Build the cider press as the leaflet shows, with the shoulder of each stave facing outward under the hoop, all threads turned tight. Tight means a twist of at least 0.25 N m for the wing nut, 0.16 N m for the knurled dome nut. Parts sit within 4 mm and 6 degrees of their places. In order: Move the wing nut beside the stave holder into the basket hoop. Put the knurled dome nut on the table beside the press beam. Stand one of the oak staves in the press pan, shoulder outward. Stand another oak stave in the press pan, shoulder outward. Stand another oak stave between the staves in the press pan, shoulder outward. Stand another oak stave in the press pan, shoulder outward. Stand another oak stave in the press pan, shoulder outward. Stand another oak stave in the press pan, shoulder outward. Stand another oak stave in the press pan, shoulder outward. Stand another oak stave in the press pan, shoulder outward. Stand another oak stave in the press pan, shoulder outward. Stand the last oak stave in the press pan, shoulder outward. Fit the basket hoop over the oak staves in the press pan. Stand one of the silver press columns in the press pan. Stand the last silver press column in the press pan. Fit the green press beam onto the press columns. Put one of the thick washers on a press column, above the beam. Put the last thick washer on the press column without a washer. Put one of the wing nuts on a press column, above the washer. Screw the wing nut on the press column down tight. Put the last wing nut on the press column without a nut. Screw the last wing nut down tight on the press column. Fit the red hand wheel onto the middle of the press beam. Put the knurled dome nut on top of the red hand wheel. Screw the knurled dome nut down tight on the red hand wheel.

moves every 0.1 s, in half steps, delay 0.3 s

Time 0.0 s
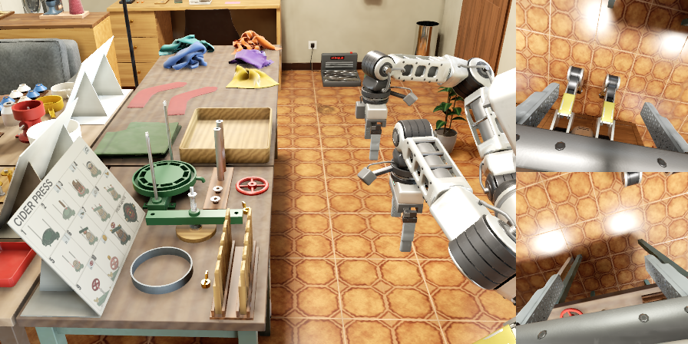C529 R569651544500600500491500400110e635614566 L569659464500600500508500600110e578617393

hold
R500496500 L500496500
R500488500e500486500 L500488500e500486500
R500474500e500472500 L500474500e500472500
R500462500e500462500 L500462500e500462500
R500454500e499458498 L500454500e501458502
R500448500e498456497 L500448500e501456502
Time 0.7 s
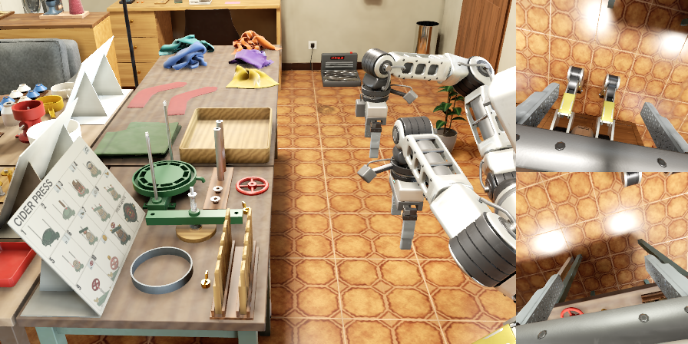C529 R569648544500600500491500400110e635611566 L569656464500600500509500600110e578614393

R500452500e499458498 L500452500e501458502
R500458500e500460500 L500458500e500460500
R500460500e500460500 L500460500e500460500
R500464500e500460500 L500464500e500460500
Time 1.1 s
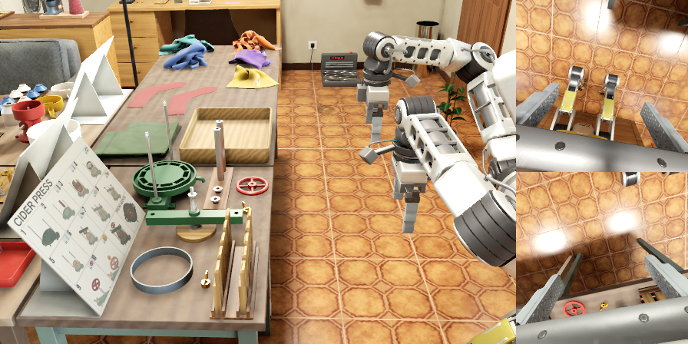C529 R569638544500600500491500400110e635604565 L569647464500600500508500600110e579607394

R500464500e500460500 L500462500e500460500
R500460500e500460500 L500460500e500460500
R500460500e500460500 L500460500e500460500
R500460500e500460500 L500460500e500460500
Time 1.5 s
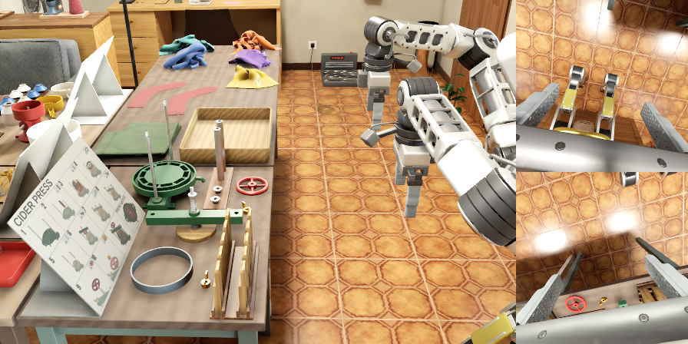C529 R569630544500600500491500400110e635595565 L569638464500600500509500600110e579598394

R500460500e500460500 L500460500e500460500
R500460500e500460500 L500460500e500460500
R500462500e500460500 L500462500e500460500
R500466500e501462502 L500466500e499462498
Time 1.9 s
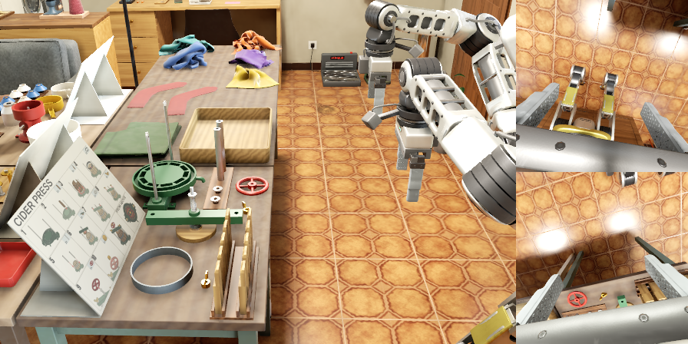C529 R569621544500600500491500400110e635586565 L569629464500600500508500600110e579589394

R500474500e500466504 L500476500e496466498
L500488500
hold
R500500500
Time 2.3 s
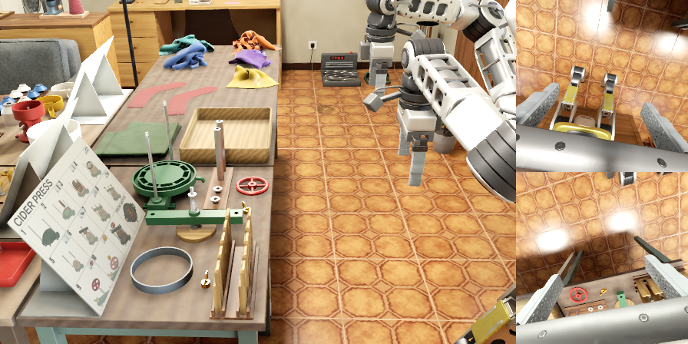C529 R569612544500600500491500400110e635575566 L569621464500600500508500600110e578578393

hold
hold
hold
B501500496
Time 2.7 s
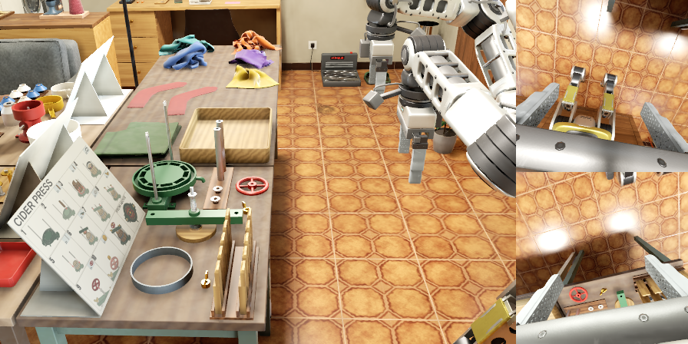C529 R569612544500600500491500400110e635575566 L569621464500600500508500600110e578578393

B502500487
B504500474
R501500502 B505500462
L499500503 B507500452
R501500502 B508499443
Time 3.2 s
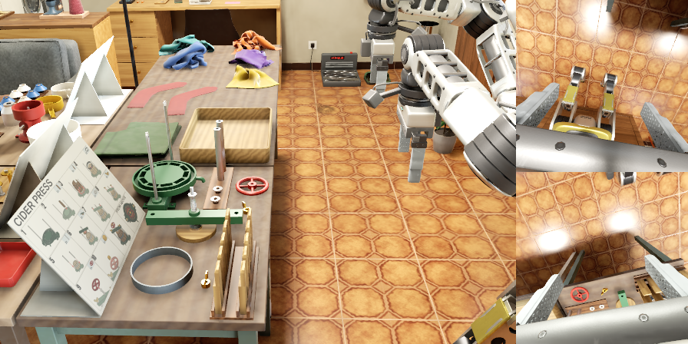C529 R570612545500600500490500401110e637575566 L569620465500600500510500599110e577578395

R501500502 B510499435
L501500502 B511499429
R501500502 B511500426
B511499424
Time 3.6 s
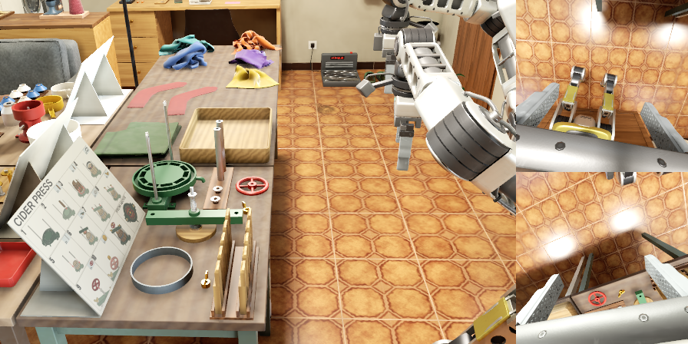C529 R583612558500600500473500404110e655575568 L568620480500600500526500596110e563578412

B511499424
B511499426
B510500431
B509500437
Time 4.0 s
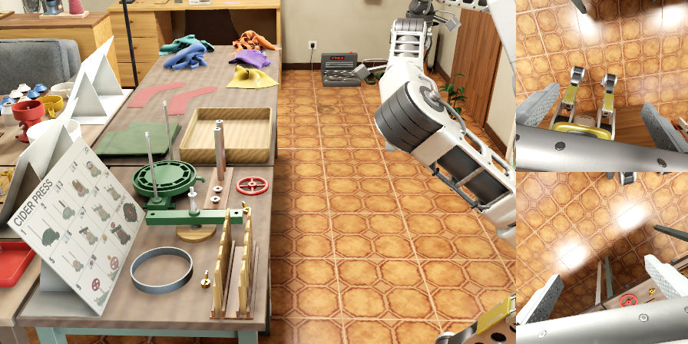C529 R604612573500600500452500412110e676575566 L572620500500600500548500588110e551578435

B508499445
B507499454
B505500465
L499500498 B503500477
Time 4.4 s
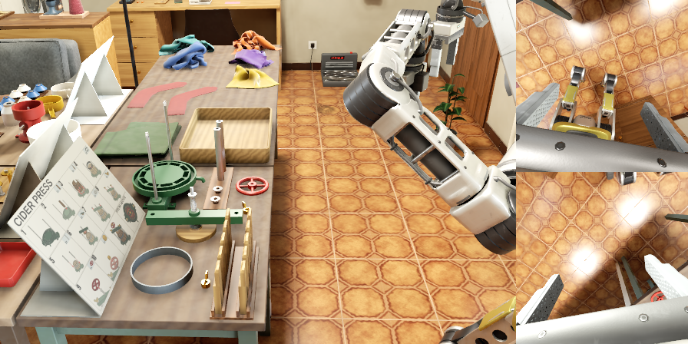C529 R625612581500600500435500424110e694575560 L579620516500600500565500576110e545578456

R496498498 B501500489
L499500498 B504500497
B511500500
B521500501
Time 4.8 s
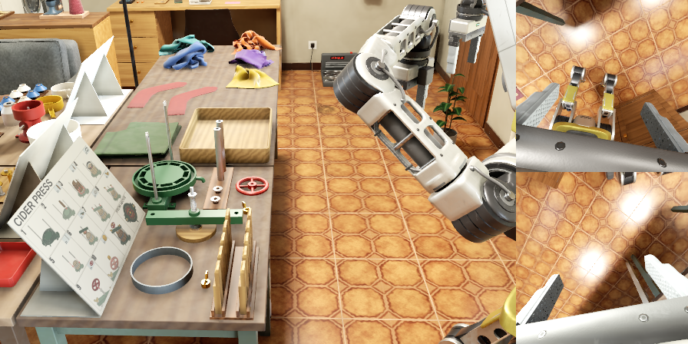C529 R635612584500600500429500430110e700575557 L583620523500600500571500570110e544578464

B531500500
B540500500
B548500500
B554500500
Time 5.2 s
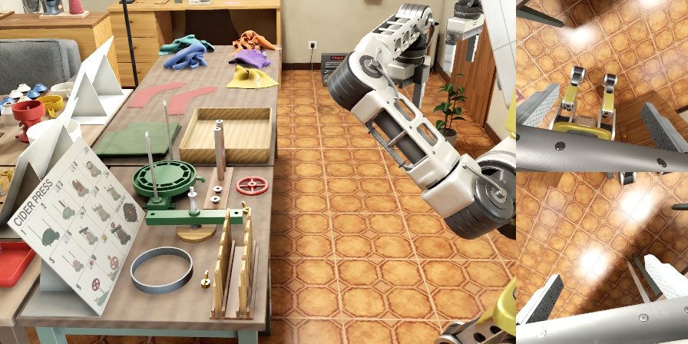C529 R632612587500600500428500430110e696575560 L580620526500600500572500570110e541578467

B559500499
L498500501 B564500500
B567500500
B567500500
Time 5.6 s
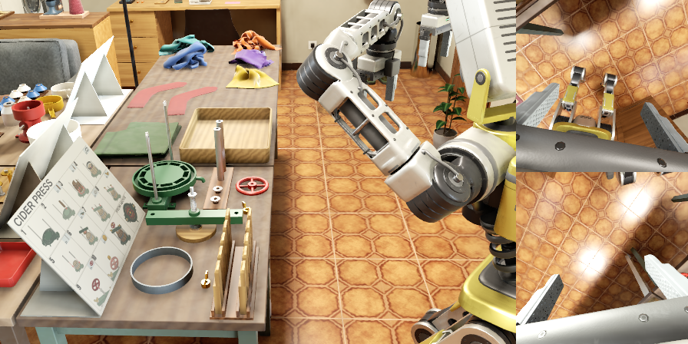C529 R618612602500600500428500430110e682575575 L566620541500600500572500570110e527578482

B567500500
B565500500
B562500500
B557500500
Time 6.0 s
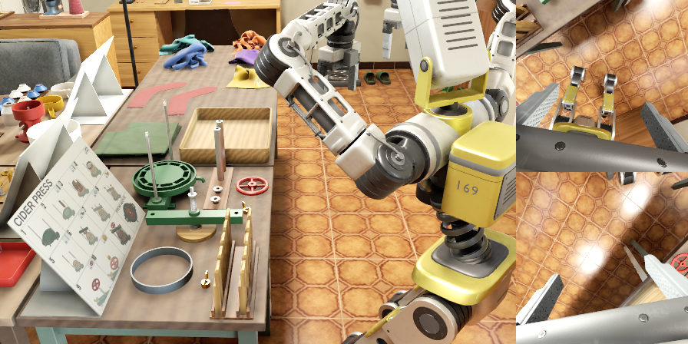C529 R598612623500600500428500430110e662575595 L545620562500600500572500570110e506578502

B551500500
B543500500
B535500500
B527500500
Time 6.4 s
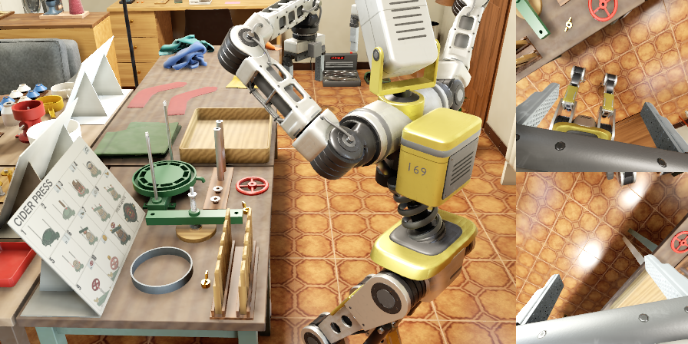C529 R576612644500600500428500430110e639575619 L524620584500600500572500570110e483578526

B517500500
B507500500
B501500504
B500500511
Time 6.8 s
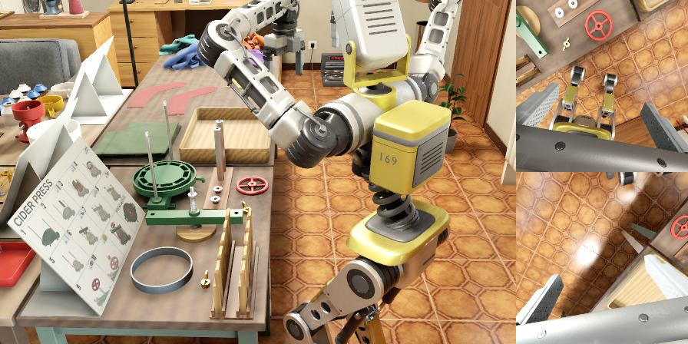C529 R566612655500600500428500430110e631575628 L514621594500600500572500570110e475578535

B501500520
R496502500 B502500529
B503500538
L499500498 B503500545
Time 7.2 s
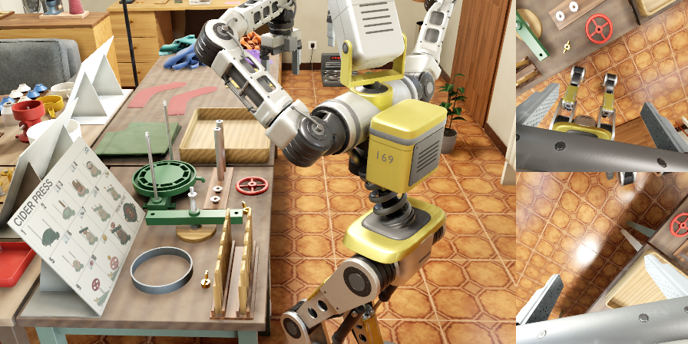C529 R563612655500600500430500429110e627575630 L513620593500600500570500571110e474578532

B503500552
B503500559
B503500565
B504500570
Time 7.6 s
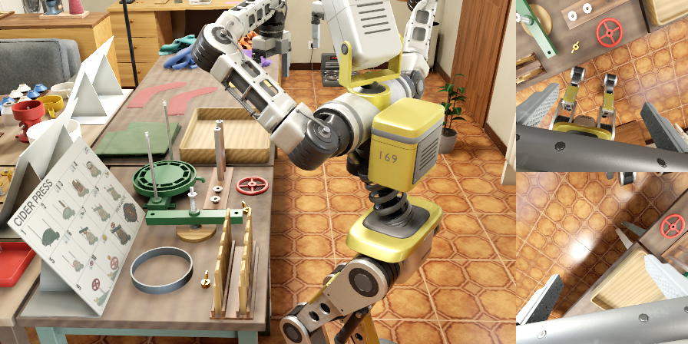C529 R547612654500600500439500421110e613575637 L504620586500600500561500579110e474578520

B504501574
R497500499 B504501577
L499500498 B504500579
B504500581
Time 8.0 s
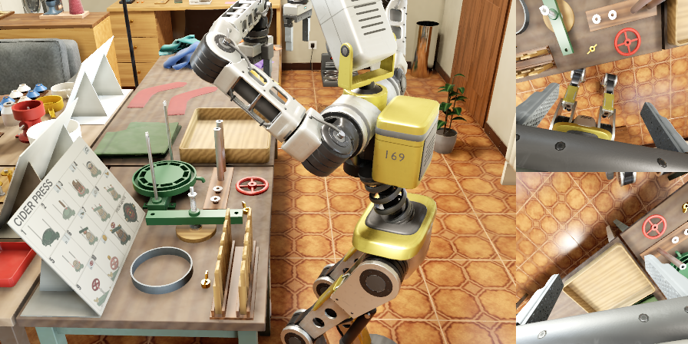C529 R522612647500600500456500410110e588575644 L494620572500600500544500590110e478578500

B504500581
B504500581
B504500579
B504501576
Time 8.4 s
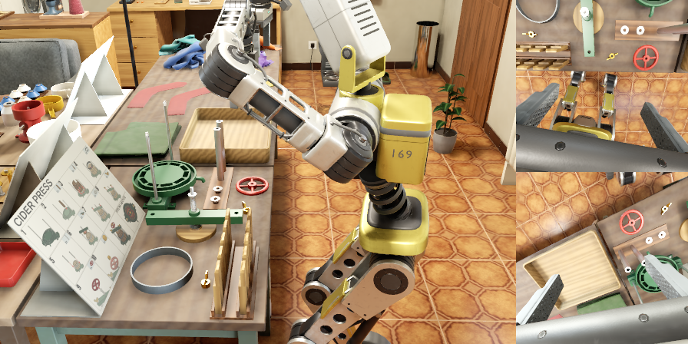C529 R493612633500600500479500402110e558575646 L484620553500600500520500598110e487578480

B504501573
B504500569
B504500563
R501500502 L501500502 B503500557
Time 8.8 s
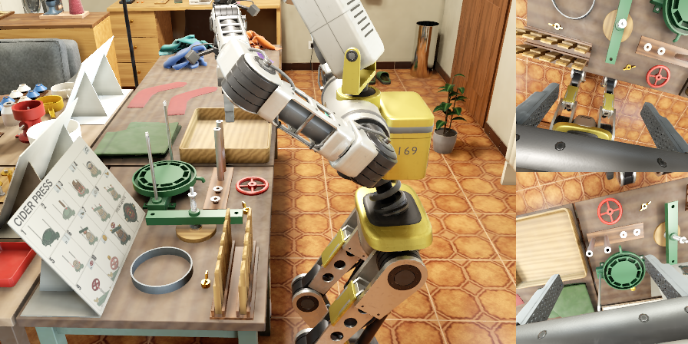C529 R473612615500600500500500400110e537575643 L481620536500600500499500600110e496578466

B502500551
B502500544
R501500502 B502500535
R499500503 B502500527
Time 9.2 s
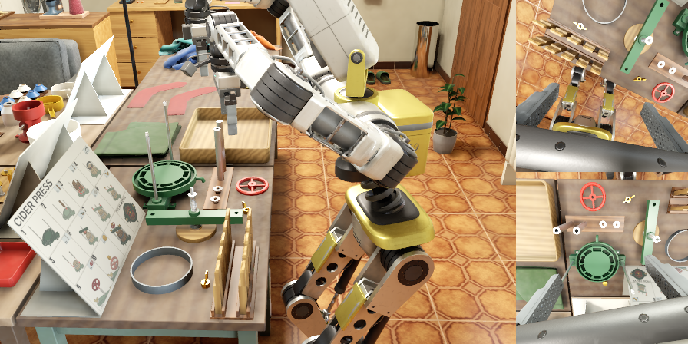C529 R456612593500600500522500402110e511575633 L480621517500600500478500598110e512578451

B501500519
R501500502 L499500503 B500500510
hold
R501500502
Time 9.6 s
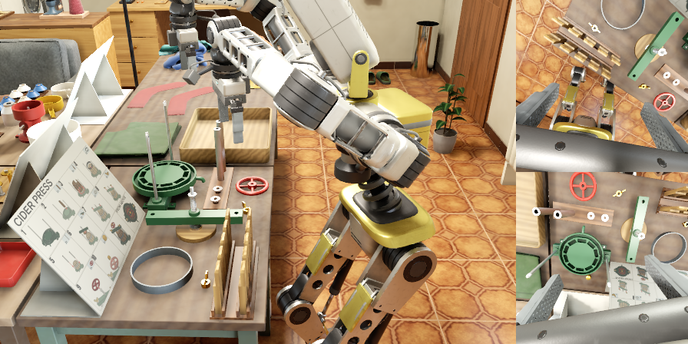C529 R450612582500600500531500405110e503575628 L482621509500600500469500595110e518578448

L500500500
R500500500
hold
hold
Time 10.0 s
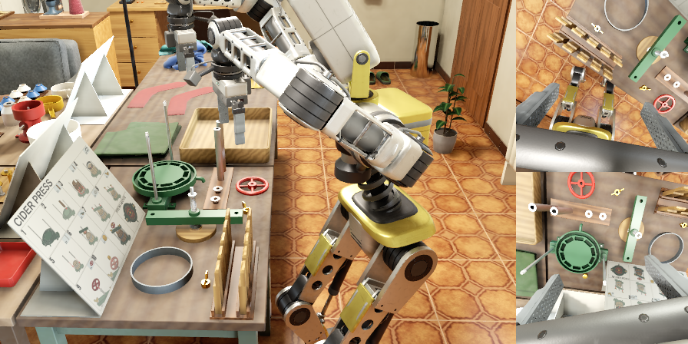C529 R449612581500600500533500405110e501575628 L482620508500600500467500594110e519578447

hold
R499498503500502500500
R499498510498506501500
R496496517497508502500
R495494525496510505500e513504513
R493492530496514505500e520504516
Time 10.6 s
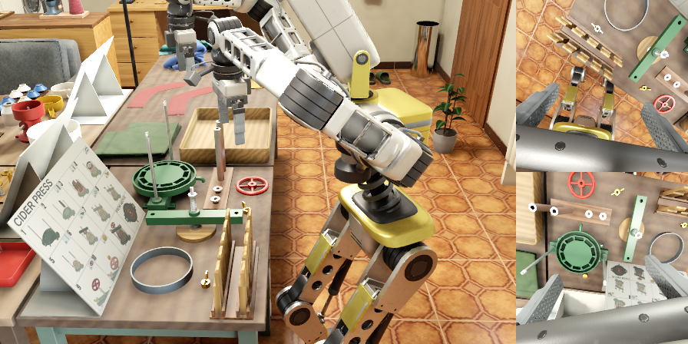C529 R449612581500600500532500405110e502575628 L482620508500600500467500594110e519578447

R495492537493518504500e520508520
R495494544493522504500e522512524
R494494549492524505500e525516527
R494494554489526505500e526520529
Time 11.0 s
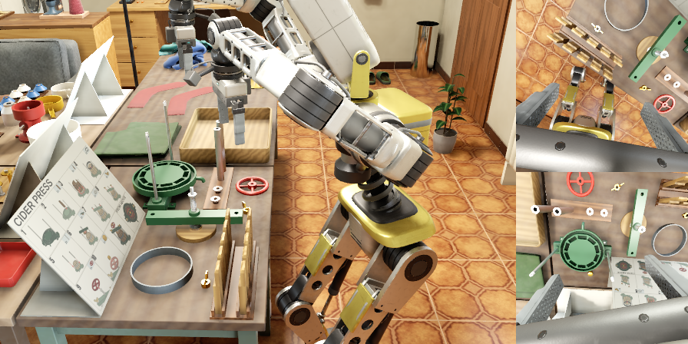C529 R448611586497600497524498403110e504576631 L482620508500600500467500594110e519578447

R496498557489528505500e528522529
R496502560488530503500e529526531
R497506562485530503500e525532531
R497510562483532504500e526538533
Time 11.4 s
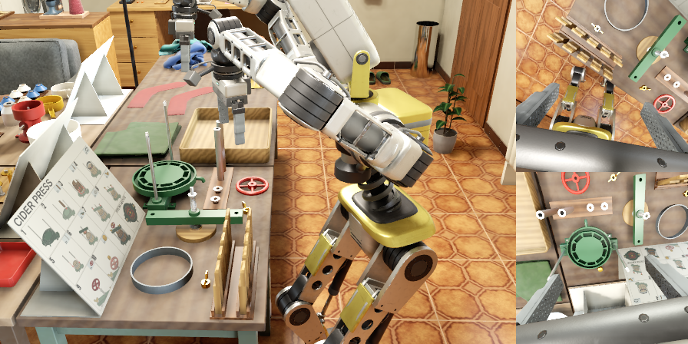C529 R447609598492599490504490401110e511581638 L482620508500600500467500594110e519578447

R498516560482532502500e525542531
R496522557481530500500e518546529
R495530551480530499500e513550527
R492534546479528497500
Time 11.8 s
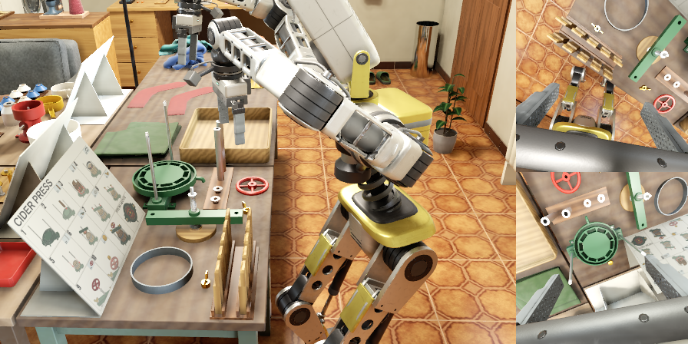C529 R446611610486597482484480403110e515587644 L482620508500600500467500594110e519578447

R491538537478526495500
R487544528480524494500e496554517
R482548516480522491500e489556512
R479550504481520489500e481554507
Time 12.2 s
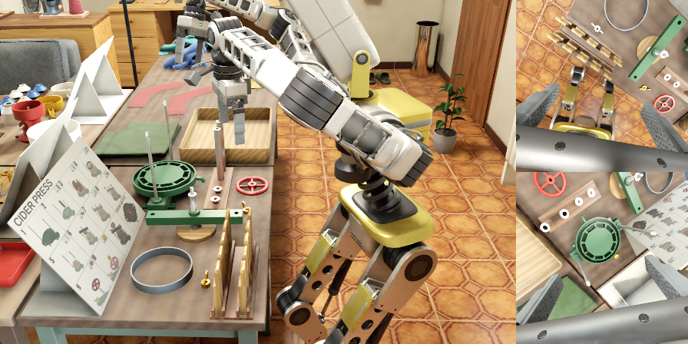C529 R445618622481593468461463416110e519601651 L482620508500600500467500594110e519578447

R478550492481518486500e476552504
R479550478482514483500e464552499
R477550465484512479500e458544494
R477546453487510475500e454536487
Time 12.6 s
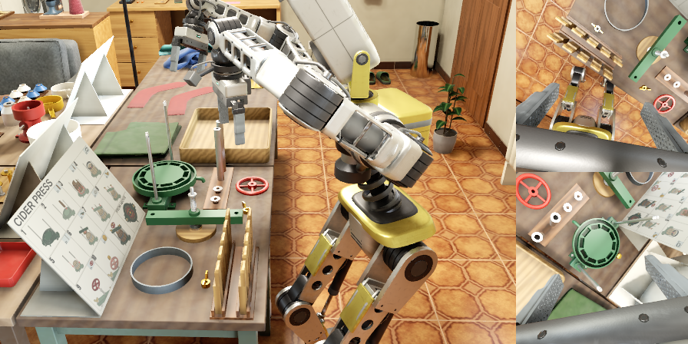C529 R442627625481589458446455428110e516610653 L482621508500600500467500594110e519578447

R479542445493508474500e448532481
R482534438497504473500e445524478 Le500500500
R482524435501504476500e445512474
R483516430505504475500e442502469 Le500498500
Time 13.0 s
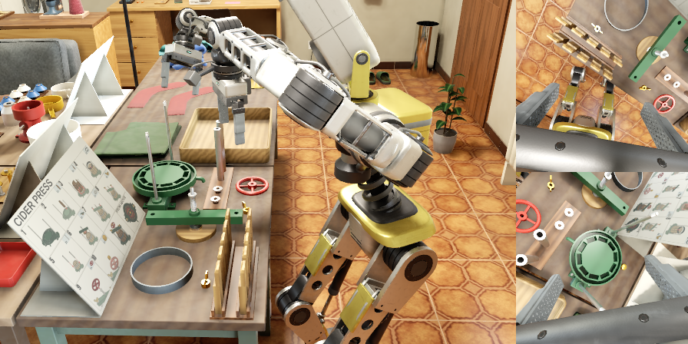C529 R437638618490585449433456440110e508620651 L482621508500600500467500594110e519578447

R484512434510502479500e446492468 Le501498502
R487502447514504484500e455486467
R488496455517506486500e461476468
R486494464520506490500e467472471
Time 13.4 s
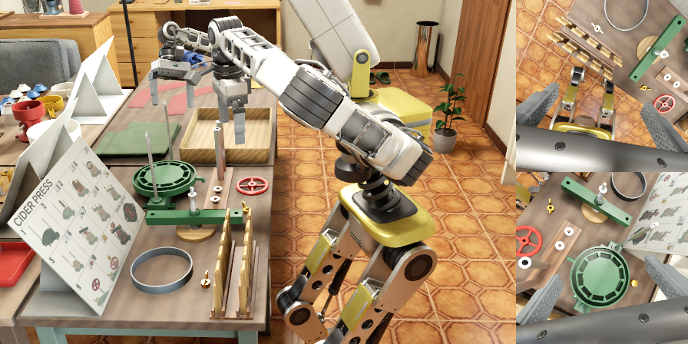C529 R433644604505586449424471442110e495623646 L482620508500600500467500594110e519578447

R485490476522508493500e470470472
R484488489522510498500e478468476
R481484500523510502500e481464479
R480484510524510504500e492466484
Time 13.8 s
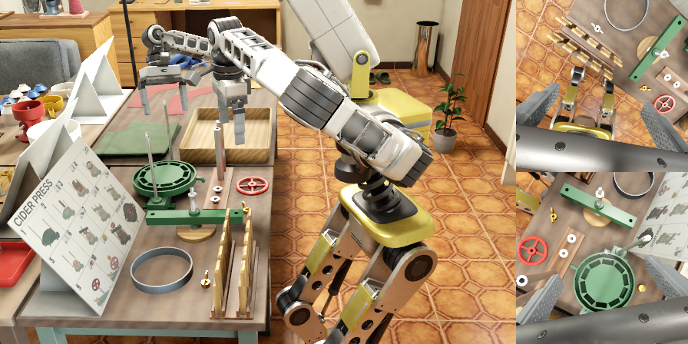C529 R430643594513591460419486443110e486619639 L482620508500600500467500594110e519578447

R481484519522512505500e490468485
R481482526522512508500e495470489
R482480528522510508500e498470489
R484482527519510507500e502474492
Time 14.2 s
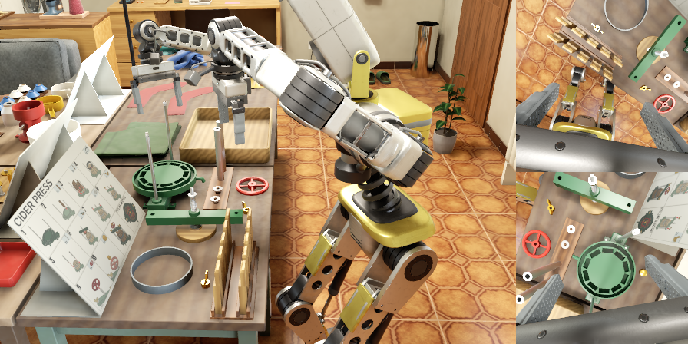C529 R425640594510597478414497448110e482610633 L482621508500600500467500594110e519578447

R486484526516510506500e500478493
R490484525513508506500e502482496
R492486522510506505500e503486498
R494490516508506505500e502492499
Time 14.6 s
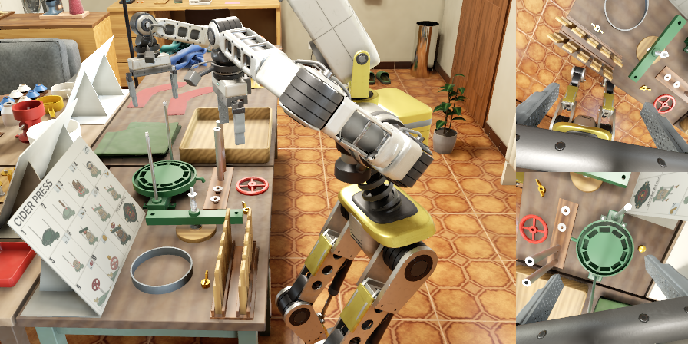C529 R421636600504600492410500456110e482604632 L482621508500600500467500594110e519578447

R495494510506504501500e501494497
R499496506503502501500e502494499
hold
R500500500
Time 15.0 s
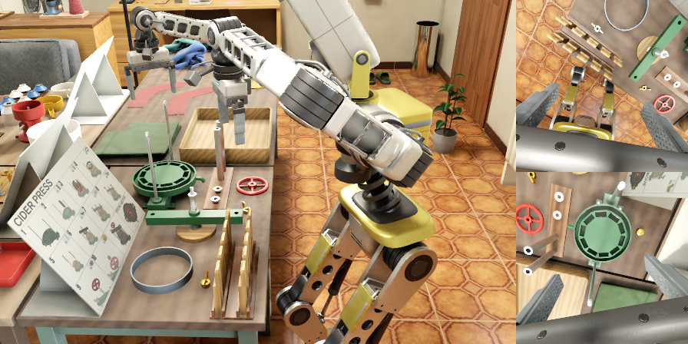C529 R420633604500600499408500460110e482602631 L482620508500600500467500594110e519578447

hold
hold
R504492483501510502500 L508500478500496500500
R509488463503522501493 L517500453500494500500
R519508430506540501500 L527500423500490500500
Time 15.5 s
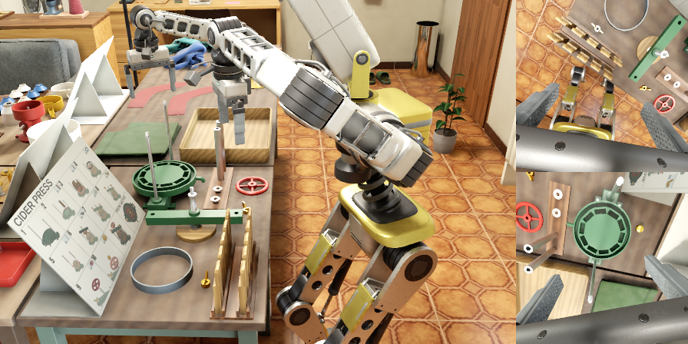C529 R420633605500600500408500461110e483601631 L482620508500600500467500594110e519578447

R528534403507556500489 L534500402500486500500
R534546395507564500500 L537500391500484500500e566518417
R536544394507564500495 L538500390500484500500e572522423
R540546396506564498500 L539498391499484498500e574526431
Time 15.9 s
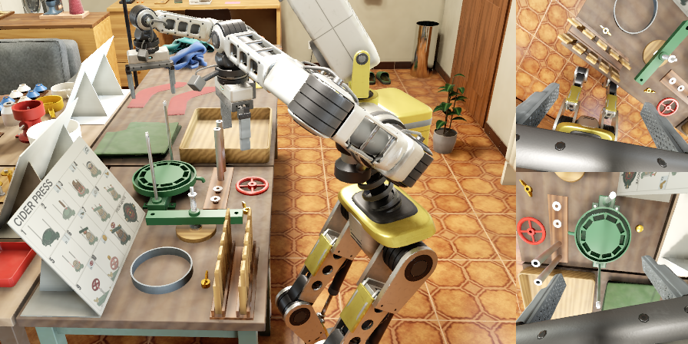C529 R422632597499600502403500477103e482600629 L486620498500600500463500593110e524579439

R542550395506562498496 L538498390499484498500e574532438
R543552396506560498500 L538500390499484498500e576536444
R544554398505558497495e471490436 L538500390500484500500e576540451
R545556400504556495500e470492431 L539500391500484500500e574540460
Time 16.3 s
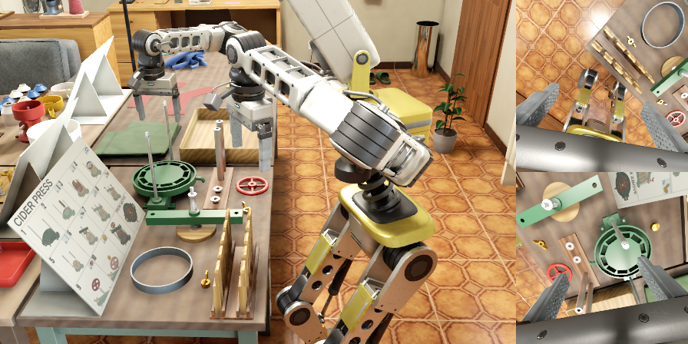C529 R431644571503600509405500530089e474598619 L495620471500600500450499587110e544586418

R545556400504554495496 L538500390497484499500e576530470
R543558401504554495500 L538500390497484499500e571530478
R542560399504552495496 L537498391499484498500e567530483
R540562400502550496500 L537498391499484498500e567514493
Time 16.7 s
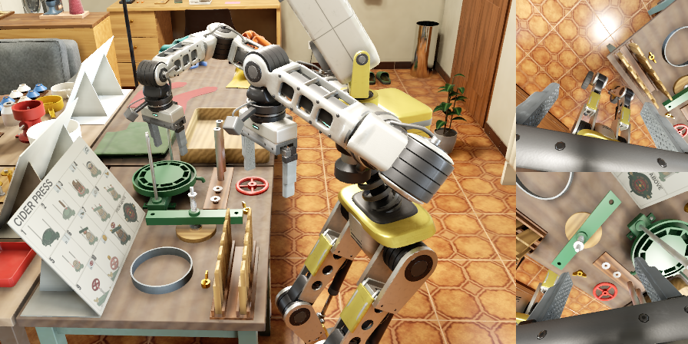C529 R439654551509599511422500563084e469596608 L502621450499600501441499581110e556593410

R540564400501548494497 L535498396498486501500e568502502
R538564400501546494500 L529498419498488501500e548498505
R537562398501546494496 L518498443499492498500e529496505
R534562397500546496500 L508500469499496498500e514496503
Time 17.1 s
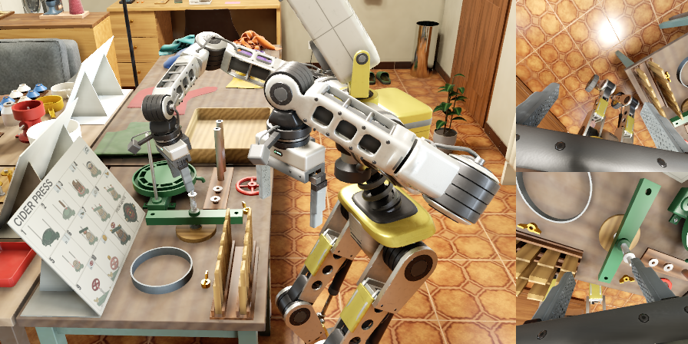C529 R450669526517598509456500590073e463600585 L512621423500600501431499572110e576599407

R533562400500546496500
R528566411500540496500 L500498500
R521570425498532497500
R510564453497520499500
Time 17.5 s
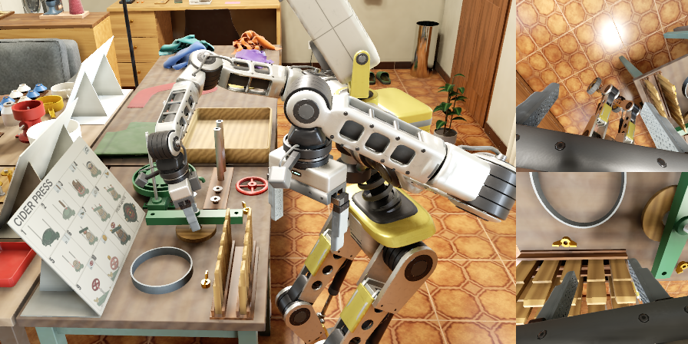C529 R457682506523597504485500599069e462606571 L515621413500600501428499569110e579598407

R503552482498508501497
R498530497
hold
R500500500500500500500
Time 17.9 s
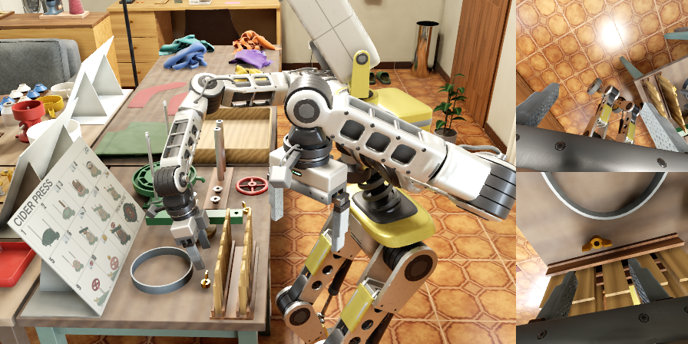C529 R462697490526597498510500599068e464618556 L515621413500600500428500569110e579598407

hold
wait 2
R500514500
R500530500
R500542500
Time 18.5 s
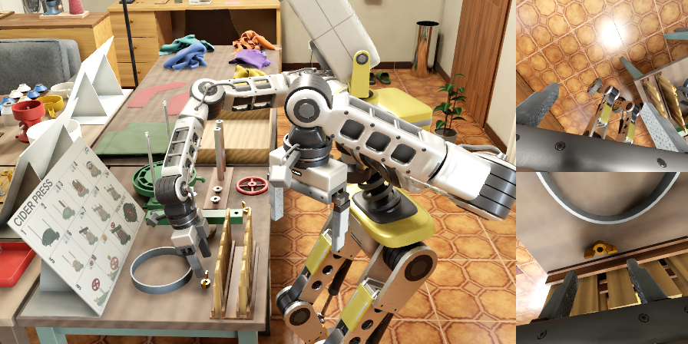C529 R462700490526597497510500599066e464619556 L515620413500600500428500569110e579598407

R500544500
R502540499
R500532500
R500518500
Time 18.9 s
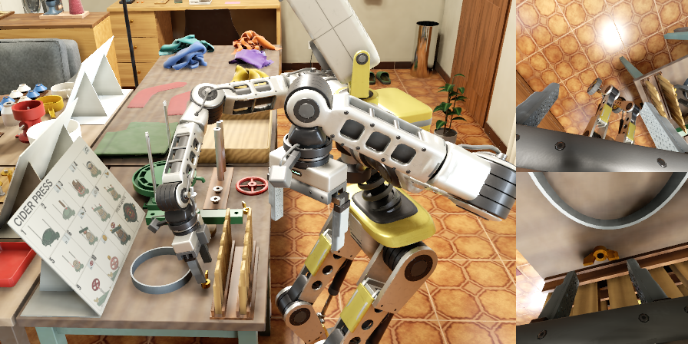C529 R462705490526597497510500599066e464623555 L515620413500600500428500569110e579598407

R500506500
hold
R500500500500500500460
R500500500500500500460
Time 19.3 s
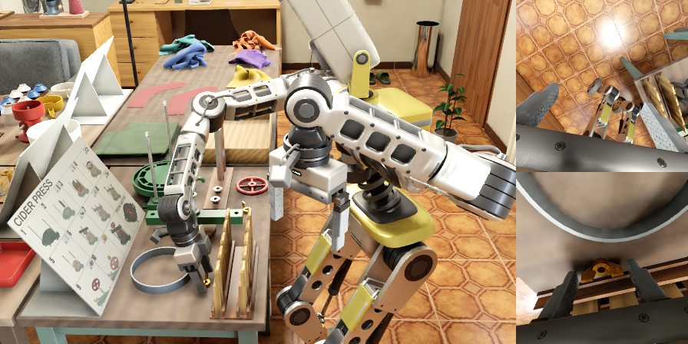C529 R462712490526597497510500599066e465627554 L515620413500600500428500569110e579598407

R500500500500500500460
R499500498500500500490
R500500500500500500490
R500500500500500500490
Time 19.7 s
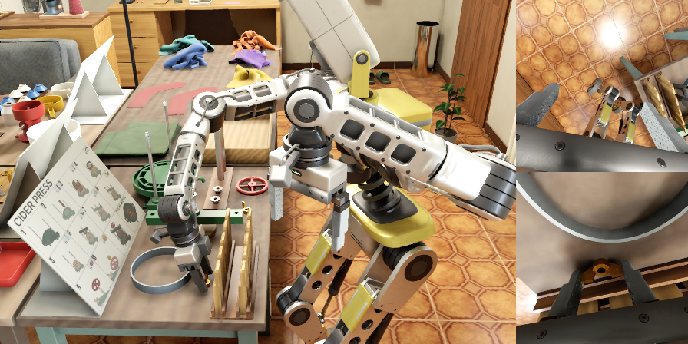C529 R462712490526597497510500599051e465627554 L515620413500600500428500569110e579598407

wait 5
R498476501
R492452505499500503500
R456448521501500513500
R422460541502500522500
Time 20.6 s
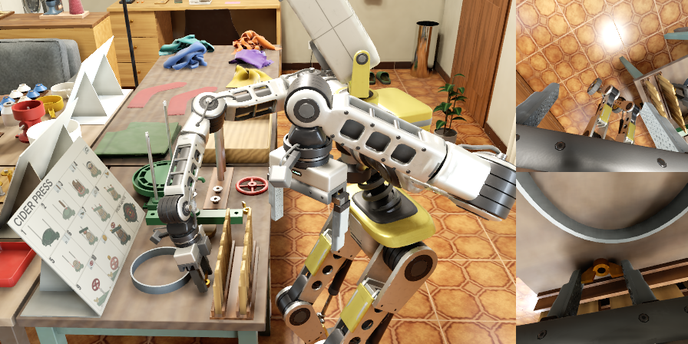C529 R462711490526597498510500599051e464626554 L515621413500600500428500569110e579598407

R402478551503500527500
R402496551503500527500
R424520537502500522500
R451540524503500515500
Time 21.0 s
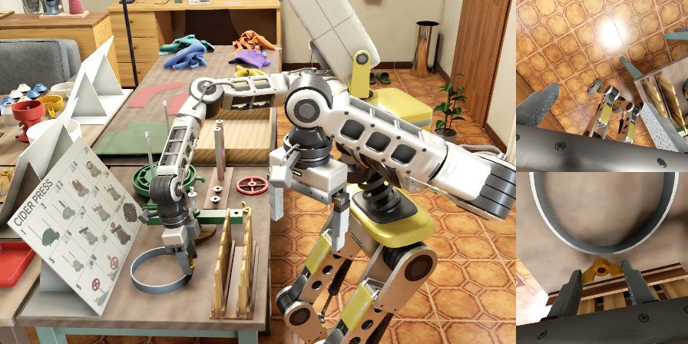C529 R450702496514599498510500599051e463619558 L515621413500600500428500569110e579598407

R477546512
R492540503
R499524498
hold
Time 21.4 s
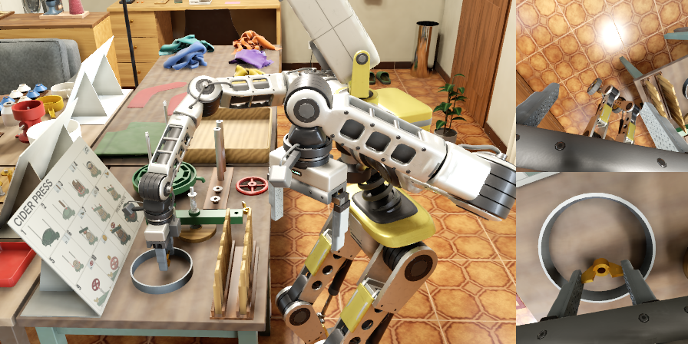C529 R436708503500600500510500599051e462619562 L515620413500600500428500569110e579598407

hold
hold
R500500500500500500515
hold
hold
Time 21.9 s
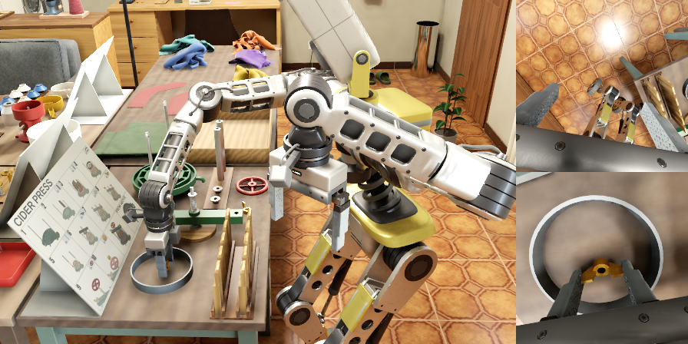C529 R436712503500600500510500599051e462623561 L515620413500600500428500569110e579598407

hold
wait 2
R500474500
R499444503
R490424521499500503500
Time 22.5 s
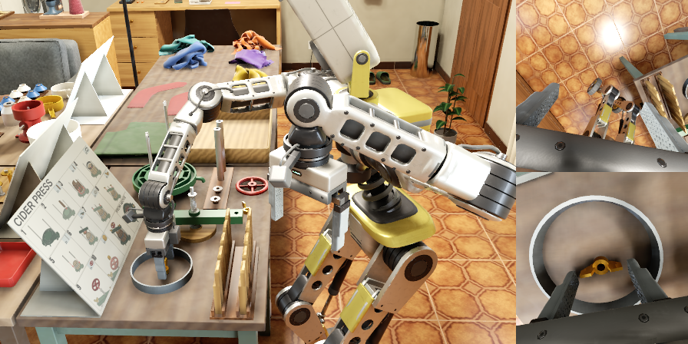C529 R436712503500600500510500599066e462623561 L515620413500600500428500569110e579598407

R478418543500500504496e497438547
R462420567502500506500e500438562
R453426585502498506500e503444574
R448428593500498507497e505454582
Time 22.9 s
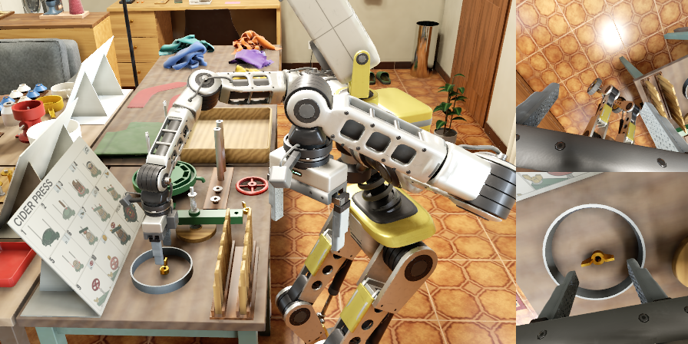C529 R434699506499600500510500599066e461616565 L515621413500600500428500569110e579598407

R447428596501500509494
R447432596501500509500e511480583
R446438597503498508497e511496581
R442446602502498511500e515494571
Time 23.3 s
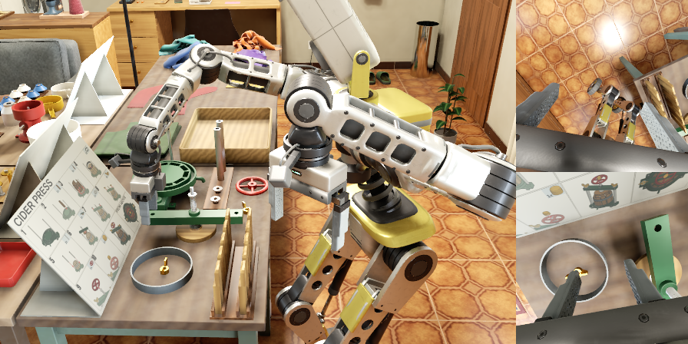C529 R424683525493600500509501600056e462604581 L515620413500600500428500569110e579598407

R441454604502498511497
R441464607502498511500
R438474611502500511497
R437488612502500511500
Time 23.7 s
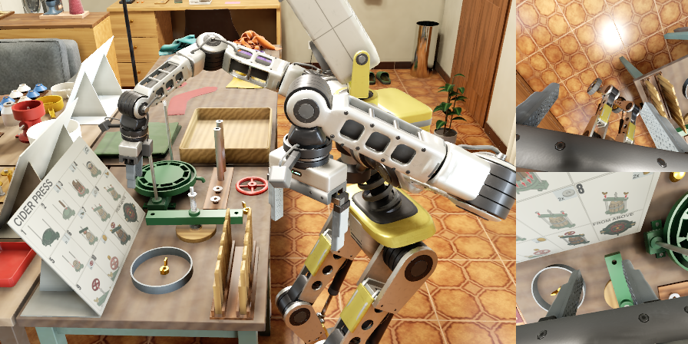C529 R411670547485599501508501600050e465600598 L515621413500600500428500569110e579598407

R438500611500498512497e510526546
R441518604500498512500e506536539
R446536597501500509500e501536523
R455556579503500508500
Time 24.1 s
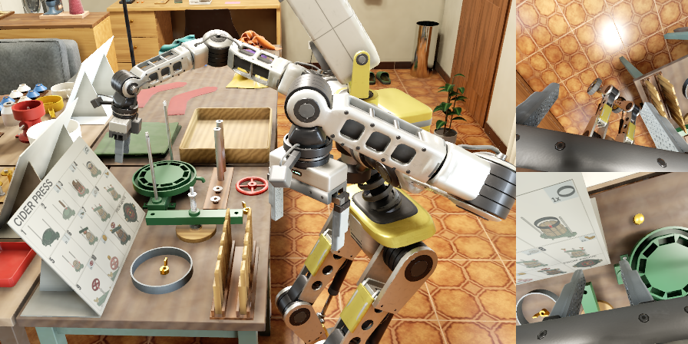C529 R398665571478597502507500600044e468602610 L515620413500600500428500569110e579598407

R466570562502500506500
R476578544499500506500
R483582530500500504497
R489582516
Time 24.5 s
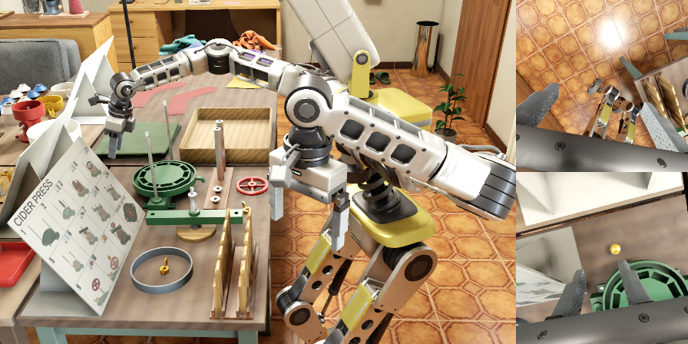C529 R387674591472596502506500600044e469610616 L515621413500600500428500569110e579598407

R493578507
R498566504
R500554500
R499530498
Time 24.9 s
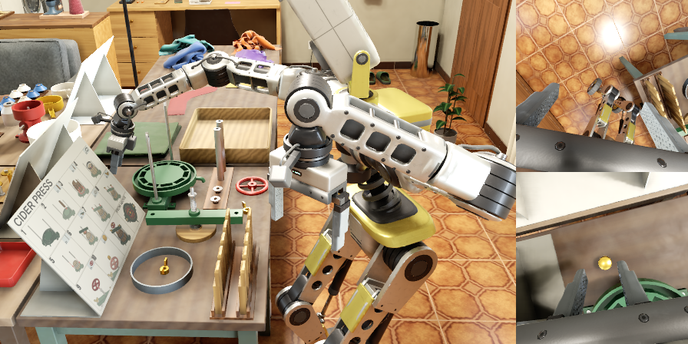C529 R384692597470595502506500600041e467619615 L515620413500600500428500569110e579598407

hold
hold
hold
R500514500498498501500
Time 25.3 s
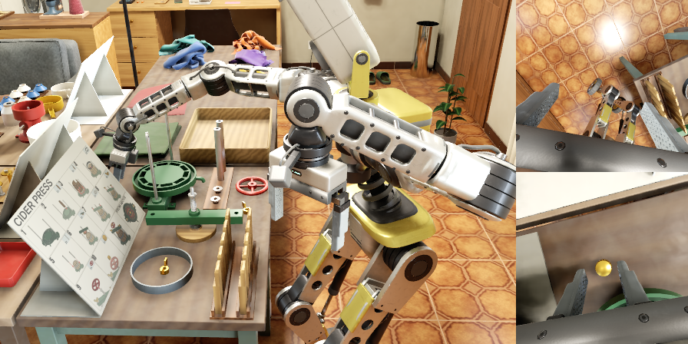C529 R384702597470595502506500600041e466625613 L515620413500600500428500569110e579598407

R502530499
R502542499
R501544497
R499540498
R500532500
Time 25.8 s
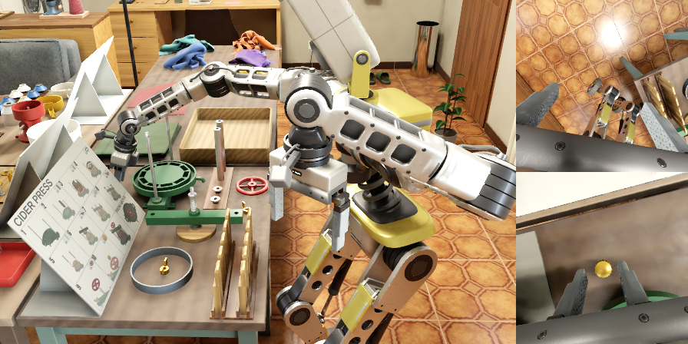C529 R384705597469595501506500600041e466626613 L515620413500600500428500569110e579598407

R500518500
R500506500501500502500
hold
R500498500500500500460
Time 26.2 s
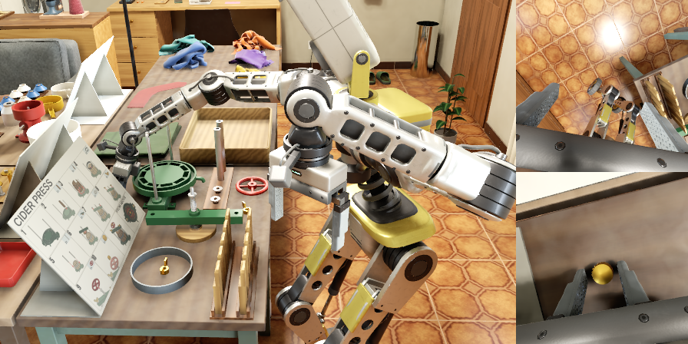C529 R384713597469595501505500600041e465631610 L515620413500600500428500569110e579598407

hold
R500500500
hold
hold
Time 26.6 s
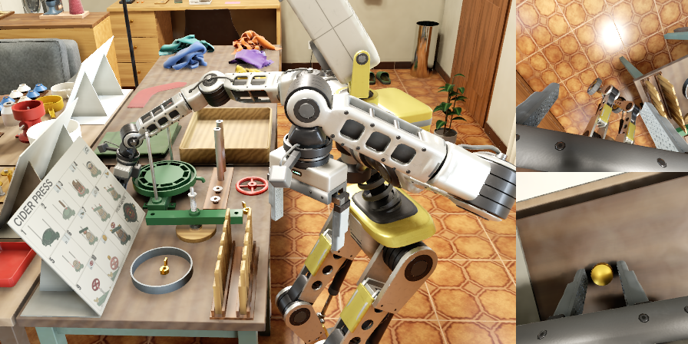C529 R384714597469595501505500600027e465632610 L515620413500600500428500569110e579598407

hold
R500474500
R500444500
R501420497
R504410495e509444518
R507402488501500497500
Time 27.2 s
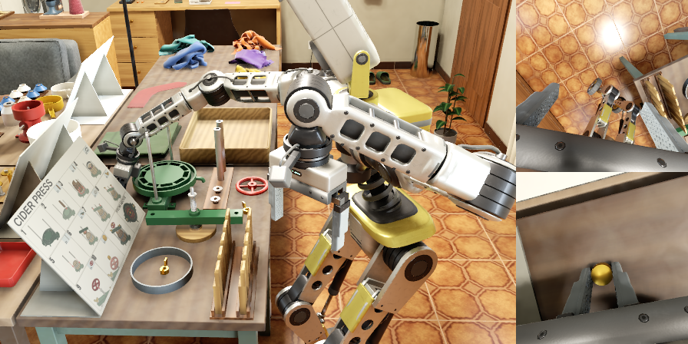C529 R384710596469595501505500600027e466628612 L515621413500600500428500569110e579598407

R511400481500500496500
R517402468500500496500
R525406453500500493500
R538420430501500490500
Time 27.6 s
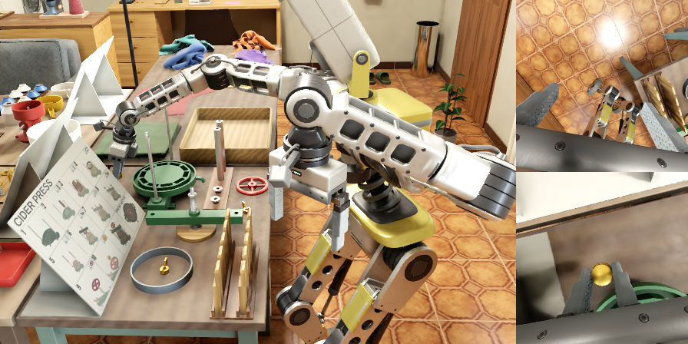C529 R385693595469595502505500600027e467619615 L515621413500600500428500569110e579598407

R549442409499500487500
R556470395497500485500
R561498387499500484500
R560524390499500484500e481490448
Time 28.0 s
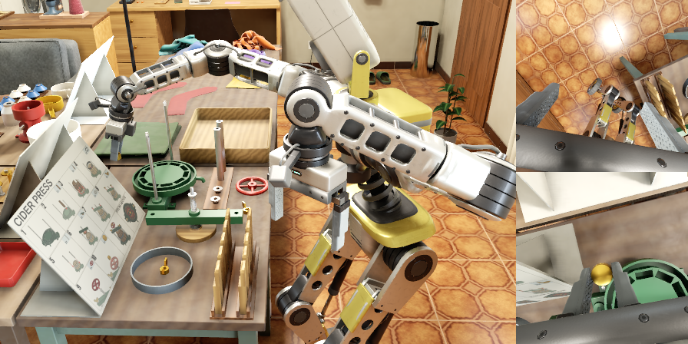C529 R392671582475597501506500600027e468608614 L515620413500600500428500569110e579598407

R558544394499500484500
R555562400499500487500
R552576407499500487500
R546580416500500488500
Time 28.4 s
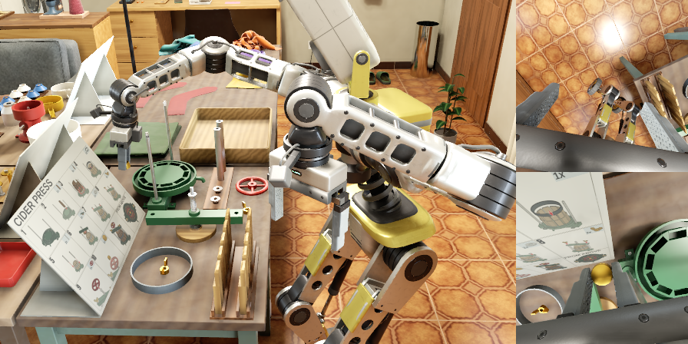C529 R403671561485599501506500600027e466605607 L515620413500600500428500569110e579598407

R541580424498500489500
R533580441497500492500
R523578462500500496500
R512572478
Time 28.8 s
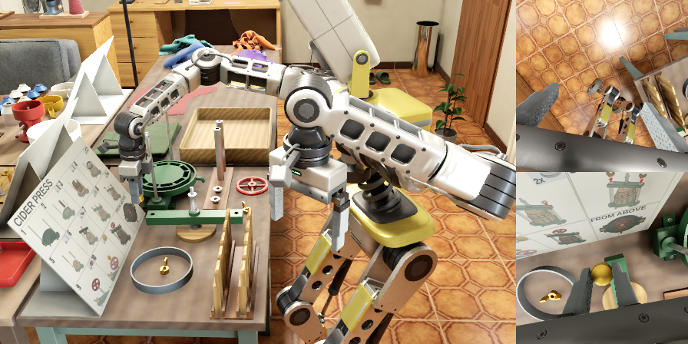C529 R414687541495600501506499600027e461611594 L515620413500600500428500569110e579598407

R506564487499500498500
R504554495
R502542499
R500524500
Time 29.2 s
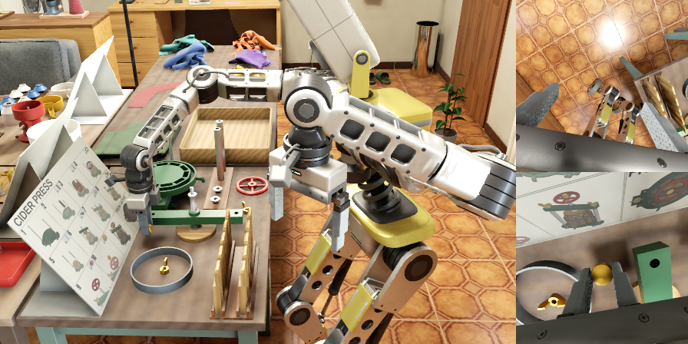C529 R420704531500600500506500600027e459621585 L515620413500600500428500569110e579598407

hold
hold
hold
R500500500500500500515
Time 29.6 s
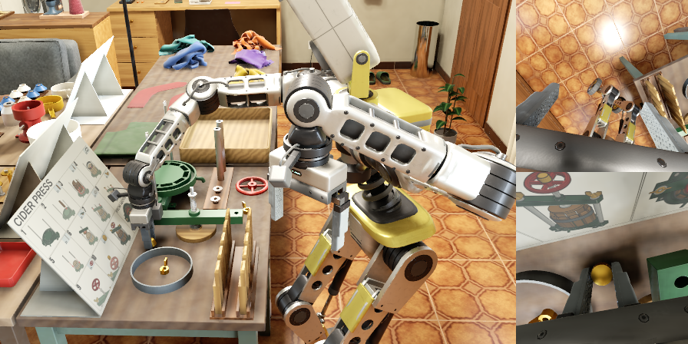C529 R420713530500600500506500600027e459626582 L515620413500600500428500569110e579598407

hold
hold
hold
hold
hold
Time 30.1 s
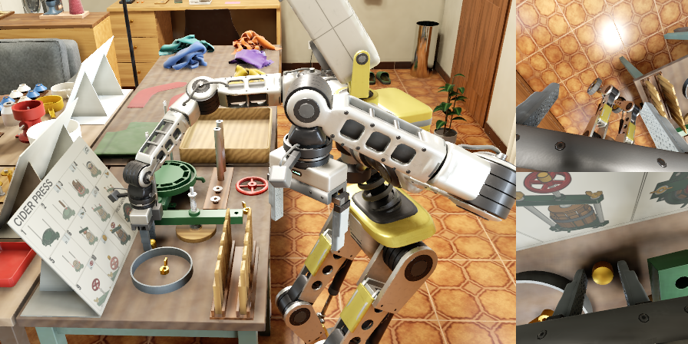C529 R420713530500600500506500600042e459626582 L515620413500600500428500569110e579598407

R500476500
R503450501500496500500
R519432497500484500500e502448518
R542426492500466500497e505444526
R571432485500442500500e507448529
R594442480502422499500
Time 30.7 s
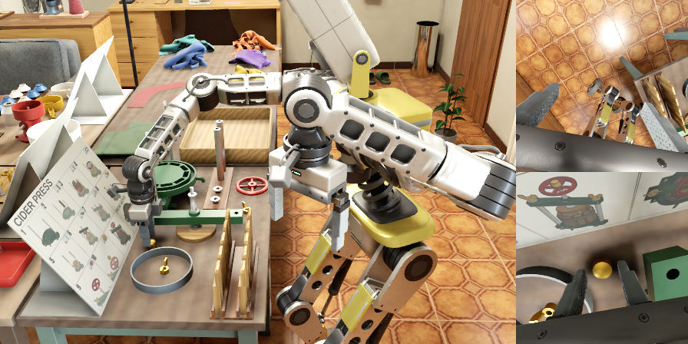C529 R420708530500600500505500600042e459623584 L515620413500600500428500569110e579598407

R605446478502414499500
R607448478500414500496
R607448478499412498500
R606448477501412497500
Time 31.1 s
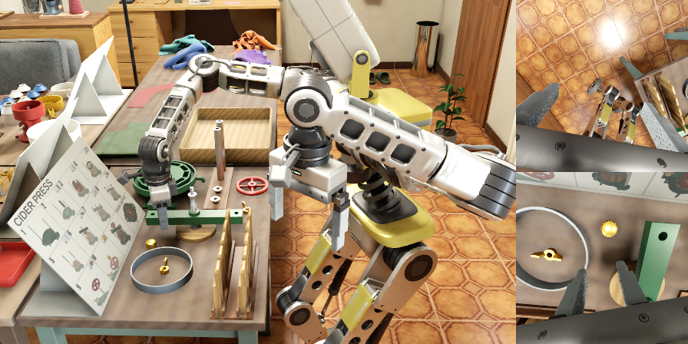C529 R435693527500600500464500593039e460611589 L515620413500600500428500569110e579598407

R606448477502414499500e507466486
R600454478502418499497e508468478
R576478485501438497500
R546504490499464498500
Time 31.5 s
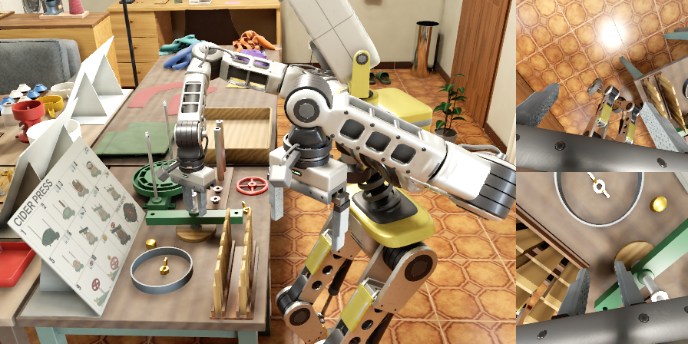C529 R458682523500600500415500552035e462604591 L515620413500600500428500569110e579598407

R520510494499484498500
hold
hold
hold
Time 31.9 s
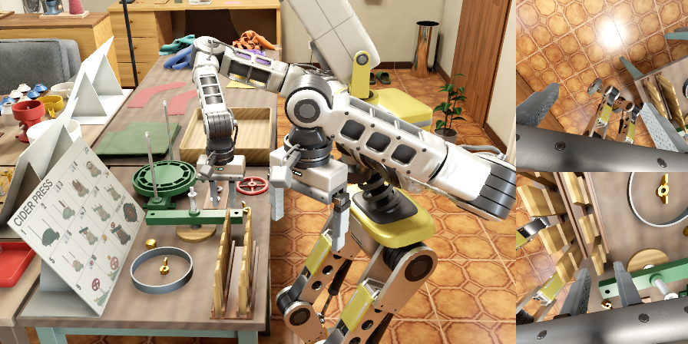C529 R474676519499600500400499508032e463600587 L515621413500600500428500569110e579598407

R498522501
R499542503
R501548502
R501542502
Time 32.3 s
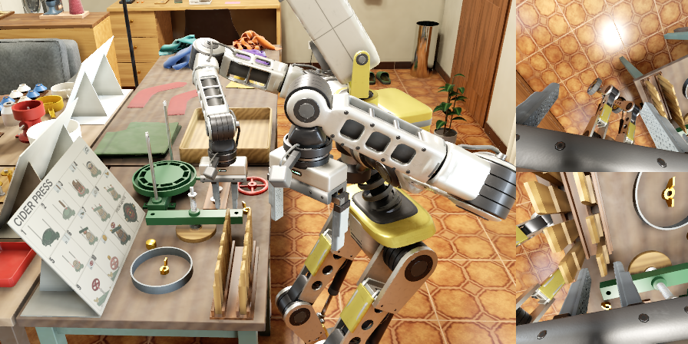C529 R475679519500600500400500506032e463602587 L515620413500600500428500569110e579598407

R500526500
hold
hold
R500498500500500500468
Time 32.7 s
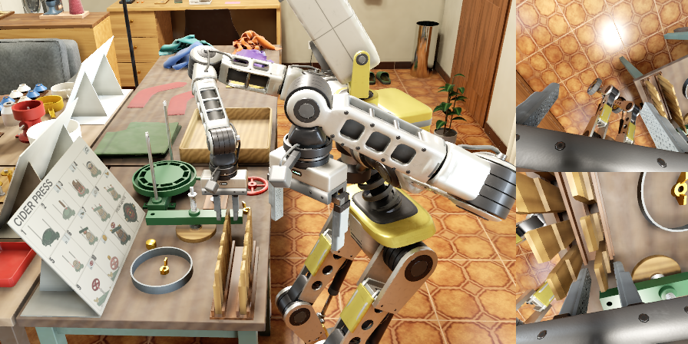C529 R475687519500600500400500506032e461606586 L515620413500600500428500569110e579598407

hold
R500500500
hold
hold
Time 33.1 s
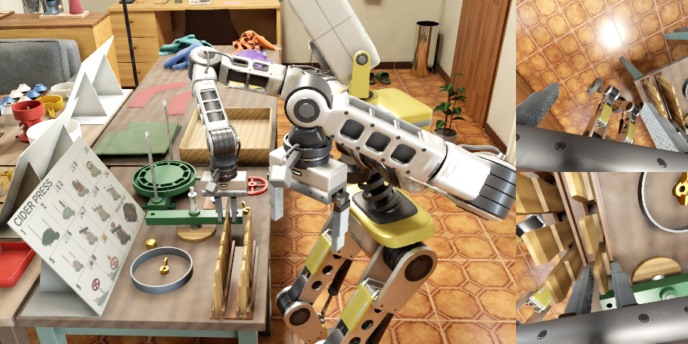C529 R475687519500600500400500506008e461606585 L515620413500600500428500569110e579598407

hold
R500476500
R499448503
R493428519
R485424543e519460559
R472440575
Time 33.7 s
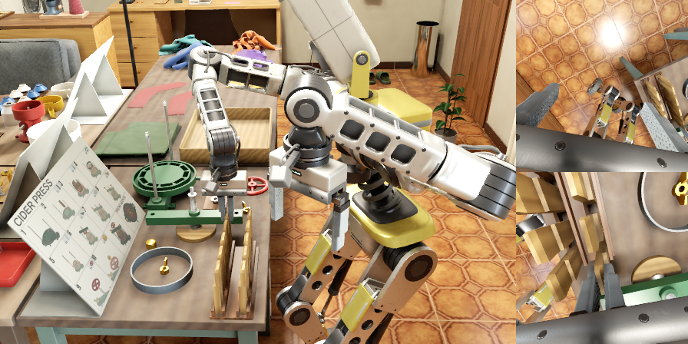C529 R475685519500600500400500506008e461605586 L515621413500600500428500569110e579598407

R462462600
R458474613
R455476615
R452480614e557520604
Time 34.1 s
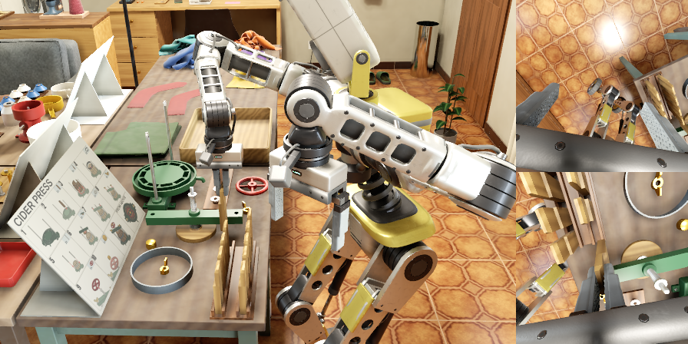C529 R472670529500600499400500506008e465598599 L515620413500600500428500569110e579598407

R447482613
R436486608
R428492603
R420498597501500502500
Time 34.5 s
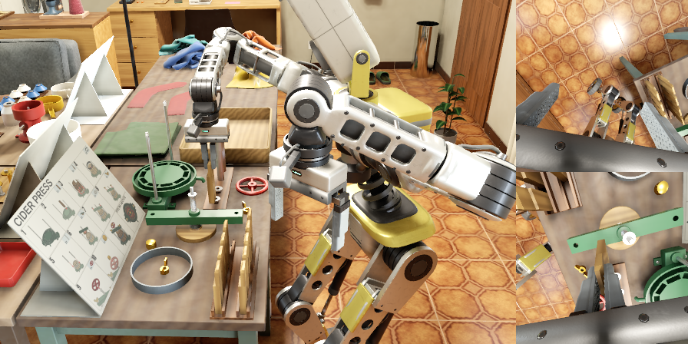C529 R462665553500600499400500506008e476603624 L515621413500600501428500569110e579598407

R411502591
R403506582e502504503
R397512576
R392514569502500503500
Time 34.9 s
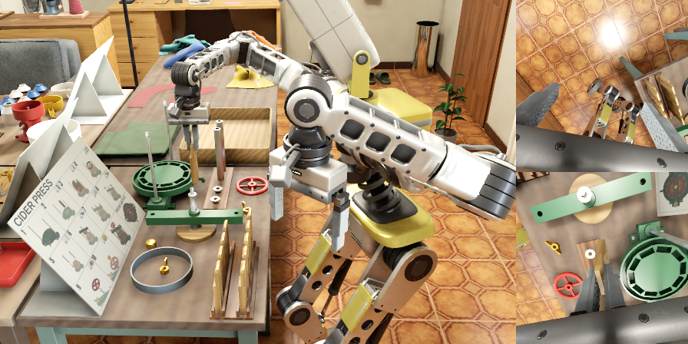C529 R447663576500600499400500506008e486610637 L515620413500600500428500569110e579598407

R392518565
R391518563
R395520558
R423526543
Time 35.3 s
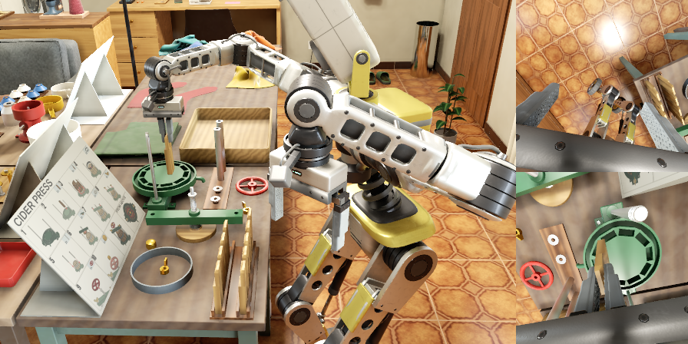C529 R423665594500600499400500506008e482611634 L515620413500600500428500569110e579598407

R456532524
R479522509
R492508503
hold
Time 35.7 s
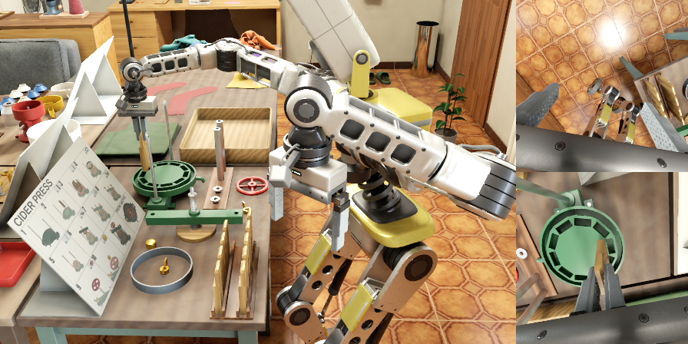C529 R406669605500600499400500506008e475612626 L515621413500600500428500569110e579598407

hold
hold
R499504498
R499506498
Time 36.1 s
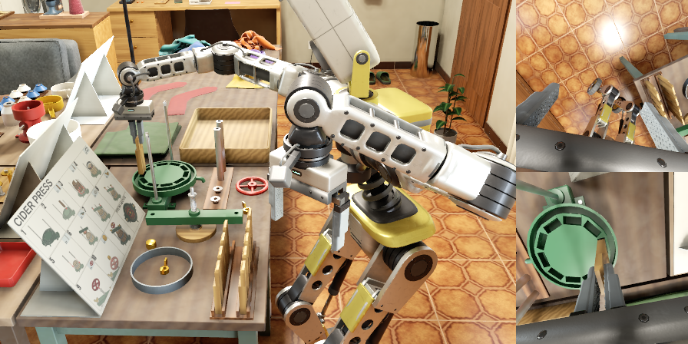C529 R403672606499600500400499506008e473613624 L515620413500600500428500569110e579598407

R499510498
R500510500
R500510500
R501510502
R500512500
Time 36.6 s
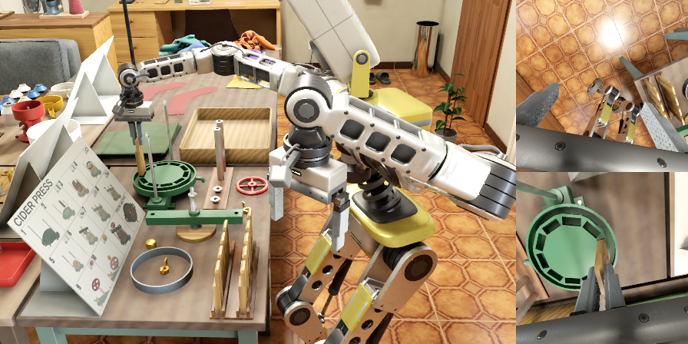C529 R403674606499600500400499506008e473614624 L515620413500600500428500569110e579598407

R500512500
R500512500
R500510500
R500510500
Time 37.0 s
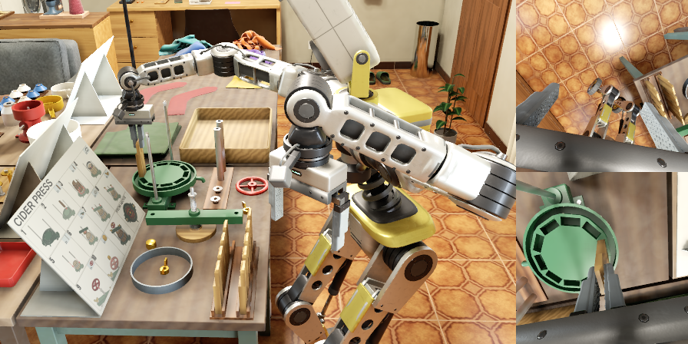C529 R403676606499600500400499506008e473614624 L515620413500600500428500569110e579598407

R500510500
hold
hold
R500502500500500500516
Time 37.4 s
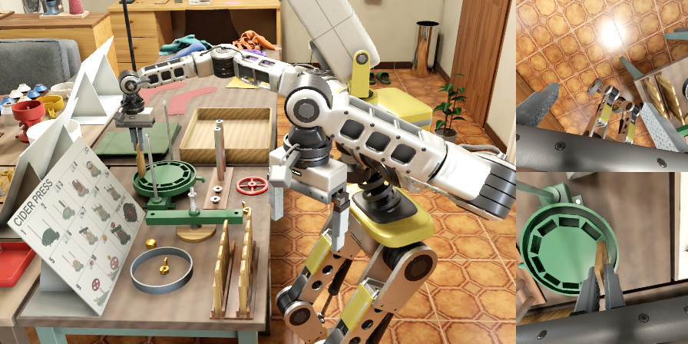C529 R403679606499600500400499506008e473615624 L515620413500600500428500569110e579598407

hold
hold
hold
hold
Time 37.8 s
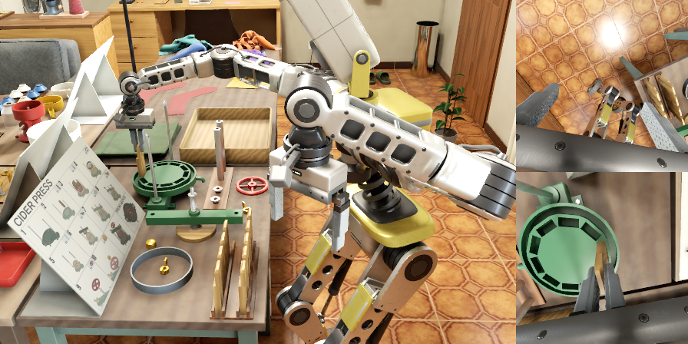C529 R403679606499600500400499506024e473616624 L515620413500600500428500569110e579598407

hold
R500474500
R504448495e506474501
R526440474
R552448448
R572464427
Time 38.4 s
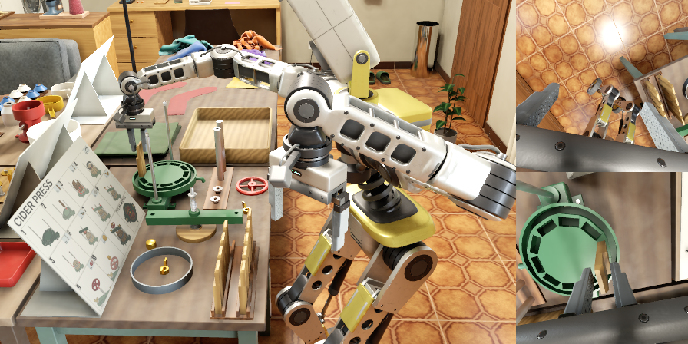C529 R403676606499600500400499506024e473613624 L515620413500600500428500569110e579598407

R583478415500500500503
R587486410
R589486409501500497500e508486505
R591490408e498484494
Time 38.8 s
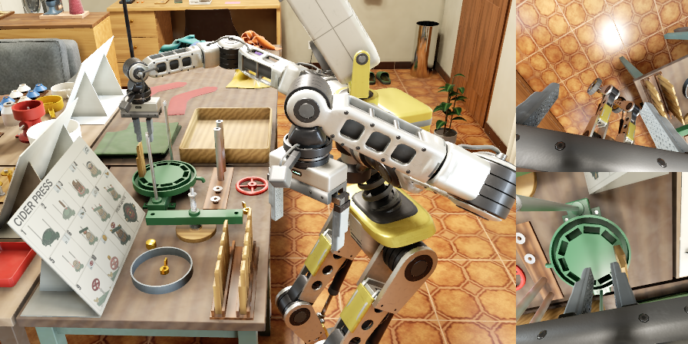C529 R415666593499600500400499506024e479609630 L515620413500600500428500569110e579598407

R590494407e493482485
R588498408e486484478
R591502408e481482470
R591508408499500498503e476478459
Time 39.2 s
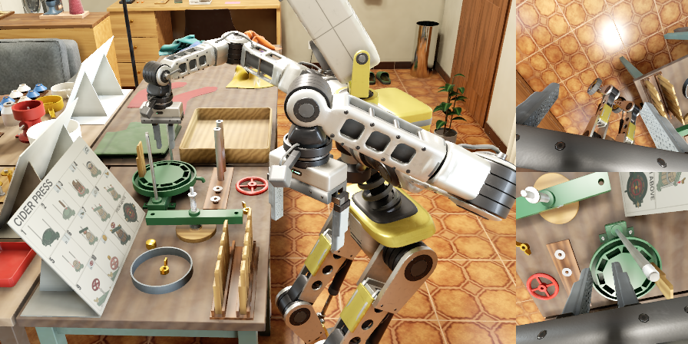C529 R432663576499600501400499506027e480607630 L515620413500600500428500569110e579598407

R591514408e471476447
R588518408e467476433
R588520408e465476420
R589524409e466482410
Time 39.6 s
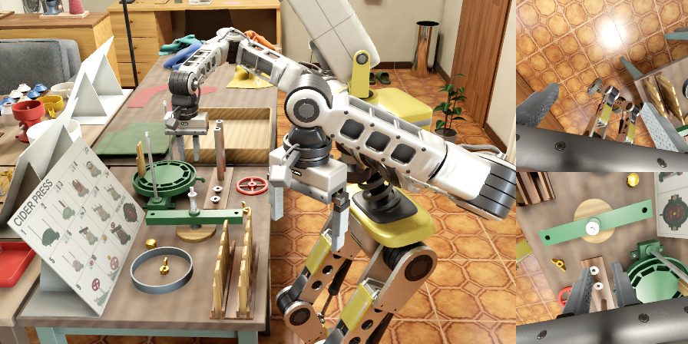C529 R451664556499600501400499506030e476603624 L515621413500600500428500569110e579598407

R589526409e469484396
R587526410e475488388
R582526414e483494385
R561532437e489504412
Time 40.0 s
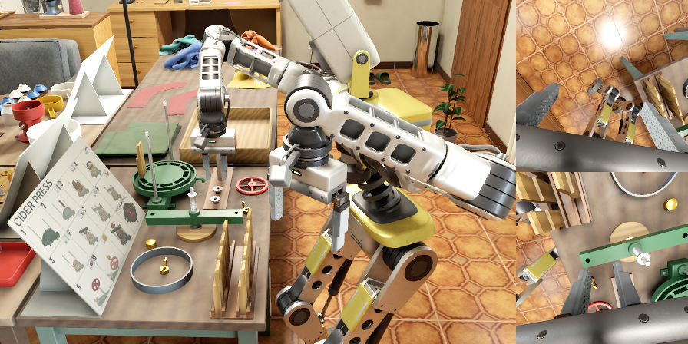C529 R473669534499600501400499506030e467597600 L515621413500600500428500569110e579598407

R536536463e493512445
R514524484e495510477
R504508495499500498500e498504494
R502502499499500498500
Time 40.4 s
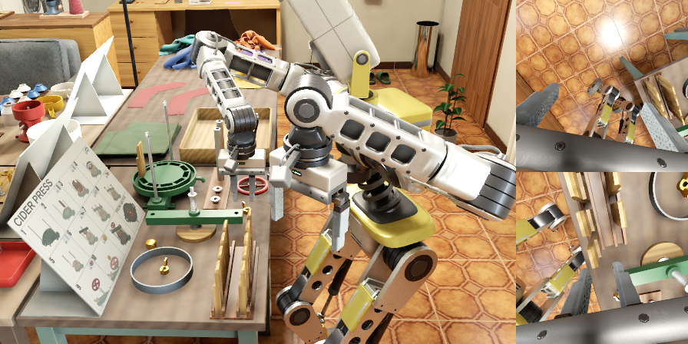C529 R487674519499600501400499506030e464596583 L515621413500600500428500569110e579598407

hold
R499502498
R500518500
R500538500
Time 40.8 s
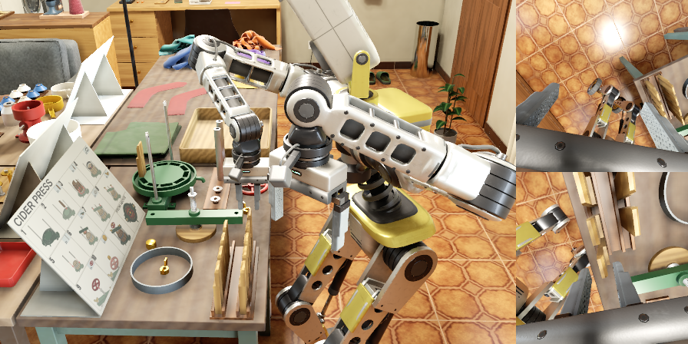C529 R489677517500600500400500506030e464597580 L515620413500600500428500569110e579598407

R500546500
R500542500
R500526500
hold
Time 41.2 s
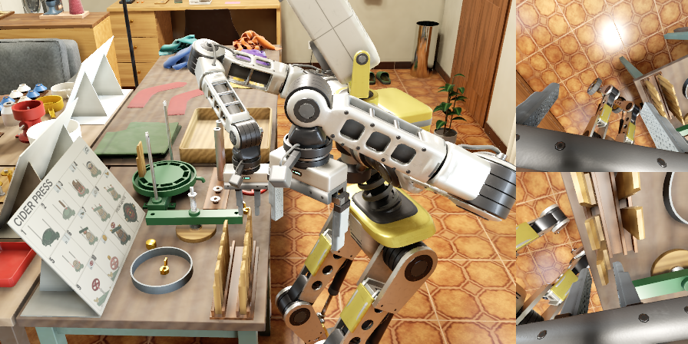C529 R489683517500600500400500506030e463600579 L515620413500600500428500569110e579598407

hold
R500498500500500500470
hold
hold
hold
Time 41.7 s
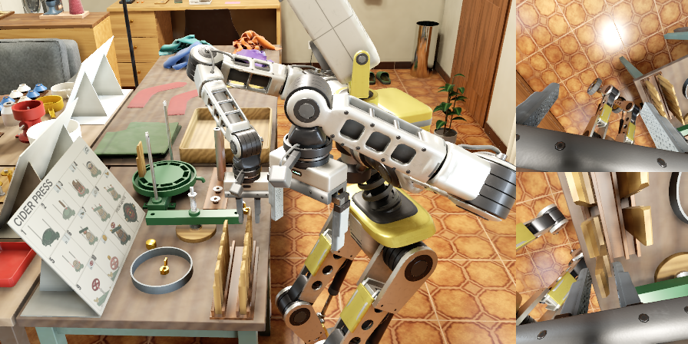C529 R489687517500600500400500506030e462603577 L515620413500600500428500569110e579598407

hold
hold
R500476500
R497450502500502500500
R486432519500506500500
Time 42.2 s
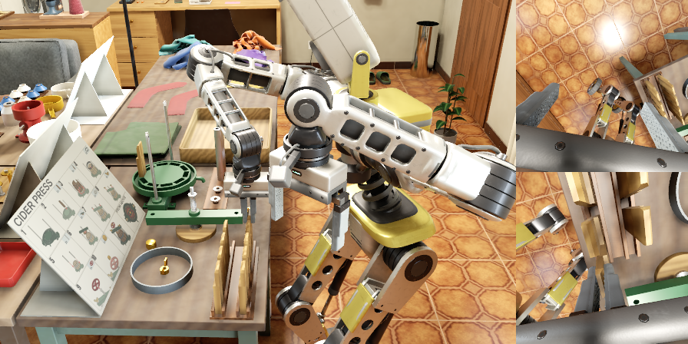C529 R489687517500600500400500506008e462603577 L515620413500600500428500569110e579598407

R473428539500512500500
R452448566500524500500e518478598
R436476589500532500500e523496616
R428490599500534500500e529512619
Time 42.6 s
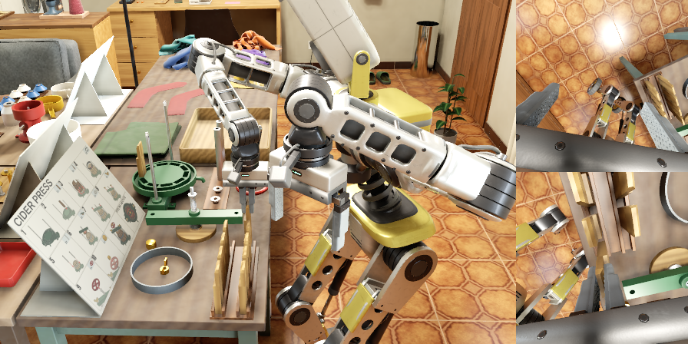C529 R488678519500600500400500508008e463598582 L515621413500600500428500569110e579598407

R426492600502534499500e535520613
R426492600503536501500e541526604
R426494600501536502500e546528589
R427494601501534502500e548528578
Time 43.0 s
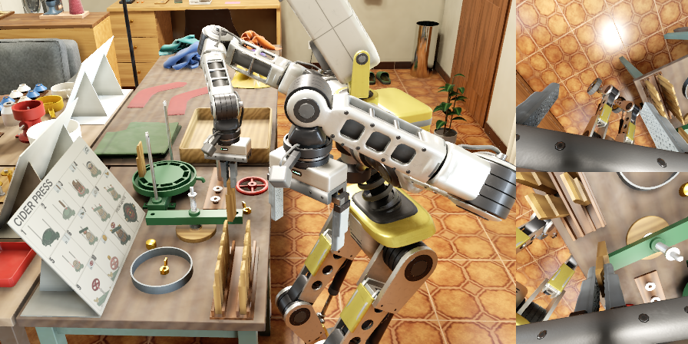C529 R473670539500600499405500532008e471598613 L515620413500600500428500569110e579598407

R426492603503534501500
R425492601503536501500
R425492601503536501500
R425492601503536501500
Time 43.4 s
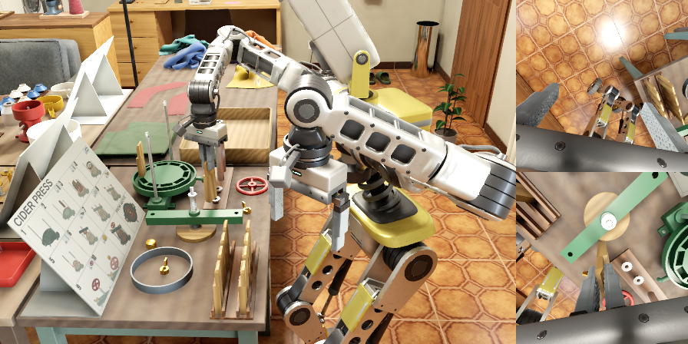C529 R460669558500600499415501553008e479603628 L515621413500600500428500569110e579598407

R425492601501534502500
R425492601501534502500e517508515
R425492601503536501500e505500504
R423492602503536501500e495498496
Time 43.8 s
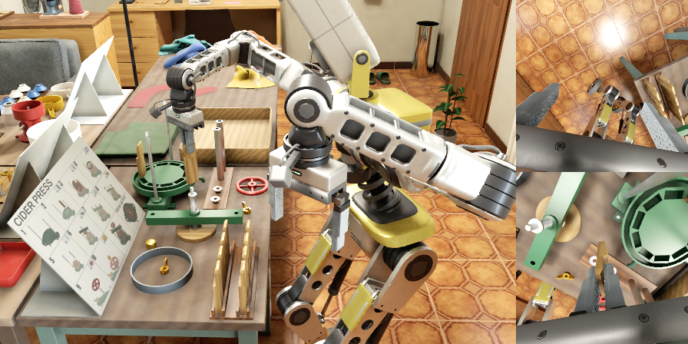C529 R442667583500600500435501576008e488611639 L515620413500600500428500569110e579598407

R425494601503534501500e489496490
R429502596504534502500
R437516583504530502500
R456532554501518502500
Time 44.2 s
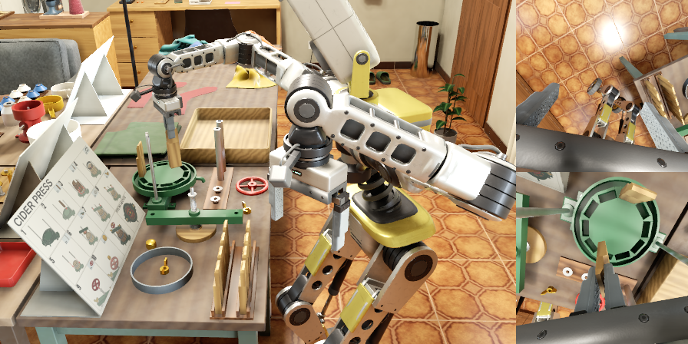C529 R426665605501600500457501590008e488611639 L515621413500600500428500569110e579598407

R479542523501508502500
R493530507
hold
hold
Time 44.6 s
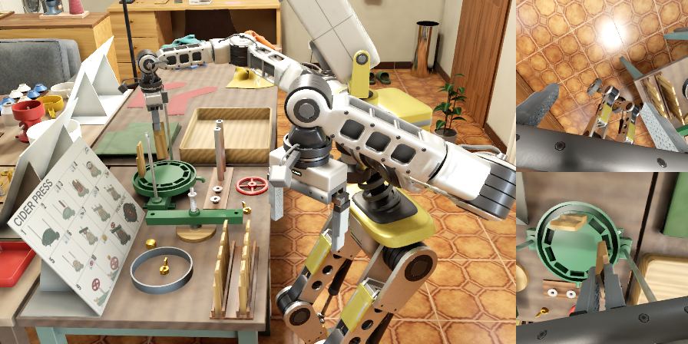C529 R415670620501600500474500597008e485612637 L515620413500600500428500569110e579598407

hold
R499502498
R499504498
R499506498
R500510500
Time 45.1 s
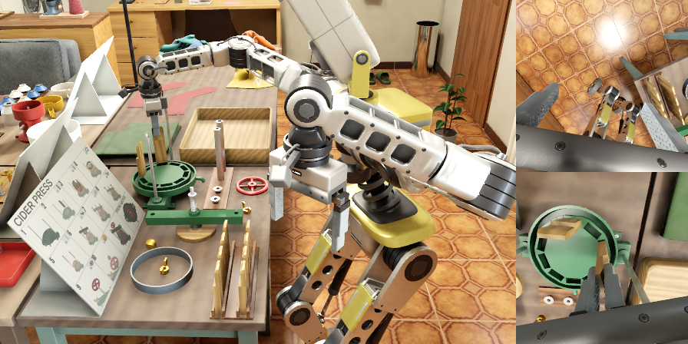C529 R414672621500600501475499597008e485613637 L515620413500600500428500569110e579598407

R500512500
R500512500
R500510500
R500510500
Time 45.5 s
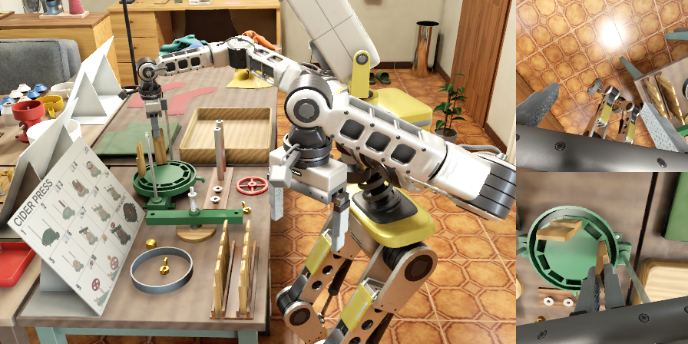C529 R414674621500600501475499597008e484613637 L515620413500600500428500569110e579598407

R500510500
R500512500
R500512500
R500510500
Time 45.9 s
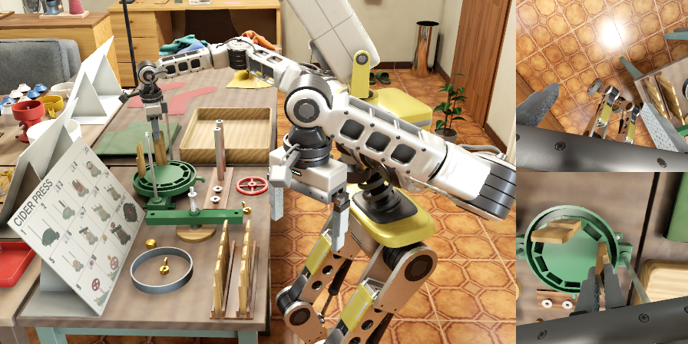C529 R414676621500600501475499597008e484614636 L515620413500600500428500569110e579598407

R500508500
hold
hold
R500502500500500500516
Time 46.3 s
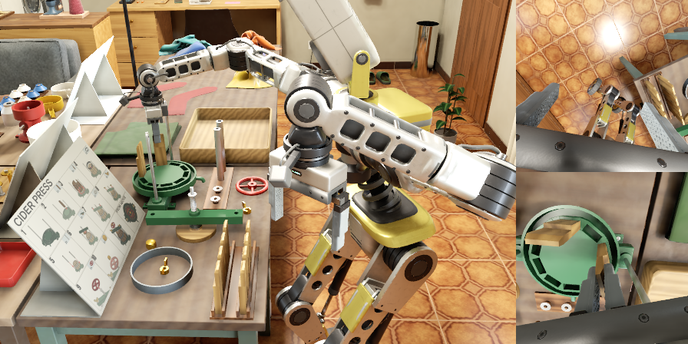C529 R414679621500600501475499597008e484614636 L515620413500600500428500569110e579598407

hold
hold
hold
hold
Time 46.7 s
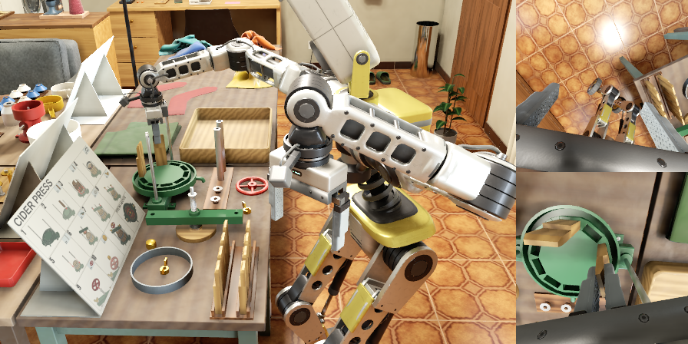C529 R414679621500600501475499597022e484614636 L515620413500600500428500569110e579598407

hold
R500474500
R501448497
R510432482500494500500
R521430463500488500500
R535456432500480500500
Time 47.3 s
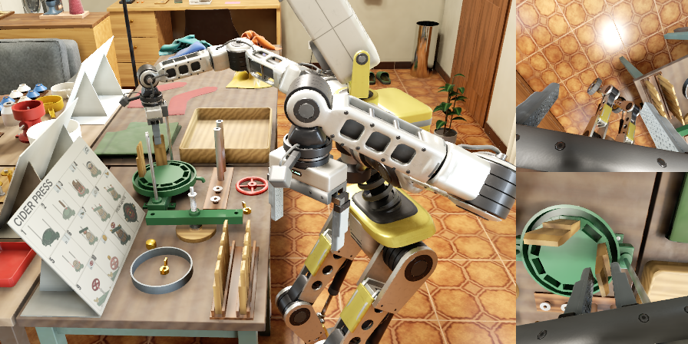C529 R414677621500600501475499597024e484614637 L515620413500600500428500569110e579598407

R549488406500470500503
R556506395500466500500
R558510391499466498500
R557512389499466498500
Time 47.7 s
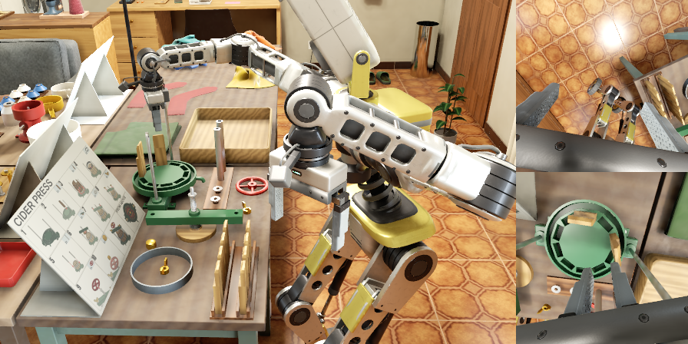C529 R419664612499600501466499594024e486611638 L515620413500600500428500569110e579598407

R557510389499466498500
R559510388499466498500e471478466
R559512388499464498500
R558512391499464498500
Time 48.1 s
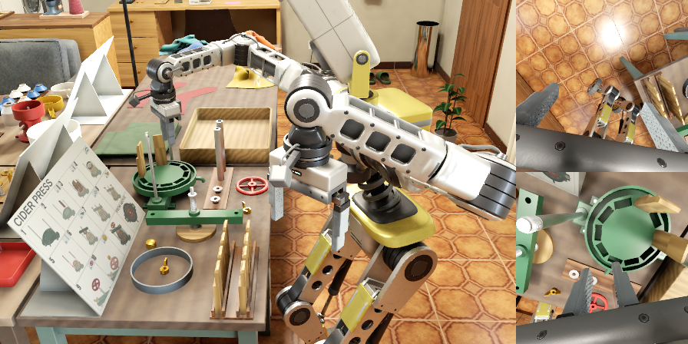C529 R431666589499600501443499582027e485611637 L515620413500600500428500569110e579598407

R558512391499466498503
R557510389497466499500
R557510389497466499500e459478422
R557510392499466498500e460478409
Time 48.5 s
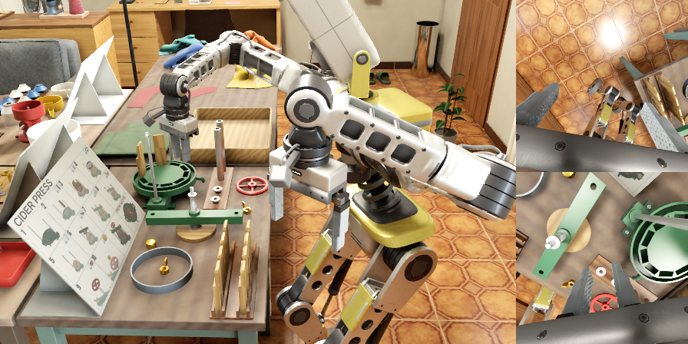C529 R444668565499600501423499564027e478606628 L515620413500600500428500569110e579598407

R557510392499466498500e464484404
R557510392499466498500
R557510392500466500500
R557510392498466501500
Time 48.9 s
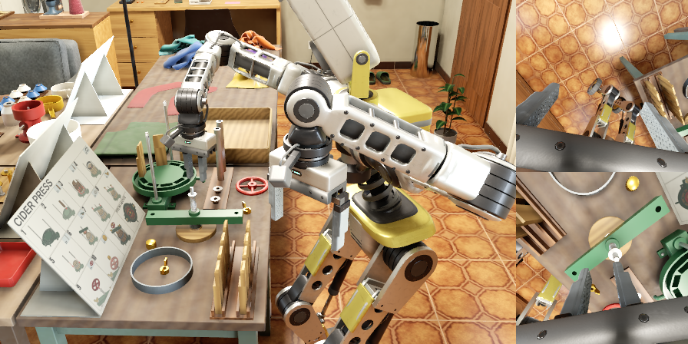C529 R456670541500600501409499542030e468602610 L515620413500600500428500569110e579598407

R554512399497468499500
R539522427499478498500
R523528459499486498500
R508520483
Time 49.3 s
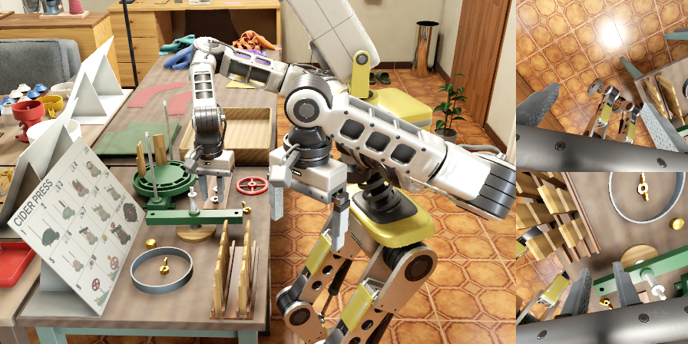C529 R470673514500600501401499515030e462602581 L515620413500600500428500569110e579598407

hold
hold
hold
hold
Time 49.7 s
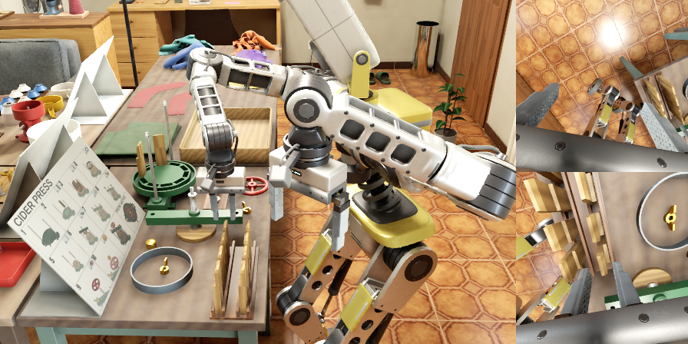C529 R475677506501600501400501505030e462604575 L515620413500600500428500569110e579598407

R500520500e500502496
R501540502
R501546502
R500542500
R500526500
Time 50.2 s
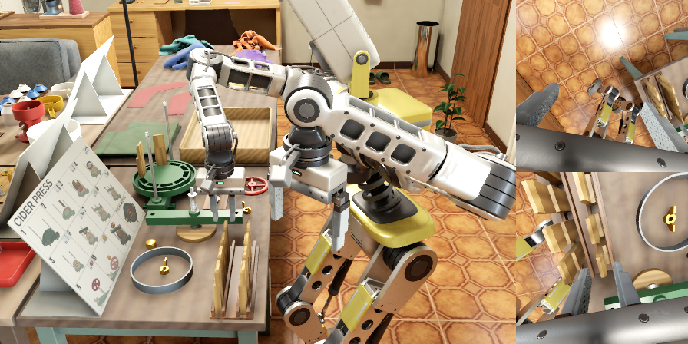C529 R475680506500600500400500506030e462605574 L515620413500600500428500569110e579598407

hold
hold
R498498501499500503470
hold
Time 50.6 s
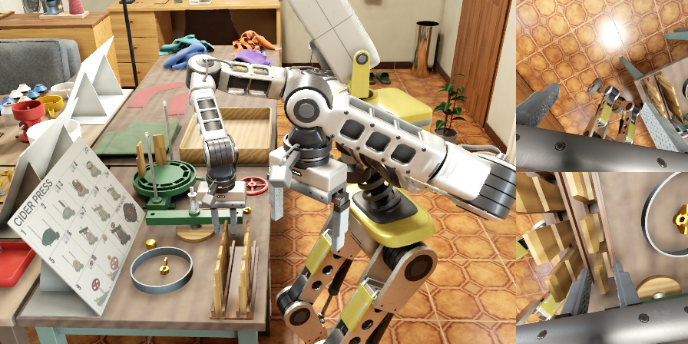C529 R475687506501600500400501506030e461608573 L515621413500600500428500569110e579598407

R500500500500500500500
hold
hold
hold
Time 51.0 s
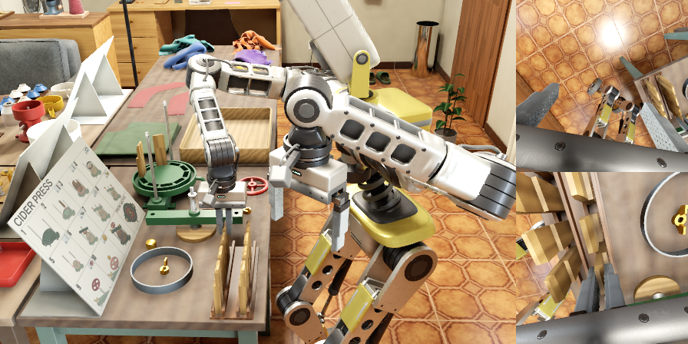C529 R474687506499600500400499506008e461608573 L515620413500600500428500569110e579598407

R500476500
R500448500
R497426507500502500500
R495418518
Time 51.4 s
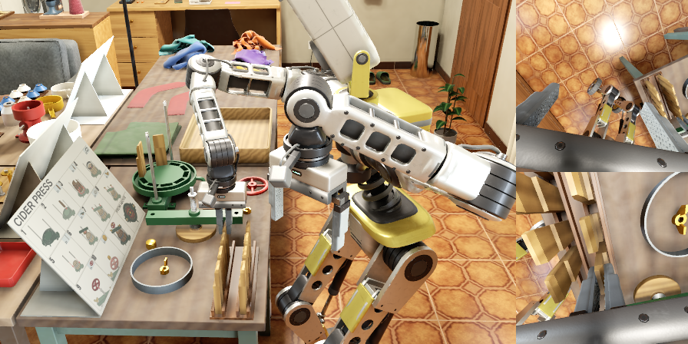C529 R475687506500600500400500506008e461608573 L515621413500600500428500569110e579598407

R488420541500506500500
R483430566500510500500
R476454589502512499500e516478595
R473480606502514499500
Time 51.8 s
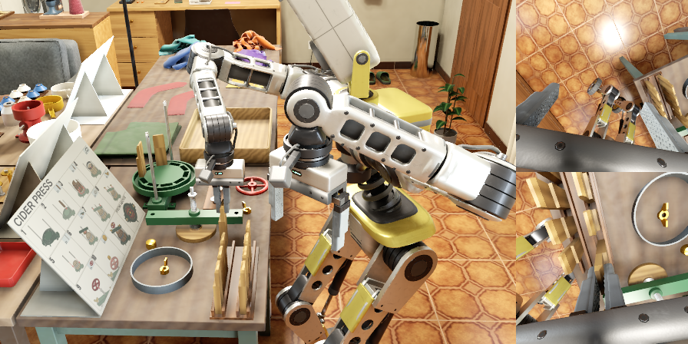C529 R474670509499600500400500507008e463601578 L515621413500600500428500569110e579598407

R469498615500516500500
R468504616500516500500
R463506616502516499500
R459508614503516501500e549528602
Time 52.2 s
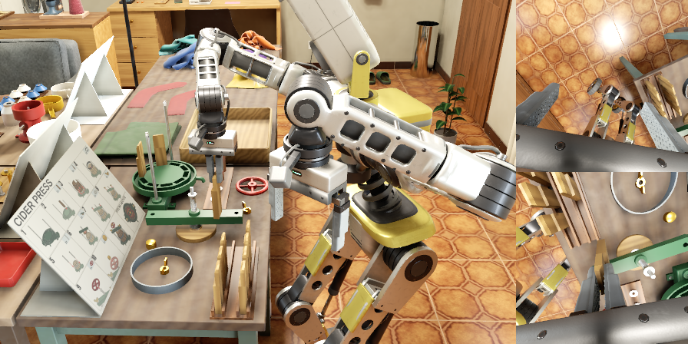C529 R468662529500600499401500517008e466597598 L515621413500600501428500569110e579598407

R454510613503518501500e553530590
R447508610503518501500e553534578
R438508607500516500500e550532563
R430508602500516500500e539532546
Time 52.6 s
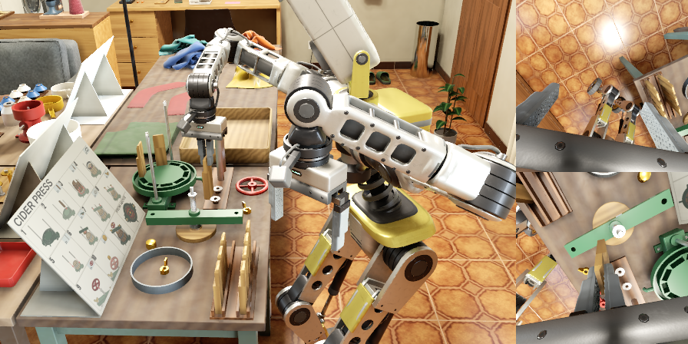C529 R460664555500600499404500529008e475603623 L515620413500600501428500569110e579598407

R425508598503518501500e531524533
R419508595503518501500
R413508590501516502500
R409508585501516502500
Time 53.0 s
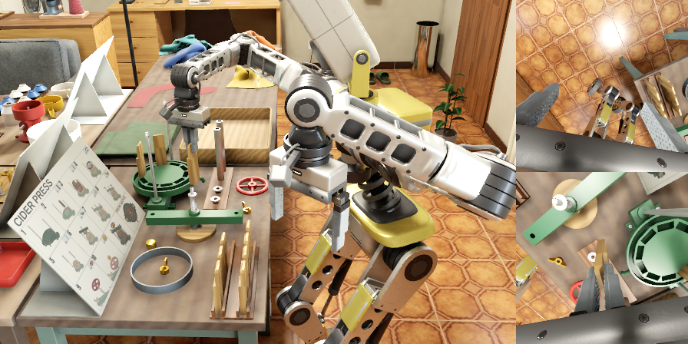C529 R447665578500600499409500541008e486611637 L515620413500600500428500569110e579598407

R405508582501516502500
R404506581501516502500
R405506578503516501500
R411508572504516502500
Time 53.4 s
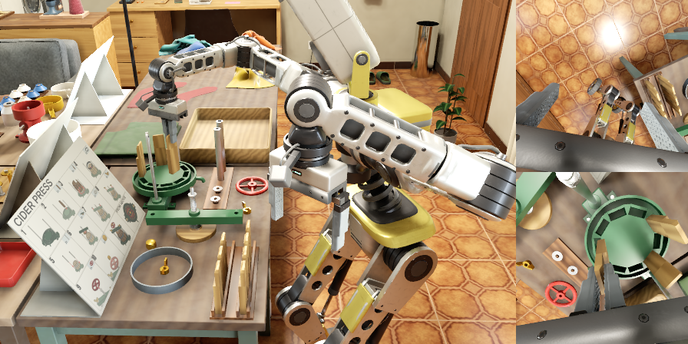C529 R428667597500600499415500552008e488613639 L515620413500600500428500569110e579598407

R437520550502512503500e469498467
R467528526e484502482
R487520509501502502500
hold
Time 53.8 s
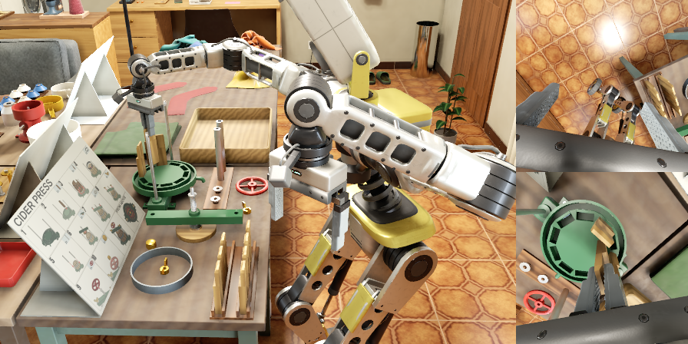C529 R409669613500600500422500562008e480613632 L515620413500600500428500569110e579598407

hold
hold
hold
hold
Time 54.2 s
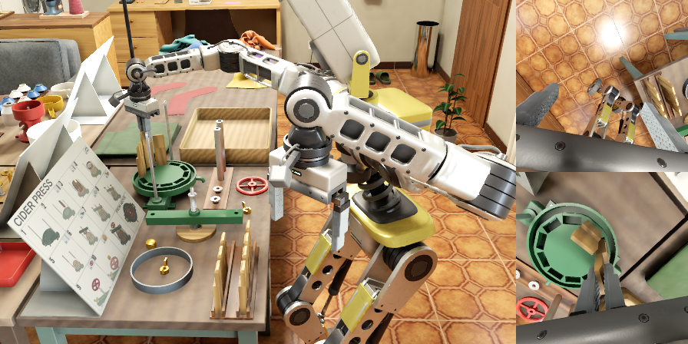C529 R407673615499600500423499563008e478613630 L515621413500600500428500569110e579598407

R500502500
R500506500
R500510500
R500510500
R500510500
R500512500
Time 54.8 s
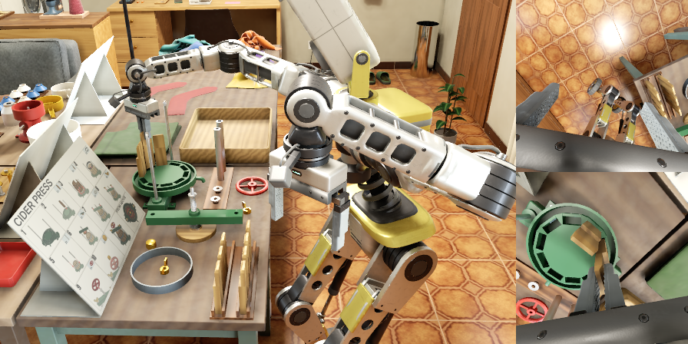C529 R407674615499600501423499563008e478614630 L515620413500600500428500569110e579598407

R500512500
R500510500
R500510500
R500512500
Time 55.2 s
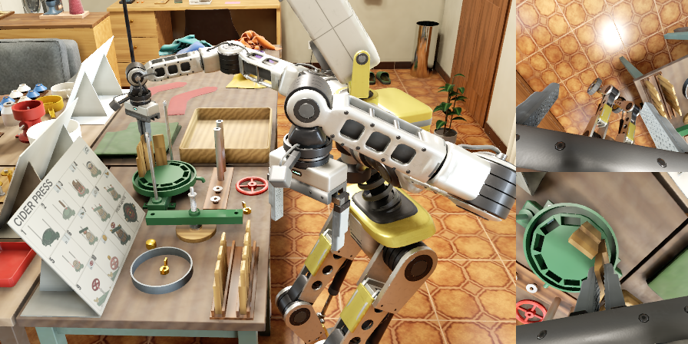C529 R407676615499600501423499563008e477614630 L515620413500600500428500569110e579598407

R500512500
R500510500
hold
hold
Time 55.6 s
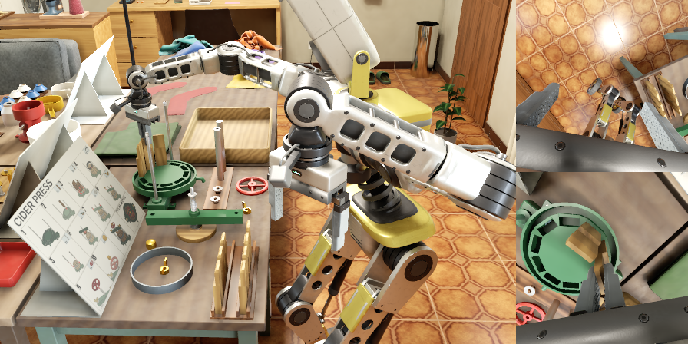C529 R407678615499600501423499563008e477615630 L515620413500600500428500569110e579598407

R500502500500500500516
hold
hold
hold
hold
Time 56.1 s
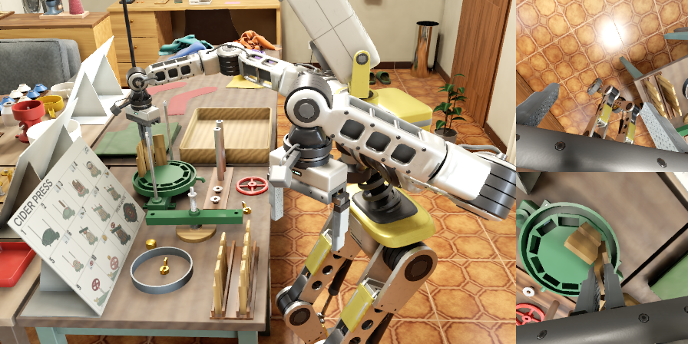C529 R407679615499600501423499563009e477616630 L515620413500600500428500569110e579598407

hold
R500472500
R502446496
R513430480500496500500
R529430460500492500500
R551458431500488500500
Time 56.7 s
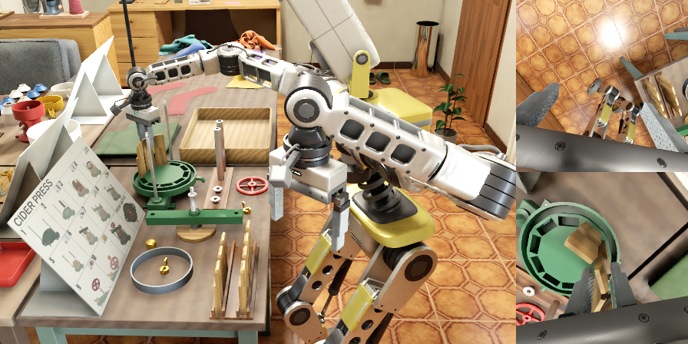C529 R407675615499600500423499563024e478614630 L515620413500600500428500569110e579598407

R569490411500486500503e523490521
R576508401499484498500
R579510397499484498500
R579512397499484498500
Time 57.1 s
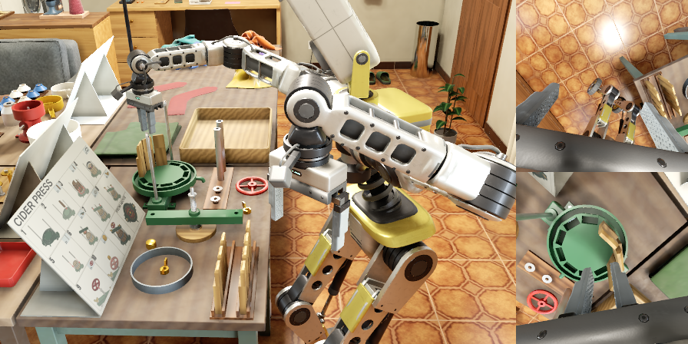C529 R415664604499600501418499558026e482611634 L515620413500600500428500569110e579598407

R579512397499482498500
R578512395499482498500
R578512395499484498500e473480465
R578512395499484498500e467474452
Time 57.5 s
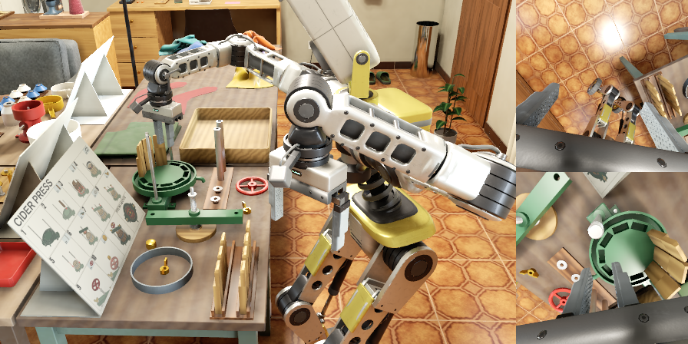C529 R430666585499600501413498549027e483611634 L515620413500600500428500569110e579598407

R578510395499482498503
R579510397499482498500
R579510397499484498500
R578512395499484498500e460478409
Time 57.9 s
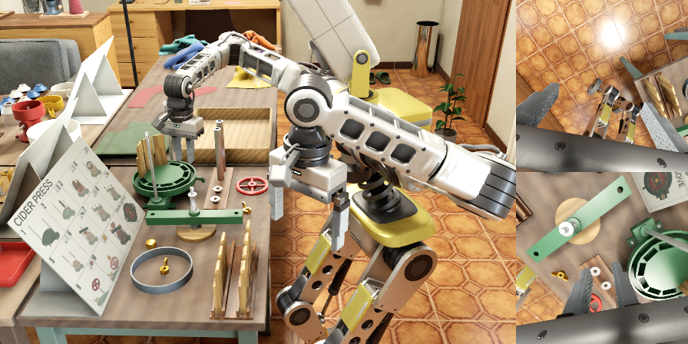C529 R449668559499600501407498536029e475606624 L515621413500600500428500569110e579598407

R578512395499482498500e464478397
R579510397499482498500e470484391
R577510398499484498500e477490384
R576510396499484498500e486496378
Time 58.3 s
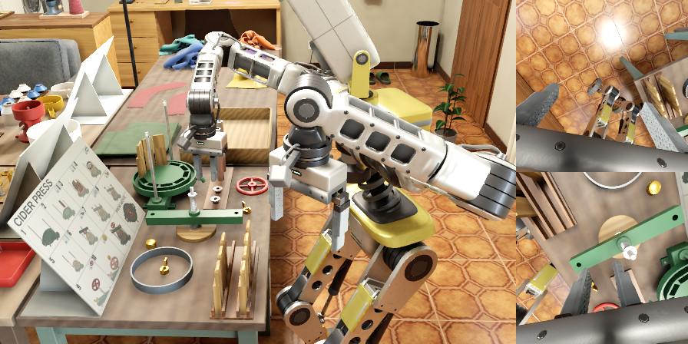C529 R466671537499600501403499523030e466601604 L515621413500600500428500569110e579598407

R572512401499484498500e496498383
R554522429499488498500
R532528458497492499500
R512520482
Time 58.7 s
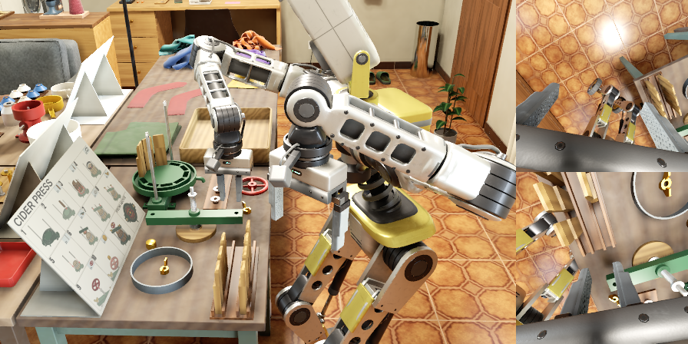C529 R480672517499600501401499512030e463600584 L515620413500600500428500569110e579598407

hold
hold
R500500500
R500504500
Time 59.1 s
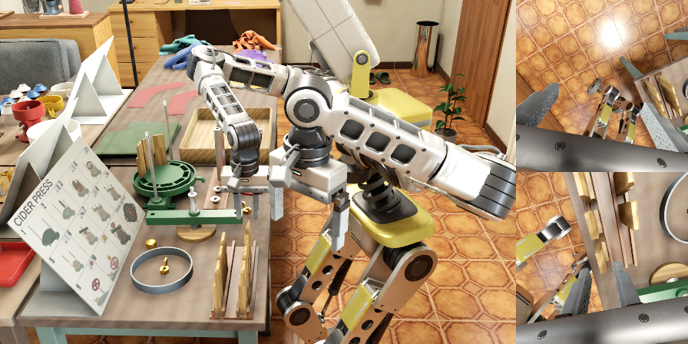C529 R489677506500600500400500506030e463601571 L515620413500600500428500569110e579598407

R500520500
R498538501
R498546501
R500542500
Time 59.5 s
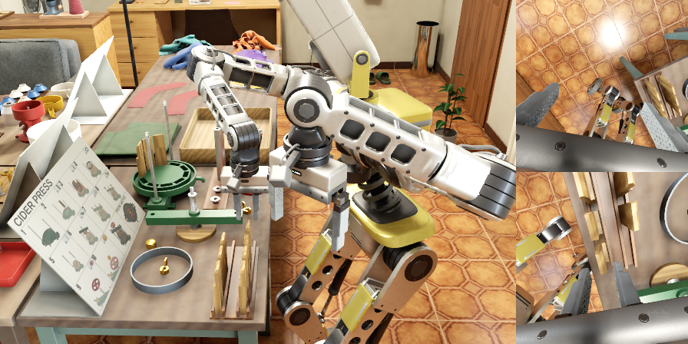C529 R489677506500600500400500506030e463602571 L515620413500600500428500569110e579598407

R501526502
hold
hold
R500500500500500500470
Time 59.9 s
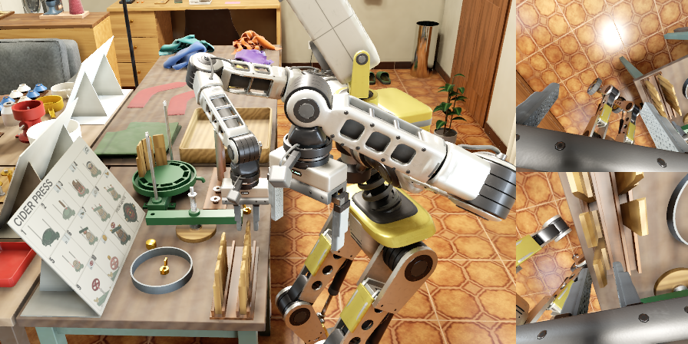C529 R488686507500600500400500506030e462606569 L515620413500600500428500569110e579598407

hold
hold
hold
hold
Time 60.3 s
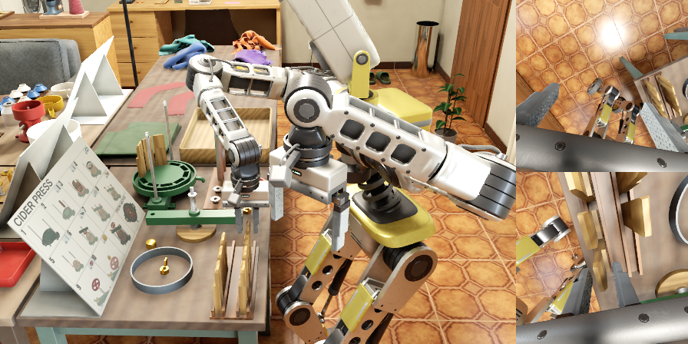C529 R489687507500600500400500506013e462607569 L515620413500600500428500569110e579598407

hold
R500474500
R499448503500502500500
R489432519500510500500
R477432541502520499500
R463452572502534499500
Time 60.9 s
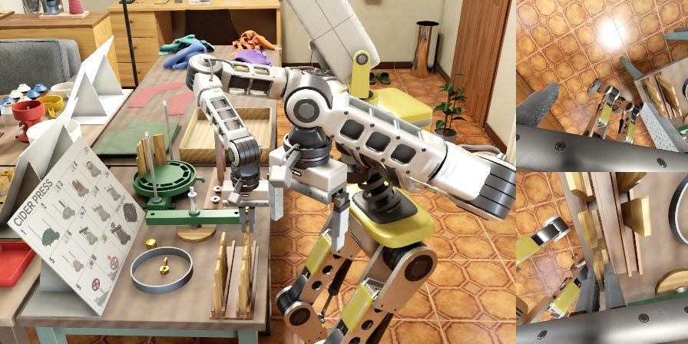C529 R489685507500600500400500506008e462606569 L515621413500600500428500569110e579598407

R449478595500544500500e509484613
R442494606500550500500e517494622
R442498609500550500500
R442498609503550501500
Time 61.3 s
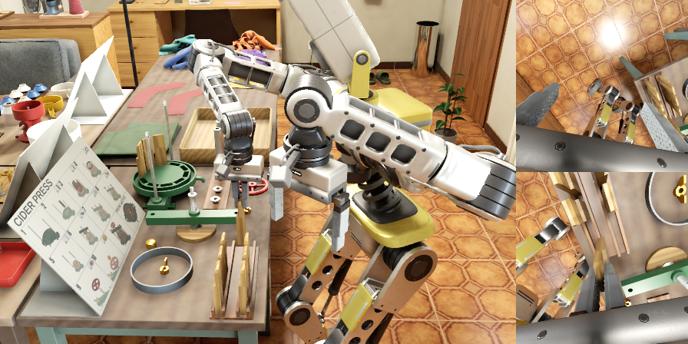C529 R482672518500600500403500525008e464599589 L515621413500600501428500569110e579598407

R442498609503552501500
R442498609501552502500
R442498609501550502500e556526595
R442498609503550501500e558526582
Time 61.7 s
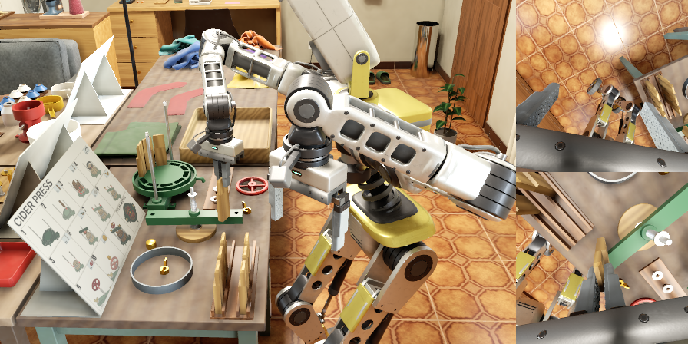C529 R471671539500600499417500556008e469600610 L515620413500600501428500569110e579598407

R440496610503552501500e555534571
R440498610502552499500e553534561
R440498610502552499500e550528549
R439498608503550501500
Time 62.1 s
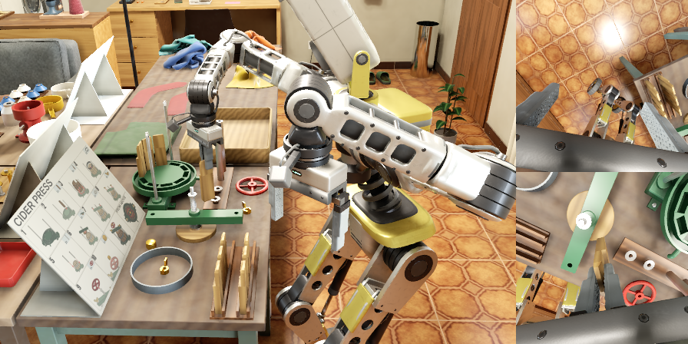C529 R457670566500600500448500586008e484609635 L515621413500600501428500569110e579598407

R439496608503550501500
R440496610503552501500
R441498612503552501500
R440498610503550501500
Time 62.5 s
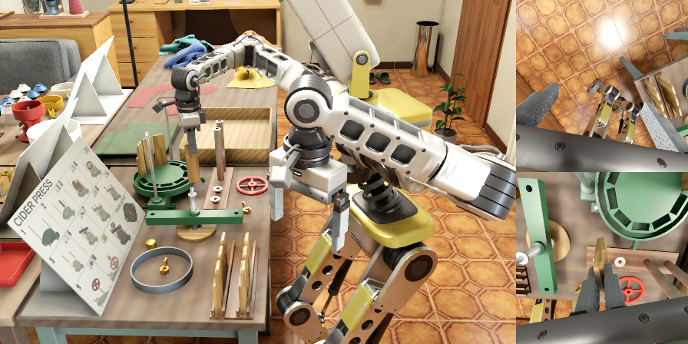C529 R446670586500600500480500598008e492614642 L515621413500600500428500569110e579598407

R442500602503548501500
R456512569503536501500
R470524534502520503500
R484518513502510503500
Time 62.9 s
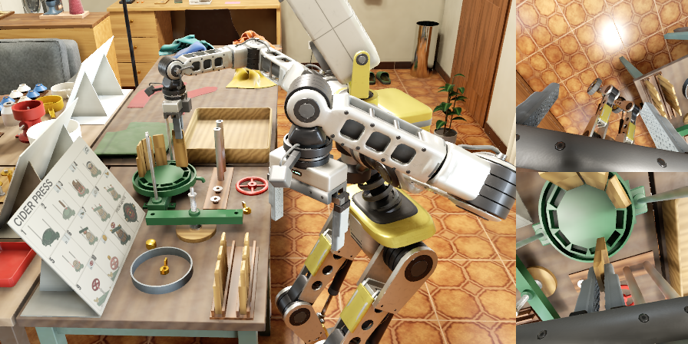C529 R433669610501600500518500598008e496618646 L515620413500600500428500569110e579598407

hold
hold
hold
R497500499
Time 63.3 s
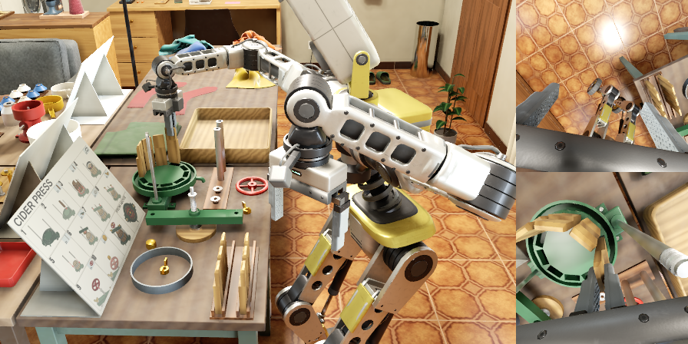C529 R427673620500600501537499593008e495618645 L515620413500600500428500569110e579598407

R499504498500498500500
R500508500
R500510500
R500512500
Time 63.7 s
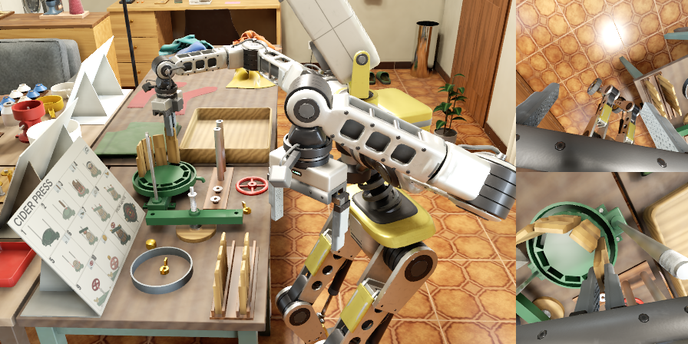C529 R426673620500600501537499593008e494618645 L515620413500600500428500569110e579598407

R500512500
R500510500
R500510500
R500512500
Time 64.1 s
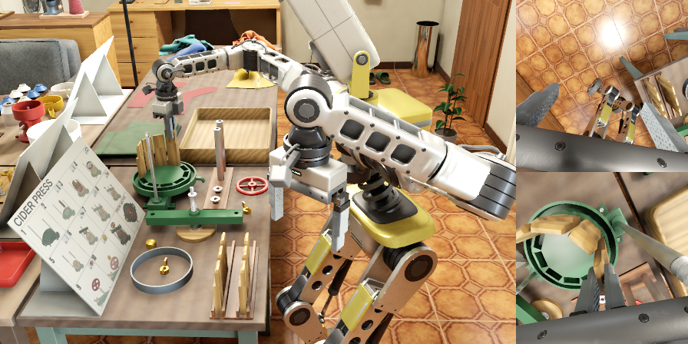C529 R427675620500600501536499593008e494618645 L515620413500600500428500569110e579598407

R500512500
R500510500
R500510500
R500508500
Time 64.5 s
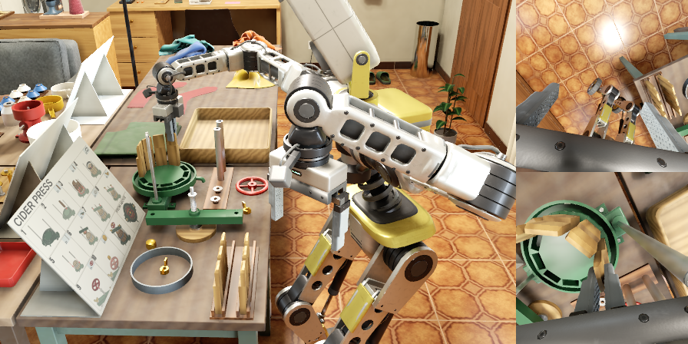C529 R427678620500600501536499593008e494618645 L515620413500600500428500569110e579598407

R500504500
hold
hold
R500502500500500500516
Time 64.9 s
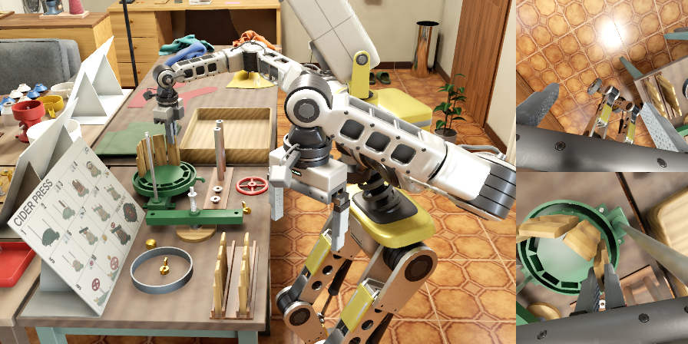C529 R427679620500600501536499593008e494619645 L515620413500600500428500569110e579598407

hold
hold
hold
hold
hold
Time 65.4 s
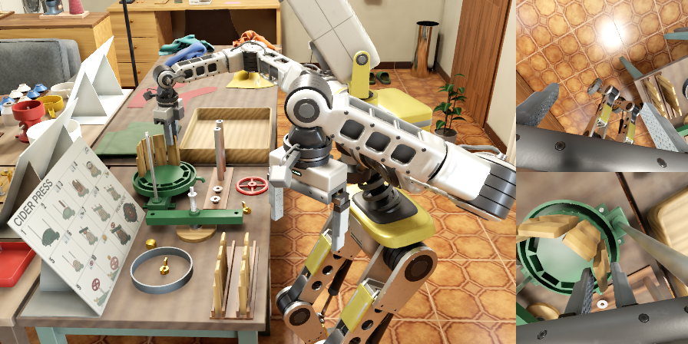C529 R427680620500600501536499593024e494619645 L515620413500600500428500569110e579598407

R500474500
R501446497
R508430478500492500500
R517432453499480498500
R528456422502466499500e489478490
R539488394502454499503
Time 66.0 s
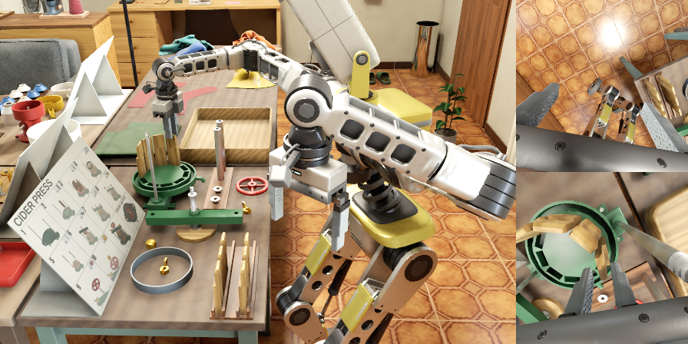C529 R427670618500600501534499594024e494618645 L515620413500600500428500569110e579598407

R543506382499450498500
R545510381497450499500
R545512381499448498500
R545510381500448500500e454472454
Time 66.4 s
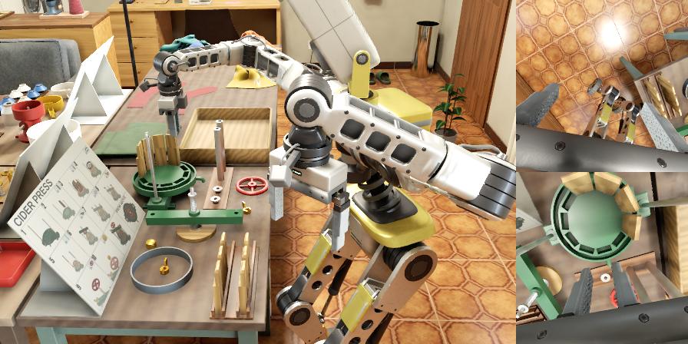C529 R434665600500600502508499600027e492614643 L515620413500600500428500569110e579598407

R545510378497450499500e453464445
R545510381497450499500e450470437
R545510381499450498500e445476426
R544510379499448498503e446478416
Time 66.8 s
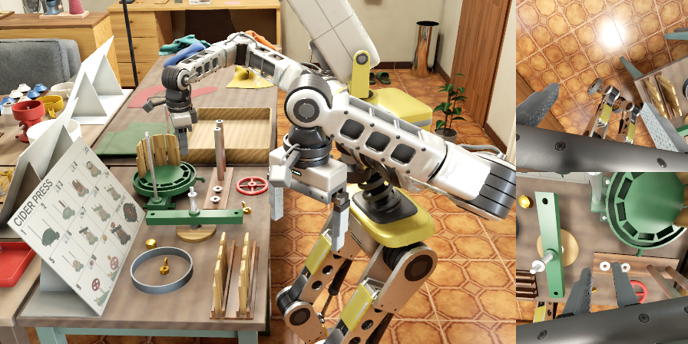C529 R445667571499600501465499594027e481608632 L515621413500600500428500569110e579598407

R544510379497448499500e450482408
R544510379497450499500e456486402
R544510379497450499500e461490392
R544510379500450500500
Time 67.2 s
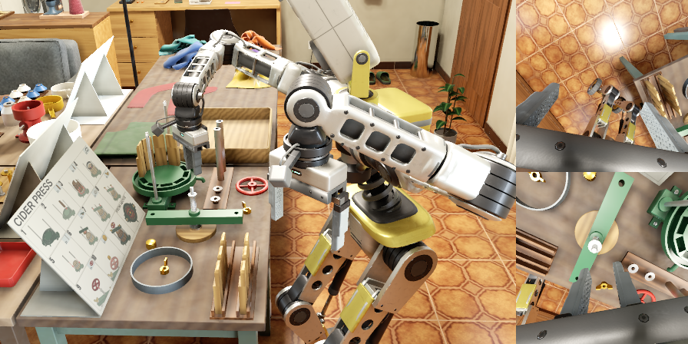C529 R453669548500600501435499576030e472604619 L515621413500600500428500569110e579598407

R544510379500450500500
R546510380497448499500
R545510381497448499500
R540510389497452499500
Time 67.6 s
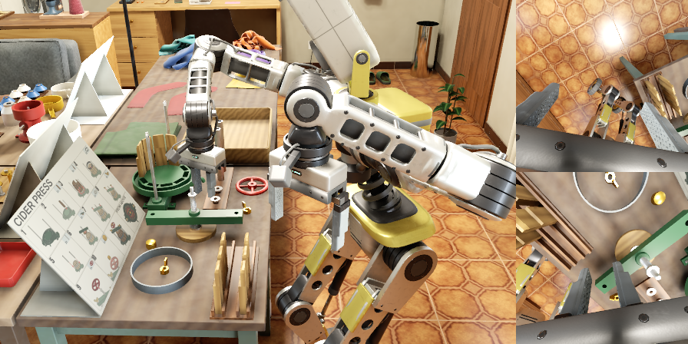C529 R464671519500600501409499542030e463602589 L515620413500600500428500569110e579598407

R530520417497466499500
R516530451498480501500
R505522478
hold
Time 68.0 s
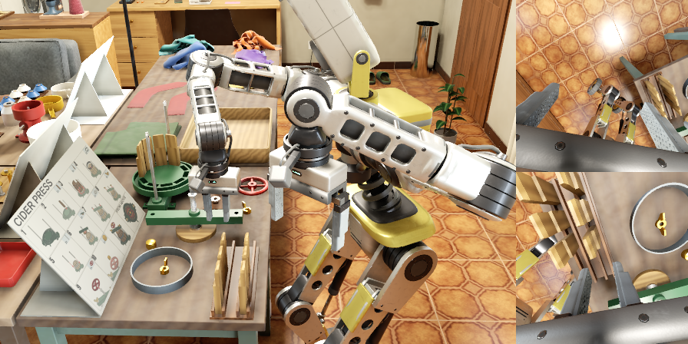C529 R473674496500600501400500509030e463605566 L515621413500600500428500569110e579598407

hold
hold
hold
hold
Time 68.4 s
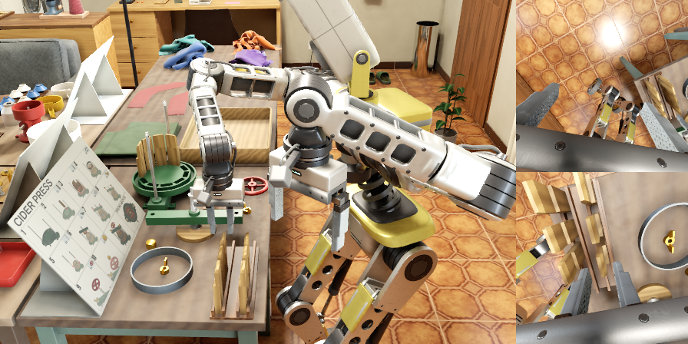C529 R474677493500600500400500506030e463607563 L515620413500600500428500569110e579598407

R498498501
hold
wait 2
R500520500
R501540502e498514494
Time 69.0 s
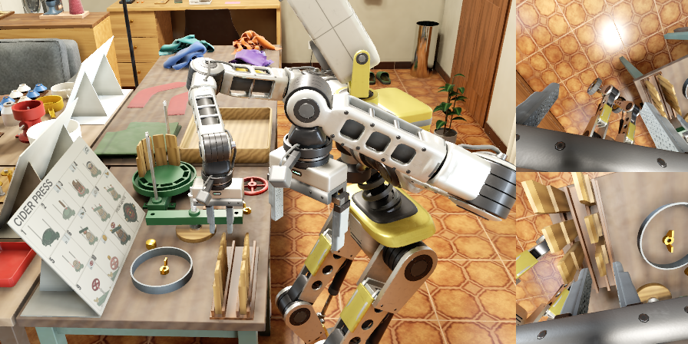C529 R474677493500600500400500506030e463607563 L515620413500600500428500569110e579598407

R501548502e498518494
R500542500e498518494
R500526500
hold
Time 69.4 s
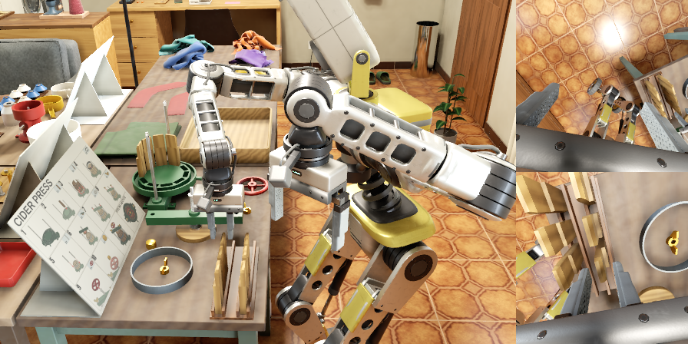C529 R474682494500600500400500506030e463609563 L515621413500600500428500569110e579598407

R502502499
R502500499499500498470
R500500500
hold
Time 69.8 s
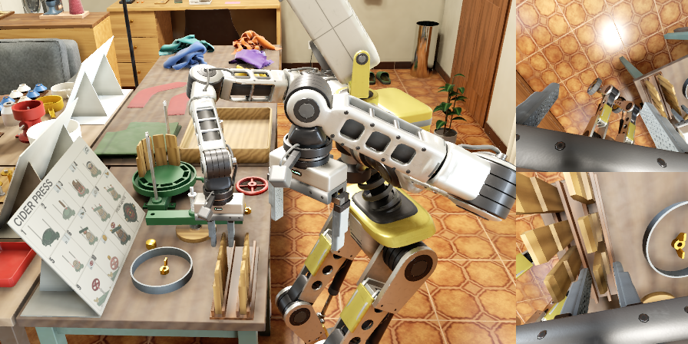C529 R474687494500600500400500506030e463611562 L515620413500600500428500569110e579598407

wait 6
R502500499
hold
hold
hold
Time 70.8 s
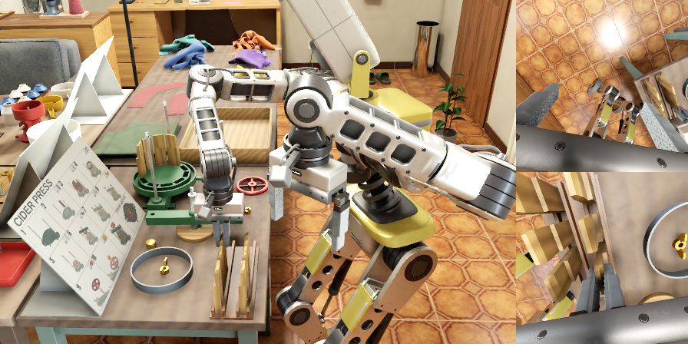C529 R474687493500600499400500506008e463611562 L515620413500600500428500569110e579598407

R500478500
R499454506500504500500
R494442535500520500500
R488444567502538499500
R484456594502552499500
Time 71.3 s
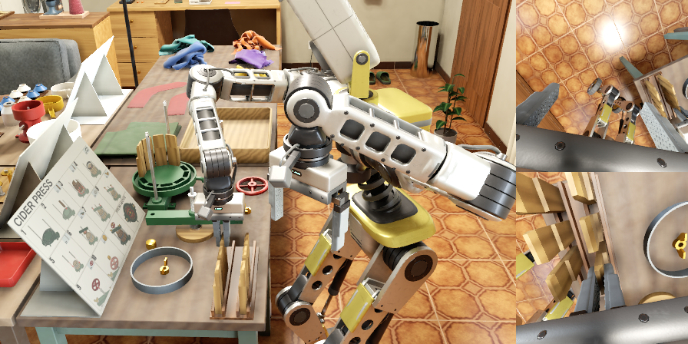C529 R474684493500600499400500506008e463609563 L515621413500600500428500569110e579598407

R482468609501560502500
R482474616500564500500
R482476616502566499500e521480617
R479478616502566499500e531484615
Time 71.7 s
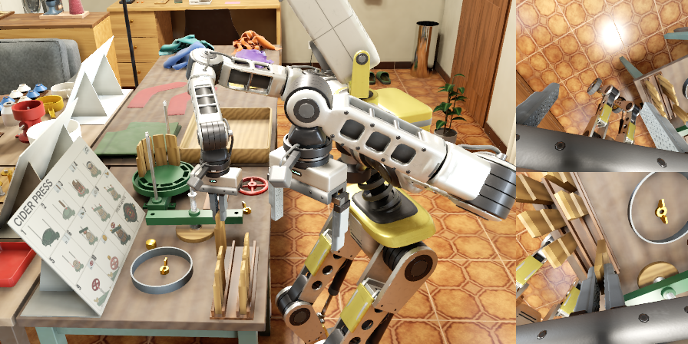C529 R472674506500600500405500531008e462603576 L515620413500600500428500569110e579598407

R477480615502566499500
R473482617502568499500
R469486618503568501500
R465490615503568501500
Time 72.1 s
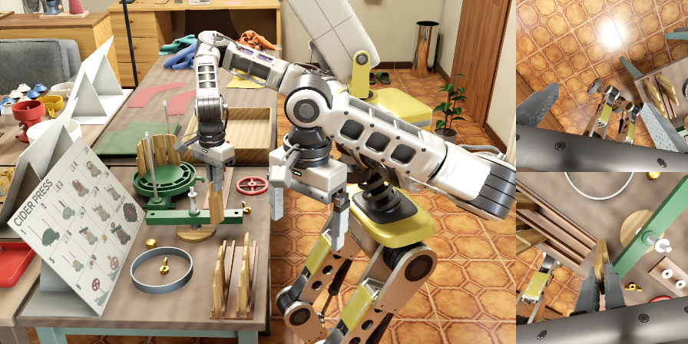C529 R467669531500600499431500572008e466599602 L515621413500600501428500569110e579598407

R462494615502568499500
R458498613502568499500e561532577
R454502613503568501500
R450504611503568501500
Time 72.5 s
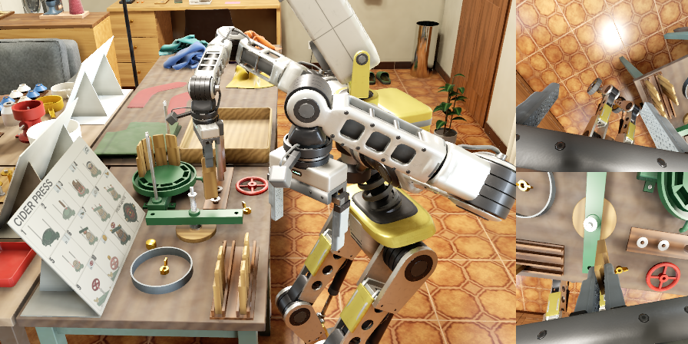C529 R460665560500600500482500598008e481606632 L515620413500600501428500569110e579598407

R448508612502568499500
R446510611502568499500
R444512610503568501500
R446512608503566501500
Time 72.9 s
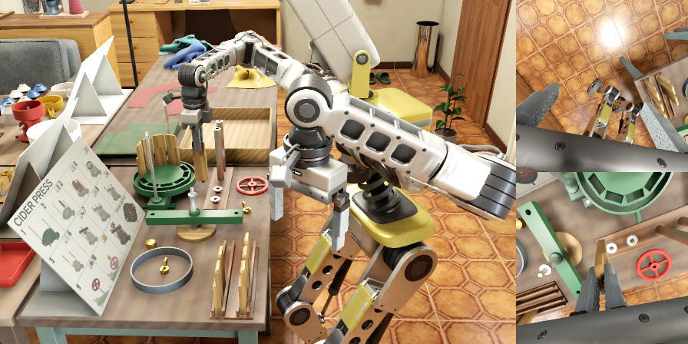C529 R450665584500600500532500595008e493614644 L515620413500600500428500569110e579598407

R449514602503562501500
R457522570503546501500
R468528535503526501500
R483520511
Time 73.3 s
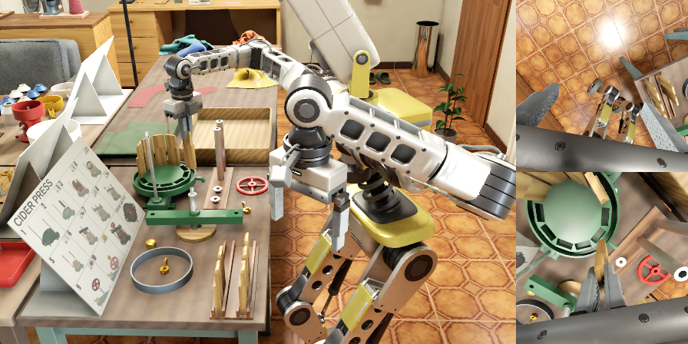C529 R440667604500600500570500572008e498618647 L515621413500600500428500569110e579598407

R495508503
R498502501500500500500
R500500500
R500500500
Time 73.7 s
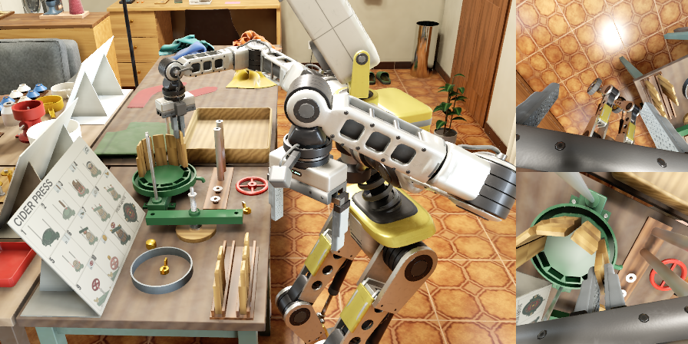C529 R434672614501600501584499554008e497619647 L515621413500600500428500569110e579598407

R502502499
R502506499
R500510500
R500512500
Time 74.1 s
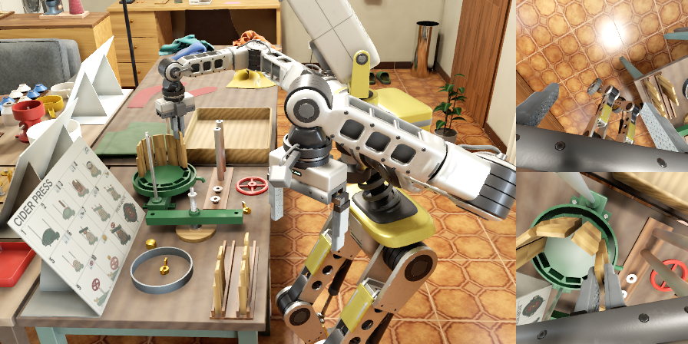C529 R433672614501600501584499554008e497619647 L515620413500600500428500569110e579598407

R500510500
R500510500
R500510500
R500512500
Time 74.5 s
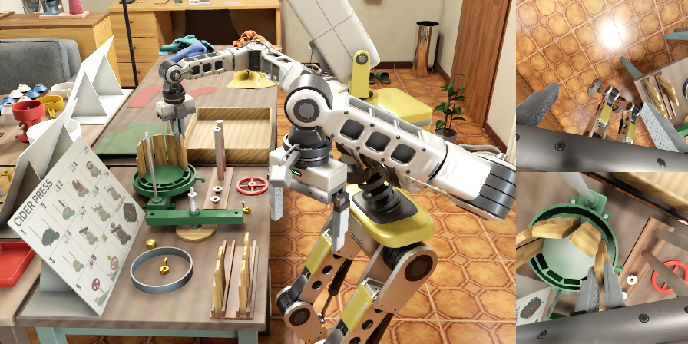C529 R434675614501600501584499554008e497619647 L515620413500600500428500569110e579598407

R500512500
R500510500
R500510500
R500510500
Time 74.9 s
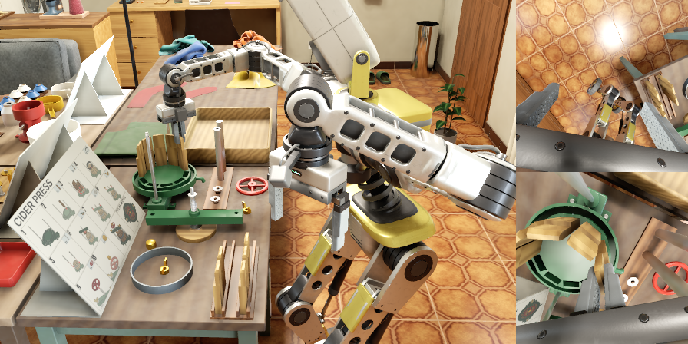C529 R434677614501600501584499554008e497620647 L515620413500600500428500569110e579598407

hold
hold
R500502500500500500516
hold
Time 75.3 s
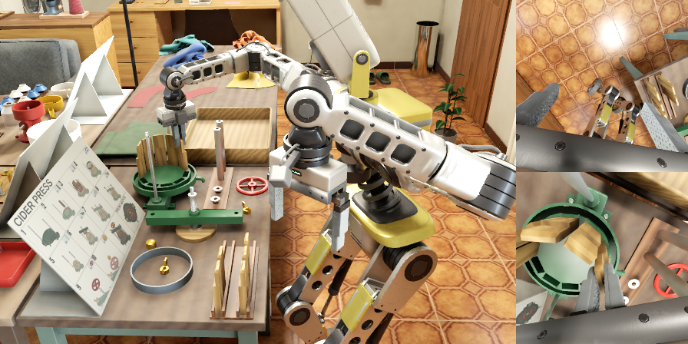C529 R434679614501600501584499554008e497620647 L515620413500600500428500569110e579598407

hold
hold
hold
hold
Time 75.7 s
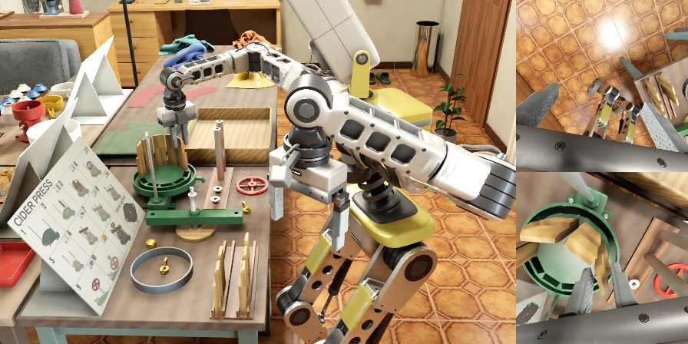C529 R434679614501600501584499554024e497620647 L515620413500600500428500569110e579598407

R500474500
R501448497500498500500
R509430480500488500500
R520430456500476500500
R533456426500456500500
R545490400500440500503
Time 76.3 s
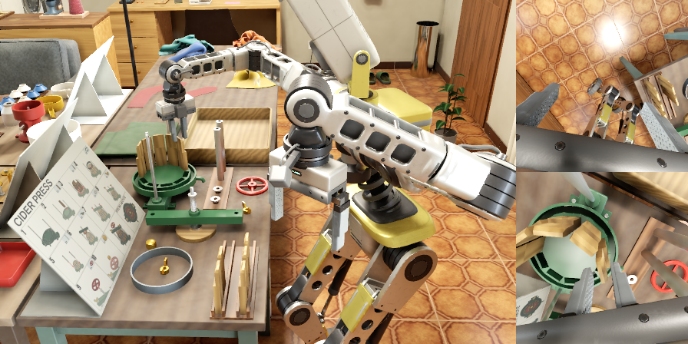C529 R434672613500600501583499555024e497619647 L515620413500600500428500569110e579598407

R549506388499434498500e473474480
R551510387499432498500
R552510385500432500500
R551512384499432498500
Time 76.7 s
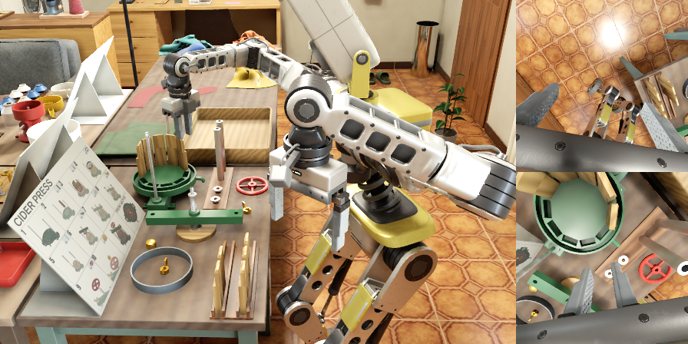C529 R442665595500600501558499581027e495617645 L515620413500600500428500569110e579598407

R551510384499432498500
R551510384497430499500e443466430
R551510384497430499500e442466418
R551510384499432498503e442472406
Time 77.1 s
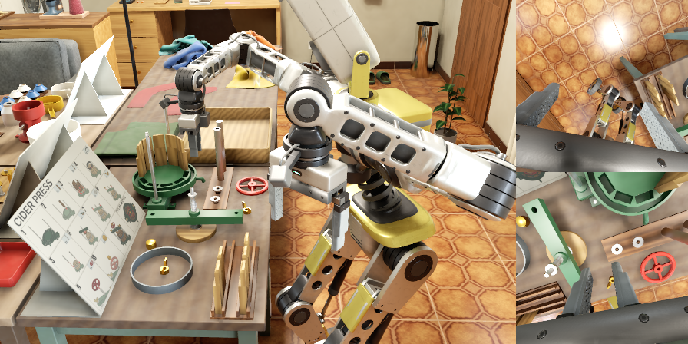C529 R453667570500600502510498599027e485610637 L515620413500600500428500569110e579598407

R551512384499432498500e445480395
R551512384497432499500e454484387
R551510384497432499500
R550510382497432499500
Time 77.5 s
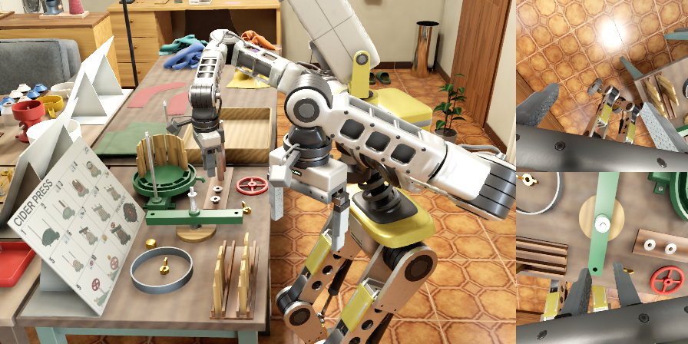C529 R464669545500600501459499591030e472603619 L515620413500600500428500569110e579598407

R550510382497432499500
R551510384499432498500
R551510384499432498500
R547512389497436499500e512516383
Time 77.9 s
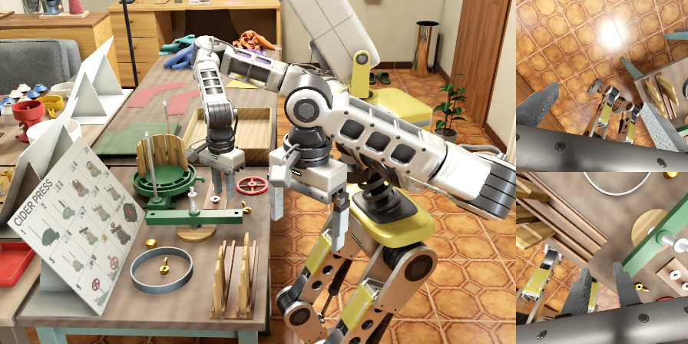C529 R477671517500600501415499553030e463601586 L515620413500600500428500569110e579598407

R533522419497452499500e514516415
R519530452498472501500
R506522480498488501500
hold
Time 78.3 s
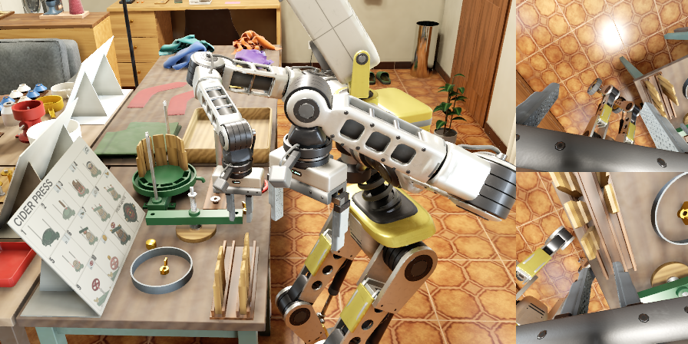C529 R487674495500600501401500511030e464605562 L515621413500600500428500569110e579598407

R499500498
hold
R500504500
R500520500
R500538500
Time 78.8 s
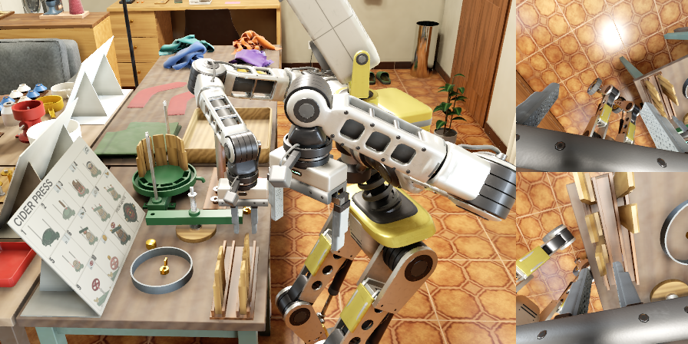C529 R488677493500600500400500505030e465606559 L515620413500600500428500569110e579598407

R500544500
R500542500
R500526500
hold
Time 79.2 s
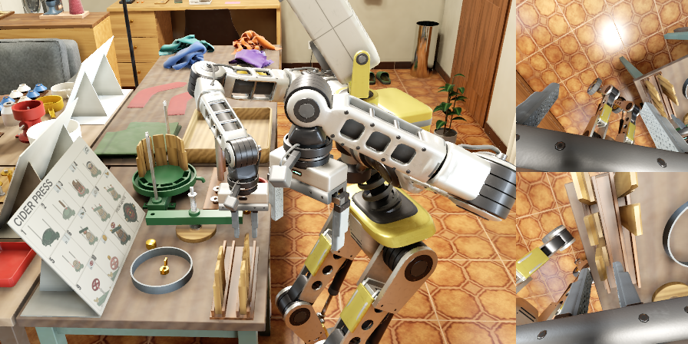C529 R488683493500600500400500505030e464610558 L515620413500600500428500569110e579598407

hold
R500500500499500498470
hold
hold
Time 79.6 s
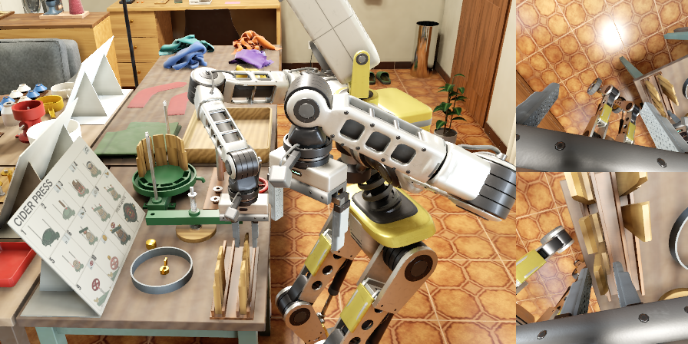C529 R488687493500600500400500506030e464612557 L515620413500600500428500569110e579598407

hold
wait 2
R500476500
R499452506
R493444533501496502500
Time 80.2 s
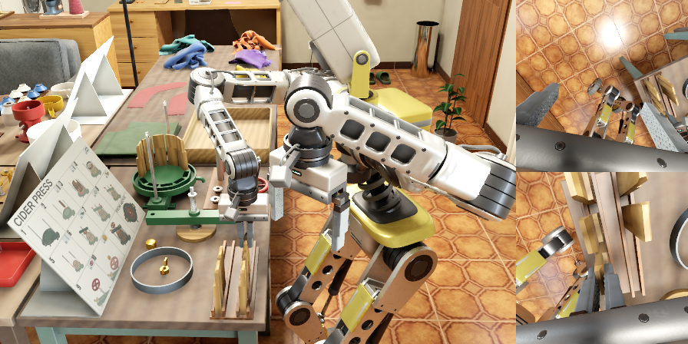C529 R488687493501600500400501506008e464612558 L515620413500600500428500569110e579598407

R484448567500492500500
R477460593500488500500
R475472609500486500500
R475476613502486499500
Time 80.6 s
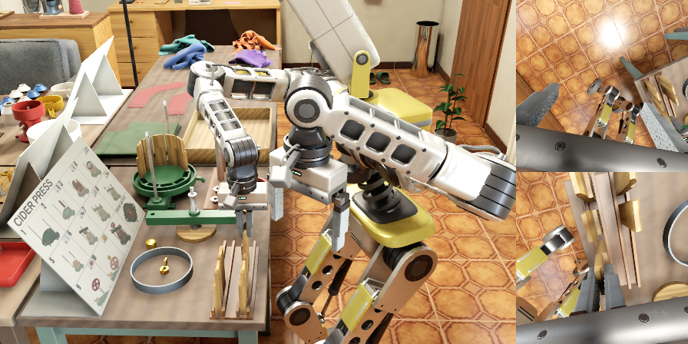C529 R487678497500600500400500503008e463606567 L515621413500600500428500569110e579598407

R474478614502486499500e512490626
R471478614501484502500
R467480614503484501500
R458482613502486499500
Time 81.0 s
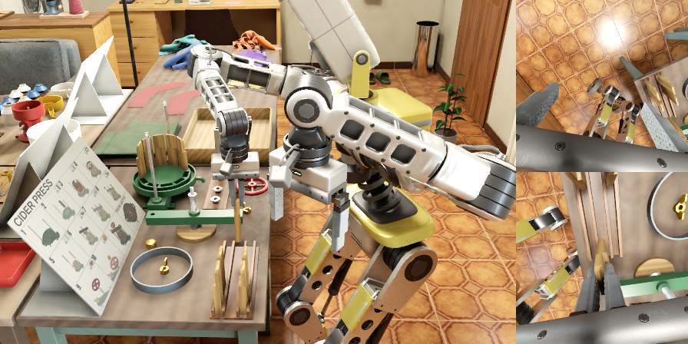C529 R482672518500600499400500495008e462604586 L515620413500600501428500569110e579598407

R451484608502484499500
R441488604503484501500
R432492598503484501500
R421494591500484500500
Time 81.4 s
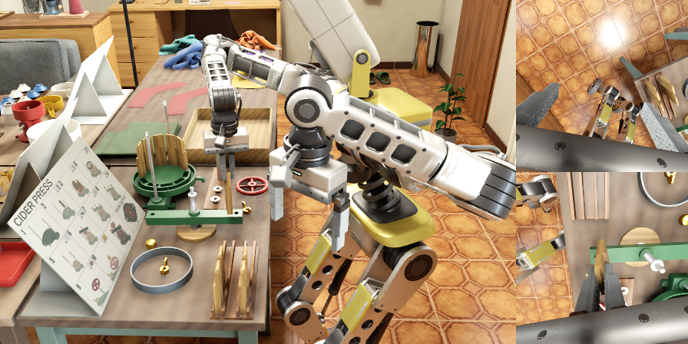C529 R474667542500600499401500483008e469606615 L515621413500600501428500569110e579598407

R411498583500484500500e539514542
R406502575501484502500
R400502567501484502500
R394506561503484501500
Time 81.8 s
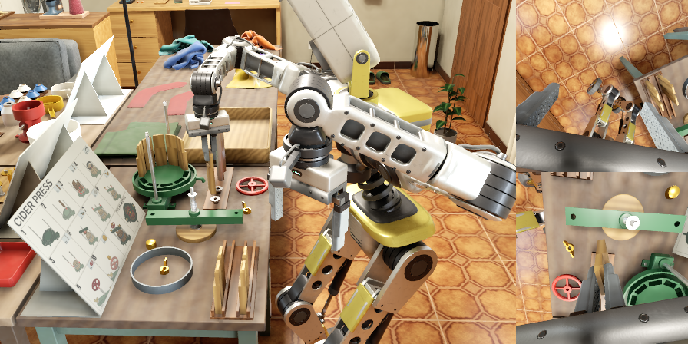C529 R460665564500600499404500471008e481612633 L515620413500600501428500569110e579598407

R390510554501486502500
R388512551501486502500
R389510550501484502500
R389510550501484502500
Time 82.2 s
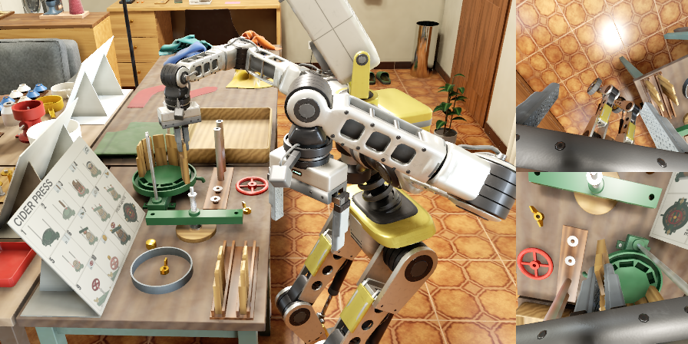C529 R439665579500600499408500460008e483614636 L515620413500600500428500569110e579598407

R397512547501486502500
R431522537501490502500
R466530524
R487522513
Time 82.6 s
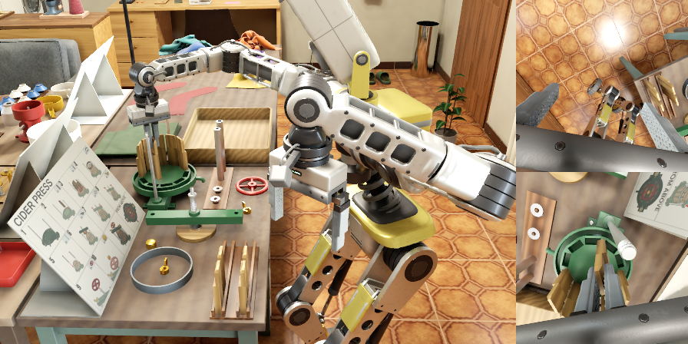C529 R415668590501600499413500450008e476614628 L515620413500600500428500569110e579598407

R495508503501500502500
R500500500
hold
R500500500
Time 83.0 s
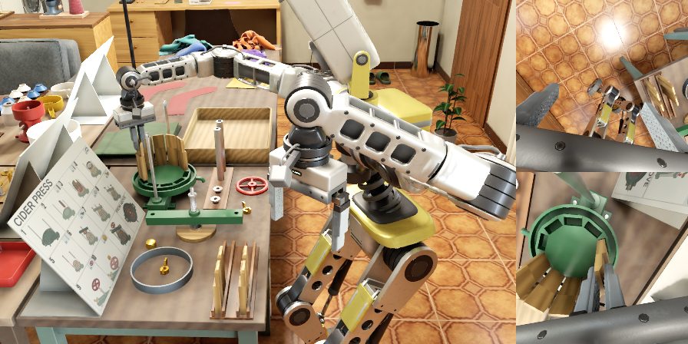C529 R406672596500600499416500446008e472616624 L515620413500600500428500569110e579598407

R499502498
R499506498500498500500
R500508500
R500510500
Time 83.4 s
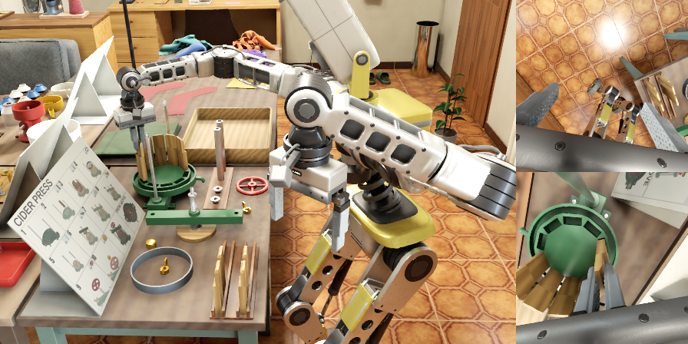C529 R406673596500600500416499446008e473616624 L515620413500600500428500569110e579598407

R500512500e500498500
R500512500e500498500
R500510500
R500512500
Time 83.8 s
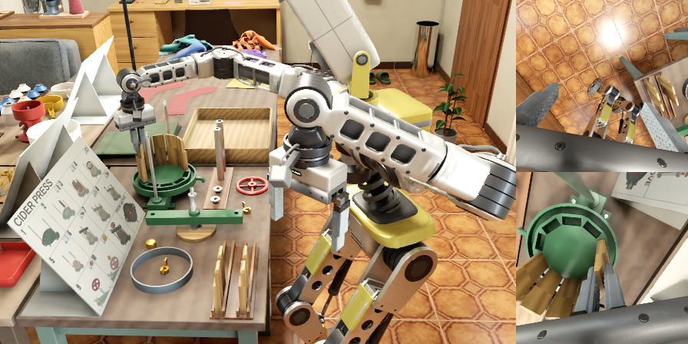C529 R406675596500600500416499446008e472616624 L515620413500600500428500569110e579598407

R500512500
R500512500
R500510500
R500508500
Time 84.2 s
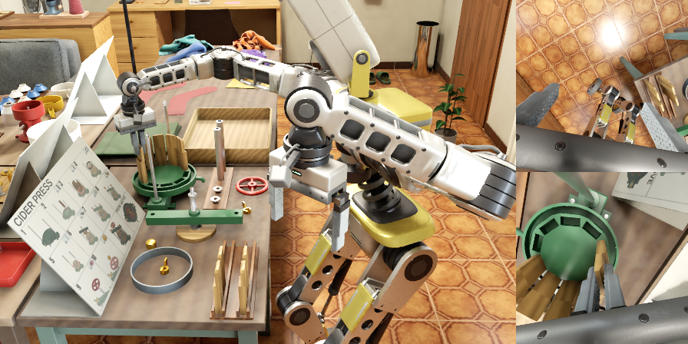C529 R406677596500600500416499446008e472617624 L515621413500600500428500569110e579598407

R500506500
hold
hold
R500500500500500500516
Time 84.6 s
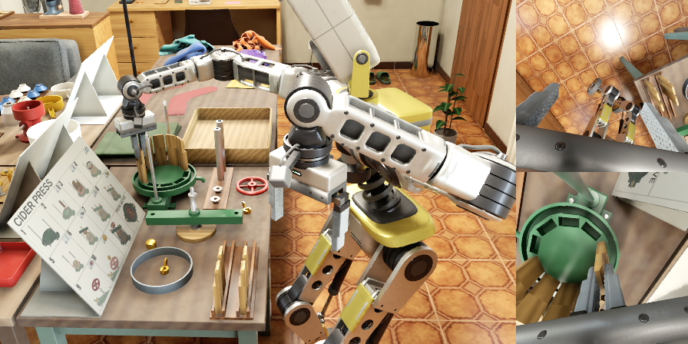C529 R406679596500600500416499446008e472618624 L515621413500600500428500569110e579598407

hold
hold
hold
hold
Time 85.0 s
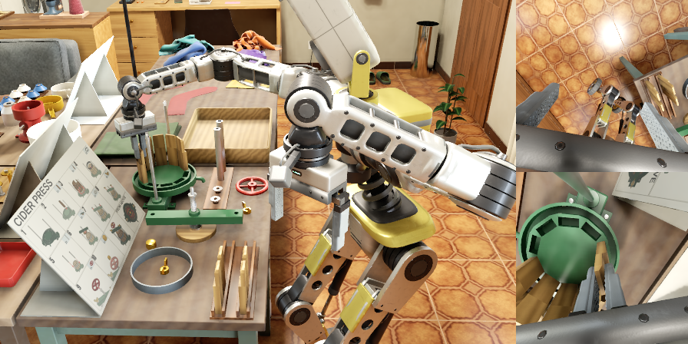C529 R406679596500600500416499446023e472618624 L515620413500600500428500569110e579598407

hold
R500476500
R500450500
R502428496
R505418492500502500500
R510412479500504500500
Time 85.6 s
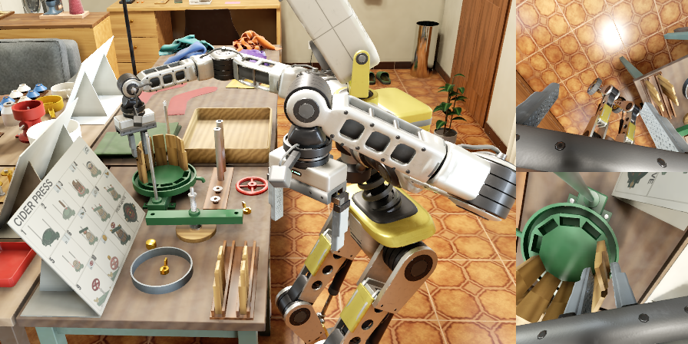C529 R406676596500600499416499446024e472617624 L515620413500600500428500569110e579598407

R519414466500506500500
R532426446500508500500e505462492
R543442430500510500500e501468490
R550462415501514497500e499478487
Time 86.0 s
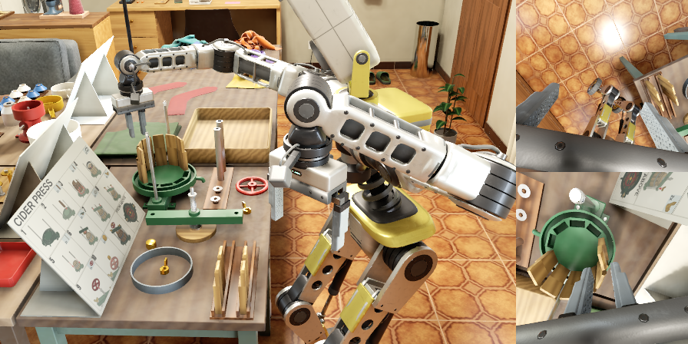C529 R407658593499600499415499447024e473611623 L515620413500600500428500569110e579598407

R555482405499516498503
R560498397500516500500
R562506396500516500500
R560514394499516498500
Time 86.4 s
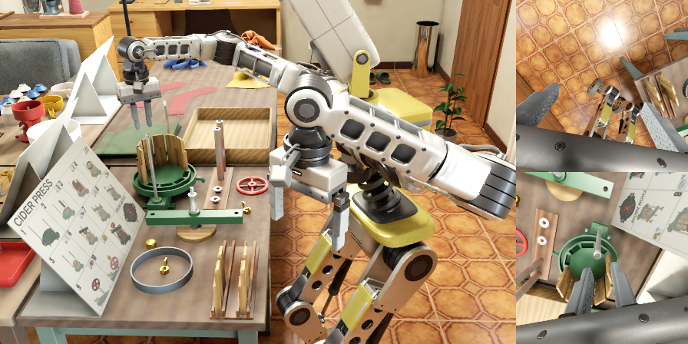C529 R417647576499600500411499455025e473605621 L515620413500600500428500569110e579598407

R560516394499516498500e482484454
R560518397499516498500
R560522397499516498500
R560526397500516500500
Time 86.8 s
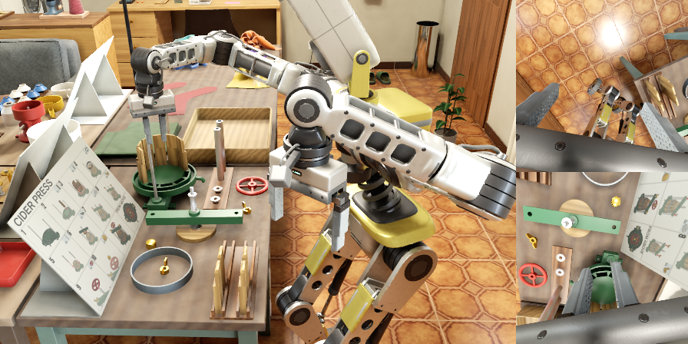C529 R432649550499600500405499468027e469602612 L515621413500600500428500569110e579598407

R560528397500516500503
R559532400499516498500
R558536401499516498500e489498417
R558538401498516501500
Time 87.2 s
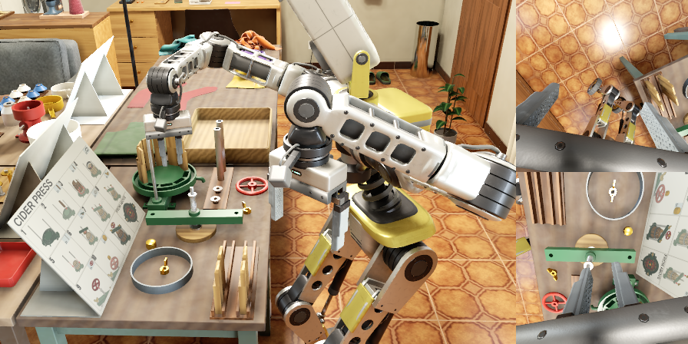C529 R443653531499600501402499478027e466600601 L515620413500600500428500569110e579598407

R558538401498516501500
R558540401499516498500
R556542402499516498500
R557542404498514501500
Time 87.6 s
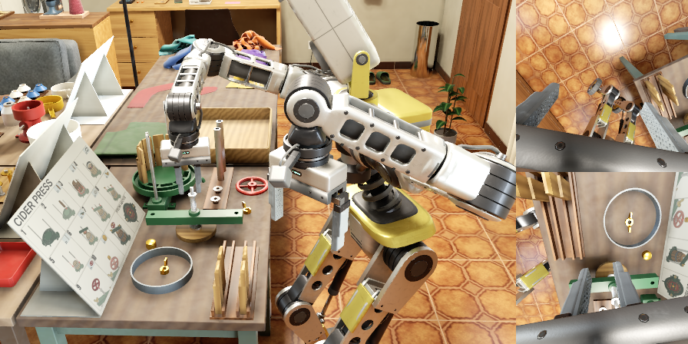C529 R458663506500600500400500492030e463601577 L515620413500600500428500569110e579598407

R554542410498514501500
R537542436500510500500
R519540464500506500500
R507524486
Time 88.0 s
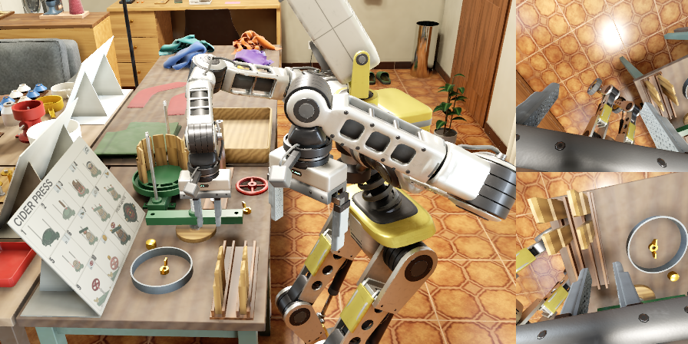C529 R470672485500600500400500503030e466605556 L515620413500600500428500569110e579598407

hold
hold
hold
hold
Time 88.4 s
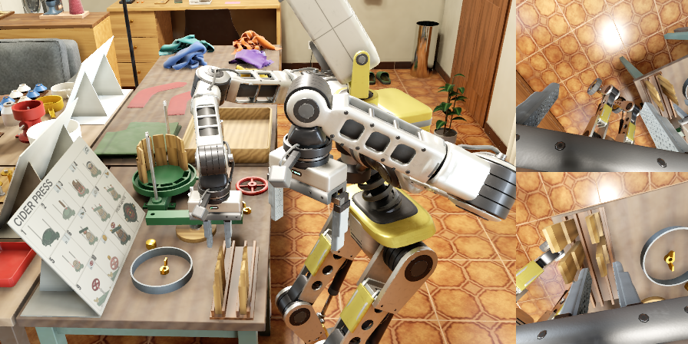C529 R473677480500600501400500506030e468608550 L515620413500600500428500569110e579598407

R499520503
R499540503498500501500
R500548500
R500542500e500514493
R500526500
hold
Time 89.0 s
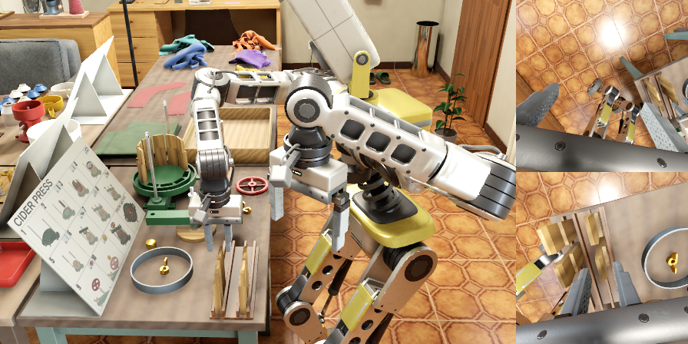C529 R473682481500600500400500506030e467611551 L515620413500600500428500569110e579598407

hold
R500500500500500500470
hold
hold
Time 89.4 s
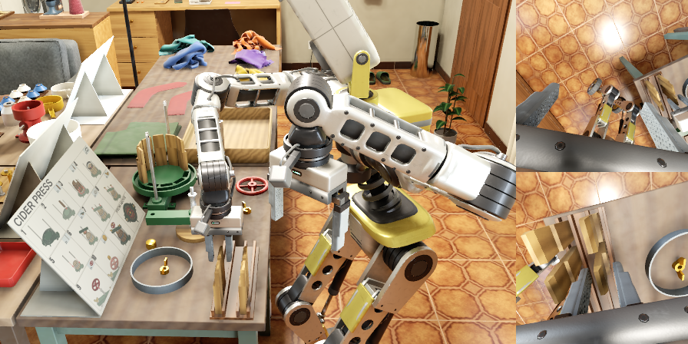C529 R473687480500600500400500506030e467613550 L515620413500600500428500569110e579598407

hold
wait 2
R500476500
R500452507500504500500
R495442537500526500500
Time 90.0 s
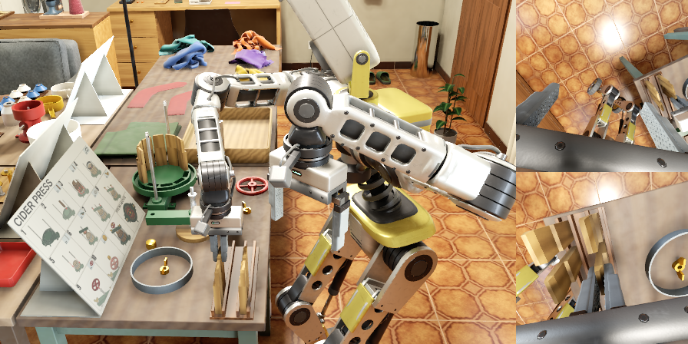C529 R473687480500600500400500506008e467613550 L515620413500600500428500569110e579598407

R491446568500548500500
R485456595500566500500
R486468611502576499500
R486476618502580499500
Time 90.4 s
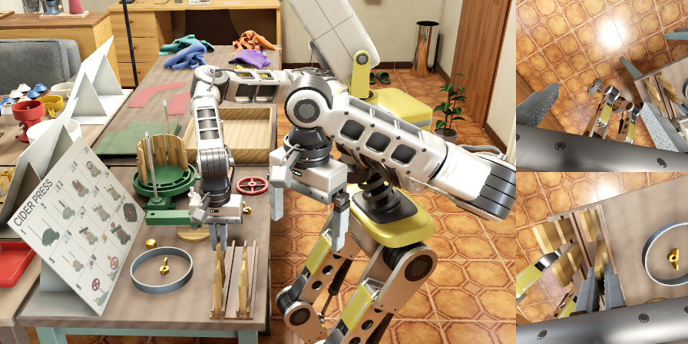C529 R473679484499600500401500514008e466607554 L515621413500600500428500569110e579598407

R486476618502582499500
R483478618502584499500e514470615
R480480617502584499500e524476615
R476482618502584499500e531486615
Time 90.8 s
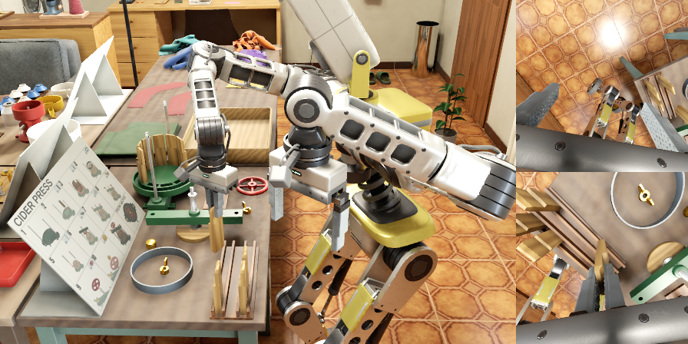C529 R470671506499600499422500563008e464599576 L515621413500600501428500569110e579598407

R474486619502584499500e538498614
R470490617502584499500e543508611
R466494617502586499500e548520605
R460498616502586499500
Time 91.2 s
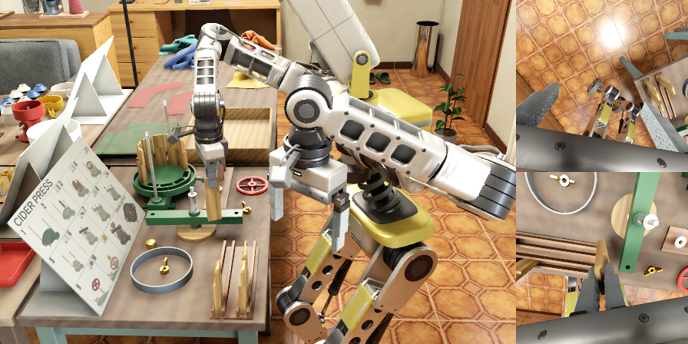C529 R465667532499600500475500597008e468594602 L515621413500600501428500569110e579598407

R458502615502586499500e550550589
R454506613503586501500e548558578
R451510612503584501500e547560565
R449510613502584499500
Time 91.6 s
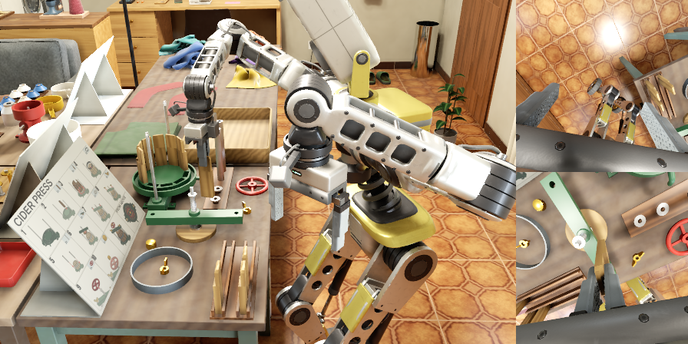C529 R458665557500600500538500593008e479598625 L515621413500600500428500569110e579598407

R449512613502586499500
R450512611502586499500
R450514604502578499500
R459524574503554501500
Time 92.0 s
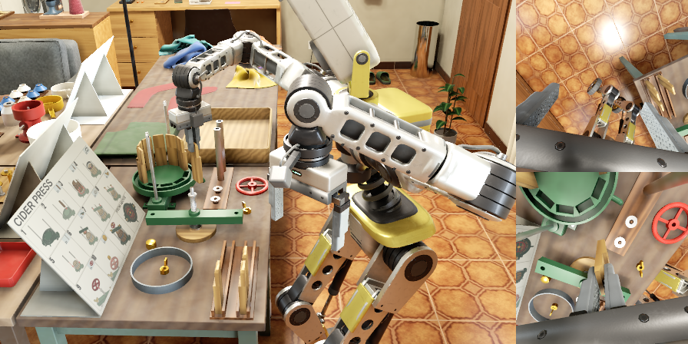C529 R447667584501600500589500545008e492613643 L515621413500600500428500569110e579598407

R469530541503530501500
R483520518503514501500
R494508506
hold
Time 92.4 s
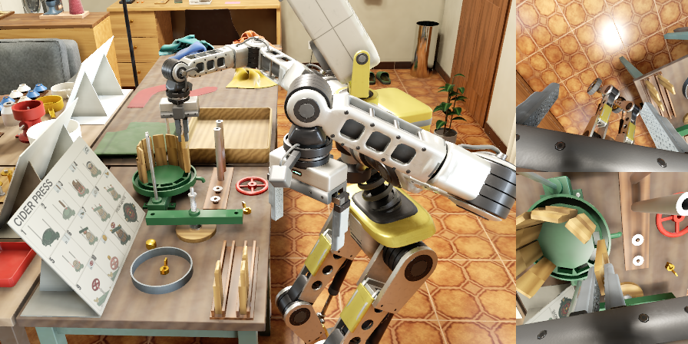C529 R438670602501600499600499500008e495617645 L515620413500600500428500569110e579598407

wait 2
R502502499
R501506497
R501508497
R500510500
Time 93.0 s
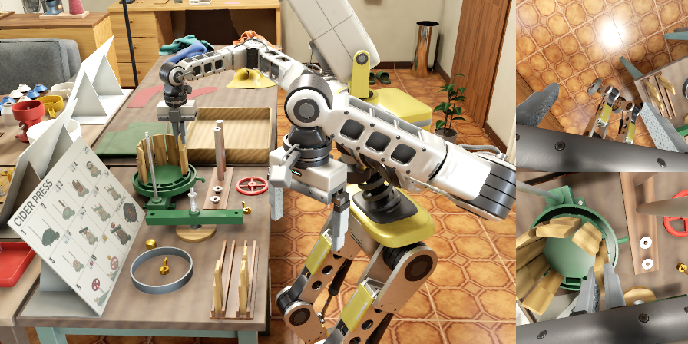C529 R436673604501600501600499494008e495617645 L515620413500600500428500569110e579598407

R500512500
R500512500
R500510500
R500510500
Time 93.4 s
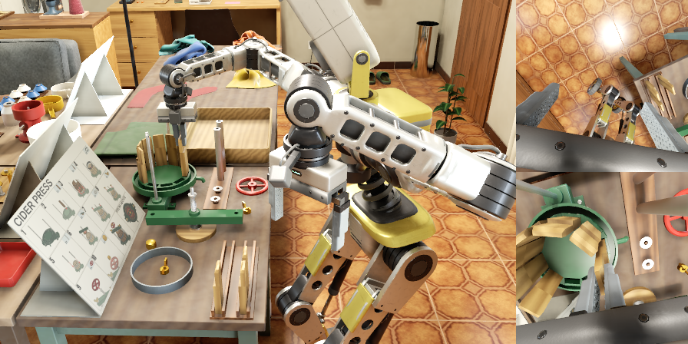C529 R436674604501600501600499494008e495617645 L515620413500600500428500569110e579598407

R500510500
R500510500
R500512500
R500510500
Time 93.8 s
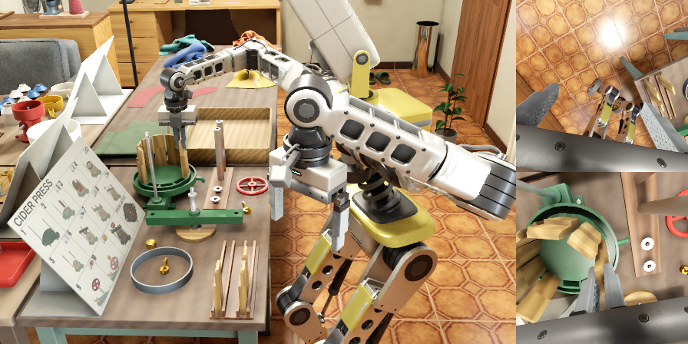C529 R436677604501600500600499494008e495618645 L515620413500600500428500569110e579598407

R500506500
hold
hold
R500502500499498498516
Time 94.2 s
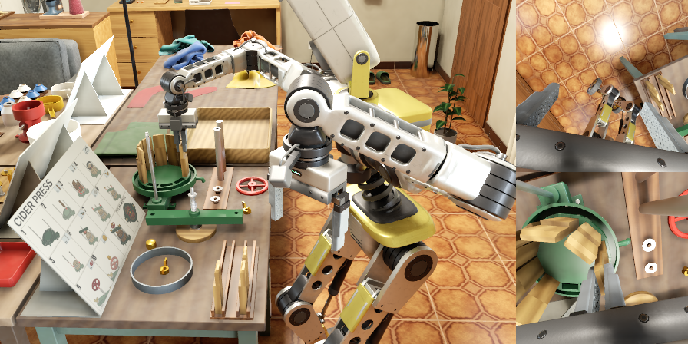C529 R436679604501600501600499494008e495618645 L515620413500600500428500569110e579598407

hold
R500500500500500500500
hold
hold
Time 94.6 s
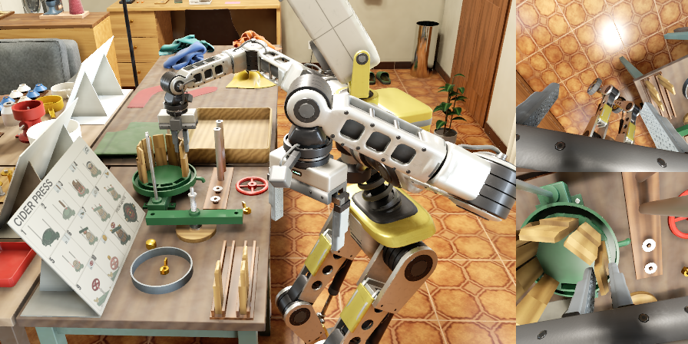C529 R436680604501600500600499495024e495618645 L515620413500600500428500569110e579598407

hold
R500474500
R501448497500498500500
R509432480500486500500
R518430458500468500500
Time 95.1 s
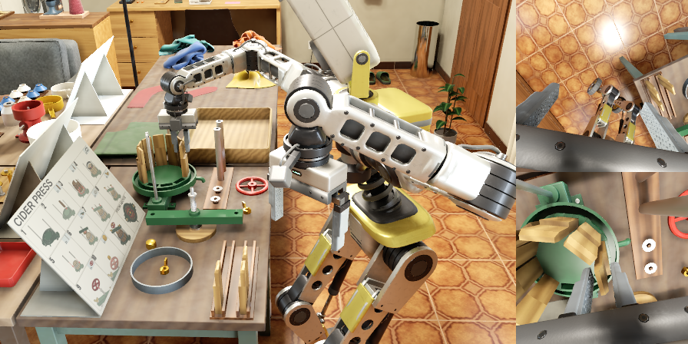C529 R436679604501600500600499495024e495618645 L515620413500600500428500569110e579598407

R530456424500444500500
R541488397500426500503
R548508386500416500500
R548510383500414500500e452470455
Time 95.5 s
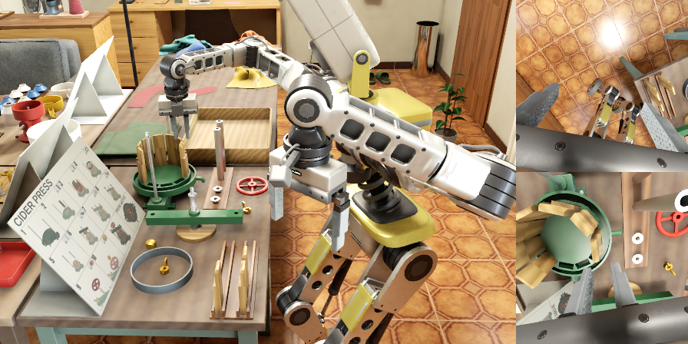C529 R439665597501600500599499512024e494615644 L515620413500600500428500569110e579598407

R548510383499414498500e447466444
R548512383499416498500e444466431
R548512383499416498500e443470423
R548510383497414499500e445476411
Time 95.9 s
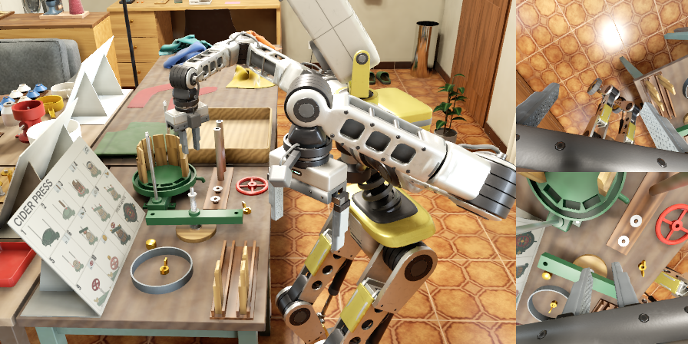C529 R449666572500600501573499568027e485610637 L515620413500600500428500569110e579598407

R547510381497414499500
R547510381497414499503
R547510381497414499500
R548510383497416499500
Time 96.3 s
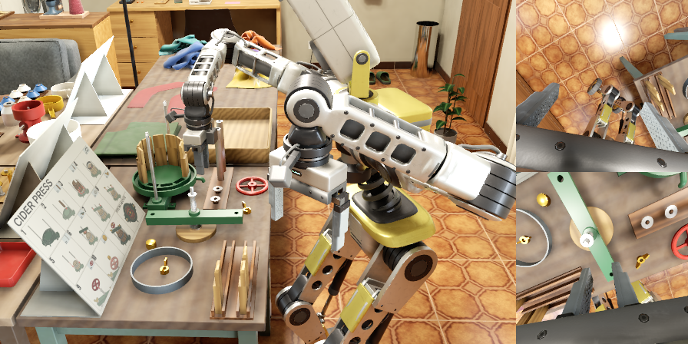C529 R460668547500600501517499599027e473603619 L515621413500600500428500569110e579598407

R548510383500416500500e478500376
R547512381500414500500e488504374
R547512381497414499500e499514377
R547510381497416499500
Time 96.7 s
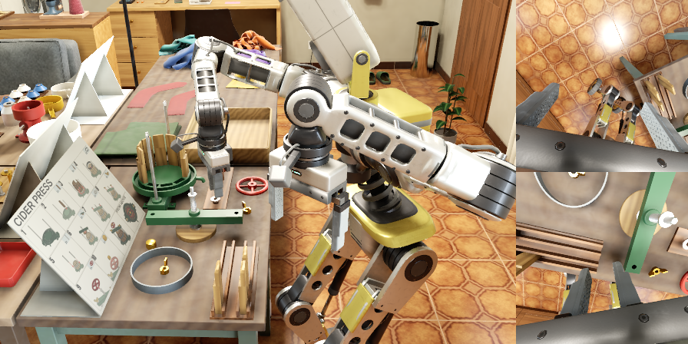C529 R471670518500600501447499585030e463602588 L515620413500600500428500569110e579598407

R547508384497416499500
R546512390497420499500
R531522418498442501500
R516530451498466501500
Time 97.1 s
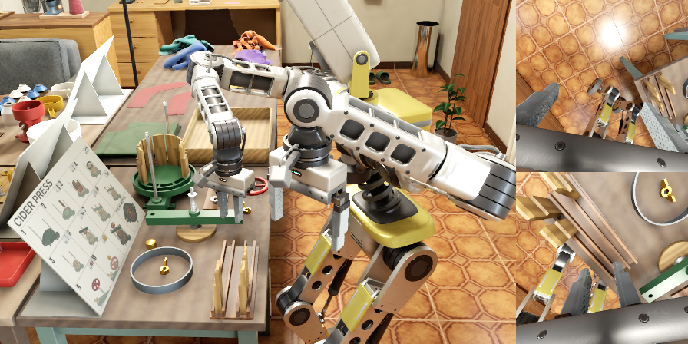C529 R482672493500600501407500535030e464606561 L515620413500600500428500569110e579598407

R506522480497484499500
hold
hold
R497500499500502500500
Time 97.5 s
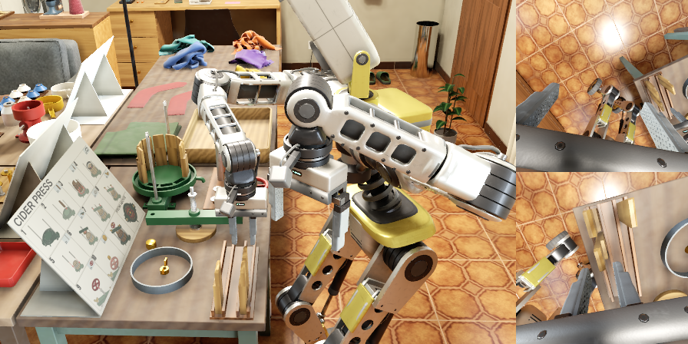C529 R487677481500600500400500505030e468610549 L515620413500600500428500569110e579598407

hold
R500500500
R500504500
R500520500
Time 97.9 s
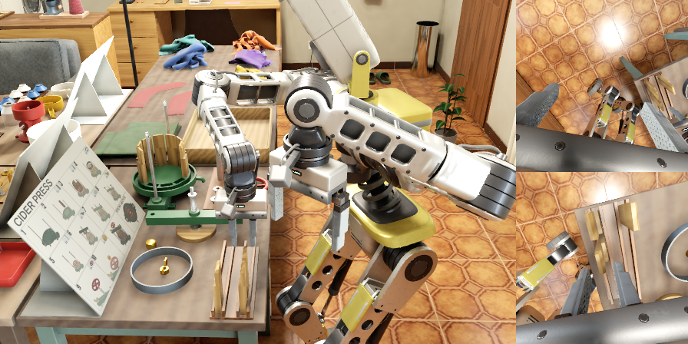C529 R487677480500600500400500505030e468611549 L515620413500600500428500569110e579598407

R501538502
R501544502
R500542500
R500526500
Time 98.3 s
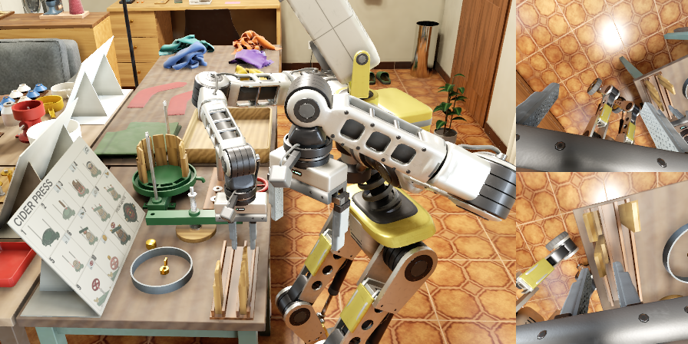C529 R487680480500600500400500506030e468612549 L515620413500600500428500569110e579598407

R500508500
hold
R500498500500500500470
hold
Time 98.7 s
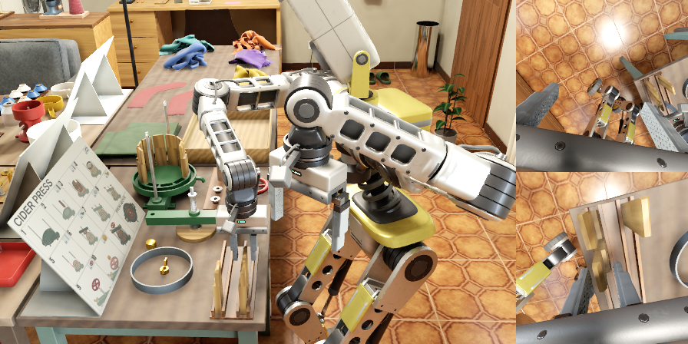C529 R487687481500600500400500506030e467616548 L515620413500600500428500569110e579598407

R500500500
hold
hold
hold
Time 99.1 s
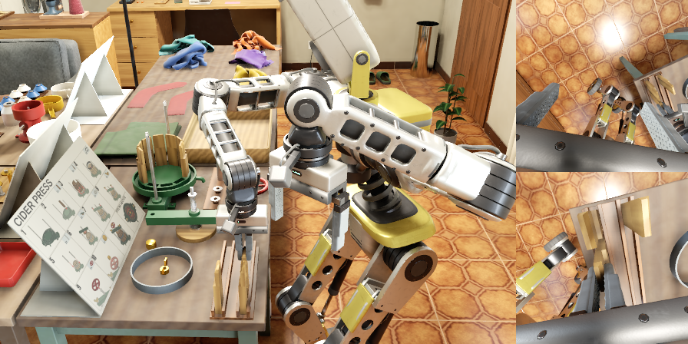C529 R487687481500600500400500506008e467616548 L515620413500600500428500569110e579598407

R500476500
R499450503
R496430519501496502500
R494426542500490500500
R489442576500480500500
R484464605502474499500
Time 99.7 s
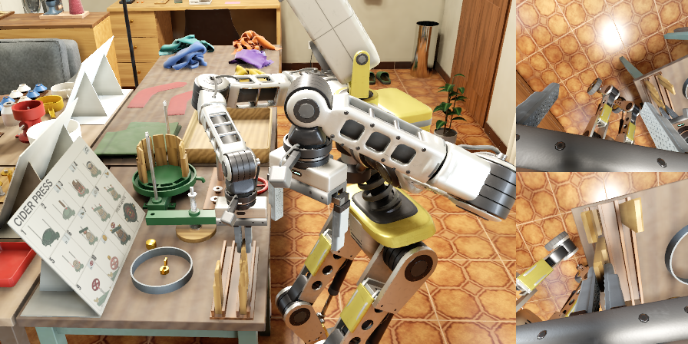C529 R487680481500600500400500505008e467613549 L515621413500600500428500569110e579598407

R481476619502472499500e478484614
R481480619502470499500e487486620
R480482620502468499500
R478484621502468499500
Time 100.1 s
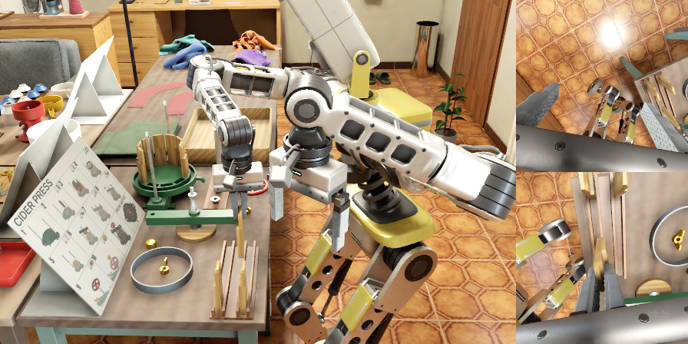C529 R484669499500600500401500490008e463606565 L515620413500600501428500569110e579598407

R471484618500468500500
R462486615501468502500
R450490611503468501500
R441494607502466499500e550522611
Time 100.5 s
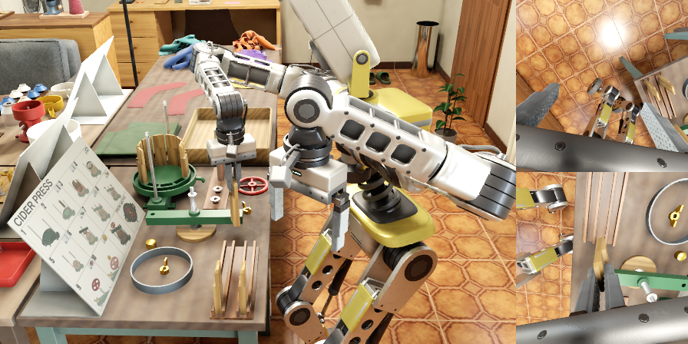C529 R480665526500600499406500467008e462605592 L515621413500600501428500569110e579598407

R429498600502466499500e552520595
R419502595501466502500
R410506586501468502500
R405510578500468500500
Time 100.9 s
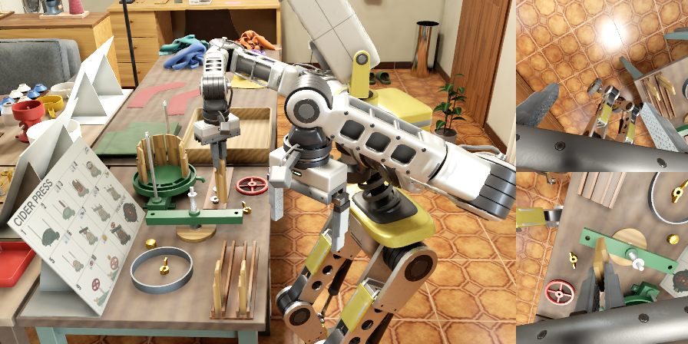C529 R466663552500600499419500442008e474610624 L515620413500600501428500569110e579598407

R397512569500468500500
R392514565501468502500
R391514560501470502500
R390514559501470502500
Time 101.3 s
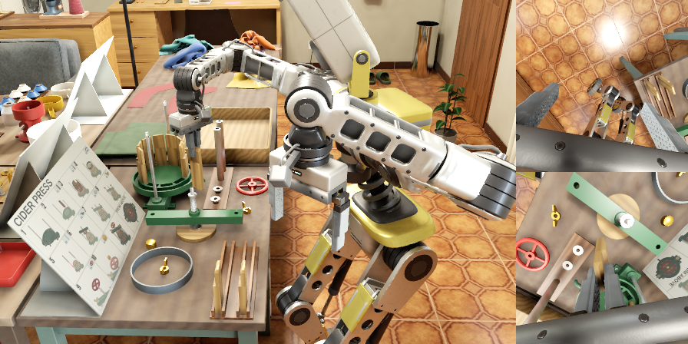C529 R449664567500600498433499426008e480615632 L515620413500600500428500569110e579598407

R390516559501470502500e479496475
R398518556501472502500
R428524547502480503500
R464532533501488502500
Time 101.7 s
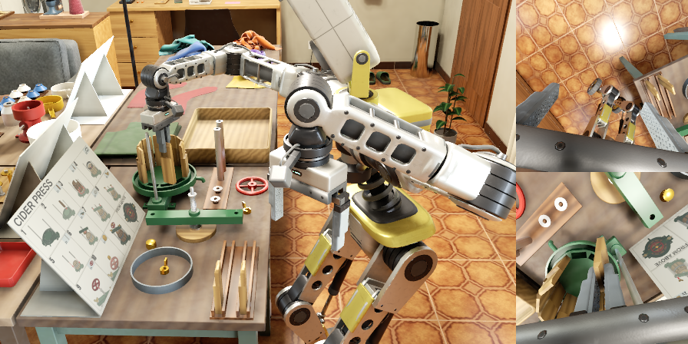C529 R423667582501600498454499411008e477616630 L515621413500600500428500569110e579598407

R486522519
hold
hold
hold
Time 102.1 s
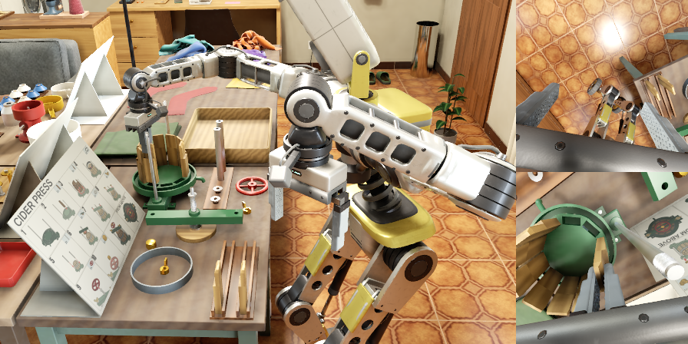C529 R413672590500600499464499407008e475618627 L515620413500600500428500569110e579598407

R500502500
R499506498
R499508498502500499500
R499510498
R500512500
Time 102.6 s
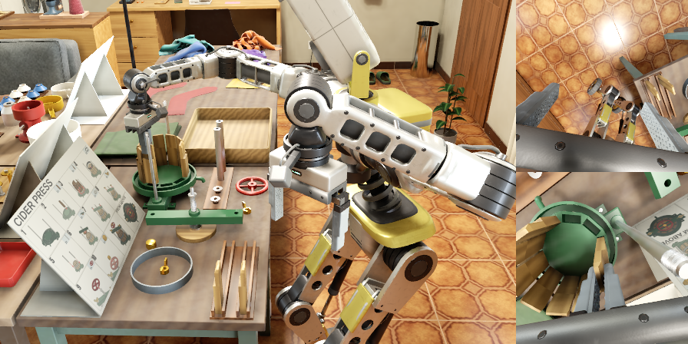C529 R413673590500600499464499407008e475618627 L515620413500600500428500569110e579598407

R500512500
R500510500
R500510500
R500510500
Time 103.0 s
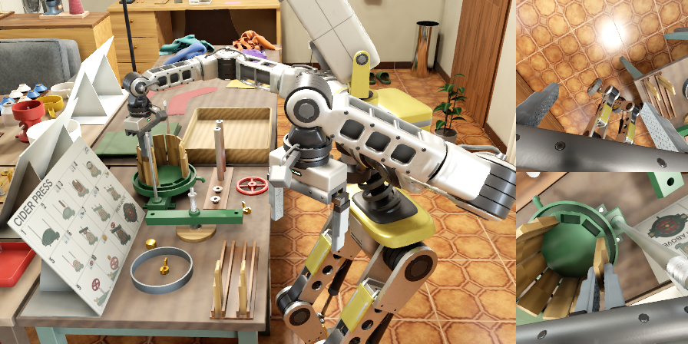C529 R412675590500600500464500407008e474618627 L515620413500600500428500569110e579598407

R500512500
R500512500
R500512500
R500508500
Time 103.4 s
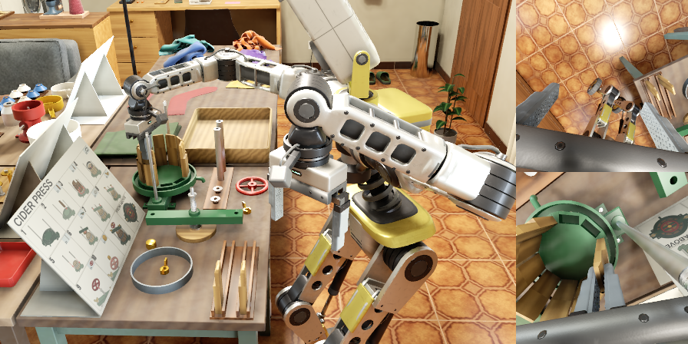C529 R412677589500600499464500407008e474619627 L515620413500600500428500569110e579598407

hold
hold
R500502500500500500516
hold
hold
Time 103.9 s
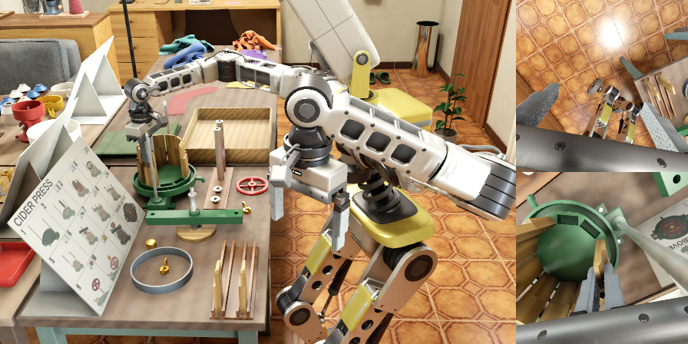C529 R412679589500600500464500407008e474620627 L515620413500600500428500569110e579598407

hold
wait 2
R500478500
R500454500
R500434500
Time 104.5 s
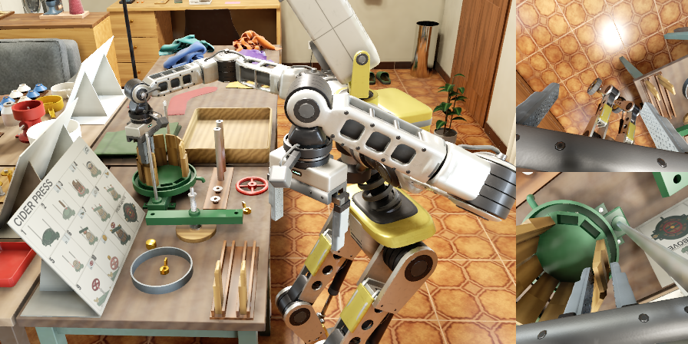C529 R413680589500600500464500407024e474620627 L515620413500600500428500569110e579598407

R500424500
R499418498
R499418498
R500420500
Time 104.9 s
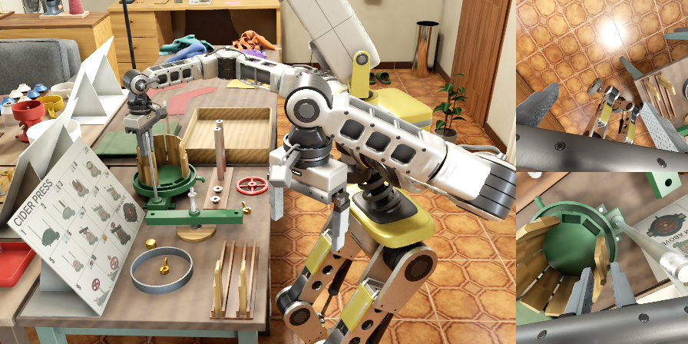C529 R413671590500600499464500407024e474618627 L515620413500600500428500569110e579598407

R500420500
R500420500
R500422500e498462482
R500434500
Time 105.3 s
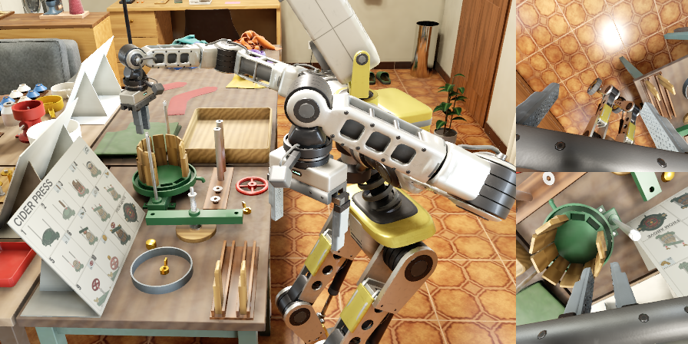C529 R412653589500600499464499407024e474612625 L515620413500600500428500569110e579598407

R500448500
R500474500
R500492500
hold
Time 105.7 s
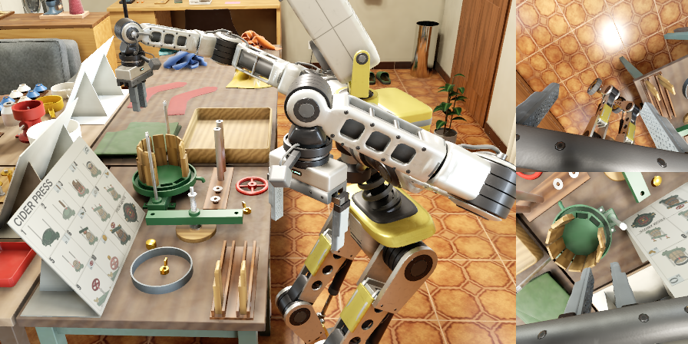C529 R412636589500600499464499407024e473605621 L515620413500600500428500569110e579598407

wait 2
R499500498
R498500494500504500500
R499498491501508502500
R499496487501512502500
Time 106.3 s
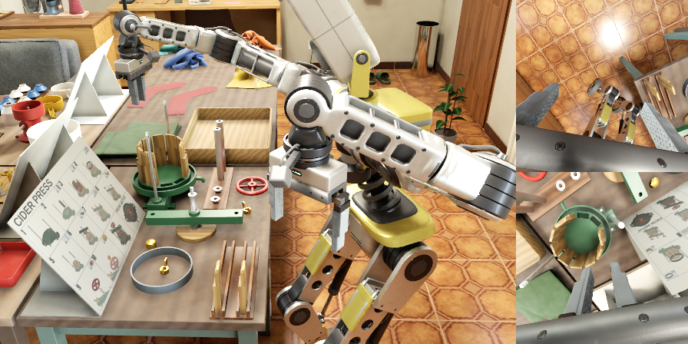C529 R412633589500600499464500407024e473603620 L515620413500600500428500569110e579598407

R498496482498514501500
R498496478498516501500
R496494476500520500500
R499492472500524500500
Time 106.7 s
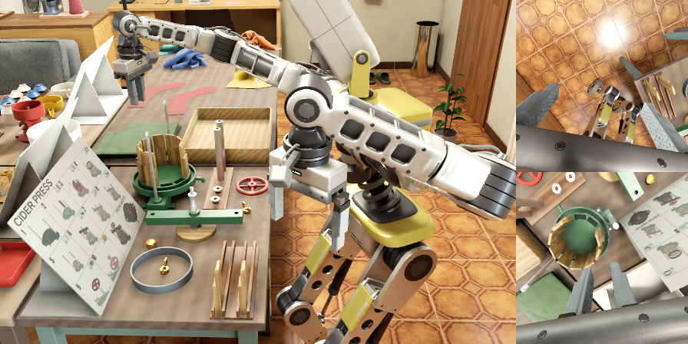C529 R412632587499600500457500410024e472603619 L515620413500600500428500569110e579598407

R498492468501528502500
R498492463499530503500
R498492461499532503500
R499492458498534501500
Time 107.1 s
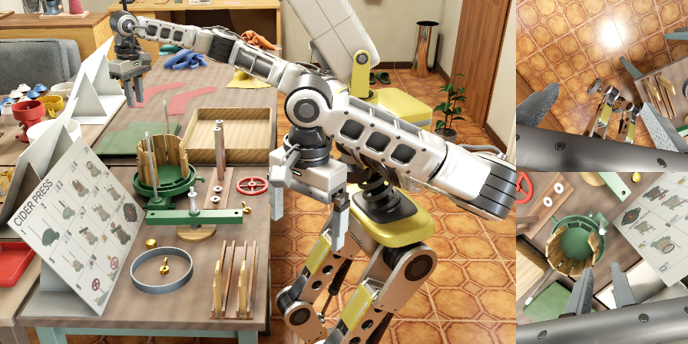C529 R412631581499600500443499418024e471602616 L515621413500600500428500569110e579598407

R501492454498536501500
R502492451498540501500
R502492448498542501500
R505492445498544501500
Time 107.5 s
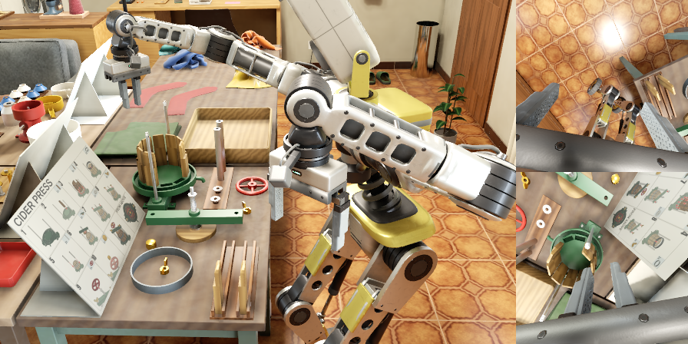C529 R411629572497600500424498435024e469600611 L515620413500600500428500569110e579598407

R507492441498546501500
R508492438498548501500
R509492437497550502500
R514492436497552502500
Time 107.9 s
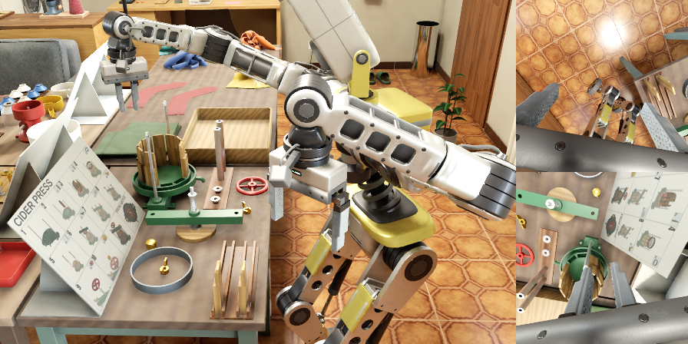C529 R412627559496600500406497467024e467598602 L515620413500600500428500569110e579598407

R515494435497552502500
R516494433496554500500
R519494430496556500500
R522496431497556499500
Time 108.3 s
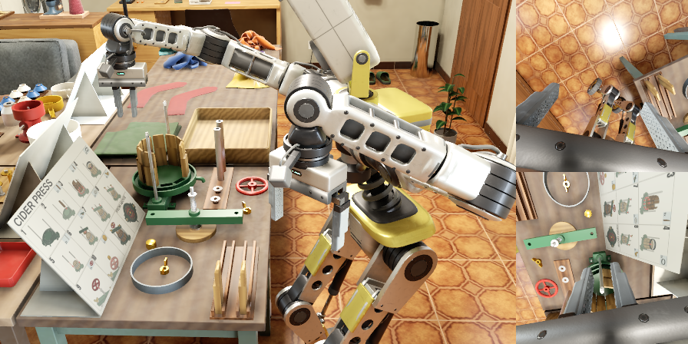C529 R415625545495600499400495505024e466595593 L515620413500600500428500569110e579598407

R525498432497556499500
R528498432496558500500
R530498433496558500500e501500457
R532500432496558498500
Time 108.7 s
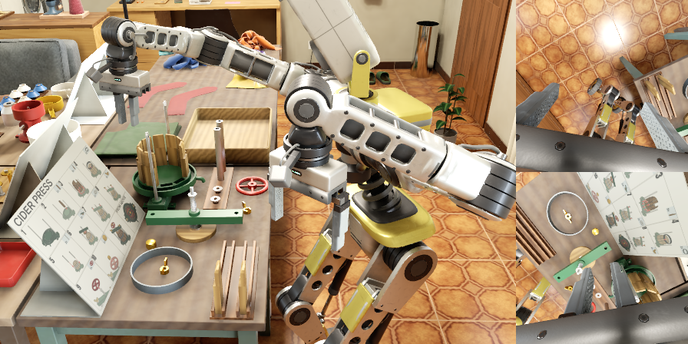C529 R419624532495600499409496541024e465594586 L515620413500600500428500569110e579598407

R535504432496558498500
R536502434496558500500
R538502437497556499500
R539504439496556498500
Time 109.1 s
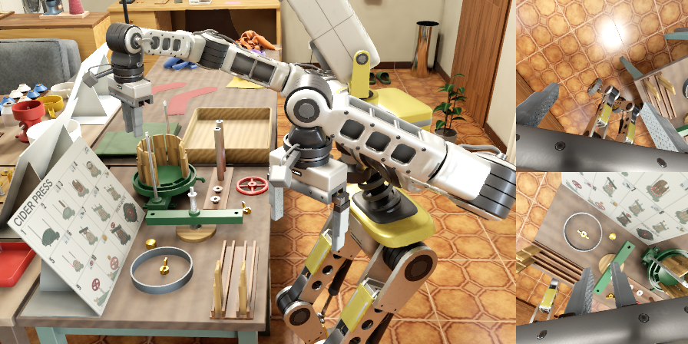C529 R427625515495600499439498579024e466593573 L515621413500600500428500569110e579598407

R542506440496556498500
R543504441496556498500e509504459
R544506446496554498500
R543508449498552497500
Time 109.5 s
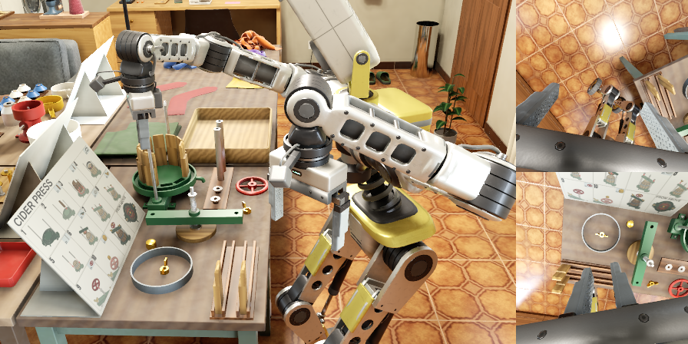C529 R434625503495600498473500596024e468592566 L515620413500600500428500569110e579598407

R544508450498550497500
R545506452499548498500
R544508457499548498500
R543508460499546498500e514506467
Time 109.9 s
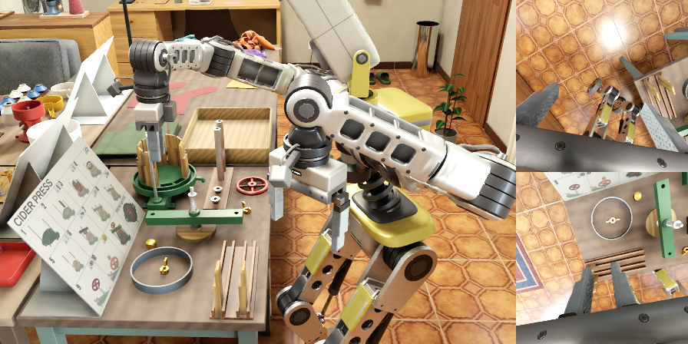C529 R444627491496600498513502599024e470592557 L515620413500600500428500569110e579598407

R542508461499542498500
R541510464498540497500
R539508468499538498500
R537508472501536497500
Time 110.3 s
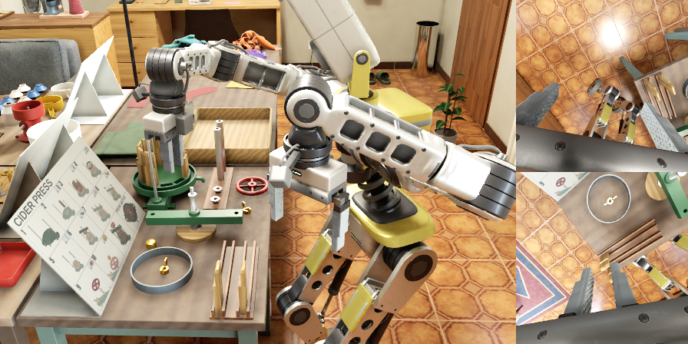C529 R454628481497600499546502589024e474593550 L515621413500600500428500569110e579598407

R535508473501534497500
R533508477501530497500
R530506481499526498500
R527506483500524500500e506508484
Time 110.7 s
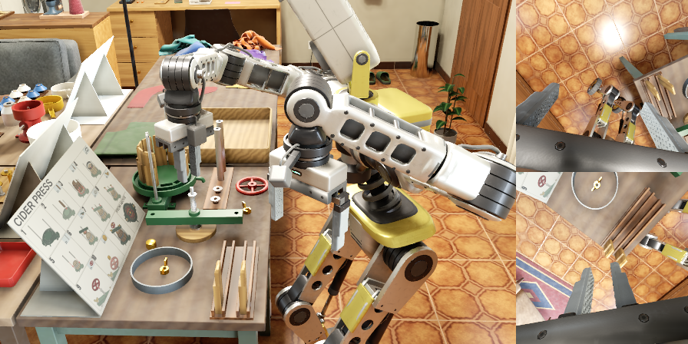C529 R463630473499600499572501570024e478593542 L515620413500600500428500569110e579598407

R524506485502522499500
R520506487501518497500
R517504489499514498500
R513504491500512500500
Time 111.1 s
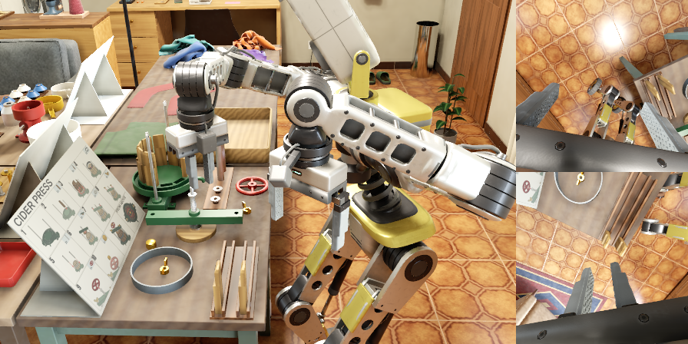C529 R469632470499600500582501557024e480594540 L515620413500600500428500569110e579598407

R508502495500508500500
R505500497500506500500
R502500499
hold
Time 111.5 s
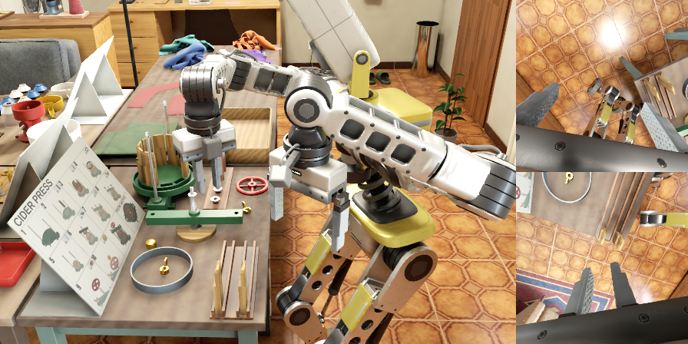C529 R472633468500600500588500547024e481594537 L515620413500600500428500569110e579598407

hold
R500494500500486500500
R500492500500468500500
R502512499500444500500
R499540498500422500503
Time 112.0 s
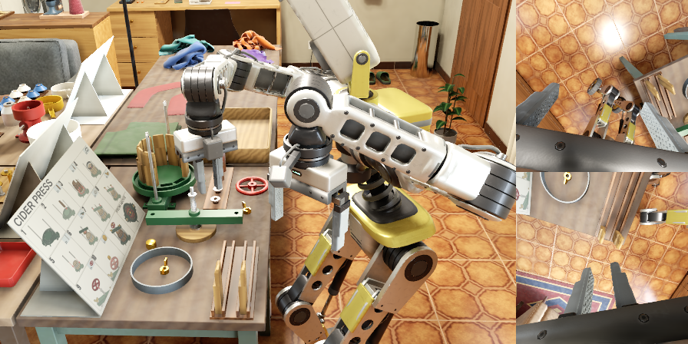C529 R472632467500600500588500547024e482594537 L515620413500600500428500569110e579598407

R499554498500412500500
R499554498500410500500
R500552500500408500500
R500554500500408500500
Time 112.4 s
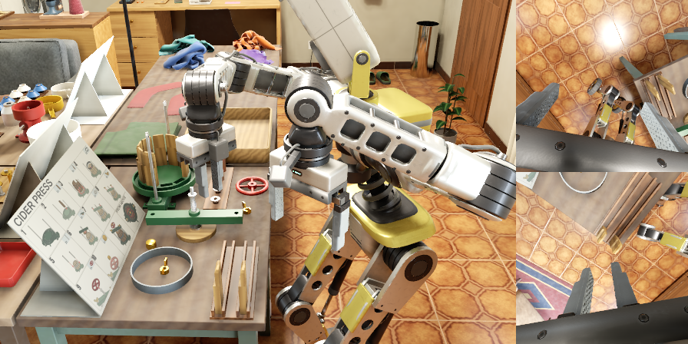C529 R472636467500600500564500577027e480597537 L515620413500600500428500569110e579598407

R500554500500410500500
R501552497500410500503
R499552498500410500500
R502554499500410500500
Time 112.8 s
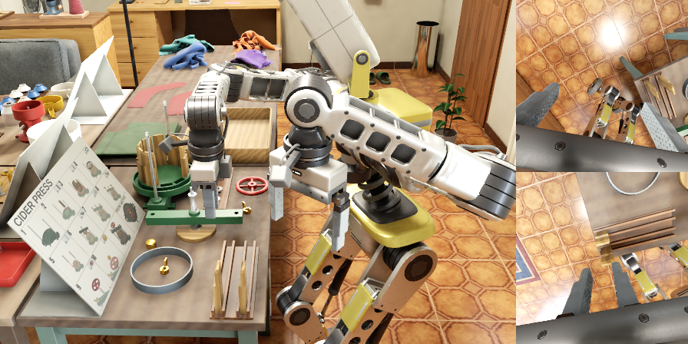C529 R472649467500600500491500600027e476605538 L515620413500600500428500569110e579598407

R500554500500410500500
R499552498500408500500
R499552498500410500500
R502552499500416500500
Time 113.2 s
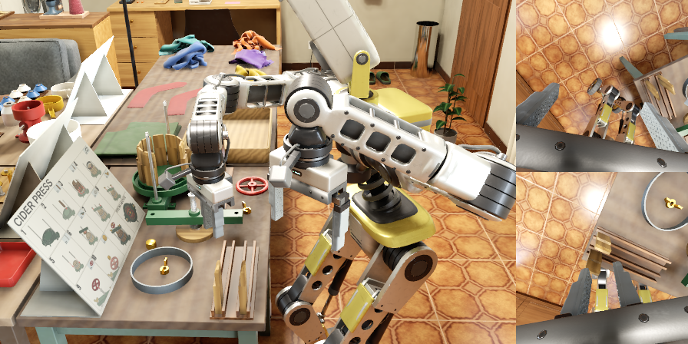C529 R472659467500600500437500578030e474610538 L515620413500600500428500569110e579598407

R502550499499438498500
R500544500499464498500
R500528500500484500500
hold
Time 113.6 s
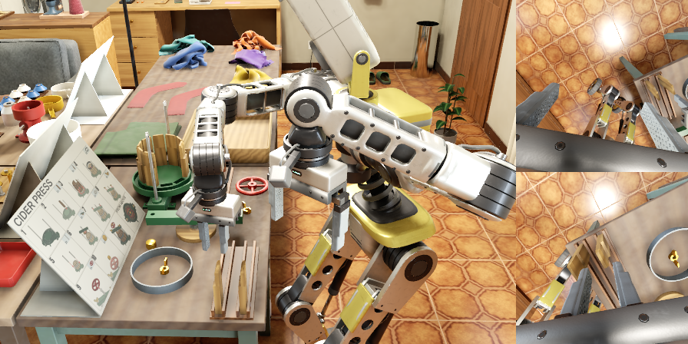C529 R472672467500600501401500516030e473619538 L515620413500600500428500569110e579598407

hold
hold
R500518500
R498538501498502501500
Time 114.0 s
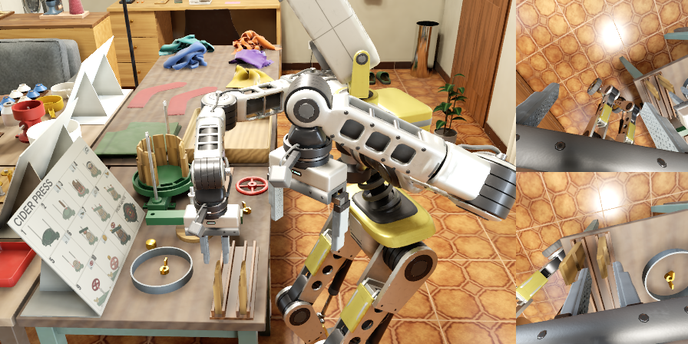C529 R473677466500600501400500505030e473621538 L515620413500600500428500569110e579598407

R500548500
R500542500
R500524500
R500508500
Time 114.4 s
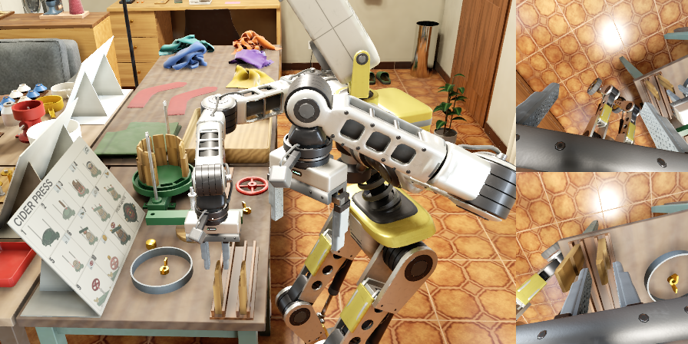C529 R472684466500600500400500506030e473624539 L515620413500600500428500569110e579598407

hold
R501500502500500500470
hold
hold
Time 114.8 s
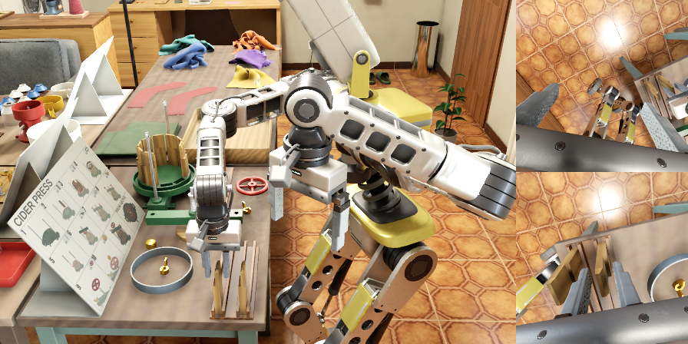C529 R472687466500600500400500506030e473626538 L515620413500600500428500569110e579598407

hold
hold
hold
R499474498
R498446501
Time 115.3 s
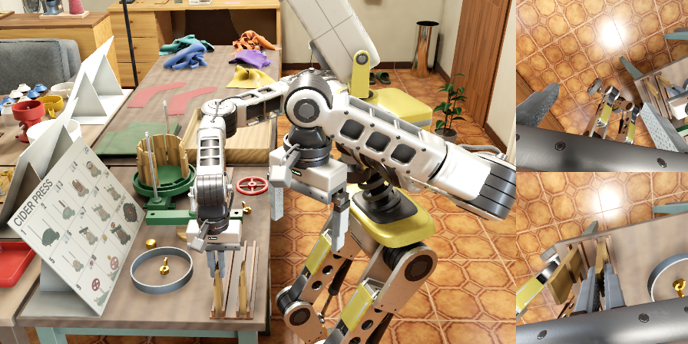C529 R473687467500600500400500506008e473626539 L515620413500600500428500569110e579598407

R495424510500494500500
R488416526500488500500
R478422555502476499500
R469436582502464499500
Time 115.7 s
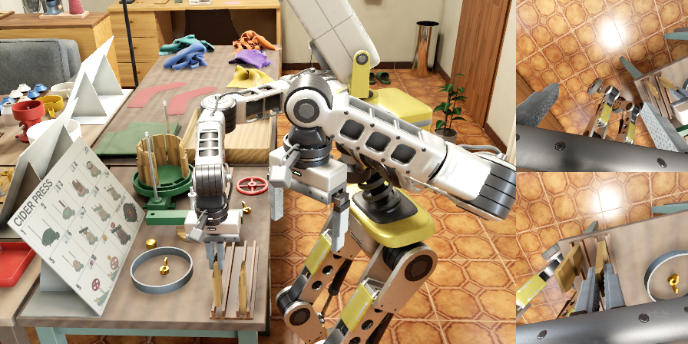C529 R472679467500600500400500505008e472623539 L515621413500600500428500569110e579598407

R460454600500456500500
R454468610500450500500
R453474616502448499500
R456476616502448499500
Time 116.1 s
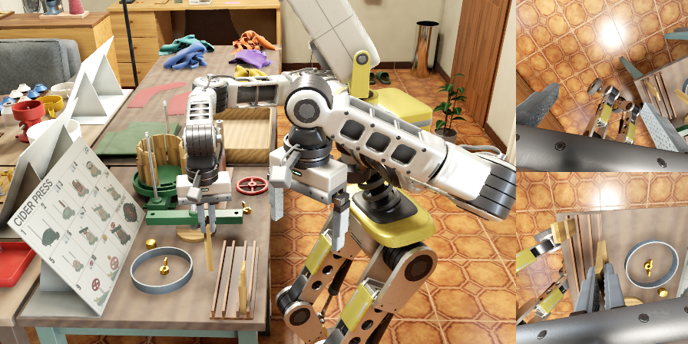C529 R465663483499600499402499479008e464613556 L515621413500600500428500569110e579598407

R454478617502448499500
R453482616502446499500
R452486617502446499500
R453492619500446500500
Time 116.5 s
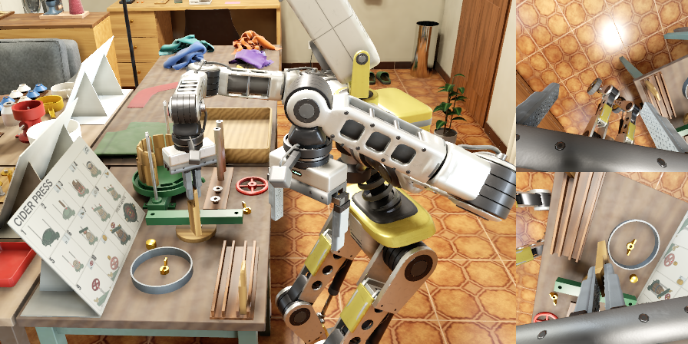C529 R457658506500600499415499448008e460612574 L515620413500600501428500569110e579598407

R454494617500448500500
R454498617502448499500
R454502617503446501500
R453506616501446502500
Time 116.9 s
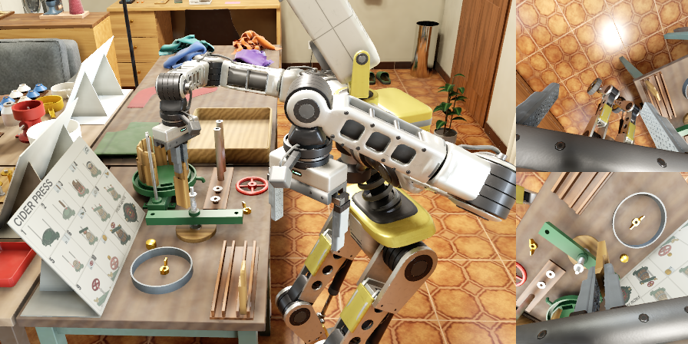C529 R447655531500600499443499418008e462614598 L515621413500600501428500569110e579598407

R454508617500448500500
R453510616500448500500
R454516613500448500500
R458522608500450500500e533508543
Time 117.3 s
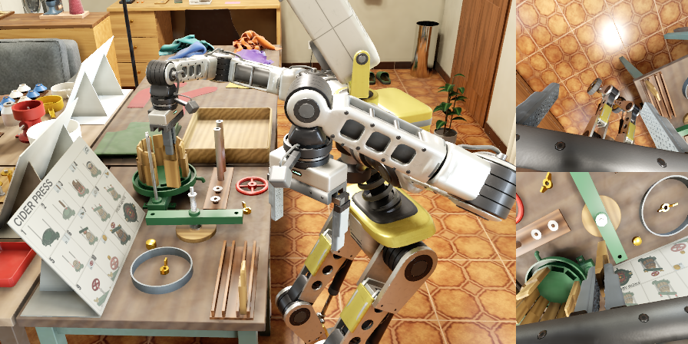C529 R435656560500600499484499401008e471618621 L515620413500600500428500569110e579598407

R465540589501460502500e531506537
R474556567501472502500
R485560540503484501500
R493552519
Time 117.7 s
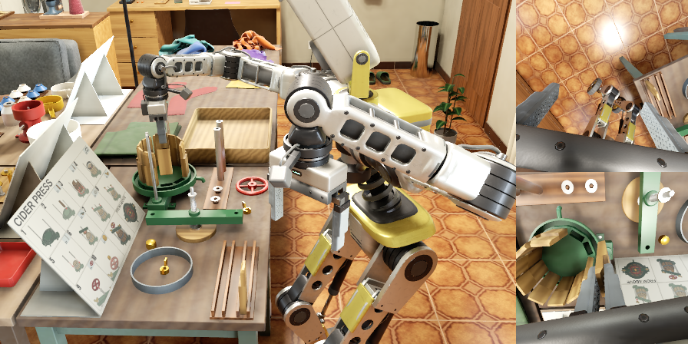C529 R427660581501600498516498401008e477620630 L515620413500600500428500569110e579598407

R498530504500498500500
R500510500
hold
hold
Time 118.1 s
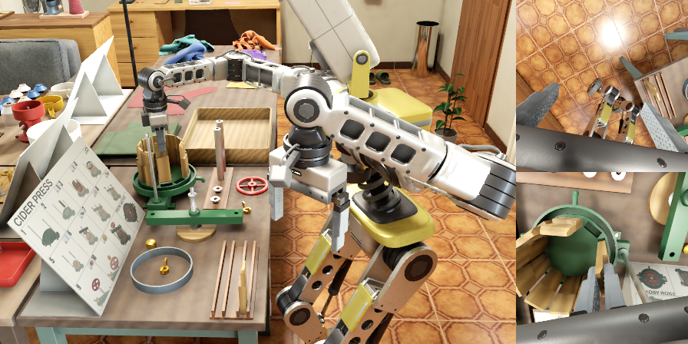C529 R424672589501600500526499403008e480623634 L515620413500600500428500569110e579598407

hold
R502502499
R503506501
R501510502
R500512500
R500512500
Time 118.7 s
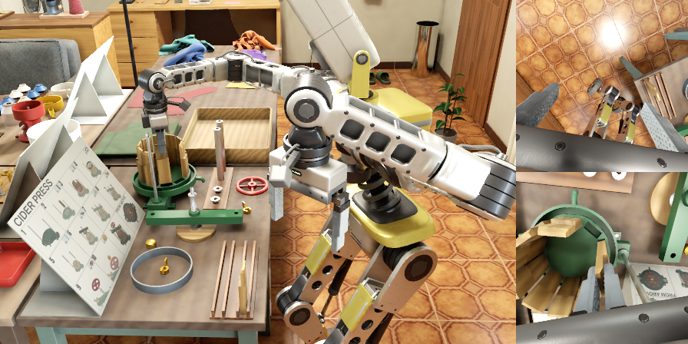C529 R424672589501600499526499403008e480624634 L515620413500600500428500569110e579598407

R500510500
R500510500
R500512500
R500512500
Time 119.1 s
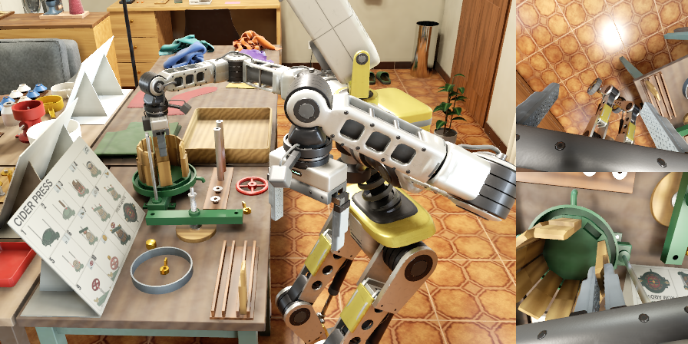C529 R424675589501600500526499403008e480624634 L515620413500600500428500569110e579598407

R500510500
R500510500
R500510500
hold
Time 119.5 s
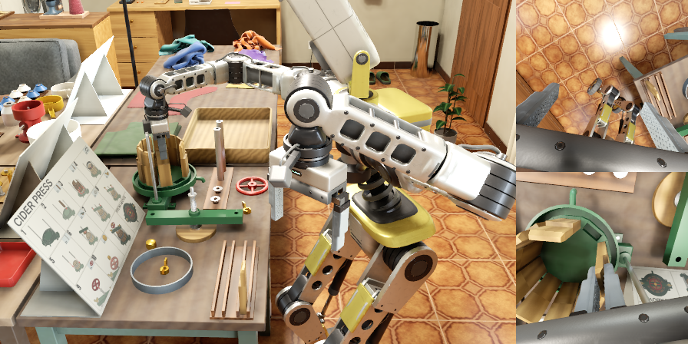C529 R424678589501600500526499403008e480625634 L515620413500600500428500569110e579598407

hold
R500500500500500500516
hold
hold
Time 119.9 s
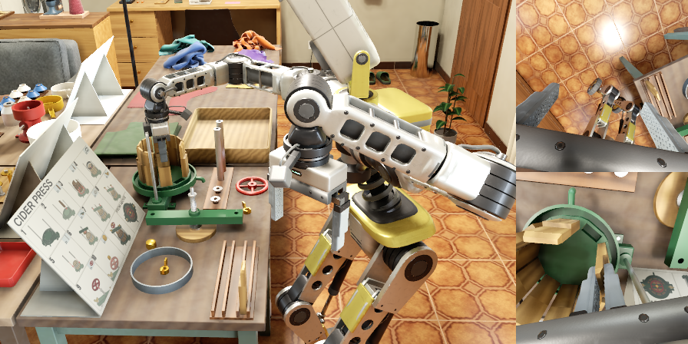C529 R424679589501600499526499403008e481625634 L515620413500600500428500569110e579598407

hold
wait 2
R500476500
R501450497
R505428490500498500500
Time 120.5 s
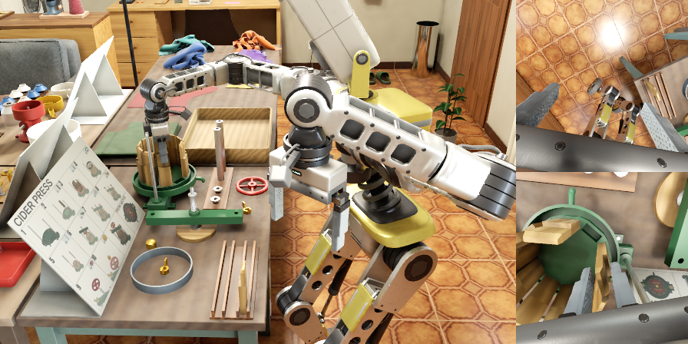C529 R424679589501600499526499403024e481625634 L515620413500600500428500569110e579598407

R511420476500494500500
R524434449500484500500
R540460422500476500500
R550488404500472500500
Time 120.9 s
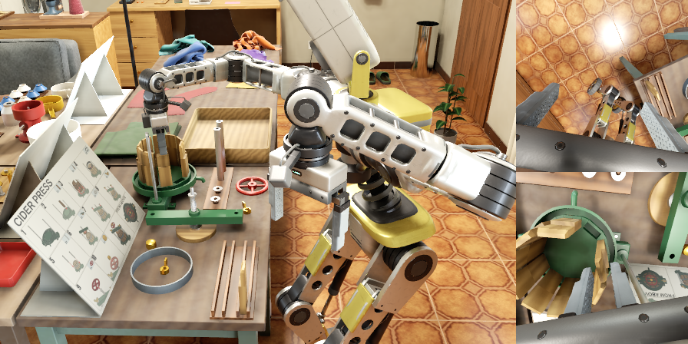C529 R425670588501600499527499404024e480623634 L515620413500600500428500569110e579598407

R553506394500470500503e470492460
R557514392500468500500
R557512392500468500500
R557514392499468498500
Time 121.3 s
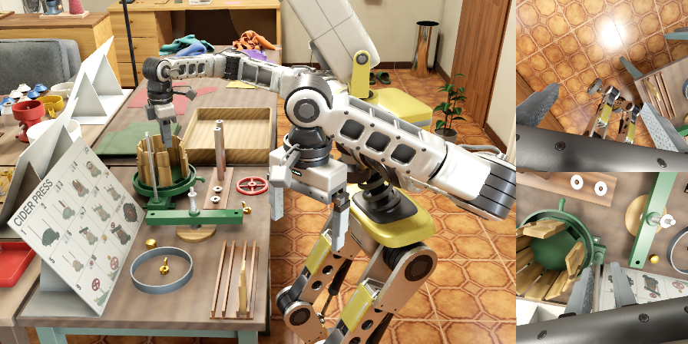C529 R433660573500600500542499409024e476621628 L515620413500600500428500569110e579598407

R554514392499468498500
R554514392500468500500
R555514393500468500500
R555514393500468500500
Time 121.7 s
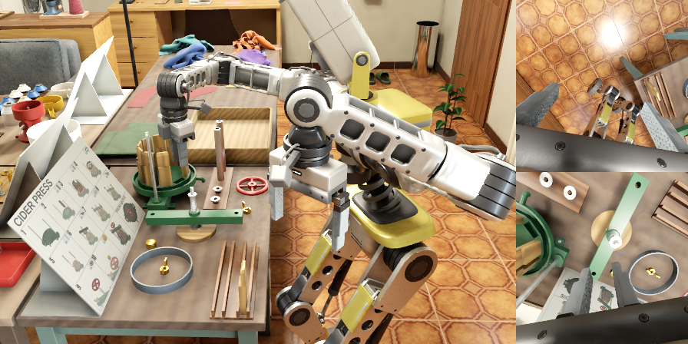C529 R445663549500600500562500422027e468620616 L515620413500600500428500569110e579598407

R555514393498468501503
R554514392497468499500e489500398
R554514392499468498500e497498392
R555514393500468500500
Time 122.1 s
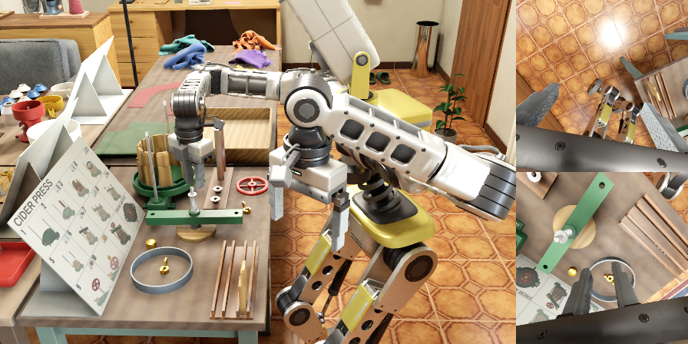C529 R458666522500600501581500442027e460621590 L515620413500600500428500569110e579598407

R555514393498468501500
R555514393498468501500
R555514393498468501500
R555512393500468500500
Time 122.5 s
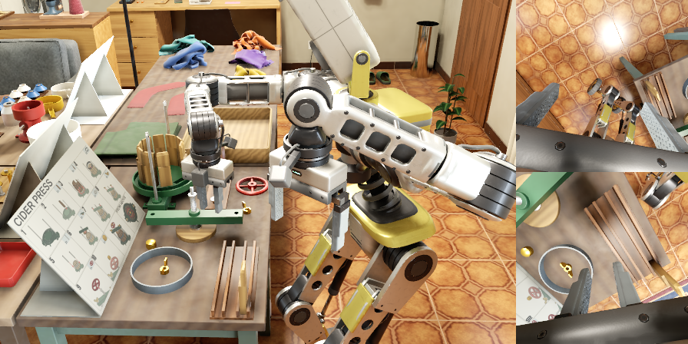C529 R469669501501600501592500461030e460621572 L515621413500600500427500569110e579598407

R549514399500470500500
R536524427497478499500
R519530459497488499500
R505520485498496501500
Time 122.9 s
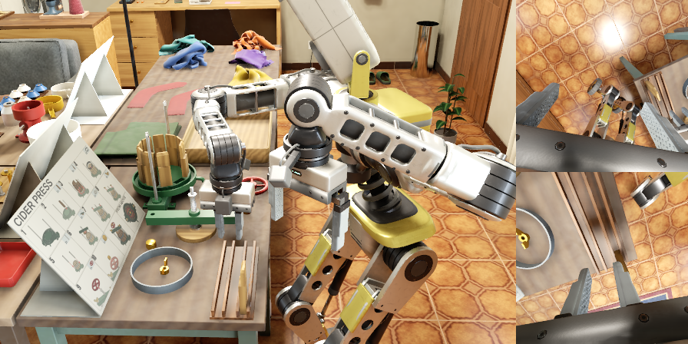C529 R483672475500600501599500487030e470622542 L515620413500600500428500569110e579598407

hold
hold
R498500501
hold
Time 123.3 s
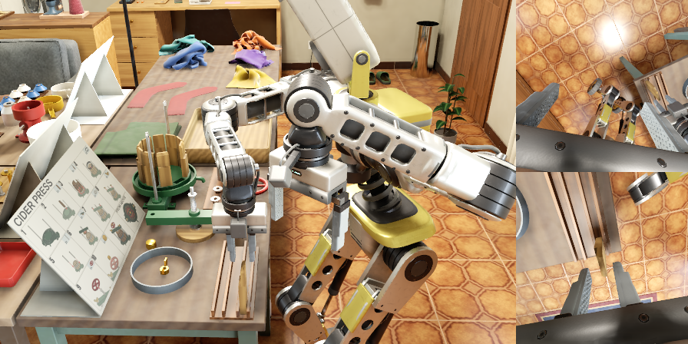C529 R487677467500600501600500495030e473624537 L515620413500600500428500569110e579598407

hold
R499520498
R500540496
R500548496
R501544497
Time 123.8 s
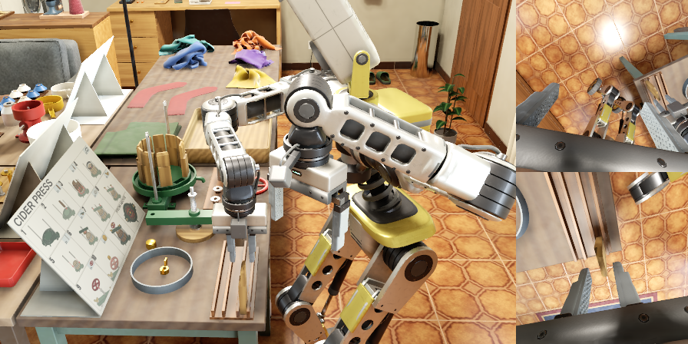C529 R487677467500600500600500495030e473624538 L515620413500600500428500569110e579598407

R500526500
hold
hold
R498500501500500500470
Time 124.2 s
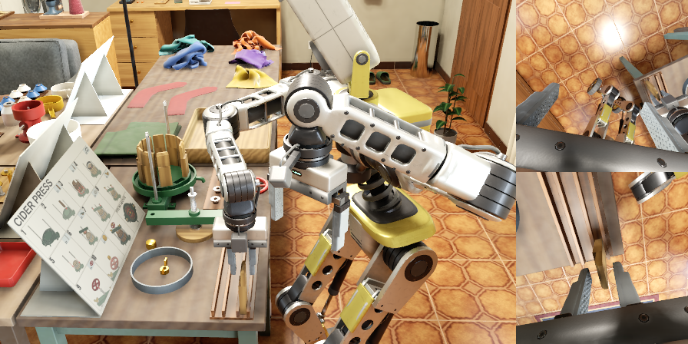C529 R486686466500600500600500495030e474629537 L515620413500600500428500569110e579598407

hold
R500500500
hold
hold
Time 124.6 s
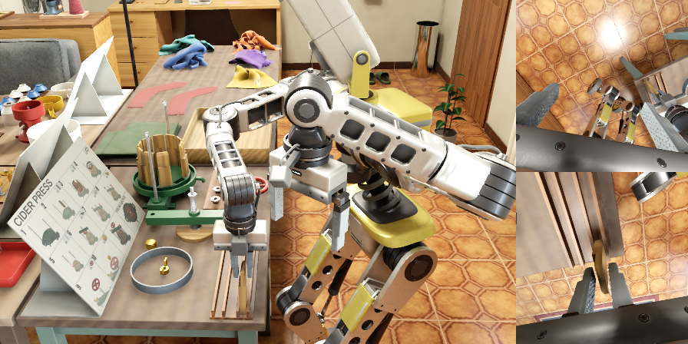C529 R486687466500600500600500495008e474629537 L515620413500600500428500569110e579598407

hold
R500476500
R499450506500504500500
R489442535500528500500
R482448569500556500500
R475460594500576500500
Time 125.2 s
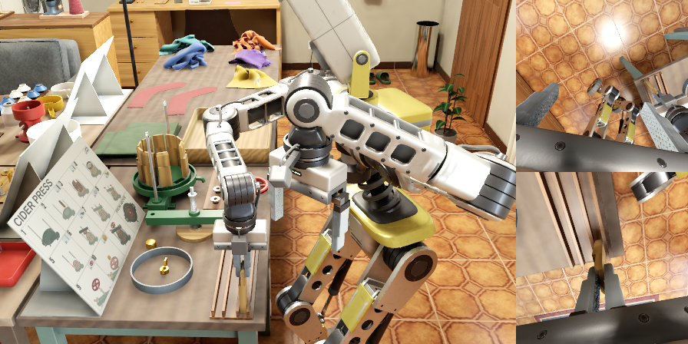C529 R486684466500600500600500495008e473626538 L515621413500600500428500569110e579598407

R472470608502586499500
R471476614502590499500
R469476615502592499500
R469478615502592499500
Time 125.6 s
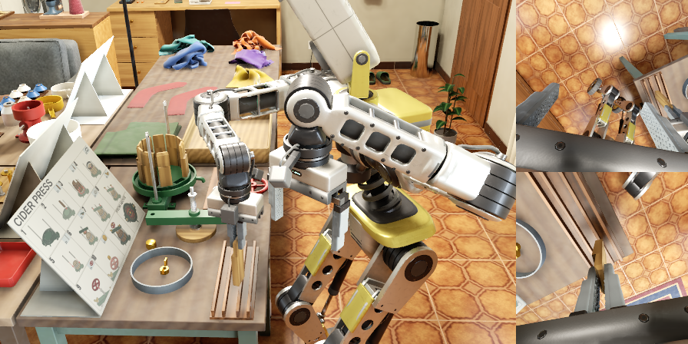C529 R483674479499600500591501459008e466623550 L515620413500600500428500569110e579598407

R468480613502592499500
R465482613502592499500
R463484612502592499500
R461488609502592499500
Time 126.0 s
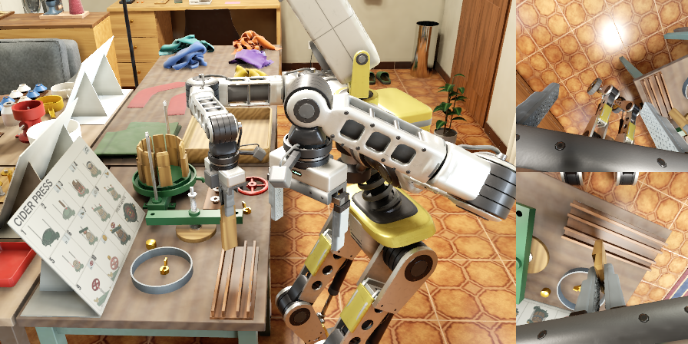C529 R476669507500600500538500407008e459620580 L515620413500600501428500569110e579598407

R457492606500592500500
R454494606500592500500
R453496604502590499500
R450500604502590499500
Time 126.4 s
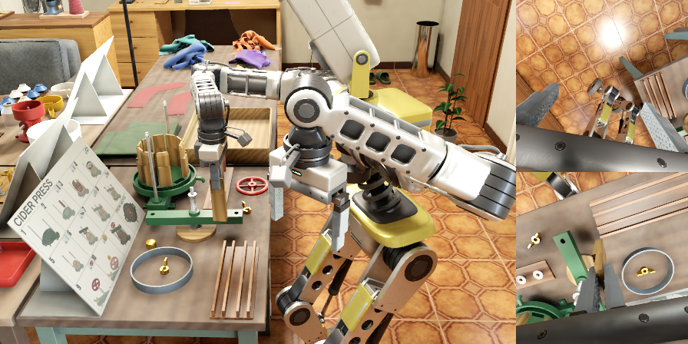C529 R468666528500600500478500402008e461619599 L515620413500600501428500569110e579598407

R446504601502590499500
R442506599503590501500e550500570
R441508597503590501500
R441510597501590502500
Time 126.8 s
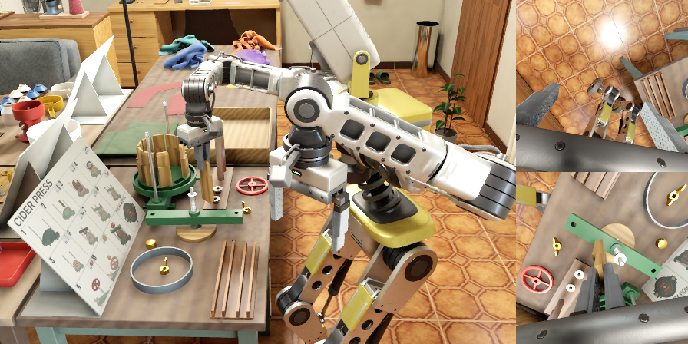C529 R458665551501600500420501439008e471620622 L515620413500600501428500569110e579598407

R440510598500590500500
R440508598500588500500
R444512591501584502500
R457520566501558502500
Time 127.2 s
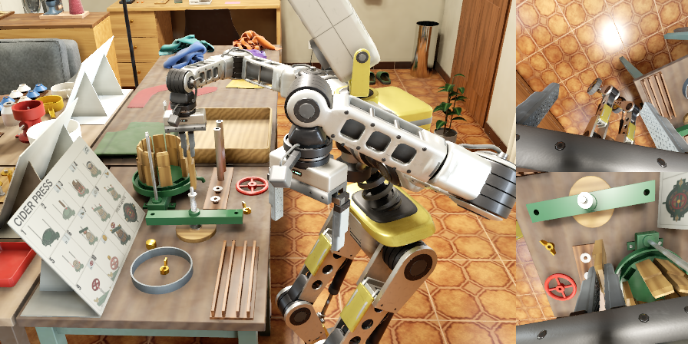C529 R445667573501600500400501504008e481621635 L515621413500600500428500569110e580598407

R471528540501530502500
R486520519500512500500
R494506506
hold
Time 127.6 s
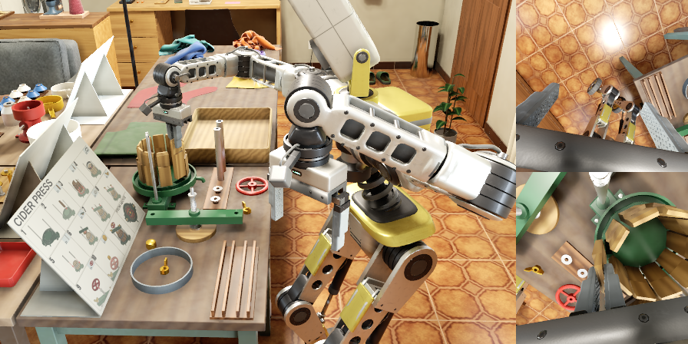C529 R433671593501600499420501561008e487623640 L515620413500600500428500569110e580598407

hold
hold
hold
R502502499
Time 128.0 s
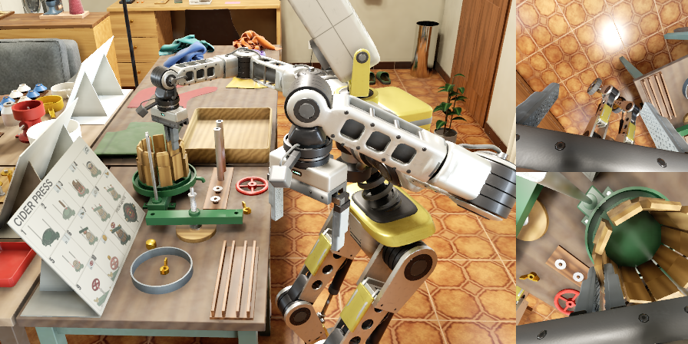C529 R432672594501600499422501563008e487623640 L515620413500600500428500569110e580598407

R503504501
R503508501
R501510502
R500510500
R500510500
R500512500
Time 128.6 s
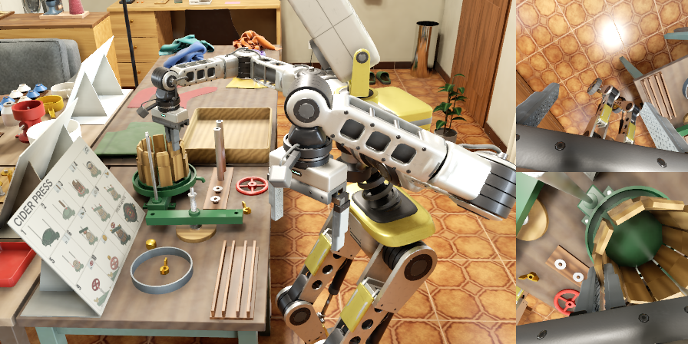C529 R432673594501600499422501563008e488623640 L515620413500600500428500569110e580598407

R499512498
R499512498
R499512498
R500512500
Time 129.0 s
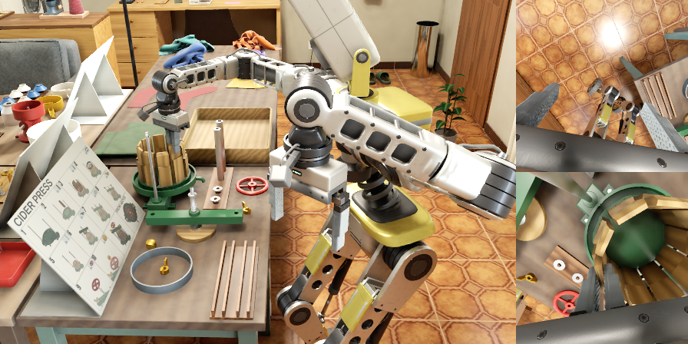C529 R432676595501600499422501563008e488624640 L515620413500600500428500569110e580598407

R500510500
R499508498
hold
R499500498
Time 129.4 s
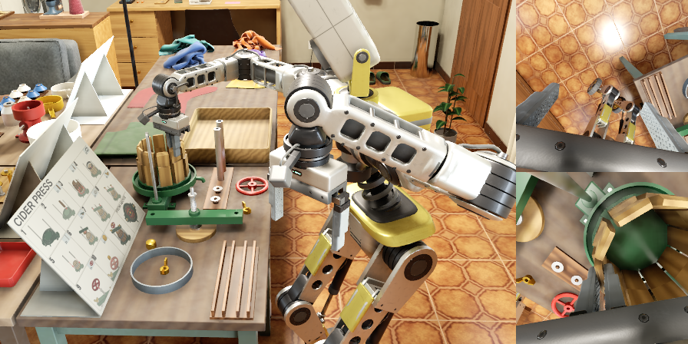C529 R432678594501600499422501563008e488624640 L515620413500600500428500569110e580598407

hold
R500498500501500502516
hold
R500500500
hold
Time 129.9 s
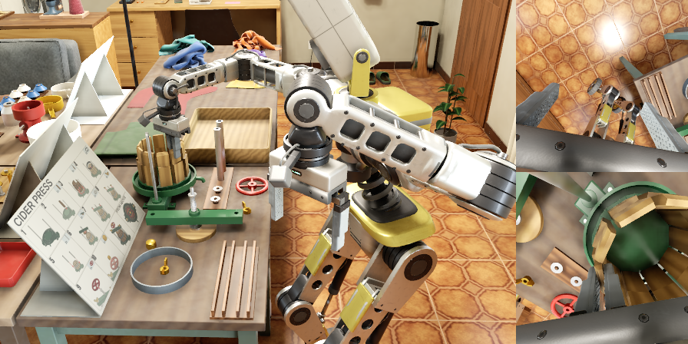C529 R432679594501600500422501563008e488625640 L515620413500600500428500569110e580598407

hold
hold
R500478500
R501454497499498498500
R501434483500488500500
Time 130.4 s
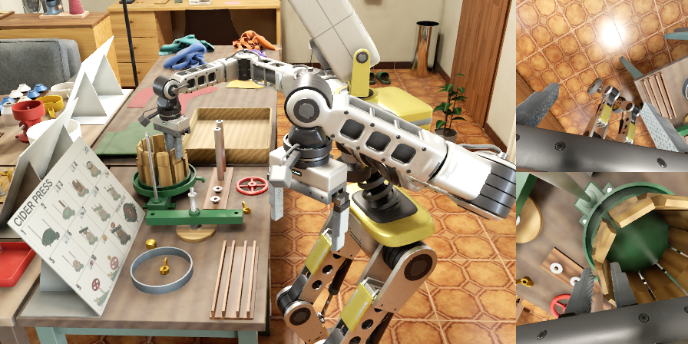C529 R432679594500600500422500563024e488625640 L515620413500600500428500569110e580598407

R502432466500472500500
R505458435500448500500e466484470 Le501500502
R506490406500426500503e456486457
R507512393500416500500
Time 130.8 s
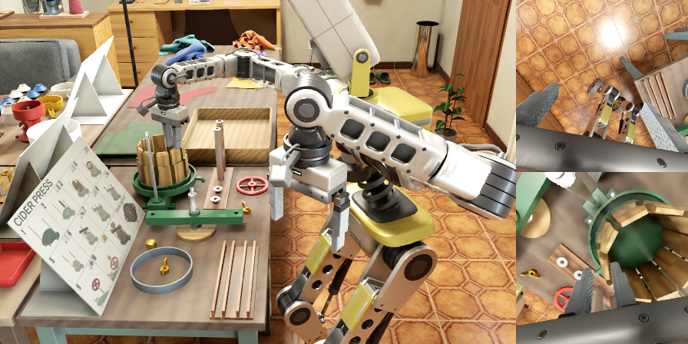C529 R432667591500600500416501555024e485622638 L515620413500600500428500569110e580598407

R508522390500414500500
R508532390500416500500
R509538392500416500500
R508548395500418500500
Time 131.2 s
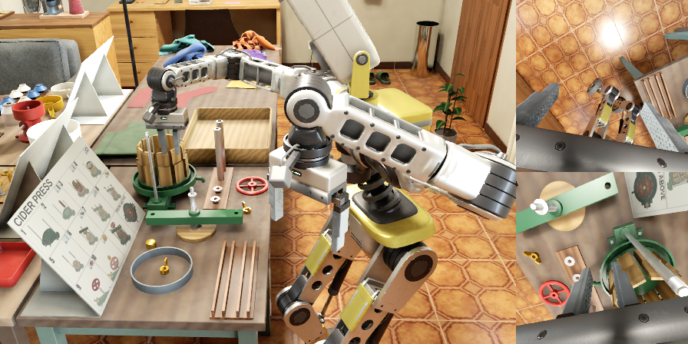C529 R434667569500600500400500497027e475621627 L515620413500600500428500569110e580598407

R508554397498420501503
R505560401497424499500
R507562403497426499500
R508564405498426501500
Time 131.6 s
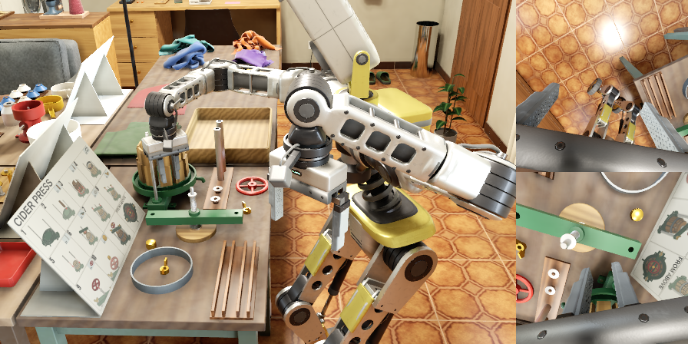C529 R436676548500600501416501445027e467623615 L515620413500600500428500569110e580598407

R506564413499432503500
R504556440500454500500
R502546470500476500500
R499526491498490501500
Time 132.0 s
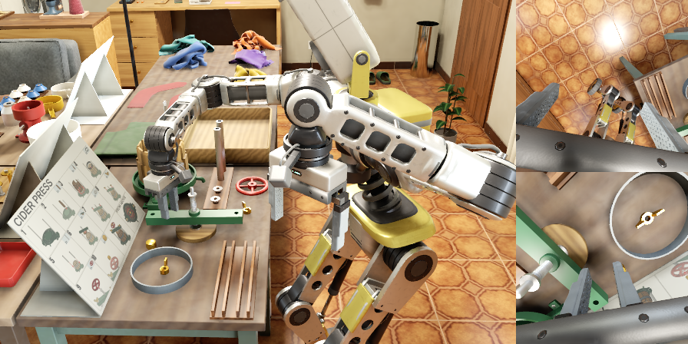C529 R437690527500600500459500409030e461630597 L515620413500600500428500569110e580598407

hold
hold
R500500500
R500504500
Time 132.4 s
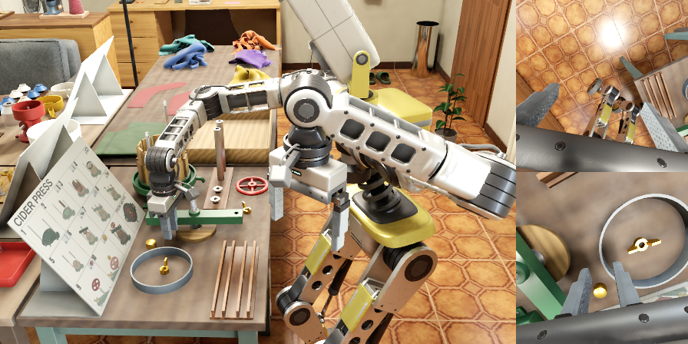C529 R437698521500600500475500403030e460634589 L515620413500600500428500569110e580598407

R500518500
R500534500
R500546500
R501552502
R503548501500502500500
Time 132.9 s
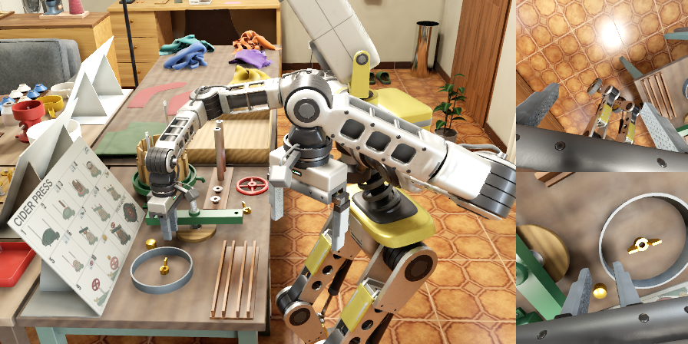C529 R437699521500600500475500403030e460635588 L515620413500600500428500569110e580598407

R500538500
R499522498
R500508500
hold
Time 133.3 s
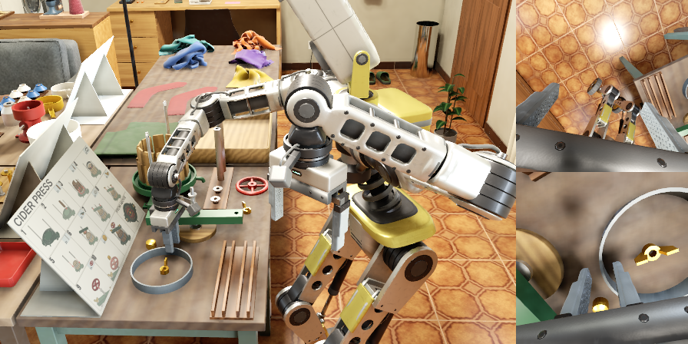C529 R438710521500600500474500403030e461640587 L515620413500600500428500569110e580598407

R500500500500500500470
R500500500
hold
hold
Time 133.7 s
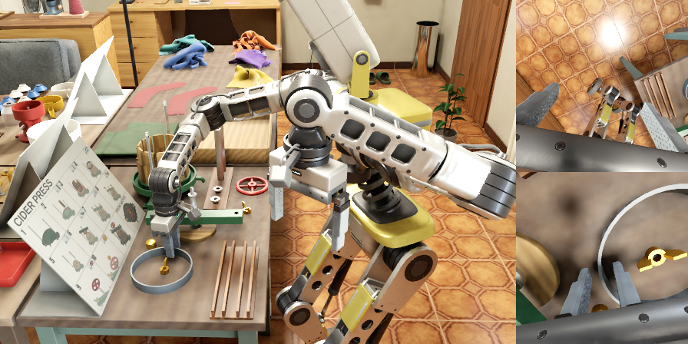C529 R438713521500600500474500403028e461641587 L515620413500600500428500569110e580598407

hold
hold
R498476501
R499450503500502500500
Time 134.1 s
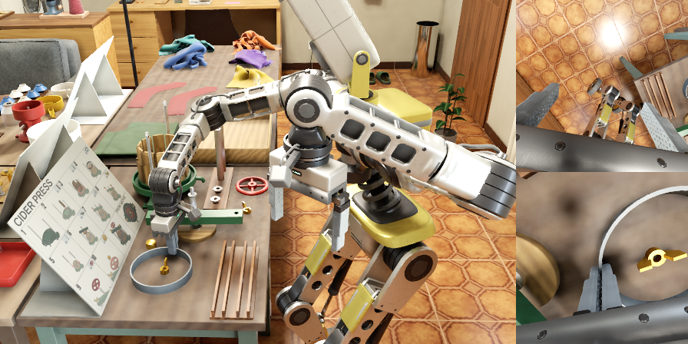C529 R438713521500600500474500403003e461641587 L515620413500600500428500569110e580598407

R499422506498506501500e493458514
R499406513498512501500e495452525
R497398525498522501500e499448539
R499398539498532501500
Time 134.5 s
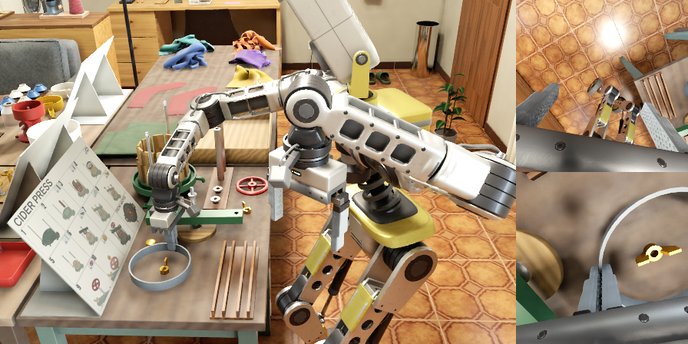C529 R438706521500600501473501404003e460636589 L515621413500600500428500569110e580598407

R496396550500540500500
R495394555499544498500
R497394559497548499500
R497396562498550501500
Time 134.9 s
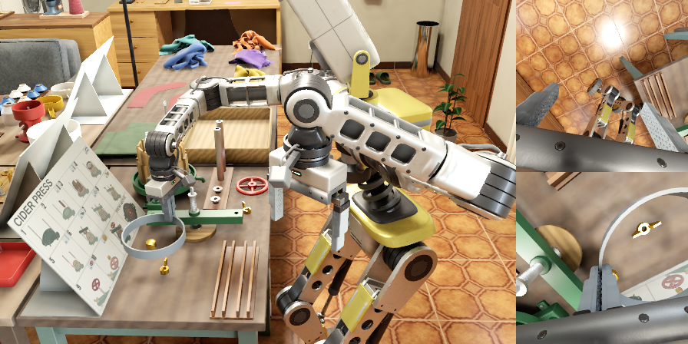C529 R437684528500600501455500411003e461626597 L515621413500600500428500569110e580598407

R496398564500550500500
R496400567500554500500
R495406574500560500500e528460551
R494414583501566502500e534454552
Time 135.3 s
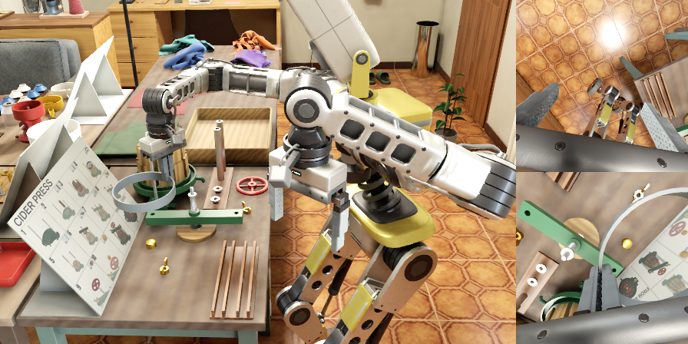C529 R437664540500600500429500429003e463619606 L515620413500600500428500569110e580598407

R493428593499574503500e542452558
R494444601498580501500e547468562
R494472606498584501500e546496563
R493502604501582502500e545516562
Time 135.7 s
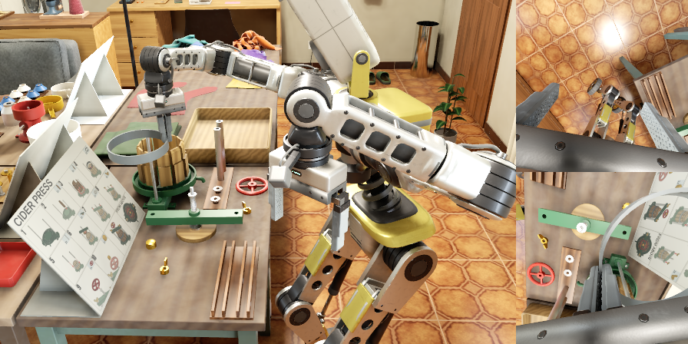C529 R436644556501600501406501467003e469610616 L515620413500600500428500569110e580598407

R495534591503572501500e539526553
R497556576501560502500e538532547
R496570553501542502500e531532537
R498576534501526502500e525526527
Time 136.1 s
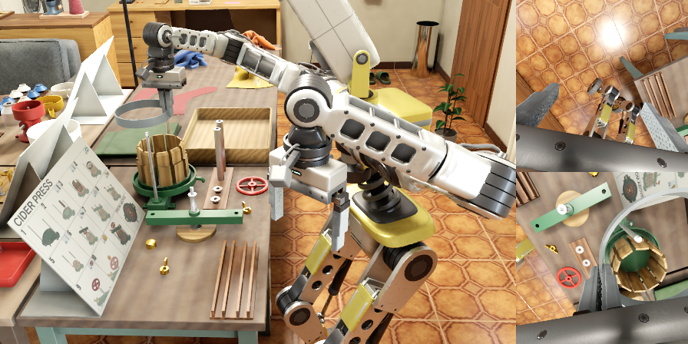C529 R434638579501600499404501529003e479608630 L515620413500600500428500569110e580598407

R499576520501516502500
R499570510501508502500
R500560504
R501546502501502502500
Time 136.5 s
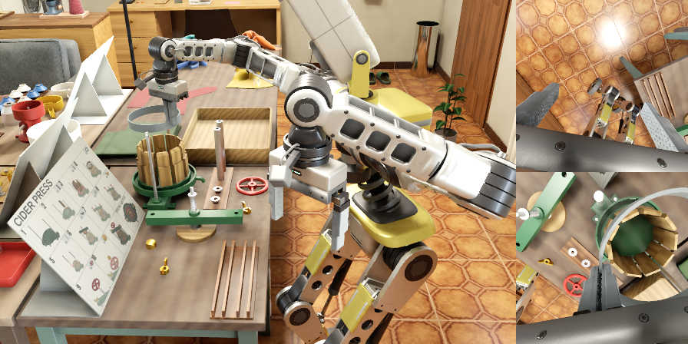C529 R434653591501600500420501559003e486614638 L515620413500600500428500569110e580598407

R500524500
hold
hold
hold
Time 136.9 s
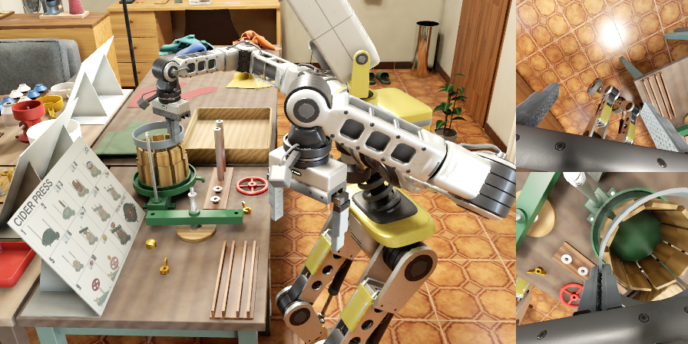C529 R434667593500600500422501563003e488618640 L515620413500600500428500569110e580598407

hold
R500498500
R500502500502500503500
R499508498503500505500
R500510500
R498508501
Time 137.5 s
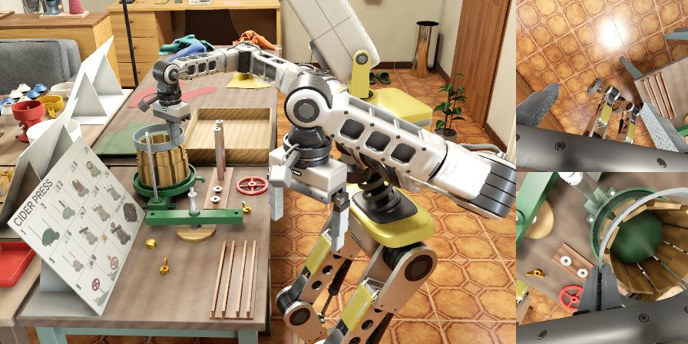C529 R434668592500600500422500563003e488618640 L515620413500600500428500569110e580598407

R498508501
R500510500
R500510500
R500508500
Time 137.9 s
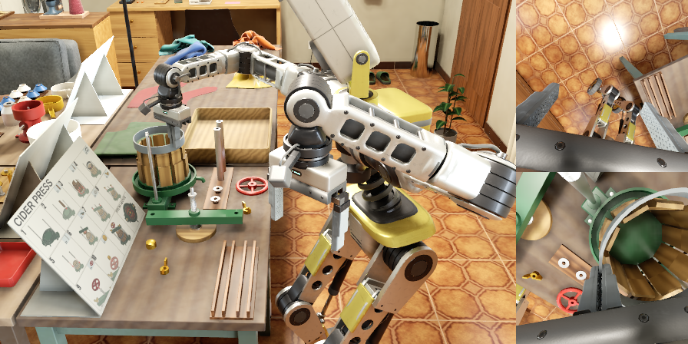C529 R434670592499600500422499563003e488619640 L515620413500600500428500569110e580598407

hold
hold
hold
R500498500500500500510
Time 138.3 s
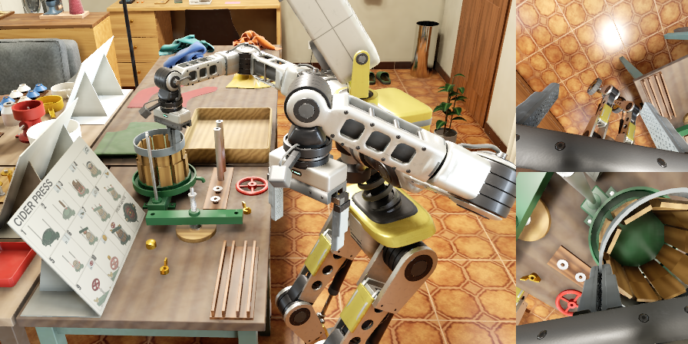C529 R434673592499600500422499563003e488619640 L515620413500600500428500569110e580598407

R500498500500500500506
hold
hold
hold
hold
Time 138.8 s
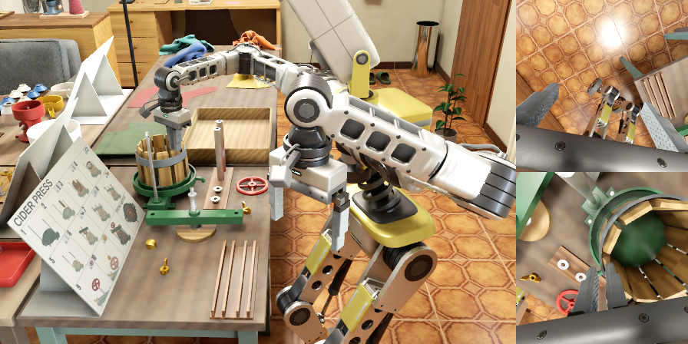C529 R434672592499600500422499563008e488619640 L515620413500600500428500569110e580598407

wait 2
R500498500 L500498500
R500488500e500486500 L500486500e499488498
R500470500e500468500 L500470500e499472498
R500456500e500456500 L500456500e500458500
R500448500e500454500 L500448500e499452503
R500450500e500458500 L500450500e498454501
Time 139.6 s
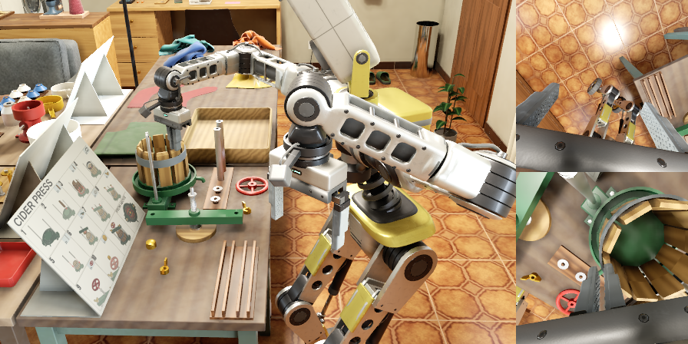C529 R434671592499600500422499563008e488618640 L515619413500600500428500569110e579597407

R500456500e500458500 L500456500e500458500
R500460500e500458500 L500460500e500460500
R500466500e500462500 L500466500e502464499
R500480500e500470500 L500480500e503474498
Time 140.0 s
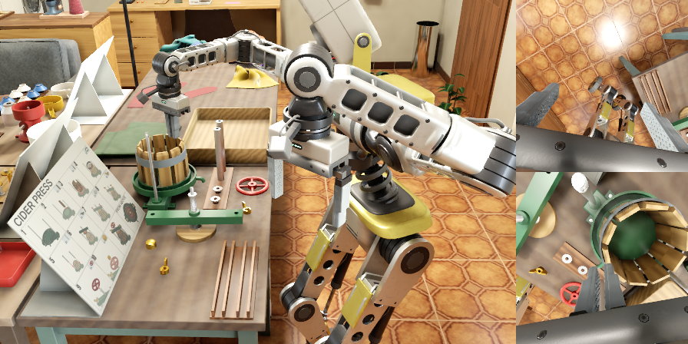C529 R434660592499600500422499563008e488609640 L515609413500600500428500569110e579587408

hold
hold
hold
hold
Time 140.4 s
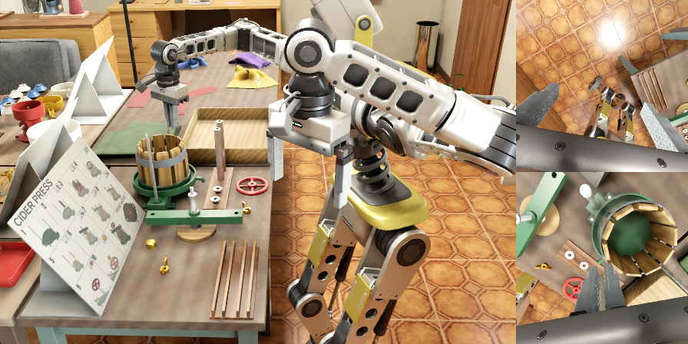C529 R434653592499600500422499563008e488601640 L515601413500600500428500569110e579579407

R502496503500500500504
R511488514500504500500
R525482531500508500510
R549494561500514500500
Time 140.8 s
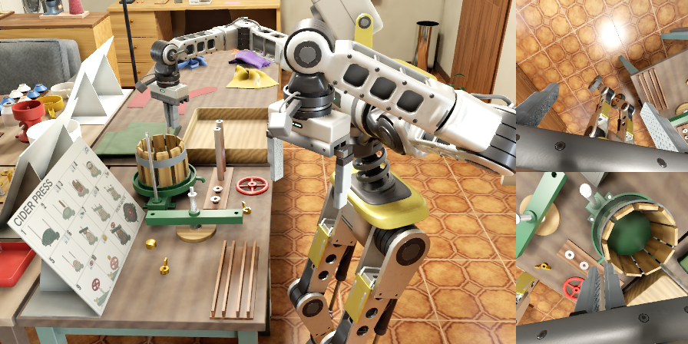C529 R434653592499600500422499563008e488600641 L515602413500600500428500569110e580579407

R568512587500522500510
R577520598499526498500
R579522597499526498510
R576522596500524500500
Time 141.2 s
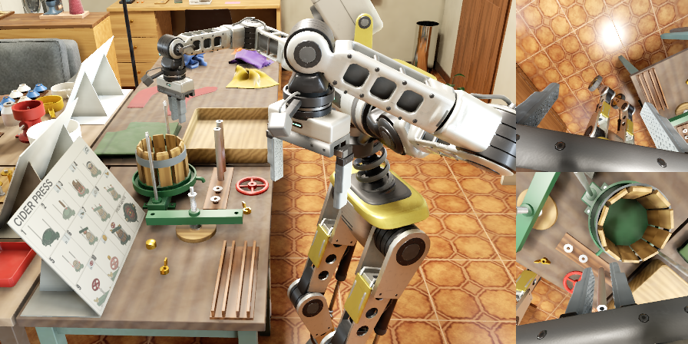C529 R439651600499600501426499568022e496602646 L515602413500600500428500569110e579579407

R573524591501522497503e606530517
R555528567501518497500
R531534537499510498500
R513524516502504499500
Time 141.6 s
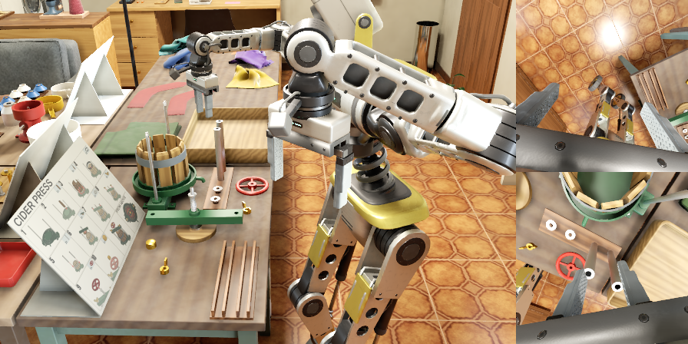C529 R456656621499600500441499581042e521608655 L515602413500600500428500569110e579579407

hold
R500500500500500500500
hold
R498502501
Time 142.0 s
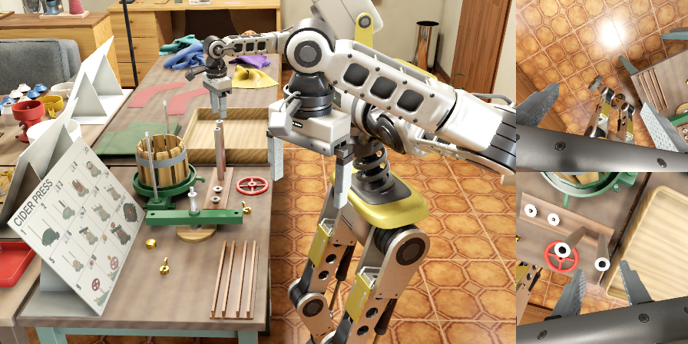C529 R465662631500600500448500586045e532611656 L515602413500600500428500569110e580579407

R498516501
R500532500
R500542500
R498548501
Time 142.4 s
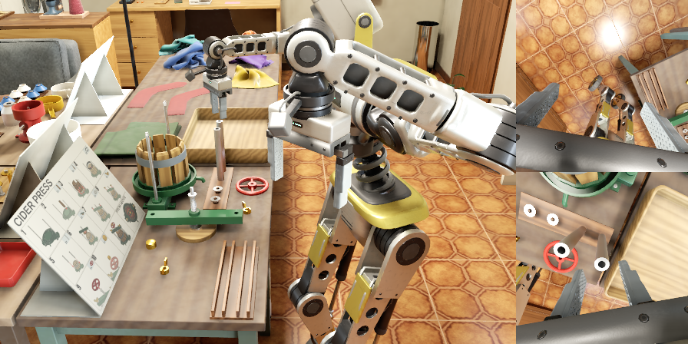C529 R465662631500600500448500586045e533611656 L515602413500600500428500569110e580579407

R498544501
R500536500
R500520500e500504500
Re502510499
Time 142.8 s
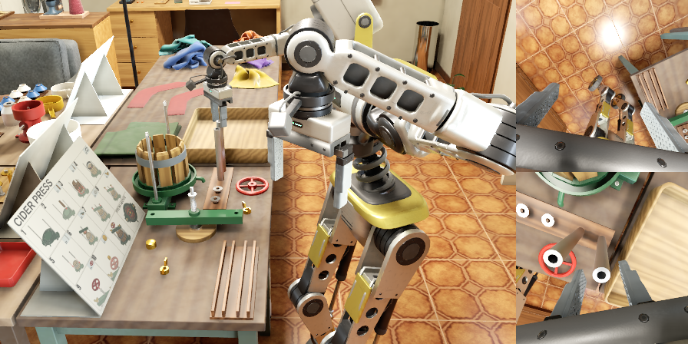C529 R464671631500600500448500586045e532610656 L515602413500600500428500569110e580579407

hold
R500500500500500500460
R500500500500500500460
R500500500500500500469
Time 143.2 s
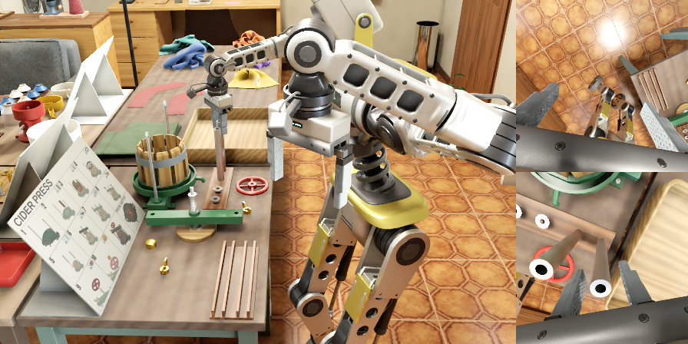C529 R464676631500600500448500586045e532611656 L515601413500600500428500569110e580579407

hold
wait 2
R500476500
R500450500
R498430497
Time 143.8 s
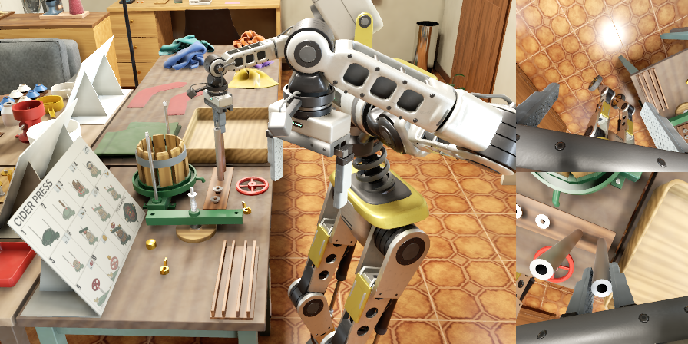C529 R464676631500600500448500586021e532611656 L515602413500600500428500569110e580579407

R494418494500504500500
R480412484499510498500
R464412473499514498500e440494496
R446416461499522498500
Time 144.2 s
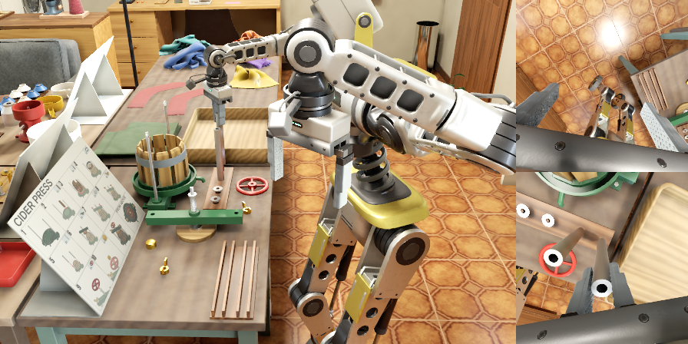C529 R464667631500600500448500586021e532611656 L515602413500600500428500569110e580579407

R435418454497528499500
R428418458497532499500
R426416469498532501500
R426414493498534501500
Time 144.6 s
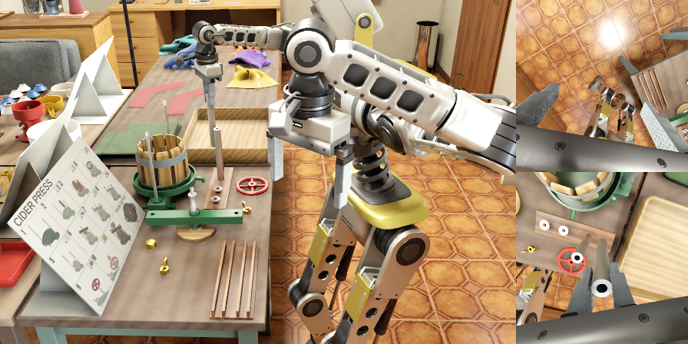C529 R457648626500600499458501591021e521609655 L515602413500600500428500569110e579579407

R430416514498534501500
R444430527498526501500e453464471
R455444534498520501500e472456478
R463450538498520501500e480452480
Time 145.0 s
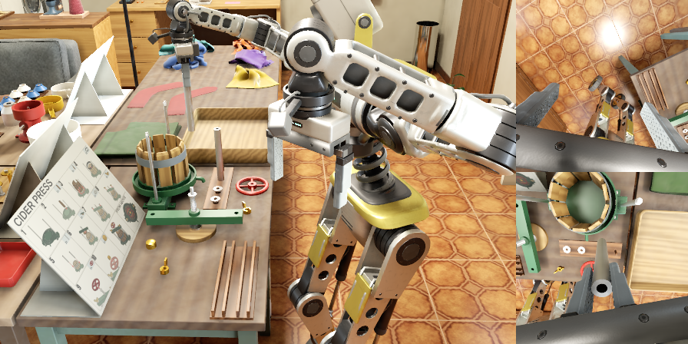C529 R439627620501600497485503599021e498600647 L515602413500600500428500569110e579579407

R458444546498522501500e478446474
R451438557501524502500e468436461
R459462550501520502500e473454465
R476506530501512502500e487490487
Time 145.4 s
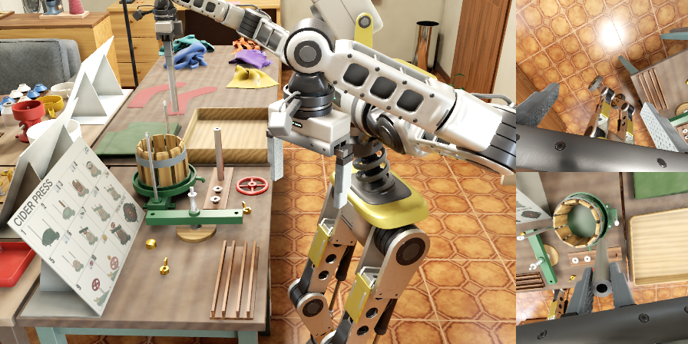C529 R430615627500600495501505600021e493593643 L515602413500600500427500569110e580579407

R490526514e499508503
R496516505500502500500
hold
hold
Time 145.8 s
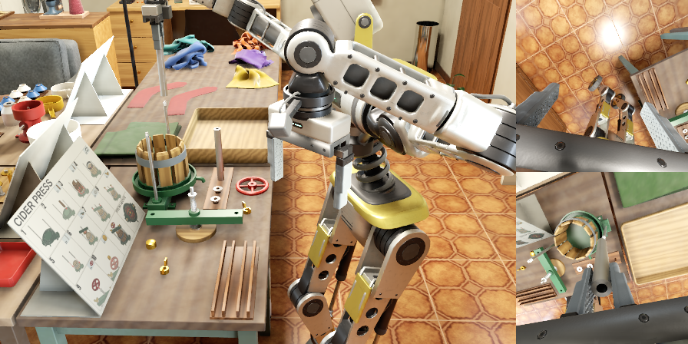C529 R422609636499600495515506599021e488584637 L515602413500600500428500569110e580579407

hold
R501502502
R503506501
R503510501
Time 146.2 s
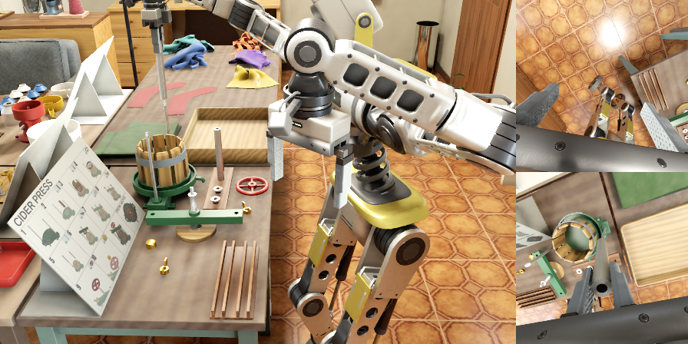C529 R422610636499600494516506599021e488585637 L515602413500600500428500569110e580579407

R500510500
R500510500
R500510500
R501510502
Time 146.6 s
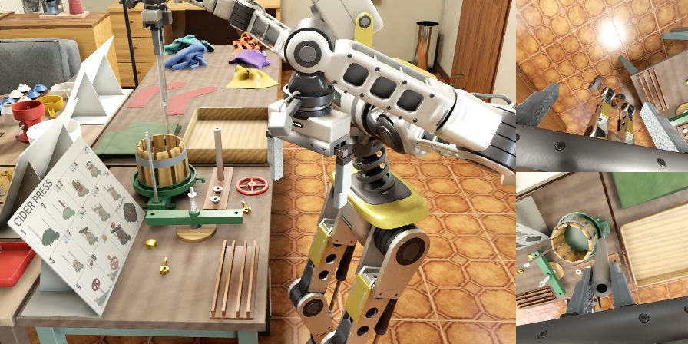C529 R422612637499600494516506599021e489585638 L515602413500600500428500569110e580579407

R501510502
R501512502
R501512502
R501510502
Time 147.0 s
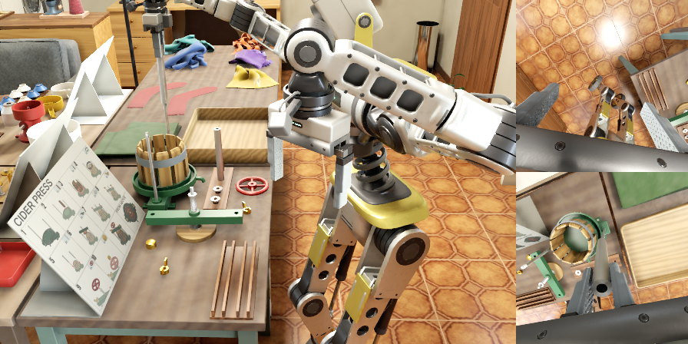C529 R422614637499600494516506599021e489587639 L515602413500600500428500569110e580579407

R500506500
hold
hold
R498508494507500500500
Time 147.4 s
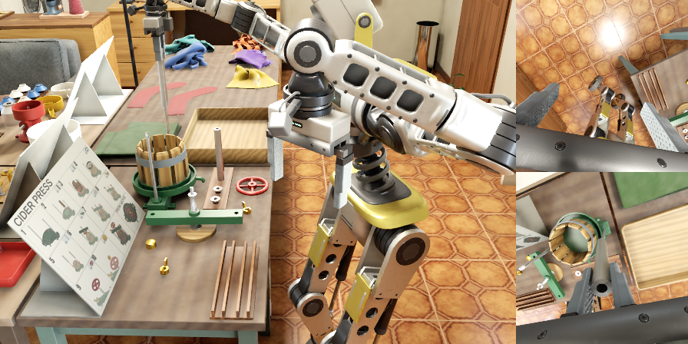C529 R422617637498600494516507599021e490588640 L515602413500600500428500569110e580579407

R500520488511500498500
R498540489509500499500
R498558494504500500500
R499572498
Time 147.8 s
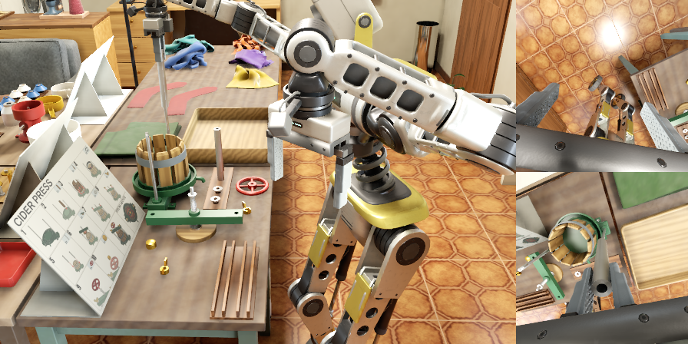C529 R422618636499600497516503599021e490589640 L515602413500600500428500569110e580579407

R500580500
R500584500
R500584500
R500584500
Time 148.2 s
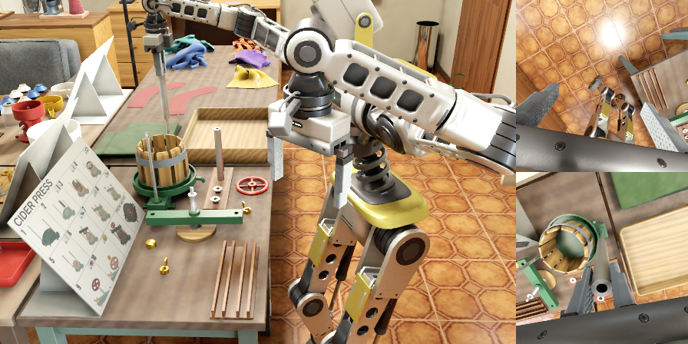C529 R421632635499600500516500599021e492594643 L515602413500600500428500569110e580579407

R500584500
R500584500
R500580500
R500560500
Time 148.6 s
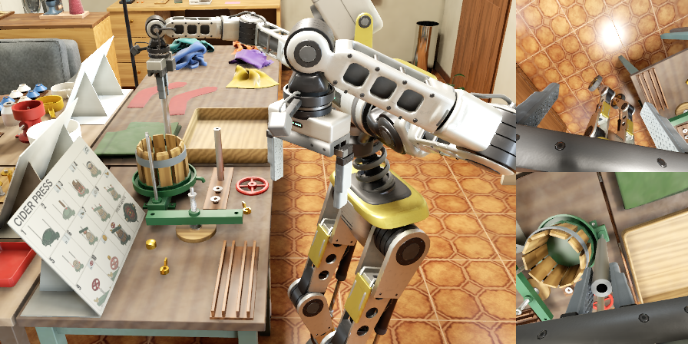C529 R421651634499600500516500599021e493599644 L515602413500600500428500569110e580579407

R500538500e494496494
R500518500e496494498
hold
hold
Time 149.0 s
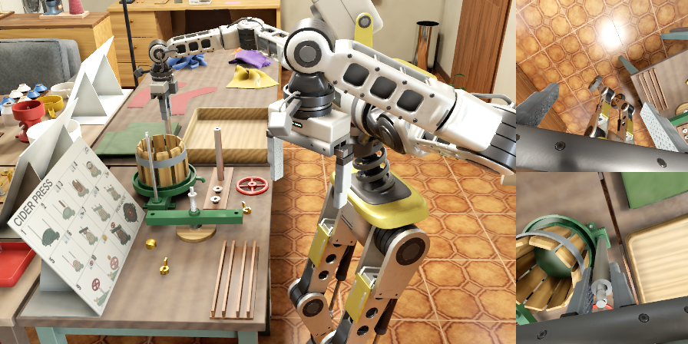C529 R421665634499600500516500599021e493601644 L515602413500600500428500569110e580579407

hold
R500500500500500500519
hold
hold
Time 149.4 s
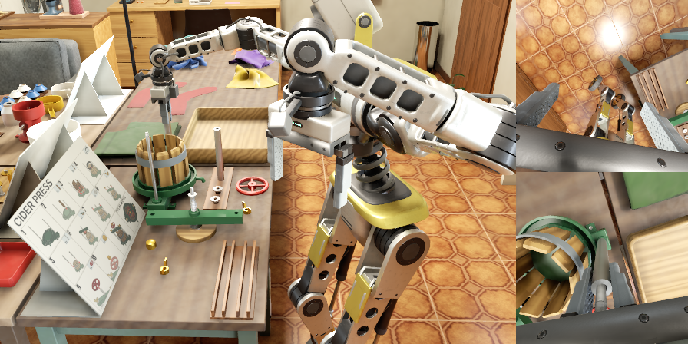C529 R421668634499600500516500599021e492600644 L515602413500600500428500569110e580579407

hold
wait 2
R500476500
R500452500
R500432500
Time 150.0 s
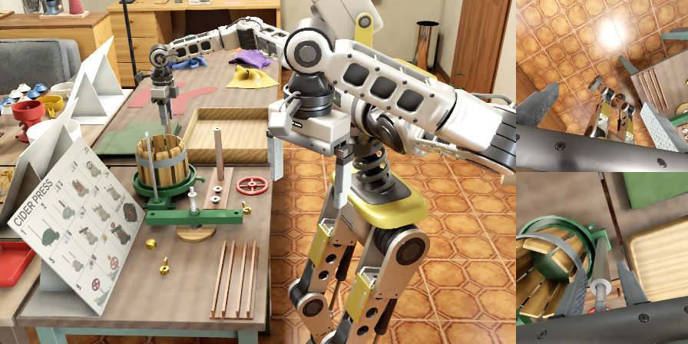C529 R421668634499600500516500599040e492600644 L515602413500600500428500569110e580579407

R506424498
R522432490502494499500
R546450480502488499500
R575484468500484500500
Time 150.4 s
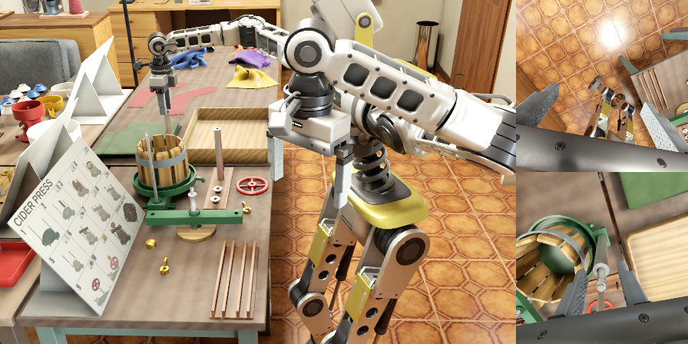C529 R422654634499600500516500599040e494599644 L515602413500600500428500569110e580579407

R596516460499478498503
R603532457499476498500
R604534454499476498500
R604534454499476498500e566550514
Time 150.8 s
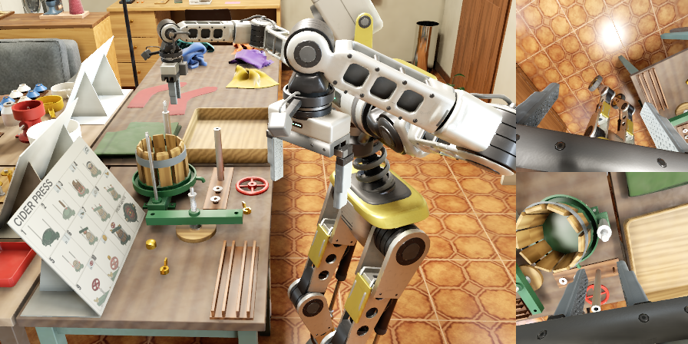C529 R434649629499600500506500600040e501602649 L515602413500600500428500569110e580579407

R599536458499476498500e562550508
R569538470499482498500
R537538483499490498500
R515526493
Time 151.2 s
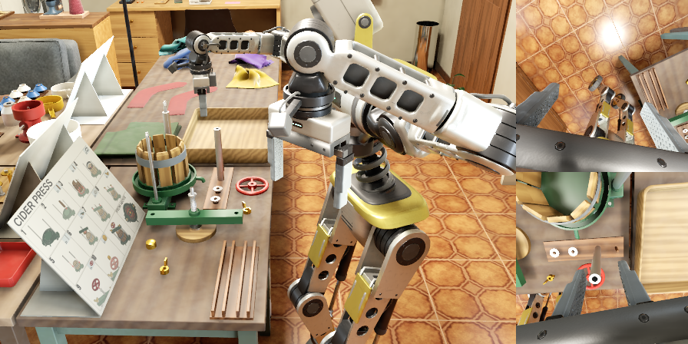C529 R456656619499600500488499599043e517612654 L515602413500600500428500569110e579579407

hold
R502502499
hold
R500502500
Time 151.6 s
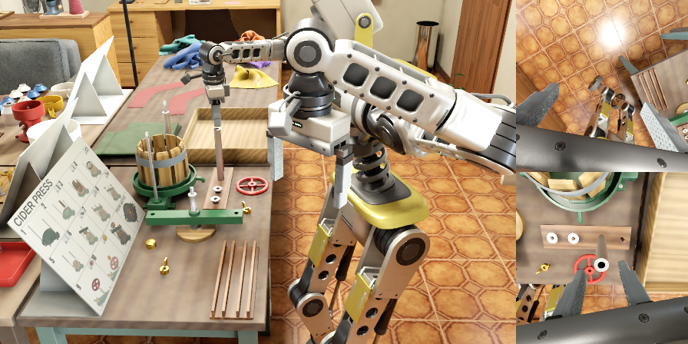C529 R464662616499600500481500598043e524617655 L515602413500600500428500569110e579579407

R500516500
R500534500
R500544500
R500548500
R500544500
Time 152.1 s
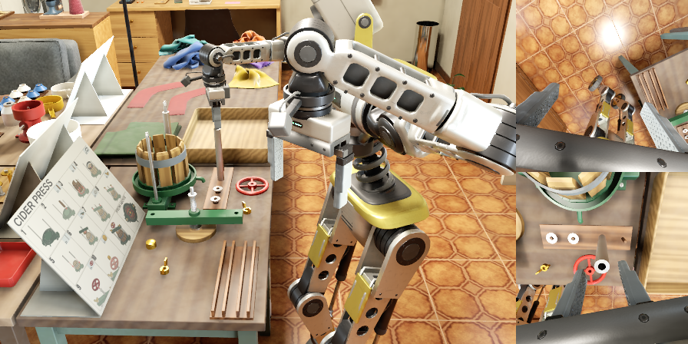C529 R464665616499600500481500598043e524617655 L515602413500600500428500569110e580579407

R500536500
R500520500500500500500
R500506500
hold
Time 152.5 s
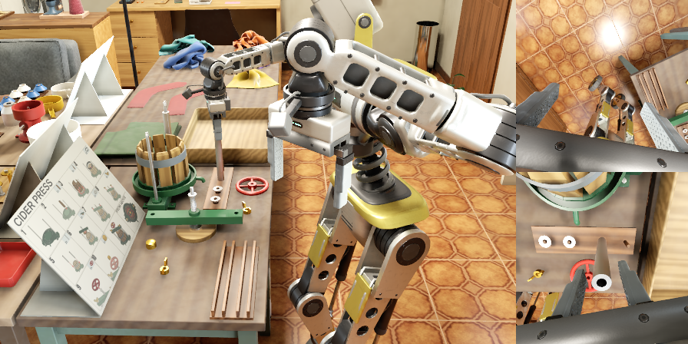C529 R464674616500600500481500598043e525616655 L515602413500600500428500569110e580579407

R500500500500500500460
R500500500500500500460
R500500500500500500460
R500500500500500500490
R500500500500500500490
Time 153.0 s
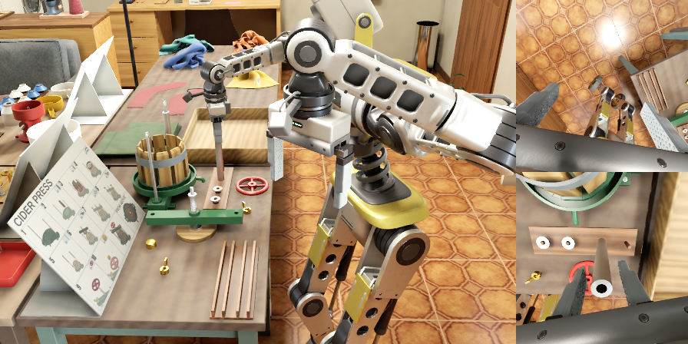C529 R464676616500600500481500598042e524616655 L515602413500600500428500569110e580579407

R500500500500500500490
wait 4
R500476500
R500448500
R498426497
R493414493
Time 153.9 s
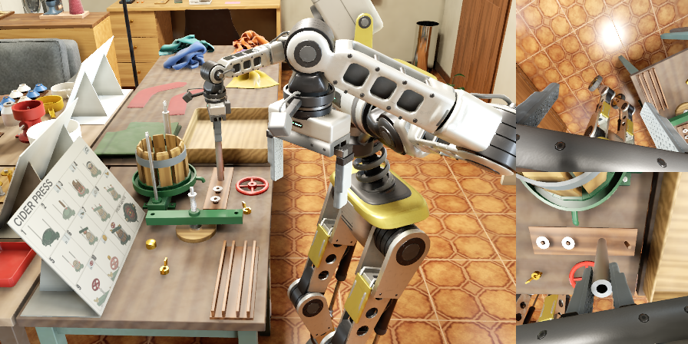C529 R464676616500600500481500598021e524616655 L515602413500600500428500569110e580579407

R477410479e456486495
R459410467499500498500
R442414454
R434418445497500499500
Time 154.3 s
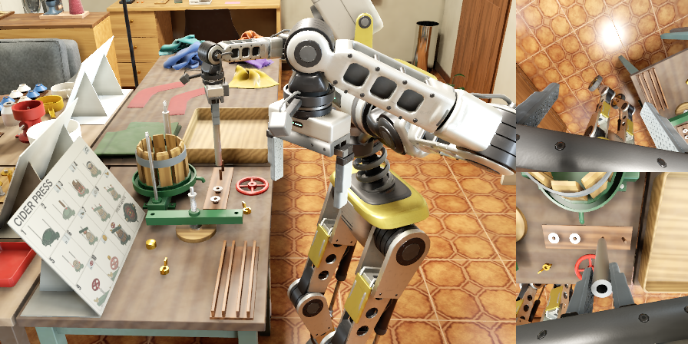C529 R463659615500600500481500598021e523615655 L515602413500600500428500569110e580579407

R430420440
R429420438497500502500
R428420439497500502500
R429420441
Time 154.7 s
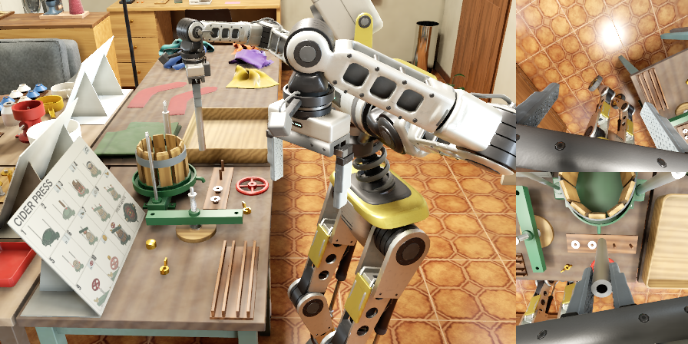C529 R450640605501600498481502598021e506604651 L515602413500600500428500569110e580579407

R429420441498500501500e437434431
R430420440497500499500e444436424
R430420440e449442417
R434430445498500501500
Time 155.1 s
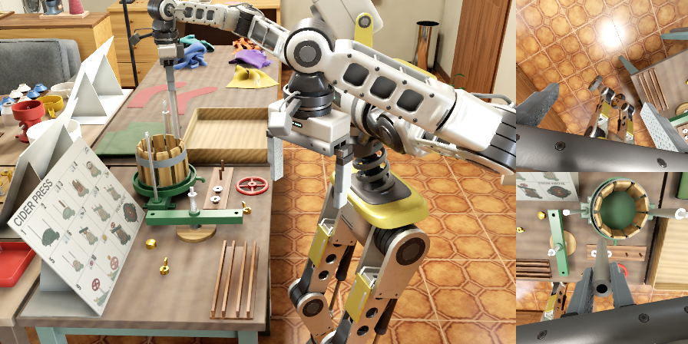C529 R432621590501600496481504598021e485586635 L515602413500600500428500569110e580579407

R453474461
R476516482
R491522497
R497508502498500501500
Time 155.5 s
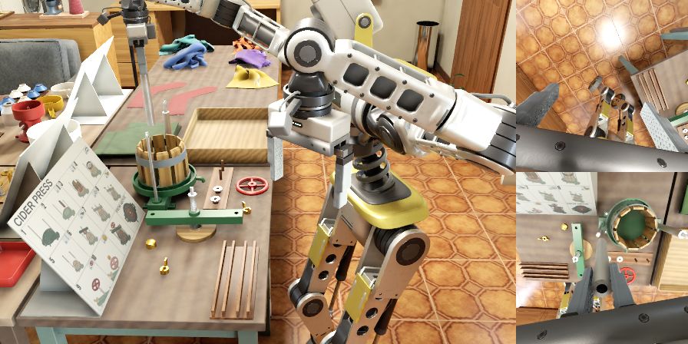C529 R420607579501600495481505598021e476577621 L515602413500600500428500569110e580579407

hold
hold
R500500500
R500504500
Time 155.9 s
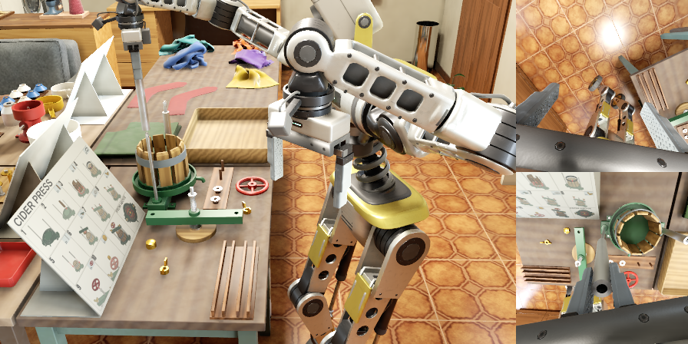C529 R418610578501600494481506598021e474578618 L515602413500600500428500569110e580579407

R503506501
R501508502
R500510500
R500512500
R501512502
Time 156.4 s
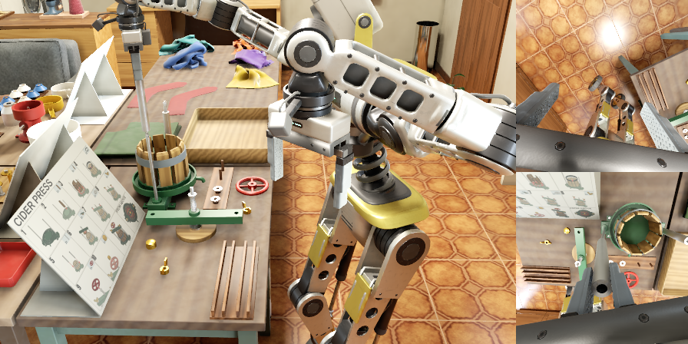C529 R418611577501600494481506598021e475578619 L515602413500600500428500569110e580579407

R499510503
R499510503
R500510500
R500510500
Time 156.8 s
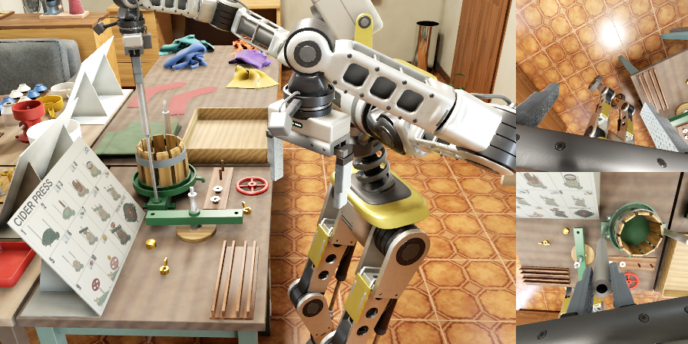C529 R418614578501600494481506598021e475580620 L515602413500600500428500569110e580579407

R500508500
R501506502
R501502502
hold
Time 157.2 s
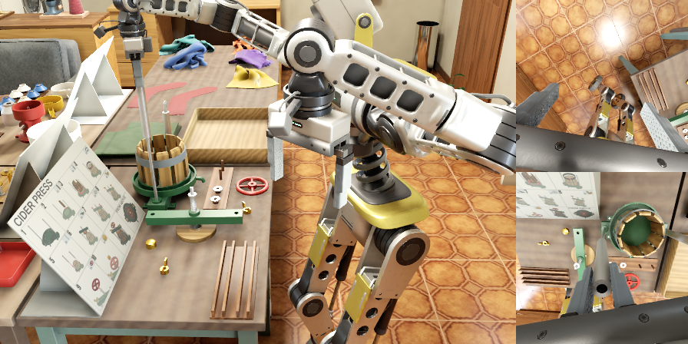C529 R418616578501600494481506598021e475580620 L515602413500600500428500569110e580579407

hold
R501508494507500500500
R502520489511500502500
R502540489510500501500
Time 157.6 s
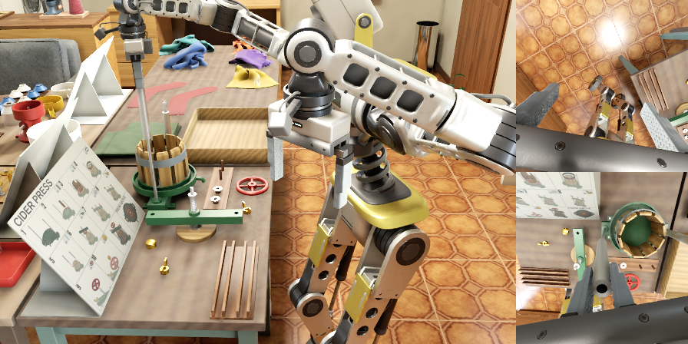C529 R418617578501600494481506598021e475581621 L515602413500600500428500569110e580579407

R502558492506500501500
R501572497503500501500
R500580500
R500584500e499524510
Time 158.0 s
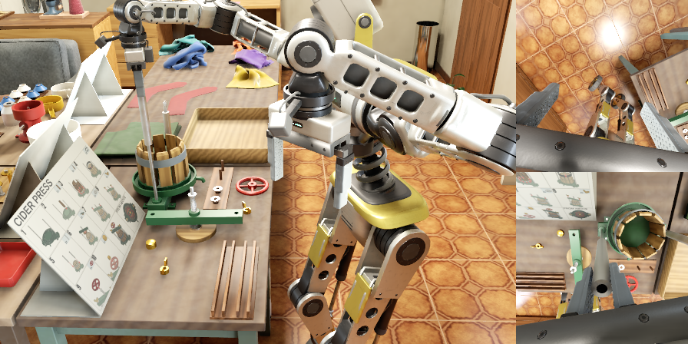C529 R418623576500600500481500598021e474582620 L515602413500600500428500569110e580579407

R500586500
R500584500
R500584500
R500584500
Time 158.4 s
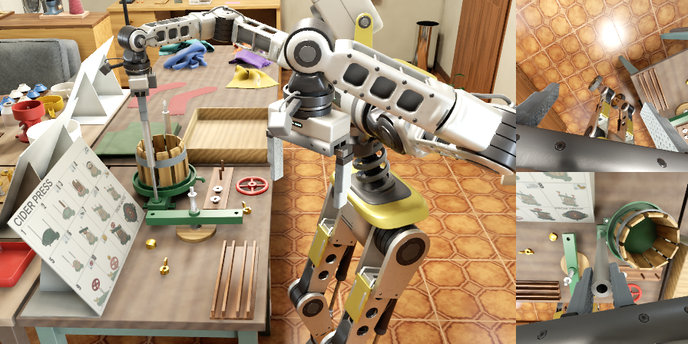C529 R418641575500600500481500598021e473587622 L515602413500600500428500569110e580579407

R500580500
R500560500
R500538500
R500516500
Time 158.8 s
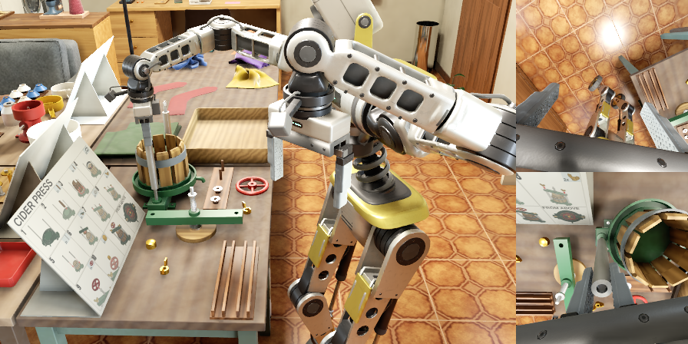C529 R418660575500600500481500598021e472594622 L515602413500600500428500569110e580579407

R500504500
hold
hold
R500498500500500500519
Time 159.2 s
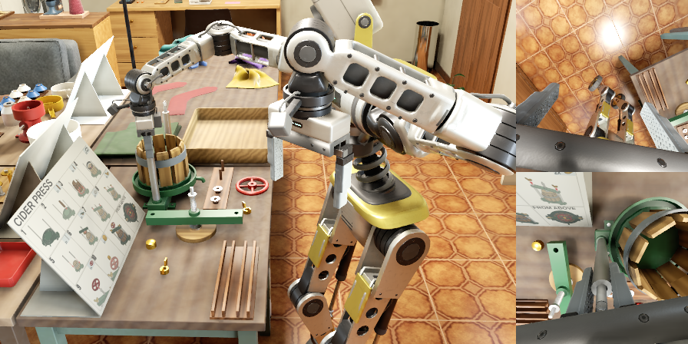C529 R418668575500600500481500598021e471598622 L515602413500600500428500569110e580579407

hold
hold
hold
hold
hold
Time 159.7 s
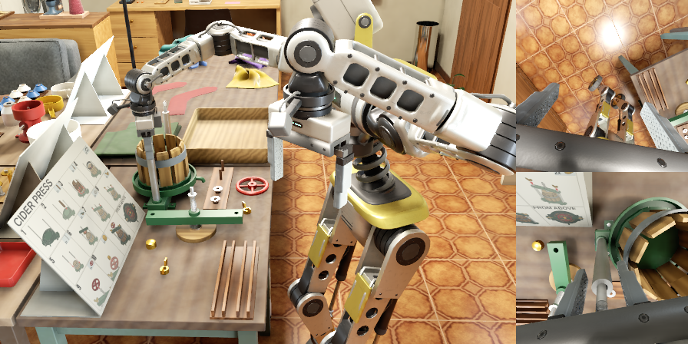C529 R418668575500600500481500598040e471598622 L515602413500600500428500569110e580579407

R500478500
R500452500
R500430500e508472505
R503422498500498500500e508464502
R511416491500490500500
R521422481500476500503
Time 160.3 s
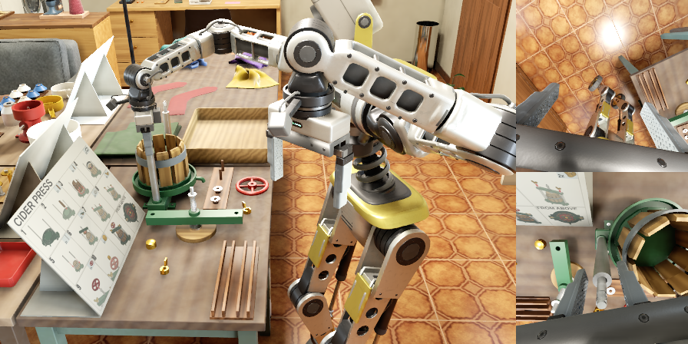C529 R418663575499600500481500598040e472596622 L515602413500600500428500569110e580579407

R541454464500450500500
R559492448502426499500
R568526440502414499500
R571550437501414497505
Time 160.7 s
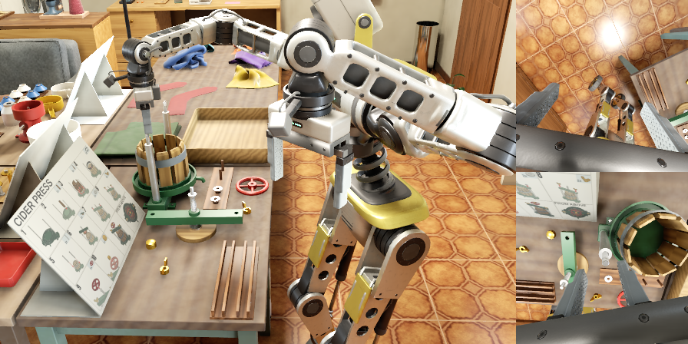C529 R420645573499600500472500596043e474589623 L515602413500600500428500569110e579579407

R568568440499418498500
R563580443499422498500e484520482
R559586448500428500500e480518472
R553586454500436500500
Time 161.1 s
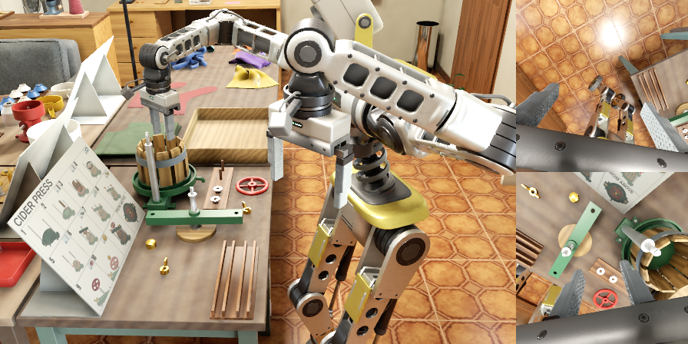C529 R435649561499600501422499563048e473590622 L515602413500600500428500569110e579579407

R537572469499456498500
R519552485499476498500
R507528496
hold
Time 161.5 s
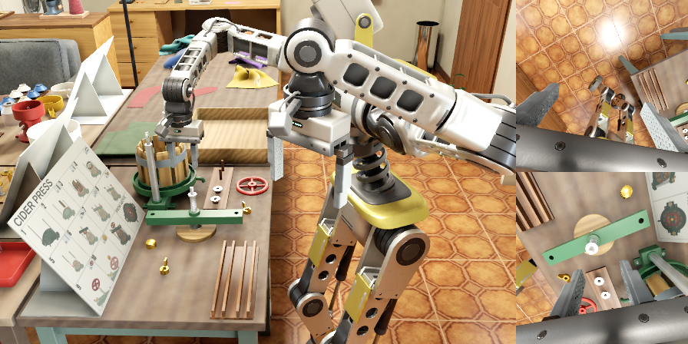C529 R448667549499600501401499513048e468595616 L515602413500600500428500569110e579579407

hold
hold
R497516499
R497534499
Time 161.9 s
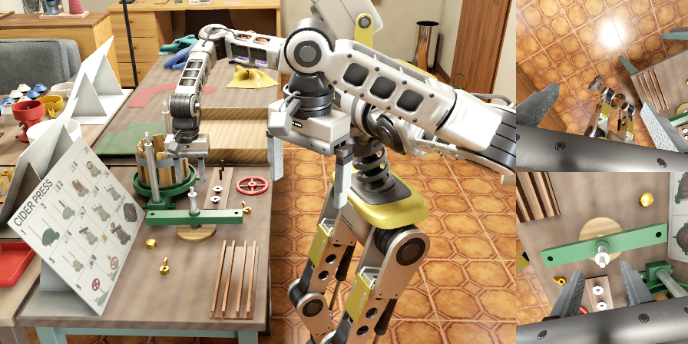C529 R450674547500600500400500502048e467598614 L515602413500600500428500569110e579579407

R498546501
R498548501
R500544500
R500536500
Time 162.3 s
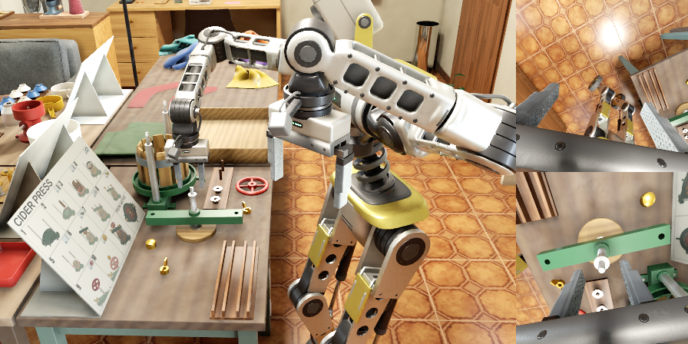C529 R450681547500600500400500502048e466601613 L515602413500600500428500569110e580579407

R500520500
hold
hold
R500500500500500500460
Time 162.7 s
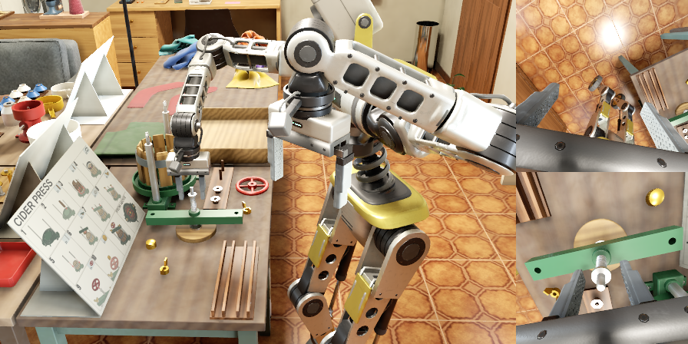C529 R450688547500600500400500502048e465605612 L515602413500600500428500569110e580579407

R500500500500500500460
R500500500500500500460
R500500500498500501477
hold
hold
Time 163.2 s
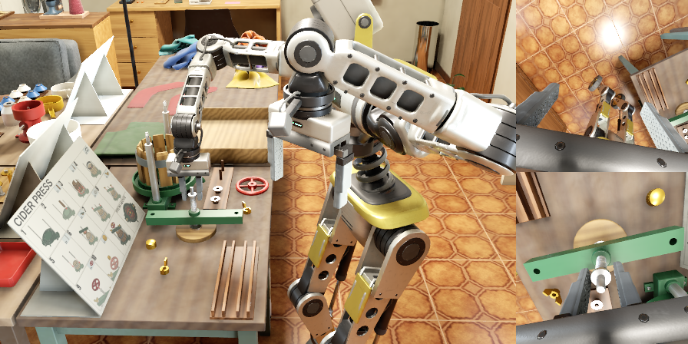C529 R450688547500600500400500502023e465605612 L515602413500600500428500569110e580579407

R500474500
R500444500
R496414498e508458512
R499398498e509454511
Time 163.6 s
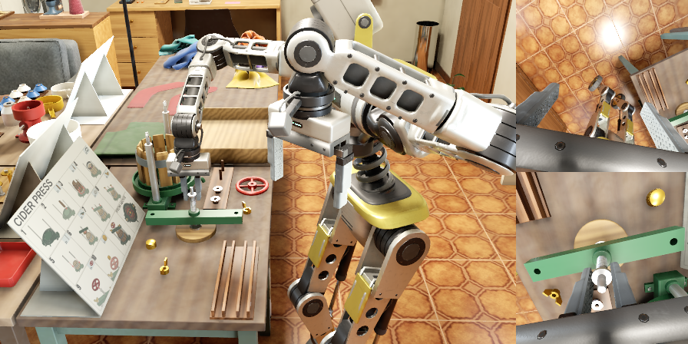C529 R450688547500600500400500502024e466605612 L515602413500600500428500569110e579579407

R498392501501502502500e513456516
R498394504500504500500e513458513
R495396508500506500500e515460516
R494394509499508503500e516460514
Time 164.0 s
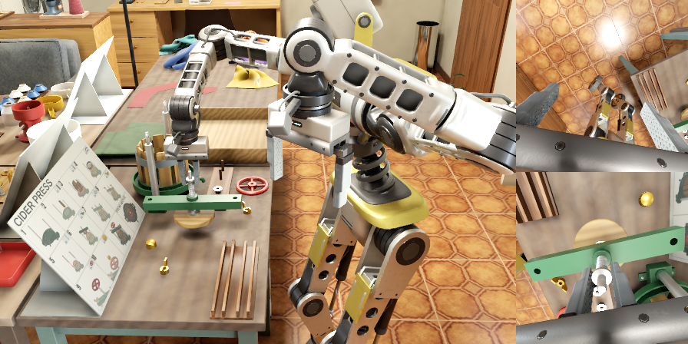C529 R450670548500600500400500502024e468596616 L515602413500600500428500569110e580579407

R491392513499512503500e518460512
R489390519500518500500e518464512
R485390531500524500500e521464515
R478394543501534502500
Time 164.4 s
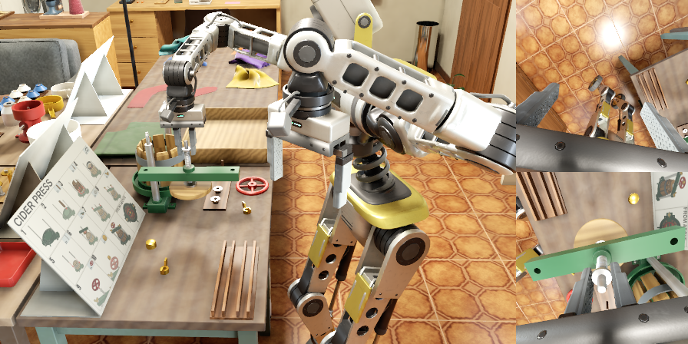C529 R449651549500600500400500506024e470589618 L515602413500600500428500569110e580579407

R466412565501552502500
R454432587499570503500
R446454604501582502500
R443472611500586500500
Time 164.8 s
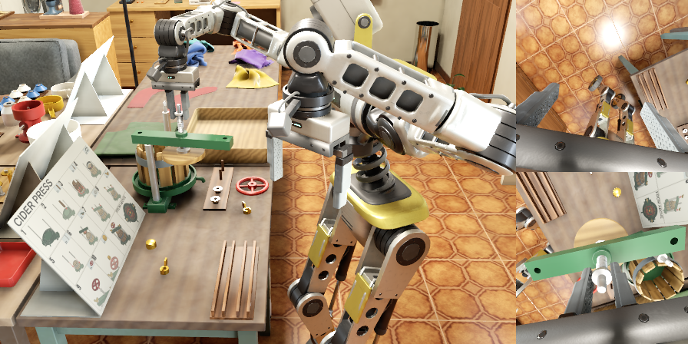C529 R444626558500600500405500530024e476581623 L515602413500600500428500569110e579579407

R443492611500588500500e522512531
R443508611500590500500e519512526
R442520609501588502500e512514518
R445528600501580502500e505516511
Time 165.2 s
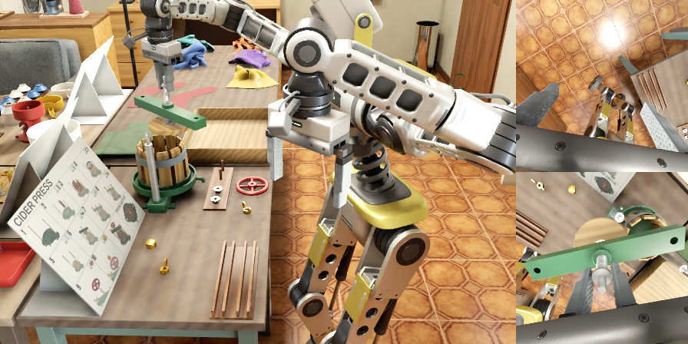C529 R434618577500600500434500575024e481583629 L515602413500600500428500569110e579579407

R464538566501554502500e504516509
R485542529501524502500e503516508
R496528505e503508505
R499506498500500500500
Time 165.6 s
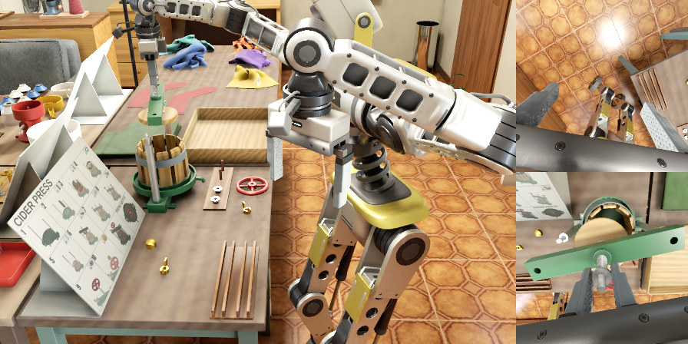C529 R422623601500600500494500600024e484586634 L515602413500600500428500569110e580579407

hold
hold
hold
hold
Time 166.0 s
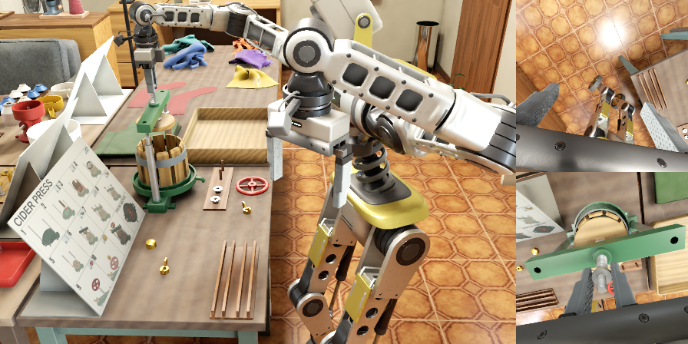C529 R420630605500600500505500600024e484588635 L515601413500600500428500569110e580579407

R503492498
hold
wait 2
R503494498
R506498498498502501500
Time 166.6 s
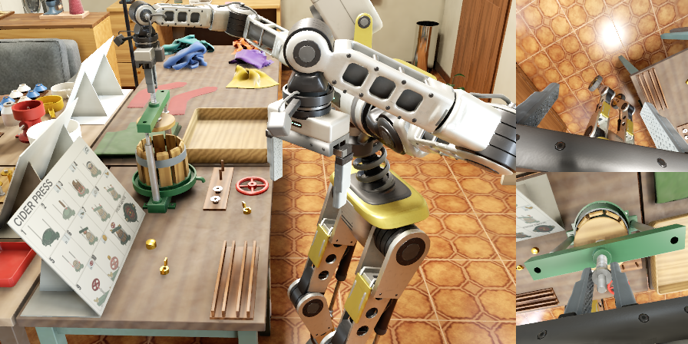C529 R420630605500600500505500600024e484588635 L515602413500600500428500569110e580579407

R506500498
R504504500
R502506499
R502506499
R502504499
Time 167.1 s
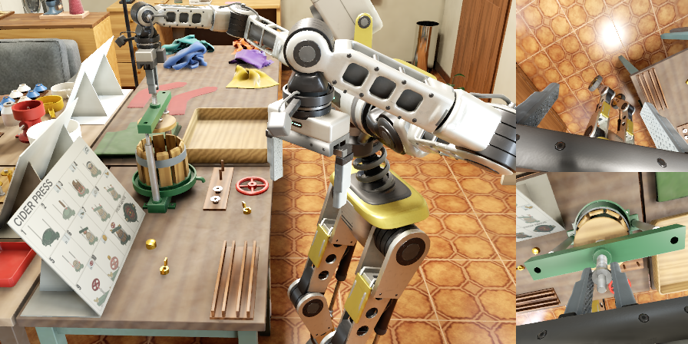C529 R421631605500600499506501600024e485589636 L515602413500600500428500569110e580579407

R500504500
R500504500
R502504499
R502504499
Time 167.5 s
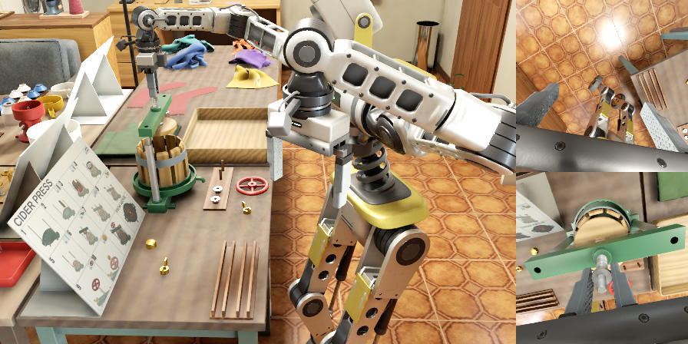C529 R421633605500600499506501600024e485590636 L515602413500600500428500569110e580579407

R502504499
R502504499
R502504499
R501504502
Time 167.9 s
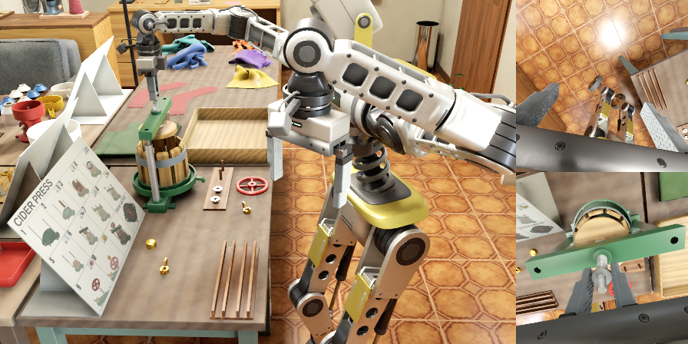C529 R421636605500600499506501600024e485591637 L515602413500600500428500569110e580579407

R501504502
R502504499
R502504499
R502502499
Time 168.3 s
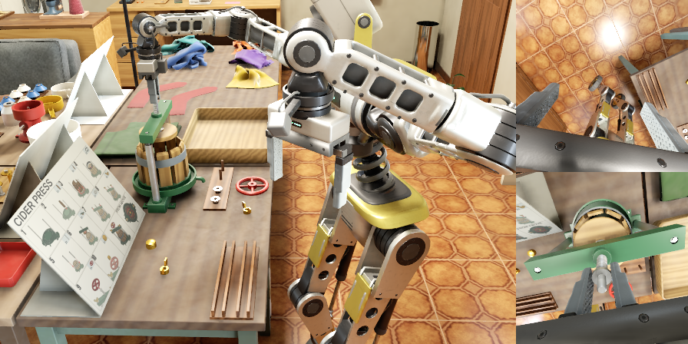C529 R421638605500600499506501600024e485591637 L515602413500600500428500569110e580579407

hold
hold
hold
R502498499500500500522
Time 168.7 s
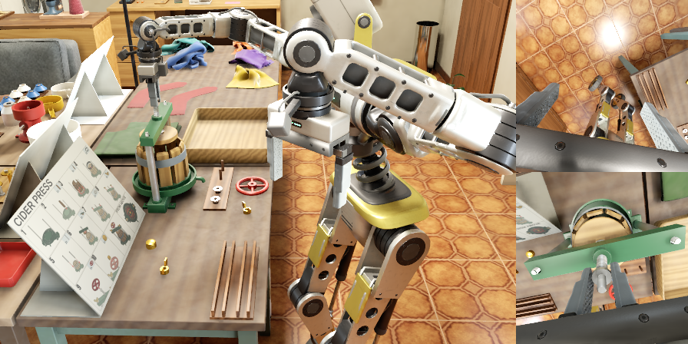C529 R421640605500600499506501600024e485592637 L515602413500600500428500569110e580579407

hold
hold
hold
hold
hold
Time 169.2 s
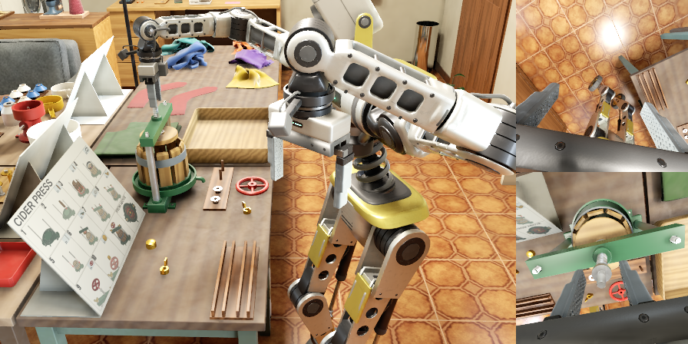C529 R421640605499600499506501600046e485592637 L515602413500600500428500569110e580579407

hold
hold
hold
R498502501
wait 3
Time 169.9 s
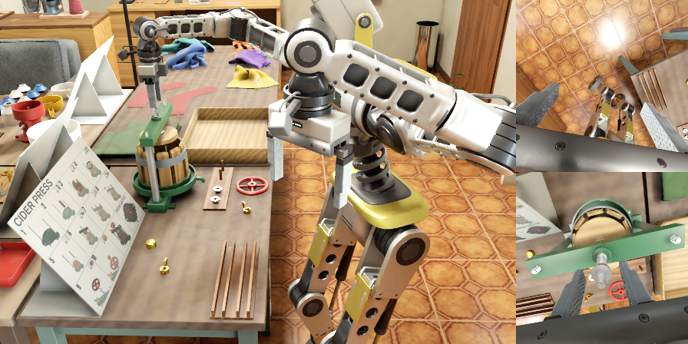C529 R421640605500600499506501600046e485592637 L515602413500600500428500569110e580579407

R500476500
R504452500500498500500
R521448489500484500500
R544466476500468500500
R566508462502452499500
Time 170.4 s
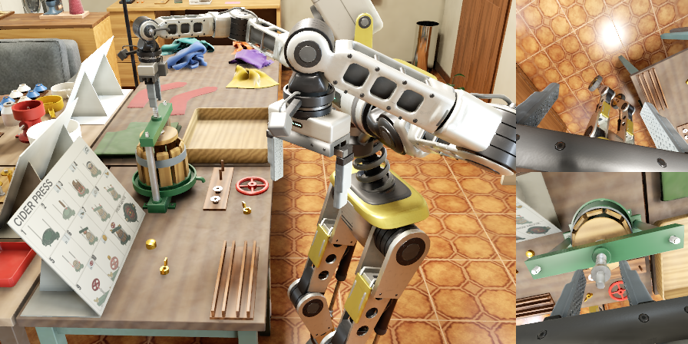C529 R421639605500600499506501600046e485592637 L515602413500600500428500569110e580579407

R581550455502442499500
R579578456502444499500
R569592460500448500500
R561602465499454498500
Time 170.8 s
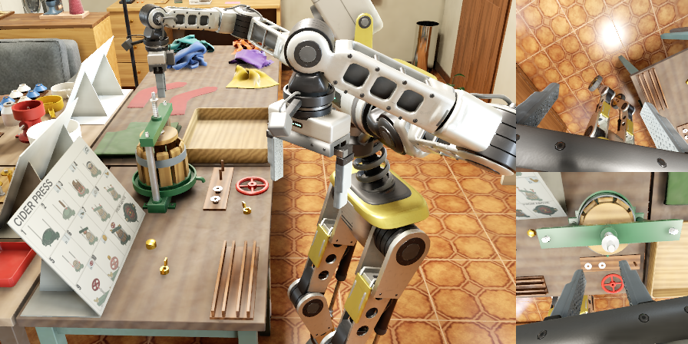C529 R429633600499600499484500599046e488592640 L515602413500600500428500569110e580579407

R556606469499460498500
R550610470499464498500e505514504
R545612474500468500500e493510497
R543610475500468500500e486512493
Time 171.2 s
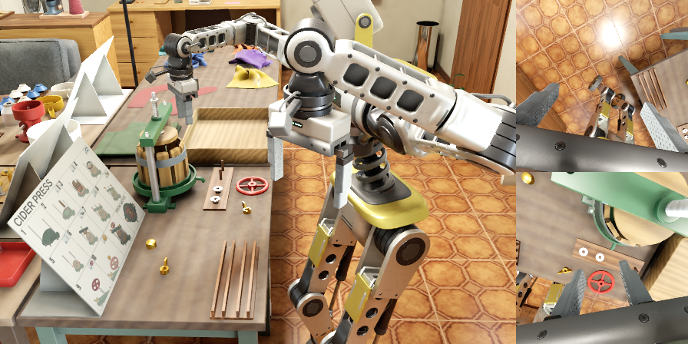C529 R446655590500600500444500583046e494600645 L515602413500600500428500569110e580579407

R543610475500468500500e480520487 Le500500500
R535604480498474501500
R528596484498480501500
R516578492500488500500e478526481
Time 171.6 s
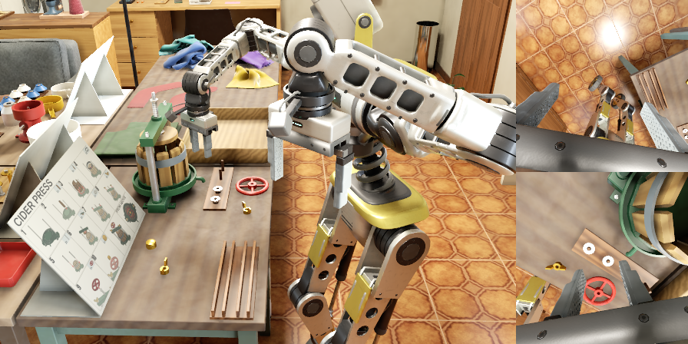C529 R456679584500600501425499566046e491603643 L515602413500600500428500569110e580579407

R507558496
R502530499
R500508500498500501500
R500500500
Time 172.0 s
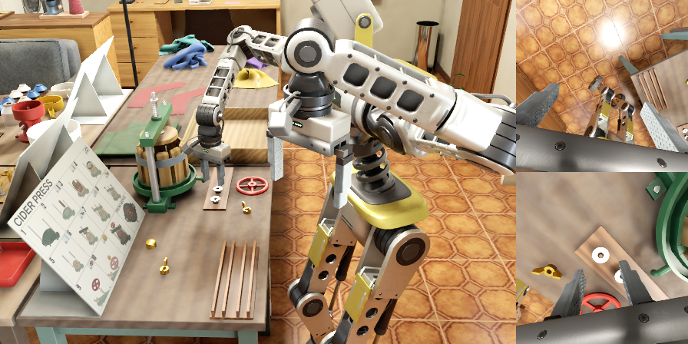C529 R461697582500600501417499555046e486607639 L515602413500600500428500569110e580579407

hold
R500502500
R500520500
R498538501
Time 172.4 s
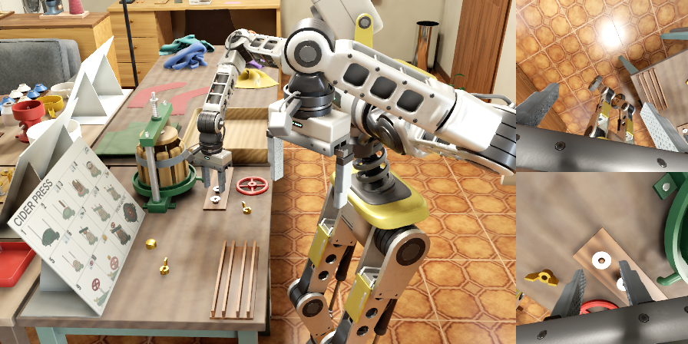C529 R462701581500600500417500555046e485609638 L515602413500600500428500569110e579579407

R498544501
R500540500
R500526500
hold
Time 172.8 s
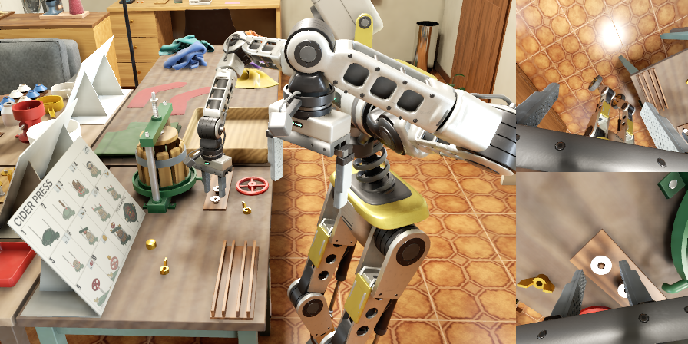C529 R461708581500600500417500555046e483611636 L515602413500600500428500569110e579579407

hold
R500498500500500500460
R500500500500500500460
R500500500500500500462
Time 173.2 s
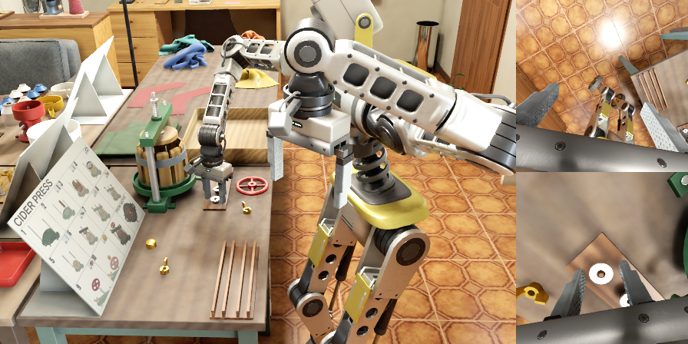C529 R461711581500600500417500555046e482612635 L515602413500600500428500569110e579579407

hold
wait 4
R500474500
R500448500
R494426499
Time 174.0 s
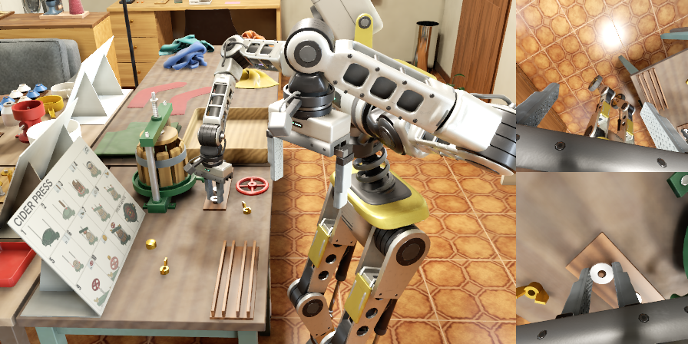C529 R461711581500600500417500555028e482612635 L515602413500600500428500569110e579579407

R487412499500498500500
R479402497501494497500
R471400495501492497500
R458400494500490500500e500470500 Le500498500
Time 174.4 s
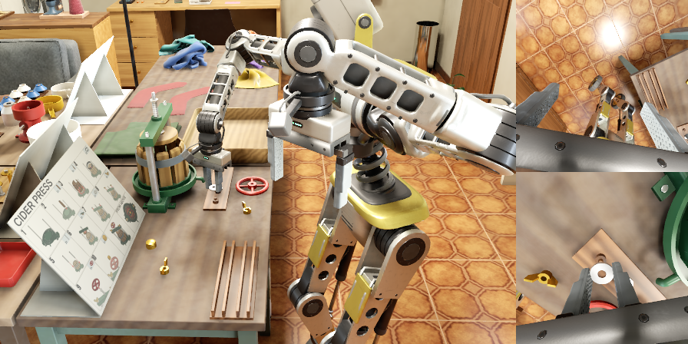C529 R461699581499600500417499555028e485609638 L515602413500600500428500569110e579579407

R445398492500488500500
R435400492502486499500
R427404490502484499500
R419408488500480500500
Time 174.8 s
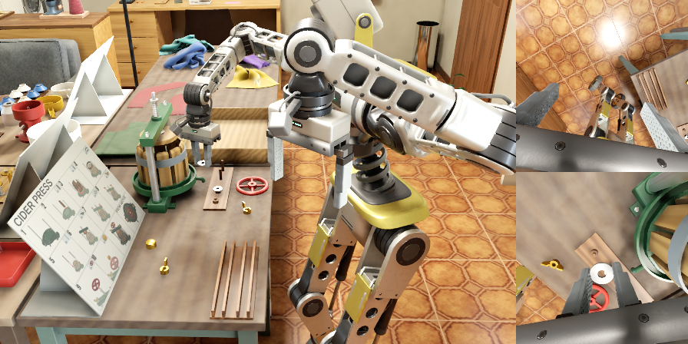C529 R453677580500600500413500549028e489604641 L515601413500600500428500569110e580579407

R413416487501478502500
R406426487501478502500
R404442488501480502500e458466442
R429478489500484500500e467482452
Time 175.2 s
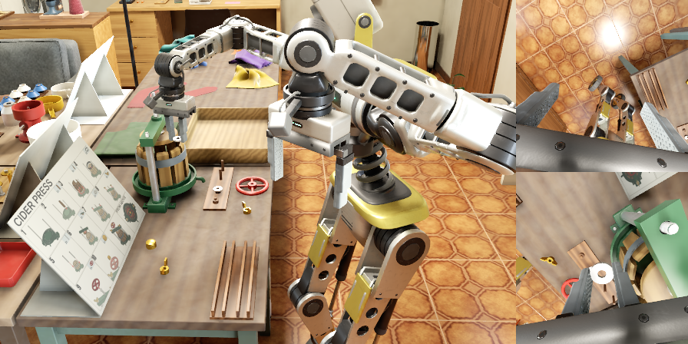C529 R434654578500600500406500535028e480596633 L515602413500600500428500569110e580579407

R458510494499490503500
R483518499499496503500
hold
hold
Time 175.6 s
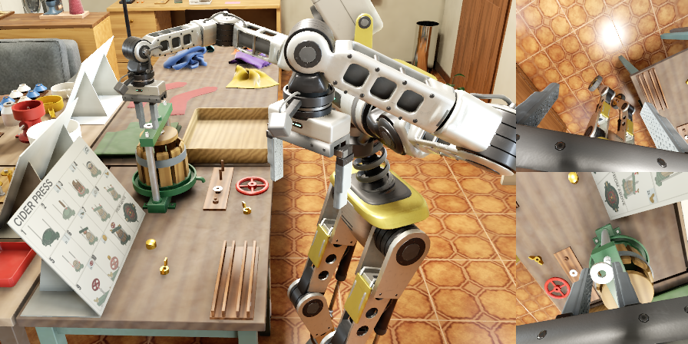C529 R419647575500600500403500524028e473592623 L515602413500600500428500569110e580579407

R500500500
hold
R498502501
R498506501
R500510500
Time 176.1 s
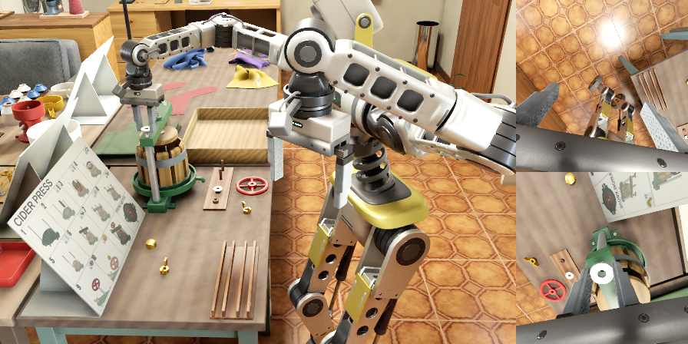C529 R418648576500600500403500523028e473593623 L515602413500600500428500569110e580579407

R500512500
R500512500
R500512500
R500512500
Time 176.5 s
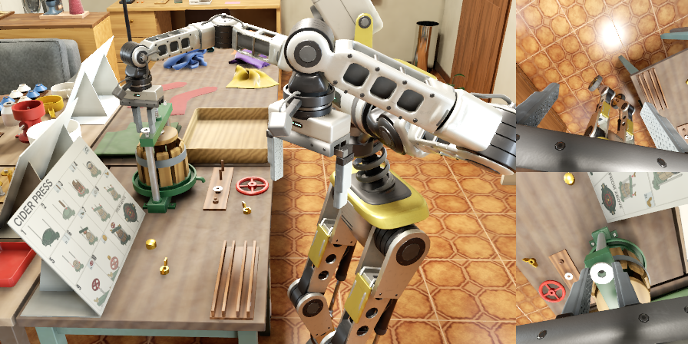C529 R418650576499600500403500523028e473593623 L515602413500600500428500569110e580579407

R500508500
hold
hold
R500500500500500500514
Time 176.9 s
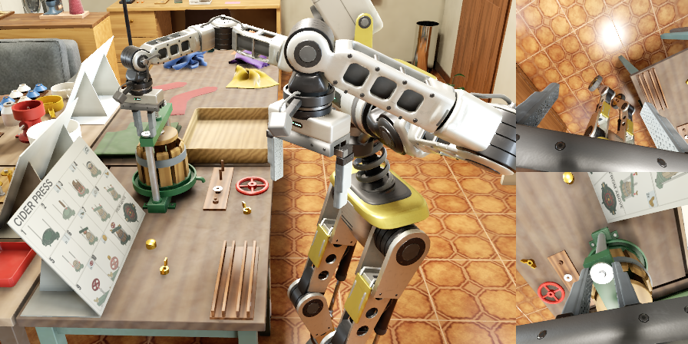C529 R418653576500600500403500523028e472594623 L515602413500600500428500569110e580579407

hold
hold
hold
hold
hold
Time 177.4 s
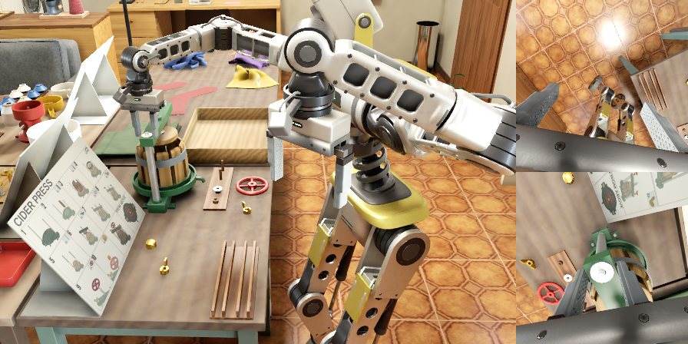C529 R418653576500600500403500523042e472594623 L515602413500600500428500569110e580579407

R503476501
R509456503500498500500
R544466520500490500500
R580494539500482500503
R594522546500478500500
R595548544500478500500
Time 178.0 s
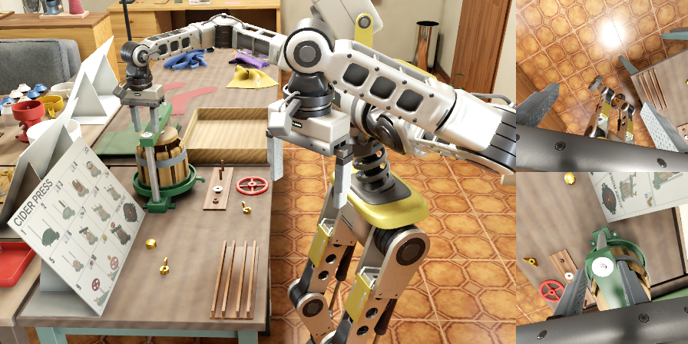C529 R420647576499600500402499522042e475593626 L515602413500600500428500569110e580579407

R584572539501482497500
R574588533501484497500
R564596530500486500500
R559600529500486500500
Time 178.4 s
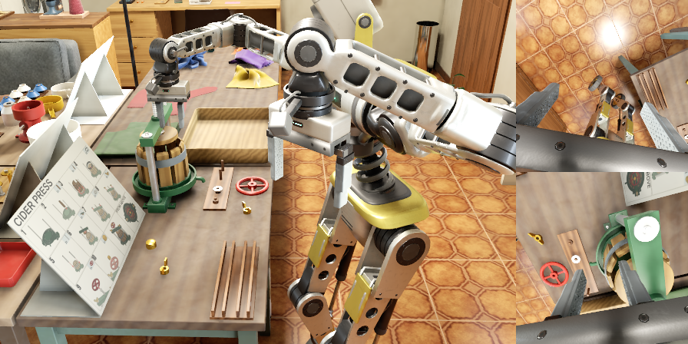C529 R440654586499600500400499506045e489600641 L515602413500600500428500569110e580579407

R555602526499488498500
R551602524499488498500
R544598520500490500500
R533592514500494500500
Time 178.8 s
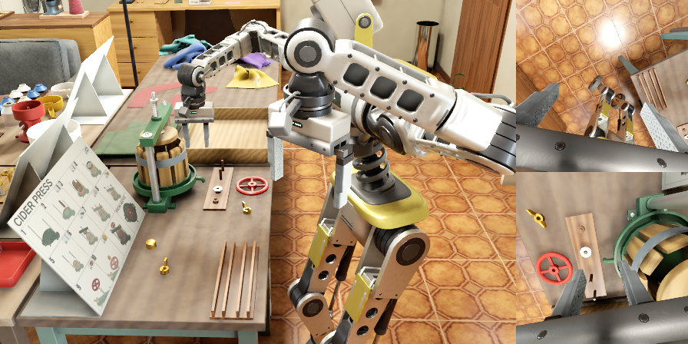C529 R452672592499600500400499497045e497604647 L515602413500600500428500569110e580579407

R517574508500496500500
R507554503
R503530501
hold
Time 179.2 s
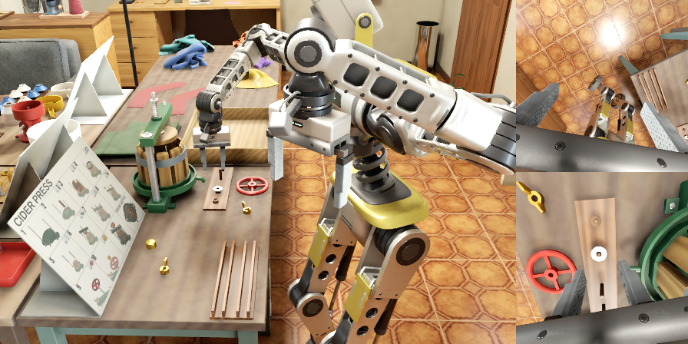C529 R462694596500600500401500490045e500608648 L515602413500600500428500569110e580579407

hold
hold
hold
R498518501
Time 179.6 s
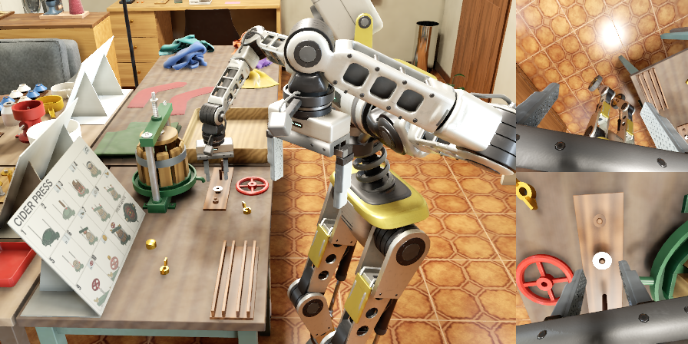C529 R463701596500600500401500489045e498609647 L515602413500600500428500569110e580579407

R498538501
R498546501
R500542500
R500526500
R500508500
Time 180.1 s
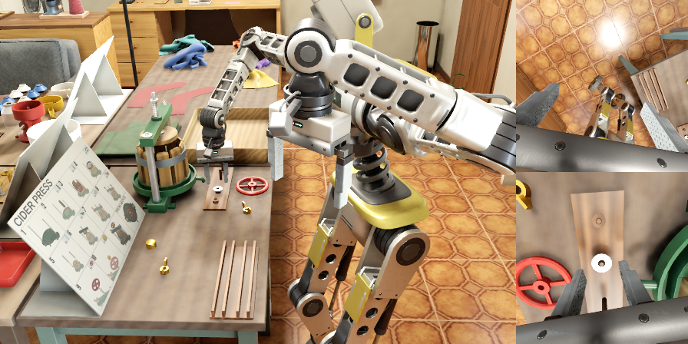C529 R462705596500600500401500489045e496610646 L515602413500600500428500569110e580579407

hold
R500498500500500500460
R500500500500500500460
R500500500500500500466e496496498
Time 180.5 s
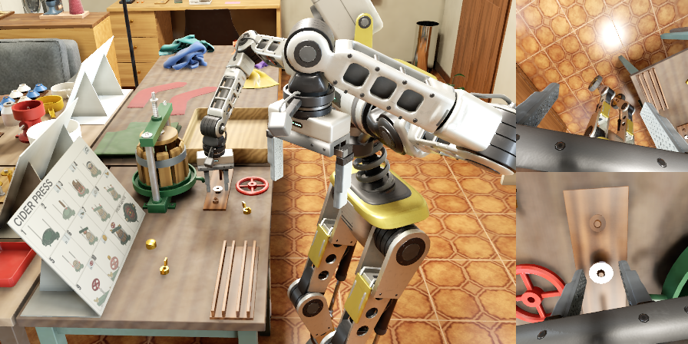C529 R462711596500600500401500489045e493611644 L515602413500600500428500569110e580579407

Re496496498
hold
hold
hold
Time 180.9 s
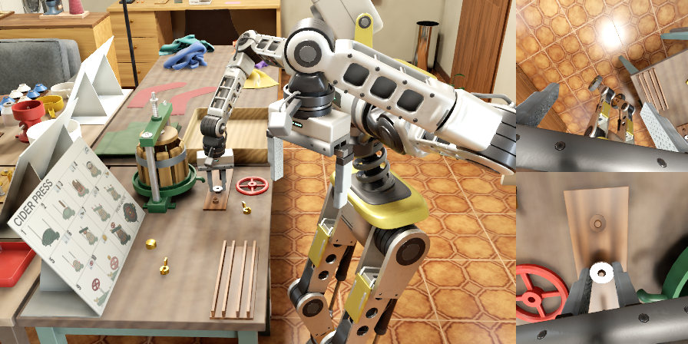C529 R462711596500600500401500489029e493611644 L515601413500600500428500569110e580579407

R499474503500504500500
R497444507500512500500
R490416521500536500500
R481398536500562500500
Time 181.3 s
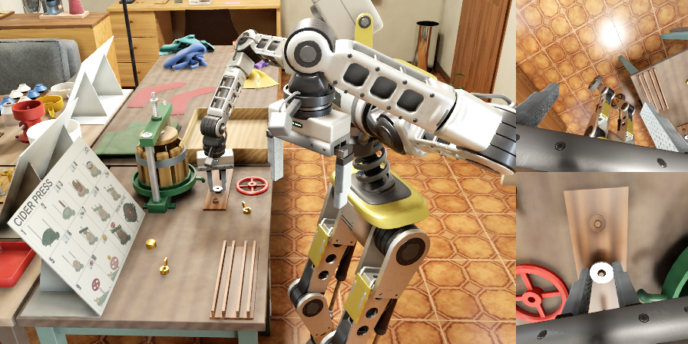C529 R462709597500600500401500490029e494610644 L515602413500600500428500569110e580579407

R476388544500576500500
R475388547500580500500
R475388547499582498500
R474388548501584497500
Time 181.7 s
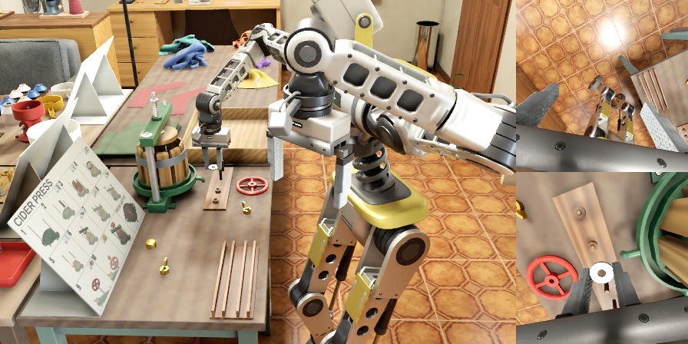C529 R458688603499600500405499530029e507607651 L515602413500600500428500569110e580579407

R469392548502588499500
R467400548502592499500e499502498
R463412545500594500500e487500494
R458424541500594500500e476494492
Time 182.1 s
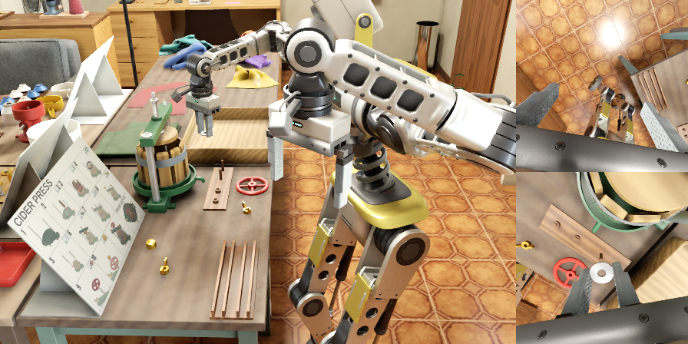C529 R454666612500600500434500575029e513606653 L515602413500600500428500569110e580579407

R456440538500594500500e467490490
R453456535500592500500
R450472530502592499500
R448484526502592499500
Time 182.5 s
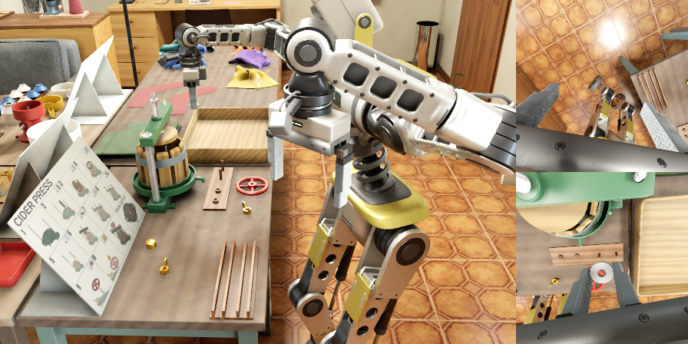C529 R445648622500600500499500600029e511606653 L515601413500600500428500569110e580579407

R445496526500592500500
R445502526501594502500
R444504524501594502500e463486476
R448506522501586502500e462484477
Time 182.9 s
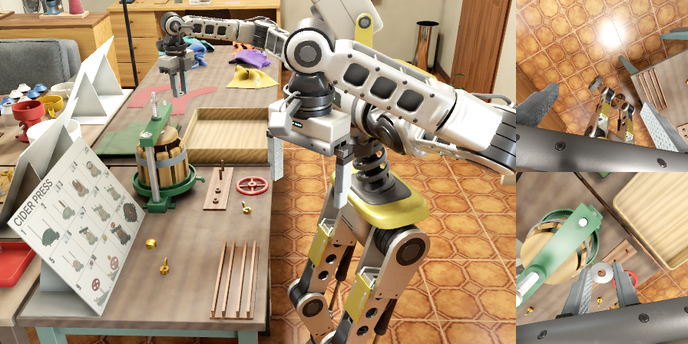C529 R433643629500600499571500571029e501603649 L515602413500600500428500569110e580579407

R462520515501560502500
R479536509500534500500
R493526504500514500500
R498508501
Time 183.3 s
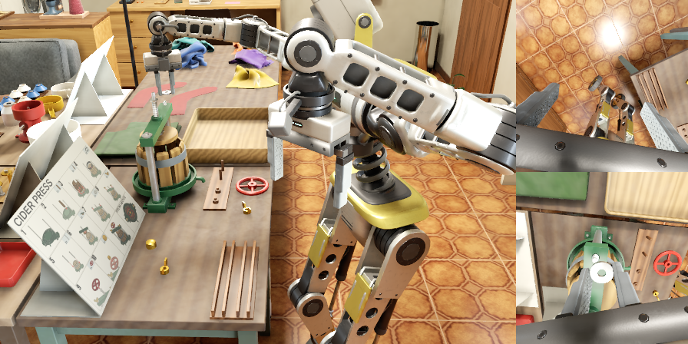C529 R422645634500600500598500518029e493600644 L515602413500600500428500569110e580579407

R500500500
R500500500500500500500
hold
R502502499
R501506497
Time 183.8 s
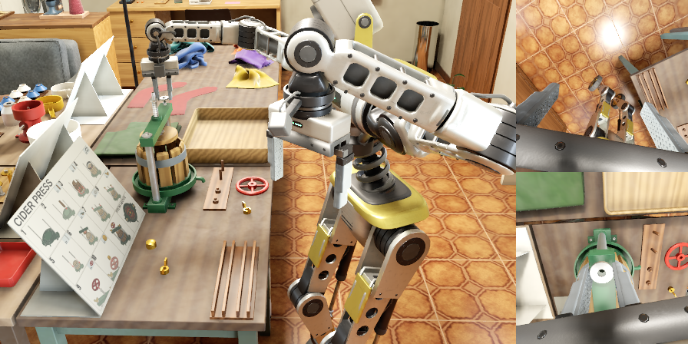C529 R421648634500600500599500511029e492601644 L515602413500600500428500569110e580579407

R502510499
R500510500
R500510500
R500512500
R500512500
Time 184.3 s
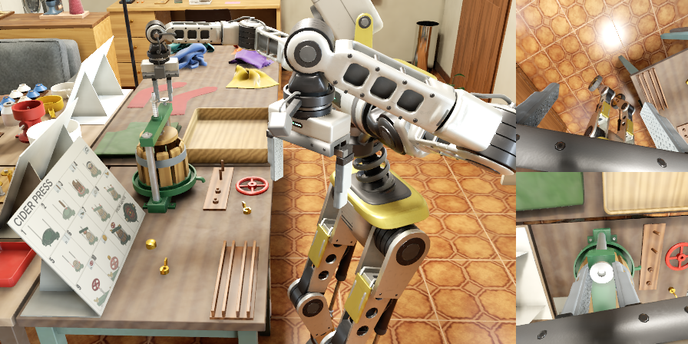C529 R421650634500600500599500511029e493601644 L515602413500600500428500569110e580579407

R500508500
hold
hold
R500500500
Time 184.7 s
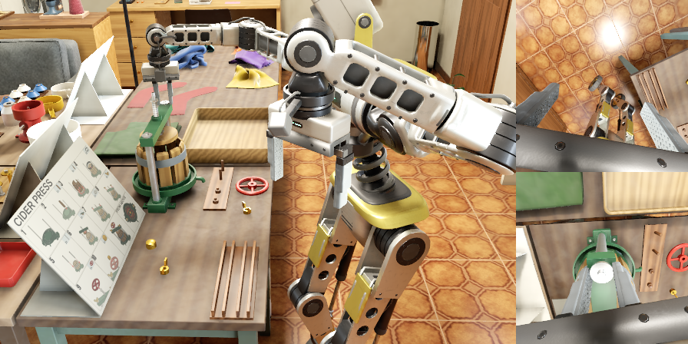C529 R421652634500600500599500512029e493602644 L515602413500600500428500569110e580579407

hold
R500500500500500500514
hold
hold
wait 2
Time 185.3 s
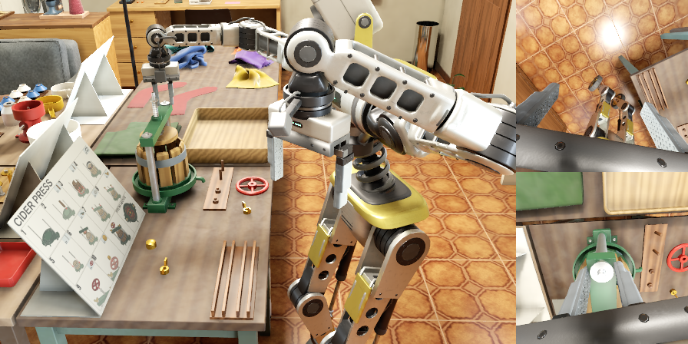C529 R421653634500600500599500511043e493602644 L515602413500600500428500569110e580579407

hold
R501474497500498500500
R507452488500492500500
R529464453500470500500
R552488419500446500500
R565502401500432500500
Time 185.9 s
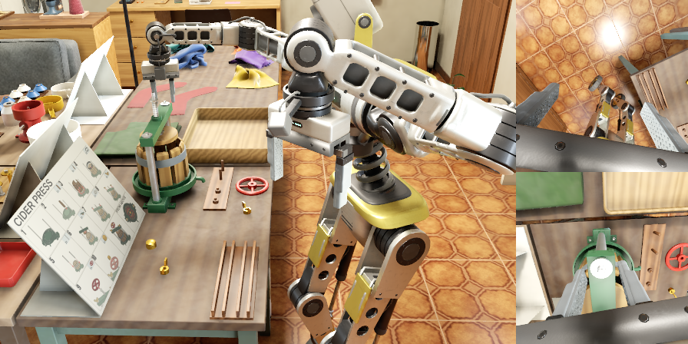C529 R422647633500600500599500514043e493601644 L515602413500600500428500569110e580579407

R568510395500428500500
R567514393499426498500
R567516393499426498500
R560520390499426498500
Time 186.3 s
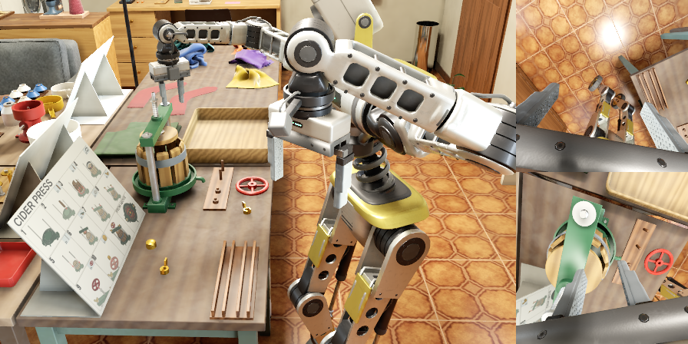C529 R435647613499600501582500557043e498602647 L515602413500600500428500569110e580579407

R553524387499426498500e463490476
R544532384499424498500e448488464
R532538384499424498500e435490451
R521544384499424498500e427494438
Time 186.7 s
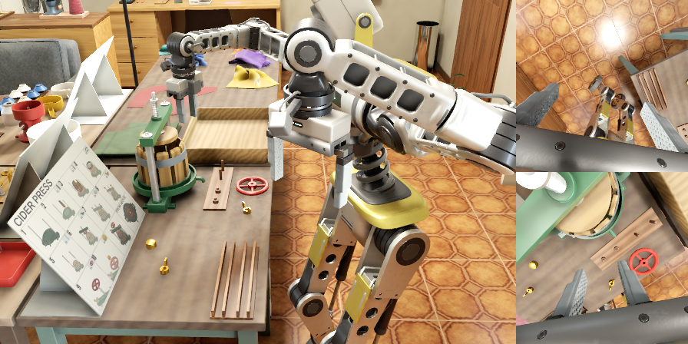C529 R446650593499600501546500589043e496602646 L515601413500600500428500569110e580579407

R511550384499426498500e421500422
R497556385500428500500e424506416
R488560389498430501500e430512402
R478564393497434499500
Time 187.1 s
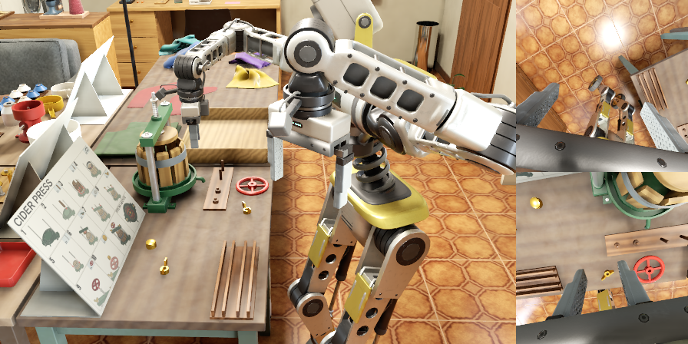C529 R452658567500600501490499599043e482600636 L515602413500600500428500569110e580579407

R472566394497436499500
R464568397498436501500
R463568398498438501497
R461570399498440501500
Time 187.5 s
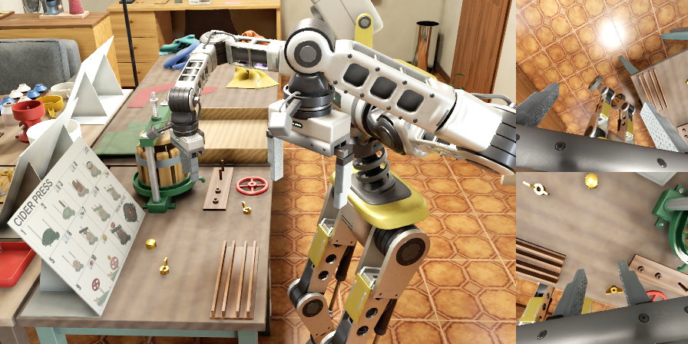C529 R449672544500600501442500581043e467603615 L515602413500600500428500569110e580579407

R462570401498440501500
R462570401498440501500
R464568407499442503500
R474560434499460503500
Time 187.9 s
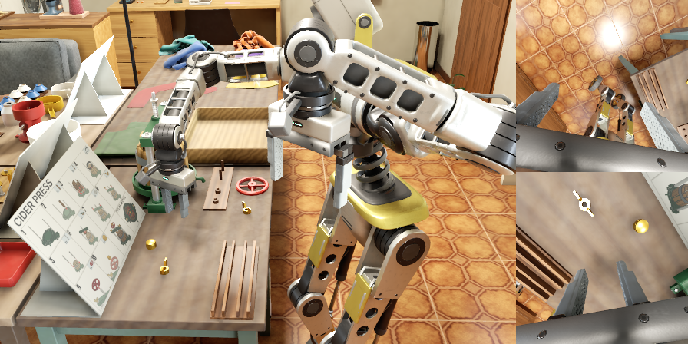C529 R442686521500600500411500546040e460611591 L515602413500600500428500569110e580579407

R484550465498478501500
R490530488
hold
hold
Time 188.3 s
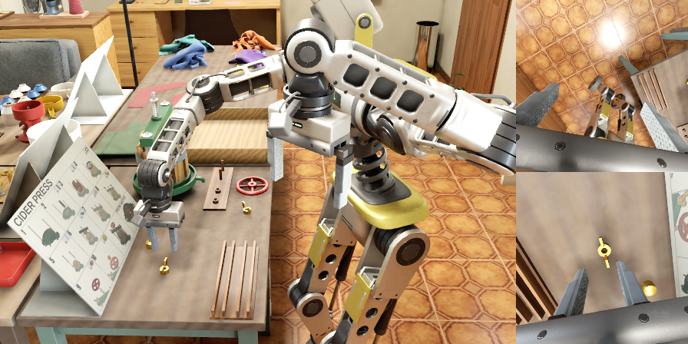C529 R436700505500600500401500512040e462620568 L515602413500600500428500569110e580579407

R500500500501500502500
hold
R500502500500500500500
R497516499
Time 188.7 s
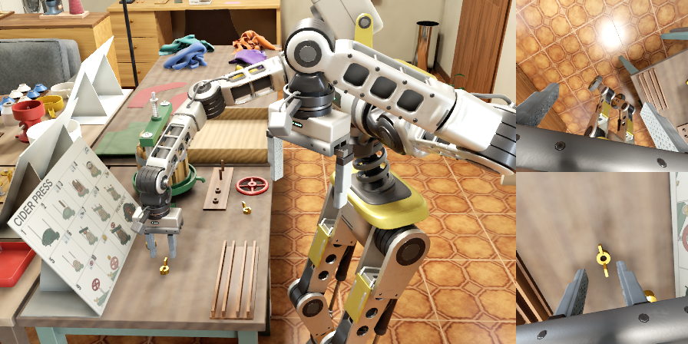C529 R435702504500600500401500510040e463623565 L515602413500600500428500569110e580579407

R496530500
R497540499
R498544501
R498540501
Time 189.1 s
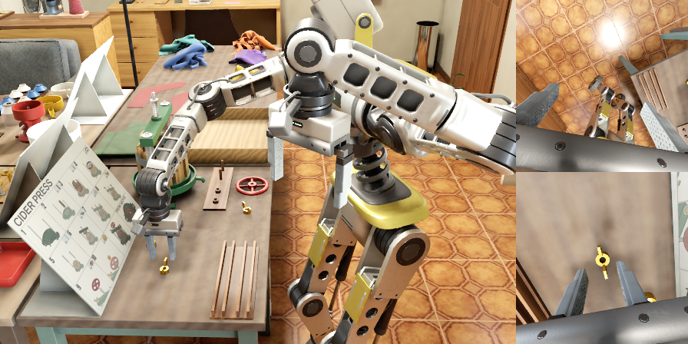C529 R434706504500600500401500510040e464625564 L515602413500600500428500569110e580579407

R500532500
R499520498
R500506500
hold
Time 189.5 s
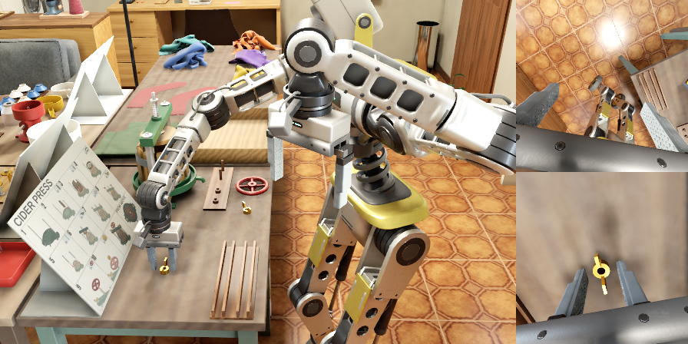C529 R434713504500600500400500510040e466629562 L515602413500600500428500569110e580579407

R500500500500500500461
hold
hold
hold
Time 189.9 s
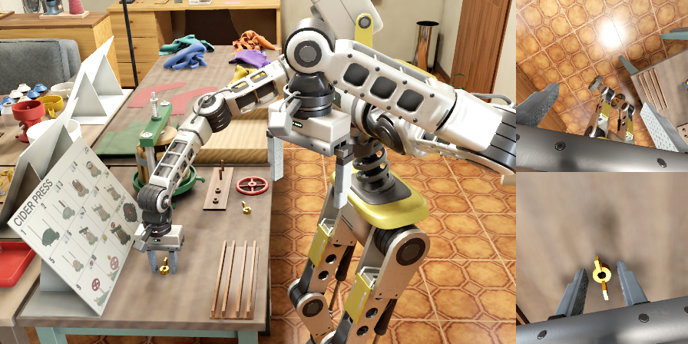C529 R434715504500600500401500510038e467630561 L515602413500600500428500569110e580579407

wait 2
R500472500
R499444506
R495420518
R493408533
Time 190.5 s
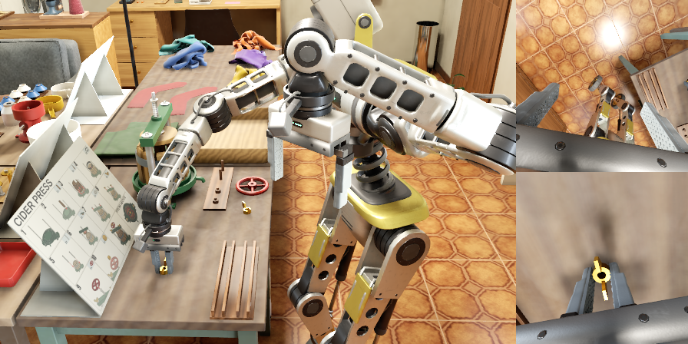C529 R434715504500600500400500510021e467630561 L515602413500600500428500569110e580579407

R487406558
R483412580
R480418594
R478420600e499448591
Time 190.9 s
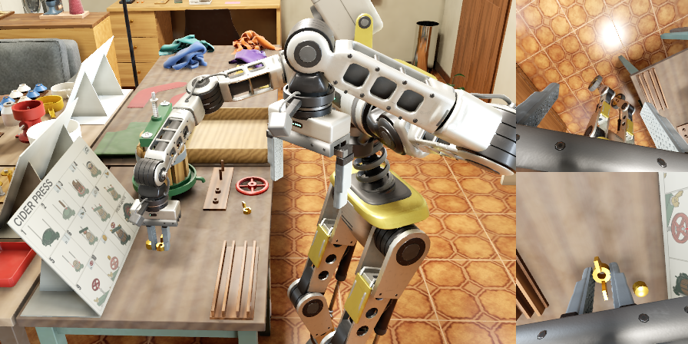C529 R433697509499600500400499510021e462621570 L515602413500600500428500569110e580579407

R477422601
R477422601
R478424602
R477420601
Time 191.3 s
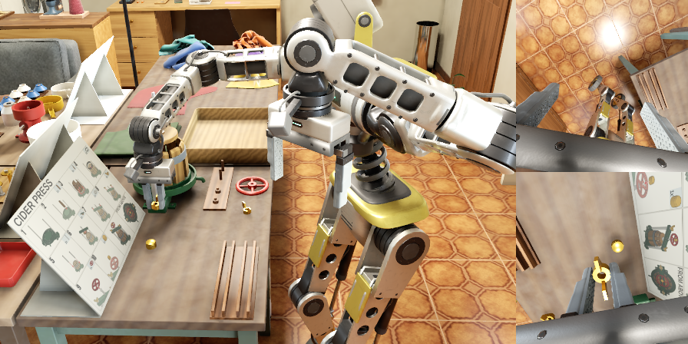C529 R428678529499600500401499510021e460609590 L515601413500600500428500569110e580579407

R477422601
R478422600
R478422600
R478430595
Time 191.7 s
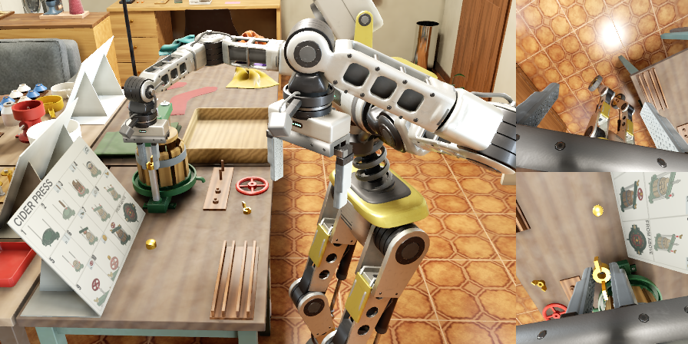C529 R423659554500600500400500510021e466600612 L515602413500600500428500569110e580579407

R483466570
R491502541
R495512518
hold
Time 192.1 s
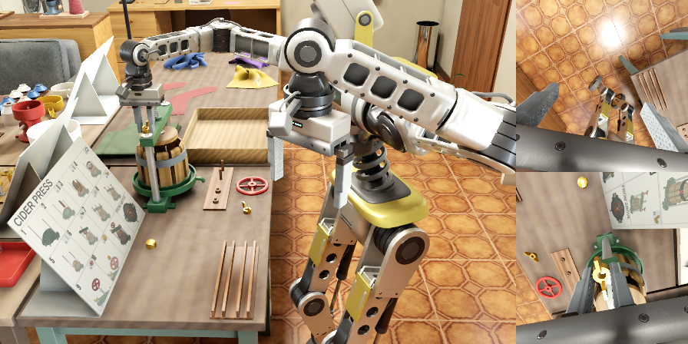C529 R419646572500600500401500510021e471596621 L515602413500600500428500569110e580579407

hold
hold
R500502500
R500506500
R500508500
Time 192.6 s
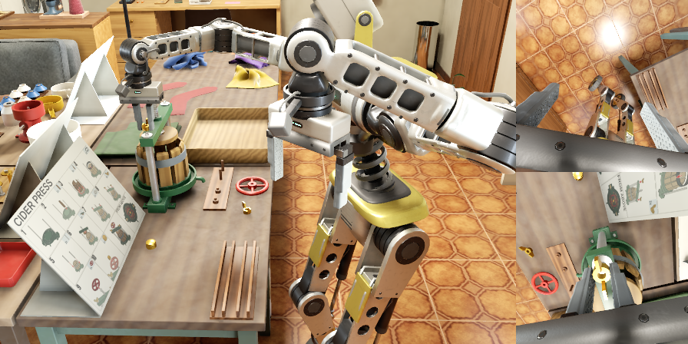C529 R418647576500600500401500510021e472597623 L515602413500600500428500569110e580579407

R500510500
R500512500
R500512500
R500508500
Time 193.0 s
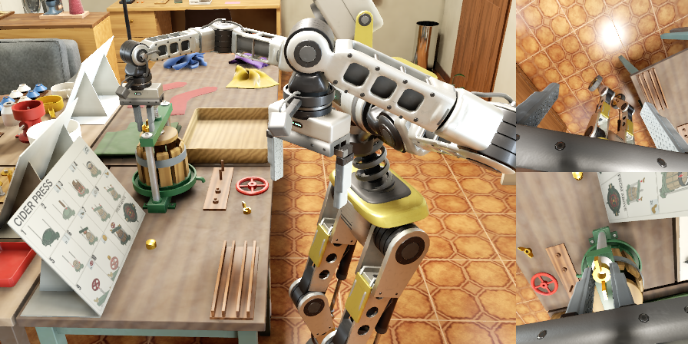C529 R418649576500600500401500510021e472597623 L515602413500600500428500569110e580579407

R500500500
hold
hold
hold
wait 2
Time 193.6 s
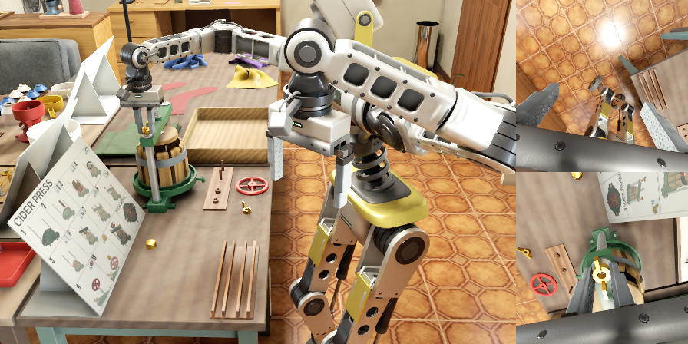C529 R418650576500600500401500510021e472598623 L515602413500600500428500569110e580579407

R500500500500544500500
R500500500500588500500
R500500500500602500500
R500500500498602501500
R498500501498604501500
R498500501500604500500e499496498
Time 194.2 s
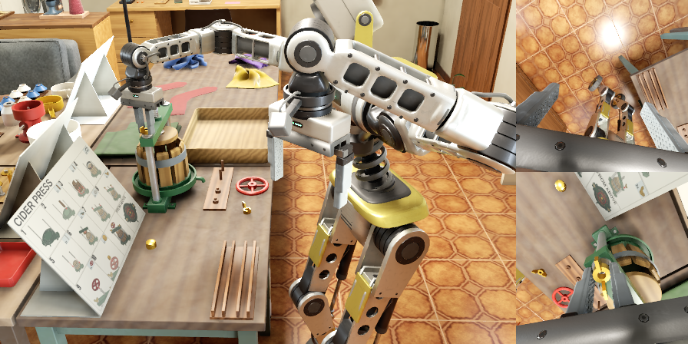C529 R418650576500600500413500550021e472598623 L515602413500600500428500569110e580579407

R498500501500604500500
R498500501500604500500
R498500501500606500500
R498500501500606500500e499496498
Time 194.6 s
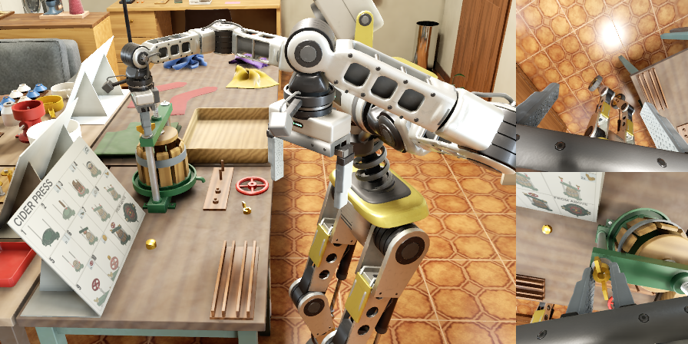C529 R418650575500600500473500596021e472598624 L516602413500600500428500569110e580578407

R498500501500604500500
R498500501500604500500
R498500501500604500500
R498500501500604500500e499496498
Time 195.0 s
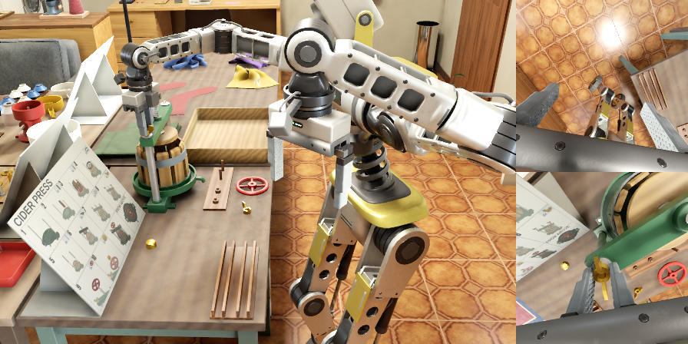C529 R418650575500600500550500587021e472598623 L515602413500600500428500569110e580578407

R499500503500604500500
R499500503500598500500
R499498503500560500500
R499496503500522500500
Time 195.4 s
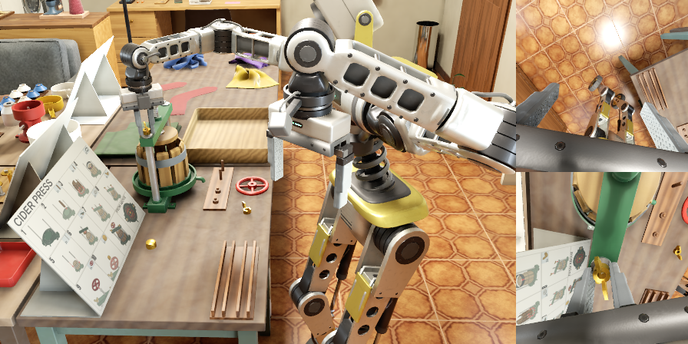C529 R418650575500600500599500517021e472597623 L515602413500600500428500569110e580578407

hold
hold
R500500500
hold
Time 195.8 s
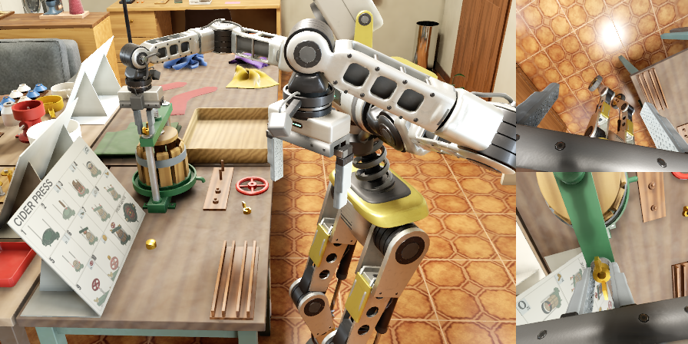C529 R418650575500600500599500489021e472597623 L515602413500600500428500569110e580578407

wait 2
R501500502500500500510
R499498503500500500509
R499496503
R499496503
R500498500500498500512
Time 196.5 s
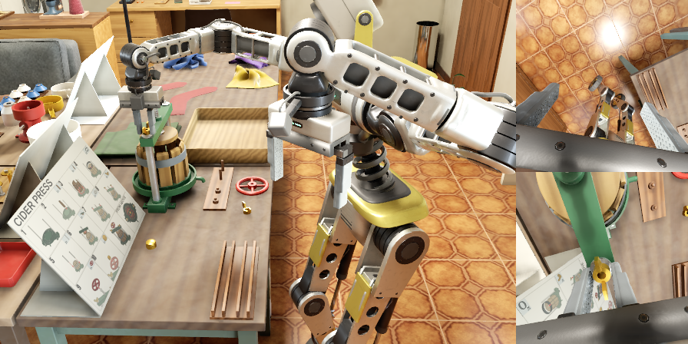C529 R418650575500600500599500489030e472597623 L515602413500600500428500569110e580578407

R497494499
R493490500500500500519
R491488501
R493490500
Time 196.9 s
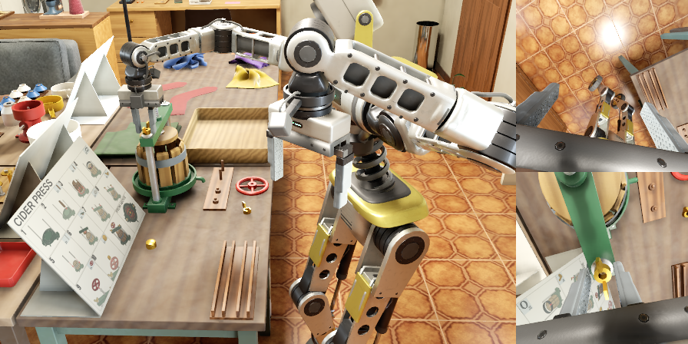C529 R418650576500600500599500490042e472597623 L515602413500600500428500569110e580578407

R495494489500486500500
R493498474500470500500
R481500467500464500500
R467500467500462500500
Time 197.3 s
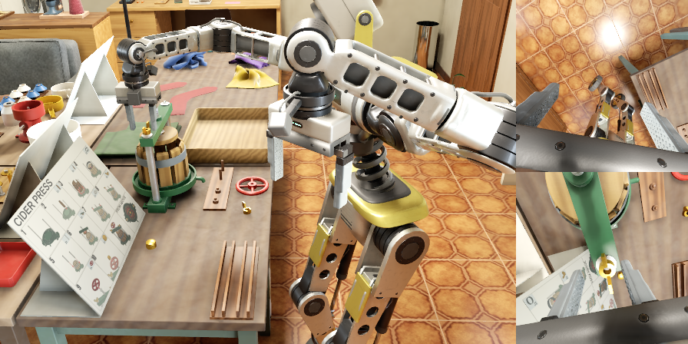C529 R416647575500600500600500491050e471596622 L515602413500600500428500569110e580578407

R459500481500462500500
R458500498498462501500
R466500517499460503500
R482502531501460502500
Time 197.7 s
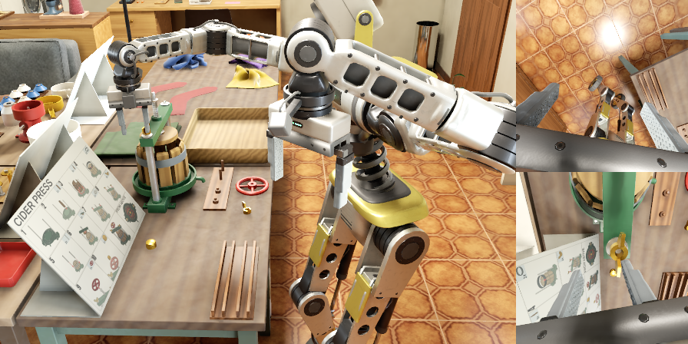C529 R411647569501600500598499519052e467596615 L515602413500600500428500569110e580578407

R505502537501462502500
R526502536501462502500
R540500522501462502500
R551500505500462500500
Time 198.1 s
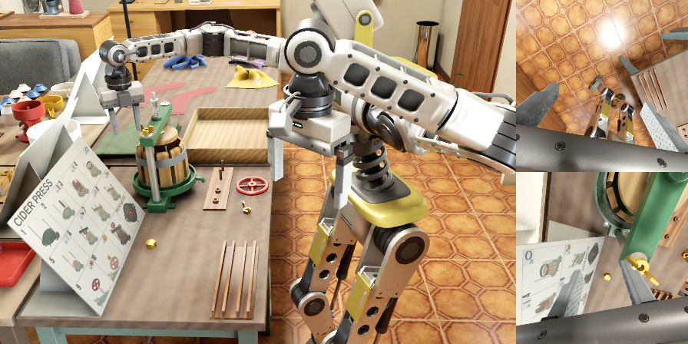C529 R406647572501600500589500547050e466596612 L515602413500600500428500569110e580578407

R552500481500462500500
R543500463502462499500
R525500450501460497500
R504500447499460498500
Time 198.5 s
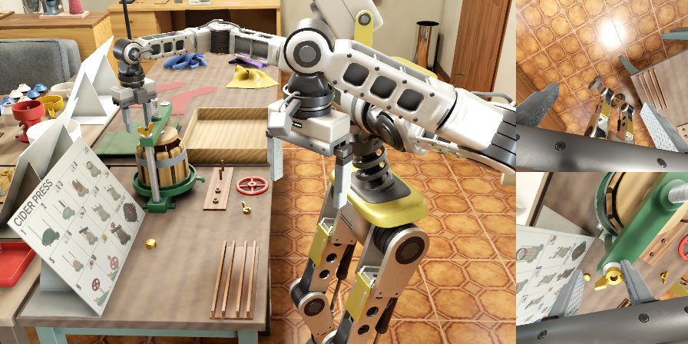C529 R416647574499600500569501572050e471597622 L515601413500600500428500569110e580578407

R483500459500462500500
R469500470500462500500
R463500491498462501500
R466500514498462501500
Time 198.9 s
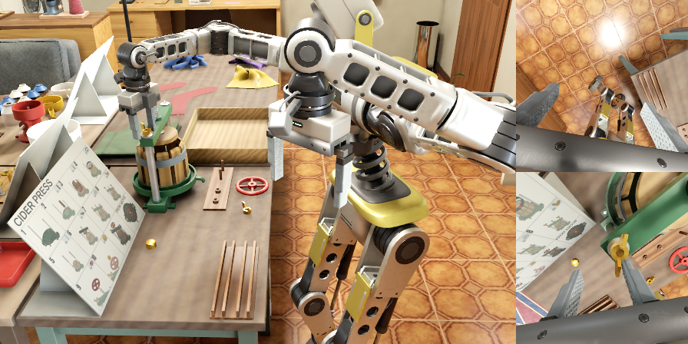C529 R418647565500600500544500590051e468597616 L515601414500600500428500569110e580578407

R481500536500462500500e508494512
R499502546500462500500
R520500542501462502500
R538502537501462502500
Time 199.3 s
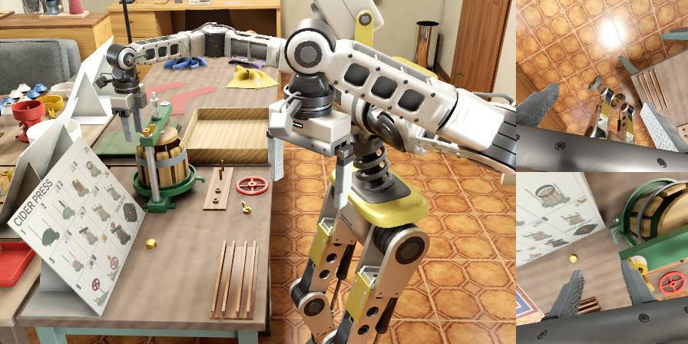C529 R412647565500600500520500598050e466597613 L515602413500600500428500569110e580578407

R551502520500462500500
R558502501502462499500
R551500479502462499500
R535500466501462497500
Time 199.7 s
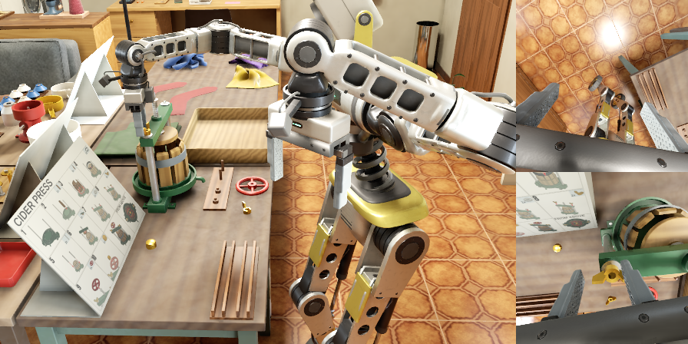C529 R417648573499600500491500600050e470597620 L515602413500600500428500569110e580578407

R512500459501462497500
R495500458499462498500
R477500472498462501500
R465500489498460501500
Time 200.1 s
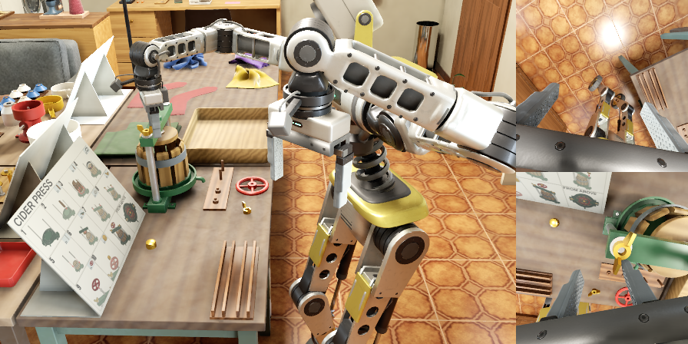C529 R426648569500600500463500593051e473598624 L515601413500600500428500569110e580578407

R463500512498460501500
R470500534498462501500
R486500549498462501500
R505502556500462500500
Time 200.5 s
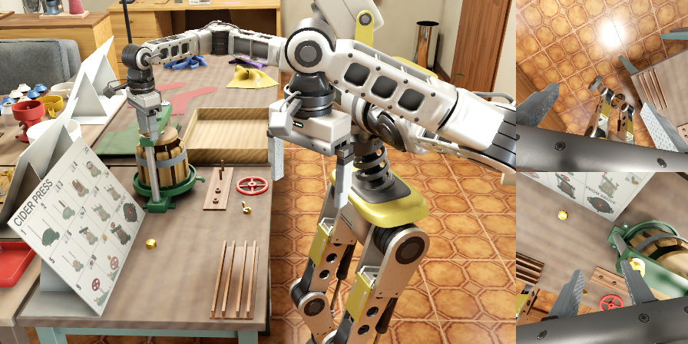C529 R421648565500600500437500578050e469598619 L516602413500600500428500569110e580578407

R527502549503462501500
R544502538503462501500
R549500516500462500500
R546500494499462498500
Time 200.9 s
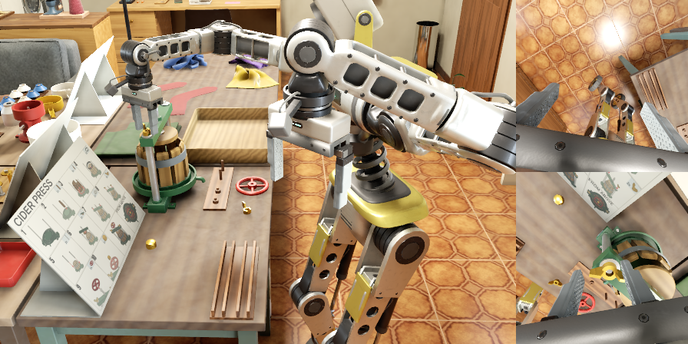C529 R420648574500600499417500556050e472598623 L515602413500600500428500569110e580578407

R534500476501462497500e505492504
R518500465502462499500
R494498466500462500500
R476500470500460500500
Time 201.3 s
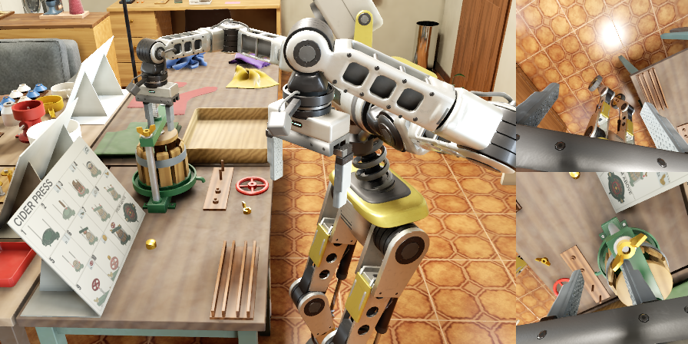C529 R429648577500600500405500530051e477599630 L515602413500600500428500569110e580578407

R461500487500460500500
R453500509500462500500
R457500530498462501500
R468502547498462501500
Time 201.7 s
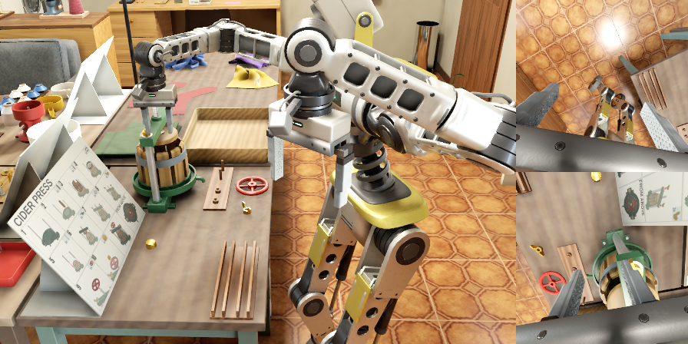C529 R427648570500600500400500501050e474598626 L515601413500600500428500569110e580579407

R482502550501462502500
R495502544501464502500
R500500526500476500500
R501500509
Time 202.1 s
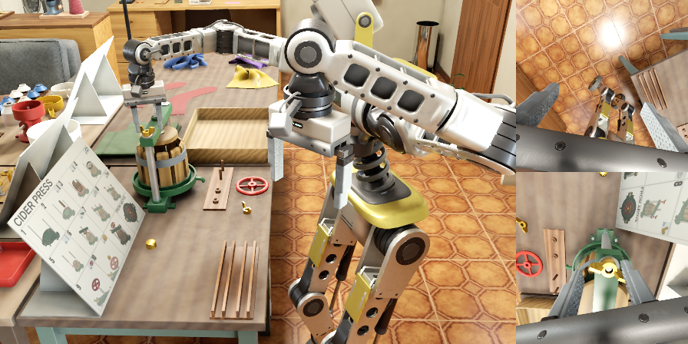C529 R420648577500600499404500472050e473598625 L515602413500600500428500569110e580579407

hold
hold
hold
hold
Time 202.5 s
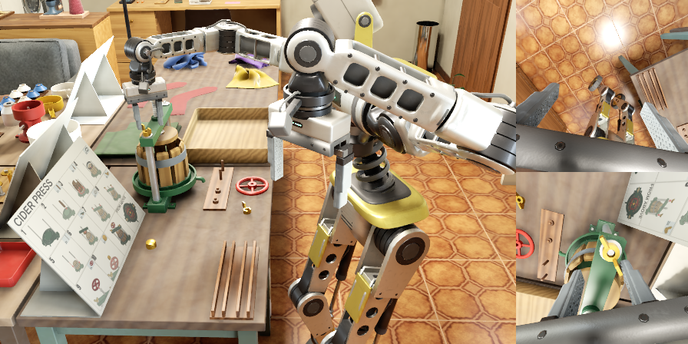C529 R420648582500600500409500458050e475599628 L515602413500600500428500569110e580579407

hold
R501498497
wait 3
R497500488500500500491
R494502475500500500481
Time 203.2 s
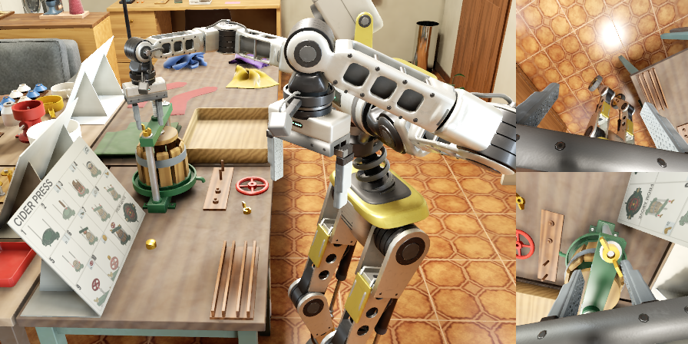C529 R420648581500600500409500459050e475599627 L515602413500600500428500569110e580579407

R492506472
R493508474500500500497
R496512486
R500518496
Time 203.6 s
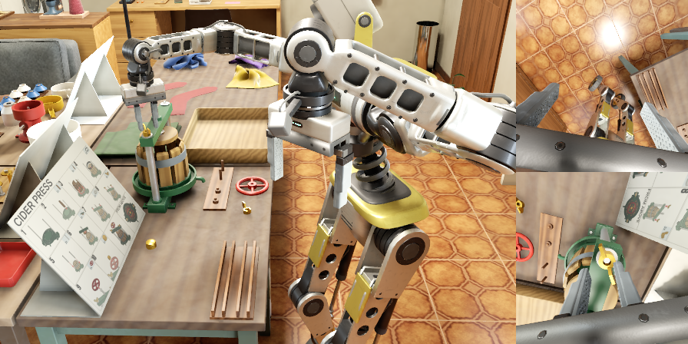C529 R418649577500600500409500458031e473599624 L515602413500600500428500569110e580579407

hold
hold
hold
R500500500500500500472
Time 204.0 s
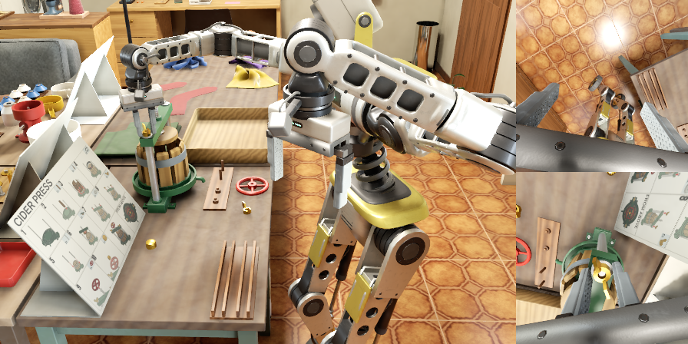C529 R418651575500600500409500459028e472600623 L515602413500600500428500569110e580579407

hold
R500500500
hold
R500500500500516500500
R500500500500544500500
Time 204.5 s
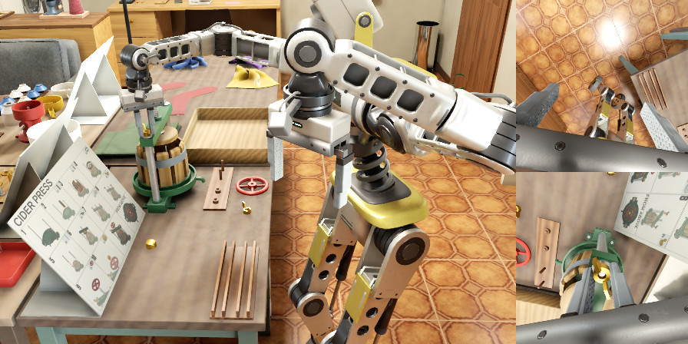C529 R418651575500600500409500459021e472600623 L515602413500600500428500569110e580579407

R500500500500564500500
R500500500500572500500e500494500
R500500500500572500500
R500500500500572500500
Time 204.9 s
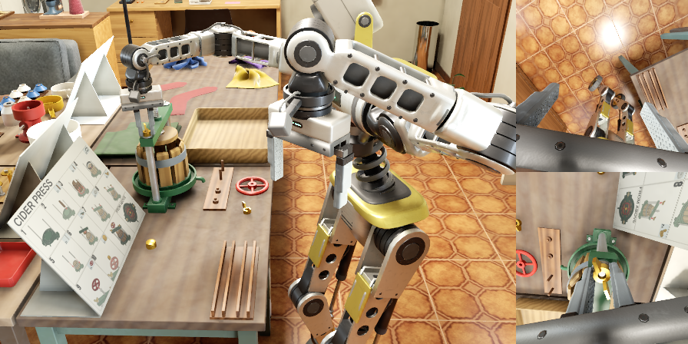C529 R418651575500600500402500479021e472600623 L515602413500600500428500569110e580579407

R500500500500572500500
R500500500500574500500
R500500500500572500500
R500500500500572500500
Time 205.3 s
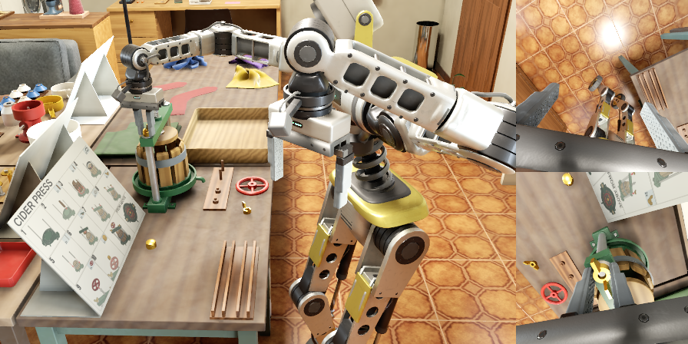C529 R418651575500600500406500533021e472599623 L515602413500600500428500569110e580578407

R500502500500574500500
R500502500500574500500e499492498
R501502502500574500500
R500500500500574500500
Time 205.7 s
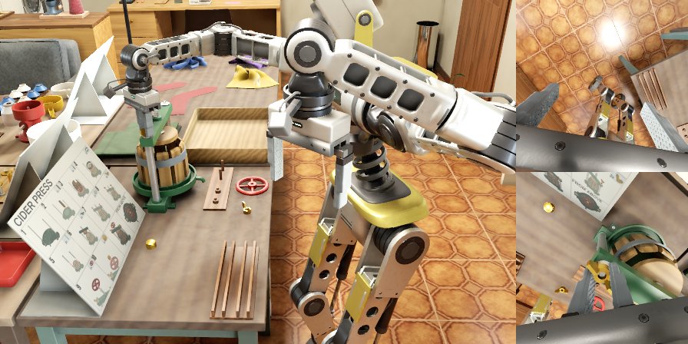C529 R418651575500600500436500577020e472599623 L515602413500600500428500569110e580578407

R500500500500572500500
R500500500500566500500
R500500500500550500500
R500500500500530500500
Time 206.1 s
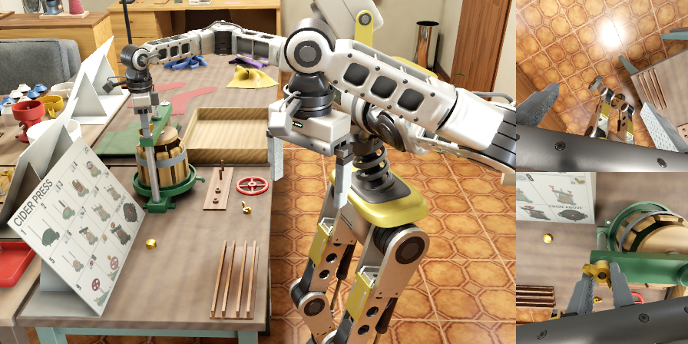C529 R418651575500600500490500600022e472599623 L515602413500600500428500569110e580578407

hold
hold
R500500500500510500510
hold
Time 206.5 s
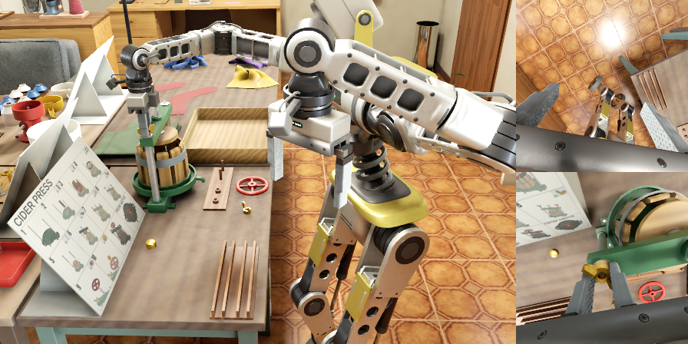C529 R418651575500600500509500600022e472599623 L515602413500600500428500569110e580578407

hold
hold
hold
hold
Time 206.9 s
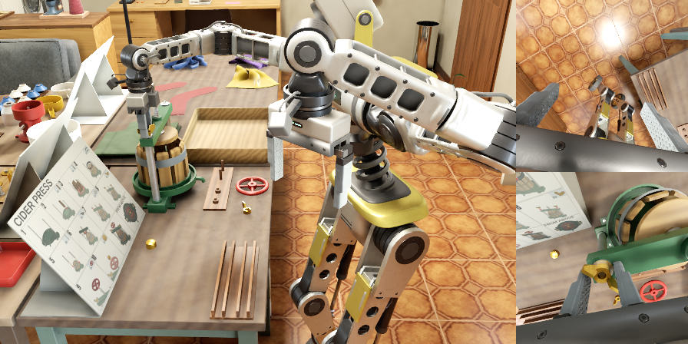C529 R418651575500600500511500599032e472599623 L515602413500600500428500569110e580578407

R500476500
R503450501500496500500
R522436498500480500500
R544438495500460500503
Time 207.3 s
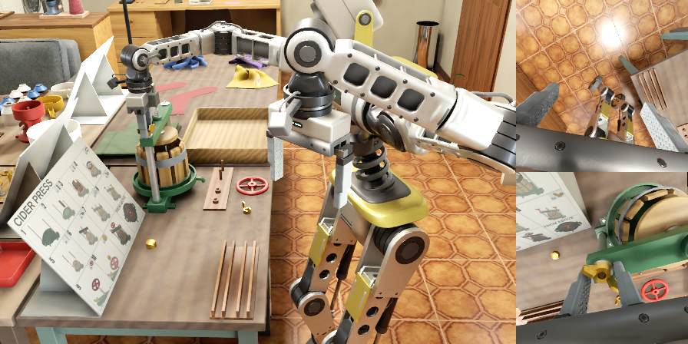C529 R418651575500600500513500599032e472599623 L515602413500600500428500569110e580578407

R569470493500436500500
R590508492500416500500
R599532491502408499500
R599544491502408499500e534512538
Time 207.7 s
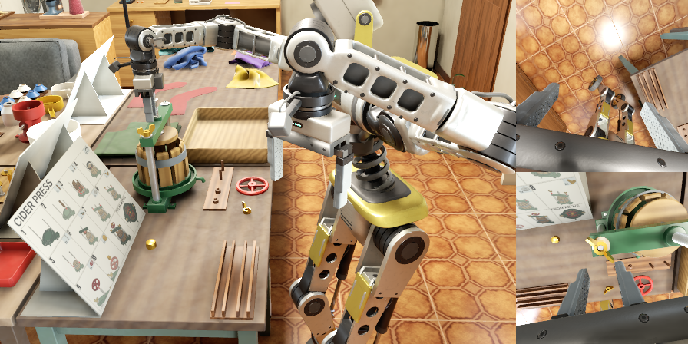C529 R427638574499600500483500599035e475595627 L515602413500600500428500569110e580578407

R598560489499410498500
R596574490499412498503
R591586494501416497500
R584590494501422497500
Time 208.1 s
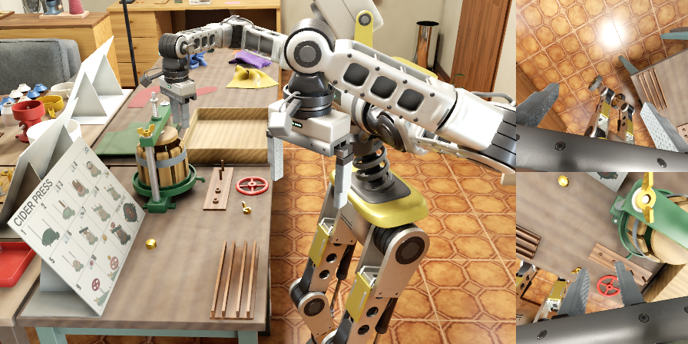C529 R448647572499600500424499566035e483599636 L515602413500600500428500569110e580579407

R578596492499428498500
R574600493500432500500
R571600492500434500500e495522496
R568600492499436498503
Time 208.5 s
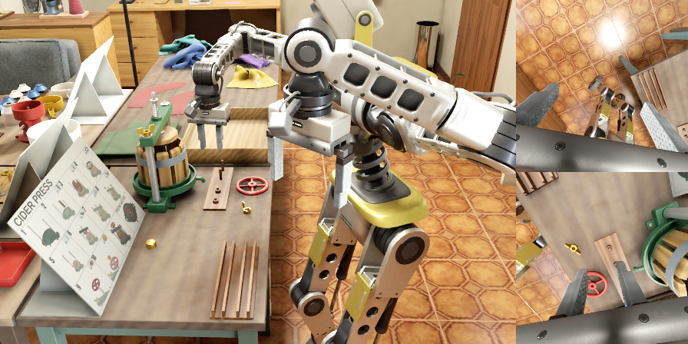C529 R465664571500600500402500518038e486603639 L515602413500600500428500569110e580578407

R559598493499446498500
R547592496500458500500
R528576499500474500500
R512558500
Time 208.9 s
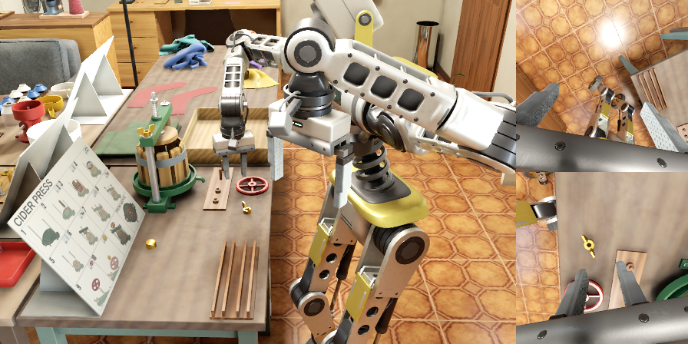C529 R480687569500600500405500469038e485609638 L515602413500600500428500569110e580578407

R503532501498498501500
hold
hold
hold
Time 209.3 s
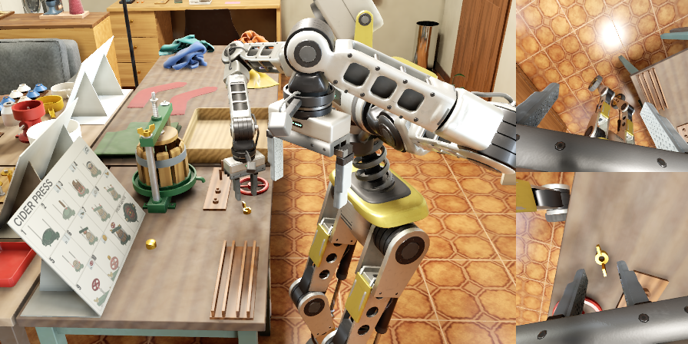C529 R486702569500600500412500453041e482617634 L515602413500600500428500569110e580578407

hold
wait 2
R498514501
R498530501502498499500
R500540500
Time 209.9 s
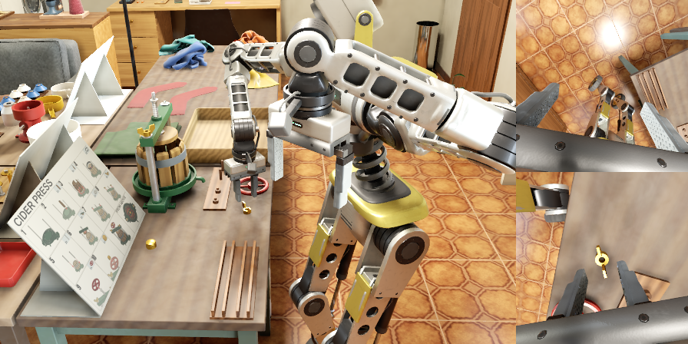C529 R486702569500600500411499453041e483617634 L515602413500600500428500569110e580578407

R500544500
R500540500
R500532500
R500518500
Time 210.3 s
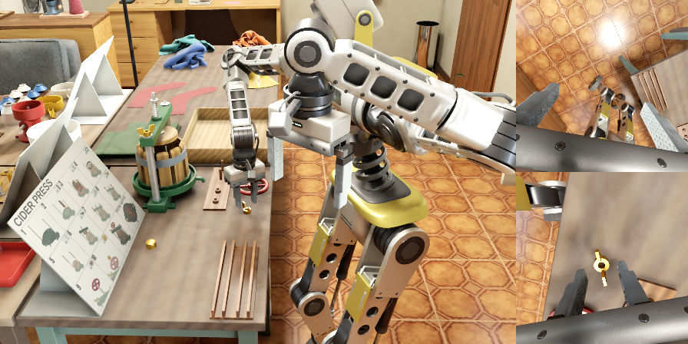C529 R486709569500600501412500453041e482619633 L515602413500600500428500569110e580578407

hold
hold
R500500500500500500460
hold
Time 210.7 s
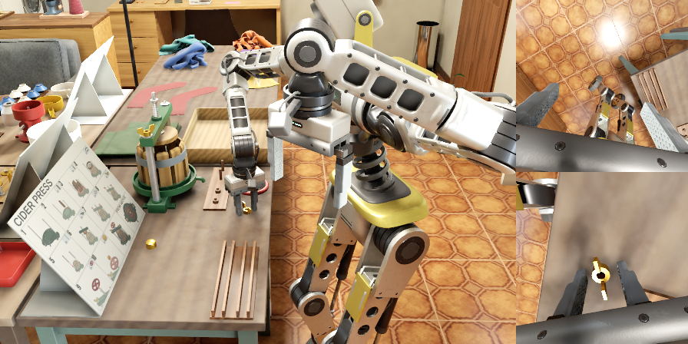C529 R485715569500600501412500453041e481623630 L515602413500600500428500569110e580578407

hold
hold
hold
hold
R500472500e501482509
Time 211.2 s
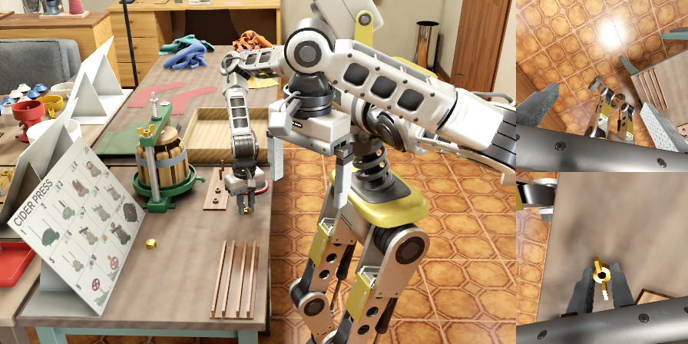C529 R485715569500600501412500453021e481623631 L515602413500600500428500569110e580578407

R498444504e507468519
R485422514e519454533
R472412527
R454412546
R439420563
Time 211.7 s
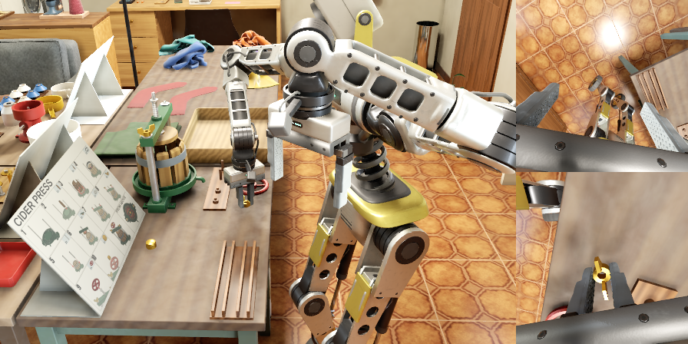C529 R484704570500600500412500453021e483616635 L515602413500600500428500569110e580578407

R428428573
R422432579500500500500
R422432579
R422432579
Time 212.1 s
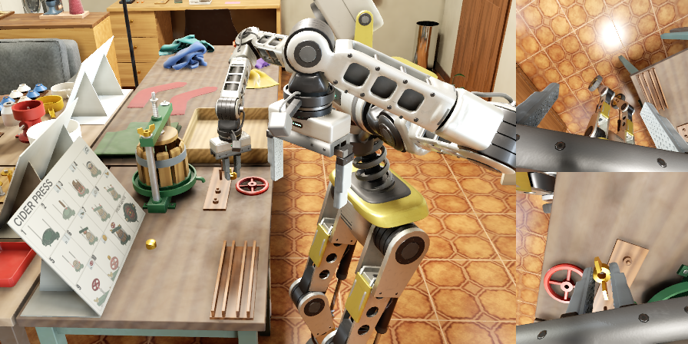C529 R474688581500600500412500453021e493609644 L515602413500600500428500569110e580578407

R422434579
R422434579
R421434577
R422432579
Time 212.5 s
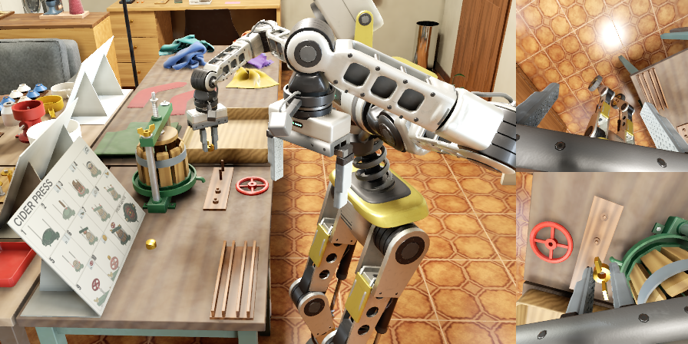C529 R457673598500600500412500453021e504605650 L515602413500600500428500569110e580578407

R422432579
R423434576
R423434576
R426440574
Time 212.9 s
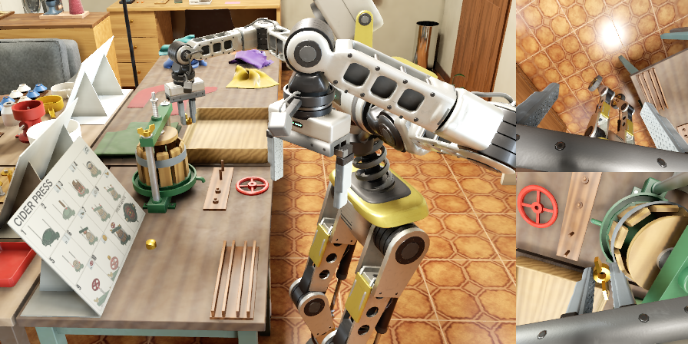C529 R440658616500600499412500453021e504604650 L515602413500600500428500569110e580578407

R445474555e463486476
R468508532e481492486
R485514514e491496494
hold
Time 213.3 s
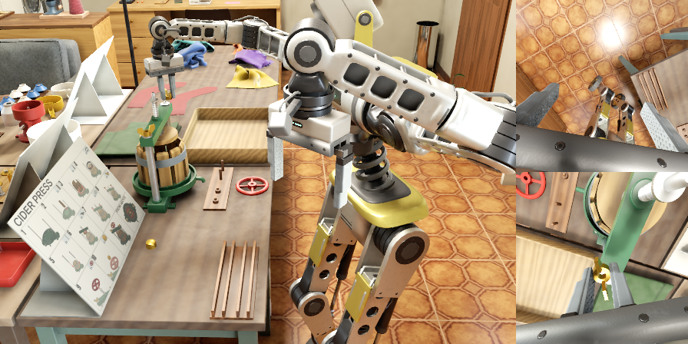C529 R423645632501600499412500453021e493601644 L515601413500600500428500569110e580578407

R497500499
hold
hold
hold
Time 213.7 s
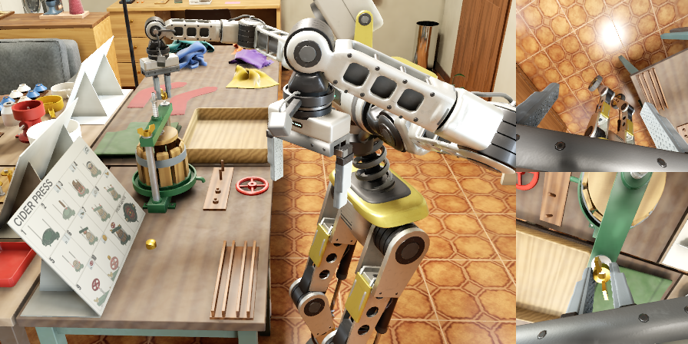C529 R421647634500600500412500453021e492600644 L515602413500600500428500569110e580578407

R502504499
R502508499
R502510499
R500510500
R500512500
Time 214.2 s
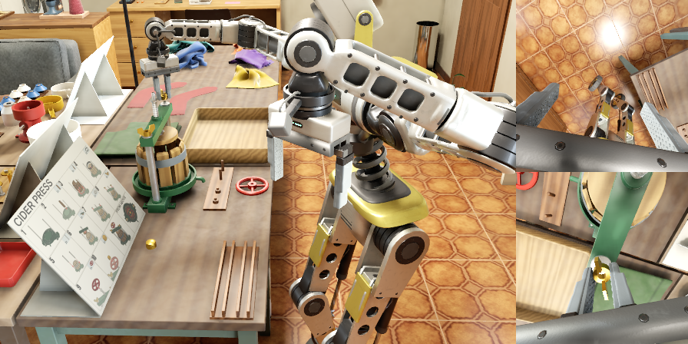C529 R421648634500600500412500453021e492600644 L515602413500600500428500569110e580578407

R501510502
R500506500
R500500500
hold
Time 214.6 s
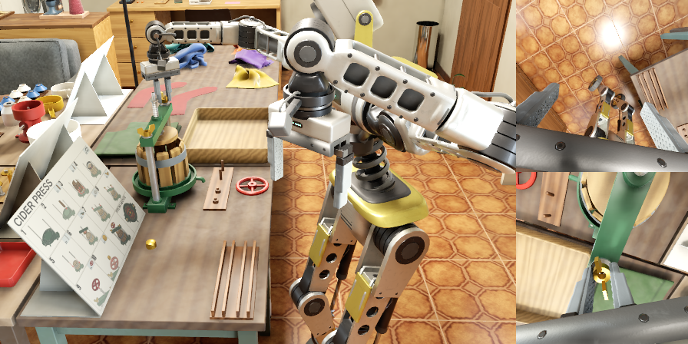C529 R421650634500600500412500453021e493601644 L515602413500600500428500569110e580578407

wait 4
R502500499498544501500
R502500499498588501500
R502500499500602500500
R502500499500602500500
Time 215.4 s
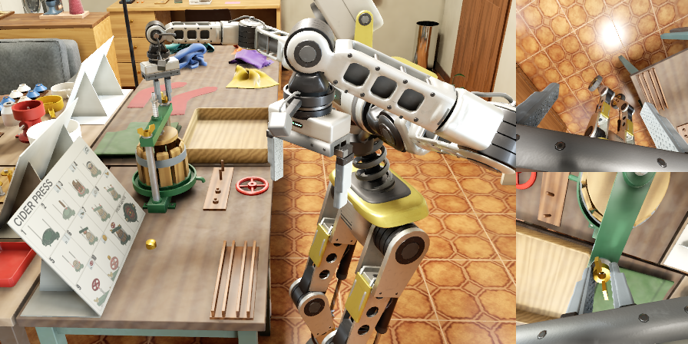C529 R421650634500600500406500465021e493601644 L515602413500600500428500569110e580578407

R502500499498604501500
R500500500498604501500
R500500500499604498500
R500500500499604498500
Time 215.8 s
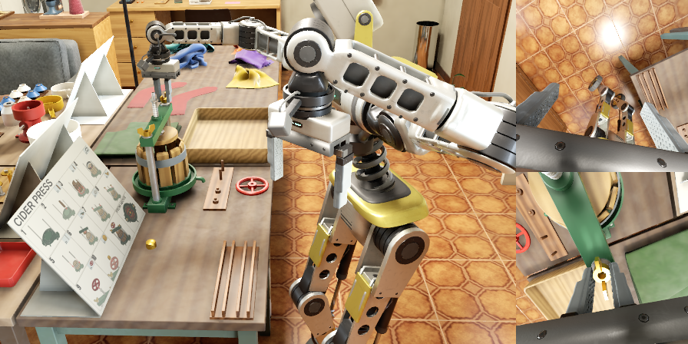C529 R421650634500600500408500540021e493601644 L515602413500600500428500569110e580578407

R500500500500604500500
R500500500500604500500
R500500500500604500500e502494499
R500500500500604500500
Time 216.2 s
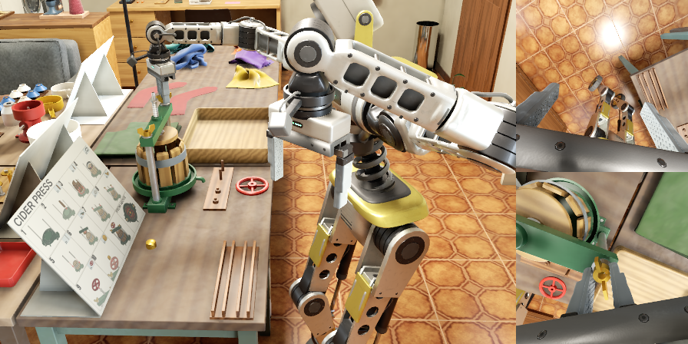C529 R421650634500600500455500589021e493602644 L515602413500600500428500569110e580578407

R500500500500604500500
R500500500500604500500
R500500500500604500500
R500500500500596500500
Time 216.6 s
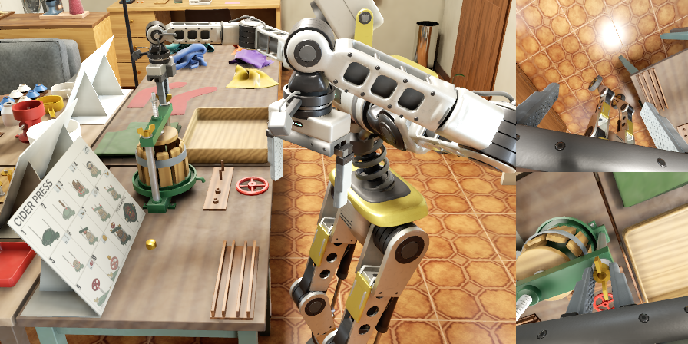C529 R421650634500600500540500592021e493601644 L515602413500600500428500569110e580578407

R500498500500560500500
R500496500500522500500
hold
hold
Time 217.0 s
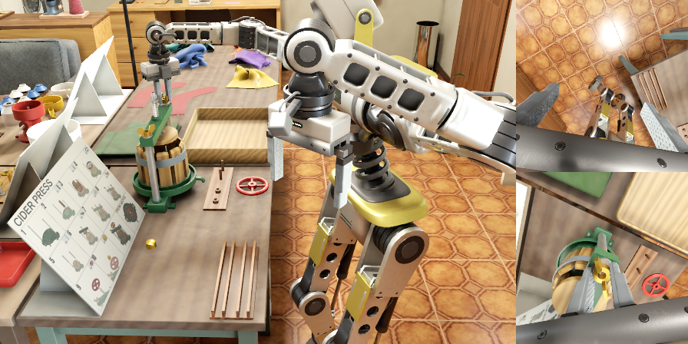C529 R421650634500600500587500549021e493602644 L515602413500600500428500569110e580578407

R500496500498500501510
R500496500500500500509
R500498500500500500500
hold
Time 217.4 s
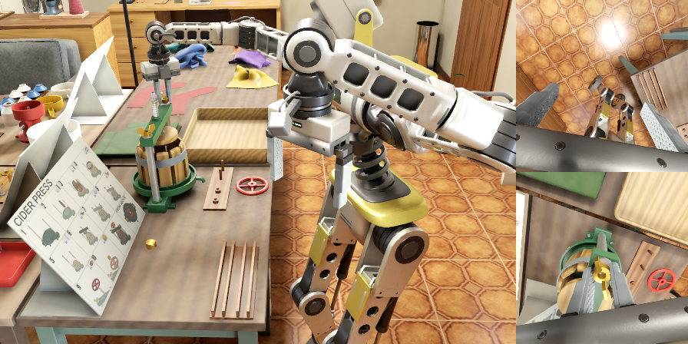C529 R421650634500600500588500548023e493602644 L515602413500600500428500569110e580578407

R500500500500500500512
R497494499
R493488497500500500507
R492488495
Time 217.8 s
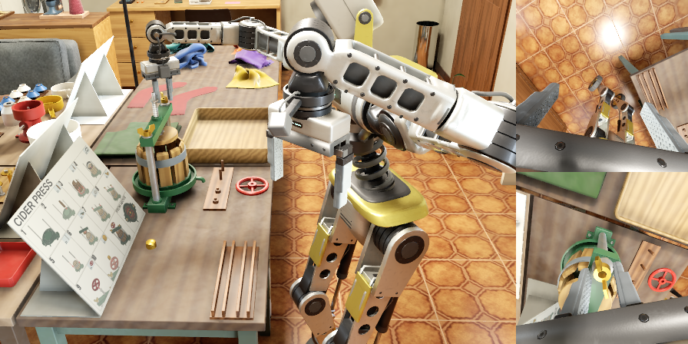C529 R421650634500600500588501547043e493601644 L515602413500600500428500569110e580578407

R496492493500498500500
R502496484500484500500
R507498474500468500500
R501500461500462500500
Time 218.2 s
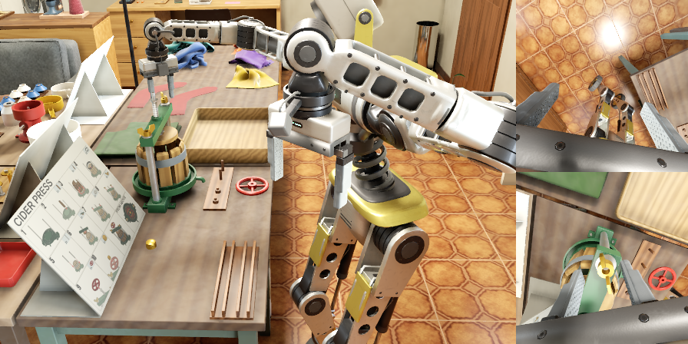C529 R420647633499600500588501548050e492601643 L515602413500600500428500569110e580578407

R490500454500462500500e482492488 Le501500502
R476500463500462500500e473488480
R464498478500462500500
R463500498500460500500
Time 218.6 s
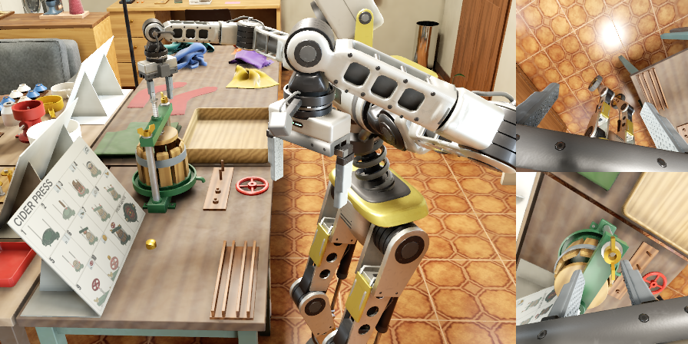C529 R420647627499600500575501566050e491601643 L515602413500600500428500569110e580578407

R469502518500460500500
R487500535499462503500
R507500543499462503500
R529500538501462502500
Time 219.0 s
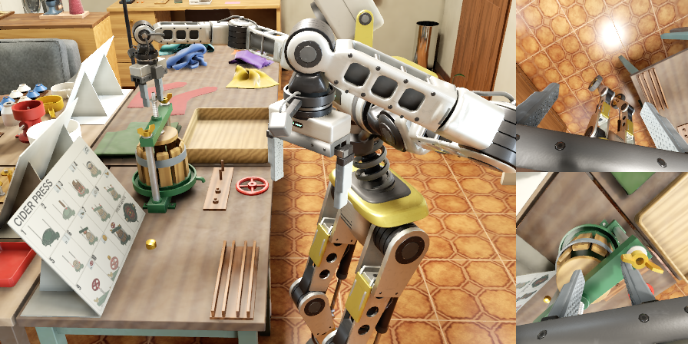C529 R414647624501600500552500585050e485599638 L515602413500600500428500569110e580578407

R544502528501462502500
R554502510500462500500
R558502491501462497500
R547500470501462497500
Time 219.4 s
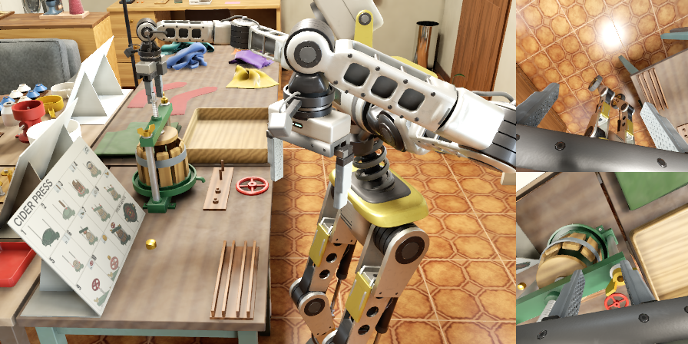C529 R418647632499600499522501598049e490600642 L515602413500600500428500569110e580578407

R528500458502462499500
R503500457500462500500
R486500459499462498500
R472500475499460498500
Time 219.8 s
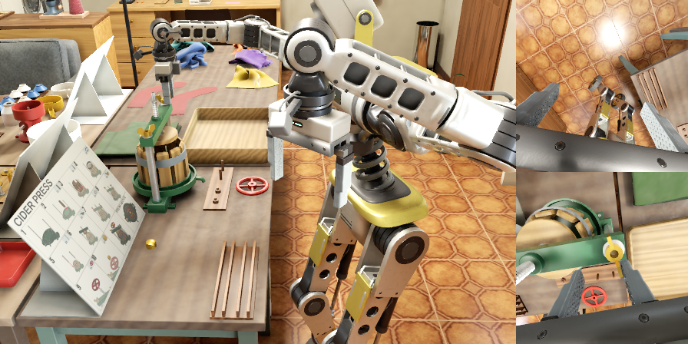C529 R427647628499600500497500600051e496601646 L515602413500600500428500569110e580578407

R465500497500460500500
R467500519498462501500
R477500538498462501500
R498502549500462500500
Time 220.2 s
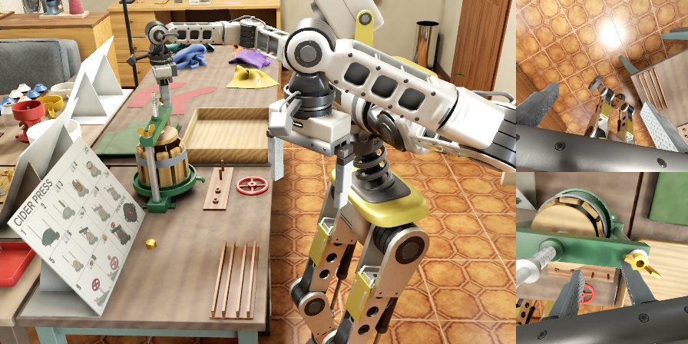C529 R424647622500600500468500595050e493601644 L515602413500600500428500569110e580578407

R516502551501462502500
R537502543501462502500
R551502531502462499500
R553502509502462499500
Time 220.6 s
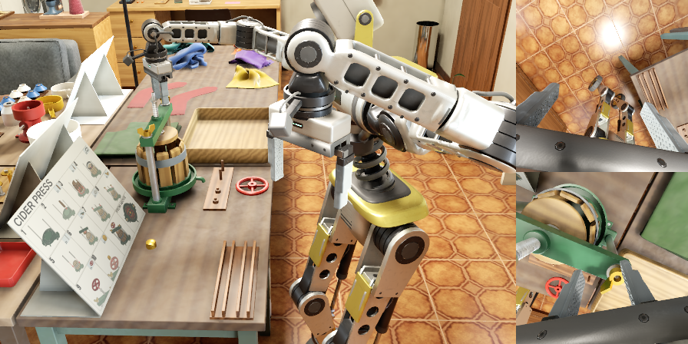C529 R421647629500600499442501581049e490601642 L515602413500600500428500569110e580578407

R547500489502462499500
R531500471500462500500
R512500464499462498500
R488500467499462498500
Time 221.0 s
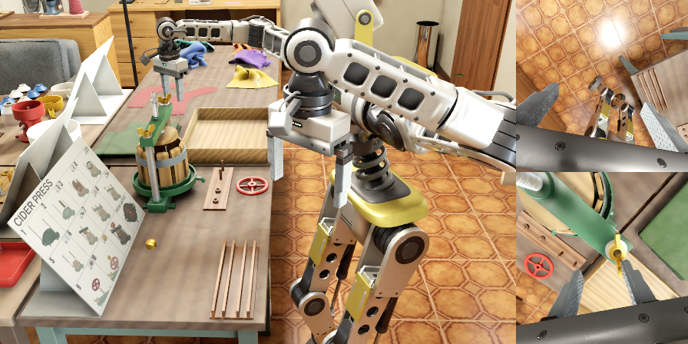C529 R431648633499600500418499558050e502602649 L515602413500600500428500569110e580578407

R469500475500462500500
R460500493500462500500
R458500515500460500500
R464500537498460501500
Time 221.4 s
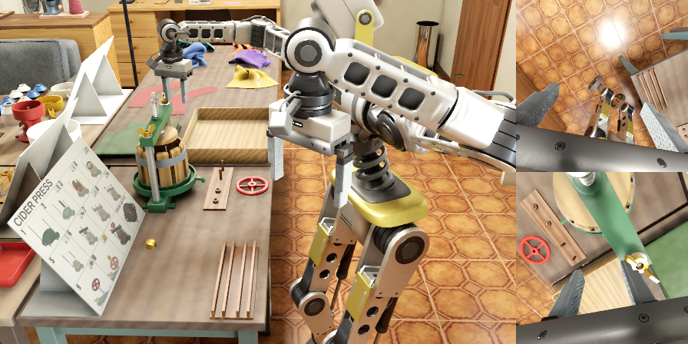C529 R431648628500600500407500536049e501602649 L515601413500600500428500569110e580578407

R478500550499462503500
R500502555501462502500
R520502554503462501500
R535502539503464501500
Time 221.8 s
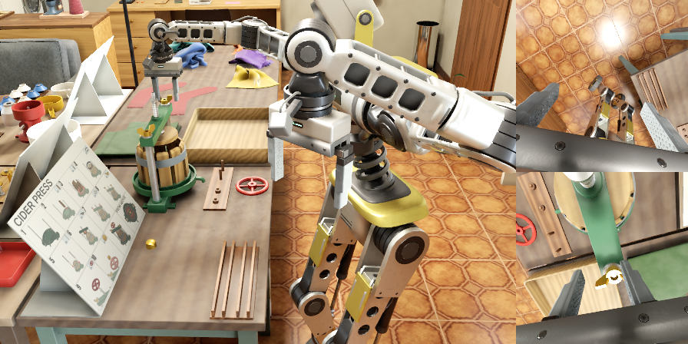C529 R424648633500600499400500503049e494602645 L515602413500600500428500569110e580578407

R542502521501464502500
R542500499502462499500
R532500479502462499500
R510500467500462500500
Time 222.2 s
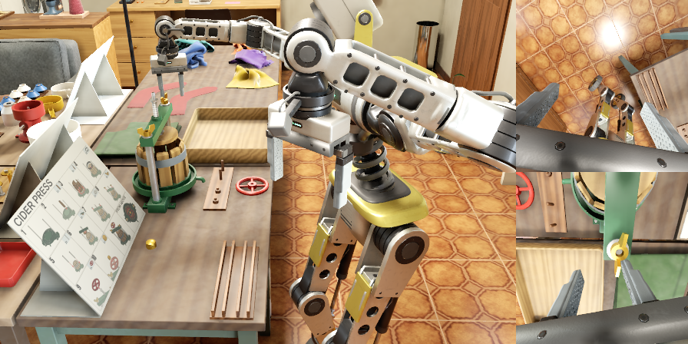C529 R428648641499600500403499477051e499602648 L515602413500600500428500569110e580578407

R491500463499460498500
R469500470499460498500
R454500484500462500500
R447500503498462501500e456490476 Le500502500
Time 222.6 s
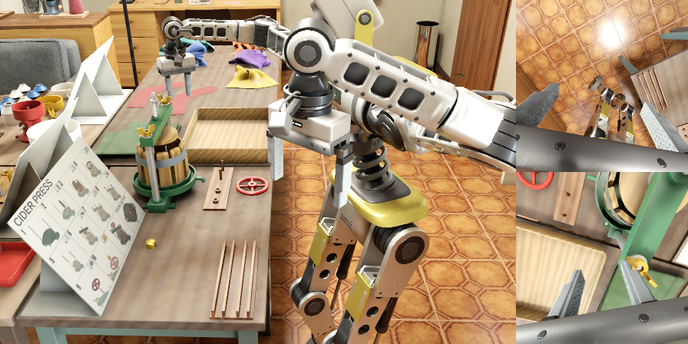C529 R433648637499600500413499451049e504602650 L515602413500600500428500569110e580578407

R449500521498460501500
R460498530501462502500
R476502530501466502500
R489502519501478502500
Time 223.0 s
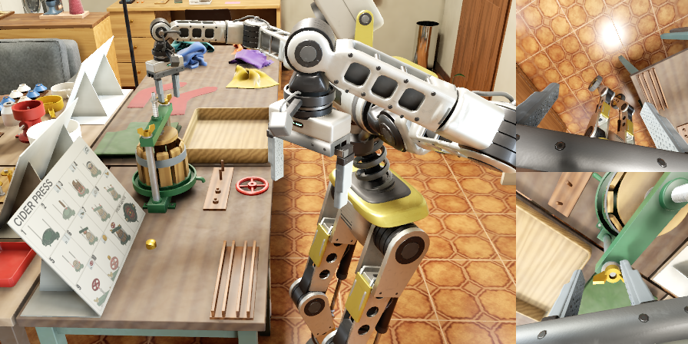C529 R424648635501600499432500427049e496602646 L516602413500600500428500569110e580578407

hold
hold
hold
hold
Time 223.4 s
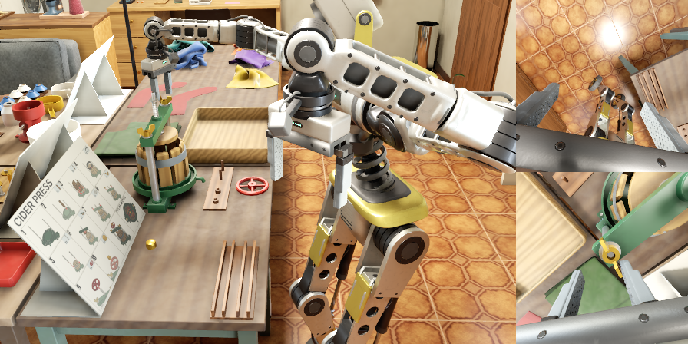C529 R419648640500600500449500414050e491601643 L515602413500600500428500569110e580578407

hold
R499500503
hold
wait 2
R504500488500500500491
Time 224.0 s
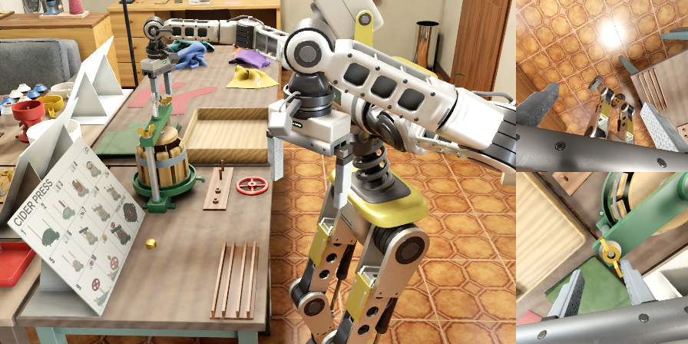C529 R419648640500600500448500414050e491601643 L515602413500600500428500569110e580578407

R508500476500500500481
R510504472
R508508476500500500478
R505512485
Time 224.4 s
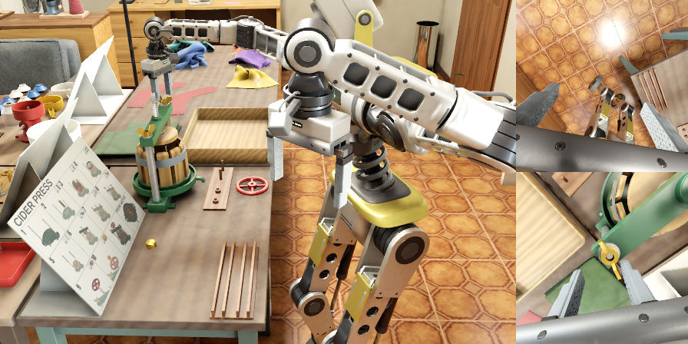C529 R420648639500600500448500414050e491601643 L515602413500600500428500569110e580578407

R502516496
hold
R500504500
hold
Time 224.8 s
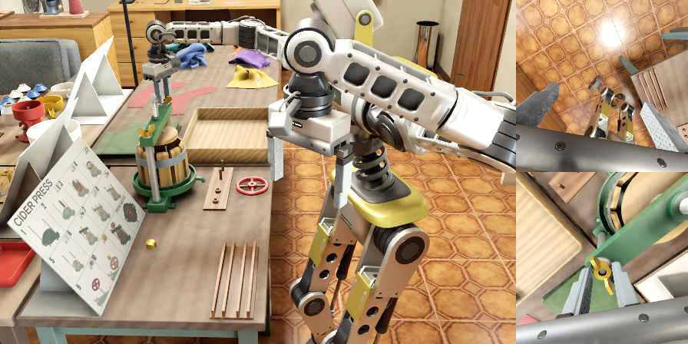C529 R421651635500600500448500414028e493601644 L515602413500600500428500569110e580578407

R500500500500500500472
hold
hold
hold
R501500502500516500500
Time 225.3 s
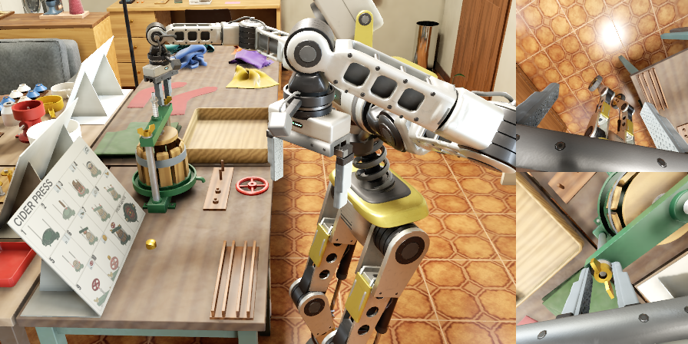C529 R421651634500600500448500414021e493601644 L515602413500600500428500569110e580578407

R501500502500546500500
R501500502500566500500
R501500502500572500500
R501500502500574500500
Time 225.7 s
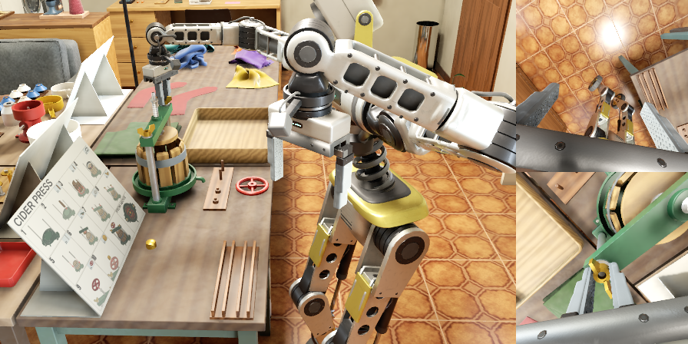C529 R421651634500600500444500417020e493601644 L515602413500600500428500569110e580578407

R501500502500574500500
R501500502500572500500
R501500502500572500500
R501500502500574500500
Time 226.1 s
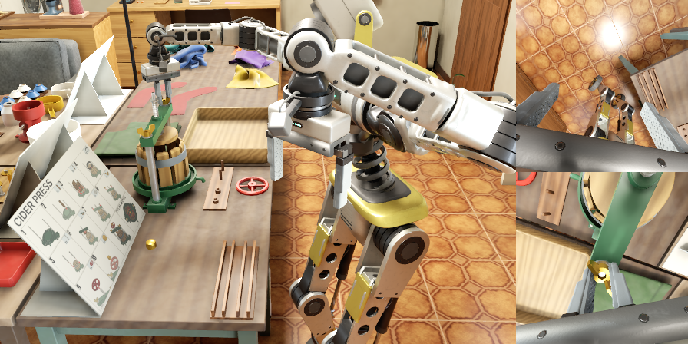C529 R421651634500600500408500462020e493602644 L515602413500600500428500569110e580578407

R501500502500574500500
R501500502500574500500e502494499
R501500502500574500500
R500500500500574500500
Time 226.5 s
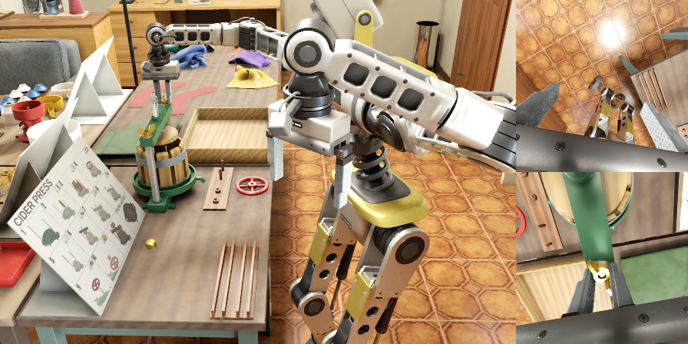C529 R421651634500600500400500509020e493602644 L515602413500600500428500569110e580578407

R499500498500574500500
R500500500500572500500
R500500500498566501500
R500500500498550501500
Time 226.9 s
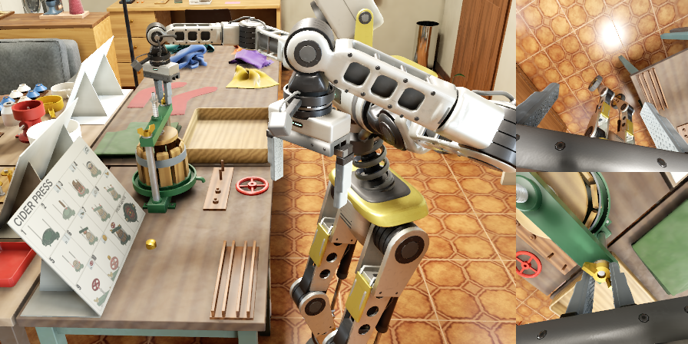C529 R421651634500600500423500564022e493601644 L515602413500600500428500569110e580578407

R500500500500528500500
hold
hold
R500500500500512500510
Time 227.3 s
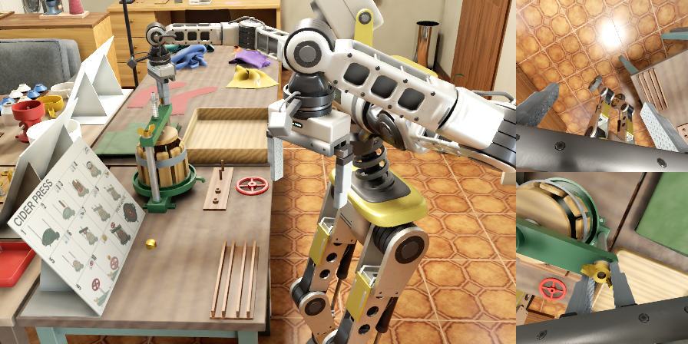C529 R421651634500600500449500586023e493602644 L515602413500600500428500569110e580578407

hold
hold
hold
hold
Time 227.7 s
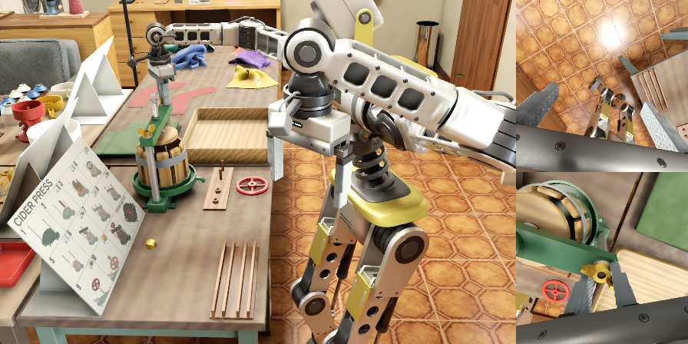C529 R421651635500600500452500588033e493602644 L515602413500600500428500569110e580578407

hold
R500476500
R504452500500498500500
R525448491500496500500
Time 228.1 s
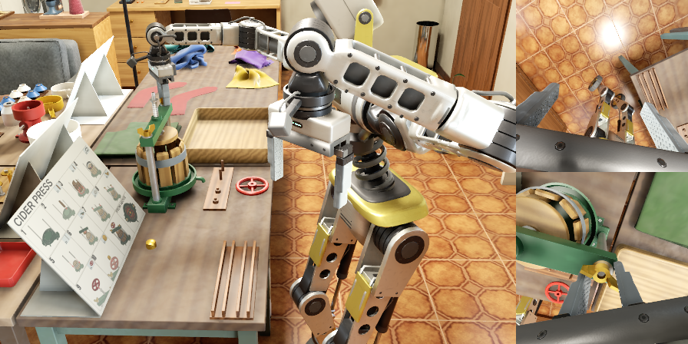C529 R421651634500600500455500589033e493602644 L515602413500600500428500569110e580578407

R546462480500494500503
R570504472500490500500
R584546465500486500500
R592568462499486498500e575518532
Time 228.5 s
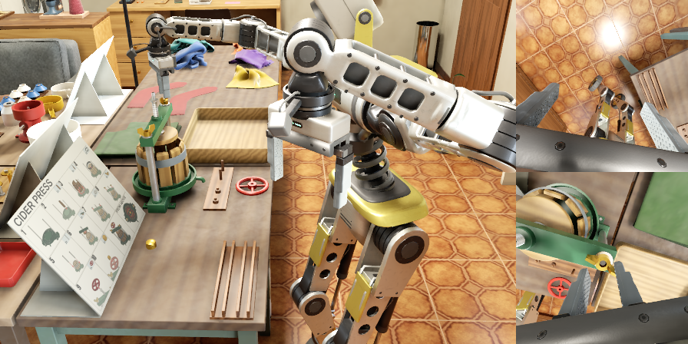C529 R423644634500600500454500589033e494601645 L515602413500600500428500569110e580578407

R594572461499486498503e574522526 Le498502501
R594572461499486498500
R593570459497486499500
R594572461499488498500
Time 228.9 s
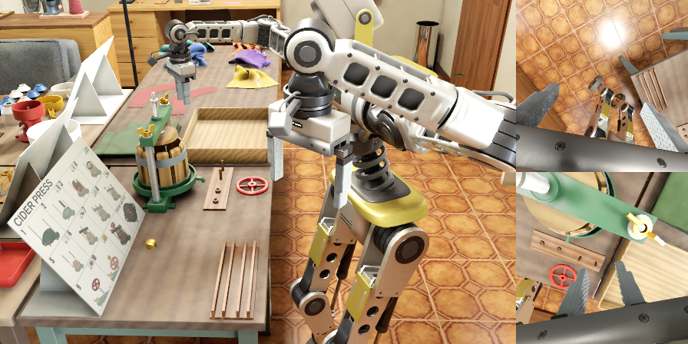C529 R441650626499600500446499584036e508603652 L515602413500600500428500569110e580578407

R594570461499488498504
R592570462499486498500
R591570460500486500500e544500502
R585570462498488501500e531498499
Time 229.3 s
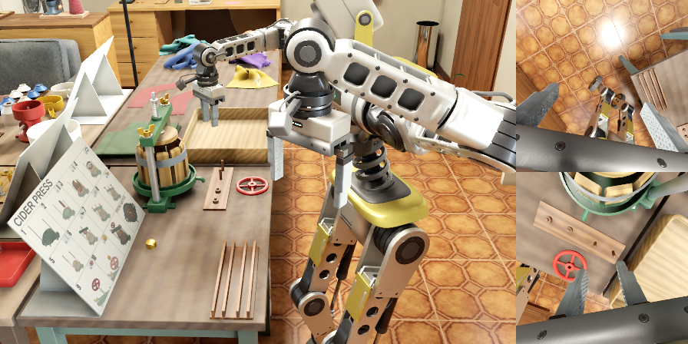C529 R461666618499600500438499579039e523605655 L515602413500600500428500569110e580578407

R575572468497488499500e513496501 Le500498500
R557576478499492498500e489494498
R537578483500494500503e459494495
R521568491e447494496
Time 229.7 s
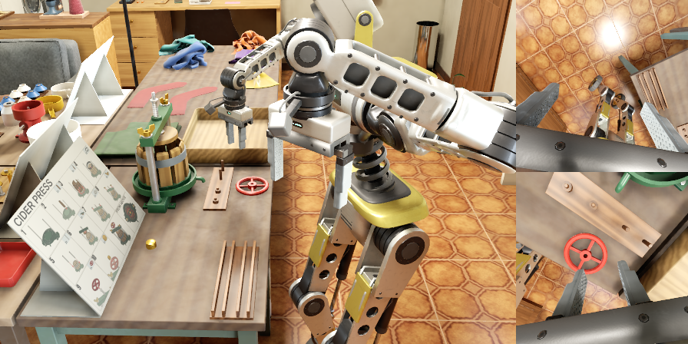C529 R481681609499600500431499572043e532605656 L515602413500600500428500569110e580578407

R508552497e453498494
R502528499e472500497
hold
R500500500
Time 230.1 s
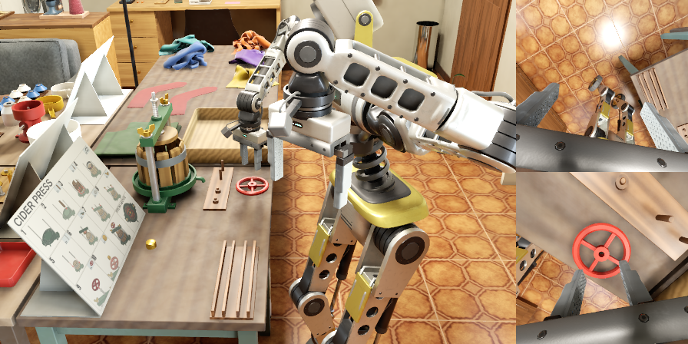C529 R490699606500600500427500568046e522604655 L515602413500600500428500569110e580578407

hold
R498502501
R498516501
R497532499
R497542499e453508490
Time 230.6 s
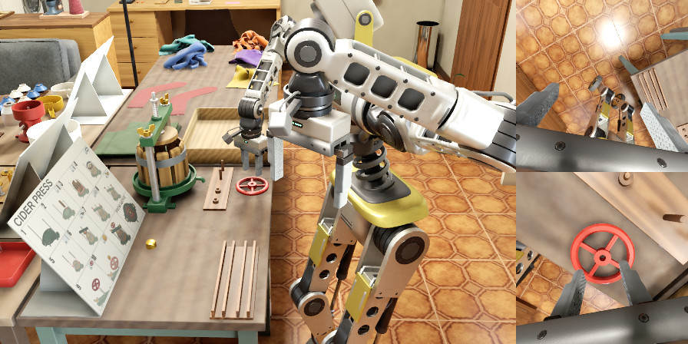C529 R490701606500600500427500568046e521604655 L515602413500600500428500569110e580578407

R498546501e452510488
R500544500
R500536500
R500520500
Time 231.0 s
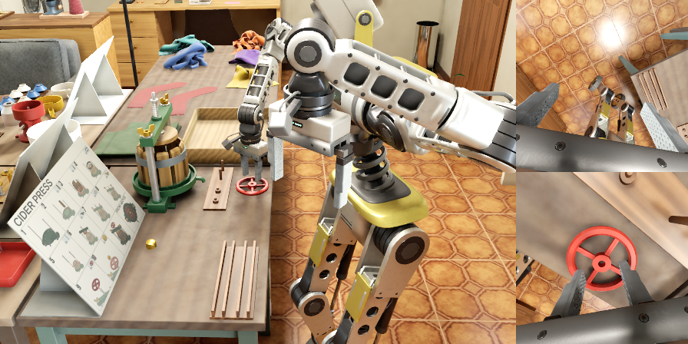C529 R490709605500600500427500568046e512605653 L515601413500600500428500569110e580578407

hold
hold
R500500500500500500460
R500500500500500500460
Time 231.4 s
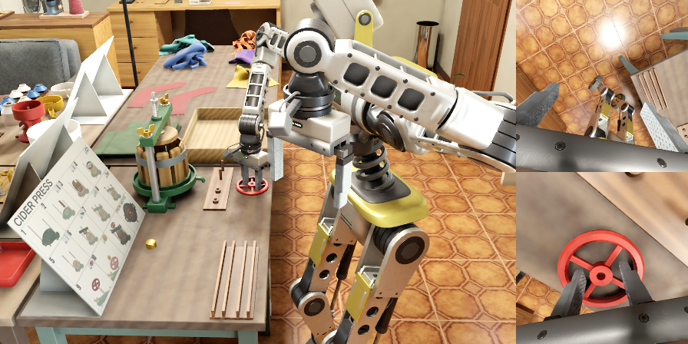C529 R489715606500600500427500568046e508607651 L515602413500600500428500569110e580578407

R500500500500500500460
R500500500500500500490
R500500500500500500490
R500500500500500500490
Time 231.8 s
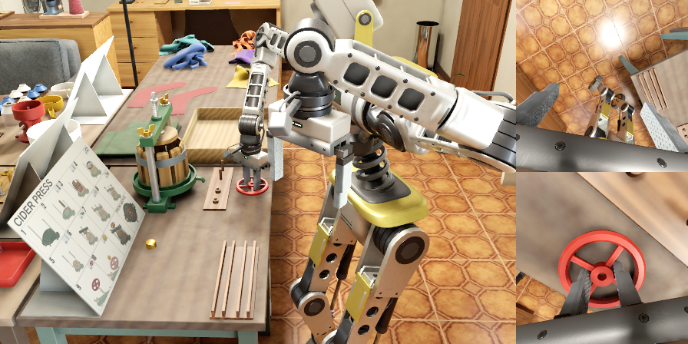C529 R489715606500600500427500568031e508607651 L515602413500600500428500569110e580578407

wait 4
R500476500
R497450499
R487424499
R478408500
R465398501
R454396499500502500500
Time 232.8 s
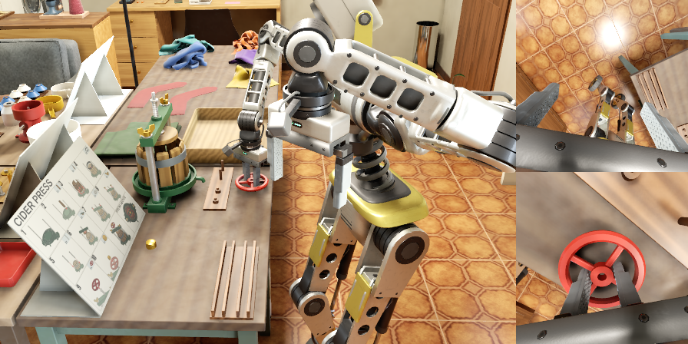C529 R489710606500600500427500568031e512605653 L515602413500600500428500569110e580578407

R450394499
R448394500502502499500
R447394499
R445394500500502500500
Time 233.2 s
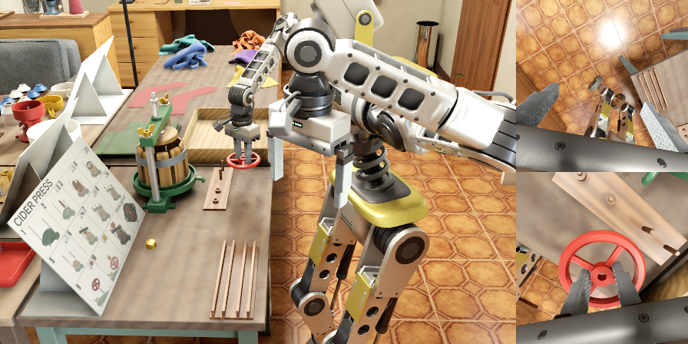C529 R481685605499600500428500569031e525601656 L515602413500600500428500569110e580578407

R442394499500504500500
R440396498
R437400498500502500500
R432404498500502500500
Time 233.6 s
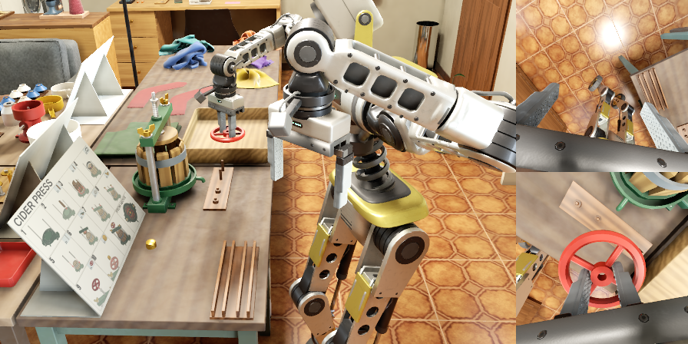C529 R471665606500600500428500570031e523602655 L515602413500600500428500569110e580578407

R423410499500504500500
R413418499
R404436498500504500500
R396452498501504502500e418484450
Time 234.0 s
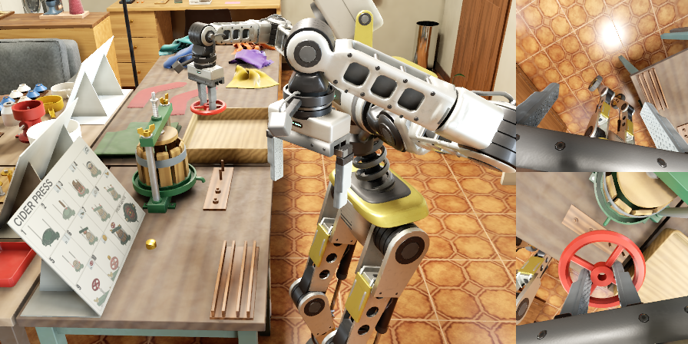C529 R457643605500600500430500571031e510602652 L515602413500600500428500569110e580578407

R390466499501504502500e424476444
R393480500501504502500e429480441
R423504499
R460526500502502503500
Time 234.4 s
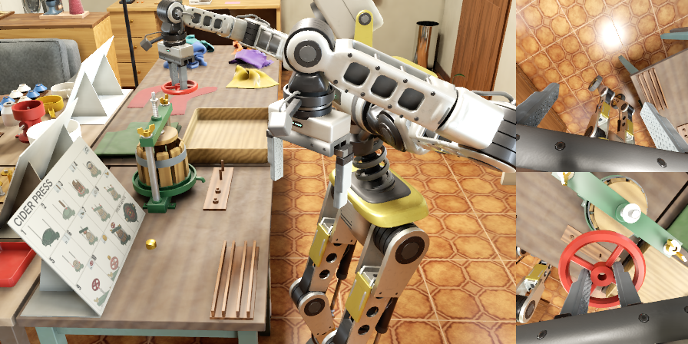C529 R434627605501600499432501573030e488599640 L515601413500600500428500569110e580578407

R485524503
hold
hold
hold
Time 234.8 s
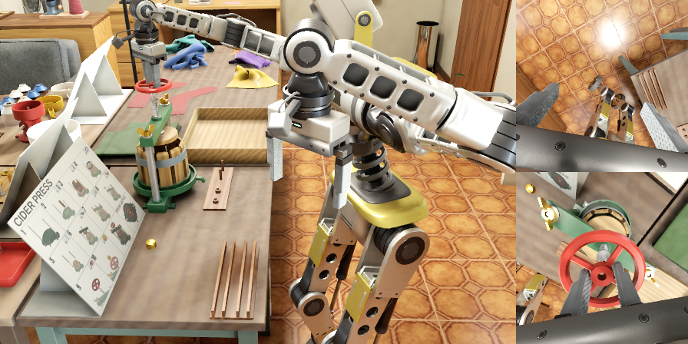C529 R420628605500600500433501575030e481598634 L515602413500600500428500569110e580578407

R500502500
R500506500500498500500
R500508500
R500508500
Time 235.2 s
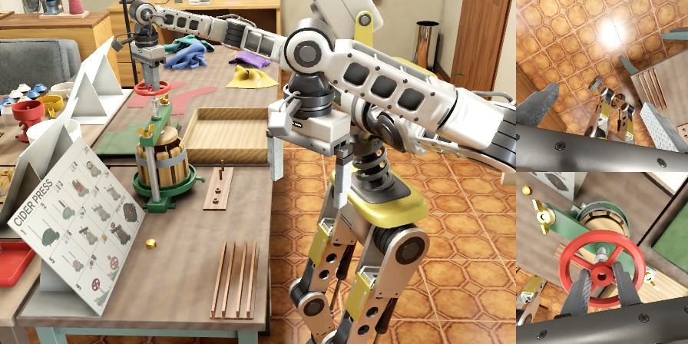C529 R420629605500600500434500575030e481598635 L515602413500600500428500569110e580578407

R500510500
R500510500
R500510500
R500512500
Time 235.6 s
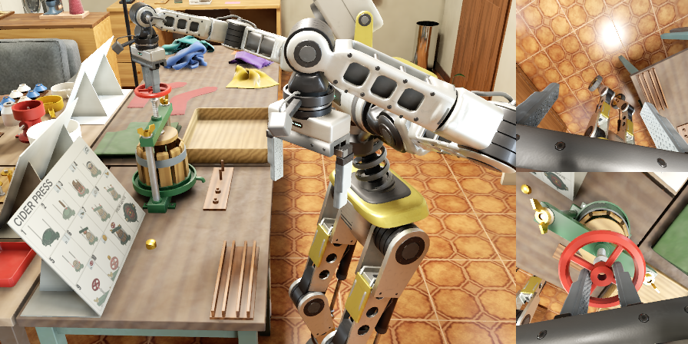C529 R420631605500600500433500574030e482599635 L515602413500600500428500569110e580578407

R500512500
R500510500
R500510500
R500510500
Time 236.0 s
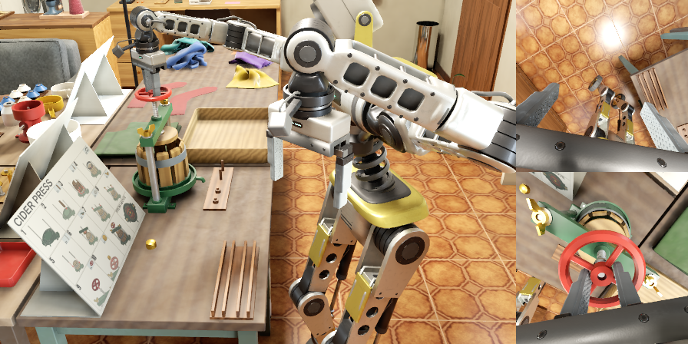C529 R420634605500600500433500574030e482600635 L515602413500600500428500569110e580578407

R500508500
hold
hold
hold
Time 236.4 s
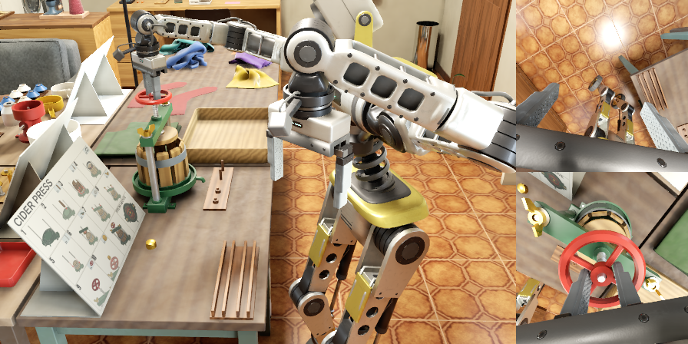C529 R420636605500600500433500574030e482600636 L515602413500600500428500569110e580578407

R500500500500500500512
hold
hold
hold
hold
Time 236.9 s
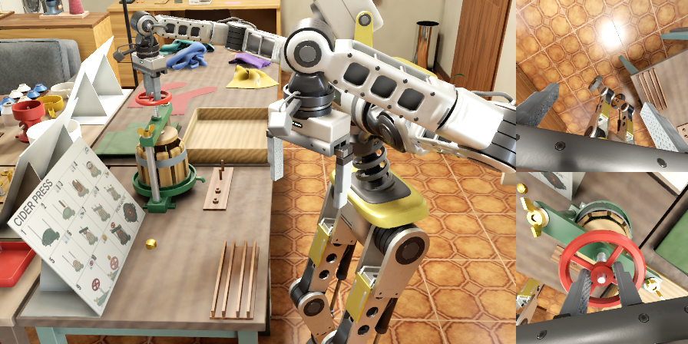C529 R420636605500600500433500574043e482601636 L515602413500600500428500569110e580578407

hold
R502474499
R502450492500498500500
R501450461500490500500
R500464426500480500500
R502494399502472499500
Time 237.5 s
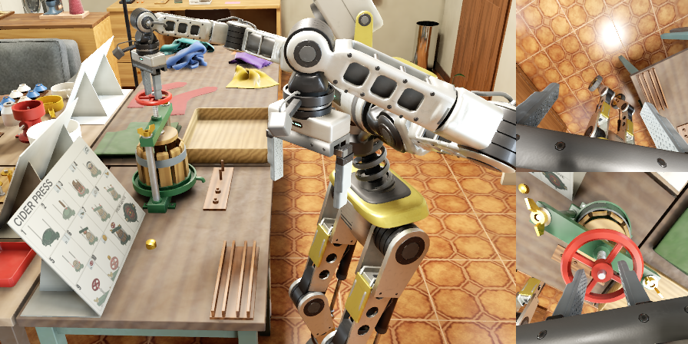C529 R420633605500600500433500574042e482600635 L515602413500600500428500569110e580578407

R502524385502470499500
R502548385500470500500
R502560392498470501500
R502572399498472501500
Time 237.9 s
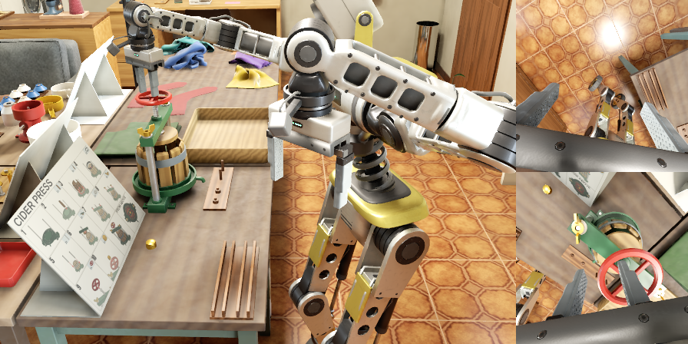C529 R420628587500600501422500562042e476598629 L515602413500600500428500569110e580578407

R502580404500474500500
R502588411500476500500e474524448
R502592418499478498500
R501596423498480501500
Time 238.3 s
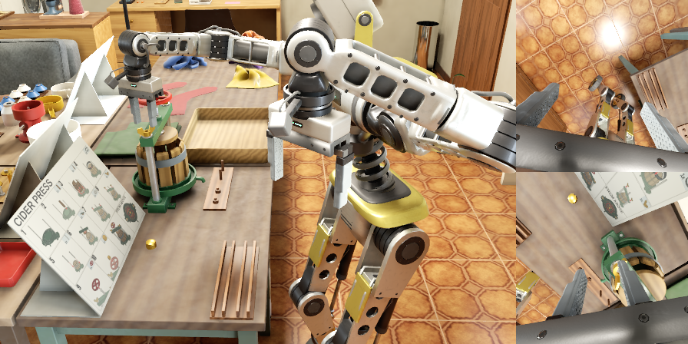C529 R420642564499600500410499544042e468602618 L515602413500600500428500569110e580578407

R500600426498480501500
R500600433498482501500
R500598441500484500500
R500596452498486501500
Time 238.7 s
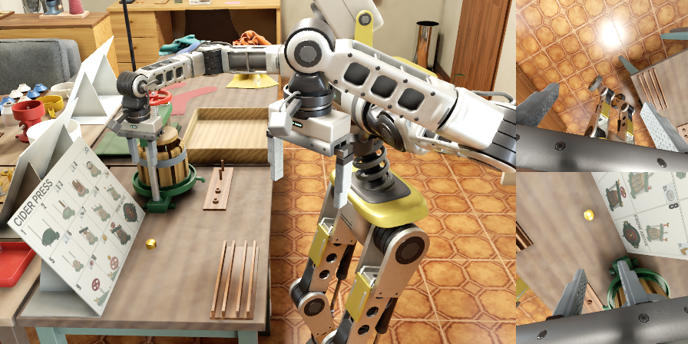C529 R421665544500600500403500526042e462611603 L515602413500600500428500569110e580578407

R501592464498490501500
R501588476500494500500
R499582484501496502500
R498570494
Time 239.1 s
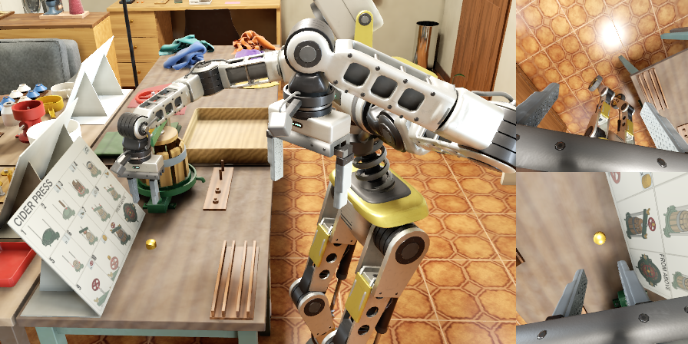C529 R421684534500600500401500517042e461618594 L515602413500600500428500569110e580578407

R499554498
R500530500498500501500
hold
hold
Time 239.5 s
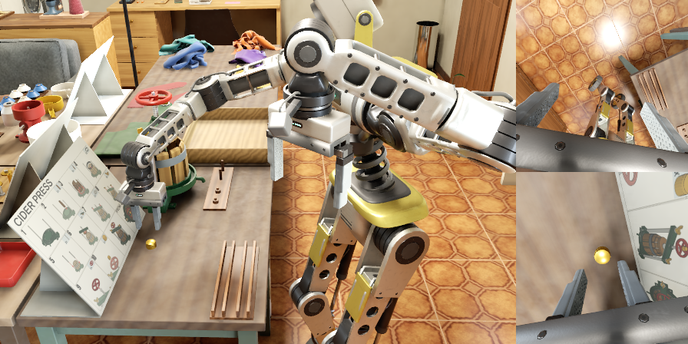C529 R421701531500600500401500514042e463626586 L515602413500600500428500569110e580578407

hold
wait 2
R497522499
R497544499
R500554500
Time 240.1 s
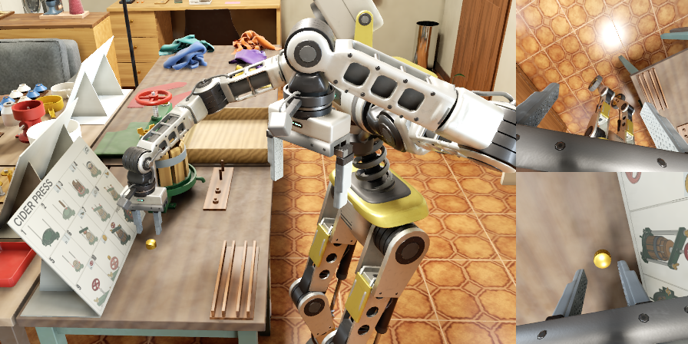C529 R421703531500600500401500514042e463628586 L515602413500600500428500569110e580578407

R497548499500498500500
R500530500
hold
hold
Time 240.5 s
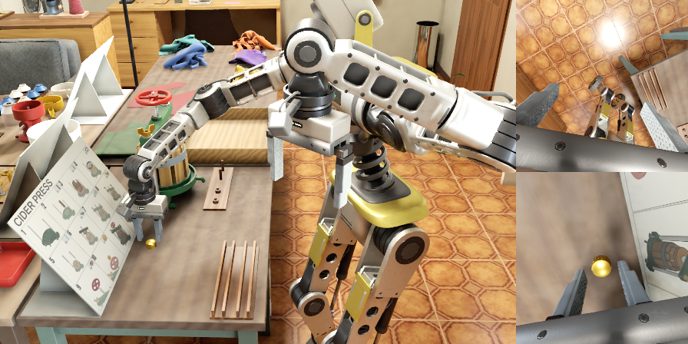C529 R420712531500600500401500514042e465633581 L515602413500600500428500569110e580578407

R498500501500500500460
R498500501500500500460
R500500500500500500473
hold
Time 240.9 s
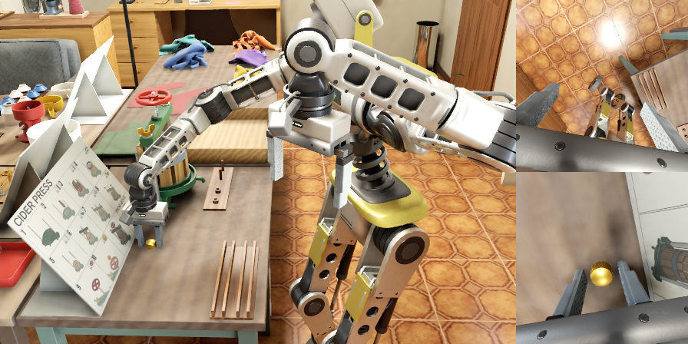C529 R420715531500600500401500513040e465633581 L515602413500600500428500569110e580578407

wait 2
R500474500
R501446502
R500422507500496500500
R500412512500490500500
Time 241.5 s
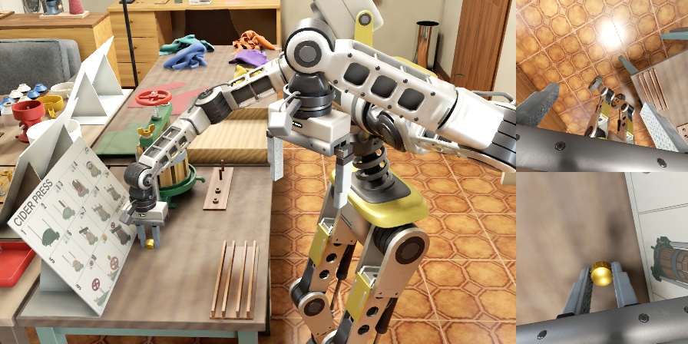C529 R420715531500600500401500513027e465633581 L515602413500600500428500569110e580578407

R500402522500484500500
R499400532502478499500
R499398543501468497500
R500398552499460498500
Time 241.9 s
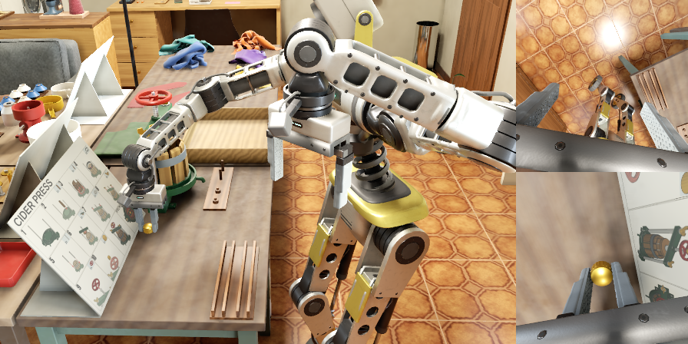C529 R420700532499600500400499510027e463626588 L515602413500600500428500569110e580578407

R500398562500454500500
R498398568502450499500
R499400572502446499500
R500402574502444499500
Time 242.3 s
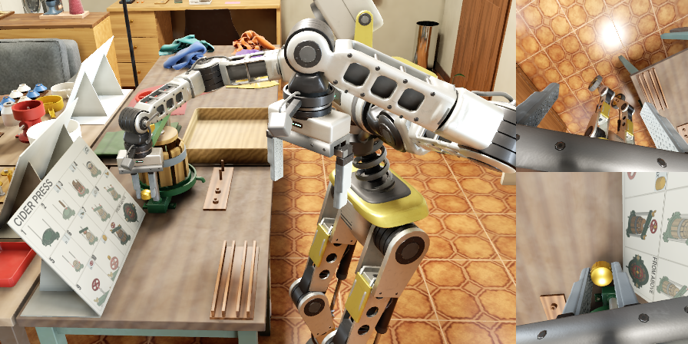C529 R420675543499600499402499482027e463613603 L515602413500600500428500569110e580578407

R499406579502442499500
R498408582499438498500
R498414589499434498500
R500422595500428500500
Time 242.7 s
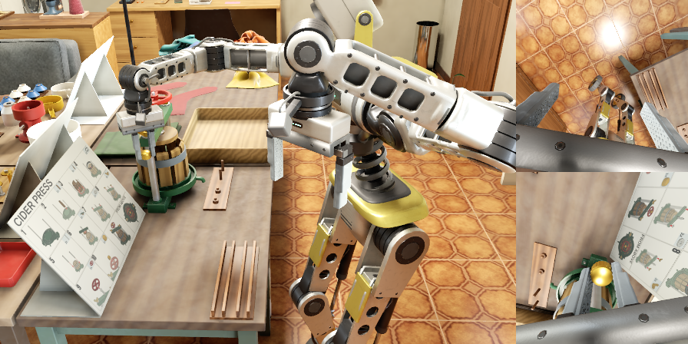C529 R420656557499600500414499449027e466606613 L515602413500600500428500569110e580578407

R498434601503422501500
R497444606503420501500
R498452611502418499500
R498462608500420500500
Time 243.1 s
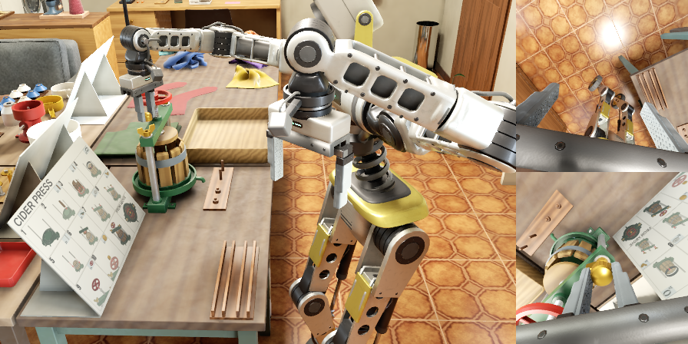C529 R420637576500600499449499414027e472600624 L515602413500600500428500569110e580578407

R499490577500440500500
R500516540502466499500
R498520516503486501500
hold
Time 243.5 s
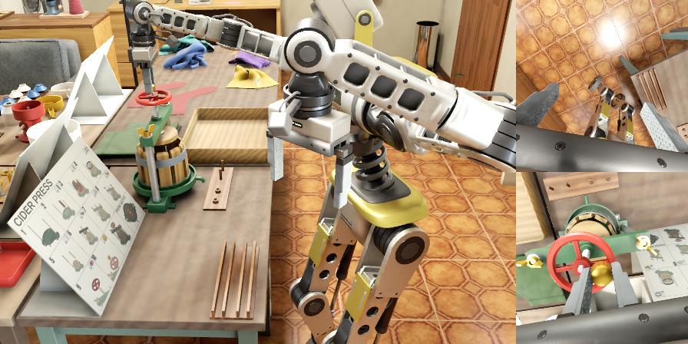C529 R420626600500600499507499400027e479597632 L515602413500600500428500569110e580578407

hold
hold
hold
hold
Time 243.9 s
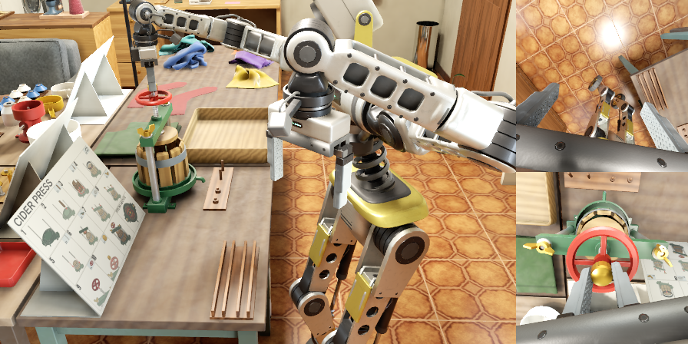C529 R420629605499600500523500403027e481598634 L515602413500600500428500569110e580578407

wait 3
R499502498
R501506497
R501508497499500498500
R500510500
R500510500
R500510500
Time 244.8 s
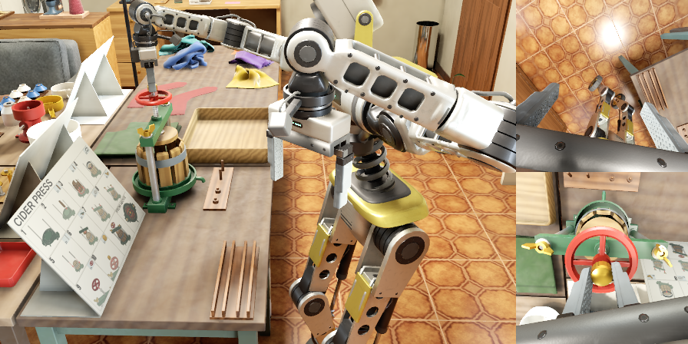C529 R420630605500600500522500403027e481599634 L515602413500600500428500569110e580578407

R499508498
hold
R500500500
hold
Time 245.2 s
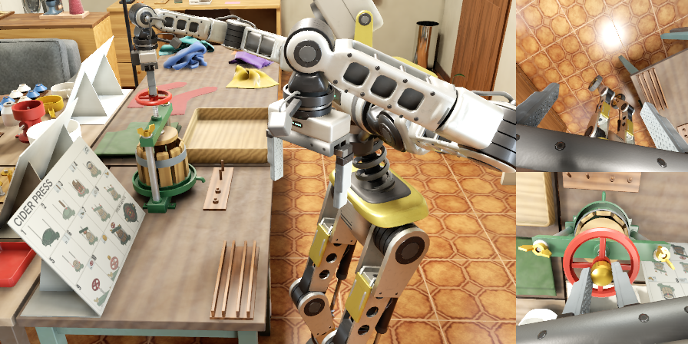C529 R420631605500600500522500403027e481599635 L515602413500600500428500569110e580578407

hold
hold
hold
hold
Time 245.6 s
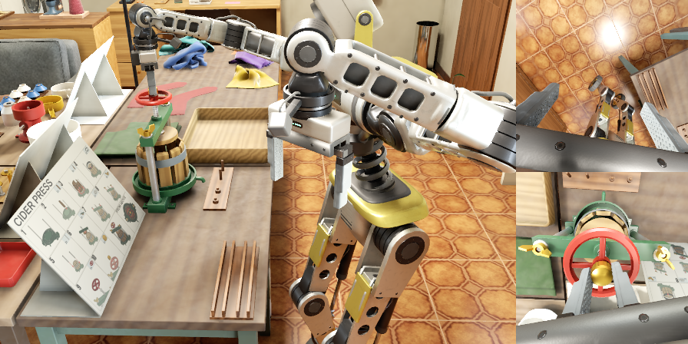C529 R420631605500600500522500403027e481599635 L515602413500600500428500569110e580578407

R499500498500546500500
R499500498500590500500
R501500497500606500500
R501500497500608500500
R501500497500608500500
R501500497500606500500
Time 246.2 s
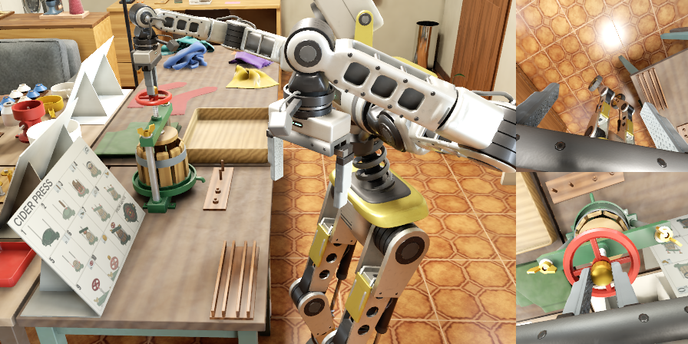C529 R420631605500600500479500402027e481599635 L515602413500600500428500569110e580578407

R501500497500606500500
R501500497500608500500
R501500497500608500500e500494500
R501500497500608500500
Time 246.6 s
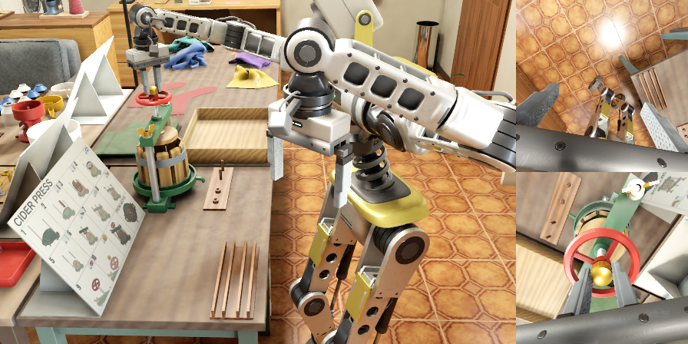C529 R420631605500600500410500457027e481600635 L515601413500600500428500569110e580578407

R501500497500608500500
R499500498500606500500
R499500498498606501500
R499500498498608501500
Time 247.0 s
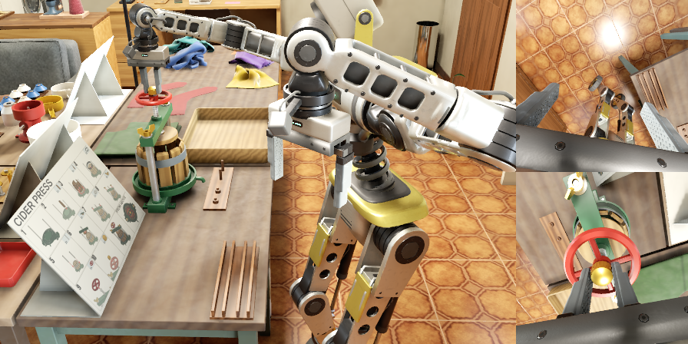C529 R420631605500600500407500536027e481599635 L515602413500600500428500569110e580578407

R499500498500608500500
R499500498500608500500
R499500498500608500500
R499500498500608500500e503494501
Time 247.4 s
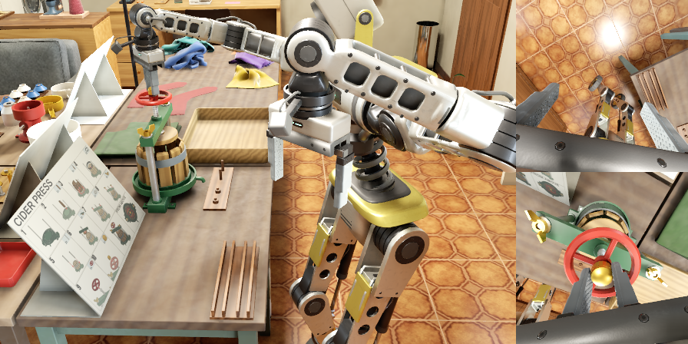C529 R420631605500600500453500588027e481600635 L515602413500600500428500569110e580578407

R499500498498608501500
R499500498498608501500
R499500498500608500500
R499500498500606500500
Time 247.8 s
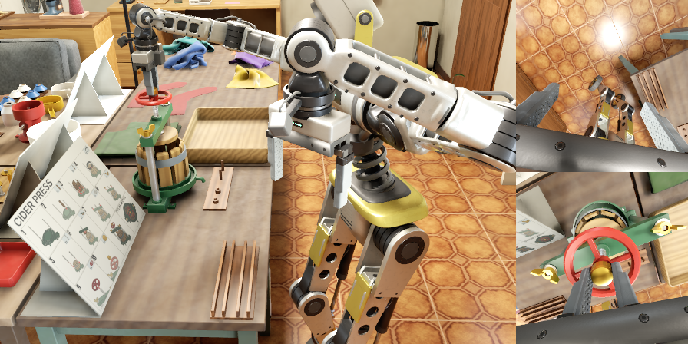C529 R420631605500600500541500591027e481600635 L515602413500600500428500569110e580578407

R499500498498606501500
R499500498498608501500
R499500498500608500500
R499500498500608500500
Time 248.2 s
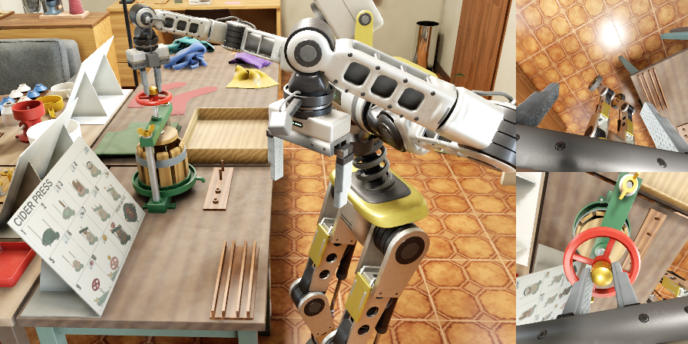C529 R420631605500600500591500542027e481600634 L515601413500600500428500569110e580578407

R499500498500608500500
R499500498500600500500e503494501
R499498498498562501500
R499496498498522501500
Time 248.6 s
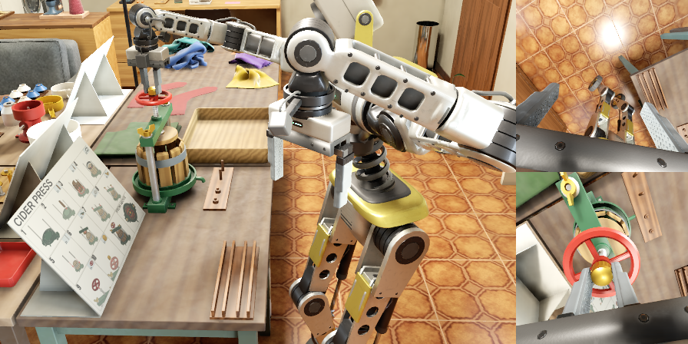C529 R420632605500600500593500463027e481600634 L515601413500600500428500569110e580578407

hold
hold
R500500500500500500500
hold
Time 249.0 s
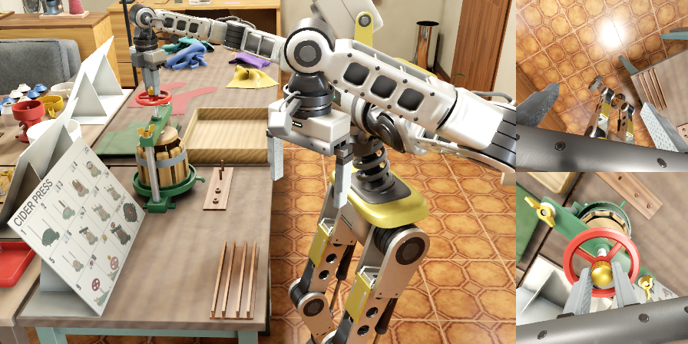C529 R420632605500600500572500431027e481600634 L515601413500600500428500569110e580578407

hold
hold
R500500500500500500510
R500500500500500500508
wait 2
R500500500500496500500
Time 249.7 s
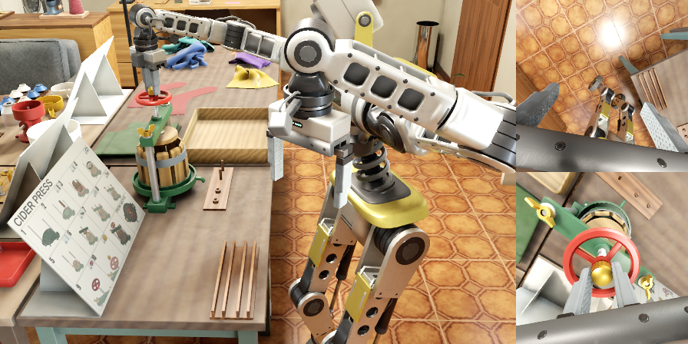C529 R420632605500600500572500431034e481600634 L515602413500600500428500569110e580578407

R500498500500462500500
R499498498500420500500
R499498498500398500500
R500500500500394500500
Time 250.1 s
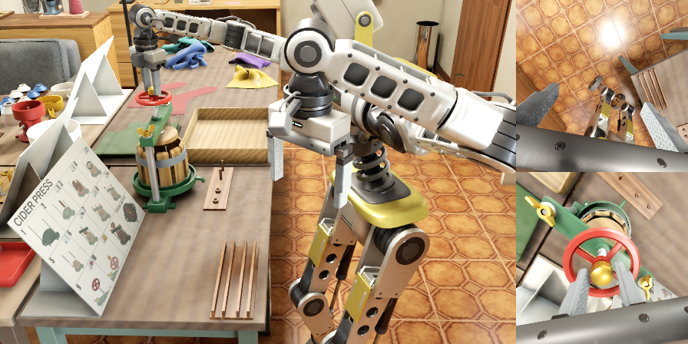C529 R420631605500600500576500434035e481600634 L515602413500600500428500569110e580578407

R501500502500394500500
R501500502500392500500
R500500500500392500500
R500500500500392500500
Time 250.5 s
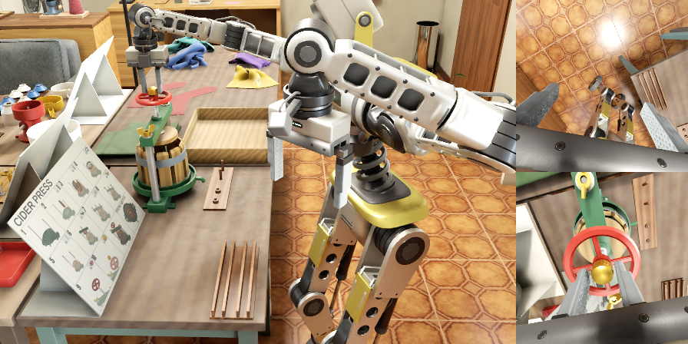C529 R420631605500600500600500504035e481600634 L515602413500600500428500569110e580578407

R500500500500392500500
R500500500501392502500e504494502
R500500500500392500500
R500498500500392500500
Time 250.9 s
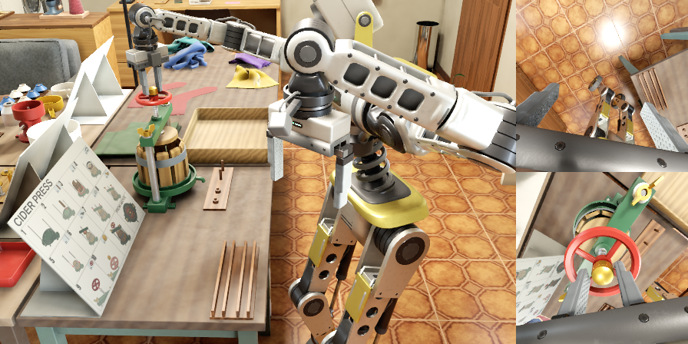C529 R420631605500600500558500582035e481600634 L515602413500600500428500569110e580578407

R499500498500392500500
R500502500500394500500
R500500500500394500500
R500500500500392500500
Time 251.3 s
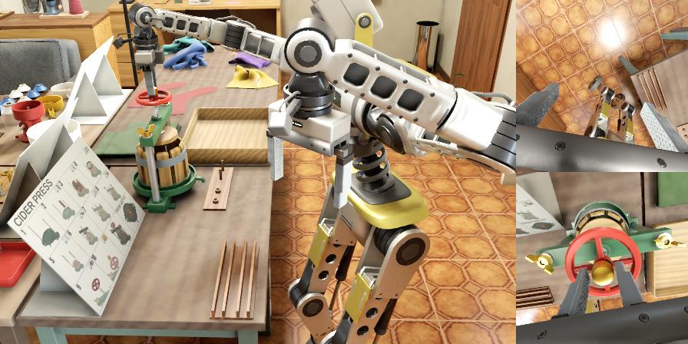C529 R420631605500600500490500599035e481600634 L515601413500600500428500569110e580579407

R500500500500392500500
R500500500500392500500
R500500500500392500500e501494502
R500500500500392500500
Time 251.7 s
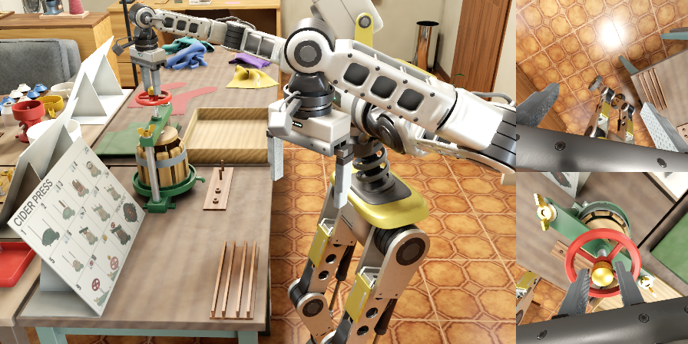C529 R420631605500600500421500561035e481600634 L515602413500600500428500569110e580579407

R500500500500392500500
R500500500500392500500
R500500500500392500500
R500500500500392500500
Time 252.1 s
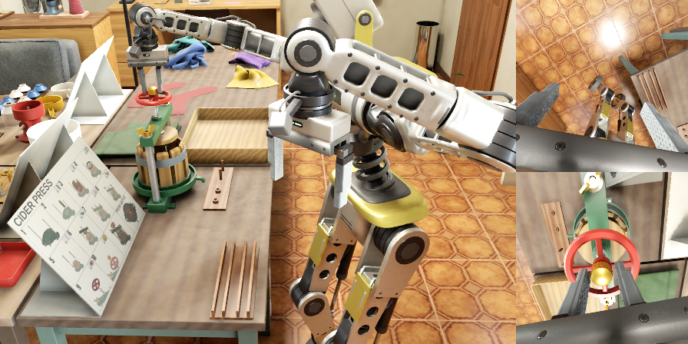C529 R420631605500600500401500484035e481599634 L515602413500600500428500569110e580578407

R500500500500392500500
R500500500500394500500
R500500500502394499500
R500500500502394499500
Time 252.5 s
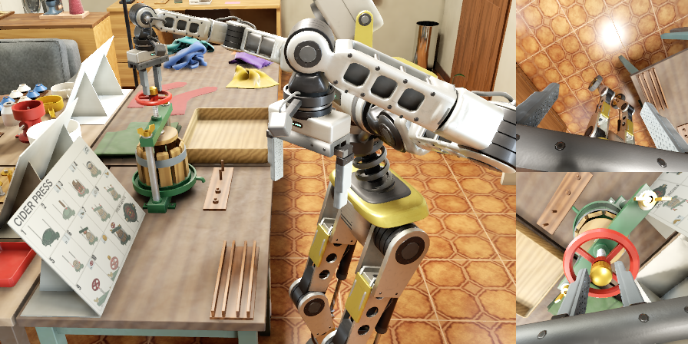C529 R420631605500600500453500412035e481600635 L515602413500600500428500569110e580578407

R500500500500428500500e504494502
R500500500500472500500
hold
R500500500500500500465
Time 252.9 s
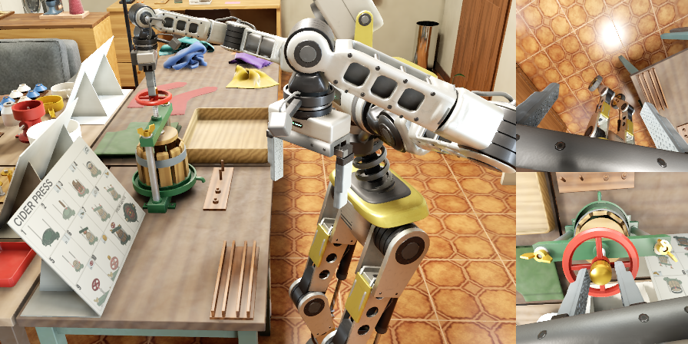C529 R420631604500600500518500402035e481600634 L515602413500600500428500569110e580578407

hold
hold
hold
R502500499500504500500
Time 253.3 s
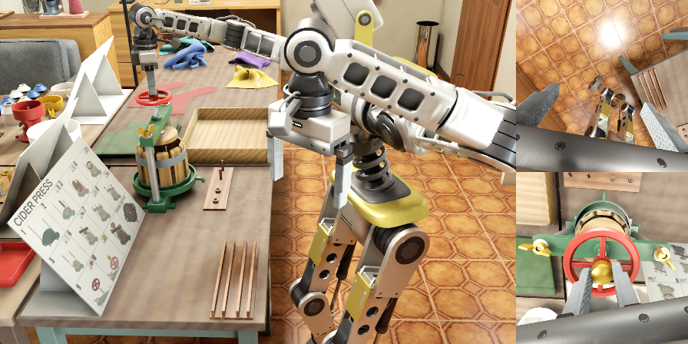C529 R420631605500600500523500403027e481599634 L515602413500600500428500569110e580578407

R502500499500536500500
R502500499500580500500
R501500497500604500500
R501500497500608500500
R501500497498608501500
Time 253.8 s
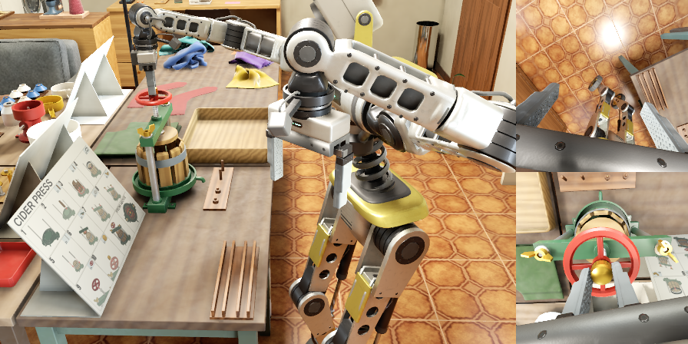C529 R420631605500600500494500400027e481599634 L515602413500600500428500569110e580578407

R501500497498608501500
R501500497500608500500
R501500497500608500500
R501500497498610501500e504494502
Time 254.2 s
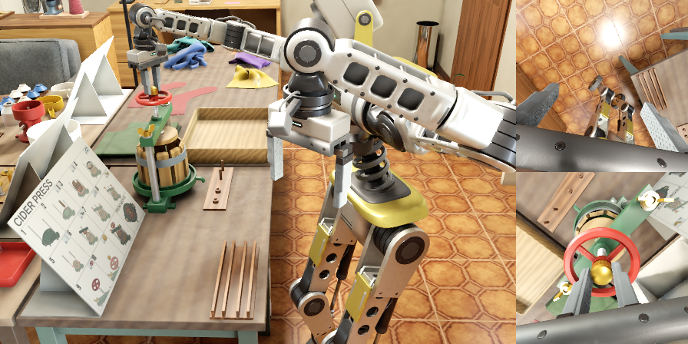C529 R420631605500600500431500428027e481600634 L515602413500600500428500569110e580578407

R501500497498610501500
R501500497500608500500
R500500496500608500500
R498500497498610501500
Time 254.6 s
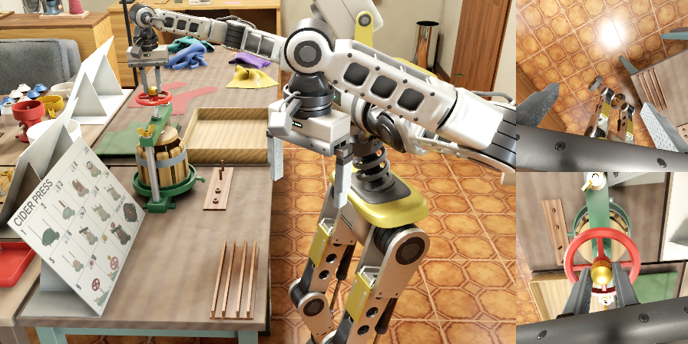C529 R420631605500600500400500501027e481599635 L515602413500600500428500569110e580578407

R498500497498610501500
R498500497500608500500
R498500497500608500500
R498500497501608502500
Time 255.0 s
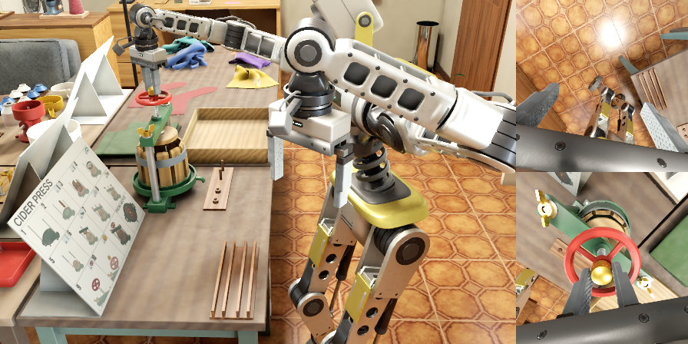C529 R420631605500600500432500574027e481600634 L515601413500600500428500569110e580578407

R499500498501608502500
R499500498498610501500e501494502
R499500498498610501500
R499500498501608502500
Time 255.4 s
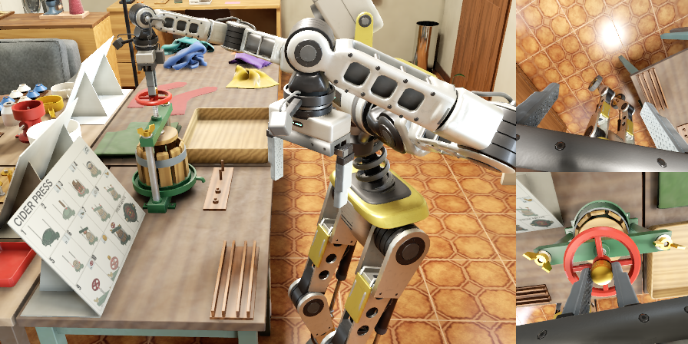C529 R420631605500600500506500600027e481600634 L515601413500600500428500569110e580578407

R499500498500608500500
R499500498500608500500
R499500498500608500500
R499500498500608500500
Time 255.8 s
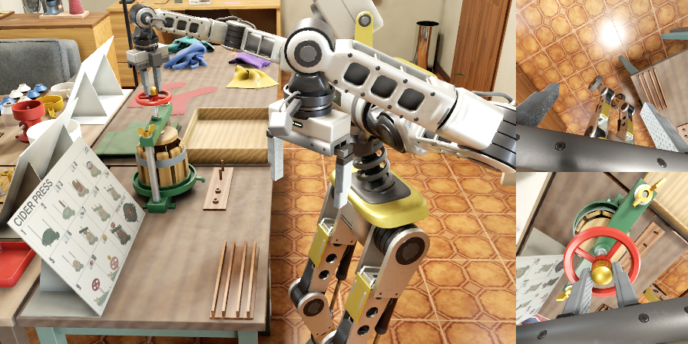C529 R420631605500600500578500563027e481600635 L515602413500600500428500569110e580578407

R499500498500608500500
R500500500500606500500
R500500500500604500500e504494502
R500500500500572500500
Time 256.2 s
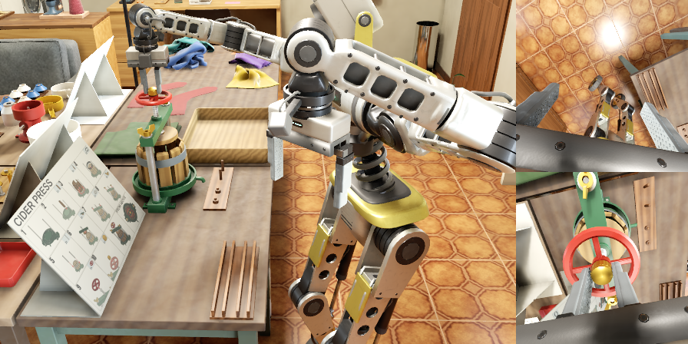C529 R420631605500600500597500477027e481600634 L515602413500600500428500569110e580578407

R500500500500528500500
hold
hold
R500500500500500500510
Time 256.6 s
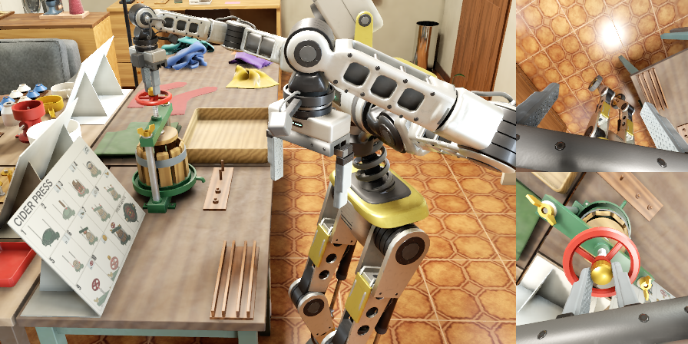C529 R420631605500600500573500432027e481600634 L515602413500600500428500569110e580578407

R500500500500500500508
hold
hold
R500500500500484500500
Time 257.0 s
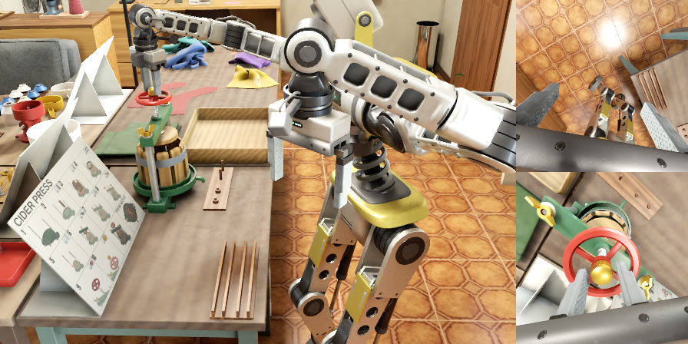C529 R420631605500600500573500432037e481600634 L515602413500600500428500569110e580578407

R500500500500442500500
R500500500500408500500
R500500500500394500500
R500500500500392500500
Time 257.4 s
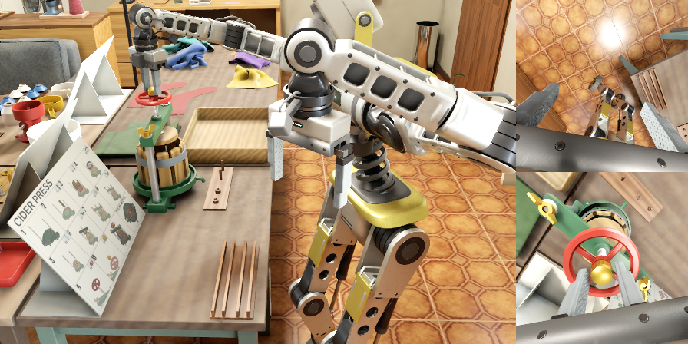C529 R420631605500600500580500440035e481600634 L515602413500600500428500569110e580578407

R500500500500392500500
R500500500500392500500
R500500500500392500500
R500500500500392500500
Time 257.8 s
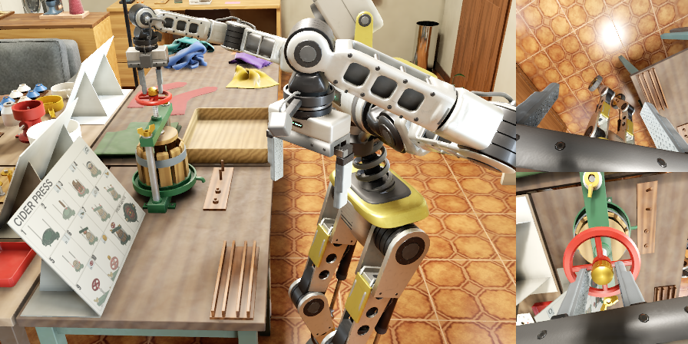C529 R420632605500600500597500525035e481600634 L515602413500600500428500569110e580578407

R500500500500394500500
R500500500500394500500e504494502
R500500500500392500500
R500500500500392500500
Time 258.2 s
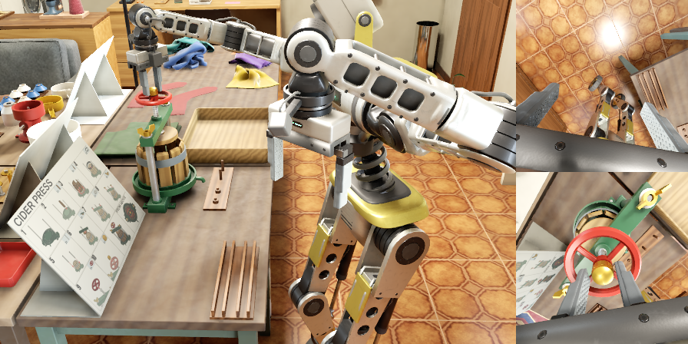C529 R420631605500600500557500582035e481600634 L515602413500600500428500569110e580578407

R500500500500392500500
R500500500500392500500
R500500500500392500500
R500500500500392500500
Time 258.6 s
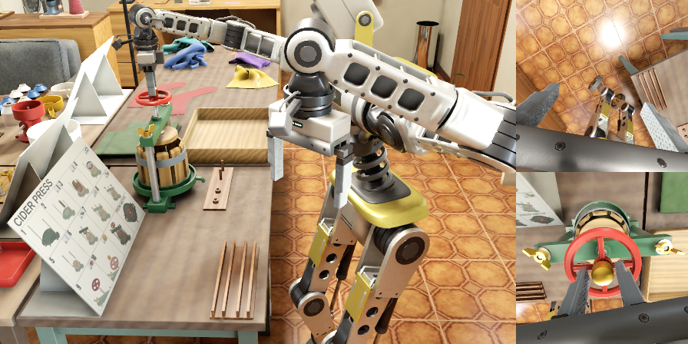C529 R420632605500600500480500598035e481600634 L515602413500600500428500569110e580578407

R500500500500394500500
R500500500500394500500
R500500500500392500500
R500500500500392500500e504494502
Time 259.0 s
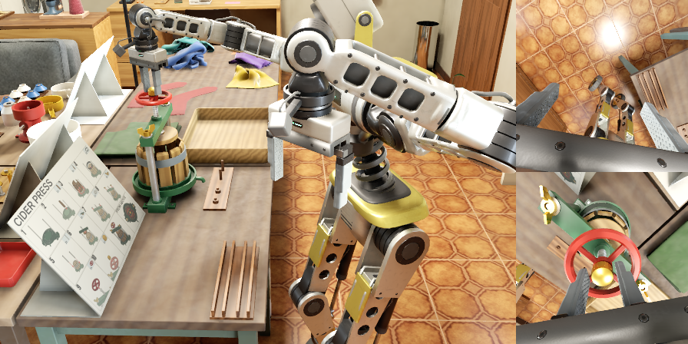C529 R420632605500600500410500544035e481600634 L515602413500600500428500569110e580578407

R500500500500392500500
R500500500500392500500
R500500500500392500500
R500500500500392500500
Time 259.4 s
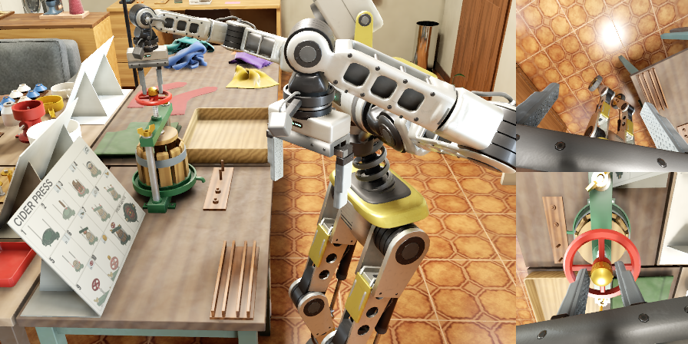C529 R420632605500600500403500474035e481600635 L515602413500600500428500569110e580578407

R500500500500394500500
R500500500502394499500
R500500500502392499500
R499500498500408500500
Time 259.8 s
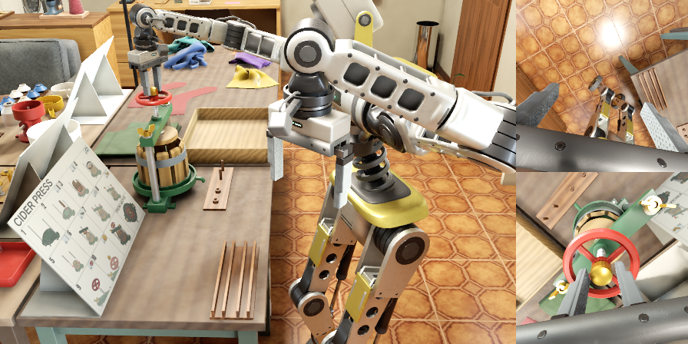C529 R420632605499600500452500412035e481600635 L515602413500600500428500569110e580578407

R500500500500450500500
hold
hold
R500500500500502500465
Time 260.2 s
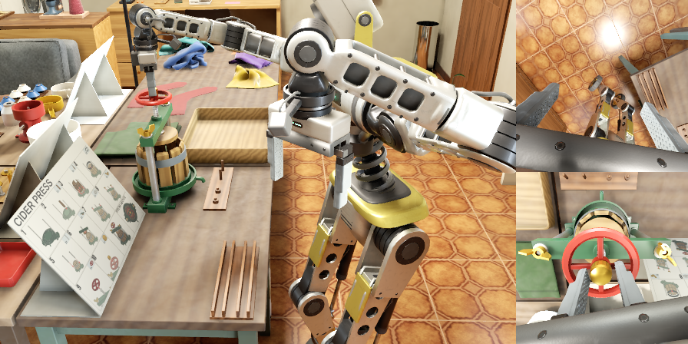C529 R420632605500600500523500403035e481600634 L515602413500600500428500569110e580578407

hold
hold
hold
R501500497500516500500
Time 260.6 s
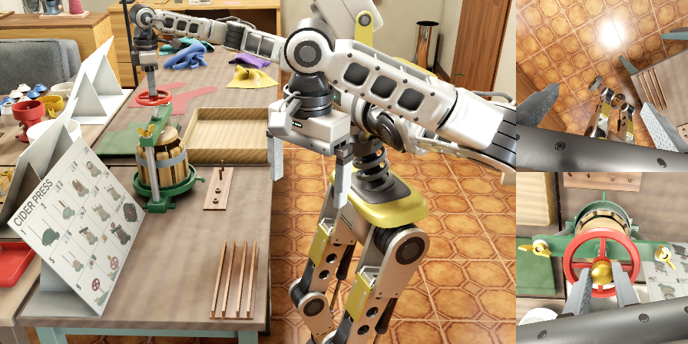C529 R420632605500600500523500403027e481600634 L515602413500600500428500569110e580578407

R501500497500558500500
R501500497500592500500e503494501
R501500497498606501500
R501500497498608501500
R501500497498608501500
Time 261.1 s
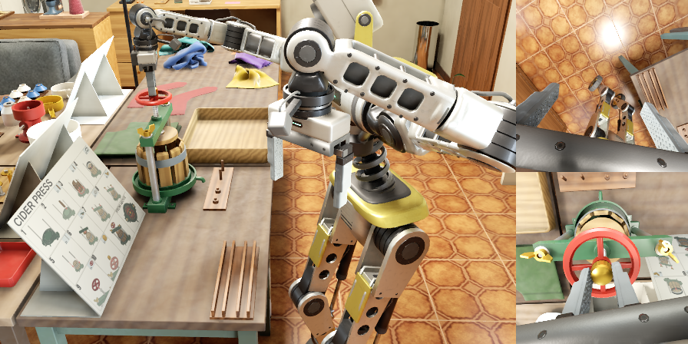C529 R420632605500600501503501400027e481600634 L515602413500600500428500569110e580578407

R501500497498610501500
R501500497498610501500
R501500497498608501500
R501500497498608501500
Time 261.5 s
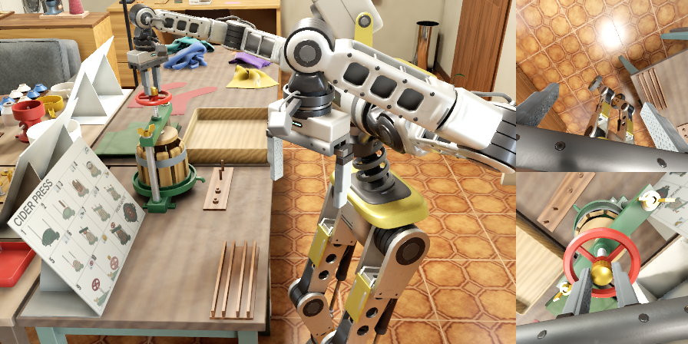C529 R420632605500600501431500428027e481600635 L515601413500600500428500569110e580579407

R501500497498610501500
R501500497498610501500e501494502
R499500498498608501500
R499500498500608500500
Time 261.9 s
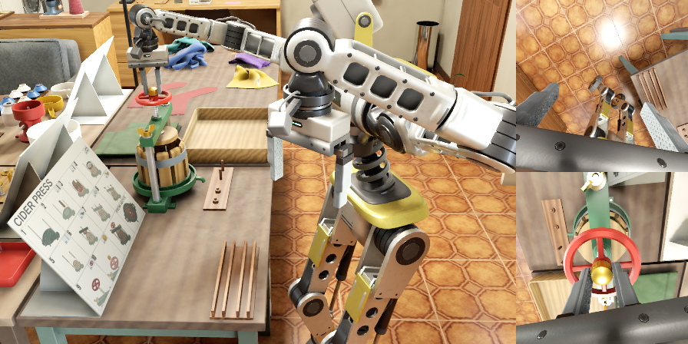C529 R420632605500600501400500501027e481600634 L515601413500600500428500569110e580579407

R499500498500608500500
R499500498500608500500
R499500498500608500500
R499500498501608502500
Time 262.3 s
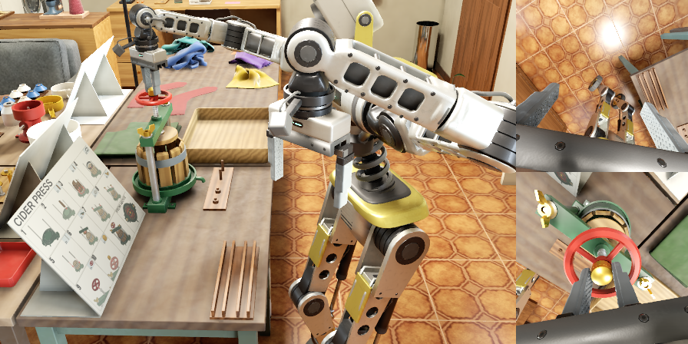C529 R420632605500600500440500580027e481600635 L515602413500600500428500569110e580578407

R499500498501608502500
R499500498500608500500
R499500498500608500500e499494498
R499500498500608500500
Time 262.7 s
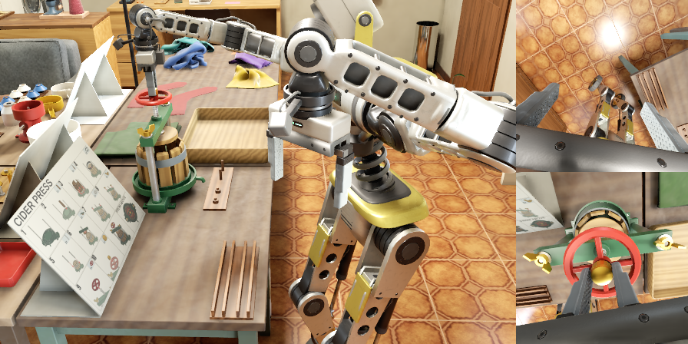C529 R420632605500600500507500600027e481600634 L515602413500600500428500569110e580578407

R499500498500608500500
R499500498500608500500
R499500498500606500500
R499500498500606500500
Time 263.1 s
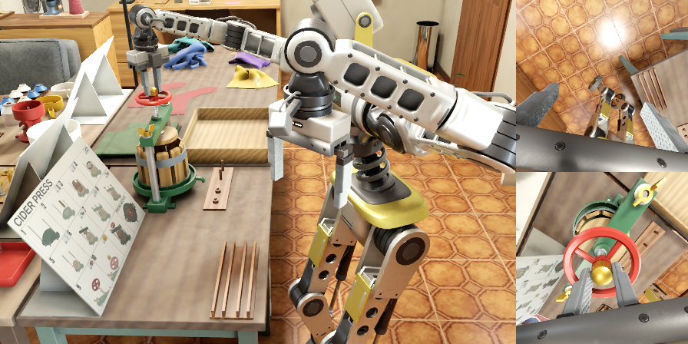C529 R420632605500600500584500555027e481600634 L515602413500600500428500569110e580579407

R499500498500608500500
R499500498500608500500
R499500498500592500500
R499500498500550500500
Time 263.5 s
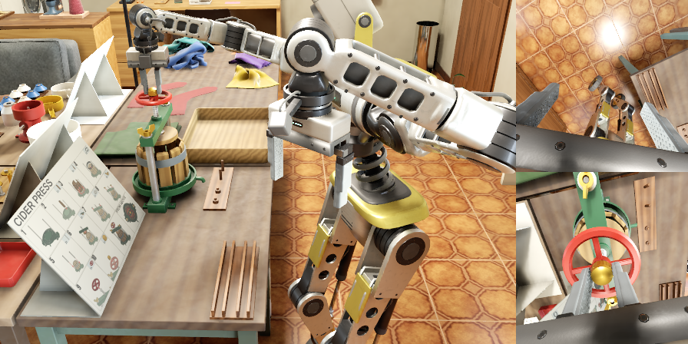C529 R420632605500600500599500487027e481600634 L515601413500600500428500569110e580579407

hold
hold
R500500500500500500510
R499500498500500500508
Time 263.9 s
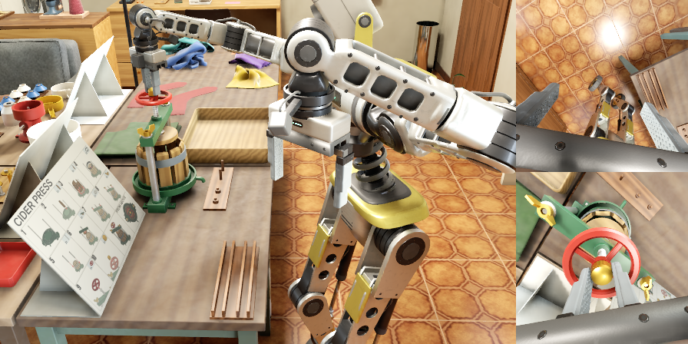C529 R420632605500600500573500432027e481601634 L515601413500600500428500569110e580579407

R500500500500496500500
R501500502500462500500e501492502
R501500502500420500500
R500500500500398500500
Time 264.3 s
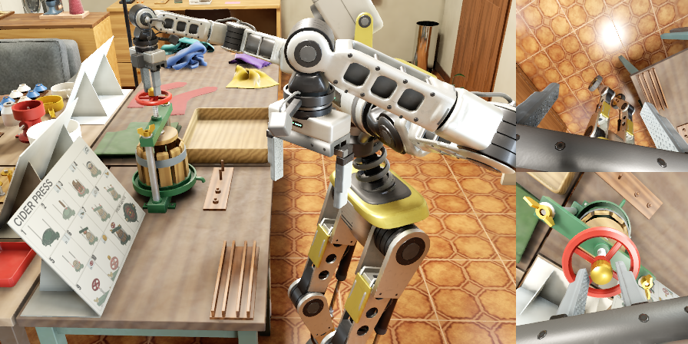C529 R419632604500600500573500431035e481601634 L515602413500600500428500569110e580579407

R500502500500394500500
R500500500500392500500
R500500500500392500500
R500500500500392500500
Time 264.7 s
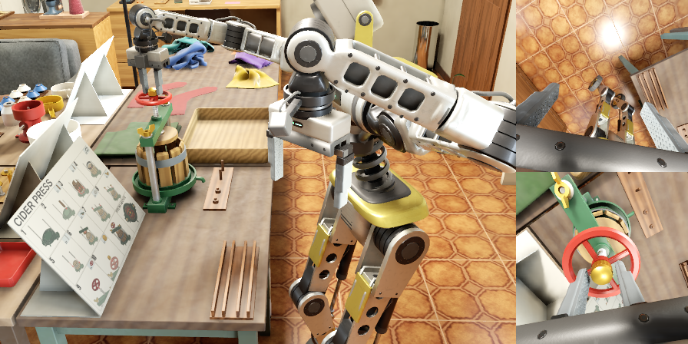C529 R420632605500600500597500474035e481600634 L515602413500600500428500569110e580578407

R500500500500392500500
R500500500500392500500
R500500500500392500500
R500500500500392500500e504494502
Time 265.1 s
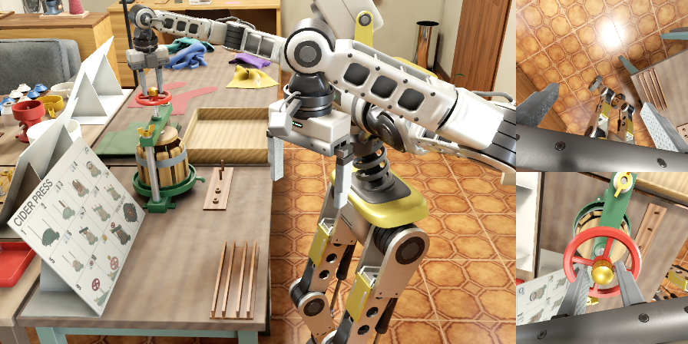C529 R420632605500600500585500552035e481600634 L515602413500600500428500569110e580578407

R500500500500394500500
R500498500498394501500
R500500500498392501500
R500500500500392500500
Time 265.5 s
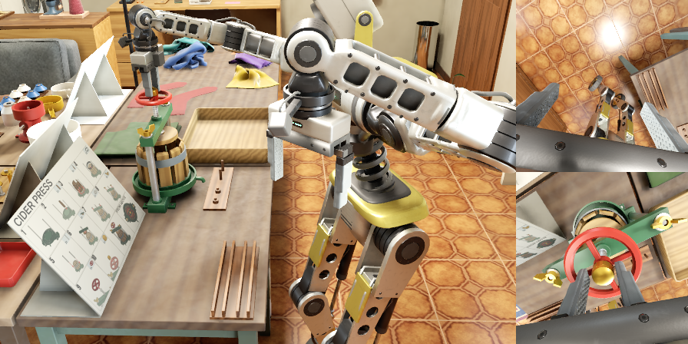C529 R420632605500600500520500598035e481600634 L515601413500600500428500569110e580578407

R500500500500392500500
R500500500500392500500
R500500500500392500500
R500500500500392500500
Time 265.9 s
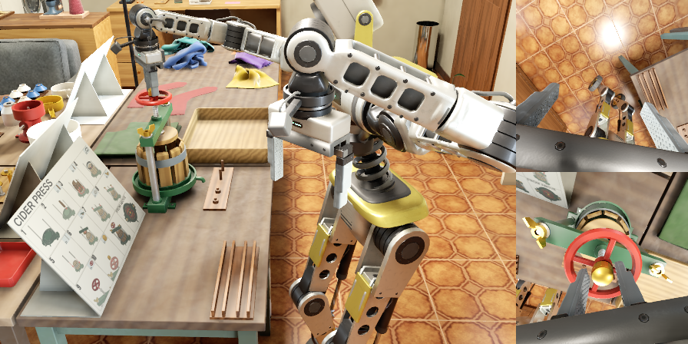C529 R420632605500600500435500576035e481600634 L515602413500600500428500569110e580578407

R500500500500392500500
R500500500500392500500
R500500500500394500500e503494501
R500500500500394500500
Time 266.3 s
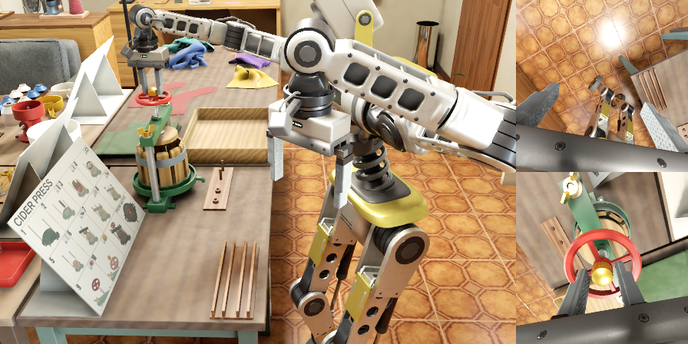C529 R420632605500600500401500514035e481600634 L515602413500600500428500569110e580578407

R500498500500392500500
R500500500500392500500
R500502500500392500500
R500500500500392500500
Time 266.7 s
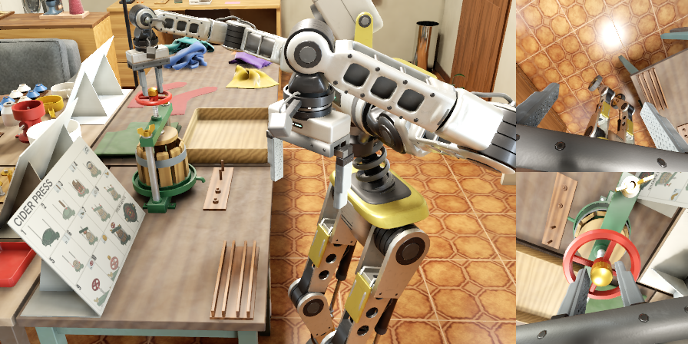C529 R420632605500600500421500438035e481600635 L515602413500600501428500569110e580579407

R500500500500396500500
R500500500500430500500
R500500500500472500500
R500500500500494500500
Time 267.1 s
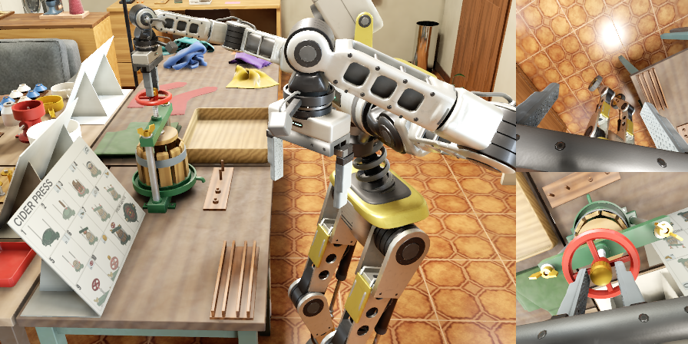C529 R420632605500600500501500400035e481600634 L515602413500600500428500569110e580578407

R500500500500500500465
hold
hold
hold
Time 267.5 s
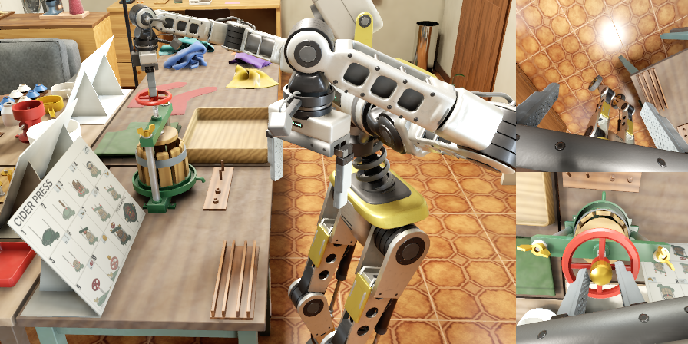C529 R420632605500600500523500403033e481600635 L515602413500600500428500569110e580578407

R501500497500502500500
R501500497500536500500
R501500497500580500500e500494500
R501500497500602500500
R501500497500608500500
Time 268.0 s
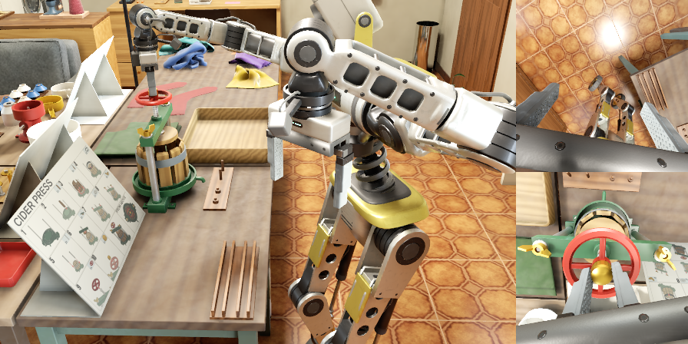C529 R420632605500600500519500402027e481600635 L515602413500600500428500569110e580579407

R501500497500610500500
R501500497500610500500
R501500497500608500500
R501500497498608501500
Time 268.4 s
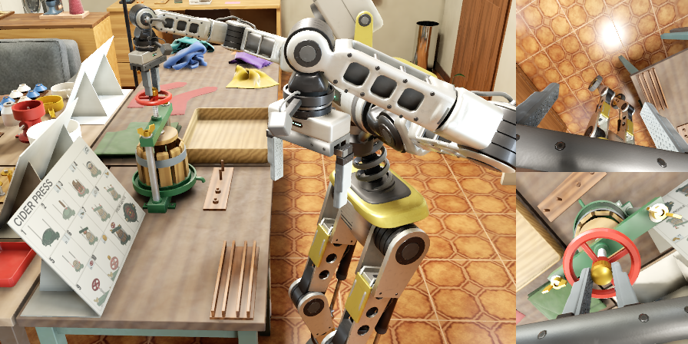C529 R420632605500600500447500415027e481600635 L515602413500600500428500569110e580578407

R501500497498608501500
R501500497500610500500e500496500
R501500497500610500500
R499500498498608501500
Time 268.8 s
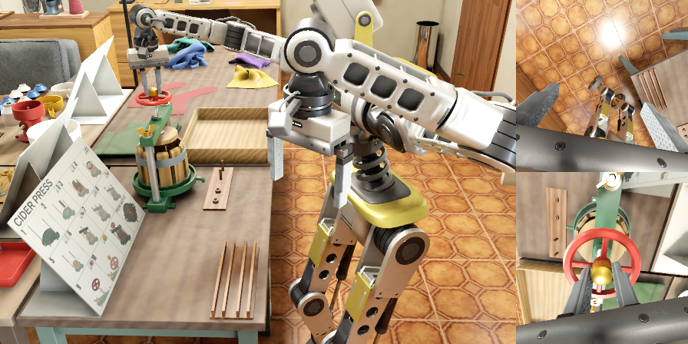C529 R420632605500600500402500480027e481600635 L515602413500600500428500569110e580578407

R499500498500608500500
R499500498500610500500
R499500498500608500500
R499500498500608500500
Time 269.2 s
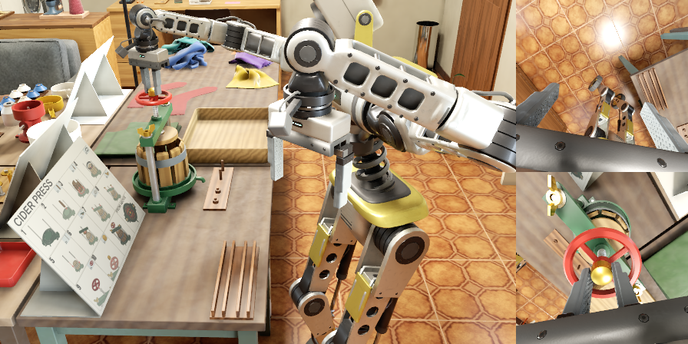C529 R420632605500600500419500558027e481600635 L515602413500600500428500569110e580578407

R499500498501608502500e503496501
R499500498501608502500
R499500498500608500500
R499500498500608500500
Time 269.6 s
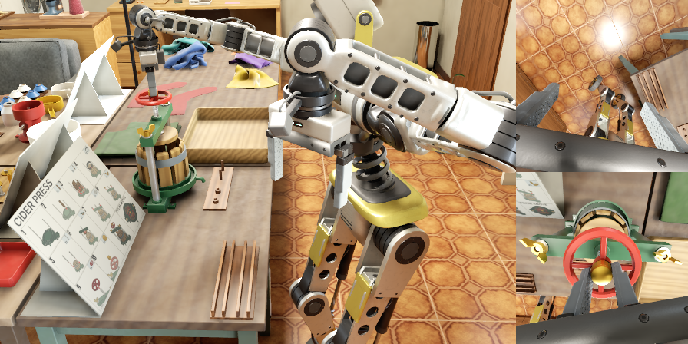C529 R420632605500600500487500599027e481600634 L515602413500600500428500569110e580578407

R499500498500608500500
R499500498500608500500
R499500498500608500500
R499500498500606500500
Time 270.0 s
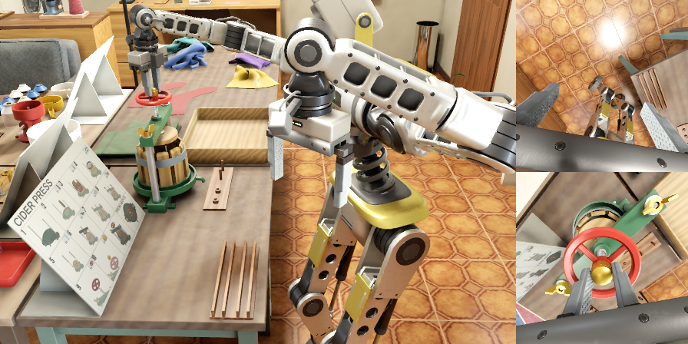C529 R420632605500600500571500571027e481600634 L515601413500600500428500569110e580579407

R499500498500606500500e500494500
R499500498500608500500
R499500498500608500500
R499500498500606500500
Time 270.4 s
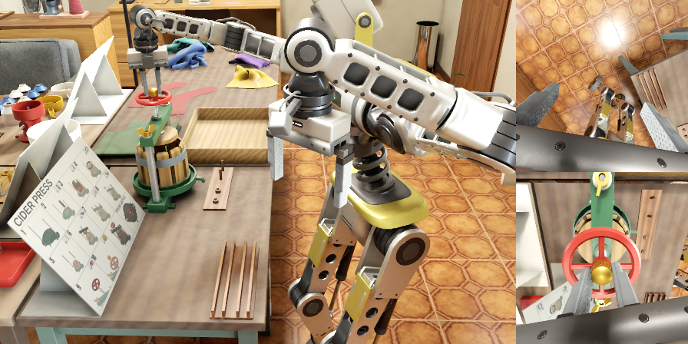C529 R420632605500600500600500498027e481600634 L515601413500600500428500569110e580578407

R499500498500572500500
R499500498500528500500
hold
hold
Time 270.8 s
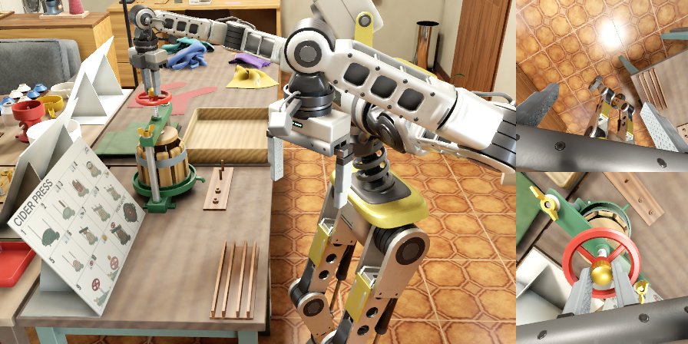C529 R420632605500600500576500436027e481600634 L515602413500600500428500569110e580578407

R499500498500500500510
R499500498500500500508
R500500500
hold
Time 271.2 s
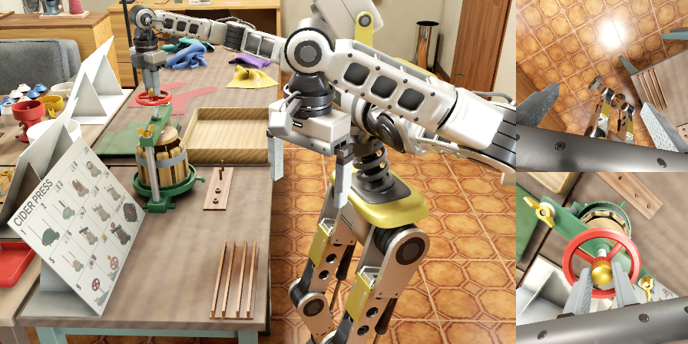C529 R420632605500600500572500431027e481600634 L515602413500600500428500569110e580578407

R501500502500482500500
R500500500500444500500
R500500500500412500500
R500500500500400500500
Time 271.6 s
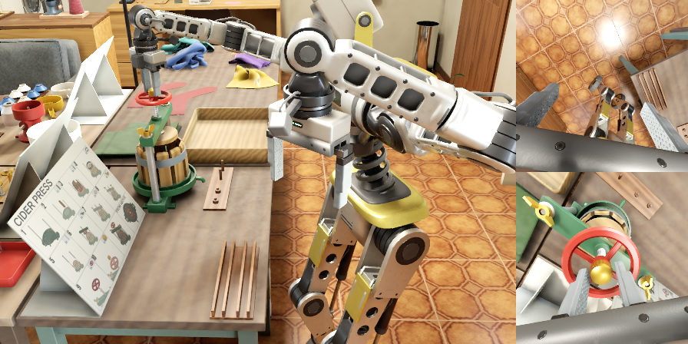C529 R420632605500600500574500432035e481600634 L515602413500600500428500569110e580578407

R500500500500400500500
R500500500500400500500
R501500502500398500500e504494502
R501502502500398500500
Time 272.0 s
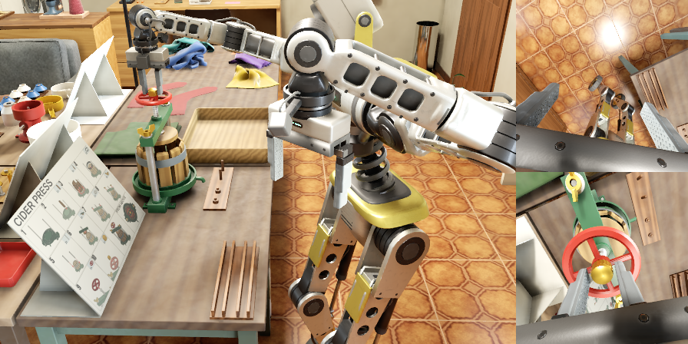C529 R420632605500600500600500500035e481601634 L515602413500600500428500569110e580578407

R500500500500398500500
R499500498500398500500
R500500500500400500500
R500500500500400500500
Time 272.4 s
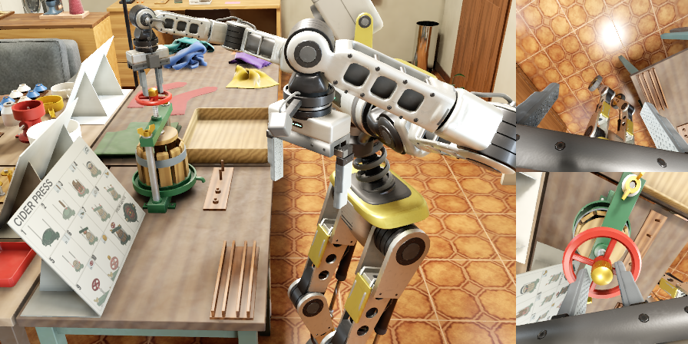C529 R420632605500600500578500562035e481600635 L515602413500600500428500569110e580579407

R500500500498398501500
R500500500500398500500
R500500500500398500500
R500500500500398500500e504494502
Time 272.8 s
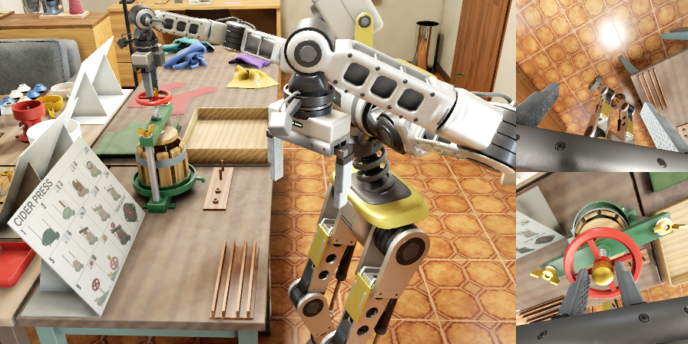C529 R420632605500600500514500599035e481600634 L515602413500600500428500569110e580579407

R500500500500400500500
R500500500500400500500
R500500500500398500500
R500500500500398500500
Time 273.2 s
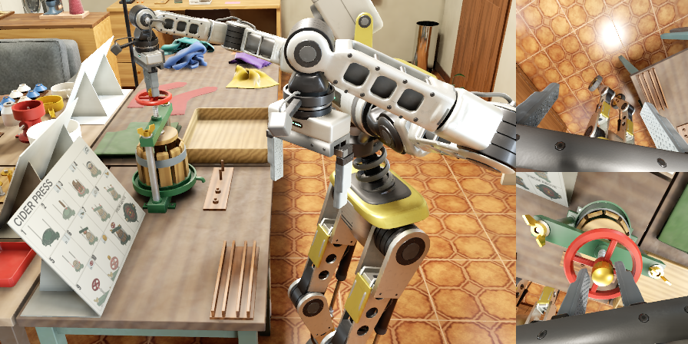C529 R420632605500600500441500581035e481600635 L515602413500600500428500569110e580579407

R500500500500414500500
R500500500500454500500
hold
hold
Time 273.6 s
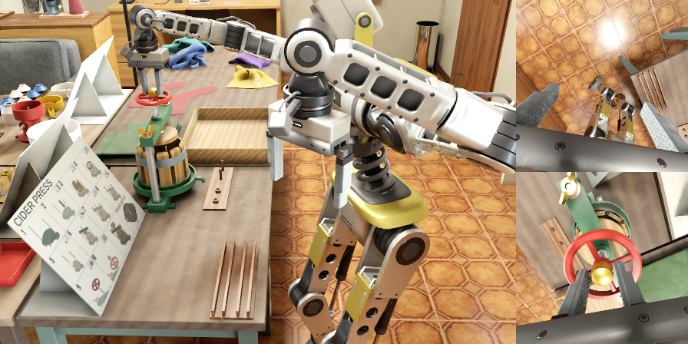C529 R420632605500600500402500518035e481600635 L515602413500600500428500569110e580579407

R500500500500500500465
hold
hold
hold
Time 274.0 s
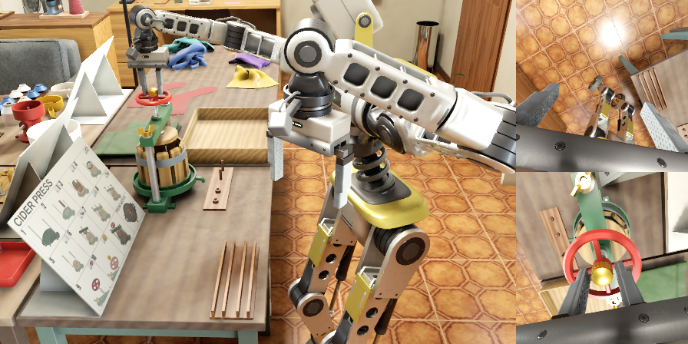C529 R420632605500600500400500506027e481600635 L515602413500600500428500569110e580579407

R500500500500516500500
R500500500500556500500
R500500500500590500500
R500500500500600500500
R500500500500602500500e500494500
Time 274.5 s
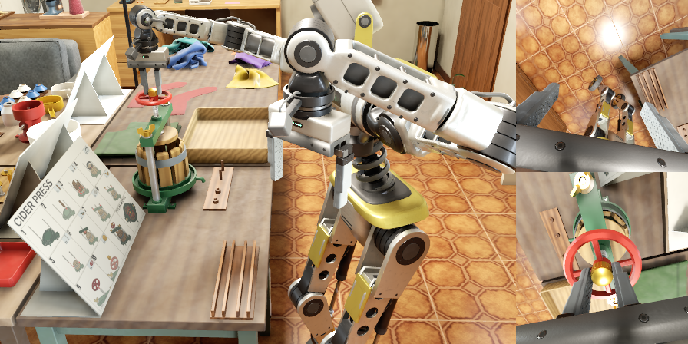C529 R420632605500600500401500510027e481600635 L515602413500600500428500569110e580579407

R500500500500602500500
R500500500500602500500
R502500499500602500500
R502500499500602500500
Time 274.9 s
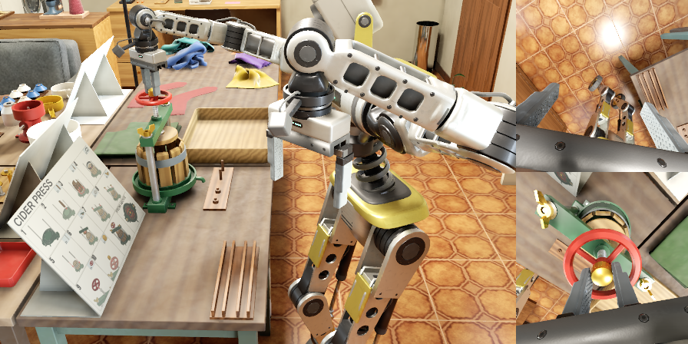C529 R420632605500600500432500573027e481600634 L515601413500600500428500569110e580578407

R502500499500602500500
R501500497500600500500
R501500497500592500500
R501500497500586500500
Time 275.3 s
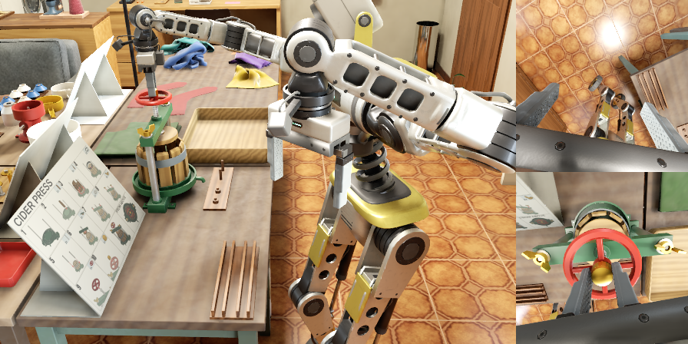C529 R419632605500600500502500600027e481600635 L515602413500600500428500569110e580578407

R501500497500584500500
R501500497500586500500e500494500
R499500498500586500500
R499500498498586501500
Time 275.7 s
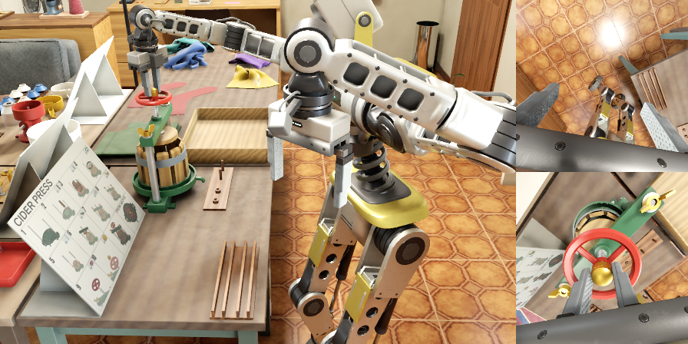C529 R420632605500600500572500570027e481601634 L515602413500600500428500569110e580578407

R499500498498584501500
R499500498500586500500
R498500501500586500500
R500500500500586500500
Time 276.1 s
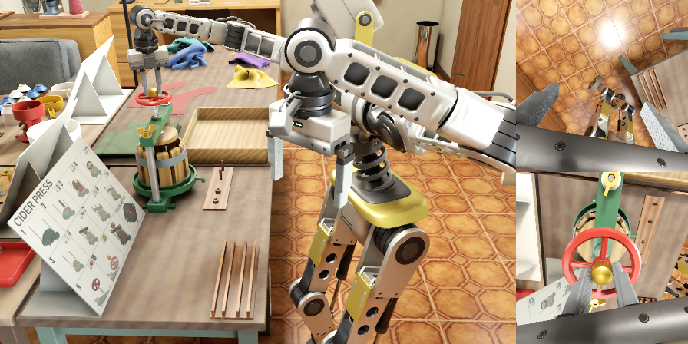C529 R420632605500600500598500521027e481600635 L515602413500600500428500569110e580578407

R500500500500586500500
R501500502500572500500
R501500502500540500500
hold
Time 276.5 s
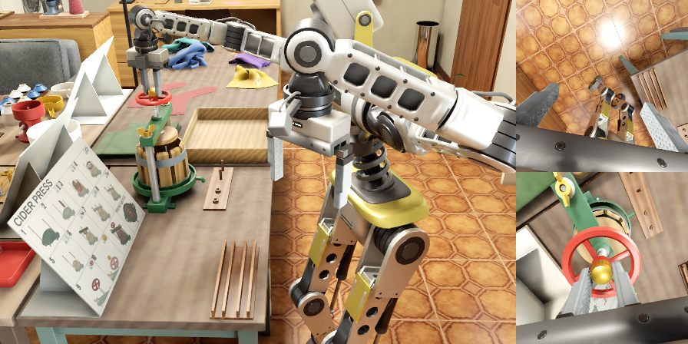C529 R420632604500600500591500459028e481600634 L515602413500600500428500569110e580578407

hold
R503500501500502500513
hold
hold
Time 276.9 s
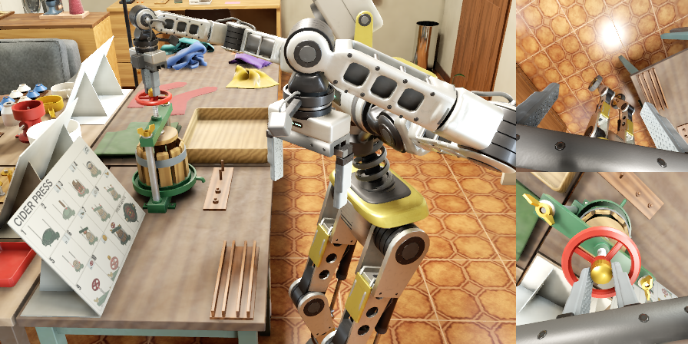C529 R419632604499600500573500432027e481601635 L515602413500600500428500569110e580578407

hold
hold
hold
R500476500
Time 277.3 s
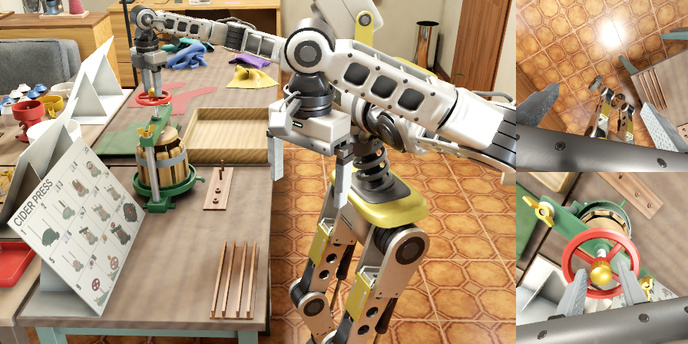C529 R420632605500600500573500431040e481601635 L515602413500600500428500569110e580578407

R499454506500500500503
R500444529
R502448558502500499507e508474505
R505464592e524478518
R507482610e531484525
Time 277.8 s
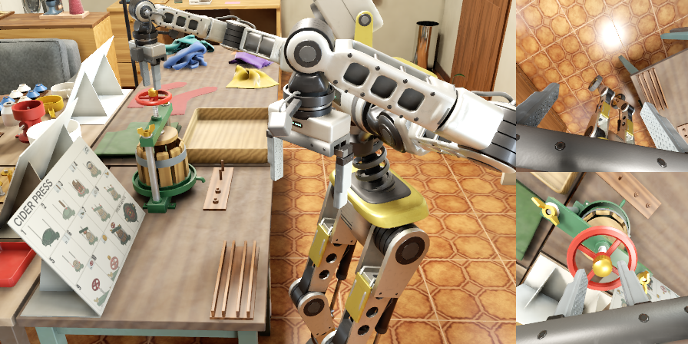C529 R420626606499600500573500431043e480599634 L515602413500600500428500569110e580578407

R504492595e521490518
R501496568500500500500e514490510
R500498533e505496504
R501498509500500500503
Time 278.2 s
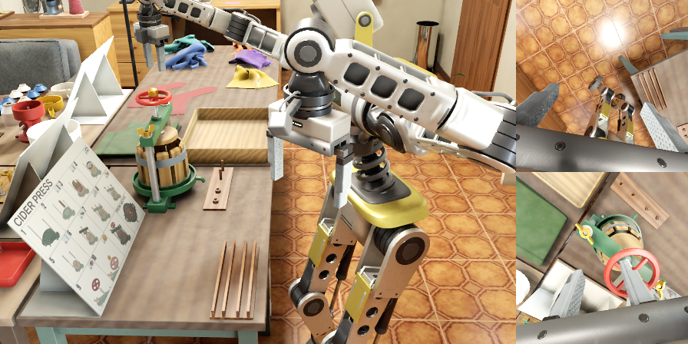C529 R421619626500600500573500431048e484595637 L515601413500600500428500569110e580578407

hold
hold
hold
hold
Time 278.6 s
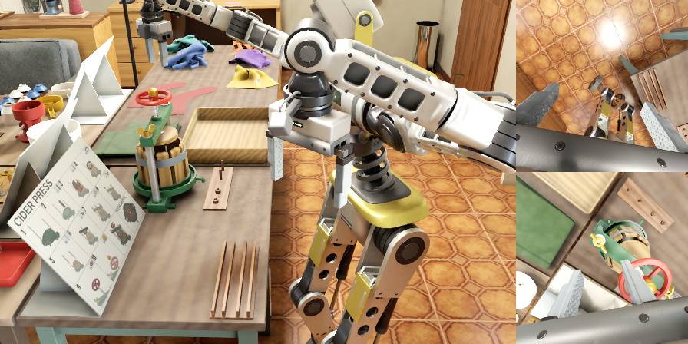C529 R421619632500600500573500432051e486594638 L515602413500600500428500569110e580578407

R499500484501482502500
R499500465501458502496
R498500444500436500500
R497500428500420500500
R497500421500410500500
R497502421500410500497
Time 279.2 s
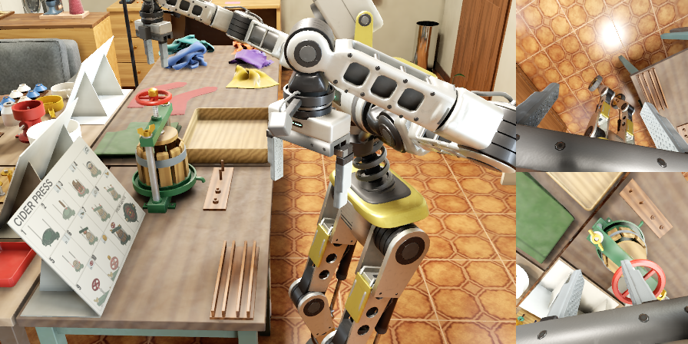C529 R421619628499600500582501443047e486594638 L515602413500600500428500569110e580578407

R496512431500422500500
R498526444500436500500
R499540469500464500500
R501548490499488498500
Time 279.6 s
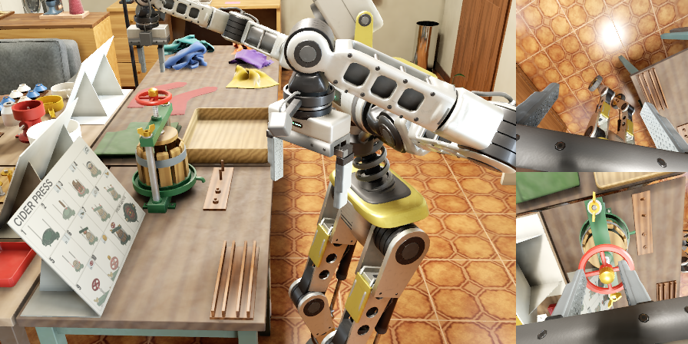C529 R420619612499600500600501504044e482594634 L515602413500600500428500569110e580578407

R500548500
R499542503500500500460
R501524502500502500460
R500508500500502500460
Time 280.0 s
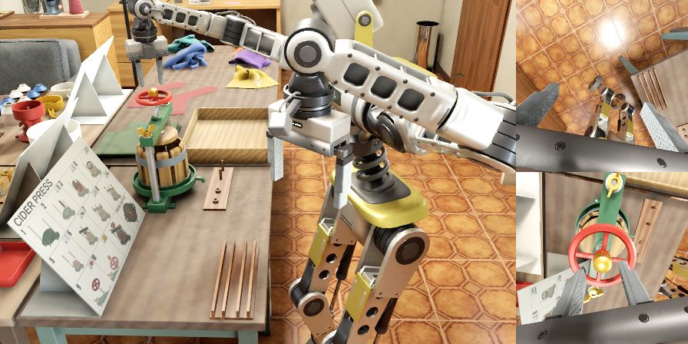C529 R420628604500600500594500534044e481597634 L515602413500600500428500569110e580578407

hold
hold
hold
R500498500500500500467
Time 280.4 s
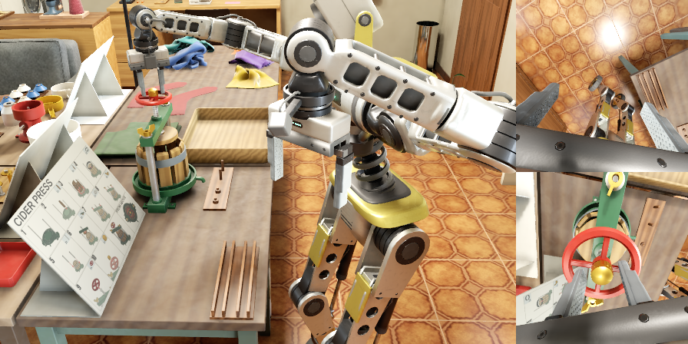C529 R420633605500600500594500534044e482598635 L515602413500600500428500569110e580578407

hold
hold
hold
R499498498498516501500
R499498498498528501500
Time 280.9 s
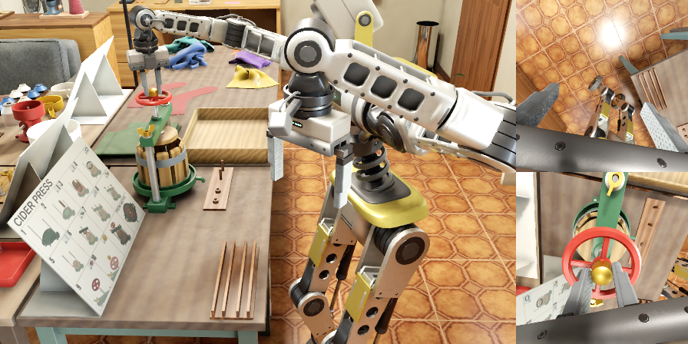C529 R420633605500600500594500534027e482598635 L515602413500600500428500569110e580578407

R500498500500522500500
hold
hold
hold
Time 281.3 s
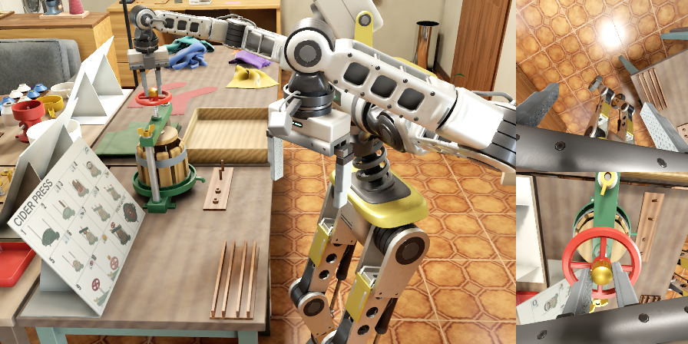C529 R420633605500600500597500523027e482598635 L515601413500600500428500569110e580578407

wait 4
R500498500500518500500e503490501
R500498500500530500500
R500498500500522500500
R500498500500510500500
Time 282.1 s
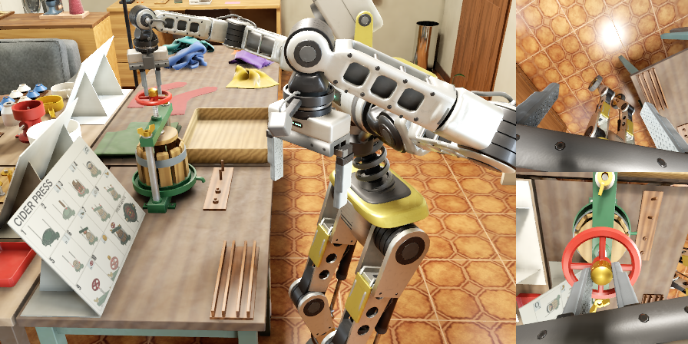C529 R420633605500600500598500520027e482598635 L515602413500600500428500569110e580578407

hold
hold
R500498500500518500500
R500498500500530500500
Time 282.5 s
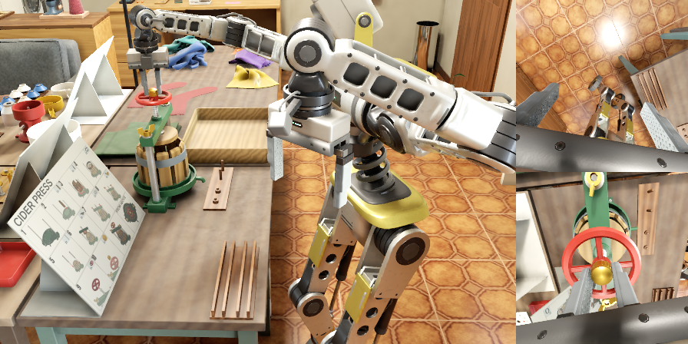C529 R420632605500600500600500507026e482597635 L515601413500600500428500569110e580578407

R500498500500524500500
hold
hold
R500498500500516500500
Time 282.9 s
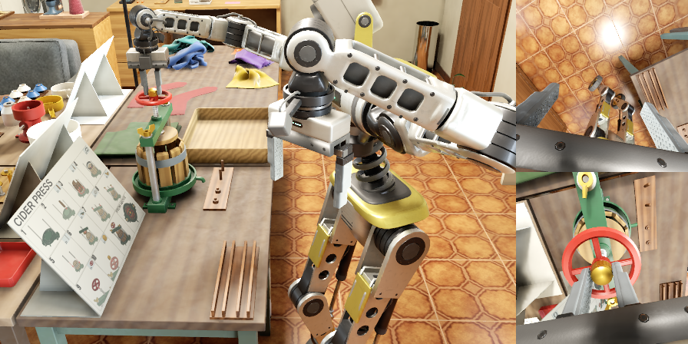C529 R420632605500600500600500495027e482597635 L515602413500600500428500569110e580579407

R500498500500530500500
R500498500500524500500
hold
hold
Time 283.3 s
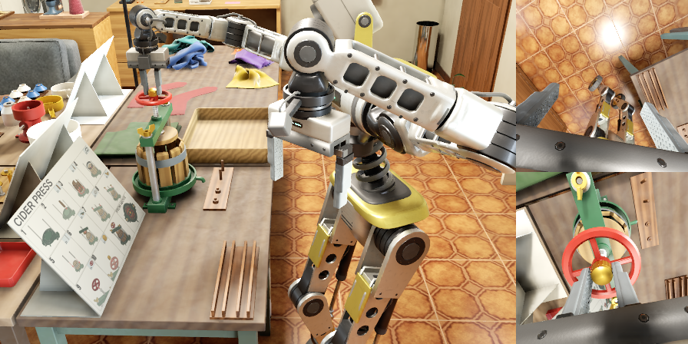C529 R420632605500600500599500486028e482597635 L515602413500600500428500569110e580579407

R500498500500516500500
R500498500500530500500
R500498500500522500500
hold
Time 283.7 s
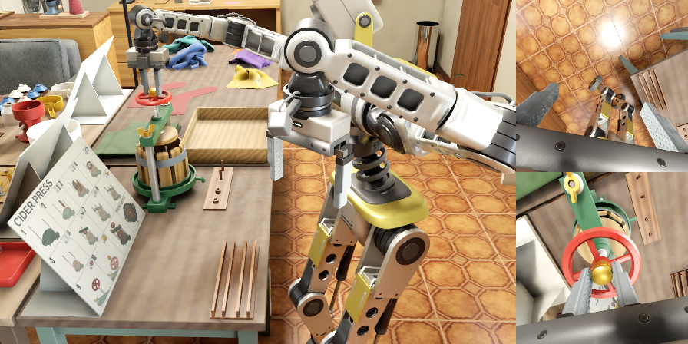C529 R420632605500600500597500475028e482597635 L515602413500600500428500569110e580579407

R500498500500502500500
hold
R500498500500502500513
hold
hold
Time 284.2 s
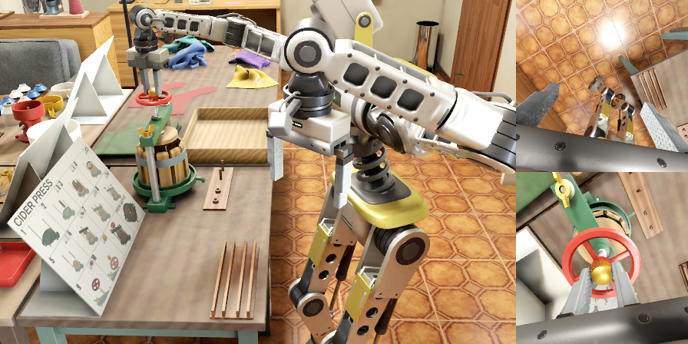C529 R420632605500600500594500466027e482597635 L515602413500600500428500569110e580579407

hold
R500502500
hold
hold
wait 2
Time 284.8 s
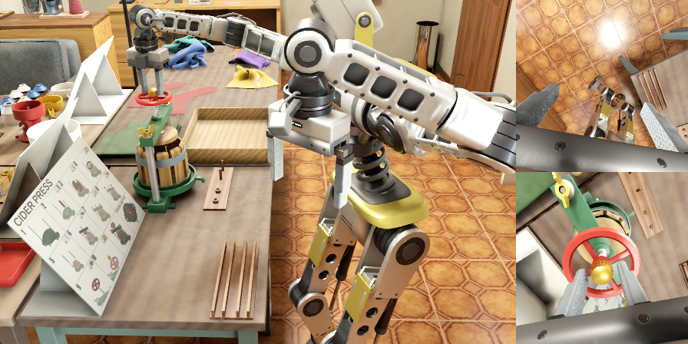C529 R420632605500600500594500465040e482597635 L515602413500600500428500569110e580579407

hold
hold
R500502500
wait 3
R500476500
R500452504500500500503
R501444528
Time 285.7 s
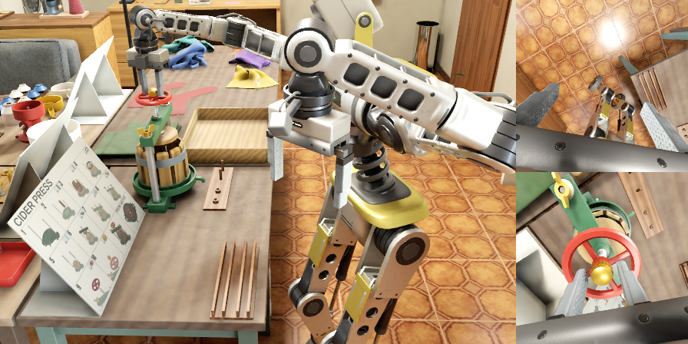C529 R420633605500600500594500465040e482597635 L515602413500600500428500569110e580579407

R502450558500500500505
R503466593
R505482611
R504490595
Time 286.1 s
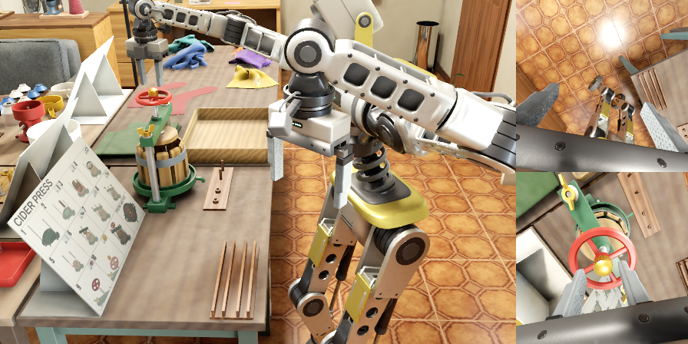C529 R420624607500600500594500465043e482595634 L515602413500600500428500569110e580579407

R503494567
R500498533
R499500510503500501503
hold
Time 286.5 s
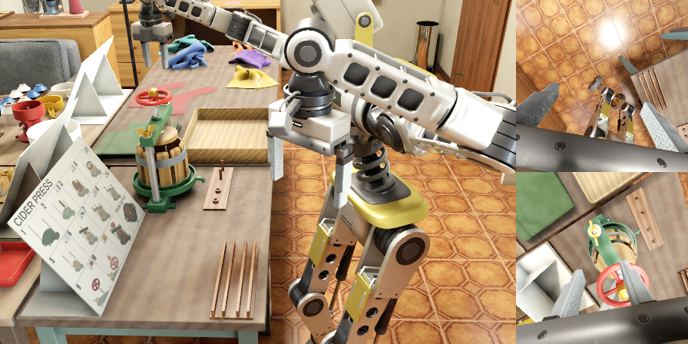C529 R421619628500600499594500465048e485594638 L515601413500600500428500569110e580579407

hold
hold
hold
hold
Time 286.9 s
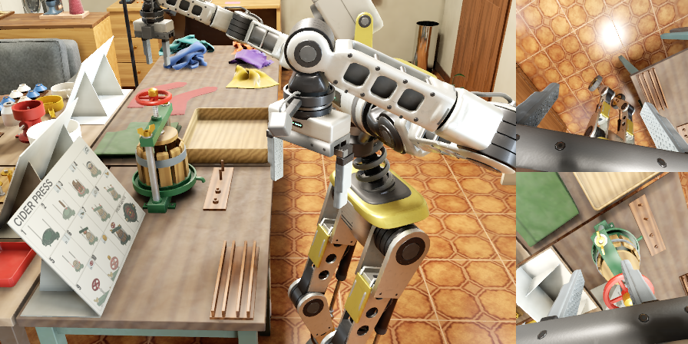C529 R421619632500600500594500465051e486594638 L515602413500600500428500569110e580579407

hold
hold
hold
hold
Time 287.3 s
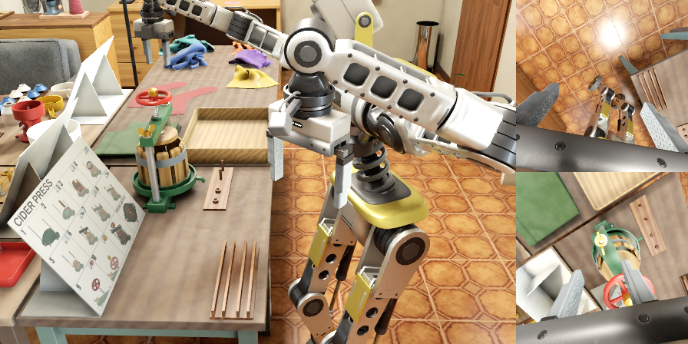C529 R421619632500600500594500465051e486594638 L515602413500600500428500569110e580579407

hold
hold
hold
hold
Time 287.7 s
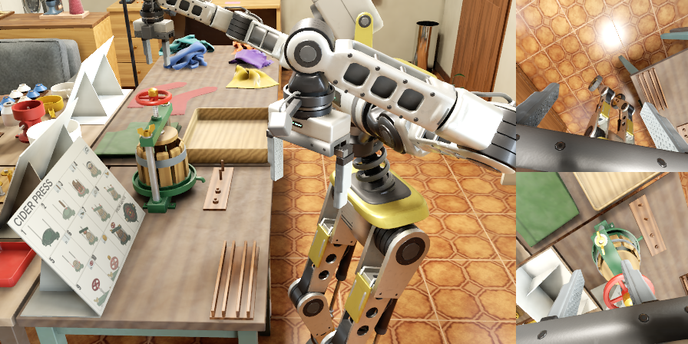C529 R421619632500600500594500465051e486594638 L515602413500600500428500569110e580579407

done
